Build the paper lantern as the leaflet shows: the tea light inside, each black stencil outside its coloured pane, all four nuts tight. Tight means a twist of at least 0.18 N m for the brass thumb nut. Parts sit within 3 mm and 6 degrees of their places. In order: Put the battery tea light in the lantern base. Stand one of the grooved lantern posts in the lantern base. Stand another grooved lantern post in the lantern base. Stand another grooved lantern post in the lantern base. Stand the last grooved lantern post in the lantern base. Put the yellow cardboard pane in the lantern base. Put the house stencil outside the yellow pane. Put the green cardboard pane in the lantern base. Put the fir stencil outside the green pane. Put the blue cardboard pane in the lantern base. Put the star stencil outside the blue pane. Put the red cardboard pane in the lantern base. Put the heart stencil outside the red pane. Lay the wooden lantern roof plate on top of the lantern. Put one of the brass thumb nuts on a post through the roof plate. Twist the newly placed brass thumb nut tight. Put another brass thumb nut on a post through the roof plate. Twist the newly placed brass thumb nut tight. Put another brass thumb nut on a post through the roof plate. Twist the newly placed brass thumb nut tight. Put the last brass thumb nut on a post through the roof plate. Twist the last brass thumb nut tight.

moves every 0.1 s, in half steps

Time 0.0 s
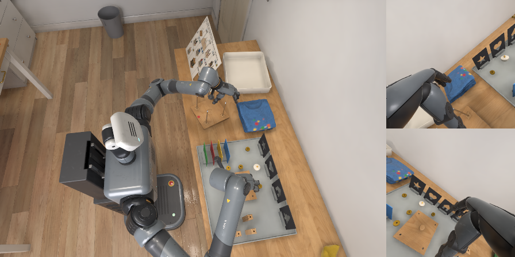C563 R550737302500600499599500513096t517487622i529606624m506607625r482607621e507714215 L543743413500600500401500487096t517513622i529394623m506393625r482393621e453750438

hold
R500496500 L500496500
R500490500e500490500 L500490500e500490500
R500480500e500478500 L500480500e498478499
R500470500e500468500 L498470499e498468499
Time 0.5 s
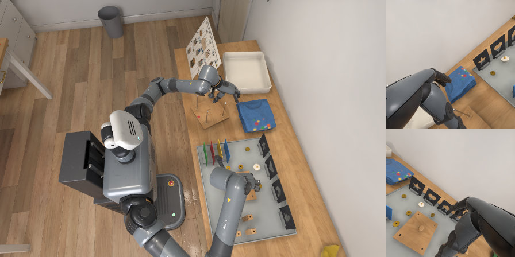C563 R550733302500600499599500513096t517487622i529606624m506607625r482607621e507711215 L544739413500600500401500487096t517513622i529394623m506393625r482393621e453747438

R498460499e500462500 L498460499e500462500
R498452499e500456500 L500452500e504456501
R500448500e501454503 L500448500e506454502
R500454500e502458501 L500454500e504458501
R500462500e500462500 L500460500e500462500
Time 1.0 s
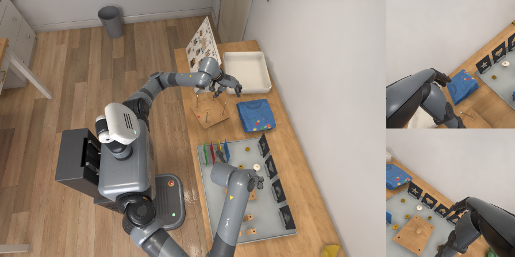C563 R550721302500600499599500513096t517487622i529606624m506607625r482607621e507700215 L543727413500600500401500487096t517513622i529394623m506393625r482393621e454736439

R500462500e500462500 L500462500e498462499
R500458500e500460500 L500460500e498460499
R500458500e500458500 L500458500e500458500
R500460500e500460500 L500460500e500460500
R500460500e500460500 L500458500e500460500
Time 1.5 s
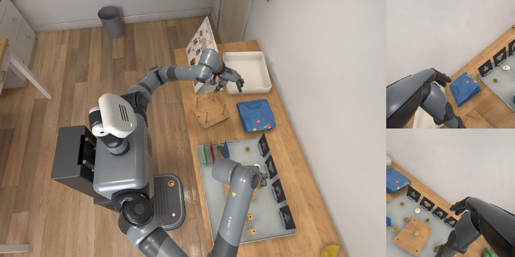C563 R550710302500600499599500513096t517487622i529606624m506607625r482607621e507689215 L544716413500600500401500487096t517513622i529394623m506393625r482393621e454725439

R500460500e500460500 L500460500e498460499
R498456499e500456500 L500456500e500456500
R498454499e500456500 L498454499e500456500
R500456500e500456500 L498456499e500456500
R500460500e500456500 L500458500e498458499
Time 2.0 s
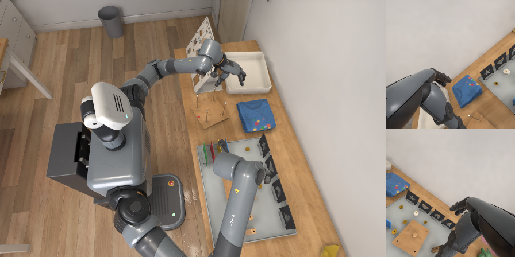C563 R550699302500600499599500513096t517487622i529606624m506607625r482607621e507677215 L543705413500600500401500487096t517513622i529394623m506393625r482393621e454713438

R500458500e498456499 L500458500e500456500
R500458500e500458500 L500458500e500458500
R500458500e500460500 L500460500e500460500
R500460500e500460500 L500460500e500460500
R500458500e500458500 L500458500e500458500
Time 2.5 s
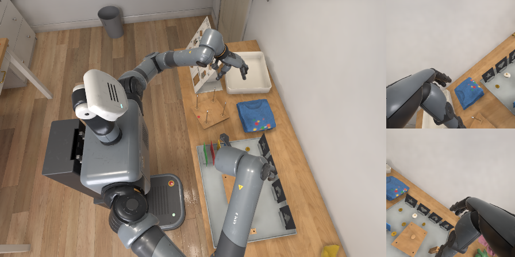C563 R550687302500600499599500513096t517487622i529606624m506607625r482607621e507666215 L543693413500600500401500487096t517513622i529394623m506393625r482393621e454702438

R500462500e498458499 L500462500e498460499
R500470500e499464497 L500470500e494464498
R498480499e499476497 L498480499e494476498
Re498488499 Le498488499
L500498500
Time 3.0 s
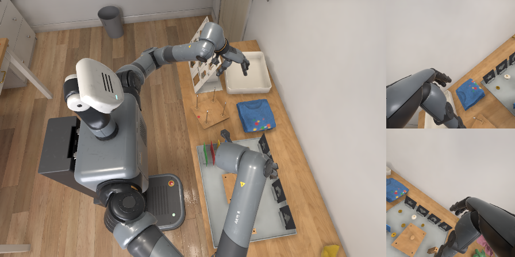C563 R550681301500600499599500513096t517487622i529606623m506607625r482607621e507658215 L543687413500600500401500487096t517513622i529394623m506393625r482393621e453694438

hold
hold
hold
hold
B500500504
B499500511
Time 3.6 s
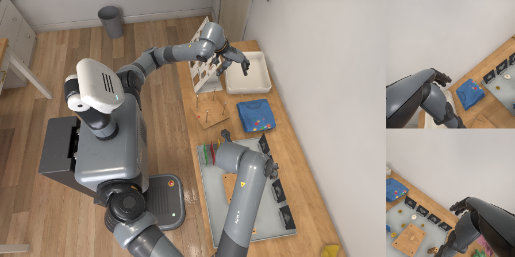C563 R550681302500600499599500514096t517487622i529606623m506607625r482607621e507658215 L543687413500600500401500487096t517513622i529394623m506393625r482393621e453694438

L500500500 B499500521
B499500532
R499498504 L497500503 B498500541
L498500506 B497500549
R498498504 B497500555
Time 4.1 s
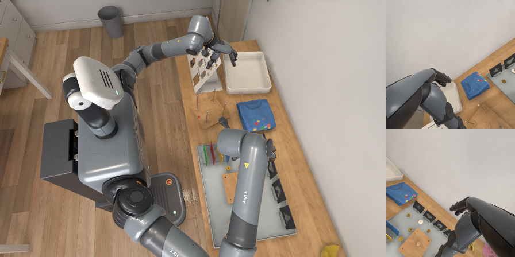C563 R550681317500600499597500526096t517487622i529606623m506607625r482607621e518658226 L529687427500600500403500475096t517513622i529394623m506393625r482393621e436694441

L497498501 B497500561
R499500502 B497500567
L498500499 B497500573
L497500500 B496500577
B496500580
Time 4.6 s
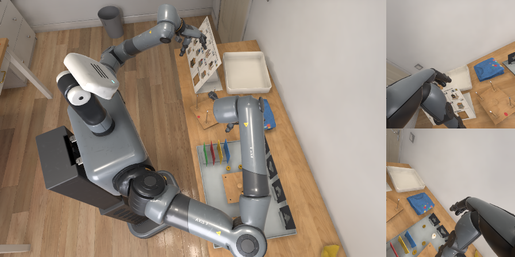C563 R545681349500600499587500549096t517487622i529606623m506607625r482607621e537658252 L496687449500600500413500451096t517513622i529394623m506393625r482393621e403694439

B496500582
B496500583
B496500582
B496500580
B496500577
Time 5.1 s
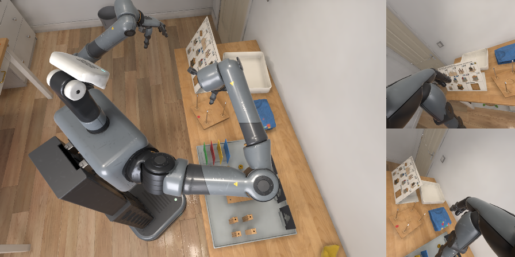C563 R527681383500600499568500573096t517487622i529606623m506607625r482607621e549658288 L450687464500600500432500427096t517513622i529394623m506393625r482393621e365694425

B496500574
B496500569
B497500563
B497500555
B498500548
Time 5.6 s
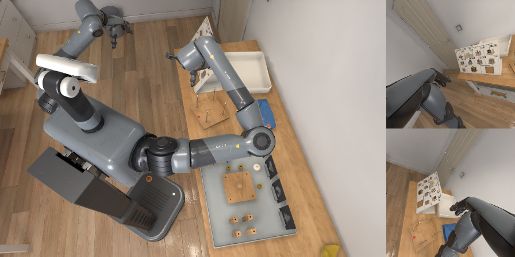C563 R505681405501600500548500588096t517487622i529606623m506607625r482607621e551658319 L411687465501600500452500412096t517513622i529394623m506393625r482393621e338694406

R504500499 L504500499 B498500539
B498500531
B499500521
L502498500 B499500512
R504500497 L504498501
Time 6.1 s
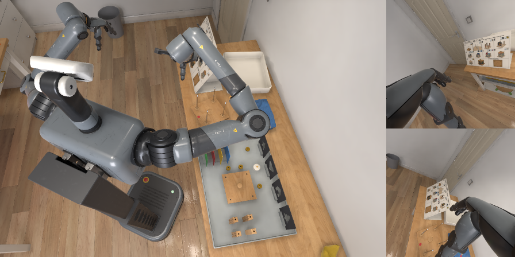C563 R495681413501600500538500593096t517487622i529606623m506607625r482607621e549658332 L395687462501600500462500408096t517513622i529394623m506393625r482393621e328694397

hold
hold
hold
hold
hold
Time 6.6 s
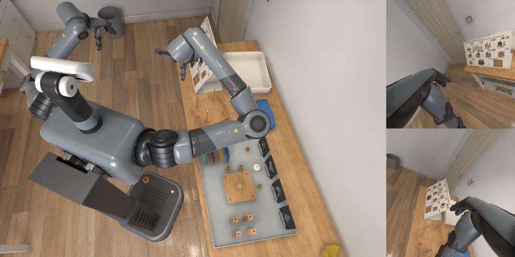C563 R496681413501600500538500593096t517487622i529606623m506607625r482607621e549658332 L396687462500600500462500408096t517513622i529394623m506393625r482393621e328694397

hold
Rr500495501
Rr502473499
Rr505441478
Rr504441453
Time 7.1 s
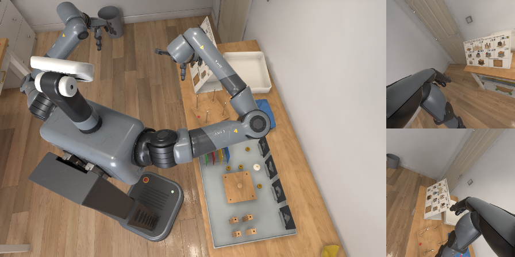C563 R496681412501600500538500592096t517487622i529606623m506607625r485575619e549658331 L396687462500600500461500408096t517513622i529394623m506393625r482393621e328694397

Rr502465449
Rr500491467
Rr500499491
Rr500500497
R509504502500502500500t500504501i500496501m500496500
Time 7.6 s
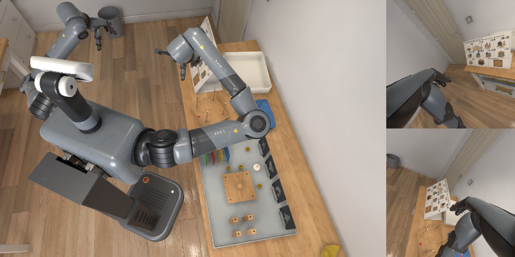C563 R496681413501600500538500592096t517487622i529606623m506607625r487540569e549658332 L396687462500600500461500408096t517513622i529394623m506393625r482393621e328694397

R528512507500508500500t500510502i499491501m500490500
R551522513500514500500t500511501i499489501m500488500
R575532519500522500500t500512501i499488500m500488500
R591540522500528500500t500512500i499489500m500488500
R597544519500528500500t500512500i499489500m500488500
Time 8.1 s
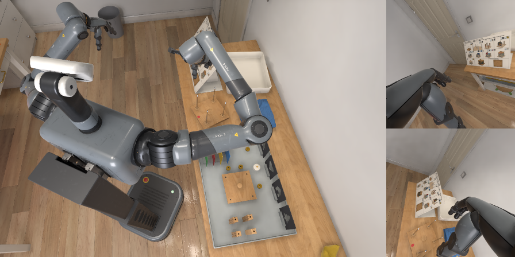C563 R511688417500600499552500585071t517503624i527590625m506591625r487540567e550659326 L396687462500600500462500408096t517513622i529394623m506393625r482393621e328694397

R597546517502530500500t500508500i500497500m500496500r500500499
R596546511502532500500t499500500m500499500
R595548507500532498500t500502500i500497500m500497500
R594550503500534498500t501514499i499492500m500492499r500500499
R593552497500536500500t500499500i500499500m500499500r500500501
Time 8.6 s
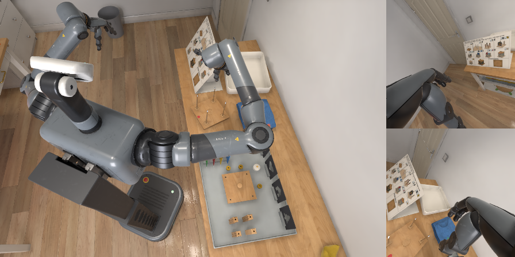C563 R537701420500600499575500566053t517512624i527582625m506582624r487540566e551662321 L396687462500600500462500408096t517513622i529394623m506393625r482393621e328694397

R590554492500536500500t500499500i500499500m500500501r500500501
R587556484502536498500i500501500m500502501
R583554477502536498500
R578554471500538498500
R573554466500538498500
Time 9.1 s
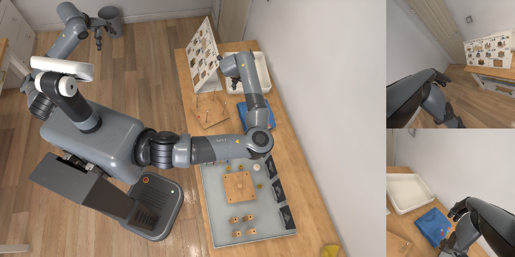C563 R558714416500600500592500540054t517511624i527582625m506582625r487540567e552665318 L396687462500600500461500408096t517513622i529394623m506393625r482393621e328694397

R568554459500536500500
R564556452500536500500
R559554446500536500500
R554554439500536498500
R549554432500538498500
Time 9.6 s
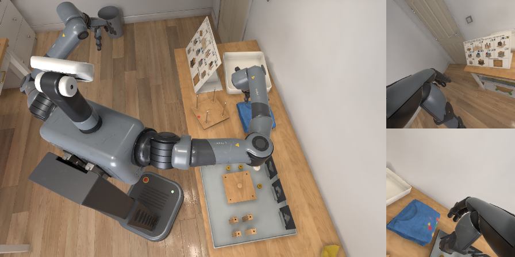C563 R577731402500600500600500503054t517511624i527582625m506582625r487540567e552667313 L396687462500600500461500408096t517513622i529394623m506393625r482393621e328694397

R543554427500538500500e499514472
R538554422500536500500
R533554417500536500500
R528552411500536498500
R524550408500534498500
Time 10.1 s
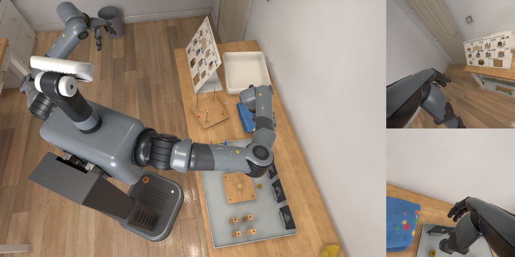C563 R588745380500600500595500468054t517511624i527582625m506582625r487540567e551669304 L396687462500600500461500408096t517513622i529394623m506393625r482393621e328694397

R519548407500532500500
R513546404500532500500
R509546403500532500500
R507546403500530500500
R504552410500526500500
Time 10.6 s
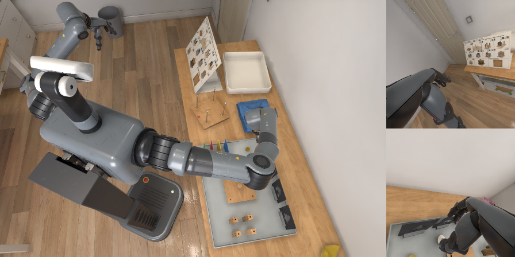C563 R591759354500600500581500441054t517511624i527582625m506582625r487540567e550667295 L396687462500600500461500408096t517513622i529394623m506393625r482393621e328694397

R500568425498522500500
R499584441498516500500
R499594462500510500500
R498590476500506500500
R497570486500504500500
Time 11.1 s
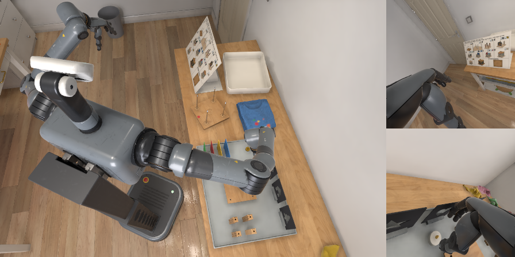C563 R591781340500600500572500431054t517511624i527582625m506582625r487540567e549677294 L396687462500600500461500408096t517513622i529394623m506393625r482393621e328694397

R498544490
R499518494
R498504498
hold
hold
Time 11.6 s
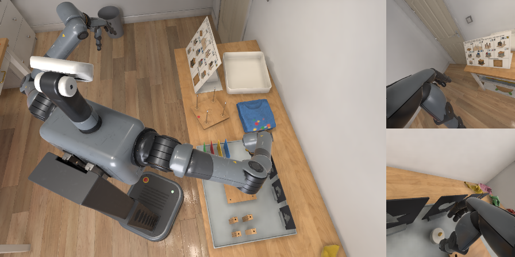C563 R591787339500600500571500430054t517511624i527582625m506582625r487540567e548681295 L396687462500600500462500408096t517513622i529394623m506393625r482393621e328694397

R498512509
R495524515
R494536511
R497542507
R498540502
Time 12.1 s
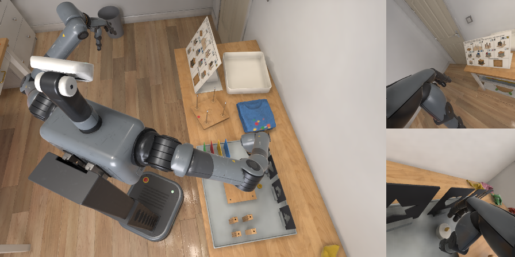C563 R590794341500600500571500430054t517511624i527582625m506582625r487540567e547687299 L396687462500600500462500408096t517513622i529394623m506393625r482393621e328694397

R498530500
R498516498
R500504500
hold
Rt500503500i500497500m500497500
Rt500505500i500495500m500494500
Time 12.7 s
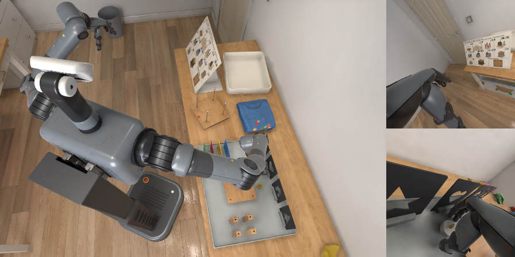C563 R590798341500600500571500430053t517512624i527581625m506582625r487540567e546690300 L396687462500600500462500408096t517513622i529394623m506393625r482393621e328694397

Rt500505500
Rt500505500i499495500m500494500
Rt500504500i500495500m500494500
Rt500504500i499494500m500494500
Rt500504500i499494500m500494500
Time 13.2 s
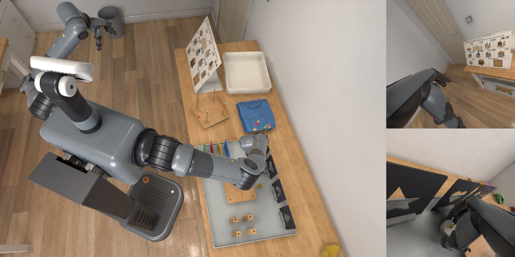C563 R590798341500600500571500430037t517519624i526573625m506572625r487540567e546690300 L396687462500600500462500408096t517513622i529394623m506393625r482393621e328694397

Rt500504500i499494500m500494500
Rt500505500i499494500m500494500
Rt500503499i500498499m500498499
Rt500509498i500496499m500496498r500500498
Rt501515497i500494498m500494497r500500497
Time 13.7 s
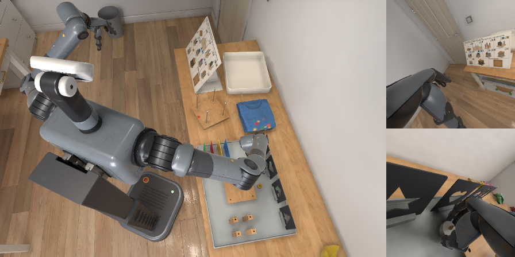C563 R590798341500600500571500430031t517520624i525568625m506568625r487540567e546690300 L396687462500600500462500408096t517513622i529394623m506393625r482393621e328694397

R500498500t501517496i499492498m500493497
R500488500t501517496i499491498m500492497r500500497
R500476500r500500497
R500466498t502516497r500500497
R500464498r500500497
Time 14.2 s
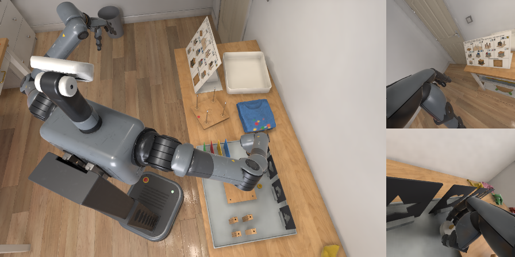C563 R590794341500600500571500430030t517522623i525568625m506568625r487540562e547686298 L396687462500600500462500408096t517513622i529394623m506393625r482393621e328694397

R500478500
Rr500500497
hold
R500500500
Rr500501499
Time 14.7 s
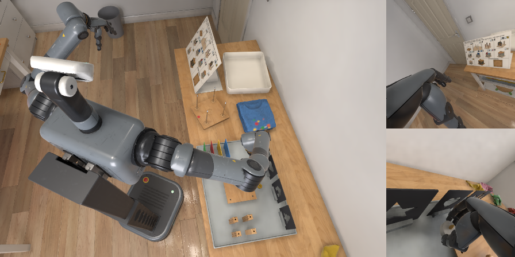C563 R590791342500600500571500430030t517522624i525568625m506568625r487540558e547684298 L396687462500600500462500408096t517513622i529394623m506393625r482393621e328694397

R500498500e503494506
Re507484515
Rr500501499e510476523
R502498502e511474526
Re509476525
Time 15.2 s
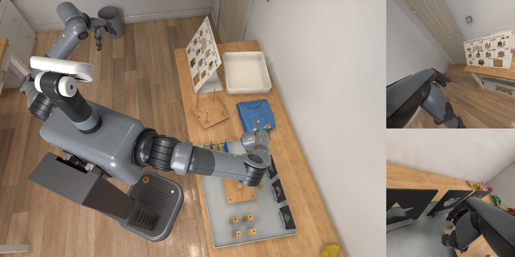C563 R590791341500600500571500430030t517522624i525568625m506568625r487542557e549680302 L396687462500600500461500408096t517513622i529394623m506393625r482393621e328694397

Re506480523
Re506480523
Re506482521
R502498500
hold
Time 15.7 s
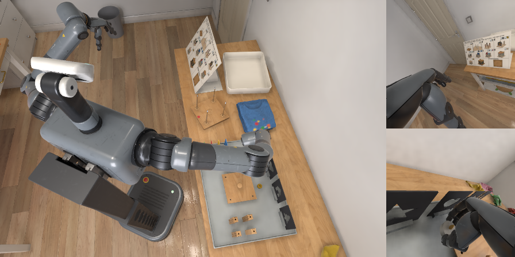C563 R590791341500600500571500430030t517522624i525568625m506568625r487542557e551675307 L396687462500600500461500408096t517513622i529394623m506393625r482393621e329694397

R500500500
hold
hold
R499478504500498498500
R500452512
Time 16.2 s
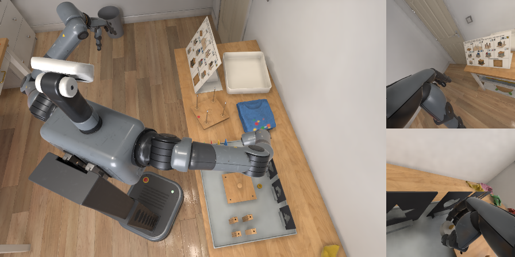C563 R590789342500600500572500430030t517522624i525568625m506568625r487542557e551674306 L396687462500600500462500408096t517513622i529394623m506393625r482393621e329694397

R504424520500498500500
R502406524500496502500
R504400532500494500500
R504408546500494500500
R504430568498490500500
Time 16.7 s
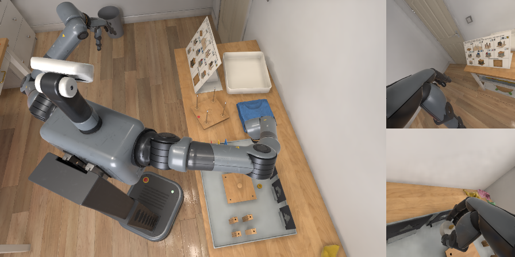C563 R591765350501600500575500433030t517522624i525568625m506568625r487542557e551661302 L396687462500600500462500408096t517513622i529394623m506393625r482393621e329694397

R503454591498484502500
R499474604500482500500
R495484607500482500500
R487488604500480500500
R478488604500478500500
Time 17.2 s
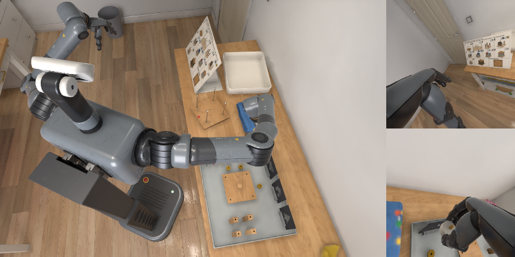C563 R590757376500600500585500447030t517522624i525568625m506568625r487542557e552665315 L396687462500600500462500408096t517513622i529394623m506393625r482393621e329694397

R468488602500478498500
R461488599502478498500
R452488592502478500500
R443486590500478500500
R434486583500478500500
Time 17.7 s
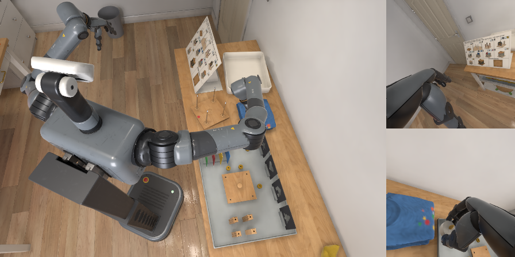C563 R578754403500600500594500465030t517522624i525568625m506568625r487542557e549669331 L396687462500600500462500408096t517513622i529394623m506393625r482393621e329694397

R426488575502478500500
R419488568502478500500
R414488561500478500500
R408492554500478500500
R405496548500480500500
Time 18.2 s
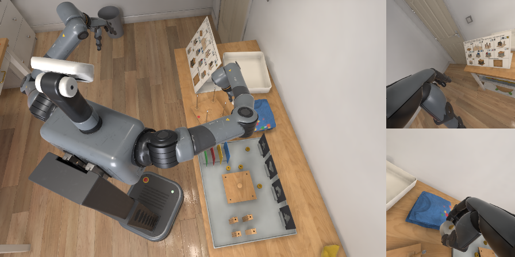C563 R556751421500600500599500485030t517522624i525568625m506568625r487542557e544671342 L396687462500600500462500408096t517513622i529394623m506393625r482393621e329694397

R402502542500482500500
R403514536500482500500
R413538526500484500500
R428558519500488500500
R451558511500492500500
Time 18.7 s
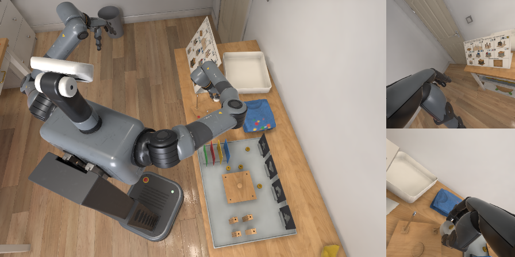C563 R532758429500600500600500501030t517522624i525568625m506568625r487542557e537676353 L396687462500600500462500408096t517513622i529394623m506393625r482393621e329694397

R471544507
R486524503502498502500
hold
hold
hold
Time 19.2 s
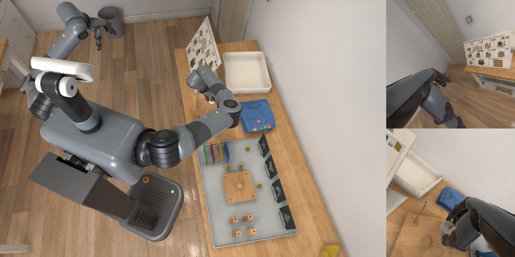C563 R528764430500600500600500503030t517522624i525568625m506568625r487542557e534679355 L396687462500600500461500408096t517513622i529394623m506393625r482393621e329694397

R494518503
R491540506
R493562505
R496576503
R500584498500498498500
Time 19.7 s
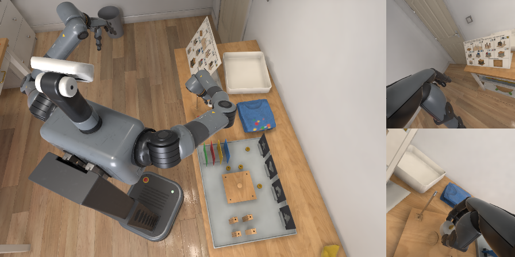C563 R527777431500600500600500502030t517522624i525568625m506568625r487542557e529686358 L396687462500600500462500408096t517513622i529394623m506393625r482393621e329694397

R500580498
R500564500
R500542500
R500520500
hold
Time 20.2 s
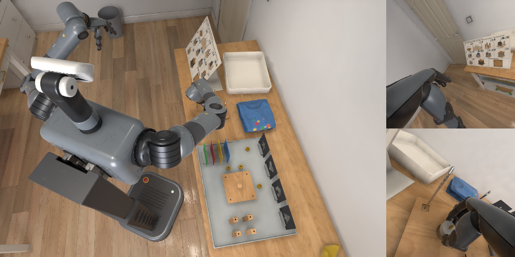C563 R527792431500600500600500503030t517522624i525568625m506568625r487542557e522694360 L396687462500600500462500408096t517513622i529394623m506393625r482393621e329694397

hold
R500508500
R500516500
R498518500
R500514500
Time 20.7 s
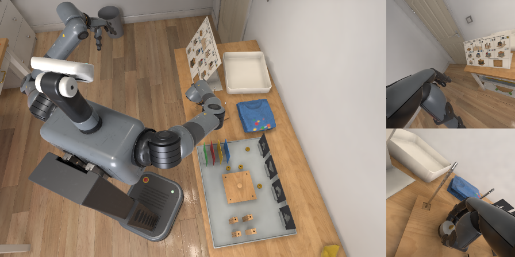C563 R527795431500600500600500503030t517522624i525568625m506568625r487542557e520695361 L396687462500600500462500408096t517513622i529394623m506393625r482393621e329694397

R500510500
R500508500
R498506500
R500504498
hold
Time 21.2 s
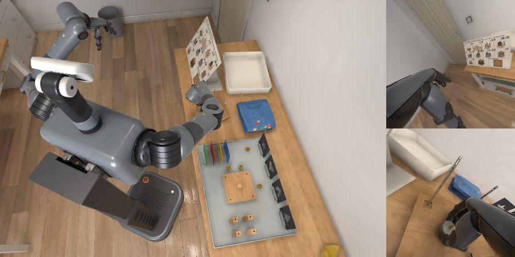C563 R526797431500600500600500503030t517522624i525568625m506568625r487542557e519696361 L396687462500600500462500408096t517513622i529394623m506393625r482393621e329694397

R500502500
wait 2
Rt501512498i499493499m500495499r500501500
Rt500504500i500498500m500498500
Rt500499500i500501500m500501500r500499500
Rt500499500r500499500
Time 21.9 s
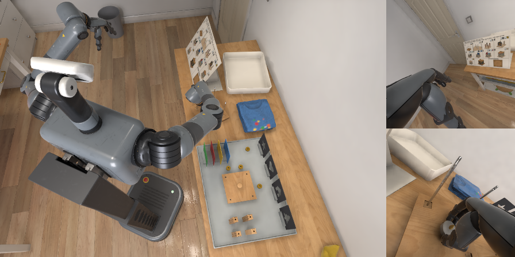C563 R527797431500600500600500503032t517521624i526570625m506569625r487542557e519696361 L396687462500600500461500408096t517513622i529394623m506393625r482393621e329694397

Rt500498500i500502500m500502500
Rt500498500i500502500m500502500
Rt500494500i501507500m500507500r500500502
Rt500492500i501508500m500508500r500499505
Rt500492500i501506500r500498506
Rt500494500r500499506
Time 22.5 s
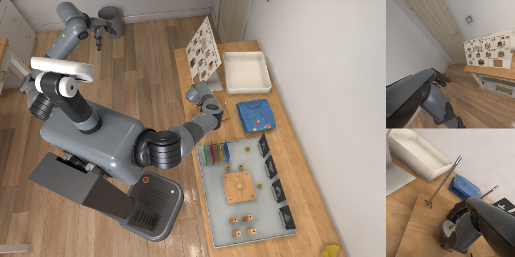C563 R527797431500600500600500503047t517514624i526578625m506577625r487540561e519696361 L396687462500600500462500408096t517513622i529394623m506393625r482393621e329694397

Rr500500505
hold
Rr500500502
hold
Rt500500499
hold
Rt500501500
R502496500t500505501i500497500m500497500
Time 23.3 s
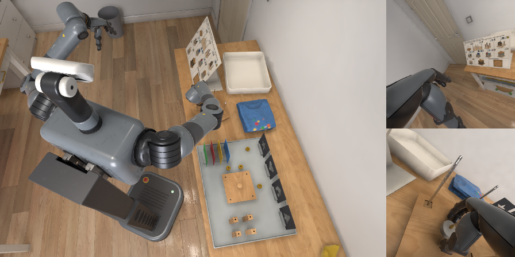C563 R526797431500600500600500503050t517512623i526578625m506578625r487540566e519696361 L396687462500600500462500408096t517513622i529394623m506393625r482393621e329694397

R502478500t500506501i500495500m500495500
R500452500
R498426500t500505500
R500408500i500497499m500498499
R500398500t500508499i500495499m500496499r500500498
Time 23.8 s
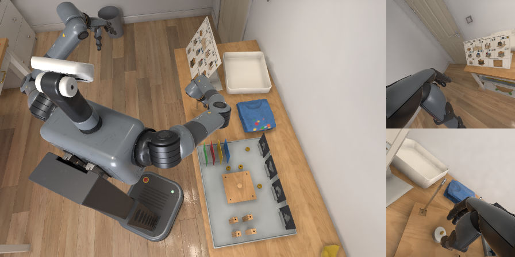C563 R527782431501600500600499503037t517519624i526573625m506573625r487540566e527688359 L396687462500600500461500408096t517513622i529394623m506393625r482393621e329694397

R500400500t500501500i500499500m500499500r500500501
R500414500i500502500m500501500r500500501
R500436500
R500466500
hold
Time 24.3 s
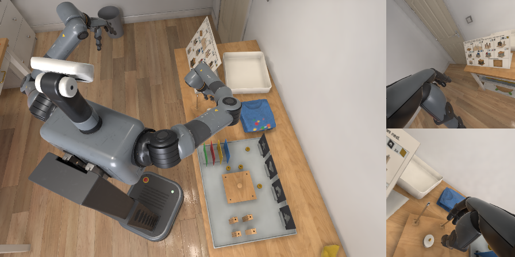C563 R526762431501600500600499504036t517521624i526573624m506573624r487540567e534677356 L396687462500600500461500408096t517513622i529394623m506393625r482393621e329694397

hold
R500500500
hold
R497498496501504504500e502508491
R492496489504510511500e511512480
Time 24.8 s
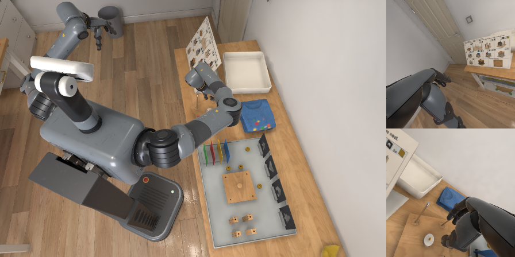C563 R526762431498600501600502501036t517521624i526573624m506573624r487540567e534678356 L396687462500600500462500408096t517513622i529394623m506393625r482393621e328694397

R484490481510518521500e520510468
R480478471515526528500e530512452
R481462465518534533500e537510436
R486444458521538535500e539510424
R494426454523540534500e539504414
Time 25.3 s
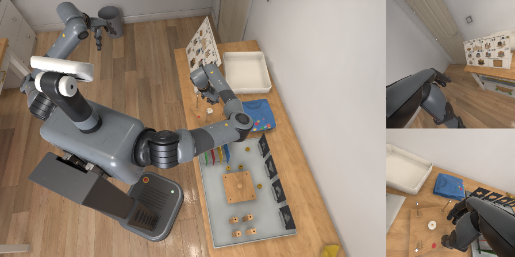C563 R521751423474594521592530476036t517521624i526573624m506573624r487540567e542681341 L396687462500600500461500408096t517513622i529394623m506393625r482393621e328694397

R501412451524542532500e536496408
R506406446521540527500e530490409
R508406444520536521500e523484414
R506414446517530515500e516480424
R501428451512524510500e511478439
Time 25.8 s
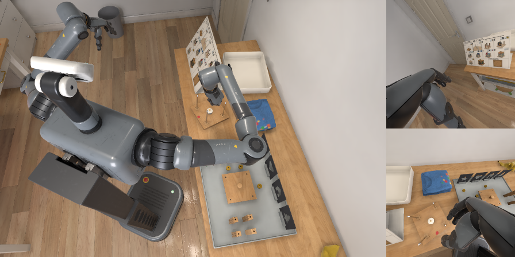C563 R522726409469582548573553457036t517521624i526573624m506573624r487540567e550677318 L396687462500600500461500408096t517513622i529394623m506393625r482393621e329694397

R499444460509518506500e507482450
R499464474505510503500
R500482488502504502500
hold
hold
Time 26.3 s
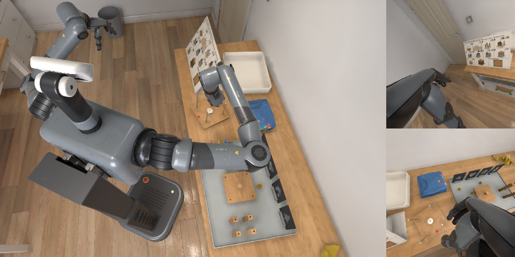C563 R522720404471579553569556454036t517521624i526573624m506573624r487540567e551674310 L396687462500600500462500408096t517513622i529394623m506393625r482393621e329694397

hold
hold
R500500498
R503504495498504502500
R511512492497510505500
R520522486496514509500e496514489
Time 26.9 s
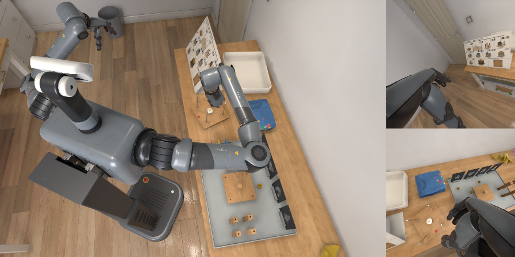C563 R523721403471579553566557451036t517521624i526573624m506573624r487540567e551674310 L396687462500600500462500408096t517513622i529394623m506393625r482393621e328694397

R529532480492520512500e495524483
R535540471489528516500e494526477
R544548461487536519500e492526469
R552558450485540519500e490528459
R555564437484546521500e487528454
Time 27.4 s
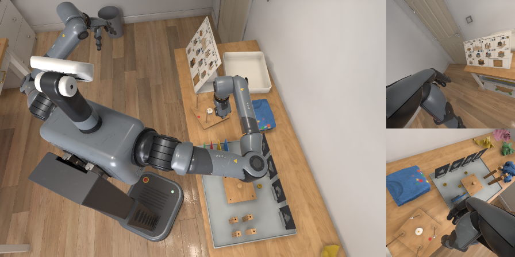C563 R534733395474581553540559430036t517521624i526573624m506573624r487540567e549681302 L396687462500600500461500408096t517513622i529394623m506393625r482393621e328694397

R559570422482552522500e484526448
R563574409478556522500e481526442
R564576393476558523500e477524439
R563574377473562521500e474518434
R558570363473564519500e471512432
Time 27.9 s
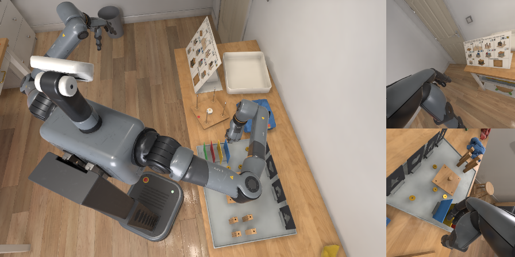C563 R549750372482586548491547412036t517521624i526573624m506573624r487540567e543687286 L396687462500600500462500408096t517513622i529394623m506393625r482393621e328694397

R554566352473566517500e469508430
R548558341470566514500e467500429
R541546334470564512500e467492433
R534534333470562512500e466488437
R528524334471560509500e467484443
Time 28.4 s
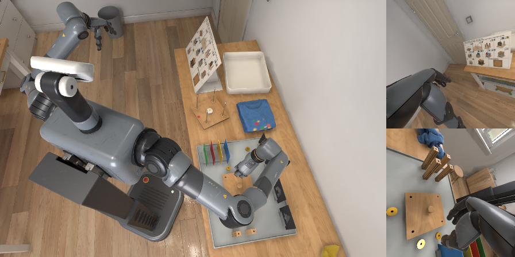C563 R564767325494595529429517431036t517521624i526573624m506573624r487540567e534687267 L396687462500600500461500408096t517513622i529394623m506393625r482393621e329694397

R521514339472556505500e468480447
R513504349474550503500e469476451
R507496362476544502500e472476458
R504490379478540502500
R502486398482534501500
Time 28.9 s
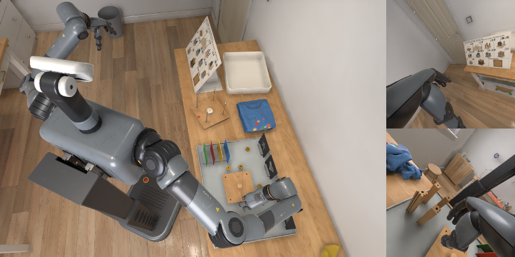C563 R568768285499600509405502469036t517521624i526573624m506573624r487540567e526681254 L396687462500600500461500408096t517513622i529394623m506393625r482393621e328694397

R501486418486526501500
R499490441488518500500
R500494465492510499500
R501496486
hold
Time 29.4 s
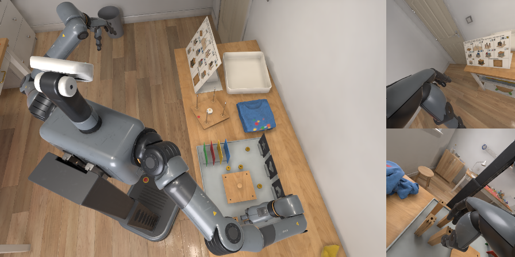C563 R569765271500600500401500483036t517521624i526573624m506573624r487540567e523677251 L396687462500600500461500408096t517513622i529394623m506393625r482393621e328694397

R500500502500500500500
hold
hold
R493510507500502500500
R489526520
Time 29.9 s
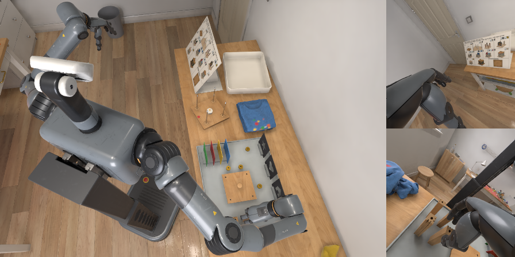C563 R568766271500600500401500484036t517521624i526573624m506573624r487540567e523678251 L396687462500600500462500408096t517513622i529394623m506393625r482393621e328694397

R491536520
R496540511
R498530502
hold
hold
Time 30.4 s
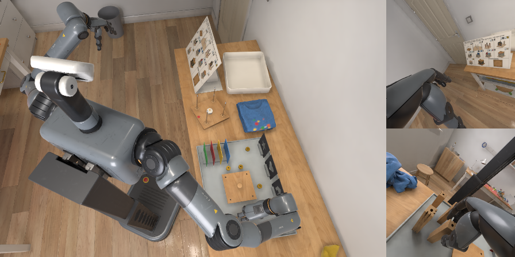C563 R567774274500600500401500484036t517521624i526573624m506573624r487540567e524683253 L396687462500600500462500408096t517513622i529394623m506393625r482393621e328694397

Rt500502500m500499500
Rt500506500i500496500m500495500
hold
Rt500505500i500496500m500495500
Rt500504500i500496500m500495500
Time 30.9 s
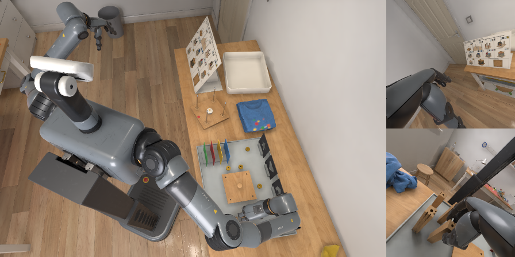C563 R567774274500600500401500484026t517526624i526570624m506568624r487540567e524683253 L396687462500600500462500408096t517513622i529394623m506393625r482393621e328694397

Rt500504500i500496500m500496500
Rt500505500i500496500m500495500
Rt500500499i500496500m500500501
Rt500499500i500496500
R500492500t500504499i500499500m500498499
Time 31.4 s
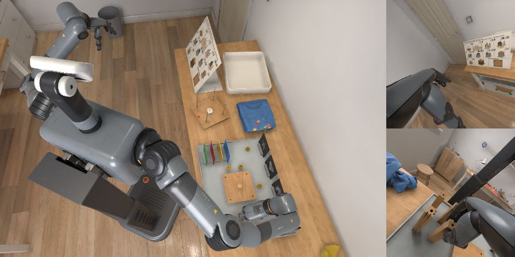C563 R567774274500600500401500484021t517528624i525564625m506565625r487540567e524683253 L396687462500600500462500408096t517513622i529394623m506393625r482393621e328694397

R500480500t502519495i500495498m500491496r500500498
R500466500t503531489i499489496m500486494r500500497
R500460500t504535485i499484494m500483492
R500470500t504533485r500500497
R500486500i499483494m500482492r500500497
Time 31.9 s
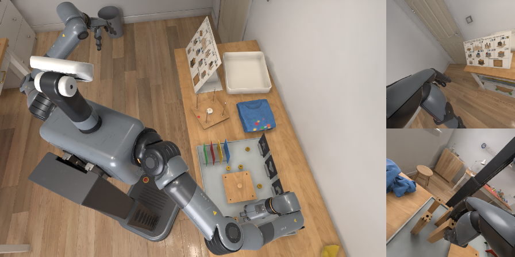C563 R567766274500600500401500484016t517532623i525564624m506564625r487540564e523678251 L396687462500600500462500408096t517513622i529394623m506393625r482393621e328694397

Rt504532486r500500497
Rr500500497
hold
R506490513500504500500r500501497
R514476530500506500500
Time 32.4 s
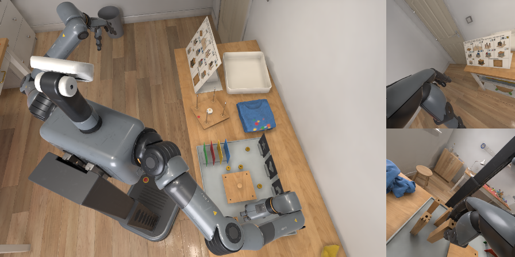C563 R567765275500600500401500485015t516532623i525564624m506564625r487540559e524677251 L396687462500600500461500408096t517513622i529394623m506393625r482393621e328694397

R525470556500510500500t505531486i499484494r500501498e520510521
R535472581500516500500t504524491i499488496m500486494r500501498
R538476597498520500500t504522492m500487495
R537478601498520502500i499489497r500501499
R533480602500520500500
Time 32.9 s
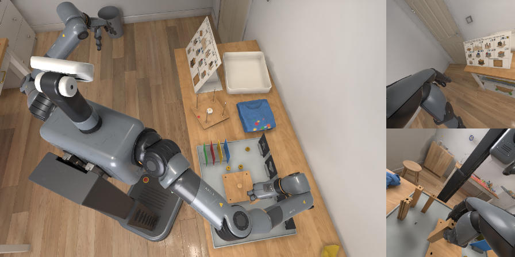C563 R576758296499600499400499500016t517532623i525564624m506564625r487542556e532681261 L396687462500600500462500408096t517513622i529394623m506393625r482393621e328694397

R527478603502522500500
R521478602500522500500t503525490i499487496m500486494
R517476603500522500500t503528488i499485495m500484493
R511476606502524500500t503529488e519522549
R505476607502524500500t504531486i499483494m500482492e515524548
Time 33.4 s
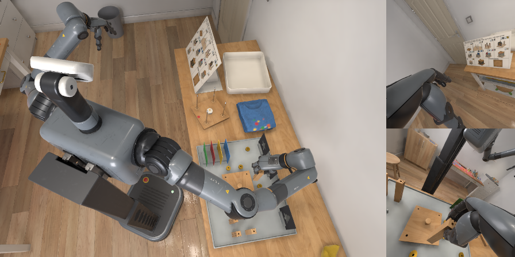C563 R581751324498600500402498521016t517532623i525564624m506564625r486542556e539687276 L396687462500600500462500408096t517513622i529394623m506393625r482393621e328694397

R499476606500524500500t504532486e513520546
R493474603500524500500e510516543
R484474603502526500500
R478474602502526500500i498477492m500492497
R471474599502526500500
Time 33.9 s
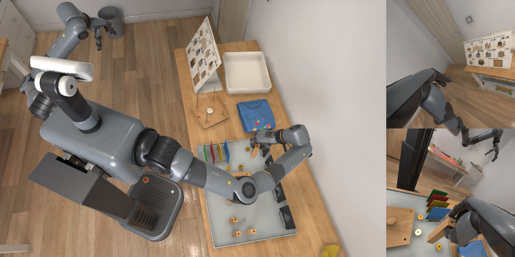C563 R579745352498600500410498543009t516536622i525567625m506555622r486542556e542691287 L396687462500600500462500408096t517513622i529394623m506393625r482393621e328694397

R463474598502526500500
R457474595502524502500
R450474591502524502500
R443474588502524500500e495520519
R438474585502524500500
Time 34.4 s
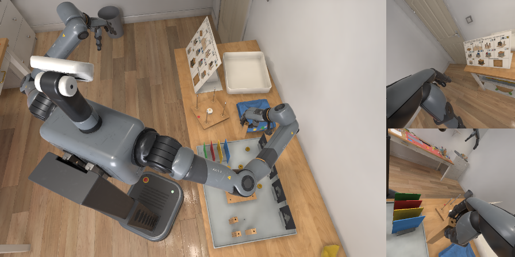C563 R566738378498600500423498563008t516536622i525567625m506555622r486542556e542695294 L396687462500600500461500408096t517513622i529394623m506393625r482393621e328694397

R431474580502524502500
R427474577502524502500t506529487i498476491m500495498
R424478573502522500500
R421478569502522500500
R416478564502522502500e496514523
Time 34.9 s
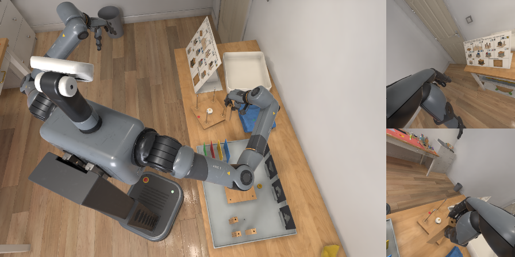C563 R547731399498600501438498579008t516536622i525567625m506555622r486542556e542698300 L396687462500600500462500408096t517513622i529394623m506393625r482393621e328694397

R414478561502520502500e495514527
R413488557502520500500e495512529
R412502555502520500500e493514530
R430518541502514502500
R456528524502508502500i498475490
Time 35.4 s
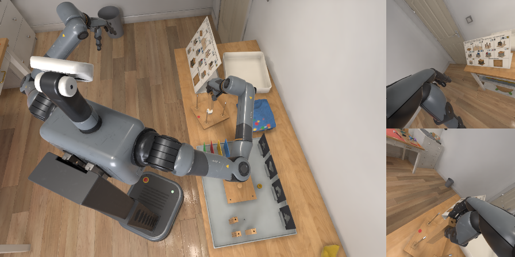C563 R524730413497600503453497588008t516536622i525567625m506555623r486542556e540702308 L396687462500600500462500408096t517513622i529394623m506393625r482393621e328694397

R477524510t506528487m500496498
R492510501500502500500t505521492i498479492m500499500r500501500
R500502498t505519493m500500501
hold
Ri498480493
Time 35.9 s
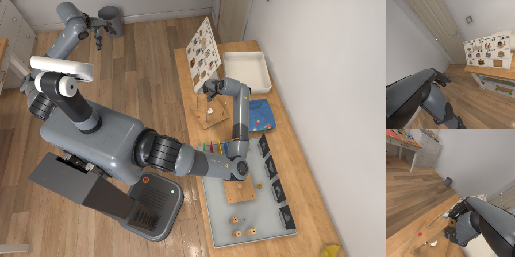C563 R521733415497600503455496589010t517535623i525566625m506556623r486543556e539703308 L396687462500600500461500408096t517513622i529394623m506393625r482393621e328694397

R502488500502504502500t504521492
R506474499503510504500
R509476496503518504500t504523491i498480492m500499499
R513488495502526502500i498479492
R511504496504524501500
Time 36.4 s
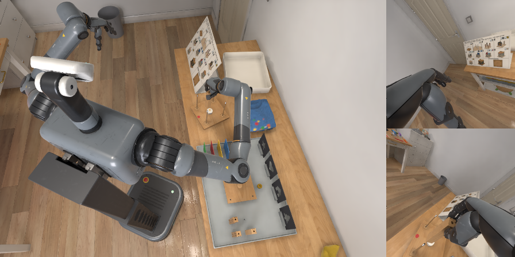C563 R523729414496600505467494594009t517535623i525566625m506555623r486543556e540702305 L396687462500600500461500408096t517513622i529394623m506393625r482393621e328694397

R508520497504518501500
R504518499502510500500
R502508500500504500500
hold
hold
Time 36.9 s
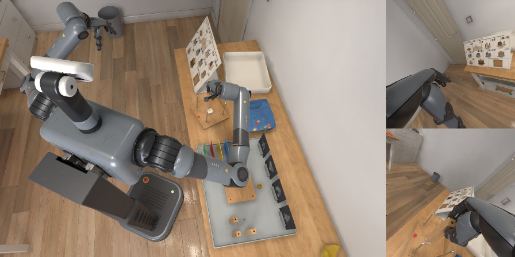C563 R524732414496600507476492597009t517535623i525566625m506555623r486543556e539703303 L396687462500600500461500408096t517513622i529394623m506393625r482393621e328694397

R495504483
R490506469m500500501
R492506477
R496506491
R500508500
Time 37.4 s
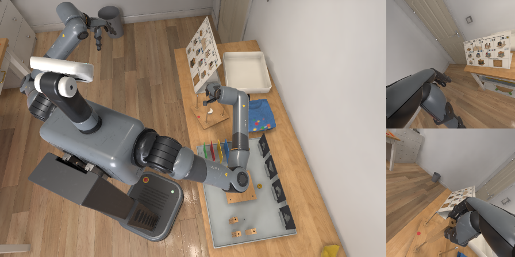C563 R523734410496600508476492597010t517535623i525566625m506556624r486543556e539703298 L396687462500600500461500408096t517513622i529394623m506393625r482393621e328694397

R500510502
R500508500
R500508498t506525490i498478491m500499499
R500508498t506528487i498476490m500497498
Rt506530486i498475489m500496498
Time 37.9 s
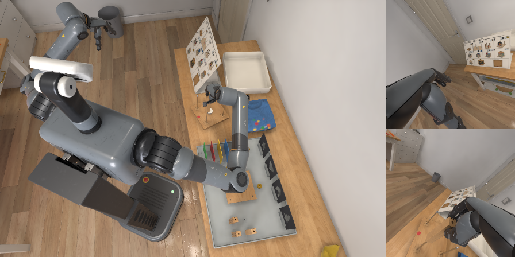C563 R523734410496600508476491597009t517535623i525566625m506556623r486543556e538703298 L396687462500600500462500408096t517513622i529394623m506393625r482393621e328694397

Rm500497499
Rt506529487
Ri498474489
R500498500
R500492502
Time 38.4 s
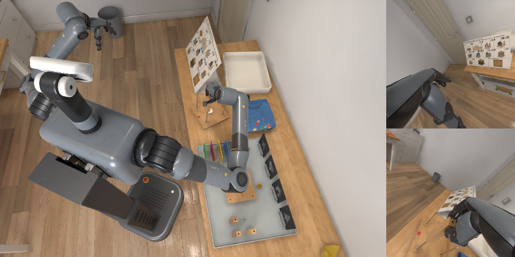C563 R523734410496600507476492597009t517536623i525567625m506556623r486543556e538703298 L396687462500600500462500408096t517513622i529394623m506393625r482393621e328694397

R505490517498500498500
R507490529498498498500
R504494524
hold
hold
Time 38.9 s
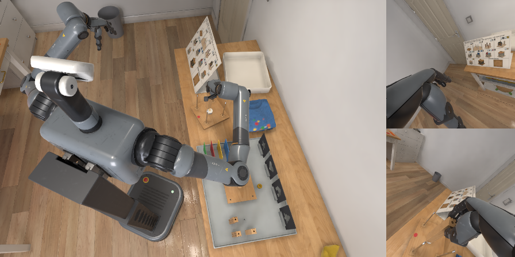C563 R524733415496600506475493597009t517536623i525567625m506556623r486543556e539703303 L396687463500600500462500408096t517513622i529394623m506393625r482393621e328694397

hold
hold
R495502485502502498500
R491504471503504495500
R491506475
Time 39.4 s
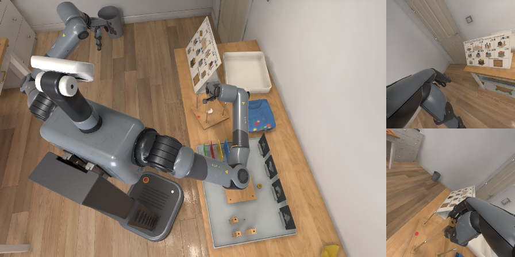C563 R523733411498600507476492597009t517536623i525567625m506556623r486543556e539702299 L396687463500600500462500408096t517513622i529394623m506393625r482393621e328694397

R496506489
R500506498500500498500
R500508502
R500508502
R500508500t507528487i498473489m500498500
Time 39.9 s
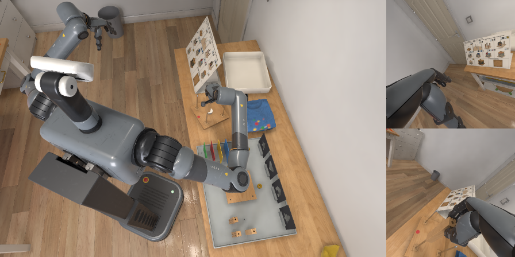C563 R523735410500600508476493597009t517536623i525567625m506556623r486543556e539703298 L396687462500600500462500408096t517513622i529394623m506393625r482393621e328694397

hold
hold
R500500500
hold
R500500500500500502500
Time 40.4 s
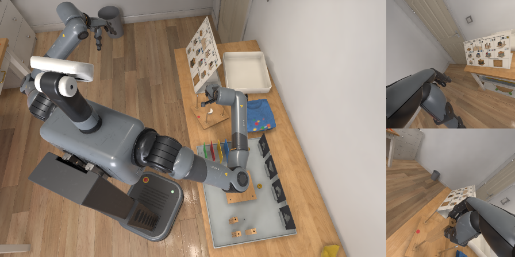C563 R523736410500600508476492597009t517536623i525567625m506555624r486543556e539703298 L396687462500600500462500408096t517513622i529394623m506393625r482393621e328694397

R508504497501500504500
R513508495501500506500
R509510496501500506500
R506510499
R500510500
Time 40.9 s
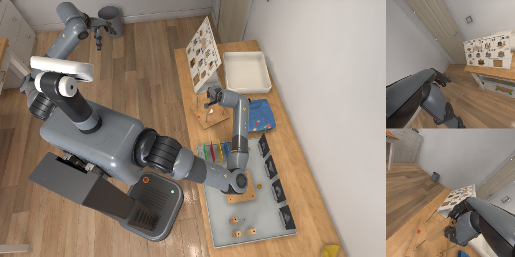C563 R525737410496600509477491597009t518536623i525567625m506555624r486543556e538704297 L396687462500600500462500408096t517513622i529394623m506393625r482393621e328694397

R496514501
R492522501499500496500
R488530502499500494500
R490548502499500494500
R496570501
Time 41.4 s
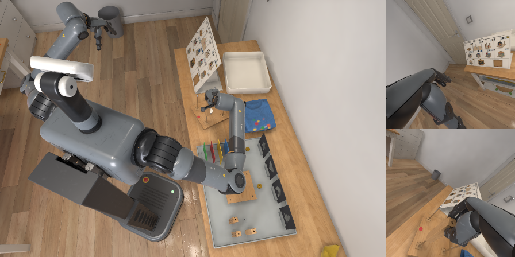C563 R523745410499600508476492597009t518536623i525567625m506555624r486543556e536706297 L396687462500600500462500408096t517513622i529394623m506393625r482393621e328694397

R498584498
R498586498
R498580498
R500568498
R498548498500506498500
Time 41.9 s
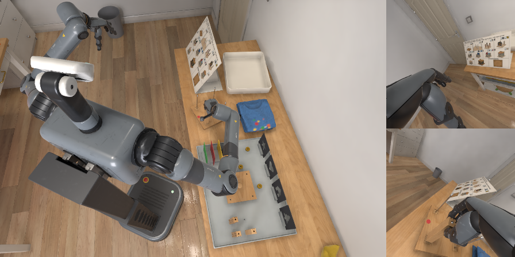C563 R523767410499600508477492597009t518536623i525567625m506555624r486543556e530713297 L396687462500600500461500408096t517513622i529394623m506393625r482393621e328694397

R498526498500510498500
R498514498
R500508498500500500500
R500504498500494500500
R500506500500490500500m500499500
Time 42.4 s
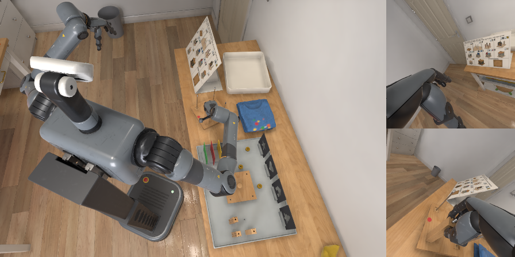C563 R523771410500600508478492597009t517536623i525567625m506555624r486543556e529714297 L396687462500600500462500408096t517513622i529394623m506393625r482393621e328694397

R500506500500488500500
R500506498498488500500
R500508498498498500500
R500510498498506500500
R499510496500506500500
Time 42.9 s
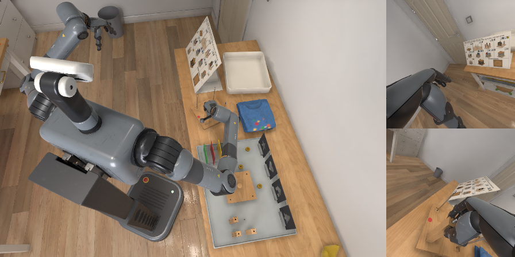C563 R523771410500600508476492597009t517536623i525567625m506555624r486543556e529714298 L396687462500600500461500408096t517513622i529394623m506393625r482393621e328694397

hold
R500510498t505527488
R500510498498500500500
R500508498
R502502500
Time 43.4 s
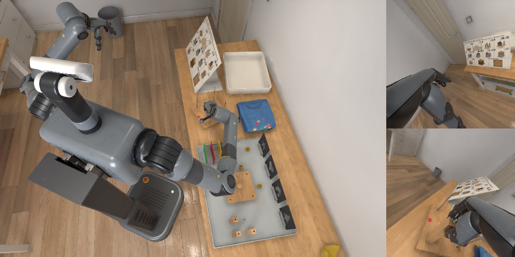C563 R523771410499600509476491597009t517536623i525567625m506556624r486543556e529714298 L396687462500600500461500408096t517513622i529394623m506393625r482393621e328694397

R502496500500498500500
R502496500500492500500
R502498500500486500500
R502500500
R500504500500500500500
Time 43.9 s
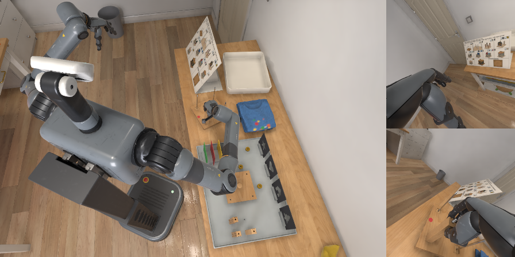C563 R523771410499600508470492595009t517536623i525567625m506556624r486543556e529714298 L396687462500600500462500408096t517513622i529394623m506393625r482393621e328694397

R500504500500510500500
R500504498500514500500
R500504498500516500500
R500506500500514500500
R500504500500502500500
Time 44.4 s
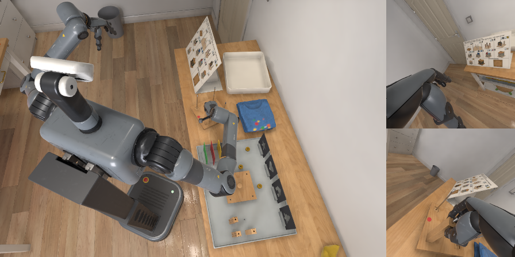C563 R523772410500600509481492598009t516536623i525567625m506556624r486543556e529715297 L396687462500600500462500408096t517513622i529394623m506393625r482393621e328694397

R500504500500490500500
R500504500500490500500
hold
hold
Rt505521492i498479493
Rt502507498i499493498m500499500
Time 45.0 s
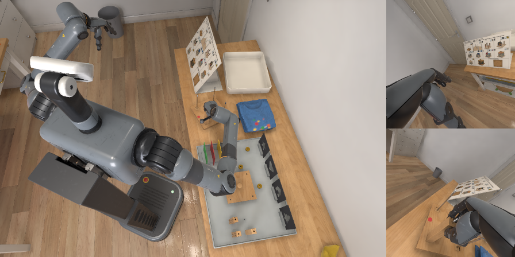C563 R523772410499600509476491597009t517536623i525567625m506556624r486543556e529715298 L396687462500600500461500408096t517513622i529394623m506393625r482393621e328694397

Rt500499500i500501500m500501500
Rt500499500i500501500m500502500
Rt500498500i500501500m500503500
Rt500498500i500501500m500503500
Rt500493500i500505500m500508500r500499502
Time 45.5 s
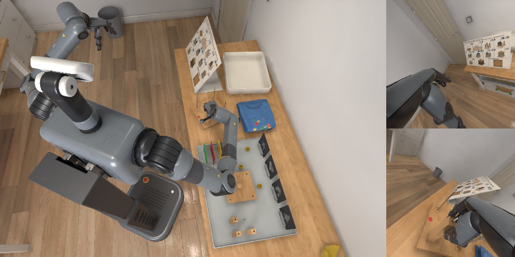C563 R523772410499600509476492597015t517533623i526570625m506558624r486543556e529715298 L396687462500600500461500408096t517513622i529394623m506393625r482393621e328694397

Rt500489500i501510499m500517500r500498505
Ri501508499r500497506
Ri500503500m500508501r500498507
R500496500i500498500m500500501r500499505
R502488500i500496500m500498500r500500504
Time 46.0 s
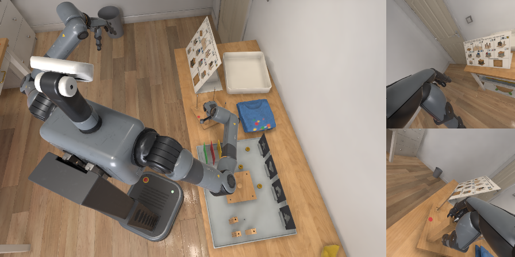C563 R523772410499600509476492597037t517522623i526577624m506574625r487540565e529715298 L396687462500600500462500408096t517513622i529394623m506393625r482393621e328694397

R502480500t500499501i500495500
R500484500
hold
hold
hold
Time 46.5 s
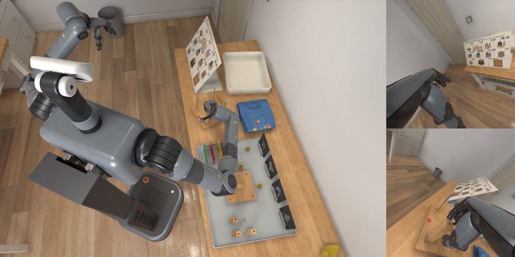C563 R523769410499600509476492597034t517521624i526572624m506572624r487540566e530714297 L396687462500600500462500408096t517513622i529394623m506393625r482393621e328694397

R502476500
R507450495t500499500i500501500m500501500
R525430483
R543426468498502500500
R562448452
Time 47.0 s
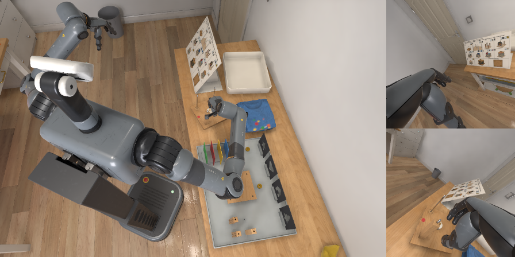C563 R529754405500600508477492597036t516521624i526573624m506573624r487540567e534708293 L396687462500600500462500408096t517513622i529394623m506393625r482393621e328694397

R578478437
R582496428498500500500
R582504424496502501500
R577508421
R573508420498502500500
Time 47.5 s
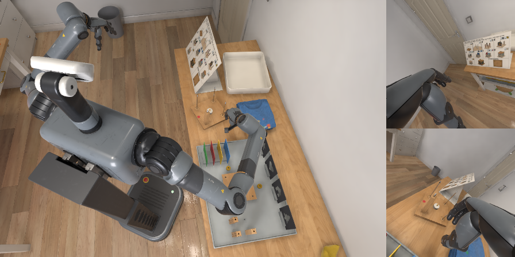C563 R551754385499600507477493597036t516521624i526573624m506573624r487540567e534701279 L396687462500600500461500408096t517513622i529394623m506393625r482393621e328694397

R568506414
R563506409498502498500
R556508406
R549508403496502501500
R543508401496502501500e470492457
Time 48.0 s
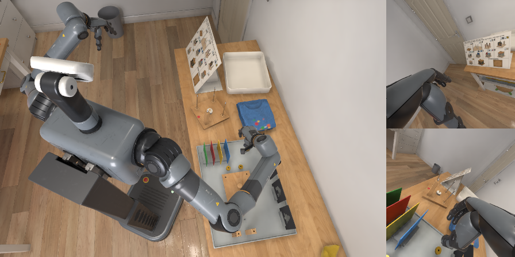C563 R566755360500600505479495598036t516521624i526573624m506573624r487540567e528697265 L396687462500600500461500408096t517513622i529394623m506393625r482393621e328694397

R536506398
R527508395498502500500
R519506395496502501500
R509506393496502501500
R504506400
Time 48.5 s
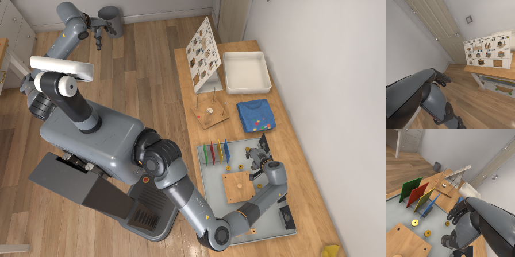C563 R572757332500600504480496598036t516521624i526573624m506573624r487540567e518694253 L396687462500600500461500408096t517513622i529394623m506393625r482393621e328694397

R501506437498502500500
R500502480
hold
hold
hold
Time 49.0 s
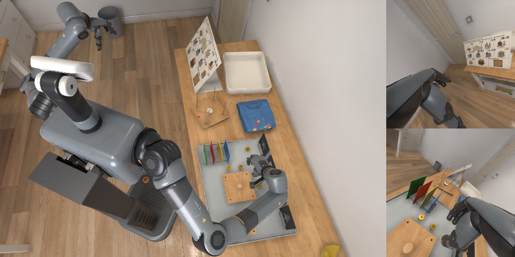C563 R572757327500600503481497598036t516520624i526573624m506573624r487540567e514692250 L396687463500600500462500408096t517513622i529394623m506393625r482393621e328694397

Re494512503
R498500500e484538511
Re473560521
R499500504e469570532
Re471570540
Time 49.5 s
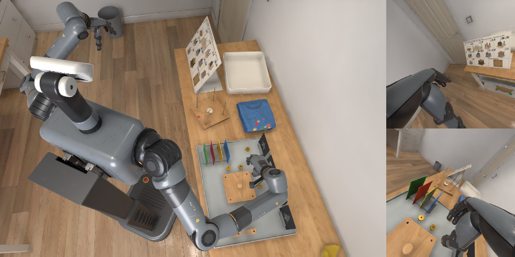C563 R572757327500600503481497598036t516520624i526573624m506573624r487540567e509704254 L396687462500600500462500408096t517513622i529394623m506393625r482393621e328694397

R499500504500498500500e472568548
Re475564553
Re479556553
hold
Re496510513
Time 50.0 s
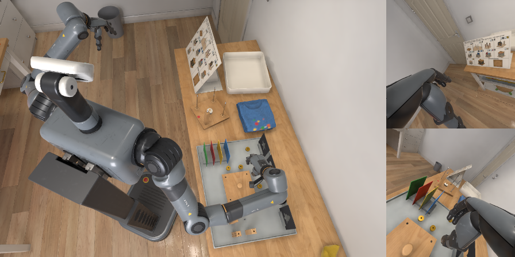C563 R572757326500600503481497598036t516520624i526573624m506573624r487540567e503719266 L396687462500600500462500408096t517513622i529394623m506393625r482393621e328694397

hold
hold
hold
R494502456
R488506411498502500500
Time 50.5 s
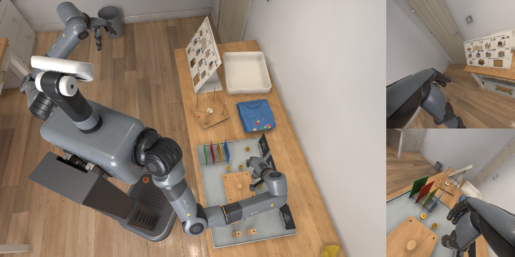C563 R572757320500600503481497598036t516521624i526573624m506573624r487540567e502718265 L396687463500600500462500408096t517513622i529394623m506393625r482393621e328694397

R478506390
R474504391e452486462
R468504394498502500500e451486466
R463506399e449482467
R460506402e448480469
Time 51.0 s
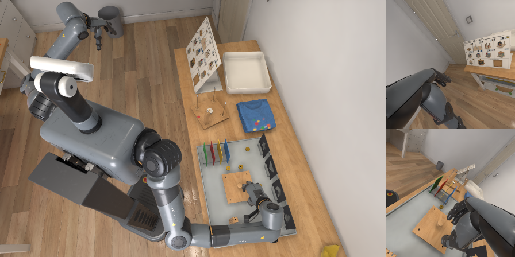C563 R563759291501600502482498598036t516521624i526573624m506573624r487540567e488714254 L396687462500600500462500408096t517513622i529394623m506393625r482393621e329694397

R456508402498502500500
R452514405
R451520413
R462524436498500502500
R474526460
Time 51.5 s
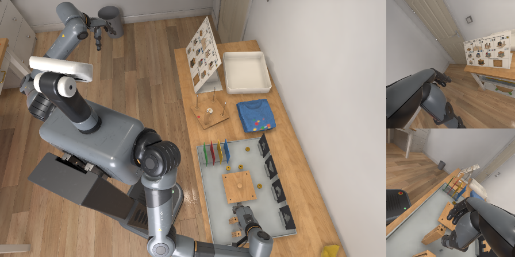C563 R552764270500600501483499599036t516521624i526573624m506573624r487540567e476709248 L396687462500600500461500408096t517513622i529394623m506393625r482393621e328694397

R489518482498500500500
hold
hold
hold
R497514505e499510508
R496528511500498500500e500514512
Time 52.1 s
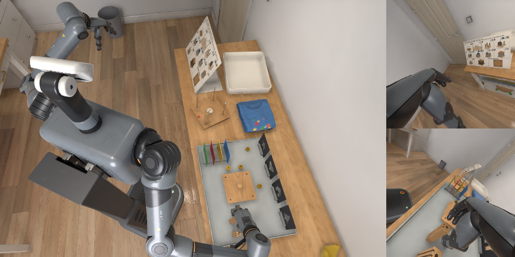C563 R551766268500600500483500599036t516521624i526573624m506573624r487540567e474709249 L396687462500600500462500408096t517513622i529394623m506393625r482393621e328694397

R498534509e502512510
R499530504e503508508
R498518500e503506504
hold
R500500500
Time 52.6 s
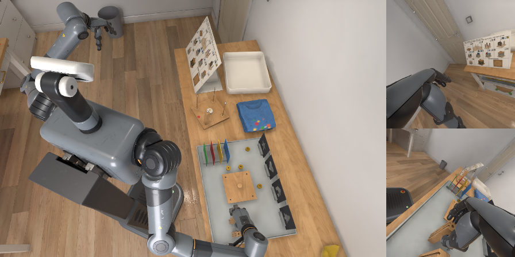C563 R550772270500600500482500598036t516521624i526573624m506573624r487540567e475711250 L396687462500600500461500408096t517513622i529394623m506393625r482393621e328694397

Rt500506500i500496500m500495500
hold
Rt500506500i500496500m500495500
Rt500505500i500496500m500495500
Rt500504500i500496500m500495500
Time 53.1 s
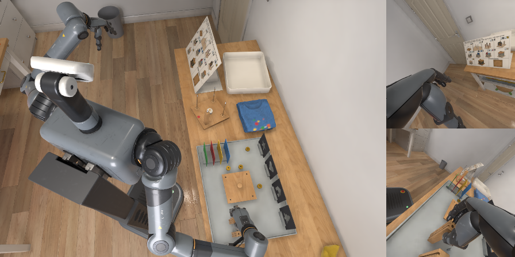C563 R551772270500600500482500598024t517527624i525569624m506567625r487540567e475711250 L396687462500600500462500408096t517513622i529394623m506393625r482393621e328694397

Rt500505500i500496500m500495500
Rt500501500i500496500m500498500
Ri500495500m500501500
R500494500t501508497i500497499m500496498
R500482500t502522493i499493498m500490496r500500498
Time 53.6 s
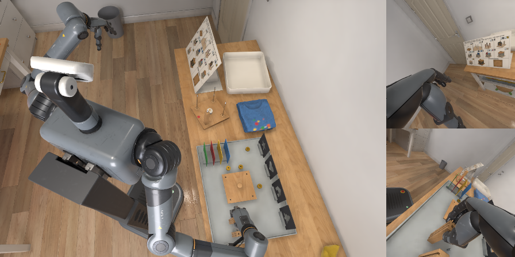C563 R551772270500600500482500598019t516529624i525564625m506564625r487540567e474711250 L396687462500600500462500408096t517513622i529394623m506393625r482393621e328694397

R500468498t504534486i499487495m500484493r500500497
R500460498t504535485i499484494m500483493
R500466500t504533485i499483494r500500497
Rm500483492r500500497
hold
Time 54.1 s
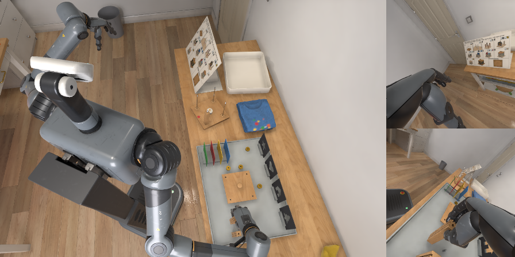C563 R550764270500600500482500598016t516532623i525564624m506564625r487540563e474709248 L396687462500600500462500408096t517513622i529394623m506393625r482393621e328694397

R502500500t505532486r500500497
hold
R507492507
R518480521r500501498
R536472542500498500500
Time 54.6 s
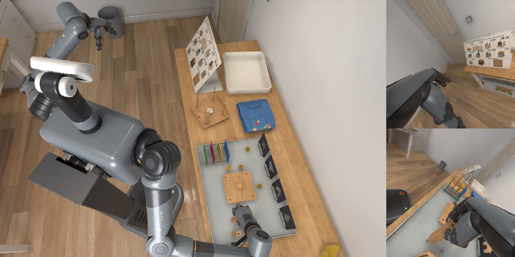C563 R552763271500600500482500598016t516532623i525564624m506564625r487540559e475709248 L396687462500600500461500408096t517513622i529394623m506393625r482393621e328694397

R555474565500496502500e559510513
R565476579500494502500r500501499e573514521
R568480583500494500500e576512525
R563480586e572510527
R557478589500496498500e571508534
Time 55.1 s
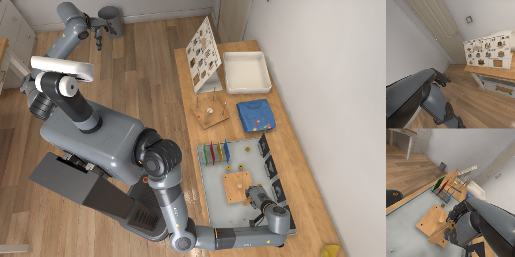C563 R569756292499600500478499598016t516532623i525564624m506564625r487542557e494711254 L396687462500600500461500408096t517513622i529394623m506393625r482393621e328694397

R553478590500494500500
R550478593502494500500
R546478595502494500500
R542478598502494498500
R537478599500494498500e557502555
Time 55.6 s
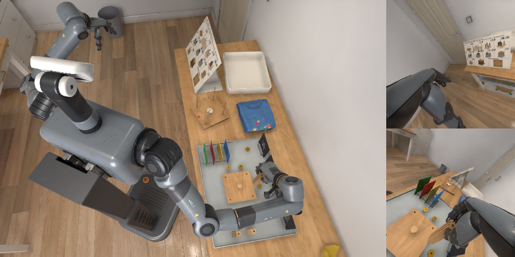C563 R582750318499600501472499596016t516532623i525564624m506564625r487542557e513712265 L396687462500600500462500408096t517513622i529394623m506393625r482393621e328694397

R529476600500494500500
R521474602502494500500
R515474603502494500500t506532486r500501499
R509476604502494500500
R503476605502494498500e536498563
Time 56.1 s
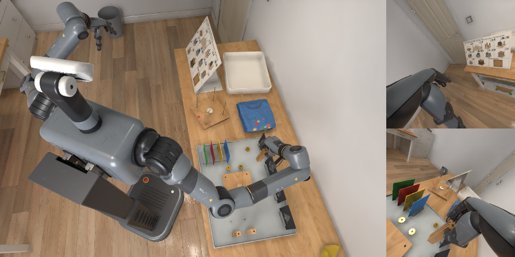C563 R587744346498600501467498594016t517532623i525564624m506564624r486543556e527710281 L396687462500600500462500408096t517513622i529394623m506393625r482393621e328694397

R497476604500494498500e530500566
R489474604500494500500
R480474603502494500500
R474474600502494500500
R467476600502494500500
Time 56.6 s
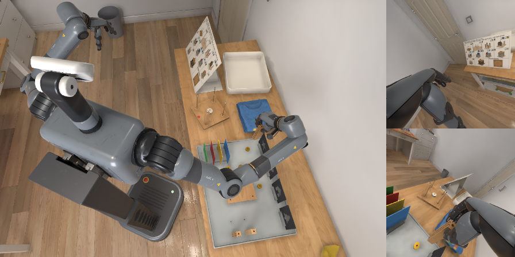C563 R584737374498600501462499592016t517532623i525564624m506563624r486543556e534709298 L396687462500600500462500408096t517513622i529394623m506393625r482393621e328694397

R463476598502494500500
R457476595502494500500
R452476594502494500500e499500563
R448478591502494502500
R443478590502494502500
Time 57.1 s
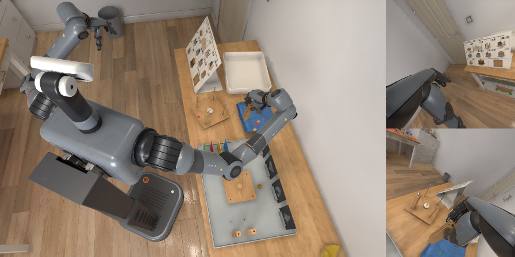C563 R572731400498600502456498590016t517532623i525564624m506563624r486543556e535708315 L396687462500600500462500408096t517513622i529394623m506393625r482393621e328694397

R441480586502494500500
R436480583
R433486579502496500500
R431496578502494500500e480502557
R441510566
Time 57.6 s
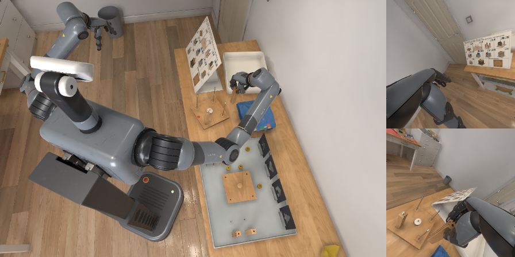C563 R554728423498600502452497588016t517532623i525564624m506563624r486543556e532707330 L396687462500600500462500408096t517513622i529394623m506393625r482393621e328694397

R457522544500498502500
R476520523
R491510508502498500500
hold
hold
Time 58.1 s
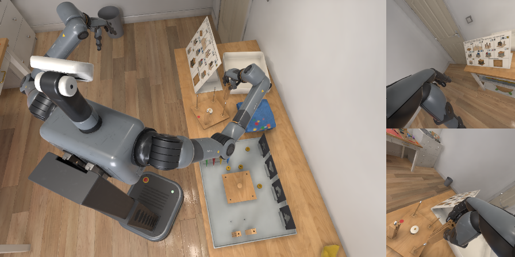C563 R548731429497600503451497587016t517532623i525564624m506563624r486543556e530708334 L396687462500600500462500408096t517513622i529394623m506393625r482393621e328694397

hold
R501502482
R502506467
R503508473
R502506487
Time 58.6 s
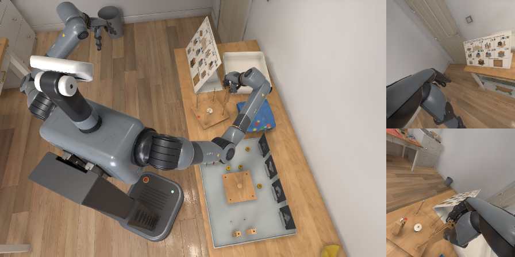C563 R548733425498600503451496587016t517532623i525564624m506563624r486543556e530710330 L396687462500600500461500408096t517513622i529394623m506393625r482393621e328694397

R502506498
R500506502
R498508502
R500506500
R500504498
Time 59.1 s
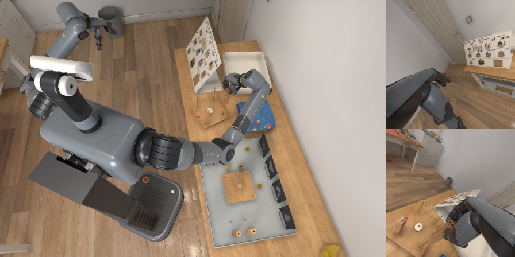C563 R549734425497600503451496587016t517532623i525564624m506563624r486543556e530711329 L396687463500600500461500408096t517513622i529394623m506393625r482393621e328694397

hold
hold
hold
R506502499501498504500
R512506498501494506500
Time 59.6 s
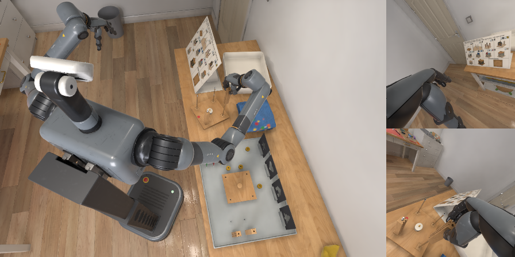C563 R549735425497600503450496587016t517532623i525564624m506563624r486543556e530710329 L396687462500600500462500408096t517513622i529394623m506393625r482393621e328694397

R512510498
R506510499500498502500
R500510500
R496512501
R492520501499500496500
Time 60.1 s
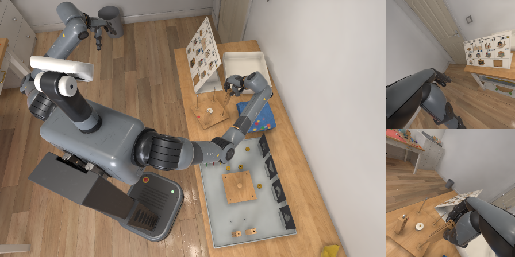C563 R550738424494600503448494585016t517532623i525564624m506563624r486543556e529710330 L396687462500600500462500408096t517513622i529394623m506393625r482393621e328694397

R488532502499500494500
R490552502497500494500
R494570499
R498582498500500498500e478522500
R500586500
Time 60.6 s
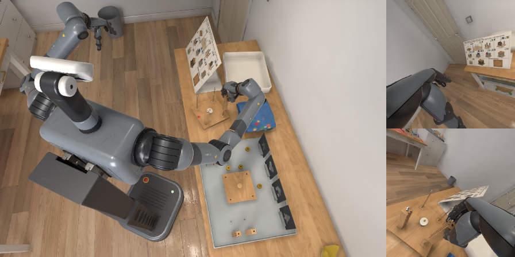C563 R548753425498600502448497585016t517532623i525564624m506563624r486543556e526714329 L396687462500600500461500408096t517513622i529394623m506393625r482393621e328694397

R498580498
R498568498
R500546498500506500500t504532486i499483493
R498528498500510500500
R498514498
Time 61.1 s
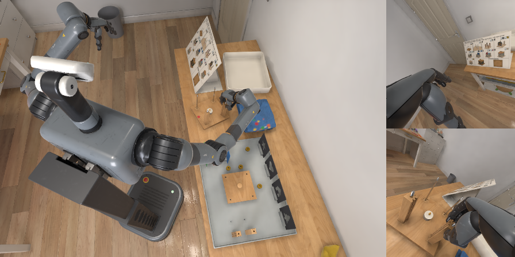C563 R548769425497600502451497587016t516532623i525564624m506563624r486543556e522717330 L396687462500600500462500408096t517513622i529394623m506393625r482393621e328694397

R500508498500500500500
R500504498500494500500
R500502500500490500500
R500502500500488500500
R500502498500490500500
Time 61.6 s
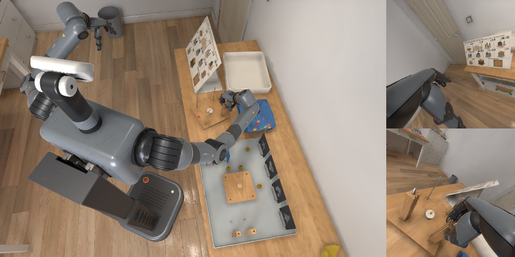C563 R548771425497600502447497585016t516532623i525564624m506564624r486543556e523716331 L396687462500600500462500408096t517513622i529394623m506393625r482393621e328694397

R500502498500498500500
R500502498500506500500
R500502498500508500500
hold
hold
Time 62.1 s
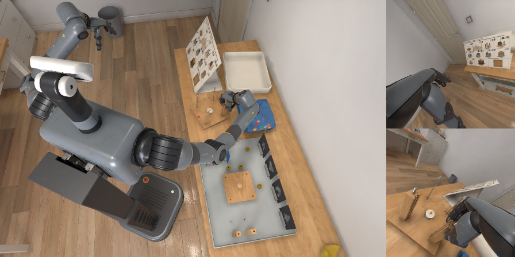C563 R548771425498600502448497586016t516532623i525564624m506564624r486543556e522717331 L396687462500600500462500408096t517513622i529394623m506393625r482393621e328694397

Rt504524491i499487496m500487495
Rt501509498i500496499m500495499
Rt500499500i500501500m500501500
Rt500499500i500501500
Rt500499500i500502500m500502500
Rt500498500i500502500m500502500
R500500500t500493500i501505500m500505500r500499502
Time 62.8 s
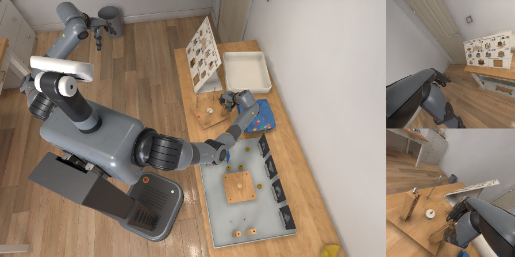C563 R548771425498600502448497586022t516529624i525567624m506567625r486543556e522717331 L396687462500600500462500408096t517513622i529394623m506393625r482393621e328694397

Rt501491500i501508500m500507499r500499505
Rt501494500i501506500m500504500r500499505
Ri500502500r500499505
R500496500i500498500r500499505
R500488500r500499504
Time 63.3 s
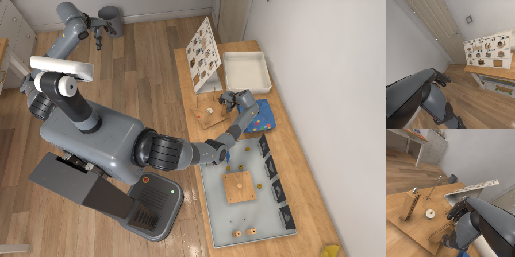C563 R548771425498600502448497586035t517522624i526573624m506572625r487541563e522717331 L396687462500600500461500408096t517513622i529394623m506393625r482393621e328694397

R500480500r500499503
R500486500
R500494500
Rr500500501
hold
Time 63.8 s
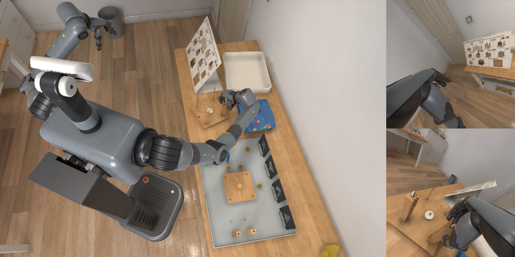C563 R548768425498600502448497586034t517521624i526572624m506572625r487540566e523716330 L396687462500600500461500408096t517513622i529394623m506393625r482393621e328694397

R500496500
R504478497
R508456490t500499500i500501500m500501500
R522436478
R538430463500502500500e520492474
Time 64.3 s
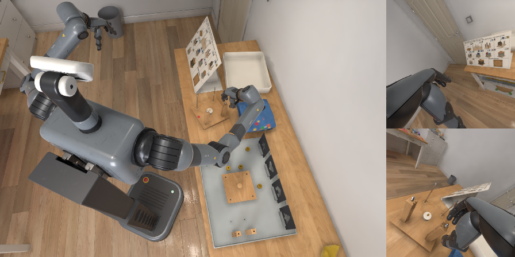C563 R552757421498600502448497586036t517521624i526573624m506573625r487540567e526715327 L396687462500600500462500408096t517513622i529394623m506393625r482393621e328694397

R555450443500504500500
R564478427500506500500
R569494420500506500500
R568504416498506500500
R564506415498506500500
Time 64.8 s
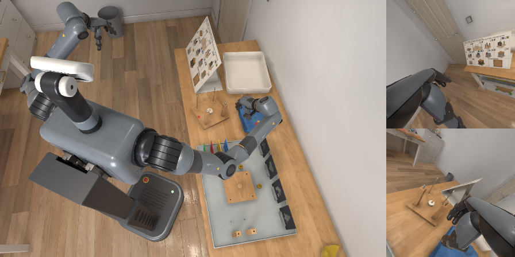C563 R569753401499600502453498588036t517521624i526573624m506573625r487540567e531713315 L396687462500600500461500408096t517513622i529394623m506393625r482393621e328694397

R559504414498506500500e506496456
R557504410498506500500
R552506409500506500500
R548506408500506500500
R545506404498506500500
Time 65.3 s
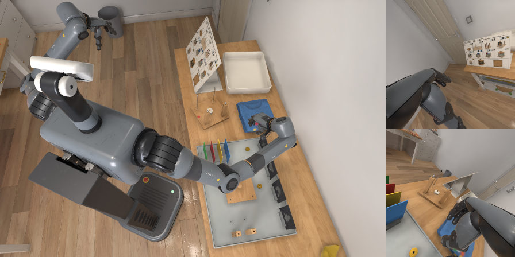C563 R583754376499600502458498591036t517521624i526573624m506573625r487540567e532712302 L396687462500600500461500408096t517513622i529394623m506393625r482393621e328694397

R539506401498506500500
R533504400500506500500e493496448
R526504400500506500500e486498448
R522506396498506498500e486496446
R515506395498506498500e484494444
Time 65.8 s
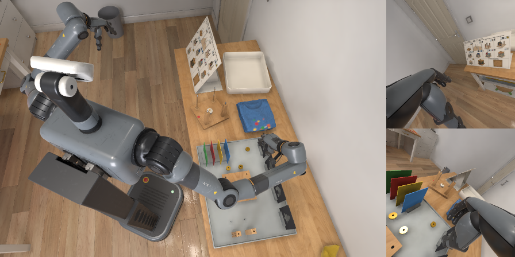C563 R591756349499600502463498593036t517521624i526573624m506573625r487540567e530710287 L396687462500600500461500408096t517513622i529394623m506393625r482393621e328694397

R507504395498506500500e477494443
R501506394498508500500e473496444
R495506395500508500500
R487504397500506500500
R481504398498506500500
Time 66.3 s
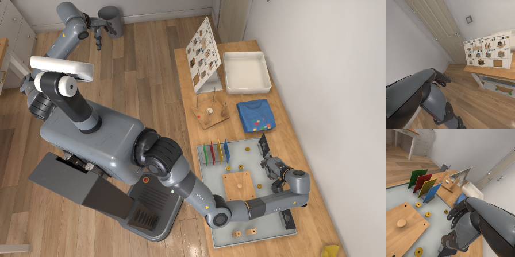C563 R591757323500600502469498595036t517521624i526573624m506573625r487540567e522709271 L396687462500600500461500408096t517513622i529394623m506393625r482393621e328694397

R475506397498506500500
R471506398498506500500e452498452
R465504401500506500500
R460506404500506502500
R454506405498506502500
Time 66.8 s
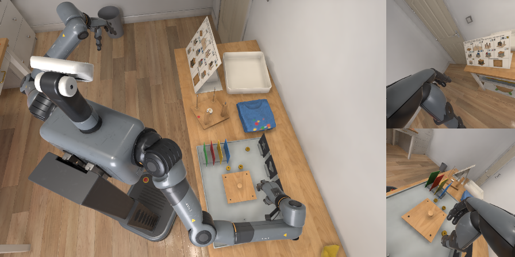C563 R581758293500600501475499597036t517521624i526573624m506573625r487540567e508708257 L396687462500600500462500408096t517513622i529394623m506393625r482393621e328694397

R450504407498506500500
R447504410500506500500e439494465
R443504411500506500500e438496471
R441504413498506500500e438490473
R438506416498504500500e440486474
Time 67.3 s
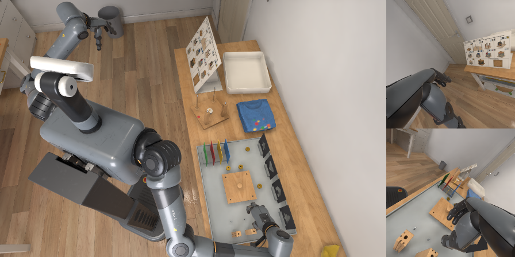C563 R566759268500600500480500598036t517521624i526573624m506573625r487540567e491705247 L396687462500600500462500408096t517513622i529394623m506393625r482393621e328694397

R436514420500504502500e441488480
R440520428500504502500e447492487
R453524446500504500500
R469526465
R487518484
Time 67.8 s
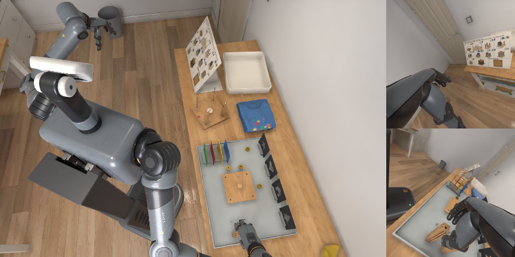C563 R553765253500600501483499599036t517521624i526573624m506573625r487540567e479703244 L396687462500600500461500408096t517513622i529394623m506393625r482393621e328694397

hold
hold
hold
R497514507
R496528513
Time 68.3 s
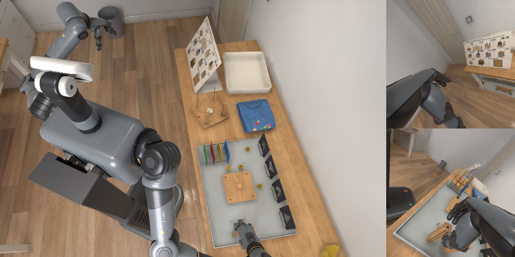C563 R553767254500600500483500599036t517521624i526573624m506573625r487540567e479704245 L396687462500600500462500408096t517513622i529394623m506393625r482393621e328694397

R498532511
R498530502498500500500
R500520500
R500506500
hold
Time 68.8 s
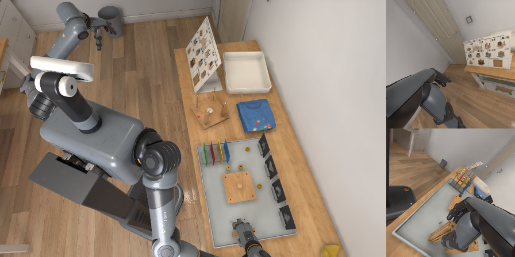C563 R553772255500600500483500599036t517521624i526573624m506573625r487540567e479706246 L396687462500600500462500408096t517513622i529394623m506393625r482393621e328694397

Rt500503500i500498500m500497500
Rt500505500i500496500m500494500
Rt500505500
Rt500505500i500496500m500494500
Rt500504500i500496500m500494500
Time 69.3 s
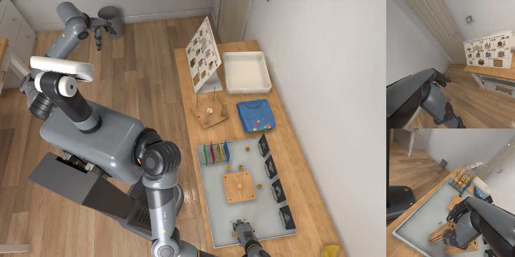C563 R553772255500600500483500599024t517527624i525568624m506566625r487540567e479706246 L396687462500600500462500408096t517513622i529394623m506393625r482393621e328694397

Rt500504500i500496500m500494500
Rt500504500i500496500m500494499
Rt500499500i500496500m500500499
R500498500i500496500
R500488500t501507498i500498499m500496498
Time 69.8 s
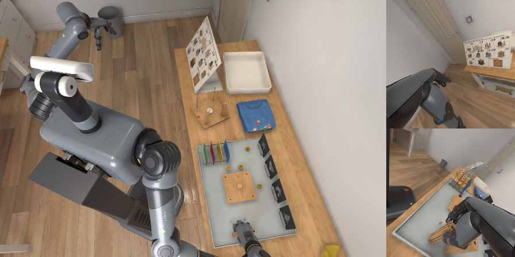C563 R553772255500600500483500599021t517526624i525563625m506563624r487540567e479706246 L396687462500600500462500408096t517513622i529394623m506393625r482393621e328694397

R500476500t502522494i499493498m500489497r500500497
R500464500t504533488i499488496m500484494
R500460500t504535485i499484494m500483492r500500497
R502474500m500482491r500500497
Ri499483494r500500497
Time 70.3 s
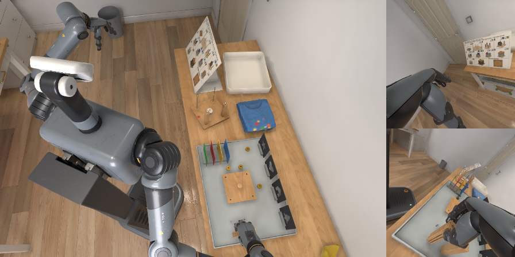C563 R553764255500600500483500599016t517531623i525564624m506562625r487540563e478703244 L396687462500600500462500408096t517513622i529394623m506393625r482393621e328694397

Rt504533486r500500497
R500500500r500500497
R500496502
R505476507r500501497e502500500
R510452512e506496497
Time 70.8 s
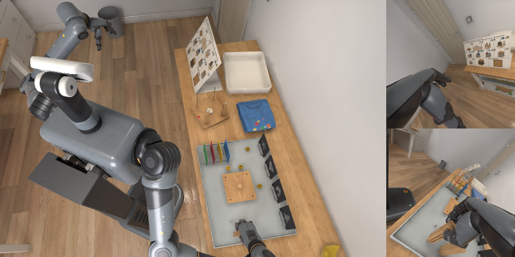C563 R554761256500600500483500599016t517531623i525563624m506562625r487541558e478703244 L396687462500600500462500408096t517513622i529394623m506393625r482393621e328694397

R518426521502498500500
R526408530m500481491r500501499
R529402533
R532404539
R540426554500498500500
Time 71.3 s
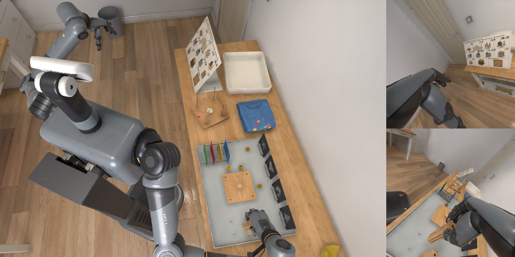C563 R561736265500600500482500598016t517531623i525563624m506562625r487542557e483697241 L396687462500600500461500408096t517513622i529394623m506393625r482393621e328694397

R550452572500496500500e561502511
R556478585502494500500
R560492593502494500500
R558496595500496500500
R552496596500496500500
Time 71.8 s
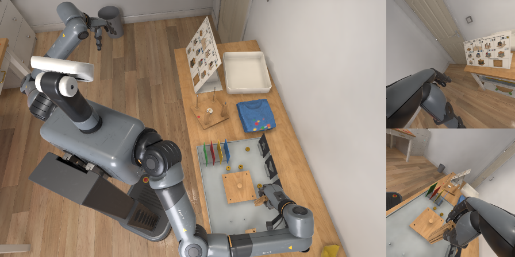C563 R576732289499600500477500597016t517531623i525563624m506562625r487542557e501698246 L396687462500600500462500408096t517513622i529394623m506393625r482393621e328694397

R548496597502494500500
R545496600502494498500e566510547
R541496602500496498500e562510550
R537496603500496498500e560504552
R533494604502494498500
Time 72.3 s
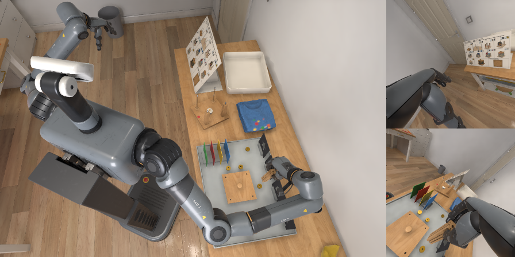C563 R586731314499600500473500596016t517531623i525563624m506562625r487542557e520699258 L396687462500600500462500408096t517513622i529394623m506393625r482393621e328694397

R527496605502494500500
R522496606502494500500
R516494607502494498500
R510494610500494498500
R506496611500494500500e537502570
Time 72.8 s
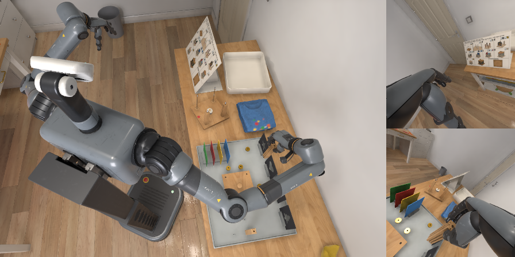C563 R592730346499600500467500594016t517531623i525563624m506562625r487542557e534698275 L396687462500600500462500408096t517513622i529394623m506393625r482393621e328694397

R500496610502494500500e531506571
R492496609502494498500e525504569
R485494608502494498500
R481494607502494500500
R475496606502494500500
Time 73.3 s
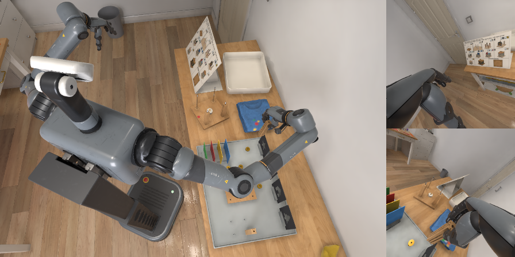C563 R589729376499600501461499592016t517531623i525563624m506562625r487542557e541698295 L396687462500600500462500408096t517513622i529394623m506393625r482393621e328694397

R469496605502494500500
R462496605502494500500
R458494603502494500500
R453494598502494498500
R449494597502494498500t503532486m500480490r500501499e492506567
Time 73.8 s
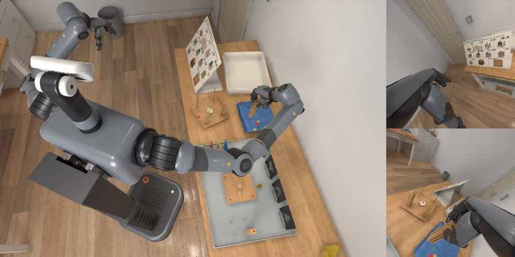C563 R580728401500600501457499590016t517531623i525563624m506562625r487542557e543697313 L396687462500600500462500408096t517513622i529394623m506393625r482393621e328694397

R444494594502494500500
R440494592
R437496591502496500500
R435496587502494500500
R432494584502494500500
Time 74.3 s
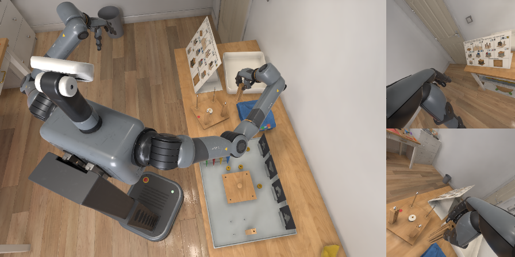C563 R562727428499600502452498588016t516530623i525563624m506562625r486543556e539697331 L396687462500600500462500408096t517513622i529394623m506393625r482393621e328694397

R430494582502496500500
R425496581502496500500
R423498577502494500500
R422504573e465498561
R427512568500496500500
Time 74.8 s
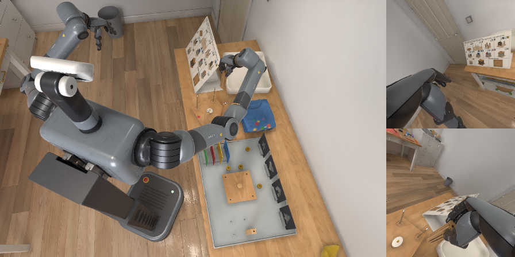C563 R541727450499600502448498586016t516530623i525563624m506562625r486543556e532695348 L396687462500600500462500408096t517513622i529394623m506393625r482393621e328694397

R444520551
R465524531502498498500
R484516513
R496504503
hold
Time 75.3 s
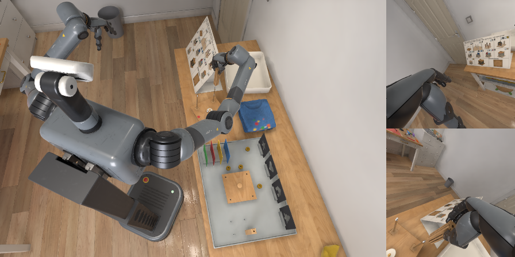C563 R535731456500600502447498585016t516530623i525563624m506562625r486543556e527695354 L396687462500600500462500408096t517513622i529394623m506393625r482393621e328694397

hold
R495502485
R491506471
R494508477t505532486i499484494m500480489
R498506490500500502500
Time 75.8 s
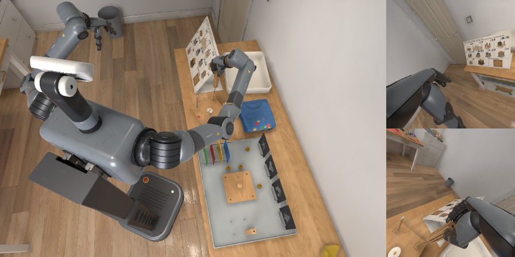C563 R534732452500600503447498585016t516530623i525563624m506562625r486543556e528698350 L396687462500600500461500408096t517513622i529394623m506393625r482393621e328694397

R500506498
R500508500
R500508502
R500506500
R500506498
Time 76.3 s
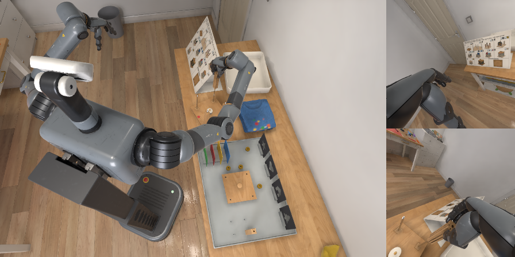C563 R534734452499600502447498585016t517530623i525563624m506561624r486543556e528699349 L396687462500600500461500408096t517513622i529394623m506393625r482393621e328694397

hold
hold
hold
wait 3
R498498500
hold
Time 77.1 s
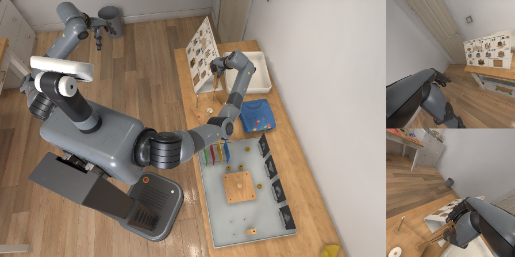C563 R533734452499600502447497585016t517530623i525563624m506561624r486543556e528699349 L396687462500600500462500408096t517513622i529394623m506393625r482393621e328694397

hold
hold
R508504497503500504500
R513508494503502506500
R511510494503502506500
R506508497
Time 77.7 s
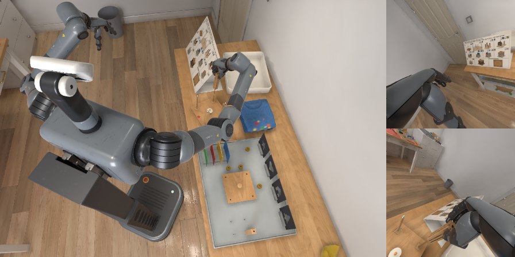C563 R535735451496600504448494585016t517530623i525563624m506561624r486543556e528700348 L396687462500600500462500408096t517513622i529394623m506393625r482393621e328694397

R500510500
R496514501
R492522501497500496500
R490532502497500492500
R492550501499500494500
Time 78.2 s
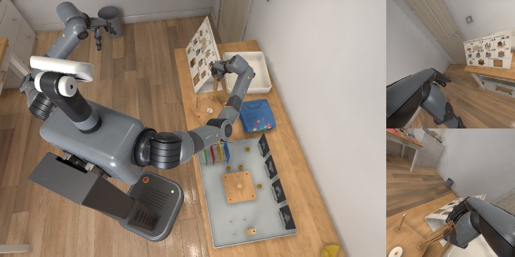C563 R534741451498600503448497585016t517530623i525563624m506561624r486543556e527701348 L396687462500600500462500408096t517513622i529394623m506393625r482393621e328694397

R496570501
R498582500500500498500
R498584500
R498578498
R498568498
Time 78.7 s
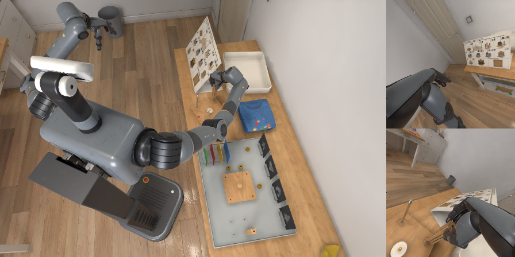C563 R533760452500600503448498585016t517530623i525563624m506561624r486543556e522705350 L396687462500600500462500408096t517513622i529394623m506393625r482393621e328694397

R498546498502506500500
R498528498500510500500
R497516496
R497508496500500500500
R497506496500494500500
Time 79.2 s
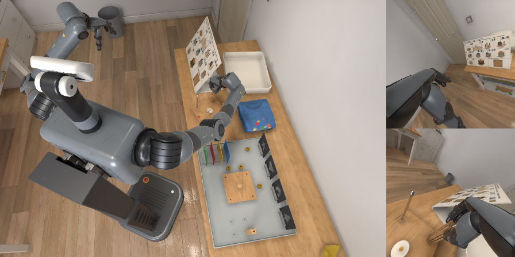C563 R533769452500600503452497588016t517530623i525563624m506562624r486543556e520706351 L396687462500600500461500408096t517513622i529394623m506393625r482393621e328694397

R497506496500488500500
R497504496500488500500
R497502496500490500500
R497502496500498500500
R498504498500506500500
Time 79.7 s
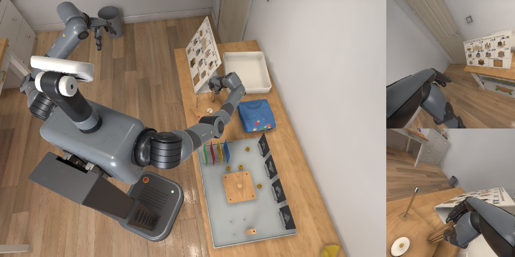C563 R533770452500600504445497584016t516530623i525563624m506561624r486543556e520704353 L396687462500600500462500408096t517513622i529394623m506393625r482393621e328694397

R498504498498508500500
hold
R499500496500500500500
hold
hold
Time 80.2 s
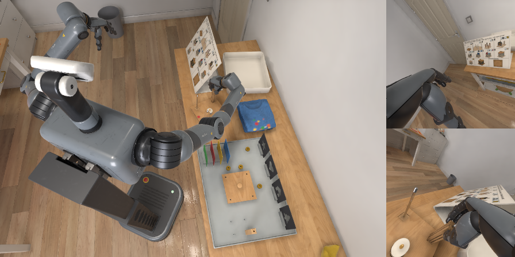C563 R533771452500600503448497585016t516530623i525563624m506562624r486543556e520705352 L396687462500600500462500408096t517513622i529394623m506393625r482393621e328694397

Rt503525491i499488496m500484492
Rt501509498i500496499m500494498
Rt500499500i500501500m500501500
Rt500499500i500501500m500501500
Rt500499500i500502500m500501500
Rt500498500i500502500m500502500
R500498500t501494500i501506500m500506500r500499502
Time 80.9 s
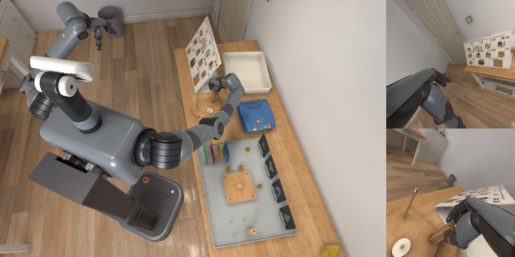C563 R533771452500600503448497585021t516527624i525566624m506565625r486543556e520705352 L396687462500600500462500408096t517513622i529394623m506393625r482393621e328694397

Rt501493500i501508500m500509499r500499505
Ri501505500m500507499r500499506
Rt500498500m500503500r500499505
R500498500r500499505
R500488500r500499504
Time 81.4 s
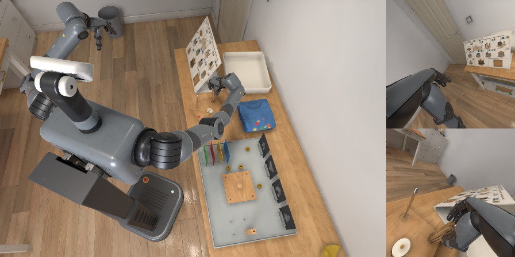C563 R533771452500600503448497585035t517521624i526572624m506573625r487541563e520705352 L396687462500600500461500408096t517513622i529394623m506393625r482393621e328694397

R500480500r500499503
R502484500
Rr500500501
hold
R498500500
hold
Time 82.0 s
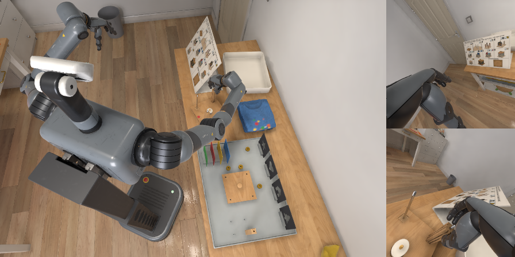C563 R533768452500600503448497585035t517521624i526572624m506572625r487541566e521705351 L396687462500600500461500408096t517513622i529394623m506393625r482393621e328694397

R500496500t500499500i500501500m500501500
R500478500
R500452500e508502490
R500426500
R502406500
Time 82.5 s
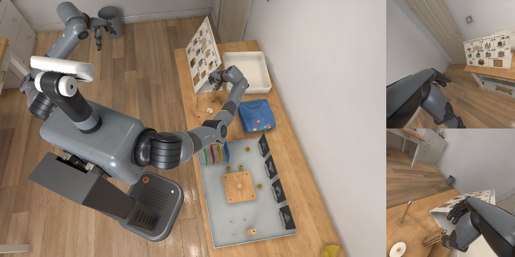C563 R533755452500600503448497585037t517520624i526573625m506573625r487541567e523705349 L396687462500600500462500408096t517513622i529394623m506393625r482393621e328694397

R502398500
R502400500
R500414500
R500436502
R500466500
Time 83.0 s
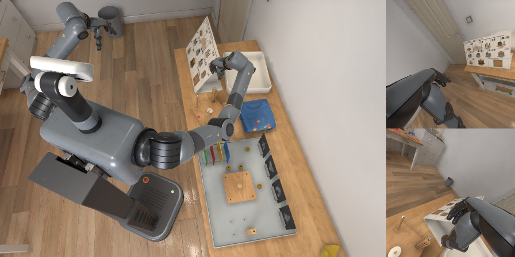C563 R533733452501600503448498585037t517520624i526573625m506573625r487541567e528699348 L396687462500600500462500408096t517513622i529394623m506393625r482393621e328694397

R500488500500500502500
hold
R500500500
hold
R500498502502500500500
R501494504507498503500
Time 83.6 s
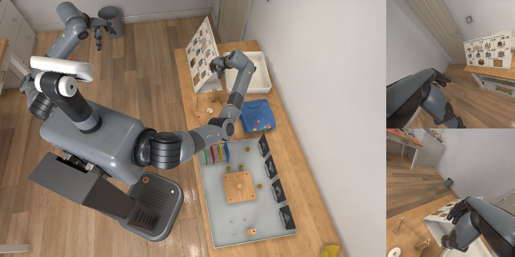C563 R533733452500600503448497585037t517520624i526573625m506573625r487541567e529699348 L396687462500600500462500408096t517513622i529394623m506393625r482393621e328694397

R501486506515496505500
R503480508525494505500e507510480
R508470511534494508500e511510474
R516460511540494509500e511512472
R522452510547498510500e512514467
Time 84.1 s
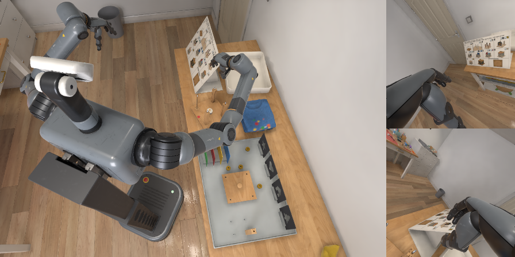C563 R535725455493596529444472578037t517520624i526573625m506573625r487541567e530701343 L396687462500600500461500408096t517513622i529394623m506393625r482393621e328694397

R534444508550502509500e513514461
R547438503552508509500e512514457
R562436497552514509500e512512455
R575438488550522507500e511512451
R588444480544528506500e509512450
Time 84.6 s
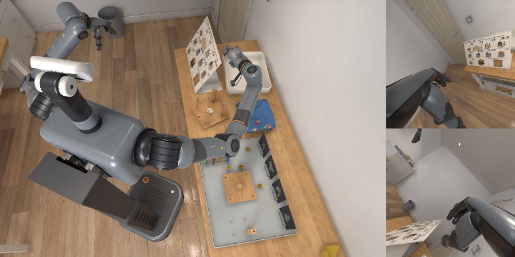C563 R549708457492571570454435561037t517520624i526573625m506573625r487541567e534704332 L396687462500600500462500408096t517513622i529394623m506393625r482393621e328694397

R597456472538532505500e509510452
R602468467531536504500e508508454
R601480463523538504500e506506454
R596492460515536505500e505504458
R586504460509532506500e503502463
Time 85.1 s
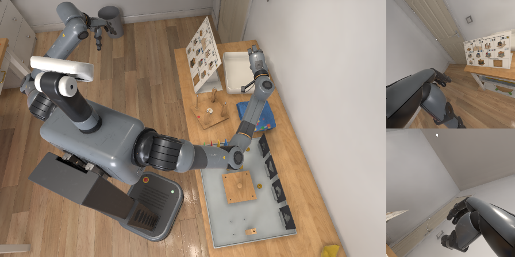C563 R576699448514551585476419553037t517520624i526573625m506573625r487541567e537706320 L396687462500600500461500408096t517513622i529394623m506393625r482393621e328694397

R574510462505530505500e502502469
R559512467501524504500e501502473
R544514474499518504500e503502481
R527510483500512502500e502500487
R513506492500506500500e501500494
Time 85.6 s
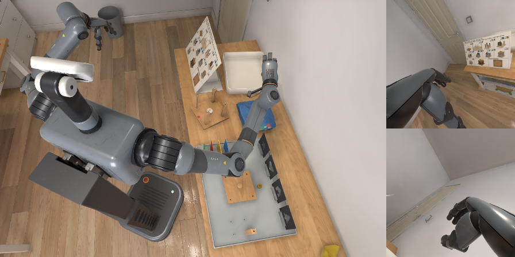C563 R590702440527551582490417555037t517520624i526573625m506573625r487541567e537706313 L396687462500600500461500408096t517513622i529394623m506393625r482393621e328694397

hold
hold
hold
R504500497500502500500
R522504486500510502500
R558514461499522504500
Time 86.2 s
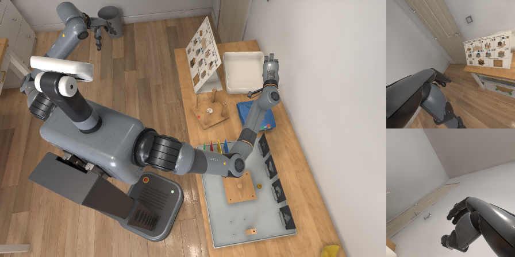C563 R592702439530551581491417555037t517520624i526573625m506573625r487541567e537706313 L396687462500600500462500408096t517513622i529394623m506393625r482393621e328694397

R596530423495538505500e490514467
R627552383489552508500e485520452
R641580340481562516500e477524443
R636606298469564522500e470526434
R612624268460560528500e464524427
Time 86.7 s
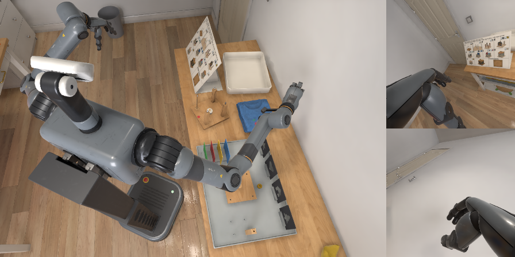C563 R627720402556566551530427561037t517520624i526573625m506573625r487541567e532711299 L396687462500600500462500408096t517513622i529394623m506393625r482393621e328694397

R573634257454548535500e462522426
R531626260452536539500e460516428
R496608281457522541500e461510432
R476582315464510537500e467502441
R466558358473502531500e473500454
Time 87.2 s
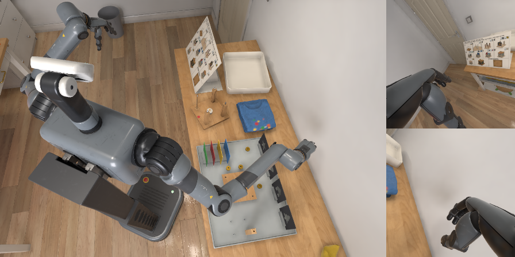C563 R634751341537593505566470569037t517520624i526573625m506573625r487541567e523714280 L396687462500600500461500408096t517513622i529394623m506393625r482393621e329694397

R470536402482498524500e480498467
R480518449490498514500e490498481
R493506483
hold
R500500500
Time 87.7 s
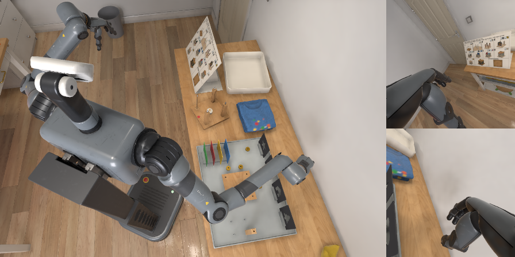C563 R630757327527596498568483571037t517520624i526573625m506573625r487541567e520714275 L396687462500600500462500408096t517513622i529394623m506393625r482393621e328694397

hold
R498500498
R493504485497500505500
R482512457494498511500e491498485
R463518419489492518500e480496471
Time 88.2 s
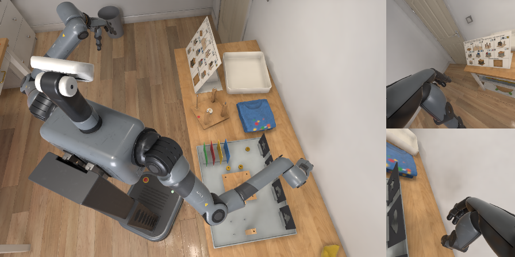C563 R627758321522597494568489573037t517520624i526573625m506573625r487541567e519714274 L396687462500600500462500408096t517513622i529394623m506393625r482393621e328694397

R441520387489484526500e469492455
R418510363489476530500e463484442
R397494350492466534500e456478435
R385468350498456531500e451470432
R379440360505446526500e448462430
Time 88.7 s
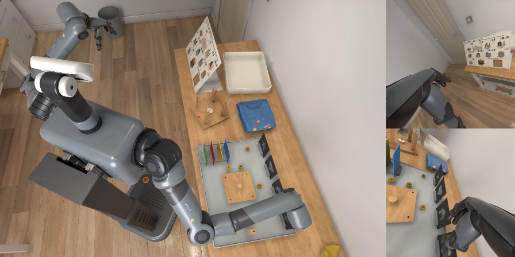C563 R601757283499599489542510590037t517520624i526573625m506573625r487541567e507709258 L396687462500600500461500408096t517513622i529394623m506393625r482393621e328694397

R379420374510440519500e449454434
R386406391514438510500e453452442
R400404409515442503500
R418414430512448500500
R440434452510460498500
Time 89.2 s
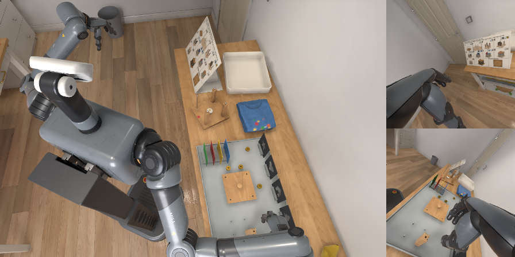C563 R574733258500600498491502600037t517520624i526573625m506573625r487541567e494698243 L396687462500600500461500408096t517513622i529394623m506393625r482393621e328694397

R465460474508476501500
R486484488
R497496496500498502500
hold
hold
hold
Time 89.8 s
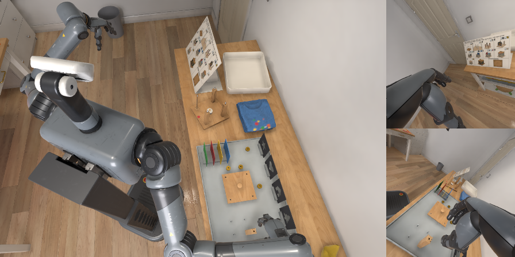C563 R570730256500600500484500599037t517520624i526573625m506573625r487541567e492696241 L396687462500600500462500408096t517513622i529394623m506393625r482393621e328694397

hold
R500500502
R502502502
hold
hold
hold
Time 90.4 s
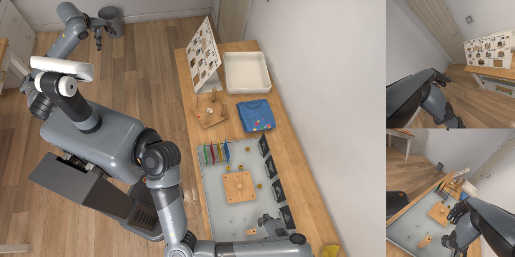C563 R571730256500600500484500599037t517520624i526573625m506573625r487541567e492696242 L396687462500600500462500408096t517513622i529394623m506393625r482393621e328694397

R498524500
R498552500
R500580500
R500598502
R498606502
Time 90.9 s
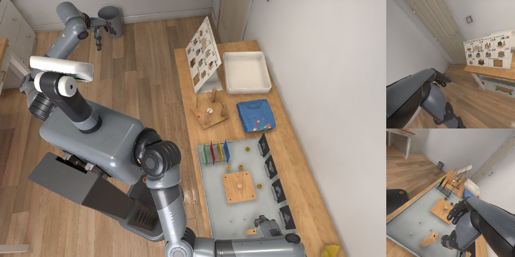C563 R571746256500600500484500599037t517520624i526573625m506573625r487541567e492701244 L396687462500600500461500408096t517513622i529394623m506393625r482393621e328694397

R498602500
R498580500
R498554500
R498528500
hold
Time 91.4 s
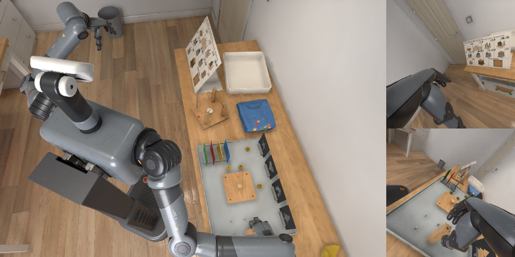C563 R571765256500600500484500599037t517520624i526573625m506573625r487541567e493706249 L396687462500600500461500408096t517513622i529394623m506393625r482393621e328694397

hold
hold
hold
R503514506500498500500
R504530511500496500500
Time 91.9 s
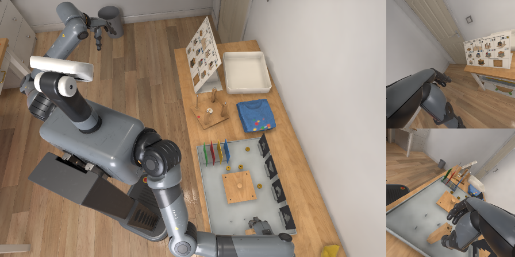C563 R571767257500600500483500599037t517520624i526573625m506573625r487541567e493706249 L396687462500600500461500408096t517513622i529394623m506393625r482393621e328694397

R502534510
R501532504
R500518502
R500506500
hold
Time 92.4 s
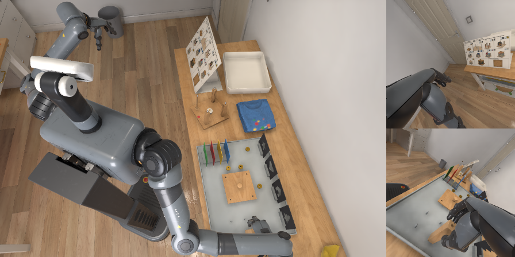C563 R571773258500600500483500598037t517520624i526573625m506573625r487541567e495708251 L396687462500600500462500408096t517513622i529394623m506393625r482393621e328694397

Rt500503500i500498500m500497500
Rt500506500i500496500m500495500
Ri500496500m500495500
Rt500505500i500496500m500495500
Rt500504500i500496500m500495500
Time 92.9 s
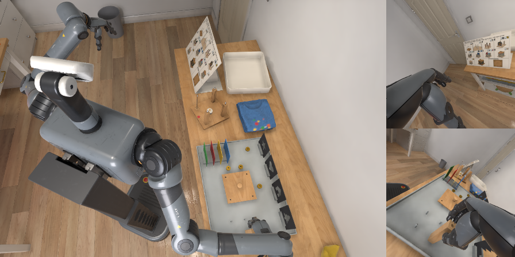C563 R571773258500600500483500598025t517527624i525569625m506567625r487541567e495708251 L396687462500600500462500408096t517513622i529394623m506393625r482393621e328694397

Rt500504500i500496500m500495500
Rt500504500i500496500m500495500
Rt500502500i500495500m500497500
R500498500t500499500i500495500m500500499
R500486500t500508498i500498499m500496498
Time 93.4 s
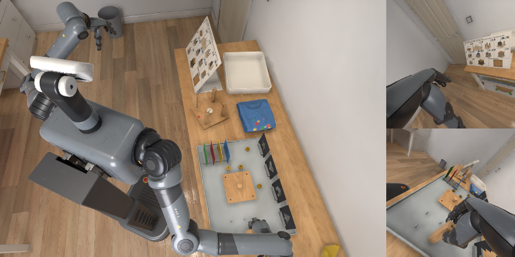C563 R571772258500600500483500598020t517527624i525563625m506564625r487541567e495708251 L396687462500600500462500408096t517513622i529394623m506393625r482393621e328694397

R500474500t502522493i499493497m500490496r500500498
R500464500t504534486i499487495m500485493r500500497
R500462500t504534485i499484494m500483492
R500476500r500500497
R500492500r500500497
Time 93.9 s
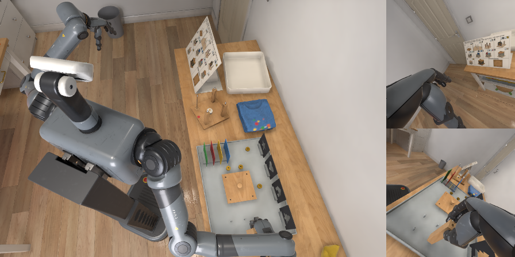C563 R571765258500600500482500598016t516531623i525564624m506563624r487541563e493706249 L396687462500600500462500408096t517513622i529394623m506393625r482393621e328694397

hold
Rr500500497
R502496502
R507484517500502500500
R517474538500506500500t505532486m500482492r500501498
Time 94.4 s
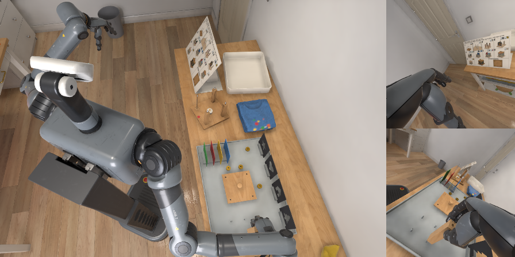C563 R572762260500600500484500599016t516531623i525564624m506563624r487541559e493706249 L396687462500600500461500408096t517513622i529394623m506393625r482393621e328694397

R528472564500510500500
R536474585500512500500
R540478594500514500500r500501498
R539482599500516500500
R535482599500516500500e522512518
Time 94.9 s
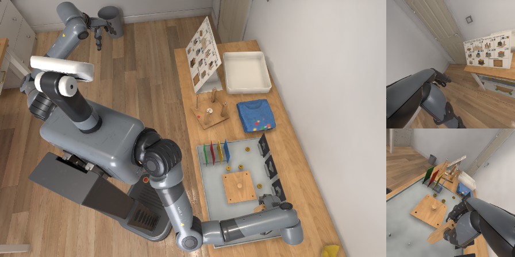C563 R582756284500600500497500600016t517531623i525564624m506563625r486542556e498710253 L396687462500600500462500408096t517513622i529394623m506393625r482393621e328694397

R531482600500516500500
R527480601502516498500
R523480604502516498500
R519480602500516500500
R517480603500518500500
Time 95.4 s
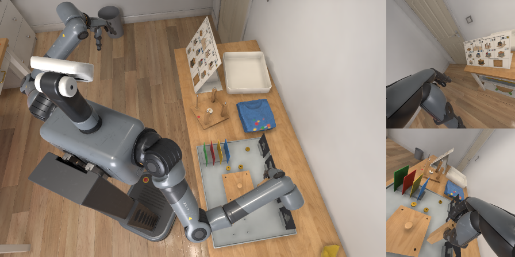C563 R588751312499600500512500599016t517531623i525564624m506563625r486542556e505713260 L396687462500600500462500408096t517513622i529394623m506393625r482393621e328694397

R513480603500518498500
R507478604502518498500
R501478606502518498500
R495478605500518500500
R491478603500518500500
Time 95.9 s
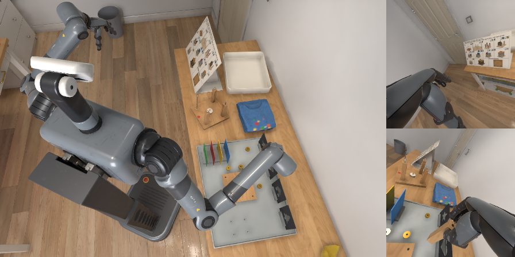C563 R589745341499600501529500596016t517531623i525564624m506563625r486542556e511717270 L396687462500600500462500408096t517513622i529394623m506393625r482393621e328694397

R487478604502520498500
R480478603502520498500
R474476600500518498500
R467476600500518498500e510518555
R461476599502520500500
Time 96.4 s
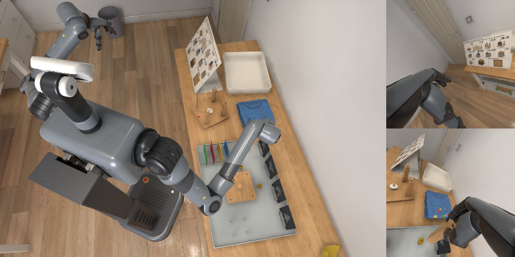C563 R582739368500600501546499589016t517531623i525564624m506563625r486542556e515721283 L396687462500600500462500408096t517513622i529394623m506393625r482393621e328694397

R457478595502520500500
R452478592500518498500
R445476589500518498500
R441476586502518498500
R438478583502518500500
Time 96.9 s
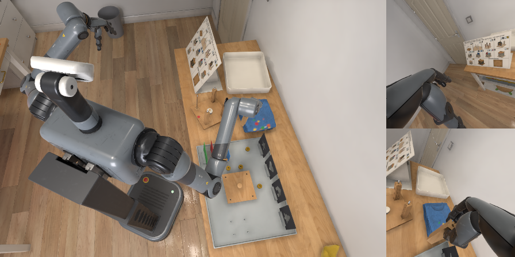C563 R568733393501600502561498579016t517531623i525564624m506563625r486542556e516725299 L396687462500600500462500408096t517513622i529394623m506393625r482393621e328694397

R434478581500518500500
R429478578500516498500
R427480577500516498500
R424480571500516500500
R419482568502516500500
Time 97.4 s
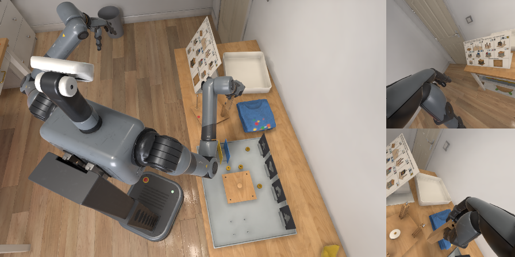C563 R550729412501600502572498569016t517531623i525564624m506563625r486542556e514726318 L396687462500600500462500408096t517513622i529394623m506393625r482393621e328694397

R417488566502516500500
R414496565500516500500
R412502561500516498500
R411506557500514498500
R411510555500514500500
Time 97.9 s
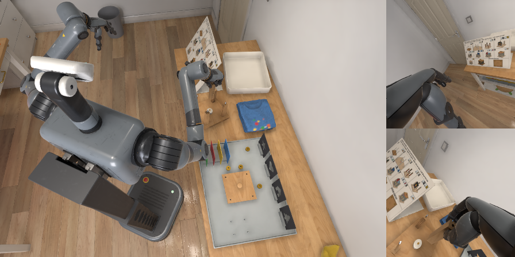C563 R524728430502600502583497556016t517531623i525564624m506563625r486542556e505725335 L396687462500600500462500408096t517513622i529394623m506393625r482393621e328694397

R414512550502514500500e474488547
R434514537502510500500e496486531
R459516522500506500500e499490518
R481512510
hold
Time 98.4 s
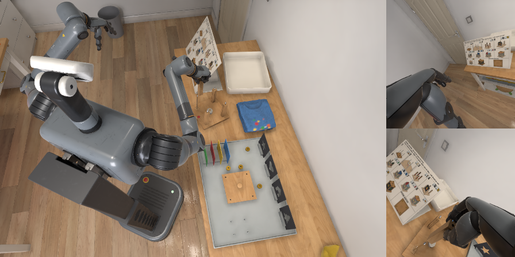C563 R511732438502600502586497550016t517531623i525564624m506563625r486542556e501723343 L396687462500600500462500408096t517513622i529394623m506393625r482393621e328694397

hold
hold
R484502499e506498501
R471506499500502500500e513494502
R480508500e508496501
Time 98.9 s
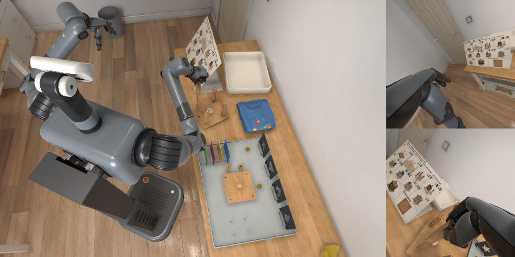C563 R508733438502600502587497550016t517531623i525564624m506563625r486542556e502722344 L396687462500600500461500408096t517513622i529394623m506393625r482393621e328694397

R494508499500500500500
R500508500
R500506500
R500506498
R500506498
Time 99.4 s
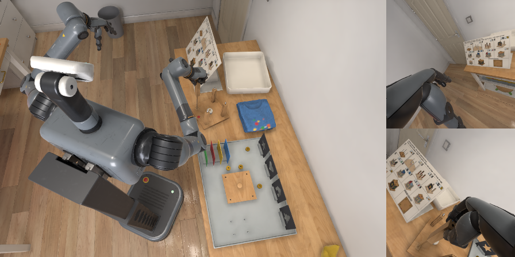C563 R507735438502600502586497550016t517531623i525564624m506563625r486542556e503722343 L396687462500600500461500408096t517513622i529394623m506393625r482393621e328694397

R500504500
hold
hold
hold
R508502497501498504500
R513506495501498508500
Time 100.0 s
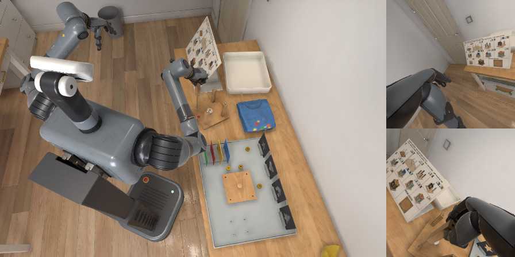C563 R508736437500600502586499551016t517531623i525564624m506563625r486542556e503723342 L396687462500600500462500408096t517513622i529394623m506393625r482393621e328694397

R513510495503498506500
R508510497503500504500m500482490
R502512500500500502500
R496514501
R490520502499500494500
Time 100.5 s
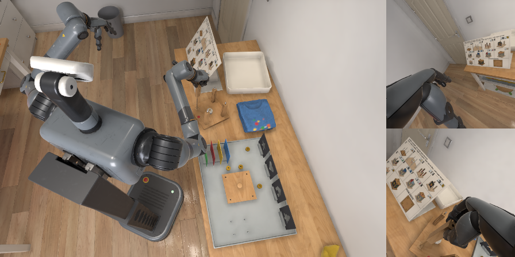C563 R509739437498600503586500551016t517531623i525564624m506563624r486542556e503724340 L396687462500600500462500408096t517513622i529394623m506393625r482393621e328694397

R489530504499500492500
R492550503499500494500
R496570501
R500582498500500498500
R500586498e499508482
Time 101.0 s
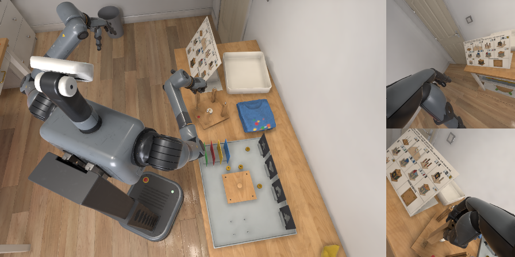C563 R507756438502600502586497551016t517531623i525564624m506562624r486542556e501726337 L396687462500600500462500408096t517513622i529394623m506393625r482393621e328694397

R500580498
R502568498
R500546500502506500500
R500528500500510500500
R500514500
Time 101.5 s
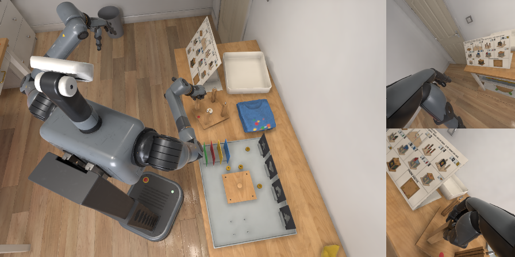C563 R507770438502600502588497547016t517531623i525564624m506562624r486542556e499727336 L396687462500600500462500408096t517513622i529394623m506393625r482393621e328694397

R500508500500500500500
R500504498502492500500
R500502498500488500500
R500502498500488500500
R500502500500490500500
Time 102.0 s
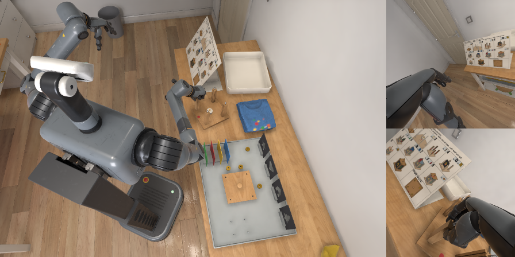C563 R508771438502600502584497554016t517531623i525564624m506562624r486542556e500727334 L396687462500600500461500408096t517513622i529394623m506393625r482393621e328694397

R500504500500500500500
R500504500500508500500
hold
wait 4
Rt502517495i499492498m500491497
Rt500499500i500499500m500499500
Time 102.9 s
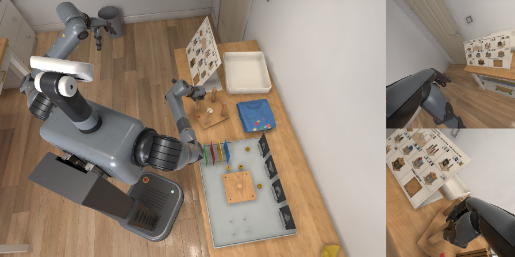C563 R507772438502600502586497552017t517531623i525564624m506563624r486542556e500727334 L396687462500600500462500408096t517513622i529394623m506393625r482393621e328694397

Ri500501500m500501500
Rt500499500i500502500m500501500
Rt500499500i500502500m500502500
Rt500498500i500503500m500502500
Rt500492500i501507500m500508500r500499504
Rr500498506
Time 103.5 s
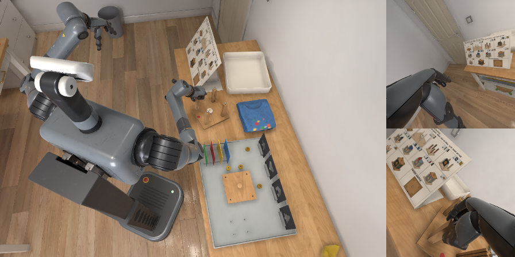C563 R507772438502600502586497552030t517524624i526571625m506569625r487542558e500727334 L396687462500600500462500408096t517513622i529394623m506393625r482393621e328694397

Rt500495500i500503500m500505500r500498507
Rm500501500r500499506
R500492500r500500504
R500482500r500500503
R500480500
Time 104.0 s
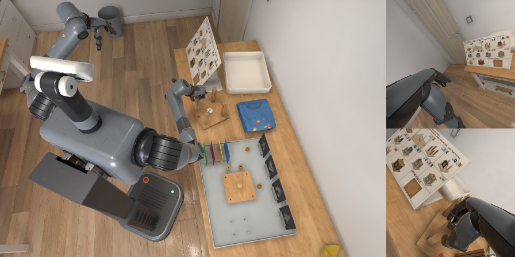C563 R507770438502600502585497552035t517521624i526572625m506572625r487540566e500727334 L396687462500600500462500408096t517513622i529394623m506393625r482393621e328694397

hold
hold
hold
R502478500500502500500t500505500i500495500m500495500
R508454497
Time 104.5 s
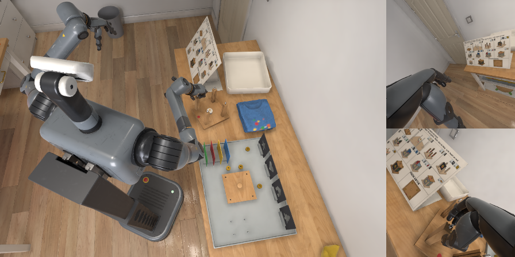C563 R508767438502600502586497551033t517522624i526571625m506571625r487540567e500727335 L396687462500600500462500408096t517513622i529394623m506393625r482393621e328694397

R523434494502502498500t500505500i500495500m500495500e520492500
R544430486502504498500t500504500i500495500m500496500e530490497
R571448477500506498500t499500500i500500501m500499500e534494486
R588476470500508498500t500508498i500496499m500496498r500500499e536496473
R595492462500508498500t500501500i500499500m500499500r500500501
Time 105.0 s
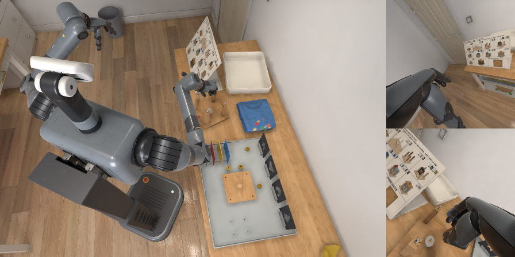C563 R525753432504600503588495547018t517530623i525564624m506564624r487540566e507726332 L396687462500600500461500408096t517513622i529394623m506393625r482393621e328694397

R594496456502508498500t501505499i500495499m500497499r500500499
R590498447502510498500t501512497i499492498m500494498r500500498
R583498440500512498500t500501500i500499500m500499500r500501500
R573502432500512498500t499496501i500503500m500502501r500500501
R565506421502512498500i500505501m500504502e518500432
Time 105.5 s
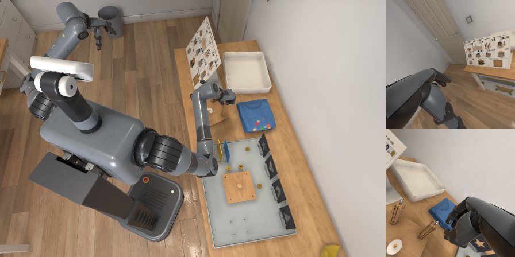C563 R547753416506600503592493538014t517532623i525562624m506563624r487540566e514726318 L396687462500600500461500408096t517513622i529394623m506393625r482393621e328694397

R551512411501512496500e512500421
R536516406499512496500
R518518401500512498500
R502520400500512498500
R487518399499512496500
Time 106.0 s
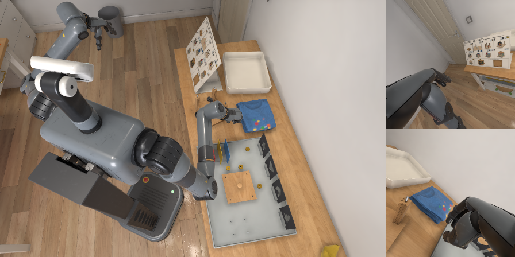C563 R553757389509600503596490528018t516530623i525564624m506564625r487540567e513726295 L396687462500600500461500408096t517513622i529394623m506393625r482393621e329694397

R476516401499512496500e467490408
R466516403500510498500e465486411
R460516406500510498500e458482414
R455520411500510498500e453478419
R453522419500508498500e454474425
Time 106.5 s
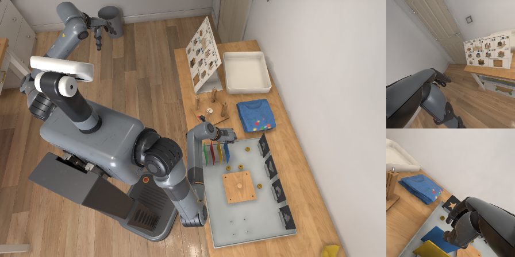C563 R543762364512599503597487518018t516530623i525564624m506564625r487540567e502722270 L396687462500600500462500408096t517513622i529394623m506393625r482393621e328694397

R462522438
R474520460500504500500
R489514482
R497506494
hold
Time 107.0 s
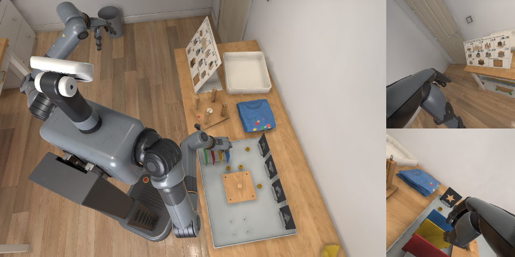C563 R538765356513599503598487516018t516530623i525564624m506564625r487540567e495718262 L396687462500600500462500408096t517513622i529394623m506393625r482393621e328694397

hold
R499512508
R499526514500502498500
R500532512
R499530504
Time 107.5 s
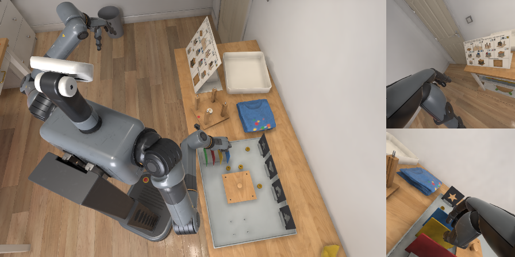C563 R538770358513599502598486515018t516530623i525564624m506564625r487540567e495720264 L396687462500600500462500408096t517513622i529394623m506393625r482393621e328694397

R500518500
hold
hold
Rt500502500i500498500m500497500
Rt500504500i500496500m500495500
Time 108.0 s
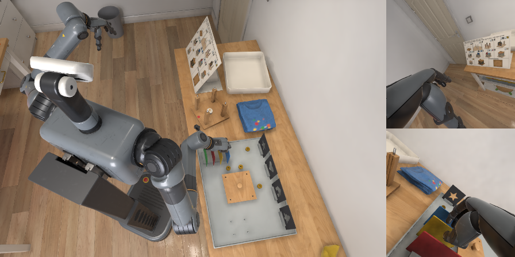C563 R538772358513599502598486515016t516530623i525563624m506563625r487540567e495720264 L396687462500600500462500408096t517513622i529394623m506393625r482393621e328694397

Rm500495500
Rt500504500i500496500m500495500
Rt500504500i500496500m500495500
Ri500496500m500495500
Rt500504500i500496500m500495500
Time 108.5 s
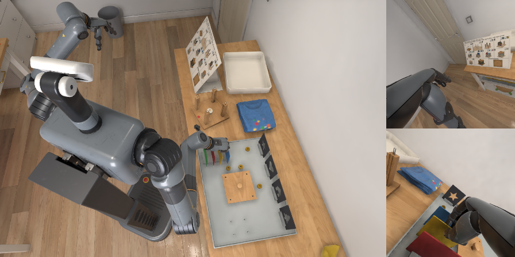C563 R538772358513599502598486515003t517536623i524556624m506555625r487540567e495720264 L396687462500600500462500408096t517513622i529394623m506393625r482393621e328694397

Rt500504500i500496500m500496500
Rt500504500i500496500
R500490500t501506498i500498499m500496498
R500480500t503518492i499492496m500490494r500500498
R500472500t504529485i499487493m500485490r500500497e510494498
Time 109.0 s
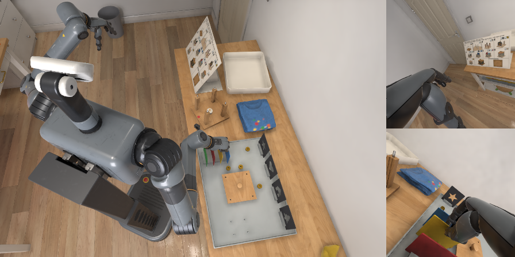C563 R538770358513599502598486515000t517539623i524553624m506553625r487540566e495720264 L396687462500600500462500408096t517513622i529394623m506393625r482393621e328694397

R500468500t505531484i499486493m500484490
R500478500i499485493m500484490r500500497
Rm500484491r500500497
hold
Rr500500497
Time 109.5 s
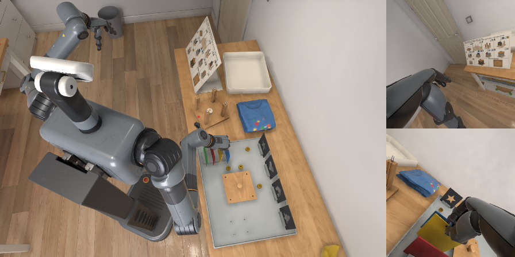C563 R538766358513599502598486515000t517540622i524553624m506552624r487540561e496719264 L396687462500600500462500408096t517513622i529394623m506393625r482393621e328694397

R500496502
R505478507
R508454513500498500500r500501498
R514430520
R519410527498496500500e532510533
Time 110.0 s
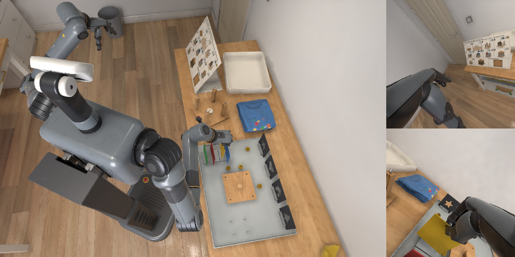C563 R540756361514599502598486516000t517540622i524553624m506552624r487541558e498721266 L396687462500600500461500408096t517513622i529394623m506393625r482393621e328694397

R520402531t504529485r500501499e541512543
R521404535500496500500e542514553
R528422552500494500500e548514571
R535442571500490500500e552512584
R536464587500488500500e551506590
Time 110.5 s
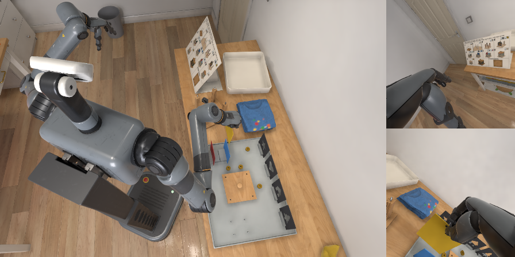C563 R548733376513599503596486523000t517540622i524553624m506552624r487542557e510724283 L396687462500600500462500408096t517513622i529394623m506393625r482393621e328694397

R532480596500486500500e545500589
R517486603500484500500e537496589
R501484604500482498500e528494586
R478484600502482498500e519494582
R458484593502482500500
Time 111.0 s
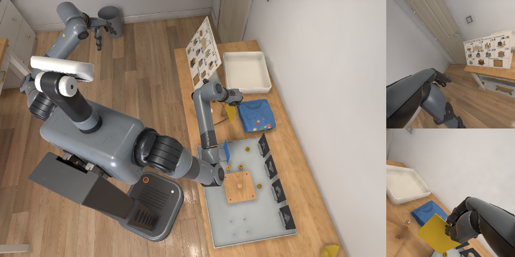C563 R548729403513599504592486538000t517540622i524553624m506552624r487542557e520723308 L396687462500600500462500408096t517513622i529394623m506393625r482393621e328694397

R440484584502482500500
R426486575502482500500
R416490560502484500500
R410494551500486500500e483500550
R408506541500488500500e481502540
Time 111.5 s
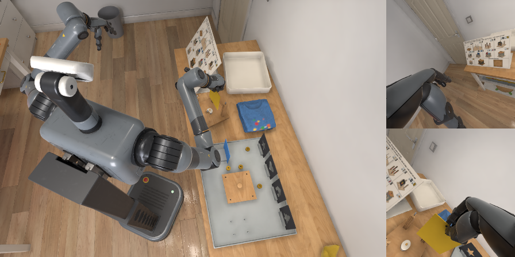C563 R527726421513599506585486551000t517540622i524553624m506552624r487542557e517723325 L396687462500600500462500408096t517513622i529394623m506393625r482393621e328694397

R412522532502488500500
R435532522
R462530513500496500500
R485520505
R496508499500498502500
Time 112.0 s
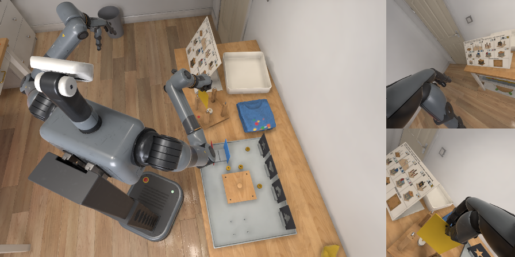C563 R515733425513599507582486555000t517540622i524553624m506552624r487542557e512724329 L396687462500600500462500408096t517513622i529394623m506393625r482393621e328694397

hold
hold
R502506500
R504514499
R502518500
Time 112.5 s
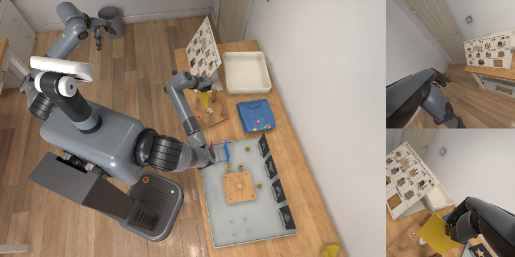C563 R515734425512599507582486555000t517540622i524553624m506552624r487542557e512725328 L396687462500600500462500408096t517513622i529394623m506393625r482393621e328694397

R500518500
R500516500
R500512500
R500510500
R500508500
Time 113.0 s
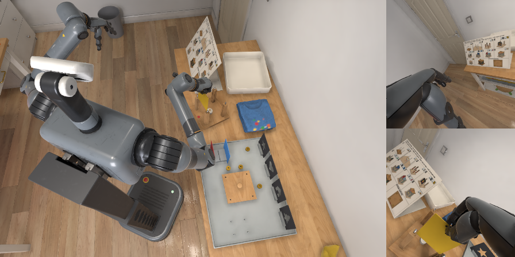C563 R515739425512599507582486555000t517540622i524553624m506552624r487542557e511725326 L396687462500600500462500408096t517513622i529394623m506393625r482393621e328694397

R500508500
R500508498
R500506498
hold
hold
hold
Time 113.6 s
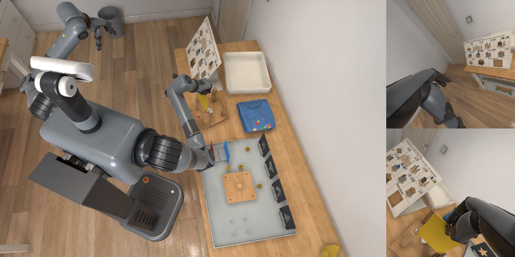C563 R515740425512599507582486555000t517540622i524553624m506552624r487542557e511726326 L396687462500600500462500408096t517513622i529394623m506393625r482393621e328694397

R502512500
R502528500
R500542500
R498550500500498500500e501502486
R500558500e501502486
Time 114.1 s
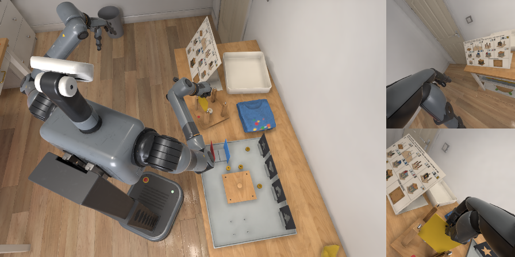C563 R515748425512599507582486556000t517540622i524553624m506552624r487542557e511726323 L396687462500600500462500408096t517513622i529394623m506393625r482393621e328694397

R502562500e497504484
R500562498e495506487
R500558498
R500550498
R500542500
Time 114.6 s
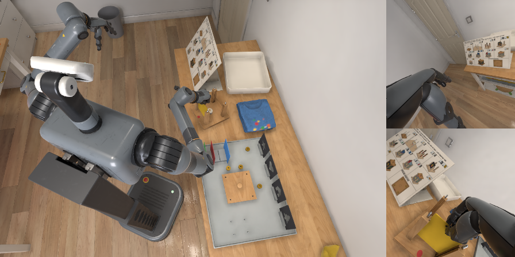C563 R515764425512599507582486556000t517540622i524553624m506552624r487542557e509728320 L396687462500600500461500408096t517513622i529394623m506393625r482393621e328694397

R500530500
R500518500
R500510500
R500506500
hold
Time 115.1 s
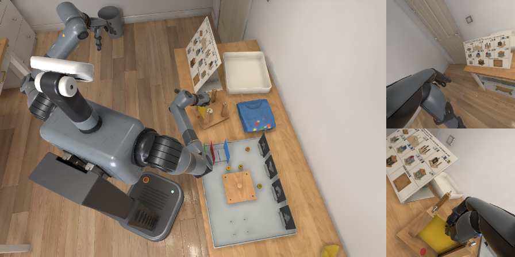C563 R515769425512599507582486556000t517540622i524553624m506552624r487542557e509728320 L396687462500600500462500408096t517513622i529394623m506393625r482393621e328694397

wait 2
Rt502515494i499492496m500492495
Rt500501500i500499500m500499500
Rt500499500i500501500m500501500
Rt500499500i500502500m500502500
Rt500499499m500502499
Rt500498500i500503500m500502500
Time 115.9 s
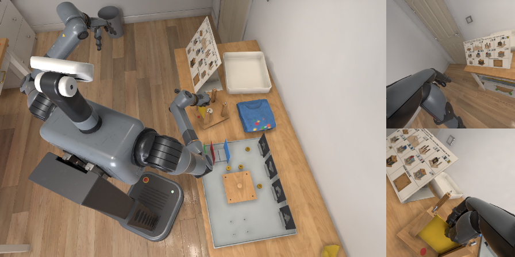C563 R515769425512599507582486556001t517538622i524556624m506554624r487542557e509728320 L396687462500600500462500408096t517513622i529394623m506393625r482393621e328694397

Rt500493500i501506500m500508500r500499503
Rr500499505
Rt500496501r500499505
Ri500501501r500499506
R500494500
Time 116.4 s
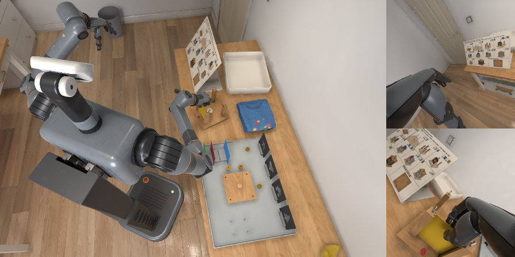C563 R515769425512599507582486556014t516531623i525562624m506562624r487541563e509728320 L396687462500600500462500408096t517513622i529394623m506393625r482393621e328694397

R500482500r500500503
R500480498
Rr500500501
hold
hold
R508476497
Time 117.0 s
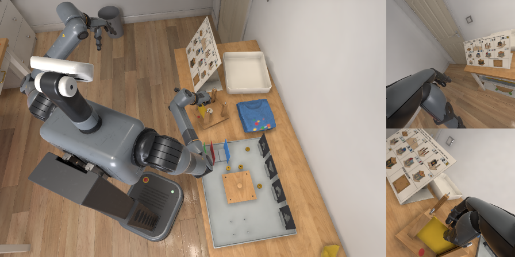C563 R515767425512599507582486556014t516532624i525562625m506562624r487540566e509728320 L396687462500600500462500408096t517513622i529394623m506393625r482393621e328694397

R521452492500502500500t500498500i500502500m500502500
R545440478500504500500e526488485
R567440465500506500500i500502500e536484473
R583460454500508500500e535486459
R592486447500508500500e529486448
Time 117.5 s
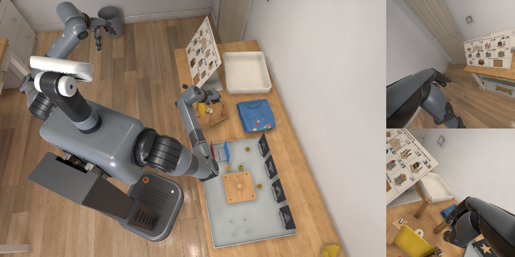C563 R529753418512599507584486552018t516530624i525564625m506564624r487540567e516725314 L396687462500600500461500408096t517513622i529394623m506393625r482393621e328694397

R595500440498508500500e526486440
R592504438500508500500e523484439
R590508435500510500500e519482438
R587508431500510500500e515480438
R587508429500510500500e511480439
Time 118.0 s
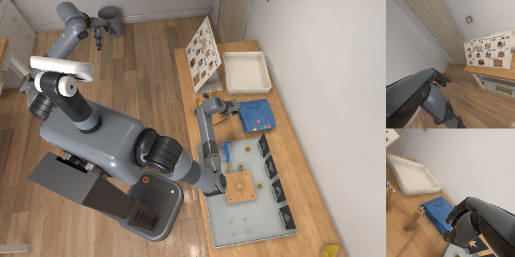C563 R553754401512599506588487545018t516530624i525564625m506564624r487540567e521721297 L396687462500600500461500408096t517513622i529394623m506393625r482393621e328694397

R584508426500510500500e509478439
R581508422500508500500
R577508421500508500500
R572506418500510500500
R572506414500510500500
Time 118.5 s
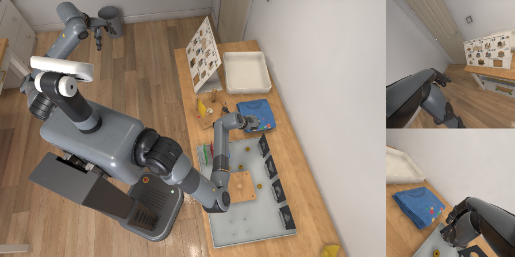C563 R575756380512599505592487538018t516530624i525564625m506564624r487540567e522715281 L396687462500600500461500408096t517513622i529394623m506393625r482393621e328694397

R567508412500510500500e494472446
R565508409500510498500e492472447
R562508407500510498500e489474449
R558508404500508500500
R553508403500508500500
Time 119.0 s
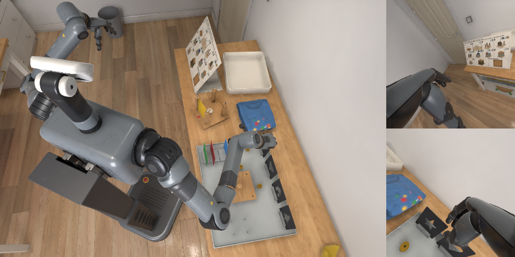C563 R593758355513599504594487530018t516530624i525564625m506564624r487540567e520707266 L396687462500600500461500408096t517513622i529394623m506393625r482393621e328694397

R551508401500510500500
R547506400500510500500
R542508397498508500500
R540508395500508500500
R538508395500510500500e482474467
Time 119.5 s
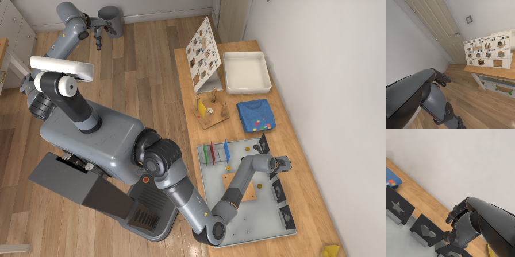C563 R605760328512599503596487523018t516530624i525564625m506564624r487540567e514701255 L396687462500600500462500408096t517513622i529394623m506393625r482393621e328694397

R532512397500510500500e482476471
R529516401500508500500e483482475
R520522423500506500500e485494484
R513522449e491500494
R505514475498502498500e494502499
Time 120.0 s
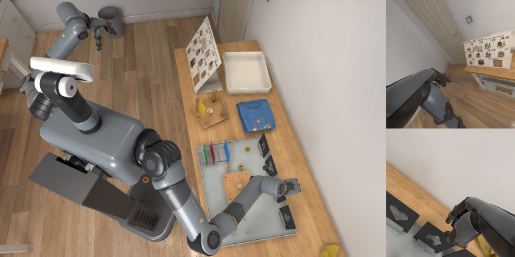C563 R612764305512599503598487517018t516530624i525564625m506564624r487540567e510697250 L396687462500600500461500408096t517513622i529394623m506393625r482393621e329694397

hold
hold
R500500500
R500502502
R496512509
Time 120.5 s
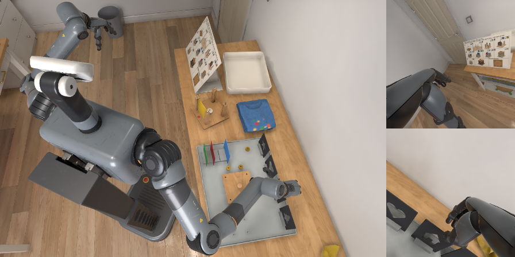C563 R612765305513599502598487516018t516530624i525564625m506564624r487540567e510698250 L396687462500600500462500408096t517513622i529394623m506393625r482393621e328694397

R493524516
R494530511
R497528505
R498518500
hold
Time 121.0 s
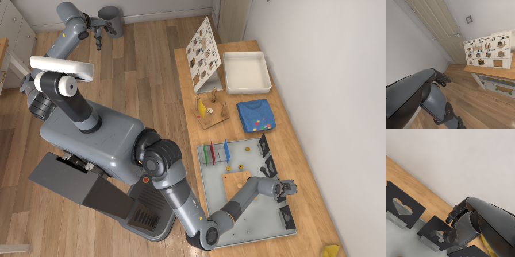C563 R611772306513599502598487516018t516530624i525564625m506564624r487540567e509702253 L396687462500600500462500408096t517513622i529394623m506393625r482393621e328694397

hold
Rt500504500i500496500m500497500
Rt500506500i499494500m500495500
Ri499494500m500495500
Rt500505500i499493500m500495500
Rt500505500i499493500m500495500
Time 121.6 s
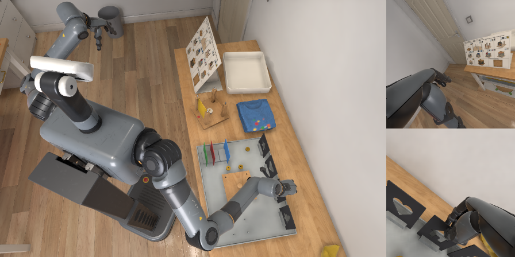C563 R611772306513599502598487516006t516535624i524557625m506559625r487540567e509702253 L396687462500600500462500408096t517513622i529394623m506393625r482393621e328694397

Rt500505500m500495500
R500498500t500505500i500496499m500495500
R500490500t501506498i500494498m500498499
R502480500t503519492i499488495m500493495r500500498
R502470500t505530485i499482492m500488492r500500497
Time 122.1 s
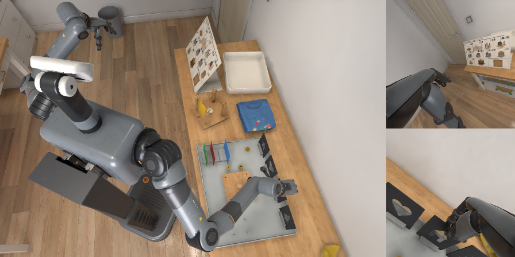C563 R611770306513599502598487516000t516539624i524553625m506554625r487540566e509701252 L396687462500600500462500408096t517513622i529394623m506393625r482393621e328694397

R500468500t505532483i498481491m500486492
R500478500t505532483i498480491r500500497
Rr500500497
hold
Rm500486492r500500497
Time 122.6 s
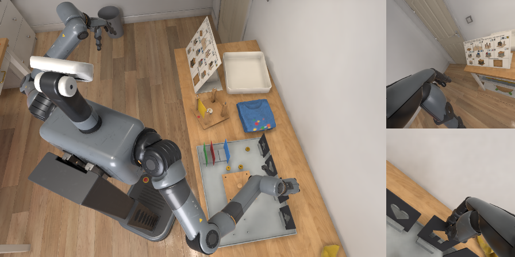C563 R611765306513599502598487516000t516541623i524553625m506553624r487540561e509699251 L396687462500600500462500408096t517513622i529394623m506393625r482393621e328694397

R500496500
R500476502
R501450504r500501498
R501420508e512454479
R503400514502500502500e516444479
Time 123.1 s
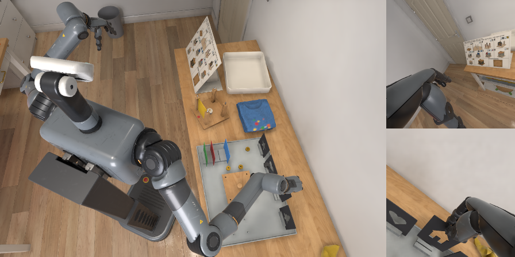C563 R611755307513599502598487517000t516541623i524553625m506553624r487541558e511693248 L396687462500600500461500408096t517513622i529394623m506393625r482393621e328694397

R502396522i498479490r500501499e519444484
R503404536e518474499
R502430565500498500500e529508523
R503460591500496500500
R501480606500494500500
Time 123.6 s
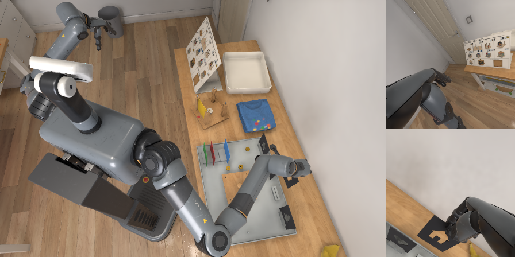C563 R611734319513599503598487518000t516541623i524552625m506553624r487542557e518689250 L396687462500600500462500408096t517513622i529394623m506393625r482393621e328694397

R498490610500494500500
R492492609500494500500e554500553
R485490608500494500500e553494553
R479490606500494500500
R475490606502494500500
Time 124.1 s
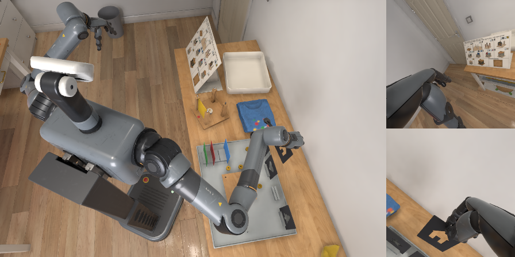C563 R608731351512599503596487523000t516541623i524552625m506553624r487542557e532689265 L396687462500600500462500408096t517513622i529394623m506393625r482393621e328694397

R469492605502494500500
R464492602500494500500
R457490599500494500500e532500561
R451488597502492502500
R442490592502492502500
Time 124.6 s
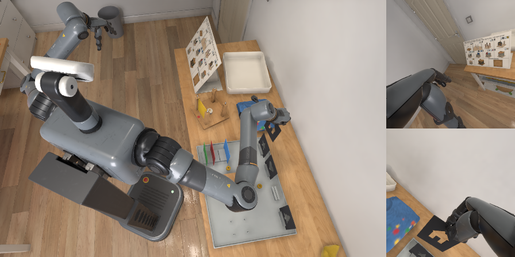C563 R598729379512599505595487529000t516541623i524552625m506553624r487542557e541690282 L396687462500600500462500408096t517513622i529394623m506393625r482393621e328694397

R435492589502494500500
R430490584502494500500
R425490579502492502500e507516560
R418490572500492502500e503516558
R413490567500492500500e499518559
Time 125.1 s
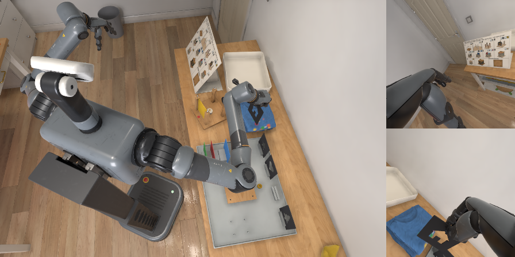C563 R578727401511599506593488534000t516541623i524552625m506553624r487542557e543696299 L396687462500600500462500408096t517513622i529394623m506393625r482393621e328694397

R410490561502494500500e494520558
R407492556502494502500e490522557
R404494550500494502500t507531484m500487493r500501499e494512554
R400496545500494500500e494508554
R397498537500494500500e485516554
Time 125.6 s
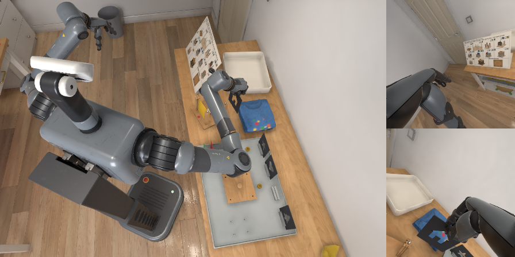C563 R555725414510599507591488539000t516541623i524552625m506553624r486543557e541700314 L396687462500600500462500408096t517513622i529394623m506393625r482393621e328694397

R396500533500494502500e479522553
R396500529500494502500e475522553
R395504525500494500500e471522554
R396514521500494500500e468524549
R403524516e467524541
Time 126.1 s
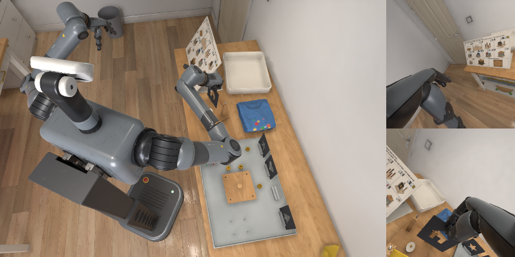C563 R524727423510599508589488544000t516541623i524552625m506553624r486543556e534706329 L396687462500600500462500408096t517513622i529394623m506393625r482393621e328694397

R429530511500496502500
R456530506
R480520502500498500500
hold
hold
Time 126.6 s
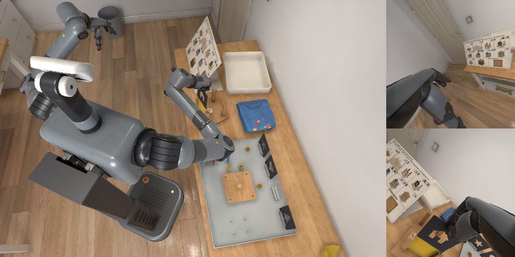C563 R513732424510599508588488545000t516541623i524552625m506553624r486543556e529709333 L396687462500600500462500408096t517513622i529394623m506393625r482393621e328694397

R502500500
hold
hold
R500510500
R500518500
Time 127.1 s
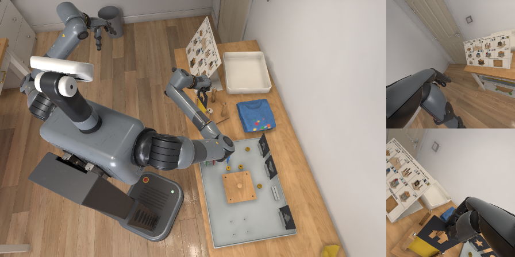C563 R513734425509599508588488546000t516541623i524552625m506553624r486543556e529710332 L396687462500600500461500408096t517513622i529394623m506393625r482393621e328694397

R500522498
R500518498
R500514500
R500512500
R500512500
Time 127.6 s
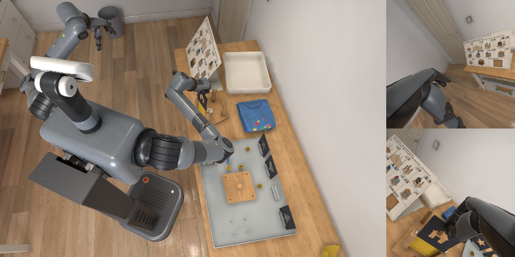C563 R513738424509599508588488545000t516541623i524552625m506553624r486543556e529711331 L396687462500600500461500408096t517513622i529394623m506393625r482393621e328694397

R500510500
R500508500
R500508500i498478489m500488494
hold
R500502498
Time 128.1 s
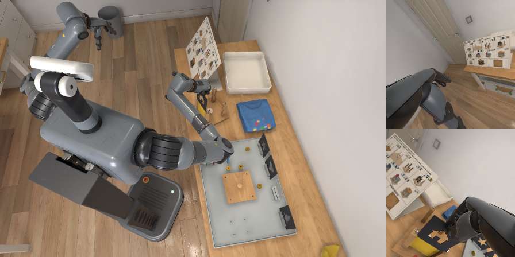C563 R513740425509599508588488545000t516541623i524552625m506553624r486543556e528711331 L396687462500600500462500408096t517513622i529394623m506393625r482393621e328694397

hold
hold
R500512500
R500528500500500498500
R500542500
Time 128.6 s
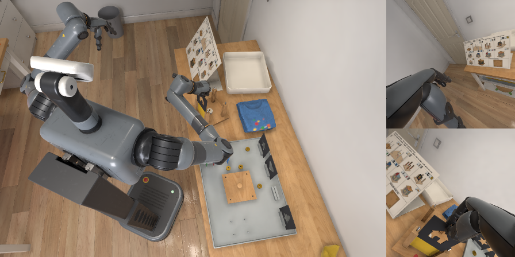C563 R513744424510599508588487545000t516541623i524552625m506553624r486543556e528712330 L396687462500600500462500408096t517513622i529394623m506393625r482393621e328694397

R500552500e497504494
R500560500
R500560500
R498560498
R498556498
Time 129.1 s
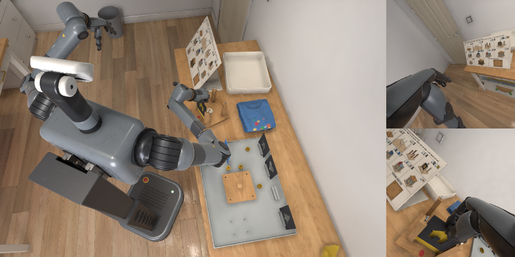C563 R513760424510599508588488545000t516541623i524552625m506553624r486543556e526715328 L396687462500600500462500408096t517513622i529394623m506393625r482393621e328694397

R500542498
R500526500
R500514500
R500508500
hold
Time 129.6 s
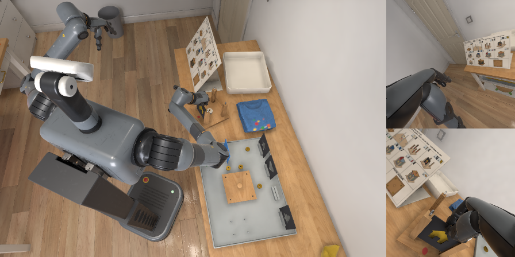C563 R513766425510599508588487545000t516541623i524552625m506553624r486543556e524716327 L396687462500600500461500408096t517513622i529394623m506393625r482393621e328694397

hold
Rt504524489i499483493m500491496
Rt501509497i500494498m500497499
Rt500499500i500501500m500501500
Rt500499500
Rt500499500i500502500m500502500
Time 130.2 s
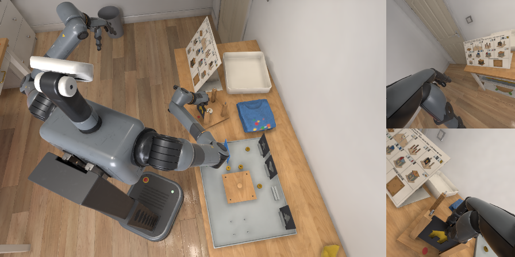C563 R513766425510599508588487545000t516538623i524554625m506554624r486543556e524716327 L396687462500600500462500408096t517513622i529394623m506393625r482393621e328694397

Rt500498500i500502500m500503500
Rt500495499i501507499m500507500r500499502
Rt501494500i501512500m500509501r500499505
Rt501496500i501510499m500509501r500499505
Ri500504500r500499505
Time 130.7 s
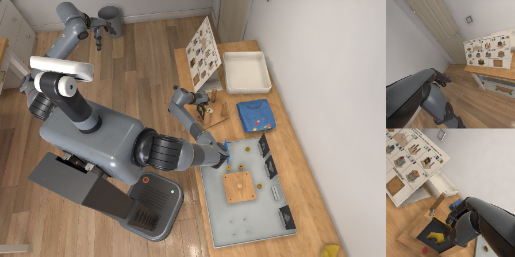C563 R513766424510599508588488545014t517533623i525564625m506563624r487542560e524716327 L396687462500600500462500408096t517513622i529394623m506393625r482393621e328694397

Ri500498500m500500501r500499505
R500488500i500497500m500497500r500499505
R500478500m500496500
R500484500e509492502
R500494500i500499500
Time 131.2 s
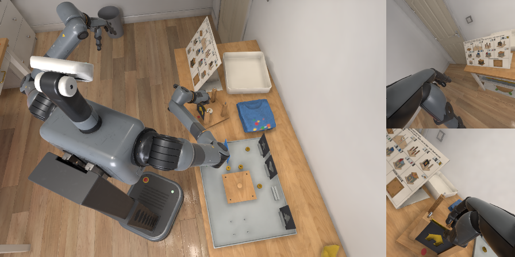C563 R513763424510599508588488545013t517532623i525562625m506561625r487541566e525716328 L396687462500600500462500408096t517513622i529394623m506393625r482393621e328694397

hold
hold
R507482493500490500500
R516466485498482500500t500497500i500503500m500503500
R526460475498474500500
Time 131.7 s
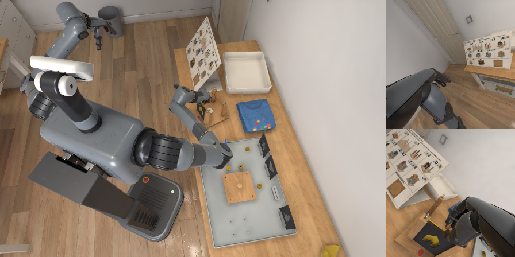C563 R514759423509599508585488551013t517532623i525562625m506562625r487541567e528713325 L396687463500600500462500408096t517513622i529394623m506393625r482393621e328694397

R531460470500466500500
R531470468500464500500
R529482468500464500500
R527492469498462500500
R527496469498462500500e536440441
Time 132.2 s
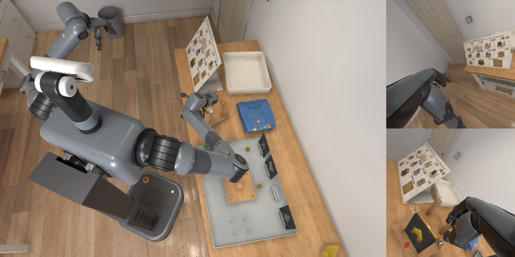C563 R522752415507599511563487577018t517530623i525564625m506564625r487541567e540702308 L396687462500600500461500408096t517513622i529394623m506393625r482393621e328694397

R526500467500464502500e532436443
R524500467500464502500
R522500467500464502500
R520500468500462500500
R520502468500462500500
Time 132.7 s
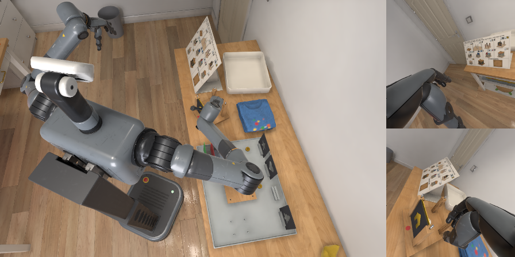C563 R528752406503599512532487594018t517530623i525564625m506564625r487541567e547685295 L396687462500600500461500408096t517513622i529394623m506393625r482393621e329694397

R517502470500466500500
R511502482500480502500
hold
hold
hold
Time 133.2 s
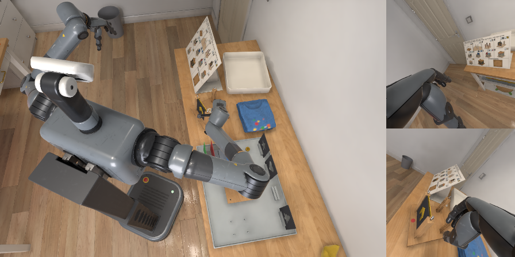C563 R530753402500599513517487598018t517530623i525564625m506564625r487541567e548677291 L396687462500600500462500408096t517513622i529394623m506393625r482393621e328694397

Re497508496
Re490530488
R500502498e482548479
R498502498e476558478
Re470564479
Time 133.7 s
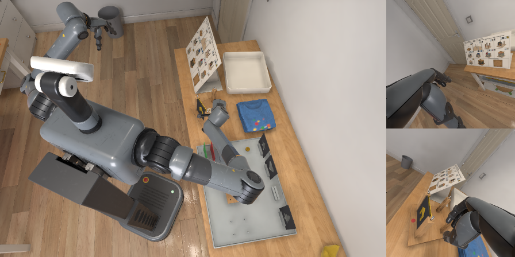C563 R530753402500599513517487598018t517530623i525564625m506564625r487541567e545686287 L396687462500600500462500408096t517513622i529394623m506393625r482393621e328694397

R498500500e464570480
Re458572483
R498500500498498500500e451574487
Re444576492
R498502500e438576497
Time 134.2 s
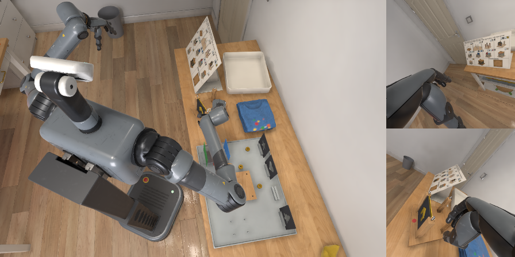C563 R530753402500599513516487598018t517530623i525564625m506564625r487541567e532705283 L396687462500600500462500408096t517513622i529394623m506393625r482393621e328694397

R496502501e433574502
Re448552504
hold
hold
hold
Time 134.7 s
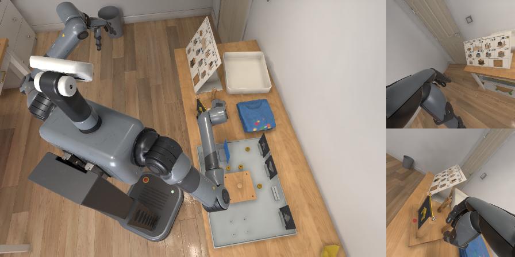C563 R530753402501599513516487598018t517530623i525564625m506564625r487541567e522716283 L396687462500600500462500408096t517513622i529394623m506393625r482393621e328694397

R507502484500484500500
R511504472500470500500
R514504465500464500500
R512504465500462500500
R512504467500462502500
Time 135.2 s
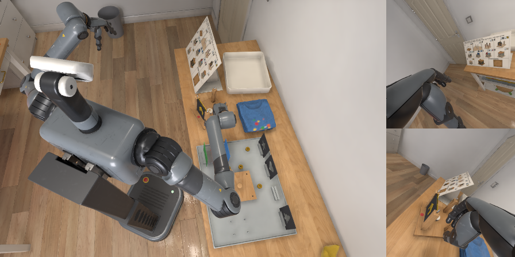C563 R532754396498599512491487599018t517530623i525564625m506564625r487541567e531703277 L396687462500600500461500408096t517513622i529394623m506393625r482393621e328694397

R508504468500462502500
R506504466500462500500e527448493
R506506466500462500500
R504506467500464502500
R500506465498464502500
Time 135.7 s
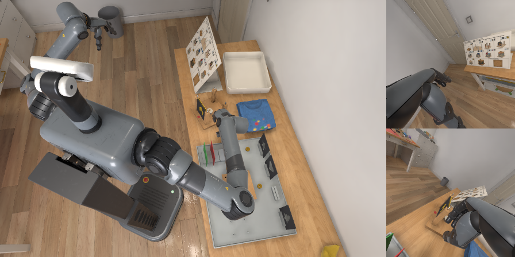C563 R533756387494599512457487590018t517530623i525564625m506564625r487541567e538690275 L396687462500600500461500408096t517513622i529394623m506393625r482393621e328694397

R498506466498462500500
R496504468500462500500
R496504468500462502500
R494506467498462502500
R492506467500462500500
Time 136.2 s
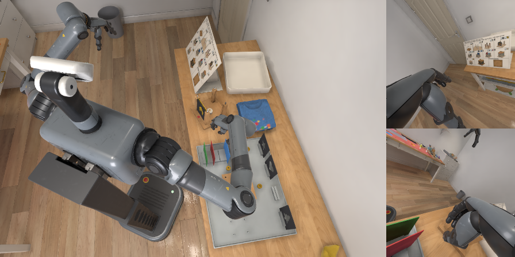C563 R532757379491599509432487572018t517530623i525564625m506564625r487541567e538689276 L396687462500600500462500408096t517513622i529394623m506393625r482393621e328694397

R492506465500462500500
R490506465498462500500
R488506466498462500500
R486506466498462500500
R484506466500462500500
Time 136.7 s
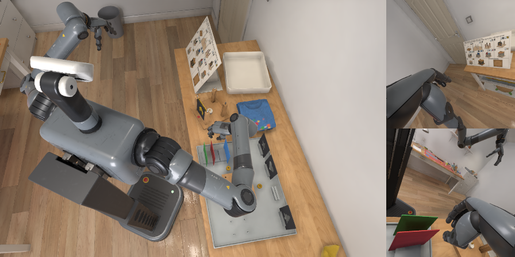C563 R529759369488599506411487543018t517530623i525564625m506564625r487541567e539690277 L396687462500600500462500408096t517513622i529394623m506393625r482393621e328694397

R482506467500464500500
R481506465498464500500
R479506465498462500500
R478508467500462502500
R478514467500464502500
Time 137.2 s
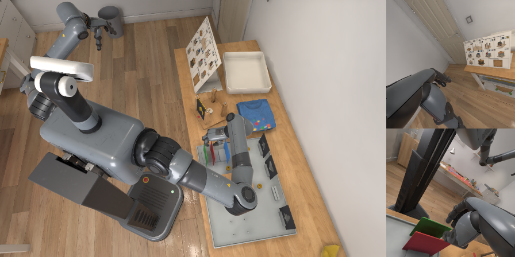C563 R523761359487599501401487506018t517530623i525564625m506564625r487541567e540689279 L396687462500600500462500408096t517513622i529394623m506393625r482393621e328694397

R478520467500466500500
R481518473500472500500
R487514482500480500500
R492508491498490500500
hold
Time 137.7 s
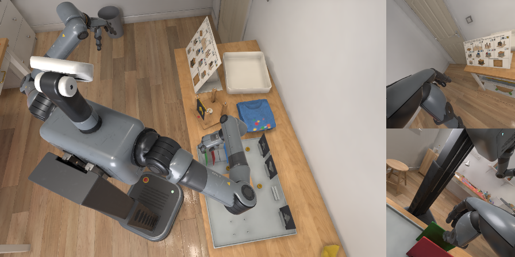C563 R519765353487599498402487484018t517530623i525564625m506564625r487541567e540691280 L396687462500600500462500408096t517513622i529394623m506393625r482393621e328694397

R500500500500500500500
hold
R498502500
R494514509
R491526518
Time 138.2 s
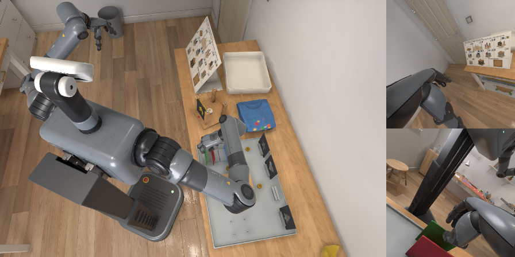C563 R518767354487599498402487484018t517530623i525564625m506564625r487541567e540692281 L396687462500600500462500408096t517513622i529394623m506393625r482393621e328694397

R492534514
R497534505
R498520500
R500506500
hold
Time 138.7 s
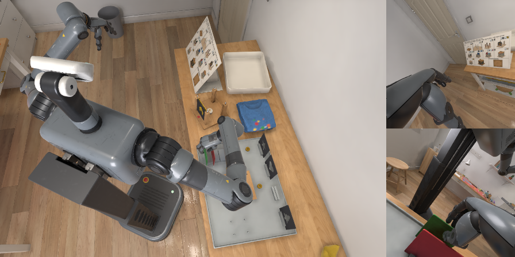C563 R518773355487599498402487484018t517530623i525564625m506564625r487541567e538696283 L396687462500600500462500408096t517513622i529394623m506393625r482393621e328694397

Rt500502500i500497500m500497500
R500500500t500504500i500495500m500495500
Rm500495500
Rt500504500i500495500m500495500
Rt500503500i500495500m500495500
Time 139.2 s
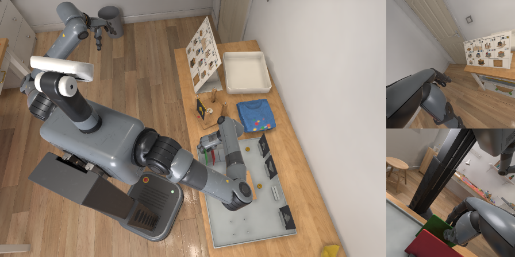C563 R518773355487599498402487484008t517534623i525558625m506558625r487541567e538696283 L396687462500600500462500408096t517513622i529394623m506393625r482393621e328694397

Rt500503500i500495500m500495500
Rt500504500i499494500m500494500
hold
R500498500t500504500
R500490500t501506498i500496498m500497498
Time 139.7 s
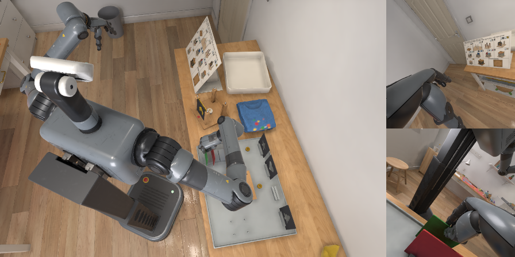C563 R518772355487599498402487484000t517537624i524553625m506552625r487541567e538696283 L396687462500600500462500408096t517513622i529394623m506393625r482393621e328694397

R500480500t502519492i499490495m500491494r500500498
R500470500t504530485i499485492m500485490r500500497
R502468500t504531484i499484492m500485491
R500480500i499483492m500485491r500500497
Rr500500497
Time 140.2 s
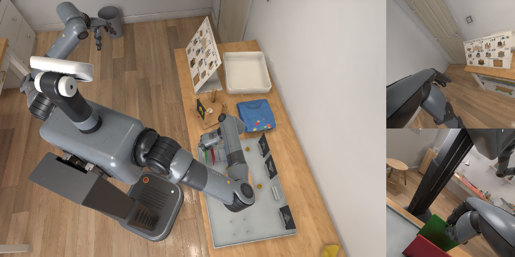C563 R518766355487599498402487484000t517540622i524552624m506551624r487541563e539693282 L396687462500600500462500408096t517513622i529394623m506393625r482393621e328694397

hold
Rr500500497
R500496500
R500476500
R502452502r500501498e511470496
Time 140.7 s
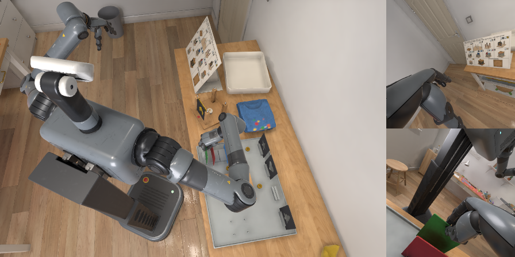C563 R518763355487599498402487484000t517540622i524552624m506551624r487541559e540692282 L396687462500600500462500408096t517513622i529394623m506393625r482393621e328694397

R505426503498502500500
R507406505498504502500
R511398506498506502500r500501498
R518402511498508502500
R536424528498518502500
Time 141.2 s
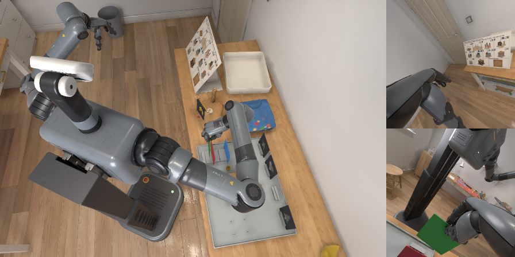C563 R520740357486599498402486488000t517540622i524552624m506551624r486542557e543680279 L396687462500600500461500408096t517513622i529394623m506393625r482393621e328694397

R555452543498528502500
R561476554498534502500
R558492559500536502500e509506527
R550498560500536502500
R543498559500536500500
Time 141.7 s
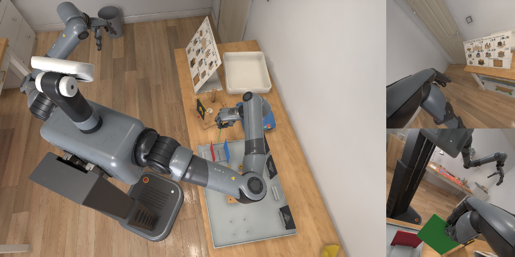C563 R536733373484599502404484521000t517540622i524552624m506551624r486542556e546680286 L396687462500600500461500408096t517513622i529394623m506393625r482393621e328694397

R534498561500536500500
R526498564500538500500
R518498566502538500500
R512500567502536500500
R505498570502536500500
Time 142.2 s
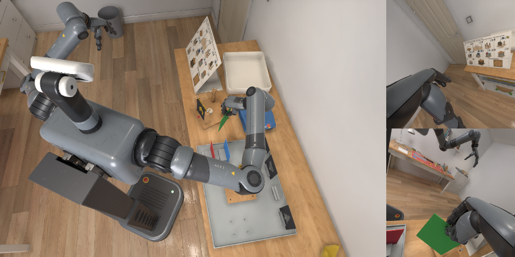C563 R542732391484598507417483553000t517540622i524552624m506551624r486542556e546685293 L396687462500600500462500408096t517513622i529394623m506393625r482393621e328694397

R495498572502536500500
R487498574502536500500e502504524
R481498575502536498500
R473500576502538498500
R469502575502536500500
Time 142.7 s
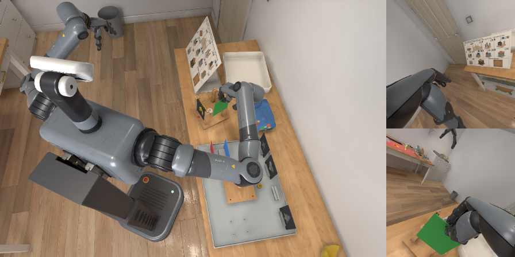C563 R537732411487598512439483578000t517540622i524552624m506551624r486542556e547687301 L396687462500600500462500408096t517513622i529394623m506393625r482393621e328694397

R470502560502528500500
R477502541502518500500
R488502521502510500500
hold
R498500500502500500500
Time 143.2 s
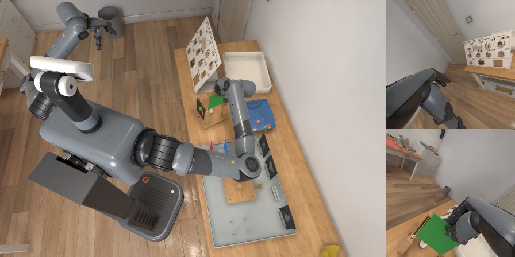C563 R534733419488598514449482584000t517540622i524552624m506551624r486542556e546689305 L396687462500600500462500408096t517513622i529394623m506393625r482393621e328694397

R500500498
hold
R504502501
R507506503500498500500
R504508501
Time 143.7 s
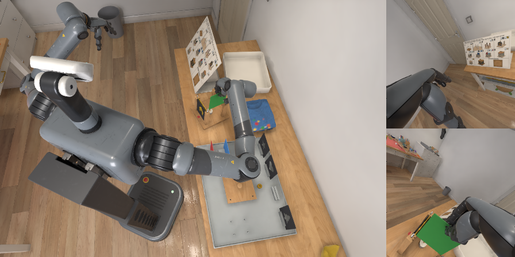C563 R534733419488598514448482584000t517540622i524552624m506551624r486542556e546690305 L396687462500600500462500408096t517513622i529394623m506393625r482393621e328694397

R502508500
hold
hold
hold
R500502500
R500506500
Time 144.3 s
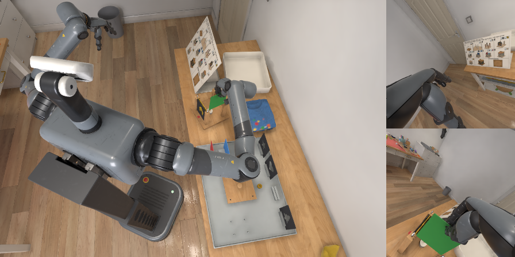C563 R535735419488598514448482584000t517540622i524552624m506551624r486542556e546690306 L396687462500600500461500408096t517513622i529394623m506393625r482393621e328694397

R500508500
R500510500
R500510498
R500510498
R498510500
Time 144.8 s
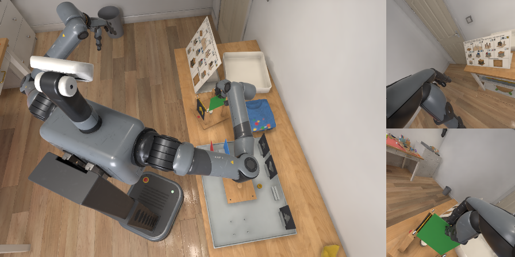C563 R535737419488598514448482584000t517540622i524552624m506551624r486542556e546691306 L396687462500600500462500408096t517513622i529394623m506393625r482393621e328694397

R498510500
R500508500
R502510500
Rt505529485i498481491m500486492
hold
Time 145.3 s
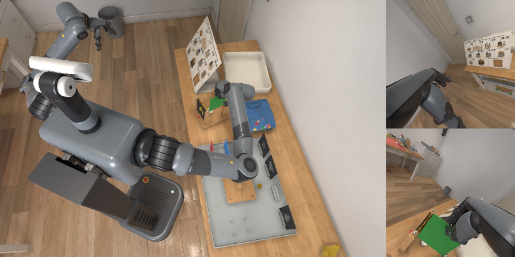C563 R534739419488598514448482583000t517540622i524552625m506551624r486542556e545692306 L395687462500600500462500408096t517513622i529394623m506393625r482393621e328694397

R502506500
hold
R502504500
R504492499499500504500
R504480499498500509500
R504474499
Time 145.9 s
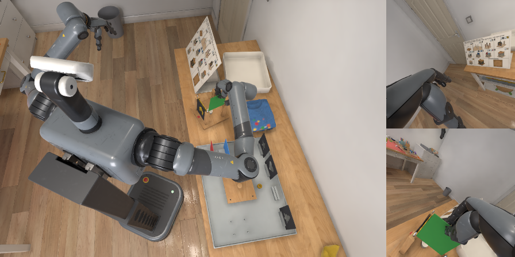C563 R535736419485598513449481584000t517540622i524552625m506551624r486542556e545692306 L396687462500600500462500408096t517513622i529394623m506393625r482393621e328694397

R502476500
hold
R498494498
hold
hold
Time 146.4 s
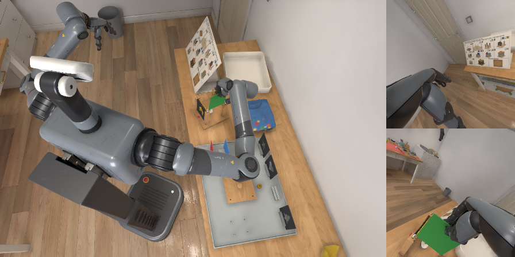C563 R535733419485598513449481584000t517540622i524552625m506551624r486542556e546691306 L396687462500600500461500408096t517513622i529394623m506393625r482393621e328694397

R500504500502500498500
R498506498503500495500
R497508496503500495500
R500510498
R500512500
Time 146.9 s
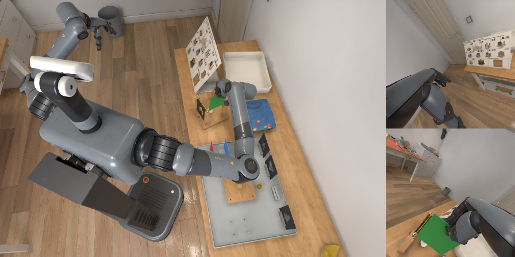C563 R534736418487598515448480583000t517540622i524552625m506551624r486542556e546691305 L396687462500600500462500408096t517513622i529394623m506393625r482393621e328694397

R500512500
R500512500
R500510500
R500508500
R500508500
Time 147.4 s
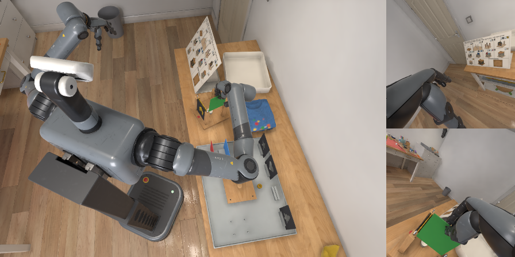C563 R534738419487598515448480583000t517540622i524552625m506551624r486542556e545692305 L396687462500600500462500408096t517513622i529394623m506393625r482393621e328694397

hold
R500506498
R500504500
hold
R500500500500500498500
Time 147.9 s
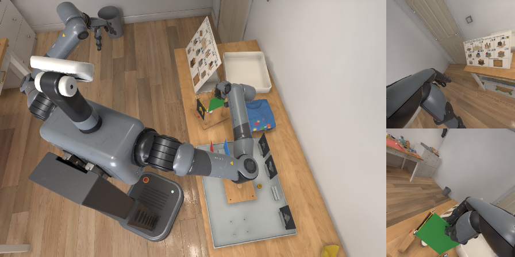C563 R535739419487598515448480583000t517540622i524552625m506551624r486542556e545693305 L396687462500600500462500408096t517513622i529394623m506393625r482393621e328694397

R500490498501500496500
R500478498505502493500
R500474498
R500476498
R500484500
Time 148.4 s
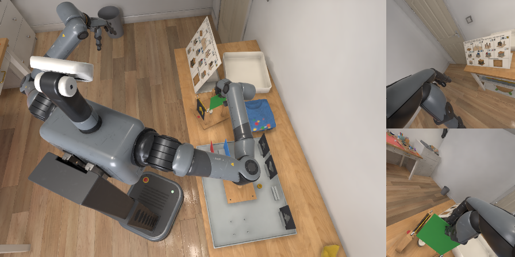C563 R535734418491598517449481583000t517540622i524552625m506551624r486542556e546690303 L396687462500600500462500408096t517513622i529394623m506393625r482393621e328694397

hold
hold
hold
R500504500498500502500
R500506498499500504500
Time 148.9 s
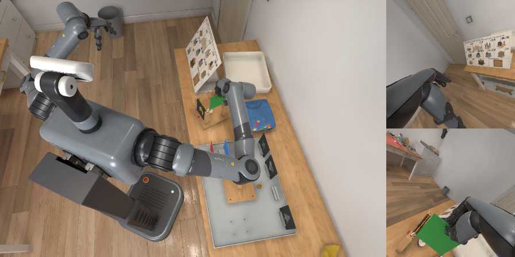C563 R534734418489598516449481584000t517540622i524552625m506551624r486542556e546690303 L396687462500600500462500408096t517513622i529394623m506393625r482393621e328694397

R500508498499500504500
R500510500e502496502
R500512500e502496502
R500510500e500500500
R498510500e498506500
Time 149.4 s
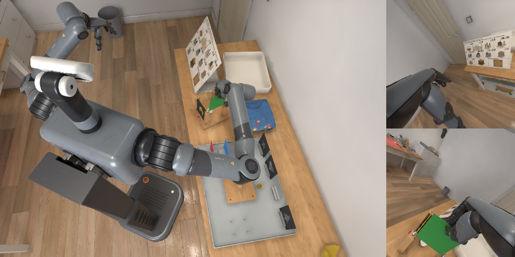C563 R534737418488598516449480584000t517540622i524552625m506551624r486542556e546690304 L396687462500600500462500408096t517513622i529394623m506393625r482393621e328694397

R500510500
R500510498
R500508500
R500506500
hold
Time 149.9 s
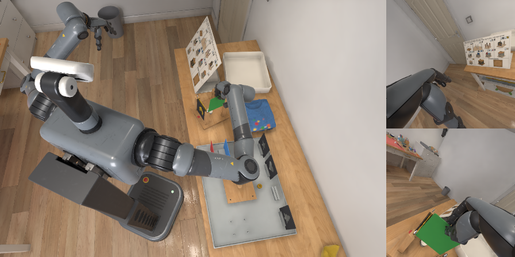C563 R534739418488598516449480584000t517540622i524552625m506551624r486542556e545692304 L396687462500600500462500408096t517513622i529394623m506393625r482393621e328694397

hold
hold
R500488500503500495500
R500476498505500493500
R500472498
R500478498
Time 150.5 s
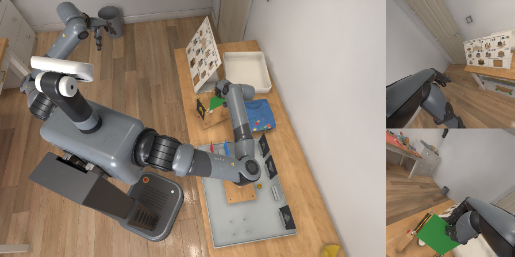C563 R534735418491598518448480583000t517540622i524552625m506551624r486542556e546690302 L396687462500600500461500408096t517513622i529394623m506393625r482393621e328694397

R500486500
hold
hold
hold
R500502500499500504500
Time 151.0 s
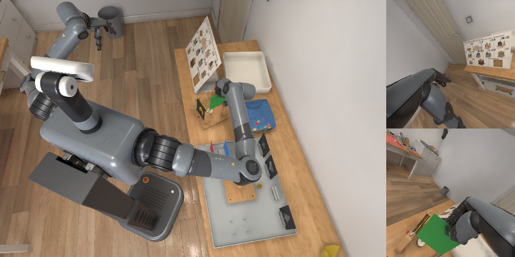C563 R534733418491598518448480583000t517540622i524552625m506551624r486542556e546689302 L396687462500600500462500408096t517513622i529394623m506393625r482393621e328694397

R500504500497500507500
R502508500
R502512500
R500512498
R498510498
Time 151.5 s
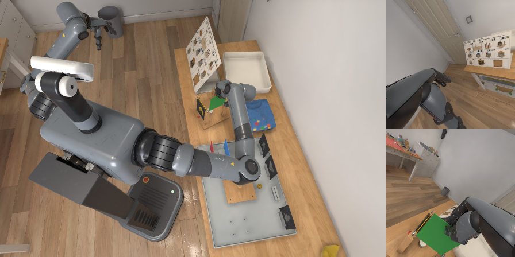C563 R535736418488598517449480584000t517540622i524552625m506551624r486542556e546690303 L396687462500600500462500408096t517513622i529394623m506393625r482393621e328694397

R498510500
R500510500
R500508500
R500508500
R500506500
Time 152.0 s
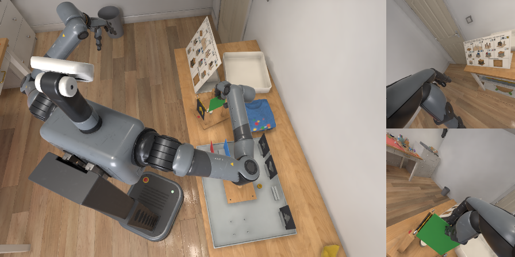C563 R534738418488598517449480584000t517540622i524552625m506551624r486542556e545692303 L396687462500600500462500408096t517513622i529394623m506393625r482393621e328694397

hold
hold
hold
hold
R502488498502500498500
R502476498503500495500
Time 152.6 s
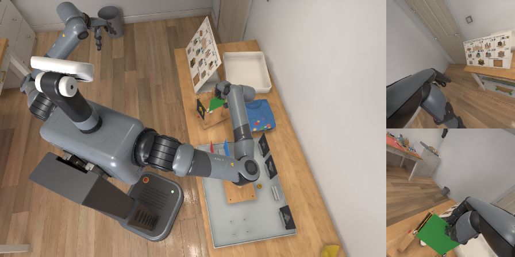C563 R535737418489598517449480583000t517540622i524552625m506551624r486542556e546691303 L396687462500600500462500408096t517513622i529394623m506393625r482393621e328694397

R500472498
R500476500
R500486500
hold
R500500500
hold
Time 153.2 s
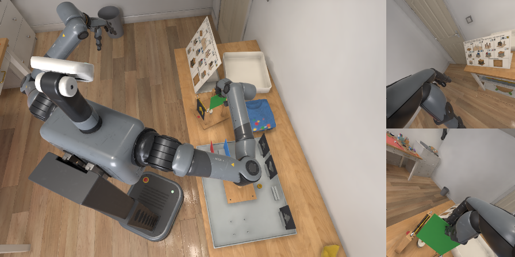C563 R535733418490598518449479583000t517540622i524552625m506551624r486542556e546689302 L396687462500600500462500408096t517513622i529394623m506393625r482393621e328694397

Ri498480490m500487493
R497502507496500501500
R494506511492498501500
R494508509
R499510504498500502500
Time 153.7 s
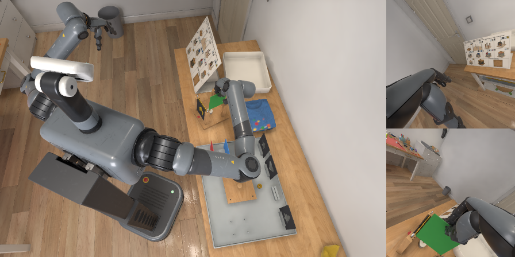C563 R534734419489598514448482583000t517540622i524552625m506551624r486542556e546690305 L396687462500600500462500408096t517513622i529394623m506393625r482393621e328694397

hold
hold
hold
hold
R500502502
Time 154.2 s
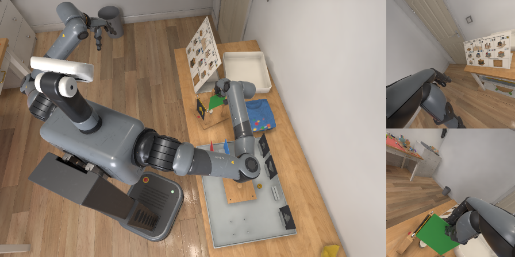C563 R534735419488598514448482584000t517540622i524552625m506551624r486542556e546690305 L396687462500600500462500408096t517513622i529394623m506393625r482393621e328694397

R502506502500502500500
R502510500
R502512498
R500510500
R500510500
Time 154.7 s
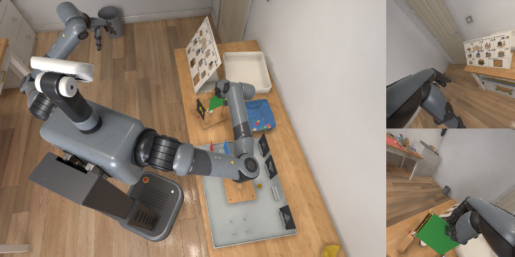C563 R534737419488598515449482584000t517540622i524552625m506551624r486542556e546691305 L396687462500600500462500408096t517513622i529394623m506393625r482393621e328694397

R500510500
R500510500
R500508500
R500508500
hold
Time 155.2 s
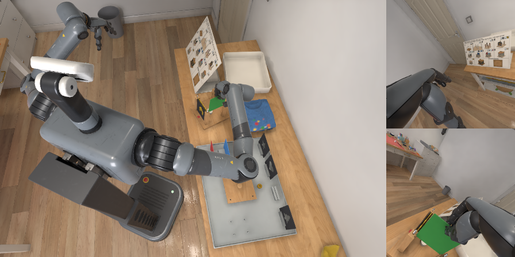C563 R534740419488598515449481584000t517540622i524552625m506551624r486542556e545692306 L396687462500600500462500408096t517513622i529394623m506393625r482393621e328694397

hold
hold
R498514498500500498500
R496530499501500496500
R496542499
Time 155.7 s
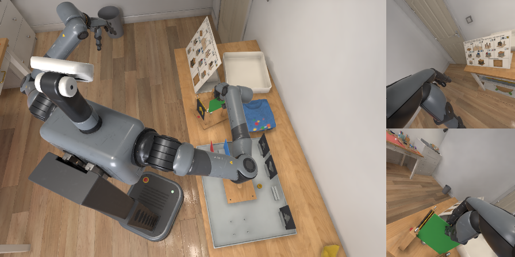C563 R534744419490598515449482584000t517540622i524552625m506551624r486542556e545694305 L396687462500600500462500408096t517513622i529394623m506393625r482393621e328694397

R498550500500500500500
R500558500
R500562500
R500562498
R498558498
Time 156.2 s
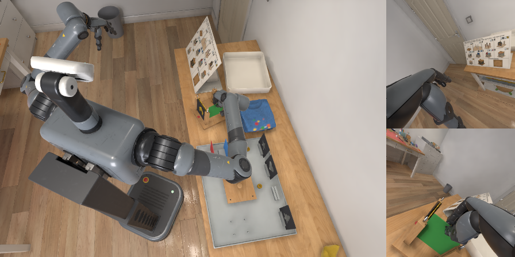C563 R534760419490598515449482584000t517540622i524552625m506551624r486542556e541700307 L396687462500600500462500408096t517513622i529394623m506393625r482393621e328694397

R500550500
R500542500
R498530498
R500518498
R500510500
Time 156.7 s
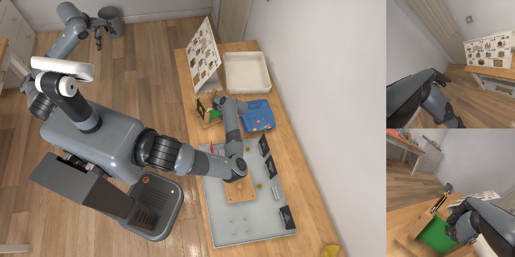C563 R534769419490598515449482584000t517540622i524552625m506551624r486542556e539704309 L396687462500600500462500408096t517513622i529394623m506393625r482393621e328694397

R500506500
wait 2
Rt504522490i499485493m500490495
Rt501508497i500495498m500496498
Rt500499500i500501500m500501500
Rt500499500
Rt500499500i500502500m500502500
Rt500499500i500502500m500502500
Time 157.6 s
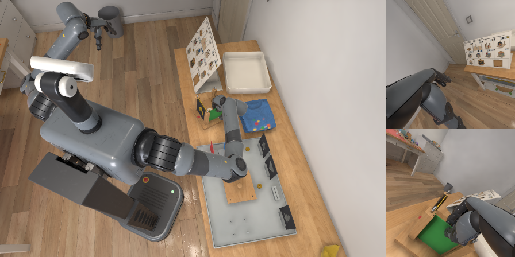C563 R534769419490598515449482584000t517537623i524554625m506553625r486542556e538705309 L396687462500600500462500408096t517513622i529394623m506393625r482393621e328694397

Rt500495500i501507500m500508500r500499502
Rt500492500i501508500m500508500r500499505
Rt500495501r500499505
Rt500499501i500503500r500499506
R500498500r500499505
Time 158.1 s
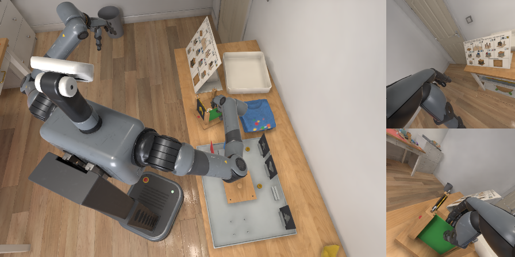C563 R534770419490598515449482584015t517531624i525562625m506562625r487541562e538705309 L396687462500600500462500408096t517513622i529394623m506393625r482393621e328694397

R500488500t500501500r500499505e506488499
R500480500
R500484500
hold
hold
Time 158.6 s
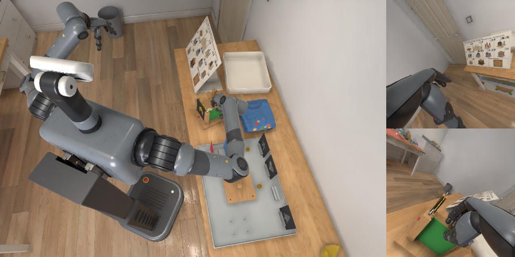C563 R534767419490598515449482584014t517532624i525562625m506562625r487540567e539703309 L396687462500600500462500408096t517513622i529394623m506393625r482393621e328694397

hold
Re494512499
R498500500e479530498
Re467544500
R498500500e462548501
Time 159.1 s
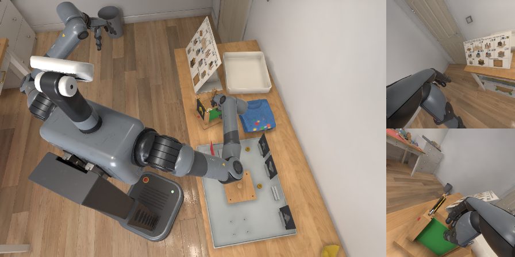C563 R534767419490598515449482584014t517532624i525562625m506562625r487540567e536708308 L396687462500600500462500408096t517513622i529394623m506393625r482393621e328694397

Re460546505
Re470530505
hold
R500500500
hold
hold
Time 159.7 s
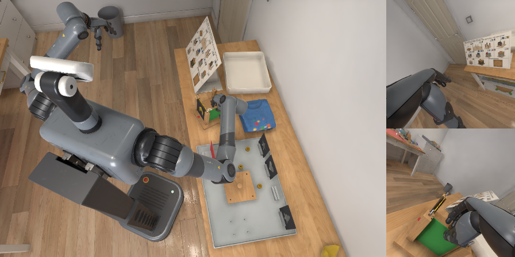C563 R534767419490598515449482584014t517532624i525562625m506562625r487540567e530715309 L396687462500600500462500408096t517513622i529394623m506393625r482393621e328694397

R507476495500502500500
R518452487500506500500t500498500i500502500m500502500
R539440470500514500500
R559442455498522500500
R575462442498530500500
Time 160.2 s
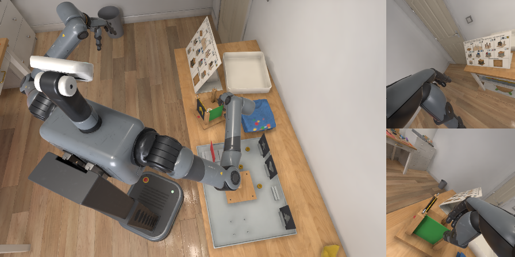C563 R542755414492598515458483589018t517530624i525564625m506564625r487540567e533711301 L396687462500600500462500408096t517513622i529394623m506393625r482393621e328694397

R583488432500534500500
R584502428500536500500
R582506426498536500500
R579508422498536498500
R575508421498536498500
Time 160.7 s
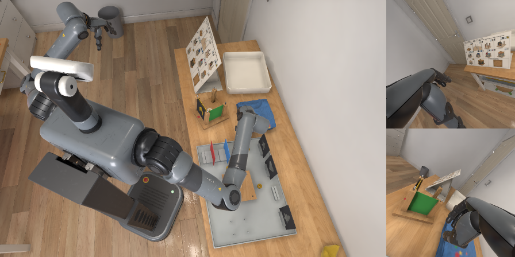C563 R564754394497599517489483598018t517530624i525564625m506564625r487540567e531707283 L396687462500600500461500408096t517513622i529394623m506393625r482393621e328694397

R572506418498536500500e476498447
R570506416500536500500
R567508412500536498500
R567506410498538498500
R561506410498538500500
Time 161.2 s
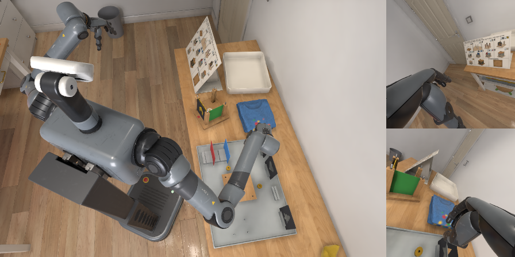C563 R585756368503599516527484595018t517530624i525564625m506564625r487540567e524706270 L396687462500600500461500408096t517513622i529394623m506393625r482393621e328694397

R558508408498536500500
R554508407498536498500
R552506405498538498500
R549506402498538500500
R545508400498538500500
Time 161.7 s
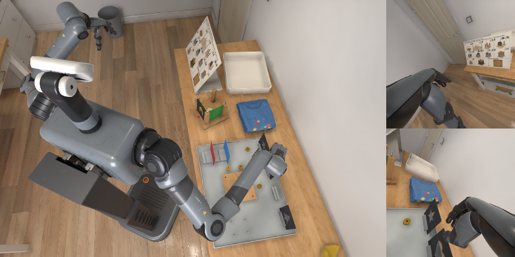C563 R600757342508599513558485580018t517530624i525564625m506564625r487540567e515706261 L396687462500600500462500408096t517513622i529394623m506393625r482393621e328694397

R542508399498538500500
R538506399498536500500
R534506398498536500500
R531508395498536498500
R527508395498536500500
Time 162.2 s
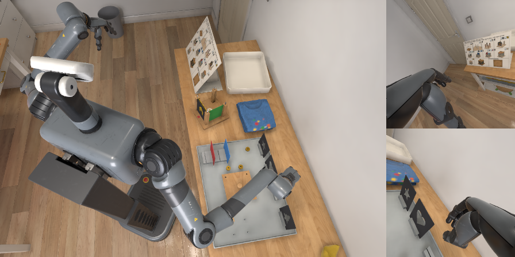C563 R610759314511599509582486556018t517530624i525564625m506564625r487540567e507708256 L396687462500600500462500408096t517513622i529394623m506393625r482393621e328694397

R525508394498536500500
R521506394498536500500
R517508393498536500500
R515512394498534500500
R512516398498532500500
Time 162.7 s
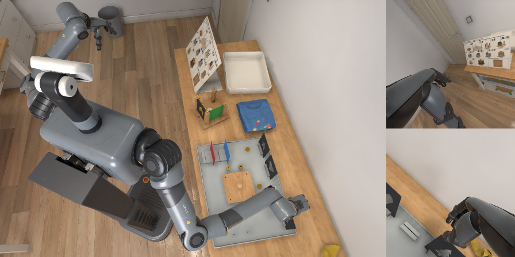C563 R616762284512599504596487526018t517530624i525564625m506564625r487540567e500709254 L396687462500600500462500408096t517513622i529394623m506393625r482393621e328694397

R508522421498524500500
R505524450500516500500
R502514477
hold
R500500500
hold
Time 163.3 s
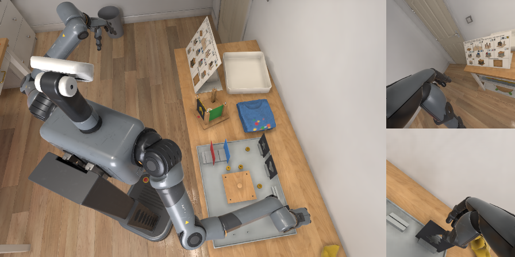C563 R617765274513599503598487517018t517530624i525564625m506564625r487540567e499711255 L396687462500600500462500408096t517513622i529394623m506393625r482393621e328694397

R500502500
R502512500498502500500
R506526497498504500500
R504530499
R500526500
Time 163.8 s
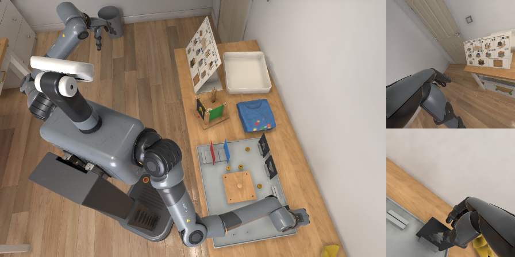C563 R617770274512599502598487515018t517530624i525564625m506564625r487540567e500712257 L396687462500600500462500408096t517513622i529394623m506393625r482393621e328694397

R500516500
hold
hold
Rt500503500i500497500m500497500
Rt500506500i500495500m500495500
Ri500495500m500495500
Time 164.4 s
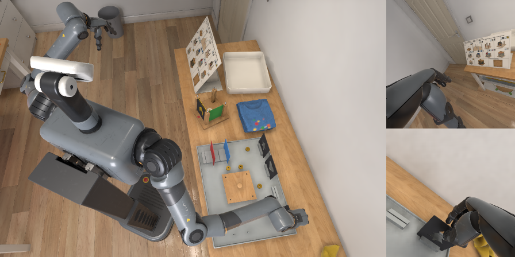C563 R618772274513599502598487515013t517532624i525562625m506561625r487540567e500713258 L396687462500600500462500408096t517513622i529394623m506393625r482393621e328694397

Rt500505500i499494500m500495500
Rt500505500i499494500m500495500
Rt500504500i499494500m500495500
Rt500505500i499494500m500494500
Rt501505498i500496498m500497498
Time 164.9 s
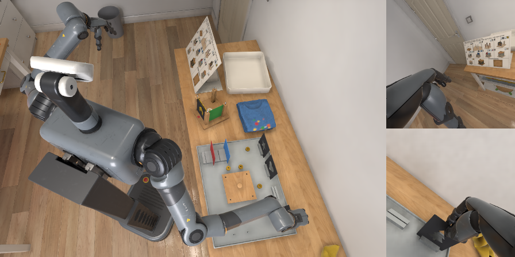C563 R618772274513599502598487515000t517538624i524554625m506554625r487540567e500713258 L396687462500600500462500408096t517513622i529394623m506393625r482393621e328694397

Rt502518492i499491495m500492495r500501498
Rt504530485i499486493m500488492r500500497
R500498500t505532483i499484492m500486492
R500488500r500500497
R500478500t505530484i499483492r500500497
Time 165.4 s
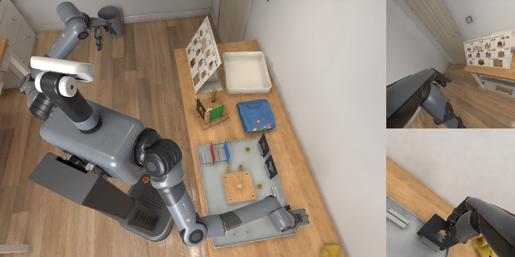C563 R618771274513599502598487515000t516541622i524553624m506553624r487540563e500713257 L396687462500600500462500408096t517513622i529394623m506393625r482393621e328694397

R500470500r500500497
R500468500r500500497
R500480498
Rr500501497
R500500500
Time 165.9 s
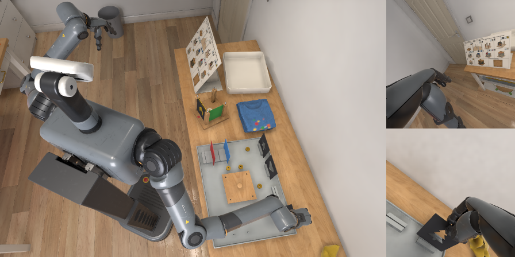C563 R617765274513599502598487515000t516541622i524553624m506553624r487541558e500711255 L396687462500600500462500408096t517513622i529394623m506393625r482393621e328694397

hold
R501496504r500501499
R499484516500496500500
R496468535500490500500
R494454556500482500500
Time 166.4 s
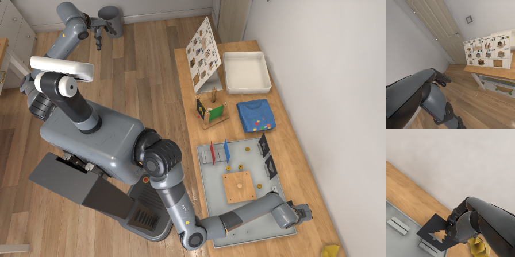C563 R617761279513599502597487520000t516541622i524553624m506553624r487542557e500710255 L396687462500600500462500408096t517513622i529394623m506393625r482393621e328694397

R493442572502478498500
R490436579502476500500
R490434579500474500500
R488432579500474500500
R486436580500474500500
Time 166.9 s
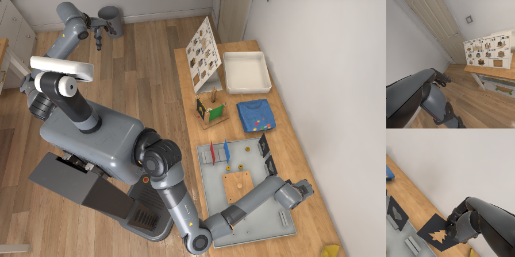C563 R614743301513599505590486542000t516541622i524553624m506553624r487542557e504705252 L396687462500600500462500408096t517513622i529394623m506393625r482393621e328694397

R483442583502472500500
R479450587502472500500
R477468594502470500500
R471486599502466500500
R467496598500466500500
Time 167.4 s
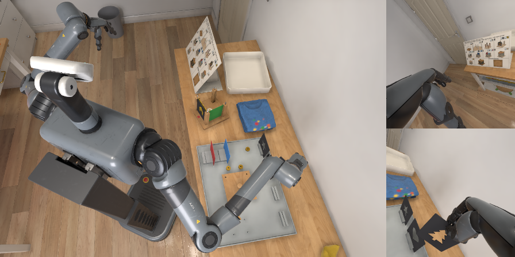C563 R607734326512599509574485566000t516541622i524553624m506553624r487542557e511701253 L396687462500600500462500408096t517513622i529394623m506393625r482393621e328694397

R465496598500466500500
R462498594502466500500
R459498595502466500500
R454496594502466500500
R452496590502464502500
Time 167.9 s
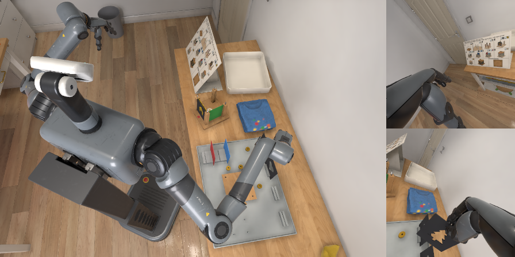C563 R596734350509599512552485584000t516541622i524553624m506553624r487542557e519700259 L396687462500600500462500408096t517513622i529394623m506393625r482393621e328694397

R450498591500464502500t506529485m500485492r500501499
R447496589500466500500
R445496587502466500500
R440496584502466500500
R438496583502466500500
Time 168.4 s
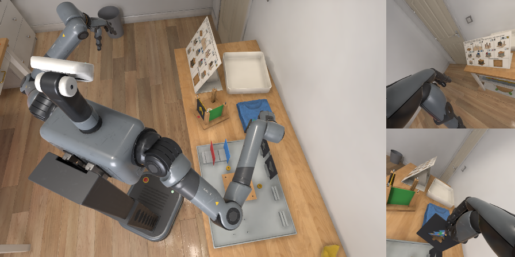C563 R579733376504599514518485597000t517541622i524553624m506553624r486543556e529699268 L396687462500600500462500408096t517513622i529394623m506393625r482393621e328694397

R436498581502466500500
R433498579502466502500
R431498576502466502500
R426496575502466500500
R424496573502468500500
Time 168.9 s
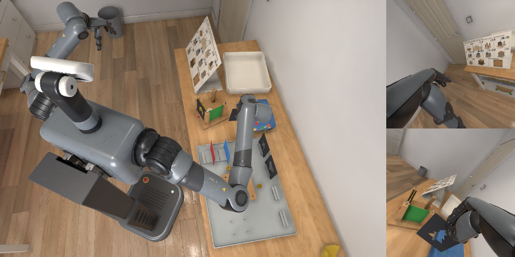C563 R560733397500599516487484598000t517541622i524553624m506553624r486543556e536699282 L396687462500600500462500408096t517513622i529394623m506393625r482393621e328694397

R424496571502468502500
R421498567500468502500
R421498565500468500500
R424498561502470500500
R437498546502476502500
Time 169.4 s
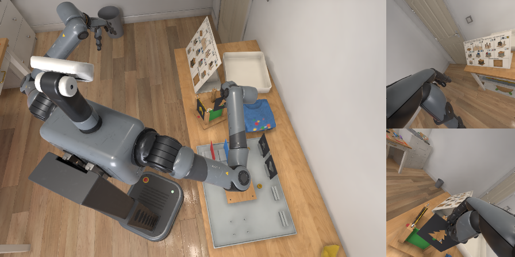C563 R539733415495599515459484590000t517541622i524553624m506553624r486543556e540701299 L396687462500600500462500408096t517513622i529394623m506393625r482393621e328694397

R457498530502484502500
R478498514502492500500
hold
hold
hold
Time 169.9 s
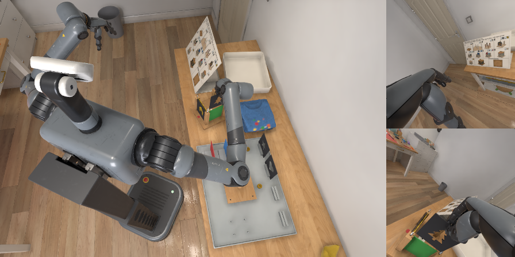C563 R535732418494599516455483587000t517541622i524553624m506553624r486543556e540702303 L396687462500600500462500408096t517513622i529394623m506393625r482393621e328694397

R501506496500494502500
R501510494500490502500
R501510496500494500500
R502510498
hold
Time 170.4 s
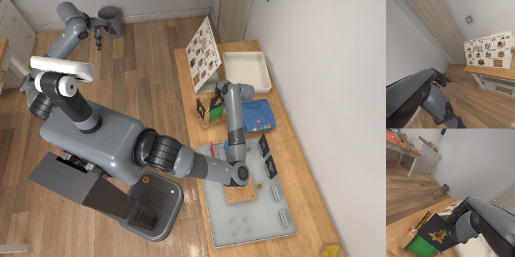C563 R535735417493599516451483585000t517541622i524553624m506553624r486543556e539703303 L396687462500600500461500408096t517513622i529394623m506393625r482393621e328694397

hold
hold
R498502502498500498500
R496506503497498496500
R498508502
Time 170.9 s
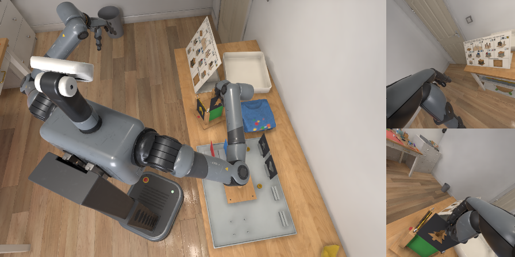C563 R535736417494599514450485585000t517541622i524553624m506553624r486543556e539703304 L396687462500600500462500408096t517513622i529394623m506393625r482393621e328694397

R500510500500500498500
R500510500
R498510498
R500510498
R500510500
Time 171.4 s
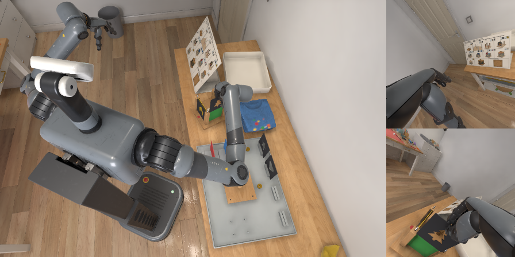C563 R535738417495599514450485585000t517541622i524553624m506553624r486543556e539703304 L396687462500600500462500408096t517513622i529394623m506393625r482393621e328694397

R500510500
R500508500
hold
hold
hold
R498514500
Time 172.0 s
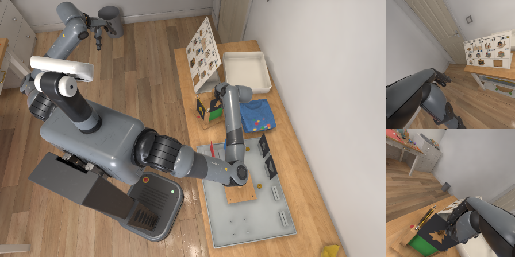C563 R535740417495599514450485585000t517541622i524553624m506553624r486543556e539704304 L396687462500600500462500408096t517513622i529394623m506393625r482393621e328694397

R498530500498498500500
R500544500
R500550502
R500558500
R500560498
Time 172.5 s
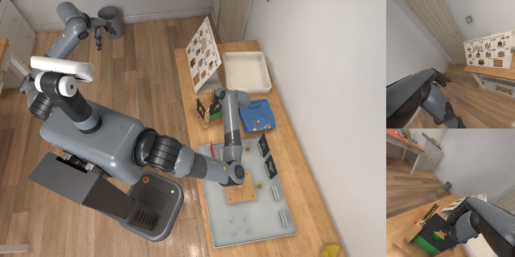C563 R535752417494599513449486585000t517541622i524553624m506553624r486543556e536707305 L396687462500600500462500408096t517513622i529394623m506393625r482393621e328694397

R500560498
R498556498
R500542498
R500528498
R500516500
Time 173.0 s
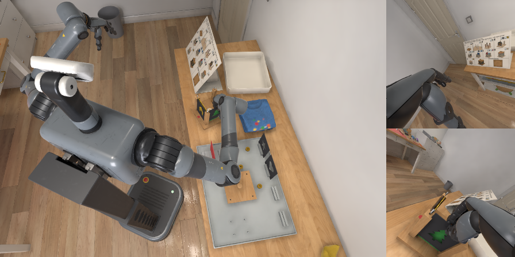C563 R535765417494599514450485585000t517541622i524553624m506553624r486543556e533711306 L396687462500600500462500408096t517513622i529394623m506393625r482393621e328694397

R500508498
hold
hold
hold
hold
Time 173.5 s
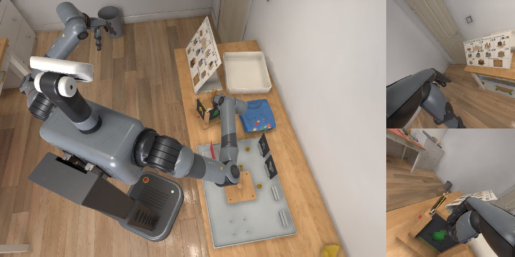C563 R535765417494599514450485585000t517541623i524553624m506553624r486543556e533711306 L396687462500600500462500408096t517513622i529394623m506393625r482393621e328694397

Rt504522490i499486494m500489494
Rt501508497i500495498m500496498
Rt500499500i500501500m500501500
Rt500499500i500502500
Rt500499500i500503500m500502500
Rt500499500i500503500m500502500
Rt500495500i501507501m500506500r500499502
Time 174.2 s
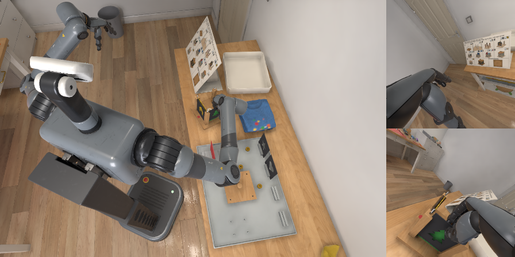C563 R535765417494599514450485585001t516538623i524555624m506556624r486543556e533711306 L396687462500600500461500408096t517513622i529394623m506393625r482393621e328694397

Rt500494500i501508501m500506500r500499505
Rt500496500i501508501m500506500r500499505
R500506500i501508502r500499505
Ri500503501r500499505
R500488500i500498500m500500501r500499505
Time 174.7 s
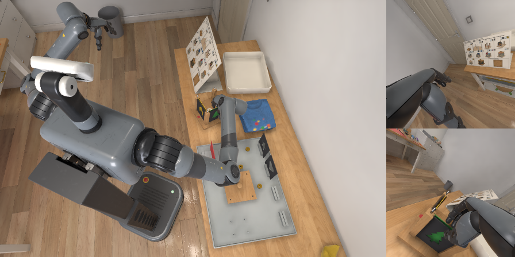C563 R535766417494599513450486585014t516533623i525564625m506562624r487541564e533711306 L396687462500600500462500408096t517513622i529394623m506393625r482393621e328694397

R500478498m500499501
R500482498m500499500
R500494500t500500501
hold
hold
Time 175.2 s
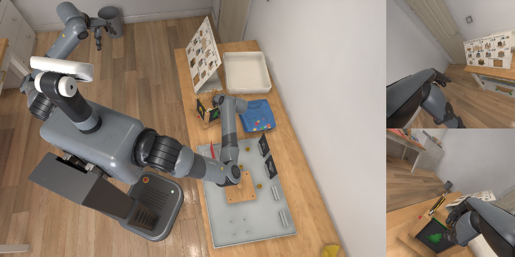C563 R535763417495599514450486585012t516533624i525561625m506561624r487541566e534711306 L396687462500600500462500408096t517513622i529394623m506393625r482393621e328694397

R509484494500508500500
R520468486500518500500t501497500i500502500m500502500
R528464477500526500500i500503500m500503500
R535470469500532500500
R535482467500536500500
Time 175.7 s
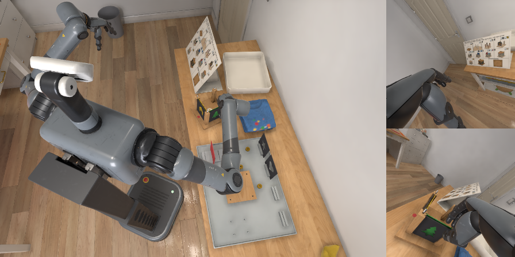C563 R542756412497599514469485594018t517530624i525564625m506564624r487541566e534709298 L396687462500600500461500408096t517513622i529394623m506393625r482393621e328694397

R533492470500538500500
R531498470500536500500
R529502468498536500500
R524506467498536500500
R522506465500536498500
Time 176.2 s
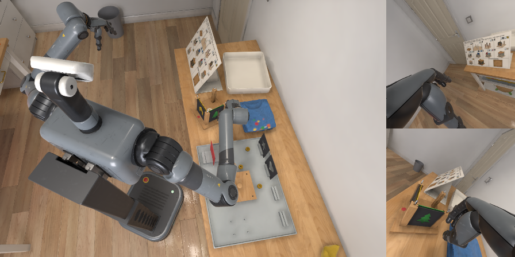C563 R550756403501599514503486599018t517530624i525564625m506564624r487541566e529711287 L396687462500600500461500408096t517513622i529394623m506393625r482393621e328694397

R518504464500536498500
R516504465500538500500
R514506465500538500500
R514506465500536498500
R510504466500536498500
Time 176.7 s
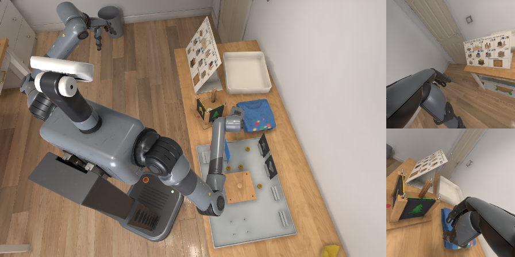C563 R554757393506599513537486592018t517530624i525564625m506564624r487541566e518718280 L396687462500600500462500408096t517513622i529394623m506393625r482393621e328694397

R508504464498536500500
R503504463498536500500
R501504461500536500500
R499504462500536500500
R497504462498536500500
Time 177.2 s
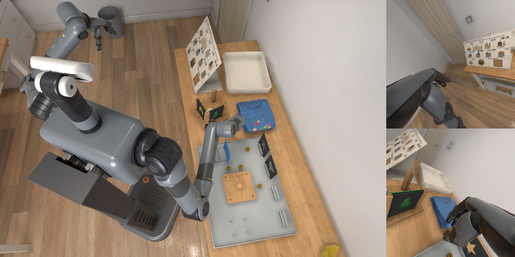C563 R555758382509599510566486574018t517530624i525564625m506564624r487541566e504724277 L396687462500600500462500408096t517513622i529394623m506393625r482393621e328694397

R493504463498536498500
R491504461500536498500
R489504461500538500500
R486506460500536500500
R485506460500536500500
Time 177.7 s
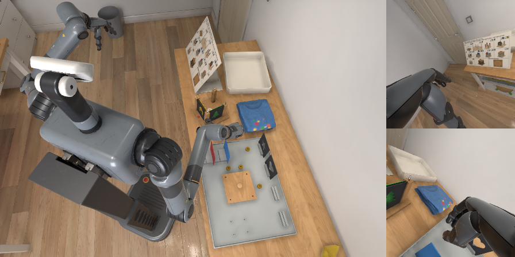C563 R553759371512599507587486547018t517530624i525564625m506564624r487541566e489728276 L396687462500600500462500408096t517513622i529394623m506393625r482393621e328694397

R482508459498536500500
R478514459498536500500e455504500
R478518459498534500500e470498491
R484518468500526500500e485494486
R488518478500518500500e494494489
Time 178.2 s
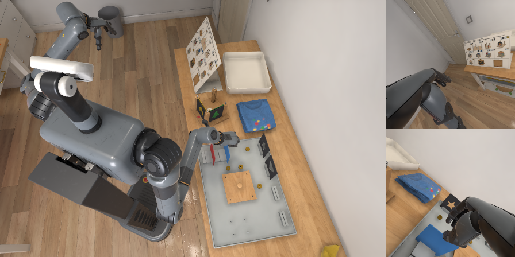C563 R548763361513599503597487519018t517530624i525564625m506564624r487541566e479729275 L396687462500600500462500408096t517513622i529394623m506393625r482393621e328694397

R494512489500510500500e497498494
hold
R500500500
hold
R500502500
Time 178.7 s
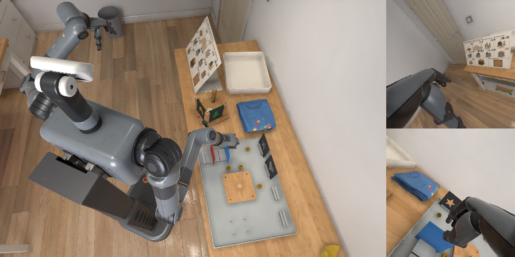C563 R548764360513599503598487516018t517530624i525564625m506564624r487541566e478728274 L396687462500600500462500408096t517513622i529394623m506393625r482393621e328694397

R502516498
R505530495
R503534495
R500530498
R500518500
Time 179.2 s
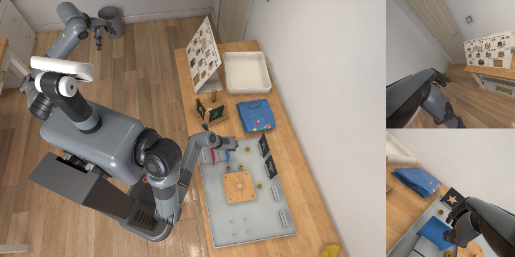C563 R548771359513599502598487516018t517530624i525564625m506564624r487541566e477728273 L396687462500600500462500408096t517513622i529394623m506393625r482393621e328694397

hold
hold
Rt500504500i500497500m500498500
Rt500506500i499494500m500496500
Rt500506500m500496500
Rt500506500i499494500m500495500
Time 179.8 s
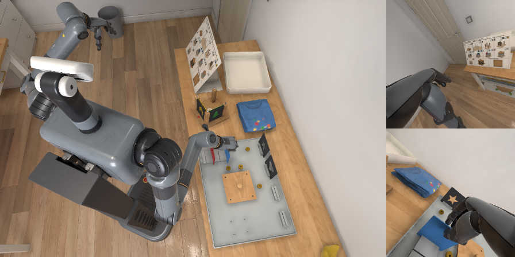C563 R548771359513599503598487516008t517535624i525559625m506560624r487541566e477728273 L396687462500600500462500408096t517513622i529394623m506393625r482393621e328694397

Rt500505500i499494500m500495500
Rt500505500i499494500m500495500
R500498500t500505499i500495499m500495500
R500490500t500501499i500498499m500495500
R500480500t500508497i500494498m500498499
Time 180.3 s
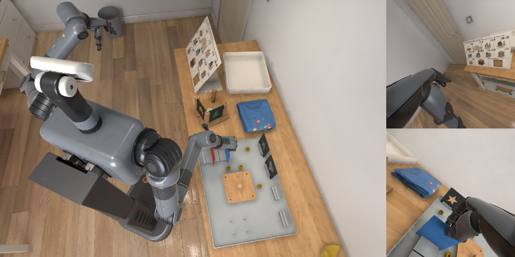C563 R548770359513599502598487516000t517538624i524554625m506554625r487541566e478728273 L396687462500600500462500408096t517513622i529394623m506393625r482393621e328694397

R500472500t502521492i499488496m500493496r500500498
R500468500t504533485i499483493m500488492r500500497
R500478500498502500500t505535482i498481491m500486491
Rr500500497
R500500500500500500500t506533483i498480491m500485492r500500497
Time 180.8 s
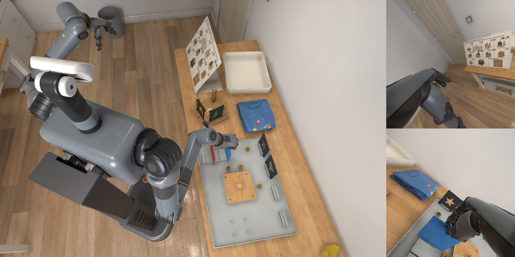C563 R548765359513599502598487516000t516541623i524553625m506554624r487541563e478729274 L396687462500600500462500408096t517513622i529394623m506393625r482393621e328694397

hold
Rr500500497
R502496502
R510482512500498500500e520504509
R522464529500496500500m500485491r500501498e533510524
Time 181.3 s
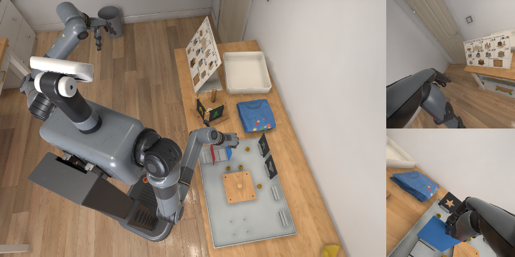C563 R550762361513599502598487517000t516541623i524553625m506554624r487541559e479729275 L396687462500600500461500408096t517513622i529394623m506393625r482393621e328694397

R534452553500494500500e548516550
R544444571500494500500e560518572
R545440579500492502500r500501498e566514581
R542440582500492502500e565508586
R532438586500490500500e561502586
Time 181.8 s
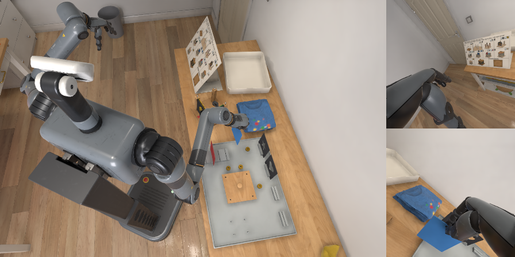C563 R561747381512599503596488524000t516541623i524553625m506554624r486542556e495733294 L396687462500600500462500408096t517513622i529394623m506393625r482393621e328694397

R524434585500490498500e555494588
R516434587502490500500e548488587
R506434588502490500500
R496434588500490500500t507533482i498480490
R488438588500490500500
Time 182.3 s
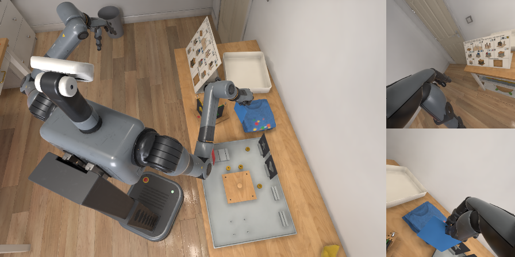C563 R563729405511599504594488532000t516541623i524553625m506554624r486542556e508729318 L396687462500600500462500408096t517513622i529394623m506393625r482393621e328694397

R474452590502490500500
R460468593502490500500
R448484593502488500500
R439498589502488500500
R434512581502490500500e486486543
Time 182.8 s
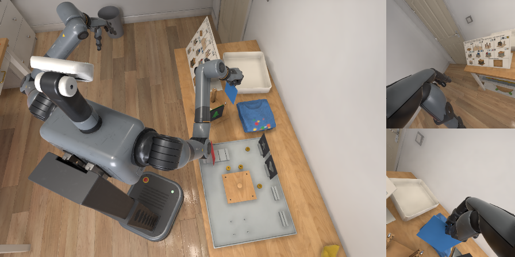C563 R550724430511599506590488542000t516542623i524553625m506554624r486542556e508723338 L396687462500600500462500408096t517513622i529394623m506393625r482393621e328694397

R434524571502490500500
R450532548
R469532528500496502500
R486520511
R496508503
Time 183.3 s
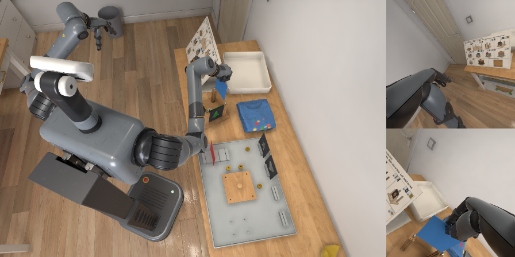C563 R540731440510599507588488545000t516542623i524553625m506554624r486542556e504722343 L396687462500600500462500408096t517513622i529394623m506393625r482393621e328694397

R500502498502500500500t507532483
hold
R500500498
R503506495500498500500
R505512493500496500500
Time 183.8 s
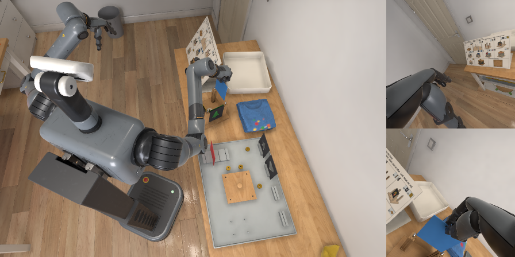C563 R540732439510599507588488546000t517542623i524553625m506554624r486542556e504722342 L396687462500600500462500408096t517513622i529394623m506393625r482393621e328694397

R503514493
R501512496
hold
hold
hold
R500502500500498500500
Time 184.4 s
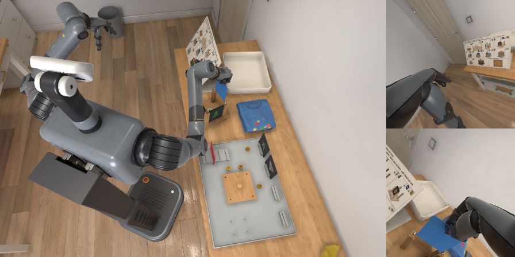C563 R540734439510599508587488547000t517542623i524553625m506554624r486542556e504723340 L396687462500600500461500408096t517513622i529394623m506393625r482393621e328694397

R500506500
R500508498500498500500
R500510498
R500510500
R500510500
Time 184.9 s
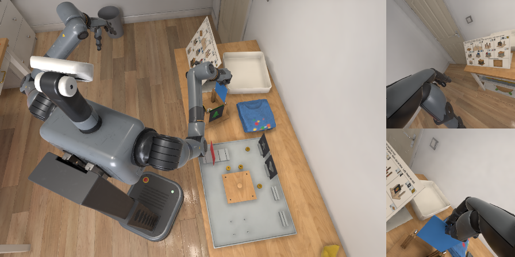C563 R540736438510599508587488548000t517542623i524553625m506554624r486542556e504724339 L396687462500600500462500408096t517513622i529394623m506393625r482393621e328694397

R500510500
R500510500
R500510498
R500508498
R500504500
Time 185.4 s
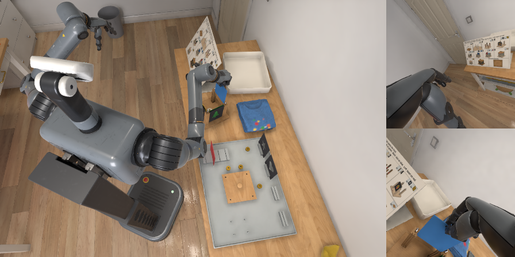C563 R540739438510599508587488548000t517542623i524553625m506554624r486542556e503724338 L396687462500600500462500408096t517513622i529394623m506393625r482393621e328694397

hold
R500500500
hold
R500502500
R500512498500500498500
R498526498
R498542498502500498500
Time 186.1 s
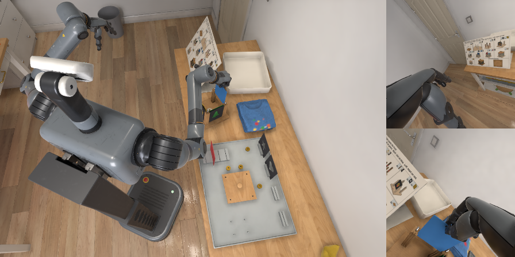C563 R540742438511599507587487548000t517542623i524553625m506554624r486542556e503725338 L396687462500600500462500408096t517513622i529394623m506393625r482393621e328694397

R498552500
R500558500
R500562500
R500562498
R500556498
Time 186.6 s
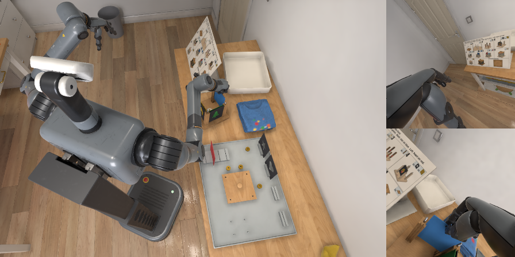C563 R540758438511599508587487548000t517542623i524553625m506554624r486542556e501727334 L396687462500600500462500408096t517513622i529394623m506393625r482393621e328694397

R500548500
R500542500t508532483i498479489
R500530498
R502520498
R502512500e508500499
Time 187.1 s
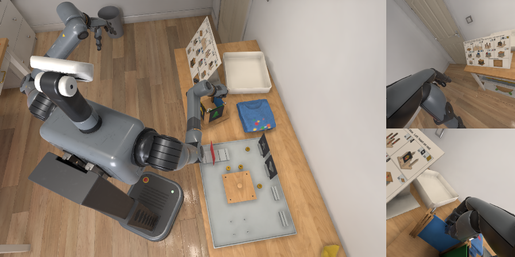C563 R540768438511599508587486548000t517541623i524553625m506554624r486542556e500728333 L396687462500600500462500408096t517513622i529394623m506393625r482393621e328694397

R500506500
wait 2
Rt505525489i499484493m500489494
Rt502509497i500494498m500496498
Rt500499500i500501500m500501500
Rt500499500i500501500m500501500
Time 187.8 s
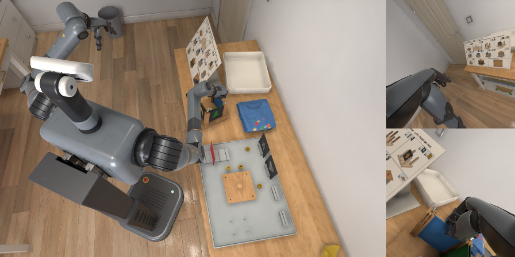C563 R540769438511599508587486548000t517540624i524555625m506555624r486542556e501728333 L396687462500600500462500408096t517513622i529394623m506393625r482393621e328694397

Rt500499500i500502500m500502500
Rt500498500i500502500m500502500
Rt500494499i501506499m500506499r500499502
Rt500492499i501506499m500507500r500499505
Rt500494500m500504501r500498506
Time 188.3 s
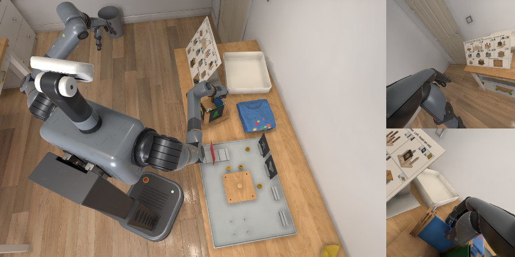C563 R540769438511599508587486548012t517533623i525561624m506562624r487541559e501728333 L396687462500600500462500408096t517513622i529394623m506393625r482393621e328694397

Rr500498506
Rr500499505
R500488500r500500504
R500480500
R500484500
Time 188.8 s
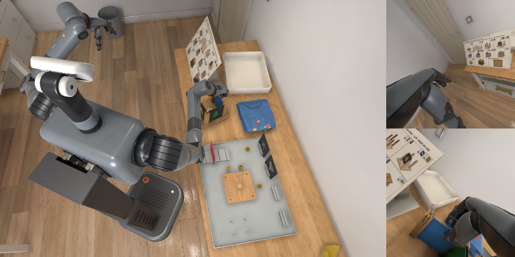C563 R540766438511599508587486548015t517531624i525563624m506562625r487540566e501728333 L396687462500600500462500408096t517513622i529394623m506393625r482393621e328694397

Rr500500501
hold
hold
R505478493
R512456486500502500500t500498500i500502500m500502499
R525440471498506500500
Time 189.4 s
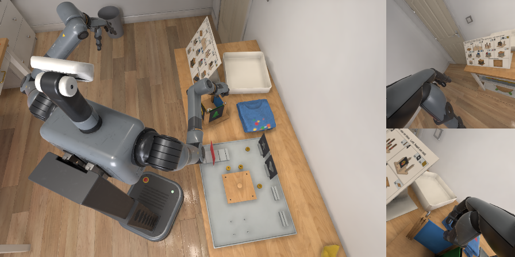C563 R541761437511599508587486547015t517531624i525563624m506562625r487540567e501728332 L396687462500600500461500408096t517513622i529394623m506393625r482393621e328694397

R540436454498508500500m500502500
R556454439500508500500
R566480427500510500500
R569500422498512500500e521504447
R569508422498512500500
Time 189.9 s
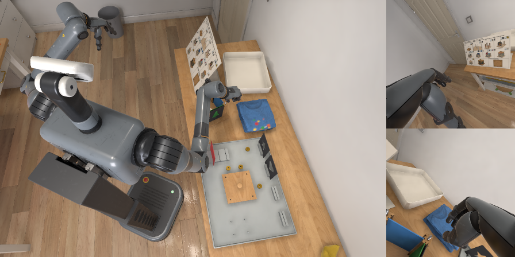C563 R554752422512599507590486541019t517529624i525564624m506564625r487540567e506729322 L396687462500600500461500408096t517513622i529394623m506393625r482393621e328694397

R569512424500510500500
R569514424500510500500
R567516423498512500500
R567514423498512500500
R569514422500512500500
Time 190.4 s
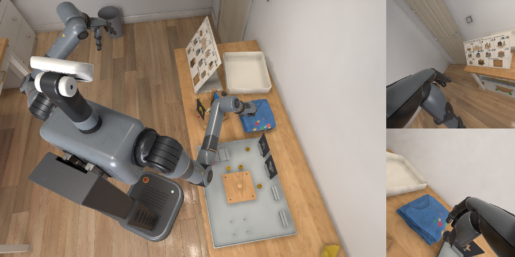C563 R573755401512599505594487531019t517529624i525564624m506564625r487540567e509729309 L396687462500600500461500408096t517513622i529394623m506393625r482393621e328694397

R569514422500512498500e514492455
R567516421498512500500
R569516422498510500500
R567520425500510500500
R562522430500510500500
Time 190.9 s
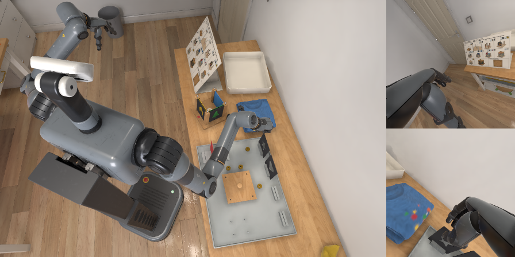C563 R594760378512599503597487521019t517529624i525564624m506564625r487540567e512727298 L396687462500600500461500408096t517513622i529394623m506393625r482393621e328694397

R547524445500508498500
R530522464500506498500
R513514483
R503504495
hold
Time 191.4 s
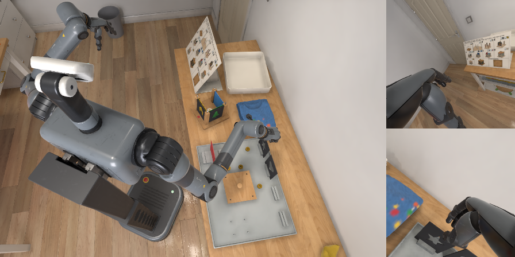C563 R601764369513599502598487516019t517529624i525564624m506564625r487540567e512726295 L396687462500600500461500408096t517513622i529394623m506393625r482393621e328694397

hold
R500516498
R501530494500502500500
R501534494
R500528498500500500500
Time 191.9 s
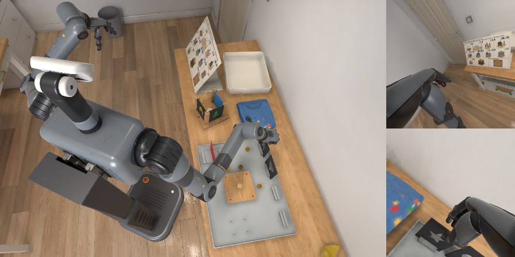C563 R601769368513599502598487515019t517529624i525564624m506564625r487540567e511727296 L396687462500600500462500408096t517513622i529394623m506393625r482393621e328694397

R498518500
hold
R500500500
Rt500503500i500498500m500497500
Rt500506500i500496500m500495500
Rm500494500
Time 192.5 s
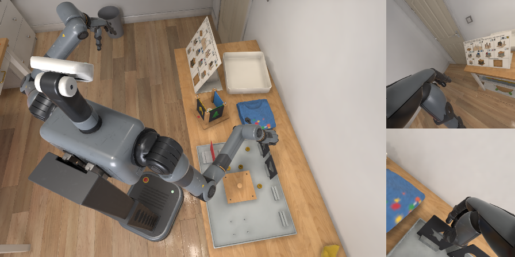C563 R601771368513599502598487516014t517532624i525563624m506562625r487540567e511727296 L396687462500600500462500408096t517513622i529394623m506393625r482393621e328694397

Rt500505500i500496500m500494500
Rt500505500i500496500m500494500
Rt500504500i500496500m500494500
Rt500505500i500495500m500495500
Rt500501500i500495500m500499499
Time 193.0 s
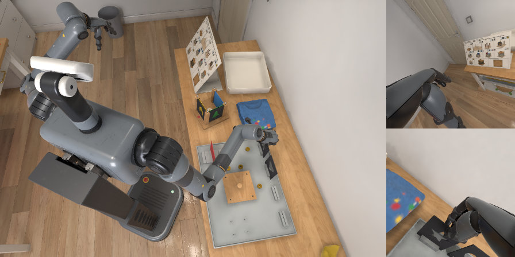C563 R601771368513599502598487516001t517538624i524557625m506554626r487540567e511727296 L396687462500600500462500408096t517513622i529394623m506393625r482393621e328694397

R500498500i500495500
R500490500t501508498i500498499m500494498
R500480500t502521492i499493496m500488495r500500497
R500472500t504533484i499487493m500484491e509494492
R500468500t505534482i499485493m500482489r500500497
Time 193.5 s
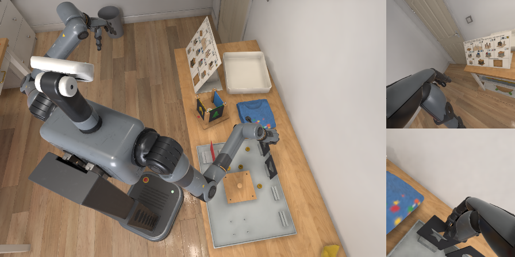C563 R601768368513599502598487516000t516540623i524553624m506553625r487540565e512727295 L396687462500600500462500408096t517513622i529394623m506393625r482393621e328694397

R502478500r500500497
Rr500500497
R500500500t505532483i499484492r500500497
Rr500500497
R496498503
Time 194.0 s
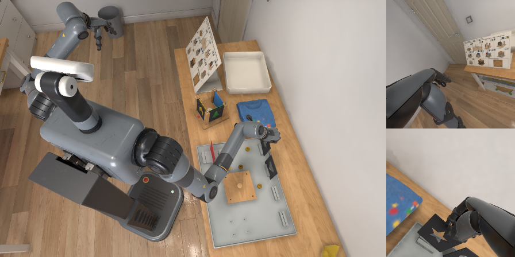C563 R601765368513599502598487516000t516541623i524554624m506552625r487540560e512726295 L396687462500600500462500408096t517513622i529394623m506393625r482393621e328694397

R488480512500498500500i499484493r500501497
R478462526500496500500
R462448548500492500500
R449440564498490502500r500501499
R442438570498488502500
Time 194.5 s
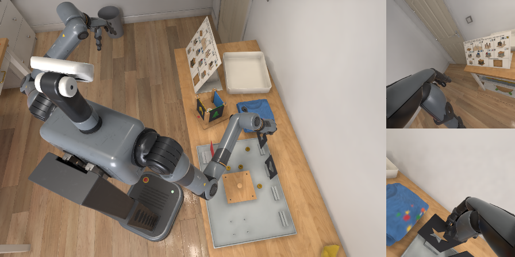C563 R593754378512599503597487521000t516541623i524554624m506552625r487541557e513727298 L396687462500600500461500408096t517513622i529394623m506393625r482393621e328694397

R440438572500488500500e510498535
R440438572500488500500e513496538
R442438572498488500500
R442438572498488502500
R442438572500486502500
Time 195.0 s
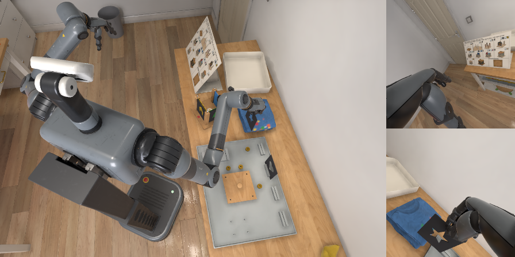C563 R577738397512599503594488532000t516541623i524554624m506552625r487542557e515726311 L396687462500600500462500408096t517513622i529394623m506393625r482393621e328694397

R440440572500486502500
R438444572498488500500
R437454577500488500500
R434468581500486502500e499482561
R432484584500486502500e495484560
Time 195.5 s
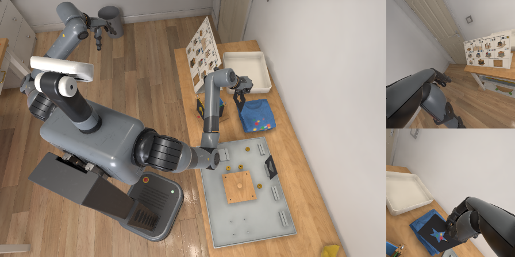C563 R562725416511599504590488542000t516541623i524554624m506552625r487542557e516722328 L396687462500600500462500408096t517513622i529394623m506393625r482393621e328694397

R430496584500486500500e488486557
R431512580500486500500
R436524573500486500500
R456534551500490500500
R476536527500494502500
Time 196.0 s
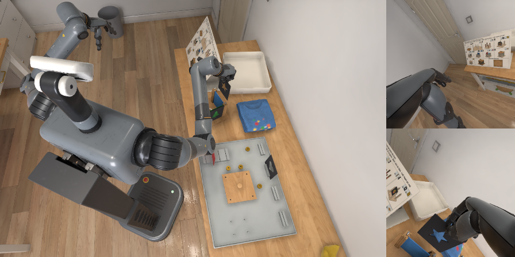C563 R543729438510599504584489554000t516541623i524554624m506552625r487542557e512720340 L396687463500600500462500408096t517513622i529394623m506393625r482393621e328694397

R492526510
hold
R500500500502500500500
hold
R500500500
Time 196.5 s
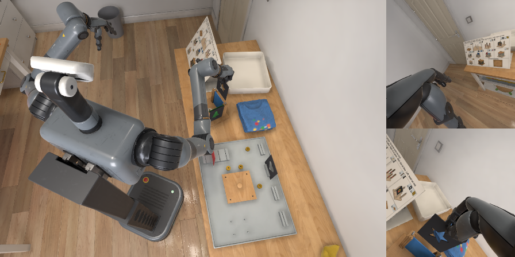C563 R542732440509599505583490555000t516541623i524554624m506552625r487542557e511720340 L396687462500600500461500408096t517513622i529394623m506393625r482393621e328694397

R500508500
R502516500500498500500
R502518500
R500516498
R500514498
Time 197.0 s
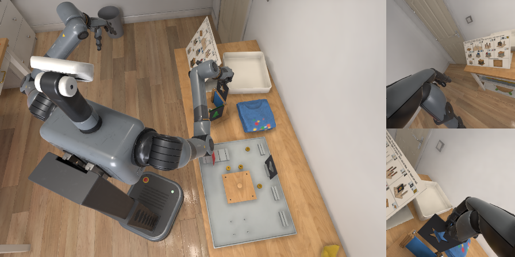C563 R542736440509599505583490555000t516541623i524554624m506552625r487542557e510721339 L396687462500600500461500408096t517513622i529394623m506393625r482393621e328694397

R500512500
R500512500
R498510500
R500510500
R500508500
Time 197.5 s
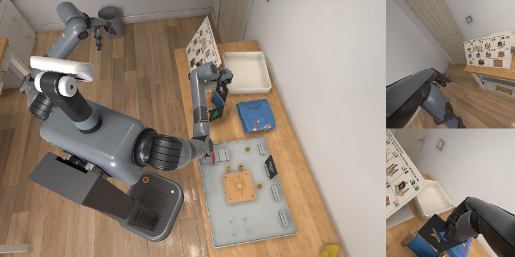C563 R542739440509599505583490555000t516541623i524554624m506552625r487542557e510722338 L396687462500600500462500408096t517513622i529394623m506393625r482393621e328694397

hold
hold
Rt506531484i499483492m500483490r500501500
hold
R500502498
R500514498
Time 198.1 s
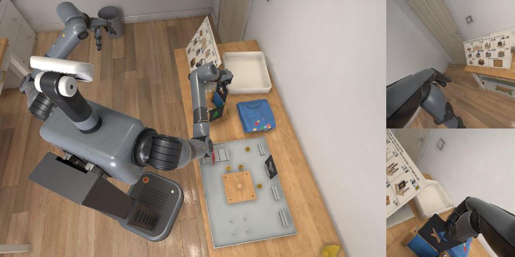C563 R542740440509599505583490555000t517541623i524554624m506552625r486543557e510722338 L396687462500600500462500408096t517513622i529394623m506393625r482393621e328694397

R499528496502500500500
R499540496
R500552498
R498558500
R498562500
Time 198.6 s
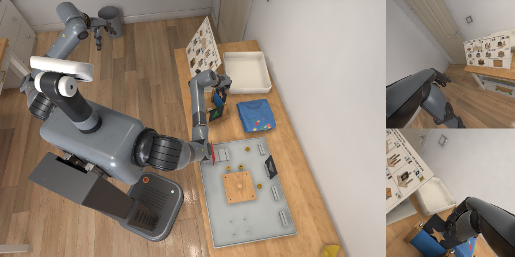C563 R542751439509599506583489555000t517541623i524554624m506552625r486543557e508724335 L396687462500600500462500408096t517513622i529394623m506393625r482393621e328694397

R500562498
R500556498
R500540500e503502493
R500526500
R500516498
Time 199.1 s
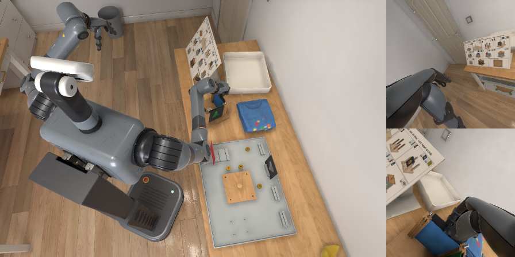C563 R542764439509599506583489555000t517541623i524554624m506552625r486543557e507725333 L396687462500600500461500408096t517513622i529394623m506393625r482393621e328694397

R500508500
hold
hold
hold
Rt504524489i499487494m500487493
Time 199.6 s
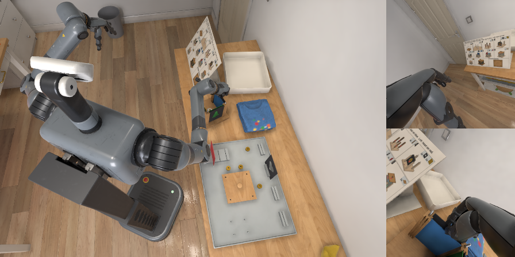C563 R542765439509599506583489555000t517541623i524554624m506552625r486543557e507725333 L396687462500600500462500408096t517513622i529394623m506393625r482393621e328694397

Rt501509497i500495498m500495498
Rt500499500i500501500m500501500
Rt500499500i500501500m500501500
Rt500499500i500502500m500502500
Rt500498500i500502500m500502500
Rt500495500i501506500m500507500r500499501
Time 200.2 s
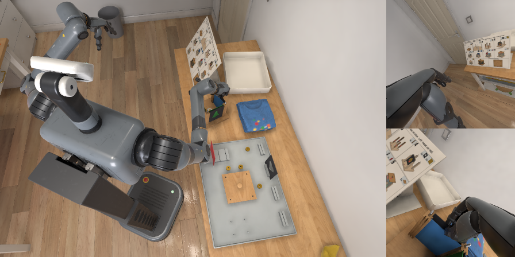C563 R542765439509599506583489555001t517538624i524557624m506555625r486543557e507725333 L396687462500600500462500408096t517513622i529394623m506393625r482393621e328694397

Rt500493499m500507499r500499505
Rt500495500m500505499r500497507
Ri500501500r500498507
R500498498i500499500r500499505
R500488498
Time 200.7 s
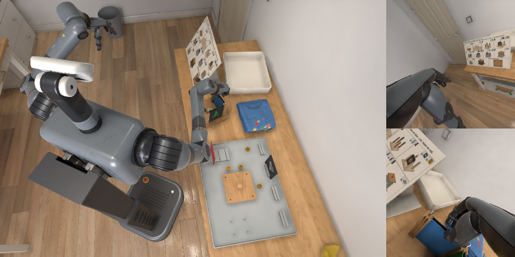C563 R542765439509599506583489555013t517532624i525562624m506561624r487540565e507725333 L396687462500600500462500408096t517513622i529394623m506393625r482393621e328694397

R500480500
R500484500r500500501
hold
hold
hold
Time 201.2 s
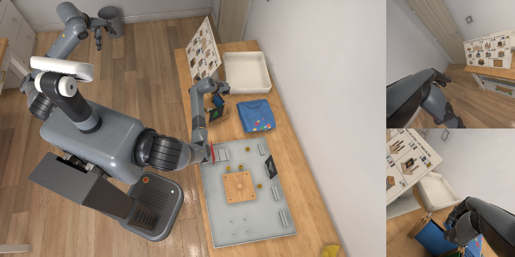C563 R542762439509599506583489555013t517532624i525561624m506561624r487540567e507725333 L396687462500600500462500408096t517513622i529394623m506393625r482393621e328694397

R508482488
R516462475500502500500t500497500i500503500m500503500
R526452455500506500500
R537454434500510500500t500498500
R542470417500512500500
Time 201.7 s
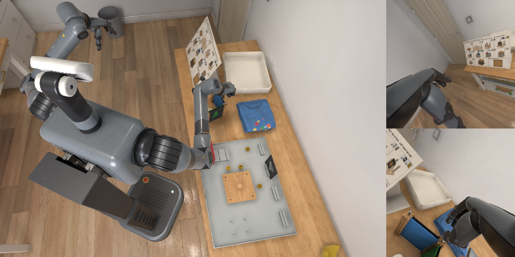C563 R547753430510599506585489552018t517529624i525563624m506564624r487540567e509726326 L396687462500600500462500408096t517513622i529394623m506393625r482393621e328694397

R540490407500512500500
R533504402500514500500
R522512400500514500500e495508418
R512514398500514498500
R502516398500514498500
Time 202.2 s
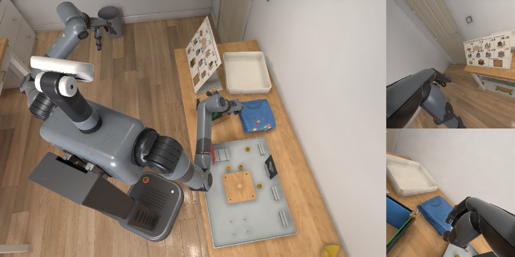C563 R555754400511599505591487540018t517530624i525564624m506564624r487540567e508729304 L396687462500600500461500408096t517513622i529394623m506393625r482393621e328694397

R488516401500516500500
R474516403498516500500
R462514405498516500500
R453514409500514500500e453490419
R444516415500514500500e449484422
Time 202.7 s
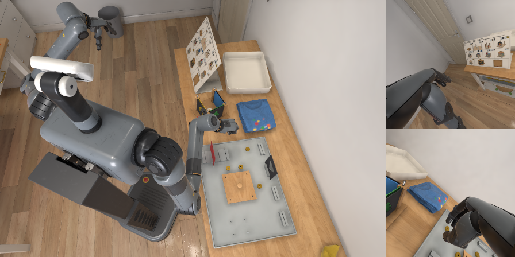C563 R546758375512599504596487527018t517530624i525564624m506564624r487540567e496729282 L396687462500600500461500408096t517513622i529394623m506393625r482393621e328694397

R436516420498514500500e444482429
R430518428498512500500
R431522435500510498500
R445524453500508500500
R462522470498506500500
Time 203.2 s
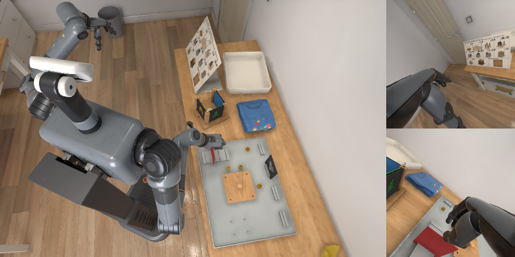C563 R529763358513599503598487517018t517529624i525564624m506564624r487540567e481723265 L395687462500600500461500408096t517513622i529394623m506393625r482393621e328694397

R481514487
R495506497
hold
hold
R504516497
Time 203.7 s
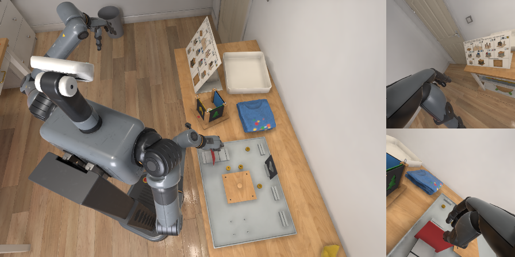C563 R528764357513599502598487516018t517530624i525564624m506564624r487540567e479722263 L396687462500600500462500408096t517513622i529394623m506393625r482393621e328694397

R506532497
R504536497
R500530500e506500499
R500518500
R500506500
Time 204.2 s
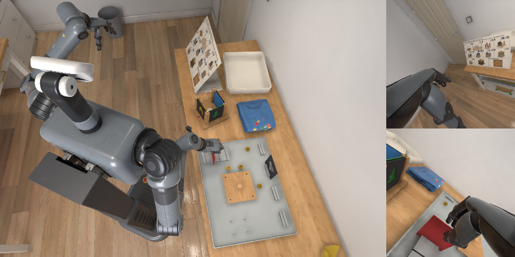C563 R529772356513599502598487516018t517530624i525564624m506564624r487540567e480722263 L396687462500600500461500408096t517513622i529394623m506393625r482393621e328694397

hold
Rt500503500i500498500m500498500
Rt500506500i500496500m500496500
Rm500496500
Rt500505500i500496500m500496500
Rt500504500i500496500m500496500
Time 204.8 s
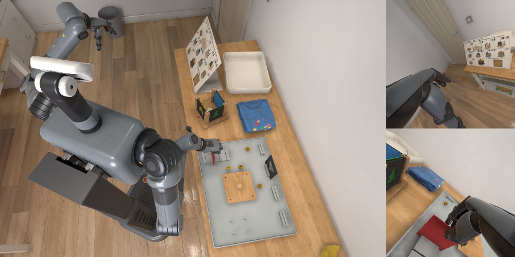C563 R528772356513599502598487516009t517535624i525560624m506561624r487540567e480722263 L396687462500600500462500408096t517513622i529394623m506393625r482393621e328694397

Rt500504500i500496500m500496500
Rt500505500i500495500m500495500
Rt500505500i500495500m500495500
R500498500t500502500i500495500m500495500
R500490500t501507498i500497499m500498499
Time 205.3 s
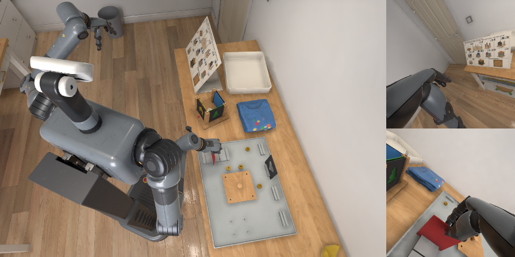C563 R528772356513599502598487516000t516539624i524554625m506554625r487540567e480722263 L396687462500600500462500408096t517513622i529394623m506393625r482393621e328694397

R500480500t503520491i499492496m500493495r500500498
R500472500t505532484i499486493m500488492r500500497
R500470500t505533482i499483492m500485491
R500478500r500500497
Rt505531484r500500497
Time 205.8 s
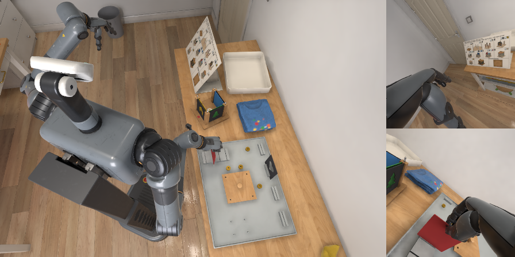C563 R528765356513599502598487516000t516542623i524555625m506554624r487540563e480722263 L396687462500600500462500408096t517513622i529394623m506393625r482393621e328694397

Ri499482492
Rr500500497
R502498502
R512482510500496500500
R526466522500488500500r500501498
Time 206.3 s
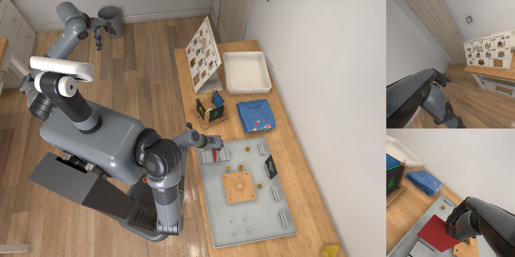C563 R530763358513599502597487519000t516542623i524554625m506554624r487540559e480722264 L396687462500600500462500408096t517513622i529394623m506393625r482393621e328694397

R546460540500476502500e554504517
R561460554502468502500e571504523
R564462561502464500500r500501499e574502529
R560464562500464500500e575496531
R552464562500464500500e573492531
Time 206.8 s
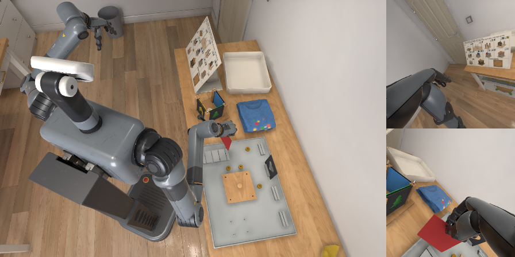C563 R545752373511599506587487548000t516542623i524554625m506554624r487542557e498723270 L396687462500600500462500408096t517513622i529394623m506393625r482393621e328694397

R546464561502464500500e569488530
R539464560502464502500
R536464561502462502500
R529464560502462500500
R523464559500464500500
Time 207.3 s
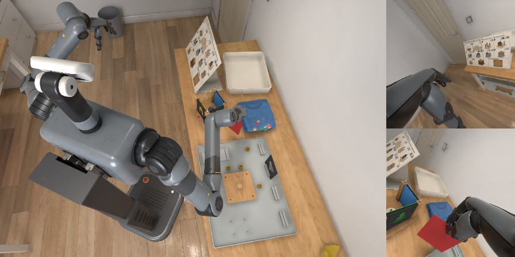C563 R555743390508599510565487575000t516542623i524554625m506554624r487542557e516719279 L396687462500600500461500408096t517513622i529394623m506393625r482393621e328694397

R515464558500464502500
R511464557502464502500
R504464556502464500500
R496464558502464500500
R490466557500462502500
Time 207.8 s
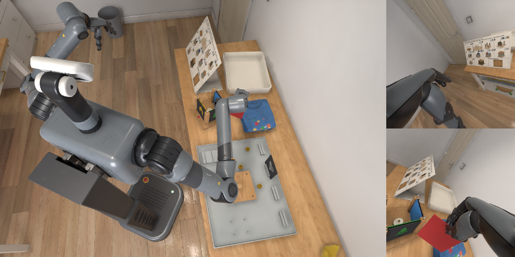C563 R555733406504599512536487592000t516542623i524554625m506554624r487542557e530712291 L396687462500600500462500408096t517513622i529394623m506393625r482393621e328694397

R486466557500462502500
R480464557500464500500
R474466556502464500500
R467474555502464502500
R461482554500462502500
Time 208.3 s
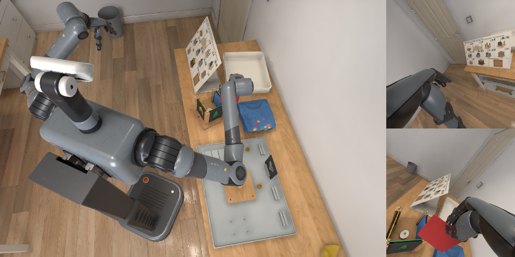C563 R548725421499599513502487599000t516542623i524554625m506554624r487542557e538705305 L396687462500600500462500408096t517513622i529394623m506393625r482393621e328694397

R455490553500462502500
R449498554500464502500
R441506556500464500500
R436512552500464500500
R430524552500464502500
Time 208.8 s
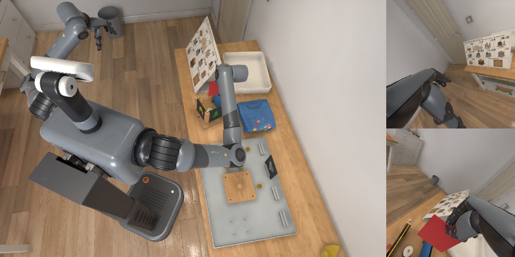C563 R533726436494599511468488594000t516542623i524554625m506554624r487542557e538703321 L396687462500600500462500408096t517513622i529394623m506393625r482393621e328694397

R429532548500464502500
R442528537502472500500t506530484i498481491r500501499
R460520526502482500500
R480510512500492500500
hold
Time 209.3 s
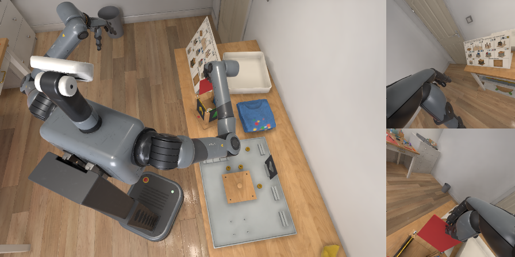C563 R521732444492599510451487586000t516542623i524554625m506554624r486543556e534704332 L396687462500600500462500408096t517513622i529394623m506393625r482393621e328694397

hold
hold
R500500500
hold
R498502500
R496504503500498500500
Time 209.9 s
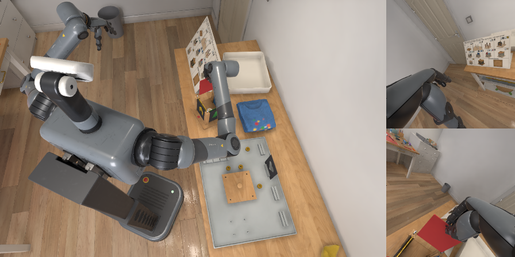C563 R521732444492599510451487586000t516542623i524554625m506554624r486543556e534704332 L396687462500600500461500408096t517513622i529394623m506393625r482393621e328694397

R496506503
R498508502
hold
R500502500
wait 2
R500502500
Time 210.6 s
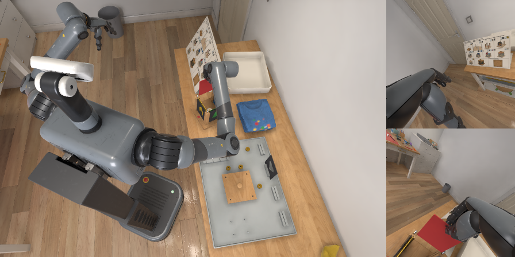C563 R521734444492599510450487586000t516542623i524554625m506554624r486543556e534704333 L396687462500600500461500408096t517513622i529394623m506393625r482393621e328694397

R500506500
R500510500
R500510500
R500510498
R500510498
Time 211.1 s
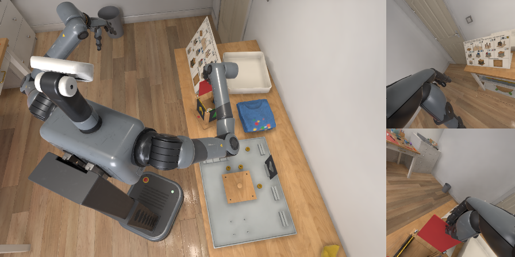C563 R521736444492599510450487586000t516542623i524554625m506554624r486543556e533705333 L396687462500600500462500408096t517513622i529394623m506393625r482393621e328694397

R500510500
R500510500
R500510498
R500508498
R500504500
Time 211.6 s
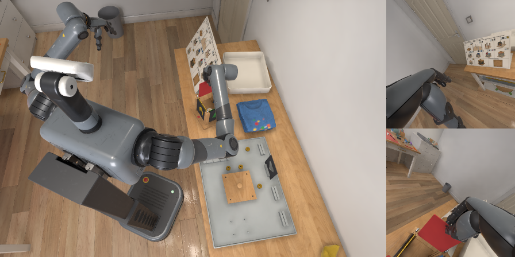C563 R521739444492599510451487586000t516542623i524554625m506554624r486543556e533706332 L396687462500600500462500408096t517513622i529394623m506393625r482393621e328694397

hold
hold
R500512498502500500500
R501528496
R501542496
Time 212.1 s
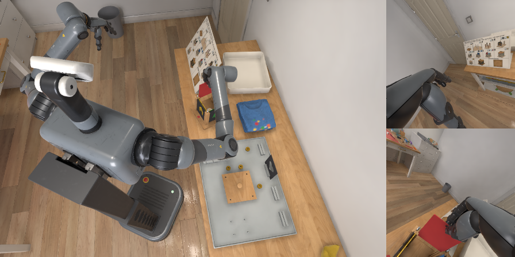C563 R521741444492599511450487586000t516542623i524554625m506554624r486543556e532707332 L396687462500600500462500408096t517513622i529394623m506393625r482393621e328694397

R500550498
R500560498
R498562498
R500560500
R500556500
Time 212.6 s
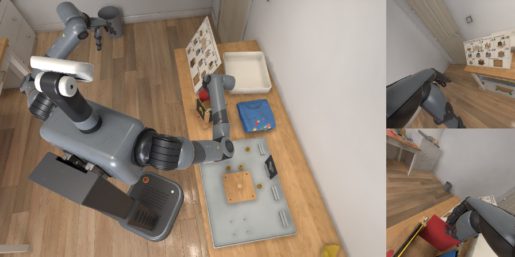C563 R521757444492599511451487586000t516542623i524554625m506554624r486543556e529711331 L396687462500600500462500408096t517513622i529394623m506393625r482393621e328694397

R500550498
R500542498
R500530498
R500520498
R500512500
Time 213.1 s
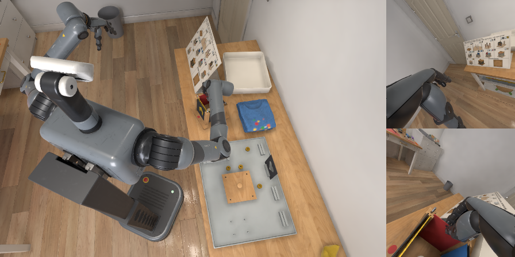C563 R521768444492599511451487586000t516542623i524554625m506554624r486543556e526713332 L396687462500600500462500408096t517513622i529394623m506393625r482393621e328694397

R500506500
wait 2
Rt507530485i498480490
hold
Rt505523489i499485493m500489494
R500500498500498502500t501508497i500495498m500496498
Rt499500500i500501500m500501500
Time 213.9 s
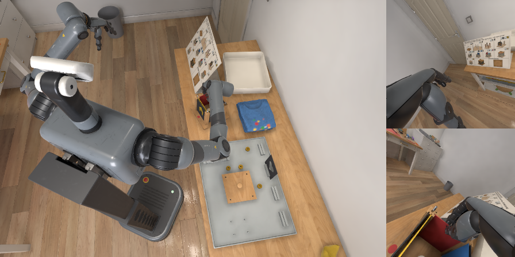C563 R521768444491599511450486586000t517541623i524555625m506555624r486543556e526713333 L396687462500600500462500408096t517513622i529394623m506393625r482393621e328694397

R500500498500500500500t500499500i500501500m500501500
Rt500499500i500502500m500502500
Rt500498500i500502500m500502500
Rt500494500i500505500m500506500r500499502
Rt500492500i501505500m500506500r500499505
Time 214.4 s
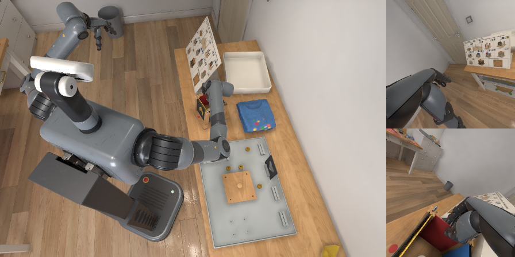C563 R521769444491599511450486586007t516537623i525560625m506560624r487542557e526713332 L396687462500600500461500408096t517513622i529394623m506393625r482393621e328694397

Rm500504500r500497507
Rr500498507
R500498500r500499505
R500488500r500500503
R500478500
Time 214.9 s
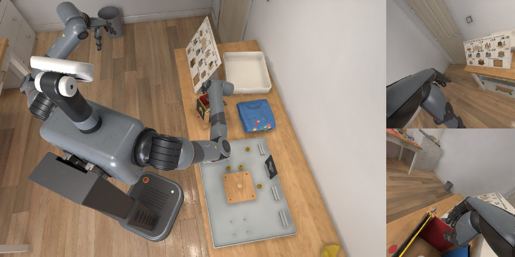C563 R521767444492599511450486586014t516532623i525562625m506562624r487540566e526713332 L396687462500600500461500408096t517513622i529394623m506393625r482393621e328694397

R500484500r500500501
R500494500
hold
hold
R507478493500504500500
R515458481500510500500t501498500i500502499m500502500
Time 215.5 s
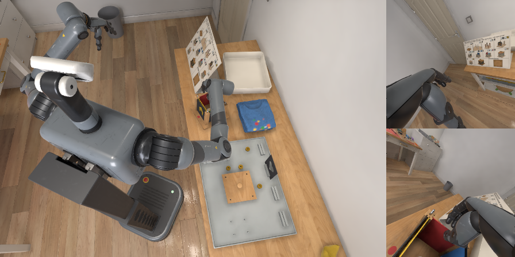C563 R521765444491599511451486586015t516532623i525563625m506562624r487540567e527712331 L396687462500600500462500408096t517513622i529394623m506393625r482393621e328694397

R531452460500520500500
R548458440500532500500i500501500
R556468431500536500500t500499500
R558476428500538500500
R558484428500538500500
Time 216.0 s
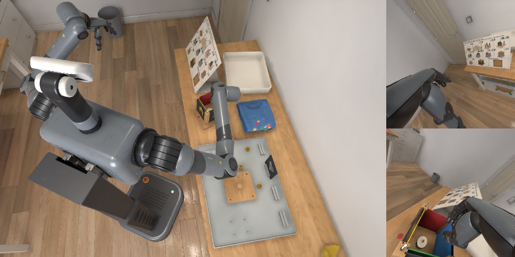C563 R534753428495599513477486596018t517530623i525564625m506564624r487540567e532713311 L396687462500600500461500408096t517513622i529394623m506393625r482393621e328694397

R556488429500538498500
R556494429500538498500
R556500429500538500500
R556506429500536500500
R558510428498536500500
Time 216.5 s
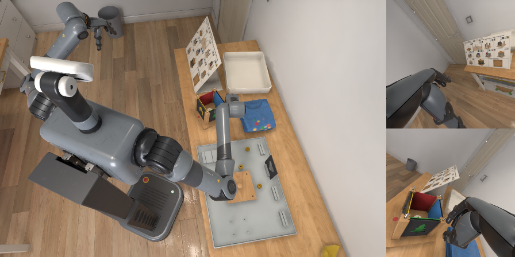C563 R549752408500599514512486598018t517530623i525564625m506564624r487540567e528713291 L396687462500600500461500408096t517513622i529394623m506393625r482393621e328694397

R558510428498538500500
R556510429498538498500
R554510429498538498500
R556508429500538498500
R556510429500536498500
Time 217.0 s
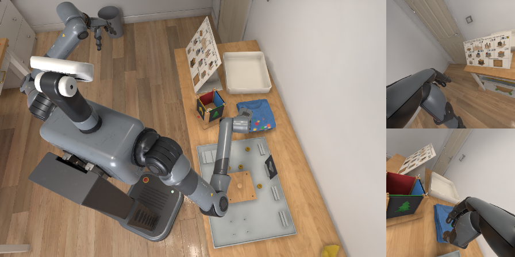C563 R565754389505599513545486588018t517530623i525564625m506564624r487540567e519716278 L396687462500600500462500408096t517513622i529394623m506393625r482393621e328694397

R556510431498536500500
R556510431498538500500
R556510431498538498500
R556510429498538498500
R554508429500538498500
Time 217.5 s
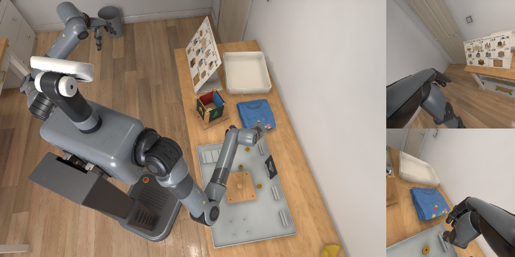C563 R579756371509599510571487570018t517529623i525564625m506564624r487540567e511718272 L396687462500600500462500408096t517513622i529394623m506393625r482393621e328694397

R554508431500536498500
R556510431498536500500
R558510430498538500500
R556510431498538498500
R554514431498536498500
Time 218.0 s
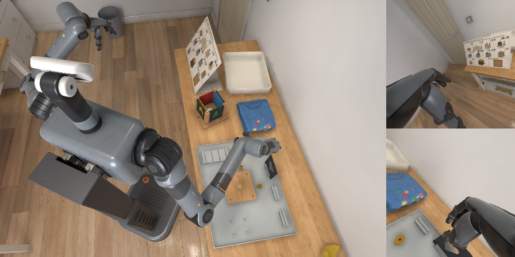C563 R596759350512599505592487537018t517529623i525564625m506564624r487540567e507721273 L396687462500600500462500408096t517513622i529394623m506393625r482393621e328694397

R551518436500534498500
R542522450500528498500
R528524466498520500500
R513516483498510500500
hold
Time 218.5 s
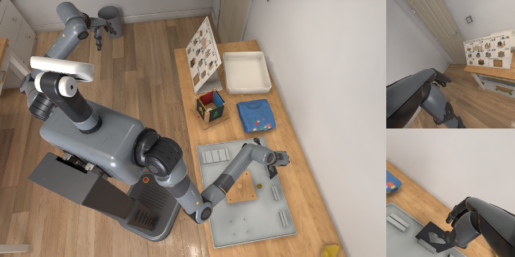C563 R606764338512599502598488517018t517529623i525564625m506564624r487540567e506723276 L396687462500600500462500408096t517513622i529394623m506393625r482393621e328694397

hold
hold
R501514496
R501528494
R501532496
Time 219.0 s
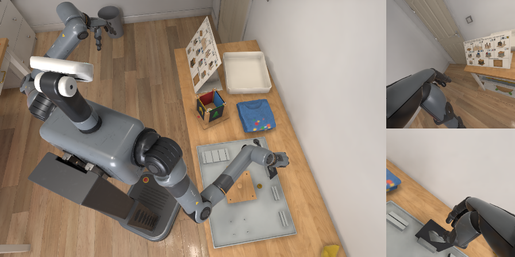C563 R606767337513599502598487516018t517529623i525564625m506564624r487540567e505723276 L396687462500600500462500408096t517513622i529394623m506393625r482393621e328694397

R500528500
R498516500
R498504500
hold
Rt500502500i500497500m500498500
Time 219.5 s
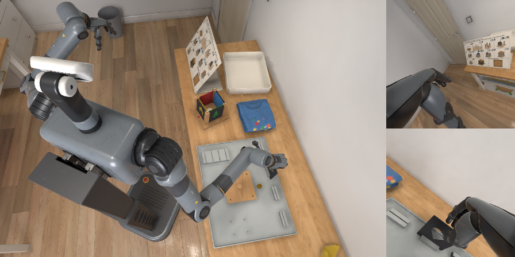C563 R606771337513599502598487516018t517530623i525564625m506564624r487540567e505724277 L396687462500600500462500408096t517513622i529394623m506393625r482393621e328694397

Rt500504500i500495500m500496500
Ri500495500m500496500
Rt500504500i500495500m500495500
R500500500t500504500i500495500m500495500
Ri499495500m500495500
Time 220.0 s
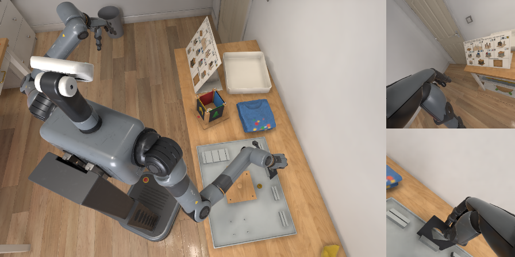C563 R606771337513599502598487516005t517535623i524556625m506557624r487540567e505724277 L396687462500600500462500408096t517513622i529394623m506393625r482393621e328694397

Rt500504500i499494500m500495500
Rt500504500m500495500
R500498500t500504500m500496500
R500490500t500506498i500495498m500498499
R500480500t502519492i499489495m500493495r500500498
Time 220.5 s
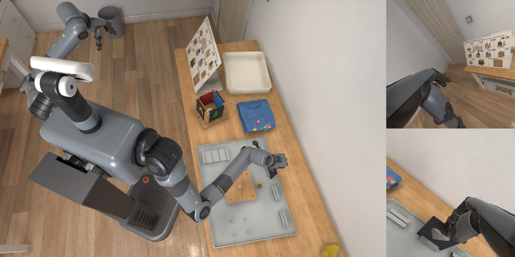C563 R606770337513599502598487516000t517538624i524552625m506553625r487540567e505724277 L396687462500600500462500408096t517513622i529394623m506393625r482393621e328694397

R500472500t504530485i499484492m500487492r500500497
R500468498t505531483i499482491m500486491
R500478498t505531484i498481491m500486492r500500497
Rr500500497
hold
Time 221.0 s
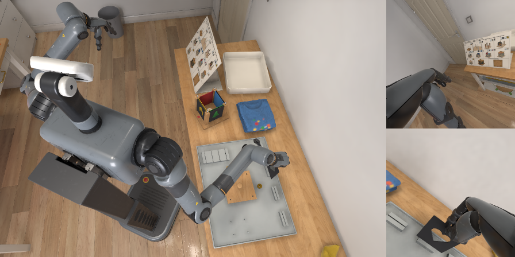C563 R606764337513599502598487516000t517540623i524552625m506552624r487540561e505723276 L396687462500600500462500408096t517513622i529394623m506393625r482393621e328694397

Rr500500497
R500498502
R490484512500494500500
R478468526500486500500r500501498
R464462545500476500500
R450462562502468500500e509486482
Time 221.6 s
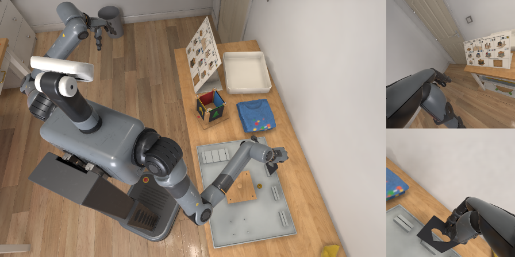C563 R602759343513599503596487526000t517540623i524552625m506552624r487541558e506722274 L396687462500600500461500408096t517513622i529394623m506393625r482393621e328694397

R444464571502464502500r500501499
R444466573500464502500
R444470573500464502500
R444468571500464502500
R444468571502464502500
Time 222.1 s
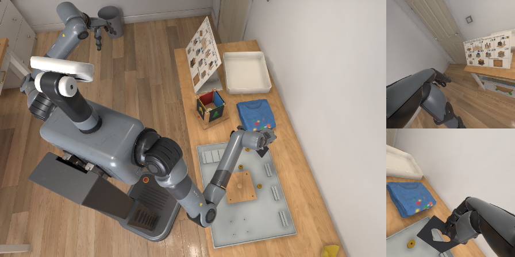C563 R588751360511599507583487554000t517540623i524552625m506552624r487542557e510719272 L396687462500600500462500408096t517513622i529394623m506393625r482393621e328694397

R444468571502462500500
R444468571500462500500
R444468573500464502500e538482517
R444468573502464502500e540482521
R444468573502464502500
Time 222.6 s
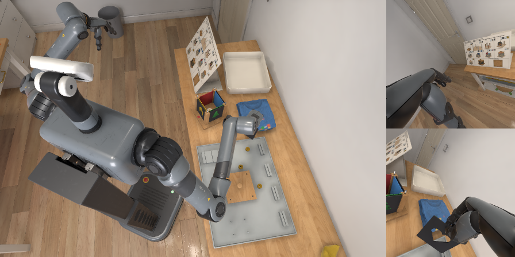C563 R570741382507599511557487581000t517540623i524552625m506552624r487542557e519715276 L396687462500600500462500408096t517513622i529394623m506393625r482393621e328694397

R444468571500464502500
R444468571500464502500
R444468573500462502500
R444468573502462502500
R444468573502464502500
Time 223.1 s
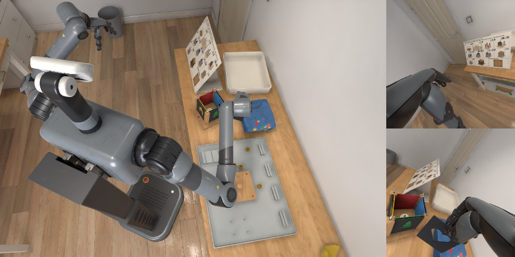C563 R555733402502599513526487596000t517540623i524552625m506552624r487542557e529711288 L396687462500600500462500408096t517513622i529394623m506393625r482393621e328694397

R444468573500464502500
R446468573500464500500
R444470573500464502500
R442476574500464502500
R442484572502464502500
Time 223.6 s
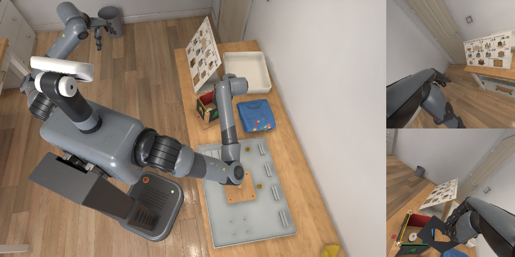C563 R539726422497599512493488599000t517540623i524552625m506552624r487542557e536707308 L396687462500600500462500408096t517513622i529394623m506393625r482393621e328694397

R442496572502464502500
R444506573500462502500
R444520571500464500500
R445530567502466500500
R457528553502472502500
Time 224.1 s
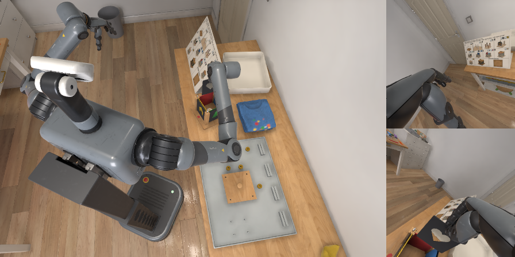C563 R524729442493599510460488591000t517540623i524552625m506552624r487542557e535705329 L396687462500600500462500408096t517513622i529394623m506393625r482393621e328694397

R472520536500482502500t506530485i498480491r500501499
R487510517500492500500
hold
hold
R500500500
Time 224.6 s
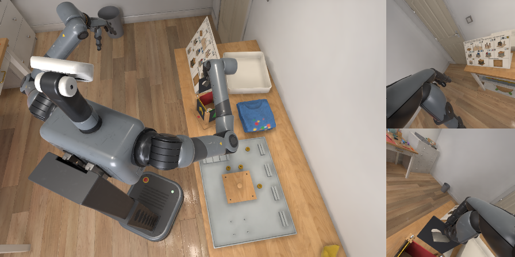C563 R520732447492599510452487587000t517540623i524552625m506552623r486543556e533704335 L396687462500600500462500408096t517513622i529394623m506393625r482393621e328694397

R500500500
R499504496502498502500
R501508494503498504500
R501510494
R499508496500500502500
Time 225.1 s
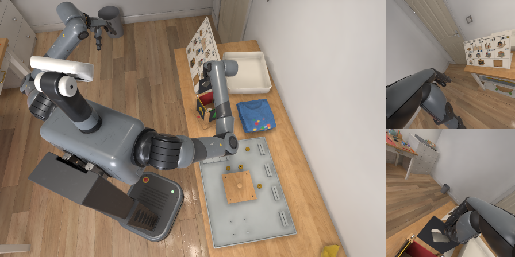C563 R520733446490599511452486586000t517540623i524552625m506552623r486543556e532705334 L396687462500600500461500408096t517513622i529394623m506393625r482393621e328694397

hold
Rt506531484i498480490m500487493
hold
R500500500
R500502500
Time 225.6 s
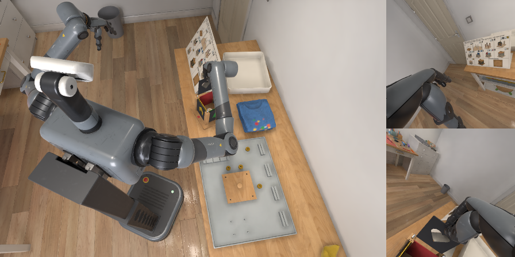C563 R520734446490599511452485586000t517539623i524551625m506552624r486543556e532706334 L396687462500600500461500408096t517513622i529394623m506393625r482393621e328694397

R500504502
R500506502
R500508502
R500510500
R500510500
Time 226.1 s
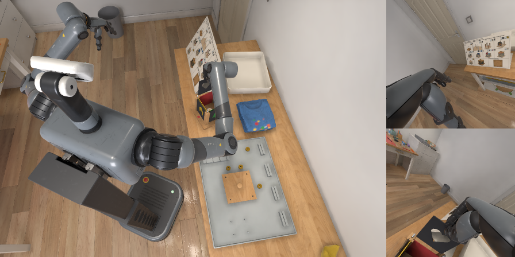C563 R520735446490599511452485586000t517539623i524551625m506552624r486543556e532706334 L396687462500600500462500408096t517513622i529394623m506393625r482393621e328694397

R500510498
R500510498
R500510500
R500510500
R500508500
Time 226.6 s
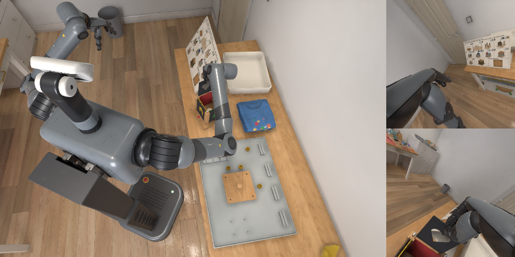C563 R520738446490599511452485586000t517540623i524551625m506552624r486543556e531707334 L396687462500600500462500408096t517513622i529394623m506393625r482393621e328694397

R500508498
hold
hold
R497496496502500498500
R495486495503502495500
R498478498
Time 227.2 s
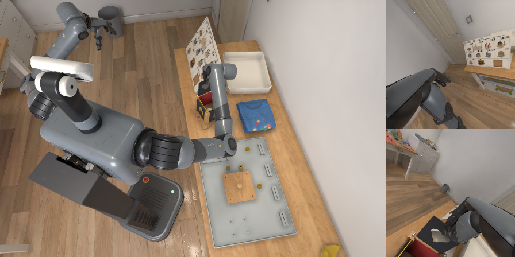C563 R519737446492599513452485586000t517539623i524551625m506552624r486543556e532707333 L396687462500600500461500408096t517513622i529394623m506393625r482393621e328694397

R500476500
R500484500
hold
hold
R500502500
R500506498
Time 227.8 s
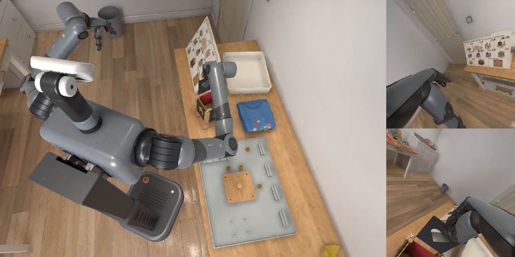C563 R519734446492599513452485587000t517539623i524551625m506552624r486543556e532706333 L396687462500600500462500408096t517513622i529394623m506393625r482393621e328694397

R498510498
R498510498
R500510500
R500510500
R500510500
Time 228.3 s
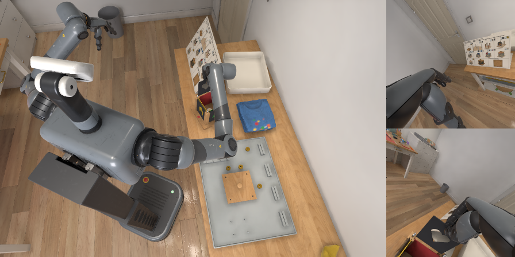C563 R519737446492599513452485587000t517539623i524551625m506552624r486543556e532707332 L396687462500600500462500408096t517513622i529394623m506393625r482393621e328694397

R500510500
R500510500
R500508500
hold
hold
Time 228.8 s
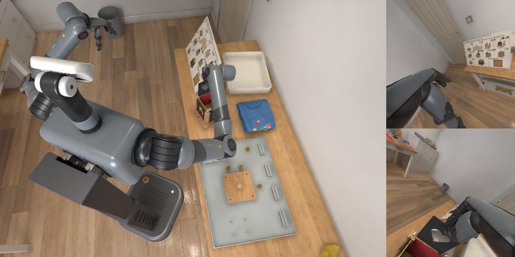C563 R519739446492599513452485587000t517539623i524551625m506552624r486543556e531708332 L396687462500600500462500408096t517513622i529394623m506393625r482393621e328694397

hold
R502514500
R502528500498498502500
R502542500
R500550500t507531484m500488493
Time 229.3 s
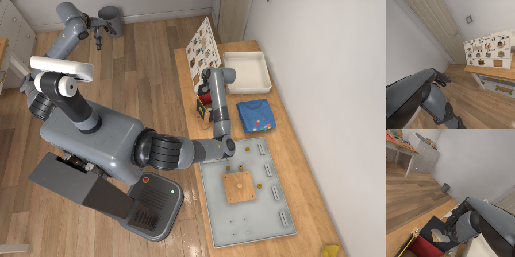C563 R520746446491599512452485586000t517539623i524551625m506552624r486543556e530709333 L396687462500600500462500408096t517513622i529394623m506393625r482393621e328694397

R500560498
R500562498
R500560498
R498556500
R500542500
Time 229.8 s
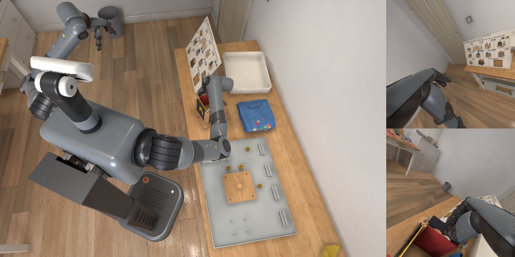C563 R520762446491599512452485586000t517539623i524551625m506552624r486543556e526712333 L396687462500600500462500408096t517513622i529394623m506393625r482393621e328694397

R500528498
R500514498
R500508498
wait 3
Rt503516494i499489496m500494497
Rt500501500i500499500m500499500
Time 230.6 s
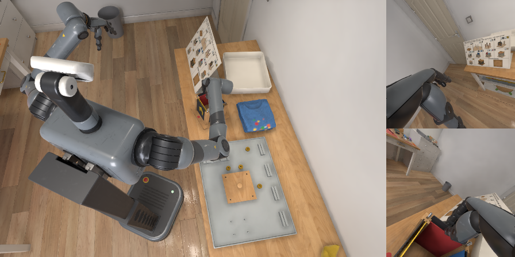C563 R520765446491599512452485586000t517539623i524552625m506552624r486543556e525713333 L396687462500600500462500408096t517513622i529394623m506393625r482393621e328694397

Rt500499500i500501500m500501500
Rt500499500i500501500m500501500
Rt500499499i500504500m500502499
Rt501498499i500504499m500503499
Rt501494500i501507498m500506500r500499504
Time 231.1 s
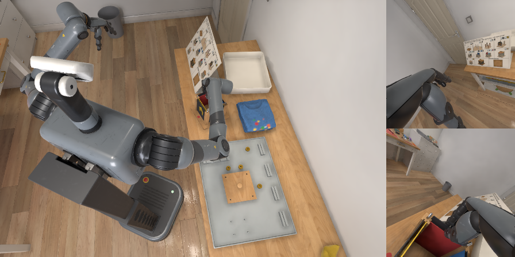C563 R519765446491599512452485586002t517536623i524554626m506555624r486543556e525713333 L396687462500600500462500408096t517513622i529394623m506393625r482393621e328694397

Rt500494501i501510498m500506501r500499505
Rt499498501i501508499r500499505
Ri500503501r500499505
R500494500r500499505
R500482500r500499504
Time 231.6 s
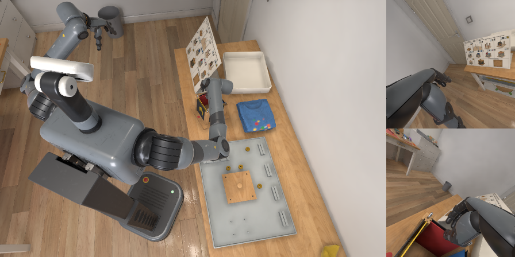C563 R520765446491599512452485586013t517532624i525562624m506560624r487541563e525713333 L396687462500600500461500408096t517513622i529394623m506393625r482393621e328694397

R500480500
hold
Rr500500501
hold
hold
R514486485
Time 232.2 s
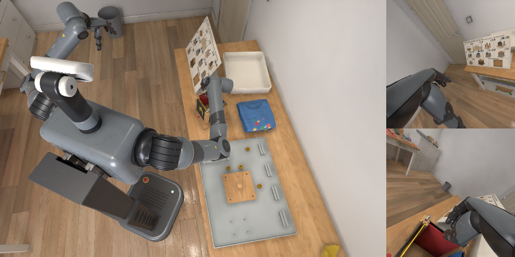C563 R520762446491599512452485586012t517533624i525561625m506561625r487540567e526713333 L396687462500600500461500408096t517513622i529394623m506393625r482393621e328694397

R529474468t500497500i500502500m500503500
R547470447498498498500t500492500i501508500m500509500
R560470430t500487500i501513500m500514500
R565474421498496498500t500485500i501515500m500515500
R564480417496496499500
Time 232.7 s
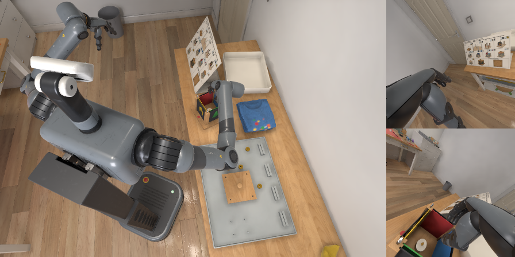C563 R532754431492599511450486586037t516521624i526574625m506574625r487540567e533710319 L396687462500600500461500408096t517513622i529394623m506393625r482393621e328694397

R562484415
R559488414496496501500
R555500411496496499500
R552514407
R548526406498496498500
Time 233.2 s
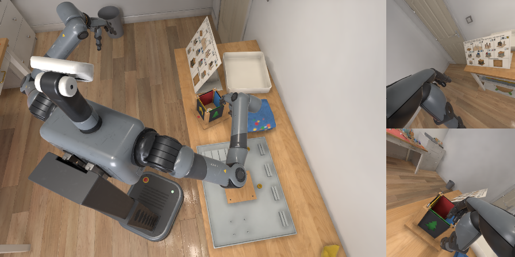C563 R548753407494599509448489585047t516515624i526579625m506579625r487540567e537705300 L396687462500600500461500408096t517513622i529394623m506393625r482393621e328694397

R544530407496496499500
R540532407496496499500
R536532406
R531532403496498499500
R527532402496496499500
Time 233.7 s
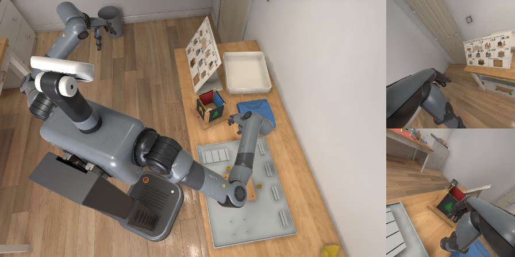C563 R558762381495600506445492583047t516515624i526579625m506579625r487540567e535702283 L396687462500600500461500408096t517513622i529394623m506393625r482393621e328694397

R523532402498496498500
R520532401498498498500
R516532399496498499500
R512532400496496499500
R510532399
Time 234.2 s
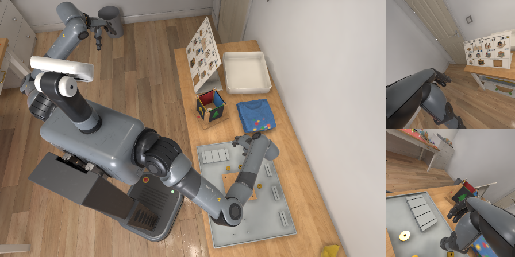C563 R564771354497600504442495582047t516515624i526579625m506579625r487540567e529699269 L396687462500600500461500408096t517513622i529394623m506393625r482393621e328694397

R505532397498498498500
R502530398495496497500
R498530399
R494530401498498498500
R493530406498498498500
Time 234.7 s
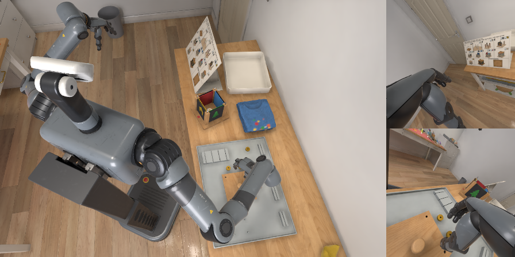C563 R564779326499600502440498580047t516515624i526579625m506579625r487540567e520697257 L396687462500600500461500408096t517513622i529394623m506393625r482393621e328694397

R492524426498498498500
R495518448498498498500
R497510474
hold
hold
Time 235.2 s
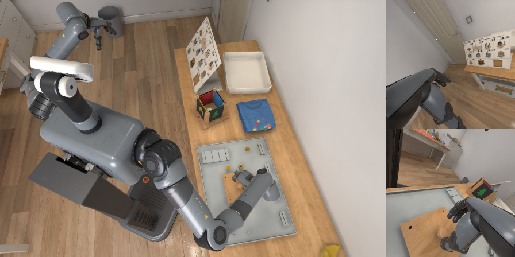C563 R563783314500600500439500580047t516515624i526579625m506579625r487540567e516696253 L396687462500600500461500408096t517513622i529394623m506393625r482393621e328694397

hold
R504518501
R507538503
R504546501e510518523
R502540502
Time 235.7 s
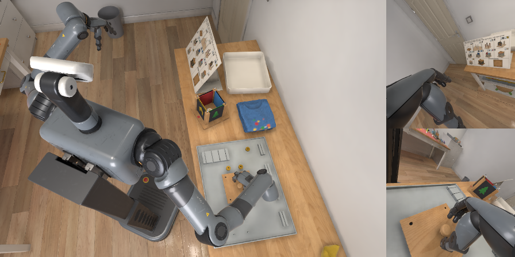C563 R564790315500600500440500580047t516515624i526579625m506579625r487540567e517699256 L396687462500600500462500408096t517513622i529394623m506393625r482393621e328694397

R500522500
R498506500
hold
Rt500505500i500497500m500497500
R500500500t500507500i500495500m500495500
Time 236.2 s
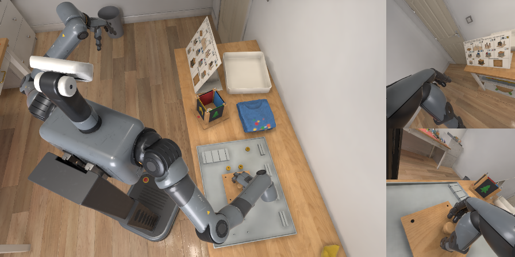C563 R564793315500600500440500580047t516515624i526579625m506579625r487540567e517700258 L396687462500600500462500408096t517513622i529394623m506393625r482393621e328694397

Rm500495500
Rt500505500i500495500m500495500
R500500500t500504500i500495500m500495500
Rt500504500i500495500m500495500
Rt500504500i500495500m500495500
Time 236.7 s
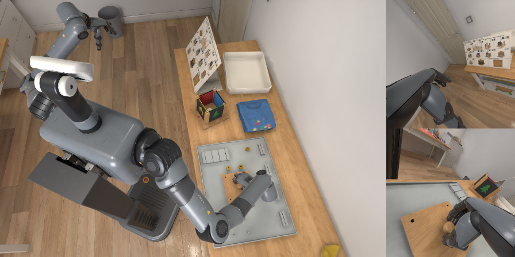C563 R564793315500600500440500580030t517524624i526570625m506570625r487540567e517700258 L396687462500600500462500408096t517513622i529394623m506393625r482393621e328694397

Rt500504500i500495500m500495500
Rt500504500i499495500m500495500
Rt500499500i499495500m500495500
R500498500i500499500m500495500
R500488500t501506499i500497499m500498499
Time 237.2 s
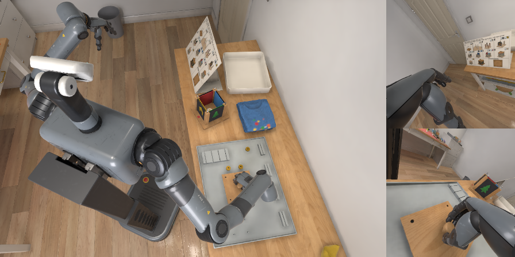C563 R564793315500600500440500580023t516525624i525565625m506563625r487540567e517700258 L396687462500600500462500408096t517513622i529394623m506393625r482393621e328694397

R500476500t502516496i500495498m500497498r500500497
R502468500t502518495i499493498m500497498
R502464500i499492498m500496498r500500497
R500474500i499490497m500494497r500500497
Rt501514496i499489497m500493497r500500497
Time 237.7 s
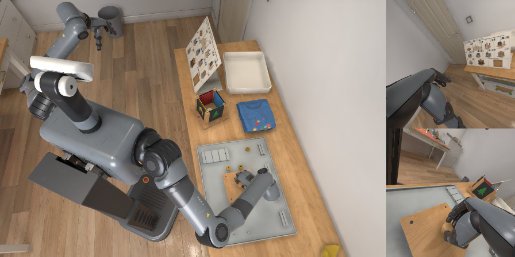C563 R564785315500600500440500580017t517531623i525565625m506563624r487541563e517697254 L396687462500600500462500408096t517513622i529394623m506393625r482393621e328694397

Rt501517495i499488496m500492497r500500497
R500500500t502518494i499488496m500492497r500500497
R498498502
R495484517500498500500r500501497
R490466536
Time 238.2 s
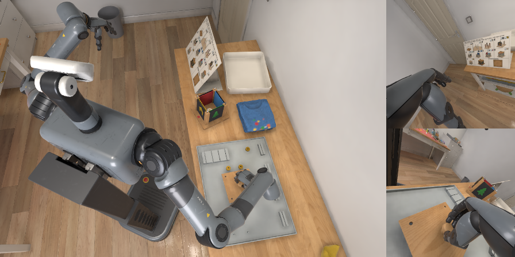C563 R564784316500600500439500579017t516531623i525564624m506563624r487541559e517696254 L396687462500600500461500408096t517513622i529394623m506393625r482393621e328694397

R483454560500496502500
R476450580500494502500r500501499
R474450592500494502500
R473452595500494502500
R473454595500494502500e534494528
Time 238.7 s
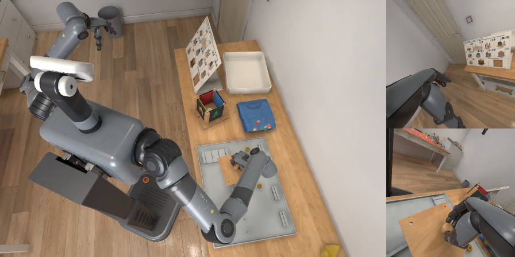C563 R557771337499600500435499576016t516531623i525564624m506563624r486542557e522695258 L396687462500600500462500408096t517513622i529394623m506393625r482393621e328694397

R473454595500494500500
R473452595502494500500
R473452595502494502500
R472452593500492502500
R471452595500492502500
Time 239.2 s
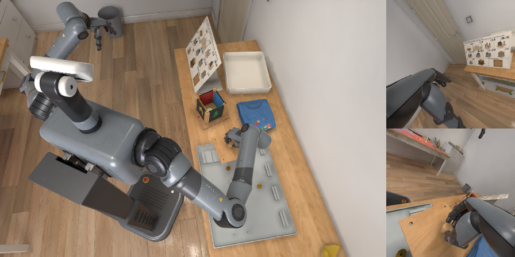C563 R549758363498600500430499572016t516531623i525564624m506563624r486542557e532695270 L396687462500600500462500408096t517513622i529394623m506393625r482393621e328694397

R473452595502494502500
R473452595502494502500
R471454595500494502500
R471456595500494500500
R469466597502494500500
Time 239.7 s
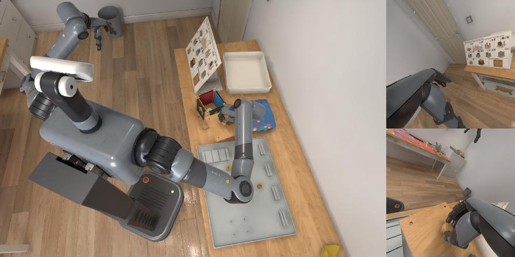C563 R541746389497600499426498567016t516531623i525564624m506563624r486542557e540697290 L396687462500600500462500408096t517513622i529394623m506393625r482393621e328694397

R468478602502494502500
R466488604502492502500
R466496604502492500500
R468498603502492500500
R468500602502494502500
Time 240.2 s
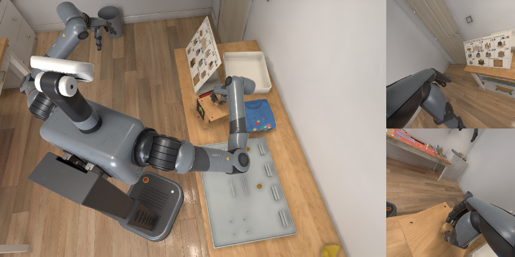C563 R533743417495600500422497562016t516531623i525564624m506563624r486542557e540701318 L396687462500600500462500408096t517513622i529394623m506393625r482393621e328694397

R467506600502494502500
R469514595502494500500
R477520573502494500500
R484524546
R493516520
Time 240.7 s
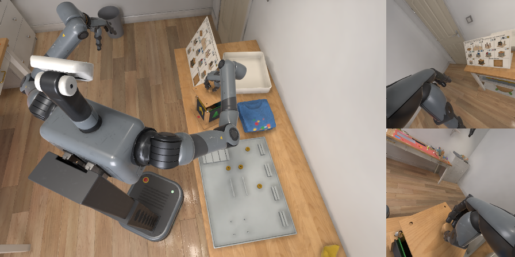C563 R526747439494600500419495558016t516531623i525564624m506563624r486542557e533700341 L396687463500600500462500408096t517513622i529394623m506393625r482393621e328694397

R500506502t504518494m500491496
hold
hold
hold
hold
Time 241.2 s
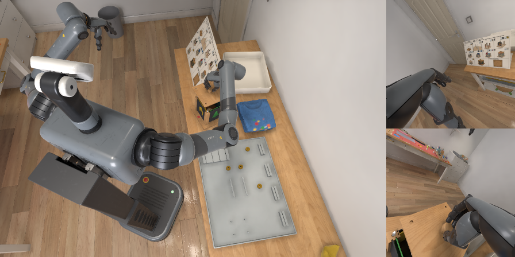C563 R526748439494600500419495558016t517530623i525564624m506562624r486542557e532700341 L396687462500600500461500408096t517513622i529394623m506393625r482393621e328694397

R503504485502498500500
R510510468
R512516463504498499500
R509520472
R503518485
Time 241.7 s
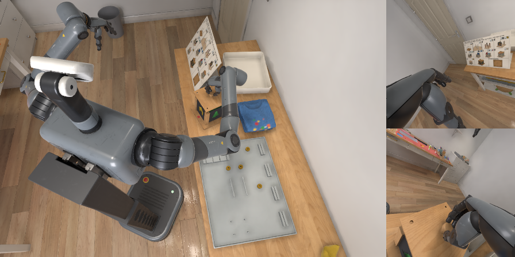C563 R527751433495600503418494557016t517530623i525564624m506562624r486542557e534703334 L396687462500600500461500408096t517513622i529394623m506393625r482393621e328694397

R502510498
R500508500
R498508500
R500508498
R500508498
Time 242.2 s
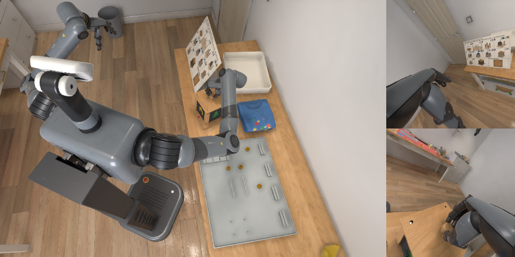C563 R528754432495600503418494557016t517530623i525564624m506562624r486542557e534704334 L396687462500600500461500408096t517513622i529394623m506393625r482393621e328694397

hold
hold
hold
R500504502500500498500t502518495i499488496m500492497
R500508502
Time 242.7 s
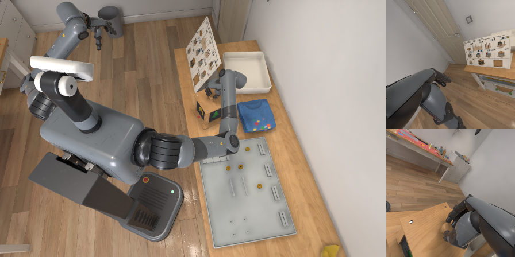C563 R528756432496600502418495557016t517530623i525564624m506562624r486542557e533704334 L396687462500600500462500408096t517513622i529394623m506393625r482393621e328694397

R500508502500500498500
R500506502
R500506500
R500508500500498500500
R500510500
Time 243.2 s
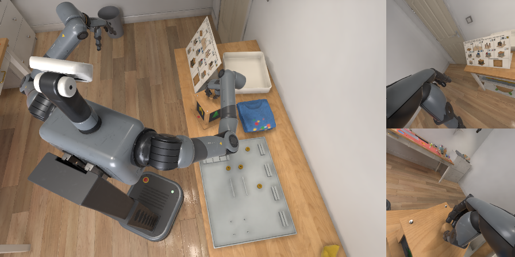C563 R528757433496600503418496557016t517530623i525564624m506562624r486542557e533704335 L396687462500600500461500408096t517513622i529394623m506393625r482393621e328694397

R500512500
R500514500
R500516500
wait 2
R500506500
R502498500496500501500
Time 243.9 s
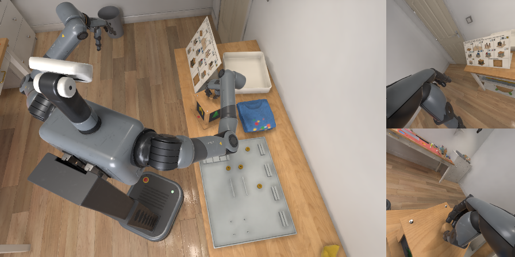C563 R528757433497600503417496556016t517530623i525564624m506562624r486542557e533704335 L396687462500600500461500408096t517513622i529394623m506393625r482393621e328694397

R500496500
hold
Rt501519494m500493497
R500498500
hold
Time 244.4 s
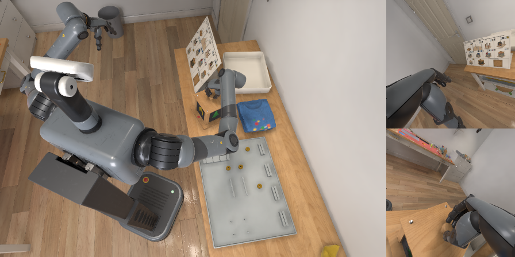C563 R528756433496600501418496556017t517530623i525564624m506562624r486542557e533704335 L396687462500600500462500408096t517513622i529394623m506393625r482393621e328694397

R500498500498500500500
R500498500496500501500
R500500500
R500504500500498500500
R500506500500500500500
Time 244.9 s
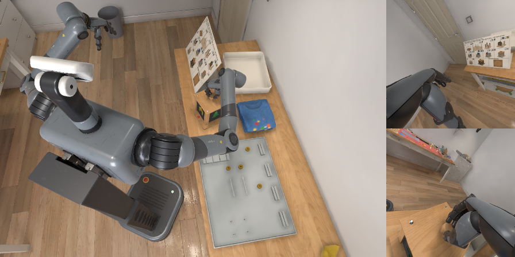C563 R528756433496600500417497556017t517530623i525564624m506562624r486542557e533703336 L396687462500600500462500408096t517513622i529394623m506393625r482393621e328694397

R500506500
R500506500
R500508500
R500512500
hold
R502512500
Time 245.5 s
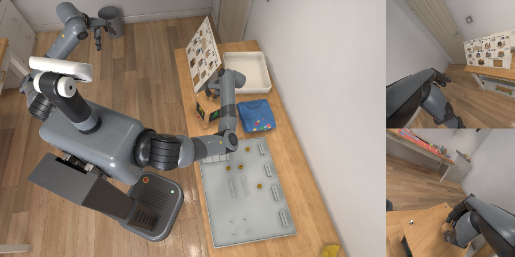C563 R528757433496600500418497557017t517530623i525564624m506562624r486542557e533704336 L395687462500600500461500408096t517513622i529394623m506393625r482393621e328694397

hold
hold
R502504500
R502498500496500503500
R500496500
hold
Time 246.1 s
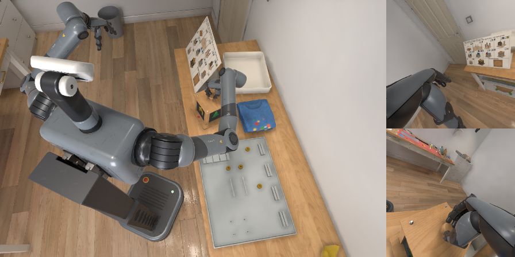C563 R528756433495600499418497557017t517530623i525564624m506562624r486542557e533703337 L396687463500600500461500408096t517513622i529394623m506393625r482393621e328694397

hold
hold
hold
hold
R500500500500502498500
R500498500
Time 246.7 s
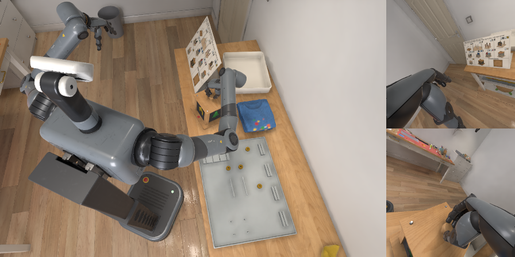C563 R528756432496600499418497557017t516530623i525564624m506562624r486542557e533703336 L396687462500600500462500408096t517513622i529394623m506393625r482393621e328694397

R500500500
R500504500
R500506500
R500506500
R500506500
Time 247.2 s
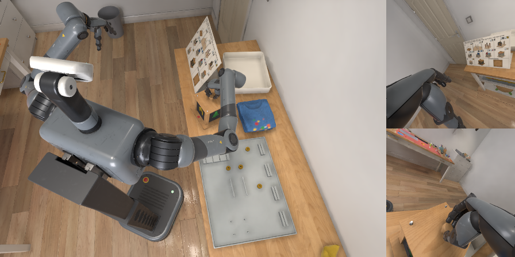C563 R528757432496600499418497558017t516530623i525564624m506562624r486542557e533703336 L396687462500600500462500408096t517513622i529394623m506393625r482393621e328694397

R500508500
R500512500
hold
R502512500
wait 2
R502504500
R502498500496502503500
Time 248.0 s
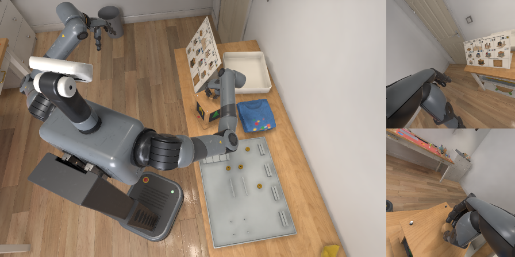C563 R528757432496600499418497558017t516530623i525564624m506562624r486542557e533704336 L395687462500600500462500408096t517513622i529394623m506393625r482393621e328694397

R502498502
hold
R500498500
hold
hold
R500498500498500500500
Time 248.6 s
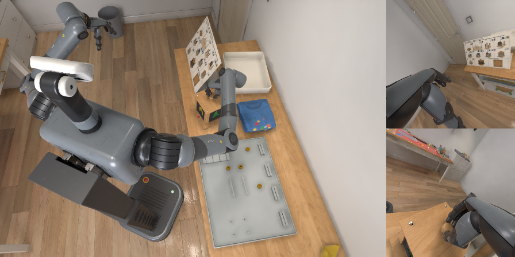C563 R528756433495600498419497558017t516530623i525564624m506562624r486542557e533703337 L396687462500600500462500408096t517513622i529394623m506393625r482393621e328694397

hold
R500500500498498500500
R500504500
R500506500
R500506500500502500500
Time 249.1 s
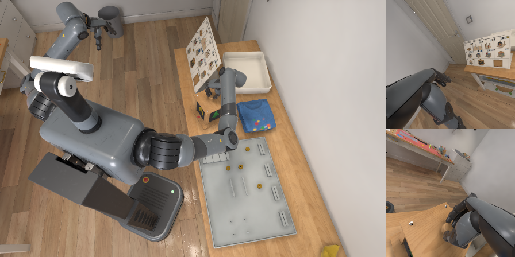C563 R528757433495600497419497558017t516530623i525564624m506562624r486542557e532703338 L396687462500600500462500408096t517513622i529394623m506393625r482393621e328694397

R500506500
R500508500
R500512500
hold
R502514498
hold
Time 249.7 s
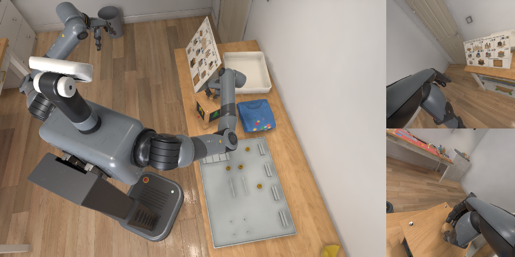C563 R528757433495600498419497559017t516530623i525564624m506562624r486542557e532703337 L395687462500600500461500408096t517513622i529394623m506393625r482393621e328694397

hold
R502504500496500501500
R502496500e506492501
R500496500498500502500
hold
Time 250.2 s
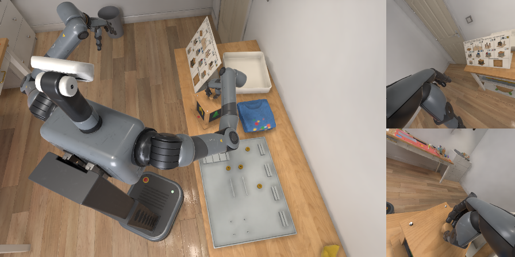C563 R528756433494600496419497559017t516530623i525564624m506562624r486542557e533703337 L396687463500600500461500408096t517513622i529394623m506393625r482393621e328694397

hold
hold
R500498500498500498500
hold
R500500500
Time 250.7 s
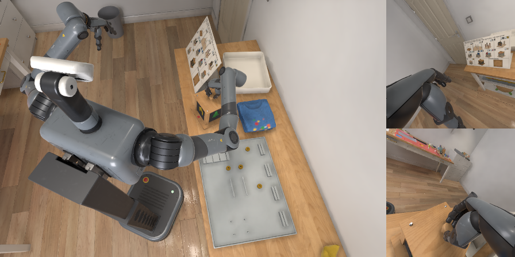C563 R528756433494600496419498559017t516530623i525564624m506563624r486542557e533702338 L396687462500600500462500408096t517513622i529394623m506393625r482393621e328694397

R500504500500502500500
R500506500500500500500
R500506500
R502506500
R502508500
R502510500
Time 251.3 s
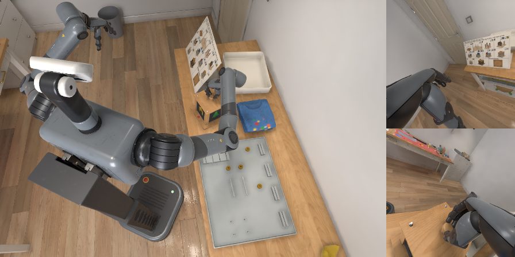C563 R528757433494600496419498559017t516530623i525564624m506562624r486542557e533702338 L395687462500600500462500408096t517513622i529394623m506393625r482393621e328694397

R502512500
hold
hold
R502504500498500502500
R502496500
hold
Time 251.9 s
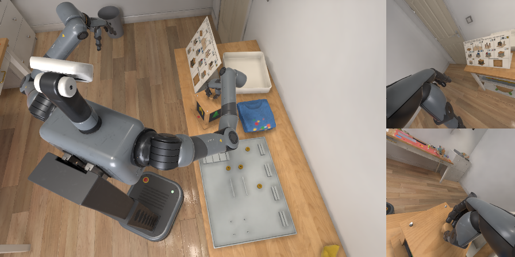C563 R528757432493600496419497559017t516530623i525564624m506563624r486542557e533703338 L396687462500600500461500408096t517513622i529394623m506393625r482393621e328694397

R500496500498500500500
hold
hold
R500500500
hold
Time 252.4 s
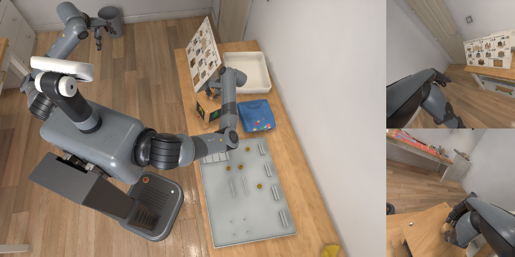C563 R528756433493600495419498559017t516530623i525564624m506563624r486542557e533702338 L396687462500600500462500408096t517513622i529394623m506393625r482393621e328694397

R500498500500502500500
hold
R500498500500502500500
hold
Rt504519494
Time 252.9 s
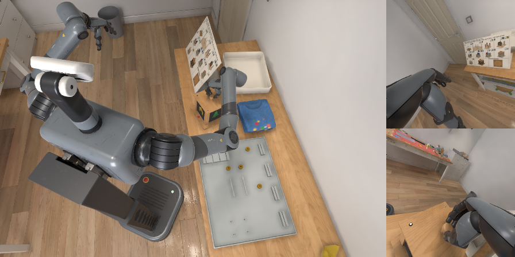C563 R528756433493600495420498560017t516530623i525564624m506563624r486542557e533702338 L396687462500600500462500408096t517513622i529394623m506393625r482393621e328694397

hold
hold
R500500498504502499500
R497500496508502497500
hold
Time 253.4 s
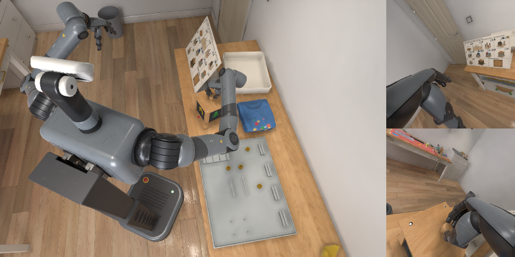C563 R528756433494600497421497561017t516530623i525564624m506562624r486542557e533703336 L396687462500600500462500408096t517513622i529394623m506393625r482393621e328694397

hold
hold
hold
hold
hold
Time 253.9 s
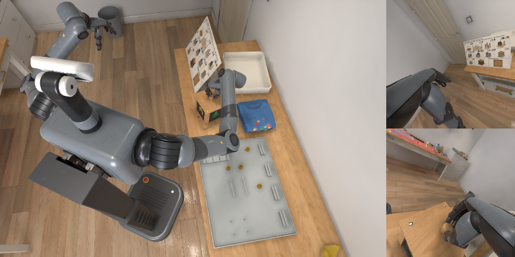C563 R528756432495600498421497561017t516530623i525564624m506562624r486542557e533703335 L396687462500600500462500408096t517513622i529394623m506393625r482393621e328694397

R500500500502500500500
R500502500
R500502498502500500500
R500504498502500498500
R500504498502500498500
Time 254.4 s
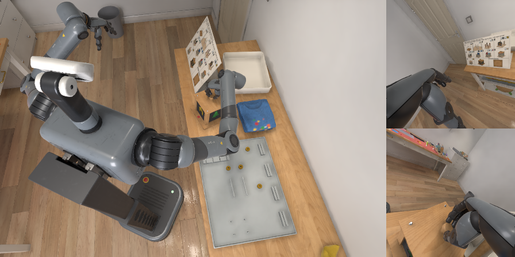C563 R528757432496600500421497561017t516530623i525564624m506562624r486542557e533704334 L396687462500600500461500408096t517513622i529394623m506393625r482393621e328694397

R500504498502500500500
R500504498502500500500
R498504498502500498500
hold
R500500500
hold
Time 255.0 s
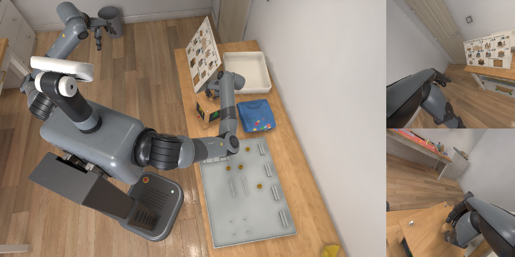C563 R528758432497600501421497561017t516530623i525564624m506562624r486542557e533704333 L396687462500600500462500408096t517513622i529394623m506393625r482393621e328694397

hold
Rt503514496i499491497m500495498
Rt501505499i500497499m500498499
Rt500499500i500501500m500501500
Rt500499500i500501500
Rt500498500i500502500m500502500
Rt500498500i500502500m500503500
Rt500494500i501505500m500506500r500499501
Rt500490500i501510500m500511500r500499505
Ri501508500r500498506
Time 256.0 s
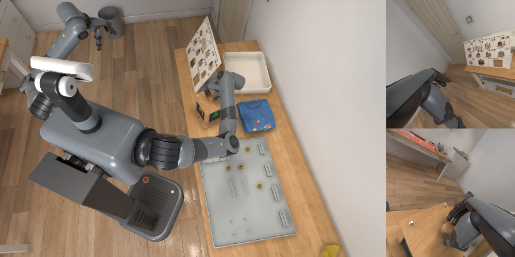C563 R528758432497600501421497561036t516521624i526573625m506572624r487541560e533704334 L396687462500600500462500408096t517513622i529394623m506393625r482393621e328694397

Rr500498506
Rr500499505
hold
Rt501500500
R500488500r500500501
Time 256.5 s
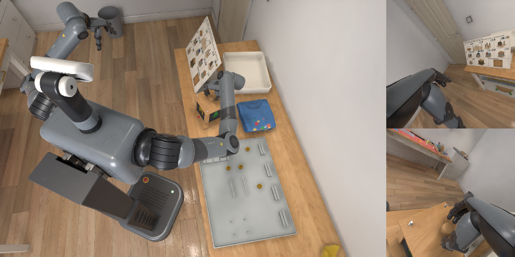C563 R528758432497600501421497561042t517517624i526576625m506576624r487540566e533704334 L396687462500600500462500408096t517513622i529394623m506393625r482393621e328694397

R500480500
R500484500
R500494498
hold
hold
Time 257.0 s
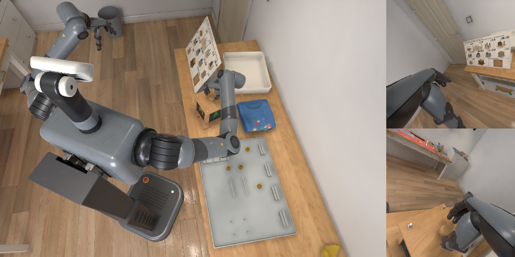C563 R528755432497600501421497561042t517518624i526576625m506576624r487540566e534704333 L396687462500600500462500408096t517513622i529394623m506393625r482393621e328694397

R506480487t500502500i500498500m500498500
R510462468500498500500t500505500
R515464436500496500500t500502500
R522480409500494500500t500506499i500497500m500498500
R526502396500494500500t500499500i500500501m500500501
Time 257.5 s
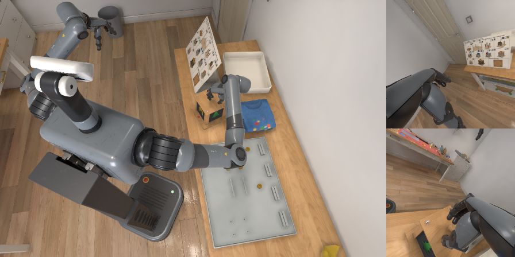C563 R532748417498600502419497558034t517522623i526573625m506573624r487540566e539702321 L396687462500600500461500408096t517513622i529394623m506393625r482393621e328694397

R526522396498494500500i500501500m500501500
R524538398498494500500m500501500
R525546402498494500500
R523550402498494500500
R523552402498494500500
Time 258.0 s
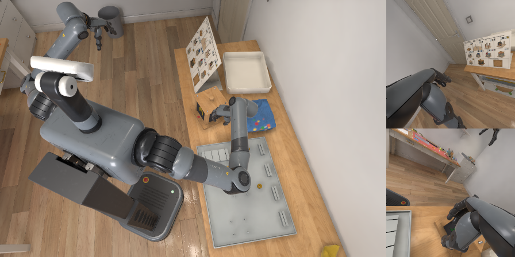C563 R538759389498600501416498554038t517520624i526574625m506574624r487540566e540701297 L396687462500600500461500408096t517513622i529394623m506393625r482393621e328694397

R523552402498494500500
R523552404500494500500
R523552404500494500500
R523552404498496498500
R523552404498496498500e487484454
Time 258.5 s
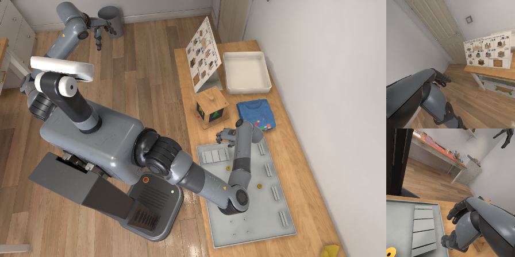C563 R544774363499600501413499549038t517520624i526574625m506574624r487540566e535698279 L396687462500600500461500408096t517513622i529394623m506393625r482393621e328694397

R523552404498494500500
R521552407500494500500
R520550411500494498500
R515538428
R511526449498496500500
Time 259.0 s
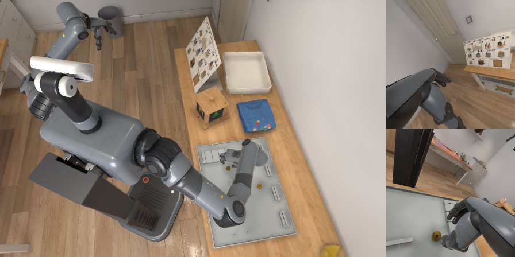C563 R550785342500600501411500546038t517520624i526574625m506574624r487540566e531696269 L396687462500600500461500408096t517513622i529394623m506393625r482393621e328694397

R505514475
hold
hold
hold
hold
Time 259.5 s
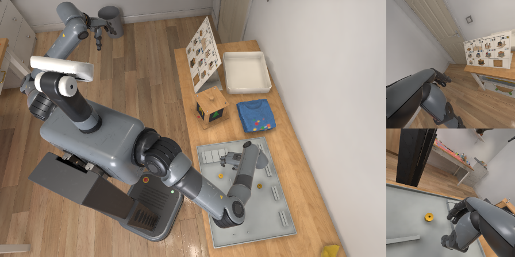C563 R550787339500600500410500544038t517520624i526574625m506574624r487540566e531696269 L396687462500600500462500408096t517513622i529394623m506393625r482393621e328694397

R490500488500494500500
R477500476500486500500
R465500466500480500500
R458498461500476500500
R463500464500478500500
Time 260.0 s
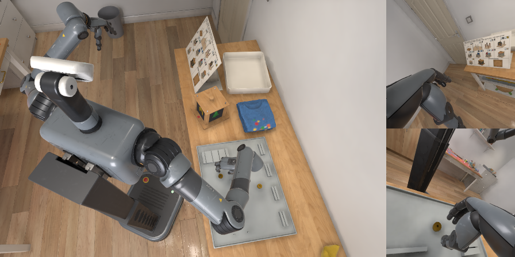C563 R542787331500600500404500529038t517520624i526574625m506574624r487540566e529693265 L396687462500600500462500408096t517513622i529394623m506393625r482393621e328694397

R475500474500484500500
R488500488
R497500496
hold
hold
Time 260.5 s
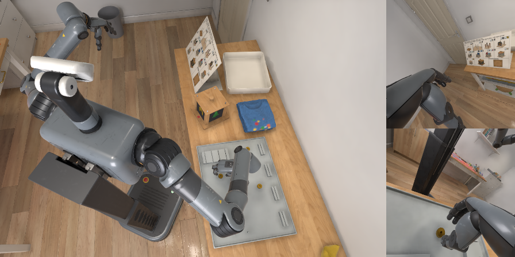C563 R540787329500600500403500525038t517520624i526574625m506574624r487540566e528692263 L396687462500600500462500408096t517513622i529394623m506393625r482393621e328694397

R498514500
R496528501
R498538500
R500542500
R500536500
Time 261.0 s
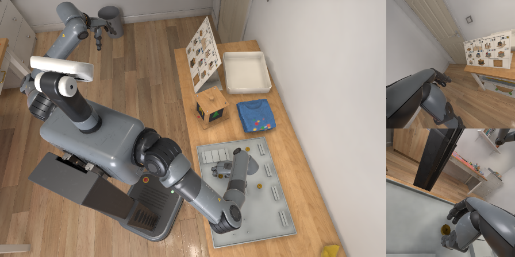C563 R540796329500600500403500525038t517520624i526574625m506574624r487540566e528697265 L396687462500600500462500408096t517513622i529394623m506393625r482393621e328694397

R498526500
R498514500
hold
hold
Rt500503500i500498500m500497500
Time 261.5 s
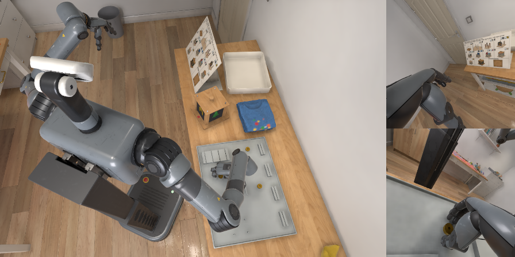C563 R540799329500600500403500525038t517520624i526574625m506574624r487540566e527699267 L396687462500600500462500408096t517513622i529394623m506393625r482393621e328694397

Rt500505500i500496500m500495500
Rt500505500i500496500
Rt500504500i500496500m500495500
Rt500504500i500496500m500495500
Rt500504500i500496500m500495500
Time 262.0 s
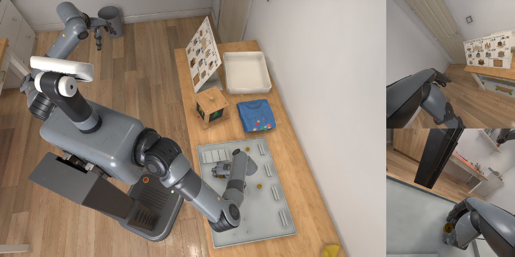C563 R540799329500600500403500525024t517526624i525568625m506566624r487540566e527699267 L396687462500600500462500408096t517513622i529394623m506393625r482393621e328694397

Rt500504500i500495500m500495500
Rt500504500i500495500m500495500
Rt500499500i500495500m500495500
Rt500506498i500498499m500498499
Rt502520493i499493497m500493496r500501498
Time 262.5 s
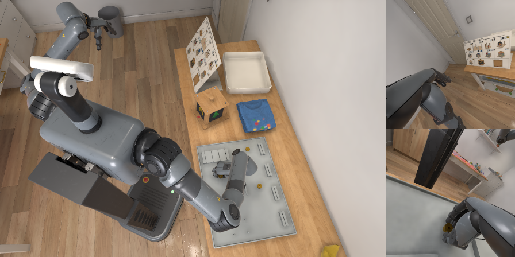C563 R540799329500600500403500525019t517528623i525564625m506562625r487540566e527699267 L396687462500600500462500408096t517513622i529394623m506393625r482393621e328694397

Rt503532487i499488495m500489493r500500497
R500498500t504532487i499485495m500486493
R500488500t504529488i499484495r500500497
R500476500r500500497
R500468500r500500497
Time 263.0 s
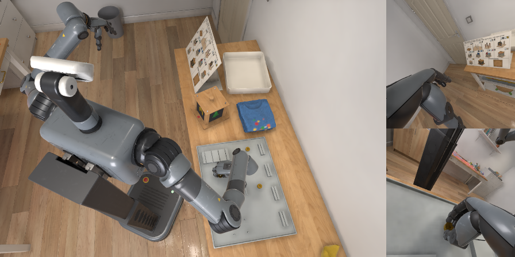C563 R540795329500600500403500525015t517532623i525565624m506562624r487540561e527698266 L396687462500600500462500408096t517513622i529394623m506393625r482393621e328694397

R502464500r500500497
R502476500
Rt503528488i499483494r500501497
R500500500
hold
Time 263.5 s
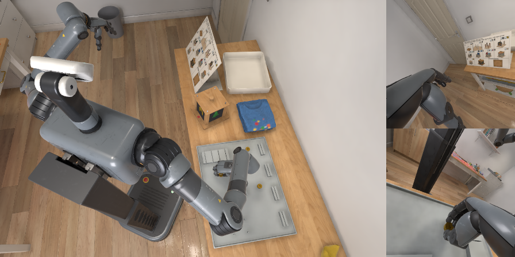C563 R540791329500600500403500525015t517532623i525565624m506562624r487541557e528695264 L396687462500600500462500408096t517513622i529394623m506393625r482393621e328694397

R498498502500498500500r500501499
R496488521500496500500e512494510
R492476544500494500500
R486462570500490500500
R483452586500488500500
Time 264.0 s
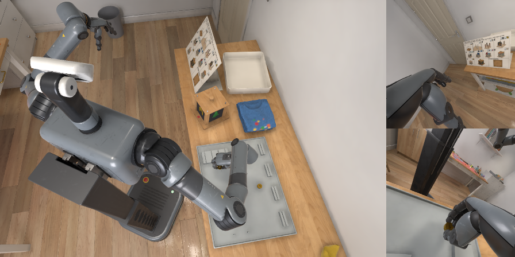C563 R537785340500600500402500519015t517532623i525565624m506562624r487542557e531694268 L396687462500600500461500408096t517513622i529394623m506393625r482393621e328694397

R481448595500486500500
R481446597500486500500
R479446595500486500500
R479448595500486500500
R479448595500486502500
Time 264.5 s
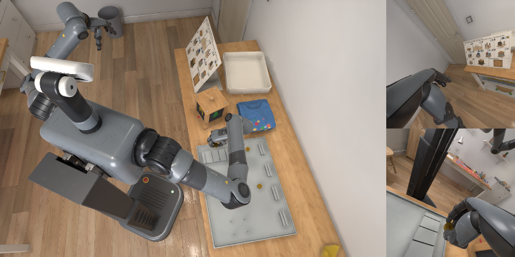C563 R532771366500600500400500505015t517532623i525565624m506562624r487542557e538699284 L396687462500600500462500408096t517513622i529394623m506393625r482393621e328694397

R481448595500486502500
R481448595502486500500
R479448595502486500500
R479446595500486500500
R479448595500486500500
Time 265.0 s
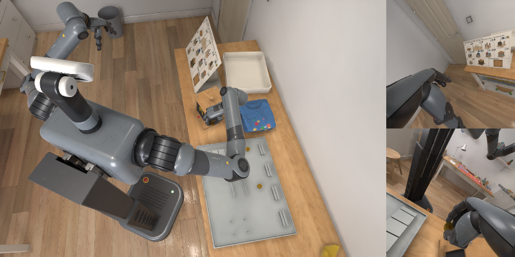C563 R526756392500600500400500492015t517532622i525565624m506562624r487542557e540702309 L396687462500600500462500408096t517513622i529394623m506393625r482393621e328694397

R479460597502486500500
R479476595502486498500
R484492576500490498500
R487504553500492500500
R495506525
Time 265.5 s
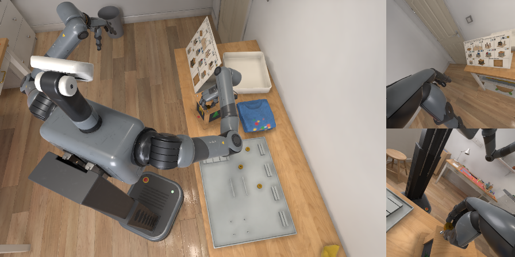C563 R522753412500600499402500482015t517532622i525565624m506562624r487542557e536701333 L396687463500600500462500408096t517513622i529394623m506393625r482393621e328694397

R499502506
hold
hold
hold
hold
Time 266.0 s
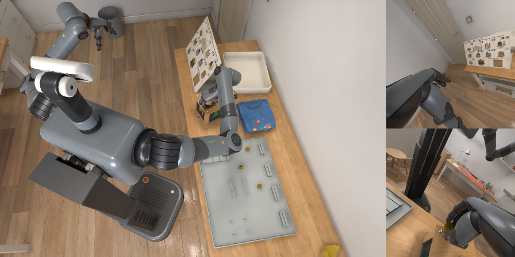C563 R522753412500600500402500482015t517532622i525565624m506562624r487542557e535701334 L396687462500600500461500408096t517513622i529394623m506393625r482393621e328694397

R500512498
R499522496
R499522496
R500516498
R500514500
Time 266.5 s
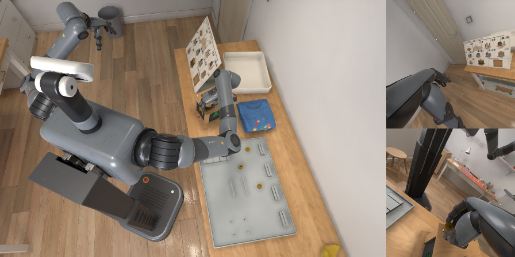C563 R522758412500600500402500482015t517532622i525565624m506562624r487542557e535703334 L396687462500600500461500408096t517513622i529394623m506393625r482393621e328694397

R500510500
R500508500500506500500
R500508500500512500500
R500508500500516500500
R500510498500518500500
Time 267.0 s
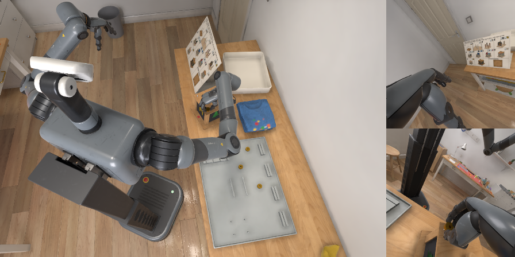C563 R522760412500600500400500491015t517532622i525565624m506562624r487542557e534704333 L396687462500600500461500408096t517513622i529394623m506393625r482393621e328694397

R500512498500518500500
R500508500500516500500
R500504500500510500500
hold
hold
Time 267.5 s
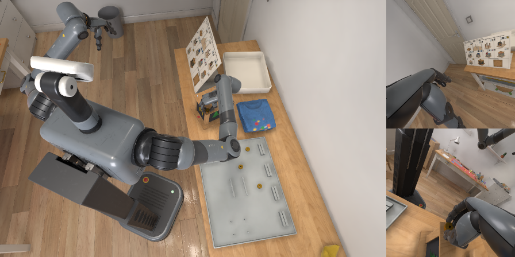C563 R522761412500600500400500501015t517532622i525565624m506562624r487542557e534705330 L396687462500600500462500408096t517513622i529394623m506393625r482393621e328694397

hold
R500500500500520500500t502525491i499485495m500487495r500501500
R500500500500544498500t501520493i499487496m500490496
R500498498502568498500t501517495i499489497m500491497
R500496498502586498500t501514496i499491497m500493497
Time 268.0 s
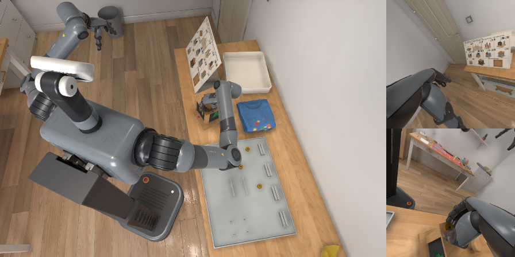C563 R522761412501600500408501538016t516531623i525564624m506562624r486543557e535708321 L396687462500600500461500408096t517513622i529394623m506393625r482393621e328694397

R498498500502596500500t501512497i499492498m500494498
R498498500502598500500t502510497i500494498m500495498
R498498500502598498500t502510497m500496498
R498498500502598498500t502509498
R498498500502598498500t502511497e438552461
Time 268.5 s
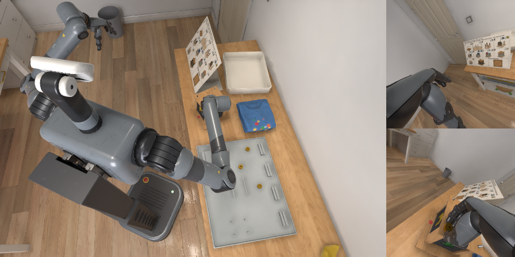C563 R522761411500600500474501597017t516529623i525564624m506562624r486543557e529715301 L396687462500600500461500408096t517513622i529394623m506393625r482393621e328694397

R496500501502598498500t502514496i499493498m500494498
R494498501502598498500t502516496i499492498
R494498501500598498500t503517495i499491497m500493497
R492498503500598498500m500492497
R492498503499598496500t502511497i499493498m500494498
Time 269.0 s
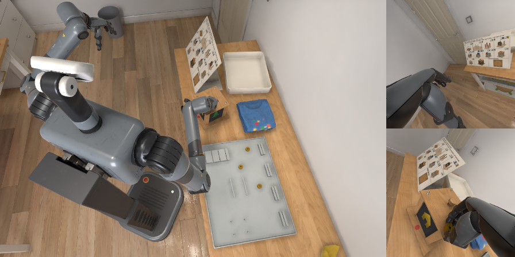C563 R522762411499600500561500579017t516530623i525564624m506562624r486543557e506730302 L396687462500600500461500408096t517513622i529394623m506393625r482393621e328694397

R492496503499598496500t501504499i500498499m500498499
R492496503500594498500t500499500i500501500m500501500e446514573
R492498503500576498500t500499500i500502500m500502500e487500563
R496498503498550498500t500498500i500502500m500502500e504494544
R500498500496494499500t500498500i500502500m500501499e509496502
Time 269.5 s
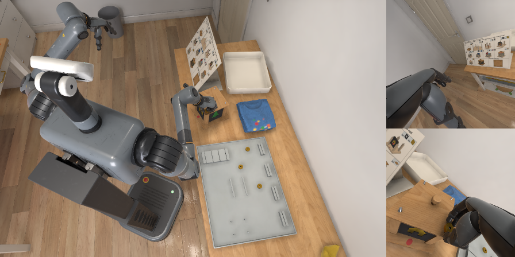C563 R521761412500600501597500526022t515528624i525567624m506566625r486543557e496733317 L396687463500600500462500408096t517513622i529394623m506393625r482393621e328694397

R500498500498442500500t500495500i500504500m500504499r500499501
R500500498498412502500t501496500m500505500r500499505
R502500498498400502500i500502500m500504500r500498506
R504500497500394502500m500501500r500498507e584462440
R502500500500394502500r500499505
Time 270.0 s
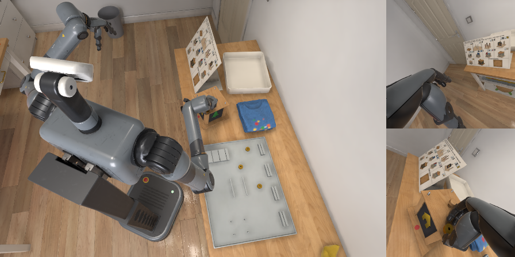C563 R521761412501600500543500590030t516523624i526570624m506570624r487540564e510728303 L396687462500600500461500408096t517513622i529394623m506393625r482393621e328694397

R504500499500394502500
R504498499498394502500r500500502
R502498498499394504500
R502498498499394504500
R502498498501396504500e551446554
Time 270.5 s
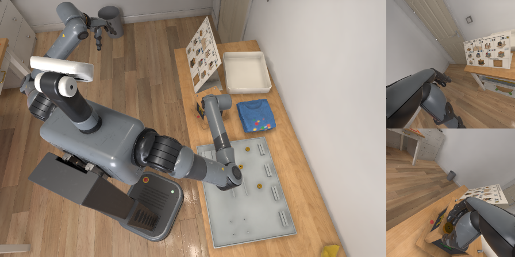C563 R521761412501600499449501586030t516523624i526570624m506570624r487540567e534710303 L396687462500600500462500408096t517513622i529394623m506393625r482393621e328694397

R502498500501396504500t500503500i500499500m500498500
R500498500499394504500t500505500i500497500m500495500
R500498500498398502500
R500498500498418502500t500504500i500497500m500495500
R500498498498446502500t500504500i500496500m500496500
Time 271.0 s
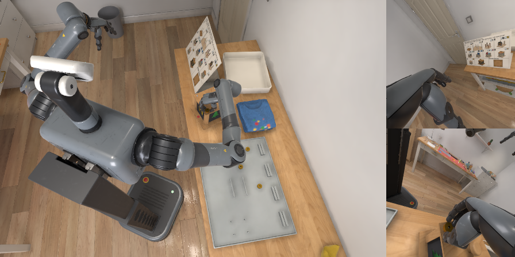C563 R521761412500600501402500518021t517529624i525567624m506565624r487540567e538703323 L396687463500600500462500408096t517513622i529394623m506393625r482393621e328694397

R500498498498488502500t501503499i500499500m500499499
R500500498498530500500t501512496i500495498m500495497r500500498
R500500498500564498500t503523492i499490497m500490496r500500497
R498498498500584498500t503521492m500491496
R498498500502594500500t503523491i499489497m500489496r500500497
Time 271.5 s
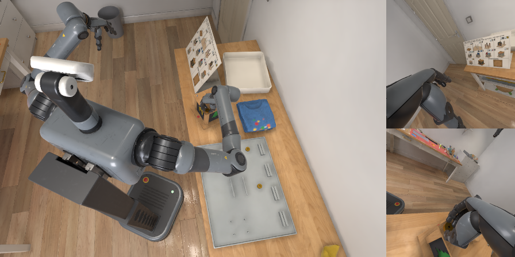C563 R521761412501600499420501560016t516533622i525566624m506564624r487540564e538704315 L396687462500600500461500408096t517513622i529394623m506393625r482393621e328694397

R498500502502596500500t504525490i499487496m500487495r500500497e486522423
R498500502502596498500i499486495m500487494
R499500504502596498500t504526490i499484495m500486494r500500497e458546451
R499504504502594500500t503522491i499487496m500488495
R496508503502594500500t503516494i500494499m500492497r500501497
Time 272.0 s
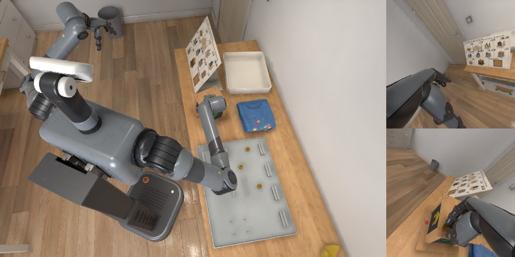C563 R521760412500600500496500600005t517538621i525560622m506559623r487540559e530714300 L396687462500600500461500408096t517513622i529394623m506393625r482393621e328694397

R496508503502596498500t502512496i500496500m500494498
R495508505500596498500t502508497i500499500m500497498r500501498
R495508505500596498500t501504499i500501500m500499499r500501498 L499502504
R495508505500596498500t501502500i500503501r500501499
R495508507500596500500t501500500m500501500r500500502
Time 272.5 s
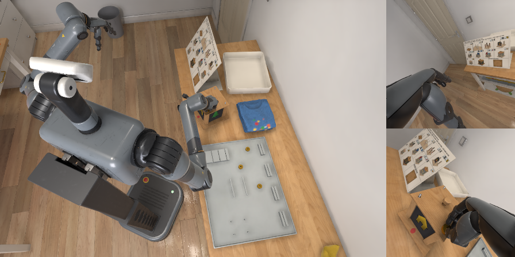C563 R522760411500600500576500565006t515537622i525560623m506560623r487542557e508729306 L395687462500600500461500408096t517513622i529394623m506393625r482393621e328694397

R495506507500592500500t502495501i500505501m500504501r500499505
R497506507500574498500t502487502i501509502m500510502r500499507
R497506505500554498500t502486502i501509501m500510501r500500507
R498506500498530498500t502485502r500499505 L502500502
Rt502487502i500502500m500502500
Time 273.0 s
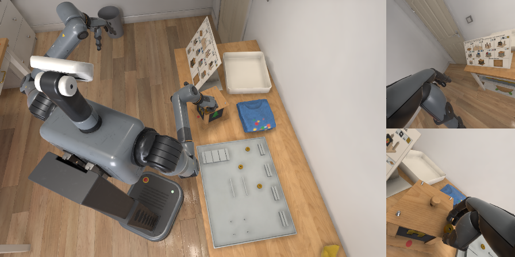C563 R521761412500600500598500520031t517523623i526570625m506570624r487540566e495733319 L395687463500600500462500408096t517513622i529394623m506393625r482393621e328694397

R500500500t500497500
Rt500502500
R500500500500494500500
R500502500500466500500
R502504498500432502500e550492440
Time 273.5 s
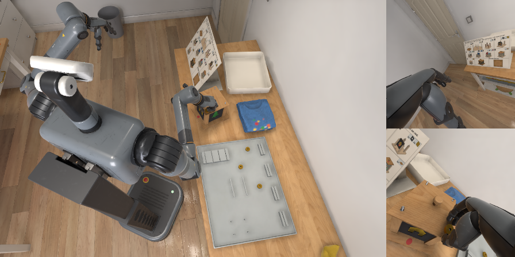C563 R521761413500600500593500537031t517523624i526570625m506570625r487540566e497733317 L395687463500600500462500408096t517513622i529394623m506393625r482393621e328694397

R501504496500412502500
R501502494500402502500
R501500496500398502500e580460437
R502498498501398504500
R502498500499398504500
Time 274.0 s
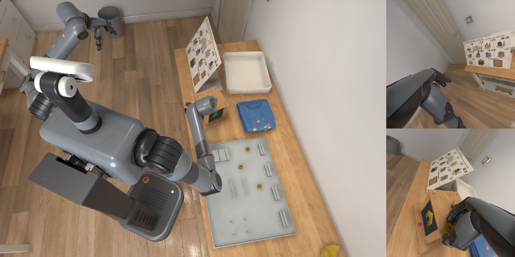C563 R521761412501600499527501596031t517523624i526570625m506570625r487540566e517724300 L396687462500600500461500408096t517513622i529394623m506393625r482393621e328694397

R504498499500398502500
R504496499501398504500
R502496500501398504500
R502496500501398504500e554440551
R500496500499398504500t500503500i500497500m500497500
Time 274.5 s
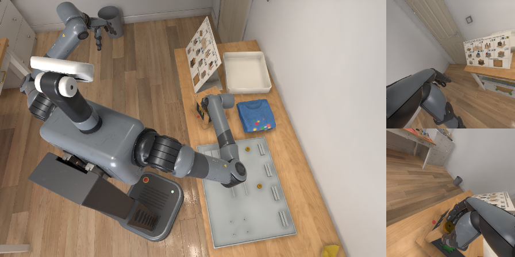C563 R521761411501600500437501578030t517523624i526570625m506570625r487540566e537705305 L396687462500600500461500408096t517513622i529394623m506393625r482393621e328694397

R498496500499396504500t500505500i499495500m500495500
R500496500501400504500t500505500i499494500m500495500
R500496500501420504500t499505500i500495500m500495500
R502496500498446502500t500502499i500497499m500499499
R502498500498490500500t501510497i499493498m500495498r500501498
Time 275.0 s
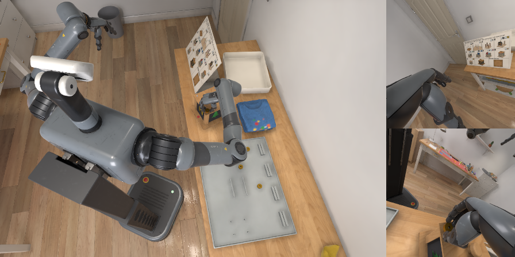C563 R521761412500600500402500519020t517529623i525566625m506565624r487540566e539701324 L396687463500600500462500408096t517513622i529394623m506393625r482393621e328694397

R500500498500530500500t501514495i499492497m500494497r500500497
R500498498500562498500t501514496
R498498500500584498500t502515495i499491497m500493497r500500497
R498500500502594498500t503518494i499489496m500491496r500500497
R500500502502594498500t503521492i499487496m500490496r500500497e487520429
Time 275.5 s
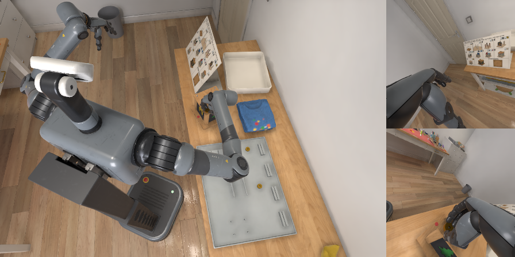C563 R521761411501600499436501577016t517532622i525565624m506564624r487540561e540703309 L396687462500600500461500408096t517513622i529394623m506393625r482393621e328694397

R500500502502592500500t503523491i499486495m500489495r500500497
R501500504504592499500i499486496e459548453
R501502504502592498500r500501497
R501502504502594498500t503522492i499487496m500490496
R501502504502594498500t503521492i499488496m500491496
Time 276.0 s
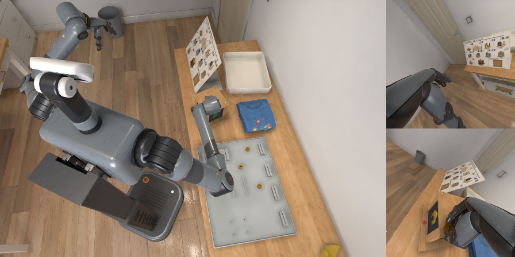C563 R521761411500600500517500599016t517531623i525564624m506563624r487541557e527716299 L396687462500600500461500408096t517513622i529394623m506393625r482393621e329694397

R499502504502592498500t503520493m500492497r500501499
R499502504502592498500t503518494i499490497m500493497
R499502504500592498500t502513496i499493498m500495498
R499502504500592498500t501505499i500498499m500498499
R499502504500590498500t500499500i500501500m500501500r500499500
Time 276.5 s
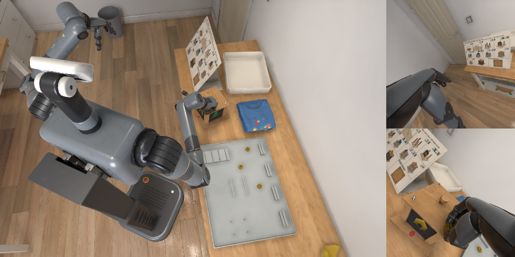C563 R521762412500600501586500551018t516530623i525564624m506563624r487542557e506730308 L396687462500600500462500408096t517513622i529394623m506393625r482393621e328694397

R499502504500574498500i500502500
R498502502498546498500t501499500i500502500m500502500
R498500502498492498500t501499500i500503500m500502500
R498500500498442500500t501498500i500503500m500504500e545490455
R499502496498414502500t501498499
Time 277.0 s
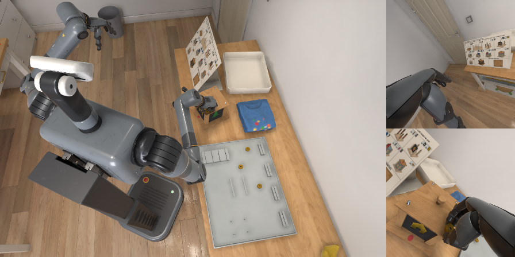C563 R521762412501600500586500551025t517527623i525568624m506568624r487541557e503732312 L395687463500600500462500408096t517513622i529394623m506393625r482393621e328694397

R501502496498402502500
R502500498498398502500t500498500i500501500r500499505e580456438
R502500500498396502500m500501500r500500507
R502500500501396504500t500498501r500500507
R504498499501398504500t500499501r500500505
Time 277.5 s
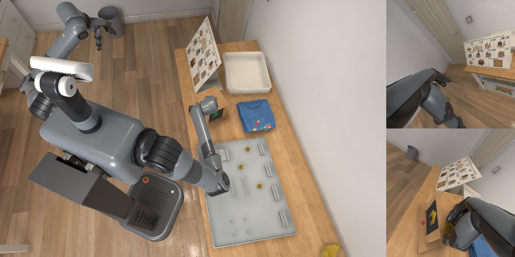C563 R521762412501600499517501598029t517524623i526569624m506569624r487541563e524719299 L396687462500600500461500408096t517513622i529394623m506393625r482393621e328694397

R504496499501398504500m500501501
R502496500499398504500r500500502
R500496500499398504500r500500501e551440554
R498496500499396504500t500503500i500499500m500497500
R496496501499396504500t500505500i500496501m500494500
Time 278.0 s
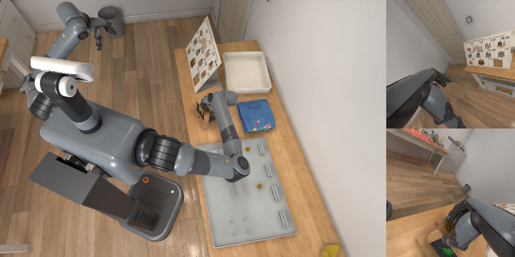C563 R521761411501600500423501564028t517525624i526569624m506569625r487540566e540702309 L396687462500600500462500408096t517513622i529394623m506393625r482393621e328694397

R500496500499400504500t500505500
R500498500499418504500t500504500i500495500m500495500
R500496500500446502500t500502499i500497499m500498499
R500498498500490500500t501510497i500494498m500495498r500500498
R500498498498530500500t502518494i499490497m500492496r500500497
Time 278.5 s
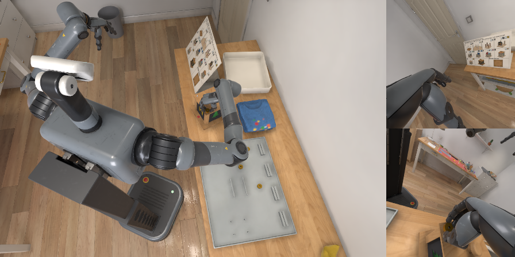C563 R521761412501600500403501525018t517530623i525565625m506564624r487540565e540700323 L396687463500600500462500408096t517513622i529394623m506393625r482393621e328694397

R498498498500562500500t502519494m500491496
R496498501502584500500t502517494m500492496r500500497
R498498500502592498500t503519494i499490497m500491497r500500497
R498500502502592498500t503521493i499489497m500491496
R498500502502592500500i499488496m500490496r500500497e477530441
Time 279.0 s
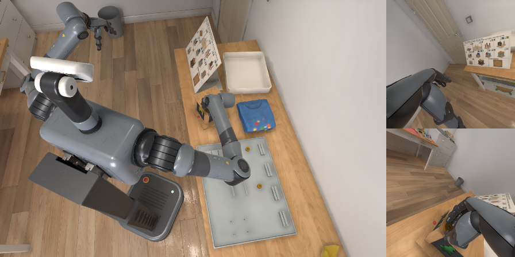C563 R521761412501600499450501586016t517531623i525564625m506563624r487540561e540702306 L396687462500600500461500408096t517513622i529394623m506393625r482393621e329694397

R500500502502592500500t503520493i499489496m500491496
R501500504502594500500t503518494i499490497m500492497r500501497
R501502504502594498500t503517494i499491497m500493497
R500502502502592498500i499492497r500501498
R498502502501592496500t502516495i499492498r500501499
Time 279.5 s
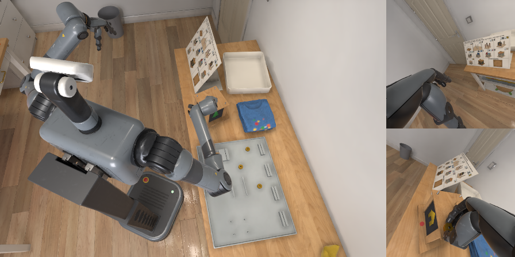C563 R521761411499600500525501597016t517531623i525564624m506562624r487541558e526718299 L396687462500600500461500408096t517513622i529394623m506393625r482393621e328694397

R499502504499594496500r500501499
R499500504500594498500t501513496i500494498m500495498
R499500504500592498500t501505499i500498499m500498499
R499502504499588496500t501500500i500501500m500501500r500499501
R498500502499574496500t501500500i500502500
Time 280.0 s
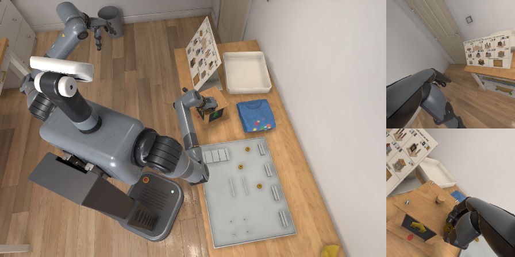C563 R521762412500600501593500538019t516529623i525565624m506564624r487542557e505730312 L396687462500600500462500408096t517513622i529394623m506393625r482393621e328694397

R498500502500554498500t501499500i500502500m500502500
R498500502498528498500t501499500i500503500m500502500
R500500500t501497500i500503500m500503500
Rt501498499i500502500
hold
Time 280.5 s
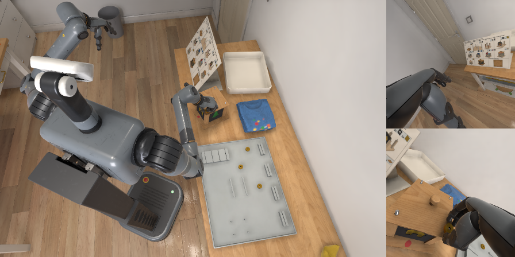C563 R522762412501600500598499520026t517525623i525568624m506567624r487541558e500732318 L396687462500600500462500408096t517513622i529394623m506393625r482393621e328694397

Rt500499500m500502500r500499503
Rt500499501i500501500m500502500r500499505
R498500500500482502500t500499501m500502500r500499506
R500500500500448502500i500501500r500500505e539492456
R502500498500420502500t500499500r500500504
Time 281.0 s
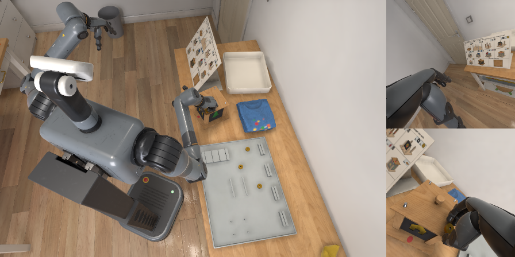C563 R521762412500600500590500544029t517524623i526569624m506570624r487540565e504731314 L395687463500600500462500408096t517513622i529394623m506393625r482393621e328694397

R501500496500406502500
R502500498500398502500e579456433
R502500500500394502500
R504498499498394502500
R504496499500396502500
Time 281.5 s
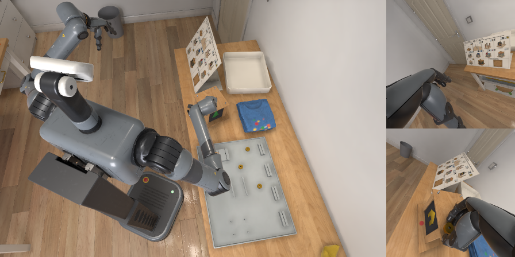C563 R521762412501600499524501597030t517523623i526569624m506570624r487540566e524719299 L396687462500600500461500408096t517513622i529394623m506393625r482393621e328694397

R504496499501396504500
R502496500499396504500i500501500
R502496500499396504500e556430549
R500494500501396504500
R498494500501394504500t500504500i500497500m500496500
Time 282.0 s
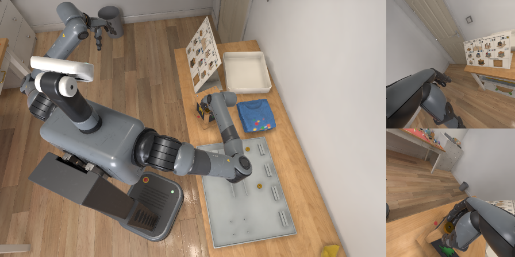C563 R521761411501600500427501568030t517523623i526570624m506570624r487540566e541700308 L396687462500600500462500408096t517513622i529394623m506393625r482393621e328694397

R500496500499394504500
R500498500499406504500t500504500i500497500m500496500
R502496502498430502500t500504500i500497500m500496500
Ri500497500m500501500
R500498498498510500500t500503500i500496500
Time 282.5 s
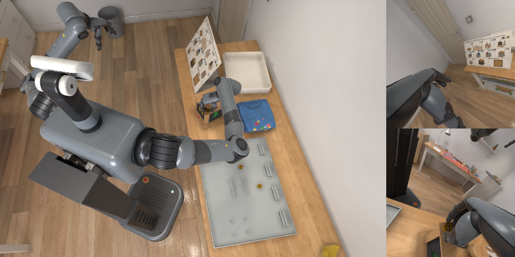C563 R521761412500600500401500516021t517529623i525566624m506566625r487540566e540698326 L396687463500600500462500408096t517513622i529394623m506393625r482393621e328694397

R497500496500548500500t500505499i500498500m500497499
R498500498502576500500t502517495i499493498m500490497r500500498
R500500500502592498500t503523492i499491497m500487496r500500497
R498500502500596498500t503523491i499489496m500488495
R498500502502596500500t503524491i499487496m500486495r500500497
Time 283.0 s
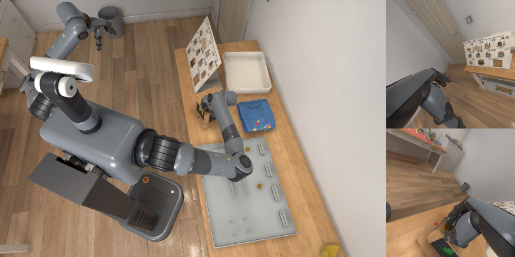C563 R521761411501600499432501574016t517532623i525565624m506564624r487540564e542699309 L396687462500600500461500408096t517513622i529394623m506393625r482393621e328694397

R501502504504594499500r500500497e475536442
R503502504502594500500t503522492i499488497m500487495
R503504504502596498500t503520493i499490497m500489496r500500497
R503506504502596498500t502517494i499492497m500491496
R501506504502596498500t501514496i500494498m500493497r500501497
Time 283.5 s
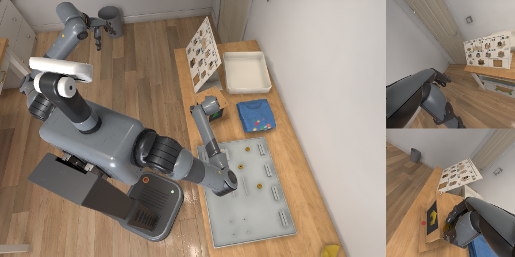C563 R521761411500600500514500599016t517531623i525564624m506563625r487540559e530713299 L396687462500600500461500408096t517513622i529394623m506393625r482393621e328694397

R501506504502596498500t501512497i500495499m500494498
R501504504500596498500t501512497i500496499m500495498
R500504502500596498500t501507498i500498499m500497499
R500504502499596496500t500501500i500500499m500499500r500499501
R500504502499584496500t501500500i500501500m500501500
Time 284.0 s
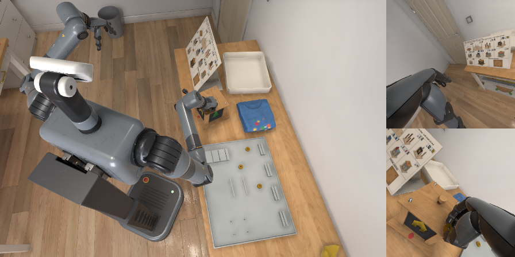C563 R521762412500600501590500544019t516529624i525564624m506563625r487541558e509729310 L395687462500600500462500408096t517513622i529394623m506393625r482393621e328694397

R500504502498564498500t501500500i500502500m500501500
R500502500498522498500t501499499i500502500m500502499
R500500500498466498500t501498499i500503500m500502499e528490475
R500500498498426500500t501496500i500504501m500506500r500500503
R502500498500406502500t500495500m500506500r500500505
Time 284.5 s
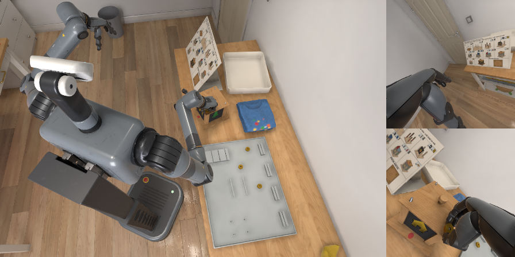C563 R521762412500600499586500551025t517526623i525568624m506567624r487540559e509729311 L396687463500600500462500408096t517513622i529394623m506393625r482393621e328694397

R502500498500396502500t500497500m500504500r500500506e579454433
R502500498498394502500t500499500i500501500m500501500r500500505
R504500499498394502500
R504498499501396504500
R504496501501396504500r500500501
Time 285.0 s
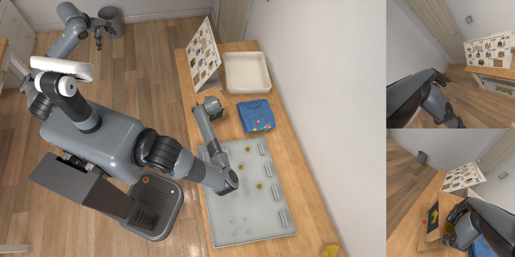C563 R521762412501600499496501600031t517523623i526570625m506571624r487540566e531712299 L396687462500600500461500408096t517513622i529394623m506393625r482393621e328694397

R502494500501398504500
R502496500499400504500
R500496500498400502500
R498494502501398504500t500504500i500496500m500496500e509484572
R498496500499396504500i500495500
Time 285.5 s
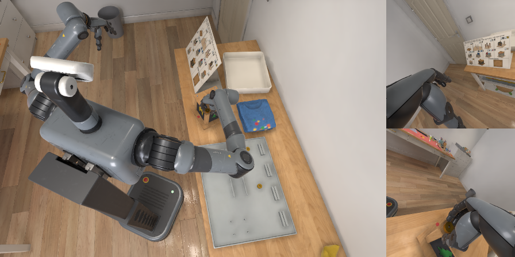C563 R521761411501600500417501555027t517525623i525568625m506569624r487540567e543697312 L396687462500600500462500408096t517513622i529394623m506393625r482393621e328694397

R498496500499404504500m500495500
R500496500498426502500t500503500i500500499m500495500
R502498500498458502500t500503500i500501500m500499500
R500500500500502500500m500501500
R500500498500540500500t500499500m500498499
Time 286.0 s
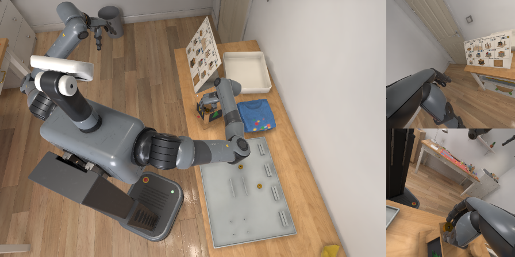C563 R521762412500600500403500523022t517529623i525568625m506566625r487540567e541697325 L396687463500600500462500408096t517513622i529394623m506393625r482393621e328694397

R498498498500570500500t500509498i500495499m500494498r500500499
R498500500500588498500t502518494i499490497m500489496r500500497
R498500500502596498500t503527489i499486495m500486494
R498500502502596498500t504528488i499485495m500485494r500500497
R498500502502596500500r500500497
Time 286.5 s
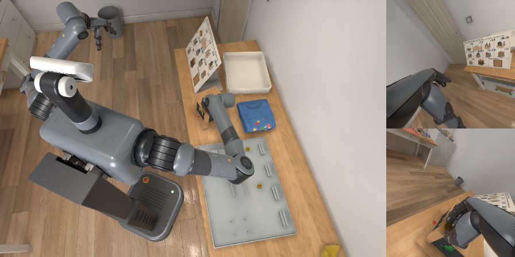C563 R521761411501600498451502587015t517533622i525565624m506563624r487540563e543697307 L396687462500600500461500408096t517513622i529394623m506393625r482393621e329694397

R500502502504594499500t503526490r500500497e464550450
R501504504504594499500t503523491i499486496m500487494r500500497
R498510500502596498500t503517494i499491498m500490496r500500497
R498512500500596498500t502512496i500496499m500493497
R498512500500596498500t502507498i500499500m500496498r500501498
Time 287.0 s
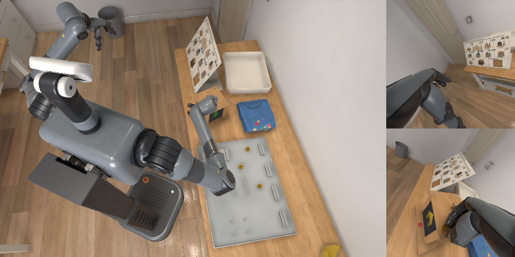C563 R521760412500600500536500593005t517537621i525559623m506559623r487540559e529715299 L396687462500600500461500408096t517513622i529394623m506393625r482393621e328694397

R496514501500596498500t501503499i500502500m500498499r500501498
R496514503500596500500t501502500i500502501r500501499
R496512503500596500500t501499501i500503501m500501500r500500503e429546566
R497512505498588498500t501492502i501506502m500506501r500500507e439532568
R499514506498568498500t501486502i501510502m500510501r500500507
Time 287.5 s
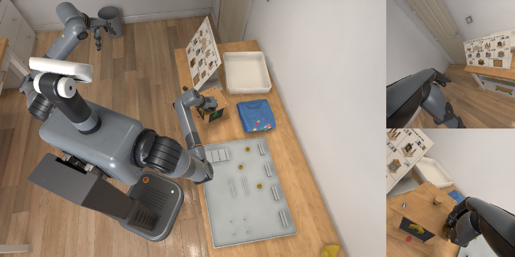C563 R522761412500600501594500534010t515536621i525563624m506563624r487541562e510729313 L395687462500600500461500408096t517513622i529394623m506393625r482393621e328694397

R499514504498546500500t501484502i501510501m500509501r500500506
R496514501498522500500t502484502r500499503
Rt503483503i500502500
Rt503482503
Rt503481503
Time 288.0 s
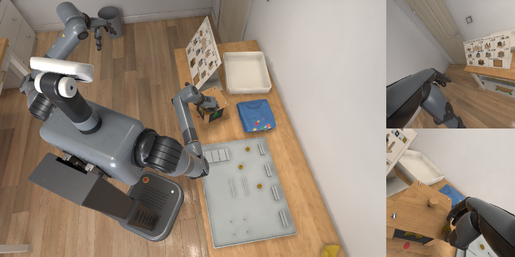C563 R522761412500600501598499519022t517531621i526571625m506570625r487540566e505730318 L396687462500600500461500408096t517513622i529394623m506393625r482393621e328694397

R494514501498486500500t502480503
R498504500500456500500t500495501
R500500498500424502500t498506500
R501498496498404502500t498509500e572464428
R503498495500396502500t499507499
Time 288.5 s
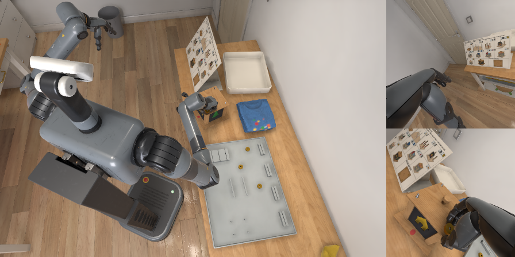C563 R521762412500600499570500572033t517521624i526570625m506570625r487540566e515726307 L396687462500600500462500408096t517513622i529394623m506393625r482393621e328694397

R502498498500392502500
R502498500500390502500e588422461
R504496501500390502500t500501500
R504494501501394504500
R504494501501398504500
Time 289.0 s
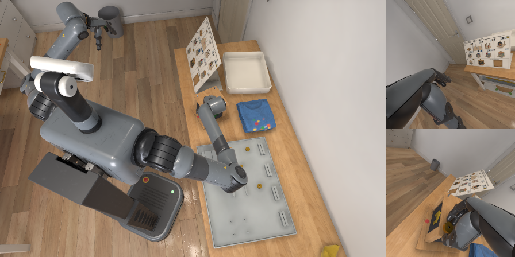C563 R521762412501600499486501599030t517523623i526570625m506570625r487540566e538705300 L396687462500600500461500408096t517513622i529394623m506393625r482393621e328694397

R502496500498400502500
R500496500498402502500e523460561
R496494501499400504500t500502500i500498500m500497500
R494494501499396504500t500505500i500495500m500495500
R498494502499394504500m500495500
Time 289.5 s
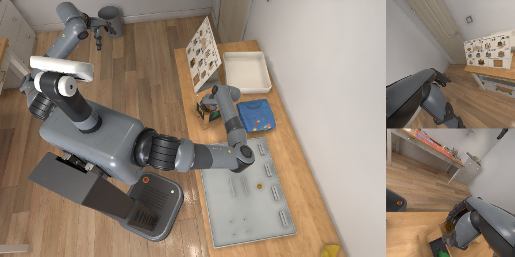C563 R521762411501600500408501539024t517526624i525567625m506567625r487540566e544695317 L396687462500600500462500408096t517513622i529394623m506393625r482393621e328694397

R500496500499414504500t500504500i500495500m500499500
R502498500498442502500t500501500i500499500m500499499
R500498498500484500500t500507498i500496499m500495498
R500498498500526500500t501518494i499490497m500490496r500500497
R500500498500562500500t503527490i499486496m500486495
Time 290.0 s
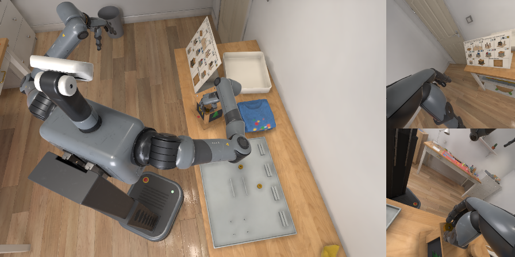C563 R521761412500600500402500522017t516531623i525565624m506564624r487540565e542695326 L396687463500600500462500408096t517513622i529394623m506393625r482393621e328694397

R498500500500586498500i499486495m500486494r500500497
R496500501502596498500t504525490r500500497
R498502502502598498500t504523491i499487496m500487495r500500497
R500502502502598500500t504521492i499489496m500489495r500500497
R500502502504596499500t503519494i499490497m500490496r500500497
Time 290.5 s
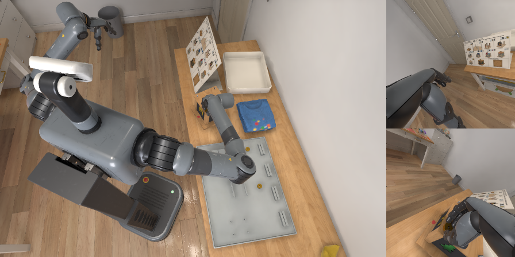C563 R521761411501600499455502589016t517532622i525565624m506563624r487540560e544695306 L396687462500600500461500408096t517513622i529394623m506393625r482393621e328694397

R501504504504596499500t502517494i499490497m500491496
R501504504504596499500t502516495i499491497m500492497r500501498
R501504504502598498500t502515495m500493497
R501506504502600498500r500501499
R501506504502600498500r500501499
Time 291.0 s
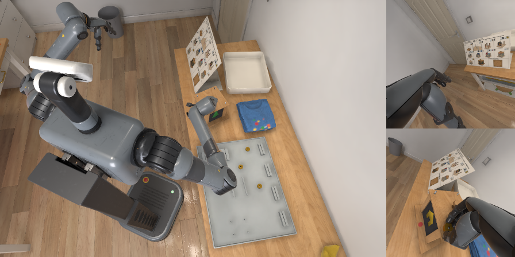C563 R521761411499600499542501591017t517530623i525564624m506563624r487541558e530714300 L395687462500600500462500408096t517513622i529394623m506393625r482393621e328694397

R500504502502600498500i499493498r500501499
R500504502501598496500t501513496i500495499m500495498r500501499
R501504504499596496500t501510497i500496499m500496498r500501499
R501504504499582496500t500504499i500498499m500498499
R500504502500558498500t501500500i500501500m500499500r500499501e462516550
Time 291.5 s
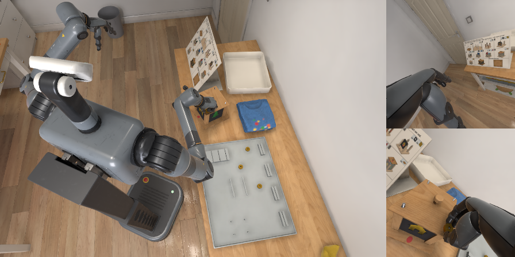C563 R521762412500600500595500530019t516529623i525564624m506564624r486543556e510728314 L395687462500600500462500408096t517513622i529394623m506393625r482393621e328694397

R502504500500506498500t501499500m500501500r500499501
R502502500498452500500t501499500i500502500m500501500
R502500498498416500500t500498500i500503500m500502500
R502500498500398502500t500498500i500503500m500503500e576454429
R504500497500392502500t500498500
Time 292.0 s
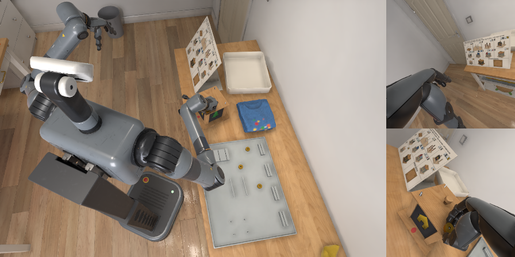C563 R521762412500600499570500572024t517526623i525567624m506566624r487542557e520723306 L396687462500600500461500408096t517513622i529394623m506393625r482393621e328694397

R504498499500392502500m500503500r500499503
R504496501501392504500i500501500r500499505
R504494501499392504500t500499501i500502501m500502501r500499505
R502494502500396502500r500500506
R502494502501402504500
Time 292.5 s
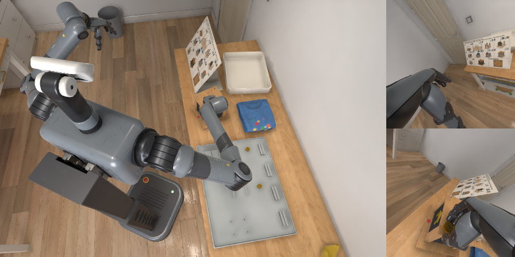C563 R521762411501600499468501595029t517524624i526570625m506570625r487540564e541700302 L396687462500600500462500408096t517513622i529394623m506393625r482393621e328694397

R502496500499406504500r500500503
R498496502499406504500
R496496501501402504500t500505500i500495500m500495500r500500501
R496496501501396504500t500506500i500498500m500494500
R498496500498400502500t500506500m500494500
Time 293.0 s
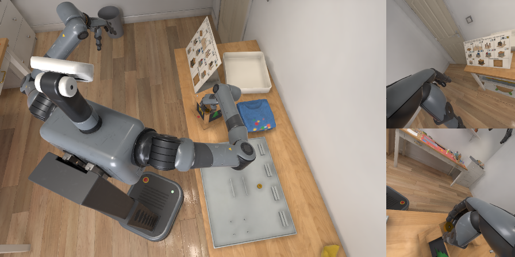C563 R521762412501600501406500534022t517528624i525568625m506566625r487541567e544693319 L396687462500600500462500408096t517513622i529394623m506393625r482393621e328694397

R500496500498422502500t500504499i500496499m500498499
R500498498498454502500t501511496i499491498m500495497r500500498
R500498498498498500500t501516494i499488497m500492496r500500497
R500498498500538498500t501511496i499493498m500495497
R498498498500570498500t501513496i499492498m500494498r500500497
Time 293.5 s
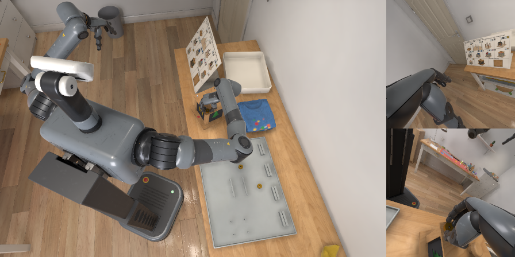C563 R521762412501600500403501526017t517532623i525566625m506564624r487541564e543694325 L396687463500600500462500408096t517513622i529394623m506393625r482393621e328694397

R498498498502590500500t502514495i499491497m500494497r500500497
R498498500502596500500t503518494i499489497m500492497
R496498503502596500500t503521492i499488496m500490496r500500497
R496498503502594500500t503522492i499487496e486526435
R498500502502592500500r500501497
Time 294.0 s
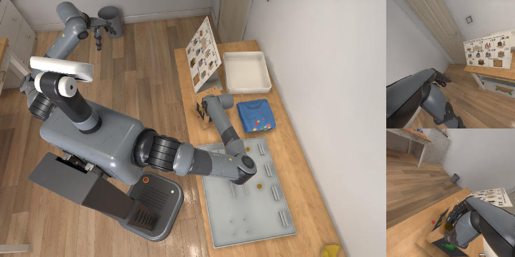C563 R521762411500600499458501591016t517532622i525565624m506563624r487541559e544695306 L396687462500600500461500408096t517513622i529394623m506393625r482393621e329694397

R501500504504596497500t503521492i499488496e455572453
R501500504504598497500m500491496r500501498
R501502504502598498500t503519493i499489497m500492497r500501498
R501502504502598498500i499490497m500493497
R501502504502598498500t503518494r500501499
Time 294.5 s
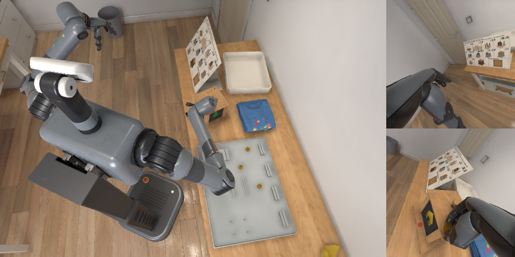C563 R521762411499600500537501593016t517531623i525565624m506563624r486542557e528716300 L396687462500600500461500408096t517513622i529394623m506393625r482393621e329694397

R501502504502600498500t502514496i499493498m500495498
R501502504499600496500t501505499i500498500m500498500
R501502504499594496500t500499500i500501500m500501500r500499501e432538572
R501502504500576498500i500501500m500501500
R502502502500554498500t500499500i500502500m500502500
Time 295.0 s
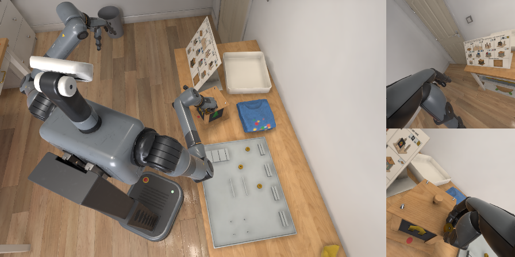C563 R521762412500600501596500528021t516528623i525566624m506564624r487542557e510728315 L395687462500600500462500408096t517513622i529394623m506393625r482393621e328694397

R500502502498528498500t501499500i500503500m500503500
R500500500498510498500t501498500i500503500m500504500
Rt502499499
R500502500
R500502500500494500500
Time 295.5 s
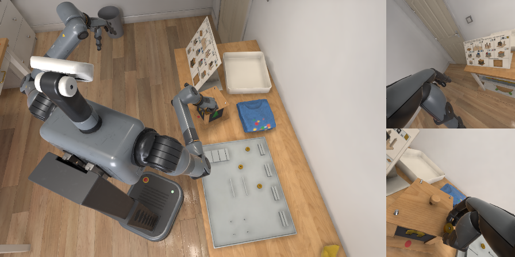C563 R522763412500600500598500520027t517526622i526569625m506568624r487542557e507729318 L396687462500600500462500408096t517513622i529394623m506393625r482393621e328694397

R498500500500464502500t500501500
R500500498498432502500t499500500e551480446
R502500498498410502500t499499501r500499503
R502498498500400502500t500498501i500501500m500501500r500499505
R502498498500396502500r500498506e580440438
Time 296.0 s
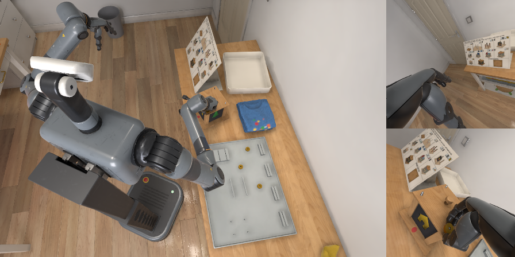C563 R521762412500600499560500580028t517525623i526569625m506569624r487541561e520723305 L396687462500600500461500408096t517513622i529394623m506393625r482393621e328694397

R504498497500394502500m500501500r500500506
R504498499501394504500t500499500r500500504
R504496501501394504500r500500503
R502494502501400504500
R502494500501406504500
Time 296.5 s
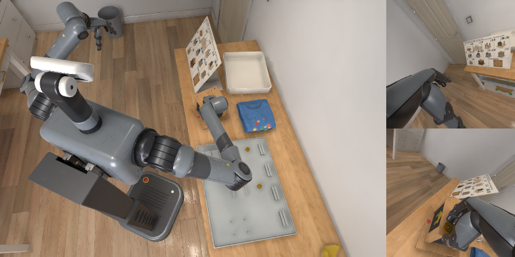C563 R521762412501600499469501595030t517523623i526570625m506570624r487540566e541700302 L396687462500600500462500408096t517513622i529394623m506393625r482393621e328694397

R502496500498408502500
R498496500498408502500
R496496501499404504500t500504500i500495500m500496500
R498496500499400504500
R500496500499406504500t500504500m500496500
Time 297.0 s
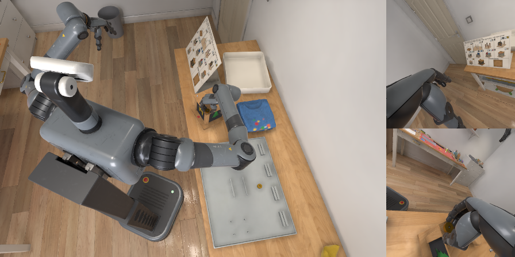C563 R521762412501600500407501536024t517527623i525567625m506566624r487540566e544693318 L396687462500600500462500408096t517513622i529394623m506393625r482393621e328694397

R500498498498428502500t500504500i500500499m500496500
R500498498498462502500i500500499m500499500
R500498498500506500500t500499500i500499500
R500500498500544500500t501509497i499494499m500495498r500500499
R498500498500574500500t502519493i499489497m500490496r500500497
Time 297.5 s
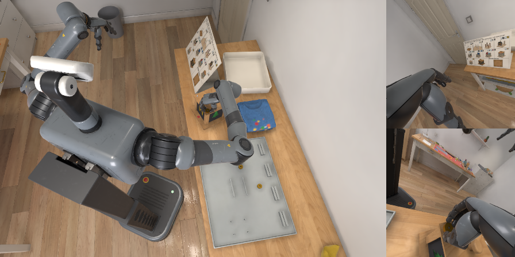C563 R521762412500600500406500534018t517530623i525565624m506564624r487540566e543694323 L396687462500600500462500408096t517513622i529394623m506393625r482393621e328694397

R498500500502590498500t503524491i499487496m500488495
R498500500502594498500t503525491i499486496m500488495r500500497
R498500502502592500500t504527489i499484495m500486494r500500497e500504435
R498500502502590500500r500500497e479540439
R500500502502592500500t504524490i499486495m500488494r500500497
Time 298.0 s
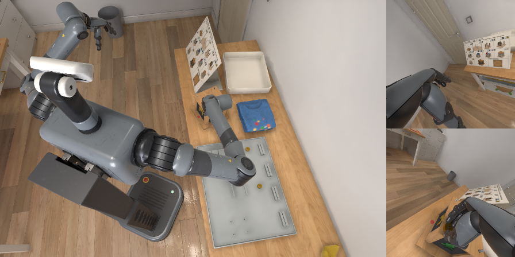C563 R521761411500600499465501593015t517532622i525564624m506563624r487540561e544696305 L396687462500600500461500408096t517513622i529394623m506393625r482393621e329694397

R501502504502594500500t503522492i499488496m500489495r500500497e446580459
R501504504502596498500t503519493i499489496m500490495
R501504504502596498500t502517494i499490497m500492496r500501498
R501504504502596498500t502516495i499491497m500493497
R501504504502598498500t502516495r500501499
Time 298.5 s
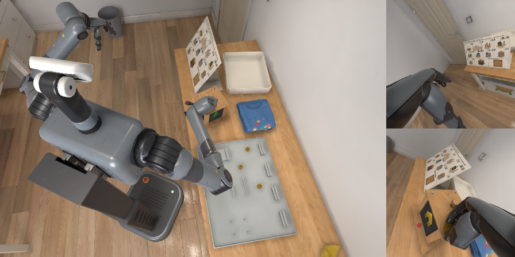C563 R521762411499600500550501586016t516531622i525564624m506562624r487541558e527717301 L395687462500600500462500408096t517513622i529394623m506393625r482393621e328694397

R500504502501596496500t502511497i500494498m500496498
R500504502501596496500t501503499i500499500m500499500e430548562
R500504502500590498500t500499500i500501500m500501500r500499501
R500504502500572498500t500499500i500502500m500502500
R500502502500540498500t501499500i500503500m500502500
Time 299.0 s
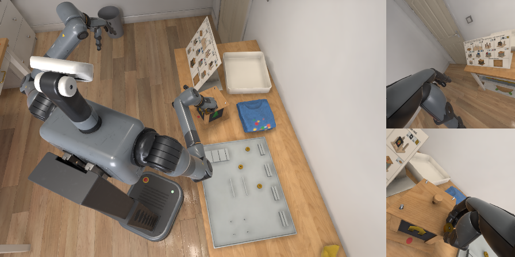C563 R521763412500600500596500527021t516528623i525566624m506565624r487540558e509729315 L396687462500600500462500408096t517513622i529394623m506393625r482393621e328694397

R500502500498484498500t501499500i500503500m500503500
R500500500498434500500t501498500m500503500e550478450
R502500498500408502500
R503500495500398502500
R504498497500394502500e581438442
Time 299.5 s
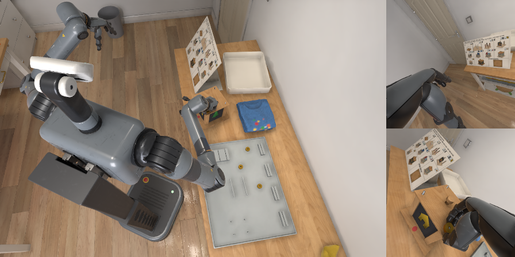C563 R521762412501600500557500582026t517526623i525568624m506568624r487540558e520722304 L396687462500600500461500408096t517513622i529394623m506393625r482393621e328694397

R504496501500394502500
R504496501498394502500t500499500m500501500r500500503
R502496500499396504500t500498500i500501500m500502500r500500505
R502496500501402504500
R502496500501406504500t500499501r500500504
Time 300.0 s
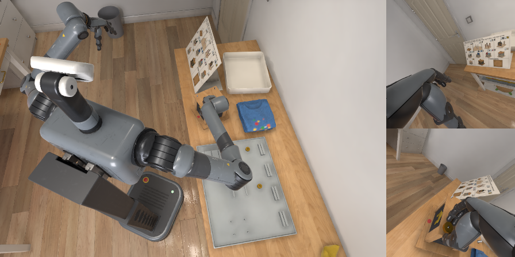C563 R521762412501600499465501594029t517524623i526569624m506569624r487540563e541700302 L396687462500600500462500408096t517513622i529394623m506393625r482393621e328694397

R500496500498406502500t500499501r500500503
R498496502498404502500i500501501m500500501r500500503
R496496501499400504500t500505500i500497500m500496500
R498496498499396504500i500496500m500496500
R500496500499412504500t500505500i500495500m500495500
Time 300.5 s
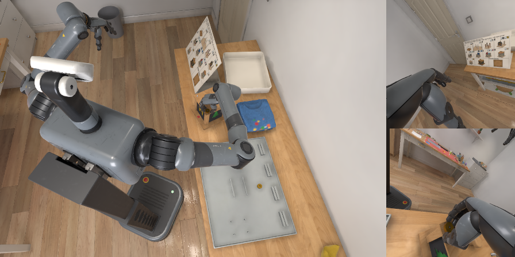C563 R521762411501600500405501531023t517528623i525567625m506567624r487540566e544693320 L396687462500600500462500408096t517513622i529394623m506393625r482393621e328694397

R500498500499436504500t500504500i500501500m500498500
R500498498500476502500t500504499i500498499m500498499
R500498498500518500500t501515495i499493498m500494497r500500498
R498500498500556498500t502523491i499488496m500490495r500500497
R496500499500580498500t503520493i499490497m500490496
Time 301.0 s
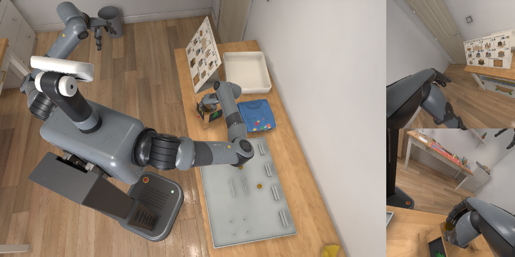C563 R521762412501600500408501540016t516532622i525565624m506565624r487540564e543694322 L396687462500600500461500408096t517513622i529394623m506393625r482393621e328694397

R496498501502590500500t504522492i499489497m500489496r500500497
R496500501502594500500t505524490i499487496m500487495r500500497
R496500503502592500500t505526489i499486496
R498500502502590500500t504525490i499487496r500500497
R499502504502592500500t504523491i499488496m500489495e465558456
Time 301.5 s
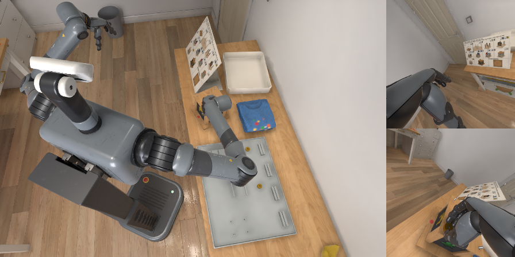C563 R521762411500600499469501595015t517533622i525565624m506564624r487540560e544694304 L396687462500600500461500408096t517513622i529394623m506393625r482393621e329694397

R499502506502594498500t503521491i499489496r500501497
R501504506502596498500t503519493i499490497m500491496
R501504506504596497500t503518493i499491497m500492496r500501498
R501504504502596498500t503518494i499492498m500493497r500501499
R501504504502598498500r500501499
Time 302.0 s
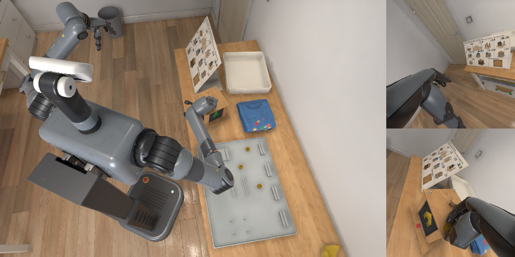C563 R521762411499600500555501584016t516531622i525564624m506563623r487542557e528716301 L395687462500600500462500408096t517513622i529394623m506393625r482393621e328694397

R501504504502598498500t503514496i500495499m500496499r500501499
R501504504500596498500t502511497i500496499m500497499e431548566
R501504504500584498500t501506498i500498499m500498499
R503504504499564496500t500501500i500499500m500499500r500500501
R503502504500542498500t501499500i500501500m500500499
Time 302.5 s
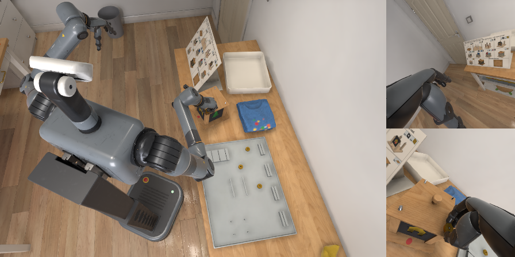C563 R521762412500600501597500525019t515529623i525564624m506564624r486543557e511728316 L395687462500600500462500408096t517513622i529394623m506393625r482393621e328694397

R502502502t501499500i500502500m500501500
Rt501499500i500503500m500502500
Rt501499500i500503500m500503500
Rt501499500m500503500
R500500500498482500500t501499499i500501500
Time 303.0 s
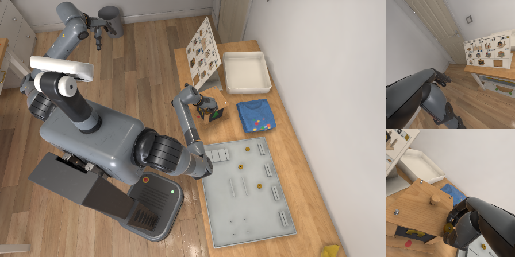C563 R522763412500600500598500520024t516527623i525568624m506567623r486543557e509728318 L396687462500600500462500408096t517513622i529394623m506393625r482393621e328694397

R498500500498450500500e541484460
R500500498500420500500i500499500
R501500496500402502500t500498500i500501500m500501500r500498503
R503500495498394502500t500498501r500499505
R504498497498390502500r500499505e584426448
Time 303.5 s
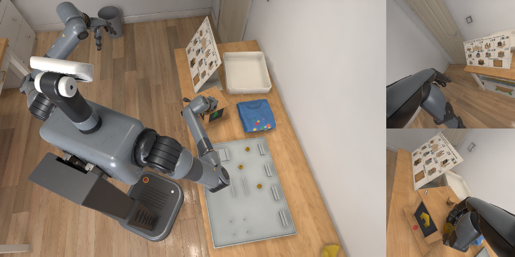C563 R521763411501600499550501586028t517524623i526569624m506568624r487541561e524719304 L396687462500600500461500408096t517513622i529394623m506393625r482393621e328694397

R504498499501390504500t500499501m500501501r500499504
R504496501501392504500i500501501m500501501r500499504
R504496501501396504500m500501501
R502494502501402504500r500500502
R502496502499408504500r500500501
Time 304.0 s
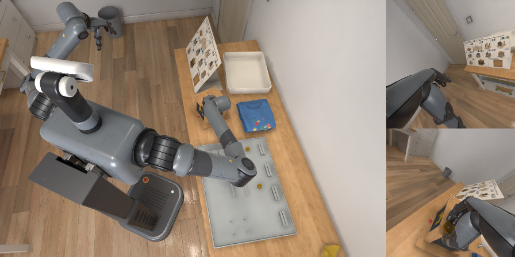C563 R521762412501600499457501590030t517524623i526570625m506570625r487540566e544695304 L396687462500600500462500408096t517513622i529394623m506393625r482393621e328694397

R500496500498410502500r500500501
R496496501500410502500t500501500i500498500m500499500
R496496499499404504500t500505500i499494500m500495500
R498496498499396504500m500495500
R500496500499408504500t500504500i500499500m500495500
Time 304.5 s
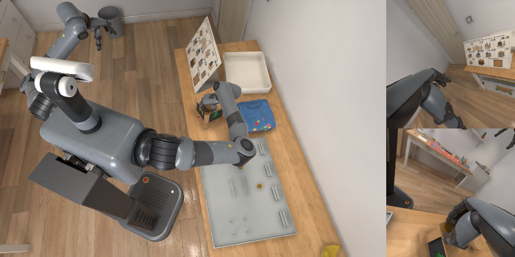C563 R521762412501600501403500524022t517528623i525566625m506566625r487540566e545692322 L396687462500600500462500408096t517513622i529394623m506393625r482393621e328694397

R500498500498434502500t500503500m500500499
R500500500498476500500t500503500
R500500498498520500500t500504500m500501500
R500500498500556498500t501509497i499493498m500494498r500500499
R500502498500580498500t503523492i499486496m500487496r500500497
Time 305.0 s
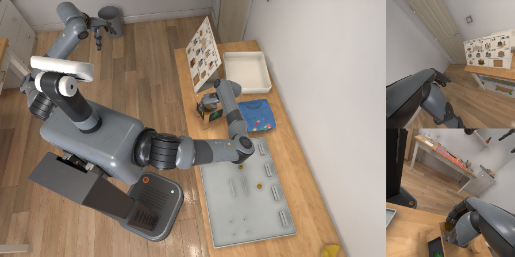C563 R521762412501600500405501533018t516531623i525566625m506565624r487540566e544692324 L396687462500600500461500408096t517513622i529394623m506393625r482393621e328694397

R498502498502574500500t505535484i498479493m500481492
R500502498502554500500t506537482i498478492m500481491r500500497
R500502498500530502500t507537482i498478492m500481491r500500497
R499508496500512500500t507529485m500483492r500500497
R501508496t507529484r500500497
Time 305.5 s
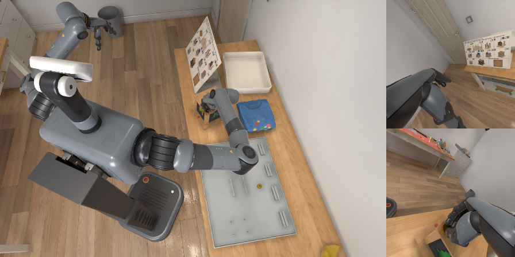C563 R521761412500600501422500563004t515538621i525559623m506559623r487540561e546691314 L395687462500600500462500408096t517513622i529394623m506393625r482393621e328694397

R503510495498500500500t507530483r500500497
hold
Rr500501498
Rt506525487i499487495m500488493r500501500
Rt504508497i500497499m500498498r500500504
Rt502491502i501507501m500507501r500500507
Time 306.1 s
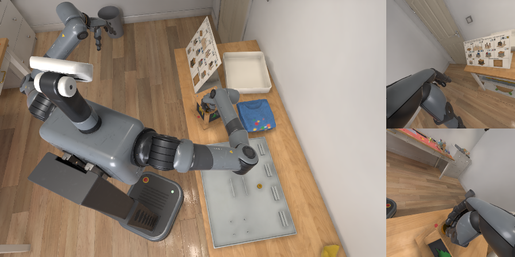C563 R521761412500600501422500563005t515538621i525559623m506559623r487541561e546691314 L395687462500600500462500408096t517513622i529394623m506393625r482393621e328694397

Rt502487502i501509501m500509501r500500507
Rt502484503i501510502m500509502r500500505
Rt502483503i501508501m500504501
R501510494t502482503i500502500
Rt501482503i500499500
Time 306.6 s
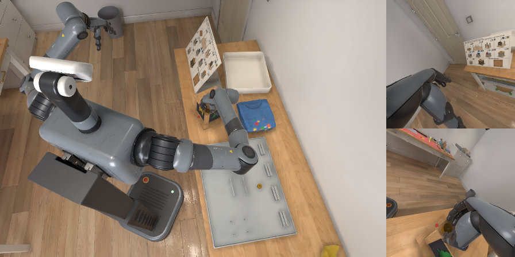C563 R521762412500600499422501563030t518523623i526570624m506568625r487541567e546691314 L395687462500600500462500408096t517513622i529394623m506393625r482393621e328694397

Ri500498500
R500500498t499502500
R495498497t499509500i500497500m500496500
Ri500495500m500495500
Rt500507500m500495500
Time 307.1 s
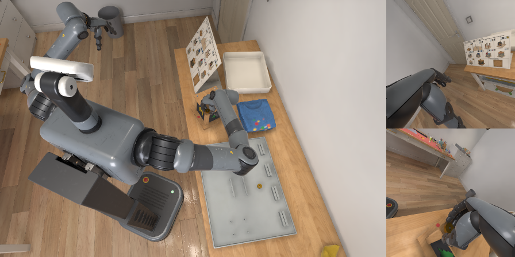C563 R521762411500600500422500563024t517525624i525565625m506565625r487541567e546691313 L396687462500600500461500408096t517513622i529394623m506393625r482393621e329694397

Rt500506500i500495500m500500499
Rt500506499i500497500m500501499
Rt500503499i500499499m500498499
Rt501516495i499491497m500490497r500500498
Rt503526490i499485495m500485495r500500497
Rt503529489i499484495m500485494
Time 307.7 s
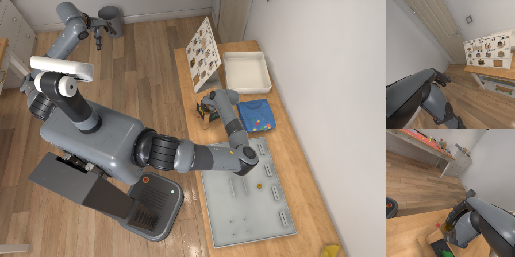C563 R521762411500600500422500563017t517530623i525563624m506564624r487541565e546691313 L396687462500600500462500408096t517513622i529394623m506393625r482393621e328694397

Rr500500497
Rr500500497
Rt503529488m500485493
Rt503530487i499484494m500484493r500500497
R502500500500508500500t504536483i498481492m500481491
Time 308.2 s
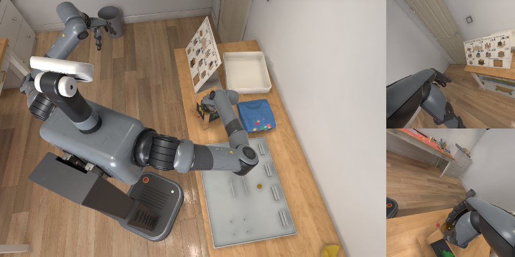C563 R520762411500600500422500563016t518531623i525563624m506563624r487541561e546691313 L396687462500600500462500408096t517513622i529394623m506393625r482393621e328694397

R500500502500528500500t504538481i498480492m500480490r500500497
R500500502502546500500r500501497
R502500502502550498500
R504502501502542500500t506537482
R502502502500524500500t506533484i499484493m500481491r500501499
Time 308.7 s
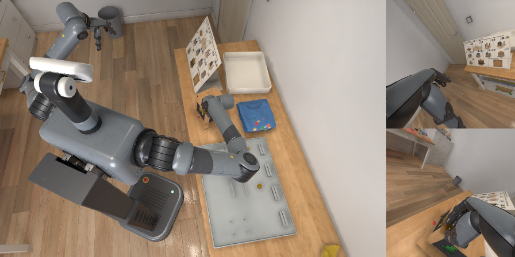C563 R520762411500600500449500586015t516531623i525561624m506564624r487542557e546691306 L395687462500600500461500408096t517513622i529394623m506393625r482393621e328694397

R502502502500508500500t506531486i499485494m500482492
Rt506535483i499483493m500480490r500501499
Rt506538481i499482493m500479490
R502500502500506500500
R502500502500524500500
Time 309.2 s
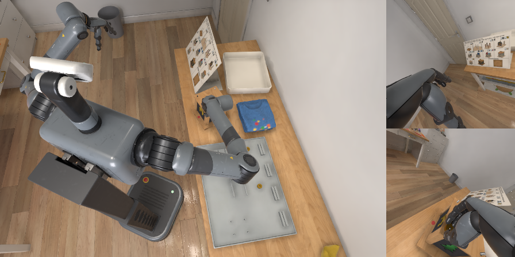C563 R520762411500600500453500589015t516531623i525561624m506564624r486543556e546691306 L395687462500600500462500408096t517513622i529394623m506393625r482393621e328694397

R503500504500540500500
R500502502502544500500
R500502502502536500500
R502502502500520500500
R502502502t506534484i499484493m500480490
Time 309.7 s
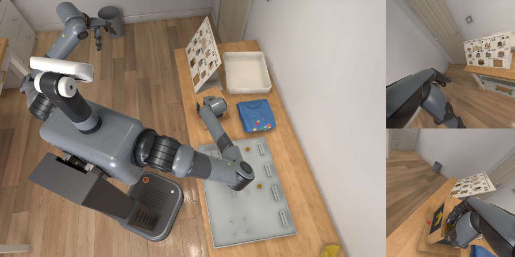C563 R521762411500600500483500599014t516532623i525561624m506564625r486543556e542698301 L396687462500600500461500408096t517513622i529394623m506393625r482393621e328694397

Rt507537482i499482493m500479489
hold
R502502502500506500500
R502502502500522500500m500479489
R500502500500536498500
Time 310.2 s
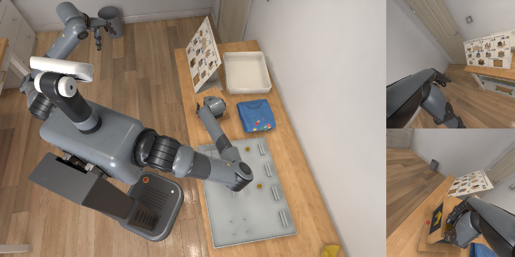C563 R521762411500600500487500599014t516531623i525561624m506564624r486543556e541700300 L396687462500600500462500408096t517513622i529394623m506393625r482393621e328694397

R500502500500540498500
R500502500500534500500t506533485i499484494m500480491
R502502500500520500500t506529488i499487495m500482492
Rt507533485i499485494m500480490
Rt507537482i499483493m500478489
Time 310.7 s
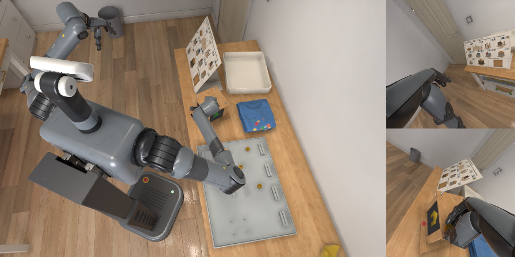C563 R521762411500600500514500599015t517531623i525561624m506564625r486543556e536707299 L395687462500600500462500408096t517513622i529394623m506393625r482393621e328694397

hold
R500502498500506500500
R500502500500522500500
R500502500500538500500i499482492m500478488
R500502498500540500500
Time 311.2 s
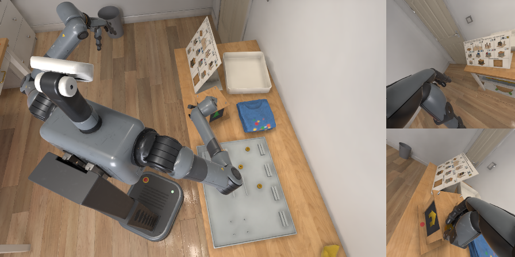C563 R521762412500600500529500596014t517532623i525561624m506564624r486543556e533711300 L396687462500600500462500408096t517513622i529394623m506393625r482393621e328694397

R500504498500534500500e479524508
R500502498500520498500
hold
hold
Rt504525490i499489496m500485493
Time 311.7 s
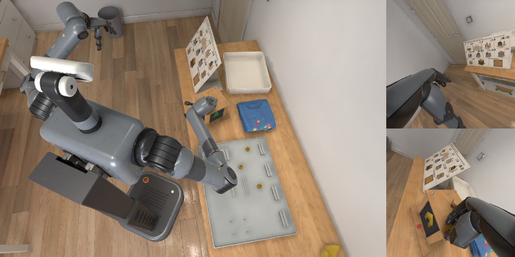C563 R521762412501600500544500590014t516531623i525560624m506564624r486543556e530714301 L396687462500600500462500408096t517513622i529394623m506393625r482393621e328694397

Rt501506498i500497499m500496498
Rt500499500i500501500m500501500
Rt500499500i500501500m500501500
Rt500498500i500501500m500501500
Ri500502500m500501500
Rt501492500i501507500m500506500r500499503
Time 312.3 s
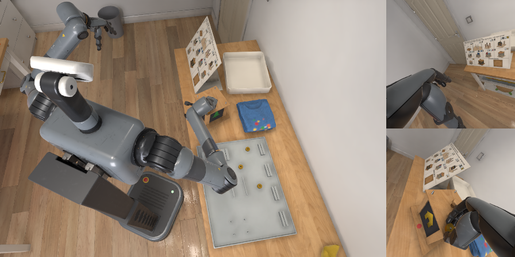C563 R521762411501600500544500590020t516529623i525563624m506567625r486543556e530714301 L396687462500600500461500408096t517513622i529394623m506393625r482393621e328694397

Rt501493500i501509500m500507499r500498506
Rr500497507
R500500500t500499500i500503500m500499500r500499506
R500496500m500498501r500500505
R500486500t500500501
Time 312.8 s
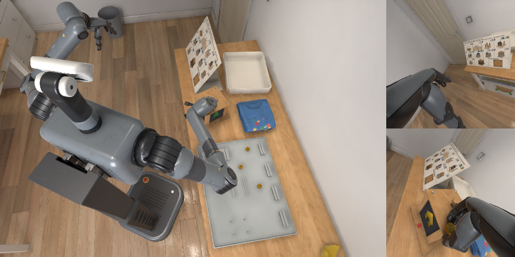C563 R521762411501600500544500590033t517522623i526572624m506572625r487540565e530714301 L396687462500600500461500408096t517513622i529394623m506393625r482393621e329694397

R500480500i500499500
R500486500
hold
hold
R500500500500496500500
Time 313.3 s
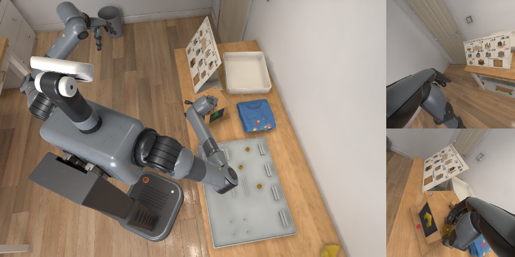C563 R521760411501600500544500590033t517522624i526571624m506571625r487541566e531713301 L396687462500600500461500408096t517513622i529394623m506393625r482393621e328694397

R500500500500490502500
R502500500500488502500
R502502500500486500500
R502502500500486500500
R502502502500486500500
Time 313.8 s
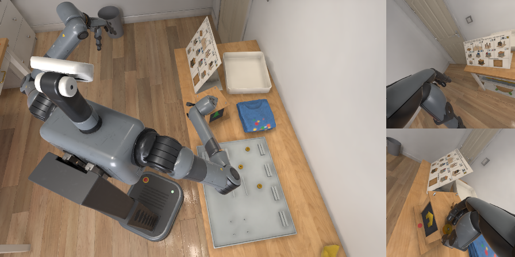C563 R521760411500600500534500594033t517522624i526571624m506571625r487541566e533711300 L396687462500600500462500408096t517513622i529394623m506393625r482393621e328694397

R502500502500484500500
R502500500500484500500
R502500500500486500500
R502502500500486500500
R502502500500486500500
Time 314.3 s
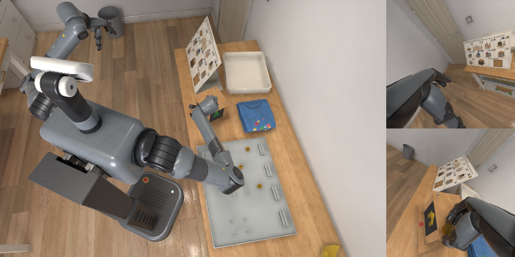C563 R521760411501600500520500598033t517522624i526571624m506571625r487541566e536707300 L396687462500600500462500408096t517513622i529394623m506393625r482393621e328694397

R502504500500486502500
R500508500500488502500
R500512500500492500500
R500510500
hold
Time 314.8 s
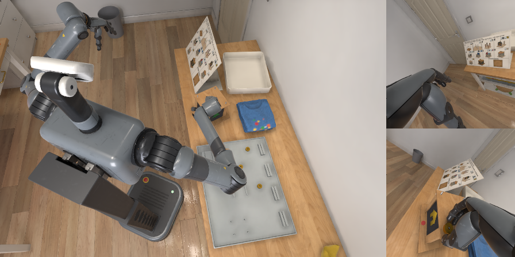C563 R522762412500600500511500599033t517522624i526571624m506571625r487541566e537706299 L396687462500600500462500408096t517513622i529394623m506393625r482393621e328694397

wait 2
Rt500501500i500499501m500499500
hold
Rt500506500i500496500m500494500
Ri499493500
Rt500506500m500494500
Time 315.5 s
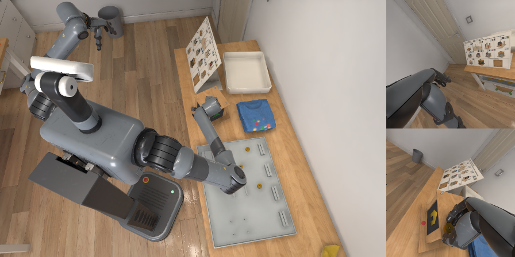C563 R522762412500600500511500599024t517526624i525567625m506567625r487541566e537706299 L396687462500600500462500408096t517513622i529394623m506393625r482393621e328694397

Rt500505500i499494500m500494500
Rt500500499i499493500m500494500
Ri500498499m500494499
Rt502517495i499491497m500493497r500500499
Rt504534488i499485494m500488493r500500497
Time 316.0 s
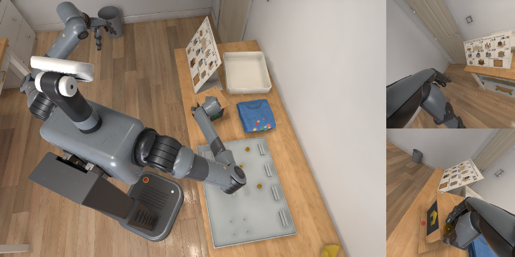C563 R522762412500600500511500599018t516527623i525562625m506561625r487541566e537706300 L396687463500600500462500408096t517513622i529394623m506393625r482393621e328694397

Rt506544479i498479491m500482490
Rt506542480i498478491r500500497
Rr500500497
R500498500500510500500
R500498500500530500500r500500497
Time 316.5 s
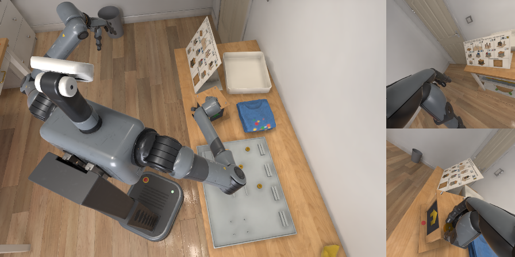C563 R522762411500600500514500599015t515530623i525563625m506561624r487541561e536707299 L396687462500600500461500408096t517513622i529394623m506393625r482393621e328694397

R500498502500544500500
R500498502500546498500t509540480m500481490r500501497
R500498500500534498500
Rt513540480r500501498
R500498500500504500500
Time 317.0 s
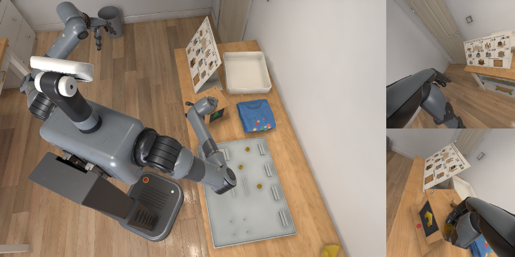C563 R522763412500600500543500590015t511530623i525561625m506562625r487542558e529714301 L396687463500600500462500408096t517513622i529394623m506393625r482393621e328694397

hold
Rt513541480r500501499
hold
hold
hold
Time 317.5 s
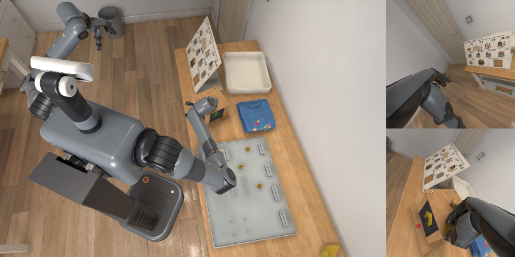C563 R522763412500600500544500590015t512530623i525561625m506562625r486543556e529715301 L396687462500600500461500408096t517513622i529394623m506393625r482393621e328694397

Rt514541479
hold
hold
R498498500500516500500
R498496500500530500500e484516513
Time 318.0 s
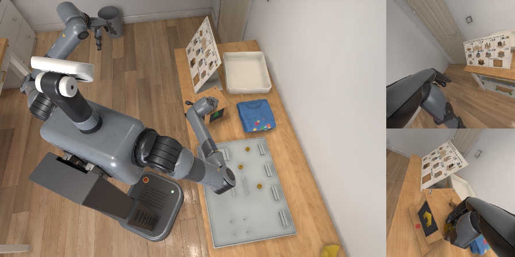C563 R522763411500600500550500587015t515530623i525562625m506561625r486543556e529715301 L396687462500600500461500408096t517513622i529394623m506393625r482393621e328694397

R498496500500534498500
R498498500500530498500
R500498500500518500500
R500496500500508500500
hold
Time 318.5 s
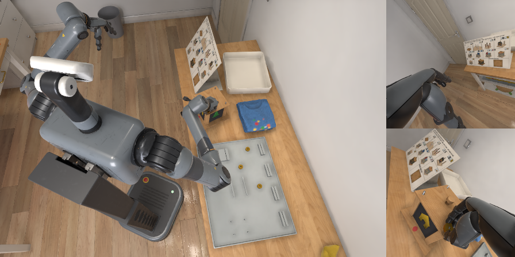C563 R522762412500600500564500577015t515530623i525562625m506561625r486543556e525719304 L396687462500600500462500408096t517513622i529394623m506393625r482393621e328694397

hold
hold
R500498500500516500500
R500496500500530500500
R500496500500534498500t513541479i498478490
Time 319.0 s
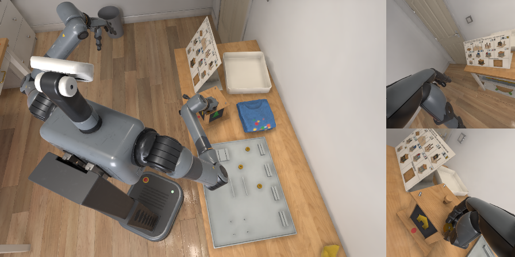C563 R522762412500600500574500568015t515530623i525562625m506561625r486543556e523721306 L396687462500600500462500408096t517513622i529394623m506393625r482393621e328694397

R500496500500530498500
R500496500500520500500
hold
hold
hold
R500498500500516498500
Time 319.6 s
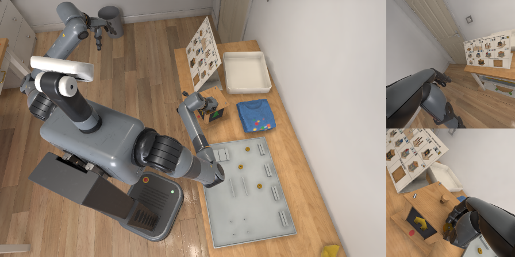C563 R522762412500600500580501559015t516530623i525562625m506561624r486543556e520723308 L396687462500600500462500408096t517513622i529394623m506393625r482393621e328694397

R500498500500532498500
R500498500500534500500
R500496502500530500500i498476490m500487493
R500498502500520498500
hold
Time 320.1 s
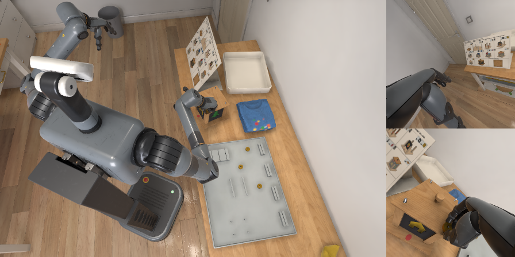C563 R522762412500600500592500539014t516530623i525563625m506557623r486543556e514726314 L396687462500600500461500408096t517513622i529394623m506393625r482393621e328694397

R502498498500504500500
hold
Rt509532487i498481493m500490495
Rt503511497i499493498m500497498
Rt500499500i500501500m500501500
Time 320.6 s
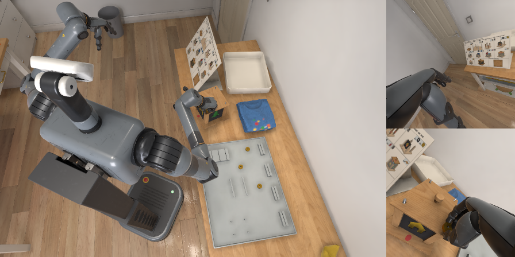C563 R522762412500600500592500538015t516529624i525564625m506558623r486543556e514726314 L396687462500600500462500408096t517513622i529394623m506393625r482393621e328694397

Rt500499500i500501500
Rt501499500i500502500m500502500
Rt501500500i500502500m500502500
Rt501497499i501505499m500507500r500499502
Rt501494500i501507500m500510501r500499505
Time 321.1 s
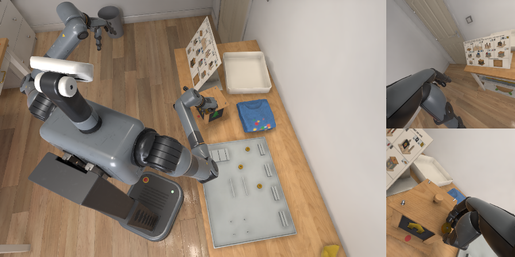C563 R522762411500600500593500537024t516525623i525568625m506563623r487542557e514726314 L396687462500600500461500408096t517513622i529394623m506393625r482393621e328694397

Rt501494500i500504500m500509501r500498506
R500502500t501498500m500506501r500498506
Rr500499505
Rr500500504
R500498500t500501500
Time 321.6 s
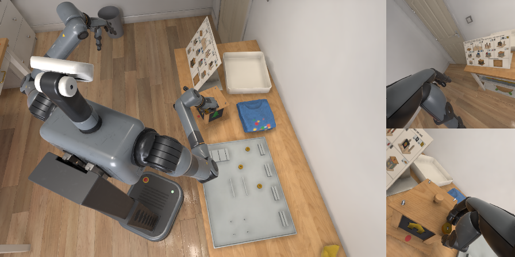C563 R522762412500600500593500537033t517522623i526571625m506571625r487540566e514726314 L396687462500600500461500408096t517513622i529394623m506393625r482393621e328694397

R500488500e508494501
R500480500
R500484500
hold
hold
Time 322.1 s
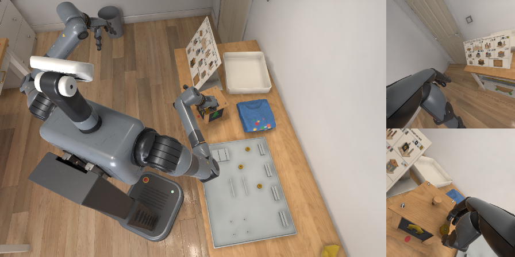C563 R522759412500600500593500537032t517522623i526571625m506571625r487540566e515725314 L396687462500600500462500408096t517513622i529394623m506393625r482393621e328694397

hold
R509480494500496500500
R521464484500490500500t500497500i500503500m500503500
R543470468500480500500
R563488456500470502500
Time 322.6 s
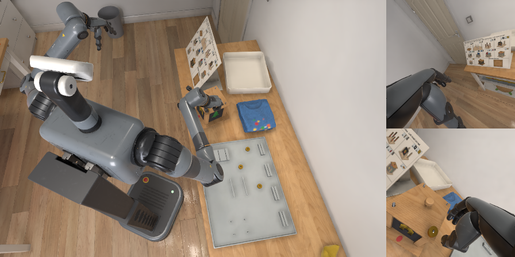C563 R528754407500600500588500547037t517520623i526574625m506573625r487540566e519723309 L395687463500600500462500408096t517513622i529394623m506393625r482393621e328694397

R570510450500464502500
R566528451500466500500
R541524470500480500500
Re511488482
R500500500
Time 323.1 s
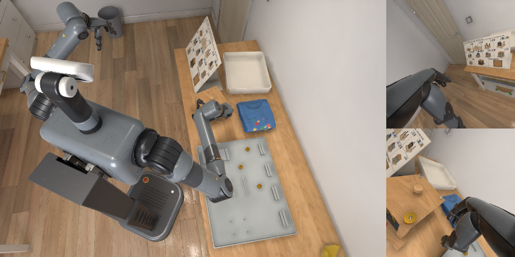C563 R539758399500600500577500564038t517519623i526574625m506574625r487540567e526716293 L396687462500600500461500408096t517513622i529394623m506393625r482393621e328694397

hold
R500500500
Re478520502
R500500500e454538504
Re444542506
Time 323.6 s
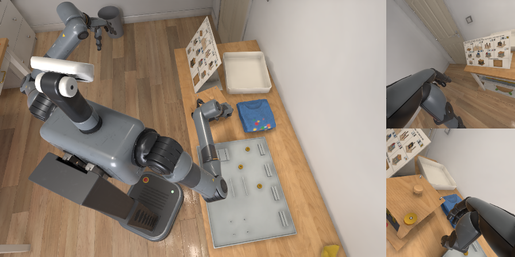C563 R539757399500600500577500564038t517519623i526574625m506574625r487540567e521720293 L396687462500600500462500408096t517513622i529394623m506393625r482393621e328694397

R496500501e443540509
Re441538513
Re455526510
hold
hold
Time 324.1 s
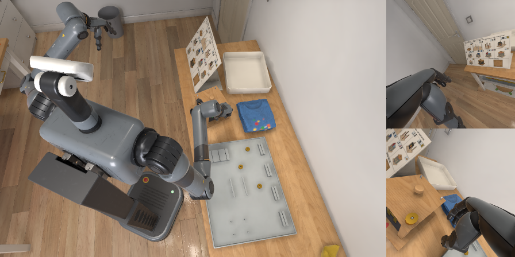C563 R539758399500600500577500563038t517519623i526574625m506574625r487540567e509728296 L396687462500600500462500408096t517513622i529394623m506393625r482393621e328694397

R500500500
hold
hold
R529522480500484502500
R559544457500470502500
R575552444500464500500
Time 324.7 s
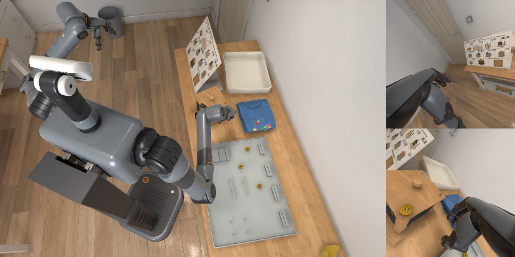C563 R545762395500600500570500571038t517519623i526574625m506574625r487540567e512725289 L395687463500600500462500408096t517513622i529394623m506393625r482393621e328694397

R575552444500464500500
R573552446500464502500
R572552448500464502500
R572550448500464500500
R572548448500466500500
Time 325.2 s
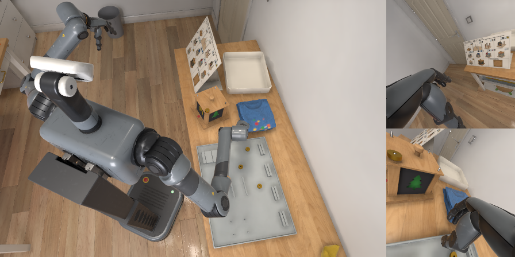C563 R565776381500600499541501591038t517519623i526574625m506574625r487540567e523712277 L396687462500600500461500408096t517513622i529394623m506393625r482393621e328694397

R571548446502466502500
R568546449502468502500
R554534462500474500500
R536522475500482500500
R516510487
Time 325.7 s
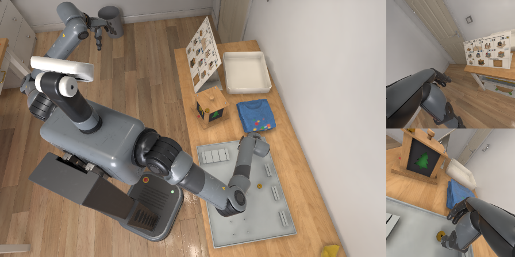C563 R580787370500600500516500599038t517519623i526574625m506574625r487540567e534701279 L396687462500600500461500408096t517513622i529394623m506393625r482393621e328694397

hold
hold
hold
R500502500
hold
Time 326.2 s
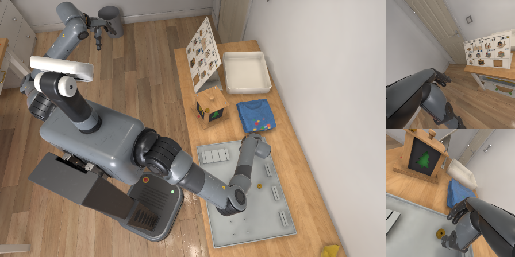C563 R581787370500600500516500599038t517519623i526574625m506574625r487540567e534701279 L396687462500600500462500408096t517513622i529394623m506393625r482393621e328694397

R500506500
R500518498
R500532498500498500500
R500540500
R500540500
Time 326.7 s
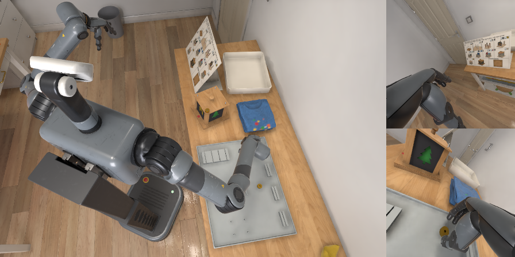C563 R581793369500600500515500599038t517519623i526574625m506574625r487540567e533704282 L396687462500600500462500408096t517513622i529394623m506393625r482393621e328694397

R500534500
R500520500
hold
hold
Rt500503500i500496500m500497500
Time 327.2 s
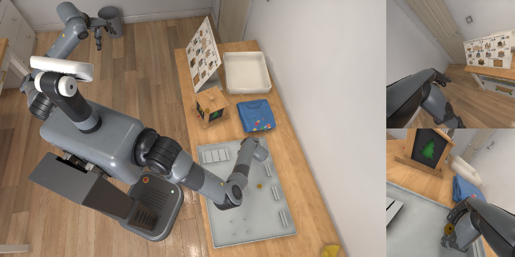C563 R581798369500600500515500599038t517519623i526574625m506574625r487540567e532706284 L396687462500600500462500408096t517513622i529394623m506393625r482393621e328694397

Rt500506500i499494500m500495500
Ri499494500m500495500
Rt500504500i499494500m500495500
Rt500504500i499494500m500495500
Ri499494500m500495500
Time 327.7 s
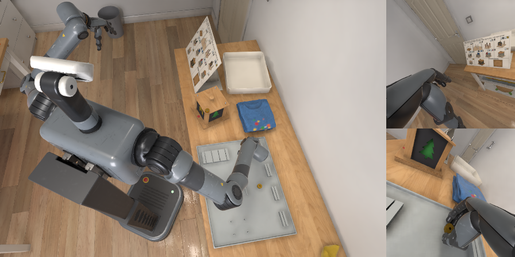C563 R581798369500600500515500599025t517525623i525566625m506567625r487540567e532706284 L396687462500600500462500408096t517513622i529394623m506393625r482393621e328694397

Rt500504500i499493500m500495500
Rt500504500i499493500m500495500
R500498500t500501499i500498499m500499499
R500490500t501513496i499493497m500494497r500500499
R500478500t503526491i499488495m500489495r500500497
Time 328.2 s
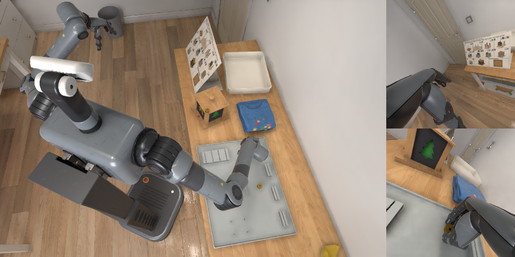C563 R581797369500600500515500599018t517527623i525560625m506563624r487540566e532706284 L396687462500600500462500408096t517513622i529394623m506393625r482393621e328694397

R502466500t504533486i499484493m500485493
R502462500t504532487r500500497
R500474500i499483494m500484493r500500497
Rt503530488
Rr500500497
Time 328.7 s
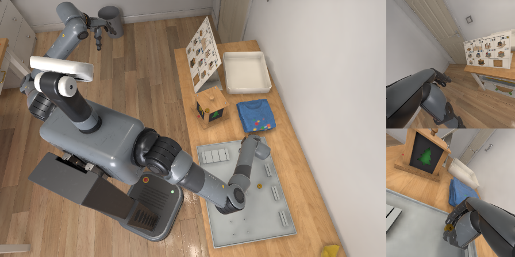C563 R581791369500600500515500599015t517530623i525560625m506563624r487541562e533702281 L396687462500600500462500408096t517513622i529394623m506393625r482393621e328694397

hold
Ri499483493r500500497
hold
R495494507500496500500
R489482518500488500500r500501499
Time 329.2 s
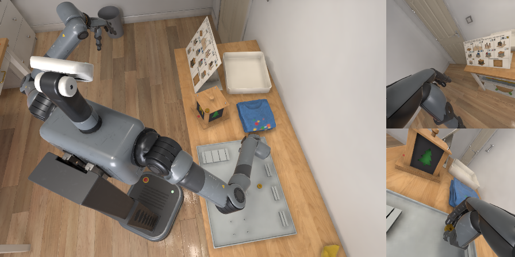C563 R580790370500600500513500599015t516530623i525559625m506563625r487541558e534702281 L396687462500600500461500408096t517513622i529394623m506393625r482393621e328694397

R482468534500480500500
R472458546500470500500
R465450555500464502500m500484492r500501499
R466448557500464502500
R466448559500464500500
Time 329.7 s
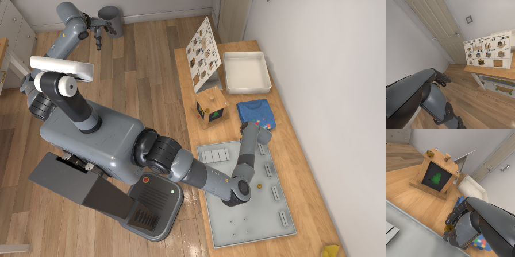C563 R573779382500600500486500599015t516530623i525559625m506563624r487542557e538699287 L396687462500600500462500408096t517513622i529394623m506393625r482393621e328694397

R466448557500462500500
R466446557500462502500
R466448557500464502500
R466448557500464502500
R466448557500464500500
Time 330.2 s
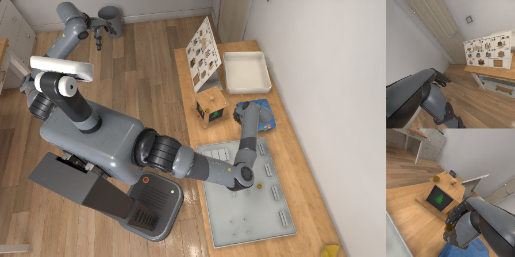C563 R563763399500600500450500587015t516530623i525559625m506563624r486542557e542698299 L396687462500600500462500408096t517513622i529394623m506393625r482393621e328694397

R464448558500464500500
R464450558498464502500
R466454557498462500500
R464462558500462500500
R466476557500464500500
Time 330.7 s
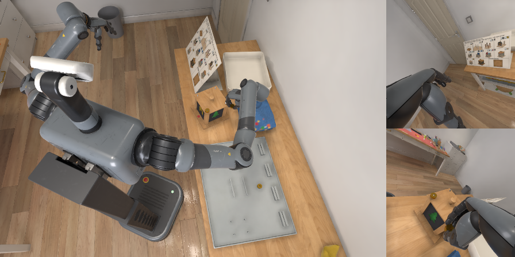C563 R553752415500600500423500564015t516530623i525559625m506563624r486542557e543696318 L396687462500600500462500408096t517513622i529394623m506393625r482393621e328694397

R466492557500464500500
R470504548500470500500
R478508535500478500500
R488508521500486500500
hold
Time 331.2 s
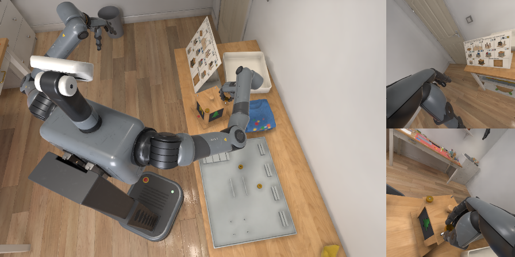C563 R547753425500600500411500546015t516530623i525559625m506563624r486542557e538695336 L396687463500600500462500408096t517513622i529394623m506393625r482393621e328694397

R500500500
hold
hold
hold
hold
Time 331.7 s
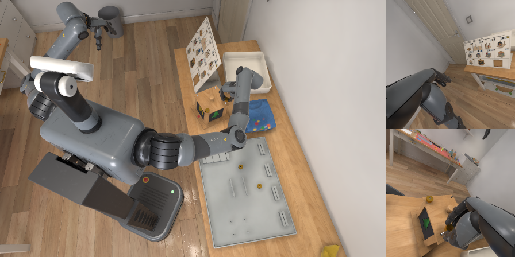C563 R547753425500600500411500546015t516530623i525559625m506563624r486542557e538695336 L396687462500600500462500408096t517513622i529394623m506393625r482393621e328694397

R500502500
Rt505531488r500501500
hold
hold
R500510502
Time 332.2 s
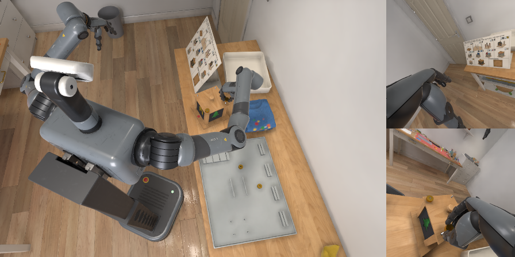C563 R547754425500600500411500546015t517530623i525559625m506562624r486543557e538695336 L396687462500600500461500408096t517513622i529394623m506393625r482393621e328694397

R500520502
R500522502
R502518502
R500514500
R500510500
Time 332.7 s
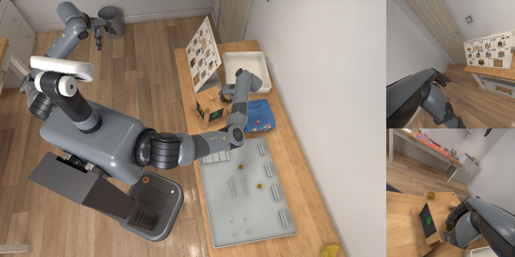C563 R547759425500600500411500546015t517530623i525559625m506562624r486543557e537697338 L396687462500600500462500408096t517513622i529394623m506393625r482393621e328694397

R500508500500504500500
R500508500500510500500
R500510500500516500500
R500508500502518500500
R500506498502518500500
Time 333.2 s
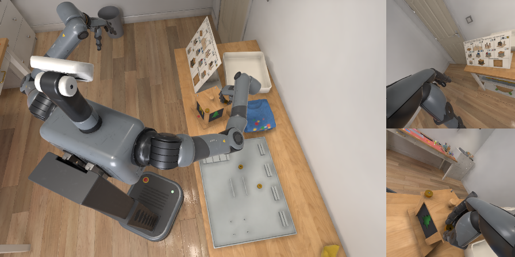C563 R547761426500600500417500556015t517530623i525559625m506562624r486543557e537699335 L396687462500600500462500408096t517513622i529394623m506393625r482393621e328694397

R500506498500518500500e509502480
hold
R500500500500504500500
hold
hold
hold
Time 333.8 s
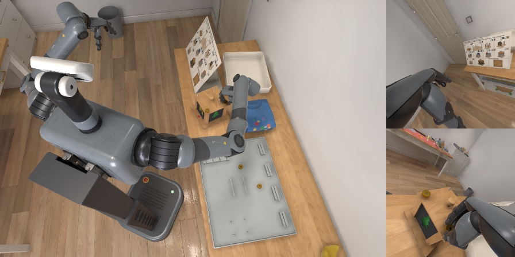C563 R547762425500600500422500562015t517530623i525559625m506562624r486543557e538699332 L396687462500600500462500408096t517513622i529394623m506393625r482393621e328694397

hold
R502502500
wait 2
R500502500500520498500t501516495i499491497m500492497
R500502500500542498500t500499500i500499500m500499500
R500502500500568498500i500501500m500501500
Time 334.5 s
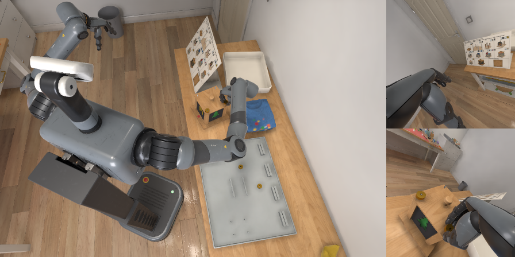C563 R547761426500600500436500577018t517528623i525560625m506563625r486543557e539700328 L396687462500600500462500408096t517513622i529394623m506393625r482393621e328694397

R500504502500588498500e495530430
R498502502502598500500e478548437
R499502504502600500500i500498499r500497508
R501500504502602498500t500506499i500496499m500497499r500497509e453558476
R501500506502604498500t501512498i499493498m500494498r500498505
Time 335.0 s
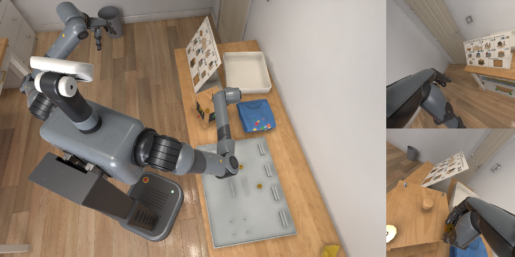C563 R547762426499600499522501598018t516528623i525560625m506564624r487540564e532711314 L396687462500600500462500408096t517513622i529394623m506393625r482393621e328694397

R501500506502604498500t502518495i499491497m500492497r500501498
R501500504501606496500r500500497
R501500504501606496500t502515496i499493498m500494498r500500497
R501498504499604496500t502511497i500495498m500495498r500500498
R501498504499604496500t501505499i500498499m500498499r500501500e447508585
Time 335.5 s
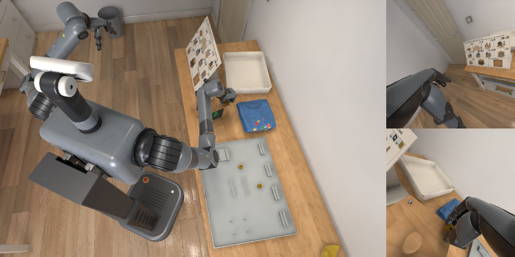C563 R548762427499600500593501537017t516529623i525560625m506564624r487541560e515723326 L396687462500600500461500408096t517513622i529394623m506393625r482393621e328694397

R501498504499604496500t500499500i500499500m500499500r500500501
R500496502500586498500t500499500i500501500m500501500
R500496502500558498500t500499500i500501500m500501500r500500501
R500498500500506498500t500498500i500502500m500501499
R498498498500452500500t500496500i500505500m500503499
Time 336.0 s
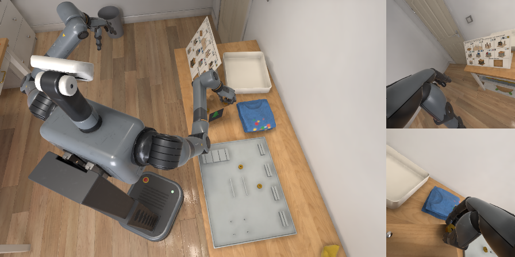C563 R548762427500600500599500488021t516527623i525561625m506567625r487541562e507722341 L396687463500600500462500408096t517513622i529394623m506393625r482393621e328694397

R499500494500420500500t501497500i501509500m500504499r500500502e543514423
R499500494500410500500r500499503
R499502496500406502500m500501500r500499504
R500500498501404504500
R500500498500404502500r500500502e558470439
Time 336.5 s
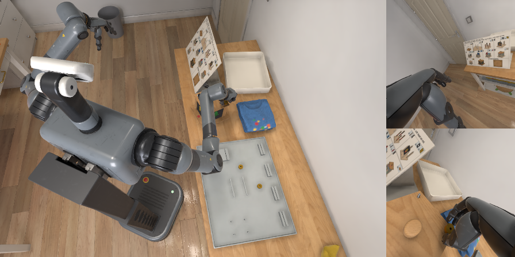C563 R548762426500600500570500571030t517524623i526570625m506570624r487540566e519722321 L396687462500600500461500408096t517513622i529394623m506393625r482393621e328694397

R502498500500406502500
R504498497501406504500
R502498500501406504500
R502498500500404502500
R500496500501404504500t500501500i500498500
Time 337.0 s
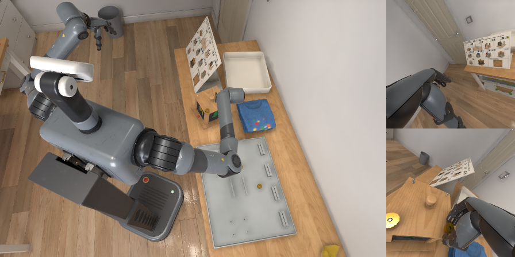C563 R548762426501600499489501599030t517524623i526570625m506570624r487540567e534709315 L396687462500600500461500408096t517513622i529394623m506393625r482393621e328694397

R500496500501406504500t500505500i500495500m500496500
R500496500501406504500
R500496498501420504500t500504500i500495500m500496500
R498496500501442504500t500504500m500496500
R498498500500482502500t500502499m500499500
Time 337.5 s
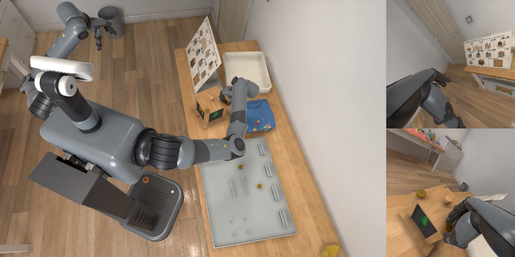C563 R548762426500600500430500571021t517528624i525565625m506565624r487540567e538700329 L396687462500600500462500408096t517513622i529394623m506393625r482393621e328694397

R498498500500524500500t501514496i499492498m500495498r500500498
R500498500500560498500t502526491i499488496m500490496r500500497
R498498502500582498500t503529489i499486495m500489495e499524437
R499498504500592500500i499485495m500490496r500500497
R499498506502596500500t505525491r500500497
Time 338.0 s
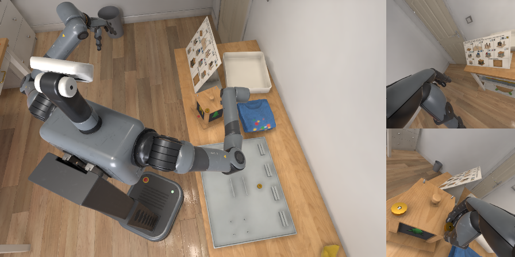C563 R548762426500600499486501599016t515531623i525564625m506562623r487540563e538705317 L396687462500600500461500408096t517513622i529394623m506393625r482393621e328694397

R501498506502598498500t505523492i499486495m500491497e461552475
R501498504502600498500t505521493i499488496m500493498r500500497
R501498504502602498500t504519494i499490497m500495498
R499498504501602496500t503516495i499491497m500496498r500501497
R498498502499602496500t503514496i499492498m500497499
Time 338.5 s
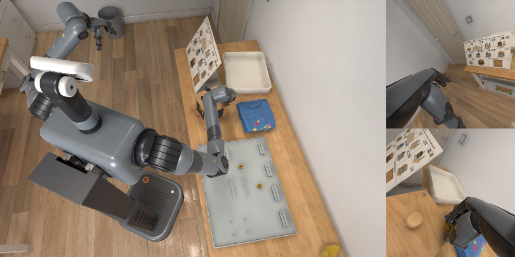C563 R548762426499600500571500570017t516530623i525564625m506562624r487541559e524719317 L396687462500600500461500408096t517513622i529394623m506393625r482393621e328694397

R498498502500602498500t502511497i499493498m500498499r500501498
R498496502500600498500t501505499i500496499m500498500r500499500
R498496502500600498500t500499500i500500499m500500499r500499501e452498590
R498496502497588496500i500501500m500501500
R498496502498564498500t501499500i500502500
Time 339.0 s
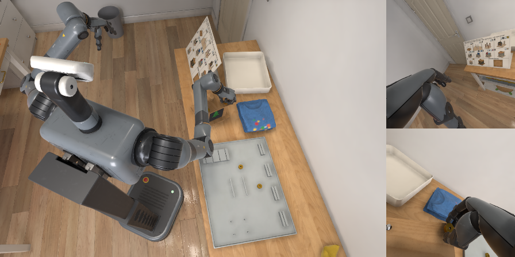C563 R548762427500600501600500490021t516527623i525565625m506565624r487540559e510722337 L396687462500600500462500408096t517513622i529394623m506393625r482393621e328694397

R498498500498538500500t501499500i500503501m500502500
R498500498498516500500t500497500i500504500m500502499
Rt500496500i500504500m500504500r500500504
R500500498m500505500r500500505
Rm500503501r500500506
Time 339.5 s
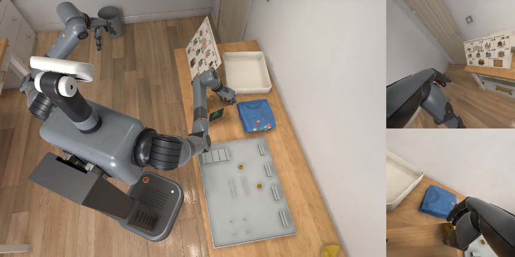C563 R548762426500600501598500479030t516524623i526570625m506570624r487540563e507720343 L396687462500600500462500408096t517513622i529394623m506393625r482393621e328694397

R500502500498478500500r500500504
R502504498498444500500m500499500r500500503
R501504496500422502500
R501502496500412502500e550504418
R500500498500406502500
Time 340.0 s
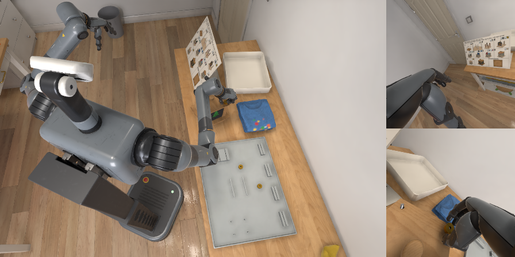C563 R548762426500600499592500539030t516524623i526570625m506570624r487540566e515723329 L396687462500600500461500408096t517513622i529394623m506393625r482393621e328694397

R500500500500404502500
R500500500500406502500
R502500500500406502500
R502498500501406504500e563450464
R502498498501406504500
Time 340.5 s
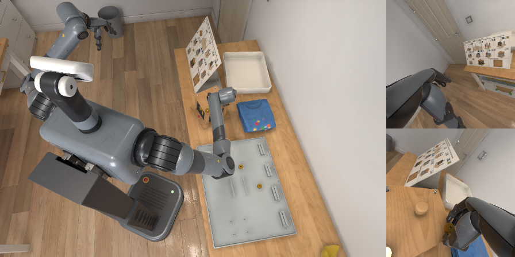C563 R548762426501600499537501593030t516523623i526570625m506570624r487540566e529715315 L396687462500600500461500408096t517513622i529394623m506393625r482393621e328694397

R502496498501406504500
R502496500501406504500i500498500
R500496500501406504500t500505500i499494499m500496500
R498496500501406504500
R500496500501418504500i500495500m500496500
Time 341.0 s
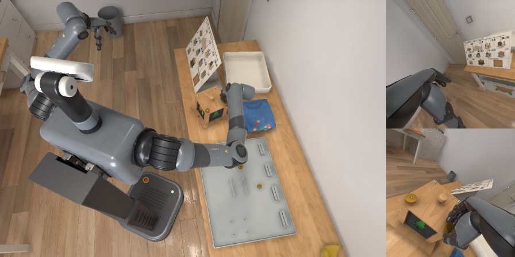C563 R548762426501600500445501584022t516527623i525565624m506566624r487540566e539701322 L396687462500600500462500408096t517513622i529394623m506393625r482393621e328694397

R500496498501436504500t500504500m500496500
R498498498500472502500t501505499i500498500
R498498500500514500500t502518494i499492497m500493497r500500498
R498498502500552500500t503529489i499487495m500489494r500500497
R500498502500580498500t503526490i499489496m500490495
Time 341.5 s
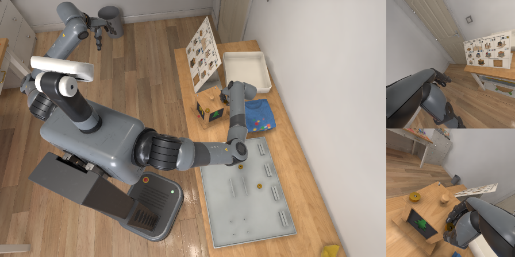C563 R548762426500600499451501587016t516531623i525563624m506564624r487540564e539700324 L396687462500600500461500408096t517513622i529394623m506393625r482393621e328694397

R501498504502592498500t503525491i499488496m500488495r500500497e493526440
R501498504502596498500t503523491r500500497
R503498504502598500500t503523492m500488496
R502500502502598498500t503521493i499490497m500489496r500500497
R502500502502600498500t503520493i499491497m500490496
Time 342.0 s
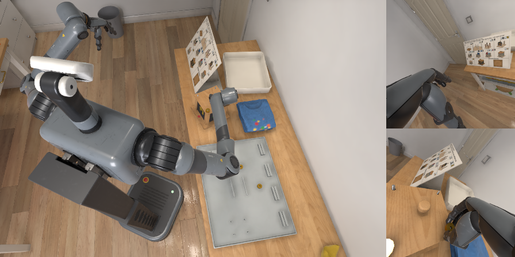C563 R548762426499600500537500593016t516531623i525562624m506564624r487540560e533711314 L396687462500600500462500408096t517513622i529394623m506393625r482393621e328694397

R502500500502602498500t503518494i499492497m500491496r500501497
R502500500499602496500t502516495i499493498m500492497
R502500500497600496500t502515496r500501498
R502498500498600498500t501508498i500496499m500495499r500500499
R502498498500600498500t500501500i500499500m500499500r500499501
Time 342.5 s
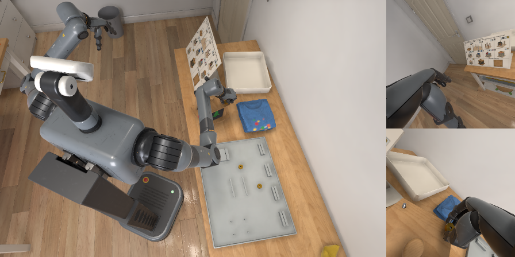C563 R548762427499600501594501533017t516530623i525563624m506564624r487541557e517722328 L396687463500600500462500408096t517513622i529394623m506393625r482393621e328694397

R500498498497590496500t500500499i500501500m500501500
R500498498498570498500t500499500i500502500m500502500
R499500496498528498500t500499500i500502500e491492528
R497500496498470500500t500498500i500503500m500502499
R499502496498430502500t500497500i500504500m500504500
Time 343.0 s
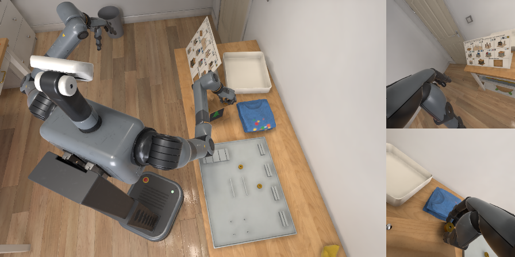C563 R548762426500600500600500503023t516527623i525567625m506568624r487540559e511721338 L396687463500600500461500408096t517513622i529394623m506393625r482393621e328694397

R500502498500412502500m500503500e548502420
R500500498500406502500t500497500m500501500r500500503
R500500500500406502500t501498500r500500505
R500500500500406502500i500501500r500500506
R500500500500404502500r500500505
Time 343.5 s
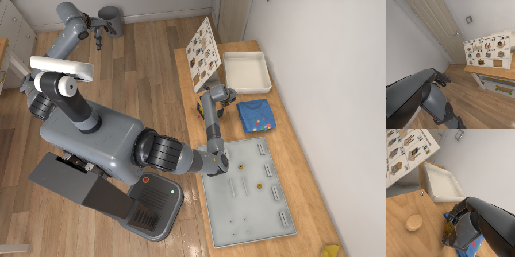C563 R548762426500600499563500578029t517524623i526569625m506570624r487540564e524719318 L396687462500600500461500408096t517513622i529394623m506393625r482393621e328694397

R502500500500404502500e562448462
R502498500501406504500
R502496498501406504500r500500501
R500496500501406504500
R500496500501406504500t500504500i500496500m500495500
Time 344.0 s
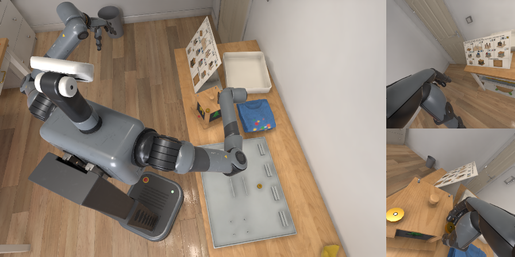C563 R548762426501600499480501598029t517524623i526570625m506569624r487540567e539703315 L396687462500600500461500408096t517513622i529394623m506393625r482393621e328694397

R500496500501406504500
R498496500501414504500i500495500m500495500
R498496500501432504500t500503500i500496500m500501500
R498498498500464502500m500501500
R498498500500506500500t501508498i500496499m500495498r500500499
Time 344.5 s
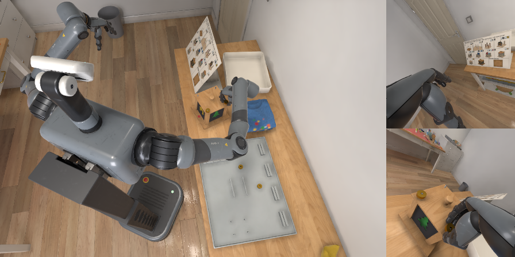C563 R548762426500600500431500572021t517528623i525563625m506566625r487540567e540698329 L396687463500600500462500408096t517513622i529394623m506393625r482393621e328694397

R498498500500546500500t502520494i499491497m500488496r500500497
R498498502500576498500t503526491i499489496m500486495e501520439
R496498503500590498500t503528489i499488496m500486494r500500497e484542438
R498498502502596500500i499488496m500485494r500500497
R501498504502596500500t502524491i499489496m500486494r500500497e463554466
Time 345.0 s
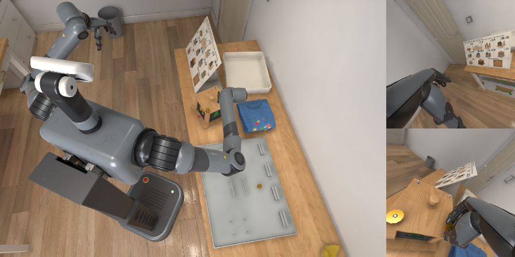C563 R547762426499600499498501600015t517531623i525561624m506564624r487540562e537705315 L396687462500600500461500408096t517513622i529394623m506393625r482393621e328694397

R502498502502598498500t502521493i499490497m500487495r500500497
R502500502501600496500t502519494i499492498m500489496r500500497
R502500500501602496500t502515495i499493498m500490496
R502500500501602496500t501513496i500495498m500491497r500501498
R502500498500602498500t501510497i500496498m500492497r500501498
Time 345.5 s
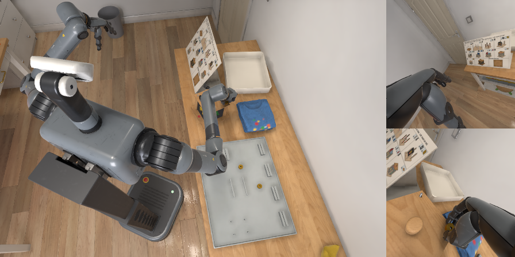C563 R548762426499600501579500562016t517531623i525562624m506564625r487541558e523720319 L396687462500600500462500408096t517513622i529394623m506393625r482393621e328694397

R500500498500602498500t500507498i500497499m500495498r500500499
R500500498499602496500t500502500i500499500m500499500r500499501e448506585
R500498498497594496500t500499500i500501500m500501500
R500498498498574498500t500498500i500501500m500502500
R500500498498550498500t500497500i500502500m500502500
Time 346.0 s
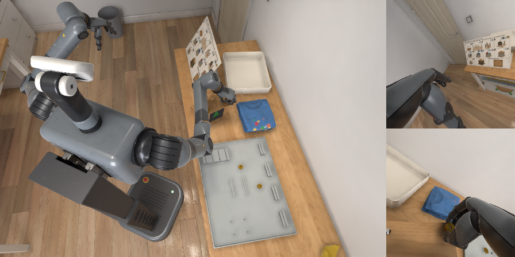C563 R549763427500600501599500485021t517529623i525564624m506567625r487540559e509721339 L396687463500600500462500408096t517513622i529394623m506393625r482393621e328694397

R500500498498524498500t500497500i500503500m500502499
Rt500496500i501506500m500504499r500500502
R500498498500502500500i501506500m500503500r500500505
Ri500504500m500501500r500500505
R500500500t500499500i500501500r500500505
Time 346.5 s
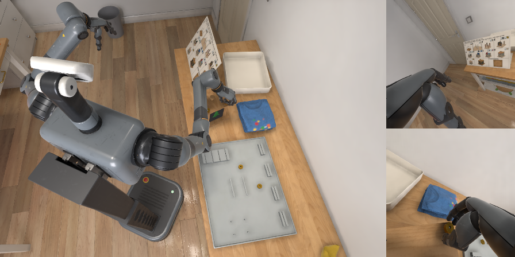C563 R549763426500600500598500478030t517524623i526571624m506570625r487540563e508720343 L396687462500600500461500408096t517513622i529394623m506393625r482393621e328694397

R500500500500488500500i500499500
R502500500500458500500r500500502
R502500498500428502500
R501502496500412502500r500500501e548506418
R501502496500406502500
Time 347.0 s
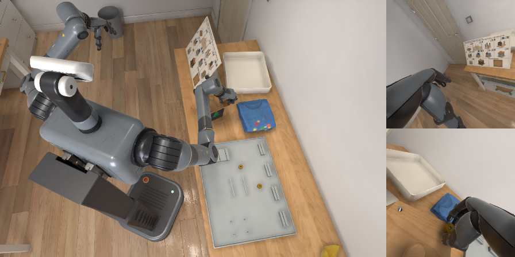C563 R549763426500600500594500533030t517524623i526570624m506570624r487540566e514722330 L396687462500600500461500408096t517513622i529394623m506393625r482393621e328694397

R500500498500404502500
R500500500500404502500
R502500500500404502500e561462446
R502498500501404504500
R502498498501404504500
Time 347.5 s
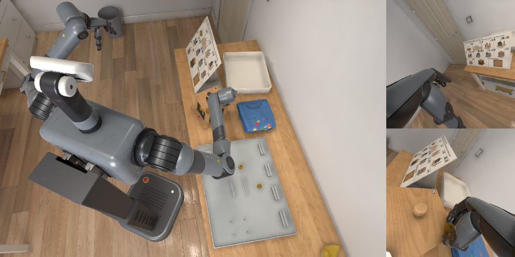C563 R548762426500600499533501595030t517524623i526570624m506570624r487540567e529715315 L396687462500600500461500408096t517513622i529394623m506393625r482393621e328694397

R502496500501404504500
R502496500501404504500
R500496500501404504500t500503500i500497500m500496500
R500496500501404504500i500496500m500495500
R498496500501408504500t500503500i500496500
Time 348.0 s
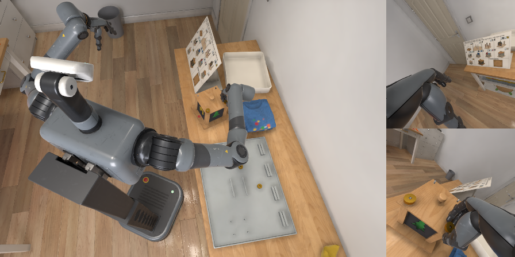C563 R548762426501600500447501585024t517526623i525567624m506566624r487540567e540701321 L396687462500600500462500408096t517513622i529394623m506393625r482393621e328694397

R498496500501426504500t500503500i500496500m500496500
R500496500500456502500i500496500m500501500
R498498500500500500500t500503500m500501500
R498498500500538500500t500507498i500497499m500496498
R500498500500570500500t502519494i499492497m500489496r500500498
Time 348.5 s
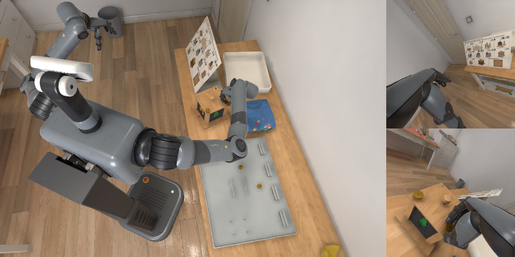C563 R548762426500600500441500581019t516529623i525563624m506565624r487540567e539699327 L396687462500600500462500408096t517513622i529394623m506393625r482393621e328694397

R498500502500590498500t504530489i499487495m500485494r500500497e492534432
R498498502502598498500t504528489i499486495m500486494e475550440
R500498502502598500500t504528489i499486495m500486494r500500497
R501500504502600498500t504526490m500486495r500500497
R500500502502602498500t503524491i499487496m500487495r500500497
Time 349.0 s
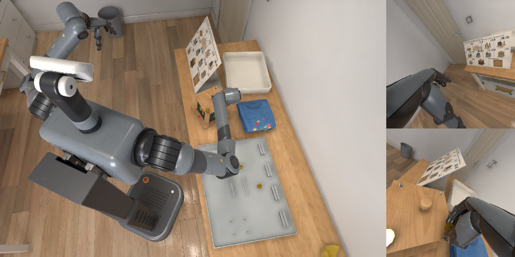C563 R548762426499600499528501596016t516530623i525562624m506563624r487540562e533711314 L396687462500600500461500408096t517513622i529394623m506393625r482393621e328694397

R502500502502602498500t503522492i499489497m500489496r500500497
R502502502499604496500t503519494i499491497m500490496r500500497
R500500502499604496500t503516495i499493498m500492497
R500500500499602496500t502511497i500495498m500494498
R500500500499602496500t500504499i500498499m500498499r500500501
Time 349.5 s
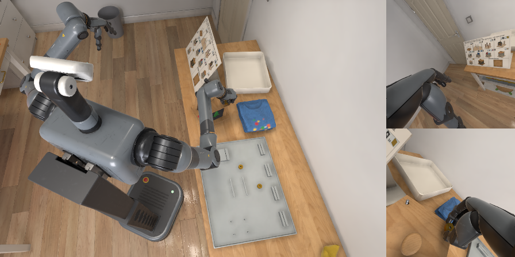C563 R549763426499600501595500532017t517530623i525563624m506563624r487540558e516722326 L396687462500600500462500408096t517513622i529394623m506393625r482393621e328694397

R500500500500600498500t499500500i500501500m500501500
R500500500498580498500t500499500
R500500500498550498500t500499500i500502500m500501500
R500500498498494498500t501498500i500502500m500502500
R500500498498444500500t501495500i500505500m500504500r500500501e531512448
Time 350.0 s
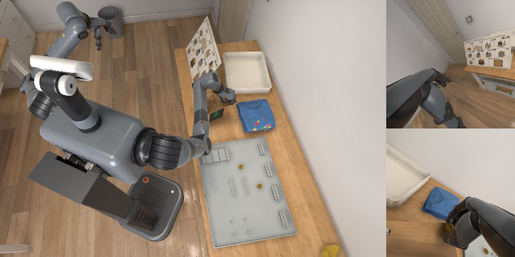C563 R549763426500600500600500497023t516527623i525565624m506567625r487540560e508722339 L395687463500600500462500408096t517513622i529394623m506393625r482393621e328694397

R499500496498416502500m500505499r500500504
R499500496500406502500t500497500i500504500m500503500r500500505
R500500498500404502500r500500505e553488421
R500502500500404502500
R500500500500402502500r500500502
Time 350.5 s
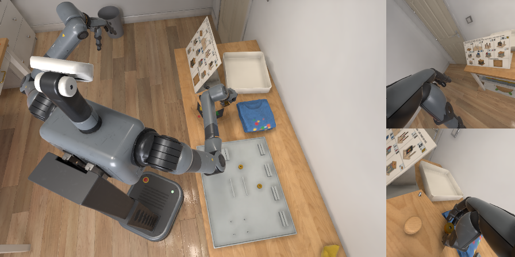C563 R548763426500600500567500574031t516523623i526570624m506570625r487540566e521721320 L396687462500600500461500408096t517513622i529394623m506393625r482393621e328694397

R502500500500402502500
R504498499500404502500
R502496500501404504500
R500496500501404504500
R500496500501404504500t500502500i500498500m500497500
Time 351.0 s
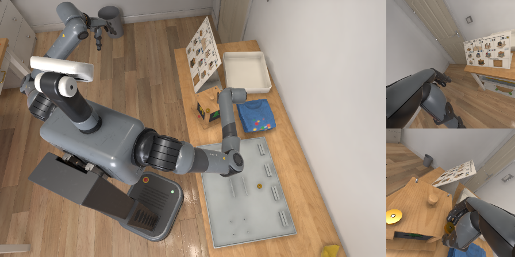C563 R548762426501600500483501599031t516523623i526570624m506570625r487540566e536707315 L396687462500600500461500408096t517513622i529394623m506393625r482393621e328694397

R500496500500404502500t500505500i500496500m500495500
R498496498501406504500m500495500
R498496498501422504500t500504500i500496500m500495500
R500496500501448504500t500503500i500496500m500499500
R500498500500490502500t500503500
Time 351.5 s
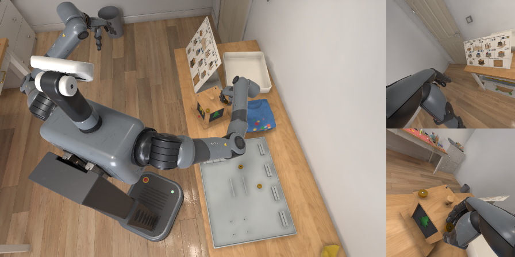C563 R548762426500600501427499568020t517528624i525564624m506565625r487540566e538699330 L396687463500600500462500408096t517513622i529394623m506393625r482393621e328694397

R496498501498530500500t501509498i500497499m500494498r500501499
R498498500498566498500t502517495i500494498m500491496r500500497
R496500503500588498500t502515496i500495499m500492497e495530430
R496500503502596498500t502515495i500495498m500492497r500500497e476550437
R498498502502598498500t503517494i499493497m500491496r500500497
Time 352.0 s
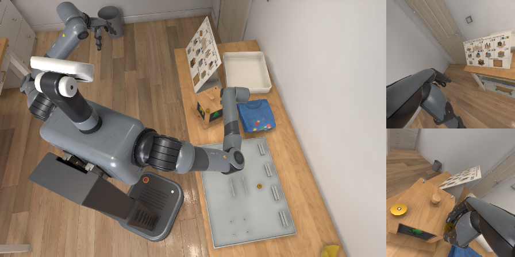C563 R548762426500600499487501599017t516530623i525563624m506564624r487540563e537706317 L396687462500600500461500408096t517513622i529394623m506393625r482393621e328694397

R500500502502600498500t503519494i499492497m500490496r500500497e454558474
R500500502504602497500t503521493i499491497m500489495r500500497
R500498502502602498500t503522492i499490497m500488495r500500497
R500500502502604498500
R500500502501604496500r500501498
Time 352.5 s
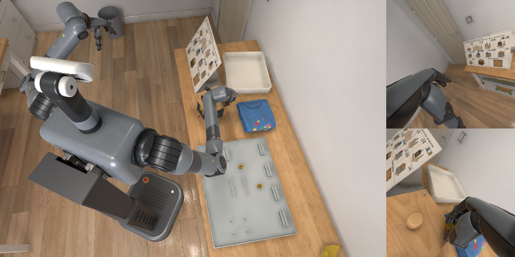C563 R548763426499600501573500568016t517531623i525563624m506563624r487540559e522720318 L396687462500600500462500408096t517513622i529394623m506393625r482393621e328694397

R500500502499604496500t503520493i499492498m500490496
R500500502499602496500t502514496i500495499m500492497r500501499
R502498502499602496500t501510497i500497499m500494498r500501499e452494590
R502498500500584498500t500504499i500498499m500497499
R502498500498560498500t500501500i500500499m500500499r500499501
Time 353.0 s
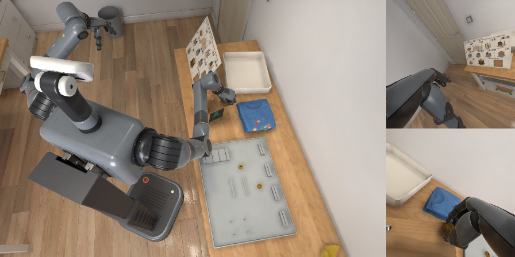C563 R549763426500600501599501489018t516530623i525564624m506564625r487542557e508723338 L396687463500600500462500408096t517513622i529394623m506393625r482393621e328694397

R502498500498534498500t500499500i500501500m500501500r500499501
R500498500500514498500i500502501m500502500
Rt501499500i500503501m500502500
Rt501498500i500504500m500503500
Rt501497500i500502500
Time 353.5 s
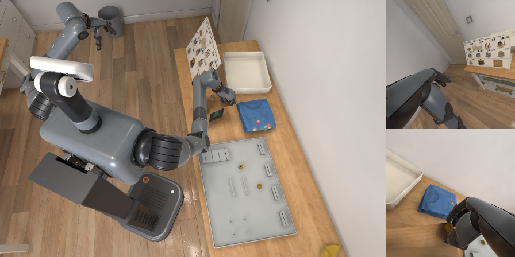C563 R549763426500600500598500478025t516527623i525568624m506567624r487541558e506721343 L396687462500600500462500408096t517513622i529394623m506393625r482393621e328694397

R500500500500498500500i500500499
R500500500500474500500i500500499m500502500r500500503
R500502498498442502500t500499500i500501500r500499505
R499502496498420502500t500499500i500502501r500499506
R499500496500408502500i500502501r500500505e550506416
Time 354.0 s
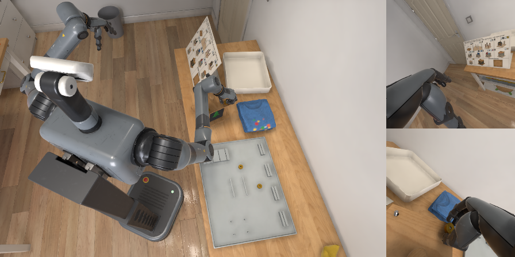C563 R549763426500600500597500524029t517524623i526569624m506570625r487540563e510724333 L396687462500600500461500408096t517513622i529394623m506393625r482393621e328694397

R500500498500404502500r500500504
R500500500500404502500
R502500500500404502500
R502500500501404504500e562460450
R502498498501404504500
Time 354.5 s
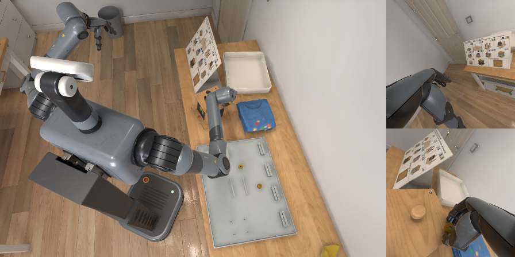C563 R548763426500600499541501591029t517524623i526570624m506570625r487540566e525718316 L396687462500600500461500408096t517513622i529394623m506393625r482393621e328694397

R502496498501404504500
R502496500501404504500
R500496500501404504500m500499500
R500496500501404504500t500504500i500496500m500495500
R500496500501404504500
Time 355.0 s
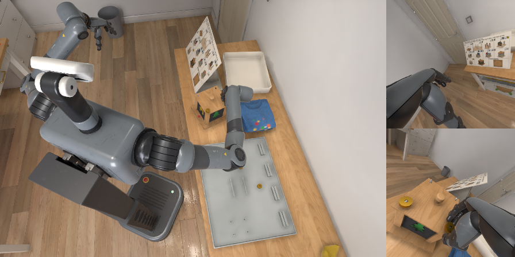C563 R548762426501600499455501589025t517526623i525568624m506567625r487540566e538704319 L396687462500600500462500408096t517513622i529394623m506393625r482393621e328694397

R498496500501418504500i500496500m500495500
R498498498500440502500t500503500i500496500m500497500
R498498498500478502500t500503500m500499500
R498498500500518500500t500506498i500497499m500496498
R500498500500556498500t502518494i499493497m500491496r500500498
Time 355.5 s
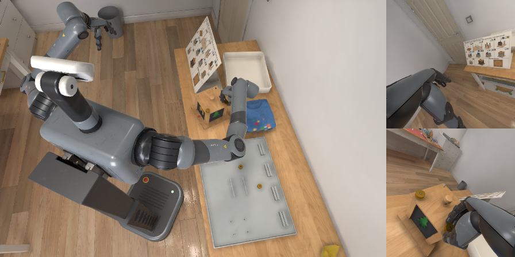C563 R548762426501600500436500577019t517528623i525563624m506564624r487540566e538701328 L396687463500600500462500408096t517513622i529394623m506393625r482393621e328694397

R500500500500582498500t502517495r500500497
R500498502502594500500t502518495i499493498m500491497e492528434
R500498502502598500500t503521492i499490497m500488495r500500497
R500500502502600498500t503526490i499488496m500486494r500500497
R501500504502600498500
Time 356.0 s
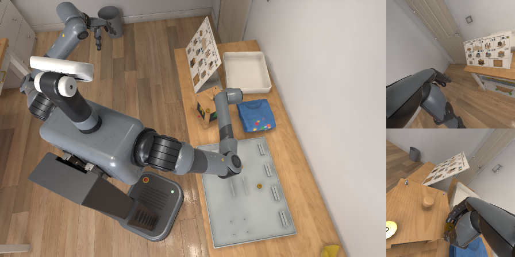C563 R548762426500600499519501598016t517531623i525563624m506563624r487540562e535709314 L396687462500600500462500408096t517513622i529394623m506393625r482393621e328694397

R503500504502602498500t503523491m500487494r500500497
R502500502501604496500t503522492i499490497m500488495
R502500502501604496500t503520492i499491497m500489495r500501497
R500500502500602498500t503519494m500490496
R502500502500602498500t501510497i500496499m500495498r500500499
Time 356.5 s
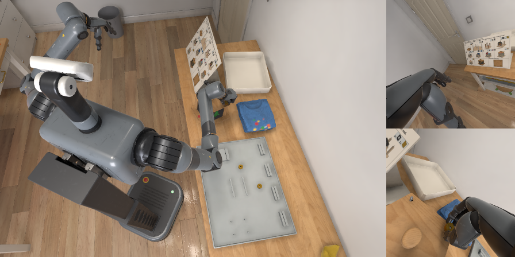C563 R548763426499600501591501541016t517530623i525563624m506563624r487541558e518722324 L396687462500600500462500408096t517513622i529394623m506393625r482393621e328694397

R502500500499602496500t500501500i500500501m500499500r500499501
R502498500497590496500t500499500i500501500m500501500r500499502
R502498500498568498500t500499500i500502500m500502500
R500500500498524498500t500499499i500503499m500502499
R498500498500466500500t501498500i500503500m500503500e521506468
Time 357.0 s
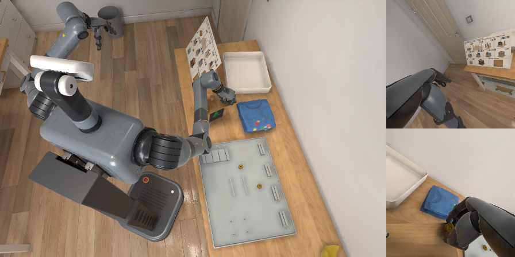C563 R549763426500600500599500486021t516528623i525565624m506566624r487540560e508721341 L396687463500600500462500408096t517513622i529394623m506393625r482393621e328694397

R499500496500426500500t501497500i500503500m500503500
R499500496500410502500i500501500m500503500
R500500498498404502500i500502500r500500503
R500500500500404502500t500498500r500500505e556482427
R500502500500404502500t500499501i500502501r500500505
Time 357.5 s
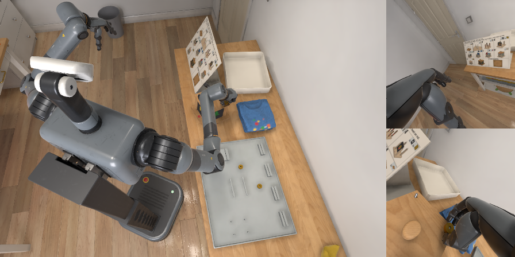C563 R549763426500600500574500568028t517524623i526569624m506570624r487540563e520721321 L396687462500600500461500408096t517513622i529394623m506393625r482393621e328694397

R500500500500404502500r500501504
R502498500500402502500
R502498498501402504500
R500498498501404504500
R498496500501404504500
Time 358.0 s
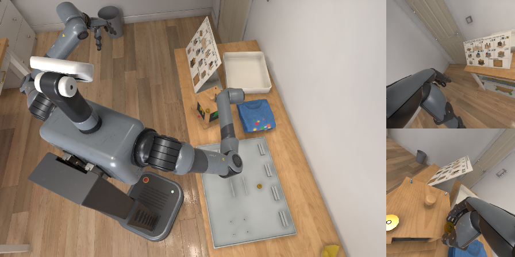C563 R548763426501600499493501600029t517524624i526570625m506570624r487541566e535708314 L396687462500600500461500408096t517513622i529394623m506393625r482393621e328694397

R500496500501404504500t500506500i499494500m500496501
R500496498501404504500
R498496498500414502500t500506500i499494500m500495500
R498498500500432502500t500502499i500497499m500498499
R498498500500468502500t501511497i500494498m500495498r500500499
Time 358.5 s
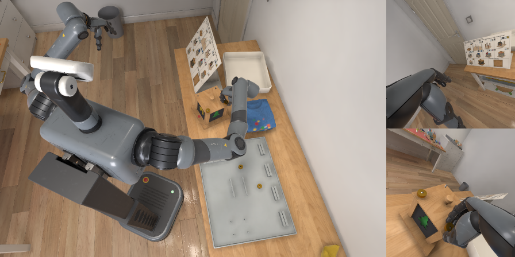C563 R548763426500600500428500569020t517529624i525564625m506565625r487541566e539699329 L396687462500600500462500408096t517513622i529394623m506393625r482393621e328694397

R498498500500510502500t502519493i499491497m500492496r500500497
R498498500500550500500t501519494i499493498m500493497
R498498502500578498500t501516495r500500497
R496498503500592498500t501517495i499492498m500493498r500500497e486540435
R499498504502596500500t502519494i499491497m500492497
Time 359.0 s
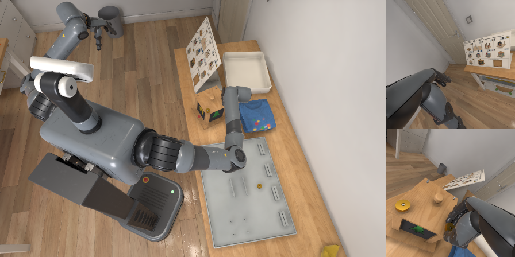C563 R548763426500600499479501598017t516531623i525563624m506565624r487541562e538704318 L396687462500600500461500408096t517513622i529394623m506393625r482393621e328694397

R501498504502598500500t503521493i499490497m500490497r500500497e459558465
R503500504502600498500t503520494i499491498m500491497
R502500502501602496500t503518494i499492498m500492497r500501497
R502500502501602496500t503517495i499493498m500494498
R502500502500604498500t503514496i500494498m500495498r500501498
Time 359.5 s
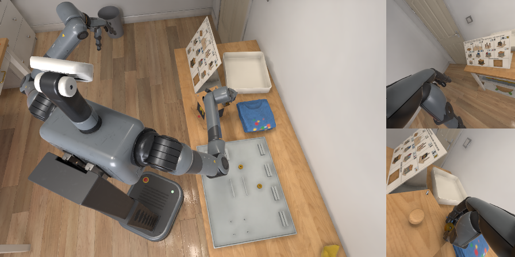C563 R548763426499600501566500575017t517530623i525562625m506564624r487542558e524719316 L396687462500600500462500408096t517513622i529394623m506393625r482393621e328694397

R502500502500604498500t502512496i500495498r500501498
R502500500499602496500t501507498i500497499m500497499r500501499
R502500500497602496500t500502500i500499500m500499500r500500501e449500589
R502500500498594498500t500499500i500501500m500501500
R502500500498572498500t500499500i500502500m500502500r500499501
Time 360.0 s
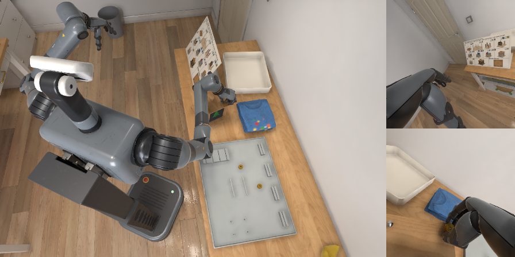C563 R549763426500600501600500494020t516528624i525563625m506565625r487542558e509723336 L395687463500600500462500408096t517513622i529394623m506393625r482393621e328694397

R500500498498548498500t500499500i500503500m500503500
Rt500498500i500503500m500503500
R500500498498506500500t501496500i501505500m500504500r500499503
Rr500499505
Rr500499506
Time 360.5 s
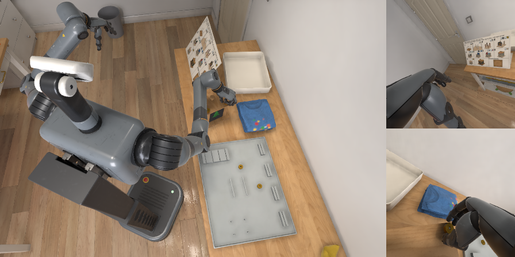C563 R549763426500600500598500478030t517524624i526569625m506570625r487541562e506721343 L396687462500600500461500408096t517513622i529394623m506393625r482393621e328694397

R500500500500486500500r500500505
R498500500500454500500r500500504
R498500498498426502500
R500500498498412502500e548508418
R502500498500404502500
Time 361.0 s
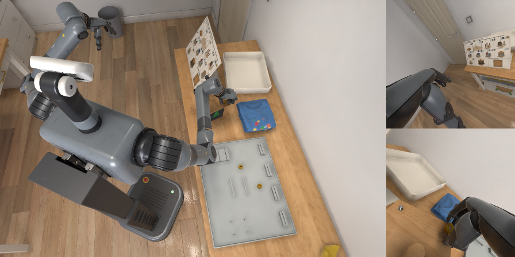C563 R549763426500600499594500535031t517523624i526570625m506570625r487540566e513723330 L396687462500600500461500408096t517513622i529394623m506393625r482393621e328694397

R500502498500402502500
R500500500500402502500
R502500500501402504500e561462446
R502498498501402504500
R502498498501404504500
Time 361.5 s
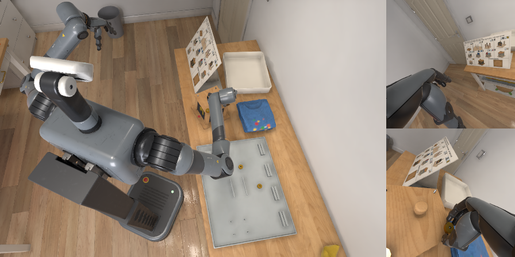C563 R548763426501600499529501596031t517523624i526570625m506570625r487540566e528716315 L396687462500600500461500408096t517513622i529394623m506393625r482393621e328694397

R500498498501402504500
R500498500501402504500
R500498500501404504500t500505500i500496500m500495500
R500496500501404504500i500495500
R498496498501408504500t500505500m500495500
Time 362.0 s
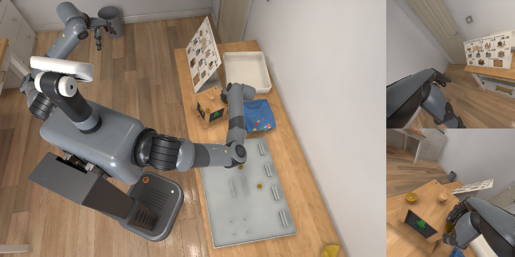C563 R548763426501600500444500583023t517527624i525567625m506566625r487540566e539702322 L396687462500600500462500408096t517513622i529394623m506393625r482393621e328694397

R498496500501428504500t500504500i500496500m500496500
R500498500500460502500t500504499i500498499m500498499
R498498500500502500500t501515495i499493498m500493497r500500498
R498498498500542500500t502522492i499490497m500491496r500500497
R498498500500574498500t502519494i499492498m500492497
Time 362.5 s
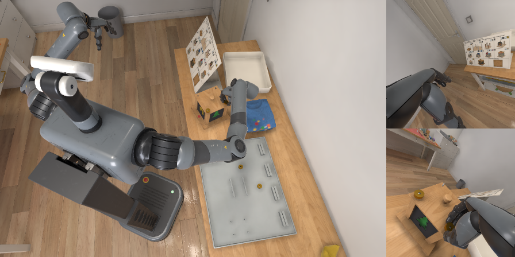C563 R548763426500600500441500581016t517531623i525564624m506564624r487540564e538700327 L396687462500600500461500408096t517513622i529394623m506393625r482393621e328694397

R498498502500592498500t503521493i499491497m500490496r500500497
R498498502502596500500t503522491i499489496m500489495r500500497e489530439
R501498504502596500500t503521492i499490496m500490495
R501498504502600498500t503520493i499491497m500490496r500500497
R503498504501602496500
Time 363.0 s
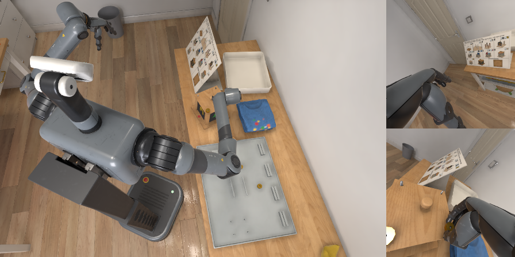C563 R548763426499600499526501596016t517531623i525563624m506563624r487541560e534709314 L396687462500600500462500408096t517513622i529394623m506393625r482393621e328694397

R502498502501604496500t503521492i499490497r500501497
R502500502501606496500
R500500502501606496500
R500498502501604496500t502517494i499493498m500493497r500501498
R502498502500604498500t501513496i500495499m500495498
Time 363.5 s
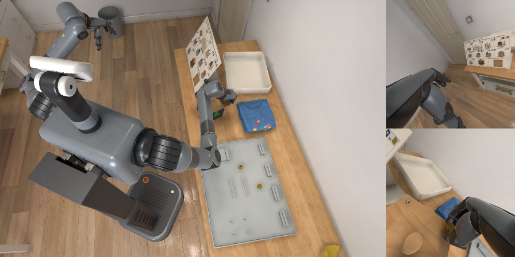C563 R548763426499600501591500541016t517531623i525564624m506563624r487542557e517722325 L396687462500600500462500408096t517513622i529394623m506393625r482393621e328694397

R502498502500600498500t501508498i500496499m500497499r500501499
R502498500499580496500t500503500i500499500m500499500r500500501
R502498500497550496500t501500500i500501500m500501500r500499501
R502498500498494498500t501500500i500501500r500499501e510498498
R500498498500444500500t501499500i500502500m500502500e535508447
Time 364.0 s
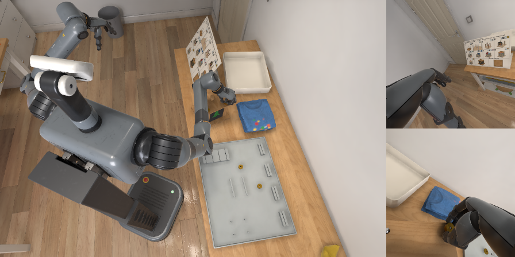C563 R549763426500600500600500497020t517528623i525565624m506565624r487541557e510721339 L395687463500600500462500408096t517513622i529394623m506393625r482393621e328694397

R499500496500416502500t500499500i500503500m500502500
R500500498498406502500t500498500m500503500
R502502498498402502500t499498499
R502502500500402502500e558476428
R500500500500402502500t500498500m500501500r500499502
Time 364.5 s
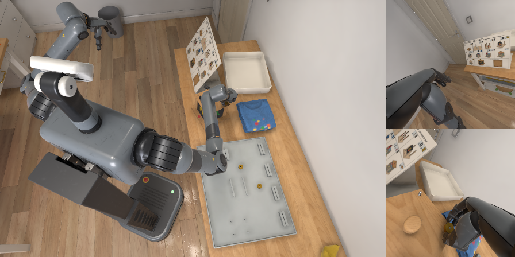C563 R549763426501600499566500575026t517526623i525568624m506568624r487541558e523720319 L396687462500600500461500408096t517513622i529394623m506393625r482393621e328694397

R500498498501402504500r500499504
R502498498501402504500i500501500
R502498500501402504500
R500498500501402504500r500500502
R498498500501402504500t500502500i500499500m500498500r500500506
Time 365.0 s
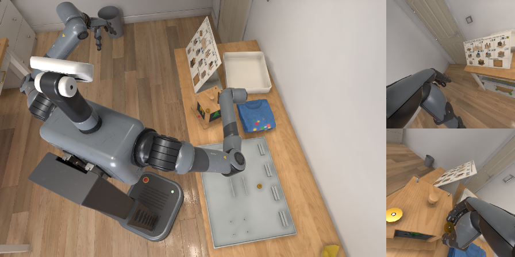C563 R548763426501600499481501598028t517524623i525569624m506569624r487540562e538705315 L396687462500600500461500408096t517513622i529394623m506393625r482393621e328694397

R500496500500402502500t500504500i500497500m500495500r500500505
R498496498501404504500
R498496498501422504500t499503500i500497500m500496500
R498498500501448504500t499503500i500502500m500501500
R498498498500490502500m500501500
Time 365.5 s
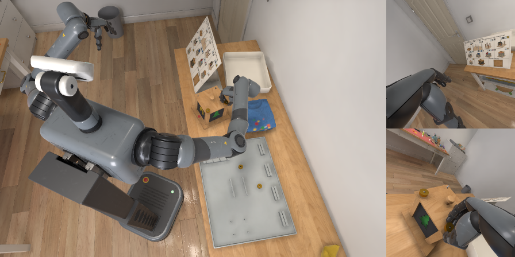C563 R548763426500600500425500567021t517528623i525566624m506565625r487540566e539698331 L396687463500600500462500408096t517513622i529394623m506393625r482393621e328694397

R496498499500530500500t501505499i500498500m500496499
R498500500500566498500t502518495i499490498m500490497r500500498
R498500502500588498500t503527490i499485496m500485494r500500497e499528429
R496500503500598500500t504529488i499486496m500485493e482546434
R498498502502600500500t504527490m500485494r500500497
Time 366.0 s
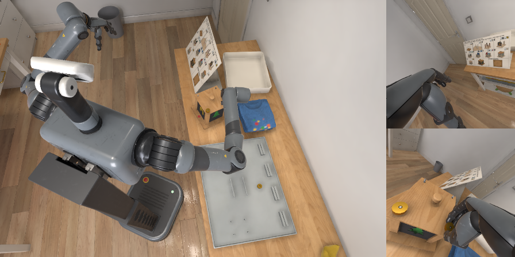C563 R548763426499600499485501599016t516532623i525563624m506563624r487540564e538704317 L396687462500600500461500408096t517513622i529394623m506393625r482393621e329694397

R501498504502602498500t504525490i499488496m500486494r500500497e456558471
R501500504501604496500t503522492i499489497m500487495
R502500502501604496500t503520493i499492497m500489496r500500497
R502500502502604498500t502516495i499493498m500491497
R502502502502604498500t502513496i500494498m500492497r500501497
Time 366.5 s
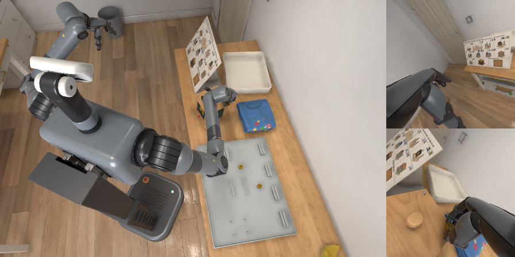C563 R548763426499600500572501569016t517531623i525563624m506563625r487541559e524719318 L396687462500600500462500408096t517513622i529394623m506393625r482393621e328694397

R500500502499604496500t501511497i500495499m500494498
R500500502499604496500t500505499i500498500m500497499r500500499
R502500500499604496500t500500499i500501500m500501500r500499502e450496591
R502500500499586496500t500499500i500502500m500501500
R502500500500562498500t500499500i500502500m500502500
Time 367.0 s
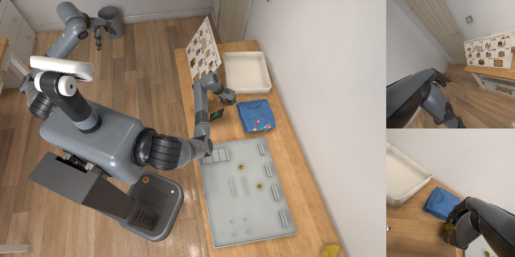C563 R549764426500600501599500489021t516528623i525565624m506564625r487540560e509722338 L395687463500600500462500408096t517513622i529394623m506393625r482393621e328694397

R502500500500534498500t501499500i500503500m500503500
Rt501496500i500504500m500505500
Rt501496500r500500503
Rr500500505
Ri500501500r500500505
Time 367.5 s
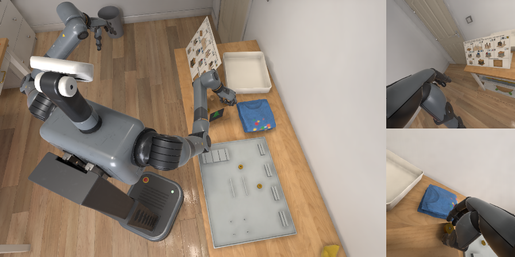C563 R549764426500600500598500479030t517523623i526569624m506570625r487540564e507721342 L396687462500600500461500408096t517513622i529394623m506393625r482393621e328694397

R498498500
R498498500500488500500r500500502
R498500500498456502500
R500502498498426502500
R499500496500410502500e548508416
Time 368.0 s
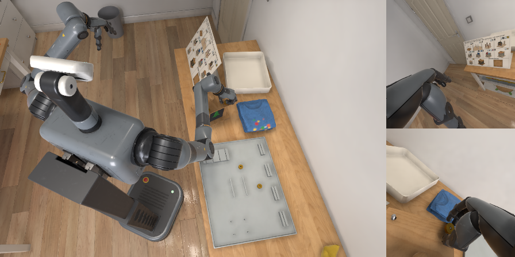C563 R549763426500600500598500518030t517523623i526570624m506570625r487540566e511723335 L396687463500600500461500408096t517513622i529394623m506393625r482393621e328694397

R499500496500406502500
R500500498500404502500
R500500500500402502500
R502500500500402502500e561462446
R502500500501404504500
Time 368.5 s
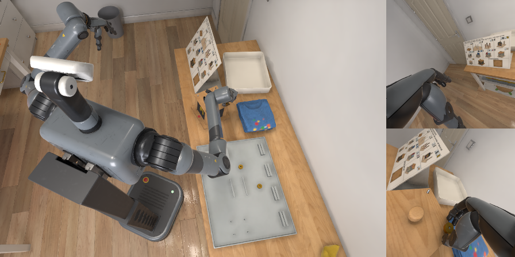C563 R549763426501600499547500588032t517523623i526574625m506570625r487540566e525718316 L396687462500600500461500408096t517513622i529394623m506393625r482393621e328694397

R500498498501404504500
R494498499501402504500i499494499
R492496499501402504500
R490496500501402504500t500504501i500499500m500495500
R494496499501402504500t500504500i500502500m500494499
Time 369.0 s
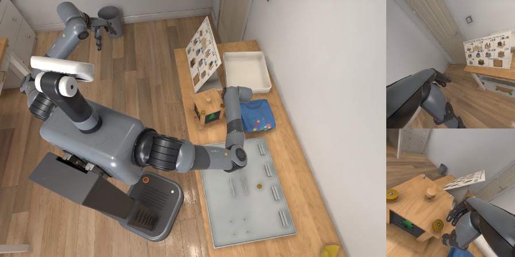C563 R549763426501600500460501592027t517525624i525569624m506567625r487540566e539703319 L396687462500600500461500408096t517513622i529394623m506393625r482393621e328694397

R494496499501410504500t500505500m500494500
R496496499500430502500t500505500m500497500
R500498498500462500500t500505499i500497500m500498499
R500500498500504500500t500501500i500500501m500499500
R500500498500542500500t500501500i500496500
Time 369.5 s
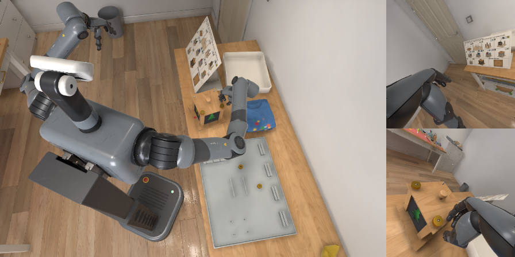C563 R548763426500600500432500573020t517530623i526570625m506562624r487540566e538699330 L395687463500600500462500408096t517513622i529394623m506393625r482393621e328694397

R502500498498574498500i500495500
R498500500500590498500t500501500i499494500e490538433
R498500502502596500500i500495500e471554442
R501500504502600498500t501511497i500496499m500495498r500500499
R501500504502602498500t500501500i500498500m500500499r500500501
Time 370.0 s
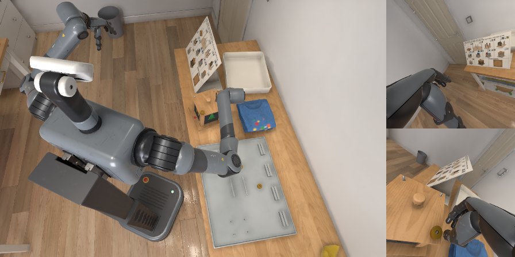C563 R548763426499600499511501599009t517535622i525562624m506560624r487540566e535709315 L396687462500600500461500408096t517513622i529394623m506393625r482393621e328694397

R500502502504602497500t500498500m500501500
R500502500501604496500r500500501
R500500500501604496500t500497501
R496500503501604496500
R496500501499604496500t501494501i500502500m500502500
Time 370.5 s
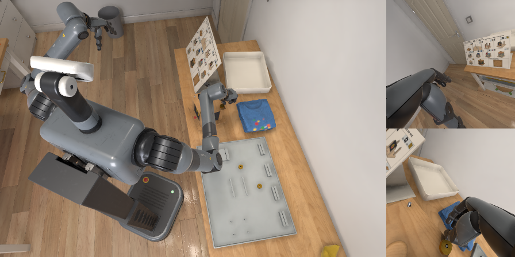C563 R549763426499600501588501548013t517533623i525562625m506562624r487540567e518722322 L396687462500600500461500408096t517513622i529394623m506393625r482393621e328694397

R496500501499604496500
R498500500499598496500t500493501i500503500m500503500
R500498502497576496500t500492500i501506500m500507500
R502500500498552498500t500494500m500506500
R502500500498528498500t500497500
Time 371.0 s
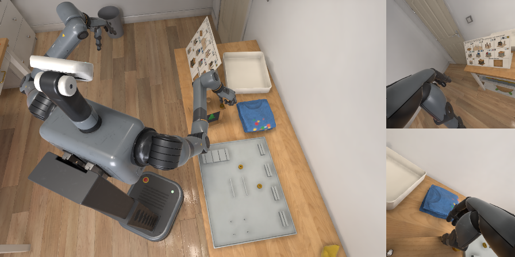C563 R549764426500600500598500480030t517523624i526569625m506570624r487540567e506721342 L396687463500600500462500408096t517513622i529394623m506393625r482393621e328694397

hold
Rt500501500
hold
Rt500499500i500503500m500502500
Rt500498500m500503500
Rt500497500
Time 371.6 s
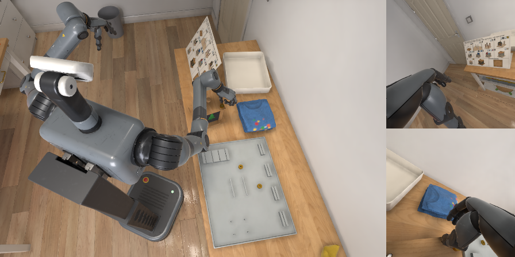C563 R549764426500600500598500479034t517522624i526572625m506572624r487540567e506721343 L396687462500600500462500408096t517513622i529394623m506393625r482393621e328694397

hold
R500498498t500498500
R500492498t500498500
R502482500t500499500
R502472500t500501500e512496500
R500470500t500501500
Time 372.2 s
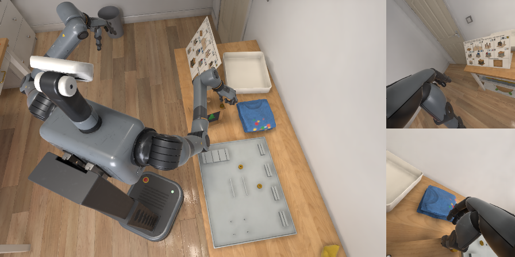C563 R549760426500600500598500479037t517520624i526573625m506573624r487540567e507720343 L396687462500600500461500408096t517513622i529394623m506393625r482393621e328694397

R500482500
R500492500
hold
hold
R493500493500492500500
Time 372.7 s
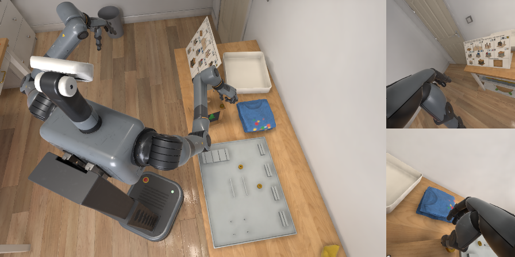C563 R549757426500600500598500479036t517520624i526573625m506573624r487540567e507720343 L396687462500600500462500408096t517513622i529394623m506393625r482393621e328694397

R485500484500484500500
R478498478500478502500
R473496474500474502500
R477496476500476500500
R483496483500482500500
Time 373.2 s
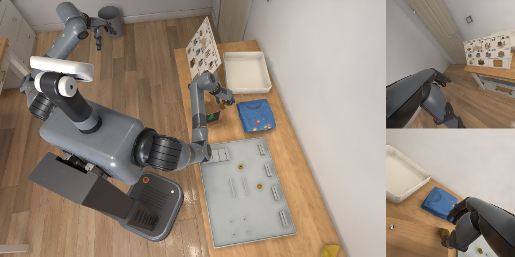C563 R544757421500600500600500497036t517520624i526573625m506573624r487540567e508725333 L396687462500600500462500408096t517513622i529394623m506393625r482393621e328694397

R491498494500490500500
hold
hold
hold
R502514500t500502500i500498500m500498500
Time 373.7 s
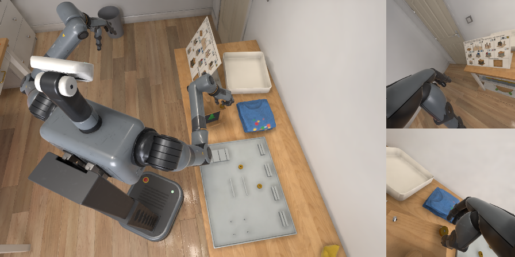C563 R542756420500600500600500503036t517520624i526573625m506573624r487540567e508726331 L396687462500600500461500408096t517513622i529394623m506393625r482393621e328694397

R504528499t500505499i500497499r500500499
R502534498t500502500i500499500
R500530500
R500518500
Rr500500501
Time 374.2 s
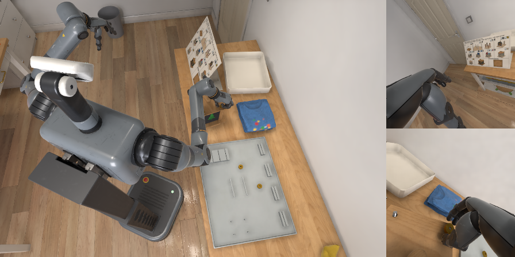C563 R543763420500600500600500503032t517523624i526571625m506571624r487540566e507726330 L396687462500600500462500408096t517513622i529394623m506393625r482393621e328694397

hold
Rt500499500
R500500500500494500500t499500500i500499500
R500500500500466502500m500499500
R498500498500434502500t500501500i500499500e539498438
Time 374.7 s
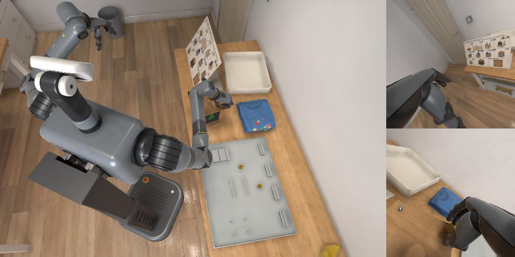C563 R543763420500600500599500514031t517523624i526571625m506571624r487540567e509726327 L396687463500600500462500408096t517513622i529394623m506393625r482393621e328694397

R499500496500414502500
R501502496500404502500
R502502498500402502500e561468432
R502500498500402502500
R500500500500402502500
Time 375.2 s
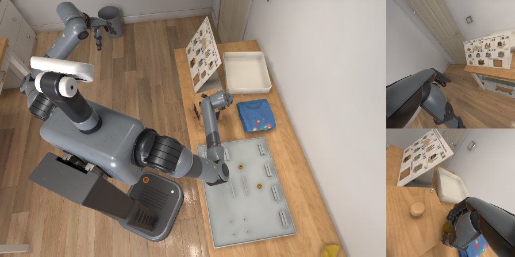C563 R544763419501600499546500589032t517524624i526575626m506570624r487540567e524720309 L396687462500600500461500408096t517513622i529394623m506393625r482393621e328694397

R496500501501400504500i500494499
R492498501501400504500i499493499
R492496499501400504500i499493499 L494500499
R492496499501402504500
R494494501500402502500i500499499
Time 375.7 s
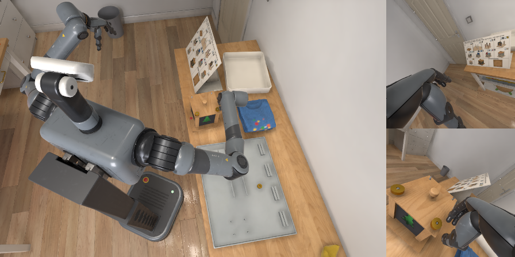C563 R543763420501600499466501594028t517524624i525567624m506570624r487540567e539703311 L396687462500600500461500408096t517513622i529394623m506393625r482393621e328694397

R496496499500402502500
R497496496501406504500i500503500 L500500502
R500498498501424504500i500503501
R502500500500446502500
R502500498498470500500
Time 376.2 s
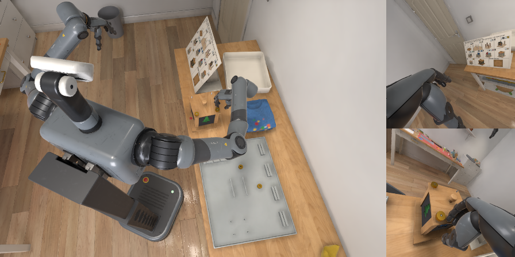C563 R542763420499600501411499545030t517524624i526570624m506570624r487540567e539698330 L396687463500600500462500408096t517513622i529394623m506393625r482393621e328694397

hold
hold
Rt500503500i500497500m500498500
Rt500505500i500495500m500495500
Rt500505500
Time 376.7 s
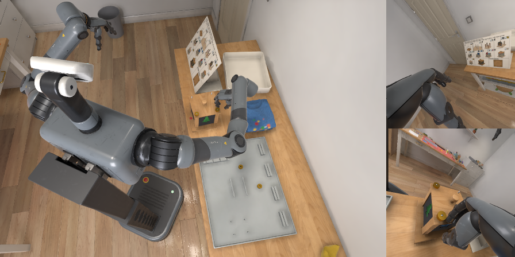C563 R542763419500600500409500541023t517527624i525566625m506567624r487540567e539698331 L396687462500600500462500408096t517513622i529394623m506393625r482393621e328694397

Rt500505500i500495500m500495500
R500500500t500504500i500495500m500495500
Rt500504500i500495500m500495500 L500500498
Rt500504500i500495500m500495500
Rt500504500i500495500m500495500
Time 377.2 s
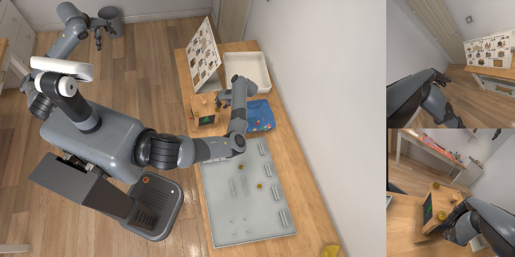C563 R542763419500600500409500541010t517533624i525559625m506560625r487540567e539698331 L396687462500600500461500408096t517513622i529394623m506393625r482393621e328694397

Rt500505500i499495500m500495500
Rt499505500i499494500m500495500
Rt499505500i499494500m500495500
Rt500505500m500495500
Rt501505499i500496499m500498499r500500499
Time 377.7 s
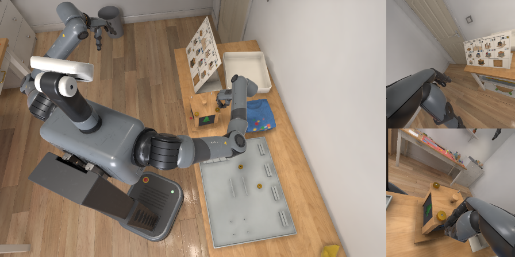C563 R542763419500600500409500541000t517540624i524552625m506552625r487540567e539698331 L396687462500600500462500408096t517513622i529394623m506393625r482393621e328694397

Rt502518493i499490496m500492496r500500497
Rt504529487i499485493m500487493
Rt507539477i498479489m500482489r500500497
Rr500500497
Rt506531483i499482491m500487492r500500497
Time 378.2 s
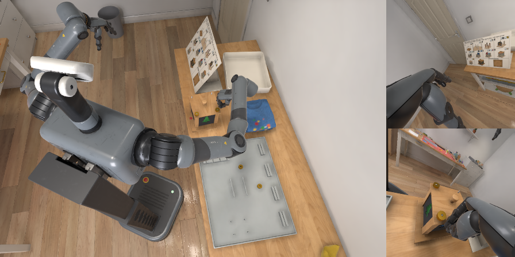C563 R542763419500600500409500541000t516545622i524552625m506548623r487540563e539698331 L396687462500600500462500408096t517513622i529394623m506393625r482393621e328694397

Rt506529483r500500497
Rt505528485i499483492m500488493r500500497
hold
Rt505529484i499482491r500501498
Rt505528485i499483492
Rr500501499
Ri499482492r500501499
hold
Rt505527485
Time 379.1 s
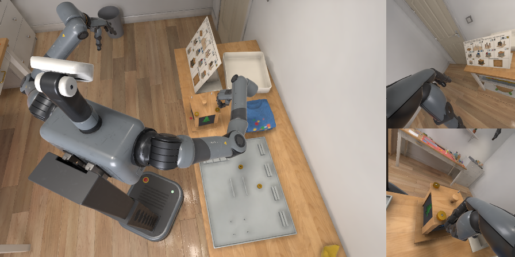C563 R542763419500600500409500541000t516545622i524552625m506549623r487542558e539698331 L396687462500600500462500408096t517513622i529394623m506393625r482393621e328694397

Rt505526486i499483492m500489493
hold
Rt505527486m500488493
Rt505528484i499482491
Rt505528485
hold
Rt506529484m500487492
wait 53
R500488500
R500476500
R500470500
R500472498t505528484m500488492
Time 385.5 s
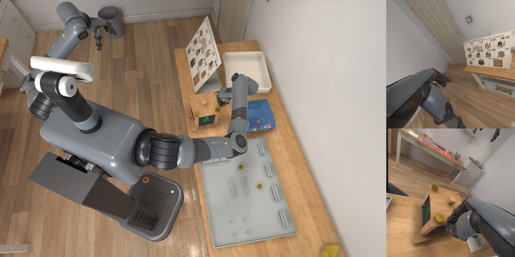C563 R542759419500600500409500541000t516545622i524552625m506548623r487542558e540697330 L396687462500600500461500408096t517513622i529394623m506393625r482393621e328694397

R497482496500506500500t504517491i499491495m500496496r500500502
R493494495500512500500t501494499i501509500m500511500r500499505
R490500492500516500500t501478502i501514500m500521502r500498508
R490500490500520500500t500476502i502517500m500517502r500498507
R488502490500520500500i501513500m500514502
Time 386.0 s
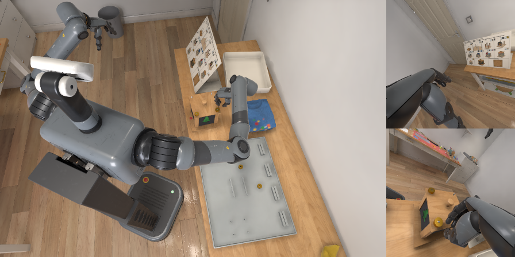C563 R541756418500600500413500550012t517534623i525562625m506563624r487540564e541697324 L396687462500600500462500408096t517513622i529394623m506393625r482393621e328694397

R488502490500520500500r500500502
R488500490500520500500
R488500490502520500500m500501500
R488502490502520500500
R488502490500520500500
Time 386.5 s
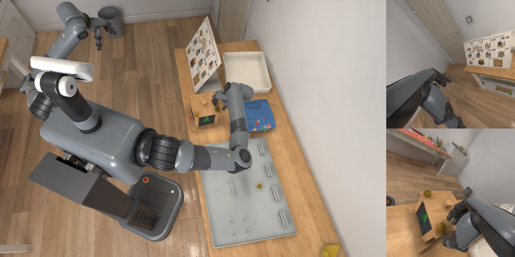C563 R537757415500600500426500567034t516521623i526572624m506572625r487540567e542698315 L396687462500600500461500408096t517513622i529394623m506393625r482393621e328694397

R488502490500516500500
R490502492500512500500
R495502497500508500500
hold
hold
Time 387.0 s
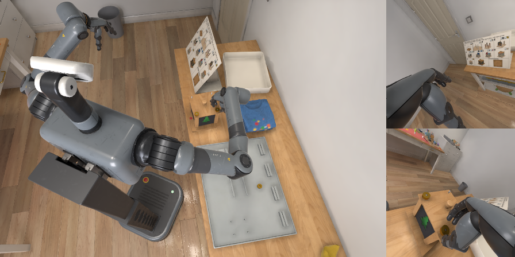C563 R535757414500600500433500574034t516521623i526572624m506572625r487540567e542698311 L396687462500600500462500408096t517513622i529394623m506393625r482393621e328694397

hold
R500510500t500502500m500498499
R498520498t501506499i500498500m500496499r500500498
R498524498t500502500i500499500m500499500r500500499
R500522500t500499500r500501500
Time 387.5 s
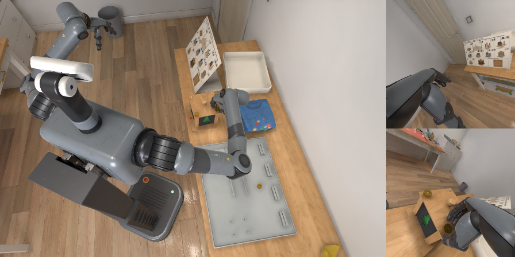C563 R535761414500600500433500574029t517524623i526571624m506570624r487540566e541700311 L396687462500600500462500408096t517513622i529394623m506393625r482393621e328694397

R500514500r500500501
Rm500501500
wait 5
R500498500
hold
hold
hold
Rt500504500i500496500m500495500
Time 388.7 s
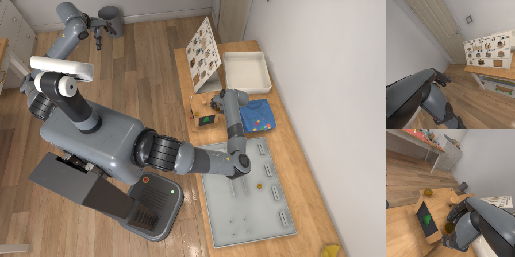C563 R535762414500600500433500574032t517522623i526571624m506571624r487540567e541700311 L396687462500600500462500408096t517513622i529394623m506393625r482393621e328694397

hold
Rt500504500i500496500m500495500
Rt500503500i500496500m500495500
Rt500503500i500496500m500495500
Rt500503500i500496500m500495500
Rt500499500i500496500m500501500
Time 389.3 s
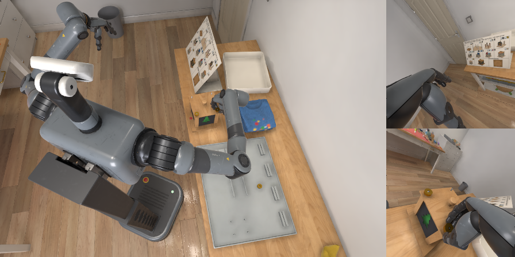C563 R535762414500600500433500574020t517527623i525563625m506563625r487540567e541700311 L396687462500600500462500408096t517513622i529394623m506393625r482393621e328694397

Rt501506499i500497499m500496498
Rt502522493i499490497m500489495r500500498
Rt503530489i499487495m500485493r500500497
Ri499487495
Ri499486495m500485494r500500497
Rr500500497
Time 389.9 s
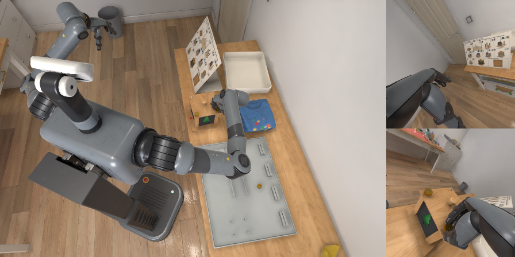C563 R535762414500600500433500574016t517530623i525562624m506562624r487540563e541700311 L396687462500600500462500408096t517513622i529394623m506393625r482393621e328694397

Rr500500497
Rr500500497
R500500500500514500500
R500500500500542498500r500501497
R500500500500558498500
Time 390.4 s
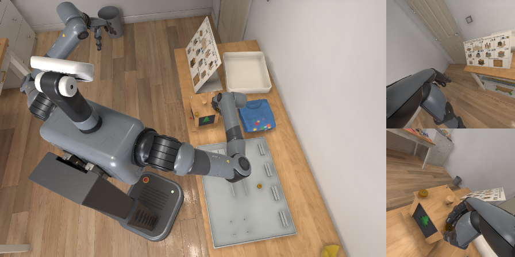C563 R535762414500600500449500586016t516530623i525562624m506562625r487541559e541701308 L396687462500600500461500408096t517513622i529394623m506393625r482393621e328694397

R500502500500558500500t504529488i499486495m500485493r500501498
R500502500502542500500t505533486i499484494m500483492r500501499
R500502500502520500500t506536483i499482493m500481490r500501499
Rt506538482i498481492m500480490r500501499
Rt505532486i499484494m500483492r500501499
Rt504529489i499486495m500485493
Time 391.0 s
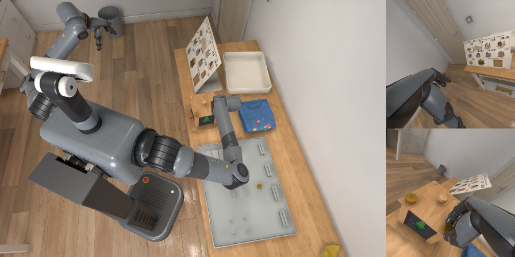C563 R535762414500600501472499596015t516530623i525562624m506562624r486543556e539703303 L396687462500600500461500408096t517513622i529394623m506393625r482393621e328694397

R500500502498516500500t505534484i499483493m500482491
R500500502498542500500t505534485
R500500502500556498500t506535484
R500502502502558498500t506538482i498481493m500480490
R500502502502544500500
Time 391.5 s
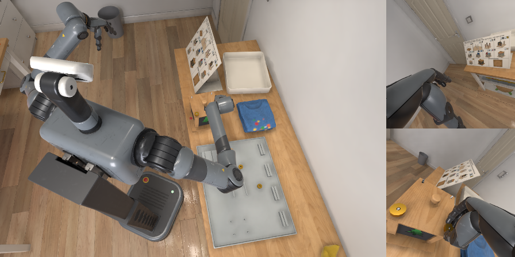C563 R535762414500600500502500600015t516530623i525561624m506562624r486543556e534710300 L396687462500600500461500408096t517513622i529394623m506393625r482393621e328694397

R500502502500520500500
Rt507535484i499483493m500482491
Rt507536483i499483493m500481491
R500502500500500500500t508538481i499482492m500481490
hold
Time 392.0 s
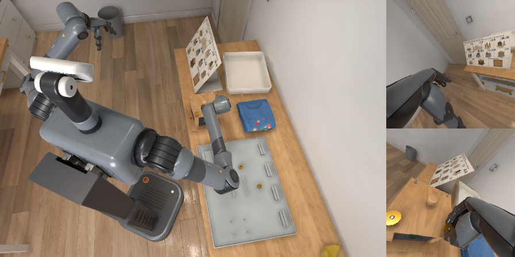C563 R535762414500600500517500599015t516530623i525561624m506561624r486543556e532712300 L396687462500600500461500408096t517513622i529394623m506393625r482393621e328694397

hold
R500500502500528500500
R498500502500554500500
R498500502500560498500
R498502502500554498500
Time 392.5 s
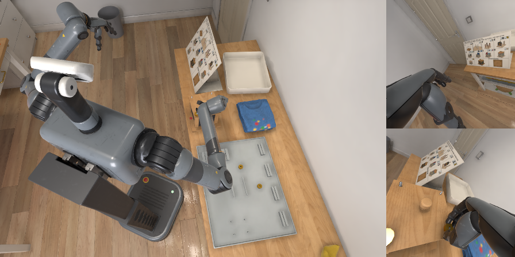C563 R535762414500600500546500589015t517530623i525561624m506561624r486543556e525719302 L396687462500600500461500408096t517513622i529394623m506393625r482393621e328694397

R498500502500532500500
R498500502500512500500
hold
hold
R498500502500514500500
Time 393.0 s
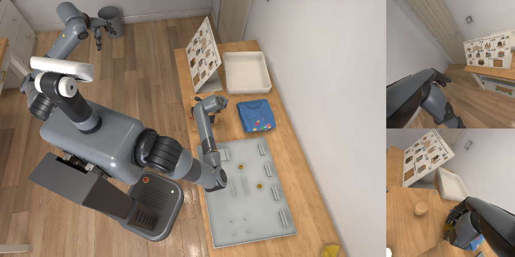C563 R535762414500600500559500581015t517530623i525561624m506561624r486543556e522721303 L396687462500600500461500408096t517513622i529394623m506393625r482393621e328694397

R498500502500528500500
R496500503500532500500
R496500503500528500500
R496500503500518500500
hold
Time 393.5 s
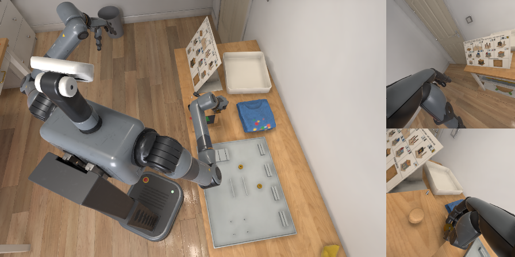C563 R535762414500600500576500565015t516530623i525562624m506562624r486543556e517725307 L396687462500600500461500408096t517513622i529394623m506393625r482393621e328694397

hold
R496500503500526500500
R496500503500554500500
R496500503500560500500
R496498503500552498500
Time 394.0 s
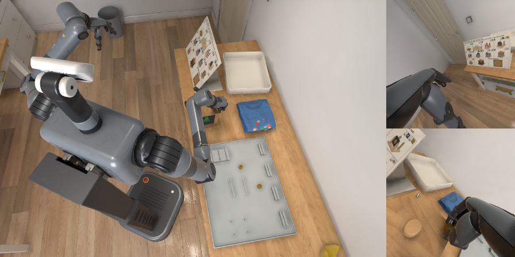C563 R535763414500600500592500539015t516531623i525562624m506562624r486543556e511728314 L396687462500600500462500408096t517513622i529394623m506393625r482393621e328694397

R496498503500532498500
R496500503500512500500
hold
hold
R496498503500508500500
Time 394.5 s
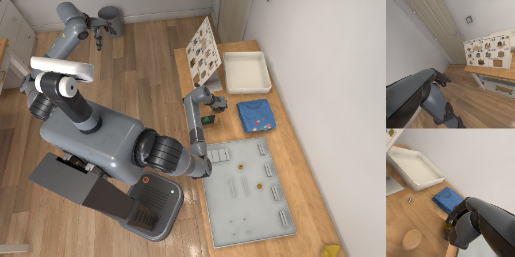C563 R535763414500600500597500525015t516531623i525562624m506562625r486543556e508729318 L396687462500600500461500408096t517513622i529394623m506393625r482393621e328694397

R496498503500516500500e497498517
R496498503500518500500
R496498503500516500500
hold
hold
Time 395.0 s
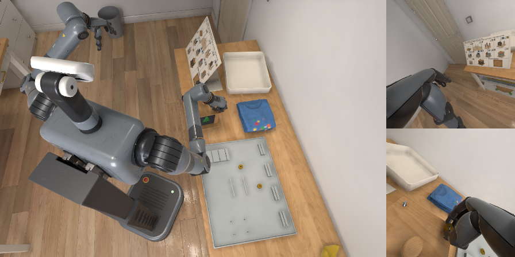C563 R535763414500600500599499512015t516531622i525562624m506562625r486543556e507729321 L396687462500600500462500408096t517513622i529394623m506393625r482393621e328694397

R503498504
R509498504500500502500
R520498507
R528498509
R532498508
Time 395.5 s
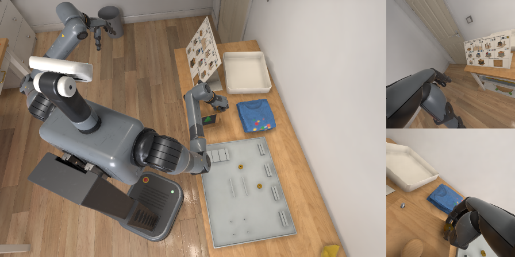C563 R537763414500600500599500512015t516531623i525562624m506562624r486543556e508728322 L395687462500600500462500408096t517513622i529394623m506393625r482393621e328694397

R532498506
R527498503
R523498504
R517498503
R513498502
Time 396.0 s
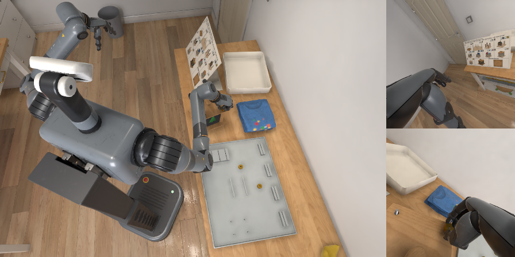C563 R544763416500600500599500512015t517531623i525562624m506562624r486543556e509727324 L395687462500600500462500408096t517513622i529394623m506393625r482393621e328694397

hold
hold
hold
hold
hold
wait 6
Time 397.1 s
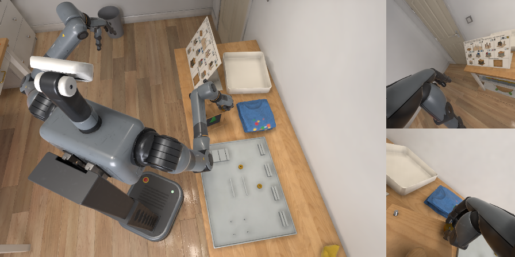C563 R544763416500600500599500512015t517531623i525562624m506562624r486543556e510727324 L396687462500600500462500408096t517513622i529394623m506393625r482393621e328694397

hold
hold
hold
hold
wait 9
Rt505534486i499482493m500482491
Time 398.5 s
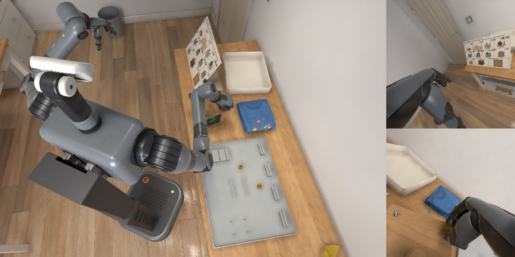C563 R544763416500600500599500512015t517531623i525562624m506562624r486543556e510727324 L396687462500600500462500408096t517513622i529394623m506393625r482393621e328694397

Rt502516495i499492497m500491496
Rt500499500i500501500m500500501
R504500499m500501500
Rt500500499i500502500m500502499
Rt500500499i500502500m500503499
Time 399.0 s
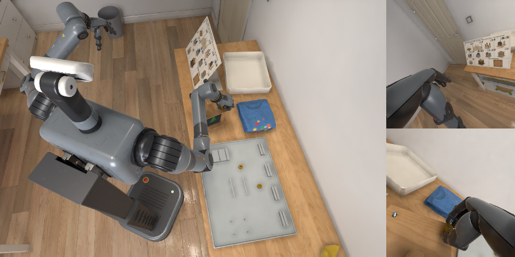C563 R545763416500600500599500512021t516526623i525564624m506563624r486543556e510727324 L396687462500600500461500408096t517513622i529394623m506393625r482393621e328694397

Rt500498499i500504500m500504500
Rt500494500i501508500m500508500r500498504
Ri501506500m500506500r500497506
Rt500497501r500498507
Rr500499506
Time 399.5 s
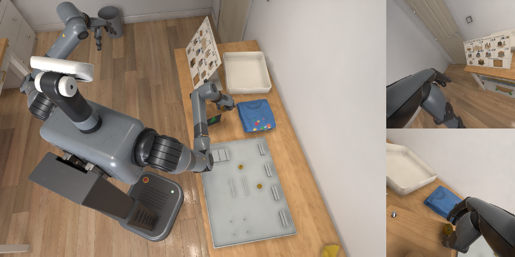C563 R545763416500600500599500511034t516521623i526571624m506571624r487540563e510727324 L396687462500600500461500408096t517513622i529394623m506393625r482393621e328694397

Rr500500504
Rt500501500r500500503
hold
hold
R498500500500466500500
R496502501500430500500
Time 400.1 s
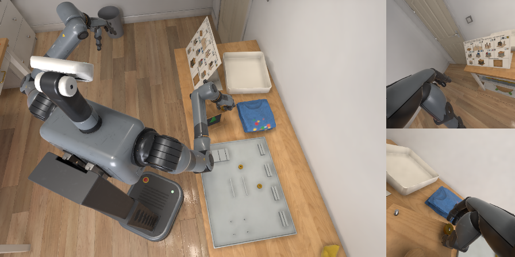C563 R545763416500600500598500521033t516521623i526571624m506571624r487540566e511727321 L396687463500600500462500408096t517513622i529394623m506393625r482393621e328694397

R497500496500412500500e551480425
R499500496500406502500
R502500498500402502500
R502498500500402502500
R502496500501402504500
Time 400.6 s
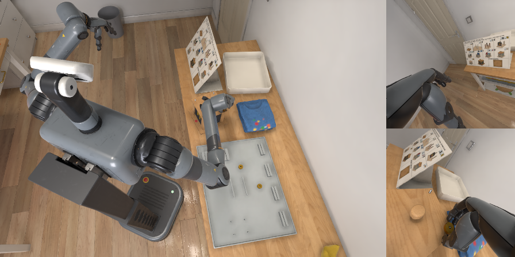C563 R544763416501600499547500588033t516522623i526571624m506571624r487540567e526718305 L396687462500600500461500408096t517513622i529394623m506393625r482393621e328694397

R502496500501402504500
R502496500500402502500
R500498500500406502500
R500498500501424504500
R500498500501446504500
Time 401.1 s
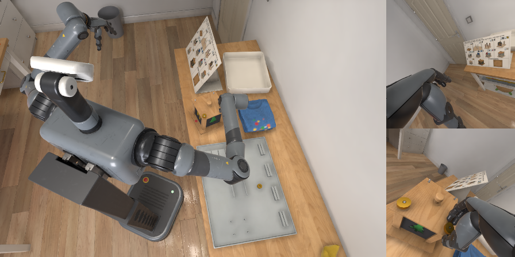C563 R544763416501600500465501594033t516522623i526571624m506571624r487540567e540702308 L396687462500600500462500408096t517513622i529394623m506393625r482393621e328694397

R498498500500470502500
hold
R500498498
hold
hold
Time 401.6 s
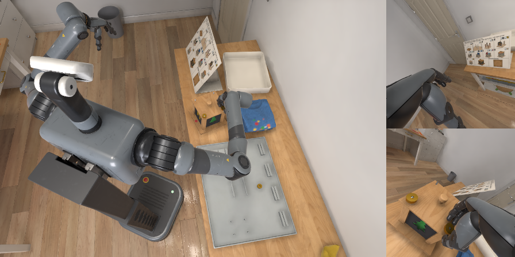C563 R543762416500600500453500588033t516522623i526571624m506571624r487540567e541701310 L396687462500600500462500408096t517513622i529394623m506393625r482393621e328694397

hold
Rt500505500i500497500m500496500
hold
Ri500497500m500496500
Rt500504500i500497500m500496500
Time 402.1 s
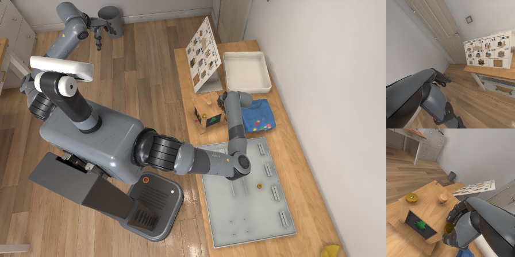C563 R543762416500600500453500588025t516526623i525568624m506567624r487540567e541701310 L396687462500600500462500408096t517513622i529394623m506393625r482393621e328694397

Rt500504500i500497500m500496500
Rt500501500i500497500m500496500
Rt500498500i500497500m500496500
Ri500497500m500501500
Ri500496500m500501500
Ri500496500
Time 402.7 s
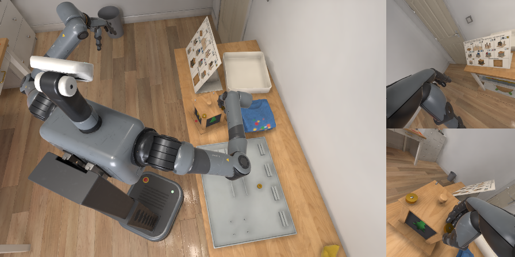C563 R543762416500600500453500588022t516525624i525563625m506564625r487540567e541701310 L396687462500600500462500408096t517513622i529394623m506393625r482393621e328694397

Rt501509498i500498499m500495498
Rt502522494i499492497m500489496r500500497
hold
Rt503522493i499490496m500490496r500500497
Rt503525491i499487496m500488495r500500497
Rt504527490i499487495m500487494r500500497
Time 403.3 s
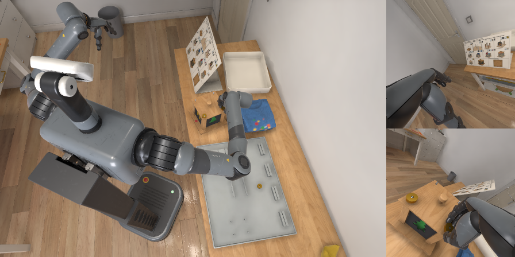C563 R544762416500600500453500588017t516529623i525563624m506562624r487540563e541701310 L396687462500600500462500408096t517513622i529394623m506393625r482393621e328694397

Rt504528489i499486495r500500497
R500500500500504500500m500487494r500500497
R500500500500522500500
R500500500500542500500t504527490r500501498
R500500500500546500500t504529489i499485495m500486494r500501498
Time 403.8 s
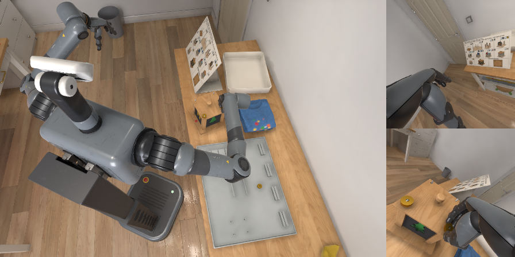C563 R544762416500600500468500595016t516529623i525563624m506562624r487540559e540701307 L396687462500600500461500408096t517513622i529394623m506393625r482393621e328694397

R500500500502540498500
R500500500502522498500t505533486i499483494m500484493r500501499
Rt504527490i499485495m500487494
Rr500501499
Rr500501499
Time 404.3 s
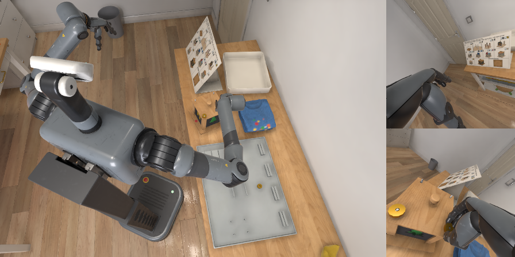C563 R544762416500600501485500599016t516529623i525563624m506561624r487542557e539703305 L396687462500600500462500408096t517513622i529394623m506393625r482393621e328694397

R500500500500506500500
R502500500500526500500
R502500500500546500500
R500502500500550500500
R500502500500544498500
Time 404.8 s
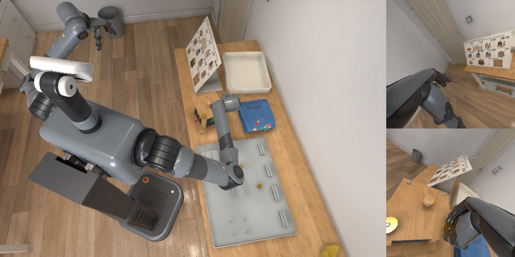C563 R544762416500600501512500599016t516529623i525562624m506561624r486543556e535709303 L395687462500600500462500408096t517513622i529394623m506393625r482393621e328694397

R500502500500526498500
Rt506531487i499484494m500485493
Rt505527490i499486495m500487494
Rt506531487i499484494m500485493
R502500500500506500500t506536483i498481492m500482491
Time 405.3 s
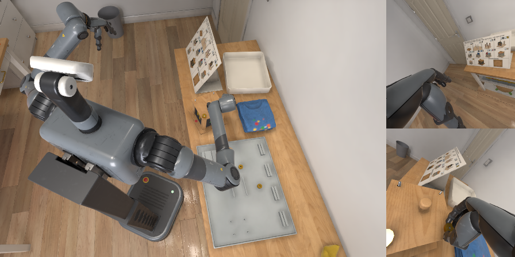C563 R544762416500600501524499597016t516529623i525562624m506561624r486543556e533711303 L396687462500600500462500408096t517513622i529394623m506393625r482393621e328694397

R500500500500526500500t507538482i498480492
R500500500500544500500m500482491
R500500502500550500500t506535485i498481493m500483492
R500502502500544500500t506536483i498481492
R500500500500526500500t506533486i499483493m500485493
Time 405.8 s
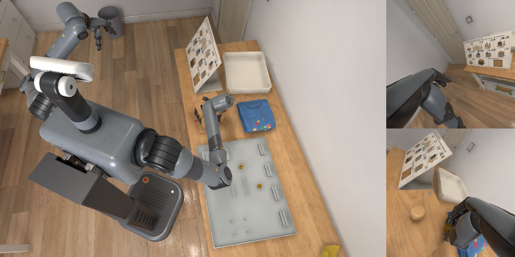C563 R544763416500600501555500583016t515529623i525562624m506561624r486543556e526718305 L396687462500600500462500408096t517513622i529394623m506393625r482393621e328694397

Rt507536483i498481492m500483491
Rt508538482i498480492m500481491
hold
R500500500500504498500
R500500500498526498500
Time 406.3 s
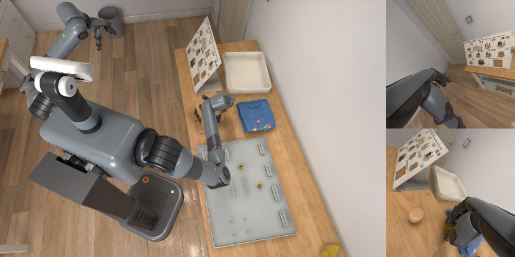C563 R544762416500600501559499581016t516530623i525562624m506561624r486543556e525719306 L396687462500600500462500408096t517513622i529394623m506393625r482393621e328694397

R500500500498546500500
R500500500500550500500
R500500500500542500500t507535485i499482493m500484492
R500500500500524498500t508538481i498480491m500482490
Rt508538482
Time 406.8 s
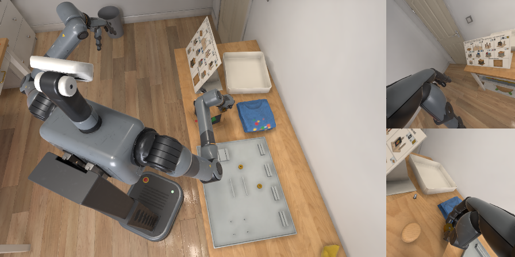C563 R544763416500600500583500555016t515529623i525562624m506561624r486543556e518724312 L396687462500600500462500408096t517513622i529394623m506393625r482393621e328694397

R500500500500502500500i498480492
hold
R500500500500504500500
R500500500500518500500
R500500500500530500500
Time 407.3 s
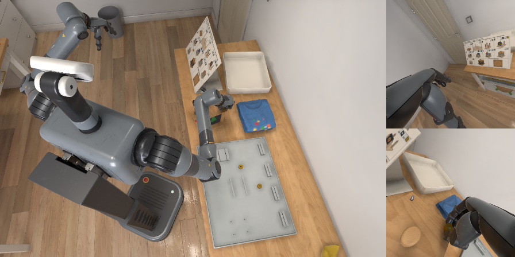C563 R544763416500600500587500549016t516529623i525562624m506561624r486543556e517724314 L396687462500600500461500408096t517513622i529394623m506393625r482393621e328694397

R500500500500532500500
R500500500500528500500
R500500500500516500500
hold
hold
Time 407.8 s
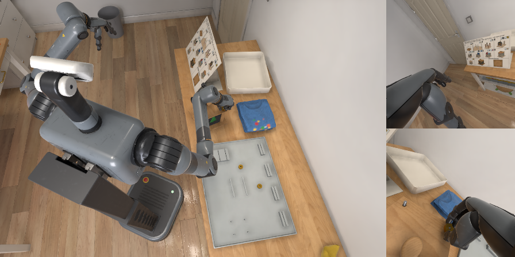C563 R544763416500600500595500532016t515529623i525562624m506561624r486543556e514726318 L396687462500600500462500408096t517513622i529394623m506393625r482393621e328694397

R500500500500514498500
R500500500500526498500e492500524
R500500500500530500500
R502498498500526500500
R501498496500516500500t508538482i499482492m500479489
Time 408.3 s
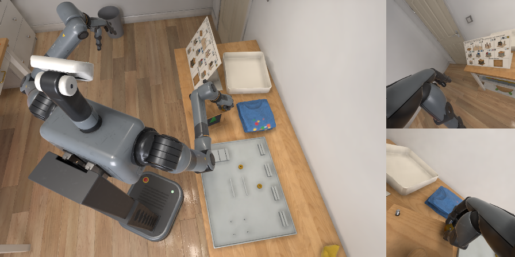C563 R544763416500600500599500512015t517530623i525560624m506562624r486543556e511726323 L396687463500600500462500408096t517513622i529394623m506393625r482393621e328694397

hold
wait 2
Ri499484493
Rt505529488i499488495m500484492
Rt502510497i500496499m500494498
Rt500499500i500501500m500501500
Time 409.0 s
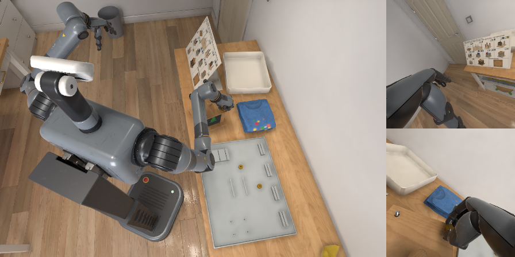C563 R545763416500600500599500511015t517530623i525560624m506562624r486543556e511726323 L396687463500600500462500408096t517513622i529394623m506393625r482393621e328694397

Rt500499500i500501500m500501500
Rt500499500i500501500m500501500
Rt500499500i500502500m500502500
R500500500t500495500i501506500m500505500r500499502
Rt500493500i501510500m500508500r500499505
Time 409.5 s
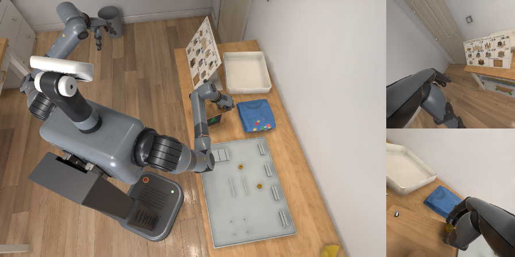C563 R545763416500600500599500511025t517525623i525566624m506567625r487542557e511726323 L396687462500600500461500408096t517513622i529394623m506393625r482393621e328694397

Rt500495500i501507500m500505500r500498507
Rt500498500r500498506
Rr500499505
hold
Ri500501501r500500502
hold
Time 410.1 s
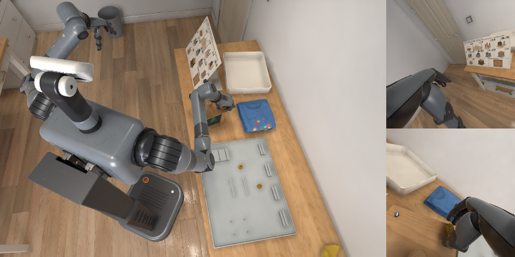C563 R545763416500600500599500511034t517521623i526572625m506571625r487540566e511726323 L396687462500600500461500408096t517513622i529394623m506393625r482393621e328694397

Rt500501500r500500501
R500500500500494500500
R500500498498464500500
R499500496498434502500
R501500494500420502500
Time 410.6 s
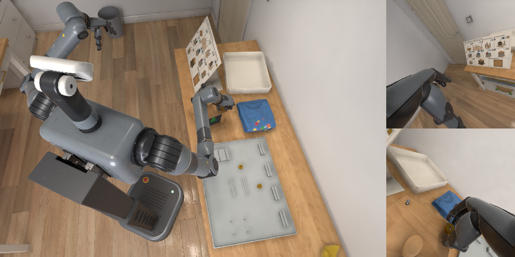C563 R544763416500600499590500543033t517522623i526572625m506571625r487540566e515725317 L395687463500600500462500408096t517513622i529394623m506393625r482393621e328694397

R501500494502416502500e552472431
R500500498500416502500
R500500500500418502500
R500498500500432502500
R500500500500450502500
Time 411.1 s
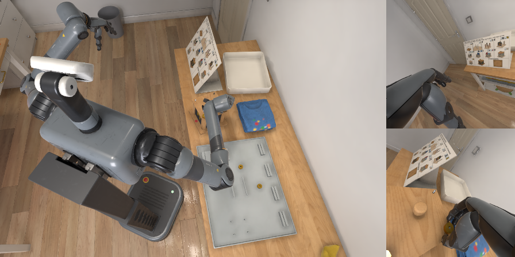C563 R544763415501600499541500591033t517522623i526572625m506571625r487540566e528716304 L396687462500600500461500408096t517513622i529394623m506393625r482393621e328694397

R500500500502472502500
R500500500502490502500
hold
hold
Rt500501501i500498500m500499500
R502498498t500504500i500496499m500498499
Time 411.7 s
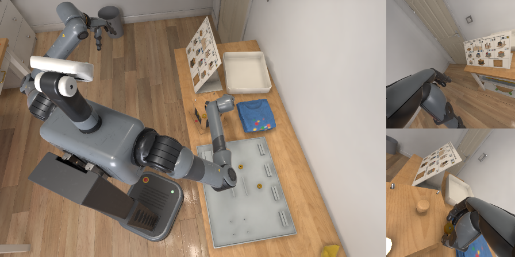C563 R544763416500600501534500594032t517522624i526571625m506571625r487540566e530714303 L396687462500600500462500408096t517513622i529394623m506393625r482393621e328694397

Rt500502500m500497500
Rt500506500i499494500m500495500
Ri500496500
Ri500496500m500495500
Rt500500499i500495500m500495500
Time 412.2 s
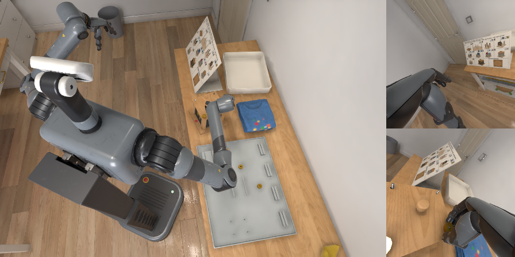C563 R544762415500600500534500594021t517528624i525565625m506565625r487540566e530714302 L396687462500600500462500408096t517513622i529394623m506393625r482393621e328694397

Ri500500501m500495500
Ri500501500m500495500
Rt501509498i500495498m500497498
Rt502522494i499488496m500491496r500500497
hold
Rt503522493i499488497m500490496r500500497
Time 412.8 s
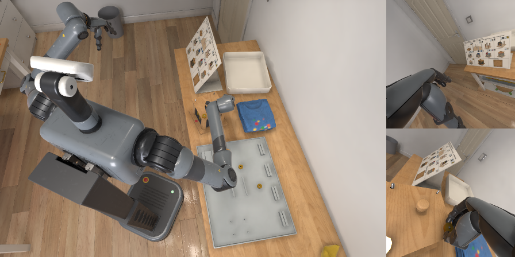C563 R544762415500600501534500594016t516530623i525564624m506561624r487540564e530714302 L396687462500600500462500408096t517513622i529394623m506393625r482393621e328694397

R500498500500504500500t504528490i499484495m500487494r500500497
R500498500500522500500r500500497
R500498500500540500500t504528489i499483494m500486493r500500497
R500498500500544498500t506532486i499482493m500485492r500500497
R500500500500540498500t508536484i498481493m500482491
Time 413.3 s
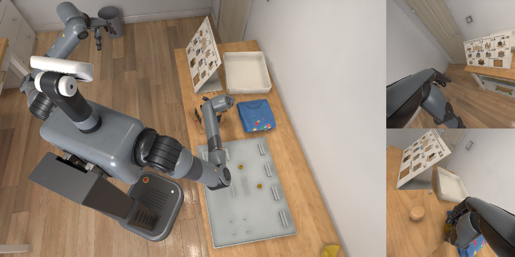C563 R544763415500600500558500582015t513530623i525562624m506561624r487540559e525719304 L396687462500600500462500408096t517513622i529394623m506393625r482393621e328694397

R500500500500526498500t510539481i498479492m500480490r500501498
Rr500501498
Rt512539481
Rm500480489r500501499
R502498500500504500500
R500498500500516500500t513539480r500502499e498502509
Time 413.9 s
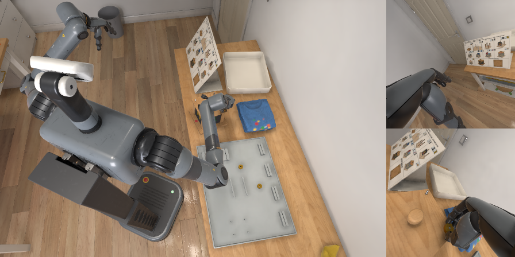C563 R544763415500600501564499577015t512530623i525561625m506562624r487542557e523720306 L396687462500600500462500408096t517513622i529394623m506393625r482393621e328694397

R500498500500528500500
R500498500500532500500
R500498500500530500500t514539480i498479491
R500498500500520500500
hold
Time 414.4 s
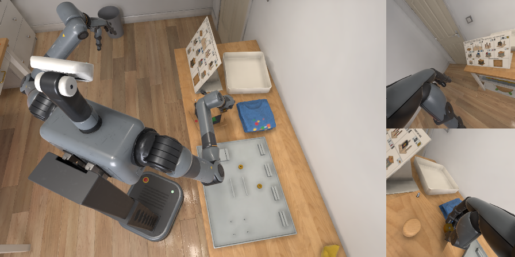C563 R544763415500600501580500560015t513530623i525562625m506561624r486543556e520723310 L396687462500600500461500408096t517513622i529394623m506393625r482393621e328694397

hold
R500498500498516500500
R500498500498530500500
R500498500500534498500
R500498500500530498500t514540480
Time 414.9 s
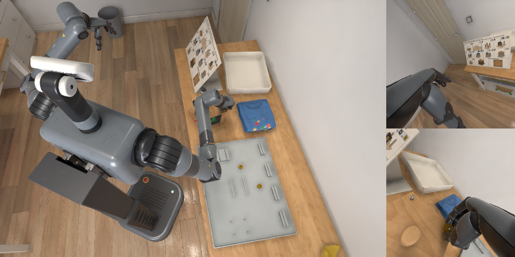C563 R545763415500600500589500546015t513530623i525562625m506560624r486543556e517725313 L396687462500600500461500408096t517513622i529394623m506393625r482393621e328694397

R500498500500520500500
R498498502500508500500t515540480m500484492
R498498502
R499498504
Rt511531488i498482493m500489494
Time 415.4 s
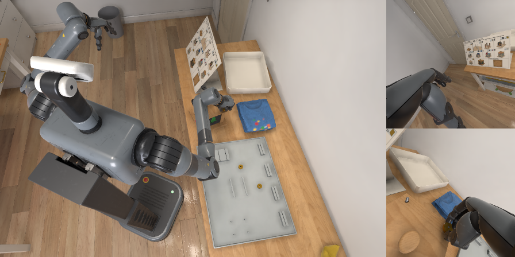C563 R545763415500600500592500539014t514530623i525563625m506558623r486543556e515725315 L396687462500600500461500408096t517513622i529394623m506393625r482393621e328694397

Rt504511497i499494498m500496498
Rt499500500i500501500m500501500
Rt500499500m500501500
Rt500499500i500502500m500502500
Rt501499500i500502500m500502500
Rt502496500i501505500m500506500r500499502
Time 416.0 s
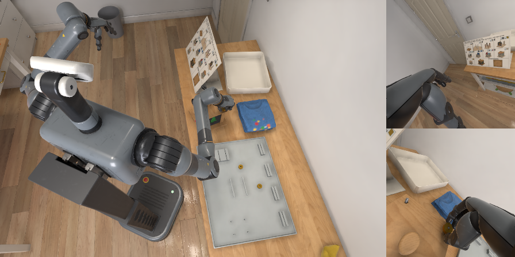C563 R545763415500600500593500538020t513526623i525565625m506561624r486543556e515725316 L396687462500600500461500408096t517513622i529394623m506393625r482393621e328694397

Rt503494500i501507500m500511501r500498505
R498500500t504495500i500505500m500512501r500497506
Rt502498500m500506500r500498507
R500498498t501501500m500501500r500499505
R500488498r500500504
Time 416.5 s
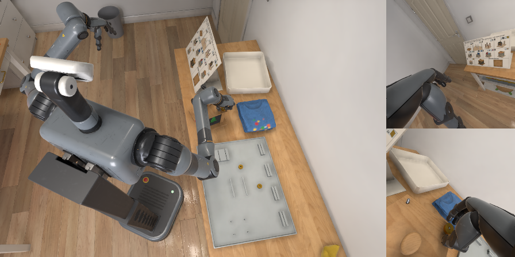C563 R544762415500600500592500538034t517521623i526571625m506572624r487540565e515725316 L396687462500600500462500408096t517513622i529394623m506393625r482393621e328694397

R500480500m500499500
R500484500
hold
hold
hold
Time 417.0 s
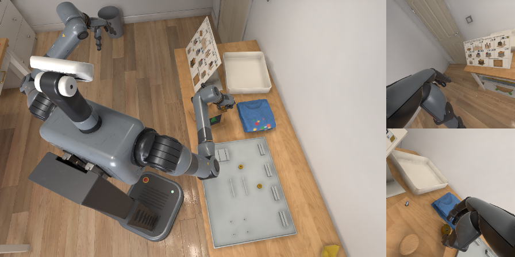C563 R544760415500600500592500538033t517522623i526571625m506572624r487540566e515725316 L396687462500600500462500408096t517513622i529394623m506393625r482393621e328694397

R511482492500498500500
R521464482500494500500t500497500i500503499m500503500
R542466464500486502500
R563480444500480502500i500502500m500502500e534478433
R572504430500476500500
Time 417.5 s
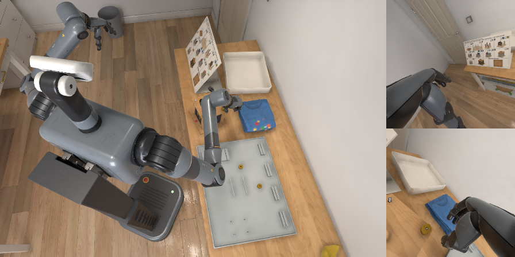C563 R555753406500600500587500549038t517520623i526574625m506574624r487540566e521722307 L395687463500600500461500408096t517513622i529394623m506393625r482393621e328694397

R572522426500474500500
R567532425500474502500
R561534424500476502500
R556536420500476500500
R556534418500474500500
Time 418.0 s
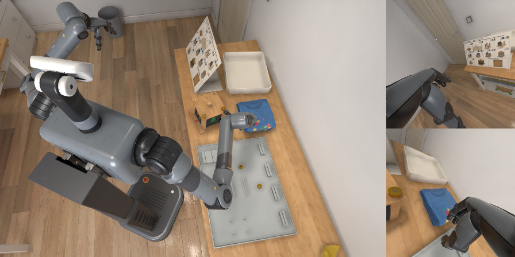C563 R570761387500600500574500567038t517520623i526574625m506574624r487540566e524715285 L396687462500600500461500408096t517513622i529394623m506393625r482393621e328694397

R553534415500474500500
R549536412500476500500
R542536409500476500500
R540534409500474500500
R536534408500474500500
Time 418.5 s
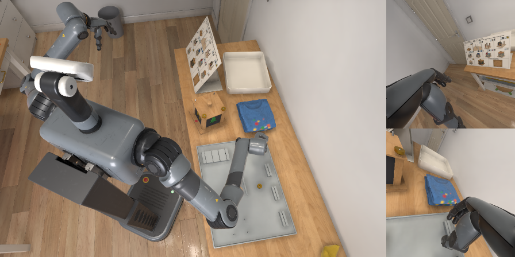C563 R584771361500600500553500585038t517520623i526574625m506574624r487540566e526702268 L396687462500600500461500408096t517513622i529394623m506393625r482393621e328694397

R531534405500474502500
R527534404500474502500
R523534404500474500500
R518534401500474500500
R512532402500476502500
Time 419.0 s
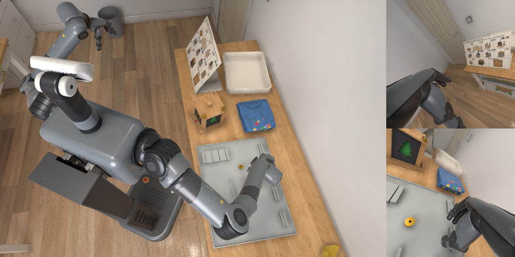C563 R591781335501600500532500595038t517520623i526574625m506574624r487540566e530686261 L396687462500600500462500408096t517513622i529394623m506393625r482393621e328694397

R507532407500476502500
R502530412500476502500
R499524429500480502500
R499518451500486502500
R500508476
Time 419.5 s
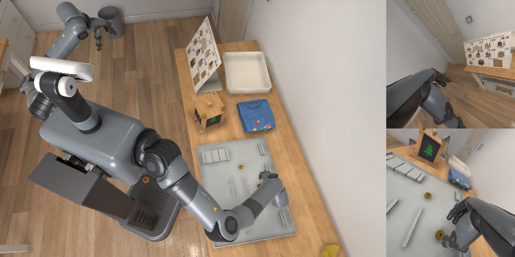C563 R592787316500600501515499599038t517520623i526574625m506574624r487540566e524693258 L396687462500600500461500408096t517513622i529394623m506393625r482393621e328694397

R499502494498498500500
hold
hold
R500522498
R500544498
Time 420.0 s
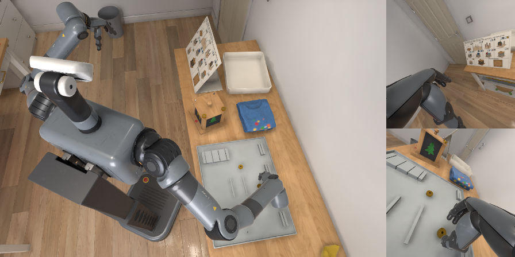C563 R592790316500600500515500599038t517520623i526574625m506574624r487540566e524694259 L395687462500600500462500408096t517513622i529394623m506393625r482393621e328694397

R500552498
R500544500
R500528500
R500508500
hold
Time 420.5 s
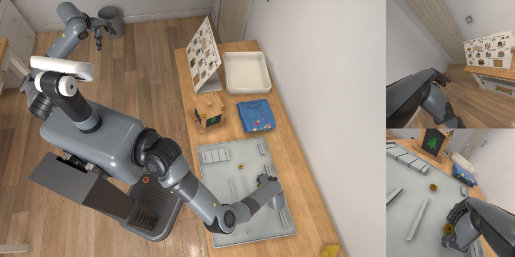C563 R592798316500600500515500599038t517520623i526574625m506574624r487540566e524701264 L396687462500600500462500408096t517513622i529394623m506393625r482393621e328694397

Rt500503500i500496500m500498500
Rt500505500i499494500m500495500
Rt500505500
Rt500504500i499494500m500495500
Rt500504500i499494500m500495500
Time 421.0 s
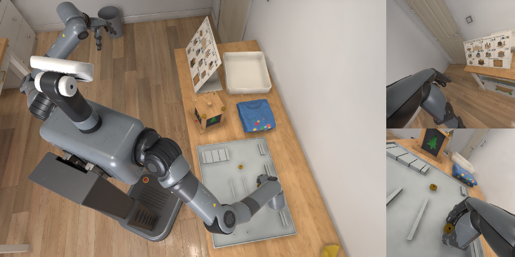C563 R592798316500600500515500599026t517525623i525566625m506568624r487540566e524700264 L396687462500600500462500408096t517513622i529394623m506393625r482393621e328694397

Ri499494500m500495500
Rt500504500i499494499m500495500
Rt500504500i499494499m500495500
R500498500t500499500i500499500m500495500
R500488500t501507498i500496499m500498499
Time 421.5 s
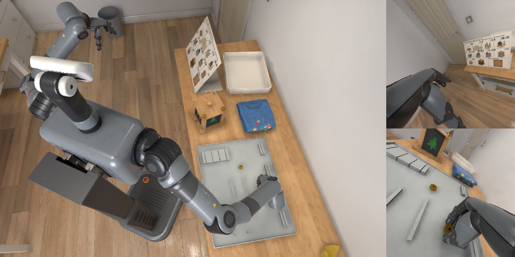C563 R592798316500600500515500599020t517526624i525561625m506562625r487540566e524700264 L396687462500600500462500408096t517513622i529394623m506393625r482393621e328694397

R500478500t502520494i499491497m500493497r500500498
R500466500t503526491i499488495m500491495r500500497
R500464498t502523492
R500476500t502523493i499487496m500489495r500500497
Rr500500497
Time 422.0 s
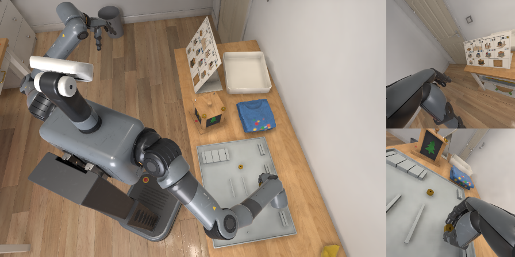C563 R592790316500600500515500599016t516529623i525561625m506563624r487540563e524696260 L396687462500600500462500408096t517513622i529394623m506393625r482393621e328694397

R500500500
Rr500500497
R496498503500498500500
R485490517500492500500e508488497
R472480536500482500500t504523492r500501498
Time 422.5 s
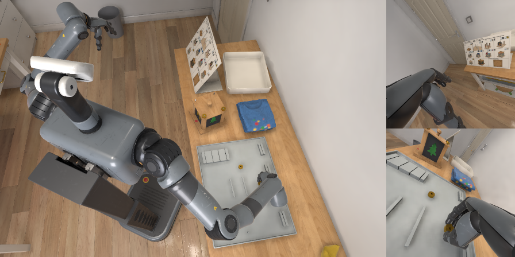C563 R590789318500600500511500599016t516529623i525560625m506563624r487540559e524694260 L396687462500600500461500408096t517513622i529394623m506393625r482393621e328694397

R458470557500474500500
R446464573500466500500
R440460580500464500500r500501499
R440460582500462502500t503526490i499486494m500487494r500501499e523478512
R440460580500462502500r500501499
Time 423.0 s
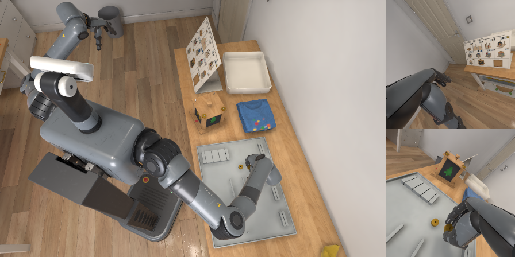C563 R574779338500600500478500598016t517529623i525560625m506563624r487542557e528689260 L396687462500600500462500408096t517513622i529394623m506393625r482393621e328694397

R440460582500462502500t504529489i499484494m500486494r500501499
R440458582502464500500
R440458580502464500500t504530488i499483494m500485493
R440460580500462502500t504527490i499485494m500486494
R438460583500462502500t503524492i499487495m500488495e531498549
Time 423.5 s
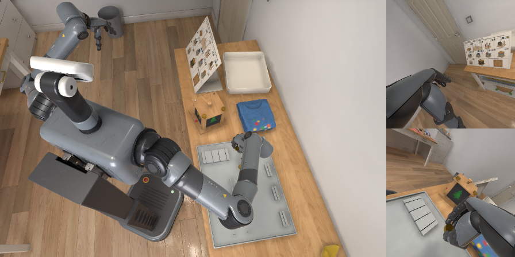C563 R557769360500600500446500584016t516529623i525560625m506562624r486543556e535687268 L396687462500600500462500408096t517513622i529394623m506393625r482393621e328694397

R440458582500462500500
R440458582500464500500t504527489i499485494m500487494
R438460583500464502500t504531487i499484493m500485493
R438460583500462502500t505532487i499483493
R438458583502462502500
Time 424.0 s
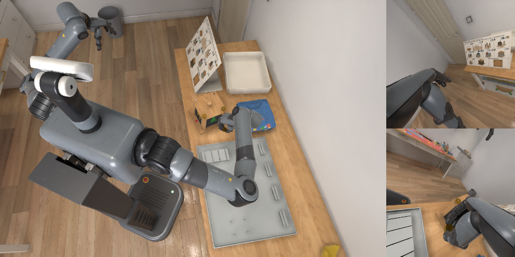C563 R540758383500600500420500560015t516530623i525560625m506562624r486543556e542690285 L396687462500600500462500408096t517513622i529394623m506393625r482393621e328694397

R438460583502464500500
R438462581500464500500
R438462581500462502500
R436466583500462502500
R436472583500462500500
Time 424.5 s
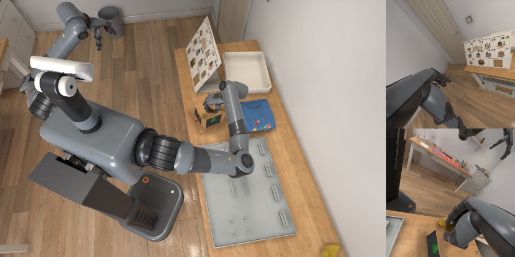C563 R523748405500600500404500528015t516530623i525560625m506562624r486543556e543696311 L396687462500600500462500408096t517513622i529394623m506393625r482393621e328694397

R436482583500462500500
R438492581502464500500
R437510579502464500500
R442524574500466500500
R456528557500474500500
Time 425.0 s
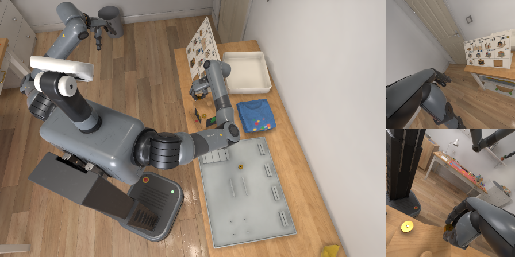C563 R507750426499600499400499495015t516530623i525560625m506562624r486543556e533698342 L396687462500600500462500408096t517513622i529394623m506393625r482393621e328694397

R470526536502482500500
R486516515
R496504503
hold
hold
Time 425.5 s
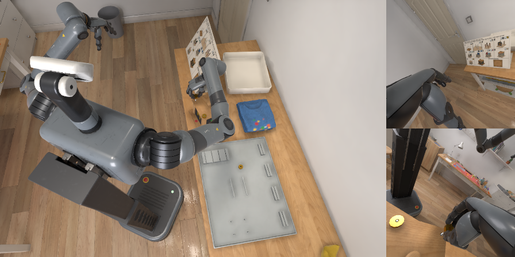C563 R504753429500600500401500489015t516530623i525560625m506562624r486543556e529698349 L396687462500600500462500408096t517513622i529394623m506393625r482393621e328694397

R499514504
R497526507500500498500
R497526505
R498518502
R500514498
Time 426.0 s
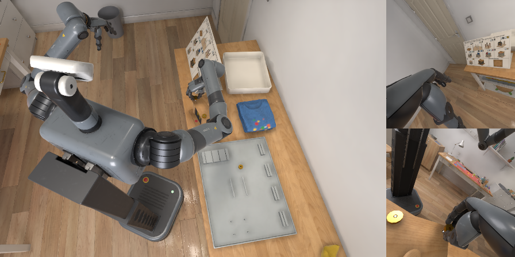C563 R504759430500600500401500489015t516530623i525560625m506562624r486543556e527700350 L396687462500600500461500408096t517513622i529394623m506393625r482393621e328694397

R502510498
R500508500500506500500
R498508500500512500500
R500508500500516500500
R500508498500516500500
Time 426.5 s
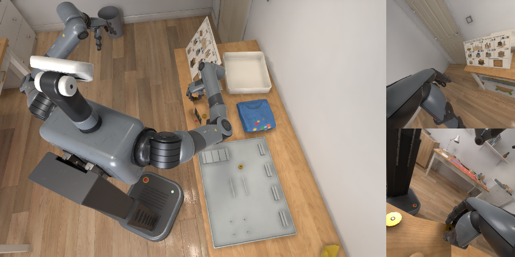C563 R504761430500600500400500498015t516530623i525560625m506562624r486543556e527701348 L396687462500600500461500408096t517513622i529394623m506393625r482393621e328694397

R500508500500518500500
R498506500500518500500
hold
hold
hold
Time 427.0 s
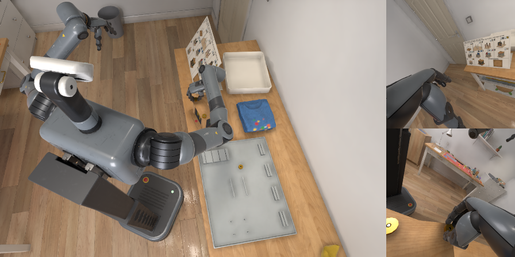C563 R504762430500600500400500508015t516529623i525560624m506562624r486543556e528703345 L396687462500600500461500408096t517513622i529394623m506393625r482393621e328694397

R498502500500520500500t504525491i499488495m500488495e512504479
R498502500502544500500t501509498i500496499m500496499
R496502501502570500500t500499500i500501500m500501500
R496502501500592500500
R498504502500602500500t500502500
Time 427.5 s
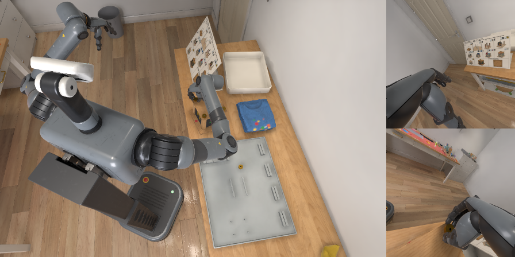C563 R504762430500600499416501554020t516526624i525561625m506563624r486543556e532707333 L396687462500600500461500408096t517513622i529394623m506393625r482393621e328694397

R500504502502604498500i500499500m500499500
R500502502504606497500t501506499i500498500r500497510e468552439
R500502502504604497500t502511498i500495499m500496499r500498508
R501502504502604500500t502515496i499493498m500494498r500499503
R501502504502606498500t502512497i500494498m500495498r500500497
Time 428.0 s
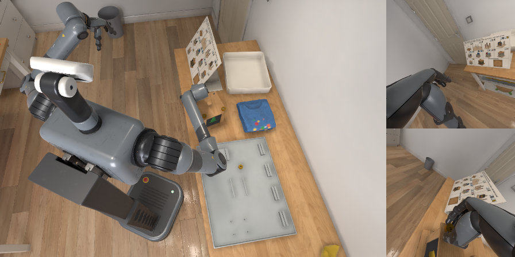C563 R504762431499600499506501600017t516528624i525561625m506563624r487541563e522720320 L396687462500600500462500408096t517513622i529394623m506393625r482393621e328694397

R500502502501606496500t502510497i500495498m500496498r500500497
R500502502501606496500t501507498i500497499m500498499
R500502502501604496500t500502500i500499500m500499500r500500501
R500500500502600498500t500499500i500501500m500501500r500500502e429510556
R502500500502580498500t500498500i500502500m500502500e459496552
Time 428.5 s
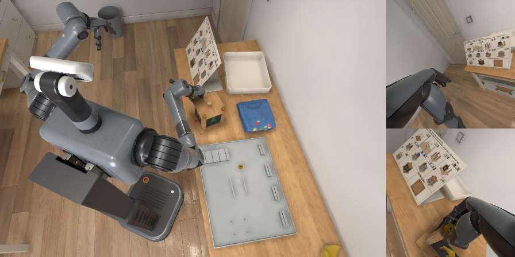C563 R504762431499600501585501553020t515527624i525562625m506565625r487541562e500729328 L395687462500600500462500408096t517513622i529394623m506393625r482393621e328694397

R502502500499556496500t501497500i500502500m500502500e488490543
R504502499500530498500t501497500i500503500m500502500
R502500500500510498500t501496500i501507500m500504500r500500501
R502498498t500498500r500500502
Rr500500503
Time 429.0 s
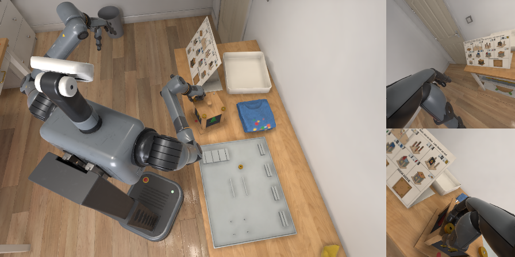C563 R505763431500600500593500536030t516523624i526570625m506569625r487541564e498728334 L396687462500600500462500408096t517513622i529394623m506393625r482393621e328694397

R500500500500494500500t501500500i500502500m500502500r500500503
R500500500498466502500t501499500i500501500m500502500e530498476
R500498498498432502500i500501500
R501498496500410502500
R501498496500400502500e581476444
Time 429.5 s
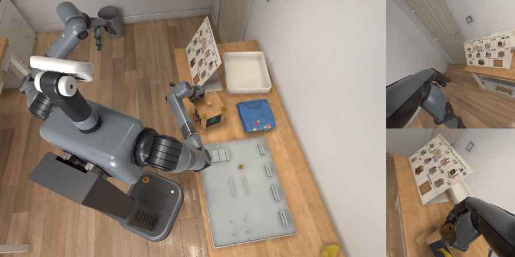C563 R505762431500600500562500578033t517522624i526571625m506571625r487541566e508727326 L396687462500600500461500408096t517513622i529394623m506393625r482393621e328694397

R499498496498396502500
R498498498498396502500
R500496502501396504500
R500496502501394504500
R500496500501394504500
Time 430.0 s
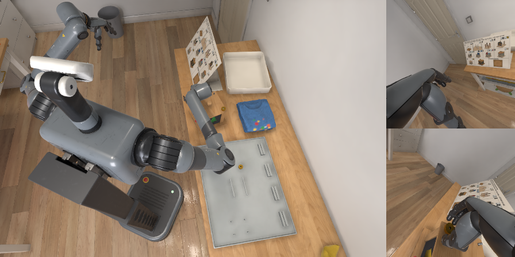C563 R504762431501600499469501595033t517522624i526571625m506571625r487541566e529713321 L396687462500600500461500408096t517513622i529394623m506393625r482393621e328694397

R502496500499396504500
R502496500498396502500
R498496500499400504500
R496496501501418504500
R498498500501442504500
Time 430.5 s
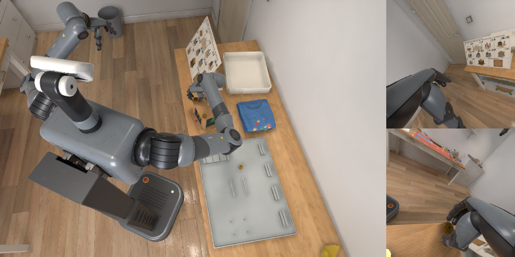C563 R504762431500600501408500539033t517522624i526571625m506571625r487541566e535700336 L396687463500600500462500408096t517513622i529394623m506393625r482393621e328694397

R500500498498470502500
hold
R500498498
hold
R500500500500498500500t500503500i500496500m500497500
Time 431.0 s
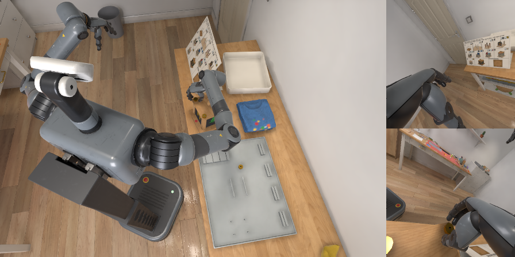C563 R504762430500600500405500532033t517522624i526571625m506571625r487541566e534700339 L396687462500600500462500408096t517513622i529394623m506393625r482393621e328694397

R500500500500490500500t500505500i499494500m500495500
R500498500500482500500t500505500m500495500
R500498500500480500500t500505500i499494500m500495500
R500500500500486500500t500504500m500496500
R498498500500508500500t500501500m500497500
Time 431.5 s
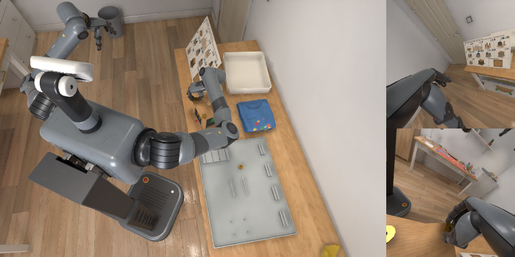C563 R504762430500600500402500519021t517527624i525564625m506565625r487541566e533699343 L396687462500600500462500408096t517513622i529394623m506393625r482393621e328694397

R498498500500536500500t500508497i500495498m500497498r500500499
R498500500500568498500t501518495i499491497m500493497r500500497
R498500500502590498500t502522493i499491496m500492496
R498500500502598500500t503522493i499490497r500500497
R498500500502600500500r500500497
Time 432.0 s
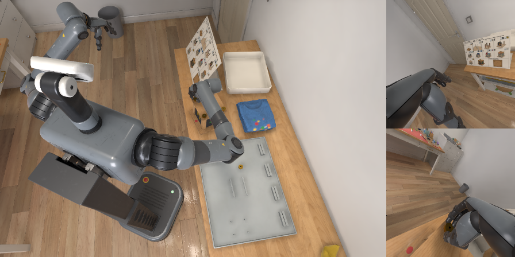C563 R504761430500600499440501580017t516530623i525563624m506562623r487541563e537703328 L396687462500600500461500408096t517513622i529394623m506393625r482393621e328694397

R500500502502600498500t504520493e474554446
R500500502504600497500t504519494r500500497
R498502502504600497500t504518494
R498502502502600498500m500494498r500501497
R498502500502600498500t503517495i499490497
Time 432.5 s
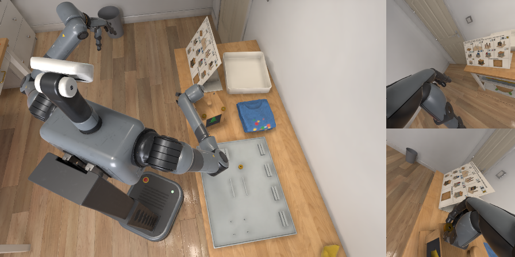C563 R504762430499600500528500596017t516529623i525563625m506562624r487541559e524719320 L396687462500600500461500408096t517513622i529394623m506393625r482393621e328694397

R498502500500600498500t502513497i499493498m500496499
R500500502500602498500t501504499i500498499m500498499r500499501
R500500502499598496500t500499500i500501500m500500499
R500502500499578496500m500501500e441508554
R500500500499548496500t500499500i500502500m500502500
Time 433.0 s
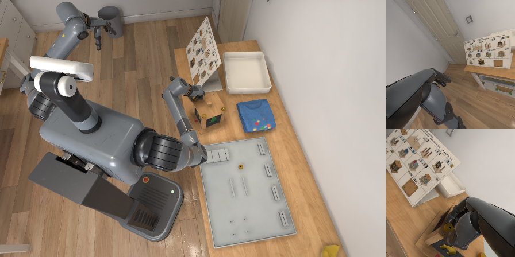C563 R505762431500600501590500544021t516527623i525564625m506564624r487541559e504727331 L395687462500600500462500408096t517513622i529394623m506393625r482393621e328694397

R500500498498494498500t501499500i500503500m500502500
R500500498498444500500t501496500i500504500m500504500
R501502496498418500500t500497500
R501502496498408500500i500503500m500502500r500500501e574476450
R500500498498406502500m500501500r500500504
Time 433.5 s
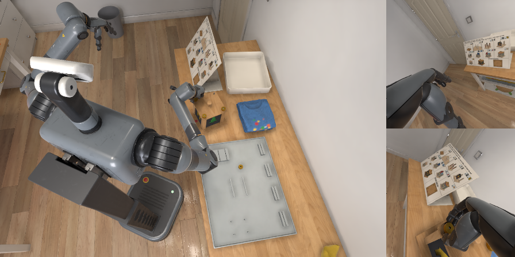C563 R504762430501600500549500587028t516524623i526569625m506568624r487541560e514725324 L396687462500600500461500408096t517513622i529394623m506393625r482393621e328694397

R500500500498404502500m500501500r500500506
R502500502498404502500
R502498500498406502500r500500504e575434500
R502498500498406502500m500501501
R502498500499406504500t501500500
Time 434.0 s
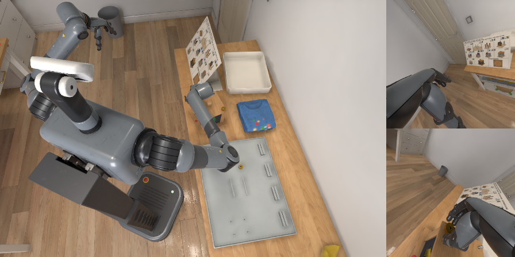C563 R504762430501600499464501593030t516524623i526570625m506570624r487540566e533710322 L396687462500600500461500408096t517513622i529394623m506393625r482393621e328694397

R502496500499406504500
R498496500501406504500t500502500i500497500m500497500
R498498500498406502500t500504500i500495500m500494500
R500498500498408502500t500504500
R500496500499424504500t500504500i500495500m500495500
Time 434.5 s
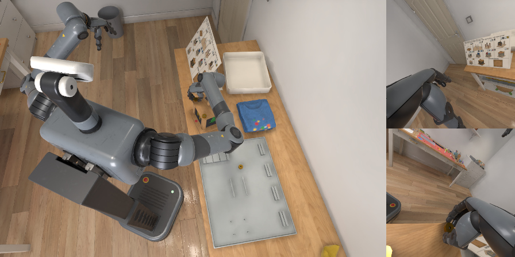C563 R504762430501600500406500535022t517527623i525565625m506565625r487540567e536698337 L396687462500600500462500408096t517513622i529394623m506393625r482393621e328694397

R500496498498448502500t500503500
R498498498498490500500t500504499i500498499m500497499
R498498500500530500500t501513496i500494498m500493497r500500498
R498498500500566500500t502522492i499490496m500490495r500500497
R496498501502588500500t502522492
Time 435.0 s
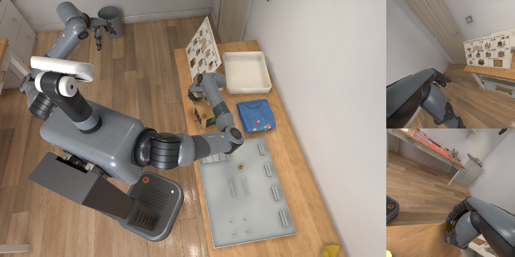C563 R504762430500600499415501553017t517529623i525562624m506563624r487540564e536699336 L396687462500600500461500408096t517513622i529394623m506393625r482393621e328694397

R498498502502598500500t502523492i499490497m500488495r500500497e511522429
R500498502502600500500t503523492i499490497r500500497
R500498502502600498500
R500500502502600498500t503522493r500500497e454568462
R502500502504600497500t502520493i499491497m500489495
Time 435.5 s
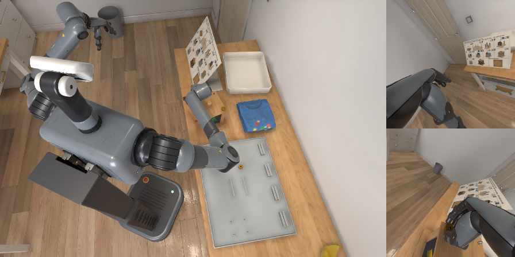C563 R504762431499600499491501600016t517530623i525562624m506563624r487540560e533709321 L396687462500600500462500408096t517513622i529394623m506393625r482393621e328694397

R502500502502602498500t502519494i499492498m500490496r500501497
R502500502502602498500t502517495i499493498m500491496
R500500500501602496500t502512497i500495499m500493498
R500500500499600496500t501504499i500498499m500498499r500499501e424536549
R502500500500596498500t500500499i500500499m500500499
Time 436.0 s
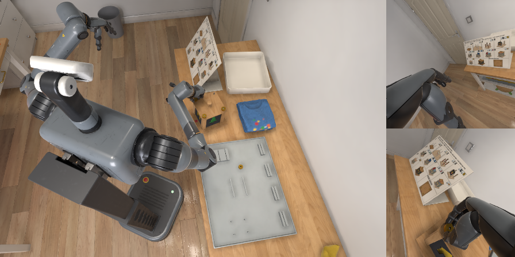C563 R504762431499600501575500566018t517528623i525562624m506563625r487541558e513725326 L396687462500600500462500408096t517513622i529394623m506393625r482393621e328694397

R502500500499578496500t500499500i500501500m500501500
R500500498497556496500t500499500i500502500m500502500
R500500498498530498500t500499500i500503500m500502500
Rt500497500i500505500m500504500
hold
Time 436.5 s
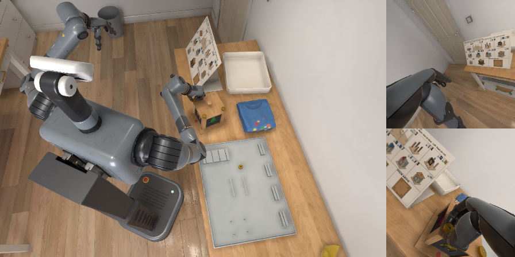C563 R505762431500600501593500536026t516525623i525567624m506567625r487540559e502727334 L396687462500600500462500408096t517513622i529394623m506393625r482393621e328694397

Rm500504500r500500502
R500500500498494500500i500502500r500500505
R498500500498464500500m500501500r500500505
R498502498500432500500r500500505e557492455
R499502496500414502500
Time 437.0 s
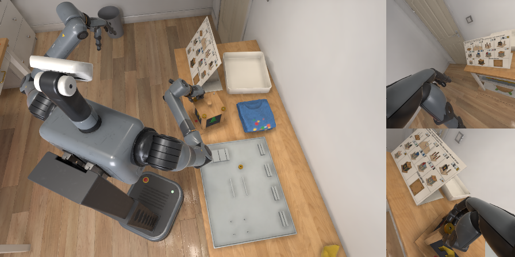C563 R504762431501600500576500565030t516524623i526569624m506570625r487540565e508726330 L395687463500600500461500408096t517513622i529394623m506393625r482393621e328694397

R502500498498408502500r500500502
R502498498498406502500e576462458
R502498500500404502500
R500498502501404504500
R500498500499404504500
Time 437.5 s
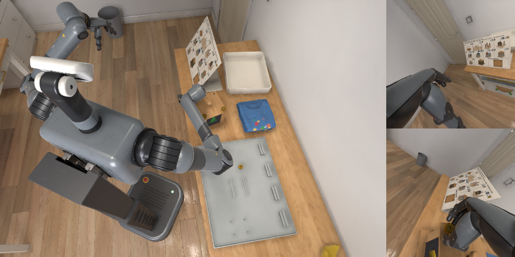C563 R504762431501600500497500600030t516524623i526570624m506570625r487540566e528715320 L396687462500600500461500408096t517513622i529394623m506393625r482393621e328694397

R502496500498404502500
R502496500498404502500
R500496500499404504500
R498496500499406504500t501501501i500499501m500497500
R498496500499404504500t501504501i500497501m500495500
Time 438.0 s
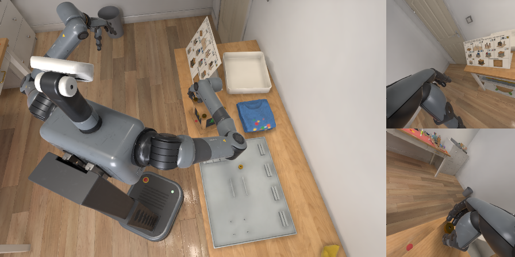C563 R504762430501600500421501561028t517524624i526569625m506569625r487540566e539698331 L396687462500600500462500408096t517513622i529394623m506393625r482393621e328694397

R498496500499406504500i500496500m500494499
R500496500499424504500t500505500i499494500m500495500
R500498498498448502500t500503499i500497499m500498499
R498498498500490500500t501512496i500494498m500495498r500500498
R498498498500532500500t502521493i499491497m500491496r500500497
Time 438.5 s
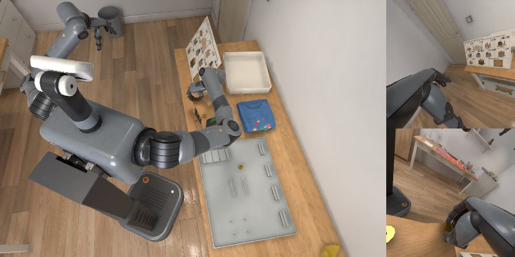C563 R504762431500600500403500524018t517529623i525563624m506564624r487540565e534696343 L396687463500600500462500408096t517513622i529394623m506393625r482393621e328694397

R498498500500566500500t501517495i499494498m500493497
R496498501500590498500t502517495i499493498m500492497r500500497
R498498502502598498500t502520494i499492498m500491497r500500497
R498500502504598499500t503523492i499490497m500489495
R500500502504596499500r500500497e484548446
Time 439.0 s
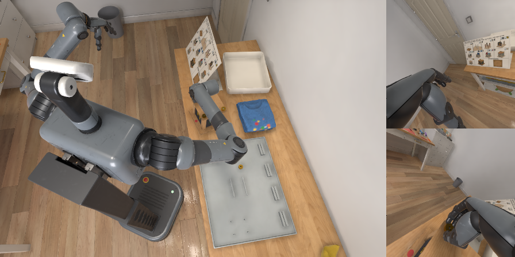C563 R504762430500600500452500588016t517530623i525562624m506563624r487540561e539700327 L396687462500600500461500408096t517513622i529394623m506393625r482393621e328694397

R500500502502596500500t502520493i499492497m500490496
R500500502502600498500t502518494m500491497r500501497
R502502502502602498500i499493498
R502502502502602498500t502517495m500492497r500501498
R500502500502602498500t502514496i500495499m500493497r500501499
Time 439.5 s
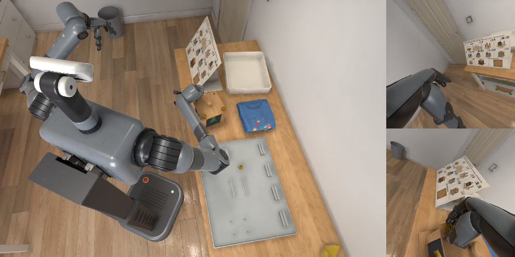C563 R504762431499600500542500591017t517530623i525562624m506564624r487541557e525718321 L395687462500600500462500408096t517513622i529394623m506393625r482393621e328694397

R500502500500602498500t501506499i500498499m500497499
R502502500499602496500t500499500i500500499m500499500r500499501e421530559
R502502500497584496500i500501500m500501500r500499501
R500500498498558498500t500499500i500502500m500502500
R500500498498506498500t500499499i500502500m500502499
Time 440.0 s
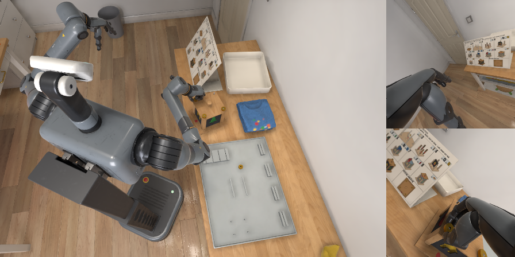C563 R504762431499600501591500542021t517528623i525565624m506566625r487541558e506725333 L395687463500600500462500408096t517513622i529394623m506393625r482393621e328694397

R500502498498452498500t500497500i500504500m500504500
R501502496498420500500
R501500496498408502500t500497500r500500502e576472447
R500500498498404502500i500502500r500499505
R500502500498402502500i500502501m500501500r500499506
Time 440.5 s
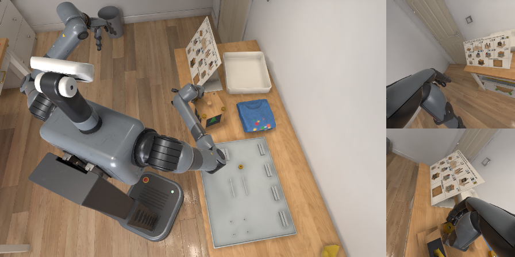C563 R504762430501600500536500593029t517524623i525568624m506569625r487540561e521720323 L396687462500600500461500408096t517513622i529394623m506393625r482393621e328694397

R502500502498404502500r500500506e574440480
R502498502498404502500
R502498500499404504500
R500498498499404504500r500500501
R500496498498404502500
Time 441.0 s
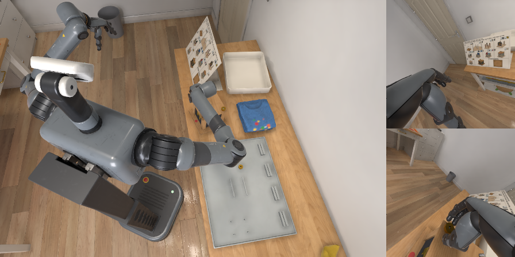C563 R504762430501600499450501586030t517524623i526570625m506570625r487540566e538702324 L396687462500600500461500408096t517513622i529394623m506393625r482393621e328694397

R498496500498404502500t500500501i500497500m500498500r500500501
R498496500499404504500t500504501i499494500m500495500
R498496498499404504500
R498496500499420504500t500506500i500496500m500495500
R500498500498442502500t500502499i500498499m500499499
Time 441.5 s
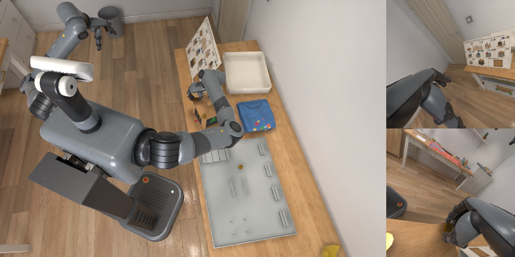C563 R504762431500600500403500524020t517528624i525564625m506565625r487540567e536695341 L396687462500600500462500408096t517513622i529394623m506393625r482393621e328694397

R500498498498480502500t501510497i500495498m500496498r500500498
R498498498500522500500t502518494i499491497m500493497r500500497
R496498499500560498500t502524491i499489496m500490496
R496498501500586498500r500500497
R496498501502598500500t503524492i499488497m500489496r500500497e519518427
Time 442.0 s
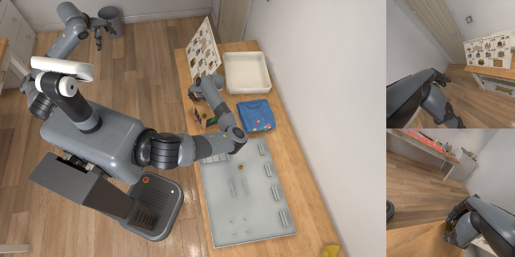C563 R504762430501600499422501562016t516531623i525562624m506564624r487541563e539695335 L396687462500600500461500408096t517513622i529394623m506393625r482393621e328694397

R496498503504598499500r500500497e497544429
R499498504504598499500t504522492r500500497
R501500504502600500500t504520493i499490497m500491497r500500497
R500500502502602498500t503517495i499493497m500493497e444578470
R500500502502602498500t502513496i500494498m500495498r500501498
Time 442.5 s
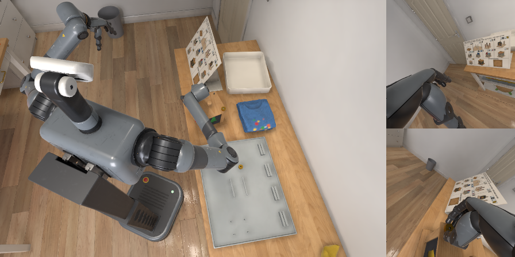C563 R504762431499600499493501600016t516530623i525562625m506563624r487541559e532710321 L396687462500600500461500408096t517513622i529394623m506393625r482393621e328694397

R502502500502602498500t502511497i500495498m500496498r500501498
R500502500501602496500t502509498i500496499
R500502500501604496500t501504499i500498499m500498499r500499500
R502502500499602496500t500499500i500501500m500501500r500499501e423530557
R502500500499586496500t500499500i500501500
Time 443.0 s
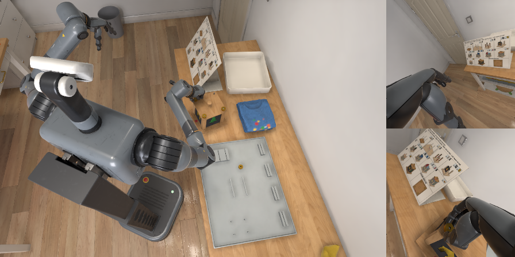C563 R504762431499600501582500557020t516528623i525563624m506565624r487541558e511725328 L395687462500600500462500408096t517513622i529394623m506393625r482393621e328694397

R500500500499564496500t500498500i500502500m500502500r500500501
R500500498500536498500t500498500i500503500m500503500
R502500498498514498500t500496500i500505500m500504500
Ri500505500r500500504
R500500500500500500500t501498500r500499506
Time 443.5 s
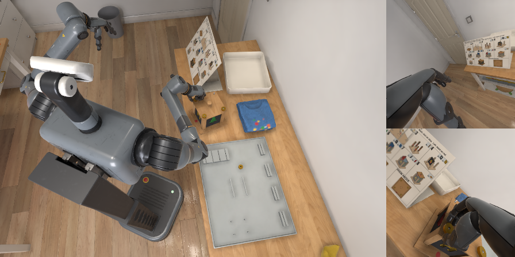C563 R505762431500600500593500536029t516524623i526569624m506569624r487540561e504726335 L396687462500600500462500408096t517513622i529394623m506393625r482393621e328694397

R498502500500498500500
R498502500500474500500r500500504
R500500498498442500500
R501500496498418502500e569484447
R502500498500408502500r500500501
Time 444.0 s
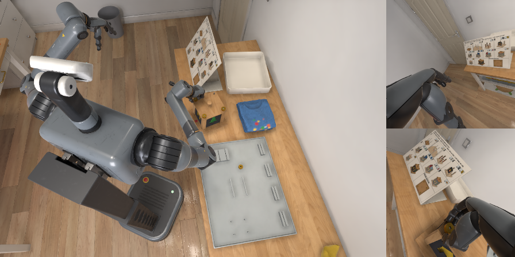C563 R504762431501600499567500574030t517524623i526570624m506569624r487540566e512724328 L395687462500600500461500408096t517513622i529394623m506393625r482393621e328694397

R502500498500404502500
R500498500498402502500
R500498500498402502500e578438482
R502498502499402504500
R504496499499402504500
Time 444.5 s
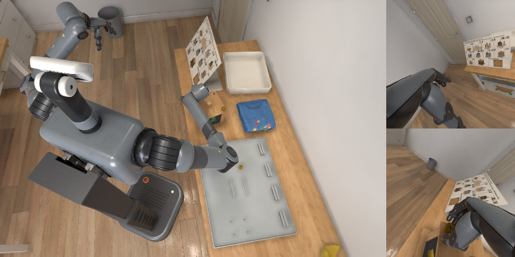C563 R504762431501600499483501598030t517524623i526570624m506569624r487540566e532711321 L396687462500600500461500408096t517513622i529394623m506393625r482393621e328694397

R502496500501402504500
R500496500501404504500
R498494500498404502500
R498494500498402502500t500504500i500496500m500496500
R498496500499402504500
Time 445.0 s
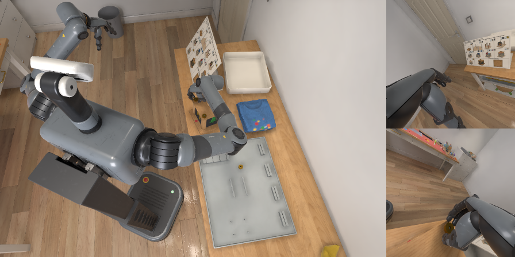C563 R504762430501600500412501547026t517525623i525568624m506568624r487540566e539696334 L396687462500600500462500408096t517513622i529394623m506393625r482393621e328694397

R498498500499416504500t500504500i500496500m500496500
R500498500498438502500t500503500i500496500m500496500
R500496498498478500500t500499500i500501500m500501500
R498496498498518500500t500507498i500497499m500498499r500500499
R498498498500558500500t501517495i499493498m500493497r500500497
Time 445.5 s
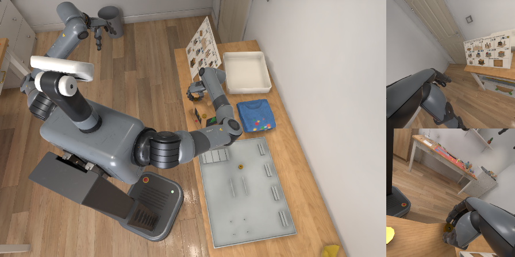C563 R504762431500600500404500527020t517528623i525564624m506564624r487540566e535695343 L396687463500600500462500408096t517513622i529394623m506393625r482393621e328694397

R498500500502586498500t502525492i499489497m500489496
R496500501502598498500t503523492i499490497r500500497e522516423
R496500501502600500500t504523492i499488496m500490496r500500497e501542427
R496500503502600500500r500500497
R499500504504598499500r500500497e466564449
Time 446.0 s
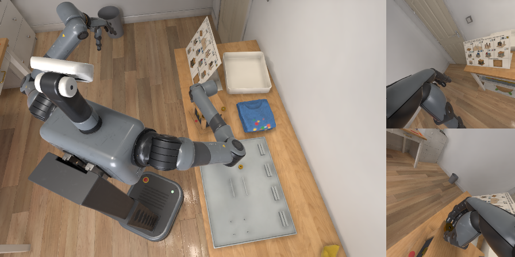C563 R504762430500600499461501592016t516530623i525563624m506562623r487540561e538702325 L396687462500600500461500408096t517513622i529394623m506393625r482393621e328694397

R498500502504600499500r500500497
R500500502504602497500
R500502502502604498500t503521493i499490497m500491497r500501498
R500502502502604498500t503520493m500492497
R500502502502604498500t501511497i500495498m500496498
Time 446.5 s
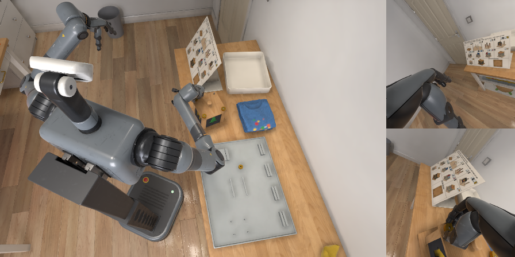C563 R504762431499600500553500585016t517530623i525563624m506562624r487541558e520721322 L396687462500600500462500408096t517513622i529394623m506393625r482393621e328694397

R500502502501606496500t500501500i500499500m500500499r500499501e419534556
R500502502499592496500t500499500i500501500
R500500500500568498500t500499500i500501500m500501500
R500500500500524498500t501499500i500502500m500502500
R500500498500468498500t501498500i500503500m500502500
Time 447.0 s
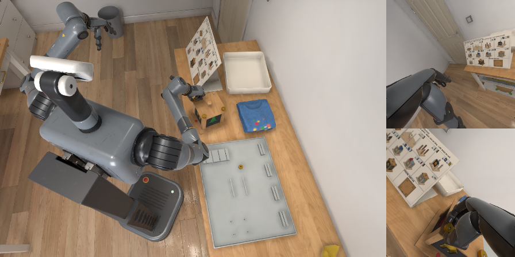C563 R504762431500600500588500547022t516527623i525566624m506565623r487540559e505726333 L395687463500600500462500408096t517513622i529394623m506393625r482393621e328694397

R500500498498426500500t501497500i500503500m500503500
R502500498498408502500i500501500m500503500e576476447
R502500498500404502500
R502500500500404502500t500499500i500501500r500500504
R502500500498402502500t500499500m500501501r500500505
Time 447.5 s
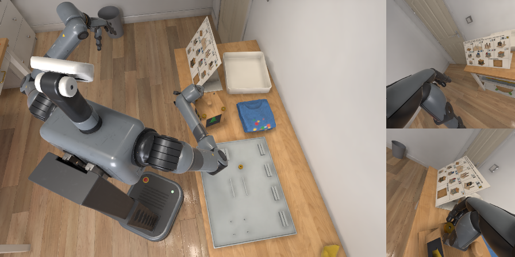C563 R504762431500600500523500597027t517525623i525568624m506568623r487540561e523719321 L396687462500600500461500408096t517513622i529394623m506393625r482393621e328694397

R502498502498402502500i500502500m500501501r500500505e575430496
R502498500498404502500m500501501r500500504
R502496500500404502500r500500503
R500496500499402504500
R500496500499402504500
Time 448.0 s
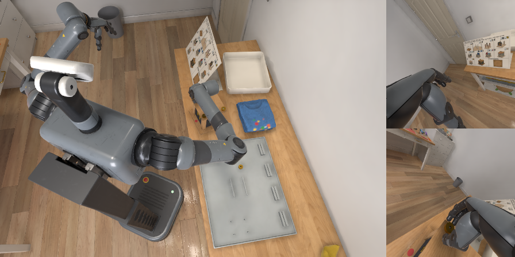C563 R504762430501600500437501578029t517524623i526569624m506570625r487540566e539700326 L396687462500600500461500408096t517513622i529394623m506393625r482393621e328694397

R498494500499402504500t500504500i500497500m500495500e494474566
R498496500498402502500
R498496500498414502500m500495500
R498496500498434502500t500503501i500497501m500496500
hold
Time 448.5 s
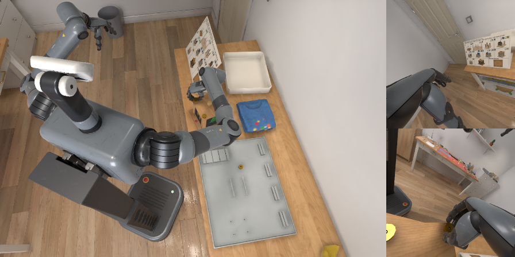C563 R504762431500600501401500515021t517527624i525566625m506564625r487540566e534696344 L396687463500600500462500408096t517513622i529394623m506393625r482393621e328694397

R498498498498510500500t500499500i500496500m500499500
R498500498500550500500t501509497m500496498r500501499
R498500498502582498500t502518494i500494497m500493496r500500497
R498500498502596498500t503519495m500493497
R496500501502600500500t503518495i500494498m500492497r500500497e507532428
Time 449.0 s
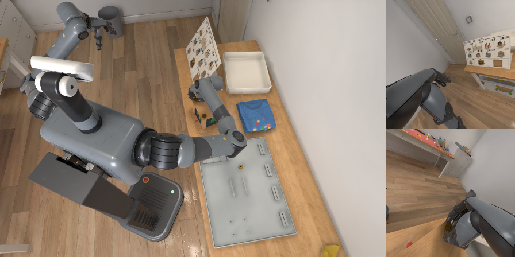C563 R504762431501600499428502569017t516530623i525564624m506562624r487540564e538697332 L396687462500600500461500408096t517513622i529394623m506393625r482393621e328694397

R496498503502600502500t504522493i499490497m500489496r500500497e486552435
R496498503504600501500t503522492r500500497
R496500503504600499500t503521493m500490496r500500497
R498500502502602498500t503519493i499491497m500491496r500500497
R498500502502604498500t503518494i499492498
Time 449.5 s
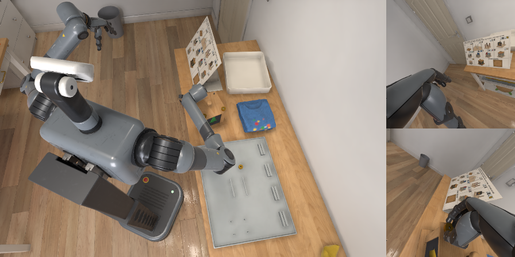C563 R504762431499600499513501599016t516530623i525564624m506562624r487540559e529714321 L396687462500600500461500408096t517513622i529394623m506393625r482393621e328694397

R498500502502604498500t503517495i499493498m500492497r500501498
R498500500502604498500t502511497i500496499m500495498r500501499
R500500500501604496500t500502500i500499500m500499500r500500501
R500500500501596496500t500499500i500501500m500501500
R500500502499574496500t500499500i500501500m500501500
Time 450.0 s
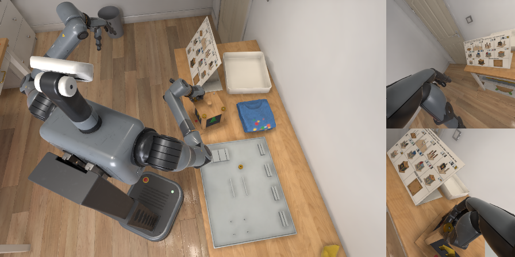C563 R505763431499600500587500550020t516528623i525565624m506563625r487540559e508726330 L395687462500600500462500408096t517513622i529394623m506393625r482393621e328694397

R500502502500548498500t500499500i500502500m500502500
R500500500t501498500i500503500m500502500
R500500498500506500500t501497500m500504500
Ri500501499m500503499
Ri500501500m500504500r500500502
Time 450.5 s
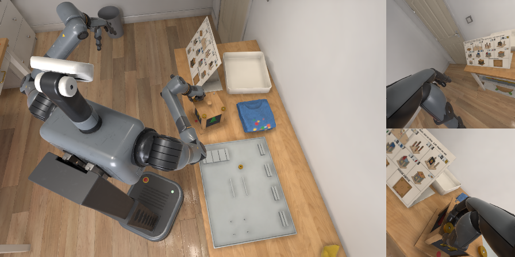C563 R505763431500600500593500536027t516524623i525568624m506568624r487540559e502727334 L396687462500600500462500408096t517513622i529394623m506393625r482393621e328694397

R500500500500488498500r500500505
R500500500500456500500i500502501r500500506e542494472
R500500498498426502500r500500505
R502500498498410502500
R502500498500402502500e576468449
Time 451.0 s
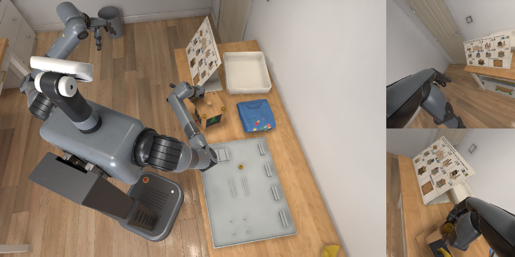C563 R504763431500600499559500581029t516524623i526570625m506570625r487540566e513724326 L396687462500600500461500408096t517513622i529394623m506393625r482393621e328694397

R502500498500400502500r500500501
R500498500500400502500
R500496502498400502500
R502496502498400502500
R502496502499402504500
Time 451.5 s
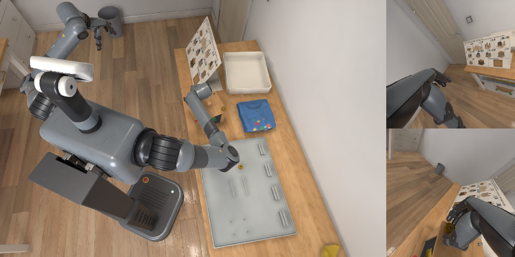C563 R504762431502600499469501595029t516524623i526570625m506570625r487540567e533709322 L396687462500600500461500408096t517513622i529394623m506393625r482393621e328694397

R500496500499402504500
R500496498499400504500
R498496500499400504500t500504500i500495500m500496500
R496494501499400504500t500505500m500495500
R498496500499408504500i500495500m500495500
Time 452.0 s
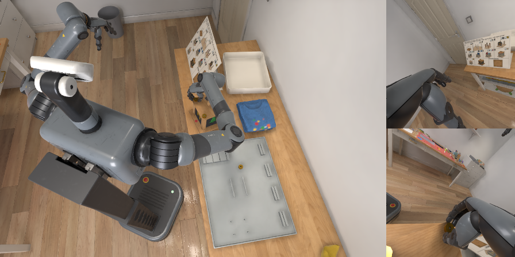C563 R504762430501600500409501542023t517527623i525566625m506567625r487540567e537697338 L396687462500600500462500408096t517513622i529394623m506393625r482393621e328694397

R500496500498428502500t500504500i500496500m500496500
R500498500498460502500t501504499i500498499m500498499
R498498500500502500500t501514496i499493498m500495497r500500497
R496498499500542500500t502522492i499489496m500491495
R496498499500576500500t502523492r500500497
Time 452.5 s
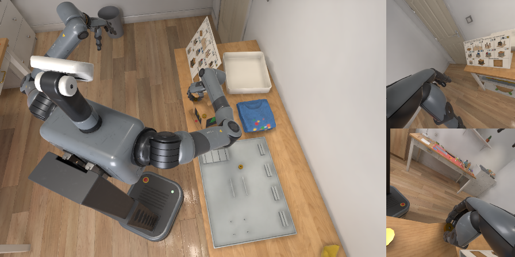C563 R504762431500600500403500524017t516530623i525564624m506562623r487540564e534696342 L396687463500600500462500408096t517513622i529394623m506393625r482393621e328694397

R496498501502598498500t503523492i499489496m500492497r500500497
R496498501502602498500r500500497e514530420
R496498503502602500500t503521492r500500497e493548428
R498498502504602499500t504520493r500500497
R498498502504602499500
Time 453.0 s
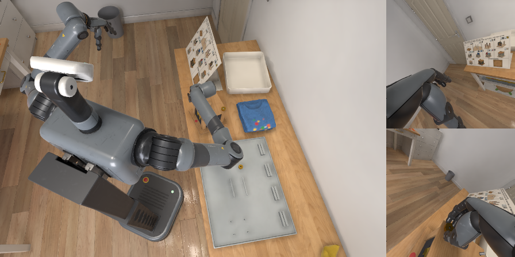C563 R504762430500600499469501595016t516530623i525564624m506563623r487540560e536705324 L396687462500600500461500408096t517513622i529394623m506393625r482393621e328694397

R498500502504604499500t503519493i499490497m500493497r500501497
R498500502504606497500
R498500502502606498500
R500500502502606498500t503516495i499492497m500495498r500501499
R500500502501608496500t503512497i500494498m500497499
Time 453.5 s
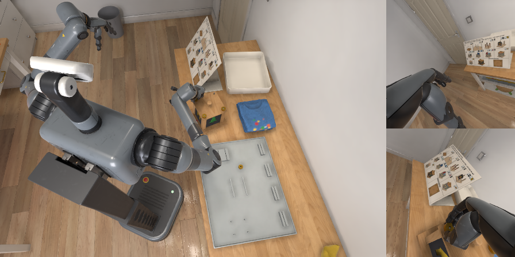C563 R504763431499600500562501579017t517530623i525564624m506563623r487542557e517723323 L396687462500600500462500408096t517513622i529394623m506393625r482393621e328694397

R500500502501602496500t502508498i500496499m500498499
R500500502502580498500t500502499i500499500m500499500
R500500500500546498500t499500500i500501500m500501500r500499501
R500500500500488498500t500499500i500501500m500501500
R500500500498440500500t500499500i500502500m500502500e552490462
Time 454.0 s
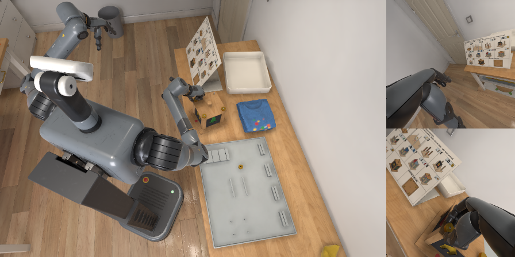C563 R504763431500600500584500554021t516528623i525566624m506565624r487541557e504727332 L395687463500600500462500408096t517513622i529394623m506393625r482393621e328694397

R502500498498414500500t501498500i500502500m500502500
R502500498500404502500t500497500i500503500m500503500
R502500500500400502500i500502500m500502500e580460457
R502498502498400502500r500500501
R502498502498402502500t500499500i500501500m500501500r500499504
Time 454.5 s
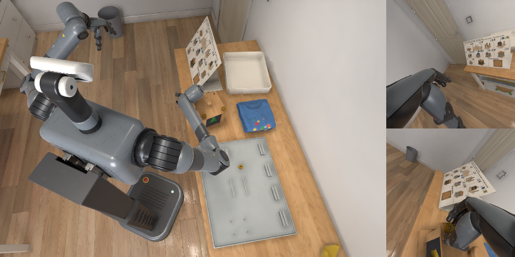C563 R504763431501600499510501600027t516525623i525568624m506568624r487541558e525718321 L396687462500600500461500408096t517513622i529394623m506393625r482393621e328694397

R502496500501402504500t501499500m500502500r500499506
R502496500501402504500m500502501r500499506
R500496500498400502500t500499501r500500505
R500496500498400502500i500501501
R498496500499402504500t500502500i500498500m500497500r500500502
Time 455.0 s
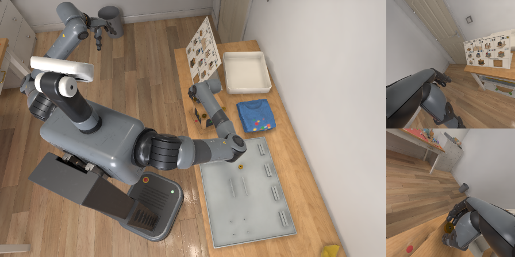C563 R504762430501600500426501568030t516524624i526570625m506570625r487540566e538700329 L396687462500600500462500408096t517513622i529394623m506393625r482393621e328694397

R498496500497400505500t500506500i500496500m500495500r500500501
R498496500498404502500i499494500m500495500
R500496500498424502500m500495500
R500498500498452502500t500502499i500500499m500499499
R498498500498494500500t501511496i500496498m500495497r500500498
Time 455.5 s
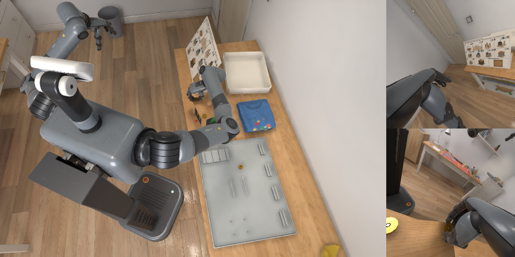C563 R504762431500600501400500509020t517528624i525565624m506564624r487540567e533696346 L396687463500600500462500408096t517513622i529394623m506393625r482393621e328694397

R496498499498534500500t502520493i499492497m500492496r500500497
R496498499500572500500
R496498499502594498500t502517495i500494498m500494498r500500497
R496498501502600498500t503519494i499493498m500493498r500500497
R496498503502598500500t504522492i499490497m500491496
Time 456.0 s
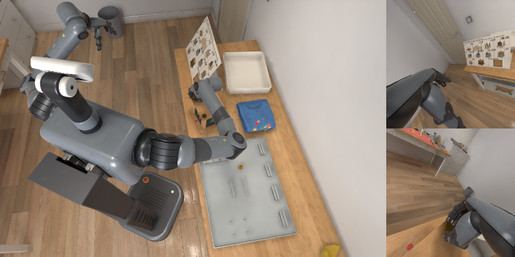C563 R504762430501600499433501574017t516531623i525564624m506563624r487540562e538698331 L396687462500600500461500408096t517513622i529394623m506393625r482393621e328694397

R496498503504596499500r500500497e489540443
R496498503504598499500t503523492i499489497m500490496
R496498503504600499500t503523492r500501497
R498498502504604499500
R500500502502606498500
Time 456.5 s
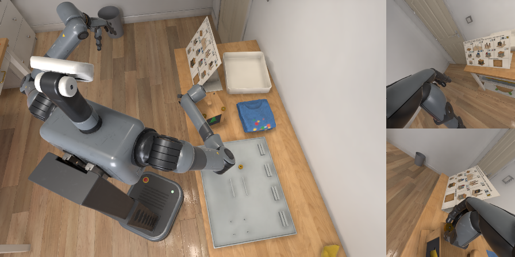C563 R504762430499600500519501598016t516531623i525563624m506563624r487541558e529714321 L396687462500600500461500408096t517513622i529394623m506393625r482393621e328694397

R500500502502606498500t503519494i499491497m500492497r500501499
R500500502502606498500t501509498i500496499m500496499
R502500502501606496500t500499500i500501500m500499500r500500501e417534558
R502500502499590496500m500501500r500499501
R502500502500566498500t500499500i500502500m500502500
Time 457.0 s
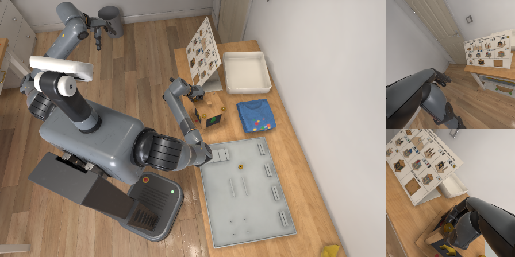C563 R505763431499600500588501547020t515528623i525565624m506564624r487541558e508725331 L395687462500600500462500408096t517513622i529394623m506393625r482393621e328694397

R500500500500538498500t501499500i500502500m500502500
Rt501497500i500504500m500504500
R502500500500504498500m500503500
Ri500501500
R500500500500498500500t500498500i500501500m500501500r500500503
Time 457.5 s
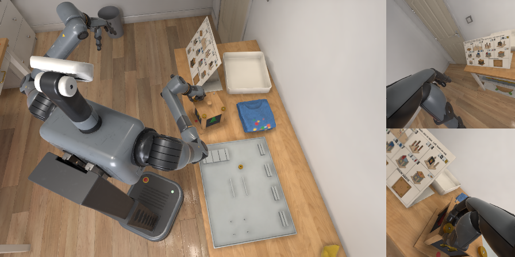C563 R505763431500600500593500536027t516525623i525568624m506568624r487541558e504726335 L396687462500600500462500408096t517513622i529394623m506393625r482393621e328694397

R498500500500474500500m500501500r500499505
R498500498500442500500t501499500m500501500r500499506e550494460
R499500496500418502500i500501500m500501500r500500505
R502500498498408502500
R502500498498404502500e577460455
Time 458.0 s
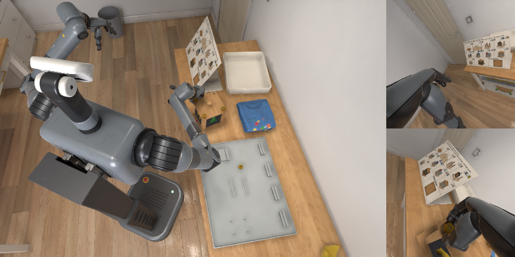C563 R504763431501600499553500585029t517524623i526570624m506569624r487540566e516723325 L396687462500600500461500408096t517513622i529394623m506393625r482393621e328694397

R502500500498402502500r500500501
R502498502500402502500
R502496502501402504500
R502496500499402504500
R502496500499404504500
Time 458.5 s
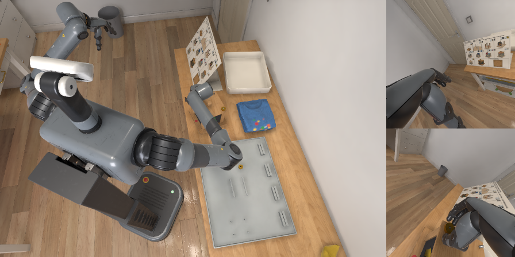C563 R504763431501600499473501596029t517524623i526570624m506569624r487540566e535706322 L396687462500600500461500408096t517513622i529394623m506393625r482393621e328694397

R500496500498404502500
R500494500498406502500i500501500
R498494500499406504500t500504500i500497500m500496500
R498496500499404504500
R498496500499414504500
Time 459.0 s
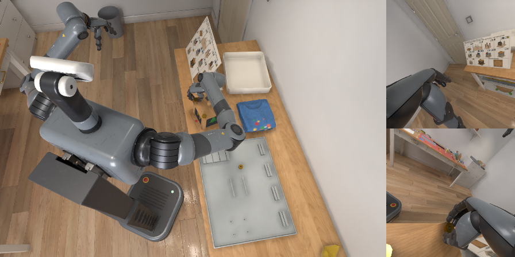C563 R504762431501600500409501540024t517527623i525568624m506567624r487540566e537695338 L396687462500600500462500408096t517513622i529394623m506393625r482393621e328694397

R500496500498434502500t500503500i500497500m500496500
R500498500498472500500t500498500i500497500
R498498498500514500500i500497500
R498500498500554500500t500504499i500499500
R498500498500586498500t501514497i500496499m500496498r500500498
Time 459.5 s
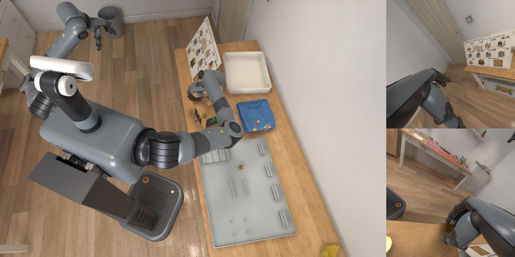C563 R504762431500600500405500531021t517526623i525564624m506563624r487540566e536695341 L395687463500600500462500408096t517513622i529394623m506393625r482393621e328694397

R498500500502598498500t502523493i499492497m500492496r500500497
R496500501502596500500t503525492i499489496m500489495e507534428
R496498503502596502500i499488496r500500497
R496498503504598499500r500500497e470564447
R496500503504598497500t505523492
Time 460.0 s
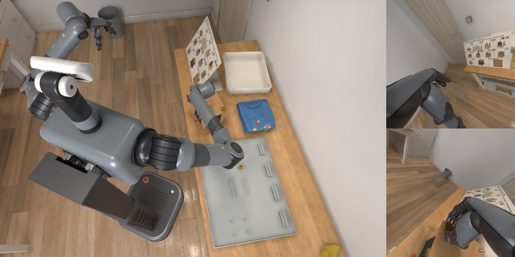C563 R504762431500600499475501597016t515530623i525563624m506562623r487540562e536705323 L396687462500600500461500408096t517513622i529394623m506393625r482393621e328694397

R498500502504602497500t505523492i499489497m500490496r500500497
R498500502504604497500
R498500502502606498500t504521493i499490497m500491497r500501497
R498502502502606498500t502513496i499494498m500494498r500500499
R498502502502604498500t500502500i500499500m500499500r500500501
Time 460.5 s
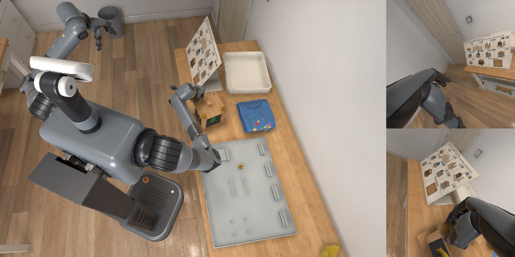C563 R504763431499600500565501576017t516530623i525564624m506562624r487541558e517723324 L396687462500600500462500408096t517513622i529394623m506393625r482393621e328694397

R500500502502596498500t500499500i500501500m500500499e427524556
R500500502499574496500i500501500m500501499
Rt501499500i500502500m500501500
R498500500500478498500t501499500i500503500m500502500
R500500498500432500500t501497500i500503500m500504500
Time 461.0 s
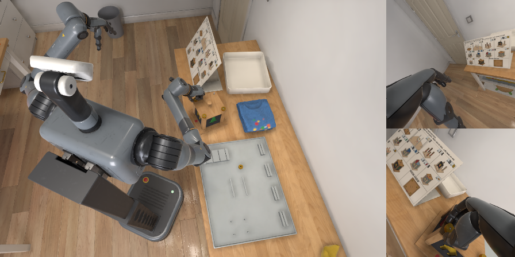C563 R504763431500600500583500556023t516526623i525567624m506565624r487541560e507726332 L395687463500600500462500408096t517513622i529394623m506393625r482393621e328694397

R501500496498412502500e571478446
R502500498498406502500m500503500r500500501
R502500500498402502500i500501500r500500504
R502500500498402502500i500501500m500502500r500500505e577446474
R502498502500402502500i500501500r500500505
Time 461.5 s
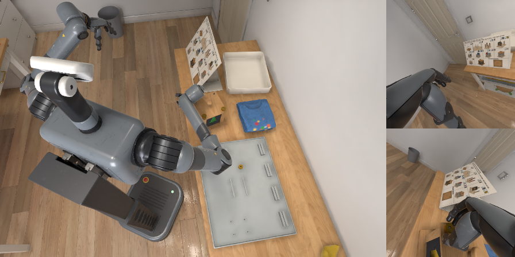C563 R504763431501600499508501600029t516524623i526569624m506569624r487540564e527716321 L396687462500600500461500408096t517513622i529394623m506393625r482393621e328694397

R502498502500402502500i500501500
R502496500499404504500
R500496500499404504500r500500501
R500496500498402502500m500500501
R498496500498402502500t501504500i500497500m500497500
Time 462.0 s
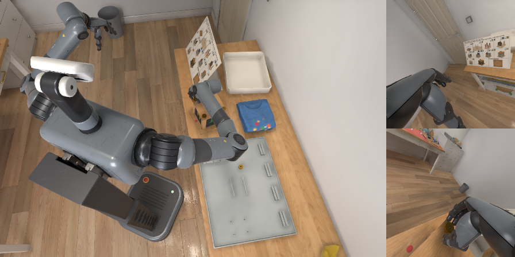C563 R504763430501600500433501574029t516524623i526570624m506570624r487540566e539698329 L396687462500600500461500408096t517513622i529394623m506393625r482393621e328694397

R498496500499402504500m500496500
R498496500499408504500t500504500i500496500m500495500
R498496500498428502500t500503500i500496500m500496500
R498498500498460502500t500498500i500496500m500496500
R498498498498502500500t500503499i500499500m500499500
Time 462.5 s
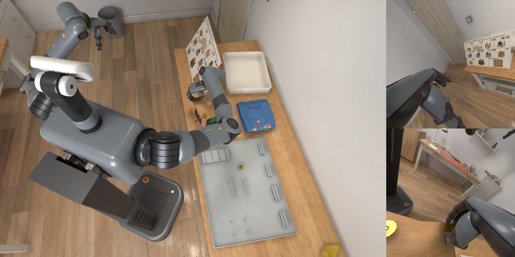C563 R504762431500600501401500514021t517526624i525564624m506563624r487540567e534695345 L396687463500600500462500408096t517513622i529394623m506393625r482393621e328694397

R498498498500542498500t501514496i500496498m500496498r500500498
R498500498500576498500t502524493i499492497m500492496r500500497
R496500499500596500500t503525492i499490497m500491496
R494498501502600500500i499489497m500490496r500500497e511530425
R494498503502600500500t504523492i499488496m500489496r500500497e489552431
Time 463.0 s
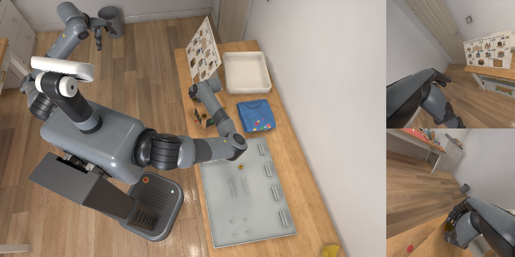C563 R504762430501600499439501579017t515530623i525564624m506563624r487541563e539698330 L396687462500600500461500408096t517513622i529394623m506393625r482393621e328694397

R494498503504600499500
R496498503504600499500m500490496r500500497
R496500503504600499500t505522493i499490497m500491496
R498500502502602498500t505520493r500501497
R498500502502606498500t504520494i499491498m500492497
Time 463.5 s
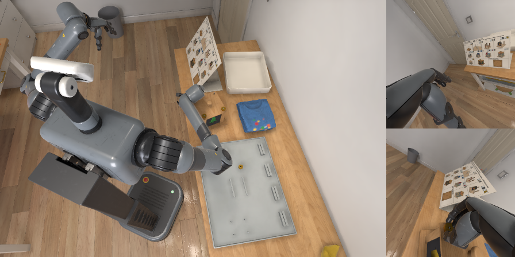C563 R504762430499600499527501596017t517530623i525564624m506562624r487541559e527716321 L396687462500600500461500408096t517513622i529394623m506393625r482393621e328694397

R498502502502606498500t502513496i499493498m500495498
R498500502501604496500t500504499i500498499m500499499r500499501
R500500502501600496500t499500500i500500499m500501500
R500502502500578498500t500499500i500501500m500501500
R500500502500554498500t501499500i500502500m500501500
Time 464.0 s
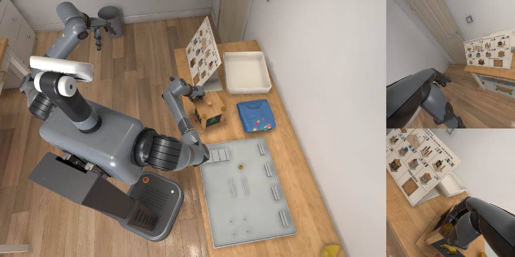C563 R505763431499600500590501544021t515527623i525565624m506564624r487540559e506726332 L395687462500600500462500408096t517513622i529394623m506393625r482393621e328694397

R500500500500528498500t501499500i500503501m500502500
Rt501497500i500504500m500504500
Ri500501500
Ri500501500m500503500r500500502
R500500500500492500500t500497500i500502500m500503500r500500504
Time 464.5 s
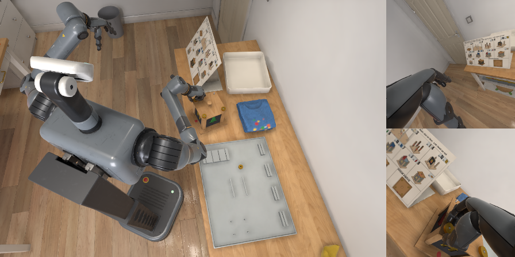C563 R505763431500600500593500537028t516524623i525568624m506569624r487540560e503727334 L396687462500600500462500408096t517513622i529394623m506393625r482393621e328694397

R500500500500462500500i500503500m500503500r500500505e536494475
R500500498498432500500r500500505
R501500496498412500500t501499500i500502500
R501500496498404502500r500500502e578470447
R502500498500402502500r500500501
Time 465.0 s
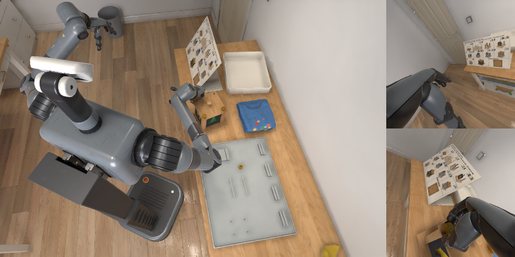C563 R504763431501600499554500584033t517522623i526571624m506571624r487540566e517722324 L396687462500600500461500408096t517513622i529394623m506393625r482393621e328694397

R502500500500402502500
R502498502498402502500
R500496502499402504500
R500496502499402504500
R502496500499402504500
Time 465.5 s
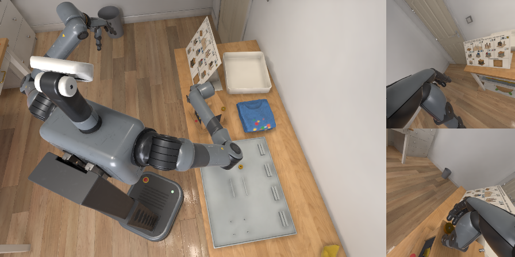C563 R504763431501600499458501591033t517522623i526571624m506571624r487540566e536706323 L396687462500600500461500408096t517513622i529394623m506393625r482393621e328694397

R500496500498402502500
R498496500501402504500
R496496501499402504500
R498496500499406504500
R498498500498424502500
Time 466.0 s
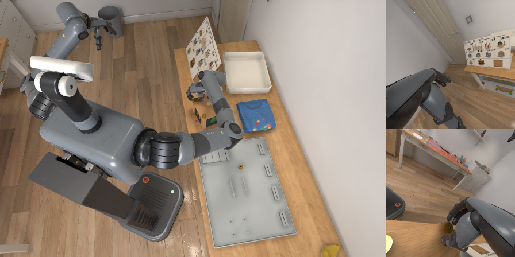C563 R504762431501600500405500532033t517522623i526571624m506571624r487540566e536696340 L396687462500600500462500408096t517513622i529394623m506393625r482393621e328694397

R500498500498448502500
R500498498498472500500
hold
hold
hold
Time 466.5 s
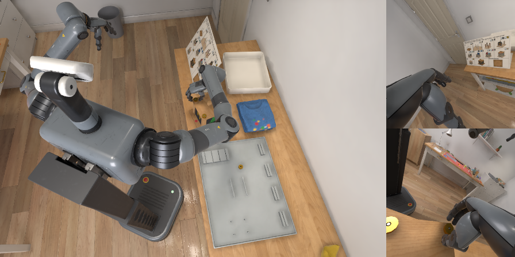C563 R504762431500600500400500508033t517522623i526571624m506571624r487540566e532695347 L396687462500600500462500408096t517513622i529394623m506393625r482393621e328694397

Rt500503500i500498500m500497500
Rt500505500i500497500m500496500
Rm500496500
Rt500504500i500497500m500496500
Rt500504500i500497500m500496500
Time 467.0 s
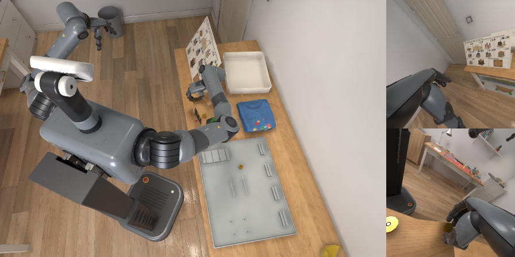C563 R504762431500600500400500508024t517527623i525568624m506566624r487540566e532695347 L396687462500600500461500408096t517513622i529394623m506393625r482393621e328694397

Ri500497500m500496500
Rt500498500i500497500m500496500
Ri500497500m500496500
Ri500497500m500501500
Ri500497500
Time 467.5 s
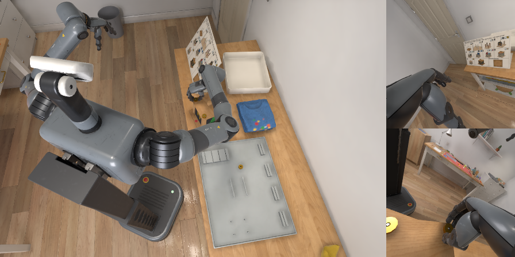C563 R504762431500600500400500508022t517525624i525564624m506563625r487540566e532695347 L395687462500600500462500408096t517513622i529394623m506393625r482393621e328694397

Rt500502500i500501500m500499500
Rt501517496i500494498m500491497r500500499
Rt502525492i499490496m500487495r500500497
R500500500500504500500t502521493i499490497m500490495
R500500500500522500500t503523492i499489497m500488495r500500497
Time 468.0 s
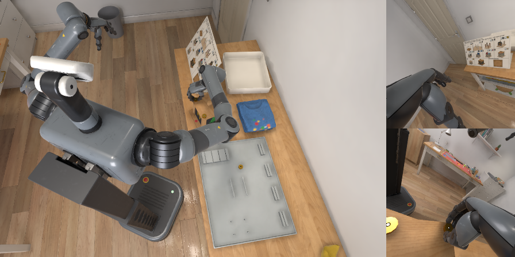C563 R504762431500600500401500511017t517529623i525563624m506561624r487540564e532695347 L396687462500600500462500408096t517513622i529394623m506393625r482393621e328694397

R500500500502540500500t504526490i499487496m500487494r500500497
R498500500502548500500t504527490i499486495m500486494
R500500500500550500500t504529489i499484495m500485494r500500497
R500502500500550500500t504530488m500485493
R500502500502550500500t504532487i499483494m500484492r500501497
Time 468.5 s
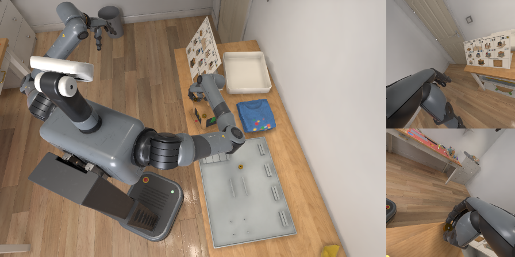C563 R504762431500600500416500554016t517530623i525563624m506561624r487540560e537697336 L396687462500600500461500408096t517513622i529394623m506393625r482393621e328694397

R500504500502544500500t505536484i498481493m500482491
R502504500500536500500t505538481i498480491m500481490r500501498
R502504500500520500500i498480492r500501498
Rr500501499
Rt507538482r500501499
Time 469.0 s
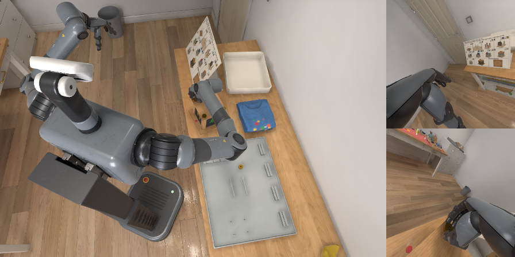C563 R504762431500600500429500570015t516530623i525563624m506561624r487542557e539698330 L396687462500600500462500408096t517513622i529394623m506393625r482393621e328694397

hold
R502502500500506500500
R500502500500528498500
R500502502500548498500
R500504500500554500500
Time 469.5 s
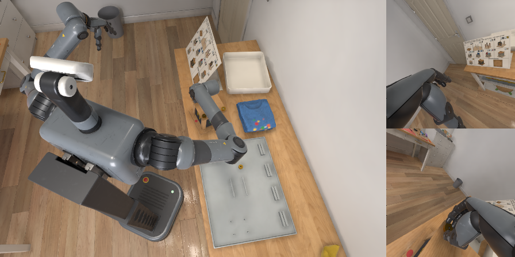C563 R504762431500600500448500585015t517530623i525563624m506560624r486543556e539700327 L396687462500600500461500408096t517513622i529394623m506393625r482393621e328694397

R502504500502548500500
R502504500500528500500
R502504500500510500500
hold
hold
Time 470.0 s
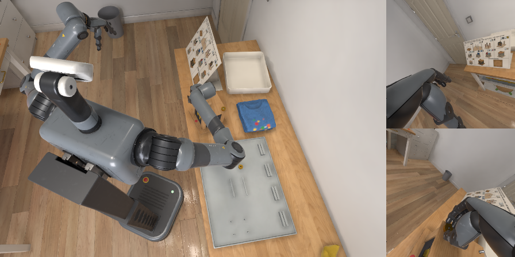C563 R504762431499600501464499593015t516530623i525563624m506560624r486543556e537703323 L396687462500600500462500408096t517513622i529394623m506393625r482393621e328694397

R502504502498526498500
R502504502498550498500
R502504500500556498500
R500504500502550498500
R500504500500532500500
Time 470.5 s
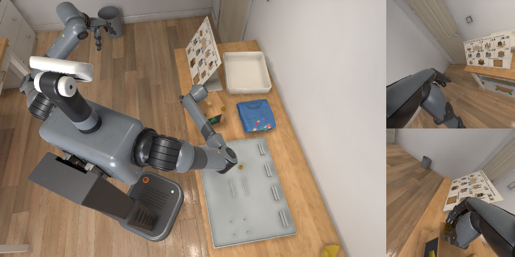C563 R504762431500600501502499600015t515530623i525562624m506561624r486543556e531711320 L395687462500600500462500408096t517513622i529394623m506393625r482393621e328694397

R502504500500512500500
hold
hold
R502504500498516498500
R502504500498530498500t510538482
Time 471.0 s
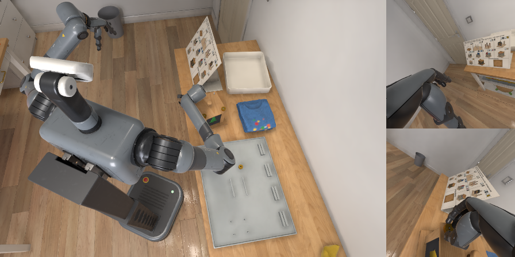C563 R504762431500600500512500599015t514530623i525562624m506561624r486543556e529713320 L396687462500600500462500408096t517513622i529394623m506393625r482393621e328694397

R502504500500534500500
R502504500500530500500e483516505
R500504500500518498500
hold
R502504500498502500500
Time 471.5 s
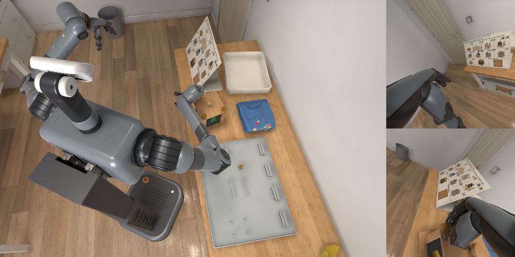C563 R504762431500600501528499596015t515530623i525562624m506561624r486543556e526717321 L396687462500600500461500408096t517513622i529394623m506393625r482393621e328694397

hold
hold
R502504500500516500500
R500504500500530500500t511538482
R500504500498534498500
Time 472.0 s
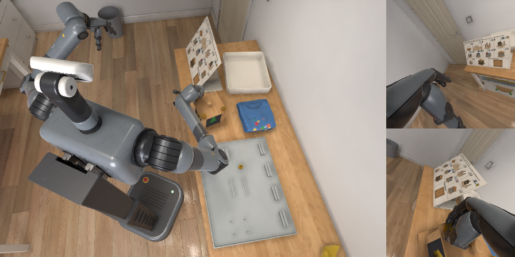C563 R504762431500600501541499591015t516530623i525562624m506561624r486543556e524719322 L396687462500600500462500408096t517513622i529394623m506393625r482393621e328694397

R500504500498530498500
R500504500500520500500
hold
hold
R500502500498516498500
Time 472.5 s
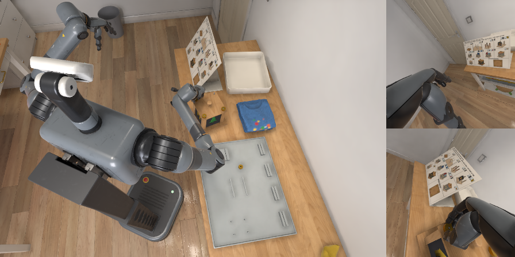C563 R505762431500600501552499586015t516530623i525562624m506561624r486543556e520721323 L396687462500600500461500408096t517513622i529394623m506393625r482393621e328694397

R500502500498530498500
R500502500500534500500
R500502500500530500500
R500502500500518500500
R500502500500508500500
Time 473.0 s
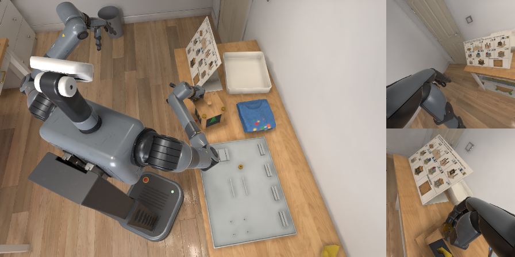C563 R505763431500600501570500572015t515530623i525562624m506561624r486543556e515723326 L396687462500600500462500408096t517513622i529394623m506393625r482393621e328694397

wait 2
Rt506521493i499489496m500490495
Rt499500500i500499500m500499500
Rt500499500i500501500m500501500
Rt501499500i500502500m500501500
Rt501499500i500502500m500502500
Rt501498500i500503500m500502500
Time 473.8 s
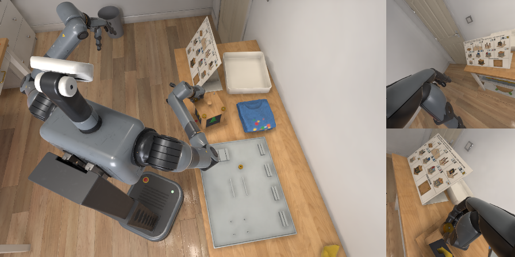C563 R505763431500600500570500571021t515527623i525565624m506563625r486543556e515724327 L396687462500600500462500408096t517513622i529394623m506393625r482393621e328694397

Rt501493500i501508500m500508500r500499504
Rt502494500r500498506
Rt501497500i500504500r500498508
hold
R500494500t500501500i500499500r500500504
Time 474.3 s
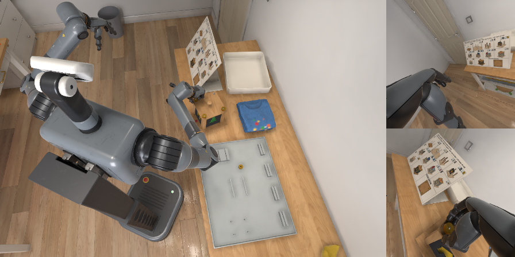C563 R505763431500600500570500571034t516521623i526572624m506571625r487540564e514724327 L396687462500600500461500408096t517513622i529394623m506393625r482393621e328694397

R500482500
R500480500
Rr500500501
R500498500
hold
hold
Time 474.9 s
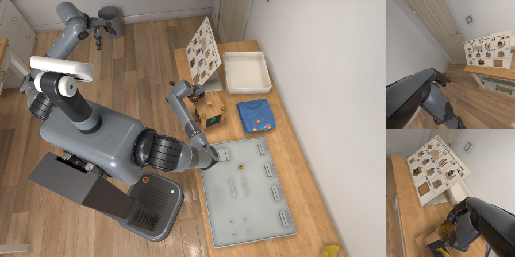C563 R505760431500600500570500571033t517522623i526571624m506571625r487540567e515723327 L396687462500600500462500408096t517513622i529394623m506393625r482393621e328694397

R509478494498498500500e514490499
R520454488498494500500t500497500i500503500m500503500
R544444476500486500500
R566448459500478500500
R582466446500470500500
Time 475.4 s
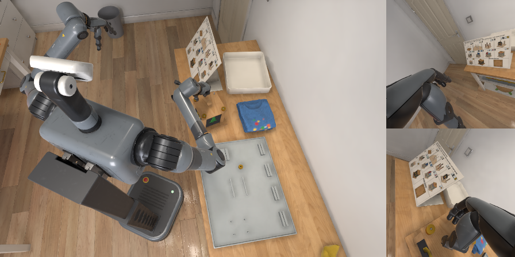C563 R513749426500600500563500578038t516520623i526574624m506574625r487540567e523719321 L395687463500600500462500408096t517513622i529394623m506393625r482393621e328694397

R588488437498468502500
R587500433498466502500e551454401
R583506430500466502500e545444400
R580514426500466500500
R575520423500466500500
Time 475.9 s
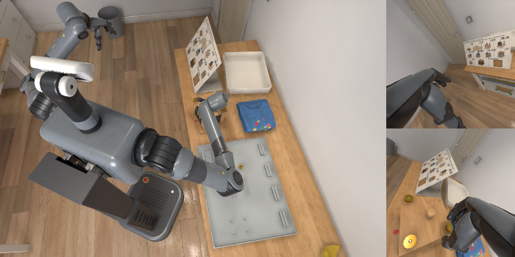C563 R536749407500600500534500594039t516519623i526574624m506574625r487540567e535706294 L396687462500600500461500408096t517513622i529394623m506393625r482393621e328694397

R571530420500468502500
R564538419500468502500
R558548420500468500500
R555552421500470500500
R550556418498470500500
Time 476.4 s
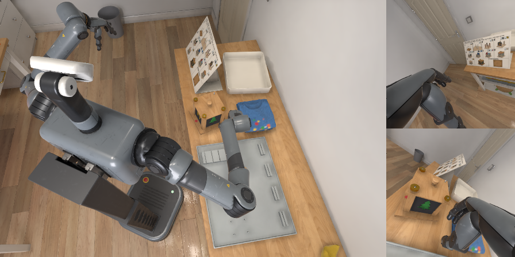C563 R553760386500600501504499600039t516519623i526574624m506574625r487540567e539688277 L396687462500600500461500408096t517513622i529394623m506393625r482393621e328694397

R543556415498470500500
R541554413500470500500e506460487
R537554412500470500500e495490485
R530554411498470502500e487516482
R526554412498468502500
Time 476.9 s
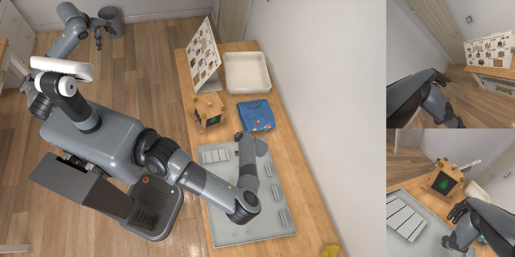C563 R564775363500600500477500597039t516519623i526574624m506574625r487540567e539681271 L396687462500600500461500408096t517513622i529394623m506393625r482393621e328694397

R522552411500468502500
R519550413500472502500
R514540430498478500500
R510528453498484500500
R504514477
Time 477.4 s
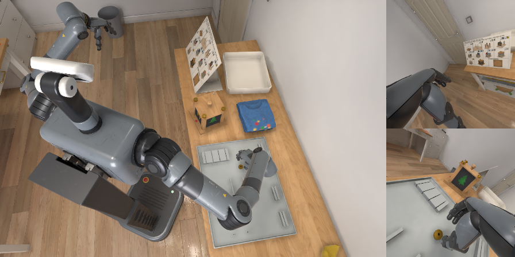C563 R569787343500600500455500590039t516519623i526574624m506574625r487540567e534690268 L396687462500600500461500408096t517513622i529394623m506393625r482393621e328694397

R501504494500498500500
hold
hold
R498512500
R496526503
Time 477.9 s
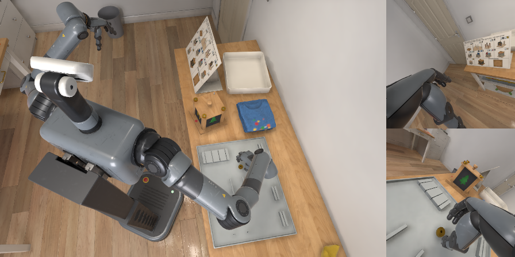C563 R569788342500600500455500589039t516519623i526574624m506574625r487540567e533691268 L396687462500600500462500408096t517513622i529394623m506393625r482393621e328694397

R494538503
R496542503
R498536500
R500526500
R500516498
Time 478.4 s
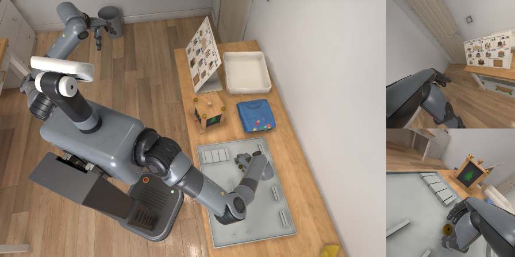C563 R568798342500600500455499589039t516519623i526574624m506574625r487540567e532698272 L396687462500600500462500408096t517513622i529394623m506393625r482393621e328694397

R500504500
hold
Rt500503500i500498500m500497500
Rt500505500i500496500m500495500
Ri500496500m500495500
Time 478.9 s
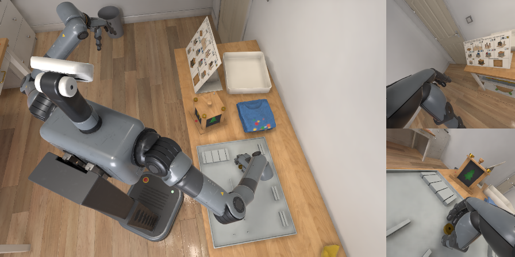C563 R568798342500600500455500589032t517522623i526571624m506571625r487540567e532698272 L396687462500600500462500408096t517513622i529394623m506393625r482393621e328694397

Rt500504500i500496500m500495500
Rt500503500i500496500m500495500
Rt500503500i500496500m500495500
Rt500503500i500496500m500494500
Rt500504500i500496500m500494500
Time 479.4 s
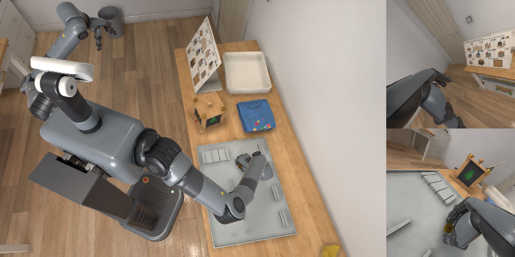C563 R568798342500600500455500589022t517526623i525565624m506564625r487540567e532698272 L396687462500600500462500408096t517513622i529394623m506393625r482393621e328694397

Rt500501500i500496500m500497499
Rt500499500i500496500m500500499
R500498500i500495500
R502488500t500502500i500500499m500499500
R502478500t502515496i500495498m500493497r500500499
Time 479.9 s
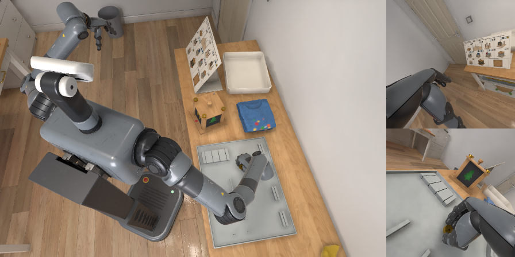C563 R569796342500600500455500589019t517526624i525561624m506562625r487540567e532698272 L396687462500600500462500408096t517513622i529394623m506393625r482393621e328694397

R500468498t503525492i499491496m500488495r500500497e510470488
R498464498t503528489i499487496m500486494e510466486
R500476500t499492503i500504502m500503503r500500501e505480493
Rt498489506i500503503m500503505e502496500
Rt499491505i500500502m500502504
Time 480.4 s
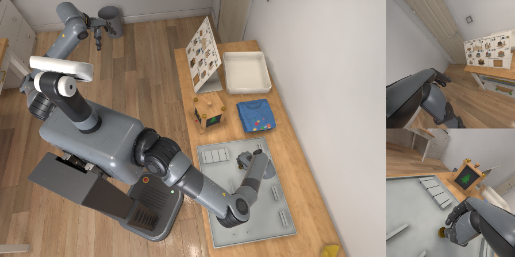C563 R568791342500600500455500589006t517535623i525559625m506556625r487540566e533692270 L396687462500600500462500408096t517513622i529394623m506393625r482393621e328694397

R500500500t500501502i500496501m500496501
Rt500505500i499494500m500495500
R500498500500498500500t500499500i500503500m500505500
R500496500500492500500t500492500i501510500m500512500
R500492500500484500500t500485500i501515500m500518500
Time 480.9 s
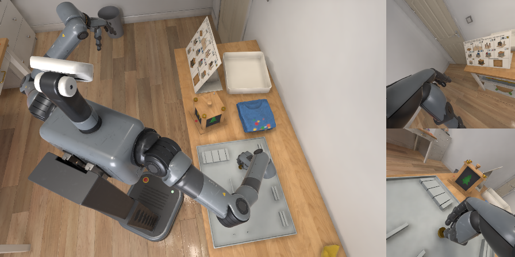C563 R568790342500600500451500587012t517533624i525561625m506561625r487540566e534692270 L396687462500600500461500408096t517513622i529394623m506393625r482393621e328694397

R500488500500476500500t500485500i501516500m500516500
R502488500500470500500
R502490500500466500500
R500492500498464500500
R500494500498464500500
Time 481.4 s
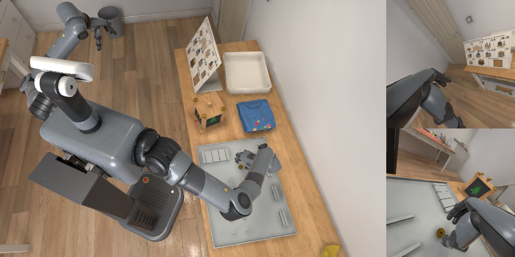C563 R569787342500600500427500569037t517520624i526574625m506574625r487540566e536693275 L396687462500600500462500408096t517513622i529394623m506393625r482393621e328694397

R500496500500466502500
R500496500500466502500
R500498500500464500500
R500498500500466500500
R500498500498468500500
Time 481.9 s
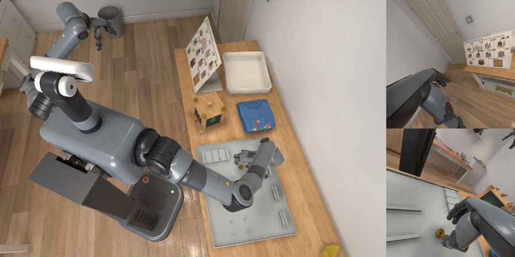C563 R569787342500600500409500542038t517520624i526574625m506574625r487540566e538695282 L396687462500600500462500408096t517513622i529394623m506393625r482393621e328694397

R500498500498474500500
R500500500500484500500
R500500500500492500500
hold
hold
hold
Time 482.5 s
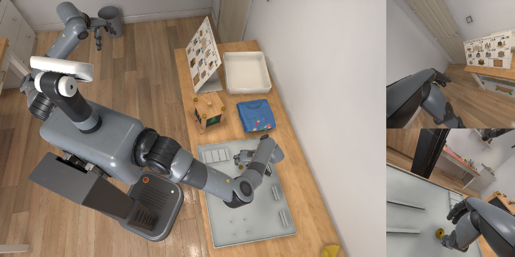C563 R569787342500600500405500531038t517520624i526574625m506574625r487540566e539696285 L396687462500600500462500408096t517513622i529394623m506393625r482393621e328694397

R500514500
R500530498
R498540498
R500542500
R500538500
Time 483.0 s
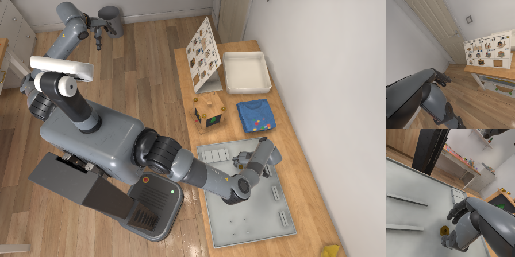C563 R569795342500600500405500532038t517520624i526574625m506574625r487540566e538701289 L396687462500600500462500408096t517513622i529394623m506393625r482393621e328694397

R498528500
R500514500
hold
hold
Rt500505500i500496500m500497500
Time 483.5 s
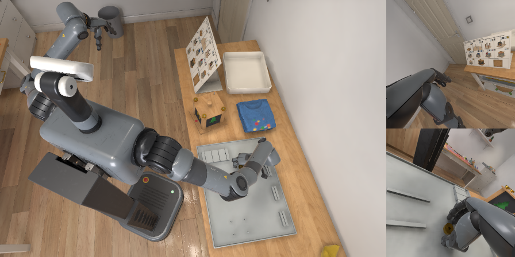C563 R569799342500600500405500532038t517520624i526574625m506574625r487540566e537703292 L396687462500600500462500408096t517513622i529394623m506393625r482393621e328694397

R500500500t500507500i499494500m500494500
Ri499494500
Rt500505500i499493500m500494500
Rt500504500i499493500m500494500
Rt500504500i499493500m500494500
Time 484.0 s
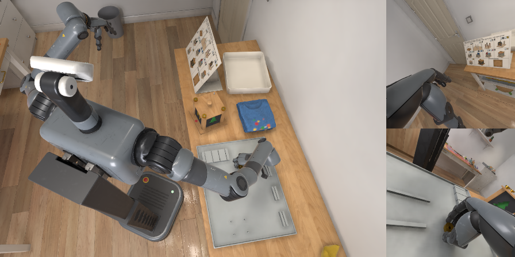C563 R569799342500600500405500532020t517528624i525564625m506565625r487540566e537703292 L396687462500600500462500408096t517513622i529394623m506393625r482393621e328694397

Rt500500499i500498500m500494500
Rt501507498i500495498m500497498
Rt502520494i499490497m500492496r500500498
Rt503531489i499485495m500488494r500500497
R500498500i499486495m500488494
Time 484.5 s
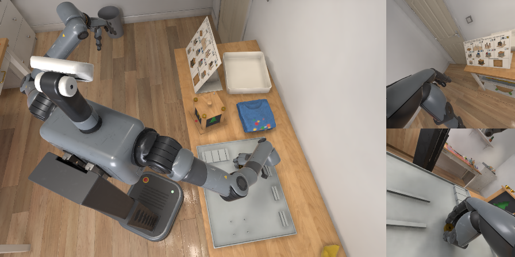C563 R569799342500600500405500532016t516530623i525562625m506563625r487541564e537703292 L396687462500600500462500408096t517513622i529394623m506393625r482393621e328694397

R500488500t503529489i499485494m500486494r500500497
R500476500r500500497
R500466500t505529489e511476480
R500464498i499486495r500500497e511474480
R500476500
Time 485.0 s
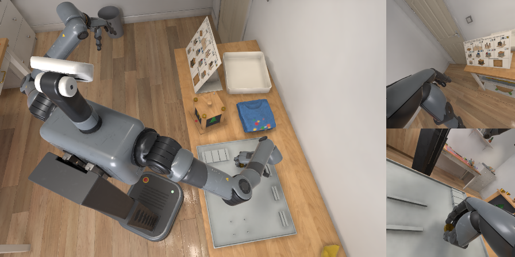C563 R569791342500600500405500531016t516530623i525561625m506563624r487541560e539698287 L396687462500600500461500408096t517513622i529394623m506393625r482393621e328694397

hold
Rr500501498
hold
R498498502
R493486520r500501499
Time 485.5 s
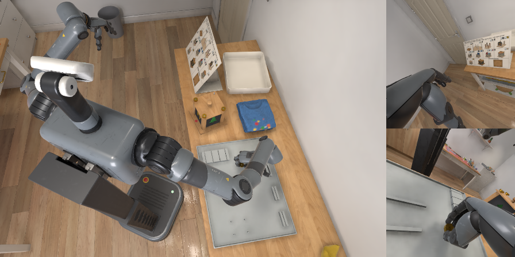C563 R568791343500600500405500532016t516530623i525561625m506563625r487542558e539698287 L396687462500600500461500408096t517513622i529394623m506393625r482393621e328694397

R487472539500502500500
R477456563500504500500
R472446580500506500500
R470442589500506500500
R468442589500506500500
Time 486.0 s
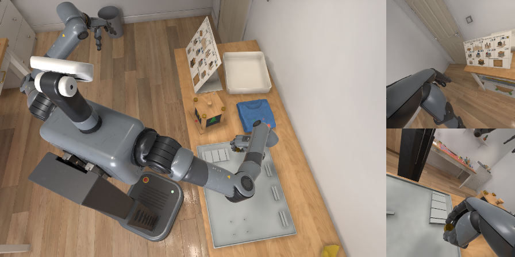C563 R561778362500600500407500536016t516530623i525561625m506563625r487542557e541696290 L396687462500600500462500408096t517513622i529394623m506393625r482393621e328694397

R467440587
R467440587500504500500
R467442587500506500500e511492539
R467442587502506500500
R470440589502506500500
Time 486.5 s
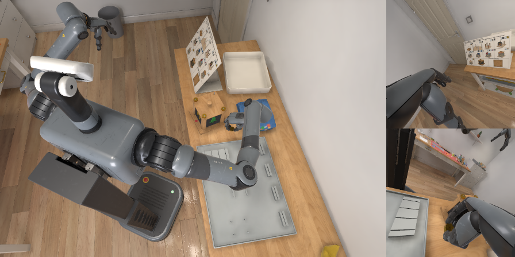C563 R552762386500600500408500540016t516530623i525561625m506563625r487542557e544694299 L396687462500600500462500408096t517513622i529394623m506393625r482393621e328694397

R468442589500506500500
R468446589500506500500
R464452594502506500500
R463462596502506500500
R464474600502506500500t506531487i499485494m500485493r500501499
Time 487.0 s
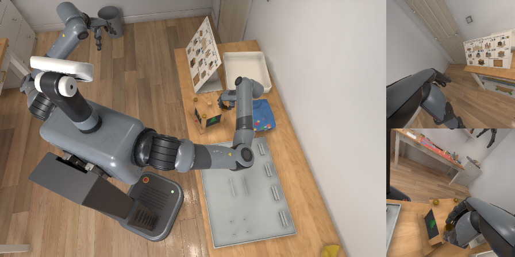C563 R544750409500600500410500545016t516530623i525561625m506563625r487542557e543695317 L396687462500600500462500408096t517513622i529394623m506393625r482393621e328694397

R462484603500506500500t506532486i499484494
R462494603500506500500t506533486i499483494m500484493
R462508601502506498500t505532486
R464522592
R472526570502504498500
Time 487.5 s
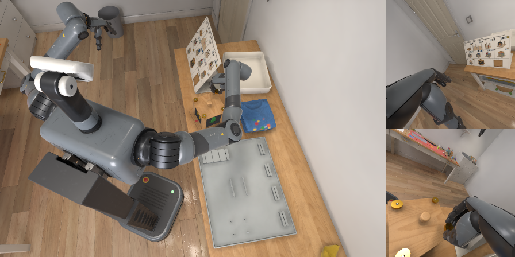C563 R533751438500600499413500549015t517531623i525562625m506563625r486543556e535696343 L396687462500600500462500408096t517513622i529394623m506393625r482393621e328694397

R482524546
R494516521502502500500
hold
hold
hold
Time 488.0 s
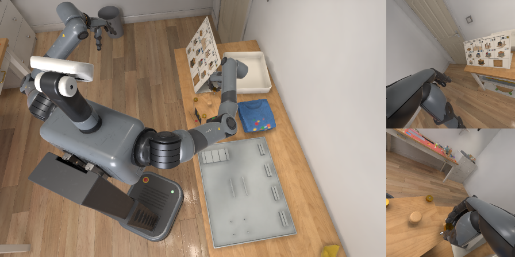C563 R532753442500600500414500551015t517531623i525562625m506563625r486543556e531695349 L396687462500600500462500408096t517513622i529394623m506393625r482393621e328694397

hold
hold
R500512502
R501524504
R500526502
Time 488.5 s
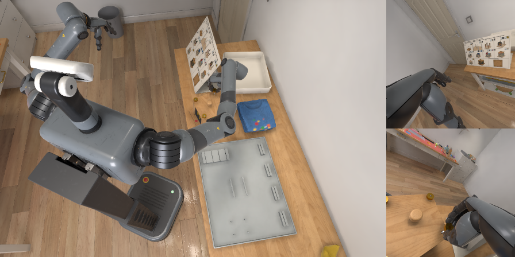C563 R532757443500600500414500551015t517531623i525562625m506563625r486543556e530696350 L396687462500600500461500408096t517513622i529394623m506393625r482393621e328694397

R500520500
R500514500
R500510500
R500508500500506500500
R500508500500512500500
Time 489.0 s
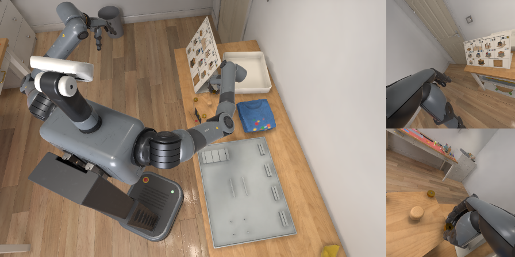C563 R532760443500600500415500552015t517531623i525562625m506563625r486543556e528697351 L396687462500600500462500408096t517513622i529394623m506393625r482393621e328694397

R500508498500516500500
R500508498500518500500
R500508500502518498500
R498506500502516500500e511506480
R498504500500510500500
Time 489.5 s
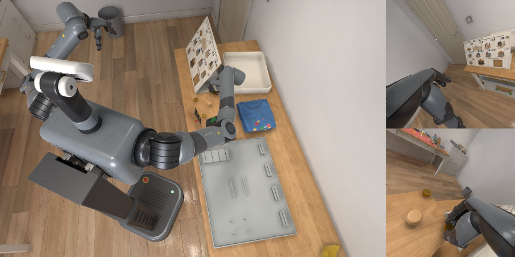C563 R532762443500600501424500565015t517530623i525562625m506563625r486543556e530700345 L396687462500600500461500408096t517513622i529394623m506393625r482393621e328694397

hold
hold
R498504500500520500500t503525491i499487495m500488494
R496502501500542500500t501509498i500495499m500496499
R498502502500568498500t500499500i500501500m500501500
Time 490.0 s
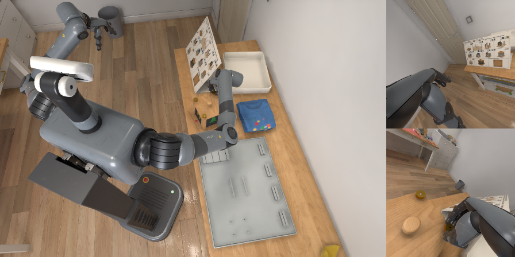C563 R532762443500600500441500580017t516529624i525562625m506563625r486543556e532701341 L396687462500600500461500408096t517513622i529394623m506393625r482393621e328694397

R498504502500588498500
R500504502502598498500
R500504502502600498500
R500502502502602498500t501504499i500497499r501497510e450558485
R500502502502604498500t501509499i500495499m500496499r500497509
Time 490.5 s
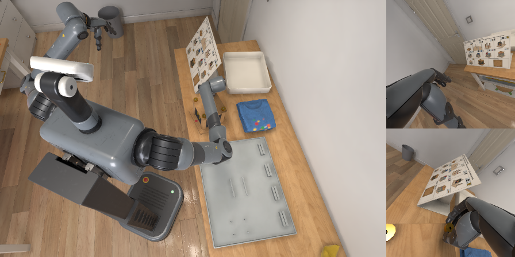C563 R532762443499600499527501596019t516528623i525563625m506564625r487541561e527713330 L396687462500600500462500408096t517513622i529394623m506393625r482393621e328694397

R500502500502604498500t501514497i499493498m500494498r500499504
R500502500501604496500t502517495i499491497m500493497r500500497
R500502500501606496500t502514496i499492497r500500497
R502500500501606496500t502510497i500494498m500496498r500500498
R502500500499604496500t501504499i500498499m500498499r500500501e438484583
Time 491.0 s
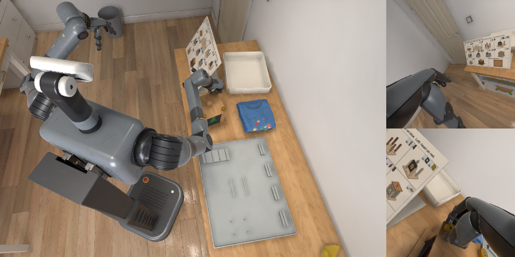C563 R532763443499600501595501531017t516529623i525562625m506563624r487541561e509720342 L396687462500600500462500408096t517513622i529394623m506393625r482393621e328694397

R502498498499602496500t500499500i500501500m500501500r500500502
R502498498499586496500t500498500i500502500m500502500
R502498498498562498500t500498500i500502500m500503500
R502498498498534498500t500498500i500503500m500503500
Rt500496500i501506500m500505500
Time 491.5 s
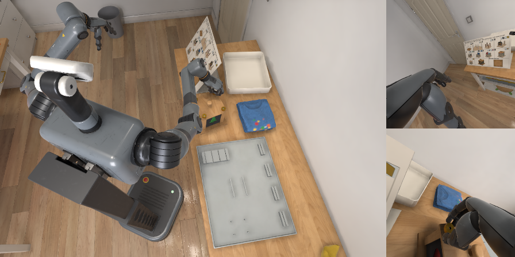C563 R533763443500600500596500474025t515526624i525566625m506567624r487541563e498712359 L395687462500600500462500408096t517513622i529394623m506393625r482393621e328694397

Rt501496500r500500502
R502500500500500500500t501498500m500502500r500500503
R500500500500498500500m500501500
R498500500500472500500t501499500i500501500m500502500r500500502
R498500500500438502500
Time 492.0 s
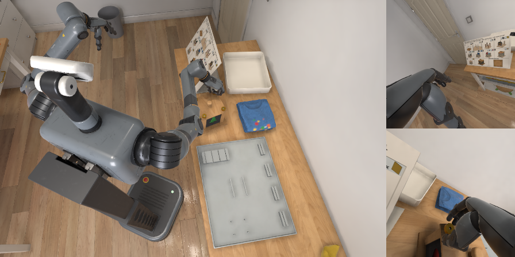C563 R533763443500600500598500482031t517523623i526571625m506571624r487541566e499713358 L396687463500600500461500408096t517513622i529394623m506393625r482393621e328694397

R498500498500414502500e555538421
R497500496498402502500
R498500498498396502500
R498500500500396502500
R500500500500396502500e568488437
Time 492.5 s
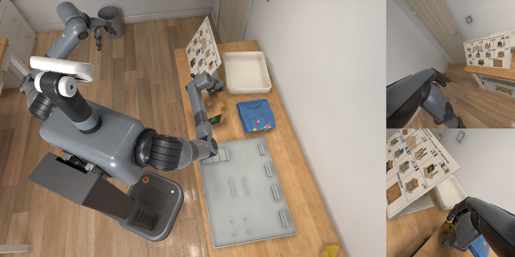C563 R532762443501600499576500565033t517522623i526571625m506572624r487540566e514720337 L396687462500600500461500408096t517513622i529394623m506393625r482393621e328694397

R500498500499396504500
R502498500499396504500
R502496502501396504500
R502496502501398504500
R502496500501400504500
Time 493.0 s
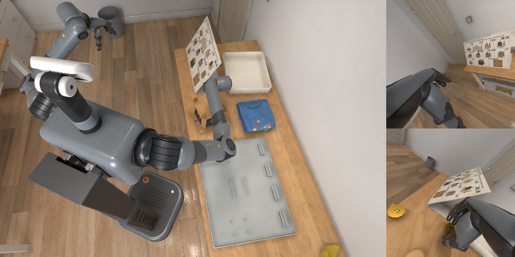C563 R532762443501600499479501598033t517522624i526571625m506572624r487540566e531709331 L396687462500600500461500408096t517513622i529394623m506393625r482393621e328694397

R500496500501416504500
R500496500501438504500
R500498500501464504500
R500498500500486502500
hold
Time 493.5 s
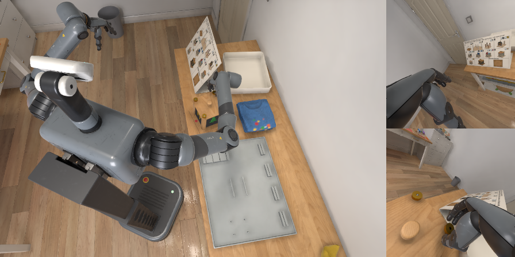C563 R531762443500600500443500582033t517522623i526571625m506572624r487540566e533702338 L396687462500600500462500408096t517513622i529394623m506393625r482393621e328694397

hold
R500498500500490500500t500501500i500499500m500499500
R500498500498480500500t500505500i500495500m500496500
R500498500498478500500
R500498500500486500500t500505500i500495500m500495500
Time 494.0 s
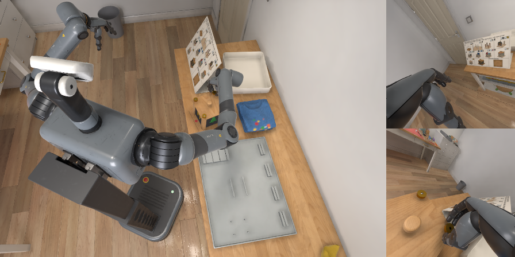C563 R532762443500600500433500574025t517526624i525567625m506568624r487540566e532700341 L396687462500600500462500408096t517513622i529394623m506393625r482393621e328694397

R498498502500510500500t500504500i500495500m500495500
R498498500500538500500t500499500
R500500500500566500500t500502500i500499500m500500499
R500500502502586498500t501511497i500496498m500497498r500500499
R498500502502596498500t502521494i499492497m500493497r500500497
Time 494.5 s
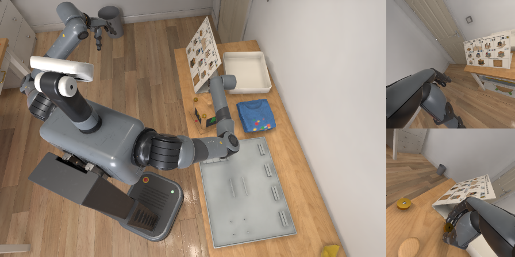C563 R532762443500600499479501598019t517528623i525563624m506564623r487541566e533705333 L396687462500600500461500408096t517513622i529394623m506393625r482393621e328694397

R498500502504598497500t503525491i499489496m500490496
R498500502504600497500t503523492r500500497
R500500502504602497500t503523492i499488496m500490496r500500497
R500500502502602498500
R500500502502600498500t504523492r500500497
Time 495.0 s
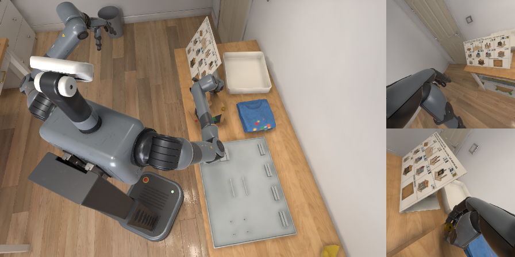C563 R532762443499600500566501575016t515530623i525562624m506563623r487541561e521717333 L396687462500600500462500408096t517513622i529394623m506393625r482393621e328694397

R500500502501600496500
R500500500499602496500t504520493i499491497m500491497r500501497
R500500500499602496500t504515496i499493498m500494498
R502500500499598496500t503510498i500495499m500496499e445470585
R502500500500580498500t501504499i500498499m500498499r500499500
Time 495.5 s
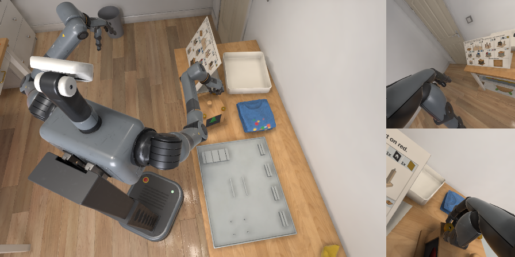C563 R532763443500600500600500501017t516530623i525563624m506564623r487542558e503716352 L395687462500600500462500408096t517513622i529394623m506393625r482393621e328694397

R502500498500554498500t499500500i500500499m500500499r500499501
R500500498500500498500t499499500i500501500m500501500
R500500498498446500500t500499500i500501500m500502500r500500501
R498500498498418502500t500498500i500502500m500502500
R500500498500410502500t500497500i500503500m500503500
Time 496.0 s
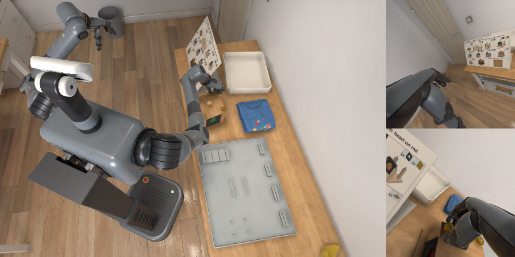C563 R532762443500600500598500522023t515527623i525566624m506567623r487541559e505718349 L396687462500600500461500408096t517513622i529394623m506393625r482393621e328694397

R500500500500406502500i500503500m500501500e561512424
R498500500498406502500r500500501
R500500500498406502500t501498500i500502500m500501500r500500504
R502500500500406502500m500502501r500500505e562478450
R502498500500406502500i500502500r500500505
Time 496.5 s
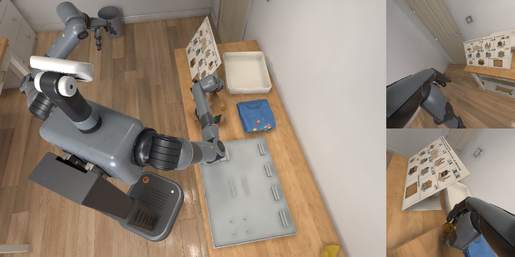C563 R532762443501600499545500589029t516524623i526569624m506569624r487541563e521717332 L396687462500600500461500408096t517513622i529394623m506393625r482393621e328694397

R502498500501406504500
R500496500501406504500r500500502
R500496500501406504500t501502500i500499500m500498500r500500502
R500496500499406504500t501505500i500497500m500495500
R502496500498408502500
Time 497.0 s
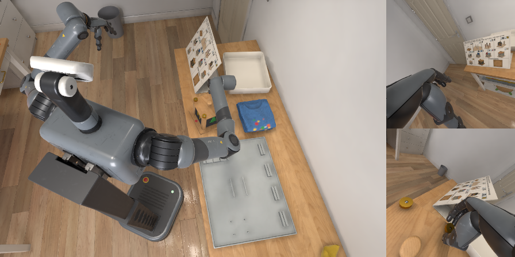C563 R531762443501600499460501592024t517527623i525568624m506566624r487541567e534704333 L396687462500600500462500408096t517513622i529394623m506393625r482393621e328694397

R500494500501422504500t500504500i500497500m500495500
R498496500501446504500t500503500i500497500m500499500
R498496502500486502500t500498500i500497500m500501500
R498496502500526500500i500497501
R500500502500562498500t500508498i500499500m500496499r500500499
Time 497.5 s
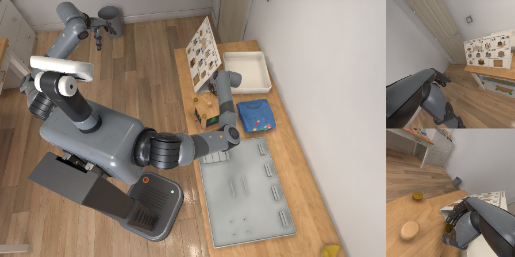C563 R531762443500600500441500581023t517526624i525564624m506565625r487541567e534700339 L396687462500600500462500408096t517513622i529394623m506393625r482393621e328694397

R502500502500584498500t501519495i500495498m500491497r500500497
R500500500502594500500t502527491i499490496m500487495e488542455
R498500502504596499500r500500497
R499500504504598497500i499489496m500488495r500500497
R499500504502600498500r500500497
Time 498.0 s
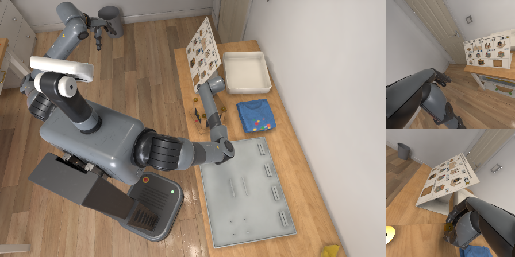C563 R532762443499600500531501595016t516531623i525563624m506562624r487541562e529711330 L396687462500600500461500408096t517513622i529394623m506393625r482393621e328694397

R500500502502600498500t503522493i499490497m500489496r500500497
R500500502501600496500t504521493r500500497
R500500502501600496500t504520494i499492498m500490496
R500500502499600496500t503517495i499493498m500492497r500500498
R500500500500602498500t501508498i500497499m500496498r500501500
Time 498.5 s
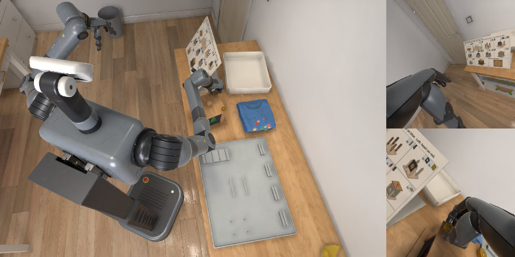C563 R532762443499600500595501532016t517530623i525564624m506562624r487541559e512718342 L396687462500600500462500408096t517513622i529394623m506393625r482393621e328694397

R502500500500600498500t499500500i500499500m500499500r500500501e439474587
R502500500499584496500t499499500i500501500m500501500
R502500500499562496500t500499500i500501500m500501500
R500500498500538498500t501499500i500502500m500502500
Rt501497500i500504500m500504500
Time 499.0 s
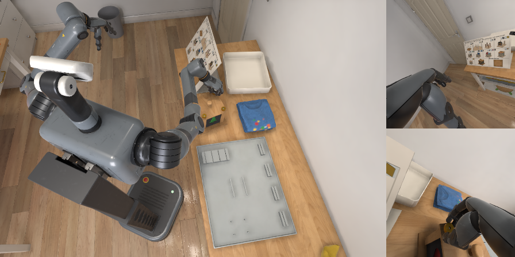C563 R532763443500600501596500474022t516527623i525566624m506565625r487541560e500712359 L395687462500600500462500408096t517513622i529394623m506393625r482393621e328694397

R502500500t501496500i500505500m500506500r500500503
R502500500i500503500r500500505
Rr500500505
R498500500498476500500r500500504
R498500500498442502500
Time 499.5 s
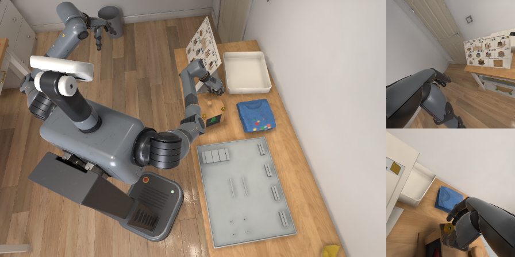C563 R532763443500600500599500486030t516523623i526569624m506570625r487540566e500712358 L395687463500600500462500408096t517513622i529394623m506393625r482393621e328694397

R498500498500418502500e555536425
R498500498500408502500
R500502498498406502500
R500500500498406502500
R498500502500406502500i500501500e564490437
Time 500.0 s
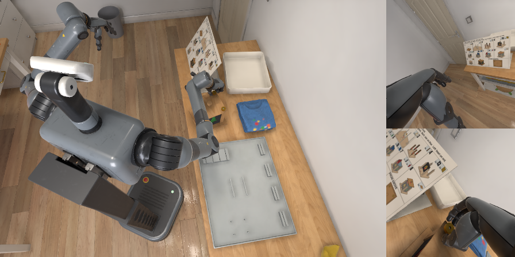C563 R532762443501600499575500566030t516523623i526569624m506570625r487541566e515718338 L396687462500600500461500408096t517513622i529394623m506393625r482393621e328694397

R500500502500406502500
R502500498501406504500
R502496500501404504500
R502496500499404504500
R500496502499406504500t500501500m500499500
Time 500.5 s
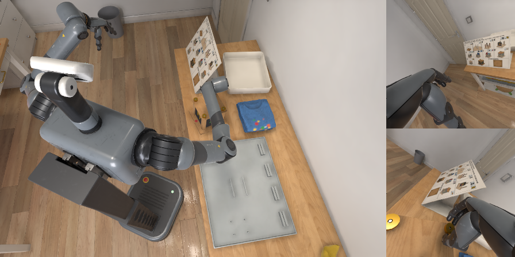C563 R531762443501600499496501600031t516523623i526570624m506570625r487541566e531709330 L396687462500600500461500408096t517513622i529394623m506393625r482393621e328694397

R500496500501406504500t500505500i500496500m500495500
R500496500501406504500
R500494500501420504500t500505500m500495500
R500494500501440504500t500499500i500496500m500496500
R498496502500478502500i500496500
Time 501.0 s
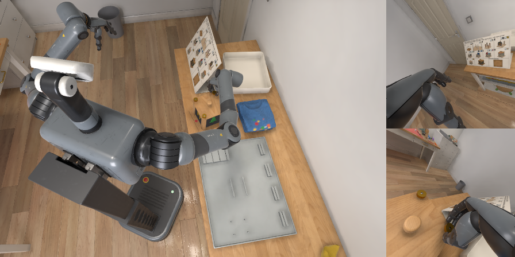C563 R531762443500600501433500574022t517526624i525565624m506564625r487541566e534699341 L396687462500600500462500408096t517513622i529394623m506393625r482393621e328694397

R496496503500520500500t500501499i500501500m500499499
R498500500498556498500t501512497i500498499m500496498r500500499
R500500500500580500500t502519495i500495498m500493497r500500497e495542448
R498498502502592500500t503524493i499491497m500490496
R497498505502598500500t504524492i499490497m500489495r500500497
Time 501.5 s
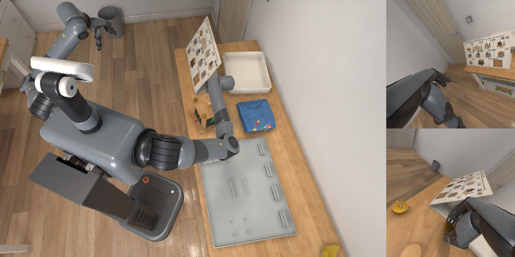C563 R532762443500600499489501599017t516530623i525564624m506562624r487541564e533706332 L396687462500600500461500408096t517513622i529394623m506393625r482393621e328694397

R497500505504598497500r500500497e454558484
R497500505504600497500t504524492i499489497m500488495
R497500505502602498500i499490497r500500497
R496500503502602498500m500489496
R496500503501602496500t504522493i499491498m500490496r500501497
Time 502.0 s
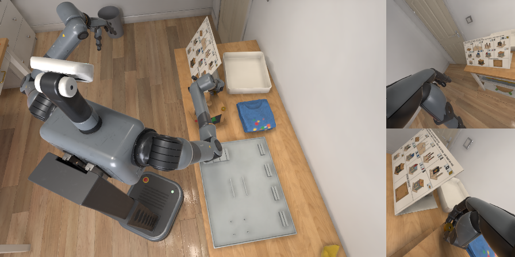C563 R532762443499600500574501567016t516530623i525564624m506562624r487541560e518718334 L396687462500600500461500408096t517513622i529394623m506393625r482393621e328694397

R498500502501602496500t503520494i499492498m500490496
R498500502500600498500t502510498i500496499m500495498r500500499e439488578
R500500502500600498500t500500499i500500499m500499500r500499502
R500500502499590496500t500499500m500500499r500499502
R500500500499568496500t500499500i500501500m500501500
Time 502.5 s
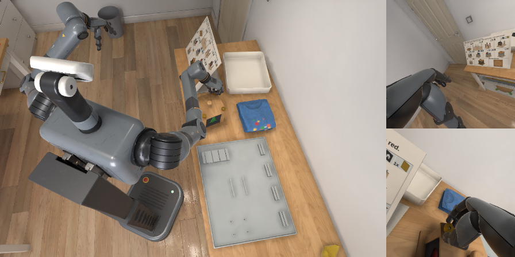C563 R532763443500600500599500487020t515528623i525565624m506564624r487540560e502715354 L396687462500600500462500408096t517513622i529394623m506393625r482393621e328694397

R500500500500524498500t501499500i500502500m500501499
R498500498498468500500t501499500i500503501m500502500
R498500498498428502500t501497499i500504500m500503499
R500500498500410502500t500497500i500502500m500503500e559530422
R500500500500406502500i500500499m500503500
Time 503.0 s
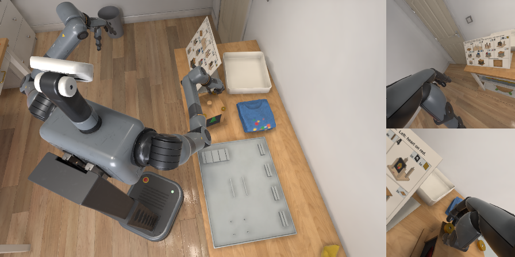C563 R532762443500600500594500533027t516525623i525568624m506568624r487540560e507718346 L396687462500600500461500408096t517513622i529394623m506393625r482393621e328694397

R500502500498406502500i500499500m500503500r500500501
R500502500498406502500t501499500i500501500m500502500r500500504
R500500500500406502500i500502501r500500505e563482446
R502498500500406502500r500500505
R504498499499406504500
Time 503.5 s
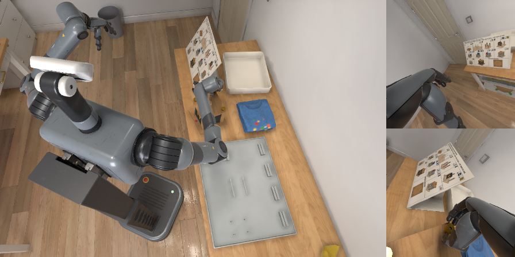C563 R532762443501600499534500594030t517523623i526570625m506570624r487540565e523716331 L396687462500600500461500408096t517513622i529394623m506393625r482393621e328694397

R502498500499406504500
R500496502501406504500r500500501
R500496502501406504500t500504501i500495500m500496501
R500496500499406504500
R500496500499418504500t500504500i500495500m500495500
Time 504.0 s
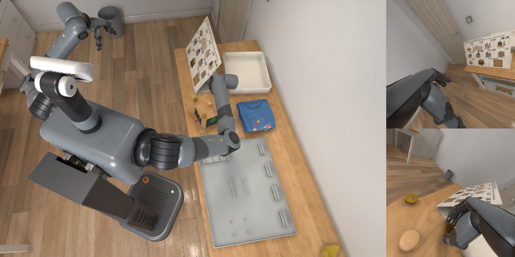C563 R531762443501600500450501586024t517526624i525566625m506567625r487540567e534702335 L396687462500600500462500408096t517513622i529394623m506393625r482393621e328694397

R500494500501436504500t500505500i500496500m500495500
Rt500506498i500498499m500497498r500500499
R498496502500510502500t501515496i500495498m500495497r500500497
R499498504498550500500t502522493i499491497m500492496
R497498505500578500500t502524492i499491497m500492497r500500497e495540450
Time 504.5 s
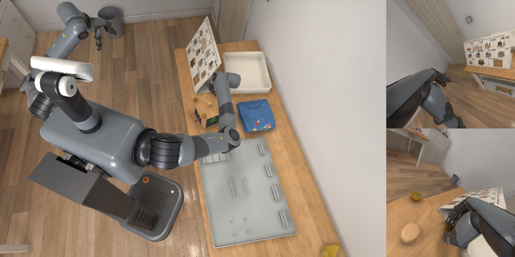C563 R531762443500600499453501588017t517529623i525562624m506563623r487540564e534701338 L396687462500600500461500408096t517513622i529394623m506393625r482393621e328694397

R499496504502594498500t502524491i499491497m500491496r500500497e479556451
R501498506502600498500t503525491i499490497m500489496r500500497
R501498506502602498500t504523492r500500497
R503498504504602497500r500500497
R503500504504602497500t503521493i499491497m500490496
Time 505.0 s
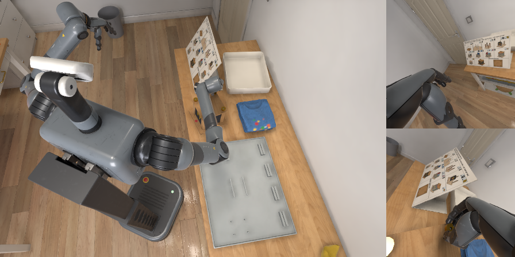C563 R531762443500600500541500591016t517530623i525561624m506563624r487540559e525715330 L396687462500600500462500408096t517513622i529394623m506393625r482393621e328694397

R502500502502602498500t503519494i499493498m500491497r500501498
R502500500500602498500t503517495m500492497r500501498
R502500500499604496500t503516495i500494498
R500500498499604496500t501509498i500496499m500495499
R502500498499602496500t500501500i500499500m500499500r500499501
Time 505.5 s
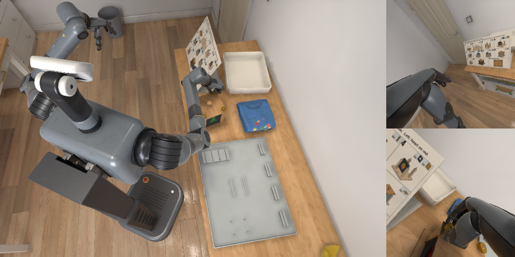C563 R532763443499600500596500528017t517530623i525562624m506564624r487541557e506719345 L396687462500600500462500408096t517513622i529394623m506393625r482393621e328694397

R502500498500592498500t499499500i500501500m500501500
R501500496500570498500t500499500m500502500
R499500496500544498500t500498499i500502499m500502499
R500498498500520498500t500498500i500502500m500502500
Rt500496500i501505500m500504500r500500503
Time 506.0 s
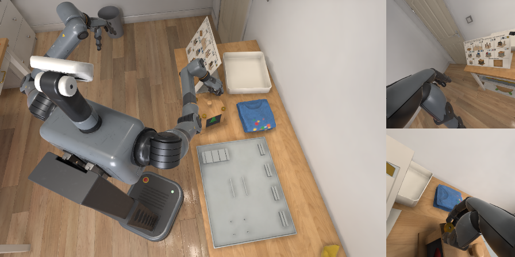C563 R532763443500600500596500474023t516527623i525565624m506567624r487540558e497712360 L396687462500600500462500408096t517513622i529394623m506393625r482393621e328694397

Ri501506500r500500505
R500500500i500504500r500499506
R500500500498484500500r500500505
R498500500498452502500e532528453
R498500498500424502500r500501502
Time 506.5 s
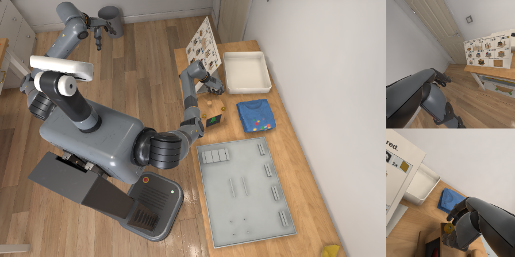C563 R532763443500600500600500497030t516524623i526570624m506570624r487540566e500715356 L395687463500600500461500408096t517513622i529394623m506393625r482393621e328694397

R500500498500410502500r500500501
R500500498498402502500r500500501
R500500500498400502500e565508423
R498502500500402502500
R500502500500402502500
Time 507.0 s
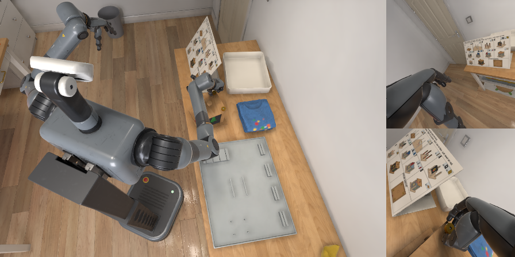C563 R532763443501600499564500577030t516524623i526570624m506570624r487540567e515720336 L396687462500600500461500408096t517513622i529394623m506393625r482393621e328694397

R502498500501400504500
R502496500501400504500
R502496500501402504500
R500496500501402504500
R500496500499400504500t500504500i500497500m500495500
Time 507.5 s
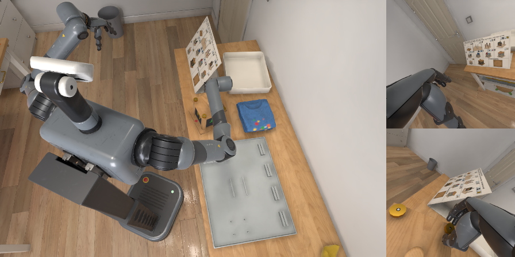C563 R531762443501600499477501597030t516524623i526570624m506570624r487540567e531709331 L396687462500600500461500408096t517513622i529394623m506393625r482393621e328694397

R500496500498400502500
R498494500501412504500t500504500i500497500m500495500
R498496500501432504500t500504500i500497500m500496500
R500496500500464502500t500499500i500497500
R496496501500506502500i500497500
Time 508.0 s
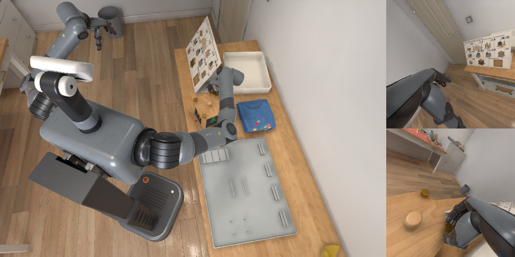C563 R531762443501600500428500569022t517526624i525565624m506563625r487540567e531700344 L396687462500600500462500408096t517513622i529394623m506393625r482393621e328694397

R498498502500546500500t500505499i500501500m500498499
R498500502500576498500t501516496i500496499m500494497r500500498e506534442
R498500502502594500500t502525492i499492497m500490495r500500497e489552439
R498498502502600500500t503526491i499490497m500488495
R496498503502600498500t504524492i499491497m500488495r500500497
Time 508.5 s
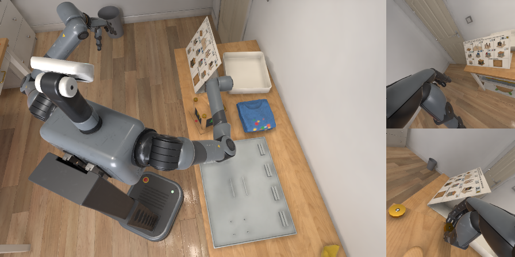C563 R532762443500600499496501600016t516530623i525563624m506562624r487540564e530709331 L396687462500600500461500408096t517513622i529394623m506393625r482393621e328694397

R497500505504602497500r500500497e444556492
R497500505504604497500
R496500503502606498500t504522493i499492498m500489496r500500497
R496500503502606498500t504521493i499493498m500490496
R496500503499606496500t504519494r500501497
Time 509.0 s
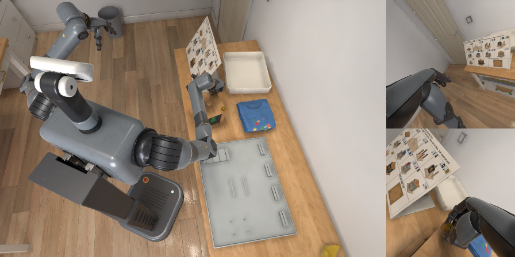C563 R532762443499600500580500560016t516530623i525563624m506562624r487540560e513721336 L396687462500600500461500408096t517513622i529394623m506393625r482393621e328694397

R498500502499606496500t503512497i500495499m500493498r500500499
R498502500499606496500t500503499i500499499m500498499r500500501e449472585
R500500500500598498500t500499500i500501500m500501500e465456586
R502500500500576498500i500501500m500501500
R500500500500540498500t500498500i500502500m500501500
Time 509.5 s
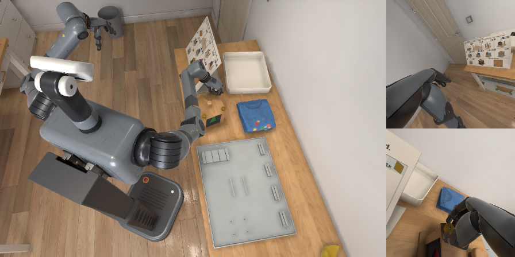C563 R532763443500600501598500481020t515528623i525565624m506564625r487541560e500714356 L395687463500600500462500408096t517513622i529394623m506393625r482393621e328694397

R498500498498484498500t500498500i500503500m500502500
R498500498498436500500t501496500i500505500m500505499r500500502
R498500498498412502500m500506499r500500504e557532422
R500500498498404502500r500500505
R500502500498402502500m500501500r500500504
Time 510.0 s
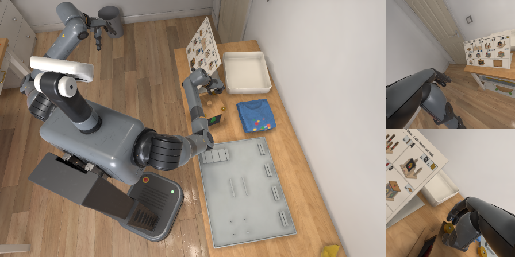C563 R532763443500600499589500546030t516524623i526570624m506571624r487541564e510719343 L396687462500600500461500408096t517513622i529394623m506393625r482393621e328694397

R500502500500402502500i500500501
R500500500500402502500m500499501e564484441
R502498500499400504500r500500501
R502498500499400504500
R502496500501402504500
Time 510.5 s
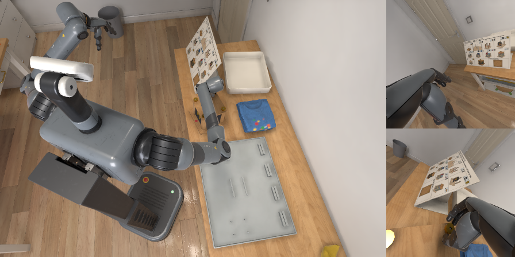C563 R531762443501600499516501599030t516524623i526570625m506570625r487541566e526714330 L396687462500600500461500408096t517513622i529394623m506393625r482393621e328694397

R502496500501402504500
R502496502499402504500t501503501i500495500m500495500
R500496500498404502500t501504501i499494500m500494500
R500494500501410504500t500504500i499494499m500494499
R500496500501428504500t500505500m500496500
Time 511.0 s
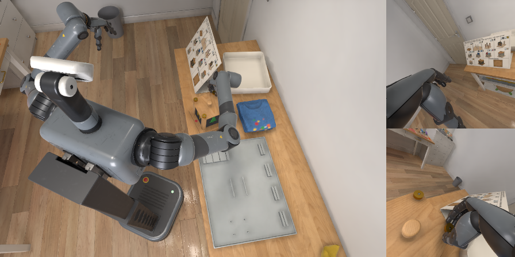C563 R531762443501600500436500576021t517527624i525564625m506564625r487541567e534700339 L396687462500600500462500408096t517513622i529394623m506393625r482393621e328694397

R500496500501454504500t500508498i500495499m500496499r500500499
R498496500498494502500t502517495i499492498m500492497r500500497
R498496502498534500500t502525491i499489496m500489495
R496498503500566498500t502521493i499491497m500491496r500500497e506532446
R496498503502588498500t502518495r500500497e495548438
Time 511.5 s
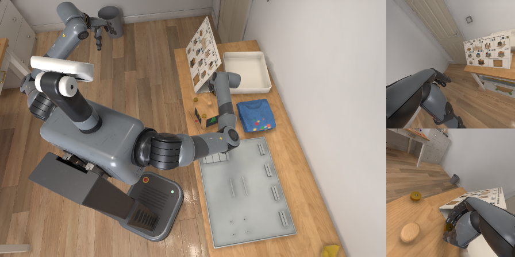C563 R531762443501600499453501588016t517529623i525561624m506563624r487541563e533702338 L396687462500600500461500408096t517513622i529394623m506393625r482393621e328694397

R497498505502598500500t502517495i499493498m500492497
R499498504502600500500t502514496m500493498r500500497
R498498502502600498500t502513497i500495499m500494498
R500500502502604498500t502511497m500495498r500500497
R500500502503606495500t502510498i500496499m500495498
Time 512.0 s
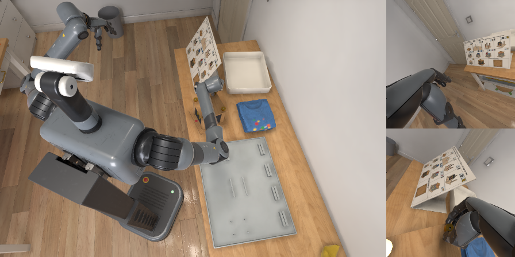C563 R532762443499600500544501590017t516529624i525561624m506563625r487541559e524715331 L396687462500600500461500408096t517513622i529394623m506393625r482393621e328694397

R498500500501606496500t502508498i500497499m500496498r500501498
R498500500501606496500t501507498
R498502500499606496500t501505499i500497500m500497499
R500500498500606498500t500502500i500499500m500498500
R500500498500604498500t500499500i500501500m500501500r500499501
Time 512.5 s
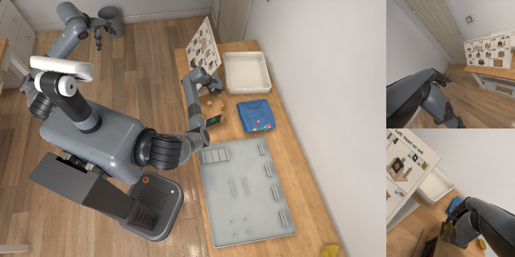C563 R532763443499600501599501513019t516528624i525563625m506564625r487542557e506719347 L396687462500600500462500408096t517513622i529394623m506393625r482393621e328694397

R500500498499586496500t500498500i500502500m500501500
R500500498497562496500t500498500i500502500m500502500
R502500498498534498500t500497500i500503500m500502500
Rt501496500i500505500m500504500r500500501
R500500498500502500500i501505500r500500504
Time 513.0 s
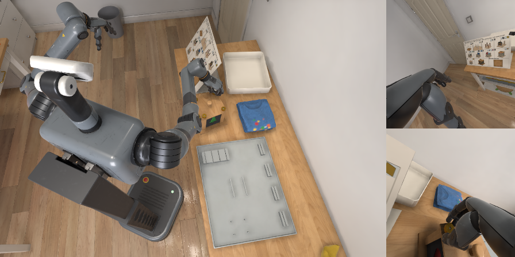C563 R532763443500600500597500474028t517524624i525568625m506568625r487541559e497712360 L396687462500600500462500408096t517513622i529394623m506393625r482393621e328694397

R500500498r500499506
R500500500500498500500r500500506
R500500500500472500500r500500504
R498500500498438500500t500501500m500500499e540536442
R497500496498418502500r500500501
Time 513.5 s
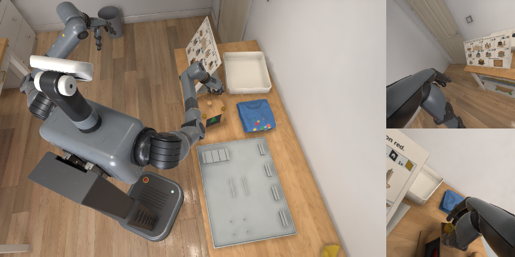C563 R532763443500600500600500504030t517523624i526570625m506570625r487540566e501716354 L395687463500600500461500408096t517513622i529394623m506393625r482393621e328694397

R499500496500408502500r500500501
R500500498500406502500
R498500500498404502500e561504432
R498500502498404502500
R500500502501404504500
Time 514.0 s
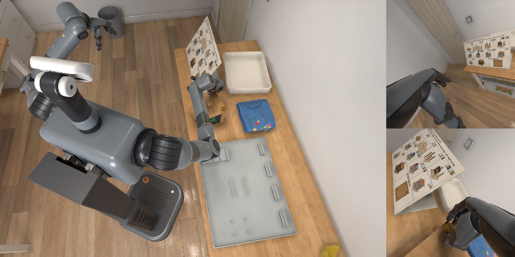C563 R532763443501600499560500580030t517524624i526570625m506570624r487540567e516719335 L396687462500600500461500408096t517513622i529394623m506393625r482393621e328694397

R502500500501404504500
R504496499501404504500
R502496500501404504500
R500496500501404504500t500502500i500497500m500499500
R500496500498406502500t500505500i499494500m500496500
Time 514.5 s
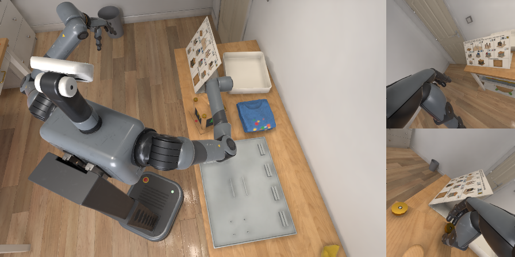C563 R531762443501600500474501597028t517525624i525569625m506569624r487540567e531708331 L396687462500600500461500408096t517513622i529394623m506393625r482393621e328694397

R500494502498406502500t500505500
R500496500501420504500t500505500i500495500m500496500
R498496500501442506500t500502499i500498499m500499500
R498496502501482504500t501512497i500494498m500496499r500500498
R498496502500522500500t501521493i499490496m500492496r500500497
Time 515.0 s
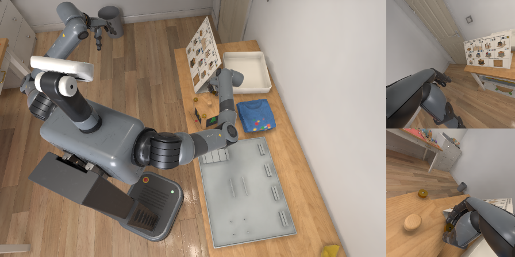C563 R531762443500600500431500573020t517528624i525563624m506565624r487540566e532701342 L396687462500600500462500408096t517513622i529394623m506393625r482393621e328694397

R498498502498560498500t502526491i499489497m500490496
R499498504500586500500t502524491r500500497
R499496504502596500500t503524492i499489497r500500497
R501498504504596497500t503522492
R501500506504598497500t503520494i499490497r500500497
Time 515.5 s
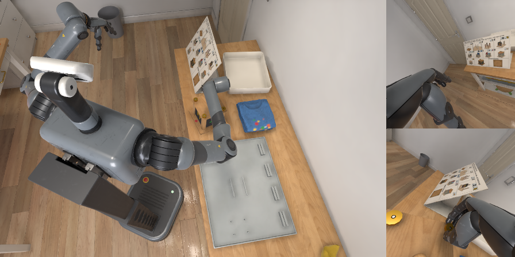C563 R531762443500600500507500600016t516530623i525562624m506563624r487540561e531709330 L396687462500600500461500408096t517513622i529394623m506393625r482393621e328694397

R501500504502602498500t503518494i499491497m500493497
R500500502502602498500t502516495i499493498m500495498r500501497
R500500502502602498500t502514496i500494498m500496498
R500500502499602496500t502512497r500501498
R500500500499604496500t502511497i500495498
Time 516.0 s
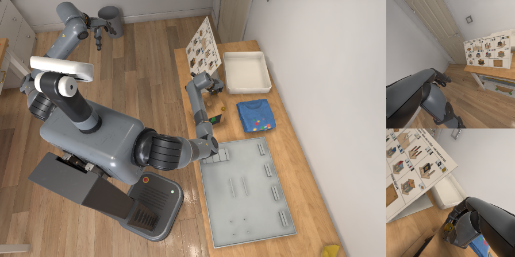C563 R532763443500600501586500552017t516530623i525562624m506564624r487541558e515719338 L396687462500600500462500408096t517513622i529394623m506393625r482393621e328694397

R502500500500604498500t501505499i500497500m500498500
R502500498500602498500t500499500i500501500m500501500r500500501
R502500498498588498500t500499500
R502500498498566498500t500499500i500502500m500502500
R500500498498518498500t500498500i500502500m500502500
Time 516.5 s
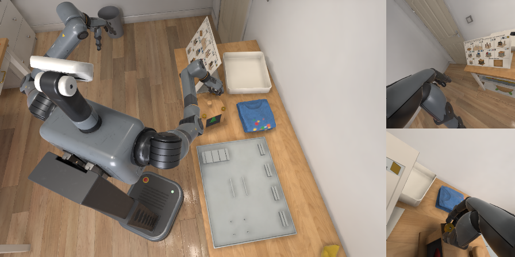C563 R532763444500600501598500479022t516527624i525565625m506566624r487541558e499713358 L395687463500600500462500408096t517513622i529394623m506393625r482393621e328694397

R497500496498460500500t500497500i500503500m500504500e528520464
R497500496498422500500t501496500i501505500m500504500r500499504
R499500496498408500500r500499505
R500502498498404502500m500501500r500499506
R498502500498404502500r500500505e564504427
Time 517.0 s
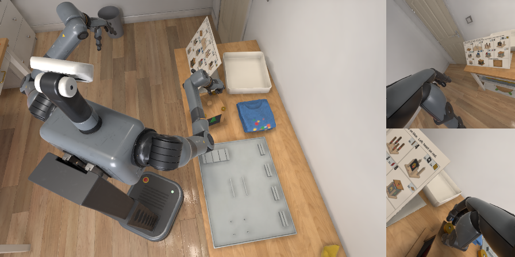C563 R532763443500600500586500550030t517523624i526570625m506570624r487540564e510719342 L396687462500600500461500408096t517513622i529394623m506393625r482393621e328694397

R498500502498404502500
R500500500498402502500
R502498500501402504500
R502498498501404504500
R502496500501404504500
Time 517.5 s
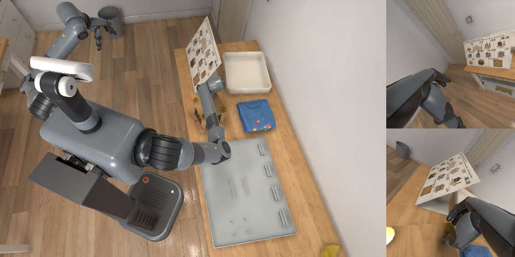C563 R532763443501600499514500599031t517523624i526570625m506570624r487541566e526714330 L396687462500600500461500408096t517513622i529394623m506393625r482393621e328694397

R500496500498404502500t500501500i500499500
R500496500498404502500t500505500i499495500m500496501
R500496500501402504500
R498494500501416504500t500505500i499494500m500495500
R498494500501436504500t500501500m500495500
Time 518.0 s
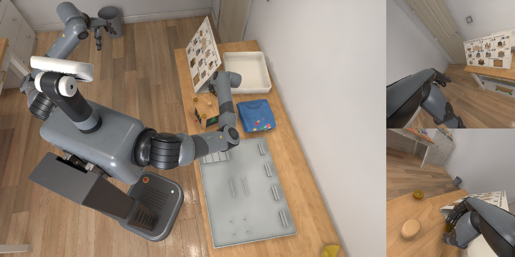C563 R531762443501600500437501577022t517527624i525564625m506566625r487541566e533701339 L396687462500600500462500408096t517513622i529394623m506393625r482393621e328694397

R498496500501472504500t500507498i500497499m500497498
R496496503500514502500t501516495i499493497m500494497r500500497
R498498502500552498500t502525491i499490496m500491495
R496498503500580498500r500500497e498540443
R497498505502594500500t503524492i499489497m500490497r500500497
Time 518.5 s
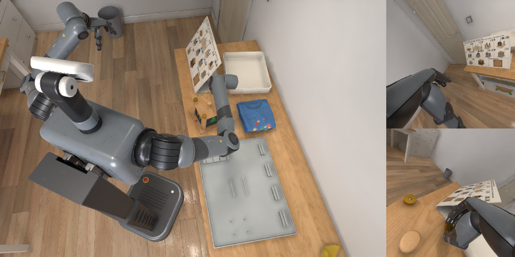C563 R531762443500600499468501595016t516530623i525562624m506563623r487541563e533704335 L396687462500600500461500408096t517513622i529394623m506393625r482393621e328694397

R499498504504598499500r500500497e468556461
R499498504504598497500r500500497
R500500502502600498500t503521493i499490497m500491497r500500497
R500500502502602498500t503518494i499492497m500493497
R500500502501604496500t503516495i499493497m500494497r500501498
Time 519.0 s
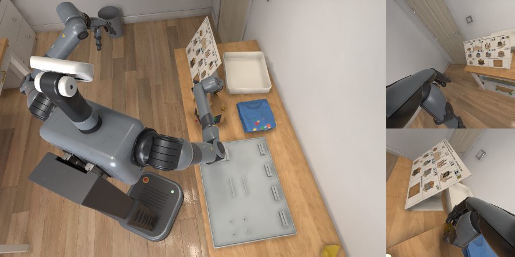C563 R532762443499600500549501587016t516530623i525562624m506563624r487541559e521717331 L396687462500600500462500408096t517513622i529394623m506393625r482393621e328694397

R500500500501604496500t503514496i499494498m500495498r500501498
R500500500500604498500t502513496
R500500500500602498500t501507498i500496499m500497499e440488580
R500500500499602496500t500501500i500499500m500499500r500499501
R502500500499592496500t500499500i500501500m500501500
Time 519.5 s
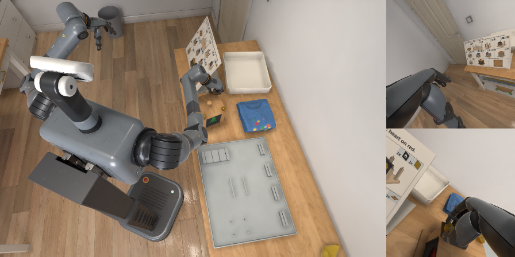C563 R532763443500600501600500502019t517528623i525564624m506564624r487541558e504718350 L396687462500600500462500408096t517513622i529394623m506393625r482393621e328694397

R500500498500570498500t500499500i500502500m500502500
R500500498500546498500t500498500i500502500m500503500
Rt500498500i500502500m500503500
R502498498498504500500t500496500i500503500m500503500
Rt500497500r500500501
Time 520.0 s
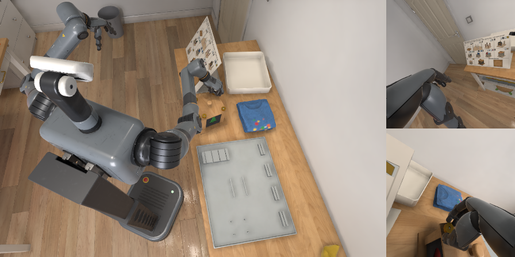C563 R532763443500600500596500474027t517525623i525567624m506568624r487541558e497712360 L396687462500600500462500408096t517513622i529394623m506393625r482393621e328694397

Ri500502500m500502500r500500504
R498500500500484500500i500502500r500499506
R498500502500452500500r500499506
R498500500500426500500m500501500r500500504
R500500498500412502500r500501503e557534420
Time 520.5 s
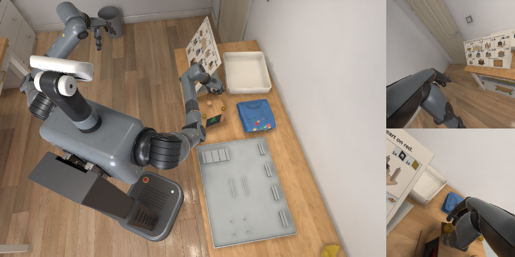C563 R532763443500600500599500513030t516524623i526570625m506570624r487540565e502717351 L395687463500600500461500408096t517513622i529394623m506393625r482393621e328694397

R500500498498408502500
R500502498498406502500r500500501
R498502500500406502500
R498500500500408502500e561488444
R500498500501408504500
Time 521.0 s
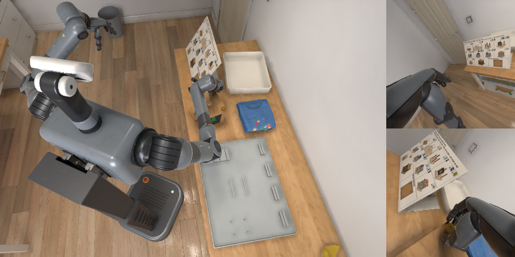C563 R532763443501600499553500585030t516523623i526570625m506570624r487540567e518719333 L396687462500600500461500408096t517513622i529394623m506393625r482393621e328694397

R502498500499406504500
R504498499501406504500
R502496500501406504500
R500496500498408502500t500504500i500496500m500496500
R500496500498408502500
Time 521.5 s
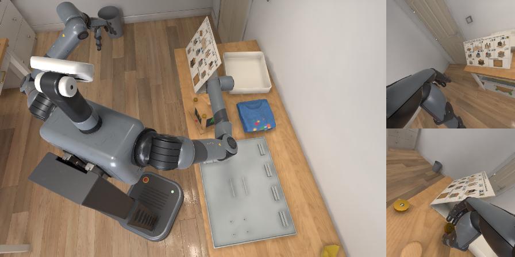C563 R532763443502600499469501595027t517525623i525568625m506568624r487540567e532707332 L396687462500600500461500408096t517513622i529394623m506393625r482393621e328694397

R500496500501416504500t500504500i500495500m500496500
R500494500501434506500t500503500i500496500m500496500
R498496500501464504500t500500501i500497500m500496500
R498496502500506502500t501507498i500497499m500497499r500500499
R500498502498546500500t502517495i499493498m500495497r500500497
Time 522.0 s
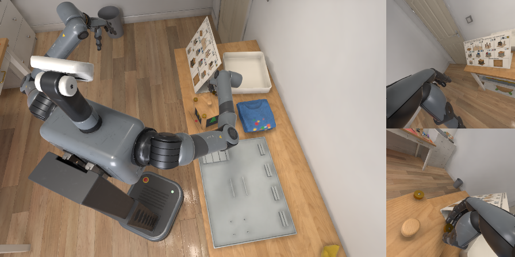C563 R532762443500600500443500582019t517527623i525563624m506563624r487540566e533701340 L396687463500600500462500408096t517513622i529394623m506393625r482393621e328694397

R500500500500574498500t502521493i499492497m500493496
R498498502502590498500t503523492i499489496m500492496r500500497
R498498502502596498500r500500497
R499500504502600498500t503523492i499487496m500490496r500500497e456556482
R500500502504600497500m500490497r500500497
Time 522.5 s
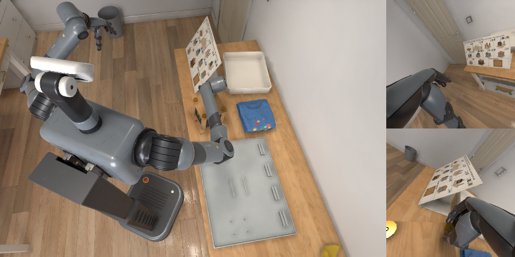C563 R532763443500600499524501597016t516530623i525563624m506562623r487540561e529711330 L396687462500600500461500408096t517513622i529394623m506393625r482393621e328694397

R500500502502600498500m500491497r500500497
R500500502502600498500
R500500500501600496500t504521493i499489497m500492497r500501498
R500500500499600496500t504519494i499490497m500493497r500501498
R500500500500600498500t502512497i499494498m500495498r500500499
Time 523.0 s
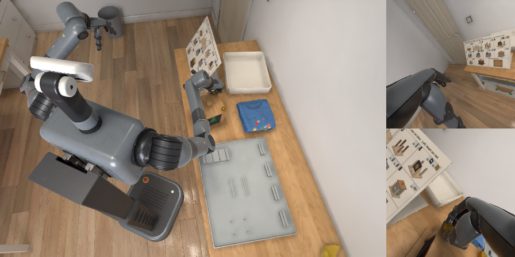C563 R532763443500600501592500538017t516530623i525563624m506562624r487541558e511720340 L396687462500600500462500408096t517513622i529394623m506393625r482393621e328694397

R500500500500600498500t500502500i500499500m500499500r500499501e441474586
R500500500498592498500t499500500i500501500m500501500
R500500498498570498500t500499500i500501500m500501500
Rt500499499i500502499m500502499
R500500498498478500500t501498500i500502500m500502500
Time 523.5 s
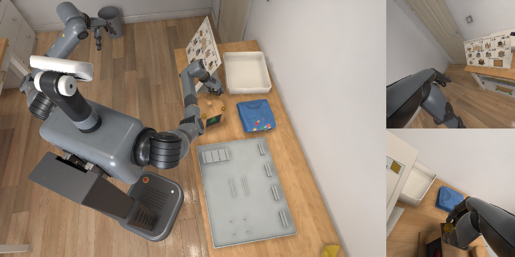C563 R532763443500600501598500483022t515527623i525565624m506565624r487540559e500713357 L395687463500600500462500408096t517513622i529394623m506393625r482393621e328694397

R500500498498434500500t501496500i500504500m500504500
R500500498498414500500t500497500
R498500498498408502500t500498500r500500502e559522424
R498502500498406502500i500501500m500502500r500500505
R500502500498406502500t501500500i500501500r500500505
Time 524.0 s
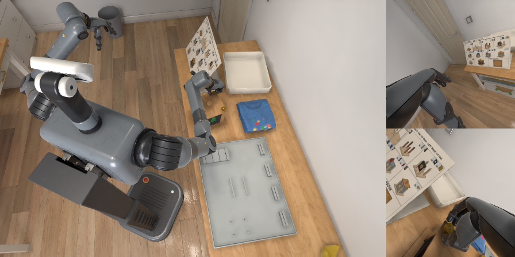C563 R532763443500600499580500560029t516524623i526569624m506569624r487540562e513719340 L396687462500600500461500408096t517513622i529394623m506393625r482393621e328694397

R500500500500406502500r500500505
R502500500500406502500e563474454
R502500498499406504500r500500502
R502496500499406504500
R500496500501408504500
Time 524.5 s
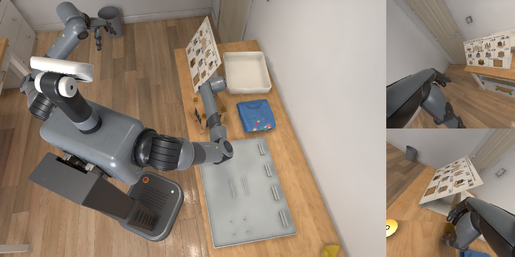C563 R532763443501600499514501599029t517524623i526570624m506569624r487540566e528712330 L396687462500600500461500408096t517513622i529394623m506393625r482393621e328694397

R502496502500408502500t500503500i500496500m500497500r500500501
R502498500498406502500t500504500m500496500
R500496500499414504500i500496500
R500494500501432504500t500503500i500496500m500496500
R498496500501460504500t500498500i500499500m500499500
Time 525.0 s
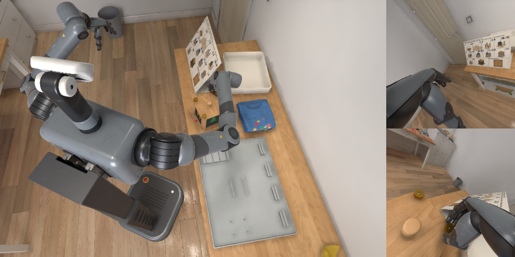C563 R532762443501600500437500578021t517527623i525565625m506565624r487540567e534700339 L396687462500600500462500408096t517513622i529394623m506393625r482393621e328694397

R498496502500502502500t501504499i500499499r500500499
R498498502500542500500t501514496i500494498m500495498r500500497
R500500500500572498500t502524493i499490497m500491496
R498498502500588500500t503524492i499490497m500491496r500500497
R499498504502594500500t503523492i499488496m500490496r500500497
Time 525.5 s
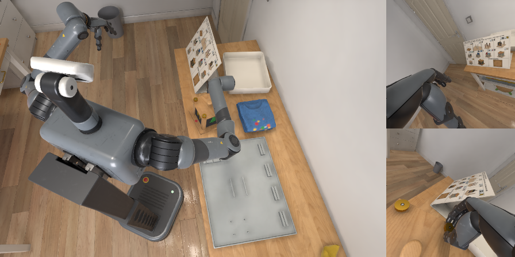C563 R532762443500600499485501599017t516530623i525563624m506563623r487540563e534704332 L396687462500600500461500408096t517513622i529394623m506393625r482393621e328694397

R499500504504596497500r500500497e461554479
R499500504504598497500t504523492r500500497
R500500502502600498500r500500497
R500500502502600498500
R500502502501600496500r500501498
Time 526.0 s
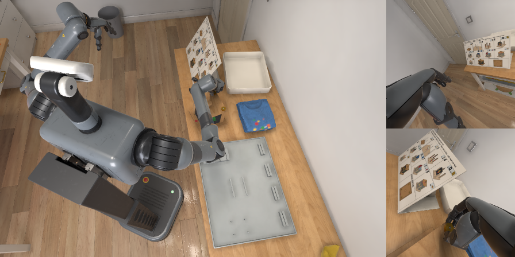C563 R532763443499600500569500572017t516529623i525563624m506563623r487540559e521717333 L396687462500600500462500408096t517513622i529394623m506393625r482393621e328694397

R500500502499600496500
R500500500500600498500t504521493i499490497m500492497r500501498e437496577
R502500500500600498500t504517495i499492498m500494498r500501498
R502500500499596496500t503510498i500495499m500496499r500501499
R502500500499576496500t500503499i500498499m500499499r500500501
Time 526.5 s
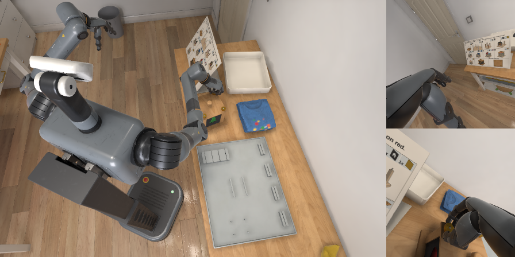C563 R532763443500600501600500491018t516529623i525563624m506563624r487542557e503715353 L395687462500600500462500408096t517513622i529394623m506393625r482393621e328694397

R502500500500552498500t499500500i500500499m500501500
R502500500498528498500t500499500i500501500r500499501
Rt501499500i500502500m500502500
Rt501498500i500503501m500502500
Ri500503500m500503500
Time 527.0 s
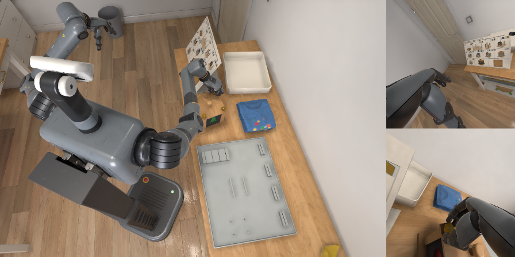C563 R532763443500600500596500473024t516526623i525566624m506566624r487541558e499711360 L396687462500600500462500408096t517513622i529394623m506393625r482393621e328694397

R500500498500492500500t500498500
R500500500500462502500t500497500i500503500m500504500r500499504
R500500500500430502500i500504500r500499506e549538432
R497500496500412502500t501498500
R497500496498406502500i500502501m500502501r500500505
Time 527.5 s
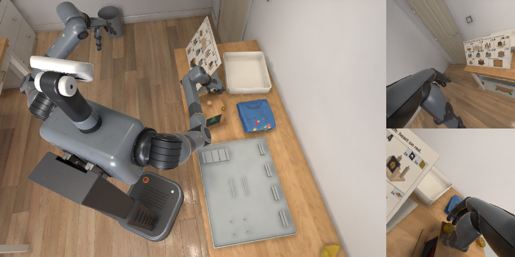C563 R532763443500600500596500526031t516523623i526571624m506570624r487540564e507717348 L396687462500600500461500408096t517513622i529394623m506393625r482393621e328694397

R498500498498402502500e563508423
R498500500500402502500
R500500502500402502500
R502500502499402504500
R502498502499402504500e564458472
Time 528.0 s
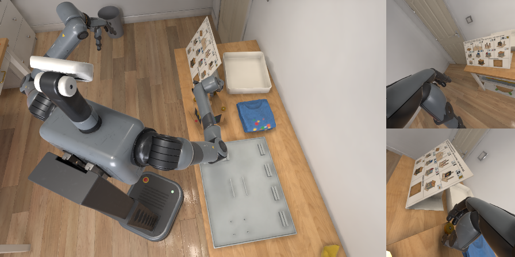C563 R532763443501600499546501589032t517523623i526571625m506572625r487540566e523716332 L396687462500600500461500408096t517513622i529394623m506393625r482393621e328694397

R502498500501402504500
R502496500501404504500
R498496500501406504500
R498496502499408504500
R498494502499410504500
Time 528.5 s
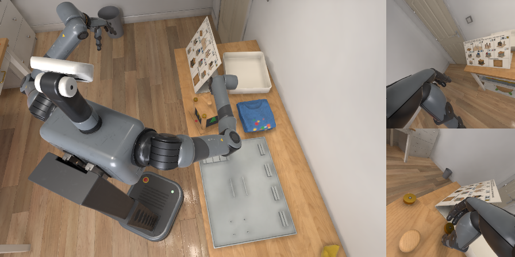C563 R532763443501600499452501588032t517523623i526571625m506572625r487540566e535702335 L396687462500600500462500408096t517513622i529394623m506393625r482393621e328694397

R498494500501424504500
R498496500501444504500
R500498500500468502500
hold
hold
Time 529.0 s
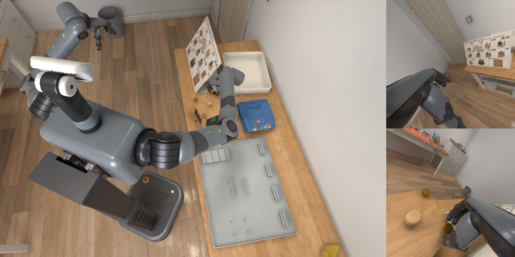C563 R531762443500600501425500566032t517523623i526571625m506572625r487540566e532697345 L396687462500600500462500408096t517513622i529394623m506393625r482393621e328694397

hold
R502500498t500501501i500499500m500498500
Rt500505500i500496499m500497499
R502500498t500502501i500496500m500497500
Rt500505500i499494500m500495500
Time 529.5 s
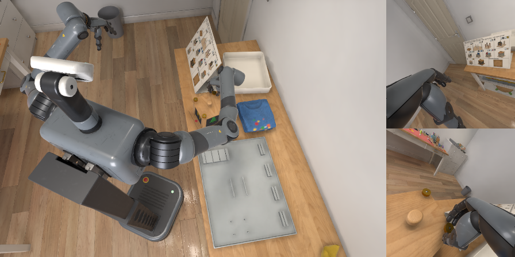C563 R532762443500600500425500566026t517525624i525568625m506569625r487540566e532697345 L396687462500600500462500408096t517513622i529394623m506393625r482393621e328694397

Rt500504500
Rt500505500i499494500m500495500
Rt500505500i500499500m500495500
Rt500500499m500495500
Rt501513496i499491497m500495497r500500499
Rt503528490i499484495m500488494r500500497
Rt504531488i499483494m500487493
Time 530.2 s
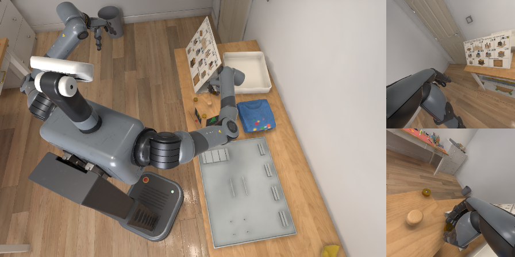C563 R532762443500600500425500566018t516529623i525563625m506563624r487540566e532697345 L396687462500600500462500408096t517513622i529394623m506393625r482393621e328694397

Rr500500497
R500498502500504500500t504530488i499483494m500487494r500500497
R500498502500520500500m500486494r500500497
R500498502500536500500t505532486i498481493m500485493r500500497
R500500502500546498500t505535484m500484493r500500497
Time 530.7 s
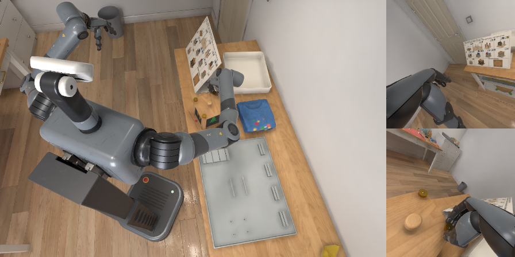C563 R532762443500600500435500576016t516531623i525563625m506563624r487540560e534699341 L396687462500600500461500408096t517513622i529394623m506393625r482393621e328694397

R500500502502550498500i498480492
R502500502502552498500t506537482i498479492m500483492r500501498
R502500502502550500500t506539480i498478491m500482491
R502502502500546500500r500501499
R502502502500538500500r500501499
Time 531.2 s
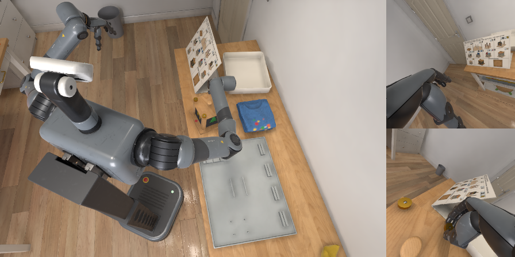C563 R532762443500600500475500597015t517531623i525563625m506562624r487541558e535703332 L395687462500600500461500408096t517513622i529394623m506393625r482393621e328694397

R502502502500522500500t506538481r500501499
hold
hold
R502502502500516500500
R502502502500530498500
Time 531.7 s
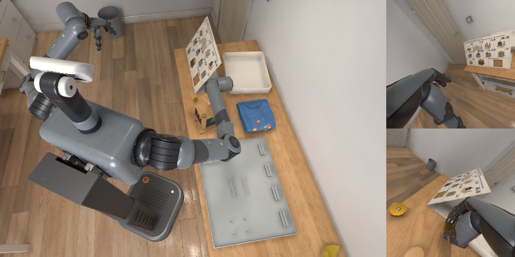C563 R532762443500600500489500599015t517531623i525563625m506562624r487542557e534705330 L396687462500600500462500408096t517513622i529394623m506393625r482393621e328694397

R502502502500532498500
R502502502500528500500
R502502500500518500500
hold
hold
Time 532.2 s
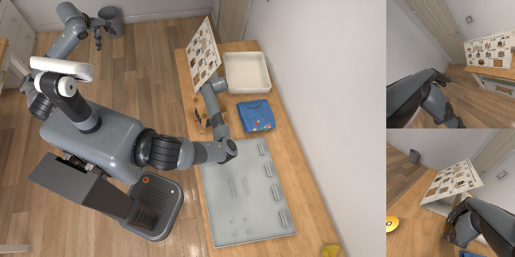C563 R532762443500600501510499600015t517531623i525563625m506562624r487542557e532708329 L396687462500600500462500408096t517513622i529394623m506393625r482393621e328694397

hold
R502502502500524500500
R502502502500550498500
R502502500500556498500
R502502500500550500500
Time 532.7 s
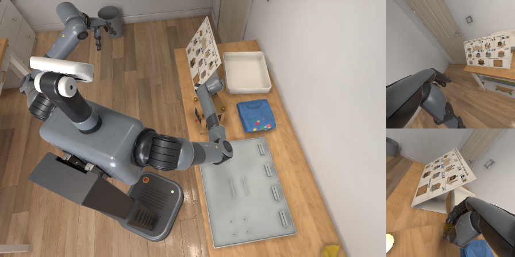C563 R532763443500600500537500593015t517531623i525563625m506562624r487542557e527713330 L395687462500600500462500408096t517513622i529394623m506393625r482393621e328694397

R502502500500530500500
hold
hold
Rt504538481r500501500
hold
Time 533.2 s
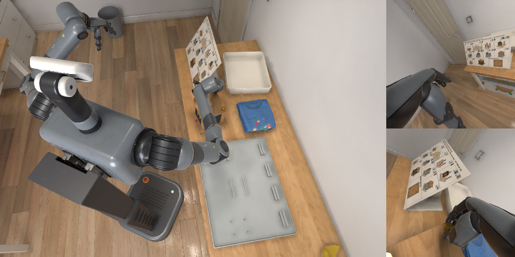C563 R532763443500600501549500587015t517531623i525563625m506562624r486542557e525715331 L395687462500600500462500408096t517513622i529394623m506393625r482393621e328694397

hold
R502502500500526500500
R502502500500550500500
R500502500500554498500
R500502498500548498500e473506529
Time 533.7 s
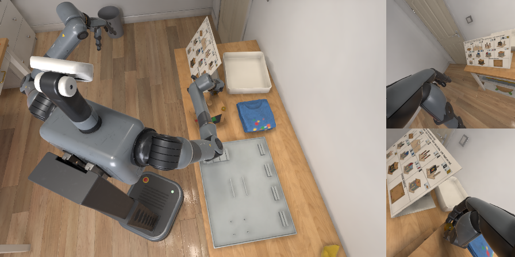C563 R532763443500600501575499566015t516532623i525563625m506563624r486543557e519717335 L395687462500600500462500408096t517513622i529394623m506393625r482393621e328694397

R502502498500530500500
R502502498
hold
hold
hold
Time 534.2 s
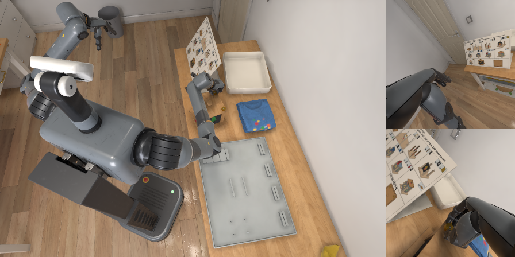C563 R532763443500600501580500559015t516532623i525563625m506563624r486543557e517717337 L395687462500600500462500408096t517513622i529394623m506393625r482393621e328694397

R502500498498524498500
R502500498498550498500
R500500498500556500500
R500500498500548500500
R499500496500528500500
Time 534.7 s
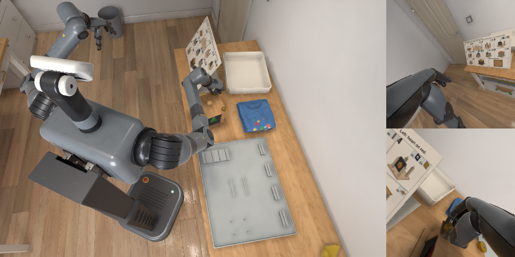C563 R533763443500600500597500524015t516532623i525563625m506563624r486543557e510717345 L396687463500600500462500408096t517513622i529394623m506393625r482393621e328694397

hold
hold
hold
R499500496500526500500
R497500496500550498500
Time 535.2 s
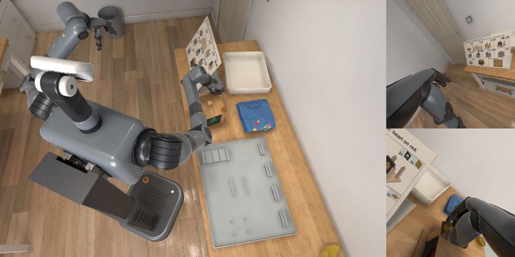C563 R533763443500600501600500509015t516532623i525563625m506563624r486543557e508717348 L396687462500600500461500408096t517513622i529394623m506393625r482393621e328694397

R497500496500554498500
R497500496500548500500
R497500496500530500500
Rt508537481
hold
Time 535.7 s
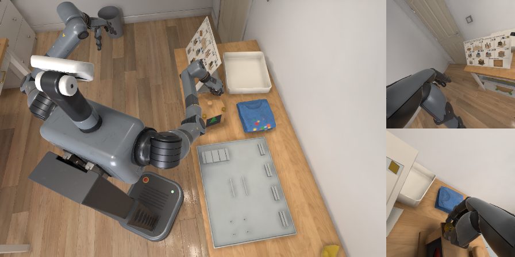C563 R533763443501600500598499480015t515532623i525563625m506564624r486543557e501713357 L396687463500600500462500408096t517513622i529394623m506393625r482393621e328694397

hold
Rt506529488i499482493m500485493
Rt501510497i499494498m500495498
Rt499499500i500501500m500501500
Rt499499500m500501500
Rt499498500i500501500m500501500
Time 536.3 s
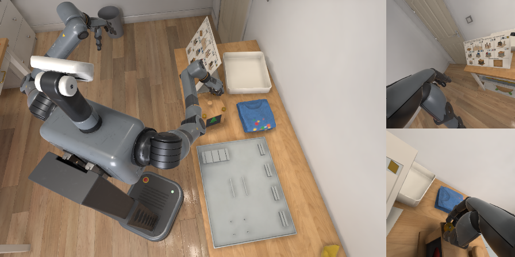C563 R533763443501600500598499480020t515530623i525566625m506566625r486543557e501713357 L396687463500600500461500408096t517513622i529394623m506393625r482393621e328694397

Rt500498500i500501500m500502500
Rt500494500i500504500m500505500r500499502
Rt501492500i501506499m500507500r500499505
Rt501494500i501506499m500504500r500498506
Ri500502500r500498506
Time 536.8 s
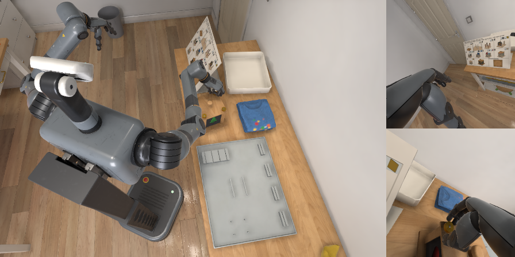C563 R533764442501600500598499480033t516522623i526572625m506572625r487541561e501713357 L396687462500600500461500408096t517513622i529394623m506393625r482393621e328694397

Rt501499500r500499505
hold
Rr500500502
hold
hold
R502500500498466502500e529514468
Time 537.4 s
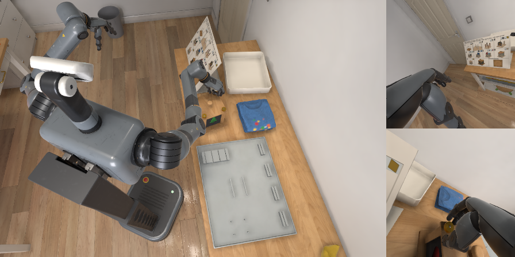C563 R533764443501600500598500481034t517522623i526572625m506572625r487540566e501713357 L396687462500600500461500408096t517513622i529394623m506393625r482393621e328694397

R504500499498430502500
R503502495500410502500
R501500496500402502500e566514417
R502500498498398502500
R500500500498396502500
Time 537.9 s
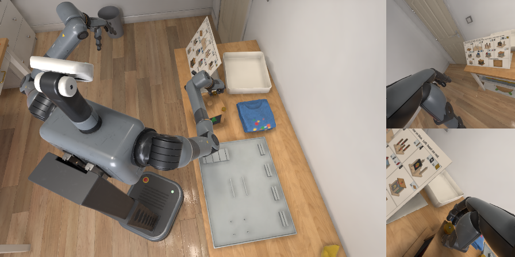C563 R533763442500600499582500557034t517522623i526572625m506572625r487540566e517717338 L396687462500600500461500408096t517513622i529394623m506393625r482393621e328694397

R500502502500396502500
R500500502500400502500e564464460
R500498500500420502500
R502498500501446504500
R500500500501472504500
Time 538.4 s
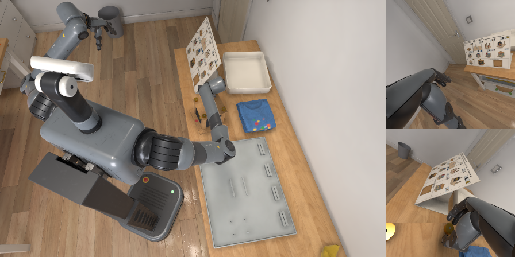C563 R533763443500600500517500599034t517522623i526572625m506572625r487540566e531710329 L396687462500600500461500408096t517513622i529394623m506393625r482393621e328694397

R500500500500490502500
R500500500500498500500
R500500500
Rt500502501i500498500m500499500
R500498498t500502500i500497499m500498499
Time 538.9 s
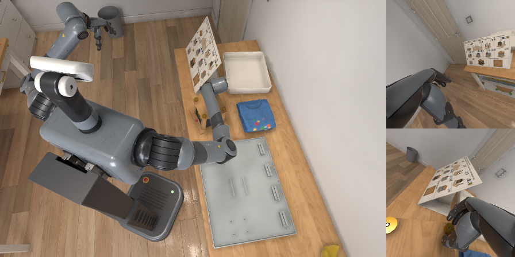C563 R533763443500600500513500599032t517522624i526571625m506571625r487540566e531709329 L396687462500600500462500408096t517513622i529394623m506393625r482393621e328694397

Rt501509499i499493499m500495499r500500498
Rt502522494i499487497m500488496r500500497
Rt504534487i499482495m500483494r500500497
Rt500495501i500502501m500499501r500500502
Rt501507498i500496499m500499500r500500502
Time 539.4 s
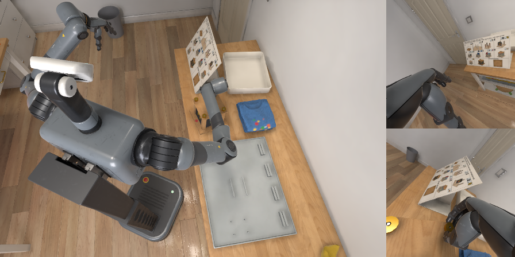C563 R533763442500600500513500599019t517529623i525565624m506564623r487540565e531709329 L396687462500600500461500408096t517513622i529394623m506393625r482393621e328694397

Rt503522492i499488496m500492497r500501499
Rt505538483i498481493m500485493r500500497
Rt505536483r500500497
Rt506537483i498481493m500485493r500500497
Ri498480493m500484493r500500497
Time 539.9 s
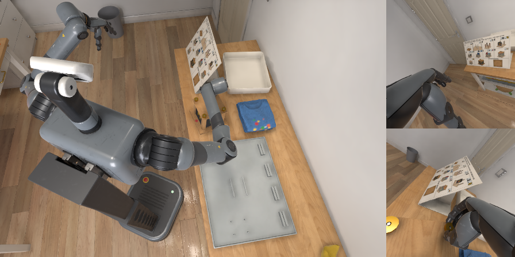C563 R533763442500600500513500599015t516531622i525563624m506562623r487540562e531709329 L396687462500600500461500408096t517513622i529394623m506393625r482393621e328694397

hold
Rr500501497
hold
R502500502500504500500
R502500502500522500500t506537482r500501498
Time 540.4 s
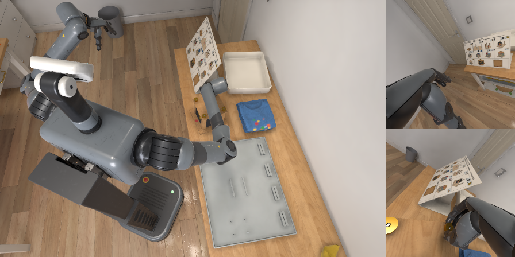C563 R533763442500600500516500599015t516531623i525563624m506562623r487542558e531709329 L396687462500600500462500408096t517513622i529394623m506393625r482393621e328694397

R502500502500540500500
R502500502502546498500
R502500502502542498500
R502500502500526500500t510537482r500501500
hold
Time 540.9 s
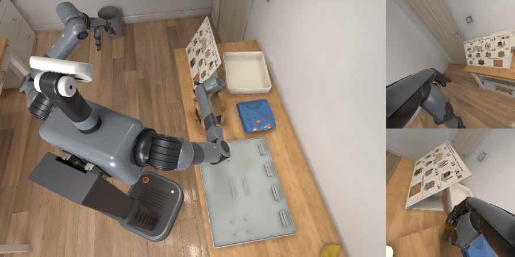C563 R533763443500600500545500589015t512531622i525562624m506563623r486543556e526714330 L395687462500600500462500408096t517513622i529394623m506393625r482393621e328694397

hold
R502500500500516498500t512537482
R502500500500530498500
R502500500500534500500
R502500500500530500500t512537481
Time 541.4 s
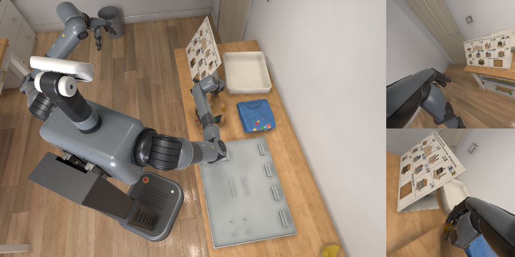C563 R533763442500600500562500579015t513531622i525562624m506563623r486543556e523716332 L395687462500600500462500408096t517513622i529394623m506393625r482393621e328694397

R500500500500518500500
hold
hold
Rt513537481
R502500500500504498500
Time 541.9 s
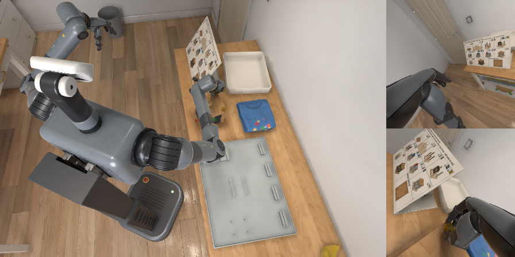C563 R533763442500600500565500576015t514531622i525563624m506562623r486543556e521717333 L396687462500600500462500408096t517513622i529394623m506393625r482393621e328694397

R502500500500518498500
R500500500500530500500
R500500502500534500500e484500521
R500500502500530500500
R500500500500518500500
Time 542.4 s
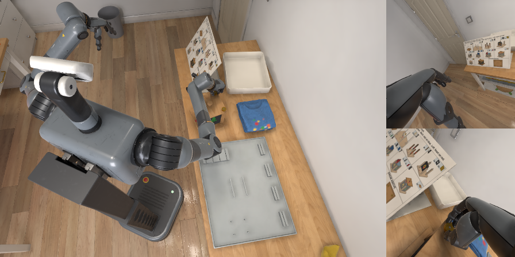C563 R533763442500600500581500558015t514531622i525563624m506562623r486543556e518717337 L396687462500600500461500408096t517513622i529394623m506393625r482393621e328694397

hold
Rt513537482i498480492
hold
R500500500500504500500
R500500500500518500500
R500500500500530500500
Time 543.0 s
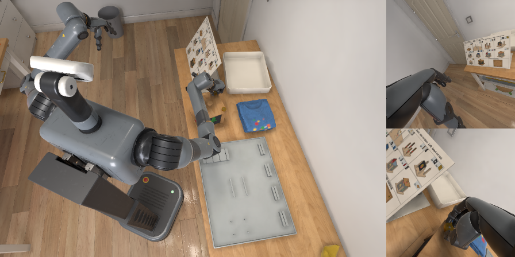C563 R533763442500600501584500554015t515531622i525563624m506562623r486543556e516718338 L396687462500600500461500408096t517513622i529394623m506393625r482393621e328694397

R500500502500534498500t514538481
R500498502500532498500
R500498500500520500500
Rt509536482m500482491
Rt503533483m500481491
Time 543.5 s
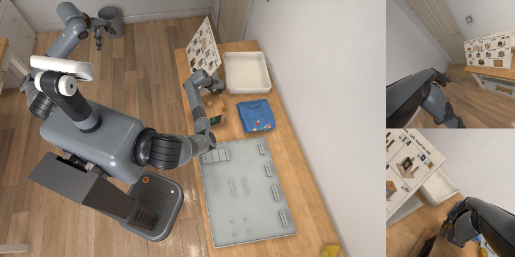C563 R533763443500600500593500536013t524533622i525562624m506564624r486543556e513718342 L396687463500600500462500408096t517513622i529394623m506393625r482393621e328694397

hold
Rt501526489i499485494m500486493
Rt501509497i500495498m500495498
Rt501500500i500501500m500501500
Rt501499500i500501500m500501500
Rt501499500i500501500m500501500
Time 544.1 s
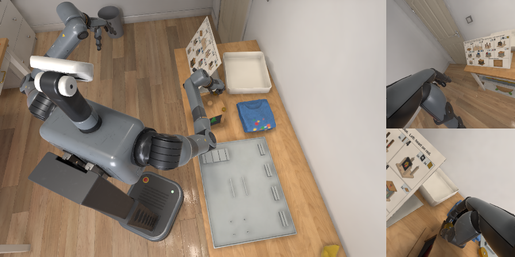C563 R533763442500600500593500536017t524531623i525564625m506566624r486543556e512718342 L396687462500600500462500408096t517513622i529394623m506393625r482393621e328694397

R500500500t501498500i500502500m500501500
Rt499493500i500505500m500505500r500499502
Rt496491500i501507500m500508500r500499505
Rt494493500i500505500m500505500r500499505
Rm500501500r500499505
R500498500t496500500r500499505
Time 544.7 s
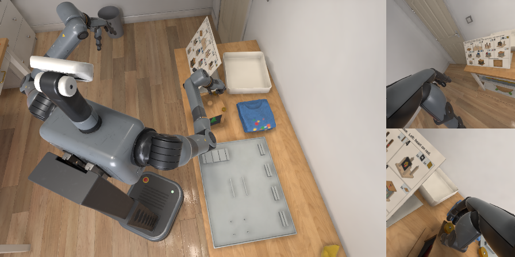C563 R533763442500600500594500535033t519522623i526571625m506572624r487542562e512718343 L396687462500600500461500408096t517513622i529394623m506393625r482393621e328694397

R500488500r500499504
R500480500r500499503
R500484498
hold
hold
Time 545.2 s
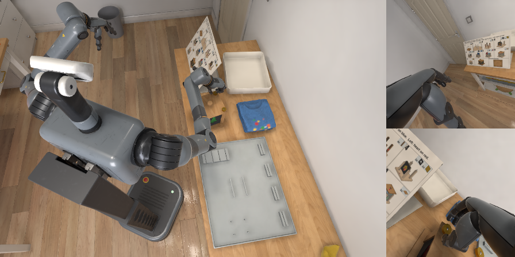C563 R533760442500600500594500535032t517523623i526571625m506571624r487540566e513717343 L396687462500600500461500408096t517513622i529394623m506393625r482393621e328694397

hold
R499480492
R496456480t500496500i500504500m500504500
R495438462t500490500i501509500m500509500
R491428443t500486500i501513500m500513500e522506463
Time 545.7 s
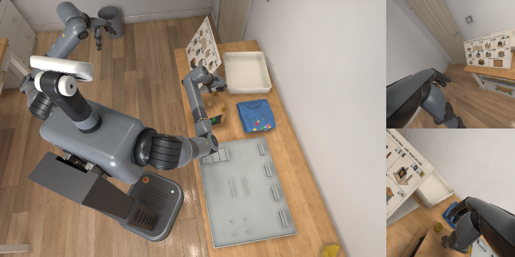C563 R532750436500600501593499536044t517517623i526577625m506578624r487540566e515718339 L396687463500600500462500408096t517513622i529394623m506393625r482393621e328694397

R487428431e522508455
R488432425e518508454
R488436423
R488438425
R491452441
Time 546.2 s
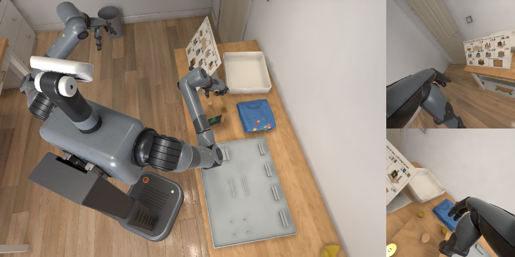C563 R529732417501600501593499536060t517508623i527585625m506585624r487540566e519721326 L396687462500600500461500408096t517513622i529394623m506393625r482393621e328694397

R493468461
R496484480496502503500
hold
R500500500
hold
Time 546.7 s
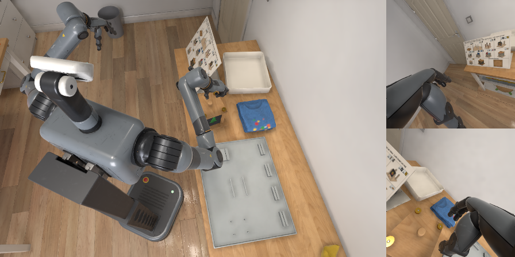C563 R528729413500600500594500535060t517508623i527585625m506585624r487540566e519721324 L396687462500600500462500408096t517513622i529394623m506393625r482393621e328694397

hold
hold
hold
hold
hold
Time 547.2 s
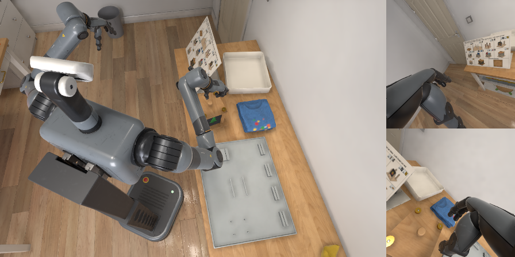C563 R528729413500600500594500535060t517508623i527585625m506585624r487540566e519721325 L396687462500600500462500408096t517513622i529394623m506393625r482393621e328694397

hold
hold
hold
hold
hold
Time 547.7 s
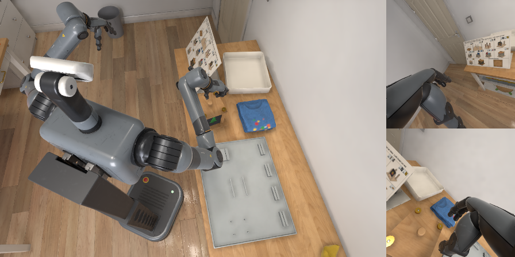C563 R528729413500600500594500535060t517508623i527585625m506585624r487540566e519721325 L396687462500600500462500408096t517513622i529394623m506393625r482393621e328694397

done
